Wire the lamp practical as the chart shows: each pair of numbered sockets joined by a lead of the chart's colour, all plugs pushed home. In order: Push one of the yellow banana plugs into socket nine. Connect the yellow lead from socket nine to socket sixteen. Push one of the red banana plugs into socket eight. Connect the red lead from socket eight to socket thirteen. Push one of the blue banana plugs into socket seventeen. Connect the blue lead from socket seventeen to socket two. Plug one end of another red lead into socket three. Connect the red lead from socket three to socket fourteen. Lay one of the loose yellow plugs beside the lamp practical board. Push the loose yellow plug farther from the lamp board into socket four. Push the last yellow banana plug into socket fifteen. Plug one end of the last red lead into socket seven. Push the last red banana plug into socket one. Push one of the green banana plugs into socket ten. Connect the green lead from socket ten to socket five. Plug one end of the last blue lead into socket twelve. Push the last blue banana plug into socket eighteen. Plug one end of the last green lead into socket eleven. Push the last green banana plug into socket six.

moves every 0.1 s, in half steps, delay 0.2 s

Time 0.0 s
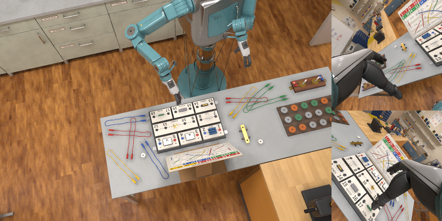C569 R496891429500600500548500412096t515488623i521606624m504606625e441850508 L598886484500600500452500588096t515512623i521394624m504394625e614886552

hold
R505502496500498500500 L505504496500502500500
R514504491500492500500 L512510491500506500500e522500502
R530510478500484500500 L527524481500514500500e551498505
R550516462500474500500 L546538468500522500500e566498512
R561520452500470500500 L554546461500526500500e571496514
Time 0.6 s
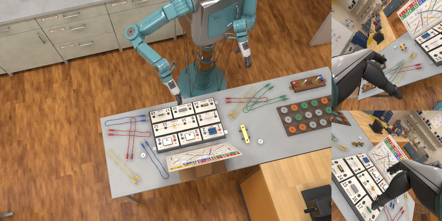C569 R499892427500600500553500415096t515488623i521606624m504606625e442848504 L600888482500600500457500590096t515512623i521394624m504394625e619886552

R558520451499472498500 L554546461498526501500e581488511
R555520452499476498500e541514438 L552544462498524501500e586480509
R562522449499472498500e568566447 L558548459501524502500e577476508
R580526440499466498500e593580440 L567556452501528502500e552484508
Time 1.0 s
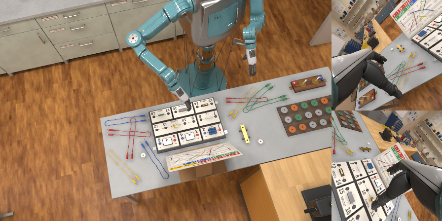C569 R511897417499600500569501427096t515488623i521606624m504606625e447844488 L611898474501600500474500597096t515512623i521394624m504394625e635884554

R588528433499464498500e607564433 L574562447498530501500
R589526431498464501500 L574564447498530501500
R585524436498466501500 L574562447498530501500
R578524441497470499500 L574564447498530501500
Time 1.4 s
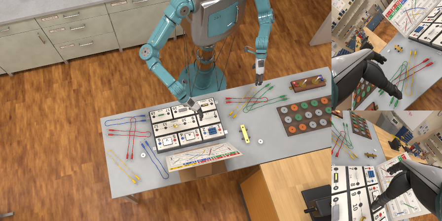C569 R526902406500600501583500444096t515488623i521606624m504606625e462856478 L624909465500600501492499600096t515512623i521394624m504394625e643881555

R559518452497478499500 L571560450498528501500
R539512468498486501500 L565556452498524501500
R518506485498494501500 L550542462498518501500
L531528476497512499500
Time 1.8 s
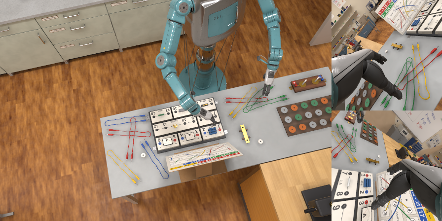C569 R541907394500600501593500463096t515488623i521606624m504606625e488857464 L641923452500600501515499599096t515512623i521394624m504394625e649873547

L515514488
L505506496
R500500500 L502502499500500500500
hold
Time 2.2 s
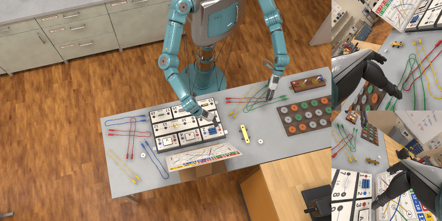C569 R542907393500600500593500463096t515488623i521606624m504606625e489857464 L645927449500600500520500598096t515512623i521394624m504394625e649870543

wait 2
L500498500
Re499504498 Le503506501
hold
R499498498e495510498 L500500500e505514502
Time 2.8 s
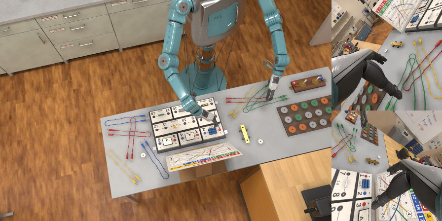C569 R542907393500600500593500463096t515488623i521606624m504606625e489858464 L645927449500600500520500598096t515512623i521394624m504394625e649871543

Re494512496 Le507518502
Re494516496 Le507520502
Re494516496 Le507520502
Re494518496 Le509522501
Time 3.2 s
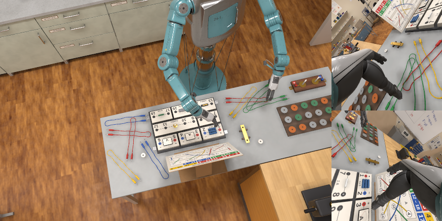C569 R542907393500600500593500463096t515488623i521606624m504606625e488860463 L645927449500600500520500598096t515512623i521394624m504394625e650874544

Re492520495 Le511524500
R500498500e492522495 Le511526500
Re493526494 L500498500e511530500
Re493526492 Le512530498
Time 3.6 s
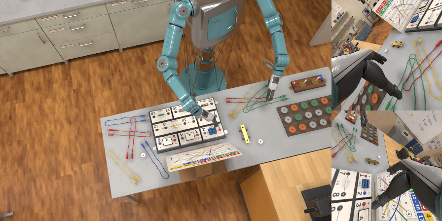C569 R542907393500600500593500463096t515488623i521606624m504606625e487863463 L645927449500600500520500598096t515512623i521394624m504394625e652878544

Re493526492 Le514532497
Re495528491 Le513534495
Re495530491 Le513534495
Re494528489 Le513534495
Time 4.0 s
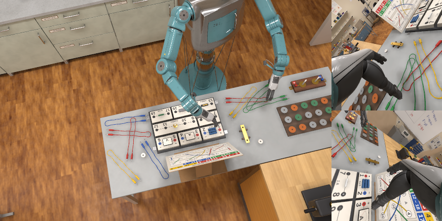C569 R542907393500600500593500463096t515488623i521606624m504606625e485870461 L645927449500600500520500598096t515512623i521394624m504394625e655886544

R500498500e496528489 Le512534493
Re496528489 Le512534491
Re498528488 Le514532491
Re498528488 Le514532491
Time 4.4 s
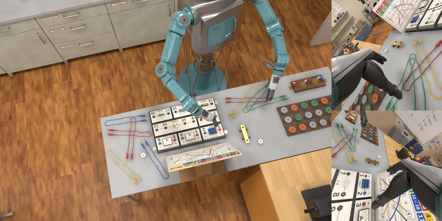C569 R542907393500600500593500463096t515488623i521606624m504606625e484875459 L645927449500600500520500598096t515512623i521394624m504394625e657891543

Re498528488 Le513532489
Re500528487 Le512532487
Re500528487 Le512532487
Re501528487 Le512532487
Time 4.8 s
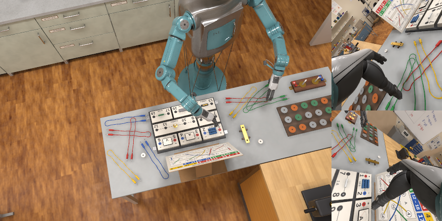C569 R542907393500600500593500463096t515488623i521606624m504606625e483882456 L645927449500600500520500598096t515512623i521394624m504394625e661900540

Re501528487 Le512530485
Re501526487 Le512530485
Re501526487 Le511530483
Re503528486 Le511530483
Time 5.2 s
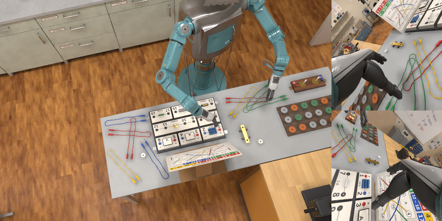C569 R542907393500600500593500463096t515488623i521606624m504606625e484888453 L645927449500600500520500598096t515512623i521394624m504394625e663907537

Re503528486 Le513528482
Re503526484 Le512528481
Re505526483 L500500500e512530481
R500502500e506528483 Le511530479
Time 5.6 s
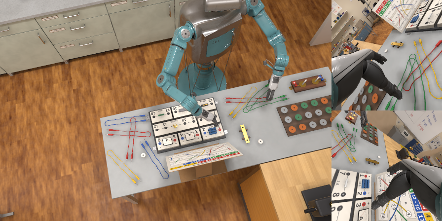C569 R542907393500600500593500463096t515488623i521606624m504606625e484894450 L645927449500600500520500598096t515512623i521394624m504394625e666913534

Re506526483 Le509528479
Re505522485 Le508522482
Re506516487 L500502500e507518485
Re505514490 L500502500e506516487
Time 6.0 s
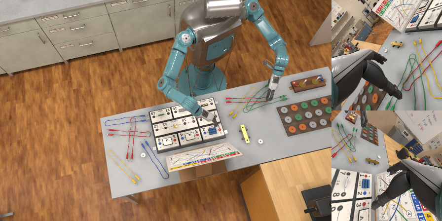C569 R542907393500600500593500463096t515488623i521606624m504606625e485899447 L645927449500600500520500598096t515512623i521394624m504394625e668919529

Re505512492 Le504514488
Re504512492 Le503512490
R500502500 L500502500
Re502508495 Le502508495
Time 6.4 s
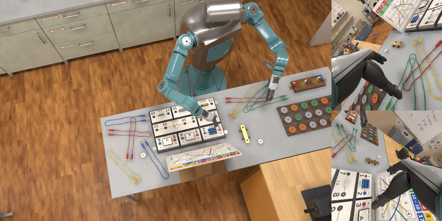C569 R542907393500600500593500463096t515488623i521606624m504606625e486902445 L645927449500600500520500598096t515512623i521394624m504394625e669922527

R500502500
hold
hold
hold
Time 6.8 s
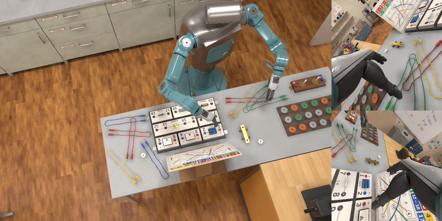C569 R542907393500600500593500463096t515488623i521606624m504606625e486903444 L645927449500600500520500598096t515512623i521394624m504394625e669923526

hold
hold
hold
hold
Li499500500m500505500
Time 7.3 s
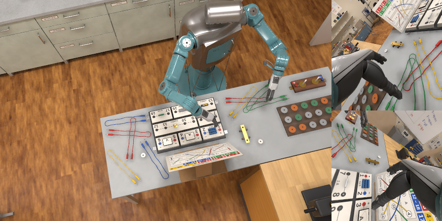C569 R542907393500600500593500463096t515488623i521606624m504606625e487903444 L645927449500600500520500598096t515512623i521394624m504394625e669923526

Li497500500m500529496
Li496500500m501553477
Li496500500m502551460
Li497500500m501529456
Lm501510473
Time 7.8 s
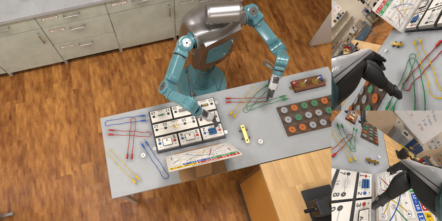C569 R542907393500600500593500463096t515488623i521606624m504606625e487903444 L645927449500600500520500598080t515512623i518395624m505438611e669923526

hold
Lm500501497
hold
Ri499500500m500495500
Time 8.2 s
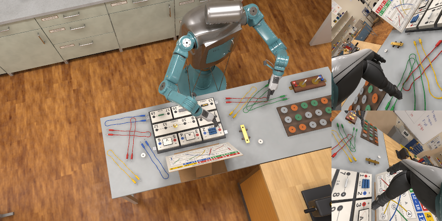C569 R542907393500600500593500463096t515488623i521606624m504606625e487903444 L645927449500600500520500598071t515512623i516396624m506457575e669923526

Ri497500500m500471496
Ri496500500m501447477
Ri495500500m502449460
Rm502471456
Rm501490473
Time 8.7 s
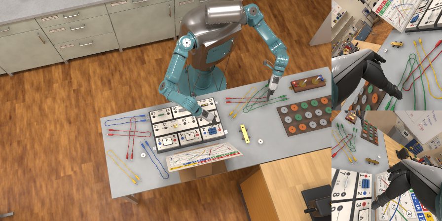C569 R542907393500600500593500463076t515488623i517605624m505553602e487903444 L645927449500600500520500598071t515512623i516396624m506457575e669923526

hold
Rm500499497
hold
hold
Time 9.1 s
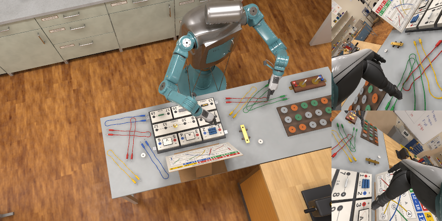C569 R542907393500600500593500463072t515488623i515605624m506543575e487903444 L645927449500600500520500598071t515512623i516396624m506457575e669923526

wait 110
R509500495498500501500t500502501i500494502
R519500489496502501500t500507502i500490502
R541508485491506503500t500512501
R559518487486510507500t500512501i500495500
R573534503480514510500t500509500i500497500
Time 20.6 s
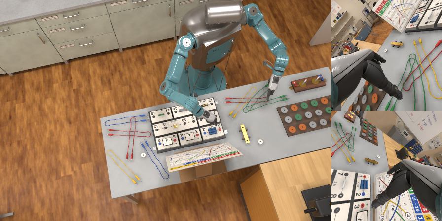C569 R545907391499600498593500462063t515492624i515597626m506543575e488903444 L645927449500600500520500598071t515512623i516396624m506457575e669923526

R579546518478516510500i500496500
R578556533478516510500t500495499i500496500
R574560543478514510500t501508501i501483500m500500497
R567564550479514512500t500501500i500499500m500500499
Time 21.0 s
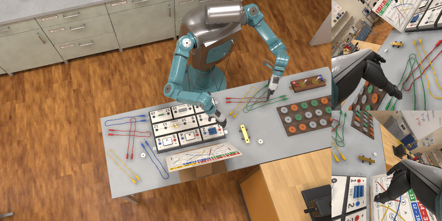C569 R562917393490598483587501451051t515502625i515591626m506543575e495909443 L645927449500600500520500598071t515512623i516396624m506457575e669923526

R564564553481514511500t500512500i500493500m500500498
R562564558481512511500t499495499i499508500m500500501
R557566562483512513500t500498500i500501500
R551566564483512513500t500495499i500506499
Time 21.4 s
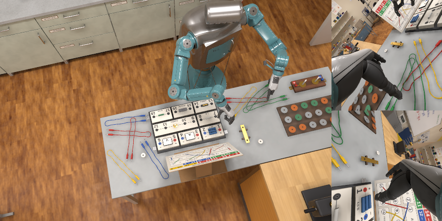C569 R575930404479593470582500443041t515508625i515585626m506543573e503917445 L645927449500600500520500598071t515512623i516396624m506457575e669923526

R548566567485512512500m500500501
R542564572485512512500
R532560574487510511500
R520552571491508510500
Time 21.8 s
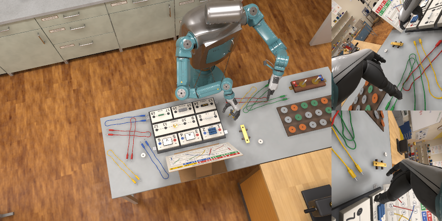C569 R585944418468587462577500436048t515503624i515590625m506543574e514926448 L645927449500600500520500598071t515512623i516396624m506457575e669923526

R510544567494506507500
R501530549
R496516529
R497508514
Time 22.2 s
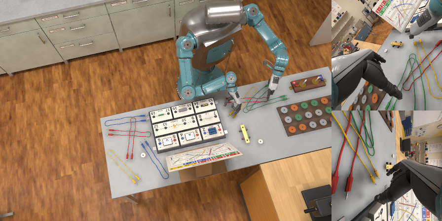C569 R587953431462583459574500432049t515503624i515590625m506543574e519932453 L645927449500600500520500598071t515512623i516396624m506457575e669923526

R498504507
hold
R500500500
hold
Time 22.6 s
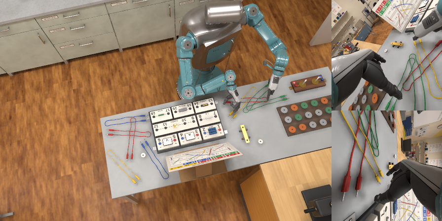C569 R587954434462583459574500432049t515503624i515590625m506543574e519933454 L645927449500600500520500598071t515512623i516396624m506457575e669923526

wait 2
R501510502498504501500e503500497
R499522503498506501500
R500534500500504500500
R502540499
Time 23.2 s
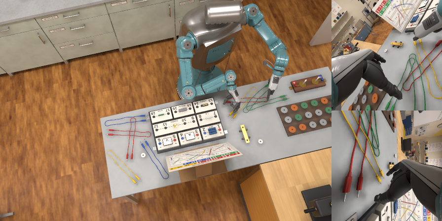C569 R587955434461583459572500431049t515503624i515590625m506543574e520933454 L645927449500600500520500598071t515512623i516396624m506457575e669923526

R506532493500502500500
R510520488
R519508482
R522502479
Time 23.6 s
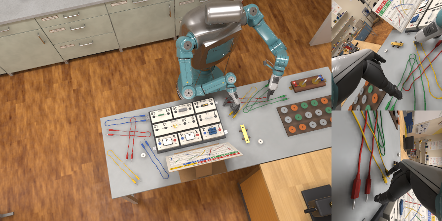C569 R588963432460583460571500430049t515503624i515590625m506543574e520936455 L645927449500600500520500598071t515512623i516396624m506457575e669923526

R519500482
R514500486
R507494491
R501490497t500501499i500497496
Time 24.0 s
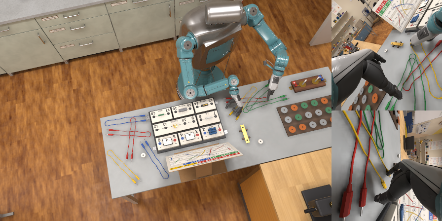C569 R592963429460583460571500430049t515503624i515590625m506543574e523935455 L645927449500600500520500598071t515512623i516396624m506457575e669923526

R495484498t500505494i500491487
R492480495t501511486i501489483
R488482492498500501500t500510484i501490488
R485488488499500503500t500509488i501490495
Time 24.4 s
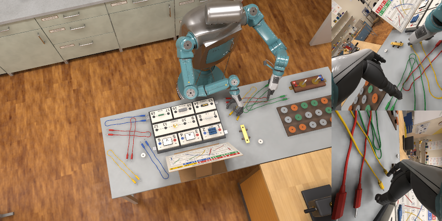C569 R592960428461583460571500430040t516508621i515582616m506543574e523934455 L645927449500600500520500598071t515512623i516396624m506457575e669923526

R487494488499500503500t501511495i501490499
R490496491t501510498i501495499
Rt502509500i501495500
Rt500500499i501496499m500500499
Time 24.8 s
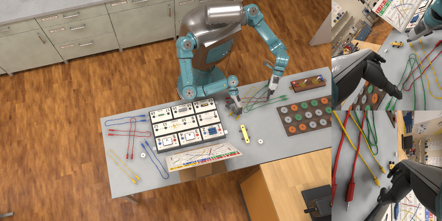C569 R589958426460582459571500430018t517523607i517569608m506543574e520933453 L645927449500600500520500598071t515512623i516396624m506457575e669923526

Rt499495500i500498500m500501500
Rt500499500i500499500m500501500
Rt501503500m500500501
hold
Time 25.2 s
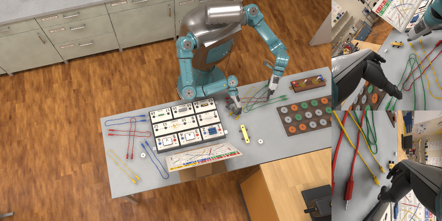C569 R589958425460582459571500430017t517523607i518566607m506544574e520933453 L645927449500600500520500598071t515512623i516396624m506457575e669923526

Rt500502499i500497499
Rt500507497i501492497m500500497
Rt500501500i500499500m500500499
Rt500500501i499503501m500500501
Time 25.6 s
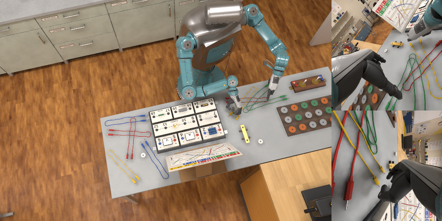C569 R589958425460582459571500430011t517527606i518564607m506543574e520933453 L645927449500600500520500598071t515512623i516396624m506457575e669923526

Ri499504502
Rm500500501
hold
R499500498
hold
R501504502
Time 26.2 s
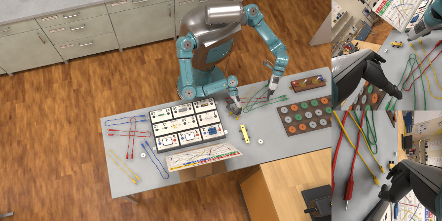C569 R589958425460582459571500430011t517528606i517565608m506543575e520933453 L645927449500600500520500598071t515512623i516396624m506457575e669923526

R504508505
R505520507502498499500
R504532505
R501536502501498497500
R503530501
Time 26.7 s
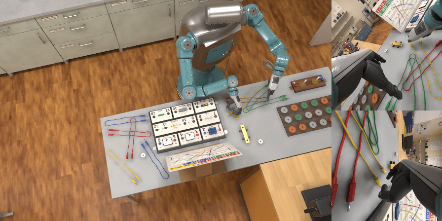C569 R589960426460582460572500430011t517528606i517565608m506543575e520933454 L645927449500600500520500598071t515512623i516396624m506457575e669923526

R500524500
R500516500e497500499
R500510500
hold
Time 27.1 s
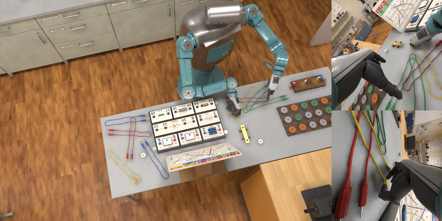C569 R590967426461583460572500431011t517528606i517565608m506543575e519936455 L645927449500600500520500598071t515512623i516396624m506457575e669923526

hold
Rt500505500i500495500
hold
Ri501495500
Ri501495500
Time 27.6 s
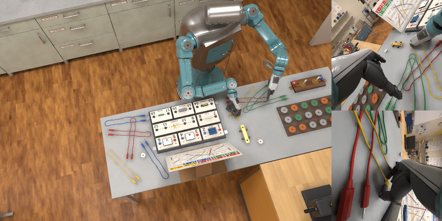C569 R590967426462583459572499431007t517531606i518563608m506543574e519936455 L645927449500600500520500598071t515512623i516396624m506457575e669923526

Rt500502500
Ri500496500
Rt501499500i499500500
Rt501505497i501494497m500500498
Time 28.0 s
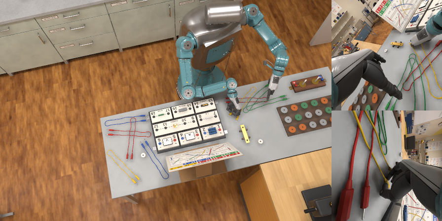C569 R590967426462583459572499431002t517534606i519559607m506543574e519936455 L645927449500600500520500598071t515512623i516396624m506457575e669923526

Rt502512493i502489493m500500497
Rt502516491i503485491m500500497
R498500501m500500497
R498492501t502516491i503484491m500500497
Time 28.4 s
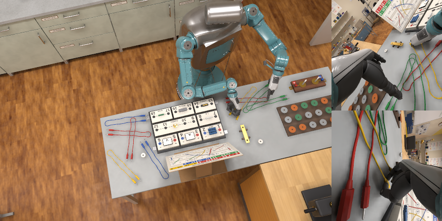C569 R590967426462583460572500431001t517535605i518558607m506543572e519936455 L645927449500600500520500598071t515512623i516396624m506457575e669923526

R500478500t502516491m500500497
R500462500t502513493i502487493m500500497
R500458500t501509496i501491495m500500497
R500462500t501507497i501493496m500500497
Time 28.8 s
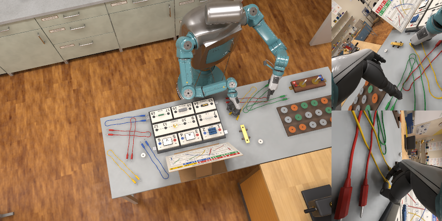C569 R590964426461583460572500431000t518535606i519557607m506544568e519934454 L645927449500600500520500598071t515512623i516396624m506457575e669923526

R500472500m500500497
R500486500m500500497
hold
Rm500501499
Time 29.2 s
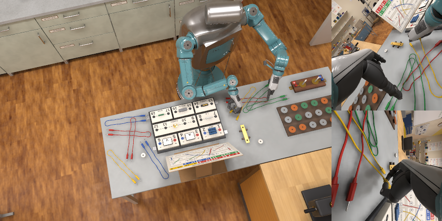C569 R590957426461583460572500431000t518535606i519557608m506544564e520933453 L645927449500600500520500598071t515512623i516396624m506457575e669923526

hold
hold
R501490502498498501500
R501478504496496501500t500505497i501494496
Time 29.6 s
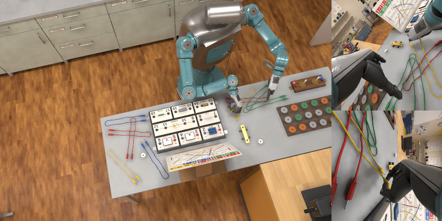C569 R590957426461583460572500431000t518535606i519557608m506544563e520933453 L645927449500600500520500598071t515512623i516396624m506457575e669923526

R505460507489490500500i501495497
R503446509485484499500t500504498
R502438510480480499500
R504438511476476498500e487472481
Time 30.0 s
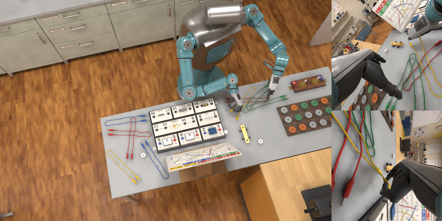C569 R590951427464581453576496435001t517535606i519557607m506545563e520930451 L645927449500600500520500598071t515512623i516396624m506457575e669923526

R504440511473476497500e482472481
R502442510473476495500i500496498
R502444510475476495500
R502444510474476493500i501496498
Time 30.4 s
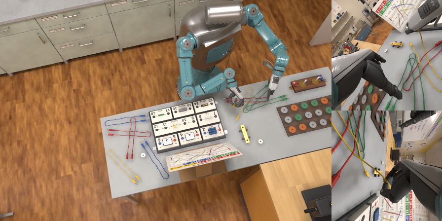C569 R591937429475571434585485450001t517535606i519557607m506545563e517925448 L645927449500600500520500598071t515512623i516396624m506457575e669923526

R502444510473476491500t501503499
R503444508474476488500
R503444508474476488500
R500444506475478486500t500505498i501495497
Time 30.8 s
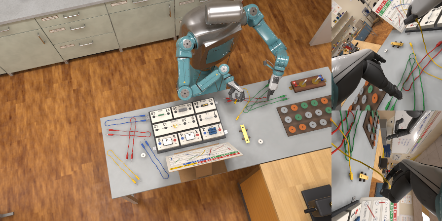C569 R592925430492558419591471471001t518534606i519557608m506545563e510921446 L645927449500600500520500598071t515512623i516396624m506457575e669923526

R500442506477478483500e457476494
R500442506477478483500
R502440506478478480500
R502438506479478478500
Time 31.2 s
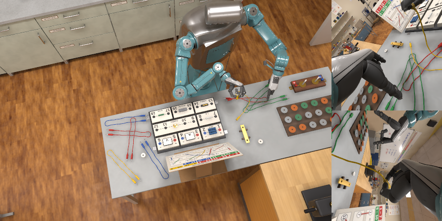C569 R593912431512542410590458492001t518535606i519557607m506545563e502917444 L645927449500600500520500598071t515512623i516396624m506457575e669923526

R502436506480478475500i500494497
R501434504482480475500t501507498i501493497
R501432504484480474500t501505498i501494497e467482504
R501430504486480473500e473482502
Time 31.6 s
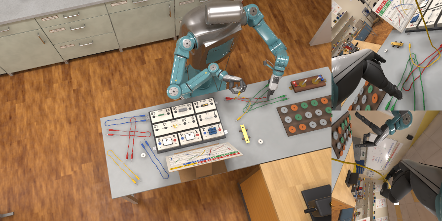C569 R595898433531525408582444513001t517534606i519556608m506545563e493914445 L645927449500600500520500598071t515512623i516396624m506457575e669923526

R503426503487480471500i501495497e482488503
R503420503491480469500t500505498
R503414503493482469500
R503412503496482467500
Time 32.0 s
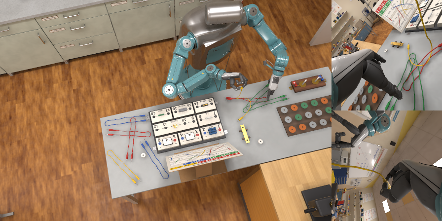C569 R596882434548508412566431530001t518534606i519556608m506545563e489911445 L645927449500600500520500598071t515512623i516396624m506457575e669923526

R505408502499484468500e520492490
R503404503502484470500e527486486
R504400505504486471500e534482483
R503402503507486474500
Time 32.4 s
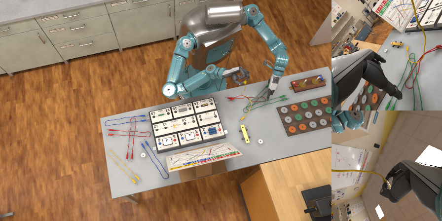C569 R597862434558494419545419538001t517535606i519556608m506545563e493909444 L645927449500600500520500598071t515512623i516396624m506457575e669923526

R503402503509488478500
R503402503509490479500
R503400501510490481500e542452482
R503400501511490483500t501506497i501494496e539442484
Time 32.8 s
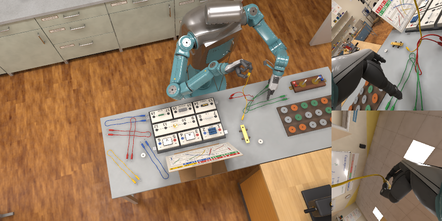C569 R598841435564488424526410536001t517535606i519556608m506545563e502903440 L645927449500600500520500598071t515512623i516396624m506457575e669923526

R501400502512492487500t501507497i501493496
R501400502511494490500t501506497i501494496
R499406503509494490500t501505498i501495497
R499418503508494493500t501506497i501494496
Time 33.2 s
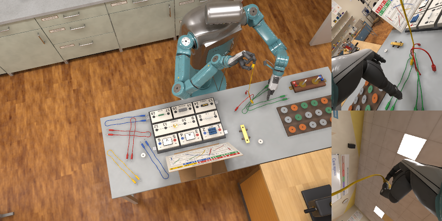C569 R599820436568487427513405530001t517535606i519556608m506545563e510890437 L645927449500600500520500598071t515512623i516396624m506457575e669923526

R500442500505496496500t501505498i501495497e513456501
R500466500e505470502
R500484500501500497500e503486501
R500492500e504494500
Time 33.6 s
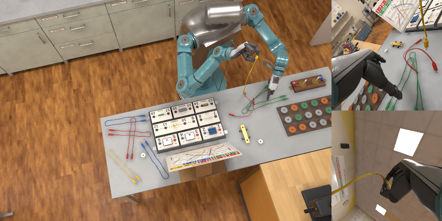C569 R599805436569488429508404525001t517534606i519556608m506545563e514881437 L645927449500600500520500598071t515512623i516396624m506457575e669923526

hold
hold
hold
hold
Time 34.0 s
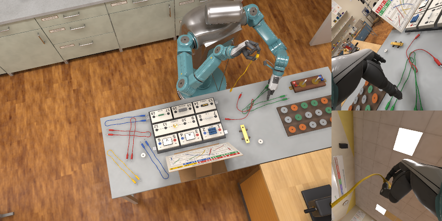C569 R599803436569487429507403525001t518534606i519556608m506545563e514880437 L645927449500600500520500598071t515512623i516396624m506457575e669923526

hold
hold
hold
hold
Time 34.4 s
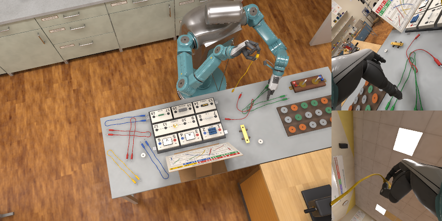C569 R599803436569487429507403525001t518534606i519556608m506545563e514880437 L645927449500600500520500598071t515512623i516396624m506457575e669923526

hold
hold
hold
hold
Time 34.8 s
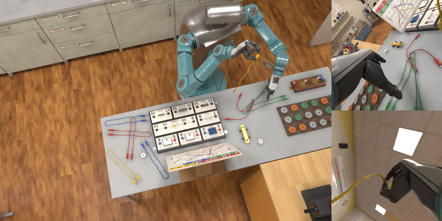C569 R599803436569487429507403525001t518534606i519556608m506545563e514880437 L645927449500600500520500598071t515512623i516396624m506457575e669923526

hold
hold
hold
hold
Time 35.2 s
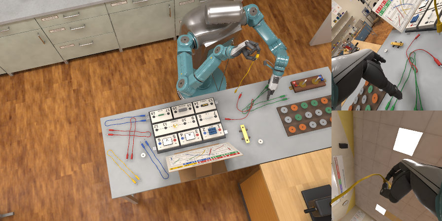C569 R599803436569487429507403525001t518534606i519556608m506545563e514880437 L645927449500600500520500598071t515512623i516396624m506457575e669923526

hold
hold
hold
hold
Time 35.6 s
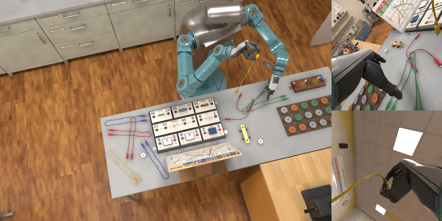C569 R599803436569487429507403525001t518534606i519556608m506545563e514880437 L645927449500600500520500598071t515512623i516396624m506457575e669923526

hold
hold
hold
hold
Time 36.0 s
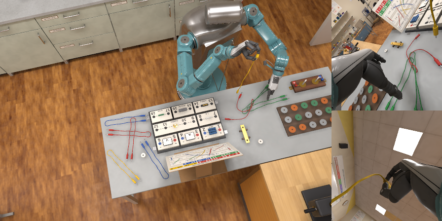C569 R599803436569487429507403525001t518534606i519556608m506545563e514880437 L645927449500600500520500598071t515512623i516396624m506457575e669923526

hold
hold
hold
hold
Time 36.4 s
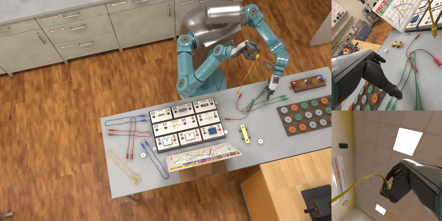C569 R599803436569487429507403525001t518534606i519556608m506545563e514880437 L645927449500600500520500598071t515512623i516396624m506457575e669923526

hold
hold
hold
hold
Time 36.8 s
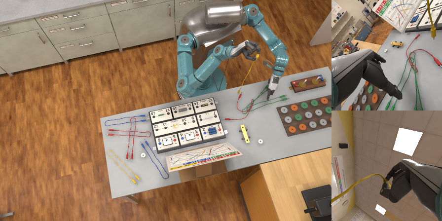C569 R599803436569487429507403525001t518534606i519556608m506545563e514880437 L645927449500600500520500598071t515512623i516396624m506457575e669923526

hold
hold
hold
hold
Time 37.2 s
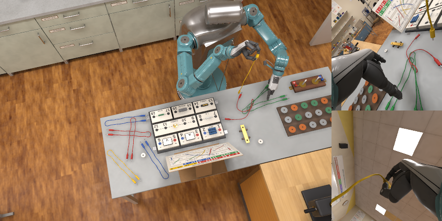C569 R599803436569487429507403525001t518534606i519556608m506545563e514880437 L645927449500600500520500598071t515512623i516396624m506457575e669923526

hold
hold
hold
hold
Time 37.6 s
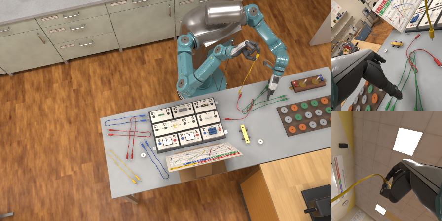C569 R599803436569487429507403525001t518534606i519556608m506545563e514880437 L645927449500600500520500598071t515512623i516396624m506457575e669923526

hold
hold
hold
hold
R496512501501500502500 L494494507500498500500t500497501i500504501
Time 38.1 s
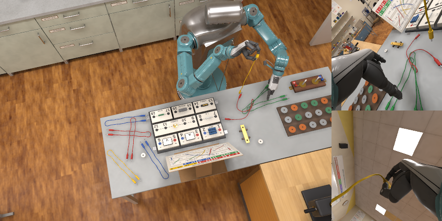C569 R599803436569487429507403525001t518534606i519556608m506545563e514880437 L645927449500600500520500598071t515512623i516396624m506457575e669923526

R491526505500500506500 L486486514500496500500t500491501i500510501
R484548508504498511500 L468472523500492500500t500489501i500512500
R476566509509494518500 L449462530499486503500t500489500i500509498e500484489
R472572510515492522500 L430458530500480504500t500490497i500509490e509466484
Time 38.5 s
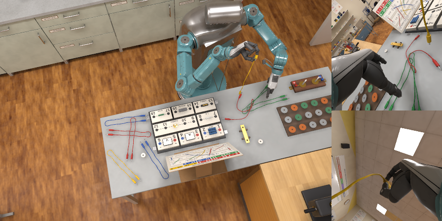C569 R597809437570491429511404524001t518534606i519556608m506545563e510882437 L642924452500600500517500599057t515504624i516407626m506457575e669923525

R473568512519490523500t501506498i501494496 L418458526500476504500t500489491i500512483e510448475
R473558512525488523500t501507497i501493495 L411466518500474504500t500487483i500510485e501438463
R468548512527488522500t501508497i501492495 L405474508498472505500i501509492e487432454
R466540511530490523500t501509496i501491495 L399482499498472505500t501490491i502510498e474430448
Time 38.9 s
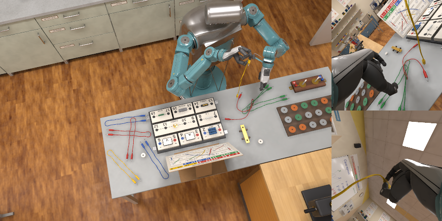C569 R592824439575511435525404512001t518535607i519556608m506545563e496884439 L626916457498600499500501600034t516488615i516422610m506457575e670913520

R467536508530492523500t502510495i502490494 L399488493500476504500t501490497i501511500e462426444
R469540503528494524500t501511495 L401494486499478503500t501490499i500505500e452424445
R474546493527498526500 L402500479499482503500t500496499i500501499e445424450
R473552484524502530500 L404508472499488503500t500497498i501506497m500500498e442428458
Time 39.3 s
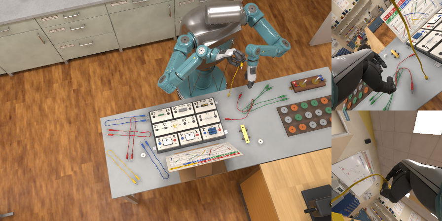C569 R585833441574536444541409495001t518535607i520556608m506545563e484880443 L604913456496600497482502598016t517476607i517433608m506457574e662897508

R471560479520506531500 L413518466499492503500t500502500i500502500m500499500e443436466
R462562472516508532500 L432526459t501498501e448456475
R455560465516508532500 L451532459t500498500i500501500m500500501e457474482
R452558462520506531500 L470526466t501491497i502508496m500500498e475486490
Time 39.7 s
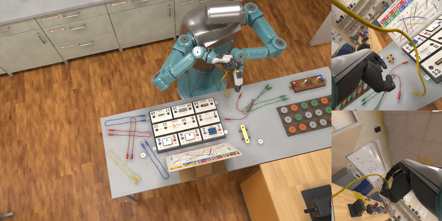C569 R577846437562559449559421480000t518535606i520556608m506545563e476879447 L586917449496600496475503597014t517475606i518435607m506456574e650884501

R452554462523504528500 L488518479t500499500i500501500m501500500e490490497
R456548463528500524500 L498510488t500500501i499497502m500500501e498490501
R461542463532498518500 Le501490502
R468538459535496513500 L499502498
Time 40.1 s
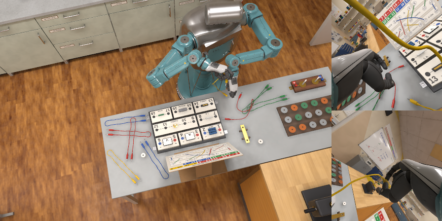C569 R567859430547578459572439467000t518535607i520556608m506545563e469880452 L582921443495600496475503597008t517470606i518437607m506457574e646881499

R474536454535494508500
R480536452536492504500
R484536451537492501500
R481540449536492499500
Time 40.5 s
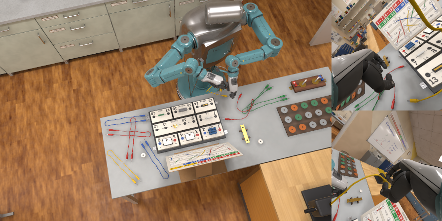C569 R561866422543588479577453458000t517535607i520556608m506545563e467881453 L582921443495600496475503597010t517471606i517435608m506457574e646881499

R479546450535492498500
R476552451537494495500
R474556452536494493500
R471562455534494489500
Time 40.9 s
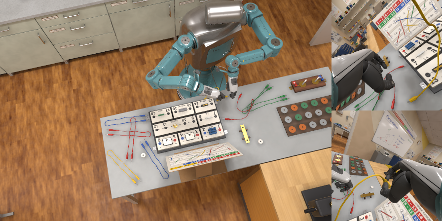C569 R557877412545589509580465450000t517535606i520556608m506545563e469886452 L582921443495600496475503597010t517471606i517435608m506457574e646881499

R468568461534494489500
R466574466534494487500
R464578471534494487500t503510495i501489493
R462584478534496487500e496528506
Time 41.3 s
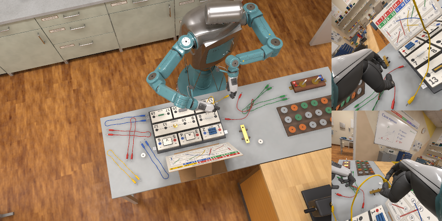C569 R551888405550581531580471447000t517535606i520556608m506545563e469890452 L582921443495600496475503597010t517471606i517435608m506457574e646881499

R460590485533498486500e494526507
R459596492533498486500
R457600499532498488500
R458602507531500493500
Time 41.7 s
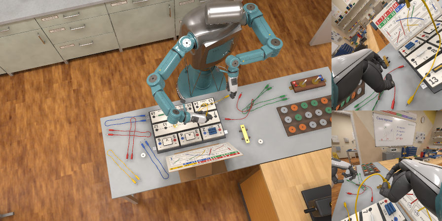C569 R542908402557563553578477442000t519535607i520556608m506545563e468898453 L582921443495600496475503597010t517471606i517435608m506457574e646881499

R461602515530500495500
R464600524526500501500
R466598530524498506500
R469590533521496511500
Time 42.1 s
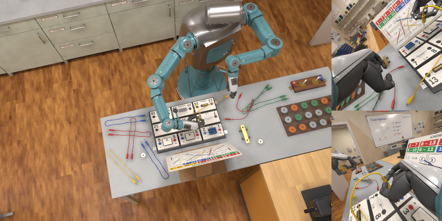C569 R534930405560548564577487438000t519535607i520556608m506545563e468906456 L582921443495600496475503597010t517471606i517435608m506457574e646881499

R477578530518496513500t500507497i500493496
R485552523511498513500t500508496i501492495
R490530514507498508500t500505498i501495497m500501499
R496514506504498505500t500504498i501495497
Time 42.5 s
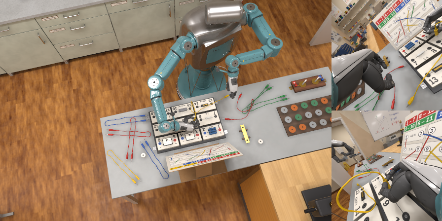C569 R528944411555543571579500439001t519535607i519556608m506545563e467910457 L582921443495600496475503597010t517471606i517435608m506457574e646881499

hold
R500500500
hold
hold
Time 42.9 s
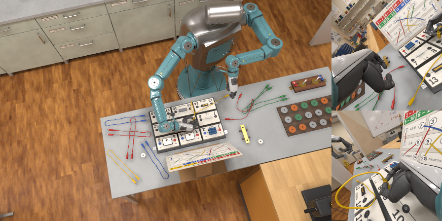C569 R528947412553543573579504439001t519534607i519556608m506546562e467910458 L582921443495600496475503597010t517471606i517435608m506457574e646881499

hold
hold
R502502499496500495500
R503504501493500492500
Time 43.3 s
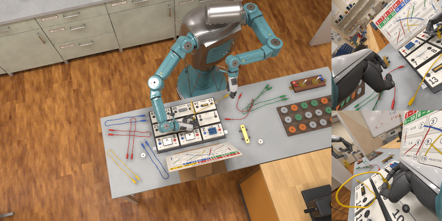C569 R527947412553543573579504439001t519534607i519556608m506546562e467910458 L582921443495600496475503597010t517471606i517435608m506457574e646881499

R503506501492500490500
R502504499494500489500
R502504499495500493500
hold
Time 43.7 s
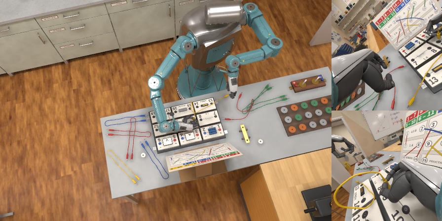C569 R528948412556543571579496439001t519534607i519556608m506546562e468912458 L582921443495600496475503597010t517471606i517435608m506457574e646881499

Re501512504
R500502500
R500508500
R500510500
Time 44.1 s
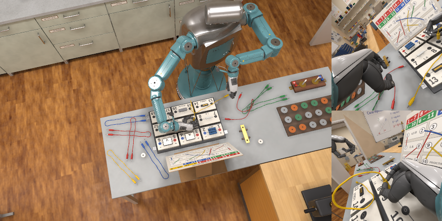C569 R528948412557543570579494439001t519534607i519556608m506546562e468913459 L582921443495600496475503597010t517471606i517435608m506457574e646881499

R498510501
R497510499
R497508497
R499506496
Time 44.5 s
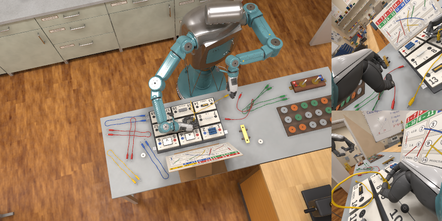C569 R528951412557543570579494439001t518534607i519556608m506546562e469915459 L582921443495600496475503597010t517471606i517435608m506457574e646881499

hold
Rt499506497i501494496 L500500500
Rt499507497i501493496m500500501
Rt500509496i502492495
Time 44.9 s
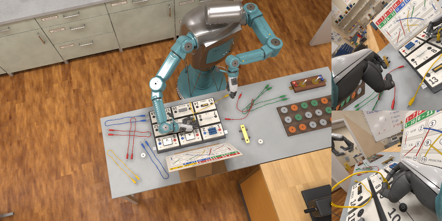C569 R528951411557543570579494439002t519534607i519556607m506546562e470915458 L582921443495600496475503597010t517471606i517435608m506457574e646881499

Ri502491495
R499506503499500498500t500515492i503487491
R499510503t501518490i503484489
R499516503
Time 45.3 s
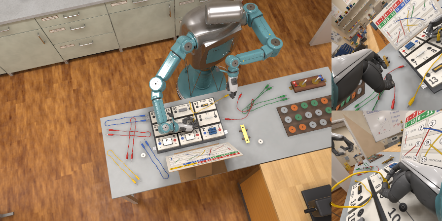C569 R528951412557543570579494439001t519534607i519556607m506546563e470915458 L582921443495600496475503597010t517471606i517435608m506457574e646881499

R496522501t501519489i504483489e510518503
R496522501
R497526503500500500500
R496524501
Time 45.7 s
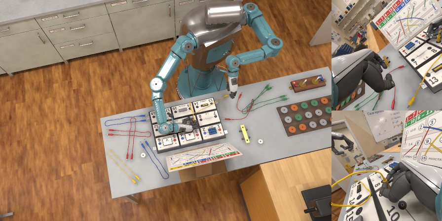C569 R528953412557543570579492439001t519535607i519556608m506546563e471917459 L583921443495600496475503597010t517471606i517435608m506457574e646881499

R496520501
hold
hold
hold
hold
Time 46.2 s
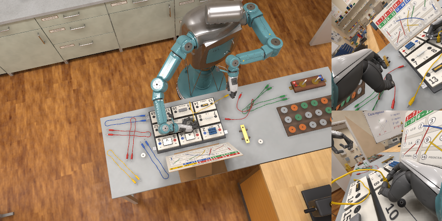C569 R528955412558543569579491439000t520536606i519556608m506546563e472919459 L583921444495600496475503597010t517471606i517435608m506457574e646881499

Rt498517490i504482487
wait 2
R497510503t499509495i502490494
R497504503t499500500i500499500
Rt500499500i500501500
R496502501t500498500i499501500
R497496497497498503500t500497501i499501500
R495486491494498507500t500496501i499502500
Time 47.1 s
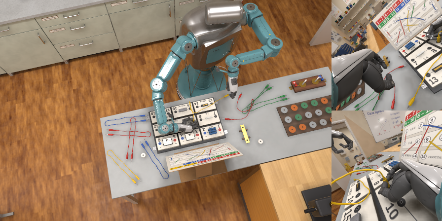C569 R527955412557543570579492439002t520535606i519559608m506546563e471918459 L582921443495600496475503597010t517471606i517435608m506457574e646881499

R494470483487498511500t499495500i499507499m500499504
R494458477480498516500t498497499i499506499m500498507
R498450471473498520500m500498508
R500446470470496524500m500500506
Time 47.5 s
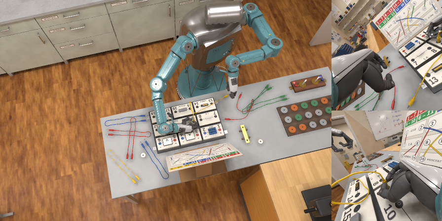C569 R526951409553551567581493441009t520530607i518563608m506545565e470914458 L582921443495600496475503597010t517471606i517435608m506457574e646881499

R500444470470496524500t499499500m500500504
R500444472470496522500
R503444473470496522500
R503444473470496522500m500500501
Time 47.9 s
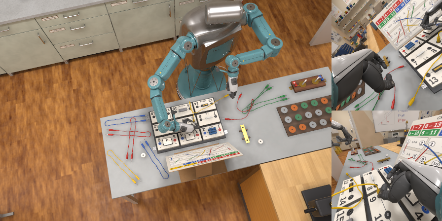C569 R525941403541572555583495445010t518529606i517566607m506543573e468906456 L582921443495600496475503597010t517471606i517435608m506457574e646881499

R503446473470496522500
R505446475470494522500
R506446476470494522500
R506446476467494521500
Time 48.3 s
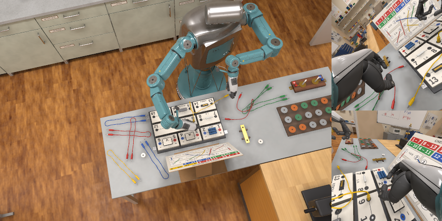C569 R525931397528587541585497448011t518529606i517566607m506543574e468901454 L582921443495600496475503597010t517471606i517435608m506457574e646881499

R506448476467494521500
R506450476469494520500
R507452478470496517500
R506456481473496514500
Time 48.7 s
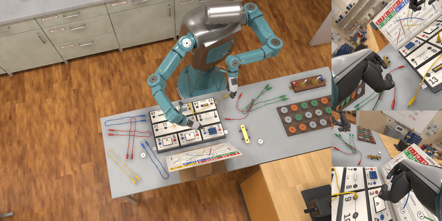C569 R526919390510598517588499453011t518529606i517566607m506543574e471896451 L582921443495600496475503597010t517471606i517435608m506457574e646881499

R503468484483496511500e508482493
R502480489489498506500
hold
R500498500498500501500
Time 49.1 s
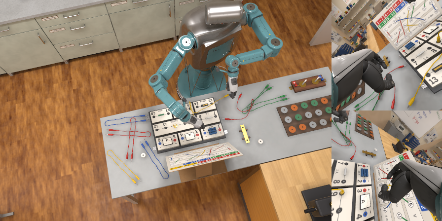C569 R526911386501600502589500455011t518529606i517566607m506543574e472893450 L582921443495600496475503597010t517471606i517435608m506457574e646881499

R500500500
hold
hold
hold
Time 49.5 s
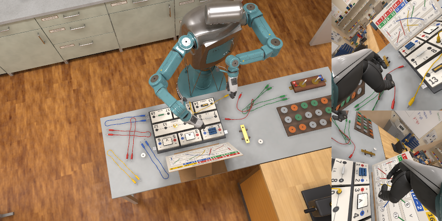C569 R527910385500600500589500455011t518529606i517566607m506543574e473892449 L582921443495600496475503597010t517471606i517435608m506457574e646881499

B499497500
B496489499
B492477497
B487465495
B483456494
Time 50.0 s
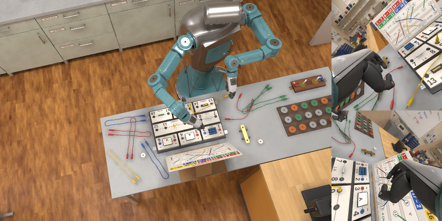C569 R522910385500600500589500455011t518529606i517566607m506543574e467892449 L577921442495600496476503597010t517471606i517435608m506457574e641881498

B481449493
B480444493
B479442493
B478443493
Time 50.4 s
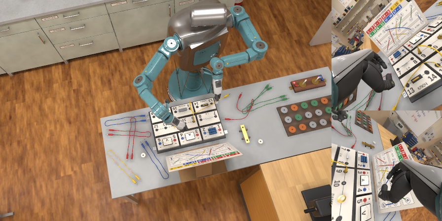C569 R494910382500600500588500453011t518529606i517566607m506543574e441892448 L551921439495600496478503597010t517471606i517435608m506457574e616881493

B479446493
B482451494
B485459495
B489469496
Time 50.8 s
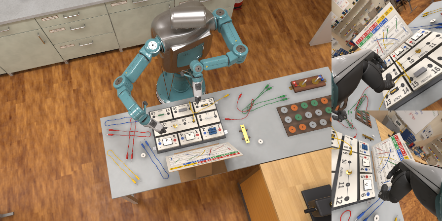C569 R464910380500600500587500451011t518529606i517566607m506543574e413892447 L522921436495600496480503598010t517471606i517435608m506457574e589881488

B493481497
B497492499
hold
hold
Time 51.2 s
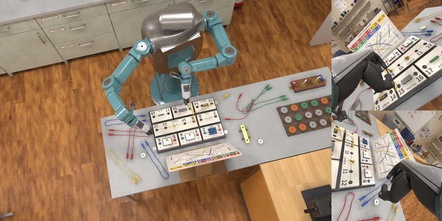C569 R452910380500600500587500451011t518529606i517566607m506543574e403892446 L511921434495600496481503598010t517471606i517435608m506457574e578881487

hold
hold
hold
hold
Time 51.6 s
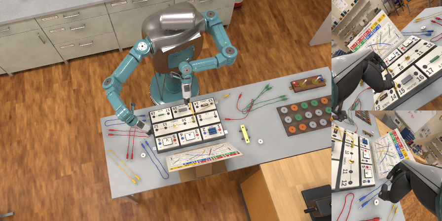C569 R453910380500600500587500451011t518529606i517566607m506543574e403892446 L512921434495600496480503598010t517471606i517435608m506457574e578881487

L510504503
L522510507
L543518514
L561526522501498497500
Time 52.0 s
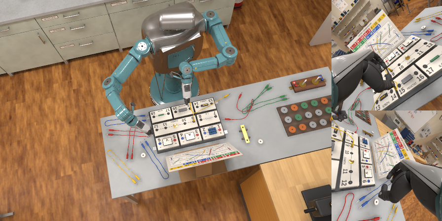C569 R453910380500600500587500451011t518529606i517566607m506543574e402892446 L514922435495600496480503598010t517471606i517435608m506457574e580881487

L576532527502496495500
L583536529504494492500e563512532
L586538530504490488500e559508533
L588540529505488485500e550506532
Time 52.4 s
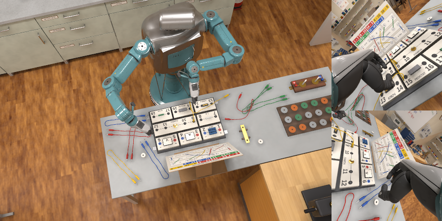C569 R453910380500600500587500451011t518529606i517566607m506543574e402892446 L529928440498600497478503598010t517471606i517435608m506457574e593885493

L585540528507488485500e545508530
L585540528506486483500e541508530
L585540528506484483500e536508529
L585538528508484482500
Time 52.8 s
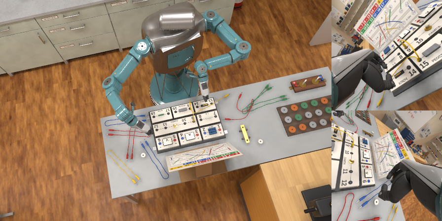C569 R453910380500600500587500451011t518529606i517566607m506543574e402892446 L545936446507600500471502596010t517471606i517435608m506457574e601886498

L585540528510486481500
L585542528510484481500
L583544529510484481500
L583544527510484481500e522506524
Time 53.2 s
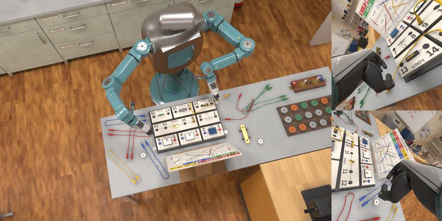C569 R453910380500600500587500451011t518529606i517566607m506543574e402892446 L566945453521597509459501591010t517471606i517435608m506457574e610889506

L575544523509486484500
L563540519507490489500
L543530514505494492500
L526520507
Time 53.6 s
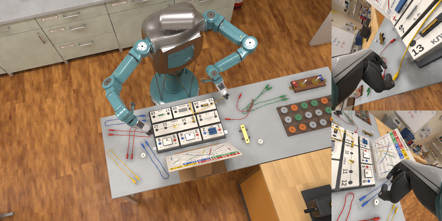C569 R453910380500600500587500451011t518529606i517566607m506543574e402892446 L582955459530594517450500587010t517471606i517435608m506457574e615892512

L512510504501498497500
hold
L500500500
hold
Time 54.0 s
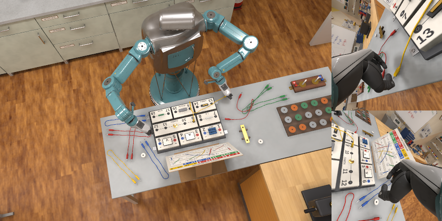C569 R453910380500600500587500451011t518529606i517566607m506543574e402892446 L586957460532593519449500586010t517471606i517435608m506457574e616893513

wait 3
L496506500503500497500
L493512498504498494500
L492524496504496492500
L495534498504498492500
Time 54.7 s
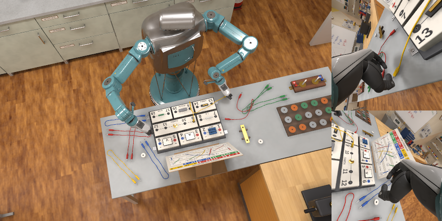C569 R453910380500600500587500451011t518529606i517566607m506543574e402892446 L585958460534592521448500586010t517471606i517435608m506457574e614894511

L498536501
L500528500
L500520500
L500514500
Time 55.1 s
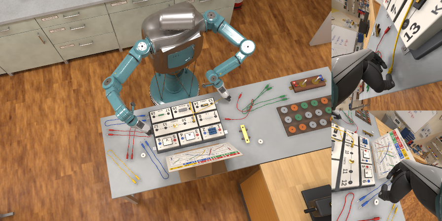C569 R453910380500600500587500451011t518529606i517566607m506543574e402892446 L585965459537590523448500585010t517471606i517435608m506457574e612898509

hold
hold
hold
Lt501495500i501505500
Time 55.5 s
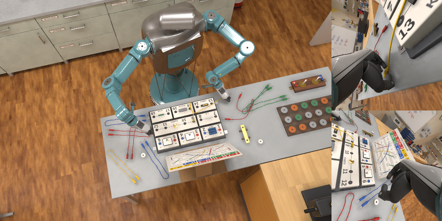C569 R453910380500600500587500451011t518529606i517566607m506543574e402892446 L585967459537590523448500585010t517471606i517435608m506457574e611899509

hold
Lt500496500i500506500
Li501506500
Li501506500
Lt500501500i500501499
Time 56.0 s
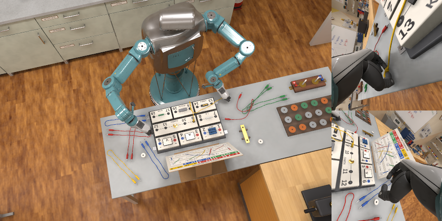C569 R453910380500600500587500451011t518529606i517566607m506543574e402892446 L585967459537590523448500585002t518466606i518441609m506457574e611899509

Lt501496497i501506496m500500499
Lt501488493i502511492m500500497
Lt502484490i503515489
Lm500500497
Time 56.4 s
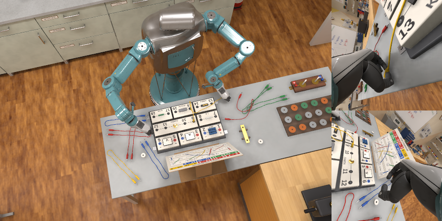C569 R453910380500600500587500451011t518529606i517566607m506543574e402892446 L585967459537590523448500585001t518466606i519443608m506457574e611899509

L500496500t502484492i503516490m500500497
L500490500i503516491m500500497e499488496
L500476500m500500497
L500462500m500500497
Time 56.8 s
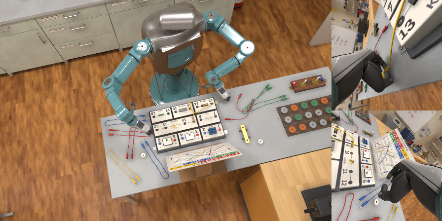C569 R453910380500600500587500451011t518529606i517566607m506543574e402892446 L585966459537590523448500585000t518464605i519444607m506457569e611898509

L500458500502498499500
L500462500i504516489m500500497
L499474498
L502488499
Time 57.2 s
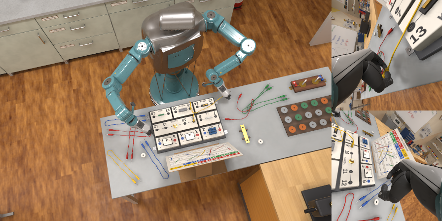C569 R453910380500600500587500451011t518529606i517566607m506543574e402892446 L585959460537590523447500585000t518464605i519444608m506457566e612894509

Lm500499498
hold
hold
R504504505 L498494490499500503500t502487493i503515491
R509512514503502497500 L497486480496500506500t502488494i503513492m500499500
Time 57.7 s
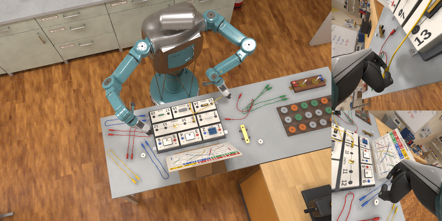C569 R453910380500600500587500451011t518529606i517566607m506543574e402892446 L585956459537590524447500585000t518464605i519444608m506456563e612893509

R517530523508504493500 L491474463492500512500t502489495i503512493
R522550530511506490500 L479464450489500517500t502490495
R525566533514508486500 L462456444486498525500i503511493e489482487
R523570532516508486500 L447452443483498528500t501491496i502511494e486484484
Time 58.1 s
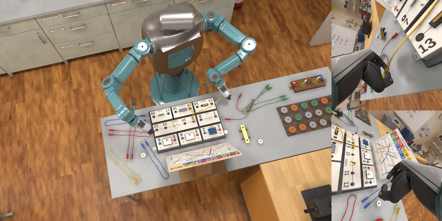C569 R456914383503600503586499449011t518529606i517566607m506543574e399895449 L583952454532593520447500585000t518464605i519444608m506455563e612891508

R515554524513506489500 L436452447480498531500e482490481
R509534514508504493500 L429456452480498531500i502510494e482496481
R504516505 L424458456480498531500e477500479
R501506502 L421460459481498528500e475504477
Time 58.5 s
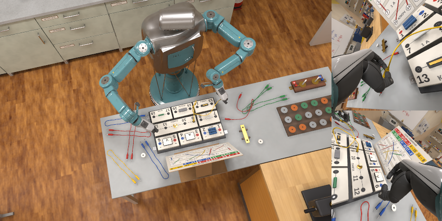C569 R460927389512598513583497444011t518529606i517566607m506543574e395898453 L571943442512599508445500584000t518465605i519444608m506455563e608889504

L418464462481498528500e472506476
L414468464479498529500e469508475
L411472467480498531500e468512476
L410476469480498531500e466516476
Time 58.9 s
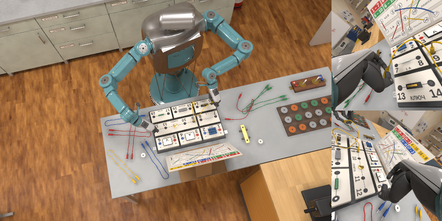C569 R460928390513598513583497444011t518529606i517566607m506543574e395898453 L553935432490599494444500583000t518465605i519444608m506455563e602889499

L409480472479498529500
L407484475479498529500
L405494480479498529500
L404502482479498529500e454534481
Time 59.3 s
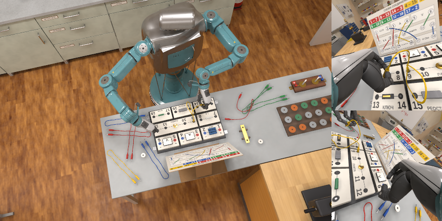C569 R460928390513598513583497444011t518529606i517566607m506543574e395898453 L533930425469593479443500582000t518465605i519444608m506455563e594894494

L404512489481498528500e453538483
L405526497480498527500e451548488
L412542505483498523500e450556493
L423556511486498520500e455558500
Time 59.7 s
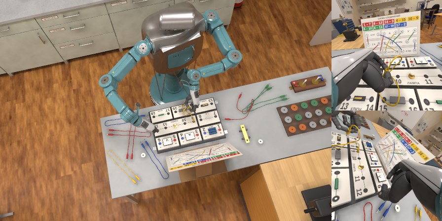C569 R460928390513598513583497444011t518529606i517566607m506543574e395898453 L512930422452581466442499581000t518465605i519444608m506455563e584902490

L440564518492498512500
L455564521496500506500
L473548519497500503500
L487532511
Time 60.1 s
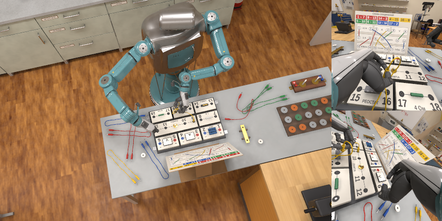C569 R460928390513598513583497444011t518529606i517566607m506543574e395898453 L496942424444572459441499580000t518465605i519444608m506455563e576913491

L496516506
L499508503
hold
hold
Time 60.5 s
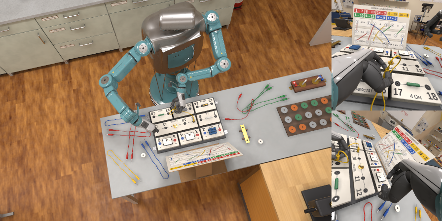C569 R460928390513598513583497444011t518529606i517566607m506543574e395898453 L494948426443570458441499580000t518465605i519444608m506455563e574917492

Lt502492497
hold
hold
hold
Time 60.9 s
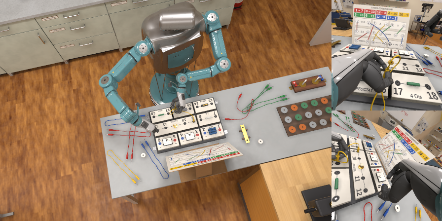C569 R460928390513598513583497444011t518529606i517566607m506543574e395898453 L494948426443571458441499580000t518465606i519444608m506455563e574917492

hold
L500502500
L499506498499500498500
L499508496497500497500
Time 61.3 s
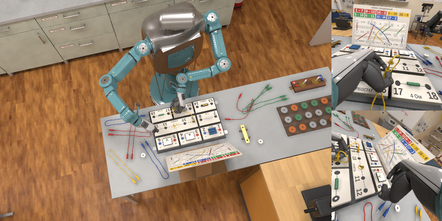C569 R460928390513598513583497444011t518529606i517566607m506543574e395898453 L494948426443571458441499580000t518465606i519444608m506455563e574917492

L499508498
L500510500e496518508
L502512499e498524511
L500512500e498518507
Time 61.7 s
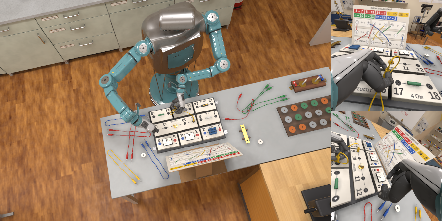C569 R460928390513598513583497444011t518529606i517566607m506543574e395898453 L494950426444571457441501580000t518465606i519444608m506455563e574919493

L500510500e500508504
L500506500
hold
L501500502
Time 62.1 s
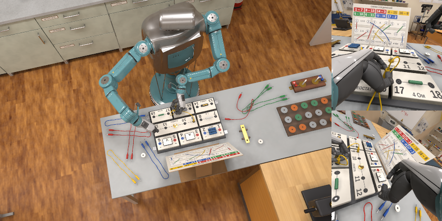C569 R460928390513598513583497444011t518529606i517566607m506543574e395898453 L494952425444571457441502580001t518465606i519444608m506455563e573921494

L504500505
L509500507
L512502508
L509504507
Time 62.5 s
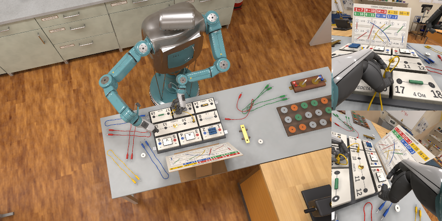C569 R460928390513598513583497444011t518529606i517566607m506543574e395898453 L495952426444571457441502580001t518465606i519444608m506455563e574921494

L507504506
hold
hold
hold
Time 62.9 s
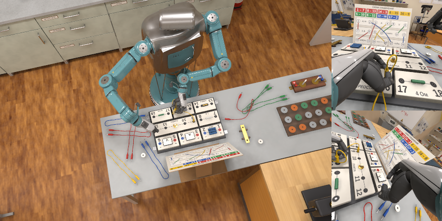C569 R460928390513598513583497444011t518529606i517566607m506543574e395898453 L496951427444570457441502580001t519465606i519444608m506455563e576922495

hold
L501500502
L501494502
L501490502
L501486502
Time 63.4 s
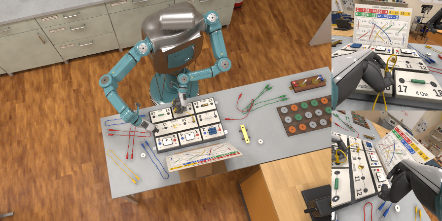C569 R460928390513598513583497444011t518529606i517566607m506543574e395898453 L496951427444571457441502580001t519465606i519444608m506455563e576922495

hold
L499494498
hold
hold
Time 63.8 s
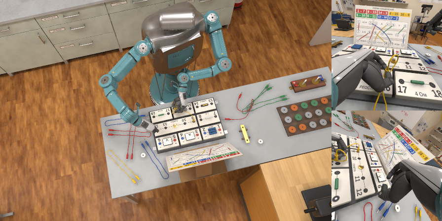C569 R460928390513598513583497444011t518529606i517566607m506543574e395898453 L496950428444571457441501580001t519465606i519444608m506455563e576921494

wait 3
L497502499
L494502496499500498500
L494502496
L494502496
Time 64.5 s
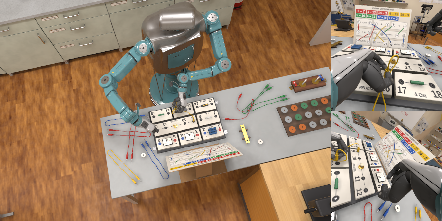C569 R460928390513598513583497444011t518529606i517566607m506543574e395898453 L495950427444571457441502580001t519465606i519444608m506455563e575921494

L497502497498500501500
L499502498
L502506499
L502510499
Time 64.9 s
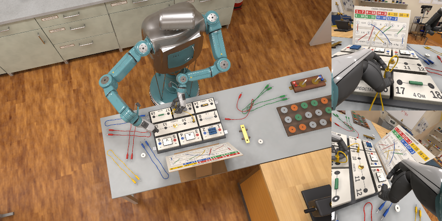C569 R460928390513598513583497444011t518529606i517566607m506543574e395898453 L495950426444571456441503580001t519465606i519444608m506455563e574921494

L500510500
L500508500
hold
L501502502
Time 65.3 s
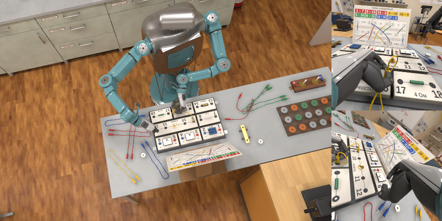C569 R460928390513598513583497444011t518529606i517566607m506543574e395898453 L495952426444571456441503580001t519465606i519444608m506455563e574922495

L501504504
L504504505
L506506504
L506506504
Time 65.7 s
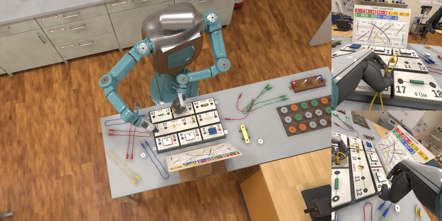C569 R460928390513598513583497444011t518529606i517566607m506543574e395898453 L495952427444570456441503580001t519465606i519444608m506455563e575922495

Le504496499
hold
L501504502
hold
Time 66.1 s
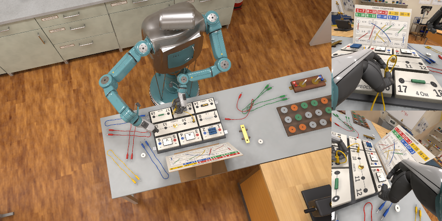C569 R460928390513598513583497444011t518529606i517566607m506543574e395898453 L496952427444570456441503580001t519465606i519444608m506455563e575922495

hold
L501508502t501486493i503514490
L499514503t501484491i504516488
L499522503t501483491
L498528505e495522510
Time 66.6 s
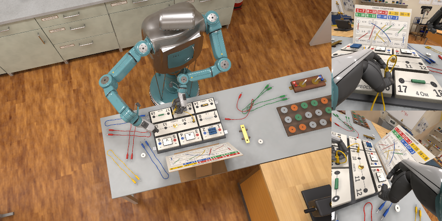C569 R460928390513598513583497444011t518529606i517566607m506543574e395898453 L496952427444570456441503580001t519465606i519444608m506455563e575922495

L500526504e495526515
L500526504t502483491i504517489e495526515
L501526504e495520510
hold
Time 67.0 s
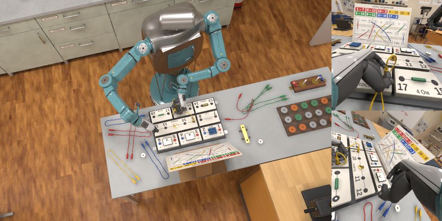C569 R460928390513598513583497444011t518529606i517566607m506543574e395898453 L495955427444570456441503580000t519464605i519444607m506455563e575925496

hold
hold
hold
hold
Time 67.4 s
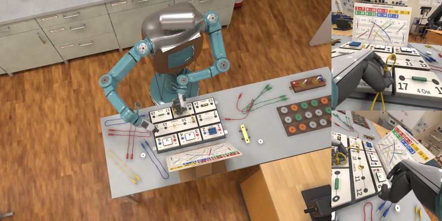C569 R460928390513598513583497444011t518529606i517566607m506543574e395898453 L495955427444570456441504581000t519464604i519444607m506455563e574927497

hold
L501512504
L501504504
L501494504
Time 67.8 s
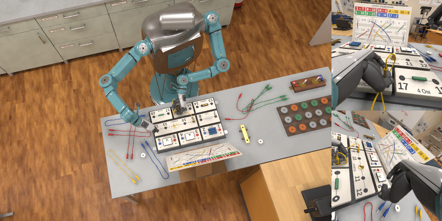C569 R460928390513598513583497444011t518529606i517566607m506543574e395898453 L495955427444570456441503581000t520463604i519444607m506455563e574927497

L501482504
L503474501
L503466501t501484491i504519487
L503466501
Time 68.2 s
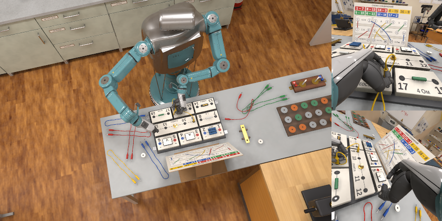C569 R460928390513598513583497444011t518529606i517566607m506543574e395898453 L495954427444571457441502580000t518463605i518444609m506455563e574926497

L502482499t502485492i504517489
L501492497t501492497i502509496m500500499
L500496500t501493498i501507497
Lt501492497i502508496
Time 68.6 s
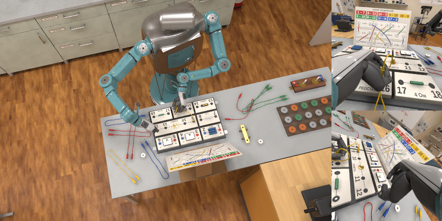C569 R460928390513598513583497444011t518529606i517566607m506543574e395898453 L496949427444571456441503580000t518460604i520450606m506455563e575924496

Lt501489495i502511493
Lt502487493i503513491m500500501
Lt502485491i503515489
Lt503483490i504516488
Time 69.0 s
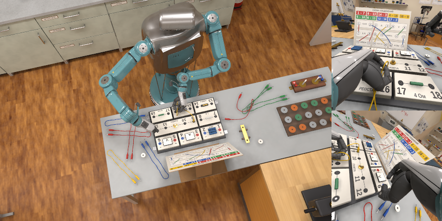C569 R460928390513598513583497444011t518529606i517566607m506543574e395898453 L496948427444571456441503580000t517459605i519450607m506455562e575924496

L500500500
L499498498
L497496497i504516487
L493492492
L487490488
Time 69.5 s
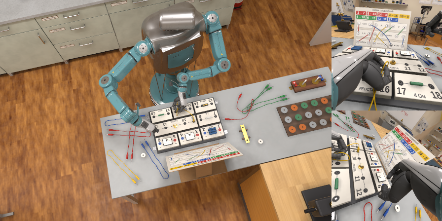C569 R460928390513598513583497444011t518529606i517566607m506543574e395898453 L496948427444571456441503580000t517459605i519450608m506455563e574924496

L483490483
L480492480
L479496478
L476498477
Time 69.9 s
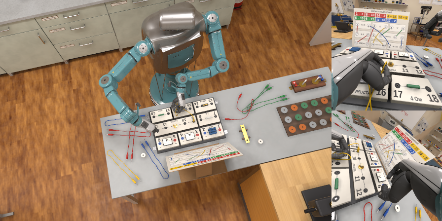C569 R460928390513598513583497444011t518529606i517566607m506543574e395898453 L493946424444571456441503580000t517459605i519450608m506455563e570923494

L478498476
L478500476e475488490
L477502479
L479504478
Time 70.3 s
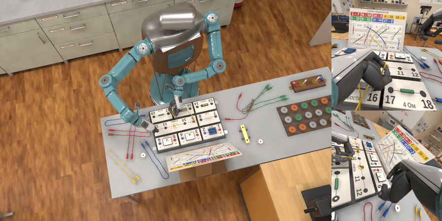C569 R460928390513598513583497444011t518529606i517566607m506543574e395898453 L488946419444571457441502580000t517459605i519450608m506455563e564921492

L479506478
L480506482
L486504486
L492502490
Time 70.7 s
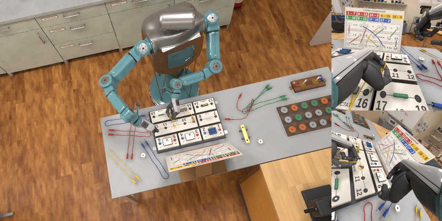C569 R460928390513598513583497444011t518529606i517566607m506543574e395898453 L483947414444571457441502580000t517459605i519450608m506455563e558920491

L496502495
L497502499
hold
L500500500
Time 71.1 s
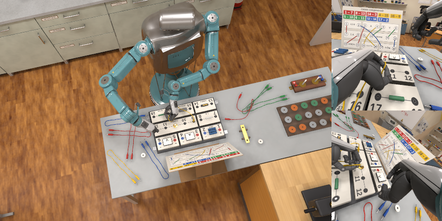C569 R460928390513598513583497444011t518529606i517566607m506543574e395898453 L482947413444571456441503580000t517459605i519450608m506455563e556920491

hold
hold
hold
hold
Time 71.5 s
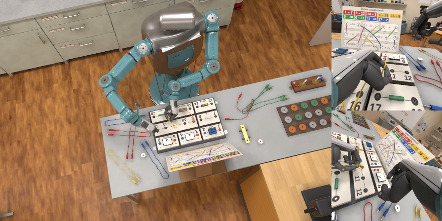C569 R460928390513598513583497444011t518529606i517566607m506543574e395898453 L482947413444571456441503580000t517459605i519450608m506455563e556920491

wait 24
L497500499
L493502498
L489504498
L484504497i504516488
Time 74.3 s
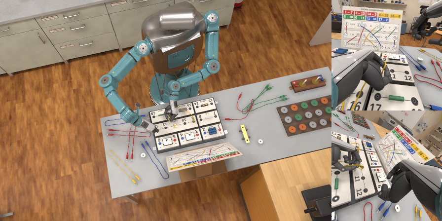C569 R460928390513598513583497444011t518529606i517566607m506543574e395898453 L481947412444571456441503580000t517459605i519450608m506455563e556920491

L482504498t502492500i501508500m500500502
L484504497t499514515i497483515m500502506
L483504495t498532517i495463516m500503508
L483504495t496533512i497465510m500501508
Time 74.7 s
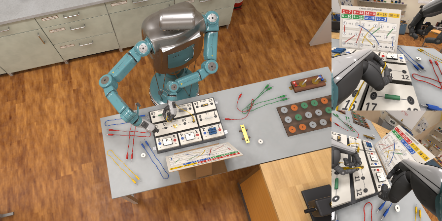C569 R460928390513598513583497444011t518529606i517566607m506543574e395898453 L479948412444571457441503580000t517459607i519450609m506455563e553920491

L489504498t500524505i499476503m500500506e489492498
L491502499t500512501
L495502498
hold
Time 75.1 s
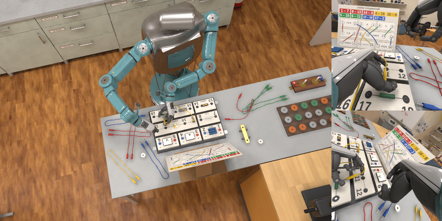C569 R460928390513598513583497444011t518529606i517566607m506543574e395898453 L475949411444571457441503580041t515491624i515413625m506457573e549919491

L500500500t500501500
hold
hold
hold
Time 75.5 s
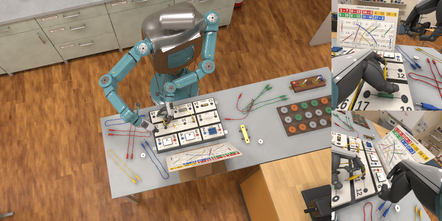C569 R460928390513598513583497444011t518529606i517566607m506543574e395898453 L475949411444571456441503580049t515497624i515409626m506457574e549919491

hold
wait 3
L503496503
L507490506501500497500
L510484509
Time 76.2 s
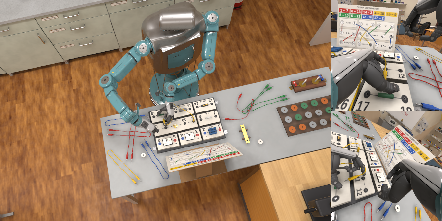C569 R460928390513598513583497444011t518529606i517566607m506543574e395898453 L475949411444571456441503580049t515497624i515409626m506457574e549919490

L513478512503500497500e520482490
L514474516505500496500e522468485
L513472517504500494500e519470487
L510472515504500494500e514478491
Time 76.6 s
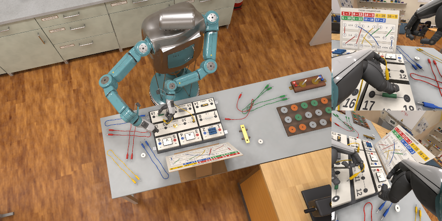C569 R460928390513598513583497444011t518529606i517566607m506543574e395898453 L478945414446573458441503580049t515497624i515409626m506457574e553915489

L507472514504500494500e510482492
L507470514504500494500i500501500e509470490
L507470512504500494500e510460488
L508470510506500493500e507464489
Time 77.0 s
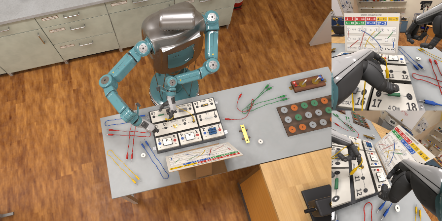C569 R460928390513598513583497444011t518529606i517566607m506543574e395898453 L480939417449576460441503580049t515497624i515409626m506457574e556910487

L505470509506500493500e502474493
L502474506e500476496
L501482504501500497500e500476496
L501492502
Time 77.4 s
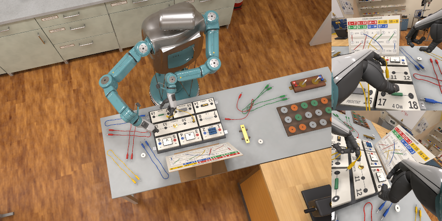C569 R460928390513598513583497444011t518529606i517566607m506543574e395898453 L481933419452579462441502580049t515497624i515409626m506457574e556903485

hold
L500500500
Li500500499
hold
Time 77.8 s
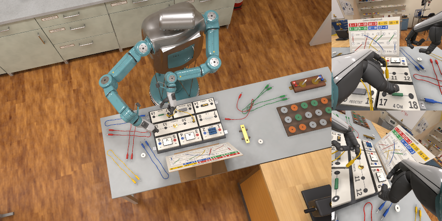C569 R460928390513598513583497444011t518529606i517566607m506543574e395898453 L481932419453580462441503580049t515497624i515409626m506457574e556902485

hold
Li500499500
hold
hold
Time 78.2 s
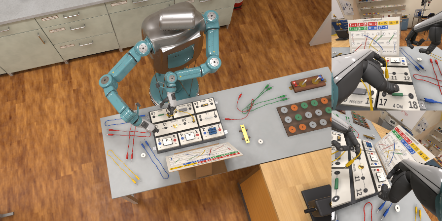C569 R460928390513598513583497444011t518529606i517566607m506543574e395898453 L481932419453580462441503580049t515497624i515409625m506457574e556902485

hold
hold
R497490497498500501500 L497500497i501500501
R495476493497498503500 L493500492
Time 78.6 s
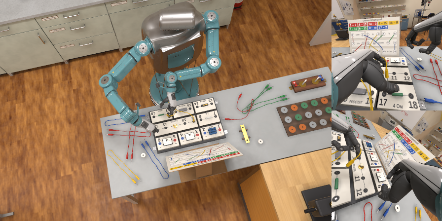C569 R460928390513598513583497444011t518529606i517566607m506543574e395898453 L481932419453580462441503580049t515497624i515409625m506457574e556902485

R487456483492496507500 L487502481i500501501
R481440473489494510500 L482504475e473490497
R474434465488492513500 L482508475e473472495
R474442465486492514500 L487504483e484474497
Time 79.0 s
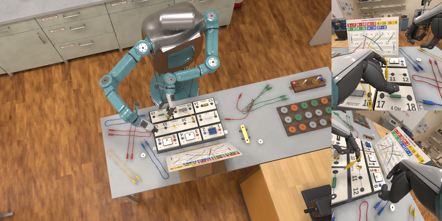C569 R458920386508599508584497446011t518529606i517566607m506543574e398896451 L479932416453580463441502580049t515497624i515409626m506457574e553901484

R483464477 Le495486498
R495488491497498503500 Li500500499
hold
R500500500
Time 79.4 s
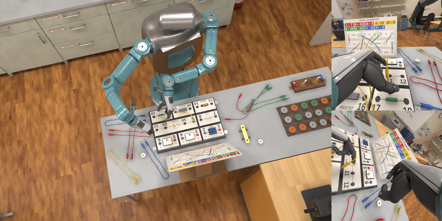C569 R454912381502600502586499449011t518529606i517566607m506543574e401893447 L477933414452580462441503580049t515497624i515410626m506457574e551897484

hold
hold
Li500499500
hold
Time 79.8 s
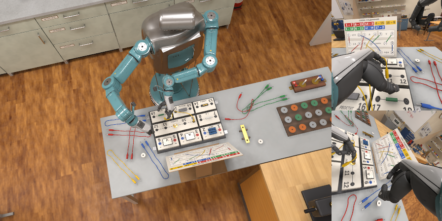C569 R454912381502600502586499450011t518529606i517566607m506543574e402894447 L477933414453580462441503580049t515497624i515410625m506457574e551897484

L499502498500502500500
L500504494500506500500
L498508488502512499500
L495514481503518501500
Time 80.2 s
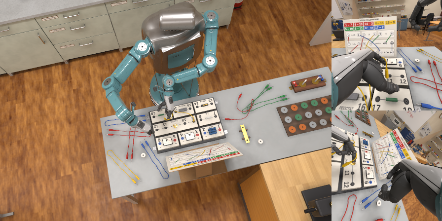C569 R454912381502600502586499450011t518529606i517566607m506543574e402894447 L477933413452580463442503582049t515497624i515409625m506457574e551897484

L494522477503522503500
L494528477501520502500
L496530482502518499500
L498530488503514497500
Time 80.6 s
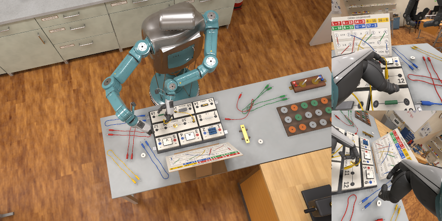C569 R454912381502600502586499450011t518529606i517566607m506543574e402894447 L476937410447580471453501588049t515497624i515409625m506457574e552899484

L504526492504514492500
L510518498506518487500
L516512503506522481500
L519508506507524478500
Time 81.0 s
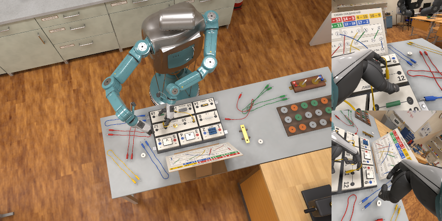C569 R454912381502600502586499450011t518529606i517566607m506543574e402894447 L476943408449584481465500594049t515497624i515409625m506457574e551901484

L522506507506524476500
L521504505505526475500e503476497
L519506506505526475500
L518506508504526475500
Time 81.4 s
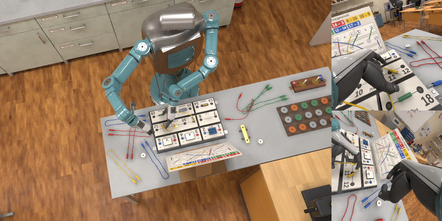C569 R454912381502600502586499450011t518529606i517566607m506543574e402894447 L481945409461592493483500598049t515497624i515409625m506457574e552897484

L520506508501526474500
L520506508501526474500
L519506510499522475500
L516506515498520477500e509500501
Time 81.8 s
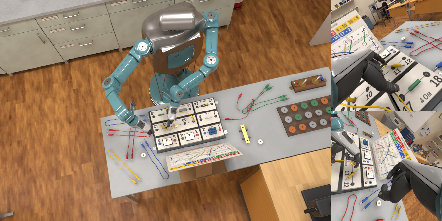C569 R454912381502600502586499450011t518529606i517566607m506543574e402894447 L486946411479598500502500600049t515497624i515409625m506457574e553894483

L516500520494514479500e515502501
L512496527490508478500e517500500
L509490529485502478500e515500501
L509484529483498477500e506502500
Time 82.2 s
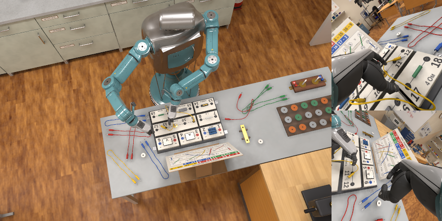C569 R454912381502600502586499450011t518529606i517566607m506543574e402893447 L489947415493600498512503599049t515497624i515409625m506457574e554894483

L505478526484498480500e504504500
L506474521487498483500e502500499
L506470517494498489500
L504466511498500494500
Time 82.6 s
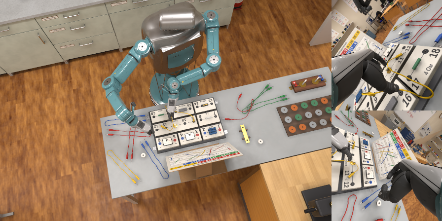C569 R454912381502600502586499450011t518529606i517566607m506543574e402893447 L492942420509599486513513598049t515497624i515409625m506457574e557895483

L505466507
L502466506499500498500
L501466504e502470499
L501468504e502470499
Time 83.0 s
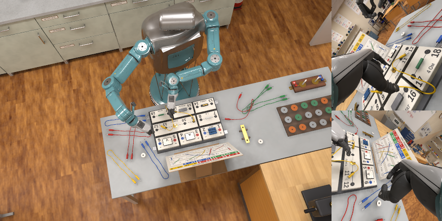C569 R454912381502600502586499450011t518529606i517566607m506543574e402893447 L493935422512598484513514598049t515497624i515409625m506457574e558891483

L501474502e500480500
R500500500 L500484500
L500492500
L500496500
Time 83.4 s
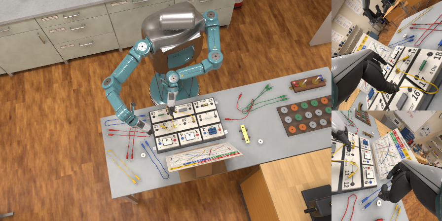C569 R454912381502600502586499450011t518529606i517566607m506543574e402893447 L493930423512598484513514598049t515497624i515409625m506457574e558887483

hold
hold
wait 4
Re504508499
Re512522493
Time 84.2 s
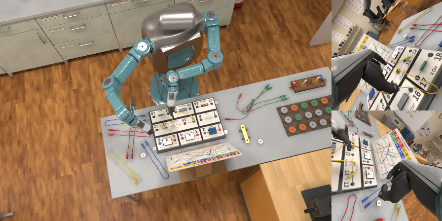C569 R454912381502600502586499450011t518529606i517566607m506543574e402893447 L493929423512598484513514598049t515497624i515409625m506457574e558886483

Re520532490
Re526538488
Re531538486
Re536538487
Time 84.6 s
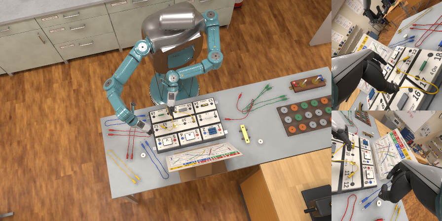C569 R454912381502600502586499450011t518529606i517566607m506543574e404897446 L493929423512598484513514598049t515497624i515409625m506457574e558886483

Re542538487
Re546536485
Re548532486
R502500499499500503500e552528485
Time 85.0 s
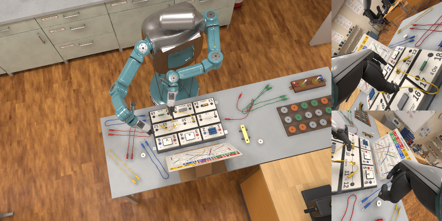C569 R454912381503600502586499450011t518529606i517566607m506543574e414907442 L493929423512598484513514598049t515497624i515409625m506457574e558886483

R500500500e553524487
Re537514491
hold
hold
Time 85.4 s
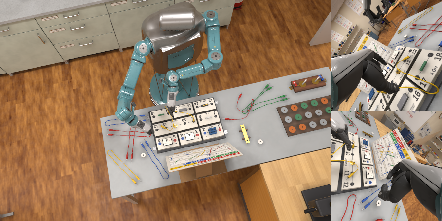C569 R454912381502600502586499450011t518529606i517566607m506543574e423912440 L493929423512598484513514598049t515497624i515409625m506457574e558886483

hold
L502500499i500501500
R503496501500504500500 L511496502t500496497i500507491
R505492502498508501500e491500503 L524490508501500502500t500491490i500513483
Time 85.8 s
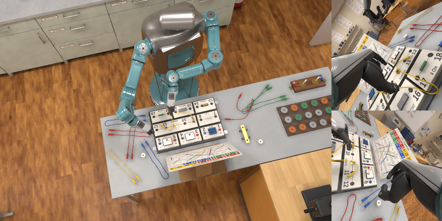C569 R454912381501600502586500450011t518529606i517566607m506543574e424912440 L493929423512598484513514598049t515497624i515409625m506457574e558886483

R508490505494516502500e477502508 L551482517503500503500t501488483i501511484
R510488509493524505500e471502513 L575478523t500491486i501509492
R512488515490530508500e465500515 L593478527503502503500t500490492i501510498e597478520
R513492517490534508500e459494517 L602480533505502502500t501490498i502511500e605478529
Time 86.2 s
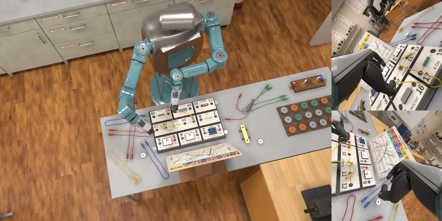C569 R455910382500600499582499442011t518529606i517566607m506543574e421912441 L500926425511598485513513598030t517485611i516423608m506457574e565886484

R514496516491536510500e459488515 L606482533t502489499i501505499e604486538
R516498515491536510500e472486510 L606484533505500502500t500497500e600494546
R517500517491534510500e481484505 L606486533505500502500t500498498i501506497m500500498e597498554
R517502517492534512500e489484500 L606488533505502502500t500503500i500502501m500499500e592498560
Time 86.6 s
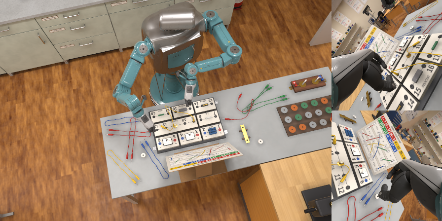C569 R458908385491599492562500422011t518529606i517566607m506543574e412910444 L524922433509599487514511598013t517473607i518433607m506457574e591882492

R517506517493534511500e496480495 L606490533t501498500
R519508516494536513500e501474491 L605488531505500502500t500497500i500502500
R519508516494536513500e506470487 L606488533505500502500t501490497i502509496m500500497
R517510517496534512500e513472484 L606488533t500499500i500500499m500500501
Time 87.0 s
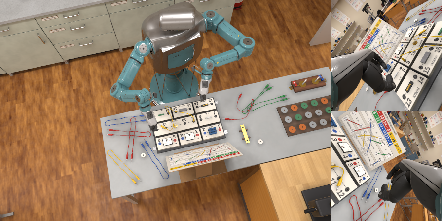C569 R461909389480597491540500409011t518529606i517566607m506543574e411906443 L547919440507599490514509599011t517472606i518436608m506456574e610882506

R519514516499534513500e521472482 L606488533504500500500i499496502m500500501
R519516516499534513500e529470481 L606490533505500502500
R521518516499534513500e523446481 L606490533
R521520516499534515500e519420482 L606490533503502503500i500499500
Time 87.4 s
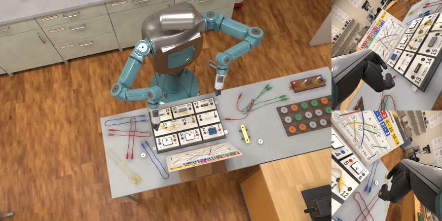C569 R464912392470595494519500402011t518529606i517566607m506543574e414901441 L566917446506600492515507599009t518470606i518436607m506456574e620882520

R516524515499536515500e526410484 L606490533
R516530515501536515500e538412486 L605490531504500500500
R516534515503536514500e546426487 L604492532504500500500
R516538515503536514500e557442487 L606490533503500503500
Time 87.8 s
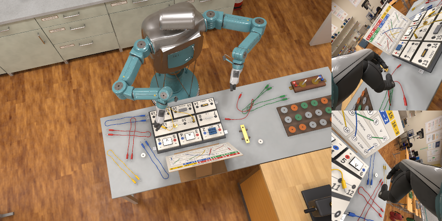C569 R468916396459591502493500400011t518529606i517566607m506543574e419887437 L589915454504600494516506599010t517471606i518435608m506456574e629883539

R516546515505536513500e563464487 L608490532503500503500
R516552513505534513500e566478488 L606490533
R516566513505532513500e569492489 L604492532504500500500
R515578512504528511500e565506491 L606492533504500500500
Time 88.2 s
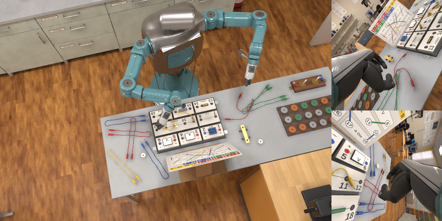C569 R471926400452586518464500407011t518529606i517566607m506543574e434874434 L614913462502600496516503599011t517471606i518435608m506456574e631884555

R512586510505522507500e557510494 L606492533503502503500
R507586508503514503500e545514496 L606492533503502501500
R504564505 L599492532504500500500
R501538504 L587492527
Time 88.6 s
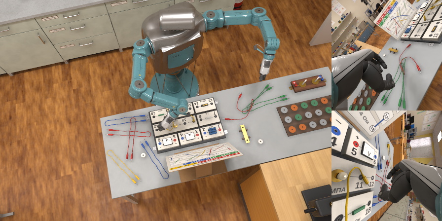C569 R474943402451582529449500414011t518529606i517566607m506543574e446876432 L636911469500600499517501599011t517471606i518435608m506456574e631884560

R500520500 L563496519
R500508500 L541498513
R500502500 L519498506
L504498500500500500500
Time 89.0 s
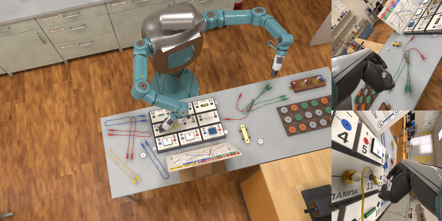C569 R474949403451582529449500414011t518529606i517566607m506543574e448878432 L651910473500600500516500599011t517471606i518435608m506456574e631884559

hold
L500500500
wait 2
R503506497500502500500
R507514495499504498500
R509526497497504499500
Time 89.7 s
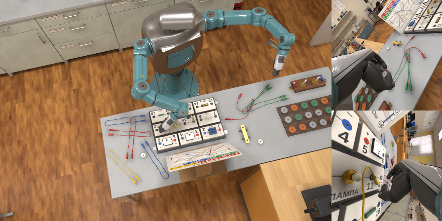C569 R474949403451582529449500414011t518529606i517566607m506543574e448879432 L651910474500600500516500599011t517471606i518435608m506456574e631884559

R508534497497502499500
R503534497499502498500
R499528498
R500520500
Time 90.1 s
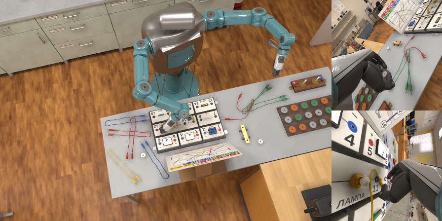C569 R476954402452583530447500415011t518529606i517566607m506543574e450882432 L651910474500600500516500599011t517471606i518435608m506456574e631884559

R501514502
hold
hold
Rt500500501i500499501
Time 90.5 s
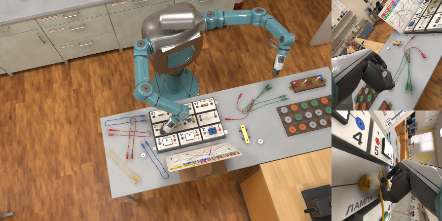C569 R476958402453583530446500416011t518529606i517566607m506543574e451884432 L651910474500600500516500599011t517471606i518435608m506456574e631884559

R500504500i500500501
Rt500502500i500498500m500500499
Rt500507497i501493497m500500497
Rt501513494i502488494
Rt502517492i503485492m500500497
Rt502513495i502489495m500500497
Rt502512495i502489496m500500497
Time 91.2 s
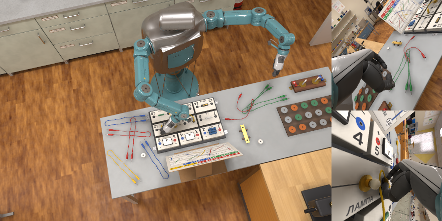C569 R476959402453583530446500416001t518535604i519560604m506543571e451885431 L651910474500600500516500599011t517471606i518435608m506456574e631884559

Rt501512494i502488495m500500497
R498498501t502513492i503487493m500500497
R498492501t502515492i503485492m500500497
R500480500i501484491m500500497
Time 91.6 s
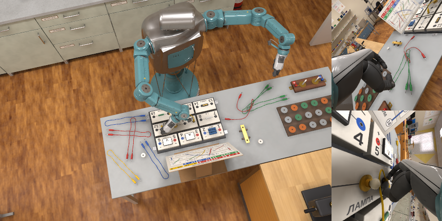C569 R476958402453583530447500415000t518537605i519560606m507543567e451884432 L651910474500600500516500599011t517471606i518435608m506456574e631884559

R500466500
R500458500t502512493i500487493m500501498e494470502
R498460501t502508495i500491495m500501498
R500472500t502506496i502493496
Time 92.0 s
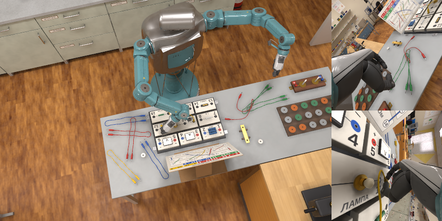C569 R476953402453583530447500415000t517537606i519559607m507543564e449880432 L651910474500600500516500599011t517471606i518435608m506456574e631884559

R500488500m500501499
hold
hold
hold
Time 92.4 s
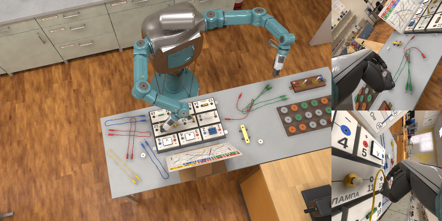C569 R475948402453583530447500415000t518537606i519559607m507545562e449878432 L651910474500600500516500599011t517471606i518435608m506456574e631884559

R504490505502498499500t500506497i500493497 L489498498
R509478512505496496500i500494498 L474496493
R517458522507492491500t500505498i500495498e487466505 L448496485
R523440532510490486500e488446509 L426498478
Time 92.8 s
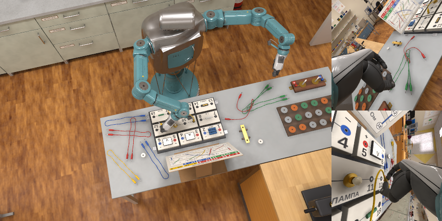C569 R476947403453583530447501415001t518536606i519559607m507545562e448877432 L650910473500600500516500599011t517471606i518435608m506456574e631884559

R529424543512488485500 L407504475499500498500
R533416550513486482500 L398510472499502496500
R535414549512484481500t501506497i501494497 L393514471498502494500
R534414547511482479500t501507496i501493496 L393516471495502493500
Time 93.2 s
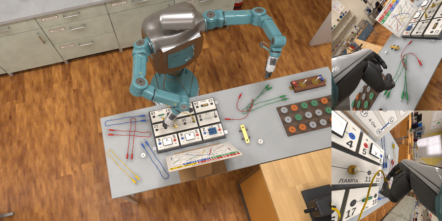C569 R482934410459585533455512411001t518536606i518559607m507545562e444866434 L633910469501600500516500599011t517471606i518435608m506456574e631884559

R532420546511482477500t501508496i502492496 L395516471495502491500e499496475
R528426541512482474500t501509495i502491495 L393518471495504491500e498492467
R523436534514480474500t501510495 L393518471494504489500
R519446529516480473500 L393520471494502489500
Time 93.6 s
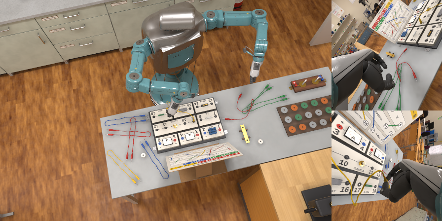C569 R488918419467588534468524408000t518536606i518559607m507545562e440860436 L614913463506600498518501598011t517471606i518435608m506456574e631884555

R516454526516480473500t500509496 L395520471493502488500
R515458524513480472500t500505497i500495497 L395520471493502488500
R515460522511478472500t500504498i500496498 L394520473493502488500
R514462520511478472500 L394522473493504488500
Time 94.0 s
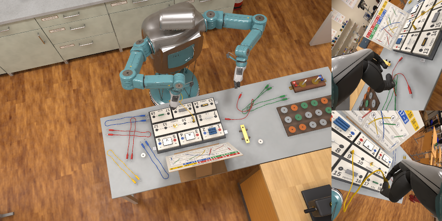C569 R494905427481590540491539408000t518536606i519559607m507545562e431857439 L589917456516598492520504598011t517471606i518435608m506456574e629884538

R514462520511478472500 L396522472493504486500e456498403
R513464519510476475500 L396522472491502486500e444496401
R513464519507476474500 L394522473491502486500e433500401
R514464520507476474500 L394524473493502488500e424504404
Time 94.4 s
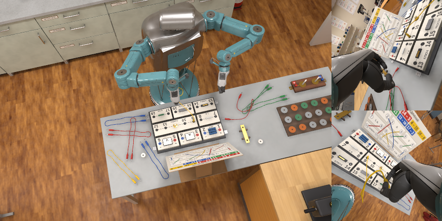C569 R497897431492589544514545412001t518536606i518559607m507545562e425858440 L567922450525596487523507597011t517471606i518435608m506456574e619884518

R513462523505474475500 L393524471493502486500e415504408
R514462520505474473500 L396522472491502486500e407504417
R515462518503476473500 L403520474491502488500e406506430
R518462513500476472500 L413518477494502489500e414506447
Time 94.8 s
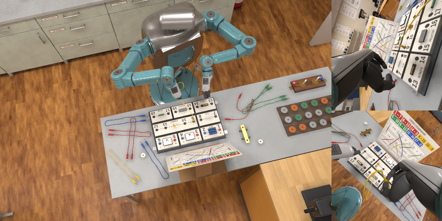C569 R500889436500588547539543419001t518536606i518559607m507545562e421860441 L545927444535592481525510596011t517471606i518435608m506456574e601885498

R524468502500476472500 L437514485495502493500e438506465
R527476488502478470500 L462508490
R530494472503480469500 L485506495
R526512461503482469500 L495502498
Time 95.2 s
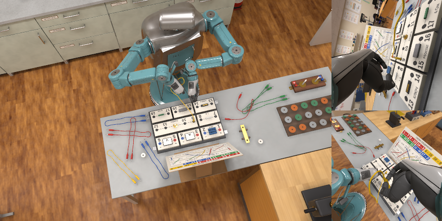C569 R505881438510587549561534428001t518536606i518559607m507545562e419863441 L529930439540589477526513596011t517471606i518435608m506456574e587886490

R516534458505486466500t500505497i501494497 L497502499
R506550459506488466500t500504498i501495498
R498564465506490466500t500505497i501494497e462564506
R493572469506490466500t500504498i501496498e456560514
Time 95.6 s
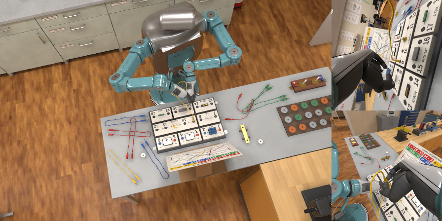C569 R510885430523581553575519437001t518536606i518559607m507545562e416873439 L528930439540589477526513596011t517471606i518435608m506456574e587886490

R487580477508492463500t500505498i501495497
R483584483508496463500t500506497i501494497
R480594486506500466500t500507496i501493496m500500501
R477598489503504469500t501508496i502492496
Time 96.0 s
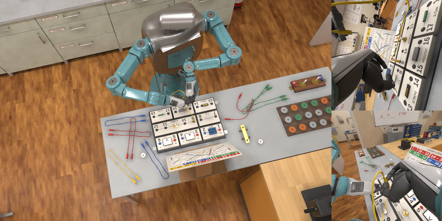C569 R509898424537572559582504443001t518536606i518558607m507545562e409883442 L528930439540589477526513596011t517471606i518435608m506456574e587886490

R476602498503506473500t501509495i502491495 L500498500
R474604505505506479500t501511495
R475604513509504490500
R475602520511502500500e485526518
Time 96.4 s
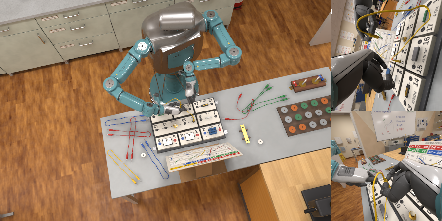C569 R505921423555558560579486441001t518536606i519558607m507545563e400899450 L528930439540589477526513596011t517471606i518435608m506456574e587886490

R477592525511500507500i502490494e492516512
R481578524512500510500t501507496i501493496
R488554519510498511500t500508496i500492495
R493530511507498508500t500504498i499495497m500500499
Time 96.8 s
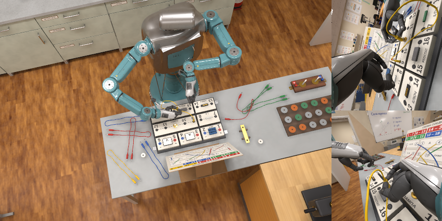C569 R500941427556553563578491439000t518537606i520558607m507545563e398904453 L528930439540589477526513596011t517471606i518435608m506456574e587886490

R496514506
R497506503501498502500
hold
hold
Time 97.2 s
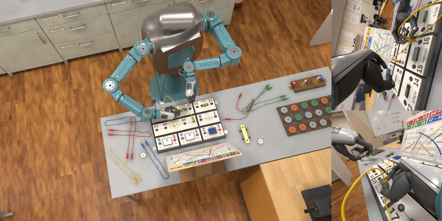C569 R498947429553553566579497439001t518536606i518558607m507545562e398905453 L528930439540589477526513596011t517471606i518435608m506456574e587886490

hold
hold
hold
R500504500501500497500
R500506500503500497500
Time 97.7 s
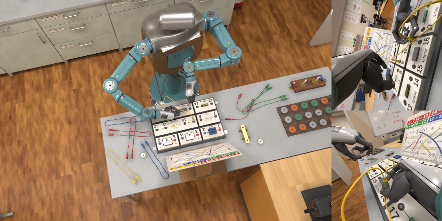C569 R498947430552553567580498439001t518536606i518558607m507545562e398905453 L528930439540589477526513596011t517471606i518435608m506456574e587886490

R498510501503500497500
R498512501
R500512500
R499512498
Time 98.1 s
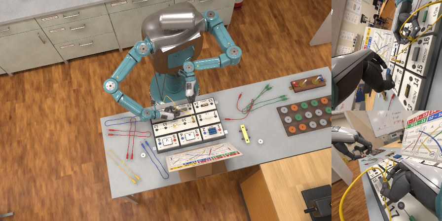C569 R498949430553551568580497439001t518536606i518558607m507545562e398906453 L528930439540589477526513596011t517471606i518435608m506456574e587886490

R499510498
R499506498
R497504499
Rt500506497m500500501
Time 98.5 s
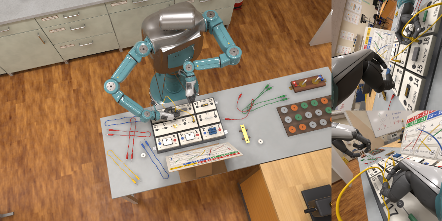C569 R498950430553551568580497440001t518536606i518558607m507545562e399907453 L528930439540589477526513596011t517471606i518435608m506456574e587886490

Rt500507496i501494496
R500502500t500508496i501493496
Rt500509495i501492495
R500504500t501514492i503487493
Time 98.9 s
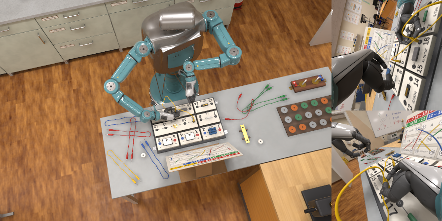C569 R498951429553551567580497439001t518536606i518558607m507545563e399907453 L528930439540589477526513596011t517471606i518435608m506456574e587886490

R500510500t502518489i504484490
R498516501
R496524501
R499522503i503484491
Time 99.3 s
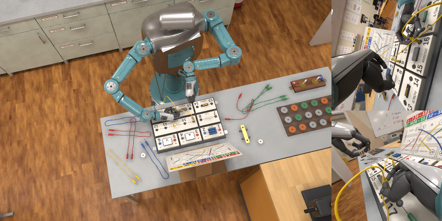C569 R497952429553551567580497439001t518536606i518558607m507545563e399908453 L528930439540589477526513596011t517471606i518435608m506456574e587886490

R497524503
R497524503
R499520503
hold
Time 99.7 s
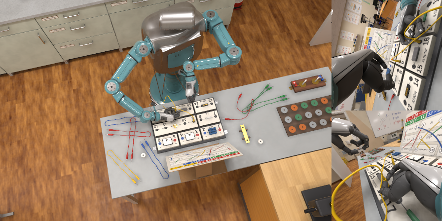C569 R497954429554551567579496439000t520537606i520559607m507545563e399909453 L528930439540589477526513596011t517471606i518435608m506456574e587886490

hold
R500510504502500499500
hold
hold
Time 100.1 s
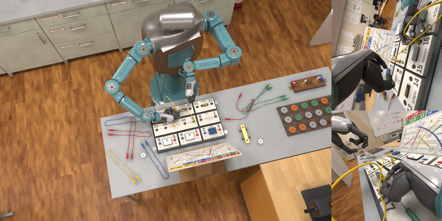C569 R497955429554551567579496439000t520537606i520559608m507545563e399909453 L528930439540589477526513596011t517471606i518435608m506456574e587886490

hold
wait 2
R501504502
R502500499
Rt499511493i501488492m500499502
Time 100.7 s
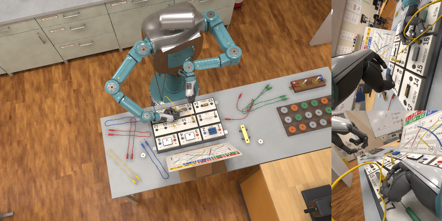C569 R497955429554550567579496439000t520537606i520559608m507545563e399910453 L528930439540589477526513596011t517471606i518435608m506456574e587886490

Rt499501499i500498497m500499506
Rt498493501i499505500m500499510
Rt498491502i499507501m500499508
Rt498491502i498507501m500500505
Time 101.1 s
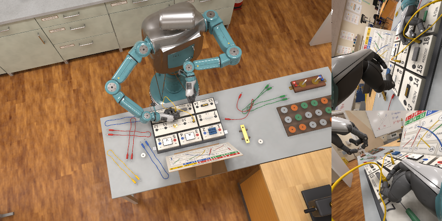C569 R497955429554550568579497439001t519536606i519559607m507544569e400910453 L528930439540589477526513596011t517471606i518435608m506456574e587886490

Rt499497500i499503500
Rt500500499
Ri500499500
hold
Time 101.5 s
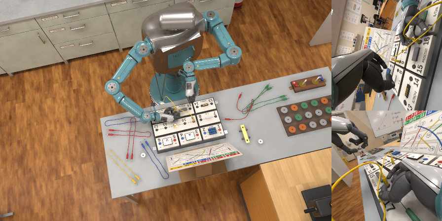C569 R497955429554550568579497439011t517529607i517565608m507544574e400910453 L528930439540589477526513596011t517471606i518435608m506456574e587886490

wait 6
R503496501501500502500
R503490503501500504500
R505488502501500504500
R505488502503500503500
hold
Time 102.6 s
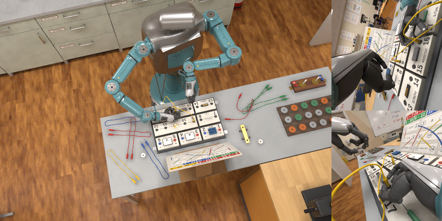C569 R498954430553551568579498439011t517529607i517565608m507544574e400909453 L528930439540589477526513596011t517471606i518435608m506456574e587886490

hold
hold
Rt500504500i500495500
hold
Rt500504500i501495500
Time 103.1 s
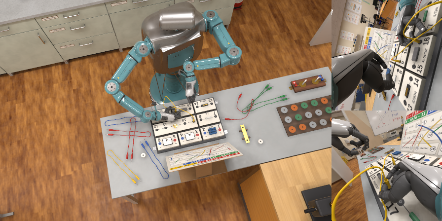C569 R498953430552550569579500439009t517529607i518564608m507544574e400908452 L528930439540589477526513596011t517471606i518435608m506456574e587886490

Ri501495500
Rt500502500i501495500
Rt500502500i500495500
Rt500501498i500497498
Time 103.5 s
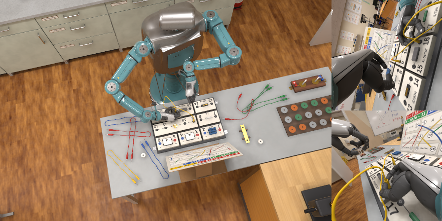C569 R498953430553550569579500439003t517533607i519558608m507544574e400908452 L528930439540589477526513596011t517471606i518435608m506456574e587886490

Rt501509495i502491494m500500497
Rt502515491i503486490
Rt502516491i503485490m500500497
Rt503517491i503484490m500500497
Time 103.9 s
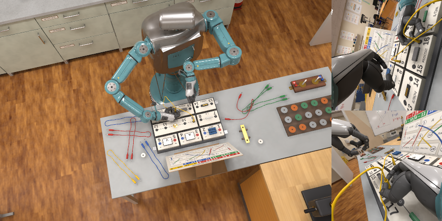C569 R498953430552550569579500439000t517535605i519556607m507544572e400908452 L528930439540589477526513596011t517471606i518435608m506456574e587886490

Rm500500497
Ri503483489m500500497
Rm500500497
hold
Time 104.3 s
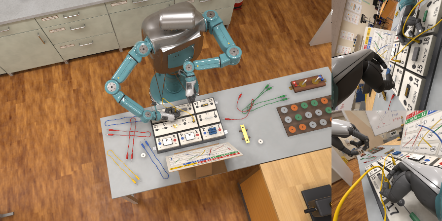C569 R498953430553550569579500439000t517536605i519556608m507544568e400908452 L528930439540589477526513596011t517471606i518435608m506456574e587886490

Rt502517491i503483489m500500497
R500502500
R500506500
R498512501m500501498
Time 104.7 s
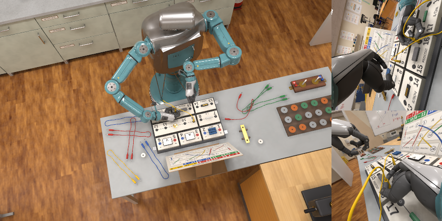C569 R498953430553550569579500439000t517536605i519555608m507544565e400908452 L528930439540589477526513596011t517471606i518435608m506456574e587886490

R496520501
R496522501
R496524501
hold
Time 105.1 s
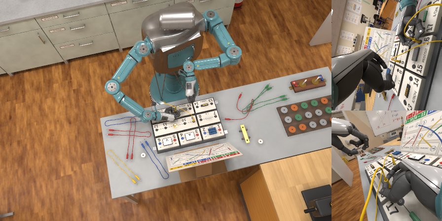C569 R498954430553550569579499439000t518536605i519555608m507545563e400909452 L528930439540589477526513596011t517471606i518435608m506456574e587886490

R496516501
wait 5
R496508501t501510495i502490494 L500492504
R496502501t500501500i500499500 L500480513499496498500
Rt500499500i498500500 L506466528501488497500
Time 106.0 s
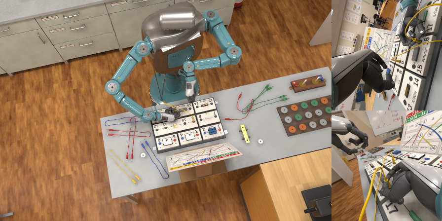C569 R498955430553550568579499439000t518536605i519555608m507545563e400909452 L528930439540589477526513596011t517471606i518435608m506456574e587886490

R498500501500500500500t499498500i496501499 L512458538501480497500
R494496496497500503500t500497501i499501499 L526462542503472497500e494454500
R487488488493500505500t500497500i500501499 L539474541503468497500e496436506
R476472475488498509500t499494500i499507499m500499504 L553486538505464496500e505432513
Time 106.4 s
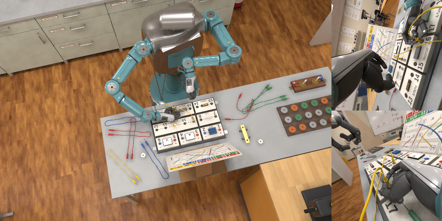C569 R498955430552551568579500439003t518534605i519558608m507545563e399909453 L530923445543588481517512598011t517471606i518435608m506456574e586880490

R467458463481496513500t499497500i498508499m500498507 L559496533505464496500e508442516
R459450451477496517500i498505500m500498507 L565506527505464496500e513450519
R455446446473496520500m500500506 L568514524505464496500e511456519
R451444443472494521500i500499500m500501505 L572520522506462498500e516458520
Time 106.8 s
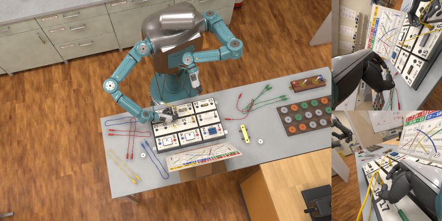C569 R493950425548560564580500440010t518529606i518564607m507543567e398904452 L540920453548587494495510599011t517471606i518435608m506456574e587870492

R451444443470494522500 L574524522506462498500e517462523
R451446443470496522500 L576528516504464499500e517470522
R449444442471496519500 L580530513504464499500e525484521
R448446445471494519500 L582536514506464498500e527504516
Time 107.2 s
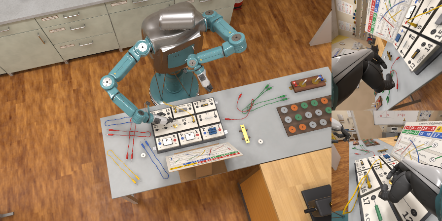C569 R481937411534580549583500444010t517529606i517565608m507544574e396894452 L557925459549586512465507594011t517471606i518435608m506456574e591860498

R449444444469494520500 L583538512506464498500e520500514
R451444443469496520500 L583540510506464498500e525504514
R449446444471496519500 L584542507504464499500e532522512
R450448446471494519500 L588550506504466500500e534536511
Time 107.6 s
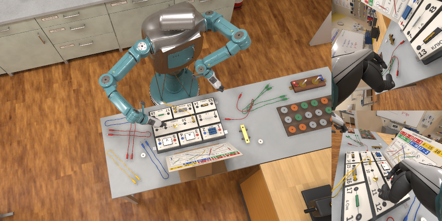C569 R470926398520593531584499446010t517529606i517565608m507544574e396890451 L574932462545585528442504581011t517471606i518435608m506456574e597860501

R453448447469494520500 L589552503504466500500e532534512
R456454450472496517500 L587558500504466500500
R460460455478498515500 L585560492504468500500
R471470468485498510500 L574560487502476499500e520554503
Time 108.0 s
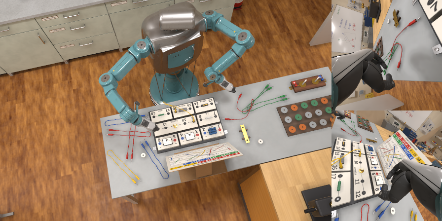C569 R459915386506599511586500450010t517529606i518565608m507544574e398887449 L592943464535584541423501564011t517471606i518435608m506456574e604868503

R482482481491498505500 L561556486502484499500
R492492490 L539542485500492500500
R497498497498500501500 L521526488
L508512493499500498500
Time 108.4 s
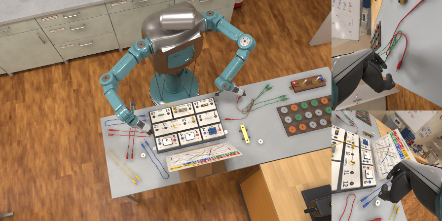C569 R453910380501600501587500451010t517529606i517565608m507544574e400885448 L607955462527583549413499550011t517471606i518435608m506456574e606877503

L504506499
hold
hold
hold
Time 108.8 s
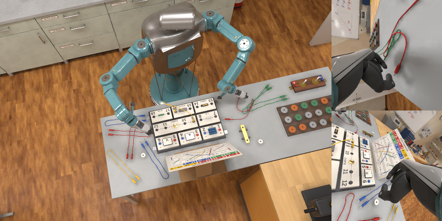C569 R453909380500600500587500451010t517529606i517565608m507544574e400885448 L609958460528583549413500549011t517471606i518435608m506456574e606879503

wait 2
L498506494
L497514492
L497526492
L498534494500498500500
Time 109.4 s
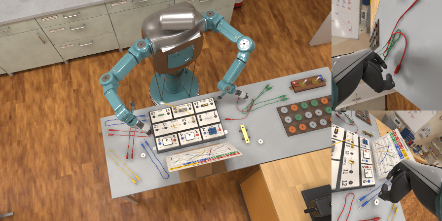C569 R453910380500600500587500451010t517529606i517565608m507544574e400885448 L608959460528583549413500549011t517471606i518435608m506456574e605880502

L499536496
L499528498
L500520500
L500512500
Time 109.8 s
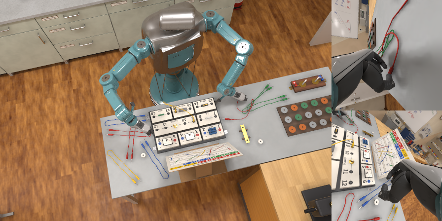C569 R453910380500600500587500451010t517529606i517565608m507544574e400885448 L608965459527583549413500548011t517471606i518435608m506456574e604885500

L500508500
hold
hold
Lt500495500i500505500
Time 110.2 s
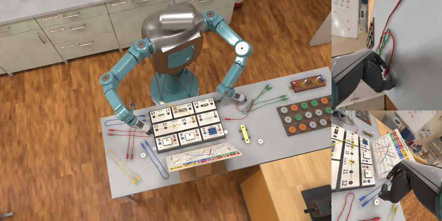C569 R453910380500600500587500451010t517529606i517565608m507544574e400885448 L608967459527583549412501548010t517471606i518435607m506456574e604886500

hold
hold
L498504501i501504500
Li500504500
Lt500498501i500504501
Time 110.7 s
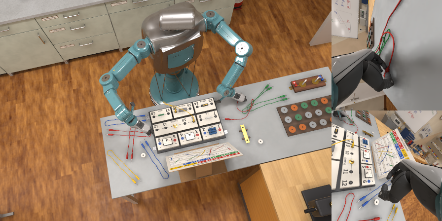C569 R453910380500600500587500451010t517529606i517565608m507544574e400885448 L608967459528583549412501548004t517467606i518439607m506456574e604886500

Lt500497500i500504501
Lt501501500i500500501
Lt501495497i501506497m500500499
Lt502488493i502512493m500500497
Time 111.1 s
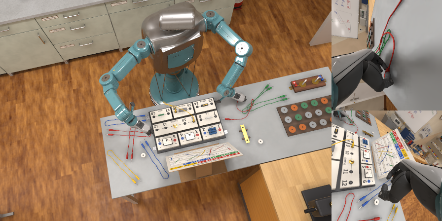C569 R453910380500600500587500451010t517529606i517565608m507544574e400885448 L608967458528583549412501548002t517466607i518442608m506456574e604886500

Lt502483490i503515490
Lt502484491m500500497
L499500503t502483490i503517490m500500497
L498494501i503517490m500500497
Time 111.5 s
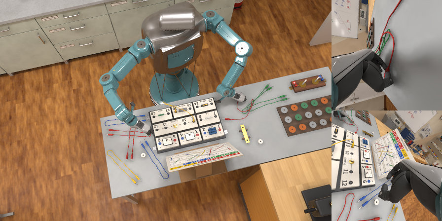C569 R453910380500600500587500451010t517529606i517565608m507544574e400885448 L608967459528583549412501548001t517465606i519442607m506456571e604886500

L498480501m500500497e501480502
L500464500t503485492i502515490m500500497
R500500500 L500456500t502489494i502512492m500500497
L500460500t502493497i501508495m500500497
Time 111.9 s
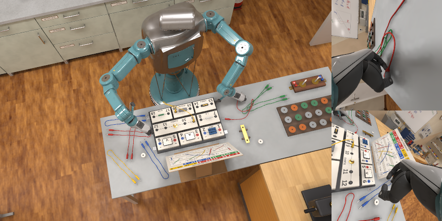C569 R453909380500600500587500451010t517529606i517565608m507544574e399885448 L608963459527583549413500549000t517464606i519442608m506456567e604882501

L500472500m500500497
Lm500499498
Lt501493496
hold
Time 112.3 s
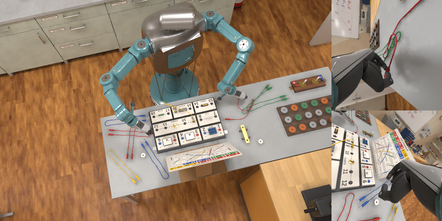C569 R453910380500600500587500451010t517529606i517565608m507544574e400885448 L608957459527583549413500549001t518465606i518442608m506456563e605879502

hold
L502488499498502501500t501494497i502507496
L504470499497504503500
L508446499491506505500t500495498i501506497
L515426501488510507500e531446544
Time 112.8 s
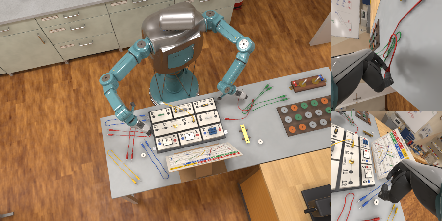C569 R453910379500600500587500451010t517529606i517565608m507544574e400885448 L608955459527583548413500549001t518465606i519442608m506455563e606877503

L520416501483516511500t500496498i500505497e539442560
L520416501477518513500t501495497i501506496e547446576
R500500500 L520422503472520510500t501494497i502507496e546458583
L520430503470520507500t501492496i502508495
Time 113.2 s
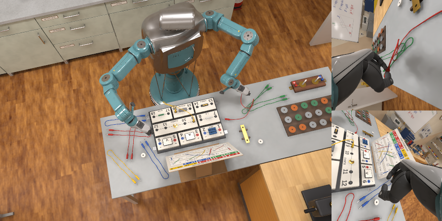C569 R453910380500600500587500451010t517529606i517565608m507544574e400885448 L611942458526588539417500556001t517465606i518442608m506455563e612869511

L518436502469520503500t501491496i502509495
L516440503468520499500i501510494
L517444505468520495500t500494498i500507496
L517448505469518490500t500496498i500504497
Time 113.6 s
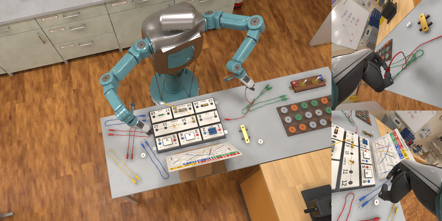C569 R453910380500600500587500451010t517529606i517565608m507544574e400885448 L615926458526596511427512568001t518465606i520443608m506455563e622862532

L517450505470516488500e518502561
L516448503469516486500e516504560
L516448503470516483500e515510556
L516448503472514481500e513514553
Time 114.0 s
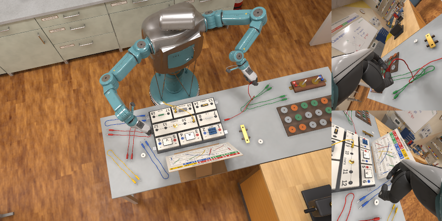C569 R453910379500600501587500451010t517529606i517565608m507544574e400885448 L619916458532594489437530571001t518465606i518443608m506455563e626862542

L516444503471512479500
L518440502472512476500
L520432501472510476500
L522426502472506476500
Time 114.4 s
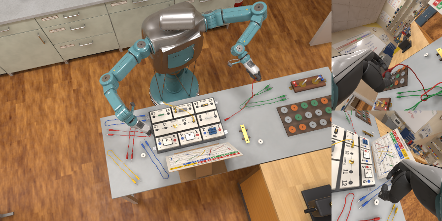C569 R453910379500600501587500451010t517529606i517565608m507544574e400885448 L623902457543582463452556568001t517465606i518443607m506455563e629866556

L523418500472502476500e502504527
L523412500473498478500e499494520
L523406500472496483500
L525404499472496487500
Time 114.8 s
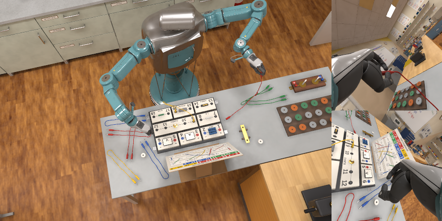C569 R453909380500600500587500451010t517529606i517565608m507544574e400885448 L628885457554565446466575556001t517465606i518443607m506455563e629867562

L525402499472494489500
L523402498473494491500e496484501
L519402499474494493500e495480498
L519402499473494495500i501505497e495482493
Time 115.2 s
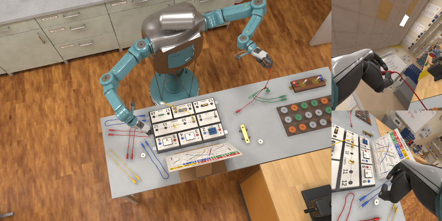C569 R453910380500600500587500451010t517529606i517565608m507544574e400885448 L633864456562548437472588539001t517465606i518443607m506455563e628865563

L517402500473496497500t501495498i501506497e495482493
L516400498473498495500t501494497i501507496e492476490
L513398500473498495500t501496499i501504498e492476490
L511400500473500497500t501496498i501505497e491476486
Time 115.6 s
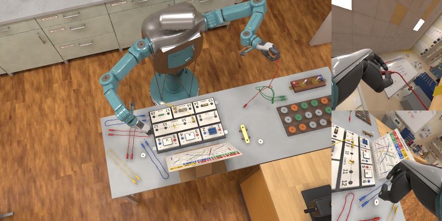C569 R453910379500600500587500451010t517529606i517565608m507544574e400885448 L637842456565533432474594520001t517465606i519443607m506455563e627861561

L511400500476502498500t501494497e490476485
L509400501476502498500i501506496e490476485
L505406502478502498500t501492496i501507496e489476483
L503416501480502497500t502491495i502508495e489478483
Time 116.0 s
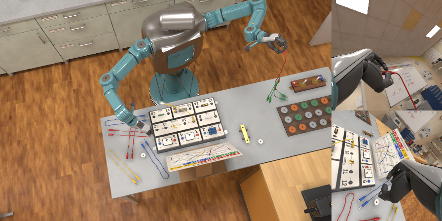C569 R453910379500600500587500451010t517529606i517565608m507544574e400885448 L640820456565519427475597503001t517465606i519443607m506455563e625856558

L502440499484504497500t502490495i502509495e491482486
L502464499489502500500e495490491
L500482500t501489495i501510495
L501492502497500499500
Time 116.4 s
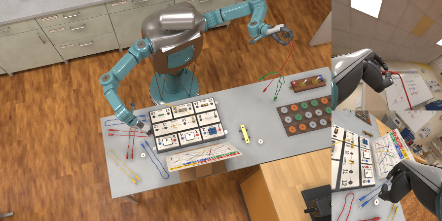C569 R453910379500600500587500451010t517529606i517565608m507544574e400885448 L641805456564509424476597491001t518465606i519443607m506455563e623852556

hold
hold
hold
hold
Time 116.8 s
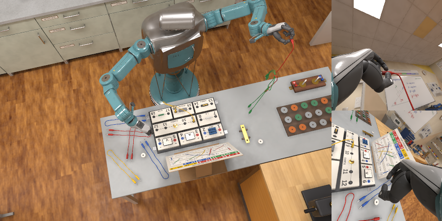C569 R453910380500600500587500451010t517529606i517565608m507544574e400885448 L641803456564507423477597489001t517466607i518443608m506455563e623852555

hold
hold
hold
hold
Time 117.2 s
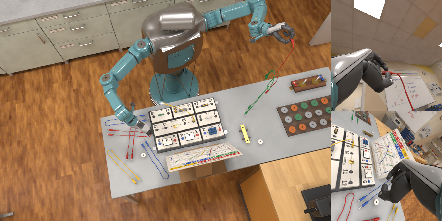C569 R453910380500600500587500451010t517529606i517565608m507544574e400885448 L641803456564507423477597489001t517466607i518443608m506455563e623852555

hold
hold
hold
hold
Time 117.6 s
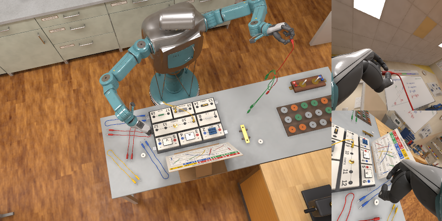C569 R453910380500600500587500451010t517529606i517565608m507544574e400885448 L641803456564507423477597489001t517466607i518443608m506455563e623852555

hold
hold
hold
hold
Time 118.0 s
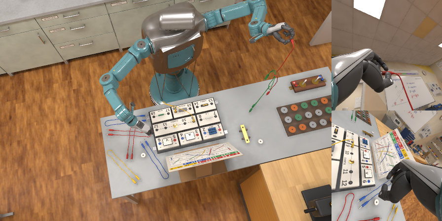C569 R453910380500600500587500451010t517529606i517565608m507544574e400885448 L641803456564507423477597489001t517466607i518443608m506455563e623852555

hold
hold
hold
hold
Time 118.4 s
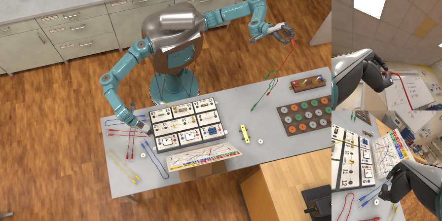C569 R453910380500600500587500451010t517529606i518565608m507544574e400885448 L641803456564507423477597489001t517466607i518444608m506455563e623852555

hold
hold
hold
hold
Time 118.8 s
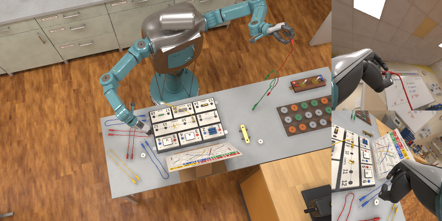C569 R453910380500600500587500451010t517529606i517565608m507544574e400885448 L641803456564507423477597489001t517466607i518444608m506455563e623852555

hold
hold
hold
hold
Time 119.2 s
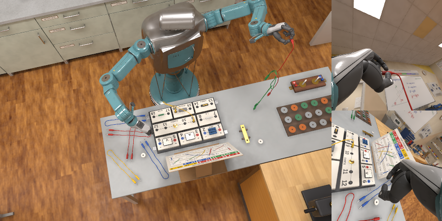C569 R453910380500600500587500451010t517529606i517565608m507544574e400885448 L641803456564507423477597489001t517466607i518444608m506455563e623852555

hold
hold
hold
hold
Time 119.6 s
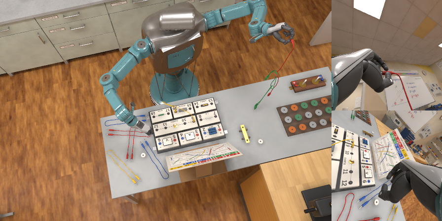C569 R453910380500600500587500451010t517529606i517565608m507544574e400885448 L641803456564507423477597489001t517466607i518444608m506455563e623852555

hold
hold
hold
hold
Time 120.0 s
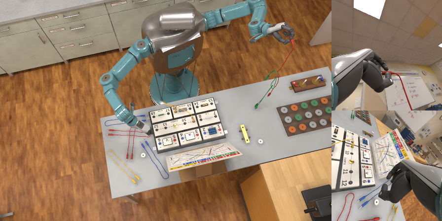C569 R453910380500600500587500451010t517529606i517565608m507544574e400885448 L641803456564507423477597489001t517466607i519444608m506455563e623852555

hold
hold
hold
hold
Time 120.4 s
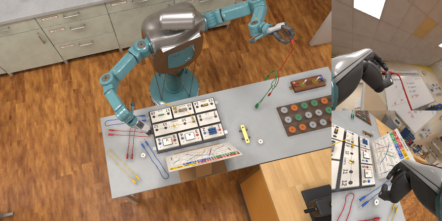C569 R453910380500600500587500451010t517529606i517565608m507544574e400885448 L641803456564507423477597489001t517466607i519443608m506455563e623852555

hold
Lt502488493
hold
hold
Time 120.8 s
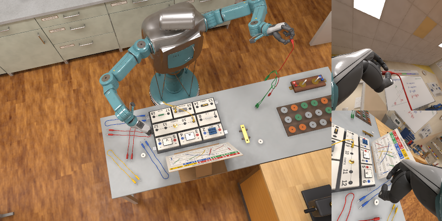C569 R453910380500600500587500451010t517529606i517565608m507544574e400885448 L641803456564507423477597489001t517466607i519443608m506455563e623852555

hold
hold
hold
hold
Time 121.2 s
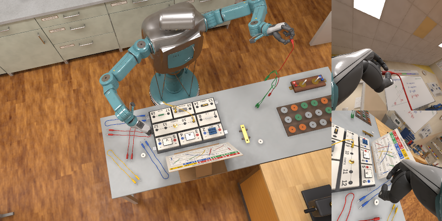C569 R453910380500600500587500451010t517529606i517565608m507544574e400885448 L641803456564507423477597489001t517466607i519443608m506455563e623852555

hold
hold
hold
hold
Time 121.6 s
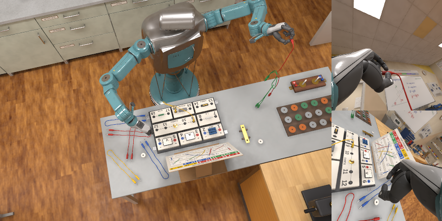C569 R453910380500600500587500451010t517529606i517565608m507544574e400885448 L641803456564507423477597489001t517466607i519443608m506455563e623852555

hold
hold
hold
hold
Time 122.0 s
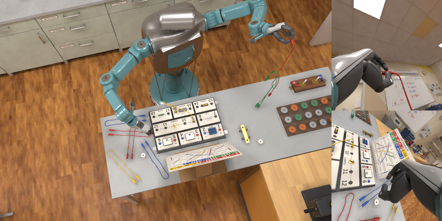C569 R453910380500600500587500451010t517529606i517565608m507544574e400885448 L641803456564507423477597489001t517466607i519443608m506455563e623852555

hold
hold
hold
hold
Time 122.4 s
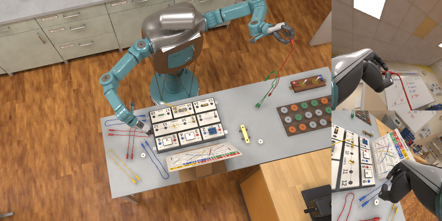C569 R453910380500600500587500451010t517529606i518565608m507544574e400885448 L641803456564507423477597489001t517466607i519443608m506455563e623852555

hold
R508494504499496498500 L500498500
R519488510497492497500 L500494500
R541482523495486493500 L500488500
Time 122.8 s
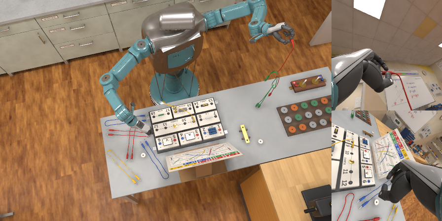C569 R453910380500600500587500451010t517529606i517565608m507544574e400885448 L641803456564507423477597489001t517466607i519443608m506455563e623852555

R561480533495480487500 L500482500
R579480541494474485500 L498480501
R590486548494472483500 L498478501
R593490551496472482500 L500480500
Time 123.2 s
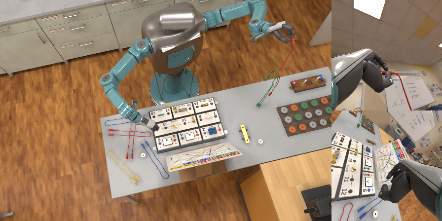C569 R466905386508600497593491464010t517529606i517565608m507544574e400885447 L641800456564507423477597489001t517466607i519443608m506455563e622851554

R593492549496472482500 L500482500
R595492548496474484500e523504483 L500486500
R595494550498474484500 L500490500
R595496548500474483500
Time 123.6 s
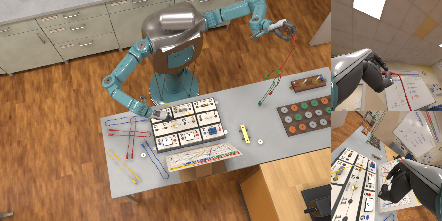C569 R486903396521598496596479484010t517529606i518565608m507544574e404887445 L641796456564507423477597489001t517466607i519443608m506455563e621849554

R595498548500474483500
R595498548500474483500
R593498549500474483500
R587500545501476485500e550514479
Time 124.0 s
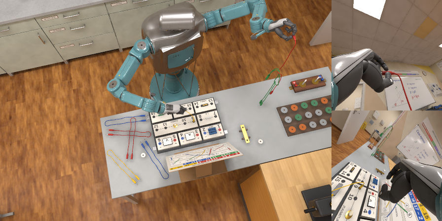C569 R507902407532595501595468502010t517529606i517565608m507544574e413890439 L641795456564507423477597489001t517466607i519443608m506455563e621849553

R579500539501480487500e549510482
R557500528501488491500
R534500517502494495500
R515500507
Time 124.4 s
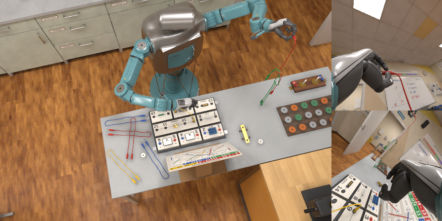C569 R523902415540591507590459515010t517529606i517565608m507544574e423893436 L641795456564507423477597489001t517465607i519443608m506455563e621849554

R505500502499498498500
hold
R500500500
hold
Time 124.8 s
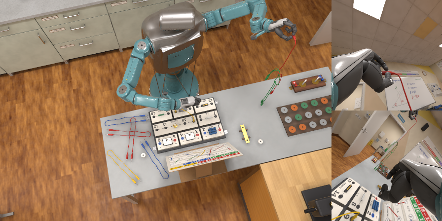C569 R525902416541591508589458517010t517529606i517565608m507544574e425893435 L641795456564507423477597489001t517465607i519443608m506455563e621849554

hold
hold
hold
hold
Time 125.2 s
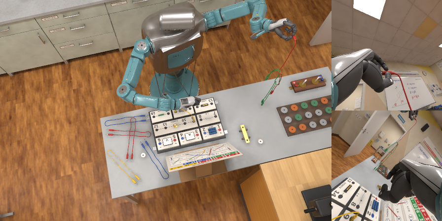C569 R525902416541591508589458517010t517529606i517565608m507544574e425893435 L641795456564507423477597489001t517465607i519443608m506455563e621849554

B501502497
B506511488
B514523475
B522534463
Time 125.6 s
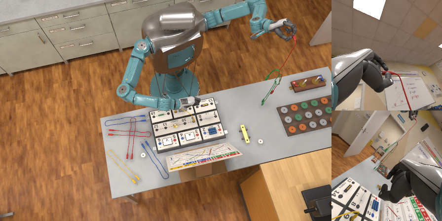C569 R525902416542591507589458516010t517529606i518565608m507544574e425893436 L640795454563506422477597489001t517465607i519443608m506455563e623849552

B528542453
B531547447
R500500500 B532548445
B531546447
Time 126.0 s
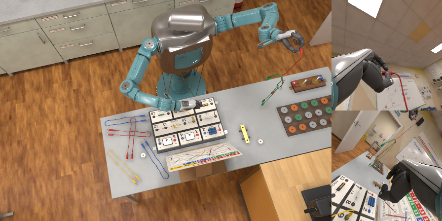C569 R527902409542591501591458503010t517529606i517565608m507544574e430893443 L647795431552507415475597493001t517465607i519443608m506455563e643849530

B528541453
B522534462
B515523473
B507511487
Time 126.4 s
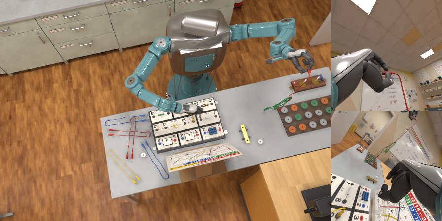C569 R528902401542591495590458490010t517529606i517565608m507544574e437893449 L650796405539507408474597497001t517465607i519443608m506455563e660849504

hold
hold
hold
hold
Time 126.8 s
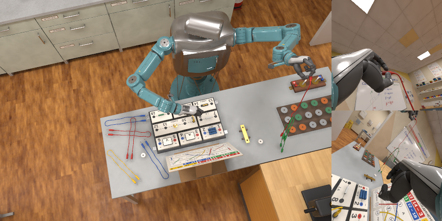C569 R528902401542591494590458488010t517529606i517565608m507544574e438893450 L649795402536507407474597497001t517465607i519443608m506455563e662849500

hold
hold
hold
hold
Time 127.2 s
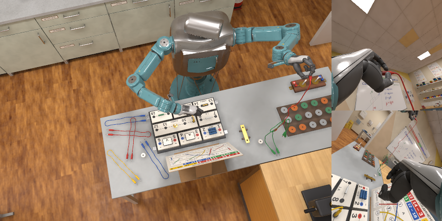C569 R528902401542591494590458488010t517529606i517565608m507544574e438893450 L649795402536507407474597497001t517465607i519443608m506455563e662849500

hold
hold
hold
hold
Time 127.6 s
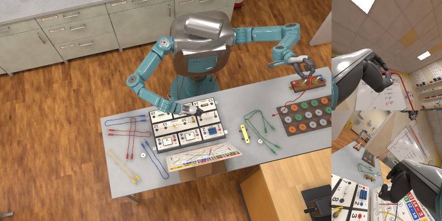C569 R528902401542591494590458488010t517529606i517565608m507544574e438893450 L650795401536507407474597497001t517465607i519443608m506455563e662849500

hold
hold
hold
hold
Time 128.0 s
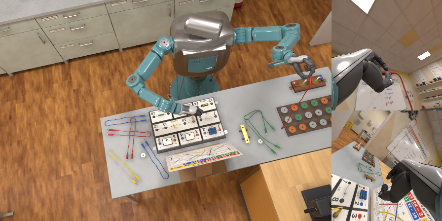C569 R528902401542591494590458488010t517529606i517565608m507544574e438893450 L650795401536507407474597497001t517465607i519443608m506455563e662849500

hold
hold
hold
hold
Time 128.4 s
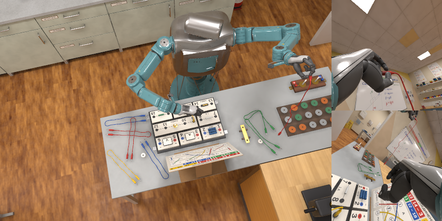C569 R528902401542591494590458488010t517529606i517565608m507544574e438893450 L650795401536507407474597497001t517465607i519443608m506455563e662849500

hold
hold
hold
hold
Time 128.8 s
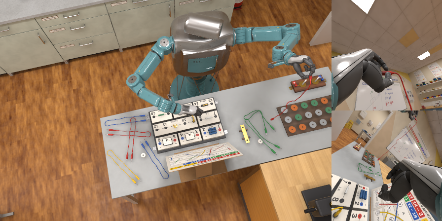C569 R528902401542591494590458488010t517529606i517565608m507544574e438893450 L649795401536507407474597497001t517465607i519443608m506455563e662849500

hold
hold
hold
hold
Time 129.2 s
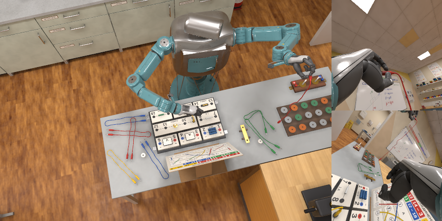C569 R528902401542591494590458488010t517529606i517565608m507544574e438893450 L649795401536507407474597497001t517465607i519443608m506455563e662849500

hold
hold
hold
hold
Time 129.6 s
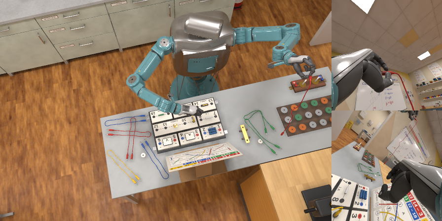C569 R528902401542591494590458488010t517529606i517565608m507544574e438893450 L650795401536507407474597497001t517465607i519443608m506455563e662849500

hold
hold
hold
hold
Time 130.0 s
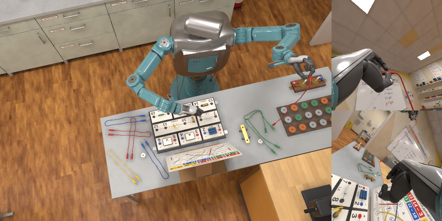C569 R528902401542591494590458488010t517529606i517565608m507544574e438893450 L650795401536507407474597497001t517465607i519443608m506455563e662849500

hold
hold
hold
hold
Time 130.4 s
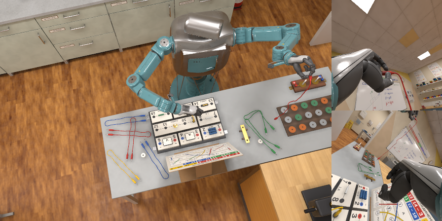C569 R528902401542591494590458488010t517529606i517565608m507544574e438893450 L650795401536507407474597497001t517465607i519443608m506455563e662849500

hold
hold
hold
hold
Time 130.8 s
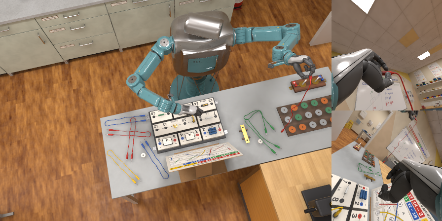C569 R528902401542591494590458488010t517529606i517565608m507544574e438893450 L650795401536507407474597497001t517465607i519443608m506455563e662849500

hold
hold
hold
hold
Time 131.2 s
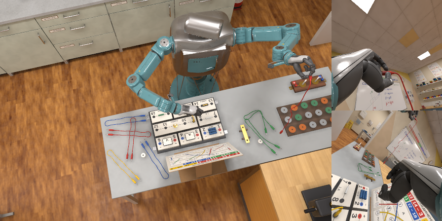C569 R528902401542591494590458488010t517529606i517565608m507544574e438893450 L650795401536507407474597497001t517465607i519443608m506455563e662849500

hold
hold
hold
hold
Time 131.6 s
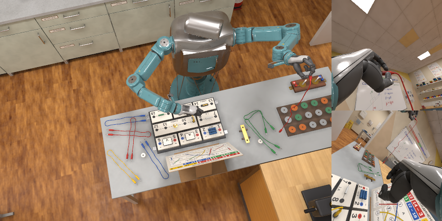C569 R528902401542591494590458488010t517529606i517565608m507544574e438893450 L650795401536507407474597497001t517465607i519443608m506455563e662849500

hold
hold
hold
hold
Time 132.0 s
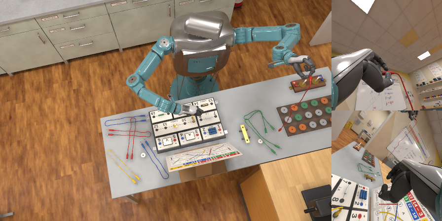C569 R528902401542591494590458488010t517529606i518565608m507544574e438893450 L650795401536507407474597497001t517465607i519443608m506455563e662849500

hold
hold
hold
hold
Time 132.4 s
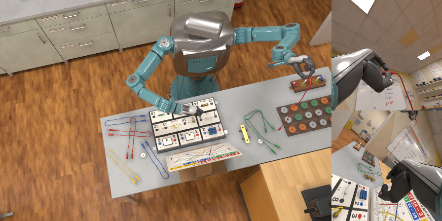C569 R528902401542591494590458488010t517529606i517565608m507544574e438893450 L650795401536507407474597497001t517465607i519443608m506455563e662849500

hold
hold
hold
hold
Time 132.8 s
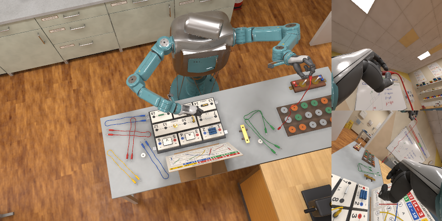C569 R528902401542591494590458488010t517529606i517565608m507544574e438893450 L650795401536507407474597497001t517465607i519443608m506455563e662849500

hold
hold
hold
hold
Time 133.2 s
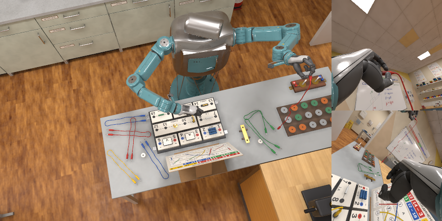C569 R528902401542591494590458488010t517529606i517565608m507544574e438893450 L650795401536507407474597497001t517465607i519443608m506455563e662849500

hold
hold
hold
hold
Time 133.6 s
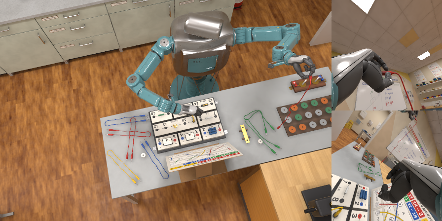C569 R528902401542591494590458488010t517529606i517565608m507544574e438893450 L650795401536507407474597497001t517465607i519443608m506455563e662849500

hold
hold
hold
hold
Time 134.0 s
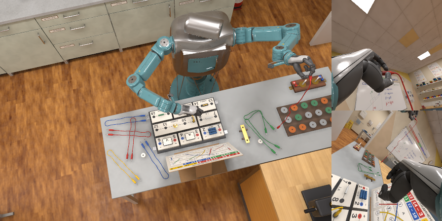C569 R528902401542591494590458488010t517529606i517565608m507544574e438893450 L650795401536507407474597497001t517465607i519443608m506455563e662849500

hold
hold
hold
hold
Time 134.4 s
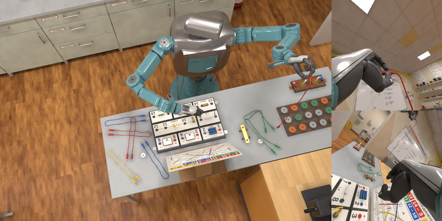C569 R528902401542591494590458488010t517529606i517565608m507544574e438893450 L650795401536507407474597497001t517465607i519443608m506455563e662849500

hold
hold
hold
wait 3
L500502500
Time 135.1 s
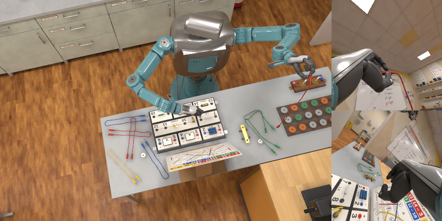C569 R528902401542591494590458488010t517529606i517565608m507544574e438893450 L649795401536507407474597497001t517465607i519443608m506455563e662849500

L498508507
L497518514501502502500
L497534531503504503500
L498548546504506505500e532540529
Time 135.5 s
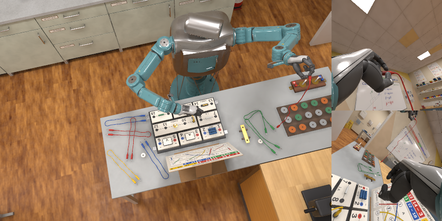C569 R528902401542591494590458488010t517529606i517565608m507544574e438893450 L649797403536507407474597497001t517465607i519443608m506455563e663850501

L498548565500506506500t502489494i502508495
L500544575498506507500t502488493i502509494
L503536582500506511500
L507526587499506515500
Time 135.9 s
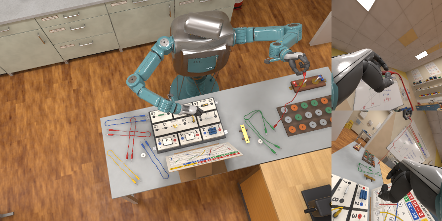C569 R528902401542591494590458488010t517529606i517565608m507544574e438893450 L648807415531509405470595499001t518465607i520443608m506455563e670859509

L510518590499504520500
L510514590499504522500e517542541
L512512589503504525500
L513510587506504528500
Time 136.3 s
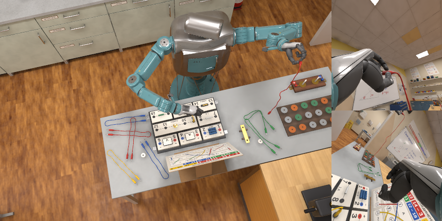C569 R528902401542591494590458488010t517529606i517565608m507544574e438893450 L650811434526511404458591499001t518465607i519443608m506455563e675868520

L510508586510506526500
L509510582512508526500
L507512576515510524500
L505518571518510521500
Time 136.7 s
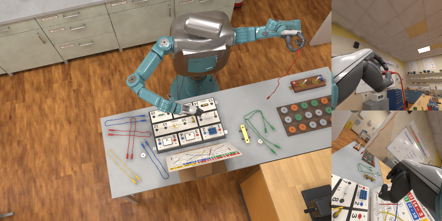C569 R528902401542591494590458488010t517529606i517565608m507544574e438893450 L652814452519521404441581506001t518465607i519443608m506455563e676873527

L501524566521512518500
L498530558522514513500
L492536548522514509500
L489542538524514506500
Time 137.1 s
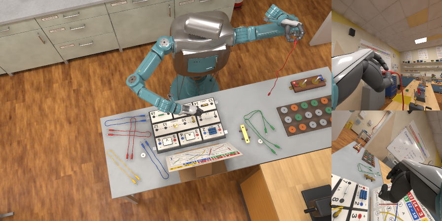C569 R528902401542591494590458488010t517529606i518565608m507544574e438893450 L652820467507536407433571523001t518465607i519443608m506455563e676876532

L483546530525516504500
L480550520526518501500
L474550512527520498500
L469550503527522498500
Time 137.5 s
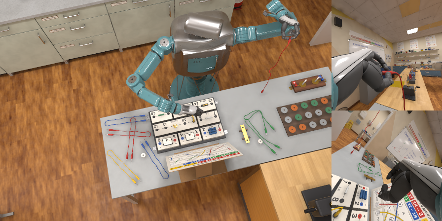C569 R528902401542591494590458488010t517529606i517565608m507544574e438893450 L648829473497550413434564539001t518465607i519443608m506455563e676879535

L464550496528524496500
L460548489528524496500
L458546484528526494500
L454544481528528494500
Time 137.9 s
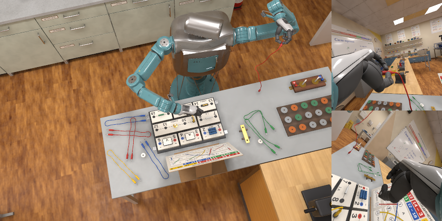C569 R528902401542591494590458488010t517529606i517565608m507544574e438893450 L640841474484568429445554564001t518465607i519443608m506455563e676881536

L453542477526528495500t501492496i500506497
L452540475524528495500t501491495i501507496
L452540473522528496500t501492495i501506496
L452540473522530496500t501493496i501505497
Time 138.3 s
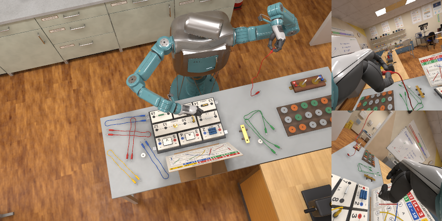C569 R528902401542591494590458488010t517529606i517565608m507544574e438893450 L631850470475580445460544581001t518465607i519443608m506455563e676879534

L452542473521532499500t501494497i500504498
L454544474522532501500e502496476
L454548474520530503500i501505497
L454550474519530506500t500495497i501504498
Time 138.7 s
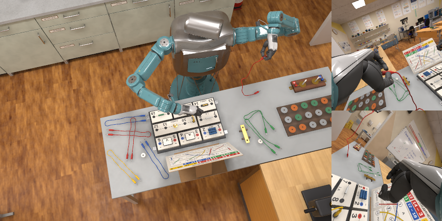C569 R528902401542591494590458488010t517529606i517565608m507544574e438893450 L619860465466588467483528594001t518465607i519443608m506455563e677877530

L452550475518532508500
L457548477515530512500t500494496i500505497
L475532484510518509500t501492496i501506497
L492514495t501491496i502507496
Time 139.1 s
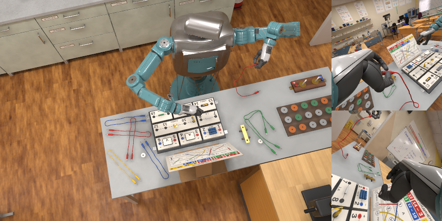C569 R528902401542591494590458488010t517529606i517565608m507544574e438894450 L610870461458590486501516599001t518465606i519443608m506455563e677877526

Lt500492496i501506496
Lt500495498i500504498
Lt500495497
L491512493504506505500
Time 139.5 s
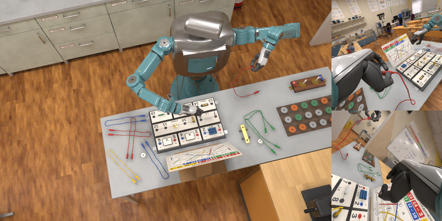C569 R528902401542591494590458488010t517529606i517565608m507544574e438894450 L608873460455589491506513599001t518465607i519443608m506455563e677878526

L472536481509516512500
L457556471512522521500
L451564467513522525500
L451566465511518530500t501494497i501506497
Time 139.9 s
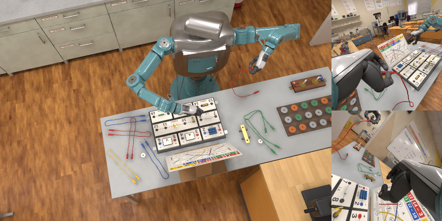C569 R528902401542591494590458488010t517529606i517565608m507544574e438894450 L602879457447585500515509599001t518465607i518443608m506455563e677879524

L451568465510514533500t501493496
L456572463508508533500t501492496i502508496
L462574461504500533500t501491495i502509495
L473578461503494531500t501489494
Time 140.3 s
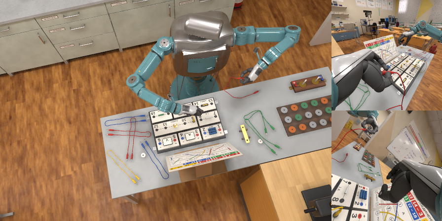C569 R528902401542591494590458488010t517529606i517565608m507544574e438894450 L591893450430571513524505597001t518465607i519443608m506455563e677882520

L489580464499488526500i501510494
L509580467496482518500
L531578474495478508500
L546574481496476500500
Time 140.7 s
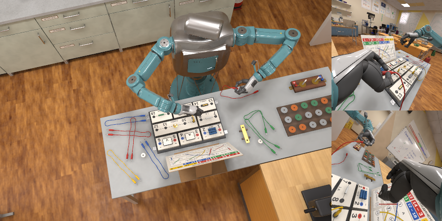C569 R528902401542591494590458488010t517529606i517565608m507544574e438894450 L588909442418556508515509598001t518465607i518443608m506455563e677887518

L556570485495476491500
L561566492494480485500t501490494i502508495
L562562500495482481500t501491495i502507496
L560560507496484478500t501495497i501504498m500500499
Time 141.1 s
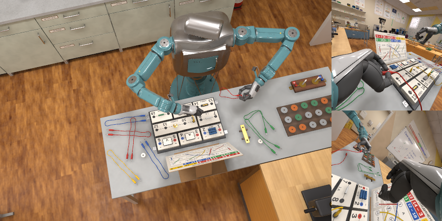C569 R528902401542591494590458488010t517529606i517565608m507544574e438894450 L598922438419559494501512599001t518465607i518443608m506455563e677889523

L558556513498486477500t500494497i500505497
L555554516502490476500t500495497
L554552518504492477500
L552548519505492479500
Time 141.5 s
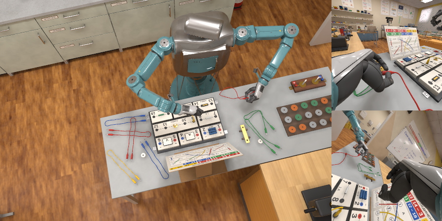C569 R528902401542591494590458488010t517529606i517565608m507544574e438894450 L612937440432571484492515599001t518465607i518443608m506455562e677889533

L548546521506492483500
L547542519507494485500
L547538517510494488500
L544536516511492490500
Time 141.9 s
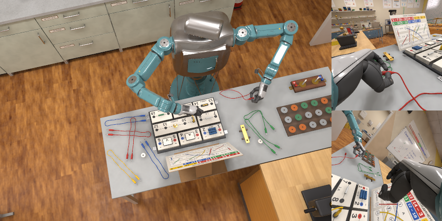C569 R528902401542591494590458488010t517529606i517565608m507544574e438894450 L623947444443580484489512599001t517465607i518443608m506455562e676888538

L543534514509492490500
L543532512508494493500
L542530510509494495500
L541528506508494493500
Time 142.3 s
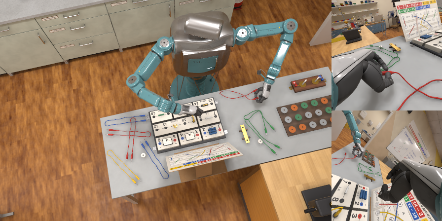C569 R528902401542591494590458488010t517529606i517565608m507544574e438894450 L632955447449585487485506599001t517465607i518443608m506455562e676887540

L536524504508492493500
L529518502507492495500
L520512501505496496500
L511506500503498497500
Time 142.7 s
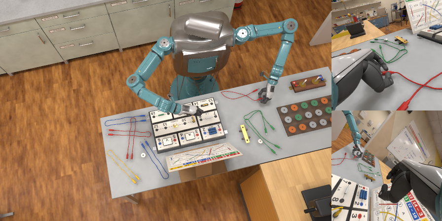C569 R528902401542591494590458488010t517529606i517565608m507544574e438894450 L640960448453588489479501598001t517465607i518443608m506455562e676887540

hold
hold
L500500500
hold
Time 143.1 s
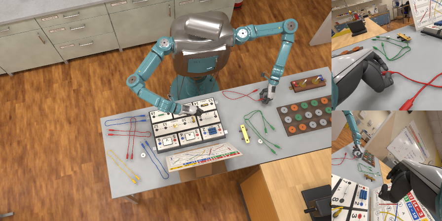C569 R528902401542591494590458488010t517529606i517565608m507544574e438894450 L641961448454588490479500598001t517465607i518443608m506455562e676887540

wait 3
L502502499
L504504500t501496498i501503498
L507506502t500499499i500501499
L507508502t500501500i500499500
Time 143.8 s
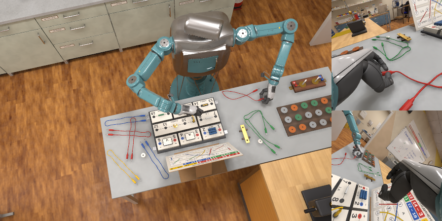C569 R528902401542591494590458488010t517529606i517565608m507544574e438894450 L642961448454588490479500598001t517465607i518443608m506455562e676887539

L507508502t500502500i500498500
L505506502t500503500i500498500
Lt500506501i499493500m500501504
Lt499510500i498489500m500501506
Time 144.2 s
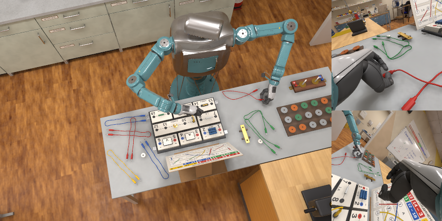C569 R528902401542591494590458488010t517529606i517565608m507544574e438894450 L643962449454588490479500598003t518467606i519442607m506455562e676887539

L502500499i498488500m500500506
Lt499506499m500500506
L502492499501500497500t500503500m500500506
L504482500502500493500
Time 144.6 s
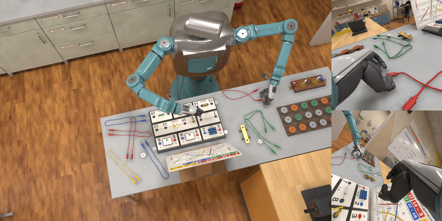C569 R528902401542591494590458488010t517529606i517565608m507544574e438894450 L643963449454588490479500598018t517476606i517430607m506456568e676887539

L507472502503500486500m500500503
L510462503504500482500
L509458501505500479500
L507458502504500477500
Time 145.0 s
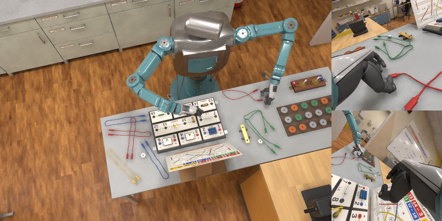C569 R528902401542591494590458488010t517529606i517565608m507544574e438894450 L645958449461592491479500598021t517478606i517428607m506456574e676886542

L504456500504500477500
L503458501505500479500
L503464501505500483500
L500474500502500489500
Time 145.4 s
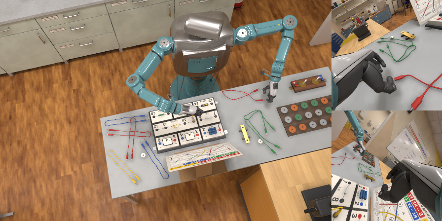C569 R528902401542591494590458488010t517529606i517565608m507544574e438894450 L647949449476597494478500598021t517478606i517428607m506456574e675885543

L500486500
hold
hold
hold
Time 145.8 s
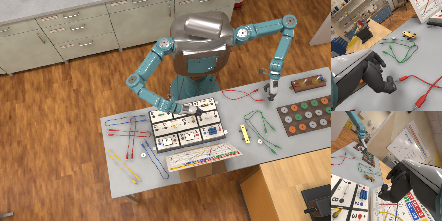C569 R528902401542591494590458488010t517529606i517565608m507544574e438894450 L647945450483598496478501598021t517478606i517428607m506456574e675884543

L500494494501500497500t500495500i500505500
L501488485504502492500
L501482468505506483500i500505500
L501478451504510477500i500504500
L502482435505512473500t500499500
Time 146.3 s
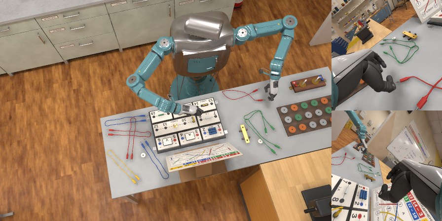C569 R528902401542591494590458488010t517529606i517565608m507544574e438894450 L648943448487599497479500598015t517474606i517432608m506456574e676885539

L504488424505512468500t500498500e504514402
L504492418502512465500t500500499i500502499e497508399
L504496418502512465500t501497498i501504498m500500498
L504500424503512469500t501500500i500501500m499500500
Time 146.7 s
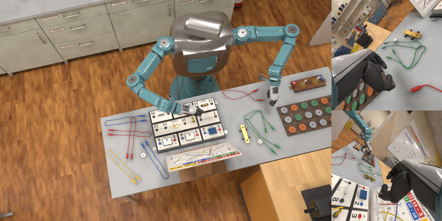C569 R528902401542591494590458488010t517529606i517565608m507544574e438893450 L649940433507600501488500599011t517472606i517435608m506456574e677888519

L505502432501512474500t500500501i499498501m500500501
L503500452499508481500m500500501
L502502470500504487500i500499500
hold
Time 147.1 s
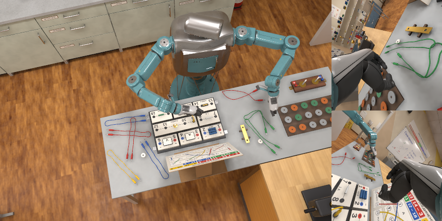C569 R528902401542591494590458488010t517529606i517565608m507544574e438893450 L651940418528596501496500600010t518471606i518436608m506456574e674890504

L500500496
L500500500
hold
hold
B496497503
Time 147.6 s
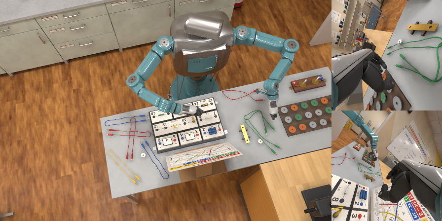C569 R528902401542591494590458488010t517529606i517565608m507544574e438893450 L651940415532595501497500600011t517472606i518435607m506456574e673890502

B486490509
B474482518
B465475524
B462473526
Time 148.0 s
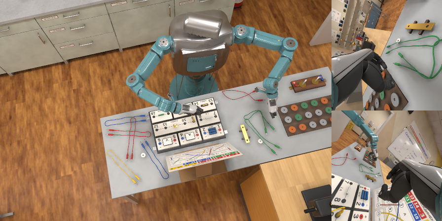C569 R527902405542591496590458490010t517529606i517565608m507544574e436893453 L650940423531595502494500600011t517472606i518435607m506456574e669890511

B465476523
B475483516
B489493507
hold
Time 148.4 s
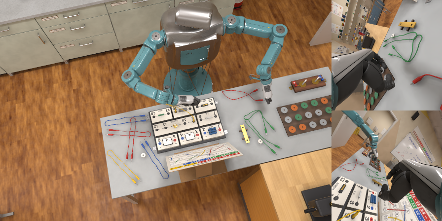C569 R524902418542591498591458496010t517529606i517565608m507544574e431893458 L645939444532595504488500599011t517472606i518435607m506456574e661890530

hold
hold
hold
hold
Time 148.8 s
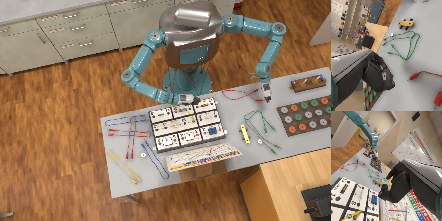C569 R524902419542591498591458497010t517529606i517565608m507544574e430893459 L645940445531595504487500599011t517472606i518435607m506456574e659890534

hold
hold
hold
L499506503500502496500
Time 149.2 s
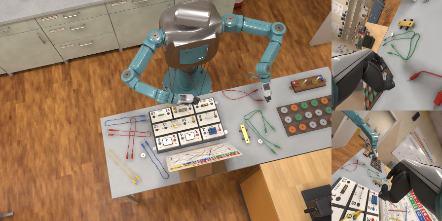C569 R524902419542591498591458497010t517529606i517565608m507544574e430893459 L645940445531595504487500599011t517472606i518435607m506456574e659890534

L498516505501504491500
L495534508502508482500
L494550513501510474500
L491562516502510471500
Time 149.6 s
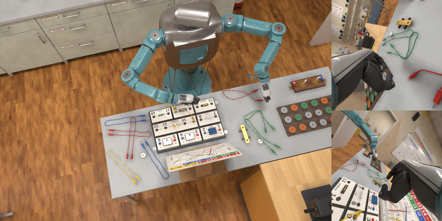C569 R524902419542591498591458497010t517529606i517565608m507544574e430893459 L645943446538592504490500600011t517472606i518435607m506456574e658891533

L491566516501510474500
L493552511500508483500
L496534506500506489500
L499518503
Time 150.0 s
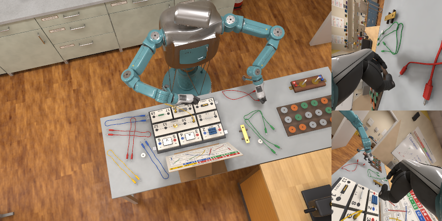C569 R524902419542591498591458497010t517529606i517565608m507544574e430893459 L644955449554584501497500600011t517472606i518435607m506456574e658896532

L501508502
hold
L500502500
hold
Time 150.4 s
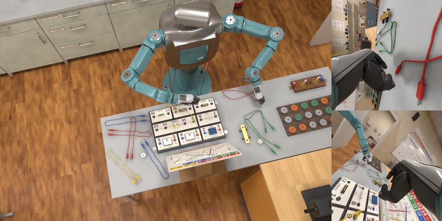C569 R524902419542591498591458497010t517529606i517565608m507544574e430893459 L644958450556583501499500600011t517472606i518435607m506456574e657897532

hold
hold
L494504502
L491512503500502500500
L488524502
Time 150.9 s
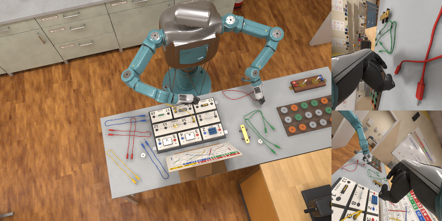C569 R524902419542591498591458497010t517529606i517565608m507544574e430893459 L644958450556583501499500600011t517472606i518435607m506456574e657897532

L490534502500502500500
L494536502
L499530503500502500500
L498522501
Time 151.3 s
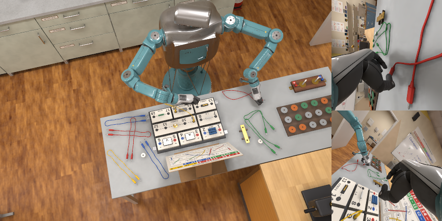C569 R524902419542591498591458497010t517529606i517565608m507544574e430893459 L642964450556583500500500600011t517472606i518435607m506456574e657900530

L500514500
L500506500e498498494
Le500494496
Lt501500500i500500501
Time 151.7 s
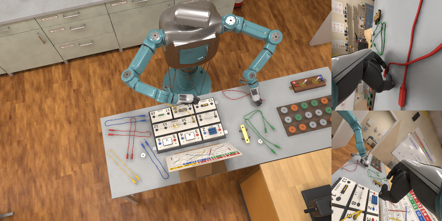C569 R524902419542591498591458497010t517529606i517565608m507544574e430893459 L641967450556583499501500600010t517471606i518435607m506456574e656901530

hold
hold
Lt500495500i500504500
hold
Li500505500
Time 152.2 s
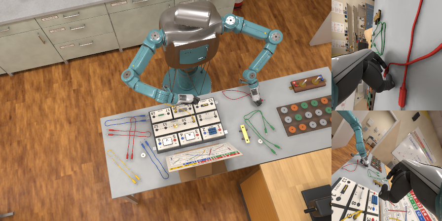C569 R524902419542591498591458497010t517529606i517565608m507544574e430893459 L641967450556583499501501600010t517471606i518435607m506456574e656901530

Li501504500
Lt501498500i501504500
Li500504500
Lt500497500i500504501
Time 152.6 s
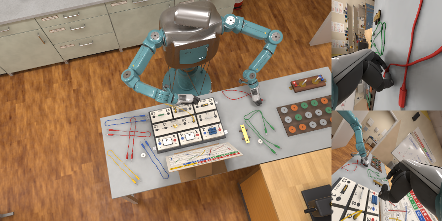C569 R524902419542591498591458497010t517529606i517565608m507544574e430893459 L641967450556583499501501600003t517466606i518440607m506456574e656901530

Lt500499499i500502499
Lt502492495i502508495m500500497
Lt502485491i503514491
L501500502t502484491i503515491m500500497
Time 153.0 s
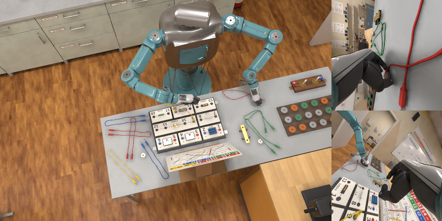C569 R524902419542591498591458497010t517529606i517565608m507544574e430893459 L641967450556583499501501600001t517465606i518442607m506456574e656901530

L501492502t502483491i503516491m500500497
L500478500m500500497
L500462500t501487493i502513493m500500497
L500458500t501491495i502509495m500500497
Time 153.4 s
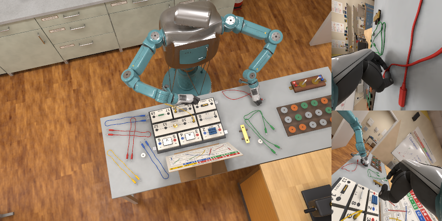C569 R524902419542591498591458497010t517529606i517565608m507544574e430893459 L641967450556583499501500600000t518464606i519443607m506456570e656900530

L500460500t501493496i501507496m500500497
L502472499i499507496m500500497
L500488500m500500497
hold
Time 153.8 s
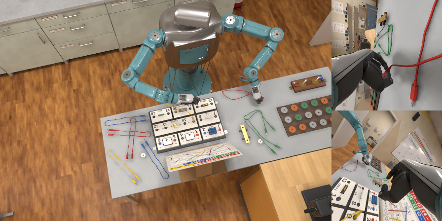C569 R524902419542591498591458497010t517529606i517565608m507544574e430893459 L641958450556583499501500600000t517464606i520443608m506456566e657898531

hold
L495492498501500502500t501493497m500499499
L488484496501502508500t501494497i501506496
L475474490501504519500i501505497
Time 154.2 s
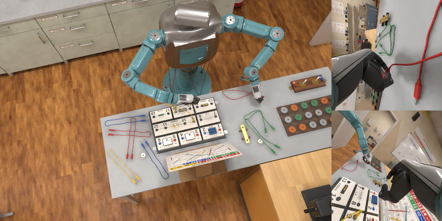C569 R524902419542591498591458497010t517529606i518565608m507544574e430893459 L641957450556583500501500600000t518465606i519443608m506456563e657897531

L463466486502504527500t501495498
L450460480501506532500t500495498
L440460477502508535500i501504497
L435462475503508537500t500496498
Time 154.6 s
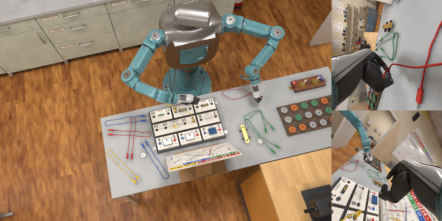C569 R524902419542591498591458497010t517529606i517565608m507544574e430893459 L635951448543590499503500600001t518465606i519443608m506455563e658894531

L431462474504506539500e493484475
L428464473504506539500
L428464473503508537500i501504498
L428468471505508537500
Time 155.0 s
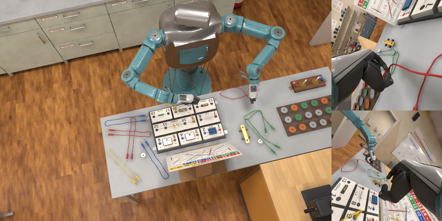C569 R524902419542591498591458497010t517529606i517565608m507544574e430893459 L622944443520598499508499600001t517465606i519443607m506455563e657892527

L427468470506506538500
L423472471506506538500
L423474471505506537500
L423476471507508536500e478504459
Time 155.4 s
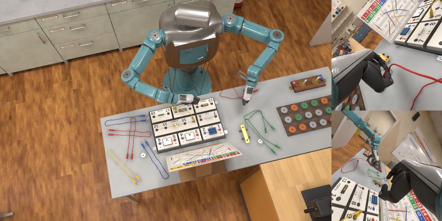C569 R524902419542591498591458497010t517529606i517565608m507544574e430893459 L603936437489599503514499599001t517465606i519443607m506455563e653892518

L423478471508508538500
L421480470508506538500
L421484470508506538500i501505497
L421488470509506537500i500504498
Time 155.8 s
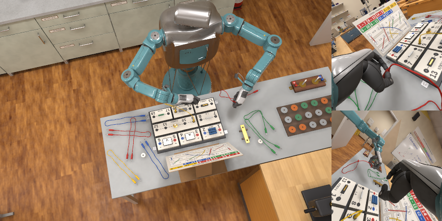C569 R524902419542591498591458497010t517529606i517565608m507544574e430893459 L585931431464593509520498598001t517465606i519443607m506455563e648894509

L420492468509506537500i500505497
L418498469509506537500i500504498
L418502469509506537500i501505498e451534459
L419510470509506535500i501504498
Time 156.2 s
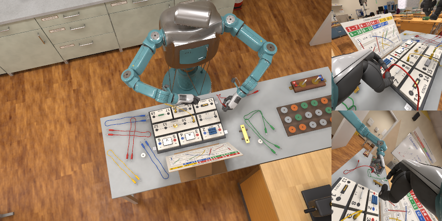C569 R524902419542591498591458497010t517529606i517565608m507544574e430893459 L569928425444581517525497597001t517465606i518443607m506455563e641899502

L421520470511506534500
L423536471511504534500
L428552471509504531500
L440566477508502523500t501495498i501505497
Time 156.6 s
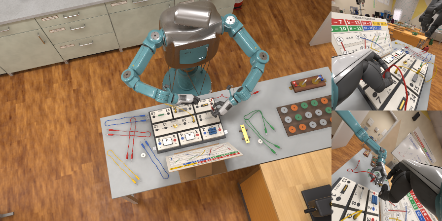C569 R524902419542591498591458497010t517529606i517565608m507544574e430893459 L549930418424559527531497595001t517465606i519443607m506455563e625911491

L456572484505502513500t501496498
L474558493502500506500t501495498i501506497
L489536498t501494497i501507496
L497518499t501492497i501508496
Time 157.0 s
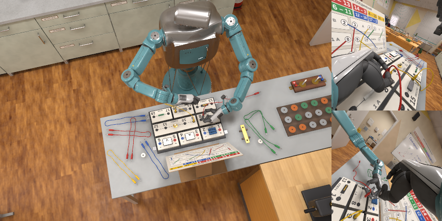C569 R524902419542591498591458497010t517529606i517565608m507544574e430893459 L538943414417546532534496594001t518465606i519443607m506455563e612920489

L499510498t500496498i500505497
Lt500496499i501504498
L500500500
hold
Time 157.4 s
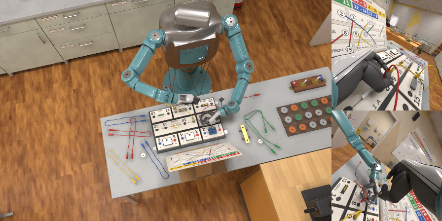C569 R524902419542591498591458497010t517529606i517565608m507544574e430893459 L537947414417546531533497594001t518465606i518443607m506455563e610921489

hold
hold
L500502500496500501500
L498506501492500503500
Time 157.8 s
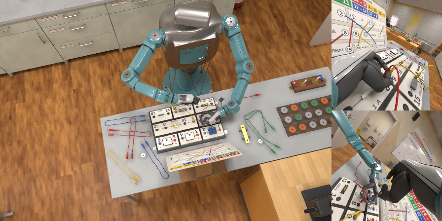C569 R524902419542591498591458497010t517529606i517565608m507544574e430893459 L537947414417546531533496594001t517465606i519443608m506455563e611921489

L498510501492500503500
L498512501494500502500
L500514500
L502512499
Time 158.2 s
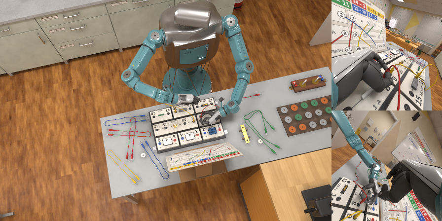C569 R524902419542591498591458497010t517529606i517565608m507544574e430893459 L536948414416546529533501594001t517465606i519443608m506455563e610924490

L502508499
L502506499
hold
Li501505497
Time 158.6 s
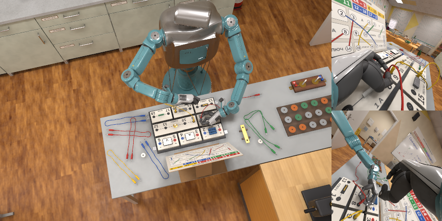C569 R524902419542591498591458497010t517529606i517565608m507544574e430893459 L537950414416546529533502594001t518465606i519443608m506455563e609924490

Lt500494497i501506496
Lt500493497i501507496
Lt500492496i501508495
L500506500t501487493i502512492
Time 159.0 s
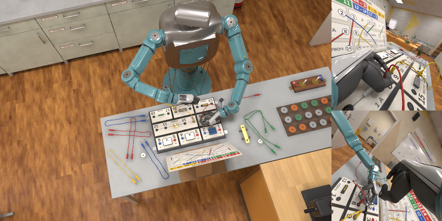C569 R524902419542591498591458497010t517529606i517565608m507544574e430893459 L537951414416546529533502594001t518465606i519443607m506455563e609924490

L503510501t502483490i503516489
L503516501i502516489
L503522501t501482490
L501528502
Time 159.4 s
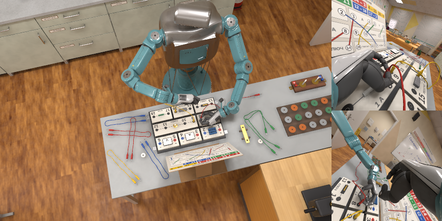C569 R524902419542591498591458497010t517529606i517565608m507544574e430893459 L537951414416546529533502594000t519465606i521444607m506455563e609925490

L503526503
L503526503
hold
L501518504
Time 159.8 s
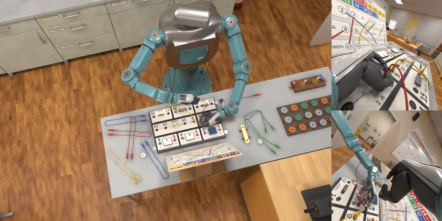C569 R524902419542591498591458497010t517529606i517565608m507544574e430893459 L537953414416546528533503594000t520464606i520443607m506455563e608926490

L503514503
hold
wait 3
L503508503t500491496i501509495e506494500
L503502503t500501500i500501500
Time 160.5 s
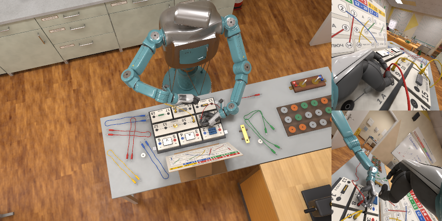C569 R524902419542591498591458497010t517529606i517565608m507544574e430893459 L537954414416546528533503594000t520464606i520443607m506455563e607926490

Li500499500
L503502501t500502500i500499500
L508494497t500503501i500498499
L515484490499498496500t500503500i500498499
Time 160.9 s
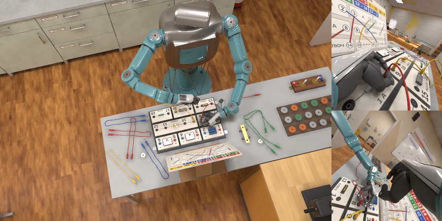C569 R524902419542591498591458497010t517529606i517565608m507544574e430893459 L537954414416546529533502594002t520465606i520441608m506455563e609925490

L532470482497494491500t499505501i499494500m500501504
L545460479494492483500m500501506
L558458483494488477500t498502500i498497501m500500506
L563462492494484472500m500500506
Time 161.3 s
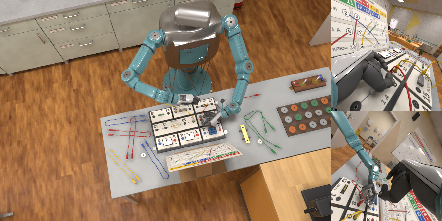C569 R524902419542591498591458497010t517529606i517565608m507544574e430893459 L542950411418551526531502595008t519469607i519437607m506456565e613921490

L567468503493484469500t499501500i499500500m500500505
L566472510493484469500m500500504
L564478517495484468500m500500502e565442525
L563482521495484468500
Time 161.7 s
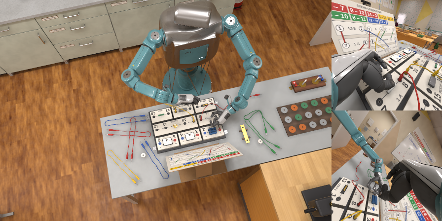C569 R524902419542591498591458497010t517529606i517565608m507544574e430893459 L556943410428568514521502598010t518471607i517435608m506456573e628911493

L564486523496484467500
L563488526499484468500
L564490528499484468500
L562492530499484468500
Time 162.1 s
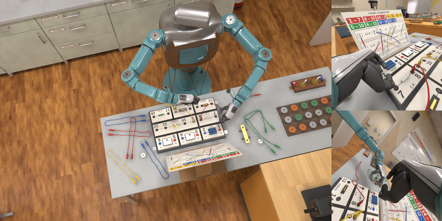C569 R524902419542591498591458497010t517529606i517565608m507544574e430893459 L570940414445583503509502600011t518471607i517435608m506456574e639900499

L561494533501484468500
L560496535503484467500e524468523
L560496535503484467500
L560498535505484466500
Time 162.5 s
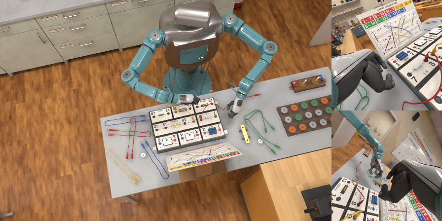C569 R524902419542591498591458497010t517529606i517565608m507544574e430893459 L584939421466594498497501600011t518471607i517435608m506456574e645894505

L559502538505484468500
L560502540505484468500
L558502542507484467500
L558504542509482467500
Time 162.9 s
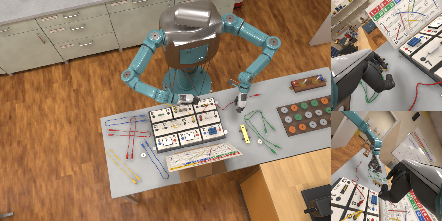C569 R524902419542591498591458497010t517529606i517565608m507544574e430893459 L598939428489599497485501599011t518471607i517435608m506456574e649890510

L558504542509484467500e509484514
L558508547510484469500e507486512
L556508547510484469500e506490511
L557510549512484468500
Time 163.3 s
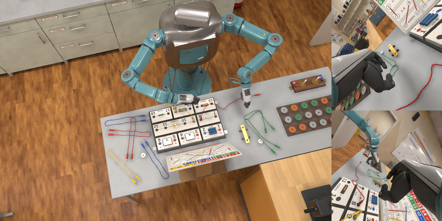C569 R524902419542591498591458497010t517529606i517565608m507544574e430893459 L610940437510600502474501597011t518471607i517435608m506456574e650888513

L557510551514484469500
L554510555514482469500
L552514560514484469500
L549516563514484474500
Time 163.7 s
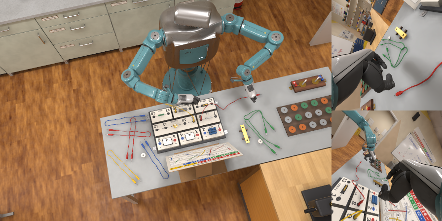C569 R524902419542591498591458497010t517529606i517565608m507544574e430893459 L624942449533593513462500592011t518471607i517435608m506456574e652887516

L541518566511488479500
L531516565509492484500
L519512551507494491500e510500522
L509508531e508496516
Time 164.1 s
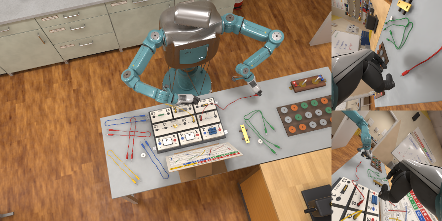C569 R524902419542591498591458497010t517529606i517565608m507544574e430893459 L634945463547585525453500588011t518471607i517435608m506456574e655889521

L504504516
L501502508
hold
hold
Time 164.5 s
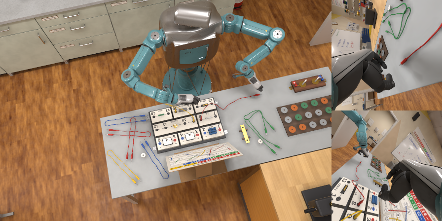C569 R524902419542591498591458497010t517529606i517565608m507544574e430893459 L636946469549583528451500587011t518471607i517435608m506456574e656888524

hold
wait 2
L500504496499506498500
L500510489499514498500
L502524482500524500500
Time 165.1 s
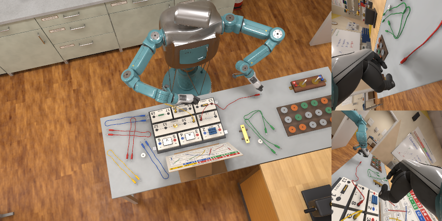C569 R524902419542591498591458497010t517529606i517565608m507544574e430893459 L636946469550583527452500588011t518471607i517435608m506456574e656889524

L502536478501532502500
L504544477501534502500
L504548477498530501500
L503552480498520501500
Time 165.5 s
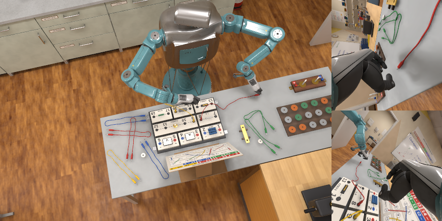C569 R524902419542591498591458497010t517529606i518565608m507544574e430893459 L637953464554583517471499596011t518471607i517435608m506456574e657891527

L504552482498510501500
L501544487e495512487
L500536494e495508487
L499522498
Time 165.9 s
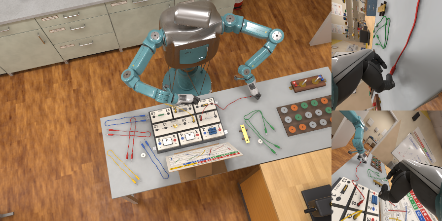C569 R524902419542591498591458497010t517529606i517565608m507544574e430893459 L638964460555583511481500598011t518471607i517435608m506456574e656894526

L500516500
L500508500
hold
hold
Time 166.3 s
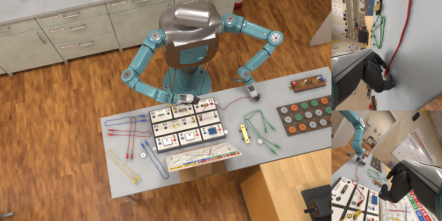C569 R524902419542591498591458497010t517529606i517565608m507544574e430893459 L638967460555583511481500598010t517471606i517435608m506456574e655895524

Lt501495500i501505500
hold
Li501505500
Lt500498500i500505500
Li500505500
Lt500498500i500505500
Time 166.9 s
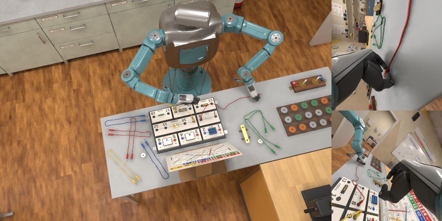C569 R524902419542591498591458497010t517529606i517565608m507544574e430893459 L638967460555583510481501598004t518467606i518440607m506456574e655895524

Lt500500499i500502499
Lt501493495i501508495m500500498
Lt502486492i503513492m500500497
Lt502484491i503515491m500500497
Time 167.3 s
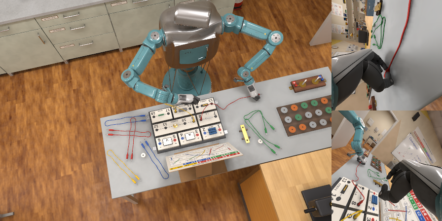C569 R524902419542591498591458497010t517529606i517565608m507544574e430893459 L638967460555583510481501598001t517466606i518443607m506456574e655895524

L501498502t502483491i503516491m500500497
L501492502t502482490m500500497
L500478500t502484491i503515491m500500497
L500462500t501488493i501512493m500500497
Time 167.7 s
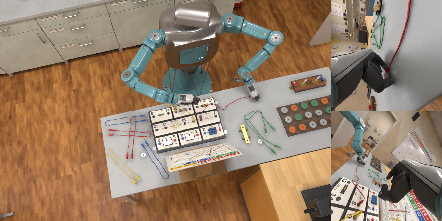C569 R524902419542591498591458497010t517529606i518565608m507544574e430893459 L638967460555583511481500598001t518465606i519443608m507456570e656895525

L500458500t501492496i501508496m500500497
L500462500m500500497
L500472500m500500497
Lm500499498
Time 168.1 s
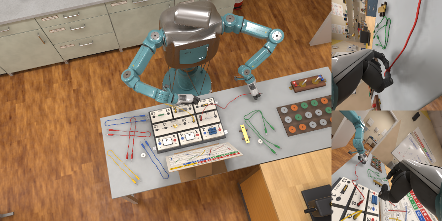C569 R524902419542591498591458497010t517529606i517565608m507544574e430893459 L638960460555583511481500598000t517465606i522444608m507456566e657892527

hold
L500500500
hold
hold
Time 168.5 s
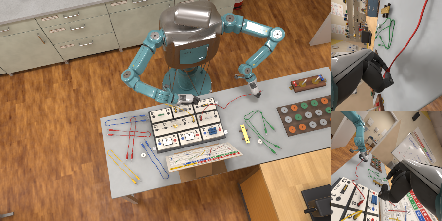C569 R524902419542591498591458497010t517529606i517565608m507544574e430893459 L638957460555583511481500598001t517466606i518443608m507455563e657892527

L500490496t501493496i501506496m500500499
L499474492t501494497
L499450485499500503500i501505497
L497426482500500506500e501468502
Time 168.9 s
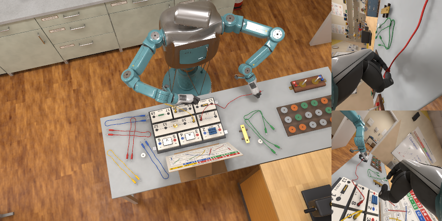C569 R524902419542591498591458497010t517529606i517565608m507544574e430893459 L638955460555583511481500598001t517466606i518443608m507455563e657891527

L495408474500500511500t501495497e501458502
L489400470497500516500e501458502
L482400468495500521500t501495498
L476400469496500523500
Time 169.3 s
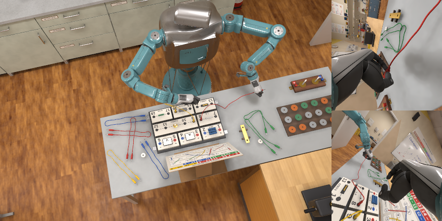C569 R524902419542591498591458497010t517529606i517565608m507544574e430893459 L637939455550586510481500598001t518466606i518443608m507455562e657883528

L467402468495500527500
L461408470495498532500
L457418469494498534500i501504498
L453426471492500535500e490472485
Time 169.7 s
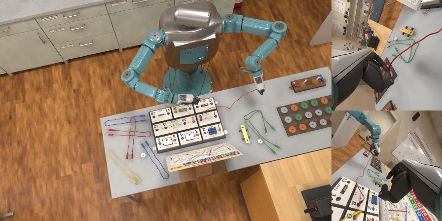C569 R524902419542591498591458497010t517529606i517565608m507544574e430893459 L630919448533594507481500598001t518466606i519443608m507455562e656877525

L447436473492500537500
L446444475492498537500
L444458476492498537500
L443466478492500537500
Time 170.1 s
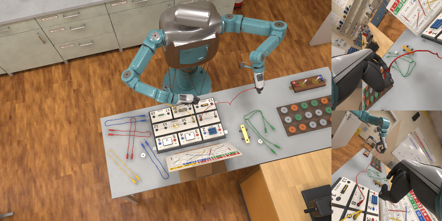C569 R524902419542591498591458497010t517529606i517565608m507544574e430893459 L619904442508600502480499598001t518466606i519443608m507455562e653872521

L442474481492500537500
L442480483492498537500
L441488485492498537500
L439496486492500537500e501512497
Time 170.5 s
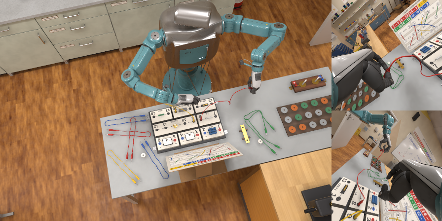C569 R524902419542591498591458497010t517529606i517565608m507544574e430893459 L607897438484599497480499598001t518466606i519443608m507455562e652872519

L436502489492500535500t501496498e501512497
L437510491492500535500t501495498i501505497
L435522492492500537500t501496498
L436530494492498537500t501494498
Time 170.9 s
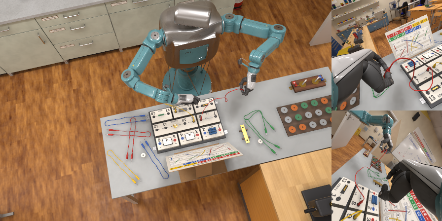C569 R524902419542591498591458497010t517529606i517565608m507544574e430893459 L591896435456589491479499598001t518466606i519443608m507455562e652876517

L435540498492498537500t501493497i501506496
L436552500490498538500t501494497i501506497
L437566504492500537500t501493497
L439578508494500534500t501492496i501507496
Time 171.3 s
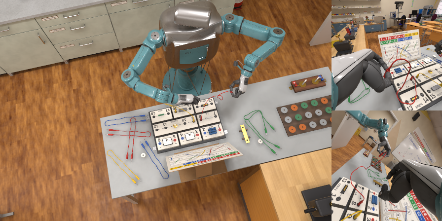C569 R524902419542591498591458497010t517529606i517565608m507544574e430893459 L577902433434574486478499598001t518466606i519443608m507455562e652884516

L443588513493500528500i501508495
L451594516494500524500t501490495i501509495e491578503
L461598521496500518500t500493497i501507497e487580511
L468602523498498511500t500496498i501504498e484580514
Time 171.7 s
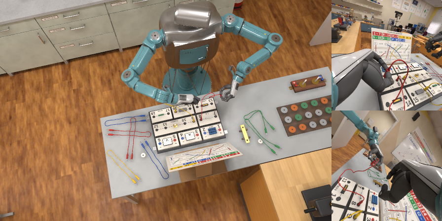C569 R524902419542591498591458497010t517529606i517565608m507544574e430893459 L563919435419557483479499598001t518466606i519444607m507455562e651899516

L476596522498498505500
L484588519
L492564514
L497540510500500500500
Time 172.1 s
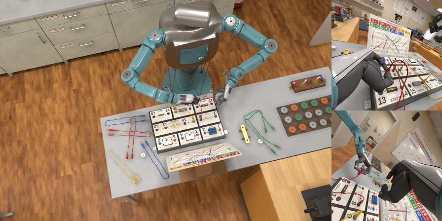C569 R524902419542591498591458497010t517529606i517565608m507544574e430893459 L557939440415550481478499598001t518466606i519444608m507455562e648915520

L498518505
L499508503
hold
hold
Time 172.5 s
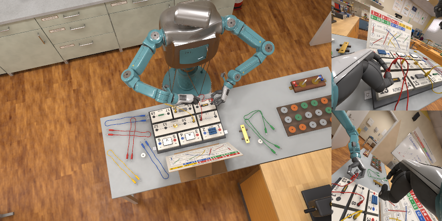C569 R524902419542591498591458497010t517529606i517565608m507544574e430893459 L556947442415550481478499598001t518466606i519443608m507455562e647919521

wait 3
L501504497
L501508497498500501500
L501512497
L502514499497500499500
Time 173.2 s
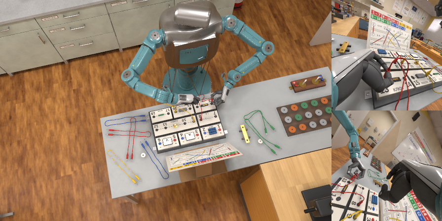C569 R524902419542591498591458497010t517529606i517565608m507544574e430893459 L556947441415550481478499598001t518466606i519443608m507455562e646919522

L500514500
L500512500500500500500
L502510499
L503508501
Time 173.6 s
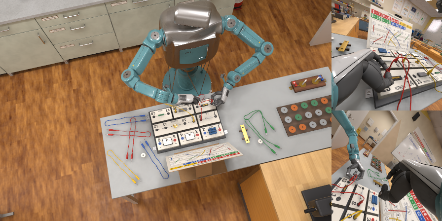C569 R524902419542591498591458497010t517529606i517565608m507544574e430893459 L556950441415550481478500598001t518466606i519443608m507455562e646921522

hold
L500504500i501505497
Lt500494497i501506497
Lt500493496i501507496
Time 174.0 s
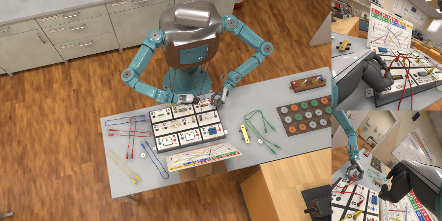C569 R524902419542591498591458497010t517529606i517565608m507544574e430893459 L557951441415550481478500598001t518466606i519444608m507455562e646921523

Lt500491496i501508496
L500504500t501486493i502512493m500500501
L499510503t502482490i504516490
L499516503i503516489
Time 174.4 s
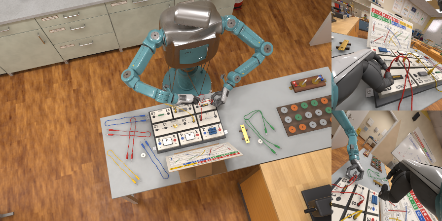C569 R524902419542591498591458497010t517529606i517565608m507544574e430893459 L557951441415550481478501598001t519466606i519444608m507455562e646922523

L499524503t501481490i503517489
L499524503t502481489
L500526504
L500526504
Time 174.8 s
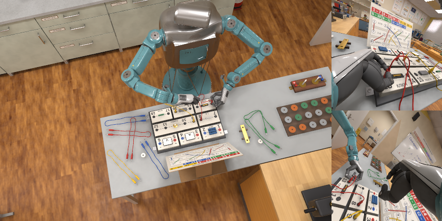C569 R524902419542591498591458497010t517529606i517565608m507544574e430893459 L556953441415549481478501598001t519465606i519443608m507455563e645923523

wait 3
L499516503
hold
hold
Lt499482490i504518488m500500499
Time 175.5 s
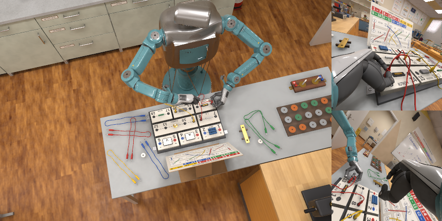C569 R524902419542591498591458497010t517529606i517565608m507544574e430893459 L557955441415549480478502598001t520465606i519443608m507455563e645924524

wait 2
L497508503t499491495i502510494
L497502503t499500500i500501500m500500501
Lt500501500i500499500
L499500503t500502500i499498500
L508494504501502497500t500503500i499498500
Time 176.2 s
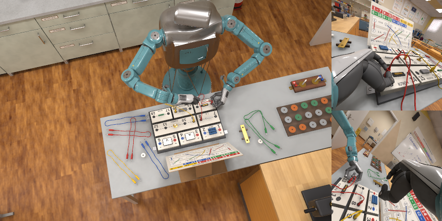C569 R524902419542591498591458497010t517529606i517565608m507544574e430893459 L557955442416550481478501598002t520466606i519442608m507455563e645924524

L520484503500502496500t500503501i499498500
L542470504500506489500t499505500i499493499m500501504e535432496
L560458506503512484500t498503500i499494499m500500506e544398497
L578452503504514477500i500497500m500500506e543384506
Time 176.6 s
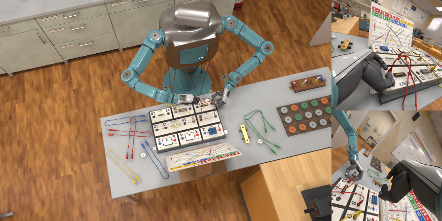C569 R524902419542591498591458497010t517529606i517565608m507544574e430893459 L561952443417553483480501598007t520469607i518438608m507456564e649917524

L584450503505514475500m500500506e535382513
L587452504505516473500t499500500m500501505e525388516
L590454501503516473500
L592454500502516471500
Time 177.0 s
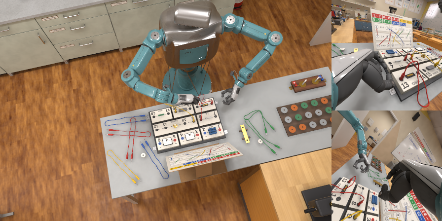C569 R524902419542591498591458497010t517529606i517565608m507544574e430893459 L578942444427568493491501600010t518471606i518435608m507456572e656893526

L591454503502518470500
L589456505500518470500
L591456505500518472500
L593458504500518470500
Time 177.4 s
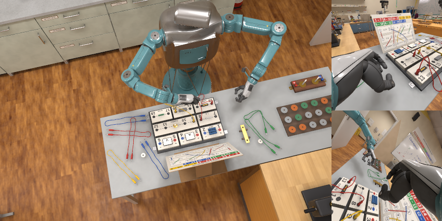C569 R524902419542591498591458497010t517529606i517565608m507544574e430893459 L598933444442581500502501600010t517471606i518435608m507457574e659884533

L592458502498518471500
L592460502497518469500e501482508
L595460503495518470500e500480504
L595462503495518470500
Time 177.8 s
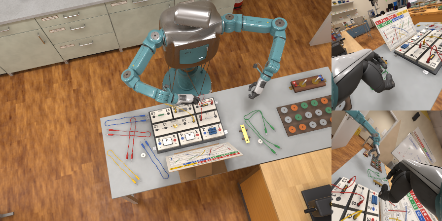C569 R524902419542591498591458497010t517529606i517565608m507544574e430893459 L616926445458591505513501599010t517471606i518435608m507457574e659883536

L593462504493518470500
L592462502493518470500
L592464502493516470500
L587466504492516473500
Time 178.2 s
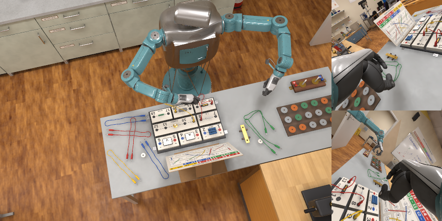C569 R524902419542591498591458497010t517529606i517565608m507544574e430893459 L640917446482598505528501596010t517471606i518435608m507457574e659879537

L579470505492514477500
L561478503494508483500
L539486501497504491500
L519494499500502494500
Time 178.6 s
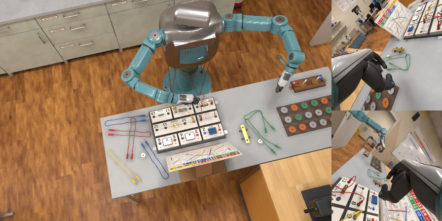C569 R524902419542591498591458497010t517529606i517565608m507544574e430893459 L657910447498600500537501593010t517471606i518435608m507457574e659878537

hold
hold
hold
B503501500
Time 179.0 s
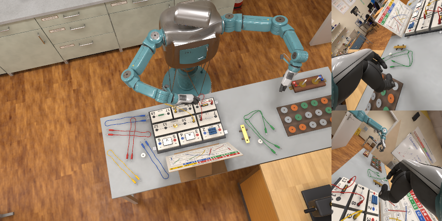C569 R524902419542591498591458497010t517529606i517565608m507544574e430893459 L659910447500600500538500592010t517471606i518435608m507457574e659877536

B512505500
B525511500
B538517500
L503504497501500502500 B547521500
L501502497 B550522500
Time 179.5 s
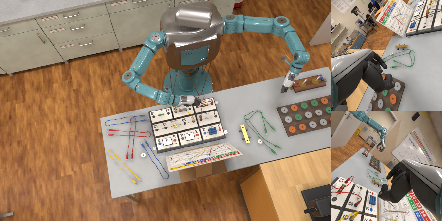C569 R528902413542591498591458497010t517529606i517565608m507544574e436893451 L664909441501600500538500593010t517471606i518435608m507457574e665877527

B547521500
B540518500
B529513500
B514506500
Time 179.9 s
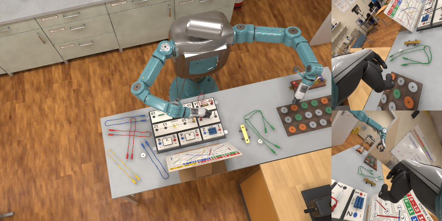C569 R543902393542591498591458497010t517529606i517565608m507544574e450893432 L678910421500600500538500593010t517471606i518435608m507457574e679877509

hold
hold
hold
hold
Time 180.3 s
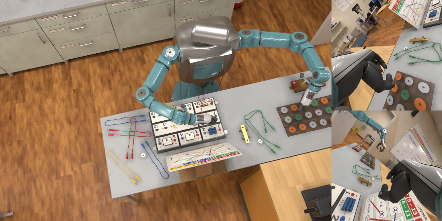C569 R546902389542591498591458497010t517529606i517565608m507544574e452893429 L681909417500600500538500592010t517471606i518435608m507457574e681877506

hold
hold
hold
hold
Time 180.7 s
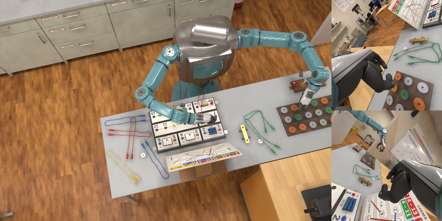C569 R546902389542591498591458497010t517529606i517565608m507544574e452893429 L681910417500600500538500593010t517471606i518435608m507457574e681877506

R497496499500504500500t500496500i500504500
R491494499498508501500t499491502i499509500
R483492500496516501500t498486504i498514502
R476494498496526501500t497486509i498516510
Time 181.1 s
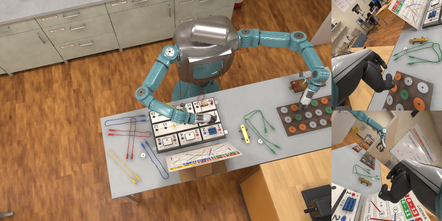C569 R546902388542591497591458495014t517527606i517567608m507544574e451893430 L682910417500600500538500593010t517471606i518435608m507457574e681877506

R469498497495532504500t498486513i498517517
R463504497495536504500t502488513i500511513
R460508496495536504500t502493508
R460510496495536504500t501497503
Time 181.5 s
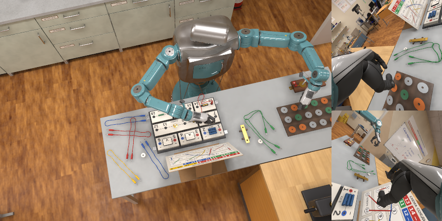C569 R540901387538591487589460479043t515509619i514590623m507544574e443890435 L681910417500600500538500593010t517471606i518435608m507457574e681877506

R457512494495536504500t501499501
R456514495495538504500
R456516495496538506500t499499500
R455518493496538506500t498500500
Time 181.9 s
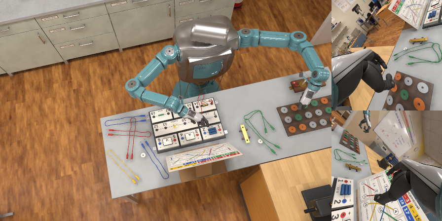C569 R532903386532592475583460460049t517504624i515591625m507544574e437889441 L681910417500600500538500593010t517471606i518435608m507457574e681877506

R455518493496536506500t498500500
R453520494498536507500
R452522492498538507500
R452522490498538507500e490496512
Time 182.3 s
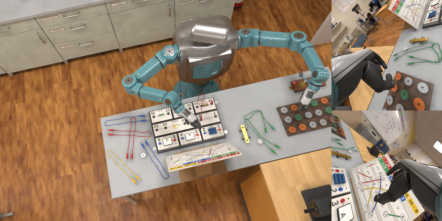C569 R522906384520592465570462440049t516503624i515591625m507544574e432888446 L682910417500600500538500593010t517471606i518435608m507457574e681877506

R452522490498536507500
R452522492498536507500
R452524492498538507500
R452524490498538507500
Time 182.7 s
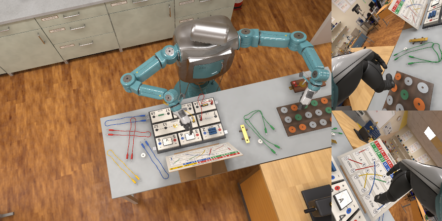C569 R510912382504592460551464422049t515503624i515591625m507544574e429888449 L681910417500600500538500593010t517471606i518435608m507457574e681877506

R452524490499538509500
R450524491501536508500
R449524489501536508500
R449526489501538508500
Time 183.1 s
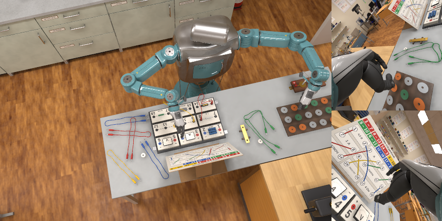C569 R499917380488591461529465411049t515503624i515591625m507544574e430890449 L681910417500600500538500593010t517471606i518435608m507457574e681877506

R451528488501538508500
R451526488503538508500
R449526489503536508500
R448528487503536508500
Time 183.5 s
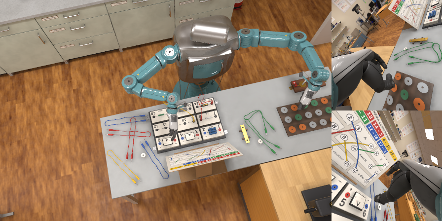C569 R487922378473590467506467406049t515503624i515591625m507544574e432892446 L681910417500600500538500593010t517471606i518435608m507457574e681877506

R448528487503538508500e513504484
R448528487503538508500
R446528488504536505500
R446530488504536505500
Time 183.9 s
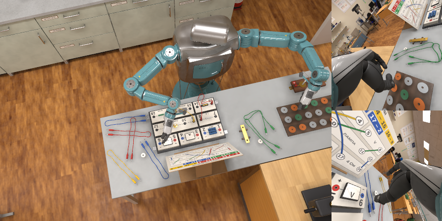C569 R476928376461589478482469407049t515503624i515591625m507544574e434894444 L681910417500600500538500593010t517471606i518435608m507457574e681878506

R446528486505538507500
R448528485505538507500
R448530487506536504500
R446530488506536504500
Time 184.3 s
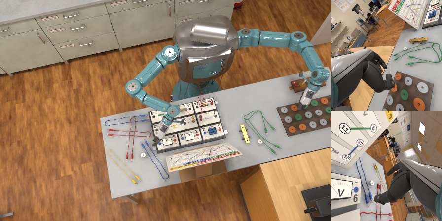C569 R465933374454588490461470413049t515503624i515591625m507544574e436896442 L681910417500600500538500593010t517471606i518435608m507457574e681877506

R446530486506536504500
R446532486506536504500
R446532486506536504500
R446532488506536504500e528506479
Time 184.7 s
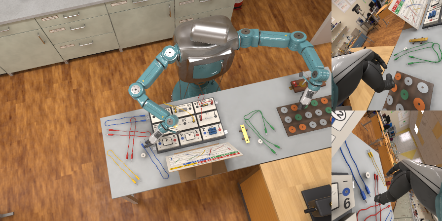C569 R454940372451587507440473425049t515503624i515591625m507544574e441899438 L681910417500600500538500593010t517471606i518435608m507457574e681877506

R448534487505530502500
R453532488503524501500
R465528492503516501500
R477518496
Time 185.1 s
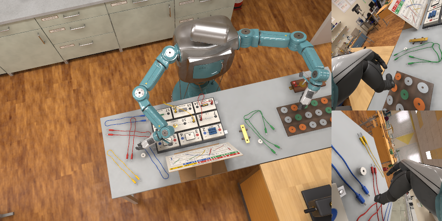C569 R441947369454585525422474443049t515503624i515591625m507544574e447902434 L682910417500600500538500593010t517471606i518435608m507457574e681877506

R489510498
R494504500
hold
hold
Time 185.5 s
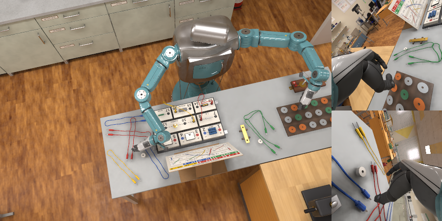C569 R437951369455585528419474447049t515503624i515591625m507544574e448903433 L681910417500600500538500593010t517471606i518435608m507457574e681877506

R500500500500502500500
hold
R502500499500500500500
hold
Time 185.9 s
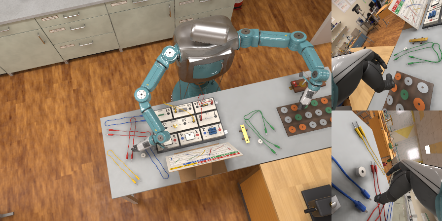C569 R437951369455584529419474448049t515503624i515591625m507544574e448903433 L681910417500600500538500593010t517471606i518435608m507457574e681877506

hold
hold
R503510497
R507520495
R505532496
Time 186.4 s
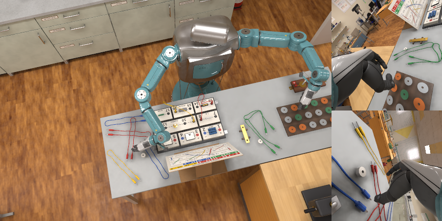C569 R437951369455584528419474447049t515503624i515591625m507544574e449903433 L681910417500600500538500593010t517471606i518435608m507457574e681877506

R499536498
R495532498
R489522493
R483510489
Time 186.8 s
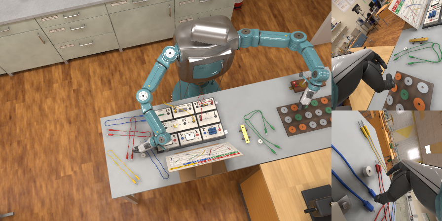C569 R438958368455584529419474447049t515503624i515591625m507544574e451906433 L681910417500600500538500593010t517471606i518435608m507457574e681877506

R477504485
R478500487
R484498491
R494496496
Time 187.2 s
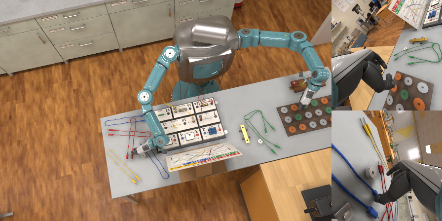C569 R434960366455584529419474447049t515503624i515591625m507544574e452907432 L682910417500600500538500593010t517471606i518435608m507457574e681877506

R503492501501500497500t500501499i499497496
R509488507504500494500t501505494i500491487
R513488512504500494500t501511486i501488483
R516490513504500494500t500511484i501490488
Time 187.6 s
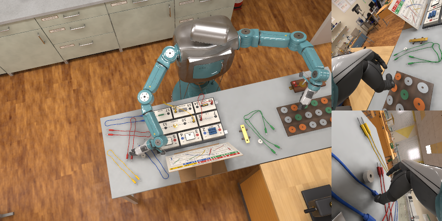C569 R433959365456585529419476447046t515504624i515588623m507544574e452906432 L681910417500600500538500593010t517471606i518435608m507457574e681877506

R519494516506500493500t500510489i501490495
R519496516506502493500t501511495i501490499
R517498517506502493500t501509498i501495499
R517500517506500493500t501509499i500495500
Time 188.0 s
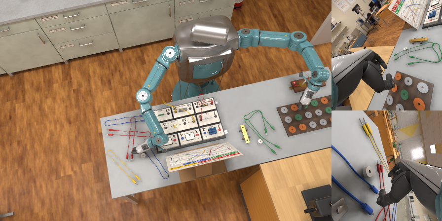C569 R437957368460586532418482446025t516518608i517573608m507544574e450905433 L681910417500600500538500593010t517471606i518435608m507457574e681877506

R519500516506500493500t499498499i500498499
R520500518506500493500t500502498i501493497m500500498
R520502518506500493500t501500500i500498500m499500500e494494502
R519504516506500493500t501502501
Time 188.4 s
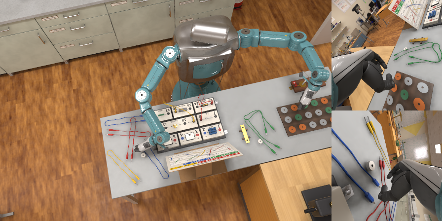C569 R440957372463586536417487446014t517526606i517567607m507544574e449905434 L681910417500600500538500593010t517471606i518435608m507457574e681877506

R519502516506502493500t500500501i500500501m500500501
R519502516506500493500t500507498i501493498m500500498
R516504515506500493500t500502500i500500501m500500501
R514504514506500493500m500500501
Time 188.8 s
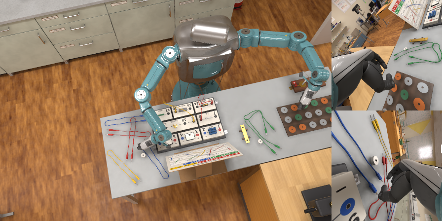C569 R445957376468586540416494446012t517527606i518564607m506544574e448904434 L681910417500600500538500593010t517471606i518435608m507457574e681877506

R510502509506500493500i499504501
R506502504
hold
hold
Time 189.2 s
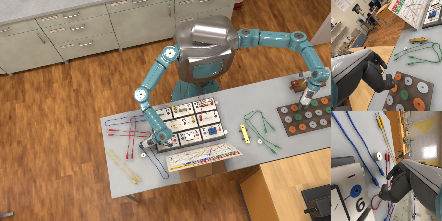C569 R448958378472586543416500445010t517529606i517565608m506544574e447905435 L681910417500600500538500593010t517471606i518435608m507457574e681877506

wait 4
R500494500
R498490501497500499500
R498492501497498497500
hold
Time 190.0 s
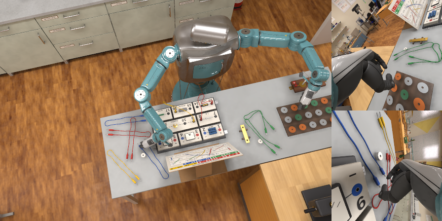C569 R448957378472586543416500445011t517529606i517565608m506544574e447904435 L681910417500600500538500593010t517471606i518435608m507457574e681877506

R500504500497498499500
R500508500
R500508500
hold
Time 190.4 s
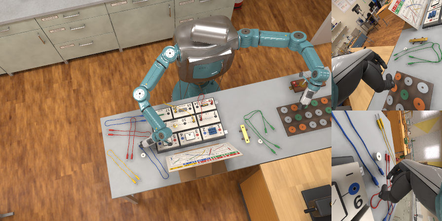C569 R448957378472587541417500444011t517529606i517565608m506544574e446904436 L682910417500600500538500593010t517471606i518435608m507457574e681877506

hold
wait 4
R503506497
R504512494499502498500
R504526494
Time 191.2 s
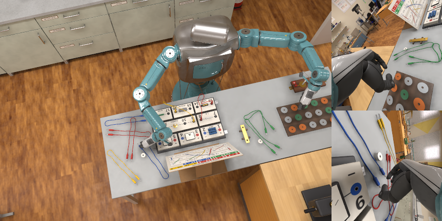C569 R448958378472587541417500444011t517529606i517565608m506544574e446905436 L681910417500600500538500593010t517471606i518435608m507457574e681877506

R505534496500502500500
R503534497
R500528500
R500520500
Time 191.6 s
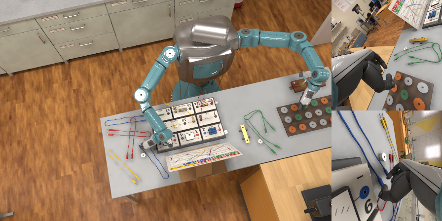C569 R449963377473587541416500445011t517529606i517565608m506544574e448907435 L681910417500600500538500593010t517471606i518435608m507457574e681877506

R500514500
hold
hold
hold
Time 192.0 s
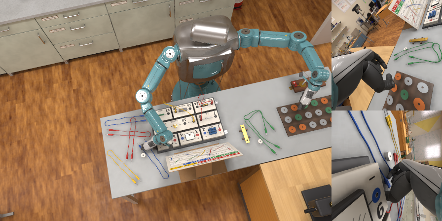C569 R449967377473587541416500445010t517529606i518565607m506544574e449909435 L682910417500600500538500593010t517471606i518435608m507457574e681877506

Rt500505500i500496500
hold
Ri501496500
Ri501496501
Ri501496501
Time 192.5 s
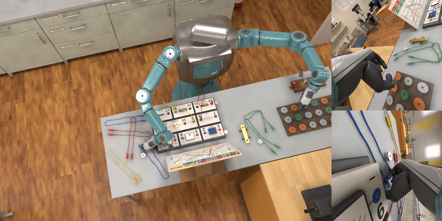C569 R449967377473587541416500445005t517533606i518562607m506544574e449909435 L681910417500600500538500593010t517471606i518435608m507457574e681877506

Rt500502500i500496501
Rt500502500i500495500
Rt501500500i499500500
Rt501505497i501495497m500500499
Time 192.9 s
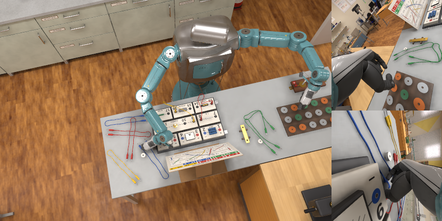C569 R449967377473587541416500445001t517535607i518558608m506544574e449909435 L682910417500600500538500593010t517471606i518435608m507457574e681877506

Rt502512493i502489493m500500497
R501504502500500500500t502516490i503484490
Ri503485491m500500497
R500498500t502516491i503484491m500500497
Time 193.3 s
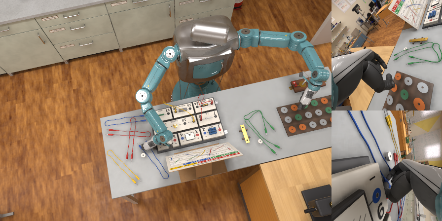C569 R449967377473587540416500445000t518536606i519558607m506544572e449909435 L682910417500600500538500593010t517471606i518435608m507457574e681877506

R500492500m500500497
R500478500m500500497
R500462500t502513493i502487493m500500497
R500458500t501509495i501491495m500500497
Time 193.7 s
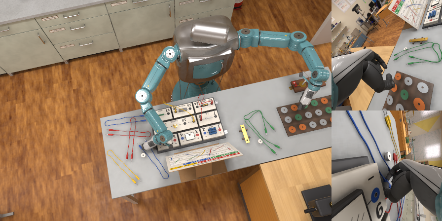C569 R449966377473587541416500445000t518536606i519557607m506544568e449908435 L681910417500600500538500593010t517471606i518435608m507457574e681877506

R500462500t500507496i501493496m500500497
R500474500m500500497e495482498
R500486500t501507496m500501498
hold
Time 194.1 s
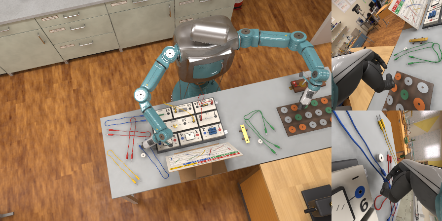C569 R449958377473587540416500445000t517536606i518557608m506544564e447906435 L681910417500600500538500593010t517471606i518435608m507457574e681877506

hold
hold
R502498495497498499500t500506497i501494497 L487498500499502498500
R504494492494494496500t500505497 L472494500499504496500
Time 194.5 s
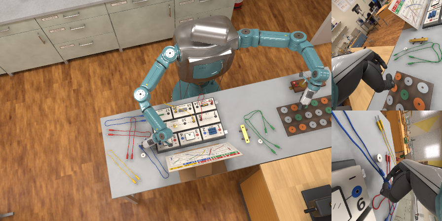C569 R449957377473587541416500445000t518535606i518557608m506545563e447904435 L681910417500600500538500593010t517471606i518435608m507457574e681877506

R507488489491488493500i501495497 L444494499497508492500
R508484486485482488500t500505498 L420496498496512489500
R510482488482478485500t501504498 L401500498495516487500
R511482494481476484500i501496498 L393504499495516487500
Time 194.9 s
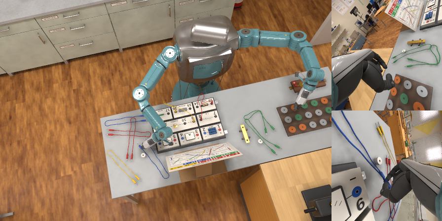C569 R450955375475591532421500439001t517535606i519557607m506545563e444903437 L671909416505600498543500590010t517471606i518435608m507457574e681877507

R512480498480474482500 L389510499496514489500e496490484
R511482500482474481500t500505498 L389512499496514489500e494486477
R510482503482474479500t500504498 L389512499496516489500e492484467
R510482505483474478500t500505498 L389514499494514489500
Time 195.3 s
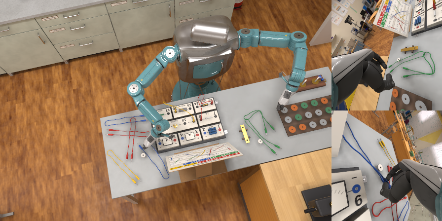C569 R453951373482597515434500425001t518535606i519557607m506545563e435900444 L648910416514599493552498585010t517471606i518435608m507457574e680875504

R511482507485474478500 L389514499494514489500
R511482507485474476500i501495497 L390514498495514491500
R510482509487474475500 L390516498495514491500
R510482509487474477500 L390516498493514492500e465478434
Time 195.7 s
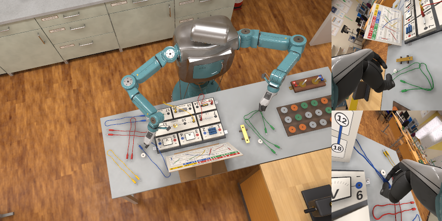C569 R456948374497600501450500414001t517535606i519557607m506545563e427896454 L625913415522597488561497579010t517471606i518435608m507457574e677873494

R510484509489474476500t501507497i501494496 L390516498492514490500
R510484511490474474500t501505498i501495497 L391516500492514490500
R510484511492474473500t501506497i501494497 L389516501493514492500
R511484513492472473500t501508496i501493496 L391518500493514492500
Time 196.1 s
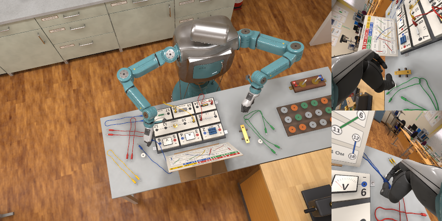C569 R459944376515599494467500406001t517535606i519557607m506545563e421891464 L602916414527594480568496573010t517471606i518435608m507457574e668869479

R510484511492472473500t501509496i501492495 L390518498493512492500e422482427
R511486513494474472500i501491495 L390516498493512492500
R511486513497474474500 L391516500493514492500
R511486513498474473500t501511495i502490495 L393520499491514493500
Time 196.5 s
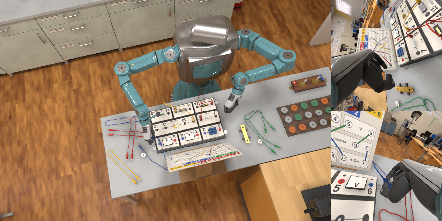C569 R462940378534594494486499401001t518535606i519557607m506545563e418887471 L579920414531591473574495567010t517471606i518435608m507457574e652865463

R511486513498474473500t500507497i501493497 L392518497491514493500
R512486515500474472500t500506498i501494497 L393518499491514493500e395498458
R513486517503474473500t500505498i501495497m500501499 L397516500491512493500
R514486516503474473500t501504498 L410514499493510494500
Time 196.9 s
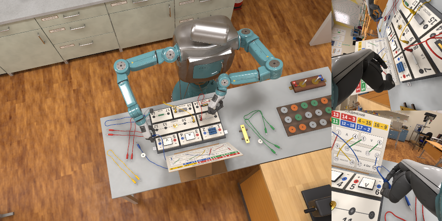C569 R465937381552585502505499400000t517535606i518557608m506545563e417886473 L556924413533587465580493559010t517471606i518435608m507457574e631866452

R517486517503472473500 L436512500495508498500
R518486519505472473500 L462506501
R518486519507472472500 L483504500
R518488521507474474500 L493502498
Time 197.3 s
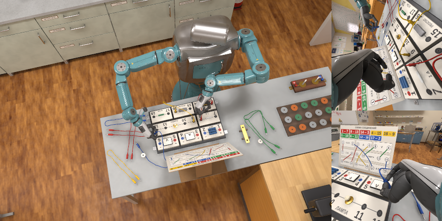C569 R469934386566574515524499403001t518535606i519557608m506546562e418888471 L541926413534585460583493555010t517471606i518435608m507457574e617867448

R519490523510474475500
R522490524510474475500
R522490526510472475500
R523490532512474476500
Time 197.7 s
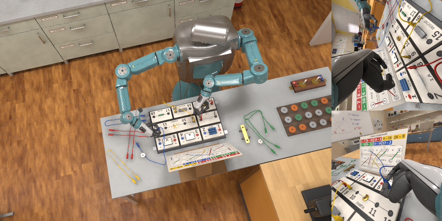C569 R473931391574559533542499409001t518535606i519557608m506546562e420891466 L540926413534585460583493555010t517471606i518435608m507457574e616867448

R526492542513476478500
R531494548511480483500
R526498542507486491500
R516504532503494497500
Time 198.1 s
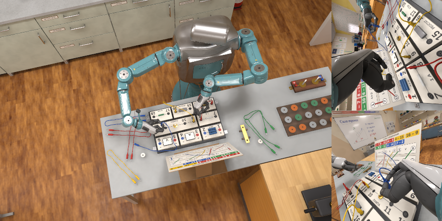C569 R479928400575544550557498418001t518535606i519557608m506546562e421894464 L540926413533585460583494555010t517471606i518435608m507457574e616867448

R512506526501498497500
R511504524
R511504524
R512504526502498499500
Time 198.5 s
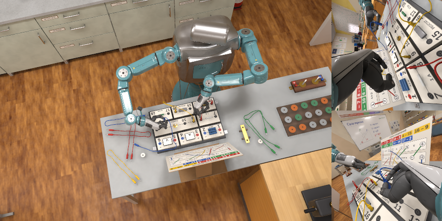C569 R482929406574541553559498419001t518535606i519557608m506546562e420892467 L540926413533585460583494555010t517471606i518435608m507457574e616867448

R509506524e494496513
R508510523e494508519
R506512521e494510519
R506516521e495508515
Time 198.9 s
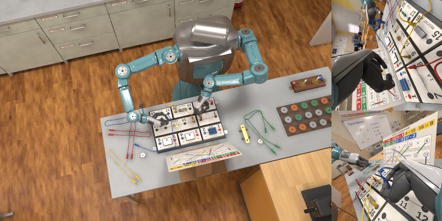C569 R484930411574541554560498420001t518535606i519557608m506546562e419891469 L540926413533585460583494555010t517471606i518435608m507457574e616867448

R506518523e494508517
R507516525e493504515
R505516526e494504517
R505516524e494510519
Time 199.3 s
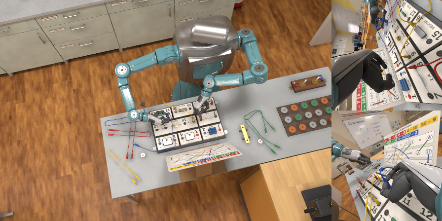C569 R485933415574541554560498420001t518535606i519557608m506546562e418893472 L540926413533585460583494555010t517471606i518435608m507457574e616867448

R505514519e497522520
R505516519e498534524
R504536533e501558538
R501556544e506576551
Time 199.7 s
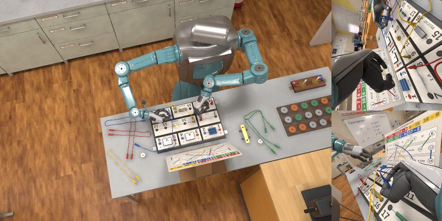C569 R486936419574541554560498420001t518535606i519557608m506546562e417897477 L540926413533585460583494555010t517471606i518435608m507457574e616867448

R501552536e509564541
R501532519t499505498m500500501e508538523
R501516508e506522511 L500500500
R500508504e505516507
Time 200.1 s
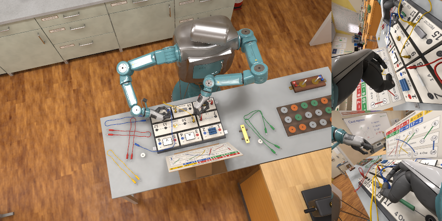C569 R487946426574541554560498420001t517535606i519557608m506546562e418909485 L540926413533585460583494555010t517471606i518435608m507457574e616867448

hold
hold
hold
hold
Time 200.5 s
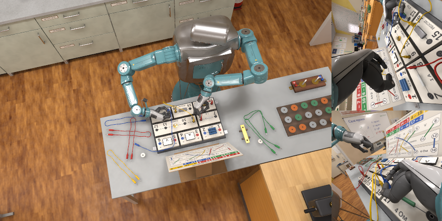C569 R487947427574541554560498420001t517535606i519557608m506546563e419911486 L540926413533585460583494555010t517471606i518435608m507457574e616867448

hold
R500502500503500501500
R500506500503500503500e503508501
R499510498503500503500e505516502
R499512498503500503500e506516500
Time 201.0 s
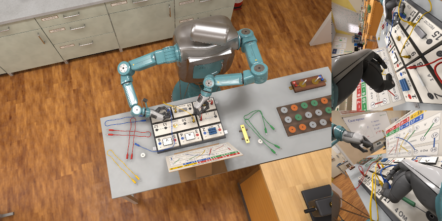C569 R487947427573541554560500420001t517535606i519557608m506546563e419911486 L540926413533585460583494555010t517471606i518435608m507457574e616867448

R500512500
R500512500
R498510501 L500500500
R497508499
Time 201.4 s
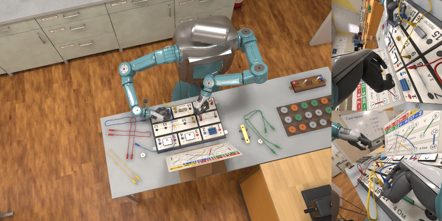C569 R487950427573541555560502420001t516535606i519557608m506546563e420914486 L540926413533585460583494555010t517471606i518435608m507457574e616867448

hold
Rt501505498
Rt501506497i501493496
Rt501508497
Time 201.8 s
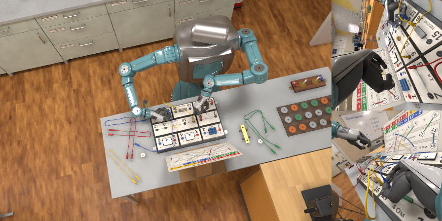C569 R486951427573541555560502420001t517535606i519557608m506546563e420915486 L540926413533585460583494555010t517471606i518435608m507457574e616867448

Rt501509496i502492495
R500504500t502514493i503487492m500499500
R500508500t502518490i503484489
R501516502
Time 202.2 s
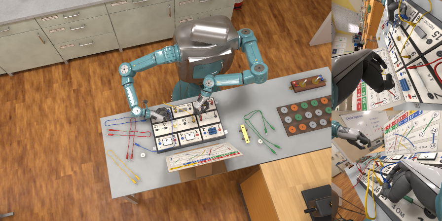C569 R486951427573541555560502420001t517535606i519557607m506545563e420915486 L540926413533585460583494555010t517471606i518435608m507457574e616867448

R499524503t502518489i504483489
R497522503i503483489
R497524503
R497522503
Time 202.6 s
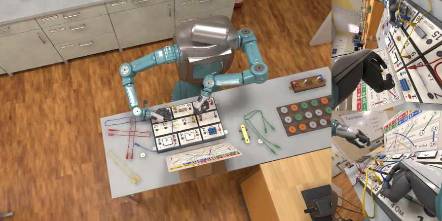C569 R486953427573541555560501420000t518536606i519557608m506545563e421917486 L540926413533585459583494555010t517471606i518435608m507457574e616867448

R499516503
hold
hold
Rt500517491i504482488
R497514503
hold
Rt501517490i504483489
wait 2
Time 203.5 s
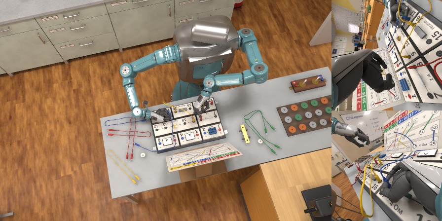C569 R486955427573541555560501420000t519536606i518557608m506545563e422917486 L541926413533585460583494555010t517471606i518435608m507457574e616867448

R497508503t500509496i502491495
R497502503t499500500i500499500
Rt500499500i500501500
R498502501t500498500
R495496498501502502500t500497501i500501499
R488490492497504503500t500497500i500502499
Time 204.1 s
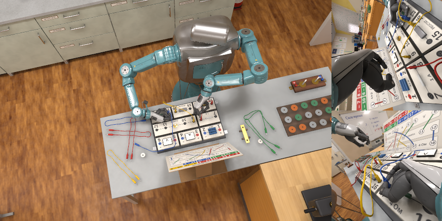C569 R486955427573541555560502420002t519535606i518559608m506545563e421917486 L540926413533585460583494555010t517471606i518435608m507457574e616867448

R477484483493508509500t499495500i499507499m500499504
R468480476487514518500t499496500i499506500m500498507
R464480473486518525500m500499507
R464484473484520527500m500500506
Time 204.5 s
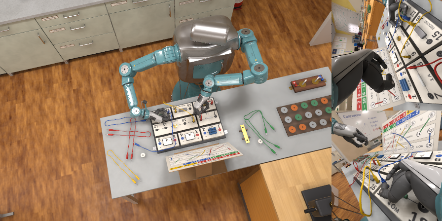C569 R482953424573547550556502417008t519531606i518564607m506544565e420913488 L540926413533585460583494555010t517471606i518435608m507457574e616867448

R466488472484520527500t499499500i500499500m500501504e491474521
R466490472485520529500m500501503
R468492471487520528500m500500502
R468494471487520528500
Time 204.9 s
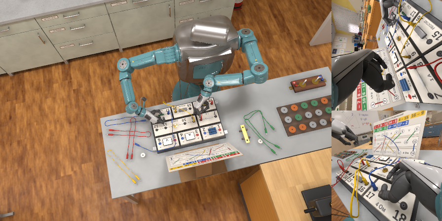C569 R475950418568565534543502410010t518529606i517565608m506543573e417908492 L540926413533585460583494555010t517471606i518435608m507457574e616867448

R468494471490520529500
R468496471490520531500
R470498471492520531500
R470498471492520531500
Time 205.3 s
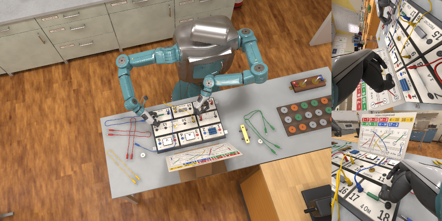C569 R467949411556581518529502404010t517529606i518565608m506543574e416905495 L540926413533585460583494555010t517471606i518435608m507457574e616867448

R471500473493520533500
R471500473495520532500e498494490
R472500470497520531500
R471502468497520533500
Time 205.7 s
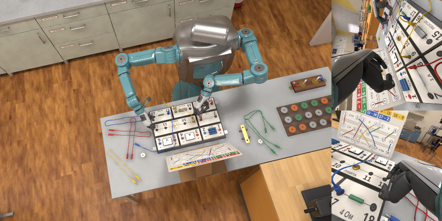C569 R460950404537593507514501401010t517529606i518565608m506543574e416902493 L540926413533585460583494555010t517471606i518435608m507457574e616867448

R470504471499520532500
R472504470499520532500
R472504470499522532500
R473504467502522533500
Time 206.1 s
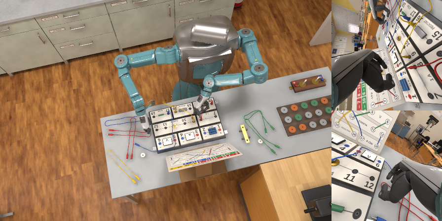C569 R453950398516599502499502400010t517529606i518565608m506543574e415898487 L540926413534585460583494555010t517471606i518435608m507457574e616867448

R471506468504520533500
R471506468505520532500
R472508470505520532500
R474508469505520532500
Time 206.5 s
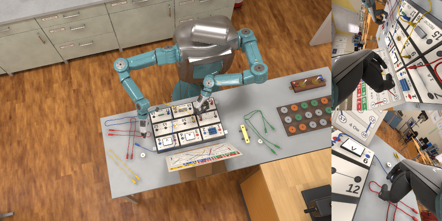C569 R446951391493600503483501401010t517529606i518565608m506543574e417890474 L540926413534585460583494555010t517471606i518435608m507457574e616867448

R475510467507520531500
R473512467509522531500
R473512467511522530500e552458415
R474512469510520528500e559460416
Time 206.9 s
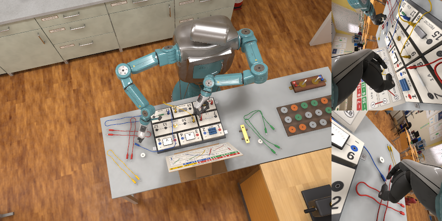C569 R440953384471595510469501405010t517529606i518565608m506543574e424880458 L540926413534585460583494555010t517471606i518435608m507457574e616867448

R474514469512518526500e565468423
R475516473510514522500
R482514479506510515500
R489512487503506508500e528498472
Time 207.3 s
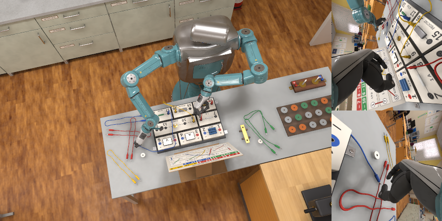C569 R434955379457588522456501410010t517529606i518565608m506543574e433875445 L540926413534585460583494555010t517471606i518435608m507457574e616867448

R495506493501502504500e518494485
R499500496e512490491
hold
R498502501
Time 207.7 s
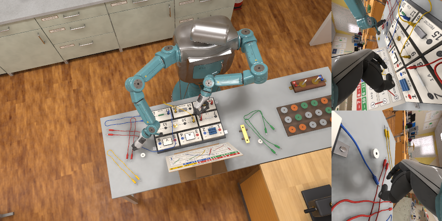C569 R431958376452583527452500413010t517529606i518565608m506543574e440874439 L540926413534585460583493555010t517471606i518435608m507457574e616868448

hold
hold
hold
R506504498
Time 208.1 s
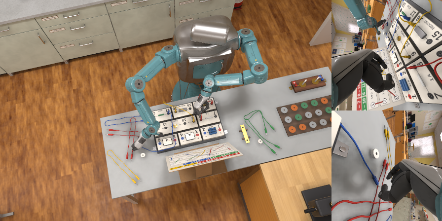C569 R431958376451583527452500412010t517529606i518565608m506543574e441873438 L540926413533585460583494555010t517471606i518435608m507457574e616867448

R509512497
R509526497500502500500e522508479
R507536495e528506477
R505536496e523510481
R502528499500500500500
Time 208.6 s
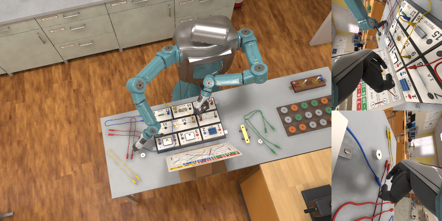C569 R432960375452583527451500413010t517529606i518565608m506543574e443874436 L540926413533585460583494555010t517471606i518435608m507457574e616867448

R500520500
R500514500
hold
Ri500501501
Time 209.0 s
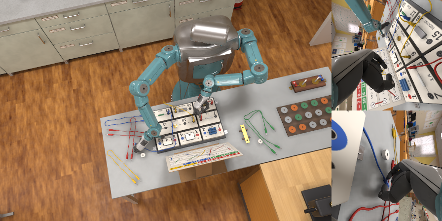C569 R433967375451583527451500413010t517529606i518565607m506543574e447877433 L540926413533585460583494555010t517471606i518435608m507457574e616867448

Rt500500501
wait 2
Rt500505500i500496500
hold
Ri501495500
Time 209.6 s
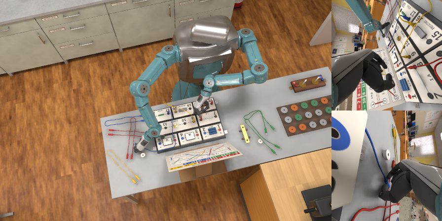C569 R433967375451583527451500413009t517530606i518565608m506543574e447877433 L540926413533585460583494555010t517471606i518435608m507457574e616867448

Ri501495500
hold
Rt500501500i500496500
Rt500502500i500496501
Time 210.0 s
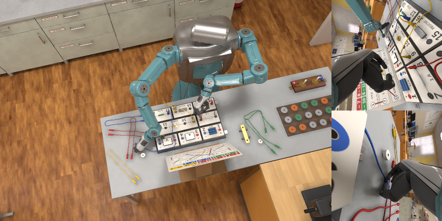C569 R433967375451583527451500413002t517534606i519559607m506543574e447877433 L540926413533585460583494555010t517471606i518435608m507457574e616867448

Rt501498500i500500501
Rt501505497i501495497m500500499
Rt502512493i502489493m500500497
Rt502517491i503485491
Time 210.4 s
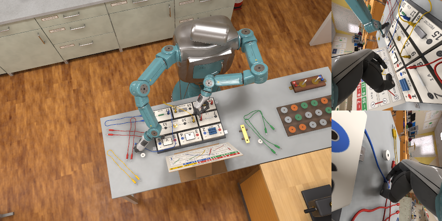C569 R433967375451583527451500413001t518534606i519558607m506543574e447877433 L540926413533585460583494555010t517471606i518435608m507457574e616867448

Rt502516491m500500497
R499500503t502517491i503484491m500500497
R499492503m500500497
R500480500t502517490i503484490m500500497
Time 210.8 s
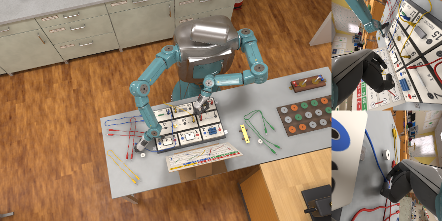C569 R433967375452583527451500413000t518535606i519558607m506543570e447877433 L540926413533585460583494555010t517471606i518435608m507457574e616867448

R500464500t502513493i502487492m500500497
R500458500t501509495i501490494m500500497
R498460501t501507496i502492496m500500497
R500474500m500500497
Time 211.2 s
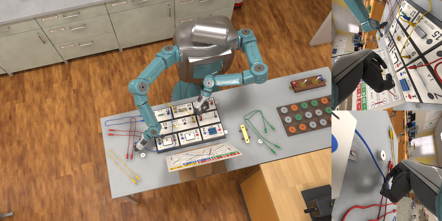C569 R433961375452583527451500413000t518535606i518557608m507543566e445873435 L540926413533585460583494555010t517471606i518435608m507457574e616867448

R500488500m500501498
hold
hold
hold
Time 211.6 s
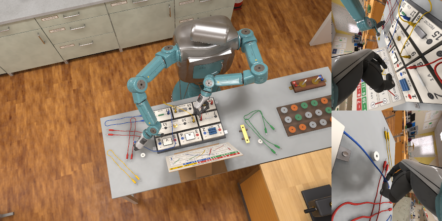C569 R433957375452583527451500413001t518535606i519557608m507544563e444871436 L540926413533585460583494555010t517471606i518435608m507457574e616867448

Rt500506497i500493496m500501500
Ri500494496e512486493
Rt500505497i501495497e522480490 Le498498501
R501496502i501495497e519478493 L504498500
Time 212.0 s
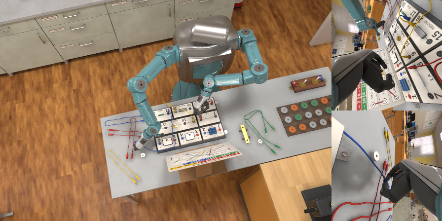C569 R433957375452583527451500413001t518535606i518557608m507545563e445870436 L540926413534585460583493555010t517471606i518435608m507457574e616867448

R499488509t500505498 L515496499502498499500
R500470517t500504498 L530486500503494503500
R501450536499496496500 L556480503507490506500
R505430547497492492500i501496498 L582476502509488507500
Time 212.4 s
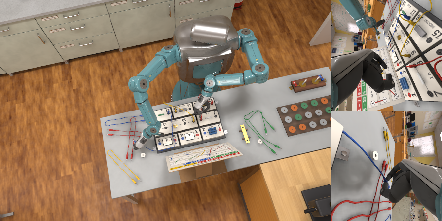C569 R432954377452583527451500413001t518535606i518557608m507545563e446866436 L543925413534586461582493557010t517471606i518435608m507457574e619867448

R512418555493488488500t500505498i501495497 L598478500510486509500e595490531
R519414557492486484500t500506497i501494496e428476604 L603480500510484509500
R528420553492484479500t500507497i501493496e436490603 L601484501510484509500
R535426549492482479500t501509496i502492495 L598486500509486507500
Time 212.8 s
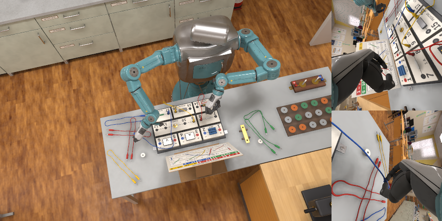C569 R435938387457588519458499409001t518535606i519557607m507545563e432859455 L563920413531590470577495564010t517471606i518435608m507457574e638865455

R545432545494480477500t501510495i502491495 L603488500507486508500
R551432541493478475500 L606488499508486510500
R554438537494476472500t501511495i501490494 L609488500508486510500
R557444532494476472500 L611488501507486508500
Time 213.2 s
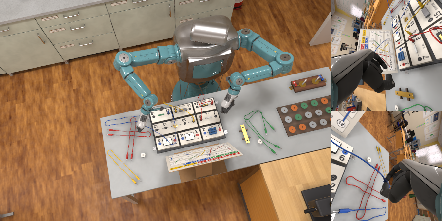C569 R445923396471595507472499404001t517535606i519557607m507545563e421861474 L584918414527594478570496571010t517471606i518435608m507457574e657867466

R559450527496476472500 L611488501507486508500e564514574
R560454525498476471500 L611490499508486510500e556512575
R563460521500476470500 L611490499508486510500e546512573
R564464517500478470500 L610490502506486511500
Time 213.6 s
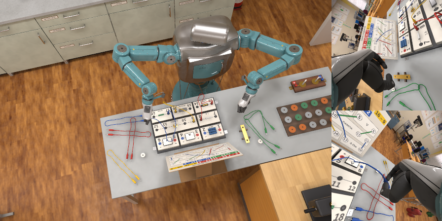C569 R458913402491600500490499400001t517535606i518557608m507545563e420860484 L608915414522596486563497578010t517471606i518435608m507457574e671871483

R567470514500478470500t501509496i502491495 L611490501505486509500
R568474511502476470500t501508496m500500499 L611492501505486509500
R567478509502476470500t500505498i501495497 L611492499506488511500
R569482507504476471500i501494497 L611492501506488511500
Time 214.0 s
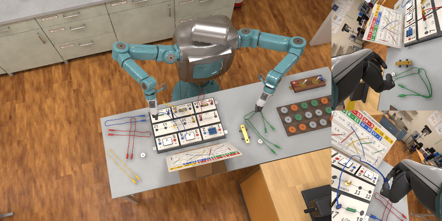C569 R473906406512599500507500400001t518535606i519557608m507545563e418863486 L631913415516598492555498584010t517471606i518435608m507457574e678875497

R570486506504476471500 L611492501505486509500
R571492501506476470500i501495497 L611492499505486509500
R572494499507476472500t500505498e506602430 L610492502506486511500
R571500497509478471500e518636410 L610492502504486511500e503500514
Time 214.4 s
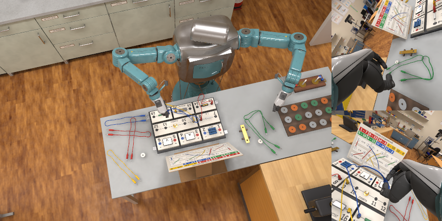C569 R489903407532594507524499403001t517535607i518557608m507545562e417872479 L654912415508600497547499588010t517471606i518435608m507457574e681878505

R573506494511478472500i501494497e532632414 L604492500503488509500e503496508
R576506493509476473500i501495497e547600419 L594492501502490506500e497496499
R578514492512476474500e548578433 L569496502501494504500
R577522489514476474500 L543498501
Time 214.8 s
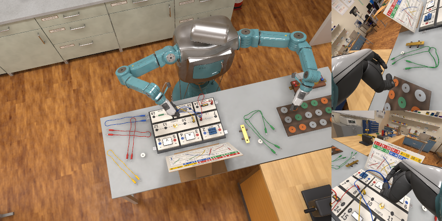C569 R505903407548585520540499408001t517535607i518557608m507545562e423898461 L676910416501600500539500592010t517471606i518435608m507457574e681878506

R577530484514476474500 L521500499
R578538482514476475500 L508500499
R578550480514478475500
R576560476515478477500
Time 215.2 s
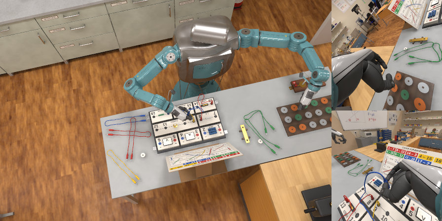C569 R522908404558572538556499417001t517535607i518557608m507545562e435912449 L682910416500600500538500592010t517471606i518435608m507457574e681878505

R571572472514480480500i501494497
R563582468513484482500
R552590468510488488500t501506497i502493496
R544594469506492493500t501508496i502492495
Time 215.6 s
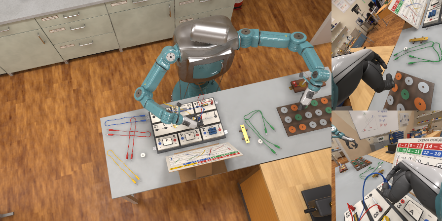C569 R537923399561558554568498426001t517535607i518557608m507545562e450925443 L682910416501600500538500592010t517471606i518435608m507457574e681878505

R533592469t501509496
R522584473500500500500t501510495i501491494
R512562481t501511495i501490494
R506538487500502500500
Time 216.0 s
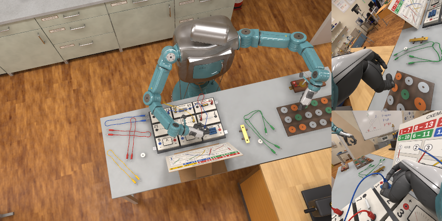C569 R545941393560554559571498429001t517535606i519557608m507545562e461932441 L682910416501600500538500592010t517471606i518435608m507457574e681878505

R502520493
Rt501508496i502492495
R500502500t500504498i501495497
hold
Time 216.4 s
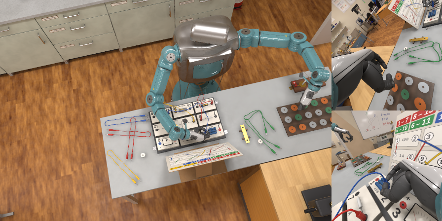C569 R545947391560554558570498429001t517535607i519557608m507545562e464933441 L682910416501600500538500592010t517471606i518435608m507457574e681878505

hold
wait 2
R499502498498500501500
R497504499496500501500
R497508499497500503500
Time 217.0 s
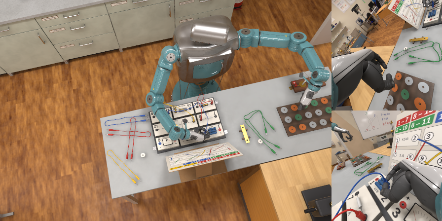C569 R545947391560555558570498429001t517535607i518557608m507545562e464933441 L682910416501600500538500592010t517471606i518435608m507457574e681878505

R498512501497500503500
R500514500498500501500
R500512500
R500510500
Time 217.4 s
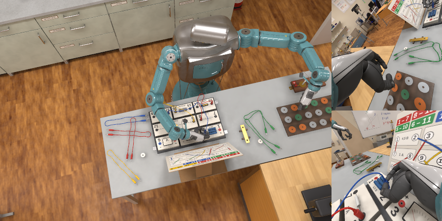C569 R545949391559557557570498429001t517535607i518557608m507545562e463934442 L682910416501600500538500592010t517471606i518435608m507457574e681878505

R500508500
hold
Rt501506497i501494496
Rt501507497i502493496
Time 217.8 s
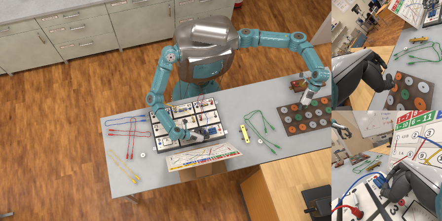C569 R545951391560557557570497429001t517534606i519557608m507545562e464934442 L682910416501600500538500592010t517471606i518435608m507457574e681878505

Rt501508496i502492495
Rt501509496i502491495
R500504500t501513494i502488493m500500501
R500508500t501510496i501491495
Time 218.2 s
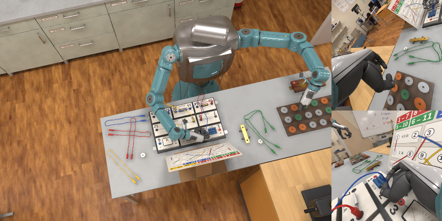C569 R545951391560557557570497429001t518535606i519557607m507545562e464934442 L682910416501600500538500592010t517471606i518435608m507457574e681878505

R498516501t501511495i502489494
R496524501t501513493i503488492
R498524501t501515492i503486491
R499526503t501517491i504485490
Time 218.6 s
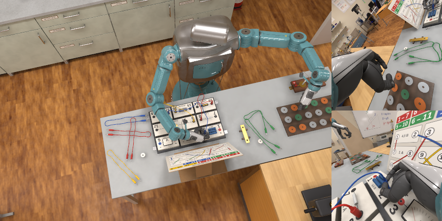C569 R545952391560557557570497429001t518535607i518557607m507545563e464935443 L682910416501600500538500592010t517471606i518435608m507457574e681878505

R497526503t500518489i503483489
hold
R500518504
hold
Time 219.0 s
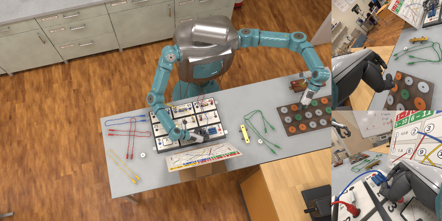C569 R544955391560557556570496429001t520535607i519557607m507545563e465935443 L682910416501600500538500592010t517471606i518435608m507457574e681878505

hold
hold
hold
hold
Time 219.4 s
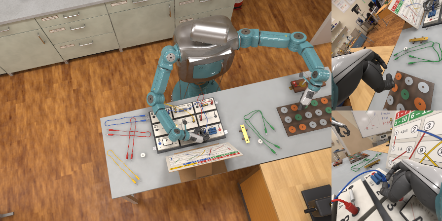C569 R544955391560557556570497429001t519535606i520557607m507545563e465936443 L682910416501600500538500592010t517471606i518435608m507457574e681878505

R500506504t500509495i501491495
R500502504t500501500i500499500
Rt500499500i500501500
R500500504t500498500i500502500
R496492506t500497500i500502500
R488478509t500496501i499502500
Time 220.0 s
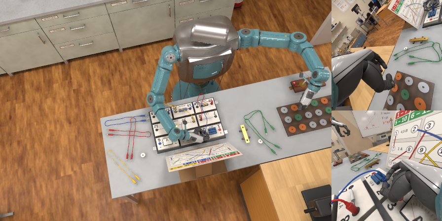C569 R544955391560557557570497429001t519535606i520558608m507545563e464936443 L682910416501600500538500592010t517471606i518435608m507457574e681878505

R471456513t499495500i499506499m500499504
R453440517i498505499m500500506
R434434518t499498500i498501498m500500506
R421434517t499497500i498502499m500500506e436466517
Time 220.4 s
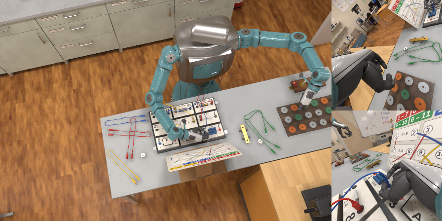C569 R542951393560557557570498429010t519531606i519566609m507545564e461935444 L682910416500600500538500592010t517471606i518435608m507457574e681878505

R413442513t498491500i498507500m500499505
R406450511500500500500t498488501i498512501
R403456508497502503500t497486509i498515510
R401462509493506509500t499485514i499516517m500500501
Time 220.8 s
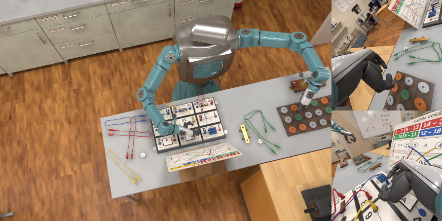C569 R523936396560557556570497428019t517523606i517571607m507544573e445927449 L682910416500600500538500592010t517471606i518435608m507457574e681878505

R398466508488510515500t500487515i500509514
R398470506485512518500t501491509
R398474506484514521500t502497504i500501502
R398480506483516523500t500500501
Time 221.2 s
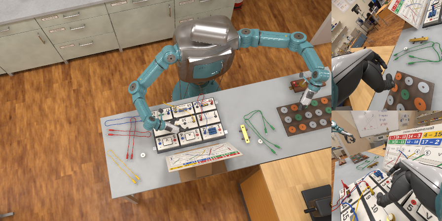C569 R502929398558565548566498424046t515505622i515589624m507544574e432917457 L682910416500600500538500592010t517471606i518435608m507457574e681878505

R400482505481516524500t499499500
R405484503482516526500e460444553
R411488501484518527500e477478543
R411490501485518529500e490508536
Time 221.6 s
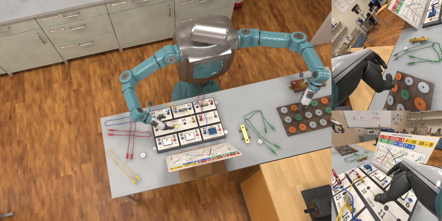C569 R480925398551580532556497418049t515503624i515591626m507544574e421904469 L682910416500600500538500592010t517471606i518435608m507457574e681878505

R411494501485518529500
R415496502487518528500
R417500501488518530500
R418502498488518532500
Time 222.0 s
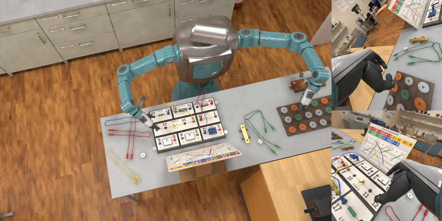C569 R461923398537592516546498411050t515502624i515591626m507544574e420908476 L682910416500600500538500592010t517471606i518435608m507457574e681878505

R420504498490518531500
R422506497490518531500
R424508496490518531500
R426512496493520533500
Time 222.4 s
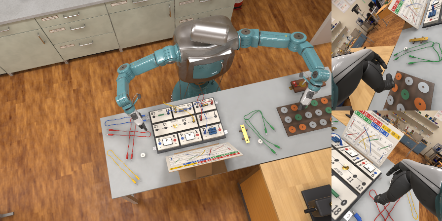C569 R443924397517598505534499406050t515502624i515591626m507544574e420910480 L682910416501600500538500592010t517471606i518435608m507457574e681878505

R428514495493520533500
R427514493493518533500
R429518492495518532500
R428522490495518534500
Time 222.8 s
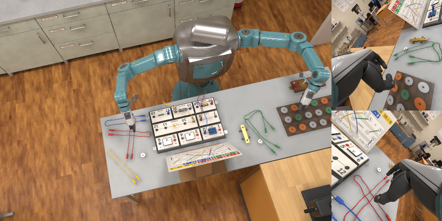C569 R427926396494600498521499402050t515502624i515591626m507544574e420912483 L682910416501600500538500592010t517471606i518435608m507457574e681878505

R430526490497518533500e498496511
R432528489497518533500
R433534486497518533500
R434542484499518532500
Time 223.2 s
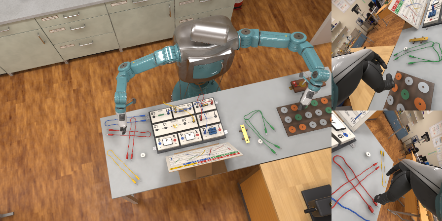C569 R410930393471596497508500400050t515502624i515591626m507544574e419912484 L682910416501600500538500592010t517471606i518435608m507457574e681878505

R435552481500516530500
R441564479501514525500
R451572478501510519500
R464570479500506511500
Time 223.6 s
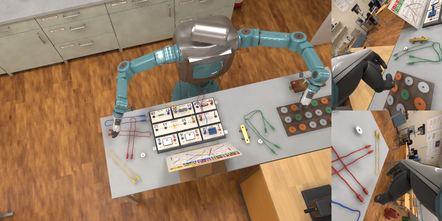C569 R396940390450587502496500400050t515502624i515591626m507544574e419911483 L682910416501600500538500592010t517471606i518435608m507457574e681878505

R479554484500502504500e500494487
R492534490
R498518494
R500508496
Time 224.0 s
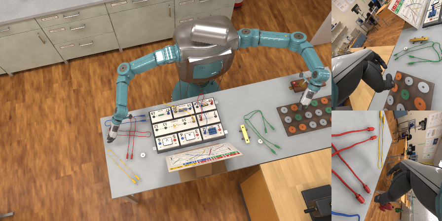C569 R389951387444583505492500400050t515502624i515591626m507544574e419910481 L682910416501600500538500592010t517471606i518435608m507457574e681878505

hold
R500502500
hold
hold
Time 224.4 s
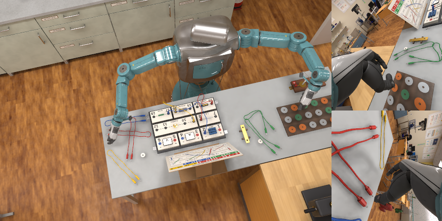C569 R389954386444583504492500400050t515502624i515591626m507544574e419909480 L682910416501600500538500592010t517471606i518435608m507457574e681878505

hold
R504512499
R506528498
R504540499
R501540502
R501528515
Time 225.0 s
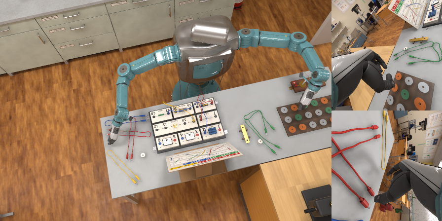C569 R389957386444583505492500400050t515502624i515591626m507544574e420910479 L682910416501600500538500592010t517471606i518435608m507457574e681878505

R503514525
R504506533
R504502533
R502502529
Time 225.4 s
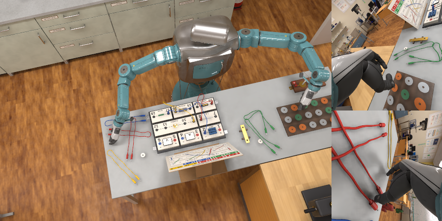C569 R390963389445583504492500400050t515502624i515591626m507544574e420914484 L682910416501600500538500592010t517471606i518435608m507457574e681878505

R500500523
R499496515
R500490504t500501499i500499498
R497484497t500506494i500493489
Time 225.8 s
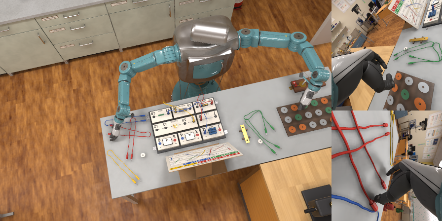C569 R390963395444583504492500400050t515503624i515591626m507544574e421916489 L682910416501600500538500592010t517471606i518435608m507457574e681878505

R491480493t501512486i501488482
R485482493t501511484i501490485
R482486492t501510488i501490493
R483490494t501510495i501490499
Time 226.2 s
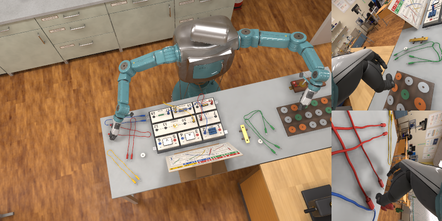C569 R389959394445583504492500400033t516513615i516579611m507544574e420914488 L682910416501600500538500592010t517471606i518435608m507457574e681878505

R488496496t501510498i501490500
R493498498t501509500i501495500
Rt499499500i500499499
Rt500502498i501494497m500500498
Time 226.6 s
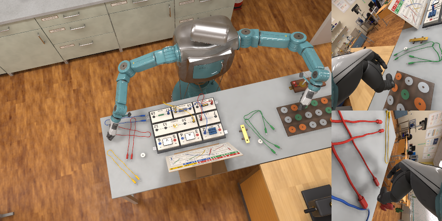C569 R386958393445583504492500400016t517525606i517567608m507544574e420913487 L682910416501600500538500592010t517471606i518435608m507457574e681878505

Rt500497500i500498500m499500500
Rt501503500m500500501
Rt500503499i500498500m500500501
Rt501510497i502491497m500500497
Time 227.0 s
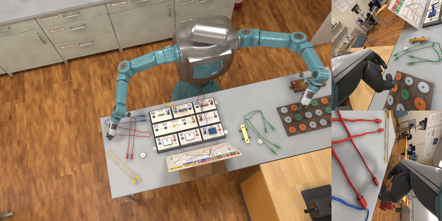C569 R386958393445583504492500400012t517526606i518563606m506544573e420913487 L682910416501600500538500592010t517471606i518435608m507457574e681878505

Rt500500501i500500501m500500501
Rt500499502i499504502m500500501
hold
Rt500499500
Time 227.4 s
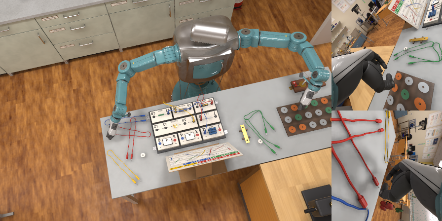C569 R386958393445583504492500400004t518532605i519559606m506544573e420913487 L682910416501600500538500592010t517471606i518435608m507457574e681878505

Ri500501500
hold
hold
hold
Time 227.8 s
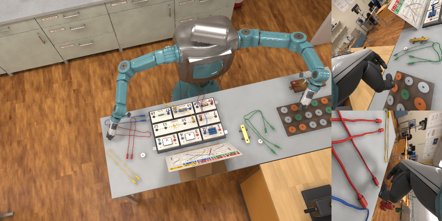C569 R386958393445583504492500400010t517529606i518565608m506544574e420913487 L682910416501600500538500592010t517471606i518435608m507457574e681878505

hold
hold
hold
hold
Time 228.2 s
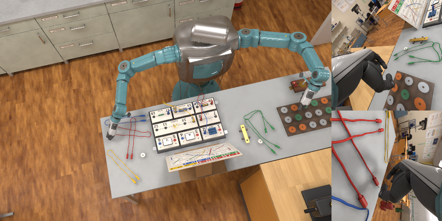C569 R386958393445583504492500400010t518529606i518565608m506544574e420913487 L682910416501600500538500592010t517471606i518435608m507457574e681878505

hold
hold
R504506500
R507514502500498500500
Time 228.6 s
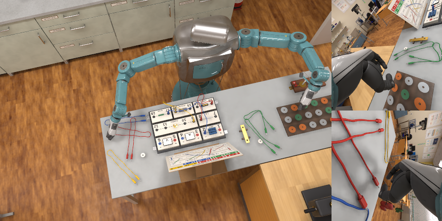C569 R386958393445583504492500400010t518529606i518565608m506544574e420913487 L682910416501600500538500592010t517471606i518435608m507457574e681878505

R507526502e501502504
R504536500500498500500
R503534501
R500528500
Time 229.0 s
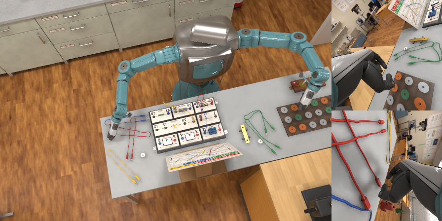C569 R387962393444583504493500400010t518529606i518565608m506544574e420914487 L682910416501600500538500592010t517471606i518435608m507457574e681878505

R500520500
R500514500
R500506500
hold
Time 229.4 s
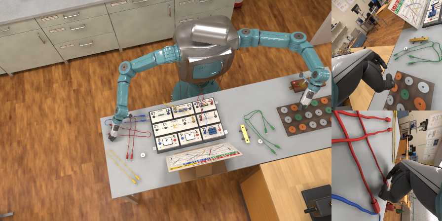C569 R387967393444583504494500400010t518529606i518565608m506544574e421916487 L682910416501600500538500592010t517471606i518435608m507457574e681878505

hold
Rt500505500i500495500
hold
hold
Ri500495500
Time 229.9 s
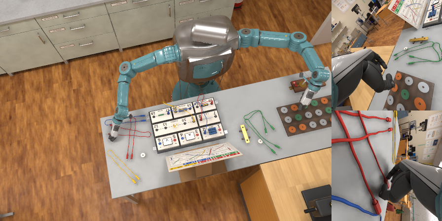C569 R387967393444583503494500400005t517532606i518562608m506544574e421916487 L682910416501600500538500592010t517471606i518435608m507457574e681878505

Rt500501500
Rt500502500i500495500
Rt500498500i500499500
Rt501505497i501494497m500500499
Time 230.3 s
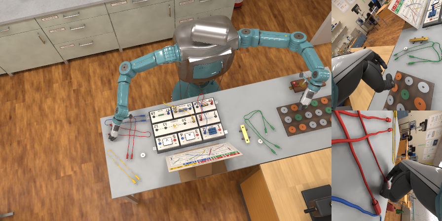C569 R387967393444583503494500400002t517534606i518558608m506544574e421916487 L682910416501600500538500592010t517471606i518435608m507457574e681878505

Rt502512493i503488493m500500497
Rt502517490i503485490m500500497
R501502504t502515491m500500497
R501498504t502516491i499484490m500500497
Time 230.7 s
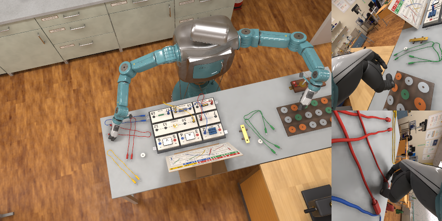C569 R387966393444583503494499400000t518536605i523557607m506544572e421915487 L682910416501600500538500592010t517471606i518435608m507457574e681878505

R498482501m500500497
R499462498t503513494i502486492m500500497
R500458500t502509496i501490494m500500497
R500462500t502507496i502492495m500500497
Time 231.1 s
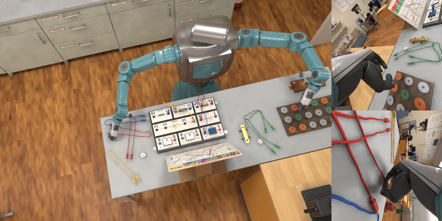C569 R387963393445583503494500400000t517535606i518557608m506544568e420914487 L682910416501600500538500592010t517471606i518435608m507457574e681878505

R500472500m500500497
Rm500500497
hold
Rm500501499
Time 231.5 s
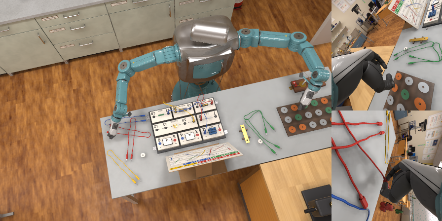C569 R387957393445583504494500400001t518535606i519557608m506544564e419913488 L682910416501600500538500592010t517471606i518435608m507457574e681878505

hold
R500498500
R501488502499498503500t501506497i501494496
R503478501498498505500i501494497
R506462504494498513500t500505497i500495497
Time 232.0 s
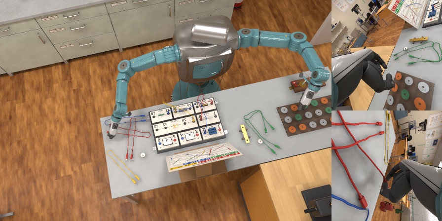C569 R387957393444583503494500400001t518535606i519557608m506545563e419913488 L682910416501600500538500592010t517471606i518435608m507457574e681878505

R507448506489498521500t500505498
R508442510484498527500
R510442509484498532500
R510446509483500534500
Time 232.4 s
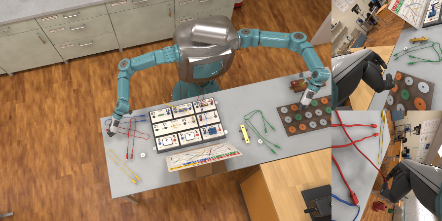C569 R388946394433574496496491400001t518534606i518557608m506545563e420915492 L682910416501600500538500592010t517471606i518435608m507457574e681878505

R510448509482502532500t501506497i501494497e508518523
R508452510480502533500t501505498i501495498e508518523
R508452510480502533500t501504498i501496498
R508454510480504533500t500505498i501495497
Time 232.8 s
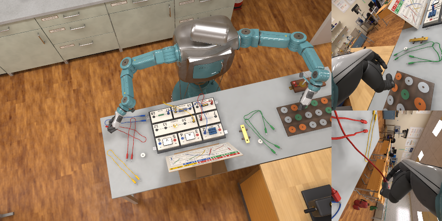C569 R389934396417555488500478403001t518534606i518557608m506545563e422919497 L682910416501600500538500592010t517471606i518435608m507457574e681878505

R508452510480504531500t500504498i501496497
R508454510480506531500t500505498i501495497
R510454509480508531500i501496498
R508452510480508531500t500504498
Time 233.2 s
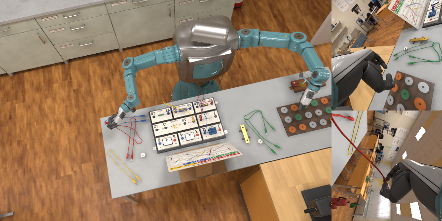C569 R391923398407533484504464407001t518534606i519557608m506545563e425925500 L682910416501600500538500592010t517471606i518435608m507457574e681878505

R508452510479510529500e509516497
R508450510479512529500
R507448508477512530500
R507448508476512528500
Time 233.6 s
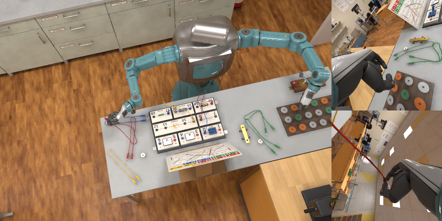C569 R392912400401510487506451413001t518534606i519557608m506545563e427929499 L682910416501600500538500592010t517471606i518435608m507457574e681878505

R508448510477514525500
R506444511477516525500e501502474
R505442509477516525500e497496469
R507438508475516524500e498494465
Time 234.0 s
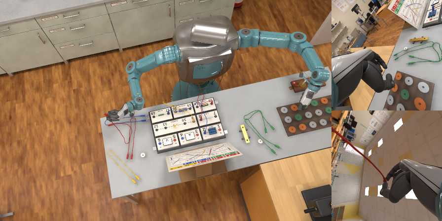C569 R394899403401489498509438422001t518535606i519557608m506545563e429931495 L682910416501600500538500592010t517471606i518435608m507457574e681878505

R507434508477518524500e497492458
R507428508476520522500e496488455
R505424509475522520500e495482451
R505418509475522520500
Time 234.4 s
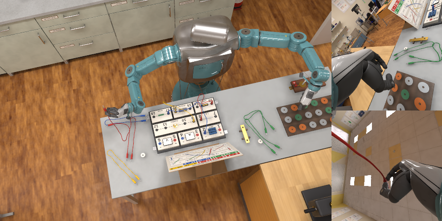C569 R395885405405473514511427433001t518534606i519557608m506545563e428929486 L682910416501600500538500592010t517471606i518435608m507457574e681878505

R506414511477522517500
R508408510478520515500
R508402510481518513500
R506398511485516510500e488450457
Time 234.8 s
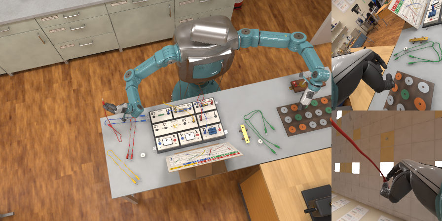C569 R397866408412466534511417445001t518534606i519557608m506545563e427924475 L682910416501600500538500592010t517471606i518435608m507457574e681878505

R506398511489510506500e487446464
R506398511495506504500
R505400509
R505398507
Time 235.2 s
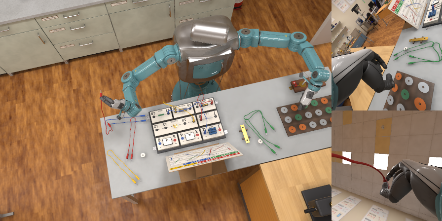C569 R399845411417465544511413451001t518534606i519557608m506545563e425913466 L682910416501600500538500592010t517471606i518435608m507457574e681878505

R505398507t501505498i501495497
R505398507
R502400506t501506498i501494497
R501404504t501507497i501493496
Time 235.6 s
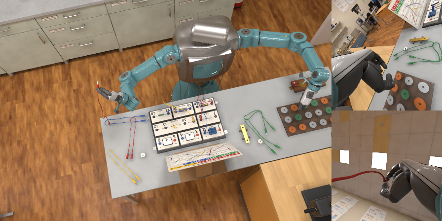C569 R400823412418465545510413451001t518534606i519557608m506545563e424903461 L682910416501600500538500592010t517471606i518435608m507457574e681878505

R501414502t501508496i501492495
R502438499t501509496i501491495
R502462499t501510495i501490494
R500482500
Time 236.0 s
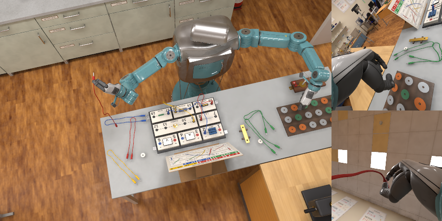C569 R400805413418465545510413451001t518535606i519557608m506545563e428896452 L682910416501600500538500592010t517471606i518435608m507457574e681878505

Rt501507497i501493496
R500498500t501504498i501496497
hold
hold
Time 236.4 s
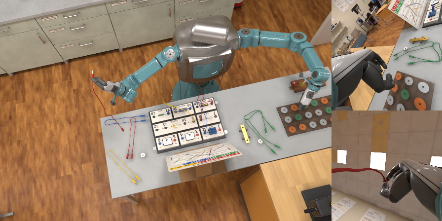C569 R400803413418465544511414451001t518534606i518557608m506545563e429895451 L682910416501600500538500592010t517471606i518435608m507457574e681878505

hold
hold
hold
hold
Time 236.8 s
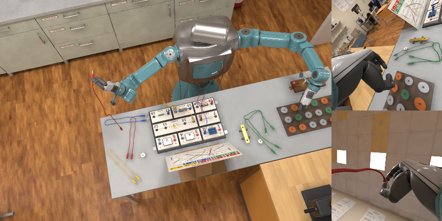C569 R400803413418465544511414451001t519534606i519557607m506545563e429895451 L682910416501600500538500592010t517471606i518435608m507457574e681878505

hold
hold
hold
hold
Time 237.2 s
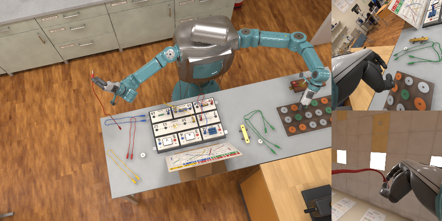C569 R400803413418465544511414451001t519534606i519557607m506545563e429895451 L682910416501600500538500592010t517471606i518435608m507457574e681878505

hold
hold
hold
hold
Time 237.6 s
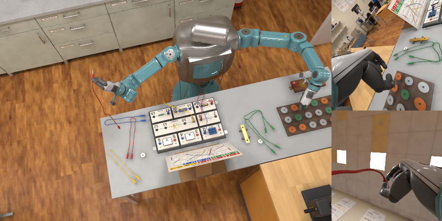C569 R400803413418465544511414451001t519534606i519557607m506545563e429895451 L682910416501600500538500592010t517471606i518435608m507457574e681878505

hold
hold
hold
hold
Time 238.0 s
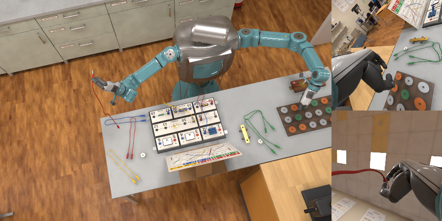C569 R400803413418465544511414451001t519534606i519557607m506545563e429895451 L682910416501600500538500592010t517471606i518435608m507457574e681878505

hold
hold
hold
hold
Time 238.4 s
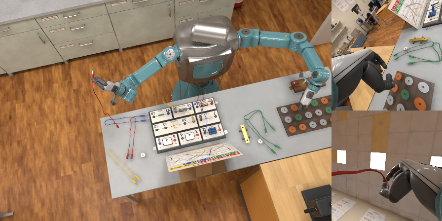C569 R400803413418465544511414451001t519534606i519557607m506545563e429895451 L682910416501600500538500592010t517471606i518435608m507457574e681878505

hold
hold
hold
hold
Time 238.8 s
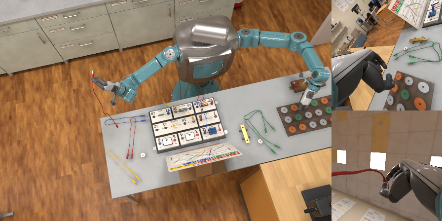C569 R400803413418465544511414451001t519534606i519557607m506545563e429895451 L682910416501600500538500592010t517471606i518435608m507457574e681878505

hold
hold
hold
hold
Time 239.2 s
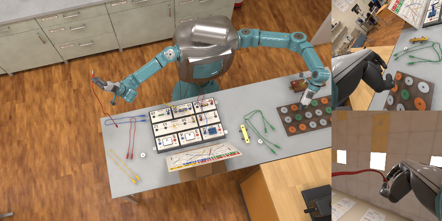C569 R400803413418465544511414451001t519534606i519557607m506545563e429895451 L682910416501600500538500592010t517471606i518435608m507457574e681878505

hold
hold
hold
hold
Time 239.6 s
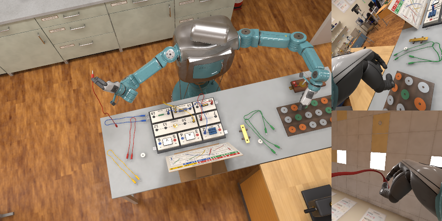C569 R400803413418465544511414451001t519534606i519557607m506545563e429895451 L682910416501600500538500592010t517471606i518435608m507457574e681878505

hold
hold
Rt499504498i501496498
hold
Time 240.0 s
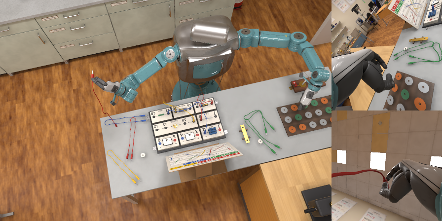C569 R400803413418465544511414451001t519534606i519557607m506545563e429895451 L682910416501600500538500592010t517471606i518435608m507457574e681878505

hold
hold
hold
hold
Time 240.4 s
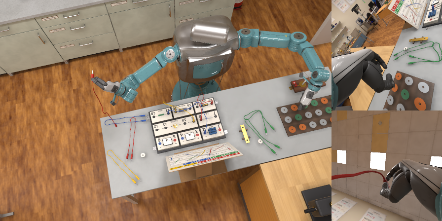C569 R400803413418465544511414451001t518534606i519557607m506545563e429895451 L682910416501600500538500592010t517471606i518435608m507457574e681878505

Re497494503
Re487484516
Re479470525
Re480468527
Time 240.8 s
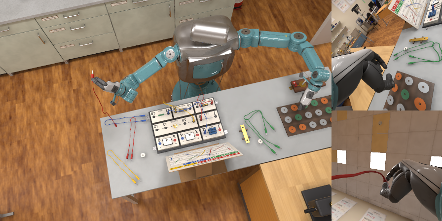C569 R400803413418465544511414451001t518534606i519557607m506545563e428895451 L682910416501600500538500592010t517471606i518435608m507457574e681878505

Re484470525
Re487474522
Re488474519
Re489474517
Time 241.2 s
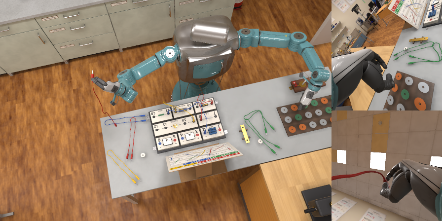C569 R400803413418464544511414451001t517534606i519557607m506545563e424887457 L682910416501600500538500592010t517471606i518435608m507457574e681878505

hold
Re496482508
Re495482510 Le502500499
Re492478514
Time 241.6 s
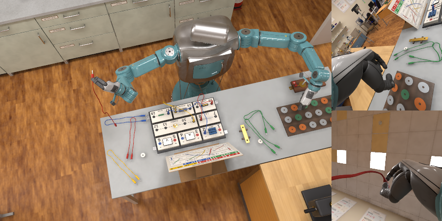C569 R400803413418465544511414451001t517534606i519557607m506545563e423884460 L682910416501600500538500592010t517471606i518435608m507457574e681878505

hold
Re500492504 Le502500499
hold
hold
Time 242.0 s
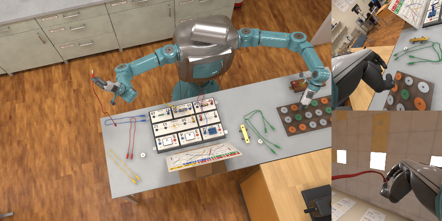C569 R400803413418465544511414451001t517534606i519557607m506545563e422881462 L682910416501600500538500592010t517471606i518435608m507457574e681878505

hold
hold
R506504498 L489498498497498499500
R513508495500498500500 L473496495497498497500
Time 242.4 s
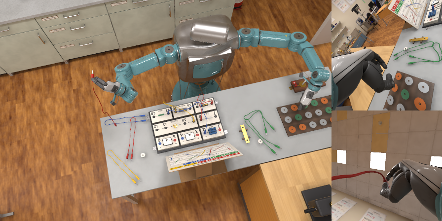C569 R400803413418465544511414451001t517534606i519557607m506545563e422881462 L682910416501600500538500592010t517471606i518435608m507457574e681878505

R523516492500496500500 L445496490493498492500
R531522486502494499500 L420500487490498489500
R539528484501492497500 L401506486487496488500
R543530484502490495500 L393512482487496488500e500494496
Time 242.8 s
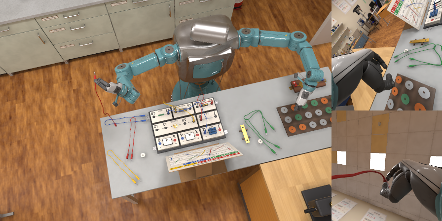C569 R404806411416464542512414451001t517534606i519557607m506545563e422881462 L671909414506600495537502593010t517471606i518435608m507457574e681878507

R544530481503486490500e504502488 L391516481487496488500e497490480
R544530480504484488500t501505498e505496490 L391518481490496489500e492490467
R542530482505482485500t501506497i500494497 L389518482490496489500
R540532481507480485500t501504498i500496498 L389520483490496489500
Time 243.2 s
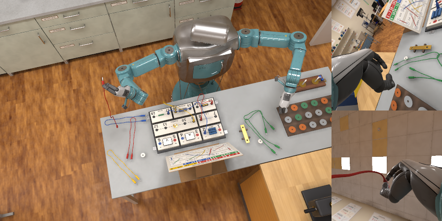C569 R413813407411469533512414450001t518535606i519557607m506545563e423882460 L649912410516598487534507594010t517471606i518435608m507457574e680877503

R538532477510478481500 L389524482490496489500
R536530476511478477500t501505497i501495497 L391524481490496489500
R528532479514478474500t501504498i501496498 L391522481490494489500e455488412
R521534482516478475500t501505498i501495498 L392522480490494489500e442490406
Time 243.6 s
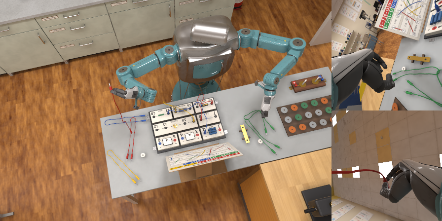C569 R420819402404478518509416446001t518534606i518557608m506545563e424882458 L629916406524595481532511594010t517471606i518435608m507457574e677875493

R509540484518478474500 L391522483490496489500e431492406
R503542484518480474500t500504498i500496498 L391526483490496489500e420502406
R500542487520482473500t500505498 L391524481489494487500e406504407
R500542487520482473500i501496498 L391526481489494487500e396504415
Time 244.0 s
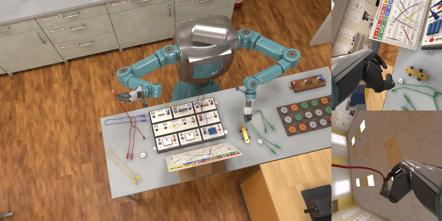C569 R424828398400495501503422437001t518534606i519557608m506545563e425881456 L606921402532591475530515594010t517471606i518435608m507457574e665874473

R500540487520480473500 L391524481490494489500e387508425
R501538485523480475500 L393524482490494489500e385514436
R500536483523482475500 L399526482492496490500e388516450
R502536482521482475500 L411522484492496490500e395514464
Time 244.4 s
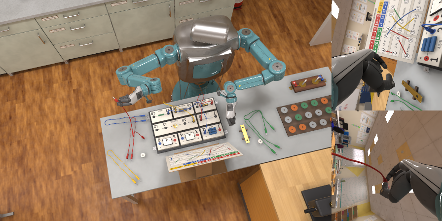C569 R424838394402517487499434425001t518535606i519557608m506545563e424881458 L580927397543585470527520594010t517471606i518435608m507457574e637876452

R505532483521480475500 L434514490
R508530482520478473500 L460510496497500497500
R512528481518478474500t501504498 L483506495
R515528477519476476500 L495502498
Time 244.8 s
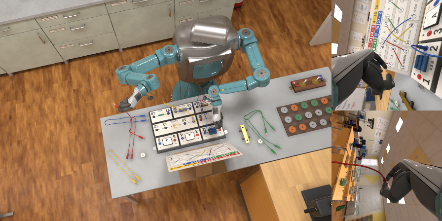C569 R425846390410537478499447415001t518535606i519557608m506545563e423881459 L566930395547582468526522594010t517471606i518435608m507457574e620878447

R515526477519476476500 L497500499
R518524479516476475500t500505498
R520526478514476474500t500504498
R519526476514476474500
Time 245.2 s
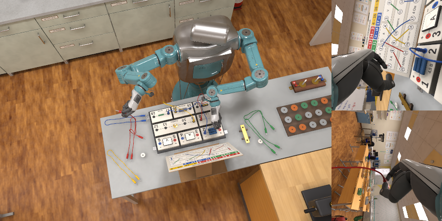C569 R429853385423556470506458409001t518534606i519557608m506545563e423880459 L565930394547582467526523594010t517471606i518435608m507457574e619879446

R520526478514476474500
R521526477514476474500
R523526476514474474500
R524526478511474472500
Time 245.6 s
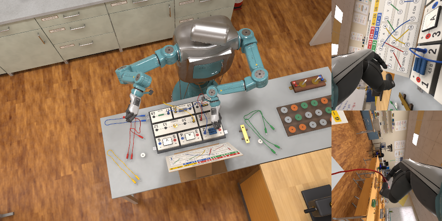C569 R434859380441573464514466407001t518534606i519557608m506545563e423880459 L565930394547582467526523594010t517471606i518435608m507457574e619879446

R527528480511476472500
R527526480511478472500
R531526480511478472500
R532526482509478473500
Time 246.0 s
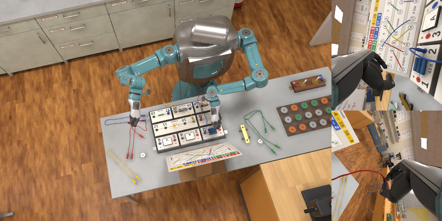C569 R440864376461584463523470408001t518534606i519557608m506545563e424881458 L565930394547582467526523594010t517471606i518435608m507457574e619879446

R519516489504486482500
hold
R500500500
hold
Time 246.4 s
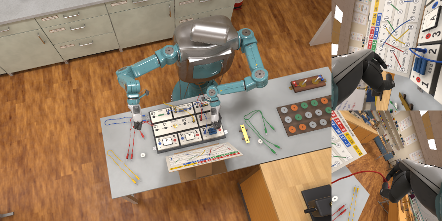C569 R445869372479591463530470409001t518534606i519557608m506545563e424882458 L565930394547582467526523594010t517471606i518435608m507457574e619879446

hold
R515512494507490489500
R532522488511482477500
R539528485510478471500e502504495 L500500500
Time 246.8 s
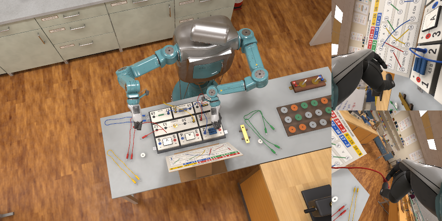C569 R447870372483592464531471410001t518534606i519557608m506545563e424882457 L565930394547582467526523594010t517471606i518435608m507457574e619879446

R540530487510478471500e501506497
R541528489510480471500e502506495
R545528490512480470500
R546528492512480468500
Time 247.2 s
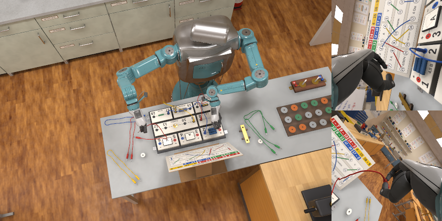C569 R456876370508595471539470413001t518534606i519557608m506545563e425883456 L565930394547582467526523594010t517471606i518435608m507457574e619879446

R547528495512480468500
R548528497512480470500
R551528498512480470500
R551530500514480469500
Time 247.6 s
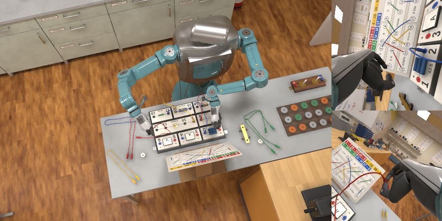C569 R466881369530594481544469416001t518534606i519557608m506545563e426885454 L565930394547582467526523594010t517471606i518435608m507457574e619879446

R552530502514480469500
R553532504515482471500
R555534505515482471500
R558536508517482472500
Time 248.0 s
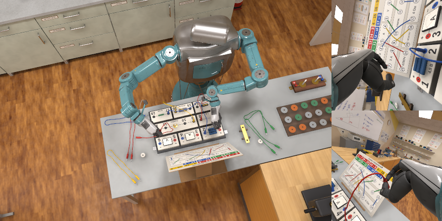C569 R478887370551586496549467419001t518534606i519557608m506545563e428889451 L565930394547582467526523594010t517471606i518435608m507457574e619879446

R563540509519480472500
R568546511520480473500
R574554515519480476500e521534482
R578562520519480482500
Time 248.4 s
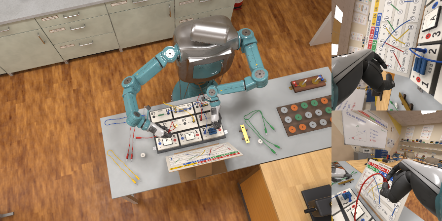C569 R491895372567573515553467422001t518534606i519557608m506545563e431895448 L565930394547582467526523594010t517471606i518435608m507457574e619879446

R580570521521482488500
R580576521519482493500
R577578523518484497500
R573582524517486500500
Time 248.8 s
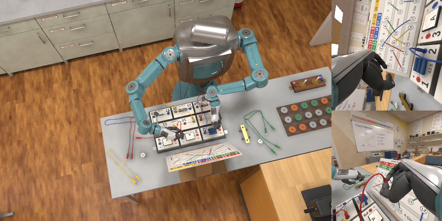C569 R510910378571560536561472426001t518534606i519557608m506545563e438905443 L565930394547582467526523594010t517471606i518435608m507457574e619879446

R572584527516488503500
R567590526516490503500e530532489
R558590525517494505500
R546590521515496507500
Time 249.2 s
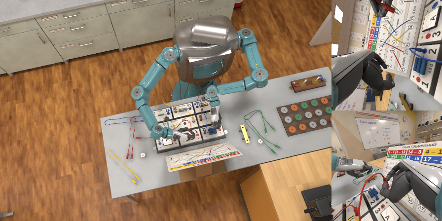C569 R525928384567555550568482429001t518534606i519557608m506545563e445913440 L565930394547582467526523594010t517471606i518435608m507457574e619879446

R535584519514498508500
R521562511510500505500
R509536507506500504500
R503518503
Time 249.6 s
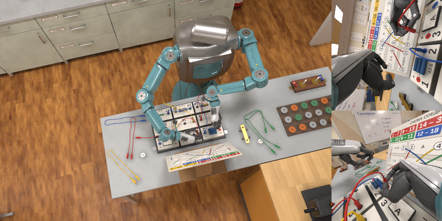C569 R533944388564552557570492429001t518534606i519557608m506545563e450920439 L565930394547582467526523594010t517471606i518435608m507457574e619879446

hold
hold
hold
R500500500
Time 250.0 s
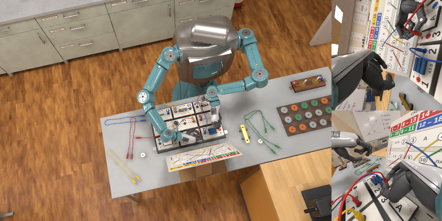C569 R533947388563553557570493429001t518534606i519557608m506545563e451920439 L565930394547582467526523594010t517471606i518435608m507457574e619879446

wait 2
R497502499
R497506499503500501500
R497512499
R498514501
R498514501
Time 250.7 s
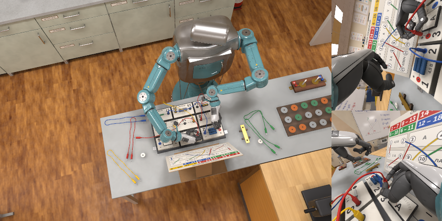C569 R533948388563552558570494429001t518534606i519557608m506545563e451921439 L565930394547582467526523594010t517471606i518435608m507457574e619879446

R500512500
R500510500
R500508500
hold
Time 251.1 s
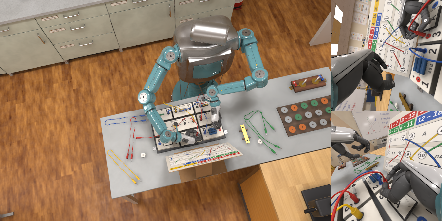C569 R533951388563552558570494429001t518534606i519557608m506545563e452922439 L565930394547582467526523594010t517471606i518435608m507457574e619879446

R500504500
Rt500505498i501494496
Rt500506498i501493496
Rt500507497i501492495
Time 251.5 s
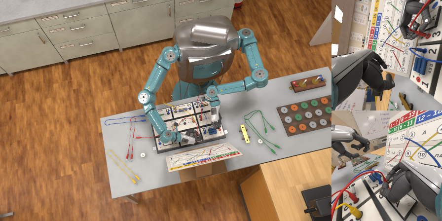C569 R532951388563552558570494429001t518534606i519557608m506545563e452922439 L565930394547582467526523594010t517471606i518435608m507457574e619879446

Rt501508496
Rt500509495i502491494
Rt501513494i503488493
R500506500t501517491i503484490
R501512502i504484489
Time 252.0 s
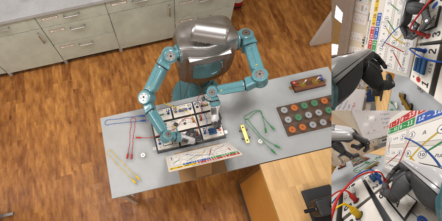C569 R533951388563552558570494429001t518534606i519557607m506545563e452922439 L565930394547582467526523594010t517471606i518435608m507457574e619879446

R499520503t502518489i504483488
R499526503
R498524501
R499526503
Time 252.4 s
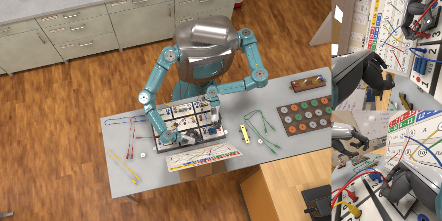C569 R533953388563552558570494429001t520534606i519557607m506545563e453923440 L565930394547582467526523594010t517471606i518435608m507457574e619879446

R499524503501500502500
hold
hold
Rt498519490i504484490
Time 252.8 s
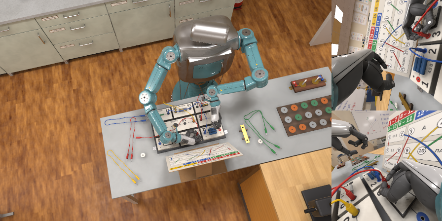C569 R532955388563552557570494429001t522534606i519556607m506545563e453924440 L565930394547582467526523594010t517471606i518435608m507457574e619879446

hold
hold
hold
hold
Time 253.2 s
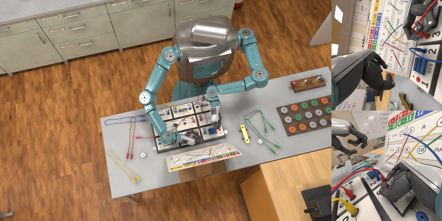C569 R532955388563552557570494429001t521535607i519556607m506545563e453924440 L565930394547582467526523594010t517471606i518435608m507457574e619879446

hold
Rt498518488i504483489
hold
R501508504
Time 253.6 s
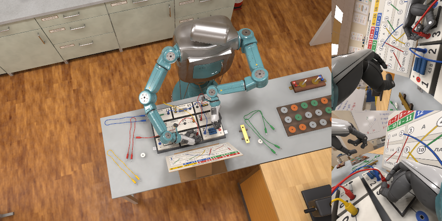C569 R532955388563552557570494429001t521535607i519556607m506545563e453924440 L565930394547582467526523594010t517471606i518435608m507457574e619879446

R500502500t499517489i503484490
R502500499t499509496i502492496
Rt500499500i500499500
Ri499501500
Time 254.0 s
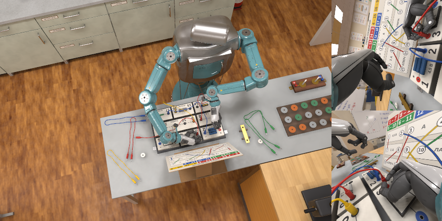C569 R532955388563552558570495429001t521535607i519556608m506545563e454924439 L565930394547582467526523594010t517471606i518435608m507457574e619879446

Rt500498500i499502499
Rt500497500i499503499
Rt500496501i499504500
Rt499494501i499506501m500499505
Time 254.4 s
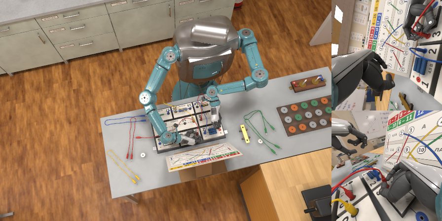C569 R532955388563552558570495429003t521533607i518558607m506545563e454924439 L565930394547582467526523594010t517471606i518435608m507457574e619879446

Rt498497500m500500506
Rt498499499m500500506
Rt498501499i500502500m500500506
Ri500501500m500499505
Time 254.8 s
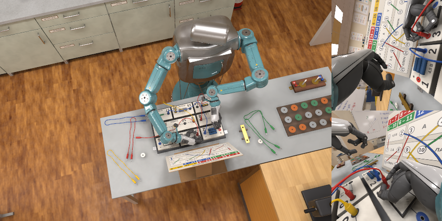C569 R532955388563552558570494429011t519528607i518564608m506544569e454924439 L565930394547582467526523594010t517471606i518435608m507457574e619879446

Rt499500500
Rm500500502
hold
hold
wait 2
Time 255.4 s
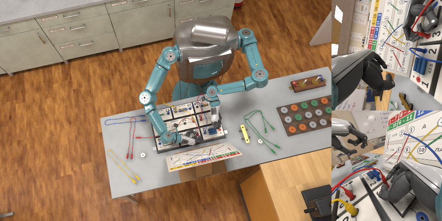C569 R532955388563552558570494429010t518529607i518565608m506544574e454924439 L565930394547582467526523594010t517471606i518435608m507457574e619879446

R501496502501500502500
R501490504502500506500
R504488505503500508500
R504488505505500507500
hold
R500498500501500502500
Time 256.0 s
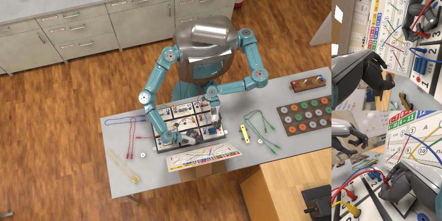C569 R533953389561554559570498429010t518529607i518565608m506544574e452922439 L565930394547582467526523594010t517471606i518435608m507457574e619879446

hold
Rt500505500i501495500
hold
Ri500495500
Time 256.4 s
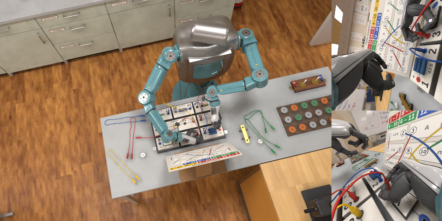C569 R533953389560554559570500429010t518529607i518565608m506544574e452921439 L565930394547582467526523594010t517471606i518435608m507457574e619879446

Rt500502500i500495500
Ri500495500
Rt500499500i501497500
Rt500504497i501495497m500500499
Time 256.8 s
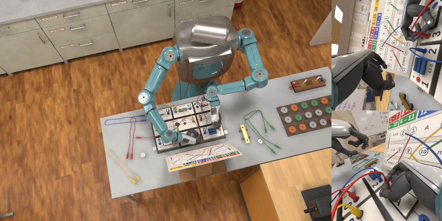C569 R533953389560554559570500429002t518534607i518558608m506544574e452921439 L565930394547582467526523594010t517471606i518435608m507457574e619879446

Rt501512493i502489493m500500497
Rt502517490i503485489
Rt502515491m500500497
Rt502515492i503484490m500500497
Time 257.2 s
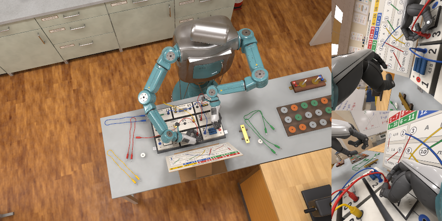C569 R533953389560554559570500429000t518535605i518557608m507544572e452922439 L565930394547582467526523594010t517471606i518435608m507457574e619879446

Rt501511495i502488493m500500497
Rt501506498i501492496m500500497
Rm500500497
Rt501508497i500491495m500500497
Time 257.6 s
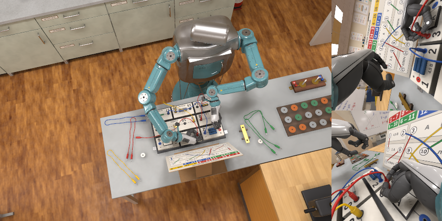C569 R533953389560554559570500429000t518536605i520556608m507544569e452922439 L565930394547582467526523594010t517471606i518435608m507457574e619879446

Rm500500497
R498504501m500500497
R498508501m500501498
R499514503t501510495i502489493
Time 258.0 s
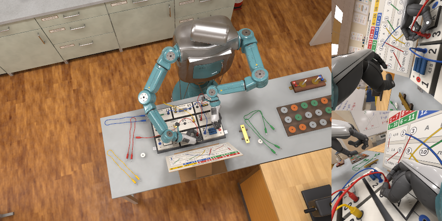C569 R533953389560554559570500429000t518535606i518556608m507544565e452922439 L565930394547582467526523594010t517471606i518435608m507457574e619879446

R497520503t502512494i503488492m500501499
R497522503t502513494i503486491e499500503
R497524503t501515493i503485490
R494522502t501516492i504483489
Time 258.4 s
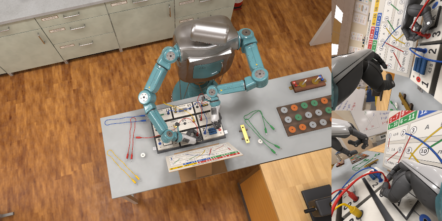C569 R533954389560554559570499429000t519536605i519556608m507545563e453922439 L565930394547582467526523594010t517471606i518435608m507457574e619879446

R496518501
hold
hold
hold
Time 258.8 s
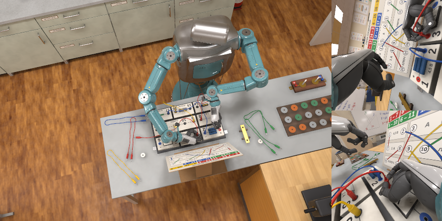C569 R533955389560554559570499429000t519536605i519556608m507545563e453922439 L565930394547582467526523594010t517471606i518435608m507457574e619879446

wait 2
R496508501t501509496i502490494
R494504502t500501500i500499500
R496502501t500499500i500501500
R496502501t500498500
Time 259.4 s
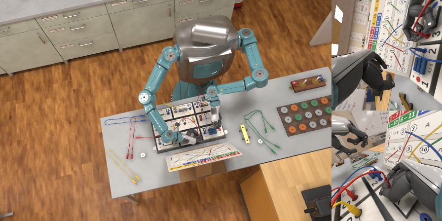C569 R533955389560554559570499429000t519536605i518557608m507545563e452922439 L565930394547582467526523594010t517471606i518435608m507457574e619879446

R491498499499502503500t500497501i500501499
R483490495498504505500t500497500i500501499
R469480492493506509500t499494502i499506499m500499504
R454474491486510514500t499497500i499506498m500498507
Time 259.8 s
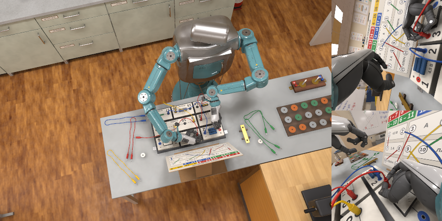C569 R531954388560556558569500428005t519533606i518561609m507545563e451921439 L565930394547582467526523594010t517471606i518435608m507457574e619879446

R446474492482514520500t499498500m500498507
R440478494480516522500i500501500m500500506
R437480498481518524500m500501505
R435484498482518526500t500500501
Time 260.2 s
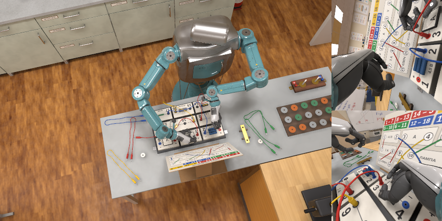C569 R520949386556570545562500422010t518529606i517566607m507543571e440913444 L565930394547582467526523594010t517471606i518435608m507457574e619879446

R436486500482516526500
R436488500484516525500
R436490500484518527500
R434492501485518529500
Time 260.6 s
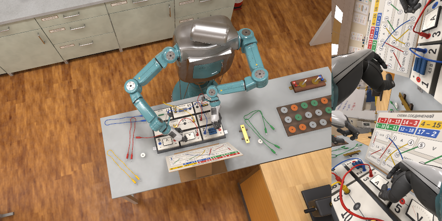C569 R506947385546584528552500414011t518529607i518566607m507544574e430904452 L565930394547582467526523594010t517471606i518435608m507457574e619879446

R435494503487516528500
R435496503487516528500
R435496503488516530500
R435498503488518530500
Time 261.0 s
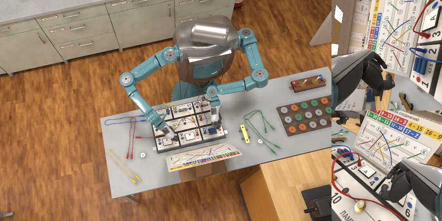C569 R494946385532593515542500409011t518529607i518566607m507544574e425899457 L565930394547582467526523594010t517471606i518435608m507457574e619879446

R435500503490518529500
R435502503491516529500
R435502503492516531500
R435504503493518533500
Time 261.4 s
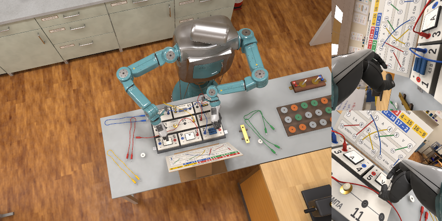C569 R477946385510599503528500404011t518529607i518566607m507544574e421892465 L565930394547582467526523594010t517471606i518435608m507457574e619879446

R435504503493518533500
R435506503495516532500
R437508502497516531500
R437510502497518531500
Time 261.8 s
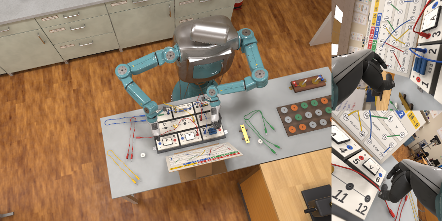C569 R464946386490599498517500402011t518529607i518566607m507544574e419890467 L565930394547582467526523594010t517471606i518435608m507457574e619879446

R437512502497518531500
R437514504497516533500
R437520504499516532500
R439524501501516532500
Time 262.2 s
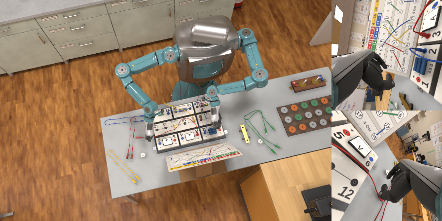C569 R450948386468595498505500400011t518529607i518566607m507544574e419890468 L565930394547582467526523594010t517471606i518435608m507457574e619879446

R445530501502514527500
R453534500501512521500
R467530502500508513500
R481522501
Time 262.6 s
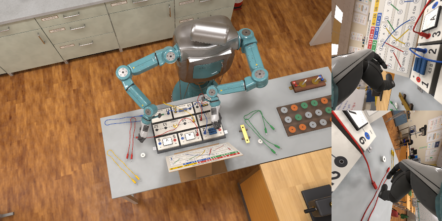C569 R435955387448585504493500400011t518529607i518566607m507544574e420893466 L565930394547582467526523594010t517471606i518435608m507457574e619879446

R492510501499500503500
R496506501
R498502501
hold
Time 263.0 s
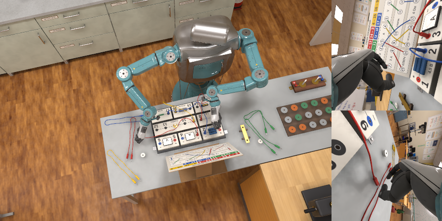C569 R433958387445584504492500400011t518529607i518566607m507544574e420894466 L565930394547582467526523594010t517471606i518435608m507457574e619879446

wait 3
R504506499
R506514498501502502500
R506528498
R506536498e508512486
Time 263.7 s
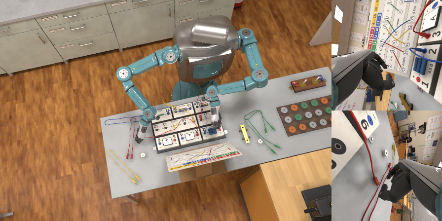C569 R433958387445584504492500400011t518529607i518566607m507544574e421895465 L565930394547582467526523594010t517471606i518435608m507457574e619879446

R504534499
R500526500
R501522502
R500514500
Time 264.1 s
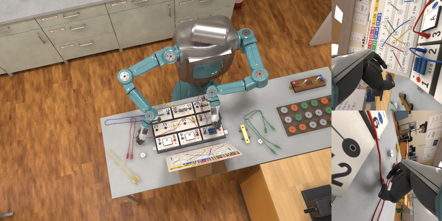C569 R434965387445583505491500400011t518529607i518566607m507544574e422898463 L565930394547582467526523594010t517471606i518435608m507457574e619879446

hold
hold
Ri500499500
hold
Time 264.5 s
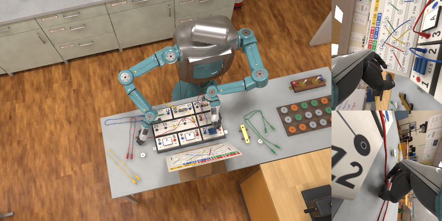C569 R434967387445583505491500400010t517529606i518565607m507544574e422898463 L565930394547582467526523594010t517471606i518435608m507457574e619879446

hold
Rt501504500i501495500
hold
Ri500496500
Rt500503500i500496500
Ri500496500
Rt500502500i500496500
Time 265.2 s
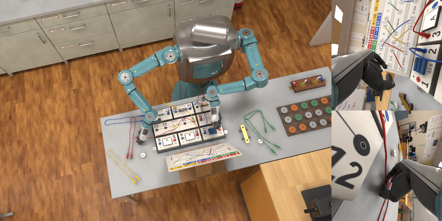C569 R434967387445583505491500400004t517533606i518560607m507544574e422898463 L565930394547582467526523594010t517471606i518435608m507457574e619879446

Rt501500500i500500501
Rt501504497i501495497m500500499
Rt501511494i502489494m500500497
Rt502516491i503485491
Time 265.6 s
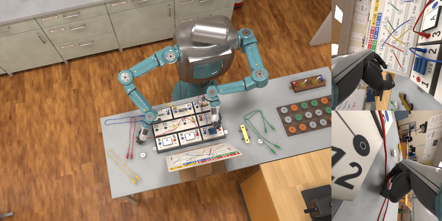C569 R434967386445583505491500400001t518534606i518558607m507544574e422898463 L565930394547582467526523594010t517471606i518435608m507457574e619879446

R501498502m500500497
R501490502t502516492i504484491m500500497
R500478500i503484490m500500497
R499462498t501512494i503487493m500500497
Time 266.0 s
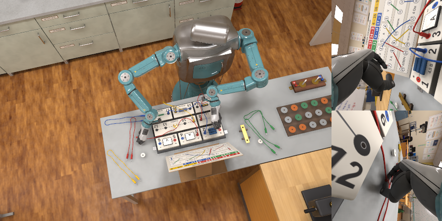C569 R434967387445583505491500400000t518536605i519557607m507544570e422898463 L565930394547582467526523594010t517471606i518435608m507457574e619879446

R500458500t501508496i502491495m500500497
R500462500t500506497i501493496m500500497
R500472500m500500497
Rm500500497
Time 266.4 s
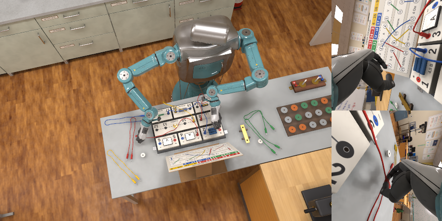C569 R434959387445583505491500400000t518536605i519557607m507544566e421895465 L565930394547582467526523594010t517471606i518435608m507457574e619879446

hold
R500500500
hold
R500498500
R501488497t501505498i501494496m500501500 L501496504502502499500
R502474495i501495497 L505490507506504500500
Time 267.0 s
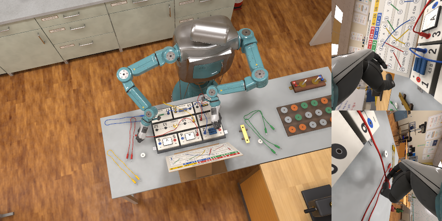C569 R434957387445583505491500400000t517536605i519557607m507544563e421895465 L565930394547582467526523594010t517471606i518435608m507457574e619879446

R505448492t501504499 L512486515512508498500
R508426488499498498500 L517484523518514497500
R514410486500496494500 L523486532522518496500
R519402487500494489500 L525488538526520495500
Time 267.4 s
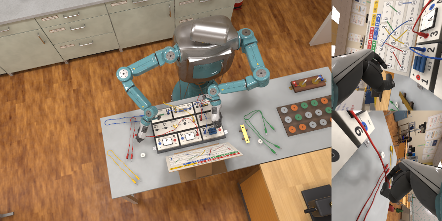C569 R434951386445583505491500400001t518535606i519557607m507545563e421893465 L566929396547583469529518594010t517471606i518435608m507457574e622877447

R526398490499490485500i501496498 L528492541527520492500
R535400496499488481500 L529496543526520490500
R543406501501484478500t500504499 L530498546526520490500
R551414505500482477500i501495497 L530500546526520490500e534484517
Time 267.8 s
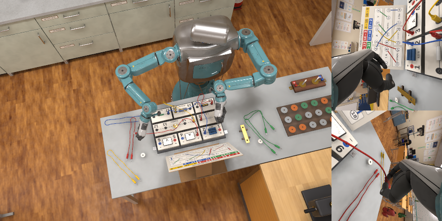C569 R439928383452588501497500400001t518535606i519557607m507545563e420889465 L572926405547586478545498589010t517471606i518435608m507457574e633873451

R557422509501482474500t501506498i501494497 L530502546526520488500e530482517
R562432513502480471500t501507496i501493496 L533504548527518486500
R564446517503480469500t501508496i501492496 L533504548527518486500
R565456521503480469500t501509496i502491495 L530504546525518487500
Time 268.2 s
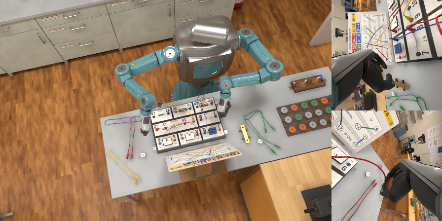C569 R451911384469595496510499401001t518535606i519557607m507545563e421887464 L579926415551585487557478580010t517471606i518435608m507457574e640870454

R568466524506480470500t501509495e500490496 L527504545520518486500
R569476526509480471500 L525504540519514487500
R568484528509480471500 L517504528514508491500
R569492530509478471500t501509496i500491494 L510504515507504495500
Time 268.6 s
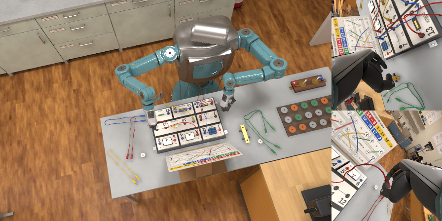C569 R465903388488599496523499403000t518535606i520556607m507545563e421886463 L585927424557581493563462568010t517471606i518435608m507457574e643869456

R569500532510478471500 L505502509503502497500
R569504532510480471500
R570510534513480472500
R569516536513480472500
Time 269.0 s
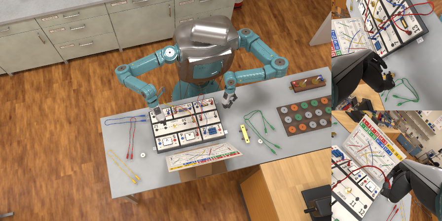C569 R482901396511599503539499408000t517536605i519556607m507545563e421886463 L588927429561579495564454562010t517471606i518435608m507457574e645869457

R569522536514480474500t502507497i502492495
R570526538516480473500t502508497i502491495
R572532539516478473500t501507497i501492495
R571536542516478475500t501506497i501493496
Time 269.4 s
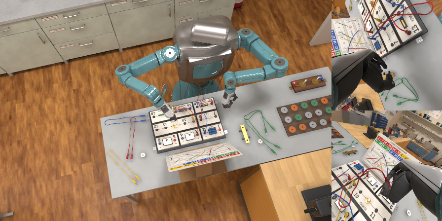C569 R496904403527595514550498414000t517536606i519556607m507545563e421887462 L588927429561579495564454562010t517471606i518435608m507457574e645869457

R572542544519478476500t501507497i502492496
R570550545519480476500t501506497i502493496
R568556545519480476500t501503499i501496498
R565560548520480478500t501504499i500495497
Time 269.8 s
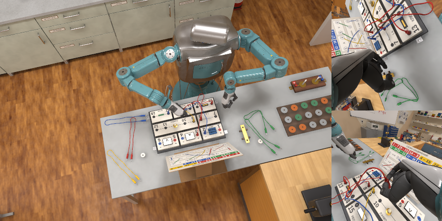C569 R513912414541585533565498424000t518535606i519556607m507545563e423892459 L588927429561579495563454562010t517471606i518435608m507457574e645869457

R561566550518480480500t501503499i500496498e516536481
R557572551517482483500
R548576550514486486500t500505498
R538580552513490489500t500504498
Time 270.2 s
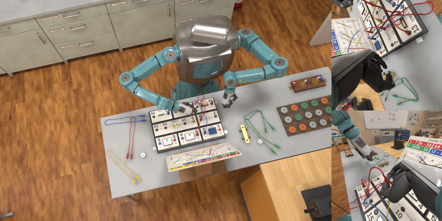C569 R527925425547572550575497434001t518534606i519556607m507545563e427901455 L588927429561579495563454562010t517471606i518435608m507457574e645869457

R526578548508494493500
R518572542503496497500
R509552529
R504532518500500500500
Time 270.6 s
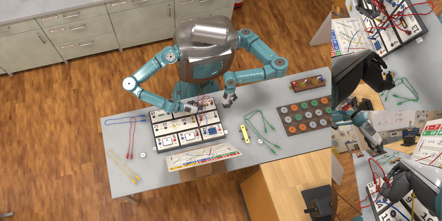C569 R535941435548564559579497439001t518534606i519556607m507545563e429909456 L588927429561579495564454562010t517471606i518435608m507457574e645869457

R501516508
hold
hold
R500500500
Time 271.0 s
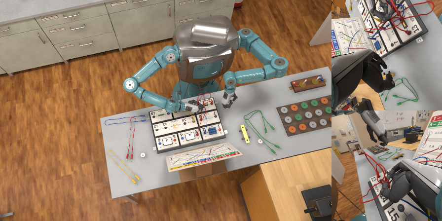C569 R536948439548564560579497439001t518534606i519556607m507545563e429911457 L588927429561579495564454562010t517471606i518435608m507457574e645869457

hold
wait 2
R499504498501500504500
R497508497504500505500
R497510497
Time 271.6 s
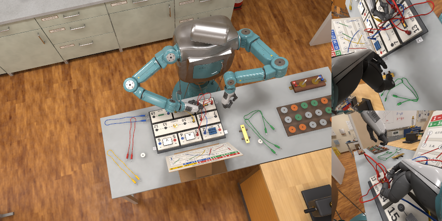C569 R536948439548564560579497439001t518534606i519556607m507545563e429911457 L588927429561579495563454562010t517471606i518435608m507457574e645869457

R497512499503500503500
R499514498
R499514498
R497512499t500505498
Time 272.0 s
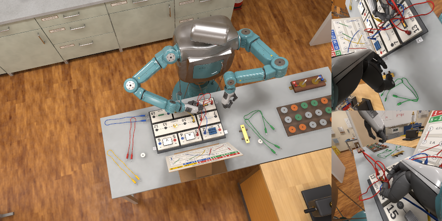C569 R535950438546564561579501439001t518534606i519556607m507545563e430911456 L588927429561579495564454562010t517471606i518435608m507457574e645869457

R497508499
Rt500506498i500495498
R499504498t501507497i501494497
Rt501508496i501493496
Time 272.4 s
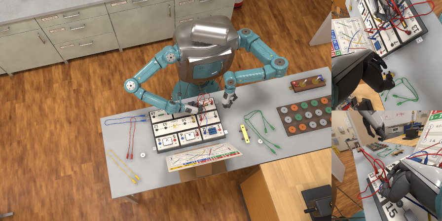C569 R535952438546564561579501439001t518535606i519556607m507545563e430912456 L588927429561579495564454562010t517471606i518435608m507457574e645869457

Rt501509496i501492496
Rt501510495i501491495
Rt501511495i502490495
hold
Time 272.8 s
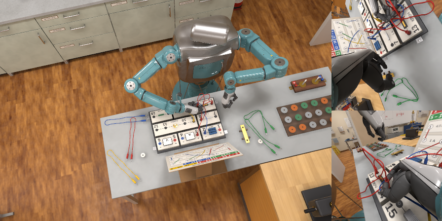C569 R535952438546564561579501439000t518535606i519556607m507545563e430912456 L588927429561579495564454562010t517471606i518435608m507457574e645869457

R498504501t502515492i503486491
R498510501t502517490i503483489
R498516501
R496524501500500500500 L500500500
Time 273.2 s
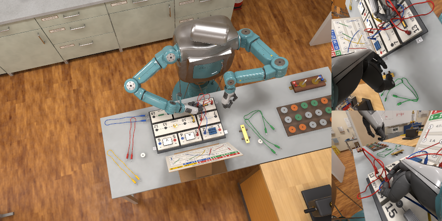C569 R535952438546564561579501439000t518536605i519556608m507545563e430912456 L588927429561579495564454562010t517471606i518435608m507457574e645869457

R496522501
R496524500
R496524500
hold
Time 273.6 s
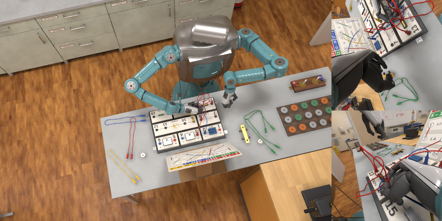C569 R535955438547564561579500439000t518537605i520556607m507545563e430913457 L588927429561579495564455562010t517471606i518435608m507457574e645869457

R496516500
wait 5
R496510500t501514493i502485491m500500501
R496504500t500506498i500494496m500499505
Rt499496501i499505499m500498508
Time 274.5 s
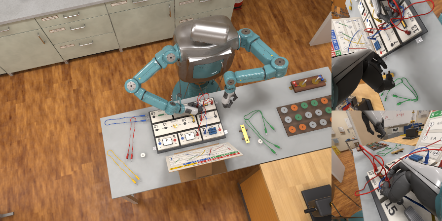C569 R535955438547564561579500439000t518537604i520556607m507545563e430914457 L588927429561579495564455562010t517471606i518435608m507457574e645869457

R495502498500500500500t499493502i498508500m499500506
R493496494498500501500t500491503i499508501m499500506
R491482486496498501500t500494501i499506501m500500504
R484466474493494505500t500498500i499504500m500500502
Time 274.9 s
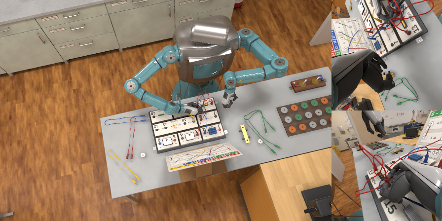C569 R534955438546565561579500439008t517531606i518564607m506544571e430913457 L588927429561579495564454562010t517471606i518435608m507457574e645869457

R473454463488490509500m500500501
R466450453483486513500i500501500m500500501
R463448447480482514500t499496500i499504500e504468477
R463450446478480515500t499491501i499511500
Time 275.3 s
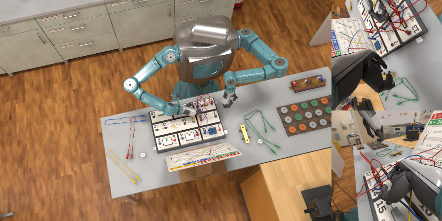C569 R528947431538572558583500445012t517528606i517567608m506543574e429909455 L588927429561579495563454562010t517471606i518435608m507457574e645869457

R463456447475480513500t498486503i497518502
R465462451474482512500t497485510i498523510
R466464453474482512500t498486514i499519516
R466468455474480512500t501489513i501504512
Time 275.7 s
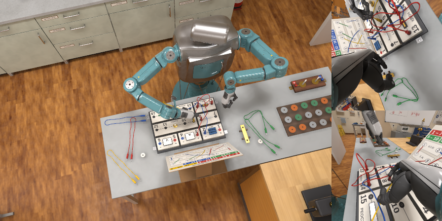C569 R521939420525583550590500456031t516517609i515582610m506543574e431905451 L588927429561579495563454562010t517471606i518435608m507457574e645869457

R468470454474480512500t503493507i501496506
R470476460476484509500t502498503
R474478465479486508500t500500501
R480486475487490505500t499499500
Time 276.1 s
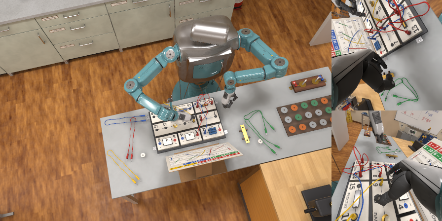C569 R513932409511593534595500469049t517503624i515592625m506543574e433901447 L588927429561579495563454562010t517471606i518435608m507457574e645869457

R490492485492494503500t499499500
R495496493t499499500
hold
hold
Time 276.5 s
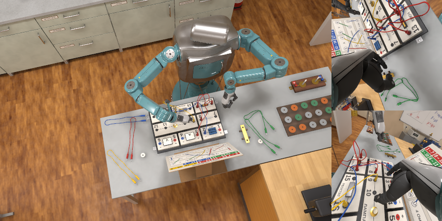C569 R510930405507596528597500474049t516503624i515591625m506543574e434900445 L588927429561579495564454562010t517471606i518435608m507457574e645869457

hold
B499498501
B498493503
B497486507
B495478511
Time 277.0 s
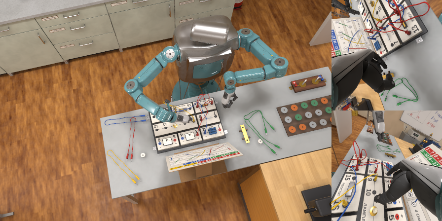C569 R509930405507596528597500475050t515503624i515591625m506543574e433900445 L587927429561579496563455563010t517471606i518435608m507457574e644869458

R497502499 B493470515
B492463518
B491457521
B490452524
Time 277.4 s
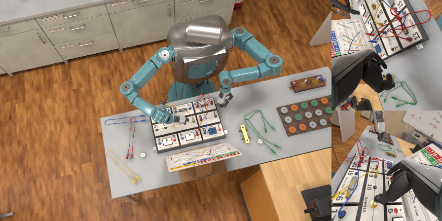C569 R501930404506596528598500479050t515503624i515591625m506543574e424900440 L578927431561579498561455565010t517471606i518435608m507457574e634869462

B489447526
B488442528
B487438530
B487435532
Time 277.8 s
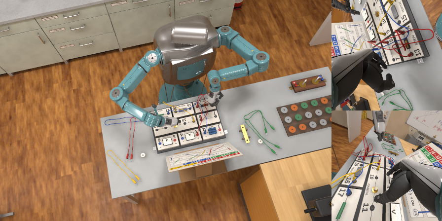C569 R490930401504596528599500486050t515503624i515591625m506543574e412900433 L564927433561579502556455569010t517471606i518435608m507457574e620869467

B487434533
B486433533
B486432533
B486432533
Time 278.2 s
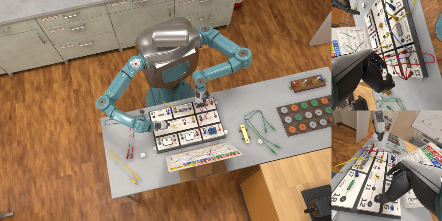C569 R471930394500596529600500497050t515503624i515591625m506543574e388900415 L541927434561579509548455575010t517471606i518435608m507457574e590869475

B487434533
B487436532
B488439530
B488443528
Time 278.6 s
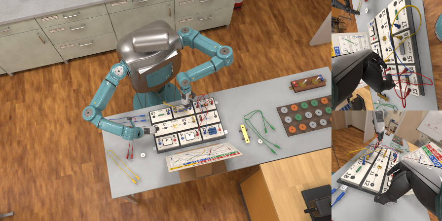C569 R454930386498596529600500507050t515503624i515591625m506543574e370900399 L520927433559579515540454580010t517471606i518435608m507457574e565869479

B489448526
B490453523
B491459520
B492465517
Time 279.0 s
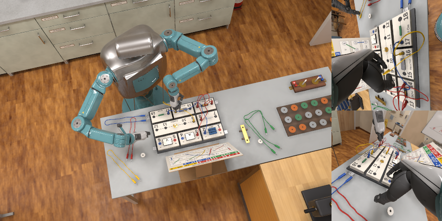C569 R442930378495596528599500515050t515503624i515591625m506543574e357900384 L504927431558579520533454583010t517471606i518435608m507457574e545869480

B494472514
B496479510
B497486507
hold
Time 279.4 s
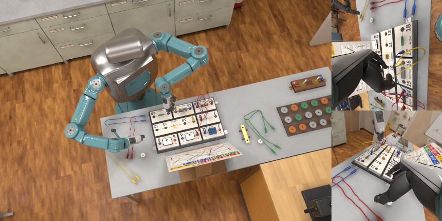C569 R436930374494596528598500519050t515503624i515591625m506543574e351900377 L495927429557579523530454584010t517471606i518435608m507457574e535869480

hold
hold
hold
hold
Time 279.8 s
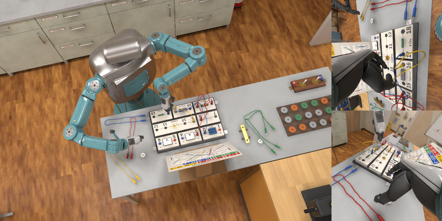C569 R435930373494596528598500520050t515503624i515591625m506543574e350900375 L494927429557579523529454584010t517471606i518435608m507457574e532869480

hold
hold
R498502494497498499500
R498504488493494498500
R495508476486490497500
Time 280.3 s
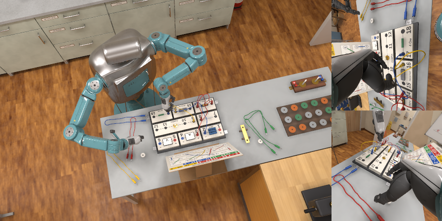C569 R435930373494596528598500520050t515503624i515591625m506543574e349900375 L494927429557579523529454584010t517471606i518435608m507457574e532869480

R492512462479486495500
R488516451474484493500
R487518443471480491500
R485522437471480490500
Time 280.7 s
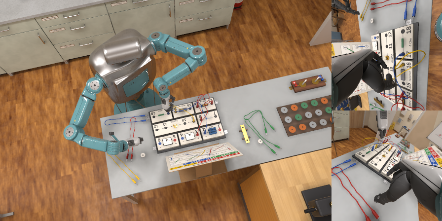C569 R433932366495599516596500528050t515503624i515591625m506543574e349900375 L494927429557579523529454584010t517471606i518435608m507457574e532869480

R485524435472480489500
R483524432472480487500
R483524432472480487500
R482526430474480486500
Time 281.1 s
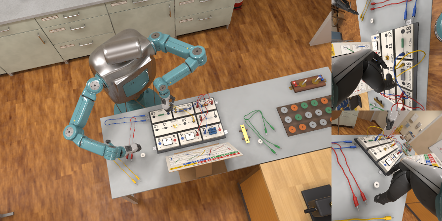C569 R431937352502600496591500542050t515503624i515591625m506543574e349902376 L494927429557579523529454584010t517471606i518435608m507457574e532869480

R482528430473480484500
R482530430472480483500
R482530428474480482500
R482532428475480484500
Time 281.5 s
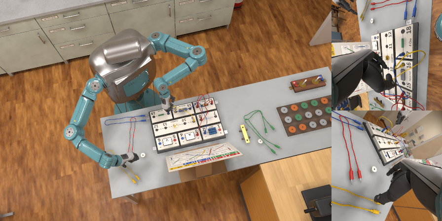C569 R428941338513597480584500554050t515503624i515591625m506543574e349903376 L494927429557579523529454584010t517471606i518435608m507457574e532869480

R482532430476480481500
R482534434479482482500
R485534442482486485500
R491526459488492492500
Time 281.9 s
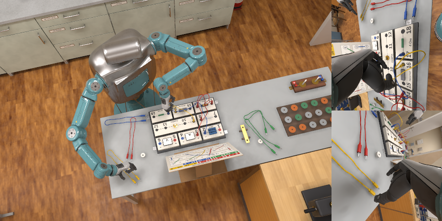C569 R424949321532588465574499567050t515503624i515591625m506543574e353908376 L494927429557579523529454584010t517471606i518435608m507457574e532869480

R495516476492496496500
R498508488496498500500
R498504494
hold
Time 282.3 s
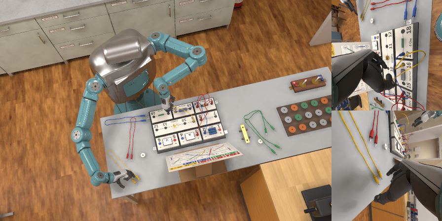C569 R423953313540583461570500571050t515503624i515591625m506543574e358910375 L494927429557579523529454584010t517471606i518435608m507457574e532869480

R502502499500500500500
hold
R500500500
hold
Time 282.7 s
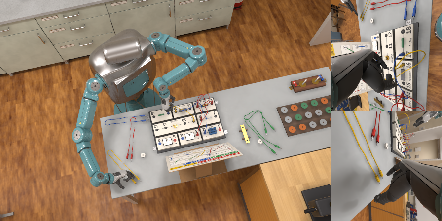C569 R423954313540583461570500571050t515503624i515591625m506543574e359910375 L494927429557579523529454584010t517471606i518435608m507457574e532869480

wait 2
R499510498
R497522497500502500500
R499534498
R503538501e503508503
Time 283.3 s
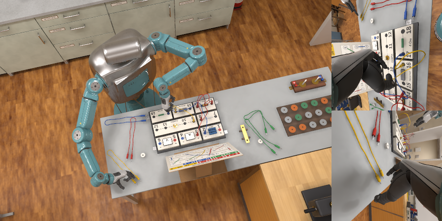C569 R422956312540583461570500571050t515503624i515591625m506543574e359911375 L494927429557579523529454584010t517471606i518435608m507457574e532869480

R507532508
R510518511
R515508518
R518502521
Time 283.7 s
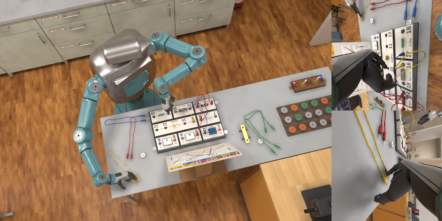C569 R424962314539583461571500571050t515503624i515591625m506543574e359913375 L494927429557579523529454584010t517471606i518435608m507457574e532869480

R518502519
R516500513
R509496507
R503490501t500501499i500497496
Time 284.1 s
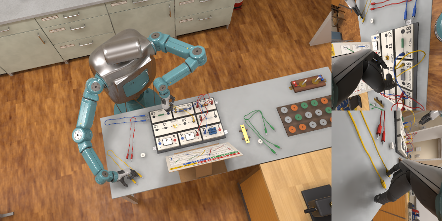C569 R427963317539583461571500571050t515503624i515591625m506543574e358913376 L494927429557579523529454584010t517471606i518435608m507457574e532869480

R500484496t500506494i500491487
R504480492t501511486i501488483
R510482488t500511484i501490487
R514486486t500509488i501490495
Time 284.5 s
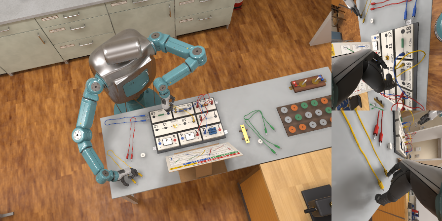C569 R428960317539583461571500571040t516507621i515582616m506543574e357913376 L494927429557579523529454584010t517471606i518435608m507457574e532869480

R513494489499500498500t501511494i501490499
R510496492t501510498i500495500
R507498495t501509500i500495500
Rt500498500i501498499
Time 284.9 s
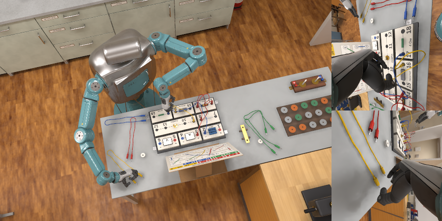C569 R430958314540583460571500571018t517523606i517569608m506543574e362912374 L494927429557579523529454584010t517471606i518435608m507457574e532869480

Rt500501499i501492497m500500498
Rt500499500i500498500m499500500
Rt501503500m500500501
Rt500501500i500499501m500500501
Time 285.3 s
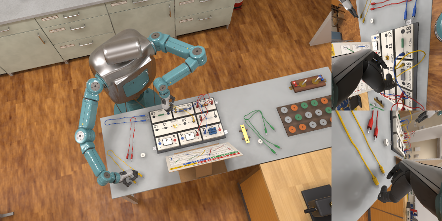C569 R431958314540583460571500571013t517526606i518563606m506543573e362912374 L494927429557579523529454584010t517471606i518435608m507457574e532869480

Rt500507497i501493497m500500498
Rt500501500i500499500m500501500
Rt500501501i499503501m500500501
hold
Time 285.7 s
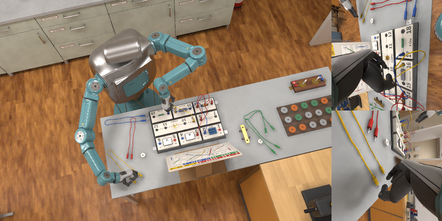C569 R431958314540583460571500571007t517530605i518561606m506543573e362912374 L494927429557579523529454584010t517471606i518435608m507457574e532869480

hold
R497506503i500501500
R496514506
R495526504
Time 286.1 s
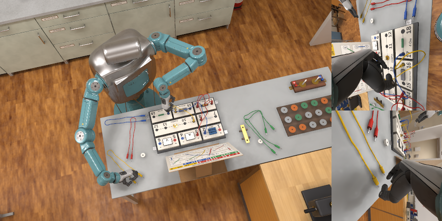C569 R431958314540583460571500571010t517529606i517565608m506543574e362912374 L494927429557579523529454584010t517471606i518435608m507457574e532869480

R495536504501500502500
R499536503
R501530502
R500522500
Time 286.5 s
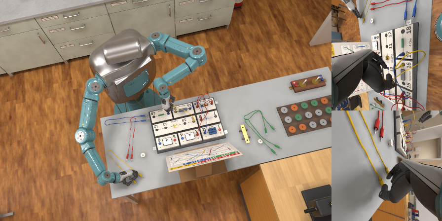C569 R430964315539583461571500571010t517529606i518565608m506543574e362915375 L494927429557579523529454584010t517471606i518435608m507457574e532869480

R500514500
hold
hold
Rt501499500
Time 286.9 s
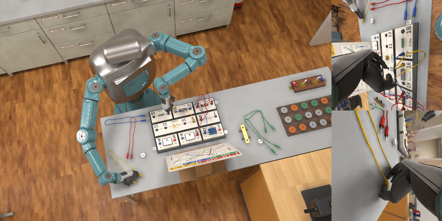C569 R430967315540583461571500571010t517529606i518565607m506543574e363916376 L494927429557579523529454584010t517471606i518435608m507457574e532869480

hold
Ri500500501
Rt500504501i500496501
hold
Rt500504500i500495500
Ri501495500
Rt501502500i501495500
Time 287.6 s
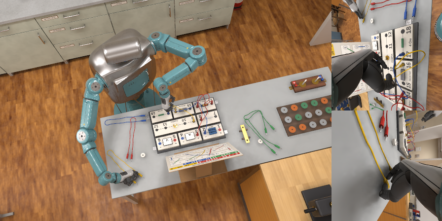C569 R430967315540583461571500571005t517532607i518562608m506543574e363916376 L494927429557579523529454584010t517471606i518435608m507457574e532869480

Ri501495500
Rt500502500i500495500
Rt500501499i500498499m500500499
Rt501508495i501492495m500500497
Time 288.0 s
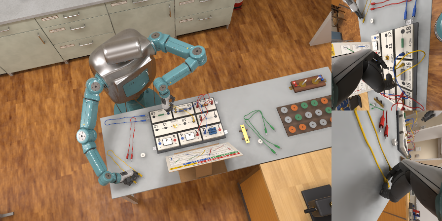C569 R430967315540583461571500571001t517534607i519558608m506543574e363916376 L494927429557579523529454584010t517471606i518435608m507457574e532869480

R497506499t502515491i503486491
R497500499t502516490i503485490m500500497
R497492499t502518490i503483490m500500497
R498480501i503483490m500500497
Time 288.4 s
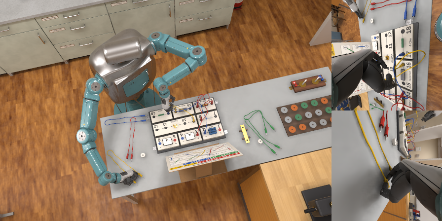C569 R430967315540583461571500571001t518535606i519557607m506543571e363916376 L494927429557579523529454584010t517471606i518435608m507457574e532869480

R500464500t502514492i502486492m500500497
R500458500t501510495i501490494m500500497
R500460500t501508496i501492495m500500497
R500472500m500500497
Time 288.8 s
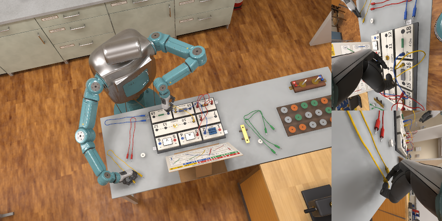C569 R430961315539583461571500571001t518535606i518557608m506543567e361913375 L494927429557579523529454584010t517471606i518435608m507457574e532869480

R500486500m500500497
hold
Rm500501498
hold
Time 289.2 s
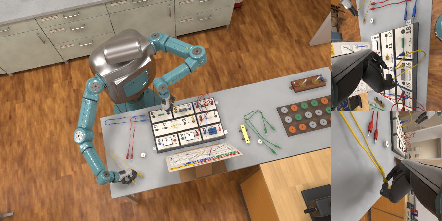C569 R430957315539583461571500571001t518535606i518557608m506544563e360912375 L494927429557579523529454584010t517471606i518435608m507457574e532869480

R500498500
R500488500t501506497i502493496m500501500e497488497
R503472501i501494496
R504446505503502501500t500505497
R509420507506504504500i501495497
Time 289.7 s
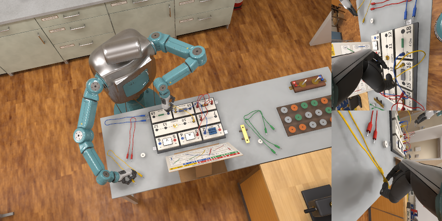C569 R430955315539583461571500571001t518535606i519557608m506545562e360911375 L494927429557579523529454584010t517471606i518435608m507457574e532869480

R515404512507508508500t500505498
R521398516510512511500
R530398523516516513500
R538400528518518515500
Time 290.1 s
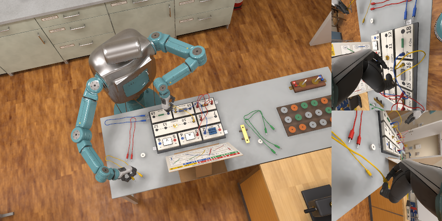C569 R433936318533587463575500567002t518534606i519557608m506545563e360903372 L494927429557579523529454584010t517471606i518435608m507457574e532869480

R544408533521520516500t500504498e539452485
R548414538523522515500e549450484
R551424541525522514500e553454489
R554434542526522514500
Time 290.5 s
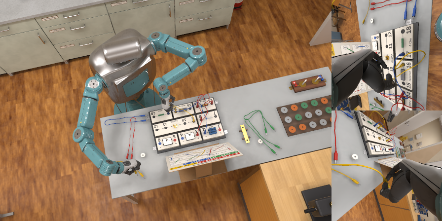C569 R440918324520594471582500557002t518534606i519557608m506545563e365896370 L494927429557579523529454584010t517471606i518435608m507457574e532869480

R556444541526524514500
R556452543528524513500
R556458543528524511500
R555466544528524511500
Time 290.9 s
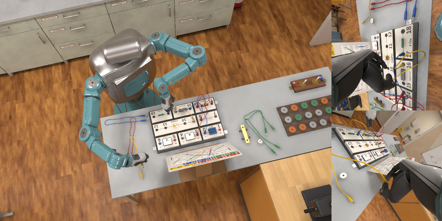C569 R451905333506599487591500542002t518534606i519557608m506545563e377887368 L494927429557579523529454584010t517471606i518435608m507457574e532869480

R555474544529522509500
R557478545528522507500
R557484545528524507500
R555490546529524504500
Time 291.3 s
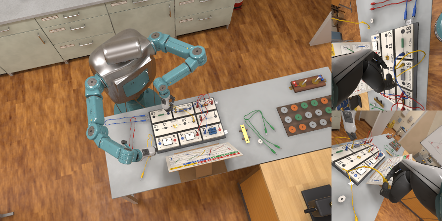C569 R464897345498599510597500524002t518534606i519557608m506545563e392881370 L494927429557579523529454584010t517471606i518435608m507457574e532869480

R555496546529522502500t500505498
R555502546529522502500
R555508546530524502500t500504498e521512505
R555514546530524500500t501505498i501494497e514518503
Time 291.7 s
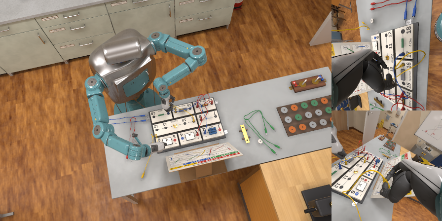C569 R475896355498595531600500507002t518534606i519557608m506545563e400882372 L494927429557579523529454584010t517471606i518435608m507457574e532869480

R555522546529524498500t501506497i501493496e511526500
R556530547529522498500t501508496i501493495e510540503
R553540546530522495500t500509496i501492495e505550502
R553548546530524493500t500510495i501491495 L502498499
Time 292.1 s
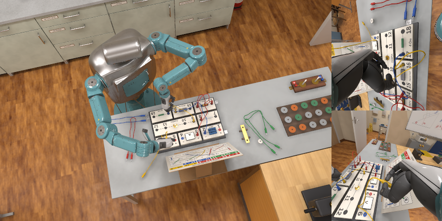C569 R488900366505586551599500490001t518534606i519556607m506545563e402887372 L494928429557579523529454584010t517471606i518435608m507457574e532869480

R551560545530524493500i502491495 L506494493498498501500
R548572544527522492500 L516492486496496501500
R545584541525520493500t501511494 L535490468494492500500
R538592535521516492500t501509495i500492495 L552494451492488501500
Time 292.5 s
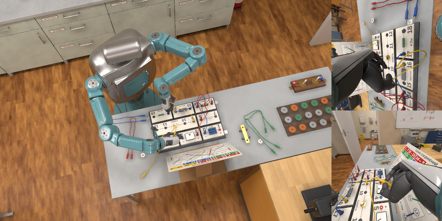C569 R499912376518573566596500473001t518534607i520556607m506545563e402900374 L496926427556580523528456585010t517471606i518435608m507457574e533869480

R532600529515512494500t501508496i500493496 L565502440488484502500
R525604523509508497500t501505498i500496498e501556521 L571512433486484503500
R518600515i500497498 L572518435487486500500
R510588509 L564520442489488500500e500516496
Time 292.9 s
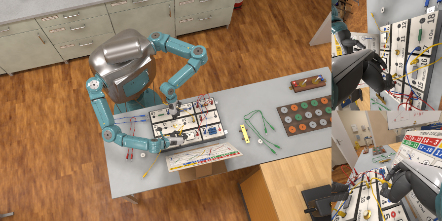C569 R506930382527565571594500465001t518534607i519556607m506545563e402911377 L506926417553582523520461590010t517471606i518435608m507457574e534870481

R504564505500502500500 L545516460491492499500
R501540504i501496498 L525508476496496500500
R500520500 L510506488497498499500
R501508497t500504497 L504504494
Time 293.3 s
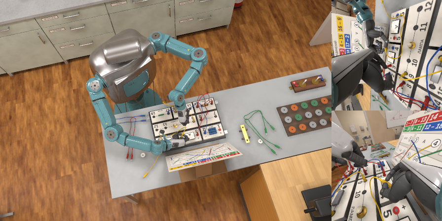C569 R508947385528563572593500464001t518534607i519557607m506545563e404920382 L518930406551583522513467594010t517471606i518435608m507457574e534874480

hold
hold
hold
hold
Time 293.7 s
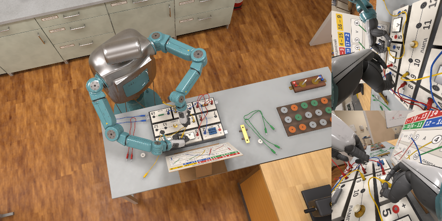C569 R508948384528563572593500463001t518534606i519556607m506545563e404921382 L519930406551583522512468594010t517471606i518435608m507457574e534875480

hold
R500500500500504500500
R498500501502510499500
R496500501504520499500
R497500499504528499500
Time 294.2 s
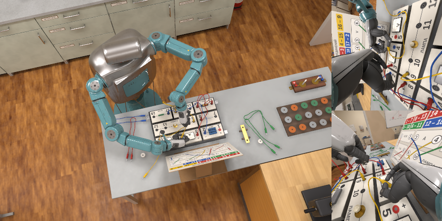C569 R508948384530563571592500462001t518534606i519556607m506545563e402921382 L519930406551583521513468594010t517471606i518435608m507457574e534875480

R497500499504532499500
R496502501505534496500
R496504501505534496500
R496504501505534496500
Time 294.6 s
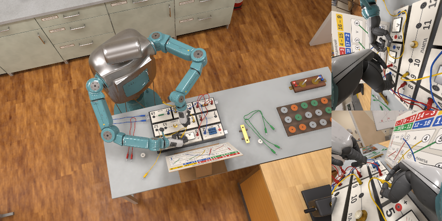C569 R508948384544561565583500444001t518534606i519556607m506545563e394923380 L519930406551583521513468594010t517471606i518435608m507457574e534875480

R497506503505536496500
R499506503505536496500
R498508501504536494500t501505498
R498508501502536495500e496552540
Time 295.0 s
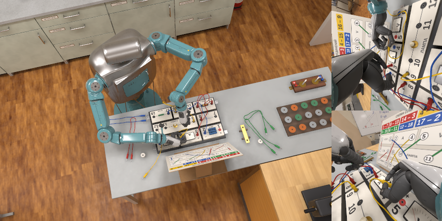C569 R508949384561558554566500425001t518534606i519556607m506545563e389929383 L519930406551583521513468594010t517471606i518435608m507457574e534875480

R498508501502536495500i501495497
R500508500502532495500t501507497i501494497
R500508500501524497500i501493496
R500504500501516497500t500509496i501492496
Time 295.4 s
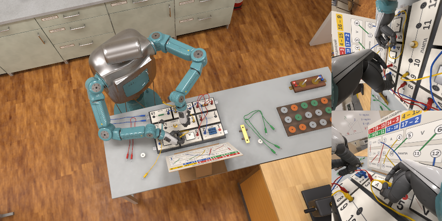C569 R508950384575554538545500410001t518534606i519556607m506545563e389940392 L519930406551583521513468594010t517471606i518435608m507457574e534875480

Rt500505497i501495497
R500502500500504500500t500504498i501496498
hold
hold
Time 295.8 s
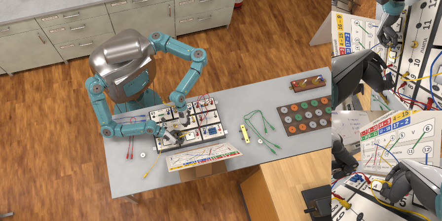C569 R508951383579553530536500407001t518534607i519556607m506545563e390943396 L519930406551583521513468594010t517471606i518435608m507457574e534875480

hold
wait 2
R492492501499496503500
R481486501498492505500
R457478499496488512500
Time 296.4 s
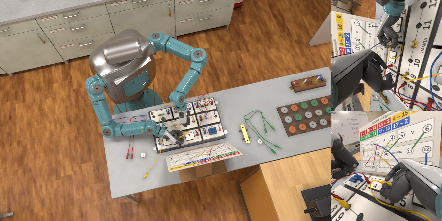C569 R508951383579553530535500406001t518534607i519556607m506545563e390942395 L519930406551583521513468594010t517471606i518435608m507457574e534875480

R434476499492482518500
R412480498490478519500t501505497e423448448
R399488499490476519500t501506497i501495497
R394496501490478519500t501507496i501494496
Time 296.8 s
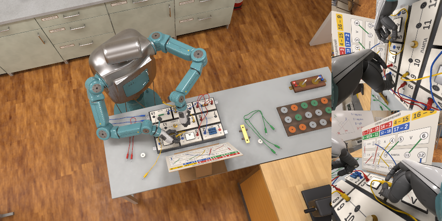C569 R497947384571562535545500410001t518534607i519556607m506545563e379935386 L519930406551583521513468594010t517471606i518435608m507457574e534875480

R392502502490480519500t501508496i501493496
R392508502491482516500t501510495i501492495
R391514500493484511500t501511494i501491495
R392522502496488508500
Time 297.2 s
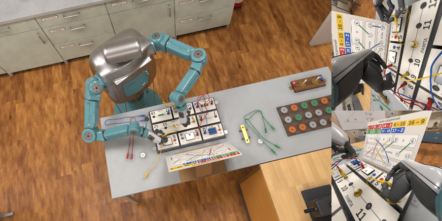C569 R477946384558572539556499417001t518534607i519556607m506545563e363927382 L519930406551583521513468594010t517471606i518435608m507457574e534875480

R394528501498492505500
R403538502
R413546502499498503500
R434552501t501509495i502493496
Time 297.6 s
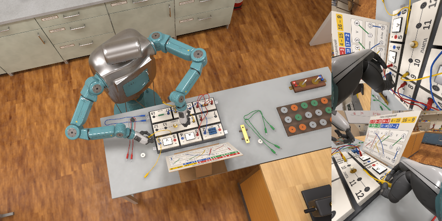C569 R454951384550576540563500422001t518534607i519556607m506545563e341915384 L519930406551583521513468594010t517471606i518435608m507457574e534875480

R458550501t501510494i502492495
R479542501t500509495i501493496
R494532500t500508495i500494497
R500520500t500505497i500497499
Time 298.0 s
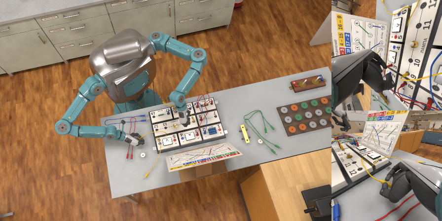C569 R439962384549577540563500423001t518534607i520556607m506545563e330908389 L519930406551583521513468594010t517471606i518435608m507457574e534875480

R500510500
hold
R500502500
hold
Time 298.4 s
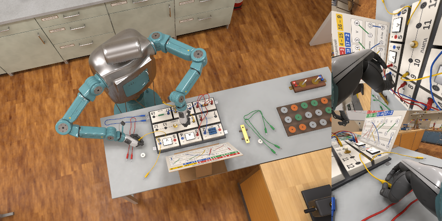C569 R439966384549577540563500423001t518534607i519556607m506545563e330909390 L519930406551583521513468594010t517471606i518435608m507457574e534875480

hold
hold
hold
hold
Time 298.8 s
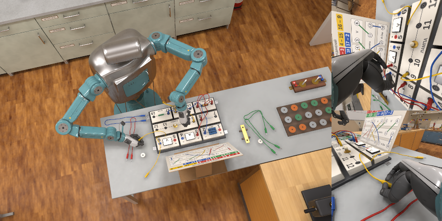C569 R439966384549577540563500423001t518534606i519557608m506545563e330909390 L519930406551583521513468594010t517471606i518435608m507457574e534875480

Rt500502499i500498499
Rt500500501i500499500
Rt500499500i500501500
Rt500498500i500502500
Rt500497500i500503500
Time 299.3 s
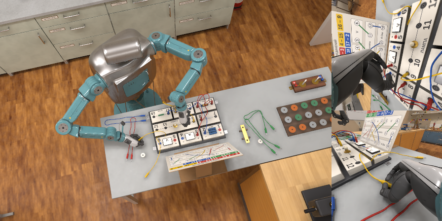C569 R439966384549577540563500423002t518534607i519556608m506545563e330909390 L519930406551583521513468594010t517471606i518435608m507457574e534875480

Rt500497500i499504500
Rt500496500i499507500m500499505
Rm500499506
Rm500500506
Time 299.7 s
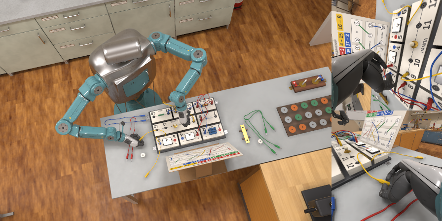C569 R439966384549577540563500423008t518530607i518562608m506545564e330909390 L519930406551583521513468594010t517471606i518435608m507457574e534875480

Rm500500506
R500496500m500499505
R500490500m500499504
R500480500m500500502
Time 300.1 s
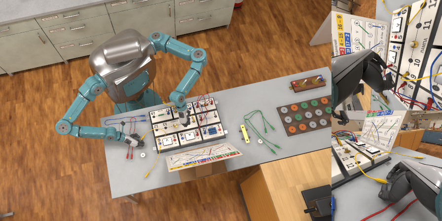C569 R439966384549577540563500423011t518529607i518565608m506544572e330909390 L519930406551583521513468594010t517471606i518435608m507457574e534875480

R500468500
R500460500
R500460500
R500464500
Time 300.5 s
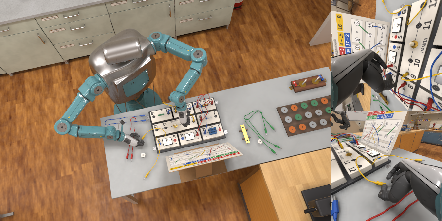C569 R439960384549577540563500423011t518529607i518565608m506544574e329906389 L519930406551583521513468594010t517471606i518435608m507457574e534875480

R500474500
R500484500
hold
R500498500
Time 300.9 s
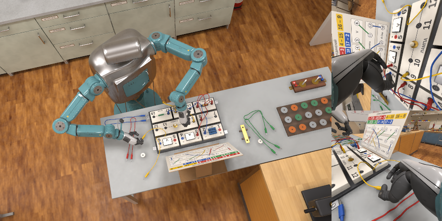C569 R439954384549577540563500423011t518529607i518565608m506544574e328903389 L519930406551583521513468594010t517471606i518435608m507457574e534875480

hold
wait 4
R500496496499500503500
R503490490496498506500
R506486481490498512500
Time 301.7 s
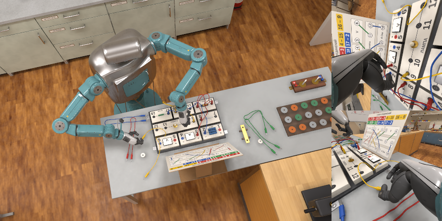C569 R439953384549578540563500423011t518529607i518565608m506544574e328902388 L519930406551583521513468594010t517471606i518435608m507457574e534875480

R509486471484496519500e519504482
R509488460479494523500
R511490455477492525500
R512492453477492525500
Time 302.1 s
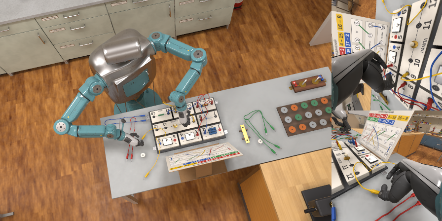C569 R440951378538587532566500425011t518529607i518565608m506544574e333904385 L519930406551583521512468594010t517471606i518435608m507457574e534875480

R511494449476494526500
R512498446476494526500
R512500446476494526500
R512502446474494527500
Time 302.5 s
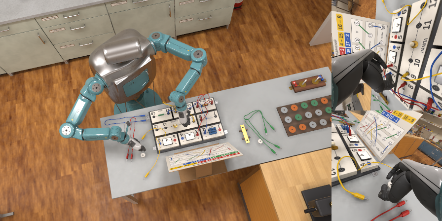C569 R442950367519597518570500428011t518529607i518565608m506544574e342908380 L519930406551583521513468594010t517471606i518435608m507457574e534875480

R511502445473494525500
R513504444473492525500
R513506444473492525500
R513506444472494523500
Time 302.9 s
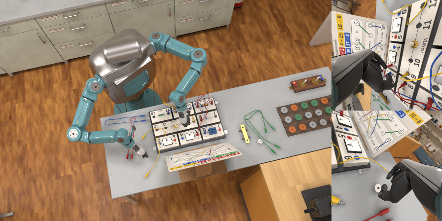C569 R444951354500600500573500432011t518529607i518565608m506544574e353910376 L519930406551583521512468594010t517471606i518435608m507457574e534875480

R511508445472494523500
R511510445472494523500
R511512445472492523500
R511512445472492521500
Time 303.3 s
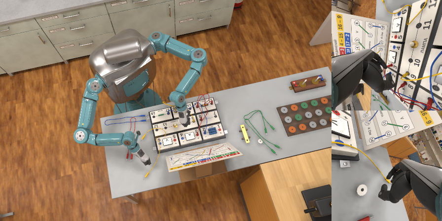C569 R445952342483597480576500435011t518529607i518565608m506544574e363911374 L519930406551583521512468594010t517471606i518435608m507457574e534875480

R511514445472494521500
R510518447475494518500
R509520454480494516500
R507516467486496509500
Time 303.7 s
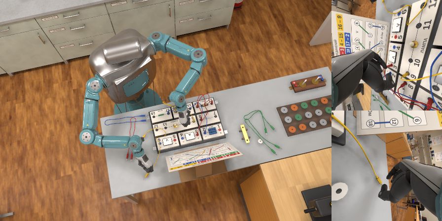C569 R447955331471588463579500439011t518529607i518565608m506544574e369912373 L519930406551583521512468594010t517471606i518435608m507457574e534875480

R503510480491498505500
R503506490
R500504496e501494497
hold
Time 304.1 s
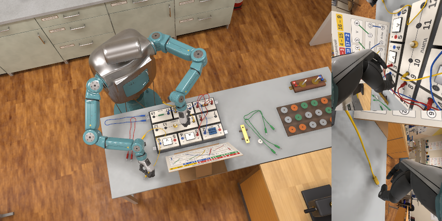C569 R448958324466583455581501441011t518529607i518565608m506544574e373914374 L519930406551583521513468594010t517471606i518435608m507457574e534875480

hold
hold
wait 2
R503506503500502500500
R505514507500504500500
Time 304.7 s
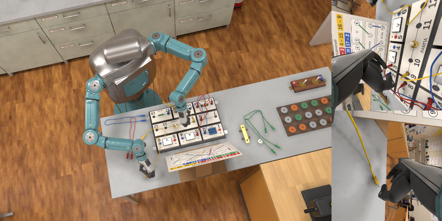C569 R448958324466583455581500441011t518529607i518565608m506544574e373913373 L519930406551583521513468594010t517471606i518435608m507457574e534875480

R505526507500506500500
R504536505499506498500
R503536503
R501528502
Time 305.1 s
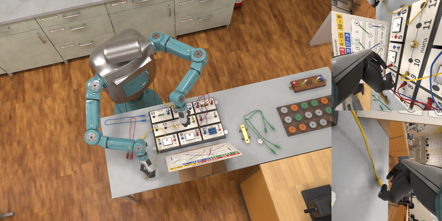C569 R449963325465583456578500438011t518529607i518565608m506544574e375915374 L519930406551583521513468594010t517471606i518435608m507457574e534875480

R501520502
R502514499
hold
hold
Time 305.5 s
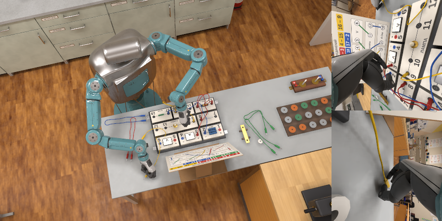C569 R449967325465583456578499438011t518528606i518565608m506544574e376917375 L519930406551583521513468594010t517471606i518435608m507457574e534875480

hold
Rt500505500i500495500
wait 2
Ri501495500
hold
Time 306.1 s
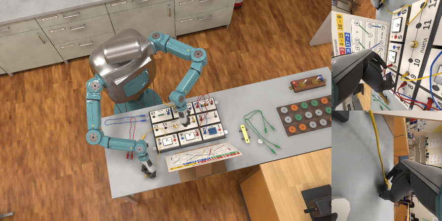C569 R450967325466583456578499438005t517532606i518562607m506544574e376917375 L519930406551583521513468594010t517471606i518435608m507457574e534875480

Rt501502500i501496500
R498506501503500501500i500496500
Rt501501499i500498499
Rt501508496i501492496m500500498
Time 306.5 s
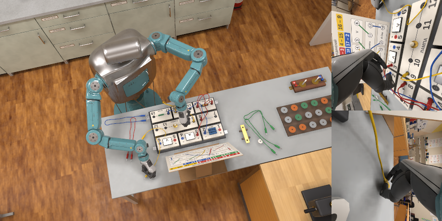C569 R450967325466583456578499438002t517534606i519558607m506544574e376917375 L519930406551583521513468594010t517471606i518435608m507457574e534875480

Rt502514492i503487492m500500497
R499500503t502516491i503485491m500500497
R499494503t502517491i503484491m500500497
R498480501m500500497
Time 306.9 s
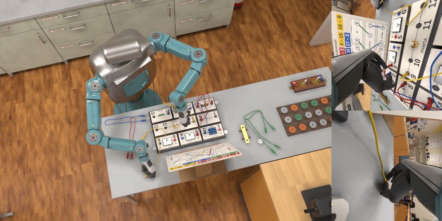C569 R450967325466583456578500438001t518535605i518558607m506544572e376917375 L519930406551583521513468594010t517471606i518435608m507457574e534875480

R499462498t501513493i502486492m500500497
R500456500t501509495i501490494m500500497
R500460500t501507496i500492495m500500497
R500474500m500500497
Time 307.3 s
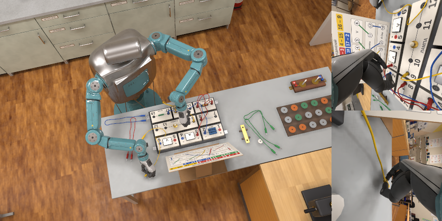C569 R449962325465583456578500438000t517535606i520557608m506544568e375915374 L519930406551583521513468594010t517471606i518435608m507457574e534875480

R500486500m500500497
hold
hold
Rm500501499
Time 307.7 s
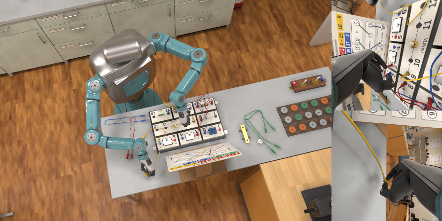C569 R449957325465583457578500438001t518535606i518557608m507544564e375914373 L519930406551583521513468594010t517471606i518435608m507457574e534875480

L502498499
R496496508502500499500t500506497i501494496 L507494502501496502500
R494488519505498496500 L517492506501490504500
R494476536512498491500t500505498i501495497 L537496514503482508500
R498466552519496487500e471482496 L554504520503474509500
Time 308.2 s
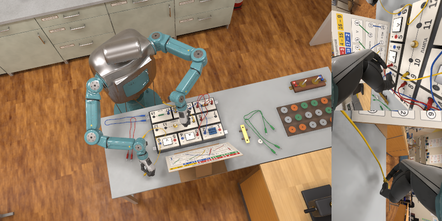C569 R449957326465583457578500438001t518535606i518557608m506545563e375914373 L519930406551583522512468594010t517471606i518435608m507457574e534875480

R509458559523494483500 L568516524503470509500
R517456558527494480500t500506497i501493496 L569524526503472509500
R525458557530492478500t501507497 L553524521503478508500
R531458555532492477500t501508496i502492495 L532516512501486504500
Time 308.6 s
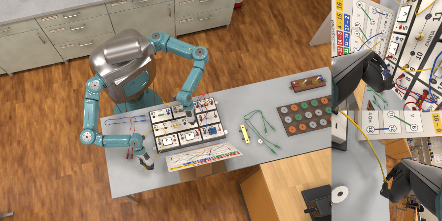C569 R450949337477592468581500441001t517535606i518557608m506545563e369910373 L531931411539586533495466594010t517471606i518435608m507457574e538877486

R537460554531492480500t501509495i502491494 L515508505501494502500
R543462552531492480500t501508496i502492495
R546464549531492480500t500504498i501495497 L503502501
R546466549531494480500
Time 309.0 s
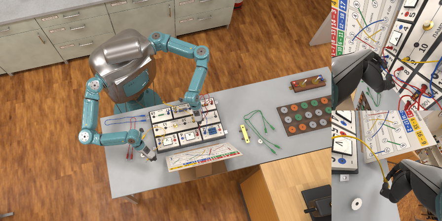C569 R458941350493599489584500446001t518535606i519557607m506545563e370909372 L537935413533587537488464593010t517471606i518435608m507457574e539879487

R548470548531494480500
R550472548534492481500
R551476545534492481500e528504500
R552478543532492482500
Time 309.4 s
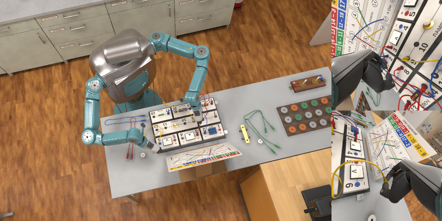C569 R468934361507599511586500450001t518535606i519557607m506545563e376911372 L537935413533587537488465593010t517471606i518435608m507457574e539879487

R555482544532492482500
R556488543532492482500
R560494540532494484500
R561498537532494484500
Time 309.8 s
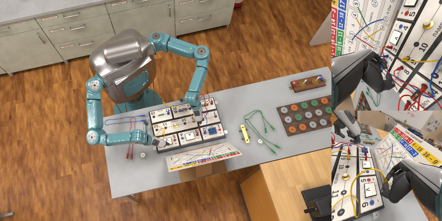C569 R478930370517593532589500454001t518534606i519557607m506545563e381912373 L537935413533587537488465593010t517471606i518435608m507457574e539879487

R563508537534492483500
R562520535532492484500
R564536528530494484500
R561552522527494488500
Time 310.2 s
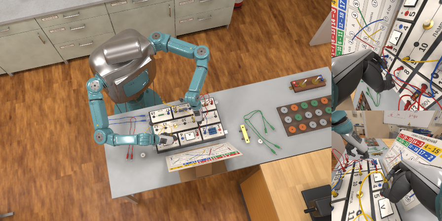C569 R493929381525578558592500460001t517534606i519557607m506545563e394919378 L537935413533587537488465593010t517471606i518435608m507457574e539879487

R554566512521496492500
R542570504511498496500t501506498i501494497
R525556499505500496500t501507497i501493496
R512536498t501508497i501492496
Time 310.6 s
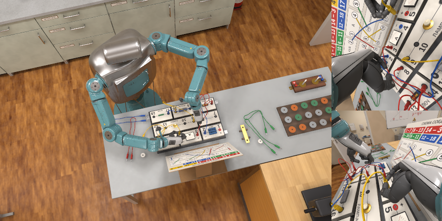C569 R506940385528564571593500464001t517534606i519557607m506545563e404925385 L537935413533587537489465593010t517471606i518435608m507457574e539879487

R505518496t501509496i501491495
Rt500505498i500494497
R502502499t500504498i500495497
Ri501495497
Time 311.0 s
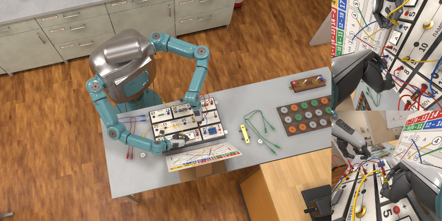C569 R508947384529563572593499464001t518535606i519557608m506545563e406926386 L537935413533587537489465593010t517471606i518435608m507457574e539879487

R500500500
hold
hold
R499502498502500499500
R499506496503500497500
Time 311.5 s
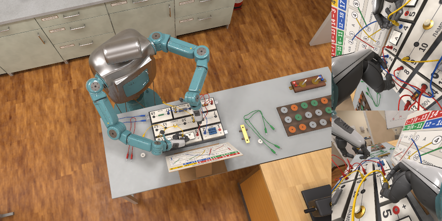C569 R508947384529563572593499464001t517534606i518557608m506545563e406926387 L537935413533587537489465593010t517471606i518435608m507457574e539879487

R499508496504500494500
R499506496507500495500
hold
R499502498
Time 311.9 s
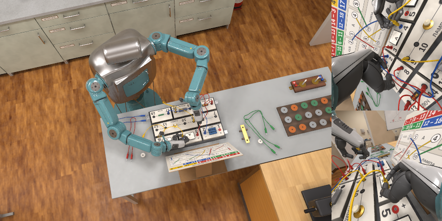C569 R508948384531560574593497464001t517534606i518557608m506545563e406927387 L537935413533587537489465593010t517471606i518435608m507457574e539879487

hold
R500504500
R500506500
R500510500
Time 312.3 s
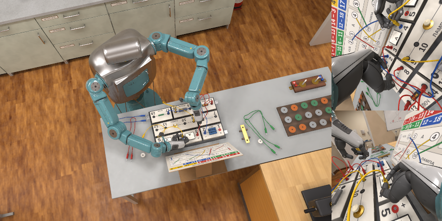C569 R508949384531559575593497464001t517534606i518557608m506545563e406927388 L537935413533587537489465593010t517471606i518435608m507457574e539879487

R499510498
R499510498
R499508498
R497506497
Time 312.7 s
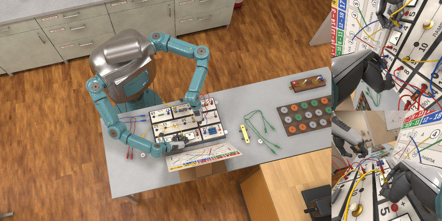C569 R508951383531559575593497464001t517534606i519557608m506545563e407928388 L537935413533587537489465593010t517471606i518435608m507457574e539879487

hold
R499504498t500505498i501494496
Rt500506498i501493496
Rt501507497i502492495
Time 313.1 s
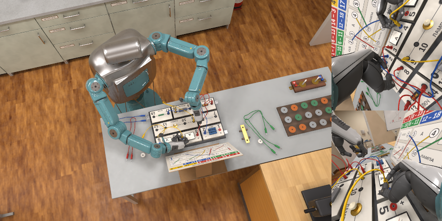C569 R508951383531559574593497464001t517534606i519557607m506545563e407928388 L537935413533587537489465593010t517471606i518435608m507457574e539879487

Rt501508496
R500504500t501514493i503487491
R501508502t501517491i503484489
R499516503
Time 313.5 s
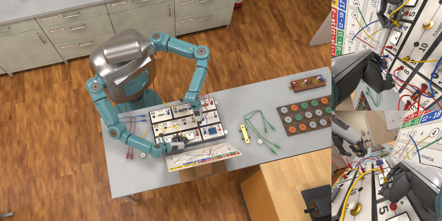C569 R508952383531559574593497464001t518534606i519557607m506545563e407928388 L537935413533587537489465593010t517471606i518435608m507457574e539879487

R496524501500500500500t502518490i504483489
R496524501
R496526501t501518490
R497526503
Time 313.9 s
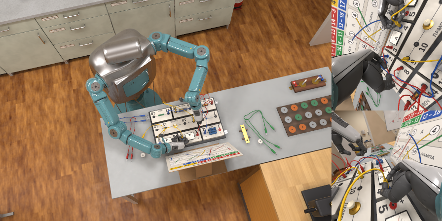C569 R508953383532559574593496463001t519535606i519557607m506545563e407929389 L537935413533587537489465593010t517471606i518435608m507457574e539879487

R497526503
hold
hold
hold
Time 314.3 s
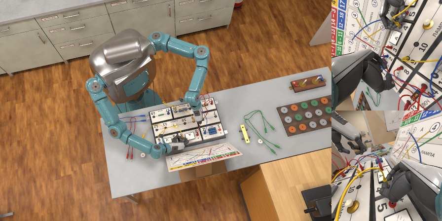C569 R508955383532559574593496463001t519535606i519557607m506545563e407929389 L537935413533587537489465593010t517471606i518435608m507457574e539879487

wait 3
R497510503t499509495i502491495 L497496497500504500500
R497504503t499500500i500499500 L490494497498508501500e501492502
Rt500499500i500501500 L481494494497518499500e501492504
R497502503t500498500i499502500 L473494495495526498500e503494508
R495490498498500501500t501497500i500502500 L464496494495532498500
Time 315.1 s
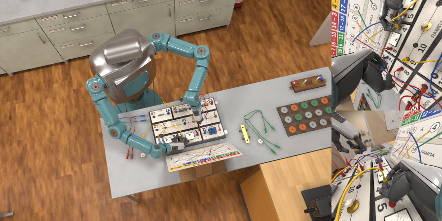C569 R507955383531559574593497463002t519534606i519558607m506545563e407930389 L535934413536587534495466594010t517471606i518435608m507457574e539878488

R490476491494500502500t500496500i499502500 L459498494496536500500
R477458479487500505500t499496501i499505500m500499504 L454504491496536500500
R464444466479498508500t498497500i499506500m500498507e465466462 L453506490494536500500
R451438459474498512500i500504500m500498507e458456456 L451506488494538500500
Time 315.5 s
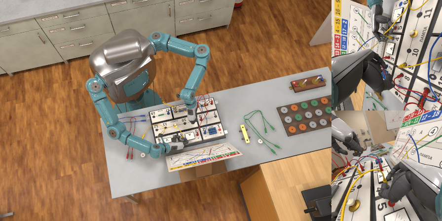C569 R506952382530562573593497464007t519531606i518561608m506545563e405929388 L529933411543587522515468594010t517471606i518435608m507457574e539878489

R440438452471498513500i500501500m500500506 L452506490494538500500
R431442451469496514500m500501504 L449508489494536500500
R426446451466496513500m500501503 L449510489494536502500
R424452451466496513500 L449510489494538502500
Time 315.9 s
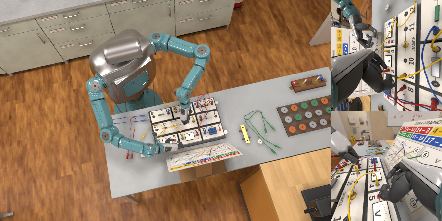C569 R494940372524577559594498465010t518529606i518566608m506543572e397921380 L518934408548588506540473588010t517471606i518435608m507457574e539879489

R422456452469496514500 L449510489494538502500
R422460450469496514500 L446510488492536503500e497508492
R419462449468496512500 L446510488492536503500e493506488
R417464450470496511500 L448512487495538504500
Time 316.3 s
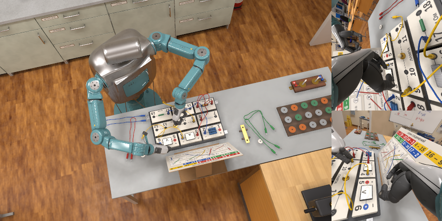C569 R476929359514592536595498468011t518529606i518565608m506544574e383911373 L506937404545588487565478573010t517471606i518435608m507457574e539882487

R418466451472496510500 L448512487495538504500
R418470451474498512500 L448514487495538504500
R417470450476498509500 L446512488495538504500
R415470448479496508500 L446514488495536504500
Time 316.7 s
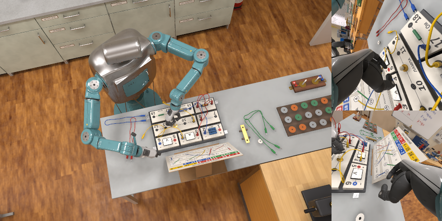C569 R458922348506599516596499471011t518529606i518565608m506544574e371904371 L494939401538588472583482553010t517471606i518435608m507457574e537885484

R413472449481498507500 L448514485496536506500
R413474449485498506500 L448514485496536506500
R415476448491498503500e448476509 L448514485496538506500
R412476447 L448514485498538505500
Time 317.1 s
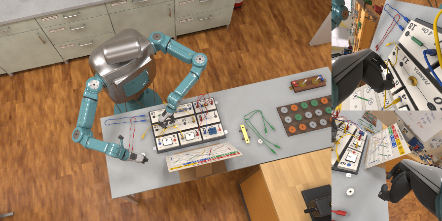C569 R439916337501600502596499472011t518529606i518565608m506544574e359900372 L483942398525588460595486529010t517471606i518435608m507457574e534889479

R412478447 L448514485498538505500
R420480451 L448516485498536505500
R429482458 L448516485496536506500
R448488470 L448516485498538507500
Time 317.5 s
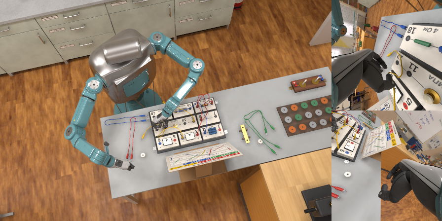C569 R421912326501600500596499473011t518529606i518565608m506544574e352895373 L471945394510588454599490502010t517471606i518435608m507457574e529895473

R467492480 L447516483498538507500e461524463
R486496490 L447516483498538505500
L449516483498536505500
L447518483500536506500
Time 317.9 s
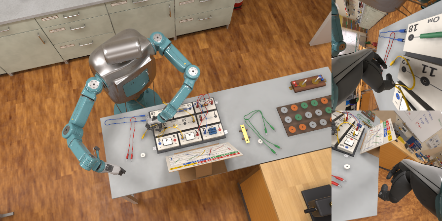C569 R413910321501600500596500473011t518529606i518565608m506544574e350894374 L459949391493588452597494475010t517471606i518435608m507457574e521901465

L449520483500536506500
L451522484500532504500
L454522485500526504500
R500500500 L464518490501518502500
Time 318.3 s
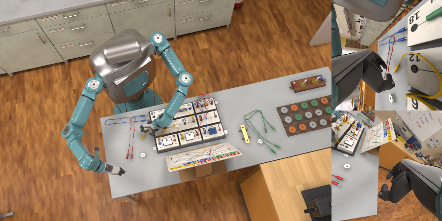C569 R413910321500600500596500473011t518529606i518565608m506544574e350894374 L447953387477587456587499451010t517471606i518435608m507457574e508906457

L478514493500508500500
L490508495500502500500
L497504497
L497500499
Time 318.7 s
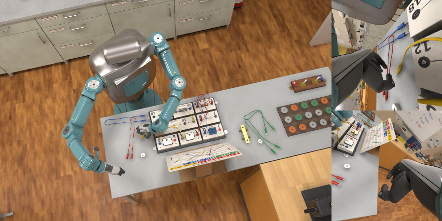C569 R413910321500600500596500473011t518529606i518565608m506544574e350894374 L442956386472587459583500444010t517471606i518435608m507457574e500907454

hold
hold
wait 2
L500494500498498501500
L501488502496496501500
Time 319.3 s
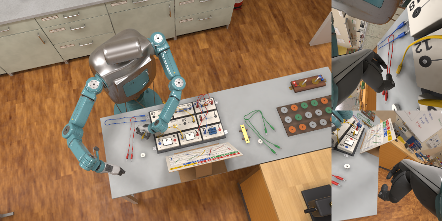C569 R413910321500600500596500473011t518529606i518565608m506544574e350894374 L441956386472587459583500444010t517471606i518435608m507457574e500907454

L501488504495490504500
L500494504495484504500e532502518
L498506505493480505500
L500516504491482505500
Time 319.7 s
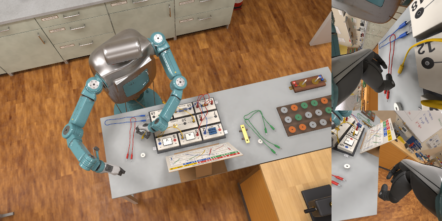C569 R413910321500600500596500473011t518529606i518565608m506544574e350894374 L442954386473585455586500449010t517471606i518435608m507457574e505908456

L500520504495488504500
L501516502496492501500
L500510500
hold
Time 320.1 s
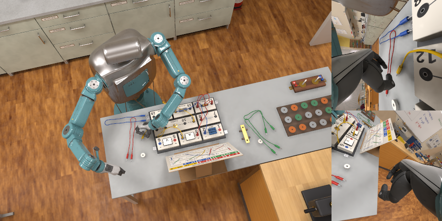C569 R413910321500600500596500473011t518529606i518565608m506544574e350894374 L442956387476582449591500458010t517471606i518435608m507457574e509910459

L500502500
hold
hold
hold
hold
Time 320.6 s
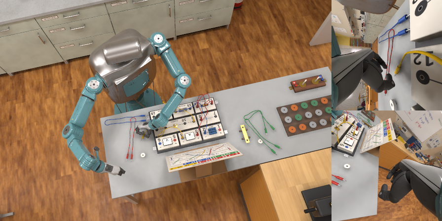C569 R413910321500600500596500473011t518529606i518565608m506544574e350894374 L441958387477582447591500460010t517471606i518435608m507457574e509911460

L501506504502500499500
L505514507
L505526507502500499500
L502534506502500499500
L499536503
L500530500
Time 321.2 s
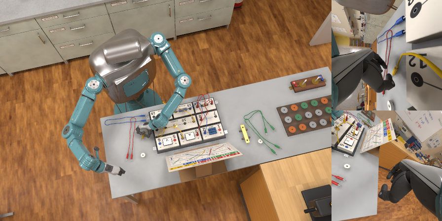C569 R413910321500600500596500473011t518529606i518565608m506544574e350894374 L442961388477583449591500460010t517471606i518435608m507457574e509914461

L500520500
L500512500e497498499
L500506500
hold
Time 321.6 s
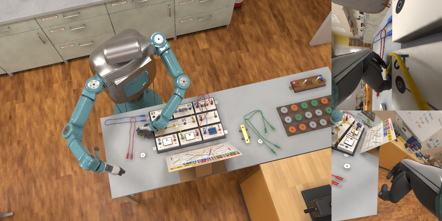C569 R413910321500600500596500473011t518529606i518565608m506544574e350894374 L442967388477583449591500460010t517471606i518435608m507457574e508916461

hold
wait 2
Lt500495500i500505500
hold
hold
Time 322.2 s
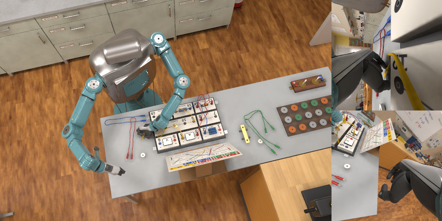C569 R413910321500600500596500473011t518529606i518565608m506544574e350894374 L442967388477583449591500460010t517471606i518435608m507457574e508915461

Li500505500
Lt500499500
Lt500498500i500504500
Lt501499499i501502499
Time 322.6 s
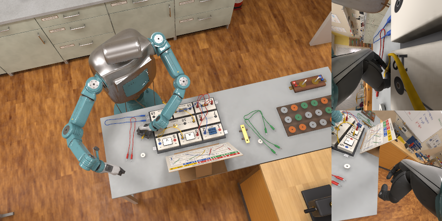C569 R413910321500600500596500473011t518529606i518565608m506544574e350894374 L442967388477583449591500460002t517466606i518441607m507457574e508915461

Lt502492495i502508495m500500498
Lt502486491i503514491m500500497
Lt502485491i503515491m500500497
L503500501t502484491i503516491m500500497
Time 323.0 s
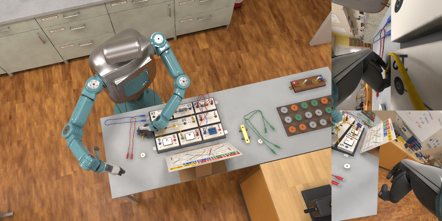C569 R413910321500600500596500473011t518529606i518565608m506544574e350894374 L442967388477583449591500460000t518465605i519442607m507457573e508915461

L503492501m500500497
L500478500m500500497
L500462500t501487493i503513492m500500497
L500458500t501491496i502509495m500500497
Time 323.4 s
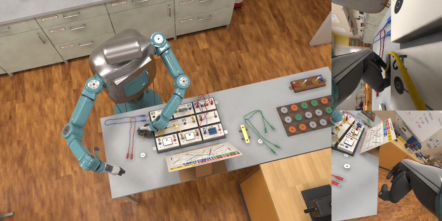C569 R413910321500600500596500473011t518529606i518565608m506544574e350894374 L442966388477583449591500460000t518465606i518442608m507457569e508914461

L500462500t500493497i501508496m500500497
L499474498m500500497
L500486500m500499498
hold
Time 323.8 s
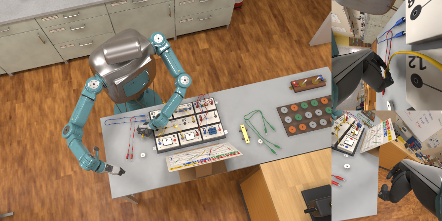C569 R413910321500600500596500473011t518529606i518565608m506544574e350894374 L442958388478583449592500460000t518465606i518442608m507457565e510911460

L500500500
hold
L500500500
L505490496502500499500t501495497i502506496m500499499
L512478491504498499500i501506497
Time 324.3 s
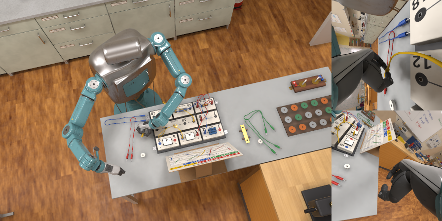C569 R413910321500600500596500473011t518529606i518565608m506544574e350894374 L442957388477583449591500460001t517465606i518443608m507456563e510911460

L523462487508490497500t500496498
L533450486511484496500t500496498i500505497e514456493
L541444489517478494500i501505497e517446494
L545446494521474494500e516448498
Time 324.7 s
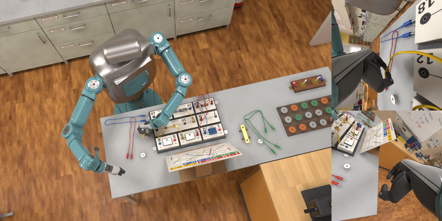C569 R413910321500600500596500473011t518529606i518565608m506544574e350894374 L447950386482586452594500465001t517465606i518443608m507455562e512905459

L546450498522472496500
L548458502522470496500t501497499
L545462507525472497500i501504498
L546466509525472497500
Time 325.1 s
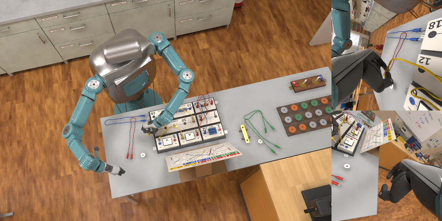C569 R413910321500600500596500473011t518529606i518565608m506544574e350894374 L457939386494593463599501485001t518465606i518443608m507455562e515895459

L547468510523472500500t500495498i501505497
L545472513523472500500
L546474515522472502500e521472516
L547476517523470504500
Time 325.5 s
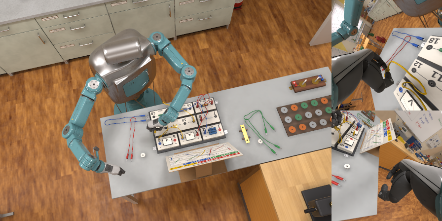C569 R413910321500600500596500473011t518529606i518565608m506544574e350894374 L466933388500597478600501503001t518465606i519443608m507455562e518890461

L547478517523470504500
L547480517524472506500
L547480519524472506500
L546482521522472509500
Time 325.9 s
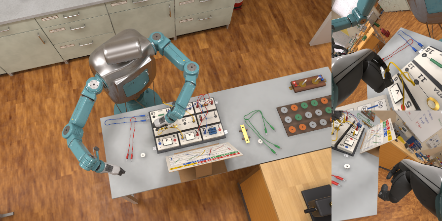C569 R413910321500600500596500473011t518529606i518565608m506544574e350894374 L477928393499600496596502527001t518465606i519443608m507455562e523885465

L547486523521472509500
L547488523521472509500
L547490523521472511500e522492526
L547490523519472512500
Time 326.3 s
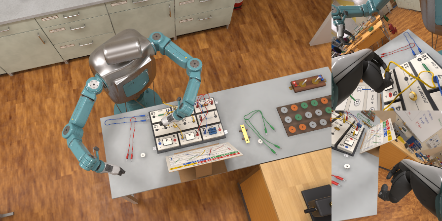C569 R413910321500600500596500473011t518529606i518565608m506544574e350894374 L487925398492599511588502547001t518465606i519443608m507455562e528884470

L548492525520472514500
R500500500 L547496529518472515500
L547498529518472515500
L545500530517472517500
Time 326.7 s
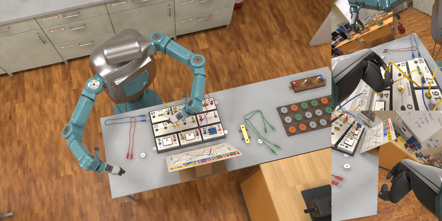C569 R413910321500600500596500473011t518529606i518565608m506544574e350894374 L496923404478595522576502565001t518465606i519443608m507455562e533884477

L543502531515472518500
L544506533515472518500e525508550
L545508535513472519500
L544512537514472520500
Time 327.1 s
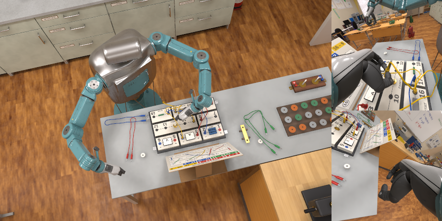C569 R413910321500600500596500473011t518529606i518565608m506544574e350894374 L505923411461588527561503579001t518465606i519443608m507455562e539886486

L542516538512472521500
L540520539510472522500
L537528542510472522500
L534536545508472523500
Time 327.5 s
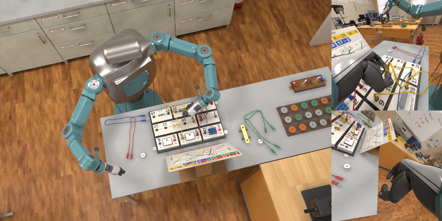C569 R413910321500600500596500473011t518529606i518565608m506544574e350894374 L513926419443579524543503590001t518465606i519443608m507455562e543891499

L529548549505474519500e510526573
L523560551504478518500e504526569
L512570549505484513500e499530556
L503570542503490508500e497530544
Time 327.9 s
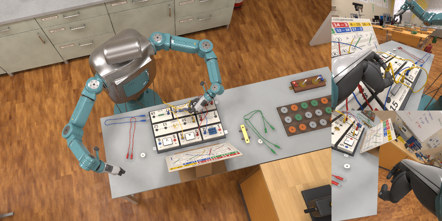C569 R413910321500600500596500473011t518529606i518565608m506544574e350894374 L519935429429568515524504597001t518465606i519443608m507455562e545897513

L497554527e497522527
L495534515e499512513
L496516508
L499508503
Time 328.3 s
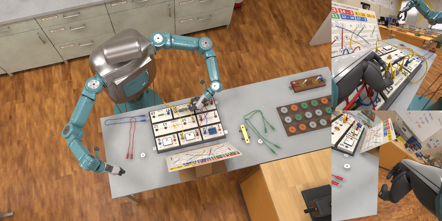C569 R413910321500600500596500473011t518529606i518565608m506544574e350894374 L518947435426566512520503598001t518465606i519443608m507455562e545902519

hold
hold
L500500500
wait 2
L502502499
L503504497498500501500
L502506495
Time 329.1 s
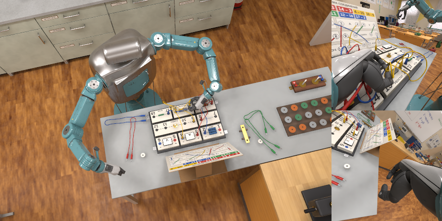C569 R413910321500600500596500473011t518529606i518565608m506544574e350894374 L518948435426566513520503598001t518465606i519443608m507455562e545902519

L502506495
hold
L501502497
L502506499
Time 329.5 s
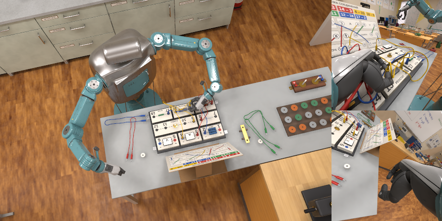C569 R413910321500600500596500473011t518529606i518565608m506544574e350894374 L519949434426566512520504598001t518465606i519443608m507455562e544903518

L500510500
L500512500
L500510500
L500506500
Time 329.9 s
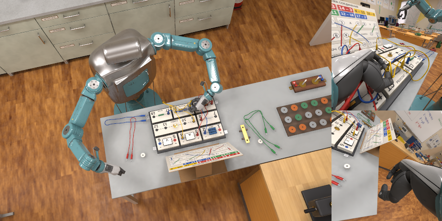C569 R413910321500600500596500473011t518529606i518565608m506544574e350894374 L519950434426566512520504598001t518465606i519443608m507455562e544903518

hold
L502502499
L504502500
L504504500
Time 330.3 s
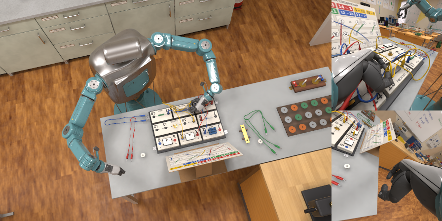C569 R413910321500600500596500473011t518529606i518565608m506544574e350894374 L519951434426566512520504598001t517465606i519443608m507455562e544904518

hold
Li501505498
L500502500t501494497i501506497
Lt501492497i501507497
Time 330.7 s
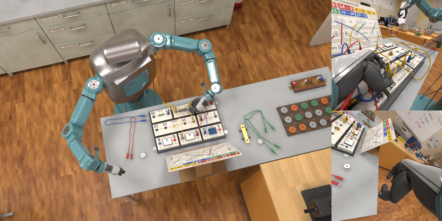C569 R413910321500600500596500473011t518529606i518565608m506544574e350894374 L520952434426566512520504598001t517465606i519443607m507455562e544904518

Lt501491496i501509496
Lt501490496i502510495
Lt501489495i502511494
hold
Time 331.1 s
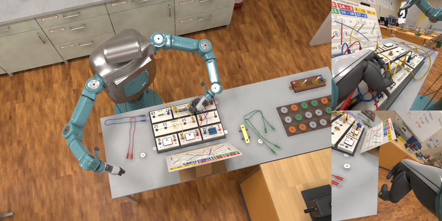C569 R413910321500600500596500473011t518529606i518565608m506544574e350894374 L520952434426566512520504598001t518465606i518443608m507455562e544904517

L500502500t502487493i503513492m500500501
L500506500t502482490i504517489
L500512500
L499520503t502482489
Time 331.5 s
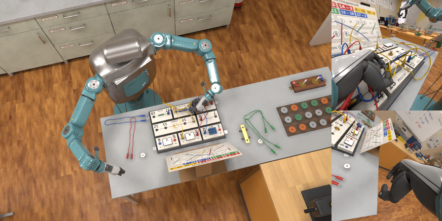C569 R413910321500600500596500473011t518529606i518565608m506544574e350894374 L520952434426566512520504598001t518465606i518443608m507455563e544904517

L500526504
L501524504
L500526504
L500522504
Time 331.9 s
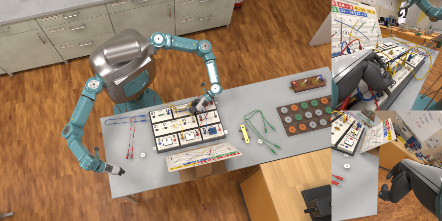C569 R413910321500600500596500473011t518529606i518565608m506544574e350894374 L520954434426566512520505598001t519465606i518443608m507455563e544906517

L500518504
hold
hold
hold
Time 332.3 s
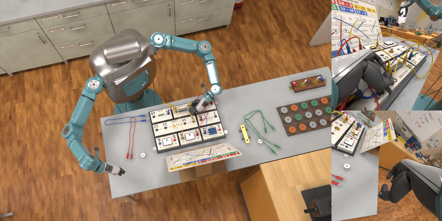C569 R413910321500600500596500473011t518529606i518565608m506544574e350894374 L520956434426566512520505598001t519465606i518443608m507455563e543907517

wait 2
L500506504t500484491i503516489
L500504504t499493497i501507495m500501504
L500502504t498502500i499496498m500502507
L499500503t498507502i499493499m500500506
L500494500499502498500t498509503i499493500m499499504
L500484494498504494500t499507501i499495501m499499503
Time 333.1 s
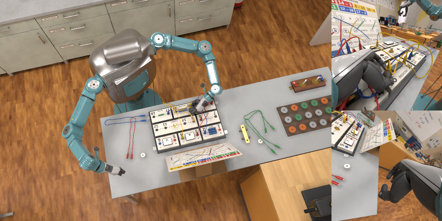C569 R413910321500600500596500473011t518529606i518565608m506544574e350894374 L520956434426566512520504598001t518465605i518440607m507456568e543906517

L497470486497506486500t499504500i500498501m500500502
L490458480497510480500t499505499i499498500m500500502
L482450475495514474500t499510499i499493500e508458480
L474448469491516471500t498513499i499488500m500500501e506454476
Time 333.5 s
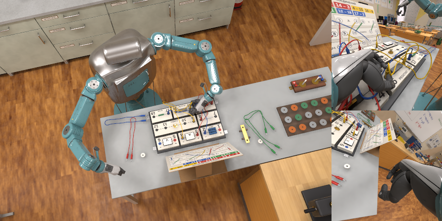C569 R413910321500600500596500473011t518529606i518565608m506544574e350894374 L520953433430570513522504597013t517473607i517434608m506455572e544904516

L467448469491518469500t498515507i498484508m500501501
L463450469489518470500t499518515i499483517m500501501
L461452470489518470500t496518516i500491515m500501501
L461452470488516473500t500509510i500498507
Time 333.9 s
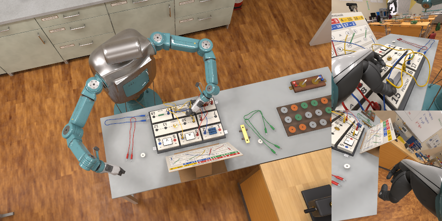C569 R413910321500600500596500473011t518529606i518565608m506544574e350894374 L515942427450585516536503593037t515489611i515418614m506456574e545894510

L462456472488514474500t504498503i500499501
L465462475490514478500
L474474482493510486500t504494499i500498500
L485484488495506491500t501497500
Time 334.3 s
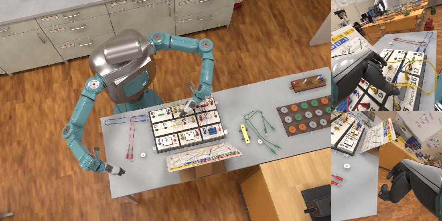C569 R413910321500600500596500473011t518529606i518565608m506544574e350894374 L507933420469594513547503588052t515501625i515411625m506457574e545887504

Lt499499500
L497498499t498501500
L500500500
hold
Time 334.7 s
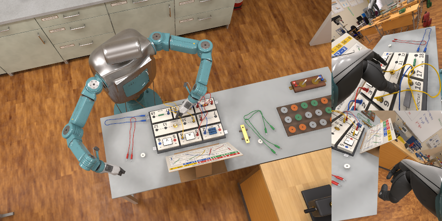C569 R413910321500600500596500473011t518529606i518565608m506544574e350894374 L505930418475596512551503586048t516497624i515410625m506457574e544885502

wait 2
B500501497
B498503489
B495505477
B493507465
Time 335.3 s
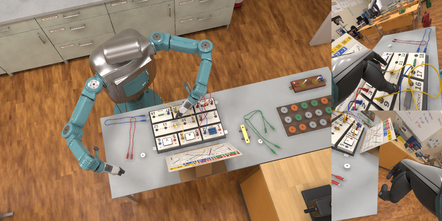C569 R411910321500600500596500472011t518529606i518565608m506544574e348894375 L504930417475596512552503586049t515497624i515410625m506457574e545886501

B491509454
B490511445
B488513438
B487514432
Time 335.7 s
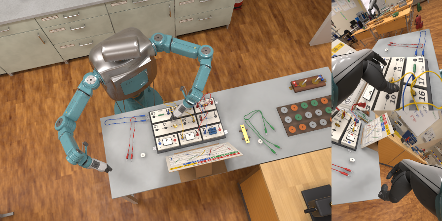C569 R388910328500600500591500459011t518529606i518565608m506544574e333894390 L493930411477596515563503578049t515497624i515410625m506457574e544886488

B486515427
B486516425
B487516426
B487515428
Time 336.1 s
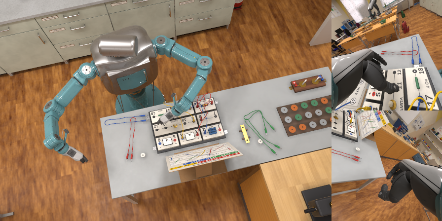C569 R352910347501600500580500440011t518529606i518565608m506544574e313894419 L473930404481596520579503562049t515497624i515410625m506457574e541886468

B487514431
B488513437
B490511445
B492509455
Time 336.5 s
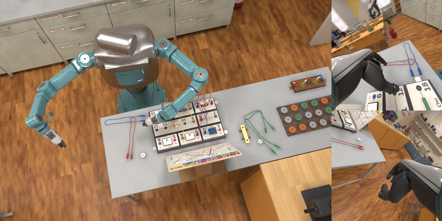C569 R323910371501600500565499424011t518529606i518565608m506544574e300894450 L453930401486596523590503544049t515497624i515410625m506457574e533886449

B493507465
B495505476
B498502488
hold
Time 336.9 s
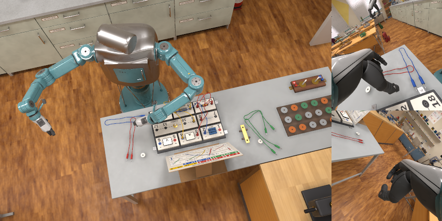C569 R311910385501600500557500418011t518529606i518565608m506544574e296894465 L443930401488596525594503534049t515497624i515410625m506457574e528886441

hold
hold
hold
hold
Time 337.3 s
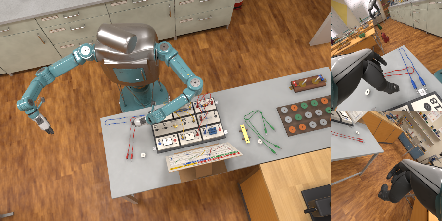C569 R309910387500600500556500417011t518529606i518565608m506544574e296894468 L442930401489596525594503533049t515497624i515410625m506457574e527886440

hold
L496502495497502499500
L490504491492504496500
L482510481483510494500
L472514472476514492500
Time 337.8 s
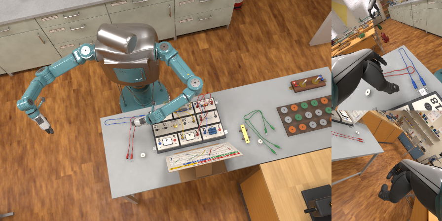C569 R310910387500600500556500417011t518529606i518565608m506544574e296894468 L442930401489597524595503532049t515497624i515410625m506457574e526886439

L465520462471516491500
L460524455469516492500
L459526451467518493500
L459526451466518494500
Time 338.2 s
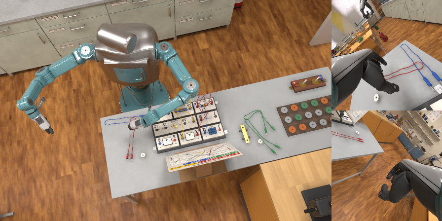C569 R309910387500600500556500417011t518529606i518565608m506544574e296894468 L435934392497600504598502520049t515497624i515410625m506457574e518886434

L456528450464518496500e454506479
L455530448464518496500
L457532448465518498500
L455534448466518500500
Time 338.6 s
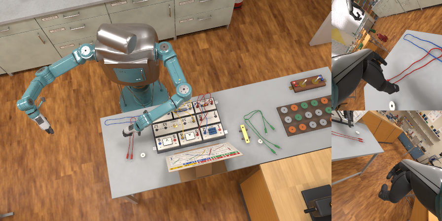C569 R309910387500600500556500417011t518529606i518565608m506544574e296894468 L426940380500598480600501506049t515497624i515410625m506457574e508888430

L457534448466518500500
L457536448466518500500
L460538451468516501500
L464536456474512503500
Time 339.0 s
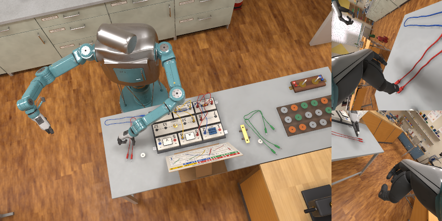C569 R309910387500600500556500417011t518529606i518565608m506544574e296894468 L416947368497590457600500492049t515497624i515410625m506457574e498894427

L476530469482508503500
L487520481490504502500
L493510492
L496504495498502501500
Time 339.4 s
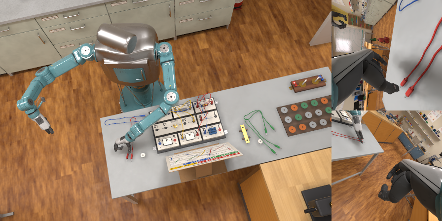C569 R309910387500600500556500417011t518529606i518565608m506544574e296894468 L411953361492583445599500486049t515497624i515410625m506457574e491901427

L499502498
hold
hold
hold
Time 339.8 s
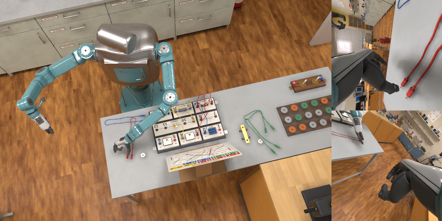C569 R309910387500600500556500417011t518529606i518565608m506544574e296894468 L410954360491583445599500485049t515497624i515410625m506457574e490901427

hold
L503510501500498500500
L504520500
L502532499500498500500
L497538499e488514502
L490534502
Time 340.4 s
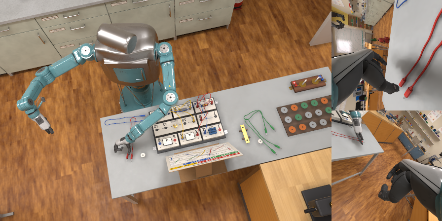C569 R309910387500600500556500417011t518529606i518565608m506544574e296894468 L411957360492583445599500486049t515497624i515410625m506457574e490903427

L486522503
L480510503
L474502503
L470500505
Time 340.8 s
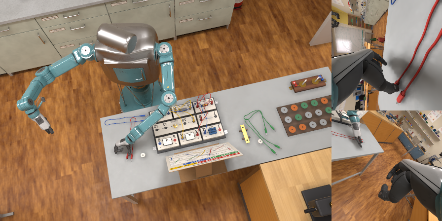C569 R309910387500600500556500417011t518529606i518565608m506544574e296894468 L409963360492583445599500486049t515497624i515410625m506457574e487905428

L470500505
L474500503
L480500503
L491496499
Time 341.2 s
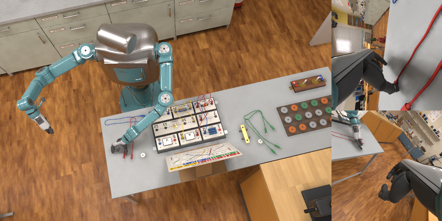C569 R309910387500600500556500417011t518529606i518565608m506544574e296894468 L403963361492583445599500486049t515498624i515410625m506457574e482905428

L501490497t500499499i500503496
L509484495t501494494i500509487
L514480491t501488486i501511483
L516482486498500501500t501489484i501510488
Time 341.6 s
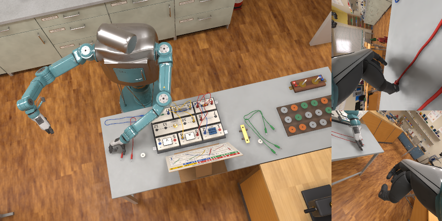C569 R309910387500600500556500417011t518529606i518565608m506544574e296894468 L401962361492583445599500486048t515497624i515411624m506457574e481905428

L519488482t500490488i501510495
L519494482498500501500t501490495i501510499
L519496482t501490499i501505500
L516498486497500499500t501491500i501505500
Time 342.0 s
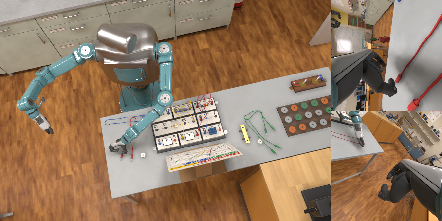C569 R309910387500600500556500417011t518529606i518565608m506544574e296894468 L405958358492582444599500486024t516482607i517428608m506457574e483904427

L513498489t499502499i500502499
L506500493t500498498i501508497m500500497
Lt500500499i500502500m500499500
Lt501498500m500500501
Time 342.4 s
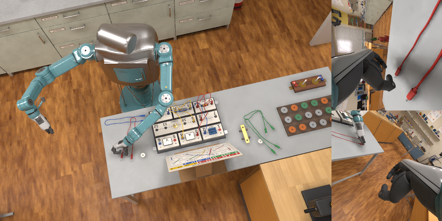C569 R309910387500600500556500417011t518529606i518565608m506544574e296894468 L408958355492582443599500486015t517475606i517434607m506457574e484904427

Li500501500
Lt500493498i501507497m500500498
Lt500499500i500501500m500500501
Lt500500501i499497502m500500501
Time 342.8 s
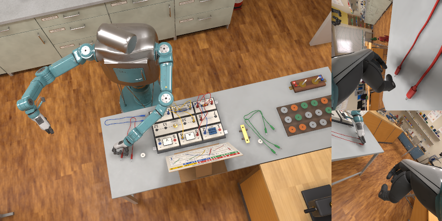C569 R309910387500600500556500417011t518529606i518565608m506544574e296894468 L408958355492582443599500486011t517473606i518437607m506457574e483904427

hold
hold
L503504503i500499500
L505512507503500501500
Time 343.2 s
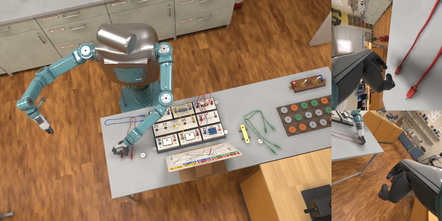C569 R309910387500600500556500417011t518529606i518565608m506544574e296894468 L408958355492582443599500486010t517471606i517436608m506457574e483904427

L505526507504500500500
L504534505
L501534504502500499500
L503528501
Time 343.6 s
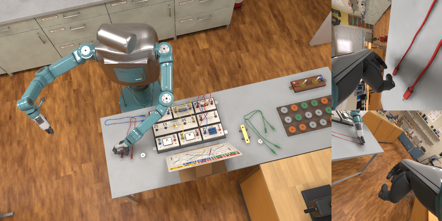C569 R310910387500600500556500417011t518529606i518565608m506544574e296894468 L409962356492583444599500486011t517472607i518435608m506457574e484907428

L500520500
L500512500
L498506501
L500504500
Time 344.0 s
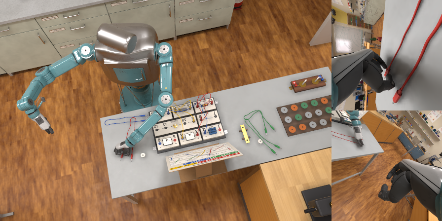C569 R309910387500600500556500417011t518529606i518565608m506544574e296894468 L409967356492583444599500486011t517472607i518435608m506457574e482910429

hold
hold
Lt500495500i500505500
hold
Li501505500
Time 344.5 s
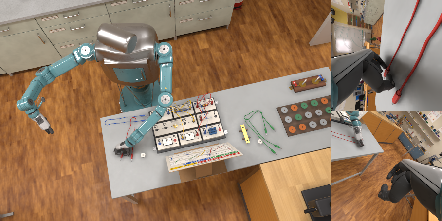C569 R309910387500600500556500417011t518529606i518565608m506544574e296894468 L409967356492583444599500486010t517471606i518435608m506457574e482910429

Li501505500
Lt500498500i500505500
Li500505500
Lt500502500i500501500
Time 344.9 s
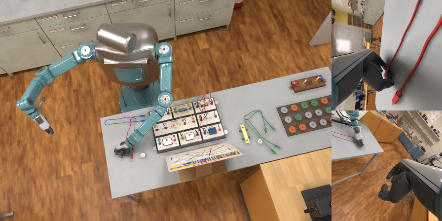C569 R309910387500600500556500417011t518529606i518565608m506544574e296894468 L408967356492583444599500486002t517467607i518441608m506457574e482910429

Lt501495496i501506496m500500498
Lt502487493i502511493m500500497
Lt502483490i503515490m500500497
L503498501t502484491i503515491m500500497
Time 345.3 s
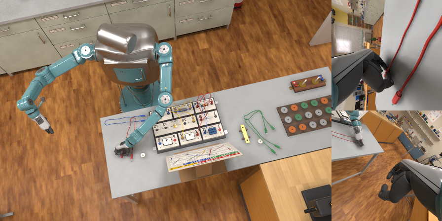C569 R309910387500600500556500417011t518529606i518565608m506544574e296894468 L409967356492583445599500486001t517466606i519443607m506457573e482910429

L503492501t502483490i503517490m500500497e505486496
L500478500t502484491i503515491m500500497e508480493
L499462498t501488494i501512493m500500497e512476491
L500458500t501493496i501508495m500500497e512476493
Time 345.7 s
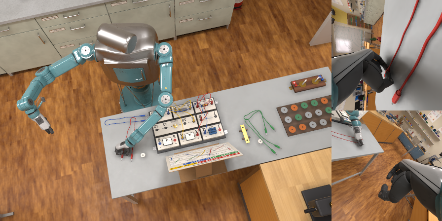C569 R310910387500600500556500417011t518529606i518565608m506544574e296894468 L409966357492583445599500486000t518465606i519443608m506457569e483907428

L500460500m500500497
L500472500m500500497
L500486500
Lm500499498
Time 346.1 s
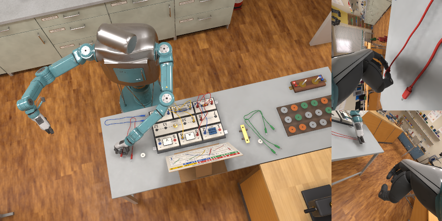C569 R309910387500600500556500417011t518529606i518565608m506544574e296894468 L409959357492583444599500486000t517465606i520444608m506456566e485904427

L500500500
hold
L498498501
L499488503498500501500t501494497i501506496m500499500
L502474506494500500500i501506497
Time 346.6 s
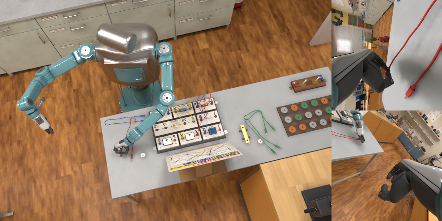C569 R309910387500600500556500417011t518529606i518565608m506544574e296894468 L409957357492583445599500486001t518466606i519443608m506456563e485903427

L505452513488500502500t500495497
L508434521480502503500i501505497
L508422527472504504500t500495498
L507420531466504506500t500496498
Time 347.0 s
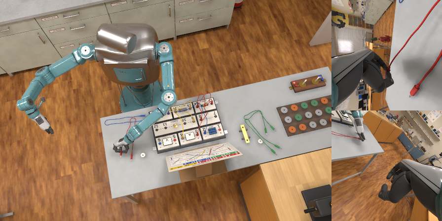C569 R309910387500600500556500417011t518529606i518565608m506544574e296894468 L409951358492580441599500486001t518466606i519443608m506455563e490900427

L508424533464504507500
L507428531464504507500t500495498
L507428530464504507500
L509428529462504506500t500494497i501506496
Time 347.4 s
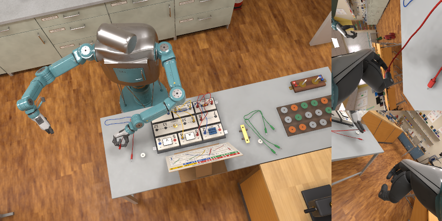C569 R309910387501600500556500417011t518529606i518565608m506544574e296894468 L411934364487564424599500483002t518466606i519443608m506455563e503893428

L509428529462504508500t501493497i502507496
L509428529462504508500t501492496i502508495
L509428529462502508500t501491496i502509495
L508428527462502508500t501490495i501510494
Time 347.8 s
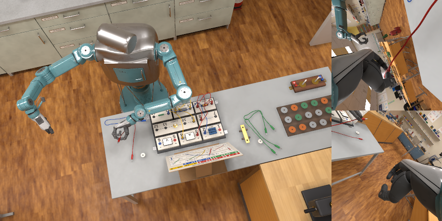C569 R309910387501600500556500417011t518529606i518565608m506544574e296894468 L412916370481537409598500480001t518466606i519443608m506455563e513898433

L508428527462504508500
L509424529463504509500t501491496i501509495
L509420529463504509500t500492496i501508496e516506509
L509418529465504509500t500493497i501507497e514502508
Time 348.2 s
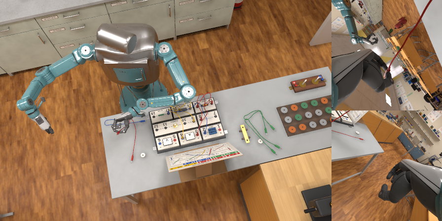C569 R309910387501600500556500417011t518529606i518565608m506544574e296894468 L414899376478510403597500478001t518466606i519444607m506455563e517902436

L507414530465504509500t500494497i501506497e508502505
L506410528465504509500t500495498i501505497e506500504
L508408527465502509500e503494501
L507406525467502508500
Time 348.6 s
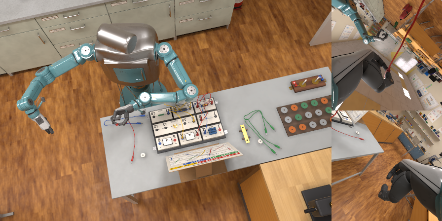C569 R309910387500600500556500417011t518529606i518565608m506544574e296894468 L415880382475484404597500475001t518466606i518444608m506455563e519902437

L507406525471504509500
L506404523475504507500
L506404521479502506500
L504402522483500506500
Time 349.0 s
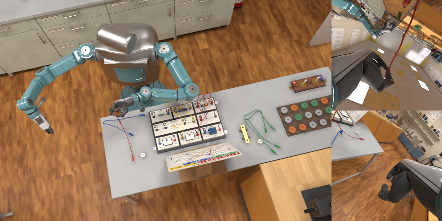C569 R309910387500600500556500417011t518529606i518565608m506544574e296894468 L417859388475461411596500473002t518466607i519444608m506455563e520897436

L505400519487500505500
L504402518492502503500
L504400518
L504398516
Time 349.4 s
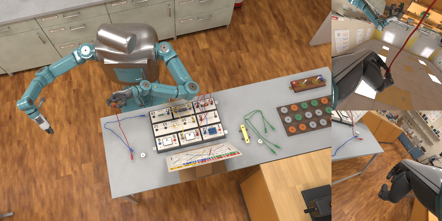C569 R309910387500600500556500417011t518529606i518565608m506544574e296894468 L418838392476451416596500472002t518466607i519444608m506455563e519885435

L503398514
L502398512
L503398509
L503398508
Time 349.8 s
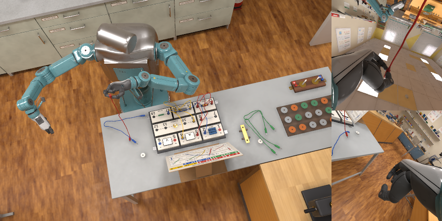C569 R309910387500600500556500417011t518529606i518565608m506544574e296894468 L419816396476450417596500472002t518466607i519444608m506455563e518866437

L502404506
L501416504
L501440502
L501462502
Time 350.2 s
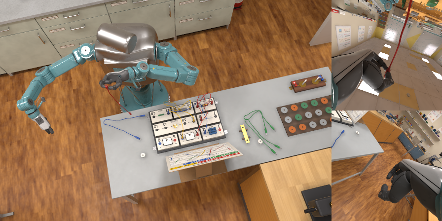C569 R309910387500600500556500417011t518529606i518565608m506544574e296894468 L419795397476450417596500472002t518466607i519444608m506455563e516850444

L501482502
L500494500
hold
hold
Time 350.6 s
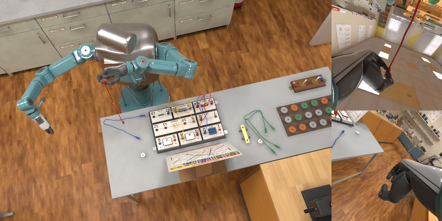C569 R309910387500600500556500417011t518529606i518565608m506544574e296894468 L419788397475450417596500471002t518466607i519444608m506455563e515845446

hold
hold
hold
hold
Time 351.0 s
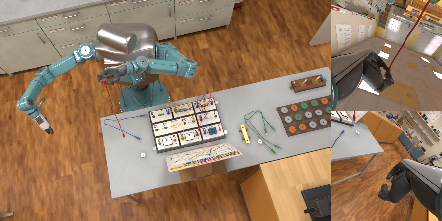C569 R309910387500600500556500417011t518529606i518565608m506544574e296894468 L419788397476450417596500472002t518466607i519444608m506455563e515845446

hold
hold
hold
hold
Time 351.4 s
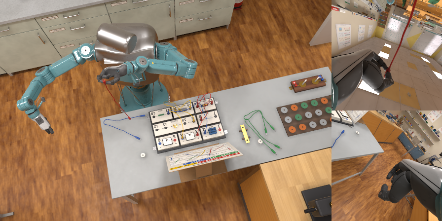C569 R309910387500600500556500417011t518529606i518565608m506544574e296894468 L419788397476450417596500472002t518466607i519444608m506455563e515845446

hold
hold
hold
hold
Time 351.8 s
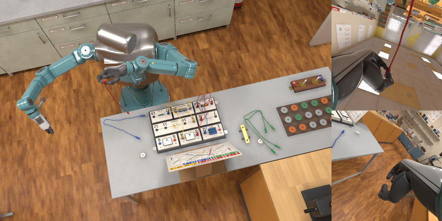C569 R309910387500600500556500417011t518529606i518565608m506544574e296894468 L419788397476450417596500472002t518466607i519444608m506455563e515845446

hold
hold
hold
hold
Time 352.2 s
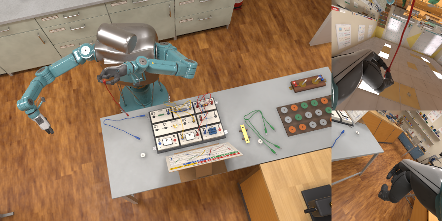C569 R309910387500600500556500417011t518529606i518565608m506544574e296894468 L419788397476450417596500472002t518466607i519444608m506455563e515845446

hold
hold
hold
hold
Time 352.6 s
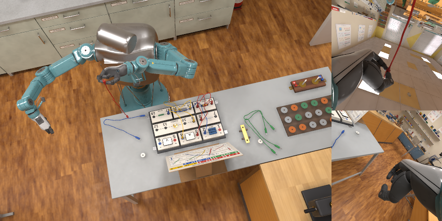C569 R309910387500600500556500417011t518529606i518565608m506544574e296894468 L419788397476450417596500472002t518466607i519444608m506455563e515845446

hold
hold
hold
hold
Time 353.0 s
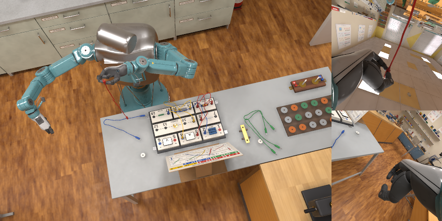C569 R309910387500600500556500417011t518529606i518565608m506544574e296894468 L419788397476450417596500472002t518466607i519444608m506455563e515845446

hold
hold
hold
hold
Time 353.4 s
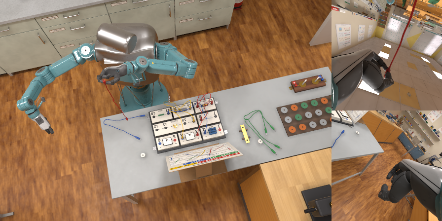C569 R309910387500600500556500417011t518529606i518565608m506544574e296894468 L419788397476450417596500472002t518466607i519444608m506455563e515845446

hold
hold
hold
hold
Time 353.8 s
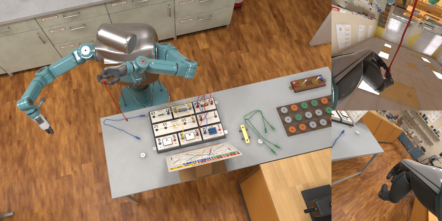C569 R309910387500600500556500417011t518529606i518565608m506544574e296894468 L419788397476450417596500472002t518466607i519444608m506455563e515845446

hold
Lt499495498i501506497
hold
hold
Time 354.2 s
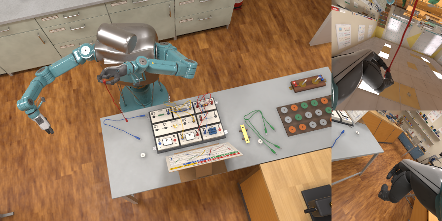C569 R309910387500600500556500417011t518529606i518565608m506544574e296894468 L419788397476450417596500472002t518466607i519444608m506455563e515845446

hold
hold
hold
hold
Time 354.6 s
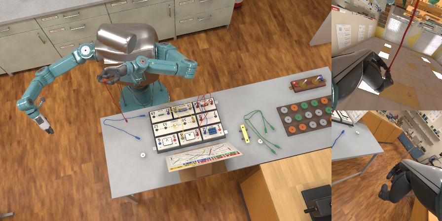C569 R309910387500600500556500417011t518529606i518565608m506544574e296894468 L419788397476450417596500472002t517466607i518444608m506455563e515845446

hold
hold
hold
hold
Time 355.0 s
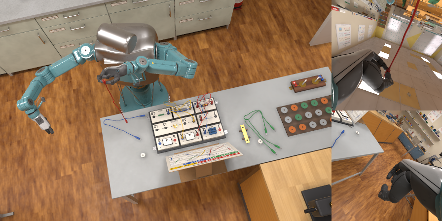C569 R309910387500600500556500417011t518529606i518565608m506544574e296894468 L419788397476450417596500472002t517466607i518444608m506455563e515845446

hold
hold
hold
hold
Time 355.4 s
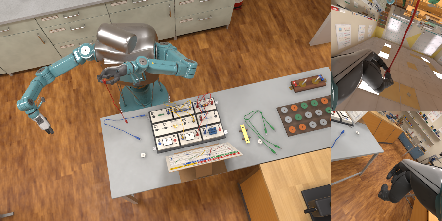C569 R309910387500600500556500417011t518529606i518565608m506544574e296894468 L419788397476450417596500472002t517466607i518444608m506455563e515845446

hold
hold
hold
hold
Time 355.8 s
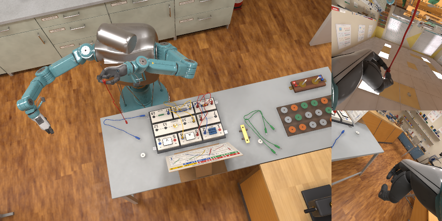C569 R309910387500600500556500417011t518529606i518565608m506544574e296894468 L419788397476450417596500472002t517466607i518444608m506455563e515845446

hold
L500492500
L500484500
L500472500
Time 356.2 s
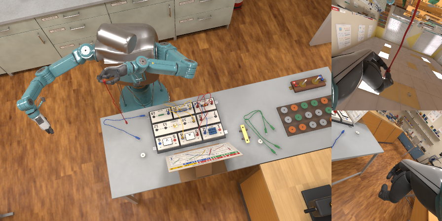C569 R309910387500600500556500417011t518529606i518565608m506544574e296894468 L419788397476450417596500472002t517466607i518444608m506455563e515845446

L500462500
L500452500e488452536
L498446501e484446544
L499446503e481450541
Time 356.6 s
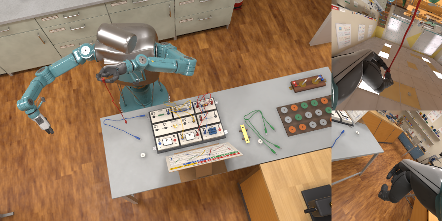C569 R309910387500600500556500417011t518529606i518565608m506544574e296894468 L419782397475450417596500471002t517466607i518444608m506455563e513838451

L501454502e482462532
L503468501e486476520
L502480499e491488510
Le494496502
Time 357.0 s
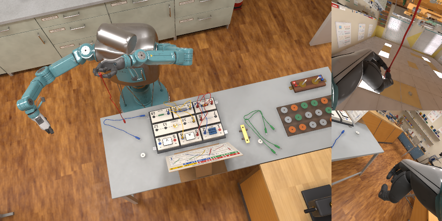C569 R309910387500600500556500417011t518529606i518565608m506544574e296894468 L419771397475450417596500471002t517466607i518444608m506455563e510830458

hold
L500498500
hold
hold
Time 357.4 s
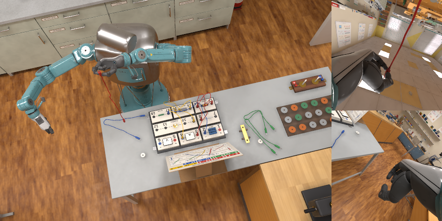C569 R309910387500600500556500417011t518529606i518565608m506544574e296894468 L419770397476450417596500472002t517466607i518444608m506455563e509829458

hold
B500501501
B499506502
B497513503
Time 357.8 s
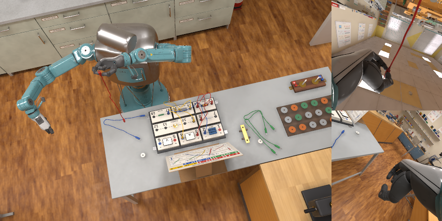C569 R309910387500600500556500417011t518529606i518565608m506544574e296894468 L419769397476450417596500472002t517466607i518444608m506455563e509829458

B496520504
B494527506
B493533508
B491539509
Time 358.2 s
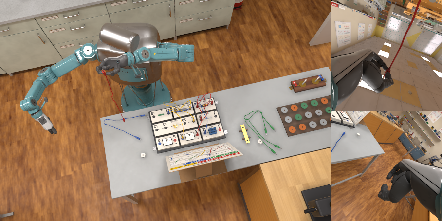C569 R316910387501600500556500417011t518529606i518565608m506544574e301894468 L425769398476450417596500472002t517466607i518444608m506455563e515829460

B490545510
B489550512
B488555513
B487559514
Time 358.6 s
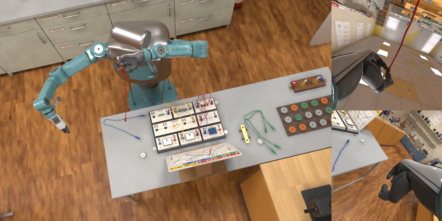C569 R337910387501600500559500419011t518529606i518565608m506544574e320894468 L446769402479450416597500475002t517466607i518444608m506455563e533829466

B486562514
B486564515
B485566516
B485568516
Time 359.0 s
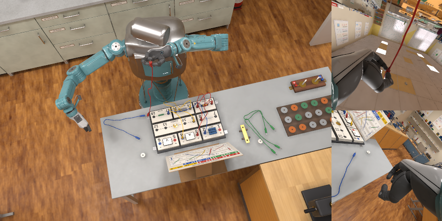C569 R369910389500600500562500422011t518529606i518565608m506544574e349894469 L477769408482450415598500479002t517466607i518444608m506455563e562829476

B484568516
B484568516
B485567516
B486566515
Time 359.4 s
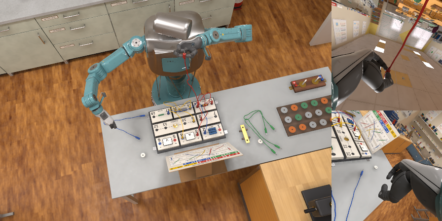C569 R411910394500600500566500425011t518529606i518565608m506544574e390894473 L518769419487450414599500485002t517466607i518444608m506455563e602829493

B486563515
B486560514
L496500501 B487557514
B488552513
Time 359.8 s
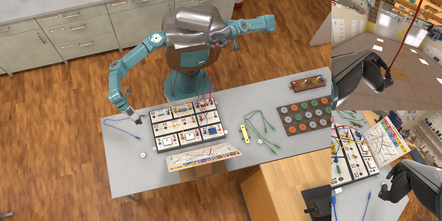C569 R446910399500600500570500428011t518529606i518565608m506544574e421894477 L552769430491450414599501489002t517466607i518444608m506455563e632829508

B490547511
B491542509
Lt501496499i501506496 B492536508
B494530507
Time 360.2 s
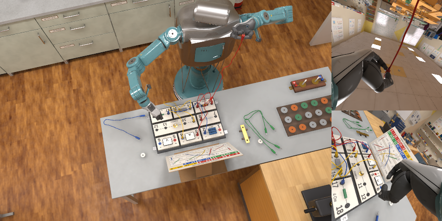C569 R471910404500600500572500431011t518529606i518565608m506544574e439894481 L576769438494450414600501493002t517466607i518444608m506455563e650829517

B495524506
B496517504
B498510502
hold
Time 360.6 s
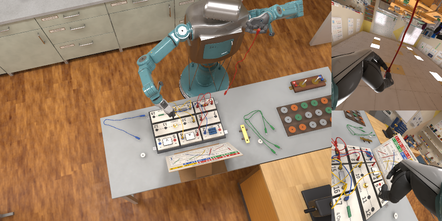C569 R487910408500600500574500432011t518529606i518565608m506544574e454894484 L591769445496450413600500495002t518466607i519444608m506455563e664829525

hold
hold
hold
hold
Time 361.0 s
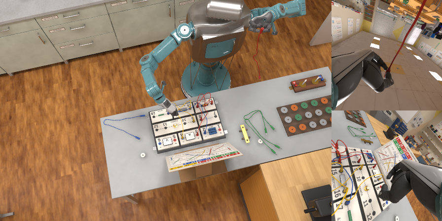C569 R490910409500600500574500433011t518529606i518565608m506544574e457894484 L594769445496450413600500495002t518466607i519444608m506455563e666829526

hold
hold
hold
hold
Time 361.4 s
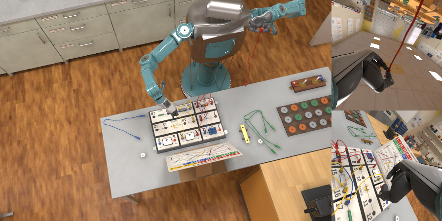C569 R490910409500600500574500433011t518529606i518565608m506544574e457894484 L594769446496450413600500495002t518466607i519444608m506455563e666829526

hold
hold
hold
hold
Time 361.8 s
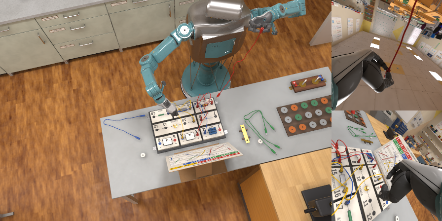C569 R490910409500600500574500433011t518529606i518565608m506544574e457894484 L594769446496450413600500495002t518466607i519444608m506455563e666829526

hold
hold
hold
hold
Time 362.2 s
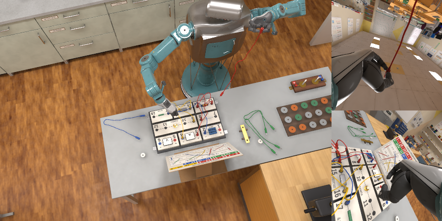C569 R490910409500600500574500433011t518529606i518565608m506544574e457894484 L594769446496450413600500495002t518466607i519444608m506455563e666829526

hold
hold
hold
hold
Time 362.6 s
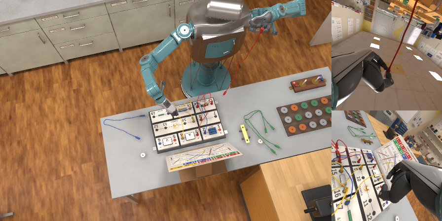C569 R490910409500600500574500433011t518529606i518565608m506544574e457894484 L594769446496450413600500495002t518466607i519444608m506455563e666829526

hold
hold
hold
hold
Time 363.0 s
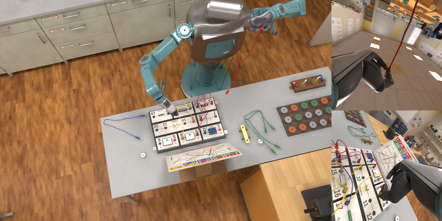C569 R490910409500600500574500433011t518529606i518565608m506544574e457894484 L594769446496450413600500495002t518466607i519444608m506455563e666829526

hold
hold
Lt500495498
hold
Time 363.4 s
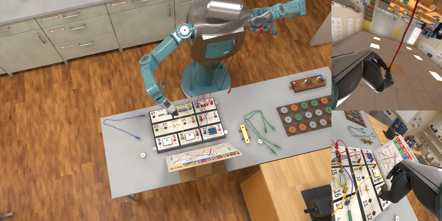C569 R490910409500600500574500433011t518529606i518565608m506544574e457894484 L594769446496450413600500495002t518466607i519444608m506455563e666829526

hold
hold
hold
hold
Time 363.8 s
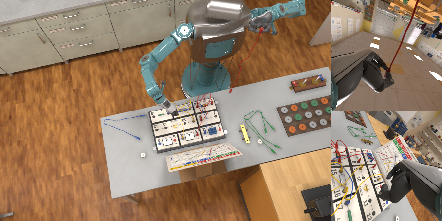C569 R490910409500600500574500433011t518529606i518565608m506544574e457894484 L594769446496450413600500495002t518466607i519444608m506455563e666829526

hold
hold
hold
hold
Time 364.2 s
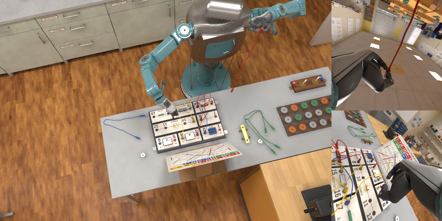C569 R490910409500600500574500433011t518529606i518565608m506544574e457894484 L594769446496450413600500495002t518466607i519444608m506455563e666829526

hold
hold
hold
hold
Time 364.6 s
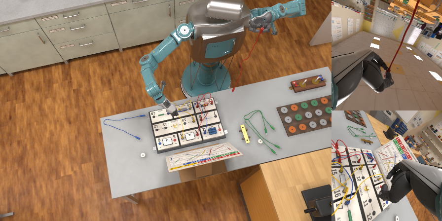C569 R490910409500600500574500433011t518529606i518565608m506544574e457894484 L594769446496450413600500495002t518466607i519444608m506455563e666829526

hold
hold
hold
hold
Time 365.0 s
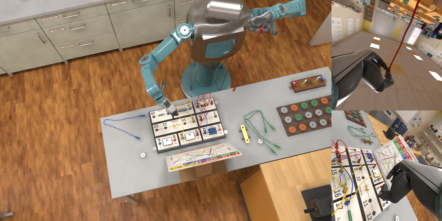C569 R490910409500600500574500433011t518529606i518565608m506544574e457894484 L594769446496450413600500495002t518466607i519444608m506455563e666829526

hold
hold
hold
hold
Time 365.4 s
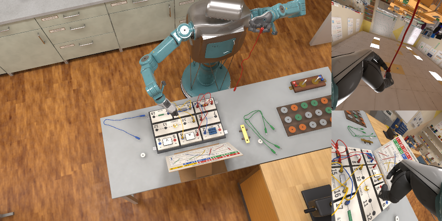C569 R490910409500600500574500433011t518529606i518565608m506544574e457894484 L594769446496450413600500495002t518466607i519444608m506455563e666829526

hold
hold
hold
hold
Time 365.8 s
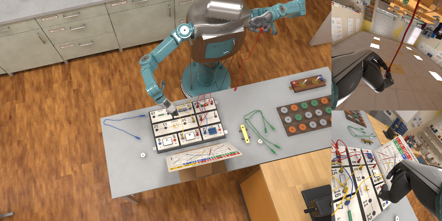C569 R490910409500600500574500433011t518529606i518565608m506544574e457894484 L594769446496450413600500495002t518466607i519444608m506455563e666829526

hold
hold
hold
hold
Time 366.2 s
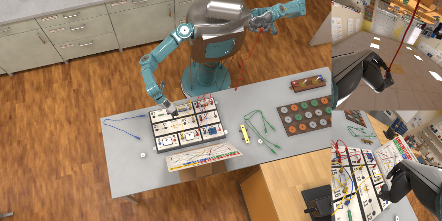C569 R490910409500600500574500433011t518529606i518565608m506544574e457894484 L594769446496450413600500495002t518466607i519444608m506455563e666829526

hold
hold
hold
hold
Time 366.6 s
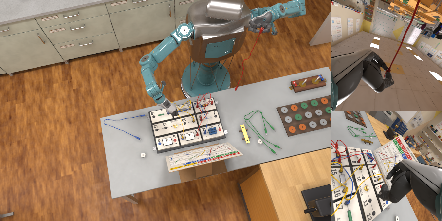C569 R490910409500600500574500433011t518529606i518565608m506544574e457894484 L594769446496450413600500495002t518466607i519444608m506455563e666829526

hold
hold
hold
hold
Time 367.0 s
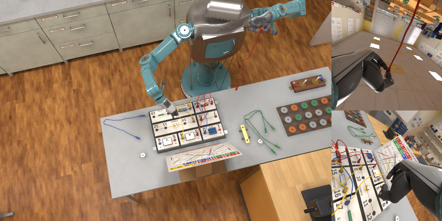C569 R490910409500600500574500433011t518529606i518565608m506544574e457894484 L594769446496450413600500495002t518466607i519444608m506455563e666829526

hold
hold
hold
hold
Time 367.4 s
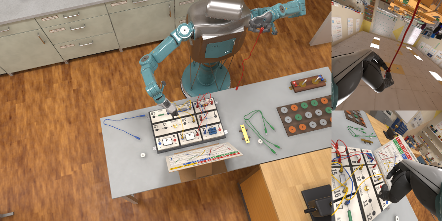C569 R490910409500600500574500433011t518529606i518565608m506544574e457894484 L594769446496450413600500495002t518466607i519444608m506455563e666829526

R504498500499502503500 L506506500503500501500
R513498500496504506500 L512514498507500502500e513512495
R527504498492506512500 L525526497510500503500t499494497i501505497e525522493
R540514500490508519500 L535536498512498504500
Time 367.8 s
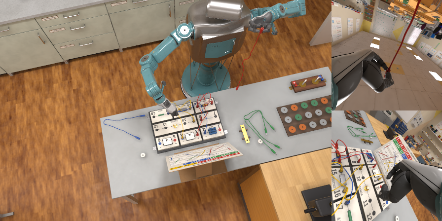C569 R490910409499600499573500432011t518529606i518565608m506544574e457894485 L595770446496451413600501495002t518466607i519444608m506455563e667830526

R555530499488510524500 L544544497515498507500
R565542497486512526500 L546546498518500508500
R571554497487512528500 L547550495521500509500
R571560497487512528500 L547550493521498509500
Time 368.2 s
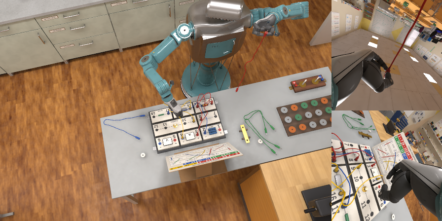C569 R497913408487599493569504428011t518529606i518565608m506544574e457895484 L601777445499458409600504496002t517466607i519443608m506455563e673834526

R567558497488510526500 L545548494521498511500
R559552497489508523500 L545548494522498513500
R542538497493506515500 L547548493522496513500
R525522499496504508500 L547548493525496514500
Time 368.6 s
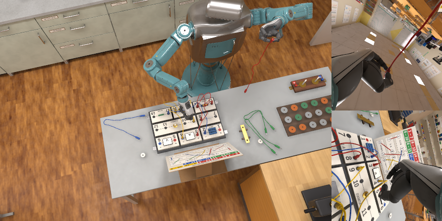C569 R513926407465592486560511421011t518529606i518565608m506544574e466902478 L612789444502474403599514499001t517466607i519443608m506455563e683841530

R511510500500502504500 L547548493525496514500
R504506500499500503500 L547546493525496514500e522516520
L546548492525496516500
L544548492527496516500
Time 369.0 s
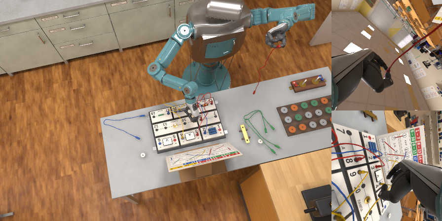C569 R517930407458589485557513419011t518529606i518565608m506544574e469903476 L622800442507491401597524505001t516466607i519443608m506455563e688846533

L540552492529496515500
L531556491529498515500
L519560489530498517500
L510564486532498518500e504508500
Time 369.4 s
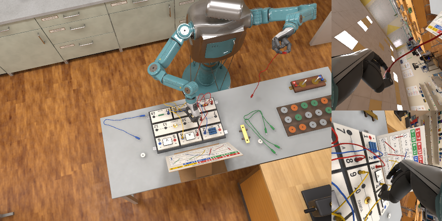C569 R518930407458589484558512419011t518529606i518565608m506544574e469903476 L631810441509509401594532512001t516466607i519443608m506455563e691849535

L501566485534498517500e501504497
L495566487533500515500e500506494
L491568486533502515500e500510487
L487568483534502517500e498510484
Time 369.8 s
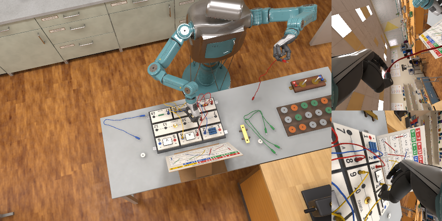C569 R517930407458589484558512419011t518529606i518565608m506544574e469903476 L633826438507536407589540523001t516466607i519443608m506455563e692852535

L481566484533504520500t501495498e495506481
L477564485533504520500
L471560485531504520500
L465558485531506520500
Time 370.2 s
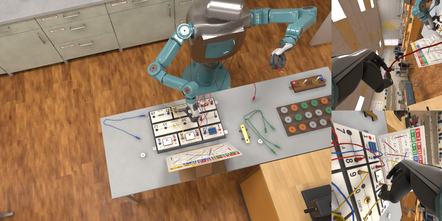C569 R517930407458589484558512419011t518529606i518565608m506544574e469903476 L629842435499557418584545531001t517466607i519443608m506455563e692853531

L460556485530506523500
L458552486530508523500
L457550488528508524500
L457550488528506524500
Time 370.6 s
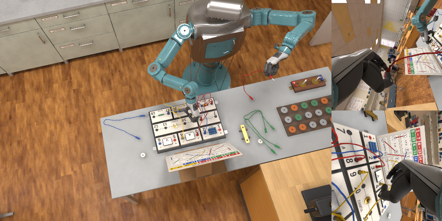C569 R517930407458589484558512419011t518529606i518565608m506544574e469903476 L621855432486573433577550539002t517466607i519443608m506455563e689856524

L457550488527506526500
L456548491527506526500e487520471
L456548491527506526500
L456546491527506526500
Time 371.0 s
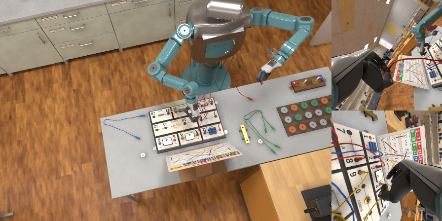C569 R517930407458589484558512419011t518529606i518565608m506544574e469903476 L612865431468581450570555546002t517466607i519443608m506455563e687861517

L458546490527504526500
L458546490527504526500
L458548490526504524500
L458548490527502526500
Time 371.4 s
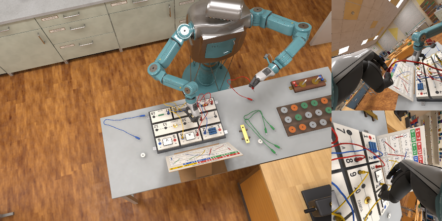C569 R517930407458589484558512419011t518529606i518565608m506544574e469903476 L602875429451581468561558555002t517466607i519443608m506455563e683868510

L458548490529502526500
L458548490529502526500
L458550490528500524500e475534473
L458550490528498524500
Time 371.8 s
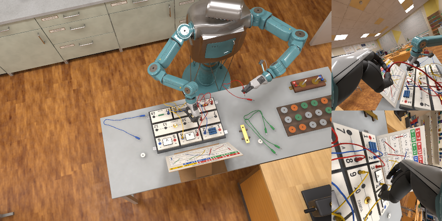C569 R517930407458589484558512419011t518529606i518565608m506544574e469903476 L592885428436576486551556565002t517466607i519443608m506455563e679877504

L458552490530498523500
L458556490530498523500
L458558490531498520500
L456562491531496520500
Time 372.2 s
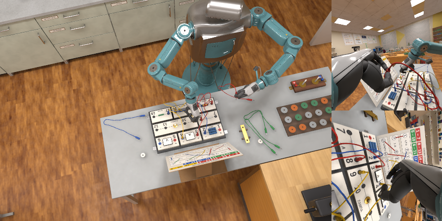C569 R517930407458589484558512419011t518529606i518565608m506544574e469903476 L583896426424565501542548577002t517466607i519443608m506455563e673886499

L455568489532494518500
L455576487532494516500
L456584484530492512500
L458594484530490506500
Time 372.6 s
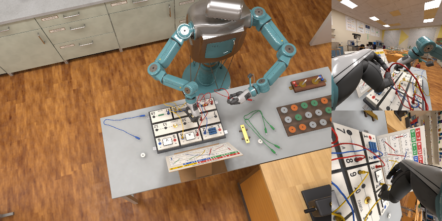C569 R517930407458589484558512419011t518529606i518565608m506544574e469903476 L573909424415552512533534588002t517466607i519443608m506455563e665897495

L463600482526488501500t501494497i501506497
L470604481522488496500
L477600485516488492500t501493497i501507496
L486588490514490491500i502508496
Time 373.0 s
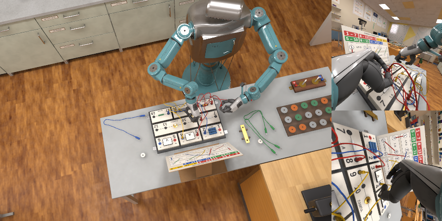C569 R517930407458589484558512419011t518529606i518565608m506544574e469903476 L565926421412545516527518595002t517466607i519443608m506455563e658904493

L492562495510492492500t502491496i502509495
L497538499504496494500t502490495i502510494
L500518500501498497500t501493497i501507496
L502508499501498497500t500495498i500505497
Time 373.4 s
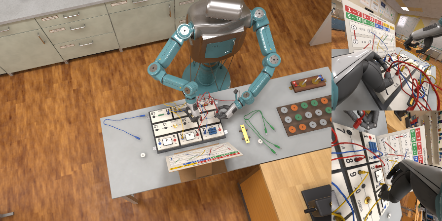C569 R517930407458589484558512419011t518529606i518565608m506544574e469903476 L561945419414548515520506598001t517466607i519444608m506455563e650911492

hold
L500500500i501505497
hold
L500500500
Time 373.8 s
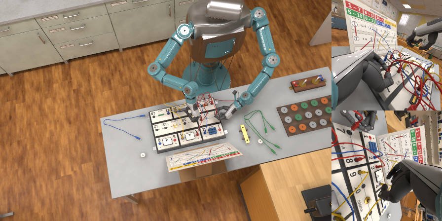C569 R517930407458589484558512419011t518529606i518565608m506544574e469903476 L562947419414549514520505598002t517466607i518444608m506455563e650910492

hold
hold
L499504498
L501508497501500497500
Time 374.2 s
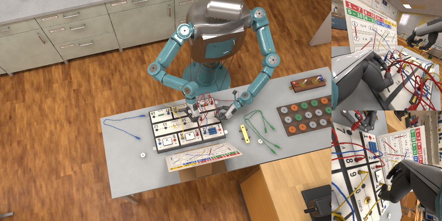C569 R517930407458589484558512419011t518529606i518565608m506544574e469903476 L562947419414550514520505598001t517466607i519444608m506455563e650910492

L502510499
L500512500
L500514500
L499512498
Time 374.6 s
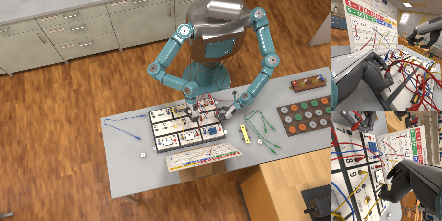C569 R517930407458589484558512419011t518529606i518565608m506544574e469903476 L562949419415550515520505598001t517466607i519444608m506455563e649911492

L499510498
L498508501
hold
L500504500
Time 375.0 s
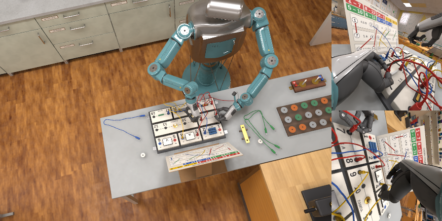C569 R517930407458589484558512419011t518529606i518565608m506544574e469903476 L562951419415550515520505598001t518466607i519444608m506455563e648913493

Lt501494497i501506497
Lt501493496i501507496
Lt501492496i501508496
Lt501490496i502509495
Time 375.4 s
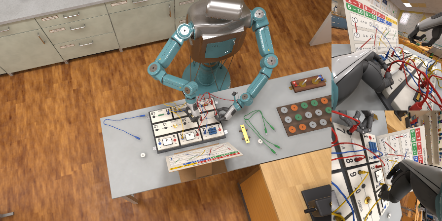C569 R517930407458589484558512419011t518529606i518565608m506544574e469903476 L562951419415550515520505598001t518466607i519444608m506455563e648913493

L500504500t501485492i503514491
L501508502t501484491i502515490
L501514502t501482490i502516489
L501522502t502482489i503517488
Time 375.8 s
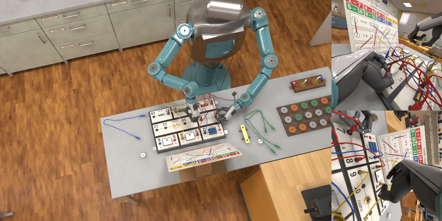C569 R517930407458589484558512419011t518529606i518565608m506544574e469903476 L562951419415550515520505598001t518466607i519444608m506455563e648914493

L499524503
L500526504
L500524504
L500522504
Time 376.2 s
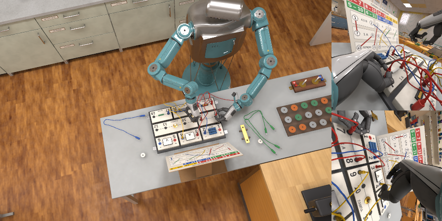C569 R517930407458589484558512419011t518529606i518565608m506544574e469903476 L562954419415550514519505598001t520466606i519444607m506455563e647916494

hold
hold
hold
hold
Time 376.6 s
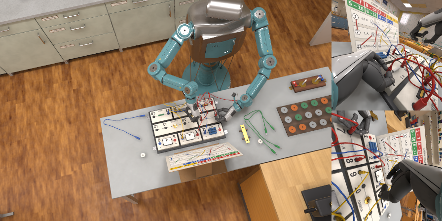C569 R518930407458589484558512419011t518529606i518565608m506544574e469903476 L562955419415550514519505598001t521466606i519444607m506455563e646917494

hold
Lt498482490
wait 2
L499506503e499494498
L500502500t499486493i503513492e500492496
L500500500t499495498i501505498
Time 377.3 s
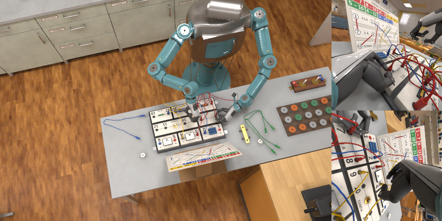C569 R518930407458589484558512419011t518529606i518565608m506544574e469903476 L562955419415550514519505598001t521465606i519444607m506455563e646917494

Lt500501500i500499500
Lt500502500
Lt501503500i500498499
Lt501504501i500497500
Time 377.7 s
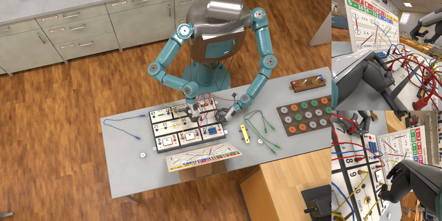C569 R518930407458589484558512419011t518529606i518565608m506544574e469903476 L562955419415550515520505598002t521466607i519443608m506455563e647916493

Lt499506500i499492500m500501502
Lt498503499m500501505
Lt497501499i499496500m500500506
Lm500500506
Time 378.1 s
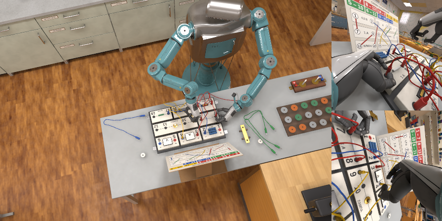C569 R517930407458589484558512419011t518529606i518565608m506544574e469903476 L562955419415550515520505598010t521471607i518437607m506455564e646916493

Lt498500500m500500505
Lm500501505
Lm500500502
Lm500500502
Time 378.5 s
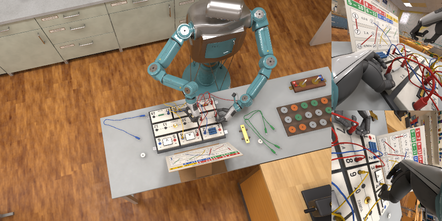C569 R517930407458589484558512419011t518529606i518565608m506544574e469903476 L562955419415550515520505598010t518471606i518435608m506456572e646916493

Lm500500501
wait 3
L498496501502500499500
L496492501504500499500
L494488502506500500500
L494490502506500500500
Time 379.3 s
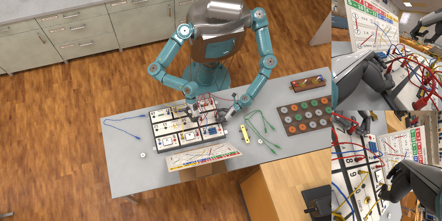C569 R517930407458589484558512419011t518529606i518565608m506544574e469903476 L562954419415550515520504598010t518471606i518435608m506456574e647914493

hold
L498498501502500499500
hold
Lt500495500i501505500
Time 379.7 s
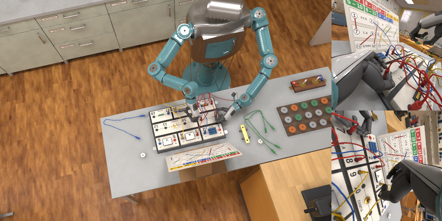C569 R517930407458589484558512419011t518529606i518565608m506544574e469903476 L561953419415550517519500598010t518471606i518435608m506456574e647912492

hold
Li500505500
Li500505500
Lt500499500i500505500
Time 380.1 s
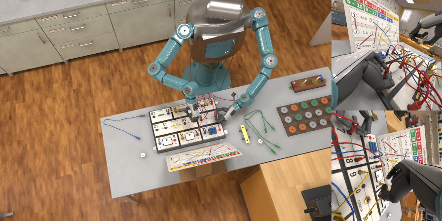C569 R517930407458589484558512419011t518529606i518565608m506544574e469903476 L561953419415550517519500598004t518467606i518439608m506456574e647912492

Lt500501500i500503500
Lt501496498i501505497m500500499
Lt501488494i502511493m500500497
Lt502483490i503515489
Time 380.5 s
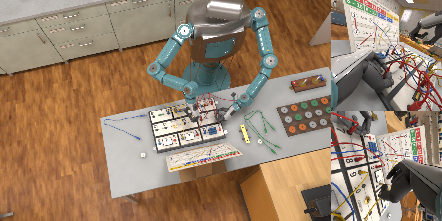C569 R517930407458589484558512419011t518529606i518565608m506544574e469903476 L561953419415550517519500598002t518467606i518443608m506456574e647912492

Lt502485491m500500497
Lt502485493i503515491m500500497
Lt501490496i502512494m500500497
Lt500494498i500508496m500500497
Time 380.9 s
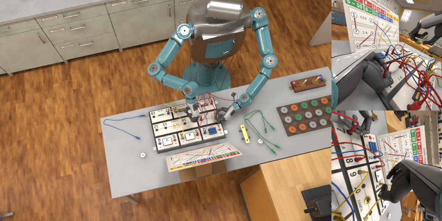C569 R517930407458589484558512419011t518529606i518565608m506544574e469903476 L561953419415550517520500598000t518464605i520444607m506456570e647912492

Lm500500497
Lt501494497i502508495m500500497
Lm500500497
L500504500
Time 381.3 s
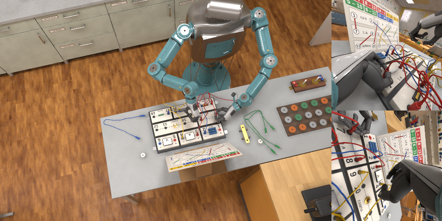C569 R517930407458589484558512419011t518529606i518565608m506544574e469903476 L561953419415550517519500598000t517465605i518444608m507456567e647912492

L500508500t501493497m500499498
L501514502t501492497i501509495
L501520504t501490496i502511494
L501522504t501488494i502513492
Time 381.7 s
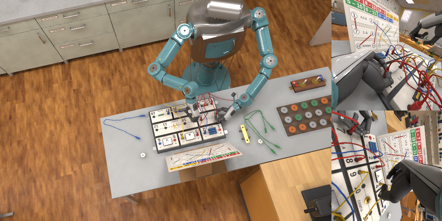C569 R517930407458589484558512419011t518529606i518565608m506544574e469903476 L561953419415550517519500598000t518465605i519444608m507455564e646913492

L501522504t500487494i500514491
L499520503t500485493i498515490
Lt501484492i501516489
L501518504
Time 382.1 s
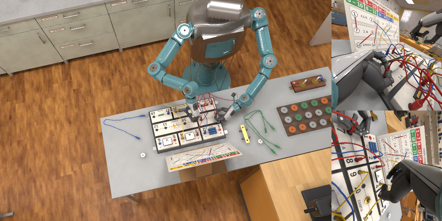C569 R517930407458589484558512419011t518529606i518565608m506544574e469903476 L561954419415550516519501598000t519464605i521444607m507455563e646914492

hold
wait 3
L503508503t501492497i502509495
L503504503t500501500i500501500
L503502503i500499500
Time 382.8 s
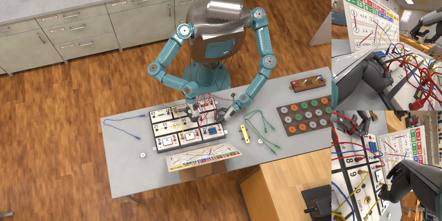C569 R517930407458589484558512419011t518529606i518565608m506544574e469903476 L561955419415550516519501598000t518464605i519444607m507455563e646914493

Lt500502500i499499500
L507498495499500498500t500502500i500499499
L517492487500500496500t500503500i500499499
L532484477498500488500t499505501i499493499m500501504
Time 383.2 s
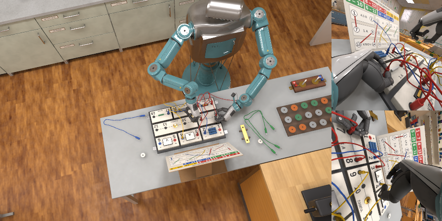C569 R517930407458589484558512419011t518529606i518565608m506544574e469903476 L561955419415550517520500598002t518466605i518441608m507455563e646914492

L543480473497498480500i499494500m500502507
L550476475494498472500m500502507
L551478483494498466500m500500506
L550484492493496464500m500499504e519412489
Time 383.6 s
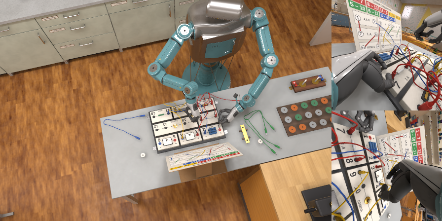C569 R518930407458589484558512419011t518529606i518565608m506544574e469903476 L567953415420558516519500598009t518470606i518436607m507457567e648908491

L551488498493496464500e514408493
L551492505495496463500m500500502e505408496
L548494508495498463500
L545496513495498463500
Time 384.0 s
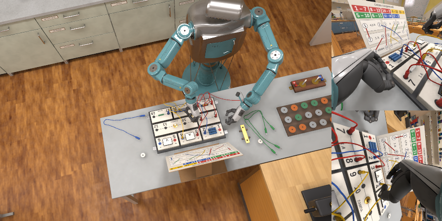C569 R517930407458589484558512419011t518529606i518565608m506544574e469903476 L580949413439578510516500599010t517471606i517435607m507456573e652886489

L544498516495496463500e479414506
L545498517495496463500
L544500520497498463500e454422508
L543500523497498463500e461438510
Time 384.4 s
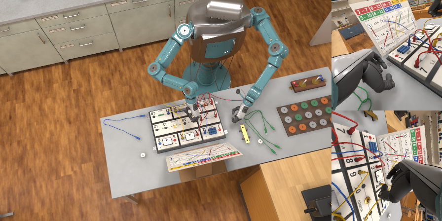C569 R517930407458589484558512419011t518529606i518565608m506544574e469903476 L591949416461592505514500599010t517471606i517435607m507457574e648868490

L541504525498496465500e481458511
R500500500 L542504527496496465500e488470509
L541508530495496463500e499478509
L538506528497496463500e503484508
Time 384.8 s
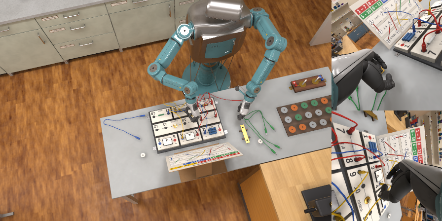C569 R517930407458589484558512419011t518529606i518565608m506544574e469903476 L601950420486599502512500599010t517471606i517435607m507457574e642857492

L537506531497496463500e501492504
L538510535497496463500e499494503
L537510537498498465500e501496502
L536510540498498465500e504504499
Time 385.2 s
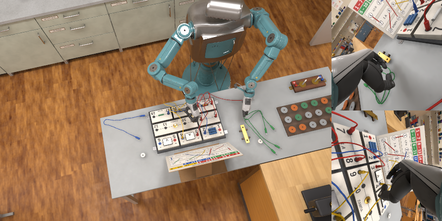C569 R517930407458589484558512419011t518529606i518565608m506544574e469903476 L611952427513599499509500600010t517471606i517435607m507457574e643855493

L536514544498496465500e507514495
L533516550498496465500e510524492
L531518555499496464500e512526491
L524518559500498470500e512528491
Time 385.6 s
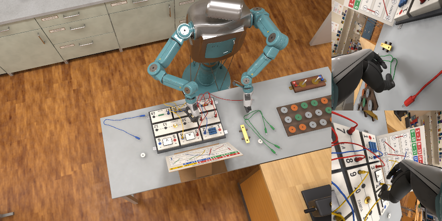C569 R517930407458589484558512419011t518529606i518565608m506544574e469903476 L619954436538593497507500600010t517471606i517435607m507457574e645857492

L518518560499498479500e521536492
L511516547500498487500e519528495
L505510530e514522497
L500504517e515516499
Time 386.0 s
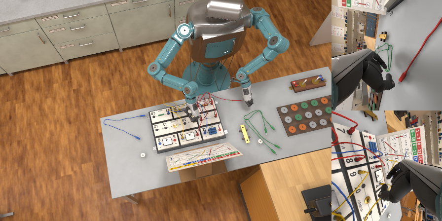C569 R517930407458589484558512419011t518529606i518565608m506544574e469903476 L624956447553585497505500600010t517471606i517435607m507457574e647862491

Le513514500
L501502502
hold
hold
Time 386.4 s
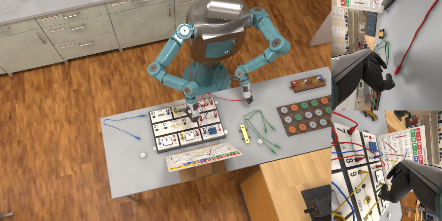C569 R517930407458589484558512419011t518529606i518565608m506544574e469903476 L625958451555583497505500600010t517471606i517435607m507457574e651866491

hold
hold
L496506500
L494512500500498500500e502524495
L494526500e508542493
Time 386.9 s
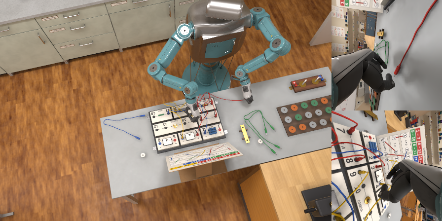C569 R517930407458589484558512419011t518529606i518565608m506544574e469903476 L625958451555583497505500600010t517471606i517435607m507457574e650867491

L496536501500498500500e510552492
L498534501e509546495
L498528501e508540497
L500520500e504530499
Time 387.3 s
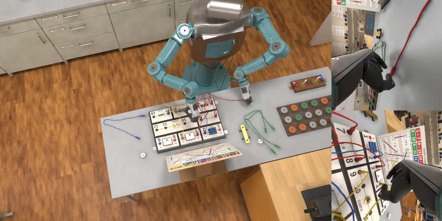C569 R517930407458589484558512419011t518529606i518565608m506544574e469903476 L624964451556583498503500600010t517471606i517435607m507457574e652876489

L500514500e506524500
Le504514500
L498504501500500500500t500500501
hold
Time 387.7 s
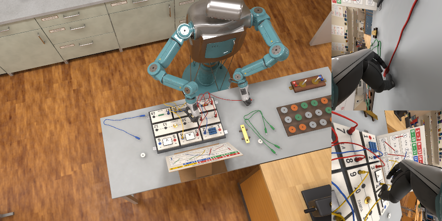C569 R517930407458589484558512419011t518529606i518565608m506544574e469903476 L624967451556583498503500600010t517471606i518435607m507457574e654881489

hold
Lt501495501i501504501
Lt501495500
L501504502i501505500
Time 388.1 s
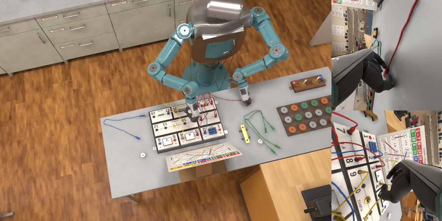C569 R517930407458589484558512419011t518529606i518565608m506544574e469903476 L624967451556583498503501600009t517470606i518436607m507457574e654881489

Li500505500
Lt500499500i500505500
Lt500499500i500504500
Lt500502500i500500501
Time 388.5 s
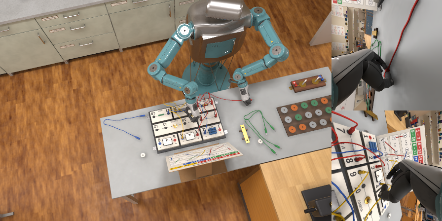C569 R517930407458589484558512419011t518529606i518565608m506544574e469903476 L623967451556583498503501600002t517466606i518441607m507457574e654881489

Lt501496497i501505497m500500498
Lt502488493i503511493m500500497
Lt502484491i503515491m500500497
L501500502m500500497
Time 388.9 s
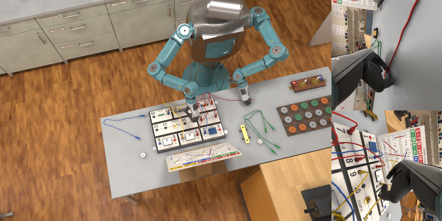C569 R517930407458589484558512419011t518529606i518565608m506544574e469903476 L624967451556583498503501600001t518465605i520442606m507457573e654881489

L499494503t502484491i501516491m500500497e510504503
L501480502t502483491m500500497e515502505
L501464502t502487493i502513493m500500497e520492508
L500458500t501491495i502509495m500500497
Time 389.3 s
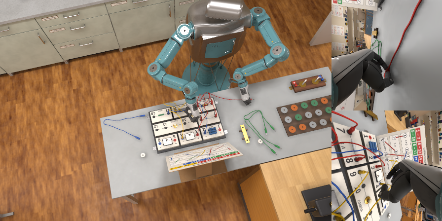C569 R517930407458589484558512419011t518529606i518565608m506544574e469903476 L624965451556583498503500600000t518465606i519443607m507457569e655881490

L500460500t501493496i502507496m500500497
L499472498i501507496m500500497
hold
L500498500m500499498
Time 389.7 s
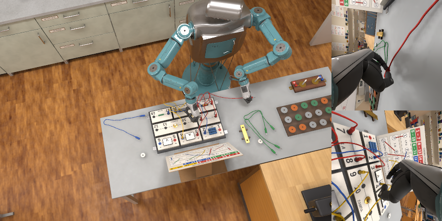C569 R517930407458589484558512419011t518529606i518565608m506544574e469903476 L624958451556583498503500600000t518465606i520443608m507457565e658878491

hold
hold
R505496492502502499500 L499488498501500502500i501506497m500499499
R510492481504506499500 L496472495500498504500t500494497
R521494460507512495500 L491450486500496513500i501505497
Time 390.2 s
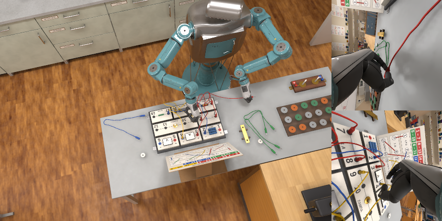C569 R517930407458589484558512419011t518529606i518565608m506544574e469903475 L624957451556583498503500600001t518465606i518443607m507456563e658876491

R532500441510516492500 L484436480501492521500t500495497e518464515
R538510430510518492500 L477430472500490530500i501504498e523468517
R538518430509518495500 L472434465498490535500e521476516
R527518447505512496500 L468442461499488537500
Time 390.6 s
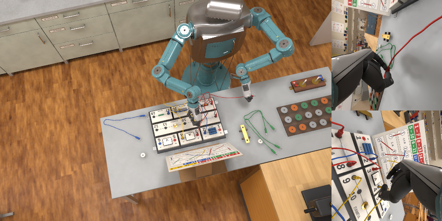C569 R523929398461592494550515415011t518529606i518565608m506544574e482902468 L621946448546589501499500600001t518465606i519443607m507455562e662870494

R516512468503506497500 L466448459497488537500t500496498
R505508485 L462456461496488536500
R504504492 L461462459494488536500
L461468457494488536500t501495498
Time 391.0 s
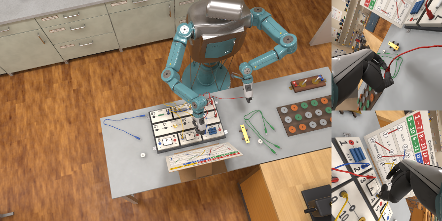C569 R528933389464593501544518412011t518529606i518565608m506544574e492901464 L613934440521598502491500600001t518465606i519443607m507455562e664869496

L462470456494488536500t501494497i501505497
L461474457492488535500t501493497i501506497
R500500500500502500500 L460478455492488535500t501492496i501507496e491512493
L458482456490488536500t501491496i501508496
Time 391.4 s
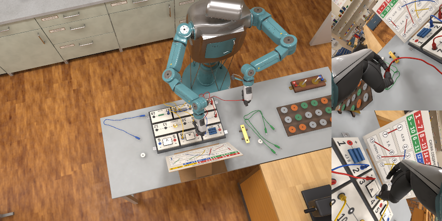C569 R528933388463593501544518412011t518529606i518565608m506544574e492901464 L603927431495600499481500598001t518465606i519443607m507455562e663872495

L458486456490488536500t501490495i501509495
L458488456490490536500i502509495
L458492456487490535500t501489495i502510495
L458498456487488535500
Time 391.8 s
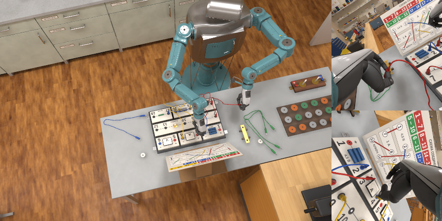C569 R528933388463593501543518412011t518529606i518565608m506544574e492901464 L594923421470595491473501596001t518465606i518443607m507455562e661876492

L456504457487488535500
L458510456485488535500e477538489
L456516457485488533500
L456524457485488533500
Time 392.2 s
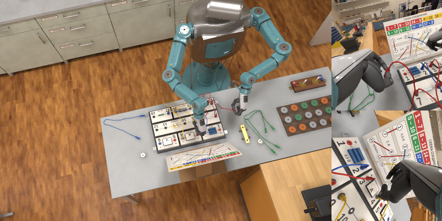C569 R528933388463593501543518412011t518529606i518565608m506544574e492901464 L584923411448583480465501594001t518465606i519443608m507455562e656884490

L456534457483488534500
L459552458484488532500
L460566461484490527500
L467578469488492519500
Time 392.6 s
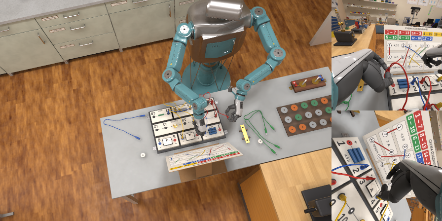C569 R528933388463593501543518412011t518529606i518565608m506544574e492901464 L575927402434568468458501591001t517465606i519443608m507455562e651893489

L475580479492496512500e452564509
L487564488496498506500e466542506
L494540496e481524505
L497520499t502491495i502509495e491512503
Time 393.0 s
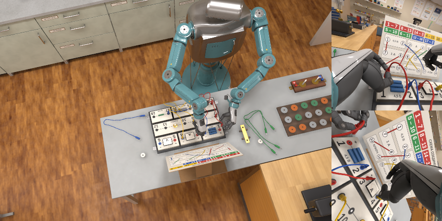C569 R528933388463593501543518412011t518529606i518565608m506544574e492901464 L568941395427555460453502588001t517465606i519443608m507455562e640908490

L500508500t501494497i501506497e494504502
Lt501495498i501505498e498502501
Li500505497
hold
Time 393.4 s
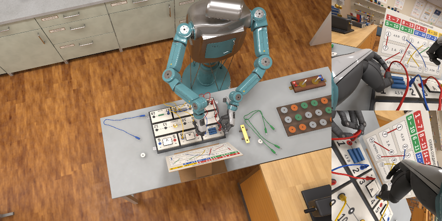C569 R528933388463593501543518412011t518529606i518565608m506544574e492901464 L567947395426554459452502588001t518465606i519443608m507455562e637912490

hold
hold
L500504500
L501506497
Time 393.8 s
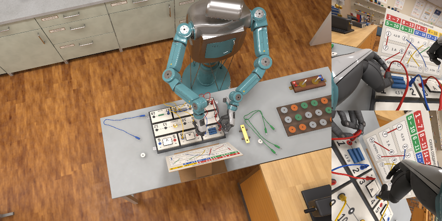C569 R528933388463593501543518412011t518529606i518565608m506544574e492901464 L567947395426554459452502588001t518465607i518443608m507455562e637912490

L499510498
L500512500
L501514502
L500512500
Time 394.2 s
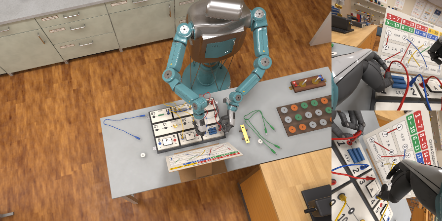C569 R528933388463593501543518412011t518529606i518565608m506544574e492901464 L567949395426554459452502588001t518465607i518443608m507455562e637913491

L500510500
L500508500
hold
Lt500493497i501506497
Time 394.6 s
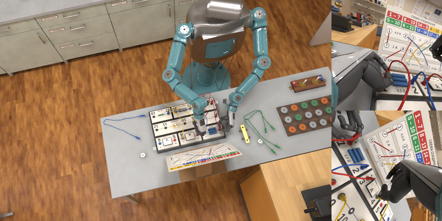C569 R528933388463593501543518412011t518529606i518565608m506544574e492901464 L567951395426554459452502588001t518465607i518443608m507455562e636914491

R500500500 Lt500492496i501507496
Lt500491495i501508495
Lt500490495i502509495
L500506500t501485491i503514491m500500501
L500510500t502482489i504516489
L499518503t501481489i503517489
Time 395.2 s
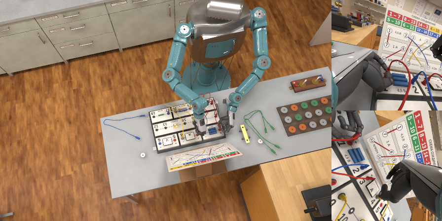C569 R528933388463593501543518412011t518529606i518565608m506544574e492901464 L567951395426554459452502588001t518465606i519443608m507455562e636914491

L500524504
L497524503
L499526503
L499528503
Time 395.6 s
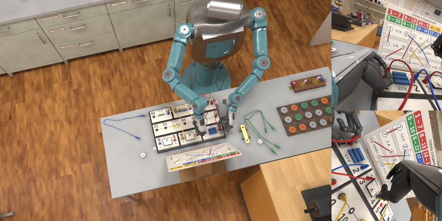C569 R528933388463593501543518412011t518529606i518565608m506544574e492901464 L567953395426553459452502588001t519465606i519443608m507455563e635916492

hold
hold
L498512501
hold
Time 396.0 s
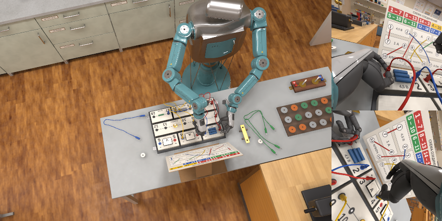C569 R528933388463593501543518412011t518529606i518565608m506544574e492901464 L567955395426554459452502588001t519464606i519443608m507455563e634917492

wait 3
L499508503t500491495i501510494
L499504503t500501500i500501500
Li500499500
L501502502t500502500i500498500
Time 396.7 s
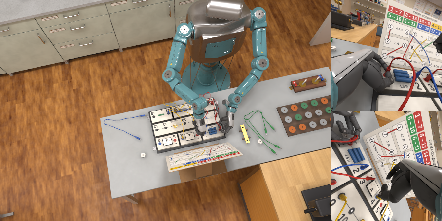C569 R528933388463593501543518412011t518529606i518565608m506544574e492901464 L567955395426554459452502588001t519465606i519442608m507455563e635917492

L508494504t500503501i500498500
L520486508502502495500t500503501i500498500e534480494
L543474514507508489500t499505500i499494499m500501504e560456490
L563468521508512482500t499503500i499495499m500500506e580438492
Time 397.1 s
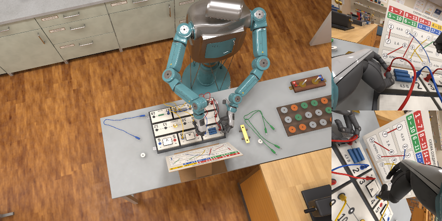C569 R528933388463593501543518412011t518529606i518565608m506544574e492901464 L568955396427554459453502588005t519467607i519440608m507455563e636917492

L580466526511514477500m500500506
L588470529513516472500t499502500i499498500m500500506
L591472528514518469500t499508500i499493500m500501505
L594476529514520469500t498511501i498488500e562408511
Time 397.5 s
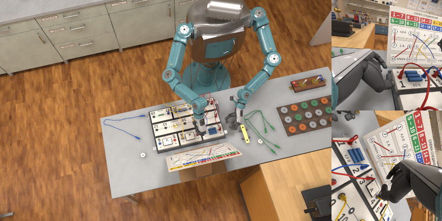C569 R528933388464593501543518412011t518529606i518565608m506544574e492901464 L585948401434569470461503592011t518471607i518434608m507455570e655902491

L596480528512520470500t497512506i498485507e553414517
L595482527512518468500t497515512i498483515
L593484527509518467500t499515515i499490515
L591484528509518467500t503511511
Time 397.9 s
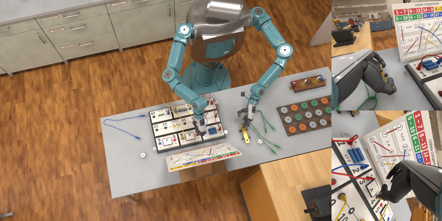C569 R528933388464593501543518412011t518529606i518565608m506544574e492901464 L605945408448584485474502597034t515486614i515416617m507456574e667885495

L591486528507518467500t502505505i500498503
L591488526505518468500t500501501e533466526
L591490526505518468500t499501500e532470529
L589490527505518466500t500501500e533478531
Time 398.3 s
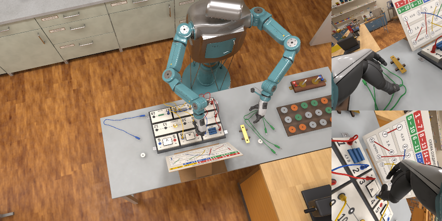C569 R528933388464593501543518412011t518529606i518565608m506544574e492901464 L625942414467594494488502599048t516496624i515410625m507456574e675877501

L589492527503518467500t499501500e533484531
L586494526503518467500e528482530
L579494524502516471500e526484529
L570494523500514477500e525490527
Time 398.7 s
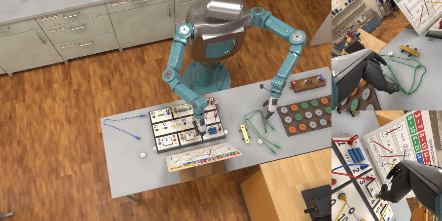C569 R528933388463593501543518412011t518529606i518565608m506544574e492901464 L645941420490600499501501600049t515497624i515409625m507456574e682873507

L553500517500510483500e518494521
L533498509
L514500503
L504500500499500498500
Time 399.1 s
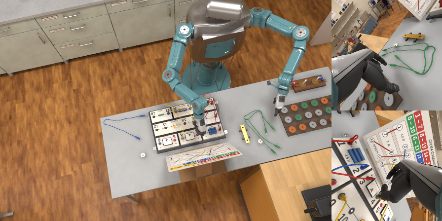C569 R528933388463593501543518412011t518529606i518565608m506544574e492901464 L657940424503600499508501600049t515497624i515409625m507456574e686871512

hold
hold
hold
B501501496
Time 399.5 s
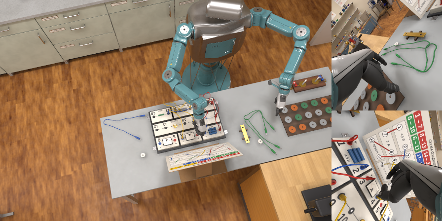C569 R528933388463593501543518412011t518529606i518565608m506544574e492901464 L657940424503600499508501600049t515497624i515409625m507456574e686871512

B502503486
B504507471
B507511456
B509514444
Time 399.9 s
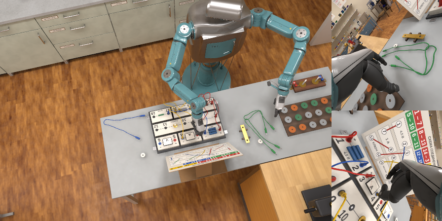C569 R522933389464593503539518410011t518529606i518565608m506544574e489901466 L652940419503600499513501599049t515497624i515409625m507456574e685871506

B510515436
B511516432
B511517431
B510516434
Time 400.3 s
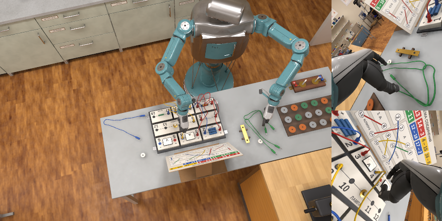C569 R499933397464593508524518405011t518529606i518565608m506544574e481901476 L633940405503600498529501596049t515497624i515409625m507456574e681871489

B509514440
B508512450
B506509462
B503505477
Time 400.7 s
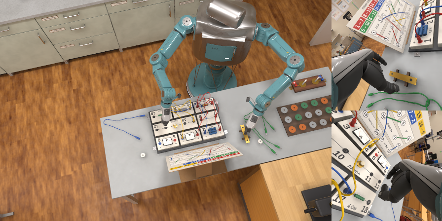C569 R472933411467593516503518402011t518529606i518565608m506544574e471901495 L605940391503600498549501587049t515497624i515409625m507456574e667871460

B501502491
hold
hold
hold
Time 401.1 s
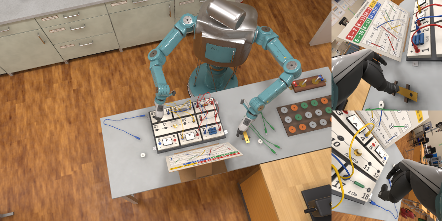C569 R467933415468593517499518402011t518529606i518565608m506544574e469901499 L599940389503600497552501585049t515497624i515409625m507456574e664871455

hold
L507502495499502496500
L519504489495504493500
L537508478491508486500
L556512467487512481500
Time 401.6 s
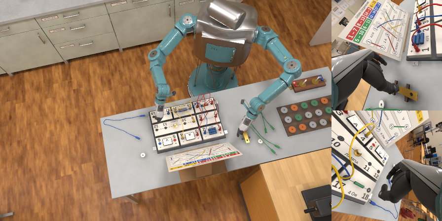C569 R467933415468593517499518402011t518529606i518565608m506544574e469901499 L600940388504600497553501585049t515497624i515409625m507456574e665871455

L571516456485516478500
L582520450482516475500
L585522447480516475500
L587524446480516475500
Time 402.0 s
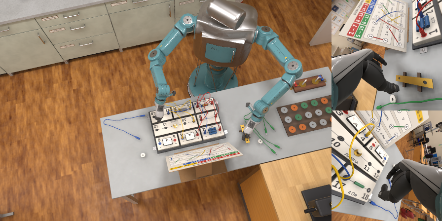C569 R467933415468593517499518402011t518529606i518565608m506544574e469901499 L613943380517598486561501579049t515497624i515409625m507456574e667874456

L587526446481516477500
L586528449480514480500
L579528454480514482500
L568528460484512485500
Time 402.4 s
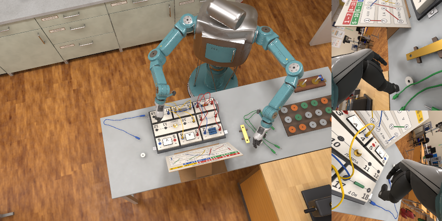C569 R467933415468593517499518402011t518529606i518565608m506544574e469901499 L632948368531590470570500572049t515497624i515409625m507456574e671880457

L549524471490508489500
L528516483493504494500
L512508491
L505504496
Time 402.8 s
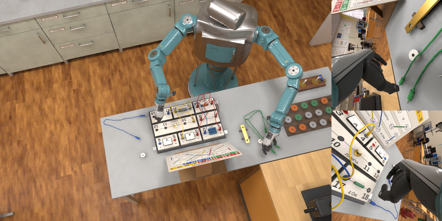C569 R467933415468593517499518402011t518529606i518565608m506544574e469901499 L645953361537584459575500566049t515497624i515409625m507456574e671885456

hold
hold
hold
hold
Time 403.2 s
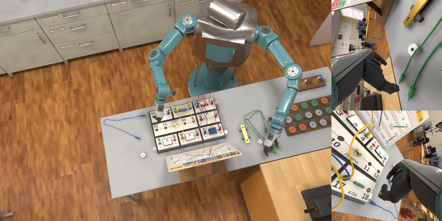C569 R467933415468593517499518402011t518529606i518565608m506544574e469901499 L646954360537583458575500566049t515497624i515409625m507456574e671885456

hold
L501510497
L500520496500498500500
L500534496
L500538500e492526496
L504534505e501524502
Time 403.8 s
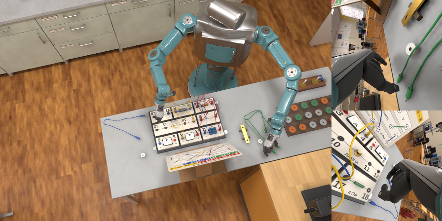C569 R467933415468593517499518402011t518529606i518565608m506544574e469901499 L646958359537583459575500567049t515497624i515409625m507456574e669888456

L510520509
L516510515
L520504518
L519500516
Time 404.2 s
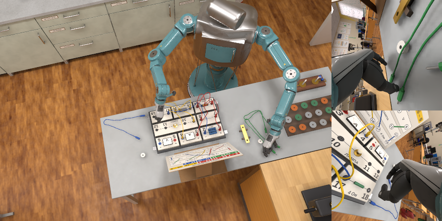C569 R467933415468593517499518402011t518529606i518565608m506544574e469901499 L647963361537583459575500567049t515497624i515409625m507456574e670891456

L515498512
L508496505
L503492501t500499499i500503496
L500484496503498501500t500494494i500509487
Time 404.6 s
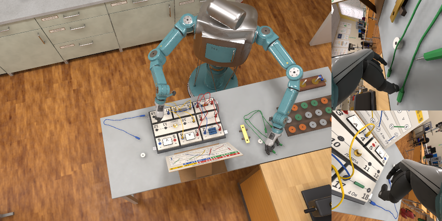C569 R467933415468593517499518402011t518529606i518565608m506544574e469901499 L651962364537583458575500567049t515497624i515409625m507456574e675890459

L503478490503498503500t501489486i501511483
L505480483506500504500t501489484i502510487
L506484481507500506500t501491488i502510495
L505490483507500506500t501489494i501510499e484506491
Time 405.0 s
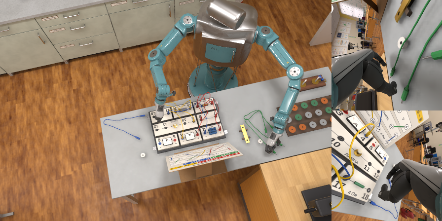C569 R467933415468593517499518402011t518529606i518565608m506544574e469901499 L651959362536585461574500567031t516486612i516423608m507456574e674889458

L506494487507500506500t501490498i501505500e485506493
Lt501491500i501505500
Lt499502500i500502499
Lt500499498i501507497m500500498
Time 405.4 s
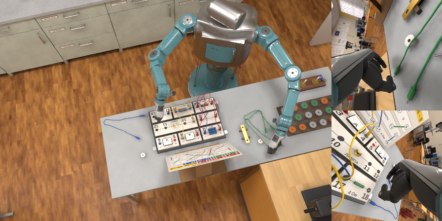C569 R467933415468593517499518402011t518529606i518565608m506544574e469901499 L652957359532588464574500567015t517474606i518432608m507456574e671890457

Lt500501500i500502500m500500501
Lt501497500
hold
Lt500493498i501506498m500500498
Lt500499500i500500501m499500500
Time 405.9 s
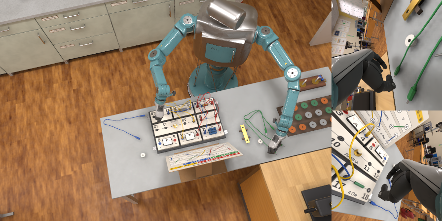C569 R467933415468593517499518402011t518529606i518565608m506544574e469901499 L652957359532588464574500567012t517473606i518435607m507456574e671890457

Lt500500501
Lm500500501
hold
hold
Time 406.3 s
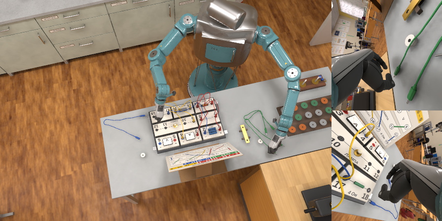C569 R467933415468593517499518402011t518529606i518565608m506544574e469901499 L652957359532588464574500567010t517471606i518436608m506456574e671890457

L498506501497498497500
L495512504493496494500e503494501
L493524505491494493500
L495536504491494493500e496512500
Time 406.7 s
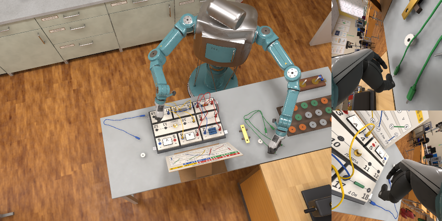C569 R467933415468593517499518402011t518529606i518565608m506544574e469901499 L652959360535586463573500568010t517471607i518435608m506456574e671889457

L496538501493496494500e496526500
L498532501
L500522500
L500514500
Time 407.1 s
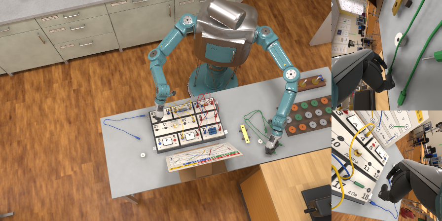C569 R468933415468593517499518402011t518529606i518565608m506544574e469901499 L651966360540583460571500571010t517471607i518435608m506456574e670893456

hold
Li500499500
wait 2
Lt500495500i500505500
hold
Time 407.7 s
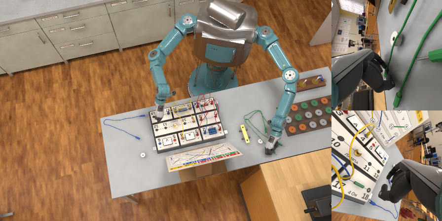C569 R467933415468593517499518402011t518529606i518565608m506544574e469901499 L651967360539583460571500570010t517471606i518435608m506456574e670894456

hold
Li501505500
Lt500498500
Li500505500
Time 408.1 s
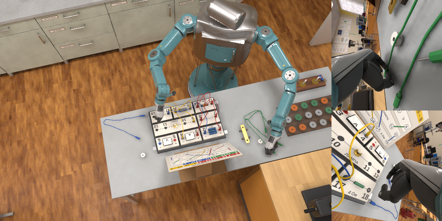C569 R467933415468593517499518402011t518529606i518565608m506544574e469901499 L651967360539583460571501570003t517466606i518440608m506456574e670894456

L503506501502500499500t501499499i500502499
L503506501t502492495i502508495m500500498
Lt502486491i503514491m500500497
Lt502485491i503515490m500500497
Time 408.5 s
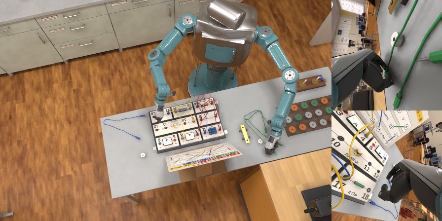C569 R467933415468593517499518402011t518529606i518565608m506544574e469901499 L651967360539583460571500570001t517466606i518442607m506456574e669894456

L501500502t501484491i503516490m500500497
L501492502t501484492m500500497
L503478501t501486493i503515492m500500497
L500464500t501491496i502511494m500500497
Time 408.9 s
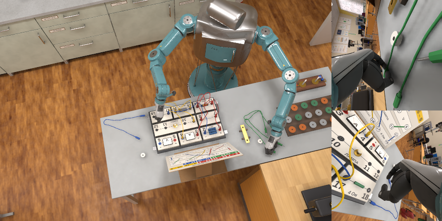C569 R467933415468593517499518402011t518529606i518565608m506544574e469901499 L651967360540583460571500570000t518463605i519444607m507456569e670894456

L500458500t501495498i502507496m500500497
L500462500m500500497
L500472500i501507496m500500497
hold
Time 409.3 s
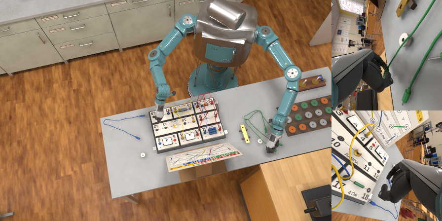C569 R467933415468593517499518402011t518529606i518565608m506544574e469901499 L651959360540583460571500570000t518464605i520444607m507456566e672890457

L500496500
Lm500499499
hold
hold
R497494510499498498500 L500492504498500501500t501494498i501505497
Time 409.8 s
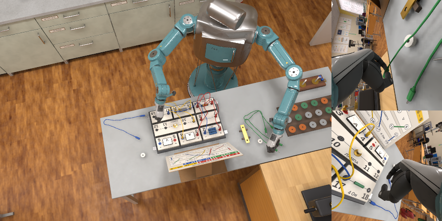C569 R467933415468593517499518402011t518529606i518565608m506544574e469901499 L651957360540583460571500570000t517465606i519444607m507456563e673889457

R491486522498496494500 L496478512496500500500t501495498
R481478546495492491500 L492458524489498498500
R473474565493486488500 L485444535480496499500t501496498i501504498
R465474583494484483500 L484436542471494498500
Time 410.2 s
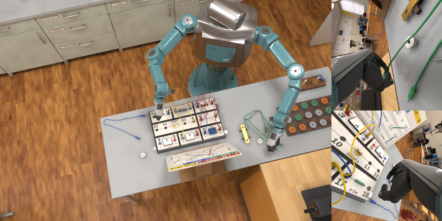C569 R466931418470594515502517401011t518529606i518565608m506544574e467901501 L651954362540582458571501570001t518465606i519444607m507455563e675888459

R461478596493482481500 L483432545467492497500
R458484601494482479500 L483434547464492496500t501494498i501506497
R457488601494482479500 L482440549463490497500t501493497i501507496e533506531
R457490601495482481500 L483444547464488496500t501492497
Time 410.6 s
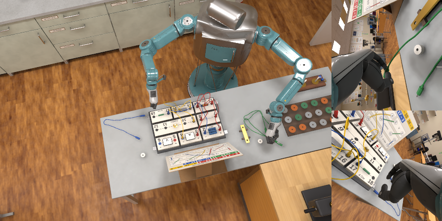C569 R459926436479598506515510402011t518529606i518565608m506544574e455903518 L647940370543571445568515572001t518465606i519444607m507455563e686887467

R458492599497482480500 L483446547464488496500t501491496i502508495
R462492593497482482500 L483446547466486495500t501490495i502509494
R467494583498484484500 L483446547466486495500
R475496558500490489500 L483450547466484495500i501510495
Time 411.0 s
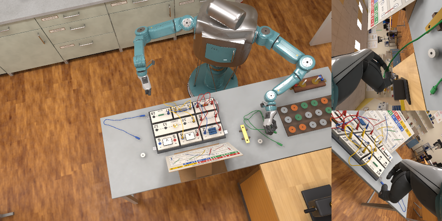C569 R450924459494600501530502405011t518529606i518565608m506544574e445898548 L644925381551551431561535571000t518465606i520444607m507455563e692889472

R485498533500494494500 L483450545466482495500
R493500515 L482450543468482495500
R496500508 L483450545468480495500e473500474
L483450545469480497500
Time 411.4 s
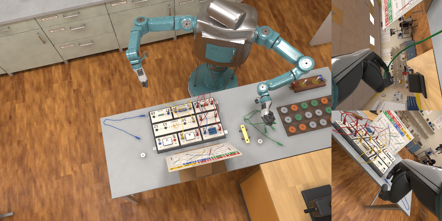C569 R447923467499600500536500407011t518529606i518565608m506544574e444892558 L641913391561532427554550567000t518465606i519444607m507455563e690891471

L483448545469480497500
R500502500 L483448545471478496500
L480446544471476496500
L479448540473478495500e459536475
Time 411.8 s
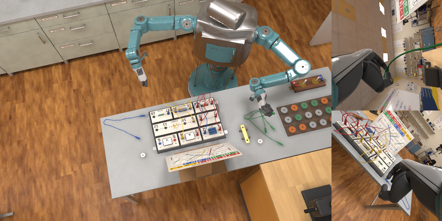C569 R447923468499600500536500407011t518529606i518565608m506544574e444892558 L638903400570517430547563562000t518465606i519444607m507455563e685891466

L482450537475480496500e464578490
L487450539475478496500e463598499
L486444542473474497500e452588497
L484438544471472498500e443566491
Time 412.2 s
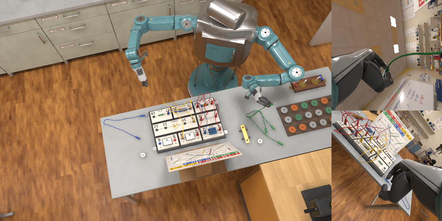C569 R447923468499600500536500407011t518529606i518565608m506544574e444892558 L634891409579503439539574555000t518465606i519444607m507455563e678898462

L483434545473472497500e441544485
L481432546473472497500e439532484
L481428546473472497500e435528486
L481424547474472499500e431526487
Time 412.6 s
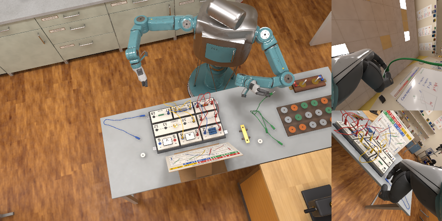C569 R447923468499600500536500407011t518529606i518565608m506544574e444892558 L631875421591492458528585545000t518465606i519444607m507455563e664914459

L481420547477472500500e427522488
L481416547477474500500e427510488
L483414547478474499500
L484412544481476501500
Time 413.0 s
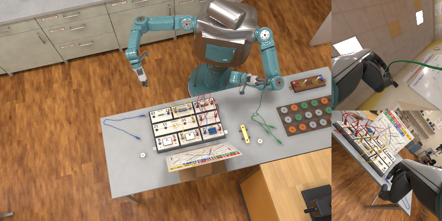C569 R447923468499600500536500407011t518529606i518565608m506544574e444892558 L627858432597487479520592534000t518465606i519444607m507455563e649918456

L484412544484480502500
L484410542485484501500t501492497i502509495
L486408542489488500500t501495499i501506497e465434481
L489408538494492500500t501497499i501505497e468432484
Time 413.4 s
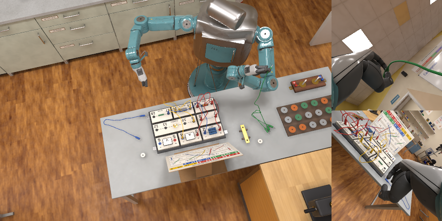C569 R447923468499600500536500407011t518529606i518565608m506544574e444892558 L624840442599487496514596525000t517465606i519444607m507455563e638908451

L490408536e465434487
L489406534499498498500t501495498e465434492
L488404532e466430495
L492404531t501494497i501506497e468426501
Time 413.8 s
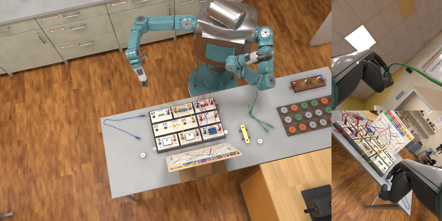C569 R447924468499600500536500407011t518529606i518565608m506544574e444892558 L622820449599488500512597523001t518466607i519444607m507455563e630894449

L495404525t501492497
L495402521t501491496i501507496
L494402517t501490496i501508495
L496404512t501490495i501510494
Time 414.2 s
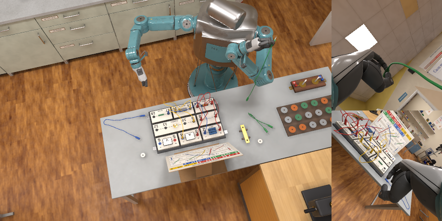C569 R447923468499600500536500407011t518529606i518565608m506544574e444892558 L620799455599487500512597523001t517465606i519444607m507455563e623878450

L496412508t502489495e484430519
L500432504
L501456502
L500476500
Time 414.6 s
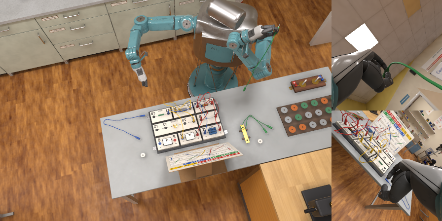C569 R447923468499600500536500407011t518529606i518565608m506544574e444892558 L619781457599487501512597523000t517465606i519444607m507455563e619864453

L500490500t501493497i501507496
L500496500t501496499i501505498
Lt501496498
hold
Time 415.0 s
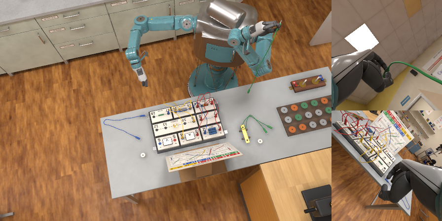C569 R447923468499600500536500407011t518529606i518565608m506544574e444892558 L619778457599487500513596523001t517465607i519444608m507455563e618862454

hold
hold
hold
hold
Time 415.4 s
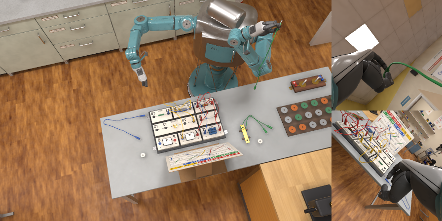C569 R447923468499600500536500407011t518529606i518565608m506544574e444892558 L619778457599487500513596523001t517466607i519444608m507455563e618862454

hold
hold
hold
hold
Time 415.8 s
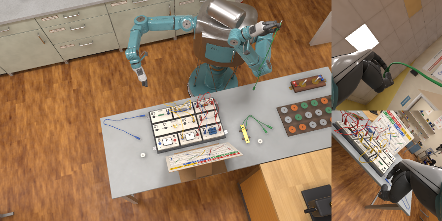C569 R447923468499600500536500407011t518529606i518565608m506544574e444892558 L619778457599487500513596523001t517466607i519444608m507455563e618862454

hold
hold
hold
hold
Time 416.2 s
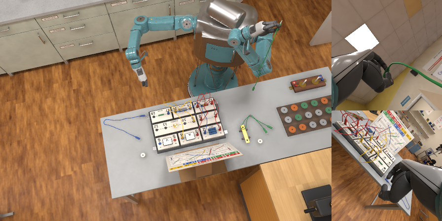C569 R447923468499600500536500407011t518529606i518565608m506544574e444892558 L619778457599487500513596523001t517466607i519444608m507455563e618862454

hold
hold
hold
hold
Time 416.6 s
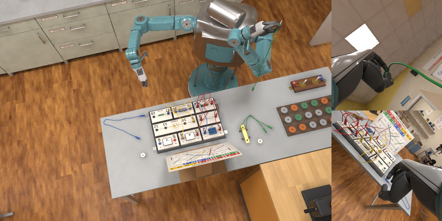C569 R447923468499600500536500407011t518529606i518565608m506544574e444892558 L619778457599487500513596523001t517466607i519444608m507455563e618862454

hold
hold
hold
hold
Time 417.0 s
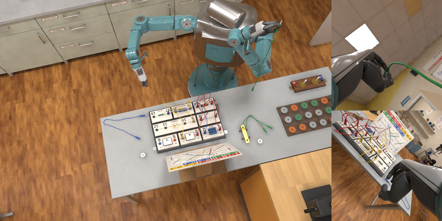C569 R447923468499600500536500407011t518529606i518565608m506544574e444892558 L619778457599487500513596523001t517466607i519444608m507455563e618862454

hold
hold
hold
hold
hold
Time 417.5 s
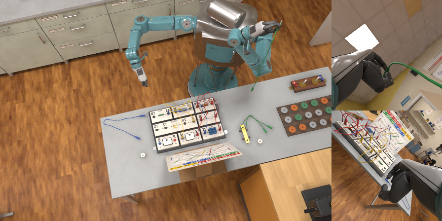C569 R447923468499600500536500407011t518529606i518565608m506544574e444892558 L619778457599487500513596523001t517466607i519444608m507455563e618862454

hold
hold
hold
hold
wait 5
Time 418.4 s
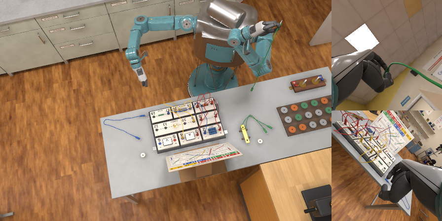C569 R447923468499600500536500407011t518529606i518565608m506544574e444892558 L619778457599487500513596523001t517466607i519444608m507455563e618862454

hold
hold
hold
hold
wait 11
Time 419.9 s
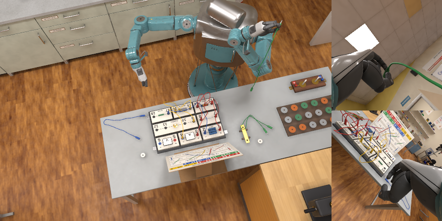C569 R447923468499600500536500407011t518529606i518565608m506544574e444892558 L619778457599487500513596523001t517466607i519444608m507455563e618862454

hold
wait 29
B502497500
B505490500
L496500500 B509481501
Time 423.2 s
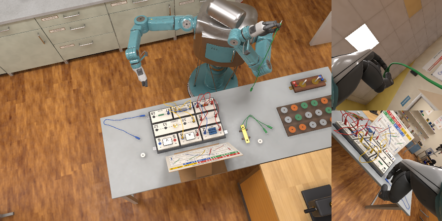C569 R447923468499600500536500407011t518529606i518565608m506544574e444892558 L619778457599487500513596523001t517466607i519444608m507455563e618862454

B513473501
B517465501
B521458501
B524453501
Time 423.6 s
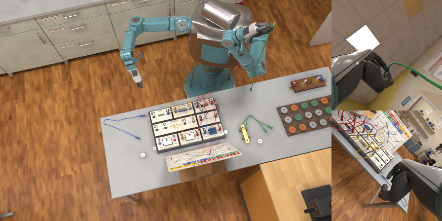C569 R434923465499600500536500407011t518529606i518565608m506544574e432892555 L607778455599487500513596523001t517466607i519444608m507455563e606862452

B526448501
B527445501
B529442501
B530440501
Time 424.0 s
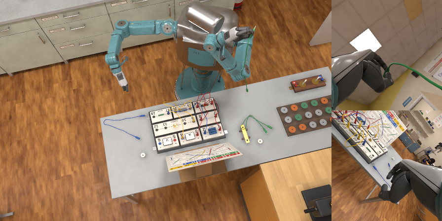C569 R410923459499600500536500407011t518529606i518565608m506544574e407892549 L582778449599487501513596523001t517466607i519444608m507455563e581862446

B530440501
B529441501
B528443501
B527446501
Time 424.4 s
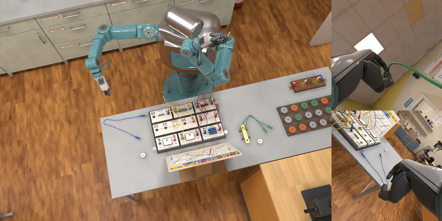C569 R380923452500600500536500407011t518529606i518565608m506544574e377892542 L553778443599487501513596523001t517466607i519444608m507455563e552862440

B525450501
B522455501
B519462501
B516469501
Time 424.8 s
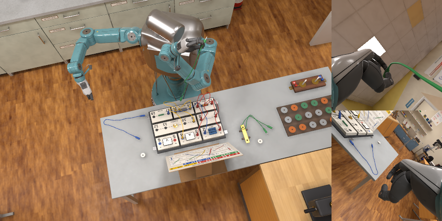C569 R358924446500600500537500407011t518529606i518565608m506544574e358892537 L531778438599487501513596523001t517466607i519444608m507455563e533862435

B512476501
B508484500
B504493500
R503498501500500500500
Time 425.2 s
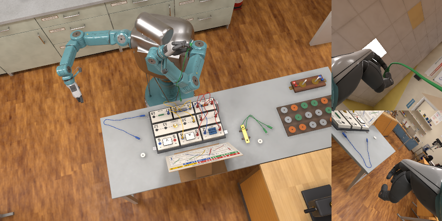C569 R345924442500600500537500407011t518529606i518565608m506544574e342892533 L517778434599487502513596523001t517466607i519444608m507455563e518862432

hold
hold
hold
hold
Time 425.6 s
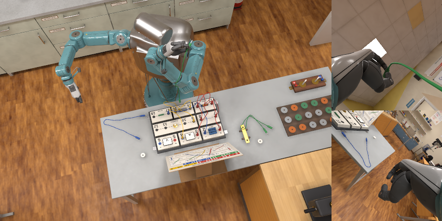C569 R344923442500600500537500407011t518529606i518565608m506544574e340892532 L517778434599487502512597523001t517466607i519444608m507455563e516862431

hold
hold
hold
hold
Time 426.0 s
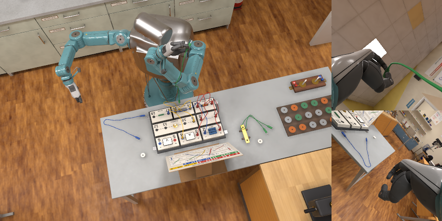C569 R344923442500600500537500407011t518529606i518565608m506544574e340892532 L517778434599487502513596523001t517466607i519444608m507455563e516862431

hold
hold
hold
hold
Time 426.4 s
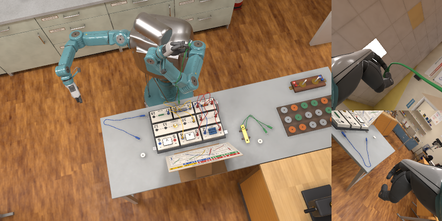C569 R344923442500600500537500407011t518529606i518565608m506544574e340892532 L517778434599487502513596523001t517466607i519444608m507455563e516862431

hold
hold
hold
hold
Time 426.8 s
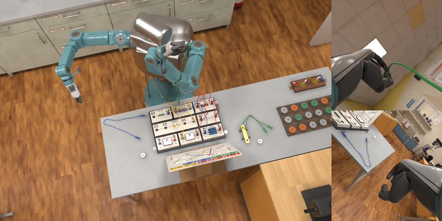C569 R344923442500600500537500407011t518529606i518565608m506544574e340892532 L517778434599487502513596523001t517466607i519444608m507455563e516862431

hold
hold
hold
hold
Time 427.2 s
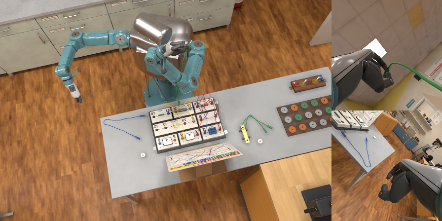C569 R344923442500600500537500407011t518529606i518565608m506544574e340892532 L517778434599487502513596523001t517466607i519444608m507455563e516862431

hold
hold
Lt502494497i501504498
hold
hold
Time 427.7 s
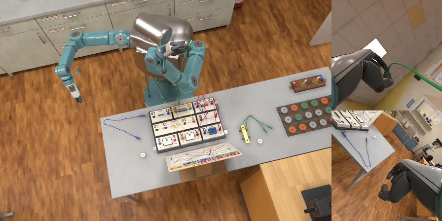C569 R344923442500600500537500407011t518529606i518565608m506544574e340892532 L517778434599487502513596523001t517466607i519444608m507455563e516862431

hold
hold
hold
hold
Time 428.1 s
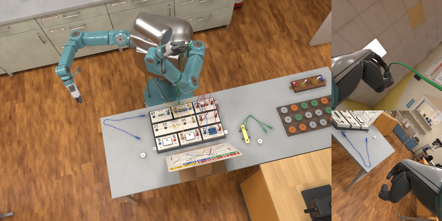C569 R344923442500600500537500407011t518529606i518565608m506544574e340892532 L517778434599487502513596523001t518466606i519444608m507455563e516862431

hold
hold
hold
hold
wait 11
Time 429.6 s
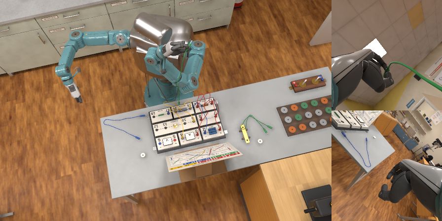C569 R344923442500600500537500407011t518529606i518565608m506544574e340892532 L517778434599487502513596523001t518466606i519444608m507455563e516862431

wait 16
Le522480502
Le547460506
Lt500494498i500505497e554448512
Lt501493497i501506496e549446518
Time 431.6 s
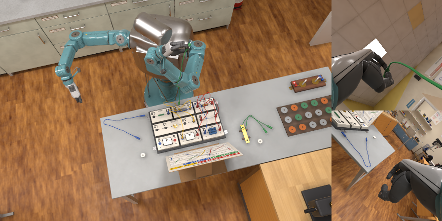C569 R344923442500600500537500407011t518529606i518565608m506544574e340892532 L517778434599486502513597523001t518466606i519444608m507455563e520858432

Lt501492497i501507496e544448522
Lt501491496i502508496e537450525
Lt501490495i502509495e534452528
Lt501489495i502510494e531450533
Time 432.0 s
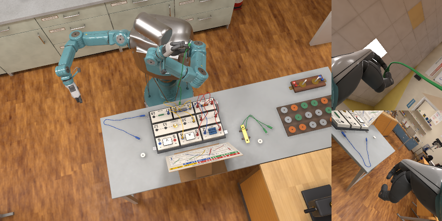C569 R344923442500600500537500407011t518529606i518565608m506544574e340892532 L517778434599486502513596523001t518466606i519444607m507455563e528850435

Le524460530
hold
Lt502492496i499508495
Lt502495498i498505497
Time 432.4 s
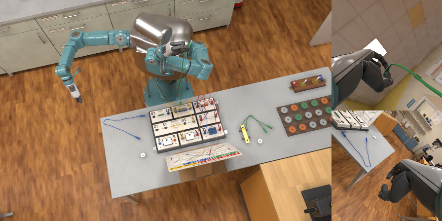C569 R344923442500600500537500407011t518529606i518565608m506544574e340892532 L517778434599486502513596523000t517465606i522445608m507455563e534840441

Lt502496498i498504497
hold
hold
Li501504498
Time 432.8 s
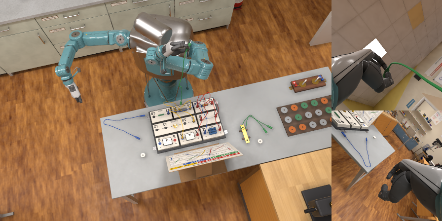C569 R344923442500600500537500407011t518529606i518565608m506544574e340892532 L517778434599487502513596523001t518466606i519444607m507455563e535839441

hold
hold
hold
hold
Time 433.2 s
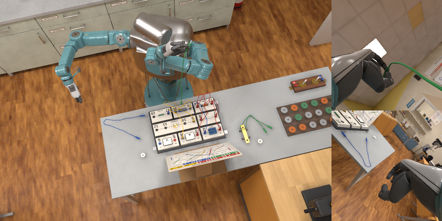C569 R344923442500600500537500407011t518529606i518565608m506544574e340892532 L517778434599487502513596523001t518466606i519444607m507455563e535839441

hold
hold
hold
hold
hold
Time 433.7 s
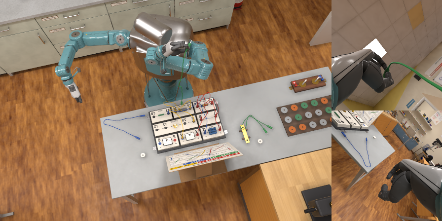C569 R344923442500600500537500407011t518529606i518565608m506544574e340892532 L517778434599487502513596523001t518466606i519444607m507455563e535839441

hold
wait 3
L493500498501502497500
L485502495502504493500
L467504493504510488500
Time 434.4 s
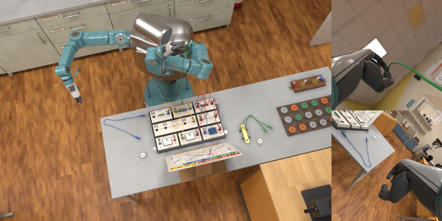C569 R344923442500600500537500407011t518529606i518565608m506544574e340892532 L517778434599487502513596523001t518466606i519444607m507455563e535839441

L451506488505514483500
L437508485506516481500
L430508483507520478500
L429508481506524476500
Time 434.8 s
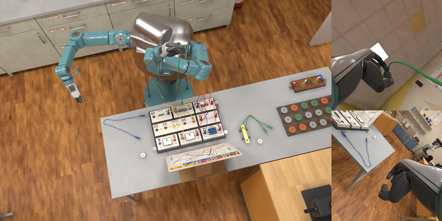C569 R344923442500600500537500407011t518529606i518565608m506544574e340892532 L509778432597477493524594524001t518466606i519444607m507455563e531841440

L430508479506526476500
L432508478509528478500
L435506479509528478500
L437504479509530479500
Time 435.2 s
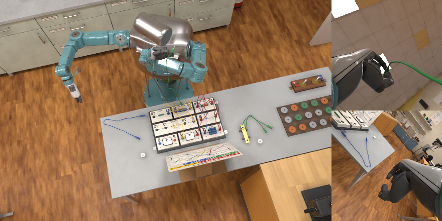C569 R344923442500600500537500407011t518529606i518565608m506544574e340892532 L495779428591464478541588523001t518466606i519444607m507455563e527844438

L439506478509532479500
L440508477510532481500e494508496
L444512476511532483500
L447518477512532485500
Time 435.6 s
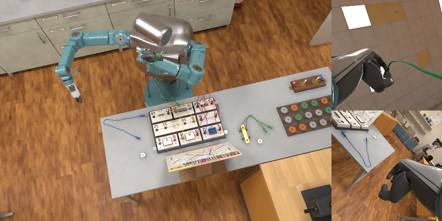C569 R344923442500600500537500407011t518529606i518565608m506544574e340892532 L479780422575452454560578517001t518466606i519444607m507455563e523847437

L449524476512534487500
L450526474515534488500
L452526473515532490500
L454526472516532492500
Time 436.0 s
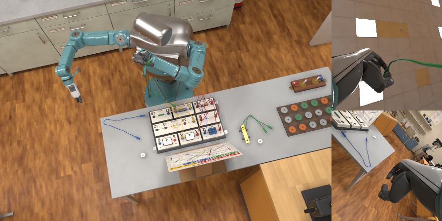C569 R344923442500600500537500407011t518529606i518565608m506544574e340892532 L467785416556451434571570508001t518466606i519444607m507455563e522851434

L454528472518534491500e501518491
L454528472519534493500e498512494
L455528472519532495500
L457530471518530497500
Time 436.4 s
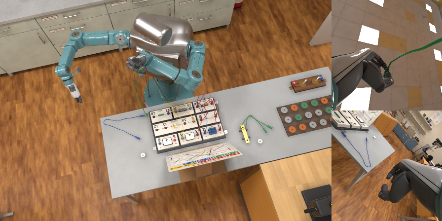C569 R344923442500600500537500407011t518529606i518565608m506544574e340892532 L456791409535457417576565499001t518466606i519444607m507455563e522855433

L460534472519530499500
L465536475522528501500t500495498
L468538476522526501500
L470540477520526501500
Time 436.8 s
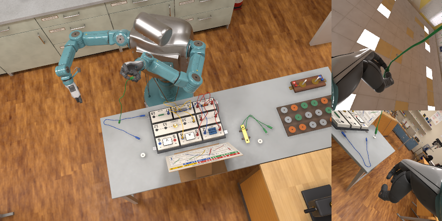C569 R344923442500600500537500407011t518529606i518565608m506544574e340892532 L446798403515470406576565491001t518466606i519444607m507455563e521860431

L470540477520526503500
L470540477522524502500
L470542477523524504500
L473544480524524506500e500524494
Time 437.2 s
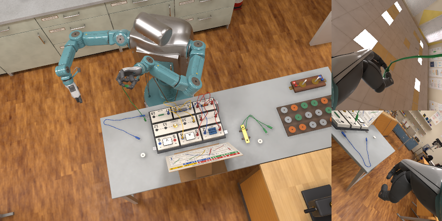C569 R344923442500600500537500407011t518529606i518565608m506544574e340892532 L439807398497485401573568488001t518466606i519444607m507455563e520866429

L480548480525524505500e508526493
L488552479526522507500e512532491
L497554480529522509500
L502558482529522509500
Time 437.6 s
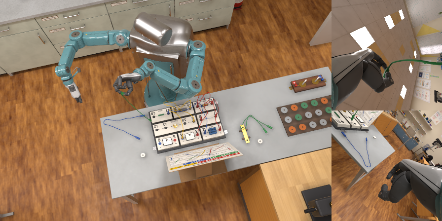C569 R344923442500600500537500407011t518529606i518565608m506544574e340892532 L433817393481502402568573488001t518466606i519444607m507455563e521872427

L505558485529522510500
L509560484529520510500
L512558485529520510500
L516558486530518512500e523554498
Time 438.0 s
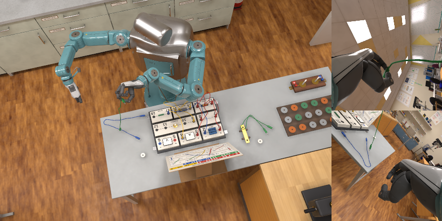C569 R344923442500600500537500407011t518529606i518565608m506544574e340892532 L433830390465520409561579494001t518466606i519444607m507455563e526882426

L515554490530516512500
L511534494520510508500
hold
hold
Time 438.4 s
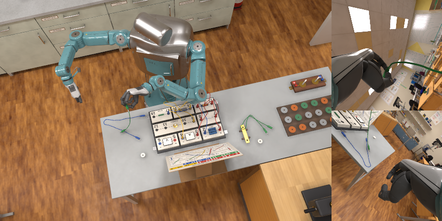C569 R344923442500600500537500407011t518529606i518565608m506544574e340892532 L435841388452534419554584503001t518466606i519444607m507455563e529890425

hold
hold
L511522496513508506500
R502500499 L523544492526514512500
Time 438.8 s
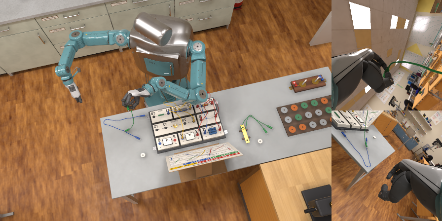C569 R344923442500600500537500407011t518529606i518565608m506544574e340892532 L436843388451536421553584505001t518466606i519444607m507455563e530891426

R511496496 L531552491531516514500
R527492492 L532550495531516514500
R552490485 L533550496532514516500
R575490477 L535550498532514516500
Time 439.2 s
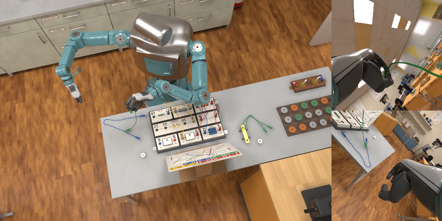C569 R346923442500600500537500407011t518529606i518565608m506544574e340892532 L440852387441544433547587515001t518466606i519444607m507455563e537899427

R593494470 L535550498532514516500
R603498468497498503500 L536550499532512516500
R607502467495498504500 L537550501532510516500
R608502469493496505500 L537550503532510516500
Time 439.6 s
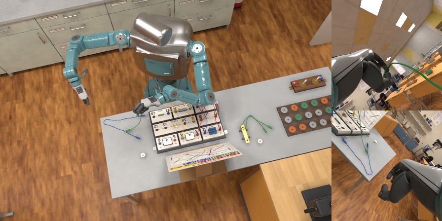C569 R362921437499600500537500407011t518529606i518565608m506544574e341898523 L447863387429550450539587531001t518466606i519444607m507455563e546909430

R608504469493496505500 L536550504533512515500
R606506469492496507500 L536552506533510515500
R605506467490496508500 L540552509533508515500e549528529
R608506469490494508500 L540552511533508515500e550526532
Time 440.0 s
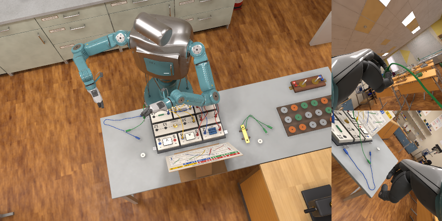C569 R385922430495600495539497408011t518529606i518565608m506544574e345905509 L455873389420551468532581548001t518466606i519444607m507455563e554917435

R608508469490494508500 L541554513535508513500
R608508469490496508500 L543554514535506513500
R606508469488496509500 L545558517535504513500
R608508469488494509500 L547560519536502510500
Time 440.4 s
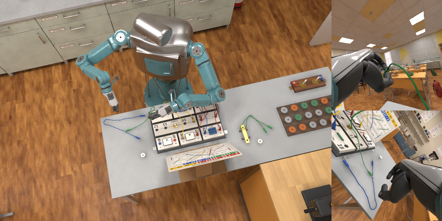C569 R407924423489599488543494410011t518529606i518565608m506544574e355910491 L463884392413547485527570566001t518466606i519444607m507455563e565923443

R608510470488494509500 L552562519537502508500
R606510469488496509500 L557566522536500506500
R606510469488496509500e577502437 L562572524536496499500
R608510470488496509500e581498442 L564576523534494494500
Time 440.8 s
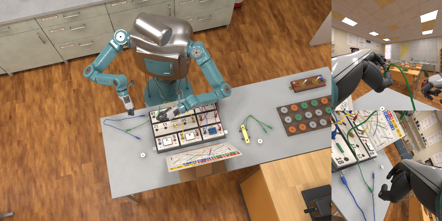C569 R430925416483596480546489412011t518529606i518565608m506544574e370913475 L473897396410543498523553582001t518466606i519444607m507455563e577926454

R607512471488496509500e586498449 L568578522529494487500t501494498i500505498
R604512470488496507500e587500457 L570578521527494481500t501495498
R600510469488496507500e583498465 L570580521525494476500t501494498
R588510474489496506500e577496472 L565582519522494473500t501495498
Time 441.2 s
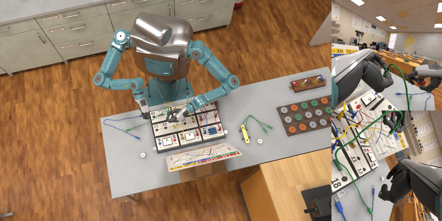C569 R452928409478593472549486414011t518529606i518565608m506544574e389913463 L488914401412547504521531593001t518466606i519444608m507455563e590921466

R564508483 L559586516519494472500t501494497i501506497
R538504488496498501500 L552590515518496474500t501495498i501505498
R517500494 L542586514518496479500
R508502497 L533576513516496481500
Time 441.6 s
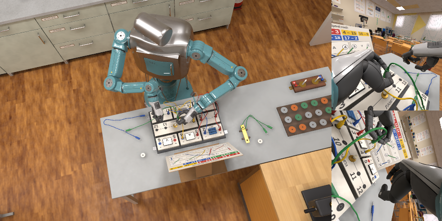C569 R468929404475591466551483416011t518529606i518565608m506544574e400912459 L500930405421560509521514597001t518466606i519444608m507455563e598913472

L521554509514498486500i501505497
L510532505510500492500
L503514501
L500506500501500497500
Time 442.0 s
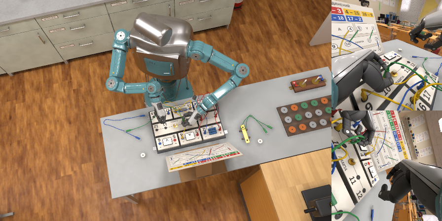C569 R470929403475590465552482417011t518529606i518565608m506544574e402912459 L508946408429569515520499598001t518466607i519444608m507455563e600910475

hold
hold
hold
hold
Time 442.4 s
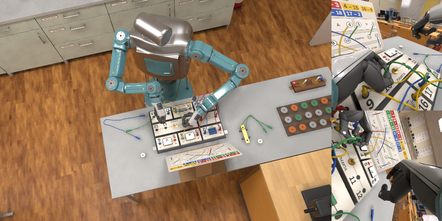C569 R470929403475590465552482417011t518529606i518565608m506544574e402912459 L508948408430570516520497598001t518466607i519444608m507455563e599911475

hold
L500502500498500501500
L500506500494500502500
L499508498492500503500
L499508498494500502500
L499512498
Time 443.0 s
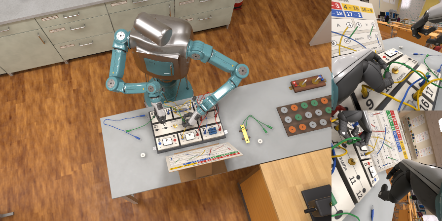C569 R470929403475590465552482417011t518529606i518565608m506544574e402912459 L508948408430570514520501598001t518466607i519444608m507455563e599911475

L500514500
L502512499
L502510499
hold
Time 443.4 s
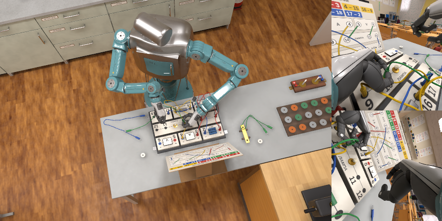C569 R470929403475590465552482417011t518529606i518565608m506544574e402912459 L508951408429570513520502598001t518466607i519444608m507455563e599913476

hold
hold
L504500500
L510500498
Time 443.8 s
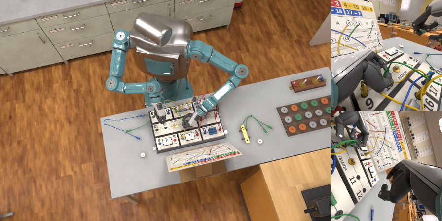C569 R470929403475590465552482417011t518529606i518565608m506544574e402912459 L508952408429570513520502598001t518466607i519444608m507455563e599913476

L512500498
L510502498t500494497i501506497
L506504500
L504504499i501505498
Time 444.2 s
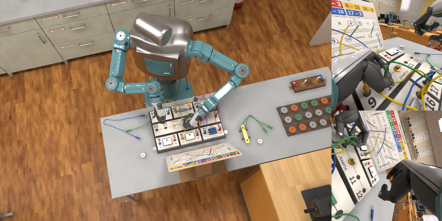C569 R470929403475590465552482417011t518529606i518565608m506544574e402912459 L510951408429569513520502598001t518466606i519444608m507455563e600911476

Lt500493497i501506497
Li501508496
Lt501491496
Lt501490496i502510495
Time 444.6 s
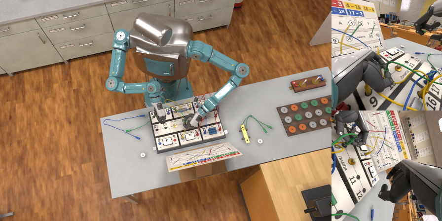C569 R470929403475590465552482417011t518529606i518565608m506544574e402912459 L510952407429569513520502598001t518465606i518444608m507455563e600911476

L500504500t502485492i503514491
L501508502t502482489i504517488
L501516502
L501524504
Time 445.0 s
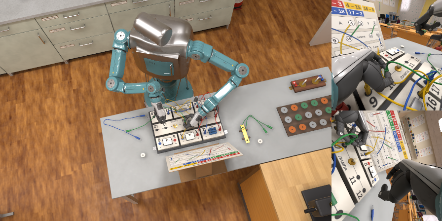C569 R470929403475590465552482417011t518529606i518565608m506544574e402912459 L510952407429569513520502598000t518464606i519444608m507455563e600911476

L501528504499500498500
L501524504
L503524503
L503522503
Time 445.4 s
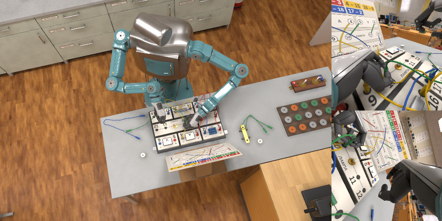C569 R470929403475590465552482417011t518529606i518565608m506544574e402912459 L510954408429570511519504598000t518464605i519444607m507455563e599913477

hold
L503514503
hold
hold
hold
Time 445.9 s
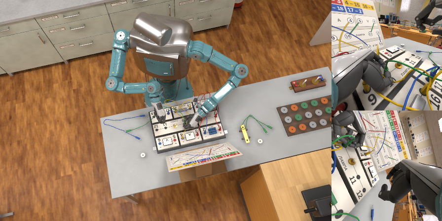C569 R470929403475590465552482417011t518529606i518565608m506544574e402912459 L510956408430570512519503598000t518464605i519444607m507455563e599913477

hold
R493498498 L503508503t501485493i503515491m500500501
R480498497 L503504503t500494497i501506496m500501505
R458506496501502502500 L503502503t499504502i499495499m500499507
R438514495501504502500 L503502501t499507501i499492500m500501509
R424524492502508506500 L502494495t499508501i499492500
R416534491503512509500 L503482484500502500500t499507501
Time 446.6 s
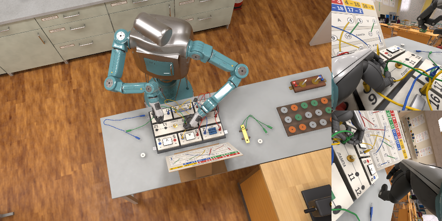C569 R464930403474590465551482416011t518529606i518565608m506544574e395913461 L510955408430570512520503598002t518465606i518440607m507455569e599913477

R414542491504516511500e451508524 L511464466499506496500t500505501i500499500m500500502
R414546491504518511500e455506523 L519448453498508490500
R416548491505518513500 L525434440497512486500
R416550491506518515500 L529430434496516482500t500498499
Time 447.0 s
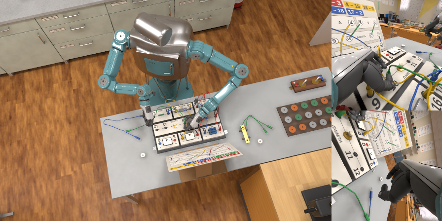C569 R446937401465589470544487411011t518529606i518565608m506544574e385915466 L512950403432572514522502598014t517475607i518434608m507457574e599911473

R417552490506520515500 L535428434494518477500t500497499
R420554491507520514500 L539432439493520475500
R429554492507516512500 L542438442490522474500t500498500
R440548494505512509500 L541446444488522474500
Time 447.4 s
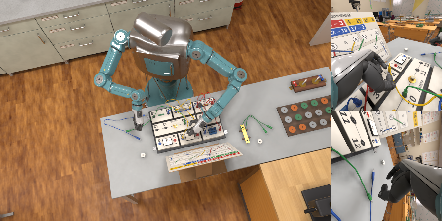C569 R427948400453586479532495406011t518529606i518565608m506544574e379917470 L519936390445582518533502594012t518473606i518435608m507457575e592911462

R458536496502508506500 L543450450488522474500
R478522498501504504500 L545454455488522474500
R491510499501502502500 L547456459487522475500
R496504500 L546460464485522476500
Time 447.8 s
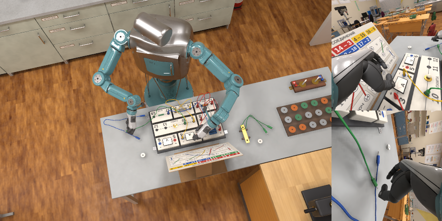C569 R416956399447584486525500403011t518529606i518565608m506544574e377919473 L528926380461590519547501588010t518471606i518435608m507457575e587908453

L546462468483520477500
L546464474483520477500
L548468484483522477500
L550472496482522479500
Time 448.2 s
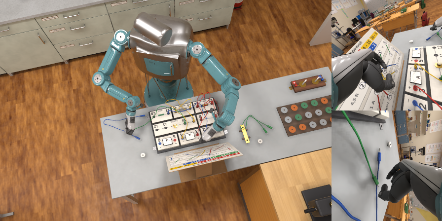C569 R415958399446583487524500403011t518529606i518565608m506544574e377920473 L540917371483598513562501578010t518471606i518435608m507457575e581900444

L547476512485518482500
L541480523489512487500
L529486526493508492500
L517494522
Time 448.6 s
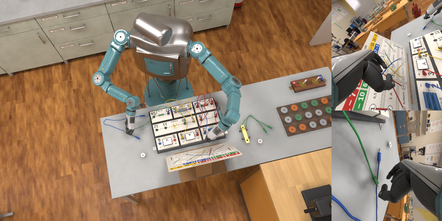C569 R415958399446583487524500403011t518529606i518565608m506544574e377920473 L550911371498600503573500568010t518471606i518435608m507457575e584896446

L507498512
L503500503500500500500
L500500500
hold
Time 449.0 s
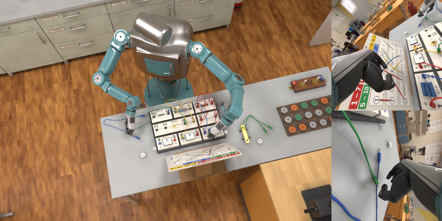C569 R415958399446583487524500403011t518529606i518565608m506544574e377920473 L554910375500600500575500566010t518471606i518435608m507457575e586896449

hold
Rt499494500i499506500
Rt499489501i499511500
Rt498488504i498515505
Rt497485512i498516514
Rt498485516i499511516
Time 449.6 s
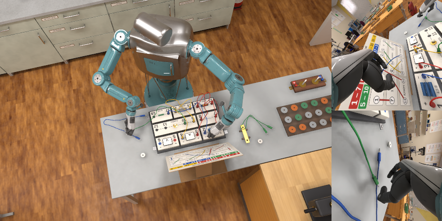C569 R415958399446583487524500403026t517519608i516576609m506544574e377920473 L554910375500600500575500566010t518471606i518435608m507457575e586896449

Rt500488513
Rt501494506i500503504
Rt502498501
Ri500502500
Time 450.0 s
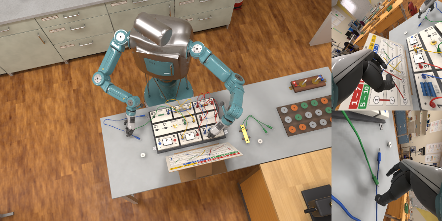C569 R415958399446583487524500403048t515503624i515589625m506544574e377920473 L554910375500600500575500566010t518471606i518435608m507457575e586896449

Rt500499500
R502500506500502500500
R507498514500504500500t499500500e499496498
R514500527500504500500
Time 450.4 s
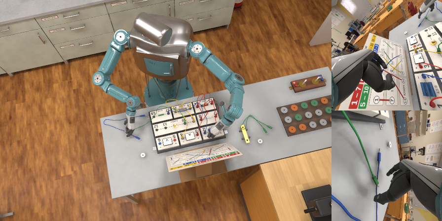C569 R415958399446583487524500403050t516502624i515591625m506544574e377920473 L554910375500600500575500566010t518471606i518435608m507457575e586896448

R518504536500506500500
R517514534500506500500
R513524523
R506526515
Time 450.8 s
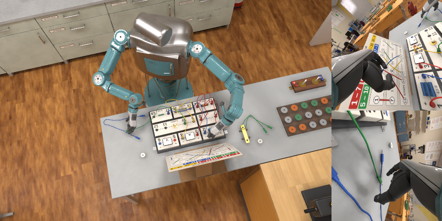C569 R418959406446583489520500402049t516503624i515591625m506544574e378921474 L554910375500600500575500566010t518471606i518435608m507457575e586896449

R499518515
R496510518
R496504518
R496500512
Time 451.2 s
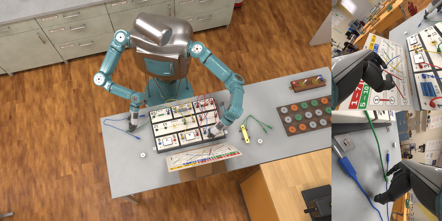C569 R419962409446583489520500402049t516503624i515591625m506544574e378923475 L554910375500600500575500566010t518471606i518435608m507457575e586896448

R497494503501500502500
R498488494t500503497
R498482488501500502500t500508490
R494482483499500503500t500512483
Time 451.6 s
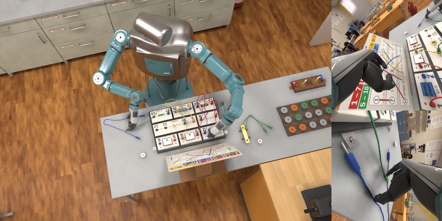C569 R418961410445583489520500402048t516504624i515591625m506544574e376923476 L554910375500600500575500566010t518471606i518435608m507457575e586896449

R492484479499500503500t500510486
R490490478500500504500t500510492
R489494476500500504500t501510497
R490496478500500504500t501511499
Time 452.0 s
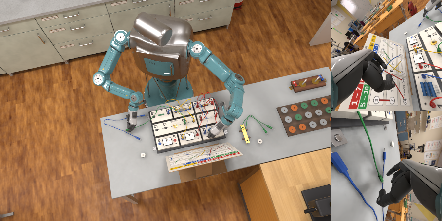C569 R416958406443581489520500402034t516518607i515591625m506544574e377921474 L554910375500600500575500566010t518471606i518435608m507457575e586896449

R491498482499500503500t500500499i500494500
R494500489499500503500t500496500i500497497
Rt501500500i500493489
Rt501506500i501491483
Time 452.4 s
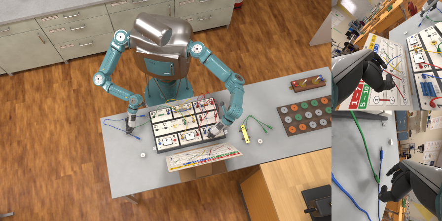C569 R414958402441580488520500402027t517523606i515586625m506544574e378920473 L554910375500600500575500566010t518471606i518435608m507457575e586896449

R500500500i501491487
Ri501491493
Ri501491498
Rt499494500i500497499
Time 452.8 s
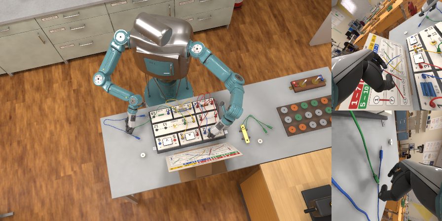C569 R414958402441580488520500402017t518528606i516576608m506544574e378920473 L554910375500600500575500566010t518471606i518435608m507457575e586896449

Rt500497499i501495499m500500499
Rt499497500i500498500m500500501
Rt500503500i500496500m500500501
Rt500501500i500499500
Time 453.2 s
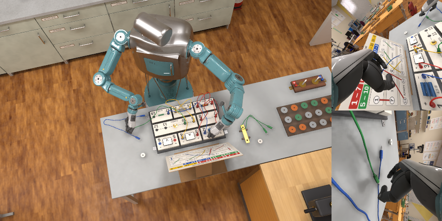C569 R414958402441580488520500402016t517525606i517569607m506544574e378920473 L554910375500600500575500566010t518471606i518435608m507457575e586896449

Rt501506498i501495498m500500497
Rt500501500i500500501m499500500
Rt500502500i500497500m500500499
R504504499501500497500t500498501i500501501m500500501
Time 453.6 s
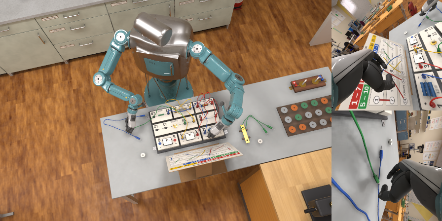C569 R414958402441580488520500402010t517529605i518565606m506544573e378920473 L554910375500600500575500566010t518471606i518435608m507457575e586896449

R507512495502500493500t501503499i501496499m500500499
R509526495502498493500t500500501i500500501m500500501e501504502
R507536495500498494500
R503534497
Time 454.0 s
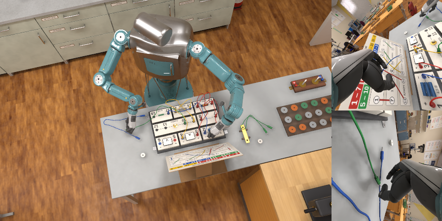C569 R416961402444582489520500402008t518530606i518563607m506543573e378921473 L554910375500600500575500566010t518471606i518435608m507457575e586896449

R500530500t500499500
R501522502
R500514500
hold
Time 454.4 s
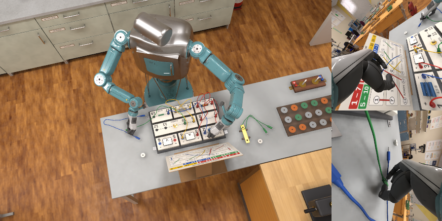C569 R416967401445583488521500402010t517529606i518565608m506543574e379923474 L554910375500600500575500566010t518471606i518435608m507457575e586896448

R500504500502500499500i500501500
hold
hold
Rt500503500i500498500
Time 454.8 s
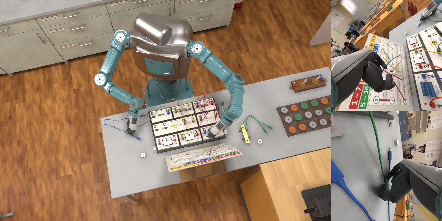C569 R416967401445583488521500402010t517529606i518564607m506543574e379924474 L554910375500600500575500566010t518471606i518435608m507457575e586896449

Rt500505500i500496500
hold
Ri501496500
Ri501496501
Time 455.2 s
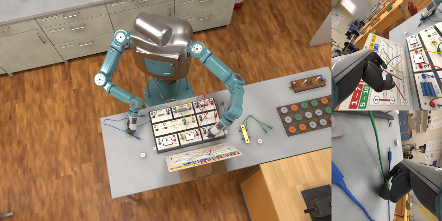C569 R416967401446583488521500402005t517533606i518562607m506543574e379924474 L554910375500600500575500566010t518471606i518435608m507457575e586896449

Rt500502500i500496501
Ri500496501
Rt501500500i499500500
R499506503t501504497i501494497m500500499
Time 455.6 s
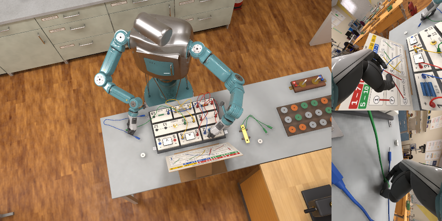C569 R416967401446583488521500402001t517535606i518559608m506543574e379924474 L554910375500600500575500566010t518471606i518435608m507457575e586896449

Rt502512493i503488493m500500497
R499504503t502516490i503484490
R501498502t502515491m500500497
R501490502t502516491i500484490m500500497
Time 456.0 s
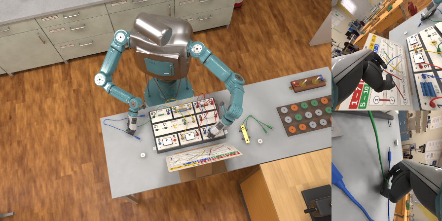C569 R416967401446583488520499402000t518536605i522557607m506543572e379924474 L553909375500600500575500566010t518471606i518435608m507457575e586896448

R498472501m500500497
R498458501t502513493i501487492m500500497
R500458500t502509496i501490495m500500497
R500466500t501507497i500492496m500500497
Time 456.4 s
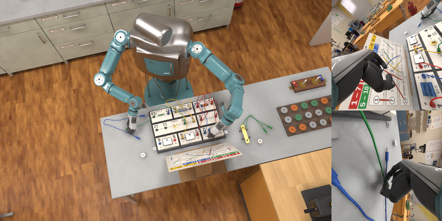C569 R416962401445583488521500402000t517536606i520558608m506544568e378922474 L554910375500600500575500566010t518471606i518435608m507457575e586896448

R500480500m500500497
Rm500500497
hold
Rm500501499
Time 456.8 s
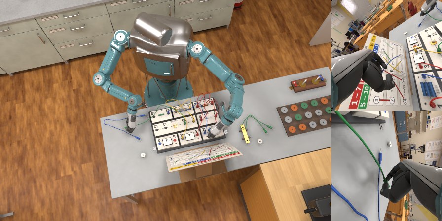C569 R416957401445583489521500402000t517535606i518557608m506544564e378920473 L554910375500600500575500566010t518471606i518435608m507457575e586896448

hold
R502494499t501506496i501494496
R504482499499500498500t501506497i501494497
R509464497502502493500t501505497i501495497
R519444495503504486500e505472483
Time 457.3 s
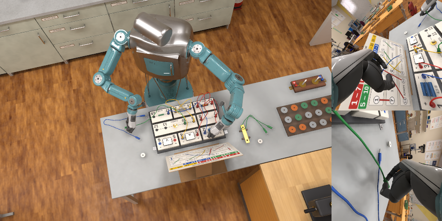C569 R416955401446583488521500402001t518535606i518557608m506545563e378920472 L554910375500600500575500566010t518471606i518435608m507457575e586896448

R531428491504504477500
R542424487506504470500t501505498
R548430484506506466500i501496498
R553436482505506466500t500504498
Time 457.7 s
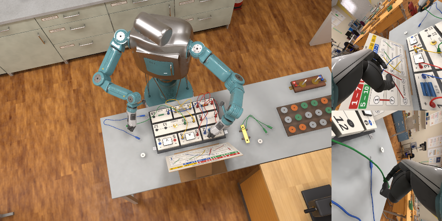C569 R423942400459591493518500402001t518535606i518557608m506545563e380914468 L554909375500600500575500566010t518471606i518435608m507457575e586896449

R557444481505506466500
R559448480504506464500
R560456482504506464500
R561462482504506464500
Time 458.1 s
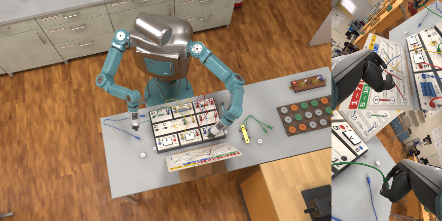C569 R436930396483599498513500401001t518535606i519557608m506545563e388910463 L554910375500600500575500566010t518471606i518435608m507457575e586896449

R563466481504506464500
R563470481502506465500
R563474481502506465500t500505498
R563480481501506463500t500504498e531502493
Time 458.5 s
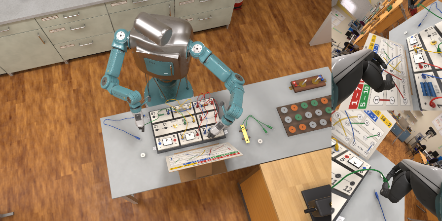C569 R448923393506600501509500400001t518535606i519557608m506545563e394909460 L554910375500600500575500566010t518471606i518435608m507457575e586896449

R565484480499508464500t501505497i501495497
R565488480499508464500t501504498
R566494482499506464500t501506497
R566502482499506464500t500507497i501494497e523514500
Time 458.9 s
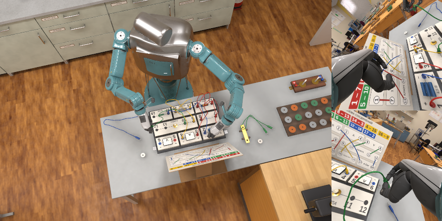C569 R465919388534594501504499400001t518535606i519557608m506545563e404910458 L553910375500600500575500566010t518471606i518435608m507457575e586896449

R566510482499506464500t500508496i501493496e513506500
R565518480499506464500t500509495i501492495e507506502
R566530482499506464500t501510495i501491495e508512504
R564544483498506465500e510520505
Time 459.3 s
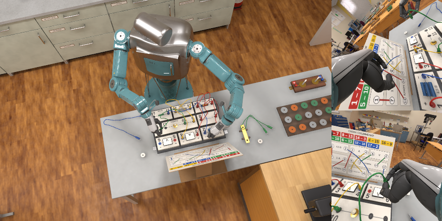C569 R478919384555584499500499400001t518535606i519557608m506545563e407912458 L553910375500600500575500566010t518471606i518435608m507457575e586896449

R560562484497506469500e512524508
R553576487498504473500e511520507
R541584489499502481500e510514505
R527588492498502490500e510510503
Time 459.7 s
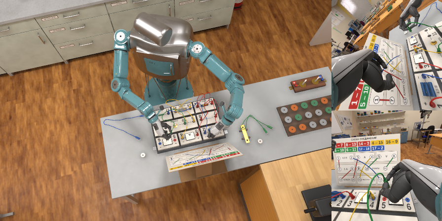C569 R493931380574567496495499400001t518535606i518557608m506545563e410916459 L554910375500600500575500566010t518471606i518435608m507457575e586896449

R516572496498502494500e507504502
R506548498e505502502
R502526499e502498499
R500514500t501507497i502493496e499496498
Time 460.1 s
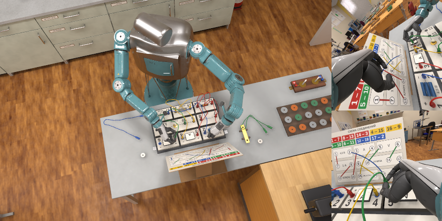C569 R497945379578562495494499400001t518535606i518557608m506545563e412917460 L554909375500600500575500566010t518471606i518435608m507457575e586896449

Rt500504498i501496497m500501499e499494496
hold
hold
hold
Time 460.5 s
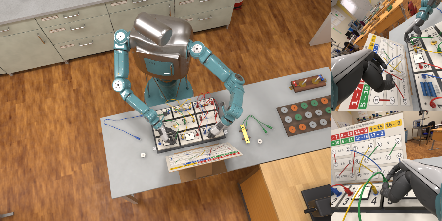C569 R497947379578563495494499400001t518535606i519557608m506545562e412916460 L554910375500600500575500566010t518471606i518435608m507457575e586896449

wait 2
R500502500
R500506500498500501500e497496499
R498508501496500501500e495494498
R497508499e495494498
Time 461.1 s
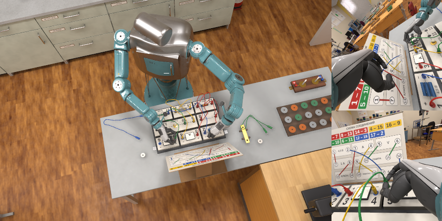C569 R497948379578563495494499400001t517535606i519558607m506546562e412916459 L554910375500600500575500566010t518471606i518435608m507457575e586896449

R498510501e499496498
R500512500e499496498
R500512500e499496498
R500510500e499496498
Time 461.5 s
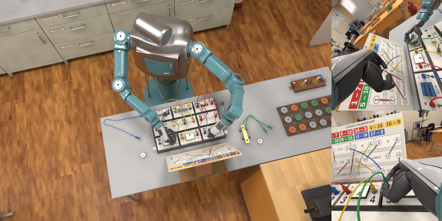C569 R497950379577563494494497400001t517535606i519558607m506546562e411915459 L554910375500600500575500566010t518471606i518435608m507457575e586896449

R499504498e500496500
Re500498500
R498502501
R496504501
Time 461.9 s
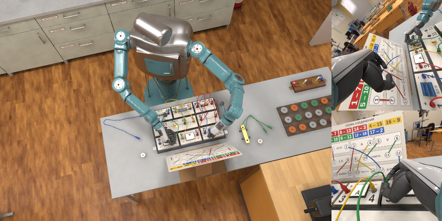C569 R497951379577563494494497400001t518535606i519557607m506546562e411914459 L554909375500600500575500566010t518471606i518435608m507457575e586896448

R494504500
R494504500
Ri501495498m500500501
Rt500506497i501494497
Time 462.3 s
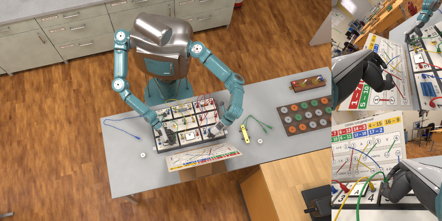C569 R496951379577563494494497400001t518535606i519557607m506546562e410915459 L554910375500600500575500566010t518471606i518435608m507457575e586896448

Rt500507497i501493497
Rt501508496i502492496
Rt501509495i502491495
R500504500t501515492i502486492
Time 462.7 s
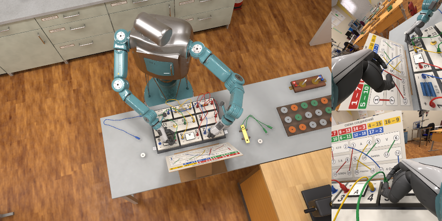C569 R496952379577563494494497400001t518535606i519557607m506546563e410915459 L554910375500600500575500566010t518471606i518435608m507457575e586896448

R500508500t501512494i501488493
R501516502t501514493i501487492
R499522503t501516492i500486491
R498526501t502517490i499485490
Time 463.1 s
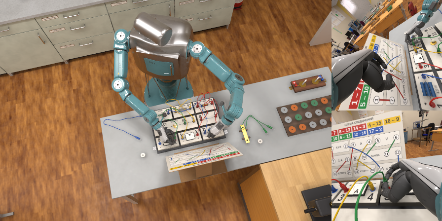C569 R496952379578563494494497400001t518535606i523556607m506546563e410915459 L553909375500600500575500566010t518471606i518435608m507457575e586896449

R498530501
R501526502i503484489
R501522504
hold
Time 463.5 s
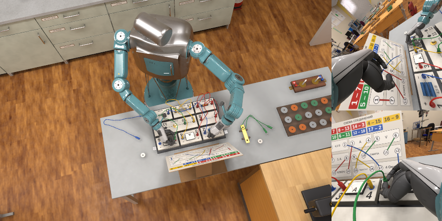C569 R496955379578563493494496400001t520535606i518557607m506546563e411917460 L553909375500600500575500566010t518471606i518435608m507457575e586896448

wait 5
R501508502
R500500500t499513493i503487493
Rt499505498i501495498
R500500500t500499500i500501500
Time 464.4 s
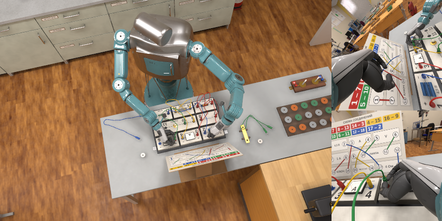C569 R496955379578563493494496400001t521535606i519557607m506546563e411917460 L553910375500600500575500566010t518471606i518435608m507457575e586896448

Rt500498500
Ri500502500
R500500500t500497500i499503500
Rt500494502i499506500m500499502
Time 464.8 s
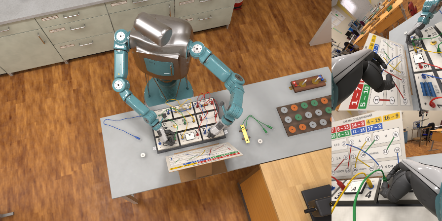C569 R495955379577563494494497400003t520534606i518558608m506546563e411916459 L554909375500600500575500566010t518471606i518435608m507457575e586896448

Rt498496501m500499505
Rt498498500m500500506
Rt498500499m500500506
Ri500501500m500499505
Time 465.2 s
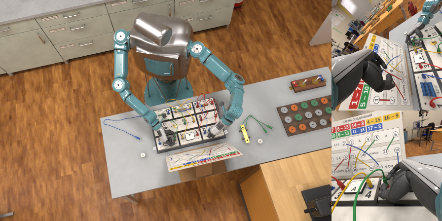C569 R495955379577563494494497400010t520529607i518564608m506545565e411916459 L554909375500600500575500566010t518471606i518435608m507457575e586896448

Rm500499504
Rm500499503
Rm500500502
hold
hold
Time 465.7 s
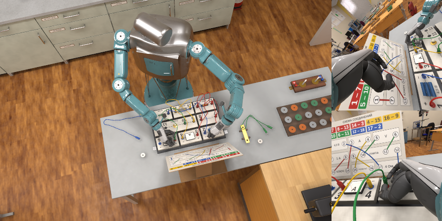C569 R495955379577563494494497400010t518529606i518565608m506544574e411916459 L554910375500600500575500566010t518471606i518435608m507457575e586896448

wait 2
R502496499
R504492500502500499500
R504490500504500499500
R504490500506500500500
hold
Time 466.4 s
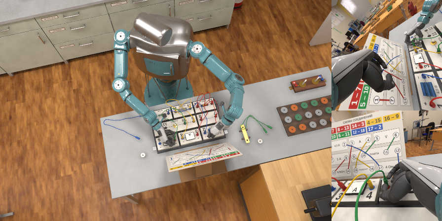C569 R496954379578563494494498400010t518529606i518565608m506544574e411916459 L554910375500600500575500566010t518471606i518435608m507457575e586896448

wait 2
Rt499502500i500497500
Rt500505500i501495500
hold
Ri500495500
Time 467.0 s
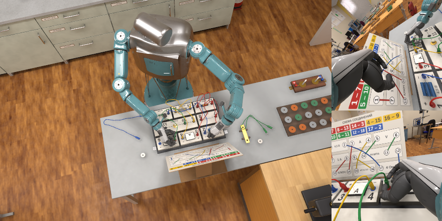C569 R496953379578563496494500400009t518530606i518565608m506544574e411915459 L554910375500600500575500566010t518471606i518435608m507457575e586896448

Ri500495500
Rt500501500i501495500
Rt500500499i501497498
Rt501507496i502492495m500500498
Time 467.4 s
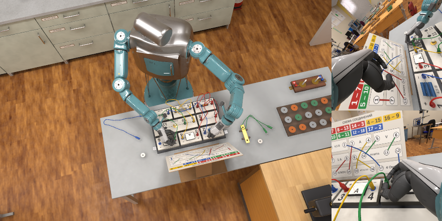C569 R496953379578563496494500400002t518534606i518558608m506544574e411915459 L554910375500600500575500566010t518471606i518435608m507457575e586896448

Rt502514492i503487491m500500497
Rt502516491i503485490m500500497
Rt502517491i504483490m500500497
Ri504483489m500500497
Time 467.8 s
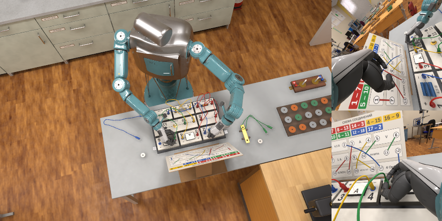C569 R496953379578563496494500400001t518535605i518557608m506544572e411915459 L554910375500600500575500566010t518471606i518435608m507457575e586896448

Rm500500497
Rm500500497
hold
Rm500500497
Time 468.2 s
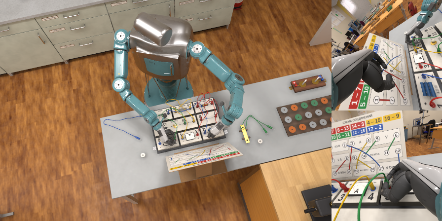C569 R496953379578563496494500400000t517535606i518557608m507544567e411915459 L554910375500600500575500566010t518471606i518435608m507457575e586896448

hold
R498506501m500500497
R499512503
R499518503500500500500
R499524503m500501499
R500526504
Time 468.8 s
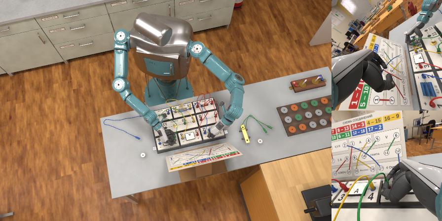C569 R496953379578563495494500400000t518535606i518558608m507544563e411915459 L554909375500600500575500566010t518471606i518435608m507457575e586896448

R500524504
hold
R501518504
hold
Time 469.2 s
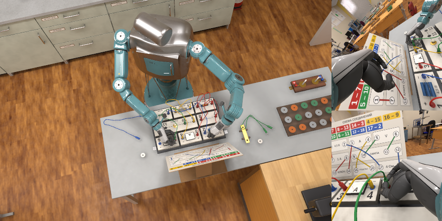C569 R496955379578562495494499400001t519535605i518558608m507545563e411916459 L553910375500600500575500566010t518471606i518435608m507457575e586896448

hold
R501510504
hold
hold
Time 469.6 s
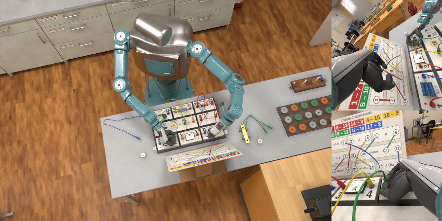C569 R496956379578563495494499400000t519536605i518558608m507545563e412916459 L553910375500600500575500566010t518471606i518435608m507457575e586896448

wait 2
R501504504t500508496i502490494
R501502504t500501500i500499500e497494499
Rt500499500i500501500
R499500503t500498500i500501500
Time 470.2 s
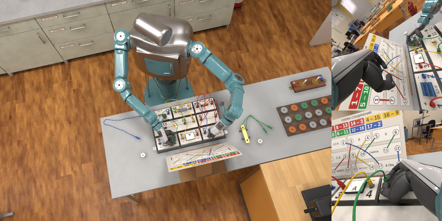C569 R496956379578563495494500400000t519536605i518558608m507545563e412916459 L554910375500600500575500566010t518471606i518435608m507457575e586896448

R491496503501500502500t500497500i500502499
R477490506500498504500t500496501i500502500
R453480511501496508500t499495501i499505499m500499504
R433470516500494513500m500499506
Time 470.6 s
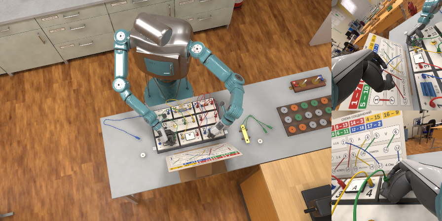C569 R495956380577564496494500400004t519534605i518561608m507545563e409915459 L554910375500600500575500566010t518471606i518435608m507457575e586896449

R418466522500492517500m500500506
R409464525500490517500m500500506e412454509
R405466527500490517500i500499500m500500505e414450515
R403468527500490517500i500499500m500500504
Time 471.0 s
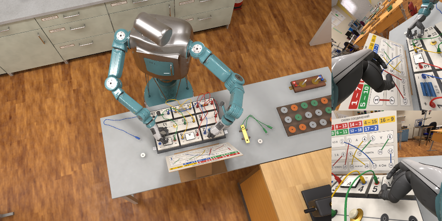C569 R482951383571570498498500400010t518529606i517566608m507544568e397911460 L554910375500600500575500566010t518471606i518435608m507457575e586896449

R404468529502490516500
R404468529502490516500
R403470527500490517500
R403470527500490517500e437462538
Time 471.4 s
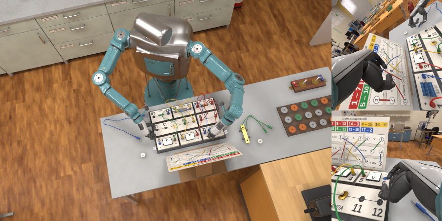C569 R459943390561579503505500400010t518529606i517565608m507544574e376900466 L554910375500600500575500566010t518471606i518435608m507457575e586896449

R403468527500490517500t499500500e442462541
R404470529500492517500e446468544
R404470529497492516500e449474547
R405470527497492516500e453476547
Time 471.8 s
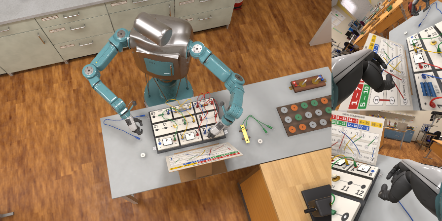C569 R439937396551586506512500401010t518529606i517565608m507544574e363893475 L554909375500600500575500566010t518471606i518435608m507457575e586896449

R405470527499492515500e460478547
R404472529499492515500e462480548
R404472529497492516500
R404472529497492516500
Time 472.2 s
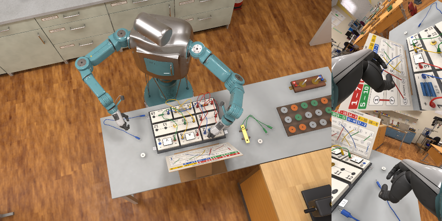C569 R418931402540591506517500401010t517529606i517565608m507544574e354888485 L554909375500600500575500566010t518471606i518435608m507457575e586896449

R406472528497492516500
R404472529497492516500
R404472529497492516500
R404472529497492516500e482484543
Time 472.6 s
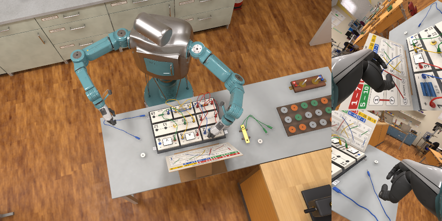C569 R400926407531595506522499402010t517529606i517565608m507544574e349887493 L554910375500600500575500566010t518471606i518435608m507457575e586896448

R406474528497492516500e485484540
R406472528497492516500e487488539
R404474529497492516500e489492534
R404472529497492514500e491492533
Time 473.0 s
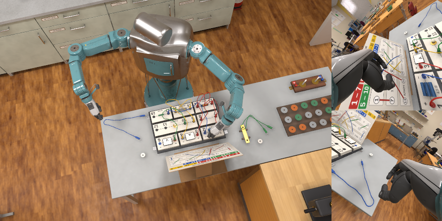C569 R377920414518598505528500404010t517529606i517565608m507544574e344883505 L554909375500600500575500566010t518471606i518435608m507457575e586896449

R404474529495492515500
R406474528495492515500
R412476526497494514500
R424478524498496511500
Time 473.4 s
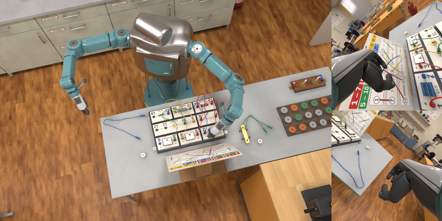C569 R356914421507600502534499406010t517529606i517565608m507544574e342882511 L554909375500600500575500566010t518471606i518435608m507457575e586896449

R443484519498498507500
R464490511
R484496504
R496500500501500502500
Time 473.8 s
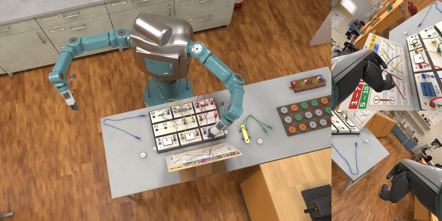C569 R341910425501600500537500407010t517529606i517565608m507544574e342882513 L554910375500600500575500566010t518471606i518435608m507457575e586896449

R500500500
hold
hold
hold
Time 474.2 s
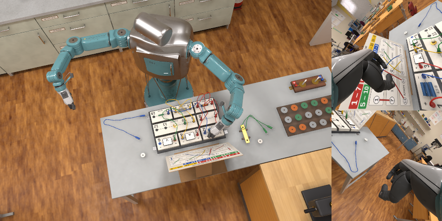C569 R340910425500600500537500407010t517529606i517565608m507544574e342881513 L554910375500600500575500566010t518471606i518435608m507457575e586896449

B500499496
B500496486
B499492471
B498487456
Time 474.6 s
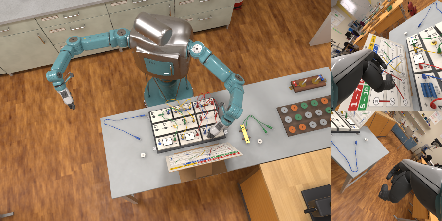C569 R339909427500600500536500407010t517529606i517565608m507544574e342881514 L552910374500600500575500566010t518471606i518435608m507457575e586896448

B498483444
B498481437
B498480432
B497480431
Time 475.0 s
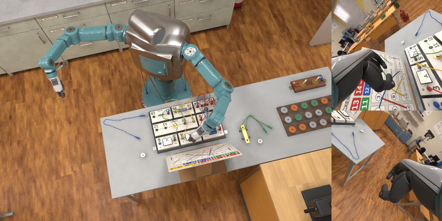C569 R318909451500600500522500402010t517529606i517565608m507544574e335881533 L522910368500600500584500554010t518471606i518435608m507457575e569896437

B497481433
B498483439
B498485449
B499489461
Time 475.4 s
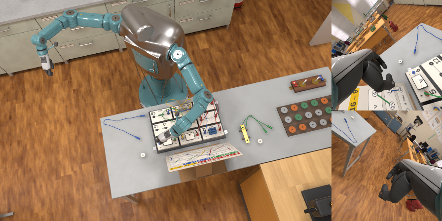C569 R296910490500600500501500400010t517529606i517565608m507544574e330881567 L477909366500600500594500535010t518471606i518435608m507457575e538896424

B499493475
hold
hold
hold
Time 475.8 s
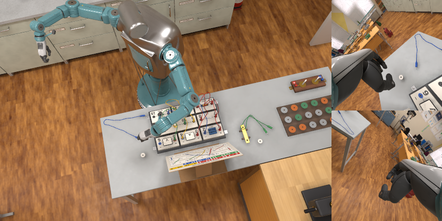C569 R288910511500600500490500400010t517529606i517565608m507544574e330881588 L455909369501600500597499525010t518471606i518435608m507457575e519896419

hold
hold
hold
hold
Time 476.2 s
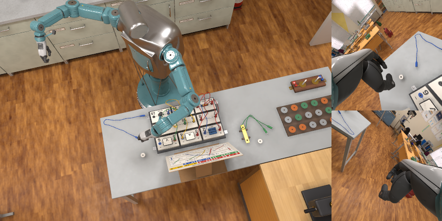C569 R288910510500600500491500400010t517529606i517565608m507544574e330881588 L456909368500600500597500526010t518471606i518435608m507457575e519896419

L498496501497498499500
L495492504496494500500
L491494510490486497500
L486502514488480496500
L479514518483474494500
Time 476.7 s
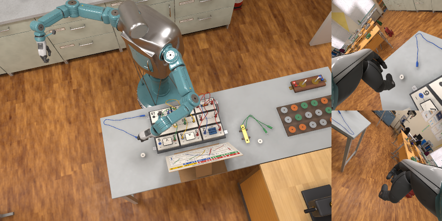C569 R288909510500600500491500400010t517529606i517565608m507544574e330881588 L456909369501600498596500529010t518471606i518435608m507457575e520896420

L476526522482472492500
L472536523481472490500
L472544523481470490500
L470550524481470490500
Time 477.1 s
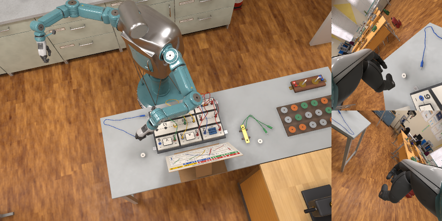C569 R288909510500600500491500400010t517529606i517565608m507544574e330881588 L451912372508599486589499546010t518471606i518435608m507457575e523898421

L470556524482472487500
L469560524484472487500
L468564523484470487500
L468566523484470485500
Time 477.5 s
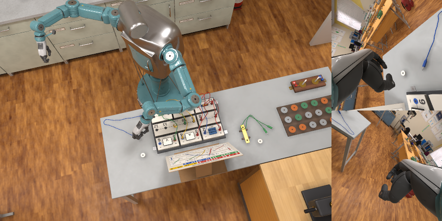C569 R288909510500600500491500400010t517529606i517565608m507544574e330881588 L446923377521595476577499564010t518471606i518435608m507457575e519904421

L468572523486472484500
L468578523487472483500
L470584522487472483500
L473584519490476485500
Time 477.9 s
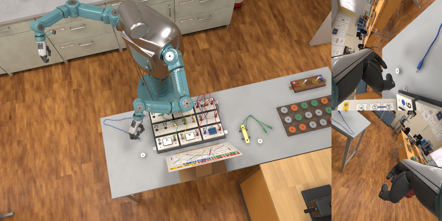C569 R288909510500600500491500400010t517529606i517565608m507544574e330881588 L440938382536589472561500579010t518471606i518435608m507457575e506912420

L480578516493482488500e451532512
L488558509495490493500
L493536505497496497500
L497518503
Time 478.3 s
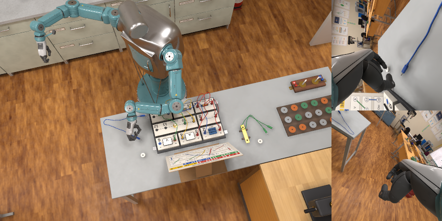C569 R288910510500600500491500400010t517529606i517565608m507544574e330881588 L435953385548583474548500588010t518471606i518435608m507457575e496919422

L499508503
L500502500
hold
hold
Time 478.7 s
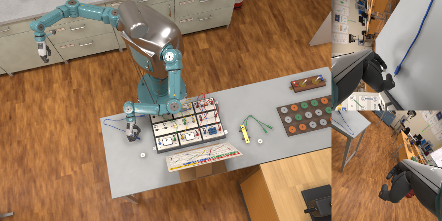C569 R288909510500600500491500400010t517529606i517565608m507544574e330881588 L434958386550582473547500589010t518471606i518435608m507457575e495921423

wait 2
L496506501
L494514502
L495526504501498502500
L499534503
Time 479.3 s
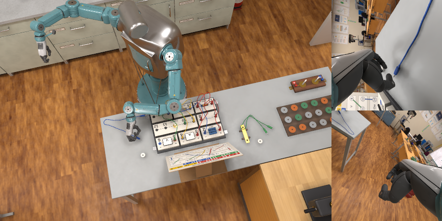C569 R288909510500600500491500400010t517529606i517565608m507544574e330881588 L434959386550582473547500588010t518471606i518435608m507457575e494921424

L498534501
L500528500
L500520500
L500514500
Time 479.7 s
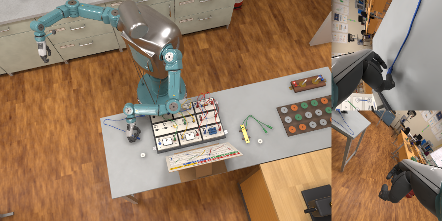C569 R288909510500600500491500400010t517529606i517565608m507544574e330881588 L434966386550583474546500589010t518471606i518435608m507457575e494924425

hold
L500504500
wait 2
Lt500496500i500504500
hold
Li501505500
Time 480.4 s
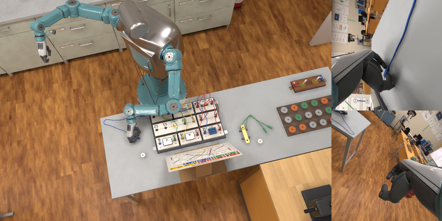C569 R288909510500600500491500400010t517529606i517565608m507544574e330881588 L433967386549583474546501589010t517471606i518435607m507457575e494925426

Lt501498500i501504500
Lt501498500i501504500
Lt500498500i500504501
Lt500497500i500504501
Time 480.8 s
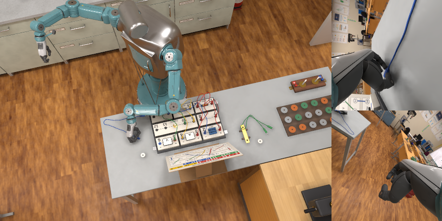C569 R288909510500600500491500400010t517529606i517565608m507544574e330881588 L433967386549583474546501589003t517467606i519440607m507457575e494925426

Lt501499499i500502499
Lt501492495i501507495m500500497
Lt502486491i503513491
L501500502t502484491i503515491m500500497
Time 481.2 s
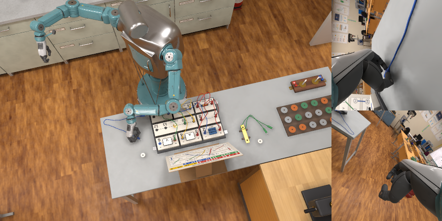C569 R288909510500600500491500400010t517529606i517565608m507544574e330881588 L433967386549583474546501589001t517466606i518442607m507457574e494925426

L501492502t502484491i503516491m500500497
L500478500t502485492i503514492m500500497
L500462500t501489494i501511494m500500497
L500458500t501493497i501507497m500500497
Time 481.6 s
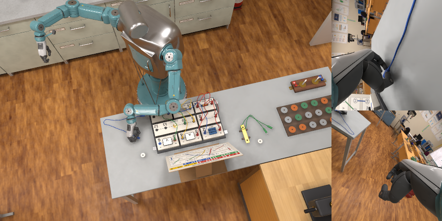C569 R288909510500600500491500400010t517529606i517565608m507544574e330881588 L433966386550583474546500589000t518465606i519443607m507456570e494924425

L500460500m500500497
L499472498m500500497
Li501507496m500500497
hold
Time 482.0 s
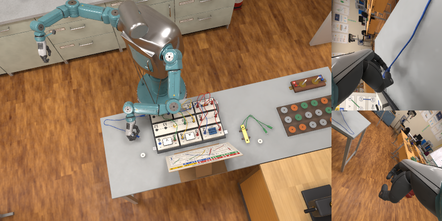C569 R288909510500600500491500400010t517529606i517565608m507544574e330881588 L433958386549583474546501589000t518465606i519443608m507456566e494922424

L500500500m500499498
hold
R502500499 L500498500
R511498494 L495494493503500501500t500494497i501506496
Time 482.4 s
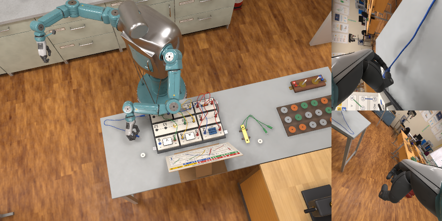C569 R288909510500600500491500400010t517529606i517565608m507544574e330881588 L433957386550583474546500589001t518465606i519443608m507456563e494922424

R524496489499502498500 L493486486505502507500t500495498i501505497
R549496476499504496500 L490474478507504514500e509480490
R570498465499506496500 L490464474512504521500
R587502457499506496500 L495458474515506529500t501496498i501504497
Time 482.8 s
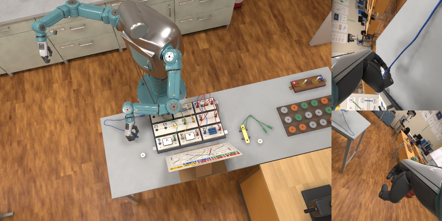C569 R292909508501600500490500401010t517529606i517565608m507544574e330881588 L432955384547585476547500588001t517465606i519443608m507455563e493921423

R593508453498506494500 L504456482518506532500
R599512451498506494500 L510456488518506532500i501504498
R599514451499506496500 L514458491519508534500t500496498
R597516451499506496500e494496479 L518462496521508533500
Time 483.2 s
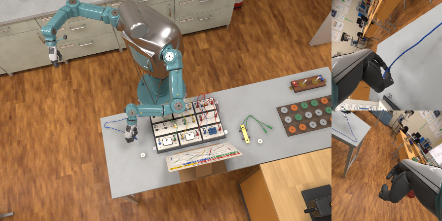C569 R313910498504600499485499401010t517529606i517565608m507544574e330882589 L431945380525596486551500586001t518465606i519443607m507455563e502916421

R597516451498506494500e493492470 L523464498522506530500
R597516451498506494500 L523466500522506530500
R597518451498504494500 L524468502523506532500
R597520451498504494500 L527472503523506532500
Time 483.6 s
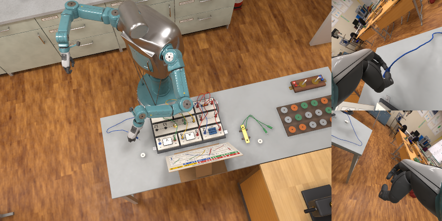C569 R331913489506600498481499402010t517529606i517565608m507544574e329881585 L434939380504600498555499584001t518465606i519443607m507455563e510914422

R597518451499506496500 L529472504522506530500
R597518451499506496500 L531476508522508530500
R597518451498506494500e501492421 L533480509524506530500
R597520451 L534484511524506530500
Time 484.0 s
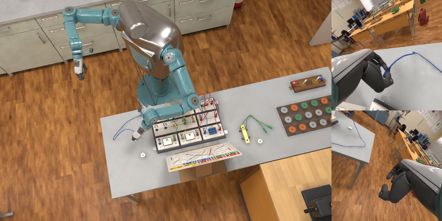C569 R355917477509600496476499403010t517529606i517565608m507544574e327882569 L440932382479596517560499580001t517465606i519443607m507455563e525911425

R597518451497504497500 L535486513524506530500
R598520453497506497500 L535492515526506529500e550486526
R595520452498506494500 L539500518526506529500i501505497e548486527
R597520451498506494500 L540510521526508529500t501495498i501506497e546492532
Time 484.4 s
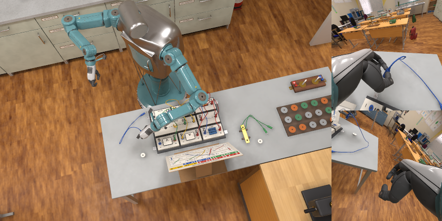C569 R376922467512599494473498404010t517529606i517565608m507544574e330881550 L446928385461585534563498577001t517465606i519443607m507455563e535908430

R597520451497506497500 L541520525526508529500t500496498i500505497e541506536
R598520453497506497500 L545536530525506527500t501495498i501506497e534526541
R595522452499504496500 L547554536521504522500t500494497i501506496
R590520454499504496500 L546566536516504515500t501492497i502507496
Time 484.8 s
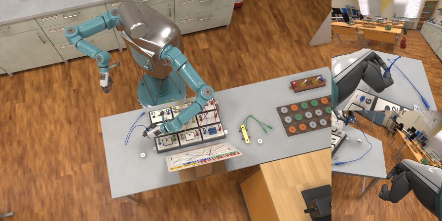C569 R394925457514599493469497405010t517529606i517565608m507544574e336882533 L453931390448571548567499574001t518465606i519443607m507455563e542907436

R581516459 L539570537510504509500t500494497i501506496
R558512472497502499500e545504454 L527556526t500495498i501505497
R535508485e528500472 L514536516502500499500t500497499i500504498
R514504493e513500489 L505518509
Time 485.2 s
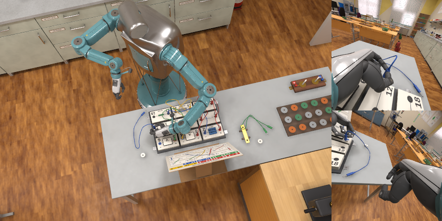C569 R413930448516598492466498406010t517529606i517565608m507544574e350885514 L462945398442560556569499572001t517465606i519443607m507455563e548919447

R505502496 L501510504
hold
hold
hold
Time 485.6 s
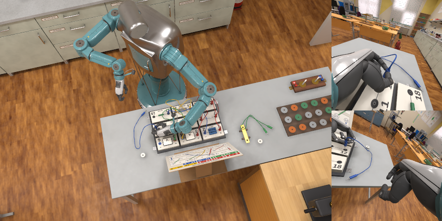C569 R415930447516598491466497406010t517529606i517565608m507544574e352885512 L463947399443560556569498573001t517465606i519443607m507455563e548920449

hold
hold
hold
hold
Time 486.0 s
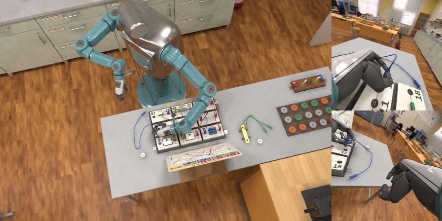C569 R415930447516598491466497406010t517529606i517565608m507544574e352885512 L463947399443560556569498573001t517465606i519443607m507455563e548920449

L500502500501500504500
L499504498503500508500
L499506498503500508500
L499506498503502508500
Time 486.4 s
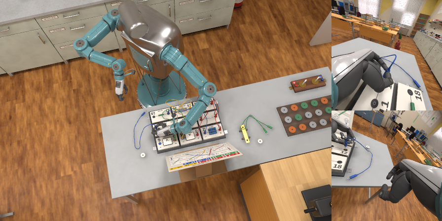C569 R415930447516598491466497406010t517529606i517565608m507544574e352885512 L463948399441558556569499573001t517465606i519443607m507455563e547921449

L500510500
L500512500
L500512500
L500510500
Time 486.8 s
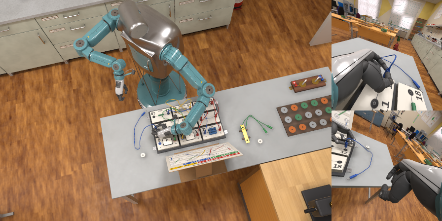C569 R415930447516598491466497406010t517529606i517565608m507544574e352885512 L463949399440555558569500572001t517465606i519443607m507455563e546923449

hold
L502502499
L503502497
L505502496
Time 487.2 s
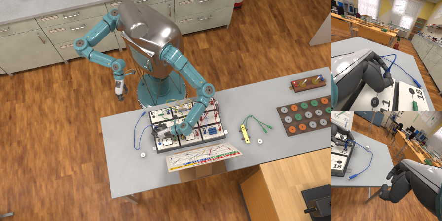C569 R415930447516598491466497406010t517529606i517565608m507544574e352885512 L463951399440555558569501572001t517465606i519443607m507455563e546924449

L503504497
L503504497
Lt500496498i501505497
Lt500494497i501506497
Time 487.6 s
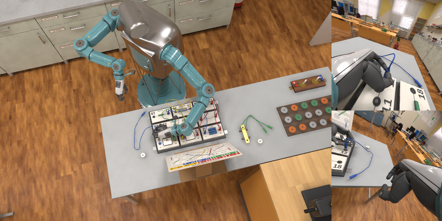C569 R415930447516598491466497406010t517529606i517565608m507544574e352885512 L464951398440555558569501572001t518466606i519443607m507455563e545924449

Li501507496
Lt500492496
Lt501491495i502508495
L502504499t501486492i503513492
L503508501t501483490i503515490
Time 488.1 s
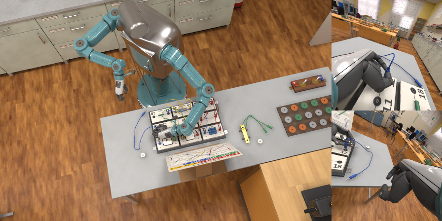C569 R415930447516598491466497406010t517529606i517565608m507544574e352885512 L464951398440555558569501572001t518466606i519443607m507455563e545924449

L503516501t501484491i503514491
L503524503t501483490i503516490
L503524501
L503524501500500500500t501483490
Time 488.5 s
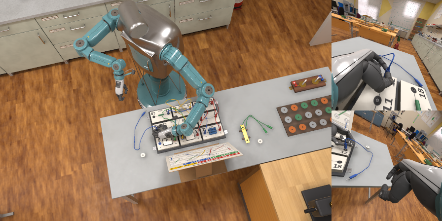C569 R415930447516598491466497406010t517529606i517565608m507544574e352885512 L464953398440555557569501572001t518465606i519443607m507455563e545925450

L503524501
hold
L503514501
hold
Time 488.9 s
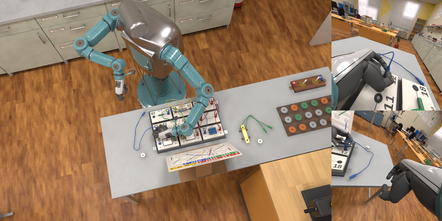C569 R415930447516598491466497406010t517529606i517565608m507544574e352885512 L464955398439555557569502572000t520464605i520443607m507455563e544926450

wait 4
L503508501t499492496i501509495
L503504501t500501500i500501500
L503502501i500499500
L503502501t500502500i500498500
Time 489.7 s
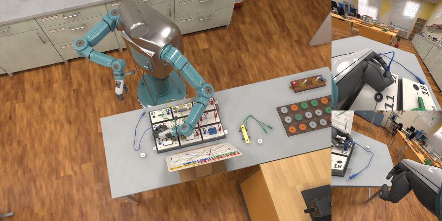C569 R415930447516598491466497406010t517529606i517565608m507544574e352885512 L464955398439555557569501572000t520464605i520443607m507455563e544926450

L504498499497502499500t500502500i500498500
L508490497493504498500t500503500i500498499
L512478493485506495500t499504501i499495500m500501504
L514468493478510493500t499504501i498494500m500502507
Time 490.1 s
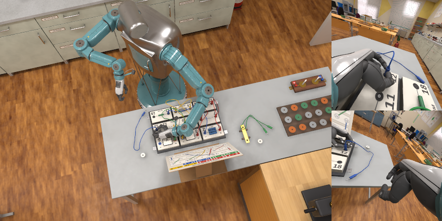C569 R415930447516598491466497406010t517529606i517565608m507544574e352885512 L465955398441557557570501571004t520467605i520439608m507455563e545926450

L514462493473514491500t498503501i498496500m500502507
L515462494471514490500i499499500m499500506
L514462497469514490500i500501500m499499504
L515462499467514491500i500501500m500499503
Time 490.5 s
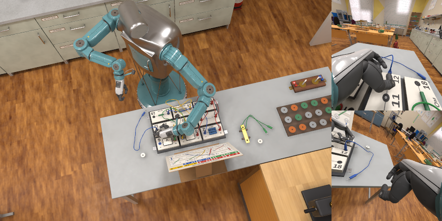C569 R415930447516598491466497406010t517529606i517565608m507544574e352885512 L469948396450571549576510564010t518471606i518434608m507458571e547920448

L515462501466514494500
L515462501466512495500
L515464501466512495500
L515464501464512496500
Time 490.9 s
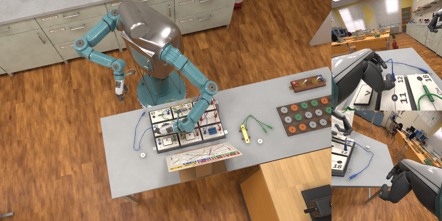C569 R415930447516598491466497406010t517529606i517565608m507544574e352885512 L472940395458584534583520552011t517472606i518435608m506457574e550917450

L514464503465510498500e512500515
L515464505465510498500
L515464505464508501500
L516464503465508502500
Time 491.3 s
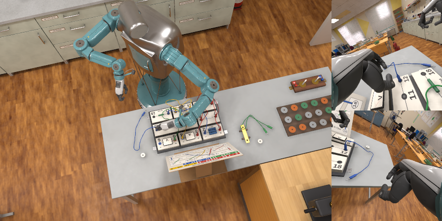C569 R415930447516598491466497406010t517529606i517565608m507544574e352885512 L476933395462591514587530539011t517472607i518435608m507457574e552918453

L516466503467506504500
L514470503472506504500
L510478503480504503500
L504484500488502502500
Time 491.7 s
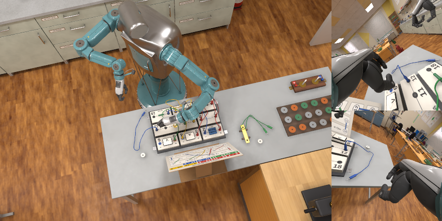C569 R415930447516598491466497406010t517529606i517565608m507544574e352885512 L478926395460592495588539528011t517472607i518435608m507457574e552921456

L503492501
hold
hold
hold
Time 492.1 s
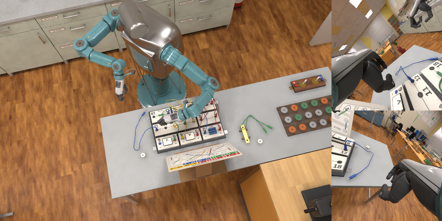C569 R415930447516598491466497406010t517529606i517565608m507544574e352885512 L480923395459590489587543523011t517472607i518435608m507457574e552923458

B500503504
B499512514
B498524528
L505502496500500500500 B497536543
B496545555
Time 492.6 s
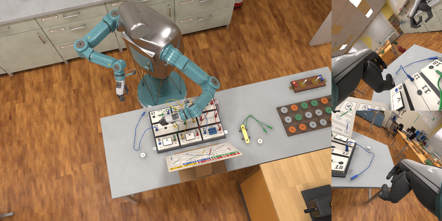C569 R418930445517598491468497405010t517529606i517565608m507544574e354885509 L483923395459591488587542525011t517472606i518435608m507457574e555923458

B495552563
B494556567
B494557569
B494555568
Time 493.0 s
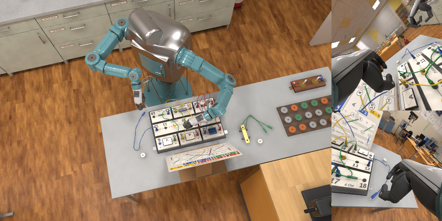C569 R457930426518598495486497401010t517529606i517565608m507544574e386885473 L530923389462591481581542541011t517472607i518435608m507457574e594923466

B494551563
B495545554
B497535543
B498524530
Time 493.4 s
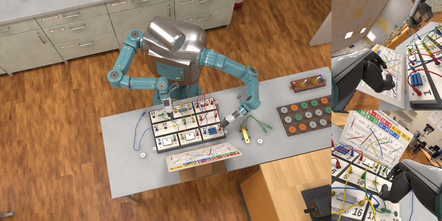C569 R497930416518598498504497400010t517529606i517565608m507544574e414885452 L576924392466591474572542555011t517472607i518435608m507457574e620923478

B499512515
R496500501
hold
hold
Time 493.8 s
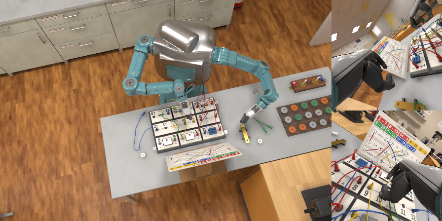C569 R520930413518598500514497401010t517529606i517565608m507544574e433885441 L601924398469590471566543561011t517472607i518435608m507457574e635923487

hold
hold
hold
hold
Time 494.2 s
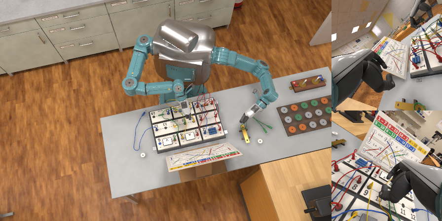C569 R519930413518598500514497401010t517529606i517565608m507544574e432885442 L599923398469591471567542561011t517472607i518435608m507457574e635923487

R497500492500502500500
R493498486501506502500
R483496478500514504500
R476496475499524509500
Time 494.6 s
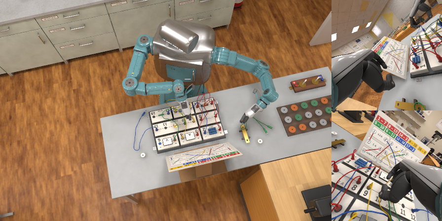C569 R518930412518598500512497401010t517529606i517565608m507544574e432885442 L600923398469591471567542561011t517472607i518435608m507457574e635923487

R472496476500530511500
R469494480500532511500
R465492485500534513500
R464494490502536512500
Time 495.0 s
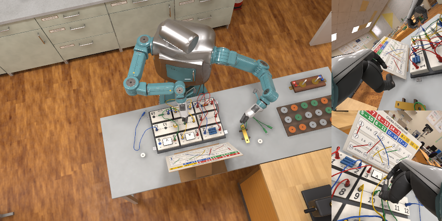C569 R513929407512599497496497400010t517529606i517565608m507544574e434884441 L600923398469591471567542561011t517472607i518435608m507457574e635923487

R466494494504536511500e518482497
R464494494504534511500e516480498
R463494497505534513500e519474499
R463494499504536511500e520464501
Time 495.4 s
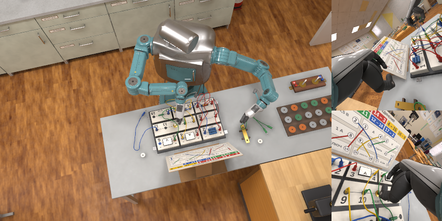C569 R504928405502600497467498405010t517529606i517565608m507544574e438880440 L600923398469591471567542561011t517472607i518435608m507457574e635923487

R463494499506536511500e516462503
R461496499506534511500e514466503
R460496500508534510500e510468505
R460496502508534510500e511464507
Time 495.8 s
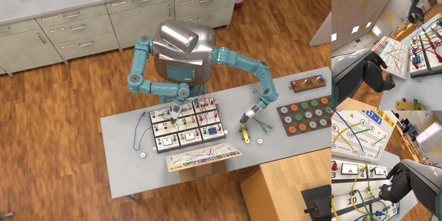C569 R496927405494600502444498417010t517529606i517565608m507544574e441872441 L600923398469591471567542561011t517472607i518435608m507457574e635923487

R461498504508534510500e513468506
R463498503509536507500e515472505
R461498504509536507500e510478505
R459498505509534507500e505476507
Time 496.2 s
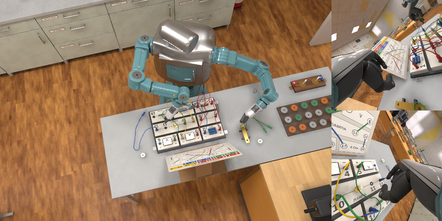C569 R487926406489599510425499434010t517529606i517565608m507544574e444866442 L600923398469591471567542561011t517472607i518435608m507457574e635923487

R459500505511534507500e506478504
R460500506511534507500e503486503
R460502506510534505500e498496501
R459502509512536504500e496496501
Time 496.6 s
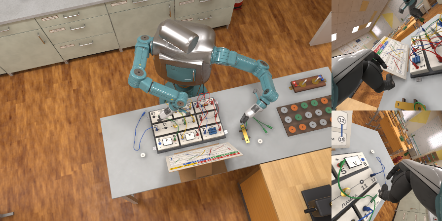C569 R478926407488597520411499455010t517529606i517565608m507544574e445862443 L600923398469591471567542561011t517472607i518435608m507457574e635923487

R457504510512536504500e497492503 Le501496502
R459506509512534504500e500490504
R459508511511534502500e495492504
R457506512511534500500
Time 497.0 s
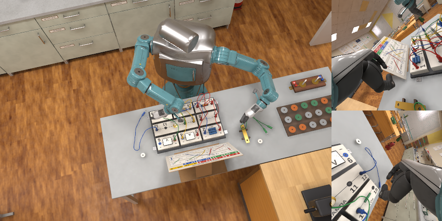C569 R469927410492595531402499479010t517529606i517565608m507544574e444861444 L600924398469591471567542561011t517472607i518435608m507457574e635922487

R456508514511534500500
R457512516513534500500
R459514515513536500500
R459516517513536500500
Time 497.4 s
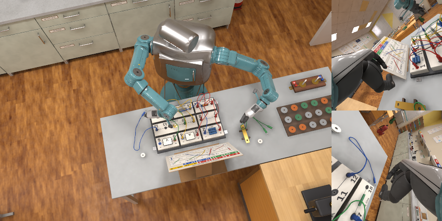C569 R461928413502592539400500504010t517529606i517565608m507544574e439862444 L600923398469591471567542561011t517472607i518435608m507457574e635922487

R458520520512534498500
R457524522511534496500
R460530525511534496500e460520506
R462536529511534496500e460518508
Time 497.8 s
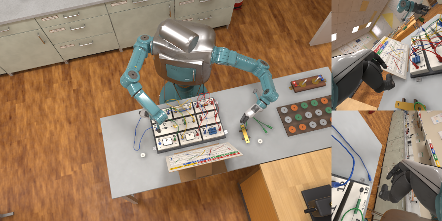C569 R452932417514588545405500530010t517529606i517565608m507544574e431867444 L600923398469591471567542561011t517472607i518435608m507457574e635922487

R463546533509532497500e455526510
R467556538509528495500e453532511
R476566539507518495500
R484566538504510499500
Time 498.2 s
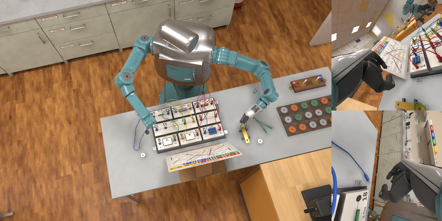C569 R445942424528584547414500551010t517529606i517565608m507544574e422873446 L600923398469591471567542561011t517472607i518435608m507457574e635922487

R491550529
R496532518500502500500
R500516506
R501508502
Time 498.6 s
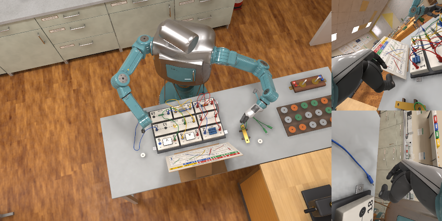C569 R443952430531583547417500555010t517529606i517565608m507544574e418877448 L600923398469591471567542561011t517472607i518435608m507457574e635923487

hold
hold
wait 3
R497508497
R493520492
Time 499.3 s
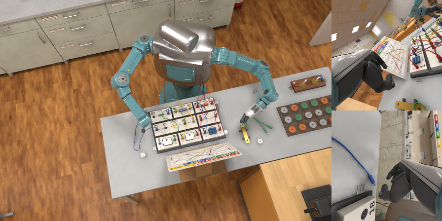C569 R443954431531583547417500556010t517529606i517565608m507544574e417878448 L600923398469591471567542561011t517472607i518435608m507457574e635923487

R493538492
R496550495500498500500
R497548497
R499540498
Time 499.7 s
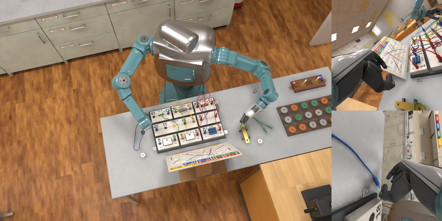C569 R442959430531583547417500556010t517529606i517565608m507544574e418881447 L600923398469591471567542561011t517472607i518435608m507457574e635923487

R500528500
R500518500
R500508500
hold
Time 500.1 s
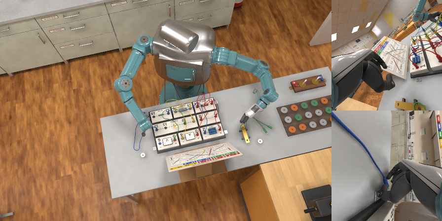C569 R442967429531583547416500555010t516529606i517565608m507544574e420888446 L600923398469591471567542561011t517472607i518435608m507457574e635923487

Rt502499501
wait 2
Rt502505500i501495500
Rt501505500
Ri500495500
Ri501495500
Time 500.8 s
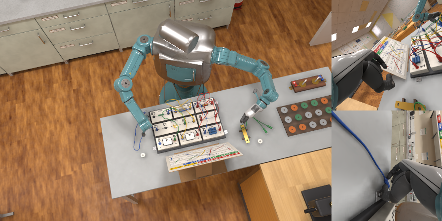C569 R442967429531583546416500555007t517531606i518563608m507544574e420888446 L600923398469591471567542561011t517472607i518435608m507457574e635923487

Ri501495500
Rt501502500i501495500
Rt501501499i500498499
Rt501508495i501492495m500500498
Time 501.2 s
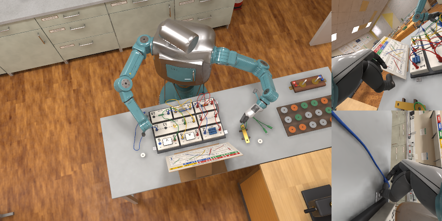C569 R442967429530583547416500555002t517534606i519558608m507544574e420888446 L600923398469591471567542561011t517472607i518435608m507457574e635923487

Rt502514491i503486491m500500497
Rt502516491i503485491m500500497
R500498500t503517491i504483490m500500497
R500492500m500500497
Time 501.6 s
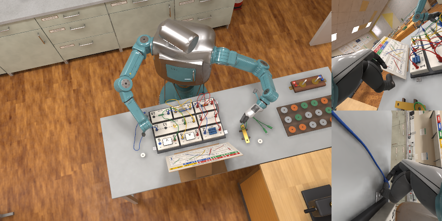C569 R442967429530583547416500555001t517535605i518558607m507544571e420888446 L600923398469591471567542561011t517472607i518435608m507457574e635923487

R500478500t502516491i503485491m500500497
R501462502t501512493i502488493m500500497
R501458502t501508496i502492496m500500497e493468505
R500462500t501507497m500500497e497470503
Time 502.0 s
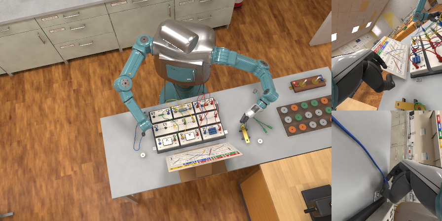C569 R442964429531583547416500555001t517535606i519557608m507544568e419885446 L600923398469591471567542561011t517472607i518435608m507457574e635923487

R499472498i496493495m500500497
hold
hold
Rm500501499
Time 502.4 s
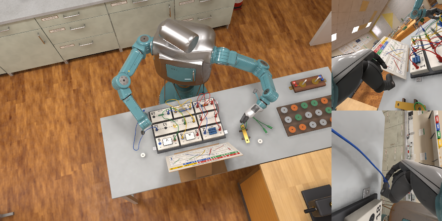C569 R442957429531583547416500555001t517535606i519557608m507544564e418881447 L600923398469591471567542561011t517472607i518435608m507457574e635922487

hold
hold
hold
hold
L497500499
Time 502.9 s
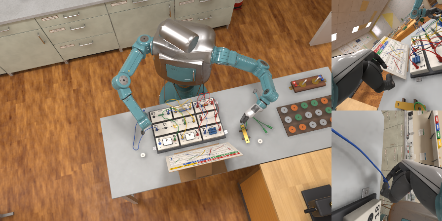C569 R442957429531583547416500555001t517535606i518557608m507545563e418881447 L600923398469591471567542561011t517472607i518435608m507457574e635922487

L492500496e498502490
L482500492503502501500e496506482
L471500485503502503500e495506474
L461498480506504504500e495504468
L451496478506504504500e494502460
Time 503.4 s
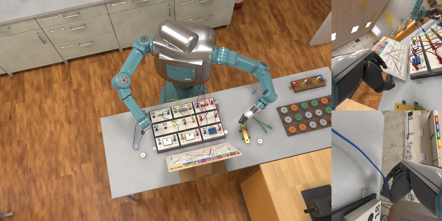C569 R442957429531583547416500555001t517535606i518557608m507545563e418881447 L596923396468591473567542561011t517472607i518435608m507457574e634923484

L444492476505504502500e493500453
L437490474507504502500e491498448
L433486474506504500500e490494444
L431484474506502498500e489490442
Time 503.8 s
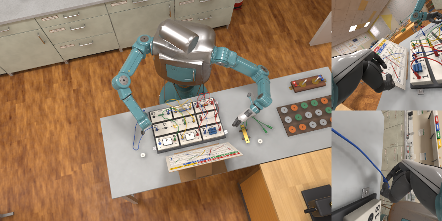C569 R442957429531583547416500555001t517535606i518557608m507545563e418881447 L584922391465591479568540561011t517472607i518435608m507457574e633923474

L432482476506502498500e489486442
L436480477505500496500e490480444
L439478480504498494500e489474447
L444478482502496493500e490470450
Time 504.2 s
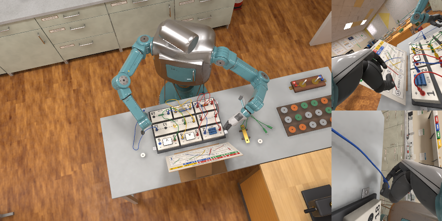C569 R442957429531583547416500555001t517535606i518557608m507545563e418881447 L570918386468593483570535562011t517472607i518435608m507457574e631919462

L451478484502496493500e492468456
L460480485502494493500e494466462
L467480487499492492500e498464471
L474484488499492492500e497466475
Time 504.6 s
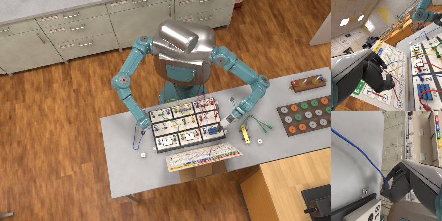C569 R442957429531583547416500555001t517535606i518557608m507545563e418881447 L560914382474595485570530565011t517472607i518435608m507457574e629912452

L481484490498492494500e497470480
L486488490498492494500e498472484
L491490493499492496500e500476489
L493492494499494496500e502480493
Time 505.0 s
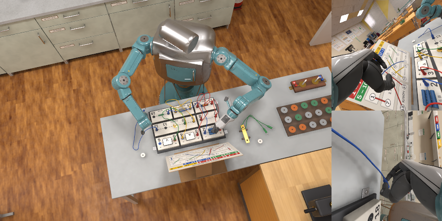C569 R442957429531583547416500555001t517535606i518557608m507545563e418881447 L556911380480596482567526569011t517472607i518435608m507457574e629906447

L496494495499496498500e500486496
hold
L500498500
hold
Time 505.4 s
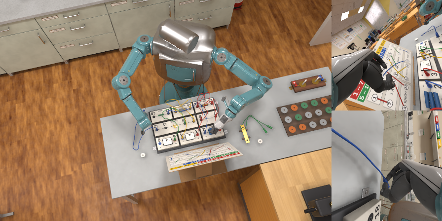C569 R442957429531583547416500555001t517535606i518557608m507545563e418881447 L555910379482597481565526571011t517472607i518435608m507457574e629903446

hold
R500492496498498501500
R501482491496496501500t500506497i501493496
R501472485491488505500i501494496
R501466480488480507500t500505498i501494497
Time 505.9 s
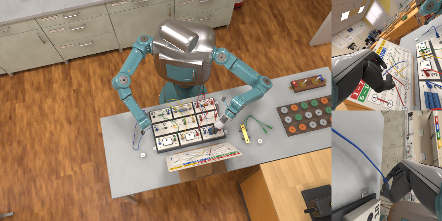C569 R442956429530583546416500554001t517535606i518557608m507545563e418880447 L555910379482597481565526571011t517472607i518435608m507457574e629903446

R501464478484474508500i501495497
R501466480482470509500
R505468483481468507500t500504498
R506470487481468507500
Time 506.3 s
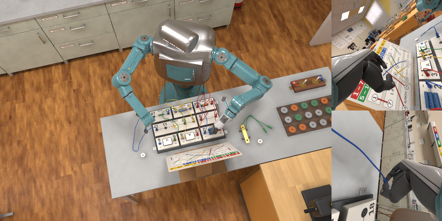C569 R441948424517590540407500538001t517534606i518557608m507545563e420872447 L555910379482597481565526571011t517472607i518435608m507457574e629903446

R504474488479470506500
R504476488478470504500 L497500499
R505476490480470503500e497460514 L490496491e499502496
R504478492480468503500 L480492482e477508472
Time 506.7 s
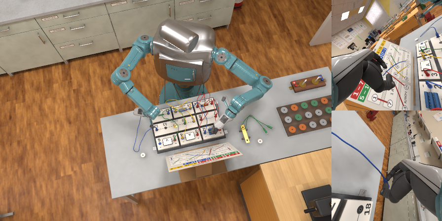C569 R442943421505596529401500516001t517534606i518557608m507545563e420865449 L555910379482597481565526571011t517472607i518435608m507457574e628903446

R504480492479468501500 L458490473499498498500
R504480492478470499500 L432490472499498496500
R502480493478470498500t500506497i501494496 L409492485498496494500
R502482495480470497500t501507497i502493496 L394498503497496491500
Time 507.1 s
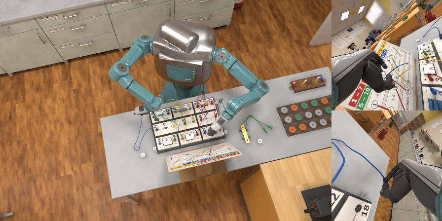C569 R443939419499599516400500495001t517534606i518557608m507545563e419859452 L549908375483597481565525572011t517472607i518435608m507457574e624904440

R502484495479470495500t501508496i502492495 L390506519494494485500
R504484492479468495500t500507497i501493496 L392512530493492481500
R502484495480468492500t500505497i500494496e471480532 L394516541492490479500
R502484495480470492500t500504498i500495497e468484533 L396518547492490479500
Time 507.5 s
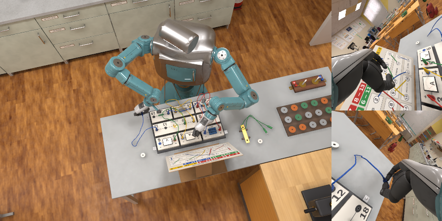C569 R443935417500600500404500473001t517535606i519557608m507545563e414855457 L527909376492597478564521573011t517472607i518435608m507457574e607906426

R502486495481470490500 L401522554494492479500
R502488495481468490500e449514536 L405526559494492479500
R502488495481468488500e444530538 L414532566494492479500
R502488495482470487500 L422536572495494481500e401484492
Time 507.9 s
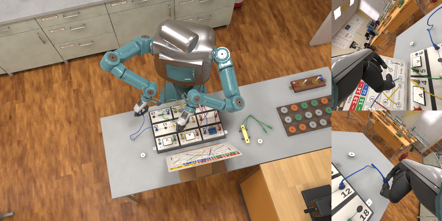C569 R444932415509599486414500449002t517534606i518557608m507545563e404853466 L504914388511596473562514577011t517472607i518435608m507457574e579904416

R502488495482470487500i501495497 L440538574496496484500e425466494
R502488495484468485500 L458538571498498488500e447456494
R503488497484468485500 L477530553500498494500e469468497
R502488495486468484500 L491520533e485482499
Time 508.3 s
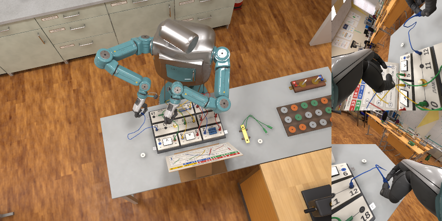C569 R445929413520595477426500433002t517534606i519557608m507545563e396857472 L492920401523593471560510579011t517472607i518435608m507457574e564900415

R504490494487468483500e454544555 L500510517e497488499
R504492494487470481500e457554556 L500504506e502488499
R500492496489470481500t500505498e464546554 L499502503e502492499
R500492496489470481500t500506497i501493496
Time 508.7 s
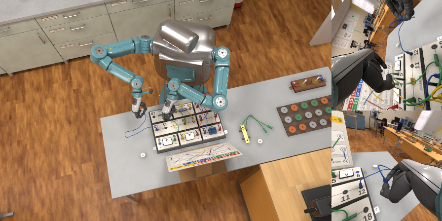C569 R447927412539589475446500416002t517534606i519557608m507545563e384866487 L490924407524593471560509580011t517472607i518435608m507457574e560894414

R504492494490468480500t501507496
R504494494492468479500t500506497
R504494494492468479500t500505498i501495497
R504494494494470479500t500506497i501494496e494516517
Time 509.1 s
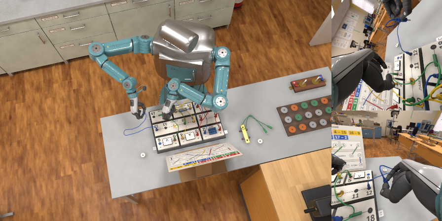C569 R448925411556580480467500406001t517534606i519557608m507545563e379872496 L490924408524593471560509580011t517472607i518435608m507457574e560894414

R504496494495470481500t500505498
R504496494497470480500t500504498i501495497e500514500
R506496493497472480500
R506498493497474482500
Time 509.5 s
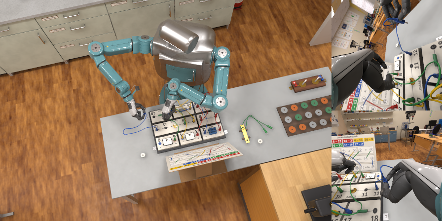C569 R450923410571570492488500401001t517534606i519557607m507545563e379875497 L490924407524593471560509580011t517472607i518435608m507457574e560894414

R509500495499472481500
R511500496501470478500
R517506500499470479500
R526520507500476483500t501505498i501495498
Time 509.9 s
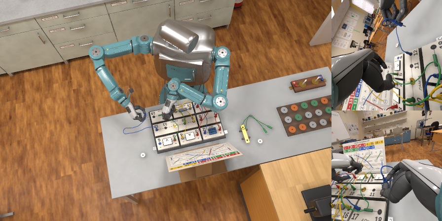C569 R452923410580560507508500400001t517534606i519557607m507545563e379884494 L490924407524593471560509580011t517472607i518435608m507457574e560894414

R534542517500482487500
R538566528500490494500
R534580534501496497500
R525584538
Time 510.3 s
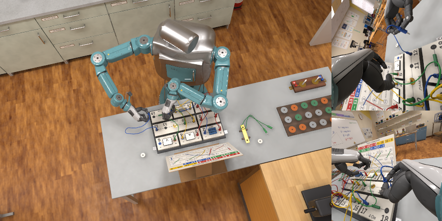C569 R458931413584552518522499402002t517534606i519556608m507545563e380893491 L490924407524593471560509580011t517472607i518435608m507457574e560894414

R514570533
R508548523
R504526511
R501512504
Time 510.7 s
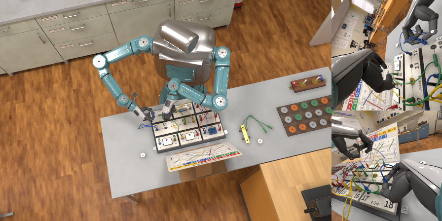C569 R462945420584552518522499402002t517534606i519556608m507545563e380900493 L490924407524593471560509580011t517472607i518435608m507457574e560894414

hold
hold
R500500500
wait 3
R498502501497500499500
R497504499493500498500e502518510
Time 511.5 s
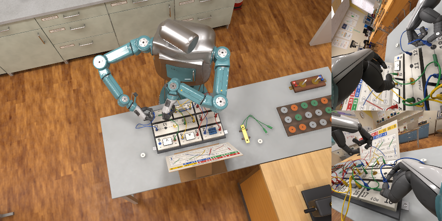C569 R462947421584552519522499402002t517534606i519556608m507545563e380901493 L490924407524593471560509580011t517472607i518435608m507457574e560894414

R496508500493500498500e502522512
R496508500493500498500e502520510
Re500512506
hold
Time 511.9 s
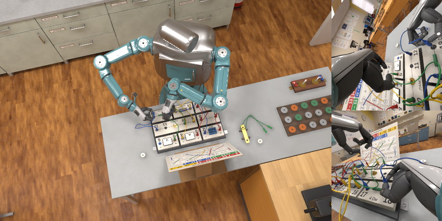C569 R462948420584552516522494403002t517534606i519556608m507545563e381905495 L490924408524593471560509580011t517472607i518435608m507457574e560894414

R500502500
R500506500
R500510500e503514503
R500512500e503516503
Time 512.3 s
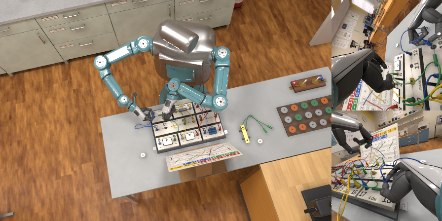C569 R461949420584552516522494403002t517534606i519556608m507545563e381905495 L490924408524593471560509580011t517472607i518435608m507457574e560894414

R500512500e503512503
R500510500
hold
hold
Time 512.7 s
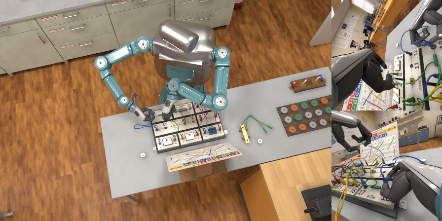C569 R461951420584551516522494403002t518534606i519556608m507545563e382908496 L490924408524593471560509579011t517472607i518435608m507457574e560894414

Rt501507497i501494497
Rt500508496i501493496
Rt501509496i502492496
Rt501510495i502491495
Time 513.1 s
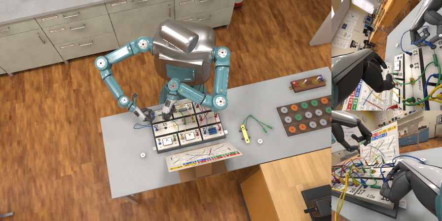C569 R461951420584552516522494403001t518534606i518556608m507545563e382908496 L490924407524593471560509580011t517472607i518435608m507457574e560894414

R500504500t501514492i502487492
R502508499503500501500
R502514499t501515492i501486491
R500520500t501517491i501484490
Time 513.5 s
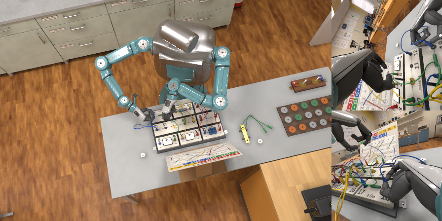C569 R461952421584552516522495403001t518535606i521556608m507545563e382908495 L490924408524593471560509580011t517472607i518435608m507457574e560894414

R500522500t501519489i501483488 L499500498
R501524502t502519489
R501524502
hold
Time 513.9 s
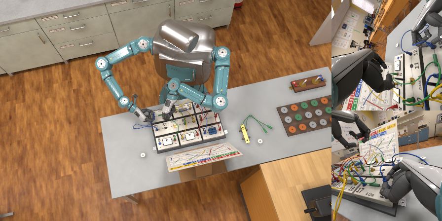C569 R461954420584552516522495403001t519535606i519557608m507545563e382910495 L490924408524593471560509580011t517472607i518435608m507457574e560894414

R501514504
R501510504
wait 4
R501506504t500517490i503484489m500500501
R501502504t499509495i501492494m500499504
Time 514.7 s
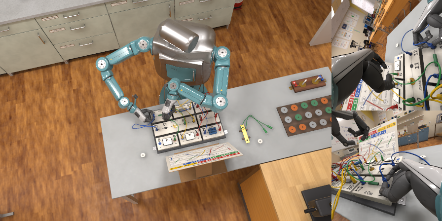C569 R461956420584552516522495403001t520535606i519557608m507545563e383911495 L490924407524593471560509580011t517472607i518435608m507457574e560894414

Rt498499499i499503499m500499506
R499502503t498494501i499508500m500498508
R489494500501500504500t498492502i499509500m500500506
R477484496499500509500t499494501m499500505
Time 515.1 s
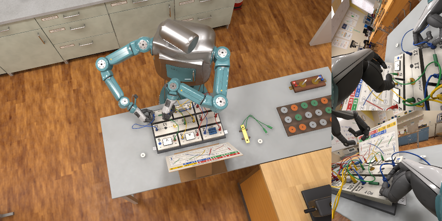C569 R461956421584552517522495403003t518534606i518560607m507543569e382910495 L490924407524593471560509580011t517472607i518435608m507457574e560894414

R456468495497498516500t500498500i500502500
R435456492496496523500i500499500
R419446489494496530500m500500501
R412444488494496534500
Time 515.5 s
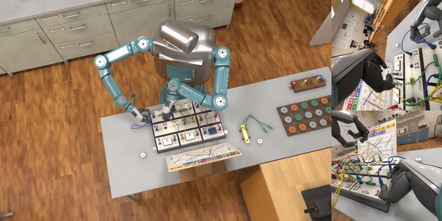C569 R452950420577561516524496403011t518528607i518566608m506543574e380903497 L490924407524593471560509580011t517472607i518435608m507457574e560894414

R408442487492494535500
R406444488492494535500e492458514
R406444488494496534500e495462508
R409444489494496534500e496468508
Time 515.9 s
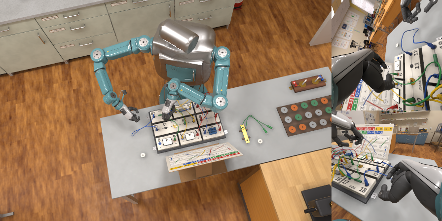C569 R432939417559579515528497404011t518528607i518565608m506543574e377893501 L490924407524593471560509580011t517472607i518435608m507457574e560894414

R409446489491494533500
R409446489491494533500
R409448489491494533500
R409448489491494533500
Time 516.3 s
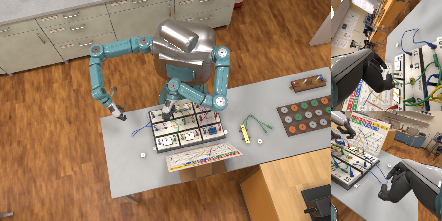C569 R412928415538592511532498405011t518528607i518565608m506543574e377888502 L490924407524593471560509580011t517472607i518435608m507457574e560894414

R409448489491494533500
R409448489489494534500
R415452489490496531500
R424458492491496527500
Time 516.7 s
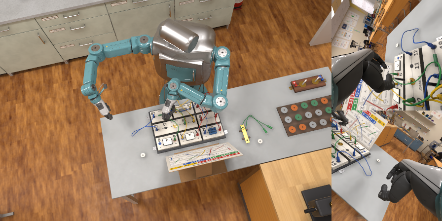C569 R391917412514599505536500407011t518528607i518565608m506543574e377884501 L490924407524593471560509580011t517472607i518435608m507457574e560894414

R444468493494496517500e502480489
R464480496497498510500e502484495
R482490498e502494493
R496498500499500503500
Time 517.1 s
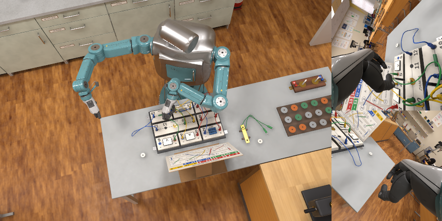C569 R378910410501600501538500408011t518528607i518565608m506543574e378881499 L490924407524593471560509580011t517472607i518435608m507457574e560894414

hold
hold
R499500498
hold
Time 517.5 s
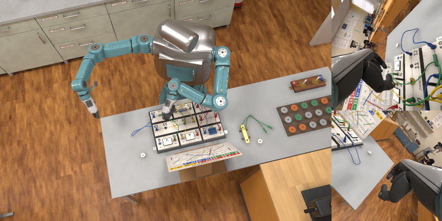C569 R377910410500600500538500408011t518528607i518565608m506543574e378881499 L490924407524593471560509580011t517472607i518435608m507457574e560894414

hold
B500498504
B502493514
B504486529
B506479544
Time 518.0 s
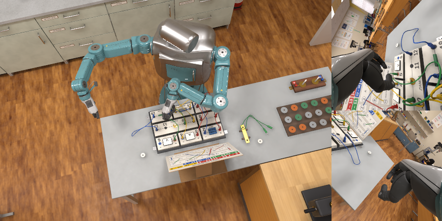C569 R378909409500600500539500408011t518528607i518565608m506543574e377881496 L490924407525593472559509580011t517472607i518435608m507457574e561894415

B507473556
B509470564
B510468568
B510468568
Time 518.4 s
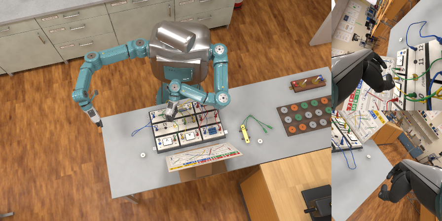C569 R386910390500600500552500415011t518528607i518565608m506543574e372881473 L497924404528593475547509588011t517472607i518435608m507457574e566894423

B509470564
B508474557
B506479546
B504485533
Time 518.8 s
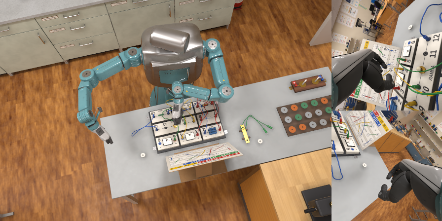C569 R401910364500600500569500427011t518528607i518565608m506543574e370881444 L507924401533593482528509596011t517472607i518435608m507457574e571894434

B502492517
hold
hold
L508500493500504500500t500503500i500497500e510486503 B500500500
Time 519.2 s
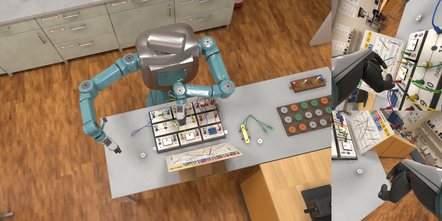C569 R409910355500600500575500433011t518528607i518565608m506543574e371881434 L511924400534593485520509598011t517472607i518435608m507457574e572894437

L518500480501508497500t499508500i499492500e528472507
L543500465500516496500t498510501i498487501e552476519
L564502459500524494500t497513508i498484509e572490533
L586504462499530492500t498515514i498483517e588508548
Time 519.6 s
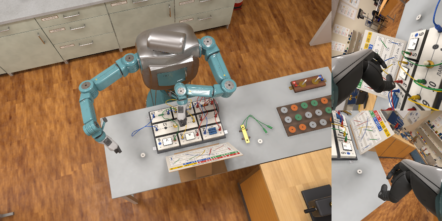C569 R409910355500600500574500433011t518528607i518565608m506543574e371881434 L514924398535592484524508597019t517477607i517429608m506457574e578890439

L598506466501532491500t500514515i500491514
L605506472499534492500t501510509
L607504477499532492500t502504504i500499502
L607506484499530492500t501501501i500498500
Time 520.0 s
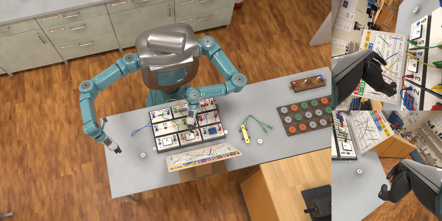C569 R409910355500600500574500433011t518528607i518565608m506543574e371881434 L533925390536590476545506589046t515495622i515411625m506457574e597891451

L608508486497530492500
L609510489497530492500t499500500
L610510491497528492500
L611512493497526492500
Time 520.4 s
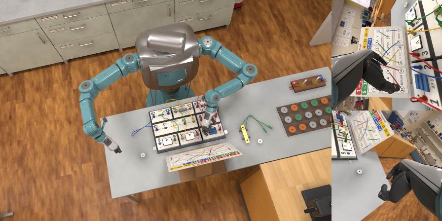C569 R409910355500600500574500433011t518528607i518565608m506543574e371881434 L555926386535588467564504577049t516497624i515409625m506457574e611891468

L609512494497524492500e532492563
L609514496495522493500e525492555
L610514498496522495500
L610518502498520494500
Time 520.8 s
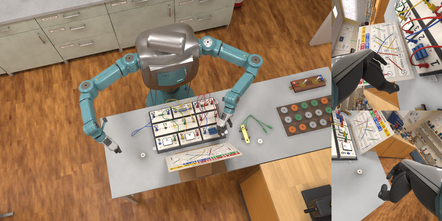C569 R409910355500600500574500433011t518528607i518565608m506543574e371881434 L579929384532585459577502563049t515497625i515409625m506457574e618890482

L608520505498516494500
L607524507499512496500
L605526508499508498500
L605530512499506498500
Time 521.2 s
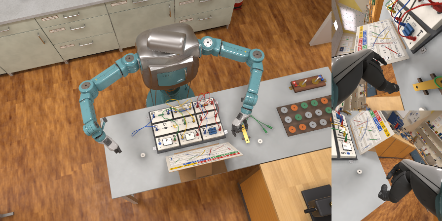C569 R409910355500600500574500433011t518528607i518565608m506543574e371881434 L599932384529584453584500554049t515497625i515409625m506457574e620891487

L600534516
L594542523
L588550529e500512506
L571558536e500512513
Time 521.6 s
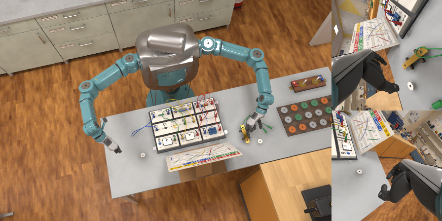C569 R409910355500600500574500433011t518528607i518565608m506543574e371881434 L623939387527583451587500550049t515497625i515409625m506457574e620896490

L550558537
L528546530
L511528519
L503514509
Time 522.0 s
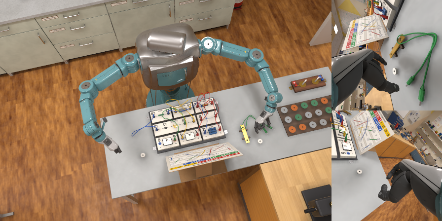C569 R409910355500600500574500433011t518528607i518565608m506543574e371881434 L636950394527583451587500550049t515497625i515409625m506457574e621898492

L500506504
hold
hold
hold
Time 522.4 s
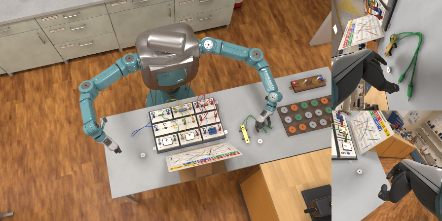C569 R409910355500600500574500433011t518528607i518565608m506543574e371881434 L638954397528583451587500550049t515497625i515409625m506457574e621899494

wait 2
L500512494
L500524487
L500536487500498500500
L502540495
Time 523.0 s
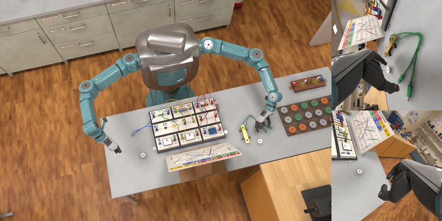C569 R409910355500600500574500433011t518528607i518565608m506543574e371881434 L637955396528583452587500550049t515497625i515409625m506457574e620900492

L508532504
L516518509
L524508512
L527502516
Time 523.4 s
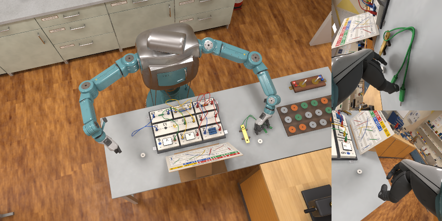C569 R409910355500600500574500433011t518528607i518565608m506543574e371881434 L639962395528583452586500551049t515497625i515409625m506457574e619903490

L525500514
L519498512
L511496507
L502490499t500499499i500503496
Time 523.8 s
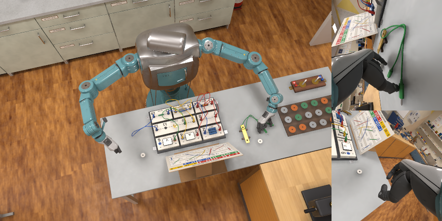C569 R409910355500600500574500433011t518528607i518565608m506543574e371881434 L644963398528583452586500551049t515497625i515409625m506457574e619904491

L497484492t500495494i500509488
L498480488t501489486i501512484
L498482484497500499500t501490484i501510488
L499486481t500491488i501509494
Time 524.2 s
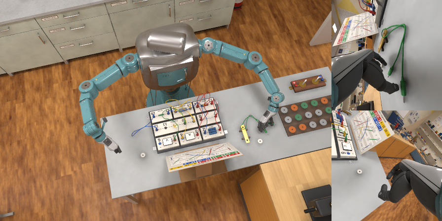C569 R409910355500600500574500433011t518528607i518565608m506543574e371881434 L644960398528583452586500551040t516492621i515418617m506457574e619903490

L499492481t501490494i501509498
L501496485t501490498i501506499
Lt501490499i500505500
L501498497497500499500t500499500i500501500
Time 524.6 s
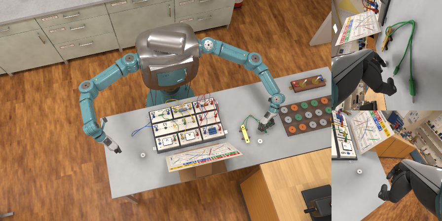C569 R409910355500600500574500433011t518528607i518565608m506543574e371881434 L644958395529582451586500551023t516481607i517429608m506457574e618903488

Li500504499m500500499
L500500500500500500500i500502500m500500501
Lt500497500
Lt500498500m500500501
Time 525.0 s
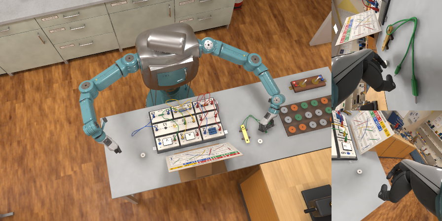C569 R409910355500600500574500433011t518528607i518565608m506543574e371881434 L644957393529582450586500550015t517475606i517434607m507457573e618903487

Lt501496499i501504499m500500498
Lt500499500i500501500m499500500
Lt500498499i500502499
Lt500499500i500499500m500500501
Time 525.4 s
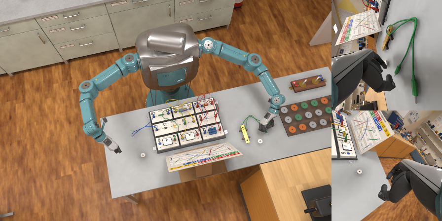C569 R409910355500600500574500433011t518528607i518565608m506543574e371881434 L644958393529582450586500550011t517472606i518436607m506457573e618903487

hold
Li500499501
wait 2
L500506504
L498514507503500501500
L498526507
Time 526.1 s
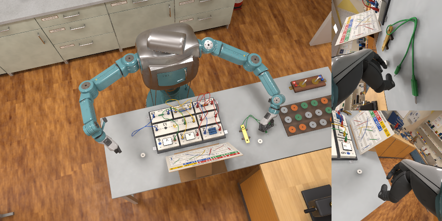C569 R409910355500600500574500433011t518528607i518565608m506543574e371881434 L644958394529582450586500550010t517471606i518435608m506457574e618903487

L497536503503500501500e495508491
L499534503
L498528501
L498522501
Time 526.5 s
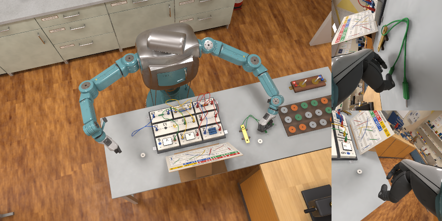C569 R409910355500600500574500433011t518528607i518565608m506543574e371881434 L644964395528583452586500551010t517471606i518435608m506457574e618904486

L500514500
hold
hold
hold
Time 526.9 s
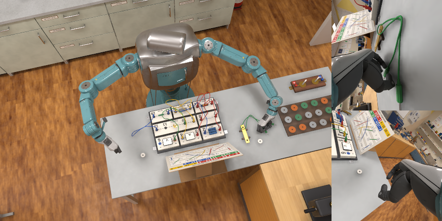C569 R409910355500600500574500433011t518528607i518565608m506543574e371881434 L644967395528583452586500551010t517471606i518435607m506457574e617906485

Lt500495500i500505500
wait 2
Li500505500
Lt500499500
Lt500498500i500504500
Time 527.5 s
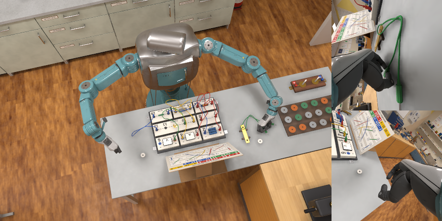C569 R409910355500600500574500433011t518528607i518565608m506543574e371881434 L644967395528583452586500551003t517466606i518439607m506457574e617906485

Lt500502500i500500501
Lt501495497i501506497m500500498
Lt502488493i503512493m500500497
Lt502484490i503515490m500500497
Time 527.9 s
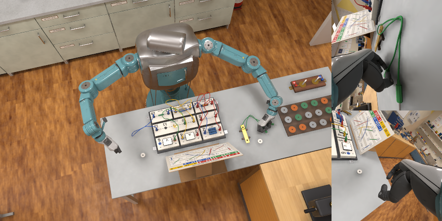C569 R409910355500600500574500433011t518528607i518565608m506543574e371881434 L643967395528583452586500551002t517466606i518441608m506457574e617906485

L501502502t502485491m500500497
L499496503t502484492i500516491m500500497
L500480500m500500497
L500462500t503488494i502513493m500500497
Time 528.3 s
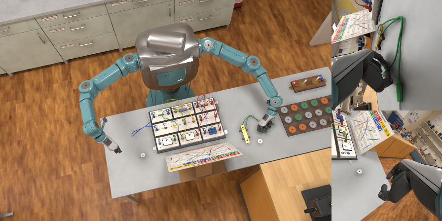C569 R409910355500600500574500433011t518528607i518565608m506543574e371881434 L644967395528583452586500551000t517464605i520443607m506457570e617906485

L500458500t502492496i502509495m500500497
L500462500t502494497i502507496m500500497
L500472500m500500497
hold
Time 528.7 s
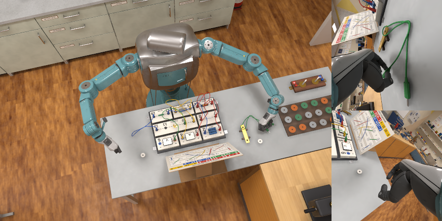C569 R409910355500600500574500433011t518528607i518565608m506543574e371881434 L644960395528583452586500550000t518464606i519443608m506457566e618902488

hold
Lm500499499
hold
L500498500
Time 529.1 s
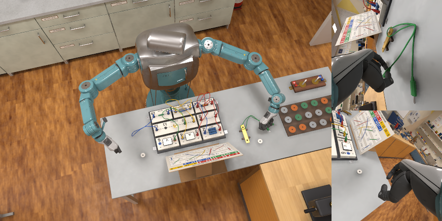C569 R409910355500600500574500433011t518528607i518565608m506543574e371881434 L644957395528583452586500551000t518464606i520443608m506457564e619902488

L500490500t501495497i500506496m500499499
L497476503497498499500t501496498
L493452509493492494500i500505497
L490432512490486489500i501504497
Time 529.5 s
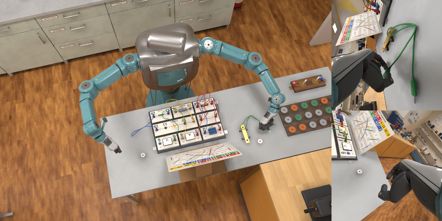C569 R409910355500600500574500433011t518528607i518565608m506543574e371881434 L643955395529583452586500551001t518465606i519443608m506455563e619901489

L487420516486482486500t500496498
L483416517485478482500i501504498
L480414516484476480500
L480416516484476480500
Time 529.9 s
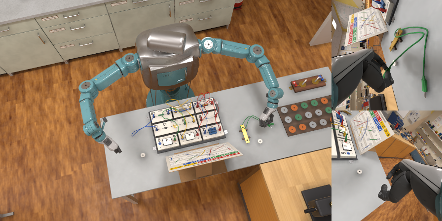C569 R409910355500600500574500433011t518528607i518565608m506543574e371881434 L642941398541576449580497560001t518465606i519443607m506455562e623893504

L480420516486476480500
L480422514488476479500
L481420513487476477500
L483420513487474475500
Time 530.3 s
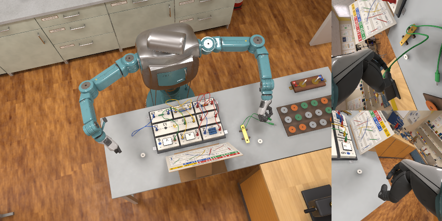C569 R409910355500600500574500433011t518528607i518565608m506543574e371881434 L639925401559564450569493572001t518465606i519443607m506455562e623888511

L486420514488474474500
L485420512491476476500
L485418512493476475500
L483418513494474472500e502494465
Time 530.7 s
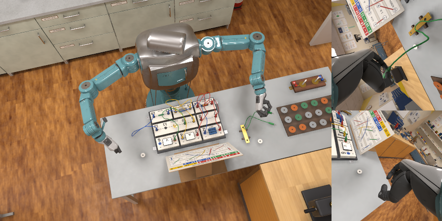C569 R409910355500600500574500433011t518528607i518565608m506543574e371881434 L636907404577548458553489584001t518465606i519443608m506455562e623886514

L483416513496476472500t501495498i501505497e501488457
L483416513496476472500t501494497i501506496e498492449
L485414512498476473500t501495498i501505497e495490440
L485412510500476472500t500494497i501506496
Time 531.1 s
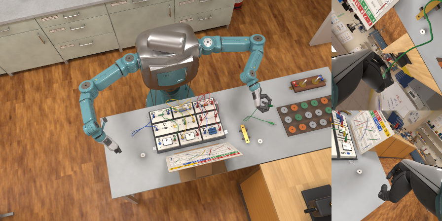C569 R409910355500600500574500433011t518528607i518565608m506543574e371881434 L633887408592527472533484593001t518465606i519443607m506455562e623885505

L485410512502476471500t500493497i501507496
L487410511502476471500t500492496i501508495
L488408509505478473500t501491496i502509495
L488408509505480475500
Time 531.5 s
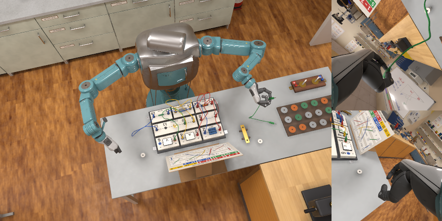C569 R409910355500600500574500433011t518528607i518565608m506543574e371881434 L630867411599508489513479597001t518465606i519443607m506455562e621881492

L488406509505480475500t501490496i502510495e479460450
L490406508506480476500e477454455
L490406508507482478500e477454460
L490406508509482478500e475454467
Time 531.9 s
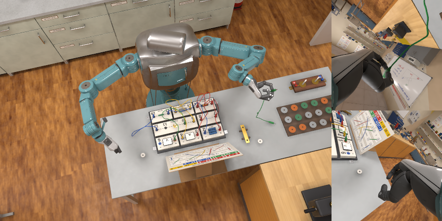C569 R409910355500600500574500433011t518528607i518565608m506543574e371881434 L627846413599490504494475597001t518465606i520443608m506455562e617873481

L492404507509484479500
L494404507508486482500
L494404507508486482500
L496404506509486484500
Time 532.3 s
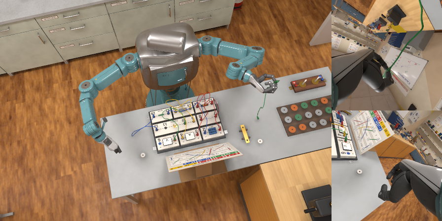C569 R409910355500600500574500433011t518528607i518565608m506543574e371880434 L625826415596475515478471593001t518465606i520443608m506455562e611863474

L495404504510488486500
L495404504508490486500
L497404503508492486500e461444493
L499404503508492488500
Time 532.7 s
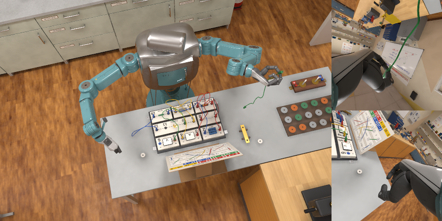C569 R409910355500600500574500433011t518528607i518565608m506543574e371880434 L624805417590463522466468588001t518465606i520443608m506455562e604853470

L499410503507492491500
L498420501505494492500
L498444501
L498468501503500497500
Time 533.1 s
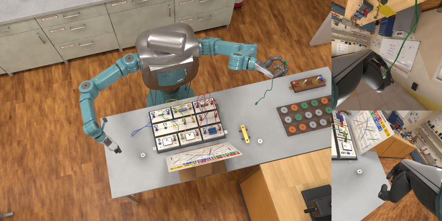C569 R409910355500600500574500433011t518528607i518565608m506543574e371881434 L624787417587457525459466584001t518465606i520443608m506455562e597844469

L500486500501500497500t501491496i501509495
L502494499t500495498i500506497
Lt500496498i500505497
L500498500
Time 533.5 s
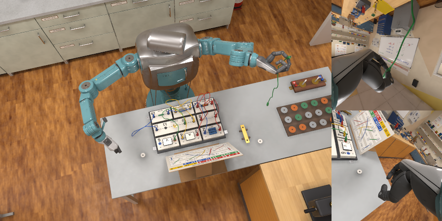C569 R409910355500600500574500433011t518528607i518565608m506543574e371881434 L624778418585454526456466583001t519465606i520443608m506455562e592839468

L498498501502500499500
hold
hold
hold
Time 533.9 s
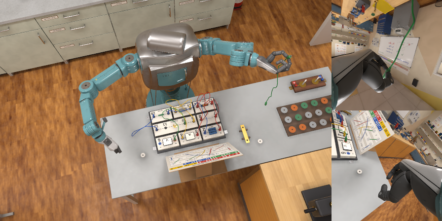C569 R409910355500600500574500433011t518528607i518565608m506543574e371881434 L624778418585453525456465583001t518465606i519444608m506455562e592839468

hold
hold
hold
hold
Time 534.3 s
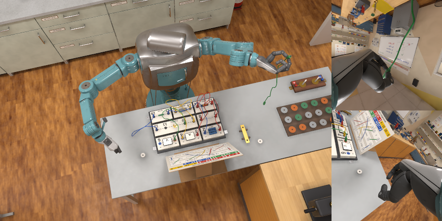C569 R409910355500600500574500433011t518528607i518565608m506543574e371881434 L624778417585453525456465583001t518465606i519444608m506455562e592839468

hold
hold
hold
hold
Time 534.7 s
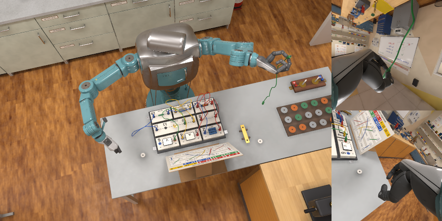C569 R409910355500600500574500433011t518528607i518565608m506543574e371881434 L624778417585453525456465583001t518465606i519444608m506455562e592839468

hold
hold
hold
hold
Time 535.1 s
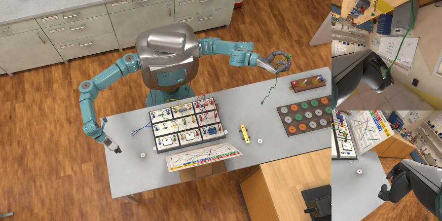C569 R409910355500600500574500433011t518528607i518565608m506543574e371881434 L624778418585453525456465583001t518465606i519444608m506455562e592839468

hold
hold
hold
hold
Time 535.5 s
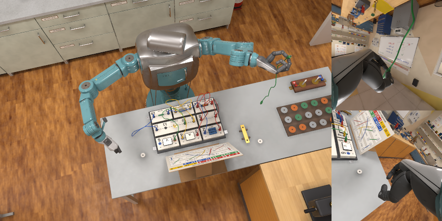C569 R409910355500600500574500433011t518528607i518565608m506543574e371881434 L624778418585453525456465583001t518465606i519444608m506455562e592839468

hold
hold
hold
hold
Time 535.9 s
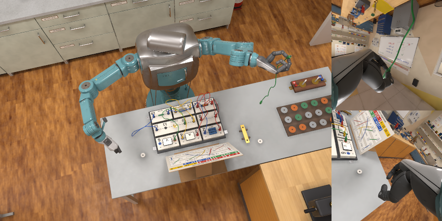C569 R409910355500600500574500433011t518528607i518565608m506543574e371881434 L624778418585453525456465583001t518465606i519444608m506455562e592839468

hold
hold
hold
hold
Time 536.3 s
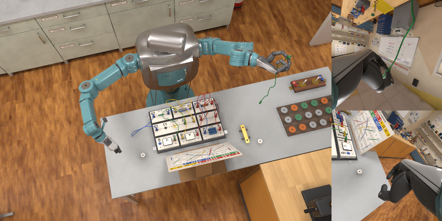C569 R409910355500600500574500433011t518528607i518565608m506543574e371881434 L624778417585453525456465583001t518465606i519444608m506455562e592839468

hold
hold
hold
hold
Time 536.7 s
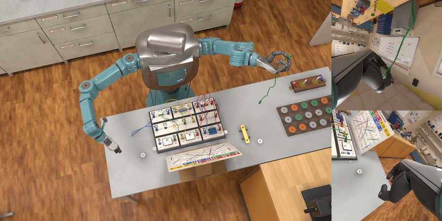C569 R409910355500600500574500433011t518528607i518565608m506543574e371881434 L624778417585453525456465583001t518465606i519444608m506455562e592839468

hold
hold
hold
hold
B499496498
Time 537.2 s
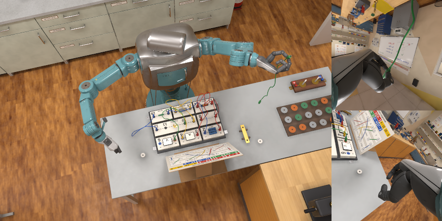C569 R409910355500600500574500433011t518528607i518565608m506543574e371881434 L624778417585453525456465583001t518465606i519444608m506455562e592839468

B497486493
L496498500 B494473487
B491462481
B488453475
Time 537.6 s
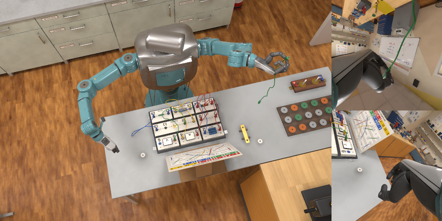C569 R400909356499600500573501432011t518528607i518565608m506543574e363881437 L617778415585453524458465584001t518465606i519444608m506455562e585839466

B486446471
B485441470
B485440469
B485441469
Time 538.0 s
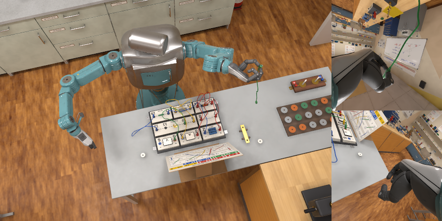C569 R362910365500600500567500426011t518528607i518565608m506543574e333881448 L583778405587453516465465587001t518465606i519444608m506455562e556839458

B486445471
B488452475
B490460479
B493470484
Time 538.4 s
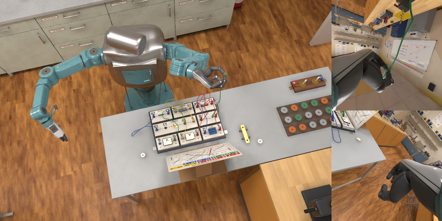C569 R323910377500600500560500420011t518528607i518565608m506543574e302881463 L546778397588453509473466590001t518465606i519444608m506455562e525839453

B496482490
hold
hold
hold
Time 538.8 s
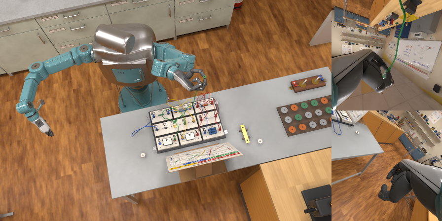C569 R309910383500600500557500418011t518528607i518565608m506543574e291881469 L532778395588453506476465591001t518465606i519444608m506455562e514839451

hold
hold
hold
L502502499
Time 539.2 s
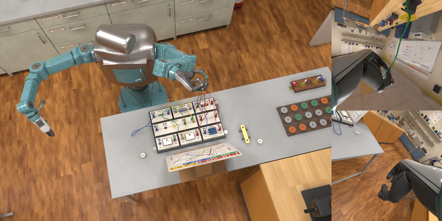C569 R310910383500600500557500418011t518528607i518565608m506543574e292881469 L534778395588453506476465591001t518465606i519444608m506455562e514839451

hold
hold
hold
hold
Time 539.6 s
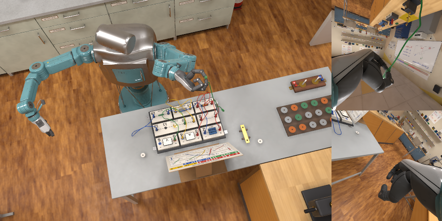C569 R310910383500600500557500418011t518528607i518565608m506543574e292881469 L534778395588453506476465591001t518465606i519444608m506455562e514839451

hold
hold
hold
hold
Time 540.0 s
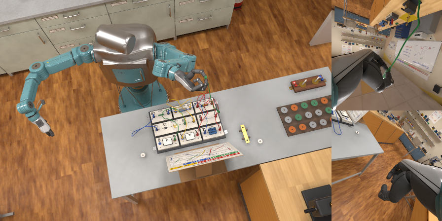C569 R310910383500600500557500418011t518528607i518565608m506543574e292881469 L534778395588453506476465591001t518465606i519444608m506455562e514839451

hold
hold
hold
Lt499496499
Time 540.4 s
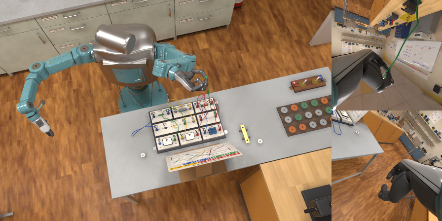C569 R310910383500600500557500418011t518528607i518565608m506543574e292881469 L534778395588453506476465591001t518465606i519444608m506455562e514839451

hold
hold
hold
hold
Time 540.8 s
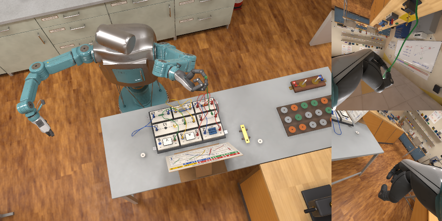C569 R310910383500600500557500418011t518528607i518565608m506543574e292881469 L534778395588453506476465591001t517465607i519444608m506455562e514839451

hold
hold
hold
hold
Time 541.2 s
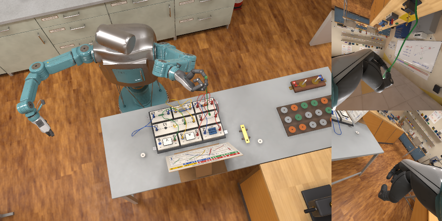C569 R310910383500600500557500418011t518528607i518565608m506543574e292881469 L534778395588453506476465591001t517465607i519444608m506455562e514839451

hold
hold
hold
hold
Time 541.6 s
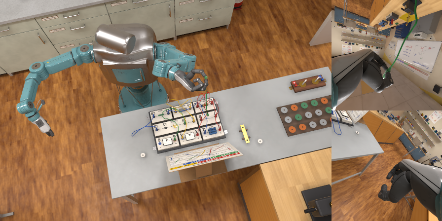C569 R310910383500600500557500418011t518528607i518565608m506543574e292881469 L534778395588453506476465591001t517465607i519444608m506455562e514839451

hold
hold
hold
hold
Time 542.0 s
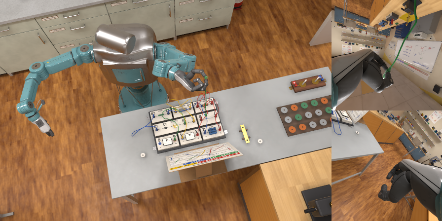C569 R310910383500600500557500418011t518528607i518565608m506543574e292881469 L534778395588453506476465591001t517465607i519444608m506455562e514839451

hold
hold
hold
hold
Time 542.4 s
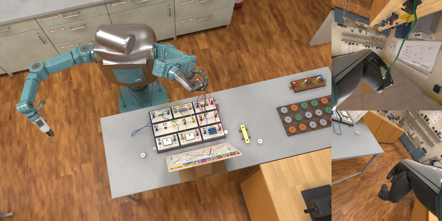C569 R310910383500600500557500418011t518528607i518565608m506543574e292881469 L534778395588453506476465591001t517465607i519444608m506455562e514839451

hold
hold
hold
Lt501495498
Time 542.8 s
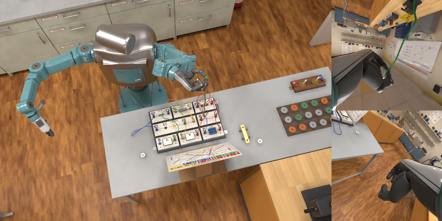C569 R310910383500600500557500418011t518528607i518565608m506543574e292881469 L534778395588453506476465591001t517465607i519444608m506455562e514839451

hold
hold
hold
hold
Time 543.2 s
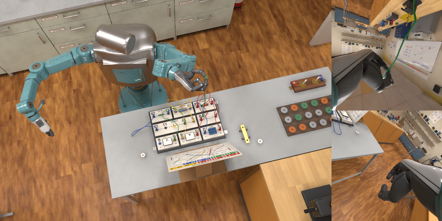C569 R310910383500600500557500418011t518528607i518565608m506543574e292881469 L534778395588453506476465591001t518465607i519444608m506455562e514839451

hold
hold
hold
hold
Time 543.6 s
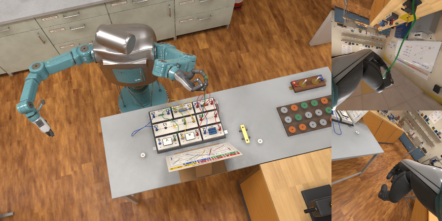C569 R310910383500600500557500418011t518528607i518565608m506543574e292881469 L534778395588453506476465591001t518465607i519444608m506455562e514839451

hold
hold
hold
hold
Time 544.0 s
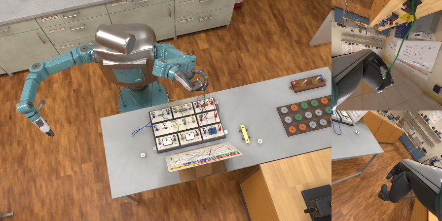C569 R310910383500600500557500418011t518528607i518565608m506543574e292881469 L534778395588453506476465591001t518465607i519443608m506455562e514839451

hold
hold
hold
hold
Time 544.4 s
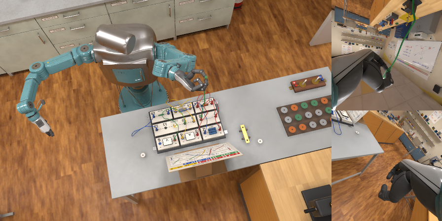C569 R310910383500600500557500418011t518528607i518565608m506543574e292881469 L534778395588453506476465591001t518465607i519443608m506455562e514839451

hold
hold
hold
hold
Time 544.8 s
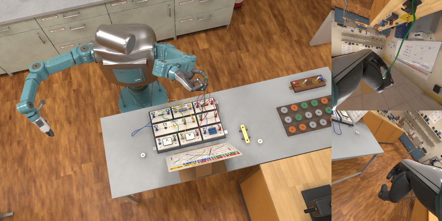C569 R310910383500600500557500418011t518528607i518565608m506543574e292881469 L534778395588453506476465591001t518465607i519443608m506455562e514839451

Le502494506
Le504484518
Le503476526
Le502474529
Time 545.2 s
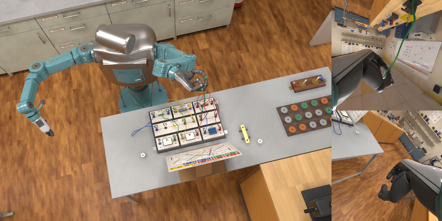C569 R310910383500600500557500418011t518528607i518565608m506543574e292881469 L534778395588453506476465591001t518465607i519443608m506455562e515838453

Le500474528
Le496474529
Le494474530
Lt501494497e491474529
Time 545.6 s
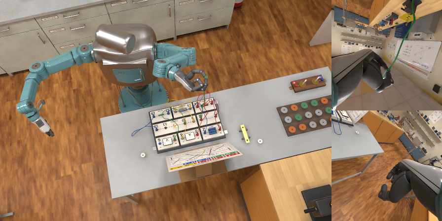C569 R310910383500600500557500418011t518528607i518565608m506543574e292881469 L534778395588453506475466591001t518465607i519443608m506455562e514833459

Lt501495497e491476527
hold
hold
hold
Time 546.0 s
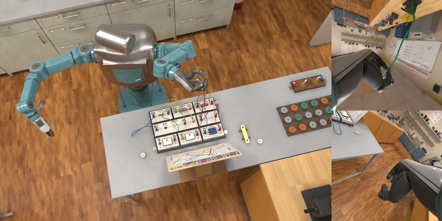C569 R310910383500600500557500418011t518528607i518565608m506543574e292881469 L534778395588453506475466591001t518465607i519443608m506455562e513828464

hold
L489500498500504500500
L475500495501506497500
L453502490500512496500e497506486
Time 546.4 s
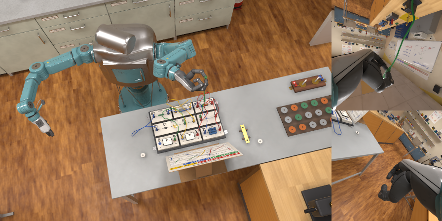C569 R310910383500600500557500418011t518528607i518565608m506543574e292881469 L533778395588453505477465591001t518465606i519444608m506455562e513828464

L435502486499516496500e492510477
L423502482499518498500
L414500481497520499500
L408500483496524500500
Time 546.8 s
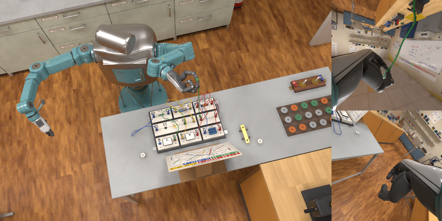C569 R311910383500600500557500418011t518528607i518565608m506543574e292881469 L521778392587451496486466593001t518465606i519444608m506455562e511829460

L408500483494528502500
L413500483495532504500
L413498485493534505500
L417498488492536507500
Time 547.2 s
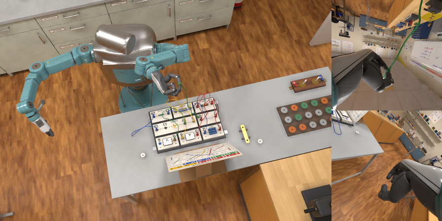C569 R310910383500600500557500418011t518528607i518565608m506543574e292881469 L501778387585452480505469595001t518465606i519444608m506455562e505828458

L420498487493536509500e484494497
L427498487493536511500
L430496490493536511500
L432498489496534512500
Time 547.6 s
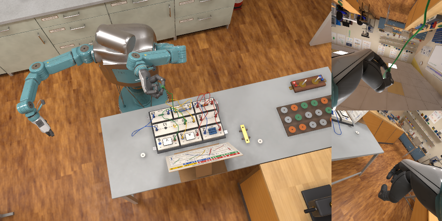C569 R310910383500600500557500418011t518528607i518565608m506543574e292881469 L484778384581456461531476592001t518465606i519444608m506455562e502828457

L436496488496534512500
L439498486497534514500
L444502487497534516500
L446506486498534518500
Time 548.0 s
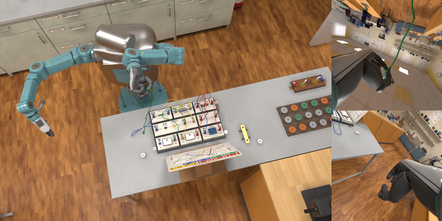C569 R310910383500600500557500418011t518528607i518565608m506543574e292881469 L470778380573462443555483582001t518465606i519444608m506455562e499828455

L448512485501532519500
L451518484503532520500e500510489
L453522483503532520500
L455524483504530522500
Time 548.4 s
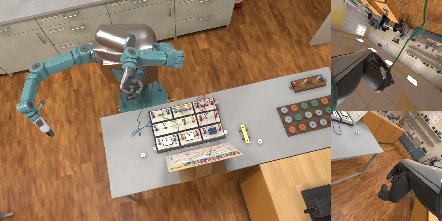C569 R310910383500600500557500418011t518528607i518565608m506543574e292881469 L458781377562471427575492566001t518466606i519444608m506455562e498831452

L457526482506528523500t500495498
L456528480508528523500
L456526478509528524500
L457526477509526524500
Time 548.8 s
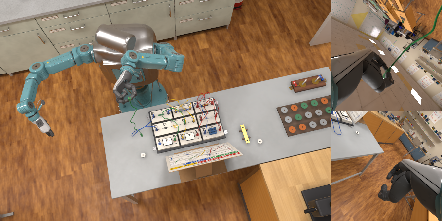C569 R310910383500600500557500418011t518528607i518565608m506543574e292881469 L448787372548484414587503549001t518466606i519444608m506455562e498834448

L459528477512526526500
L464534477512524526500
L468536478513522525500
L471540479513522525500
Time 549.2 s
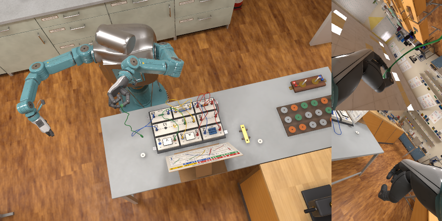C569 R310910383500600500557500418011t518528607i518565608m506543574e292881469 L439793367533499406593517533001t518466606i519444608m506455562e497839443

L471542479515520524500
L473544478515518524500e505528483
L473544478518518525500
L475544477518518525500
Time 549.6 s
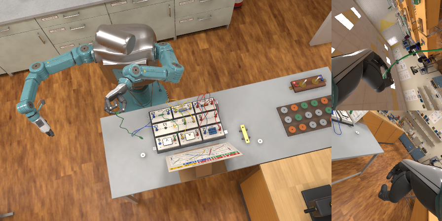C569 R310910383500600500557500418011t518528607i518565608m506543574e292881469 L432803362518514403593531522001t518466606i519444608m506455562e497845439

L475544477520516525500
L477546479522514526500
L480548482522514526500
L492552484522512526500
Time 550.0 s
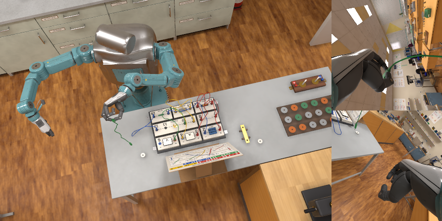C569 R310910383500600500557500418011t518528607i518565608m506543574e292881469 L427812358504528404589543517001t518466606i519444608m506455562e496850436

L500550487522512524500
L504532492514508514500
hold
hold
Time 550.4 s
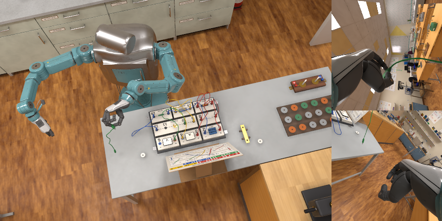C569 R311910382500600500557500418011t518528607i518565608m506543574e292881469 L425823355489543410581556517001t518466606i519444608m506455562e498859432

hold
L500500500
R506498500 L502514499507502506500
R517496500498500501500 L507536495517506517500
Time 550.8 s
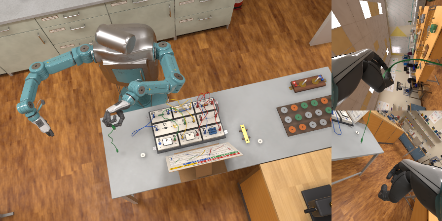C569 R310910383500600500557500418011t518528607i518565608m506543574e292881469 L425823355489543410581556517001t518466606i519444608m506455562e498859432

R539494501494500502500 L514552493524508523500
R563494502491500503500 L517558494526508524500e528540496
R585496505491500503500 L518558496526508524500e529540498
R598502504488500502500 L521556499528508524500e527542498
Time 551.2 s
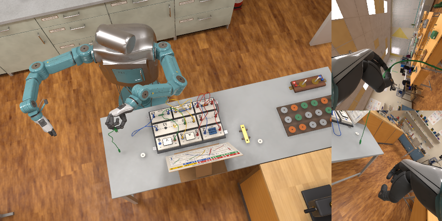C569 R316909383499600497557499418011t518528607i518565608m506543574e291881469 L426831355479552417574563521001t518465606i519444608m506455562e500864431

R604506504488498502500 L523556500529508526500e530544502
R606510503488498502500 L526556501529508526500
R608510503489500504500 L529554504526508524500
R608512503491500503500 L533552509528506524500
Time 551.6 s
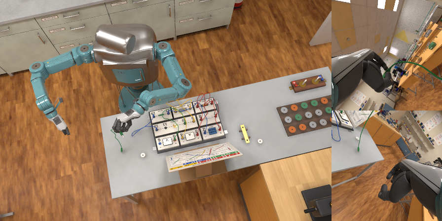C569 R339909383496599488558493419011t518528607i518565608m506543574e292881468 L431845355462563432562572532001t518465606i519444608m506455562e508875431

R606512503490500502500e523496459 L536552512528506524500
R606514503490500502500e528492455 L538552511528506524500
R606514503488500502500 L541554513528506524500
R606514503490500502500 L542556516529506526500
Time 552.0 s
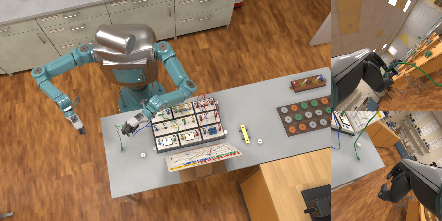C569 R359912383493598482558489419011t518528607i518565608m506543574e296881461 L436855358450567445552574543001t518465606i519444608m506455562e514882433

R606514503491500503500 L541560519528504524500
R606514503491502503500 L542560521528504524500
R606516503490502502500 L541564525530506523500
R605516502490500502500e576500440 L541568530530506523500
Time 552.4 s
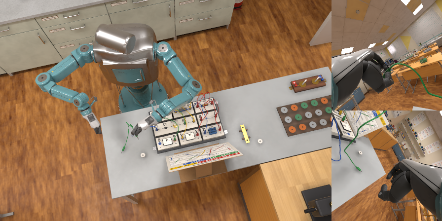C569 R384915384491596474558484420011t518528607i518565608m506543574e308881446 L446869363434566463539572558001t518465606i519444608m506455562e524895440

R605516502489500504500e581500442 L542572533531504520500
R606514503489500504500e587502446 L542578538532504518500
R606516503490500502500e595506452 L541582540532504518500e542534557
R606516503490502502500e601506461 L540584545532502516500t500494497
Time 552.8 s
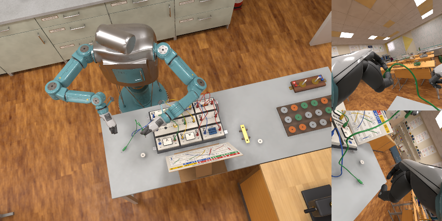C569 R407918384488594467558479421011t518528607i518565608m506543574e326881433 L454884370424561480530562572001t518465606i519444608m506455562e533905450

R606516503488502502500e605508467 L541588549534502511500t500495498i501504498
R604518504489502504500e608510475 L541590549532502505500
R599518504491500503500e603510483 L541592547530502500500i501505497
R593514504492500501500e597508492 L540592545530502495500
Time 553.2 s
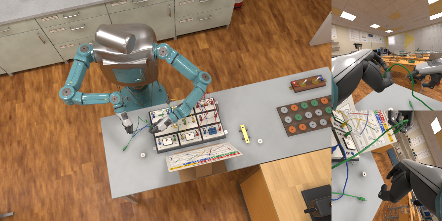C569 R429922384486591460557474422011t518528607i518565608m506543574e348883426 L463902381418557494526546585001t518465606i519443608m506455562e541910463

R573510503494500500500 L538590546529502491500
R548508502 L536592544528502490500
R523506500 L532594541527504486500
R511502500 L531596538527504486500
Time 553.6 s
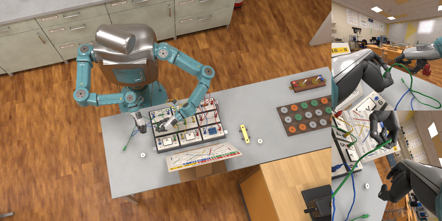C569 R444924385485589456557472423011t518528607i518565608m506543574e362884425 L470919390420560505528529591001t518465606i519443608m506455562e545911472

R504500500 L527592533527502486500
R502500499 L520584527525500487500
L513564519520500490500
L507542512512502493500
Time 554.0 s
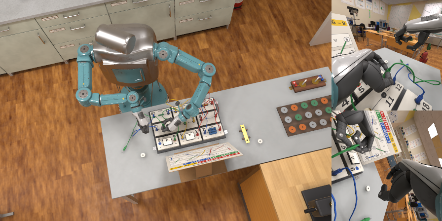C569 R446924385485589456557472423011t518528607i518565608m506543574e366885425 L477941398427565520531506595001t518465606i519443608m506455562e548911478

L502520506508500497500
L501508502504500499500
hold
hold
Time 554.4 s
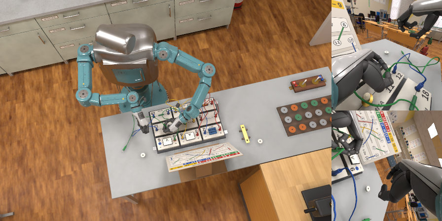C569 R446924385485589456557472423011t518528607i518565608m506543574e366885425 L478947400429566525532498595001t518465606i519443608m506455562e547912478

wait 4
L498502501
L496504501501500502500
L493506505502500506500
L491508505503500508500
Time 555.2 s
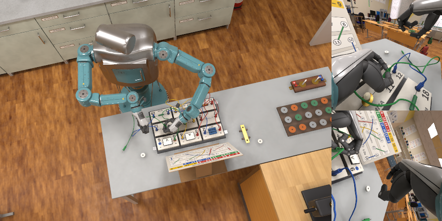C569 R446924385485589456557472423011t518528607i518565608m506543574e366885425 L478947400429566525532498595001t518465606i519443608m506455562e547912478

L492508503
L494506502500502504500
L498504501
hold
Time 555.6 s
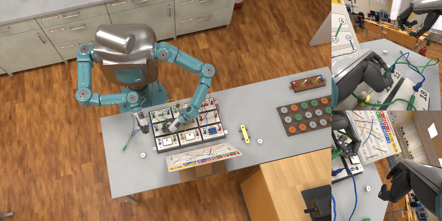C569 R446924385485589456557472423011t518528607i518565608m506543574e366885425 L476949401427563526532498595001t518465606i519443608m506455562e547914478

L500506500
L500510500
L500512500
L500510500
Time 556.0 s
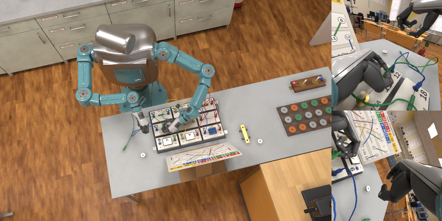C569 R446924385485589456557472423011t518528607i518565608m506543574e366885425 L476949401426562526533499594001t518465606i519443608m506455562e546914478

hold
L502502499
L504502499
L508500497
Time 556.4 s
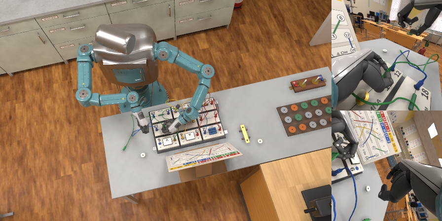C569 R446924385485589456557472423011t518528607i518565608m506543574e366885425 L476951401426562526533499594001t518465606i519443608m506455562e546915478

L511500496t501495498
L515500494
L513502495t500494497
L508502497t500495497
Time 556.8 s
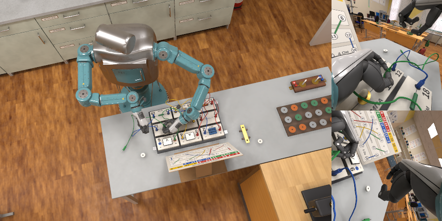C569 R446924385485589456557472423011t518528607i518565608m506543574e366885425 L477951401426562526533499594001t519466607i519443608m506455562e546915478

L504502500t500494497
hold
L502502499t500493497i501506497
Lt500492496i501507496
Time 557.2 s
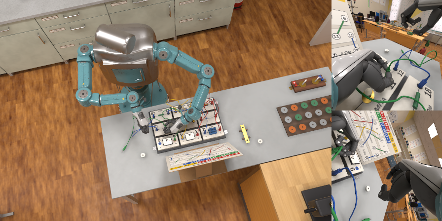C569 R446924385485589456557472423011t518528607i518565608m506543574e366885425 L479951400426562526533499595002t519466607i519443608m506455562e546915478

Lt500490495i501508495
Li501509495
Lt500488494i502510494
Lt500487493i502511494m500500501
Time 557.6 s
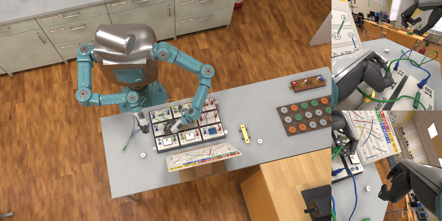C569 R446924385485589456557472423011t518528607i518565608m506543574e366885425 L479952400426562526533499594002t519466607i519443607m506455562e546916478

L501504502t501482489i503516490
L501510502t501483490i503515491
L501518502t501481488i504517489
L501524504
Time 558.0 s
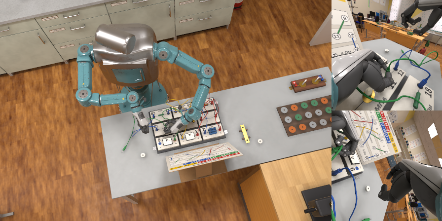C569 R446924385485589456557472423011t518528607i518565608m506543574e366885425 L479952400426562526533499595001t519466607i519443608m506455563e546916478

L501524504502500499500
L501524504
L501524504
hold
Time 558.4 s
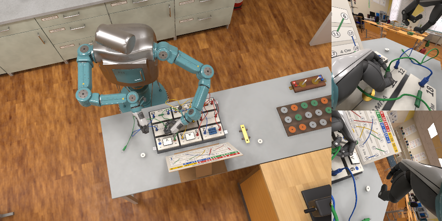C569 R446924385485589456557472423011t518528607i518565608m506543574e366885425 L479954400426562526532499595001t520465606i519443607m506455563e545917478

hold
hold
hold
hold
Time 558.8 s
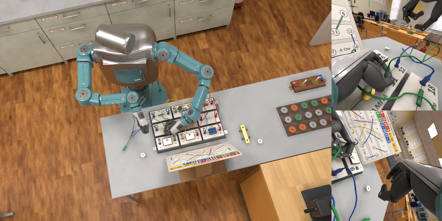C569 R446924385485589456557472423011t518528607i518565608m506543574e366885425 L479956400426562526533499595001t521465606i518443608m506455563e545917478

hold
R494502496 L503506503t499490495i502510494
R481504490 L503504503t500499500i500501500
R465516481500498504500 L503502503t500501500i500499500
R450528476501494508500 Lt500502500i500499500
R439544469505488513500e443508502 L506494500499500498500t500503500i500498500
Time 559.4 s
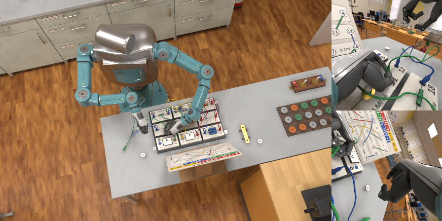C569 R443925383485589456557472423011t518528607i518565608m506543574e362886425 L479956400426562526533499594001t521465606i518442608m506455563e545917478

R432556466504484518500e437508504 L515482494497502492500t500503500i500498499
R432562466503480520500e445510506 L530460489493504486500t499505501i499494499m500501504e512466493
R435566469504478522500 L545442483490508480500t498503500m500502507
R438568470505476524500 L556430479488510473500m500502507
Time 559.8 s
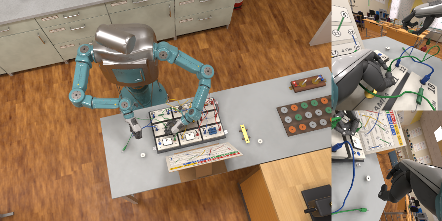C569 R432933378480588456565479427011t518528607i518565608m506543574e353887425 L481954400428564527533498594005t521468606i518440608m506455563e546916478

R440570471503476525500 L560426478486510469500t498501500m500500506
R447566473501480521500 L561424475486510469500
R456560478500484517500 L564424476486512469500m500499503
R469544486500490511500e491508503 L566424476486512467500m500500502
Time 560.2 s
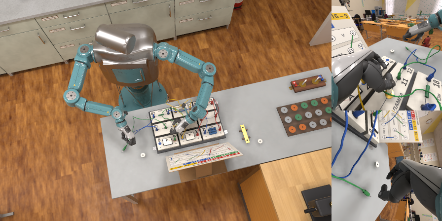C569 R417949370472584454581494441011t518528607i518565608m506543574e343891427 L494939396446581524540500592010t518471606i517435607m506457572e549905474

R482526492500494504500 L564426476484512468500
R494510496 L564430478482512468500
R498506501 L563434479482512468500
R500502500 L563438479482512468500
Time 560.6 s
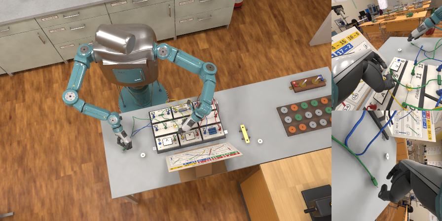C569 R411957367470582452585500447011t518528607i518565608m506543574e341893428 L509924390468593518547500588011t518471606i517434607m506457574e548899469

L563444479483510470500
L559458480484510474500
L549474482485508478500
L536490487490506485500
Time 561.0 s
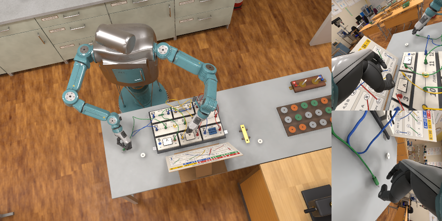C569 R411958367470582452585500447011t518528607i518565608m506543574e341893428 L523911385490599507554500584011t518471606i517434607m506457574e546893465

L521500492495502491500
L509504497
L504502499497500499500
hold
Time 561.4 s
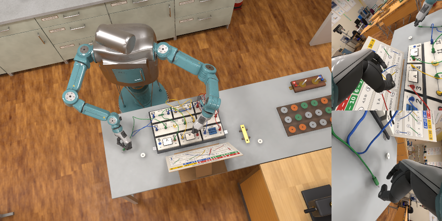C569 R411958367470582452585500447011t518528607i518565608m506543574e341893428 L530909383500600501557500582011t518471606i517434607m506457574e546893464

hold
hold
R501506504500502500500
R504514505
R504526505502502499500
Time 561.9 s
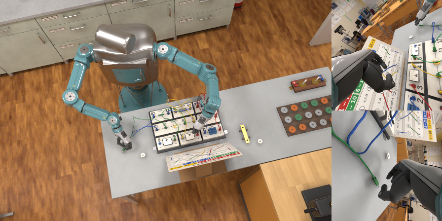C569 R411958367470582452585500447011t518528607i518565608m506543574e341893428 L530910383500600500557500582011t518471606i517434607m506457574e546893464

R501536504502504499500
R501536502
R500528500
R500520500
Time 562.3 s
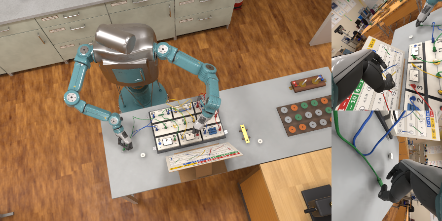C569 R412964369469583453583500445011t518528607i518565608m506543574e343898428 L530910383500600500557500582011t518471606i517434607m506457574e546893464

R500514500
hold
hold
Rt500501500 L500502500
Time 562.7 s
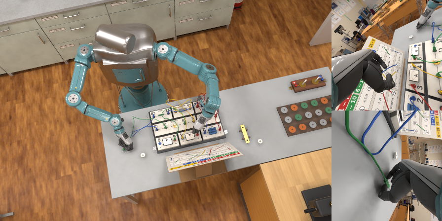C569 R412967369469583453583500445011t517528606i518565608m506543574e343900428 L530909383500600500557500582011t518471606i517434607m506457574e546893464

hold
hold
Rt500505500i500495500
hold
hold
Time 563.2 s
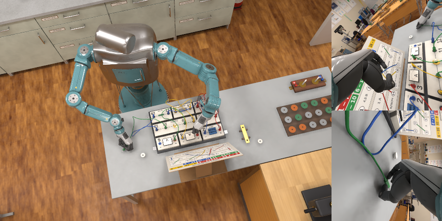C569 R412967368469583453583500445010t517529606i518565607m506543574e343900428 L530910383500600500557500582011t518471606i517434607m506457574e546893465

Ri501495500
hold
Rt501502500i501496500
Rt500503500i500496500
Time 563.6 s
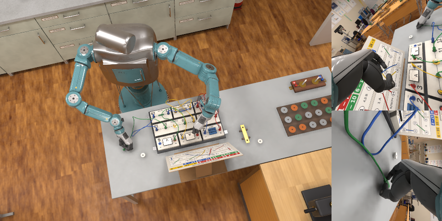C569 R412967368469583453583500445002t517534606i518560607m506543574e343900428 L530910383500600500557500582011t518471606i517434607m506457574e546893465

Rt501501499i500498499
Rt501508495i501492495m500500497
Rt502514491i503486491
R498500501t502515491i503485491m500500497
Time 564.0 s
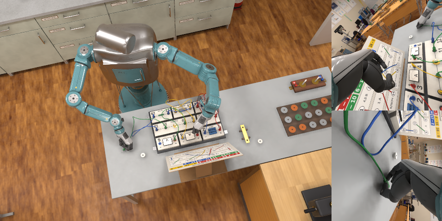C569 R412967368469583453583500445001t517535606i518558607m506543574e343900428 L530910383500600500557500582011t518471606i517434607m506457574e546893465

R498492501t502517490i503483490m500500497
R498478501i503483490m500500497
R500462500t501513493i502486492m500500497
R500456500t501509495i501490494m500500497e494466496
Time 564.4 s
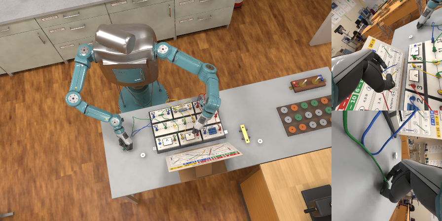C569 R412966369469583453583500445000t518535606i520557608m506543570e343899428 L530910383500600500557500582011t518471606i517434607m506457574e546893465

R500462500t501507496i501492495m500500497
R500474500m500500497
R500488500m500500497
R500496500
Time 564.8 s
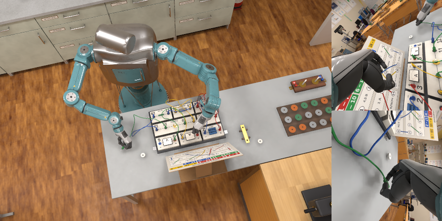C569 R412959369469583453583500445000t518535606i519557608m506543566e342894428 L530910383500600500557500582011t518471606i517434607m506457574e546893465

Rm500501498
hold
hold
R502488499502500499500
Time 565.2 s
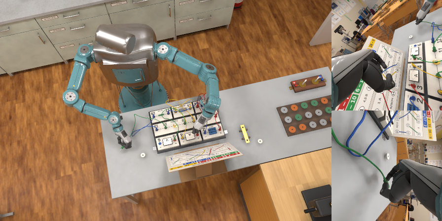C569 R412957369469583453583500445001t518535606i519557608m506544563e341893428 L530910383500600500557500582011t518471606i517434607m506457574e546893465

R504470500504502499500t500506497i501494496m500501500
R508444499509506495500i501494497
R515426499514508491500t500505498
R523420498518514485500i501495497e512452498
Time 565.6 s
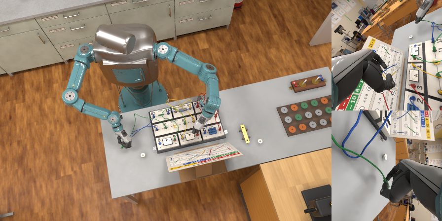C569 R413951369470585456582500443001t518535606i518557608m506545563e341889427 L530910383500600500557500582011t518471606i517434607m506457574e546893465

R529424498523516481500
R534434500526518478500t500504498
R536446499526518478500
R538456499524518478500
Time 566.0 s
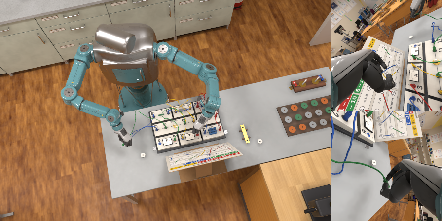C569 R419935369478594473575499434001t517535606i518557608m506545563e345881427 L530910383500600500557500582011t518471606i517434607m506457574e546893465

R539464501523518476500
R539470501523520475500
R538476499520520473500
R539480501520518473500
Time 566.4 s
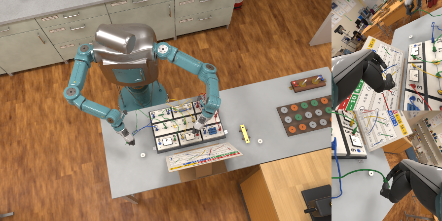C569 R426928370490599490567500426001t517534606i518557608m506545563e349880426 L530910383500600500557500582011t518471606i517434607m506457574e546893465

R539484501517518472500
R541488502517518472500
R541492502517518472500e515508499
R541494502517518470500
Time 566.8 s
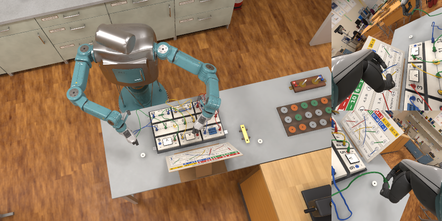C569 R436924371512599506555499416002t517534606i518557608m506545563e355882425 L530910383500600500557500582011t518471606i517434607m506457574e546893465

R541496502514518469500
R541502502514518469500
R539506502514520469500
R542508504512520468500
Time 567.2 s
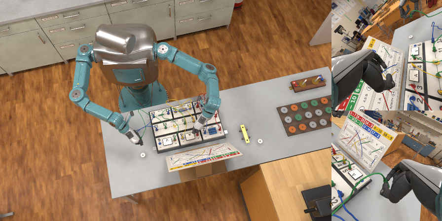C569 R446923371534593515543499410002t517534606i518557608m506545563e357886425 L530910383500600500557500582011t518471606i517434607m506457574e546893465

R543512506510518469500
R543518506510518469500
R543522506509518467500
R542528504508518465500
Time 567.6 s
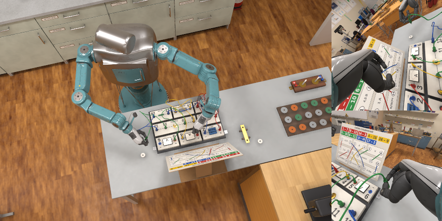C569 R456925372556581516529498404002t517534606i518557608m506545563e359893426 L530910383500600500557500582011t518471606i517434607m506457574e546893465

R540534504507518467500
R541546506505518468500
R541556506503516469500e522570520
R536566504502514476500e526572524
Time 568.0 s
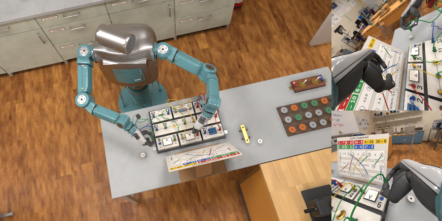C569 R465932373576564511516498401002t517534606i518557608m506545563e361905428 L530910383500600500557500582011t518471606i517434607m506457574e546893465

R529570504502510482500t500505498i501494496e529566526
R518558502t501507498i502493496
R509536501499502496500t500504499i501495497
R502518499
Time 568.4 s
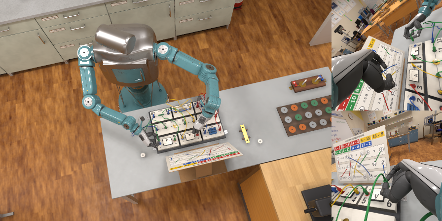C569 R472945374584553507509498400001t517535606i519557608m506545563e367917432 L530910383500600500557500582011t518471606i517434607m506457574e546893464

R500510500
hold
hold
hold
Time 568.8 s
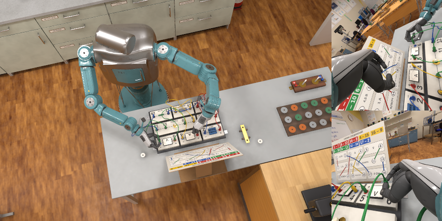C569 R472947374585553506508497400001t517534606i519557608m506545563e368919433 L530910383500600500557500582011t518471606i517434607m506457574e546893465

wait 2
R500502500501500502500
R497506499501500504500
R497510499501500504500
R497514499
R500514500501500502500
R500512500
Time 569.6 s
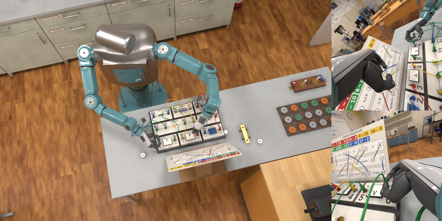C569 R472948374584555506508498400001t517534606i519557608m506545563e368919433 L530910383500600500557500582011t518471606i517434607m506457574e546893465

R500510500
R500508500
R500506500
hold
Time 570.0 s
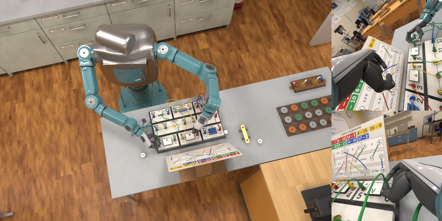C569 R472951374583555506508498400001t517534606i519557607m506545563e368920434 L530910383500600500557500582011t518471606i517434607m506457574e546893465

Rt500505498i501494497
Rt500506497i501493496
Rt501507497
R500506500t501512494i502488493m500500501
R500510500t502517490i504484489
R499516503
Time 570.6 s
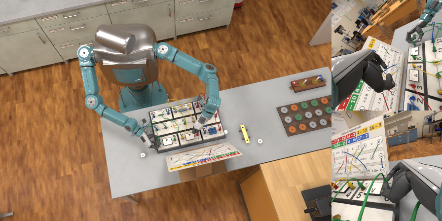C569 R472951374583555506508498400001t517535606i519557607m506545563e369920434 L530910383500600500557500582011t518471606i517434607m506457574e546893465

R498522501t502518490i499484489m500500499
R498530501
R499526503
R499526503
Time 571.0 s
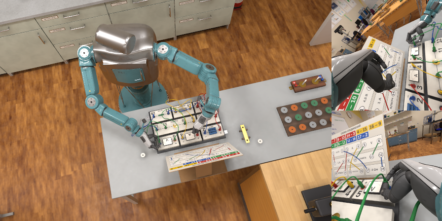C569 R472953374583555506509498400001t517535606i519557607m506545563e369921434 L530910383500600500557500582011t518471606i517434607m506457574e546893464

R501524502
R501520504
hold
hold
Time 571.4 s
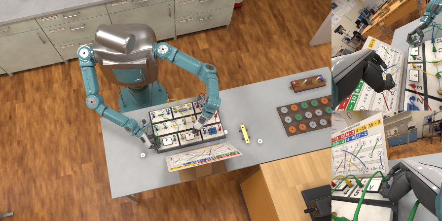C569 R472955374583555506509498400001t520535606i519557608m506545562e369922435 L530910383500600500557500582011t518471606i517434607m506457574e546893464

hold
hold
hold
hold
hold
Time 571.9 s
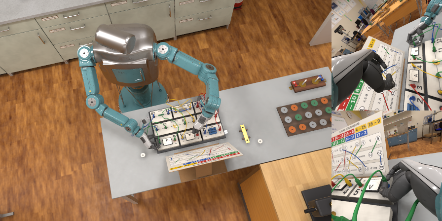C569 R472955374583555506508498400001t520535606i519557608m506545562e369922435 L530910383500600500557500582011t518471606i517434607m506457574e546893464

hold
R501506502
R500502500t499514493i502486492
R500500500t500505498i501495498
Rt500499500i500501500
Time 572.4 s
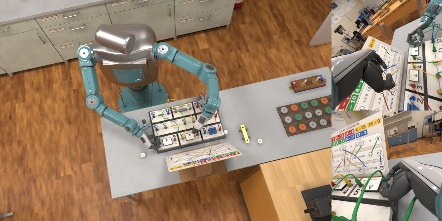C569 R471955374583555506509498400001t520535606i519557608m506545562e369922435 L530910383500600500557500582011t518471606i517434607m506457574e546893465

Rt500498500
Rt500497500i499502499
Rt500497501i500503499
Rt500495500i500507500m500499502
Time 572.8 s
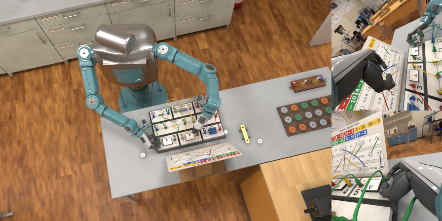C569 R471955374583555506508498400002t520534607i519558608m506545562e369922435 L530910383500600500557500582011t518471606i517434607m506457574e546893465

Rt499496500i499506500m500499505
Rm500500506
Rt499500500i499501500m500500506
Rt499500500m500500506
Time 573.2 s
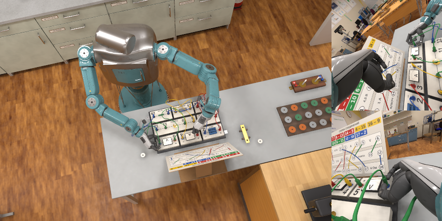C569 R471955374583555506508498400010t519529607i518564607m506544566e369922435 L530910383500600500557500582011t518471606i517434607m506457574e546893465

Rm500499505
hold
hold
Rm500500501
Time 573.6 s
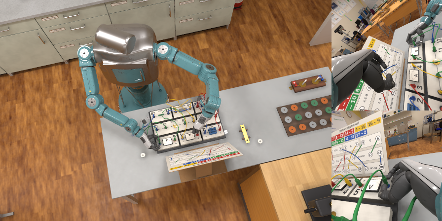C569 R471955374583555506508498400010t518529607i518565608m506543574e369922435 L530910383500600500557500582011t518471606i517434607m506457574e546893465

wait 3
R503496501
R503490501503500501500
R504488500
R503488501501500502500
R503492501501500502500
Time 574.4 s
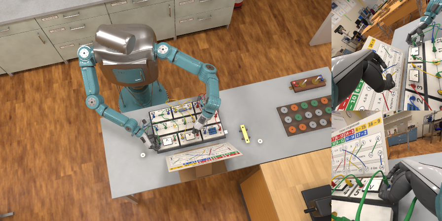C569 R472954374583556507508499400010t518529607i518565608m506543574e369921434 L530910383500600500557500582011t518471606i517434607m506457574e546893465

hold
hold
hold
Rt500505499i500495500
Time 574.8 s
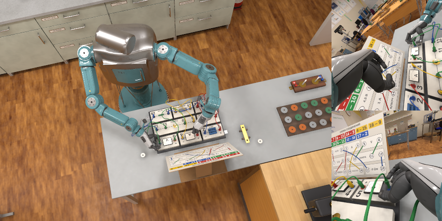C569 R472953374582556507508500400010t518529607i518565608m506543574e369920434 L530910383500600500557500582011t518471606i517434607m506457574e546893465

hold
Rt500504500i501495500
Ri501495500
Rt500501500i501495500
Rt500502500i499500500
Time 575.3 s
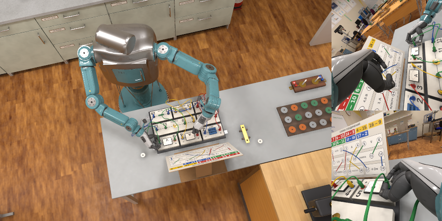C569 R472953374582556507508500400003t518533606i518560608m506543574e369920434 L530910383500600500557500582011t518471606i517434607m506457574e546893465

Rt500501498i500497498
Rt501508495i502491494m500500497
Rt501514491i503485490
Rt502515492i503484490m500500497
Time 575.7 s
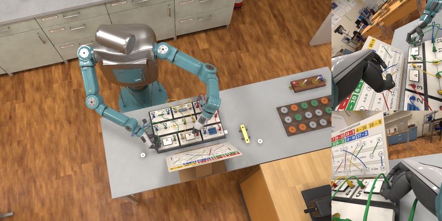C569 R472953374582556507508500400001t518534606i518558608m506543574e369920434 L530910383500600500557500582011t518471606i517434607m506457574e546893465

Rt502516491i503483489m500500497
Rt502516492i503482489m500500497
Rt502516491m500500497
Rm500500497
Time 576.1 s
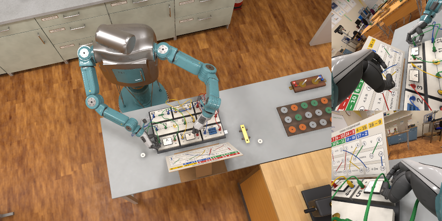C569 R472953374582556507508500400000t518535605i519558608m506544570e369920434 L530910383500600500557500582011t518471606i517434607m506457574e546893465

hold
Rm500500497
R500506500
R500510500
R499516503m500501498
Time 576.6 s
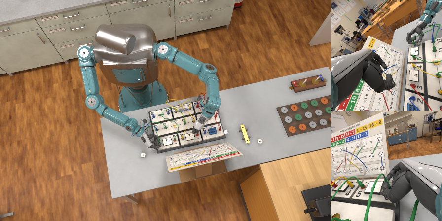C569 R472953374582556507509500400000t517535606i518557608m506544565e369920434 L530910383500600500557500582011t518471606i517434607m506457574e546893465

R500522504
R500524504e501502502
R500526504e502498499
Re502498499
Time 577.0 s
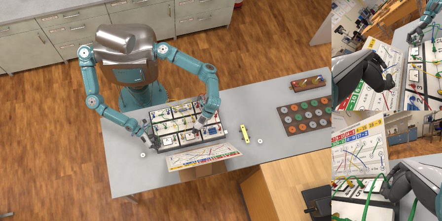C569 R472954374583556507509499400001t519535605i518558608m506545563e370920434 L530910383500600500557500582011t518471606i517434607m506457574e546893465

R499520503
Rt500514493i504482487
hold
hold
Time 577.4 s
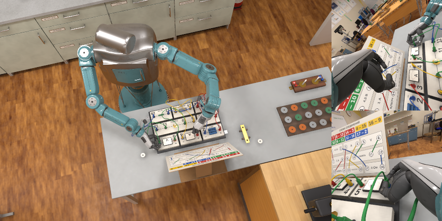C569 R472955374583556507509499400000t520536605i518558609m506545563e370919434 L530910383500600500557500582011t518471606i517434607m506457574e546893465

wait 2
R499506503t500507497i502490494
R499502503t500500499i500499500
Rt500499500i500501500
R499500503t500498501i500502500
R491494503501500502500t500497502i499502500
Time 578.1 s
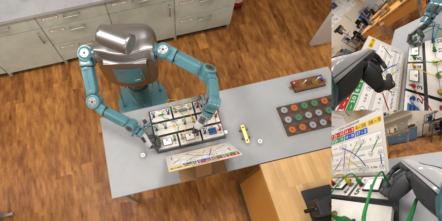C569 R472956374582556507509500400000t520536604i519558609m506545563e370919434 L530910383500600500557500582011t518471606i517434607m506457574e546893465

R478484504500500504500t500497500i499502499
R457468505498498507500t499495500i499505498m500499504e448478485
R438456512498498511500t498496501m500499507e429464481
R423452518500496517500t498497501i499503499m500499507
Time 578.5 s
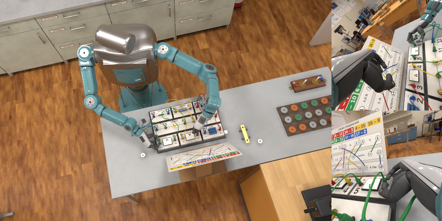C569 R467952375581559507509500400006t520532605i518563608m506544564e364918432 L530910383500600500557500582011t518471606i517434607m506457574e546893465

R414452521499496520500t498497501i499502500m500500506
R410452523499494522500t498492500i499507500m500500504
R409454525499494522500t498488501i499512500m500500503
R408454528498494522500t497486507i498515508e419440506
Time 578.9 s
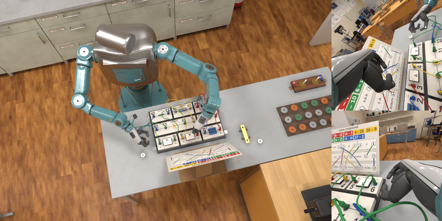C569 R450943379572569508511500401014t517526606i517568608m506543572e346908430 L530910383500600500557500582011t518471606i517434607m506457574e546893465

R408456528498494522500t498485513i499516516e421438512
R408458528499496522500t499486515i499510515e426442519
R408460528499496522500t501492510e428446525
R408460528497494520500i500502502e430448530
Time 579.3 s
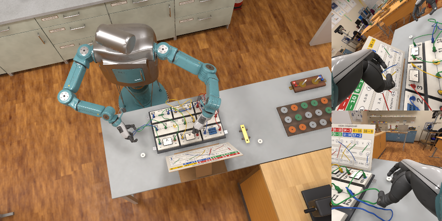C569 R432935384562578508513499401040t515510617i515587621m506543574e333899431 L530910383500600500557500582011t518471606i517434607m506457574e546893465

R406460528497494520500e433450538 Le503494501
R406460528499496522500t500499500
R407462530499496522500t500498500
R407464530497494520500t499498500
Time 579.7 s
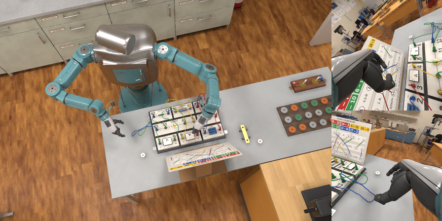C569 R410926391548588508516500401047t516505624i515590625m506543574e315886440 L530909383500600500557500582011t518471606i517434607m506457574e547892465

R406464528497494520500
R406464528498496522500
R407466530498496522500e450472561
R407468530497496520500
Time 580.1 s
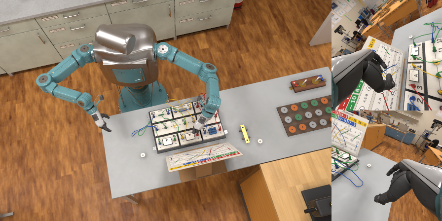C569 R389919397534594506519500402049t515503624i515591625m506543574e303881452 L530910383500600500557500582011t518471606i517434607m506457574e547892465

R405468531497494520500
R405470531496494523500
R405472531496496523500
R405476531497496520500
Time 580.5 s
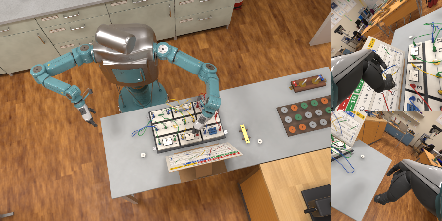C569 R369912404519598504523499403049t515503624i515591625m506543574e293878466 L530910383500600500557500582011t518471606i517434607m506457574e547892465

R405480531497496520500
R412490528496496518500
R424498524497498516500
R447504518500498511500
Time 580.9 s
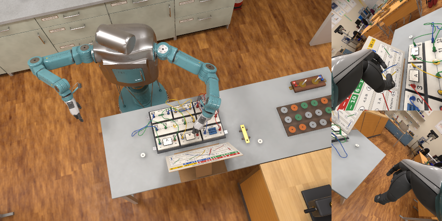C569 R349908410505600501525500403049t515503624i515591625m506543574e287879480 L530910383500600500557500582011t518471606i517434607m506457574e547892465

R469506509
R486506503499500503500
hold
R500502500
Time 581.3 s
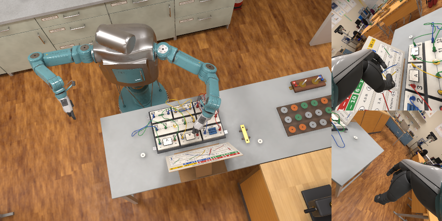C569 R341909413501600500526500403049t515503624i515591625m506543574e286881486 L530910383500600500557500582011t518471606i517434607m506457574e547892465

hold
hold
R500500500
hold
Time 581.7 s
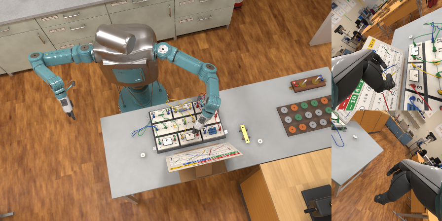C569 R340910413500600500526500403049t515503624i515591625m506543574e286881487 L530910383500600500557500582011t518471606i517434607m506457574e547892465

hold
hold
hold
hold
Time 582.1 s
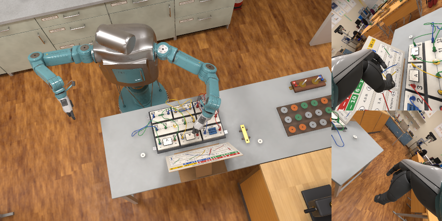C569 R340910413500600500526500403049t515503624i515591625m506543574e286881487 L530910383500600500557500582011t518471606i517434607m506457574e547892465

done
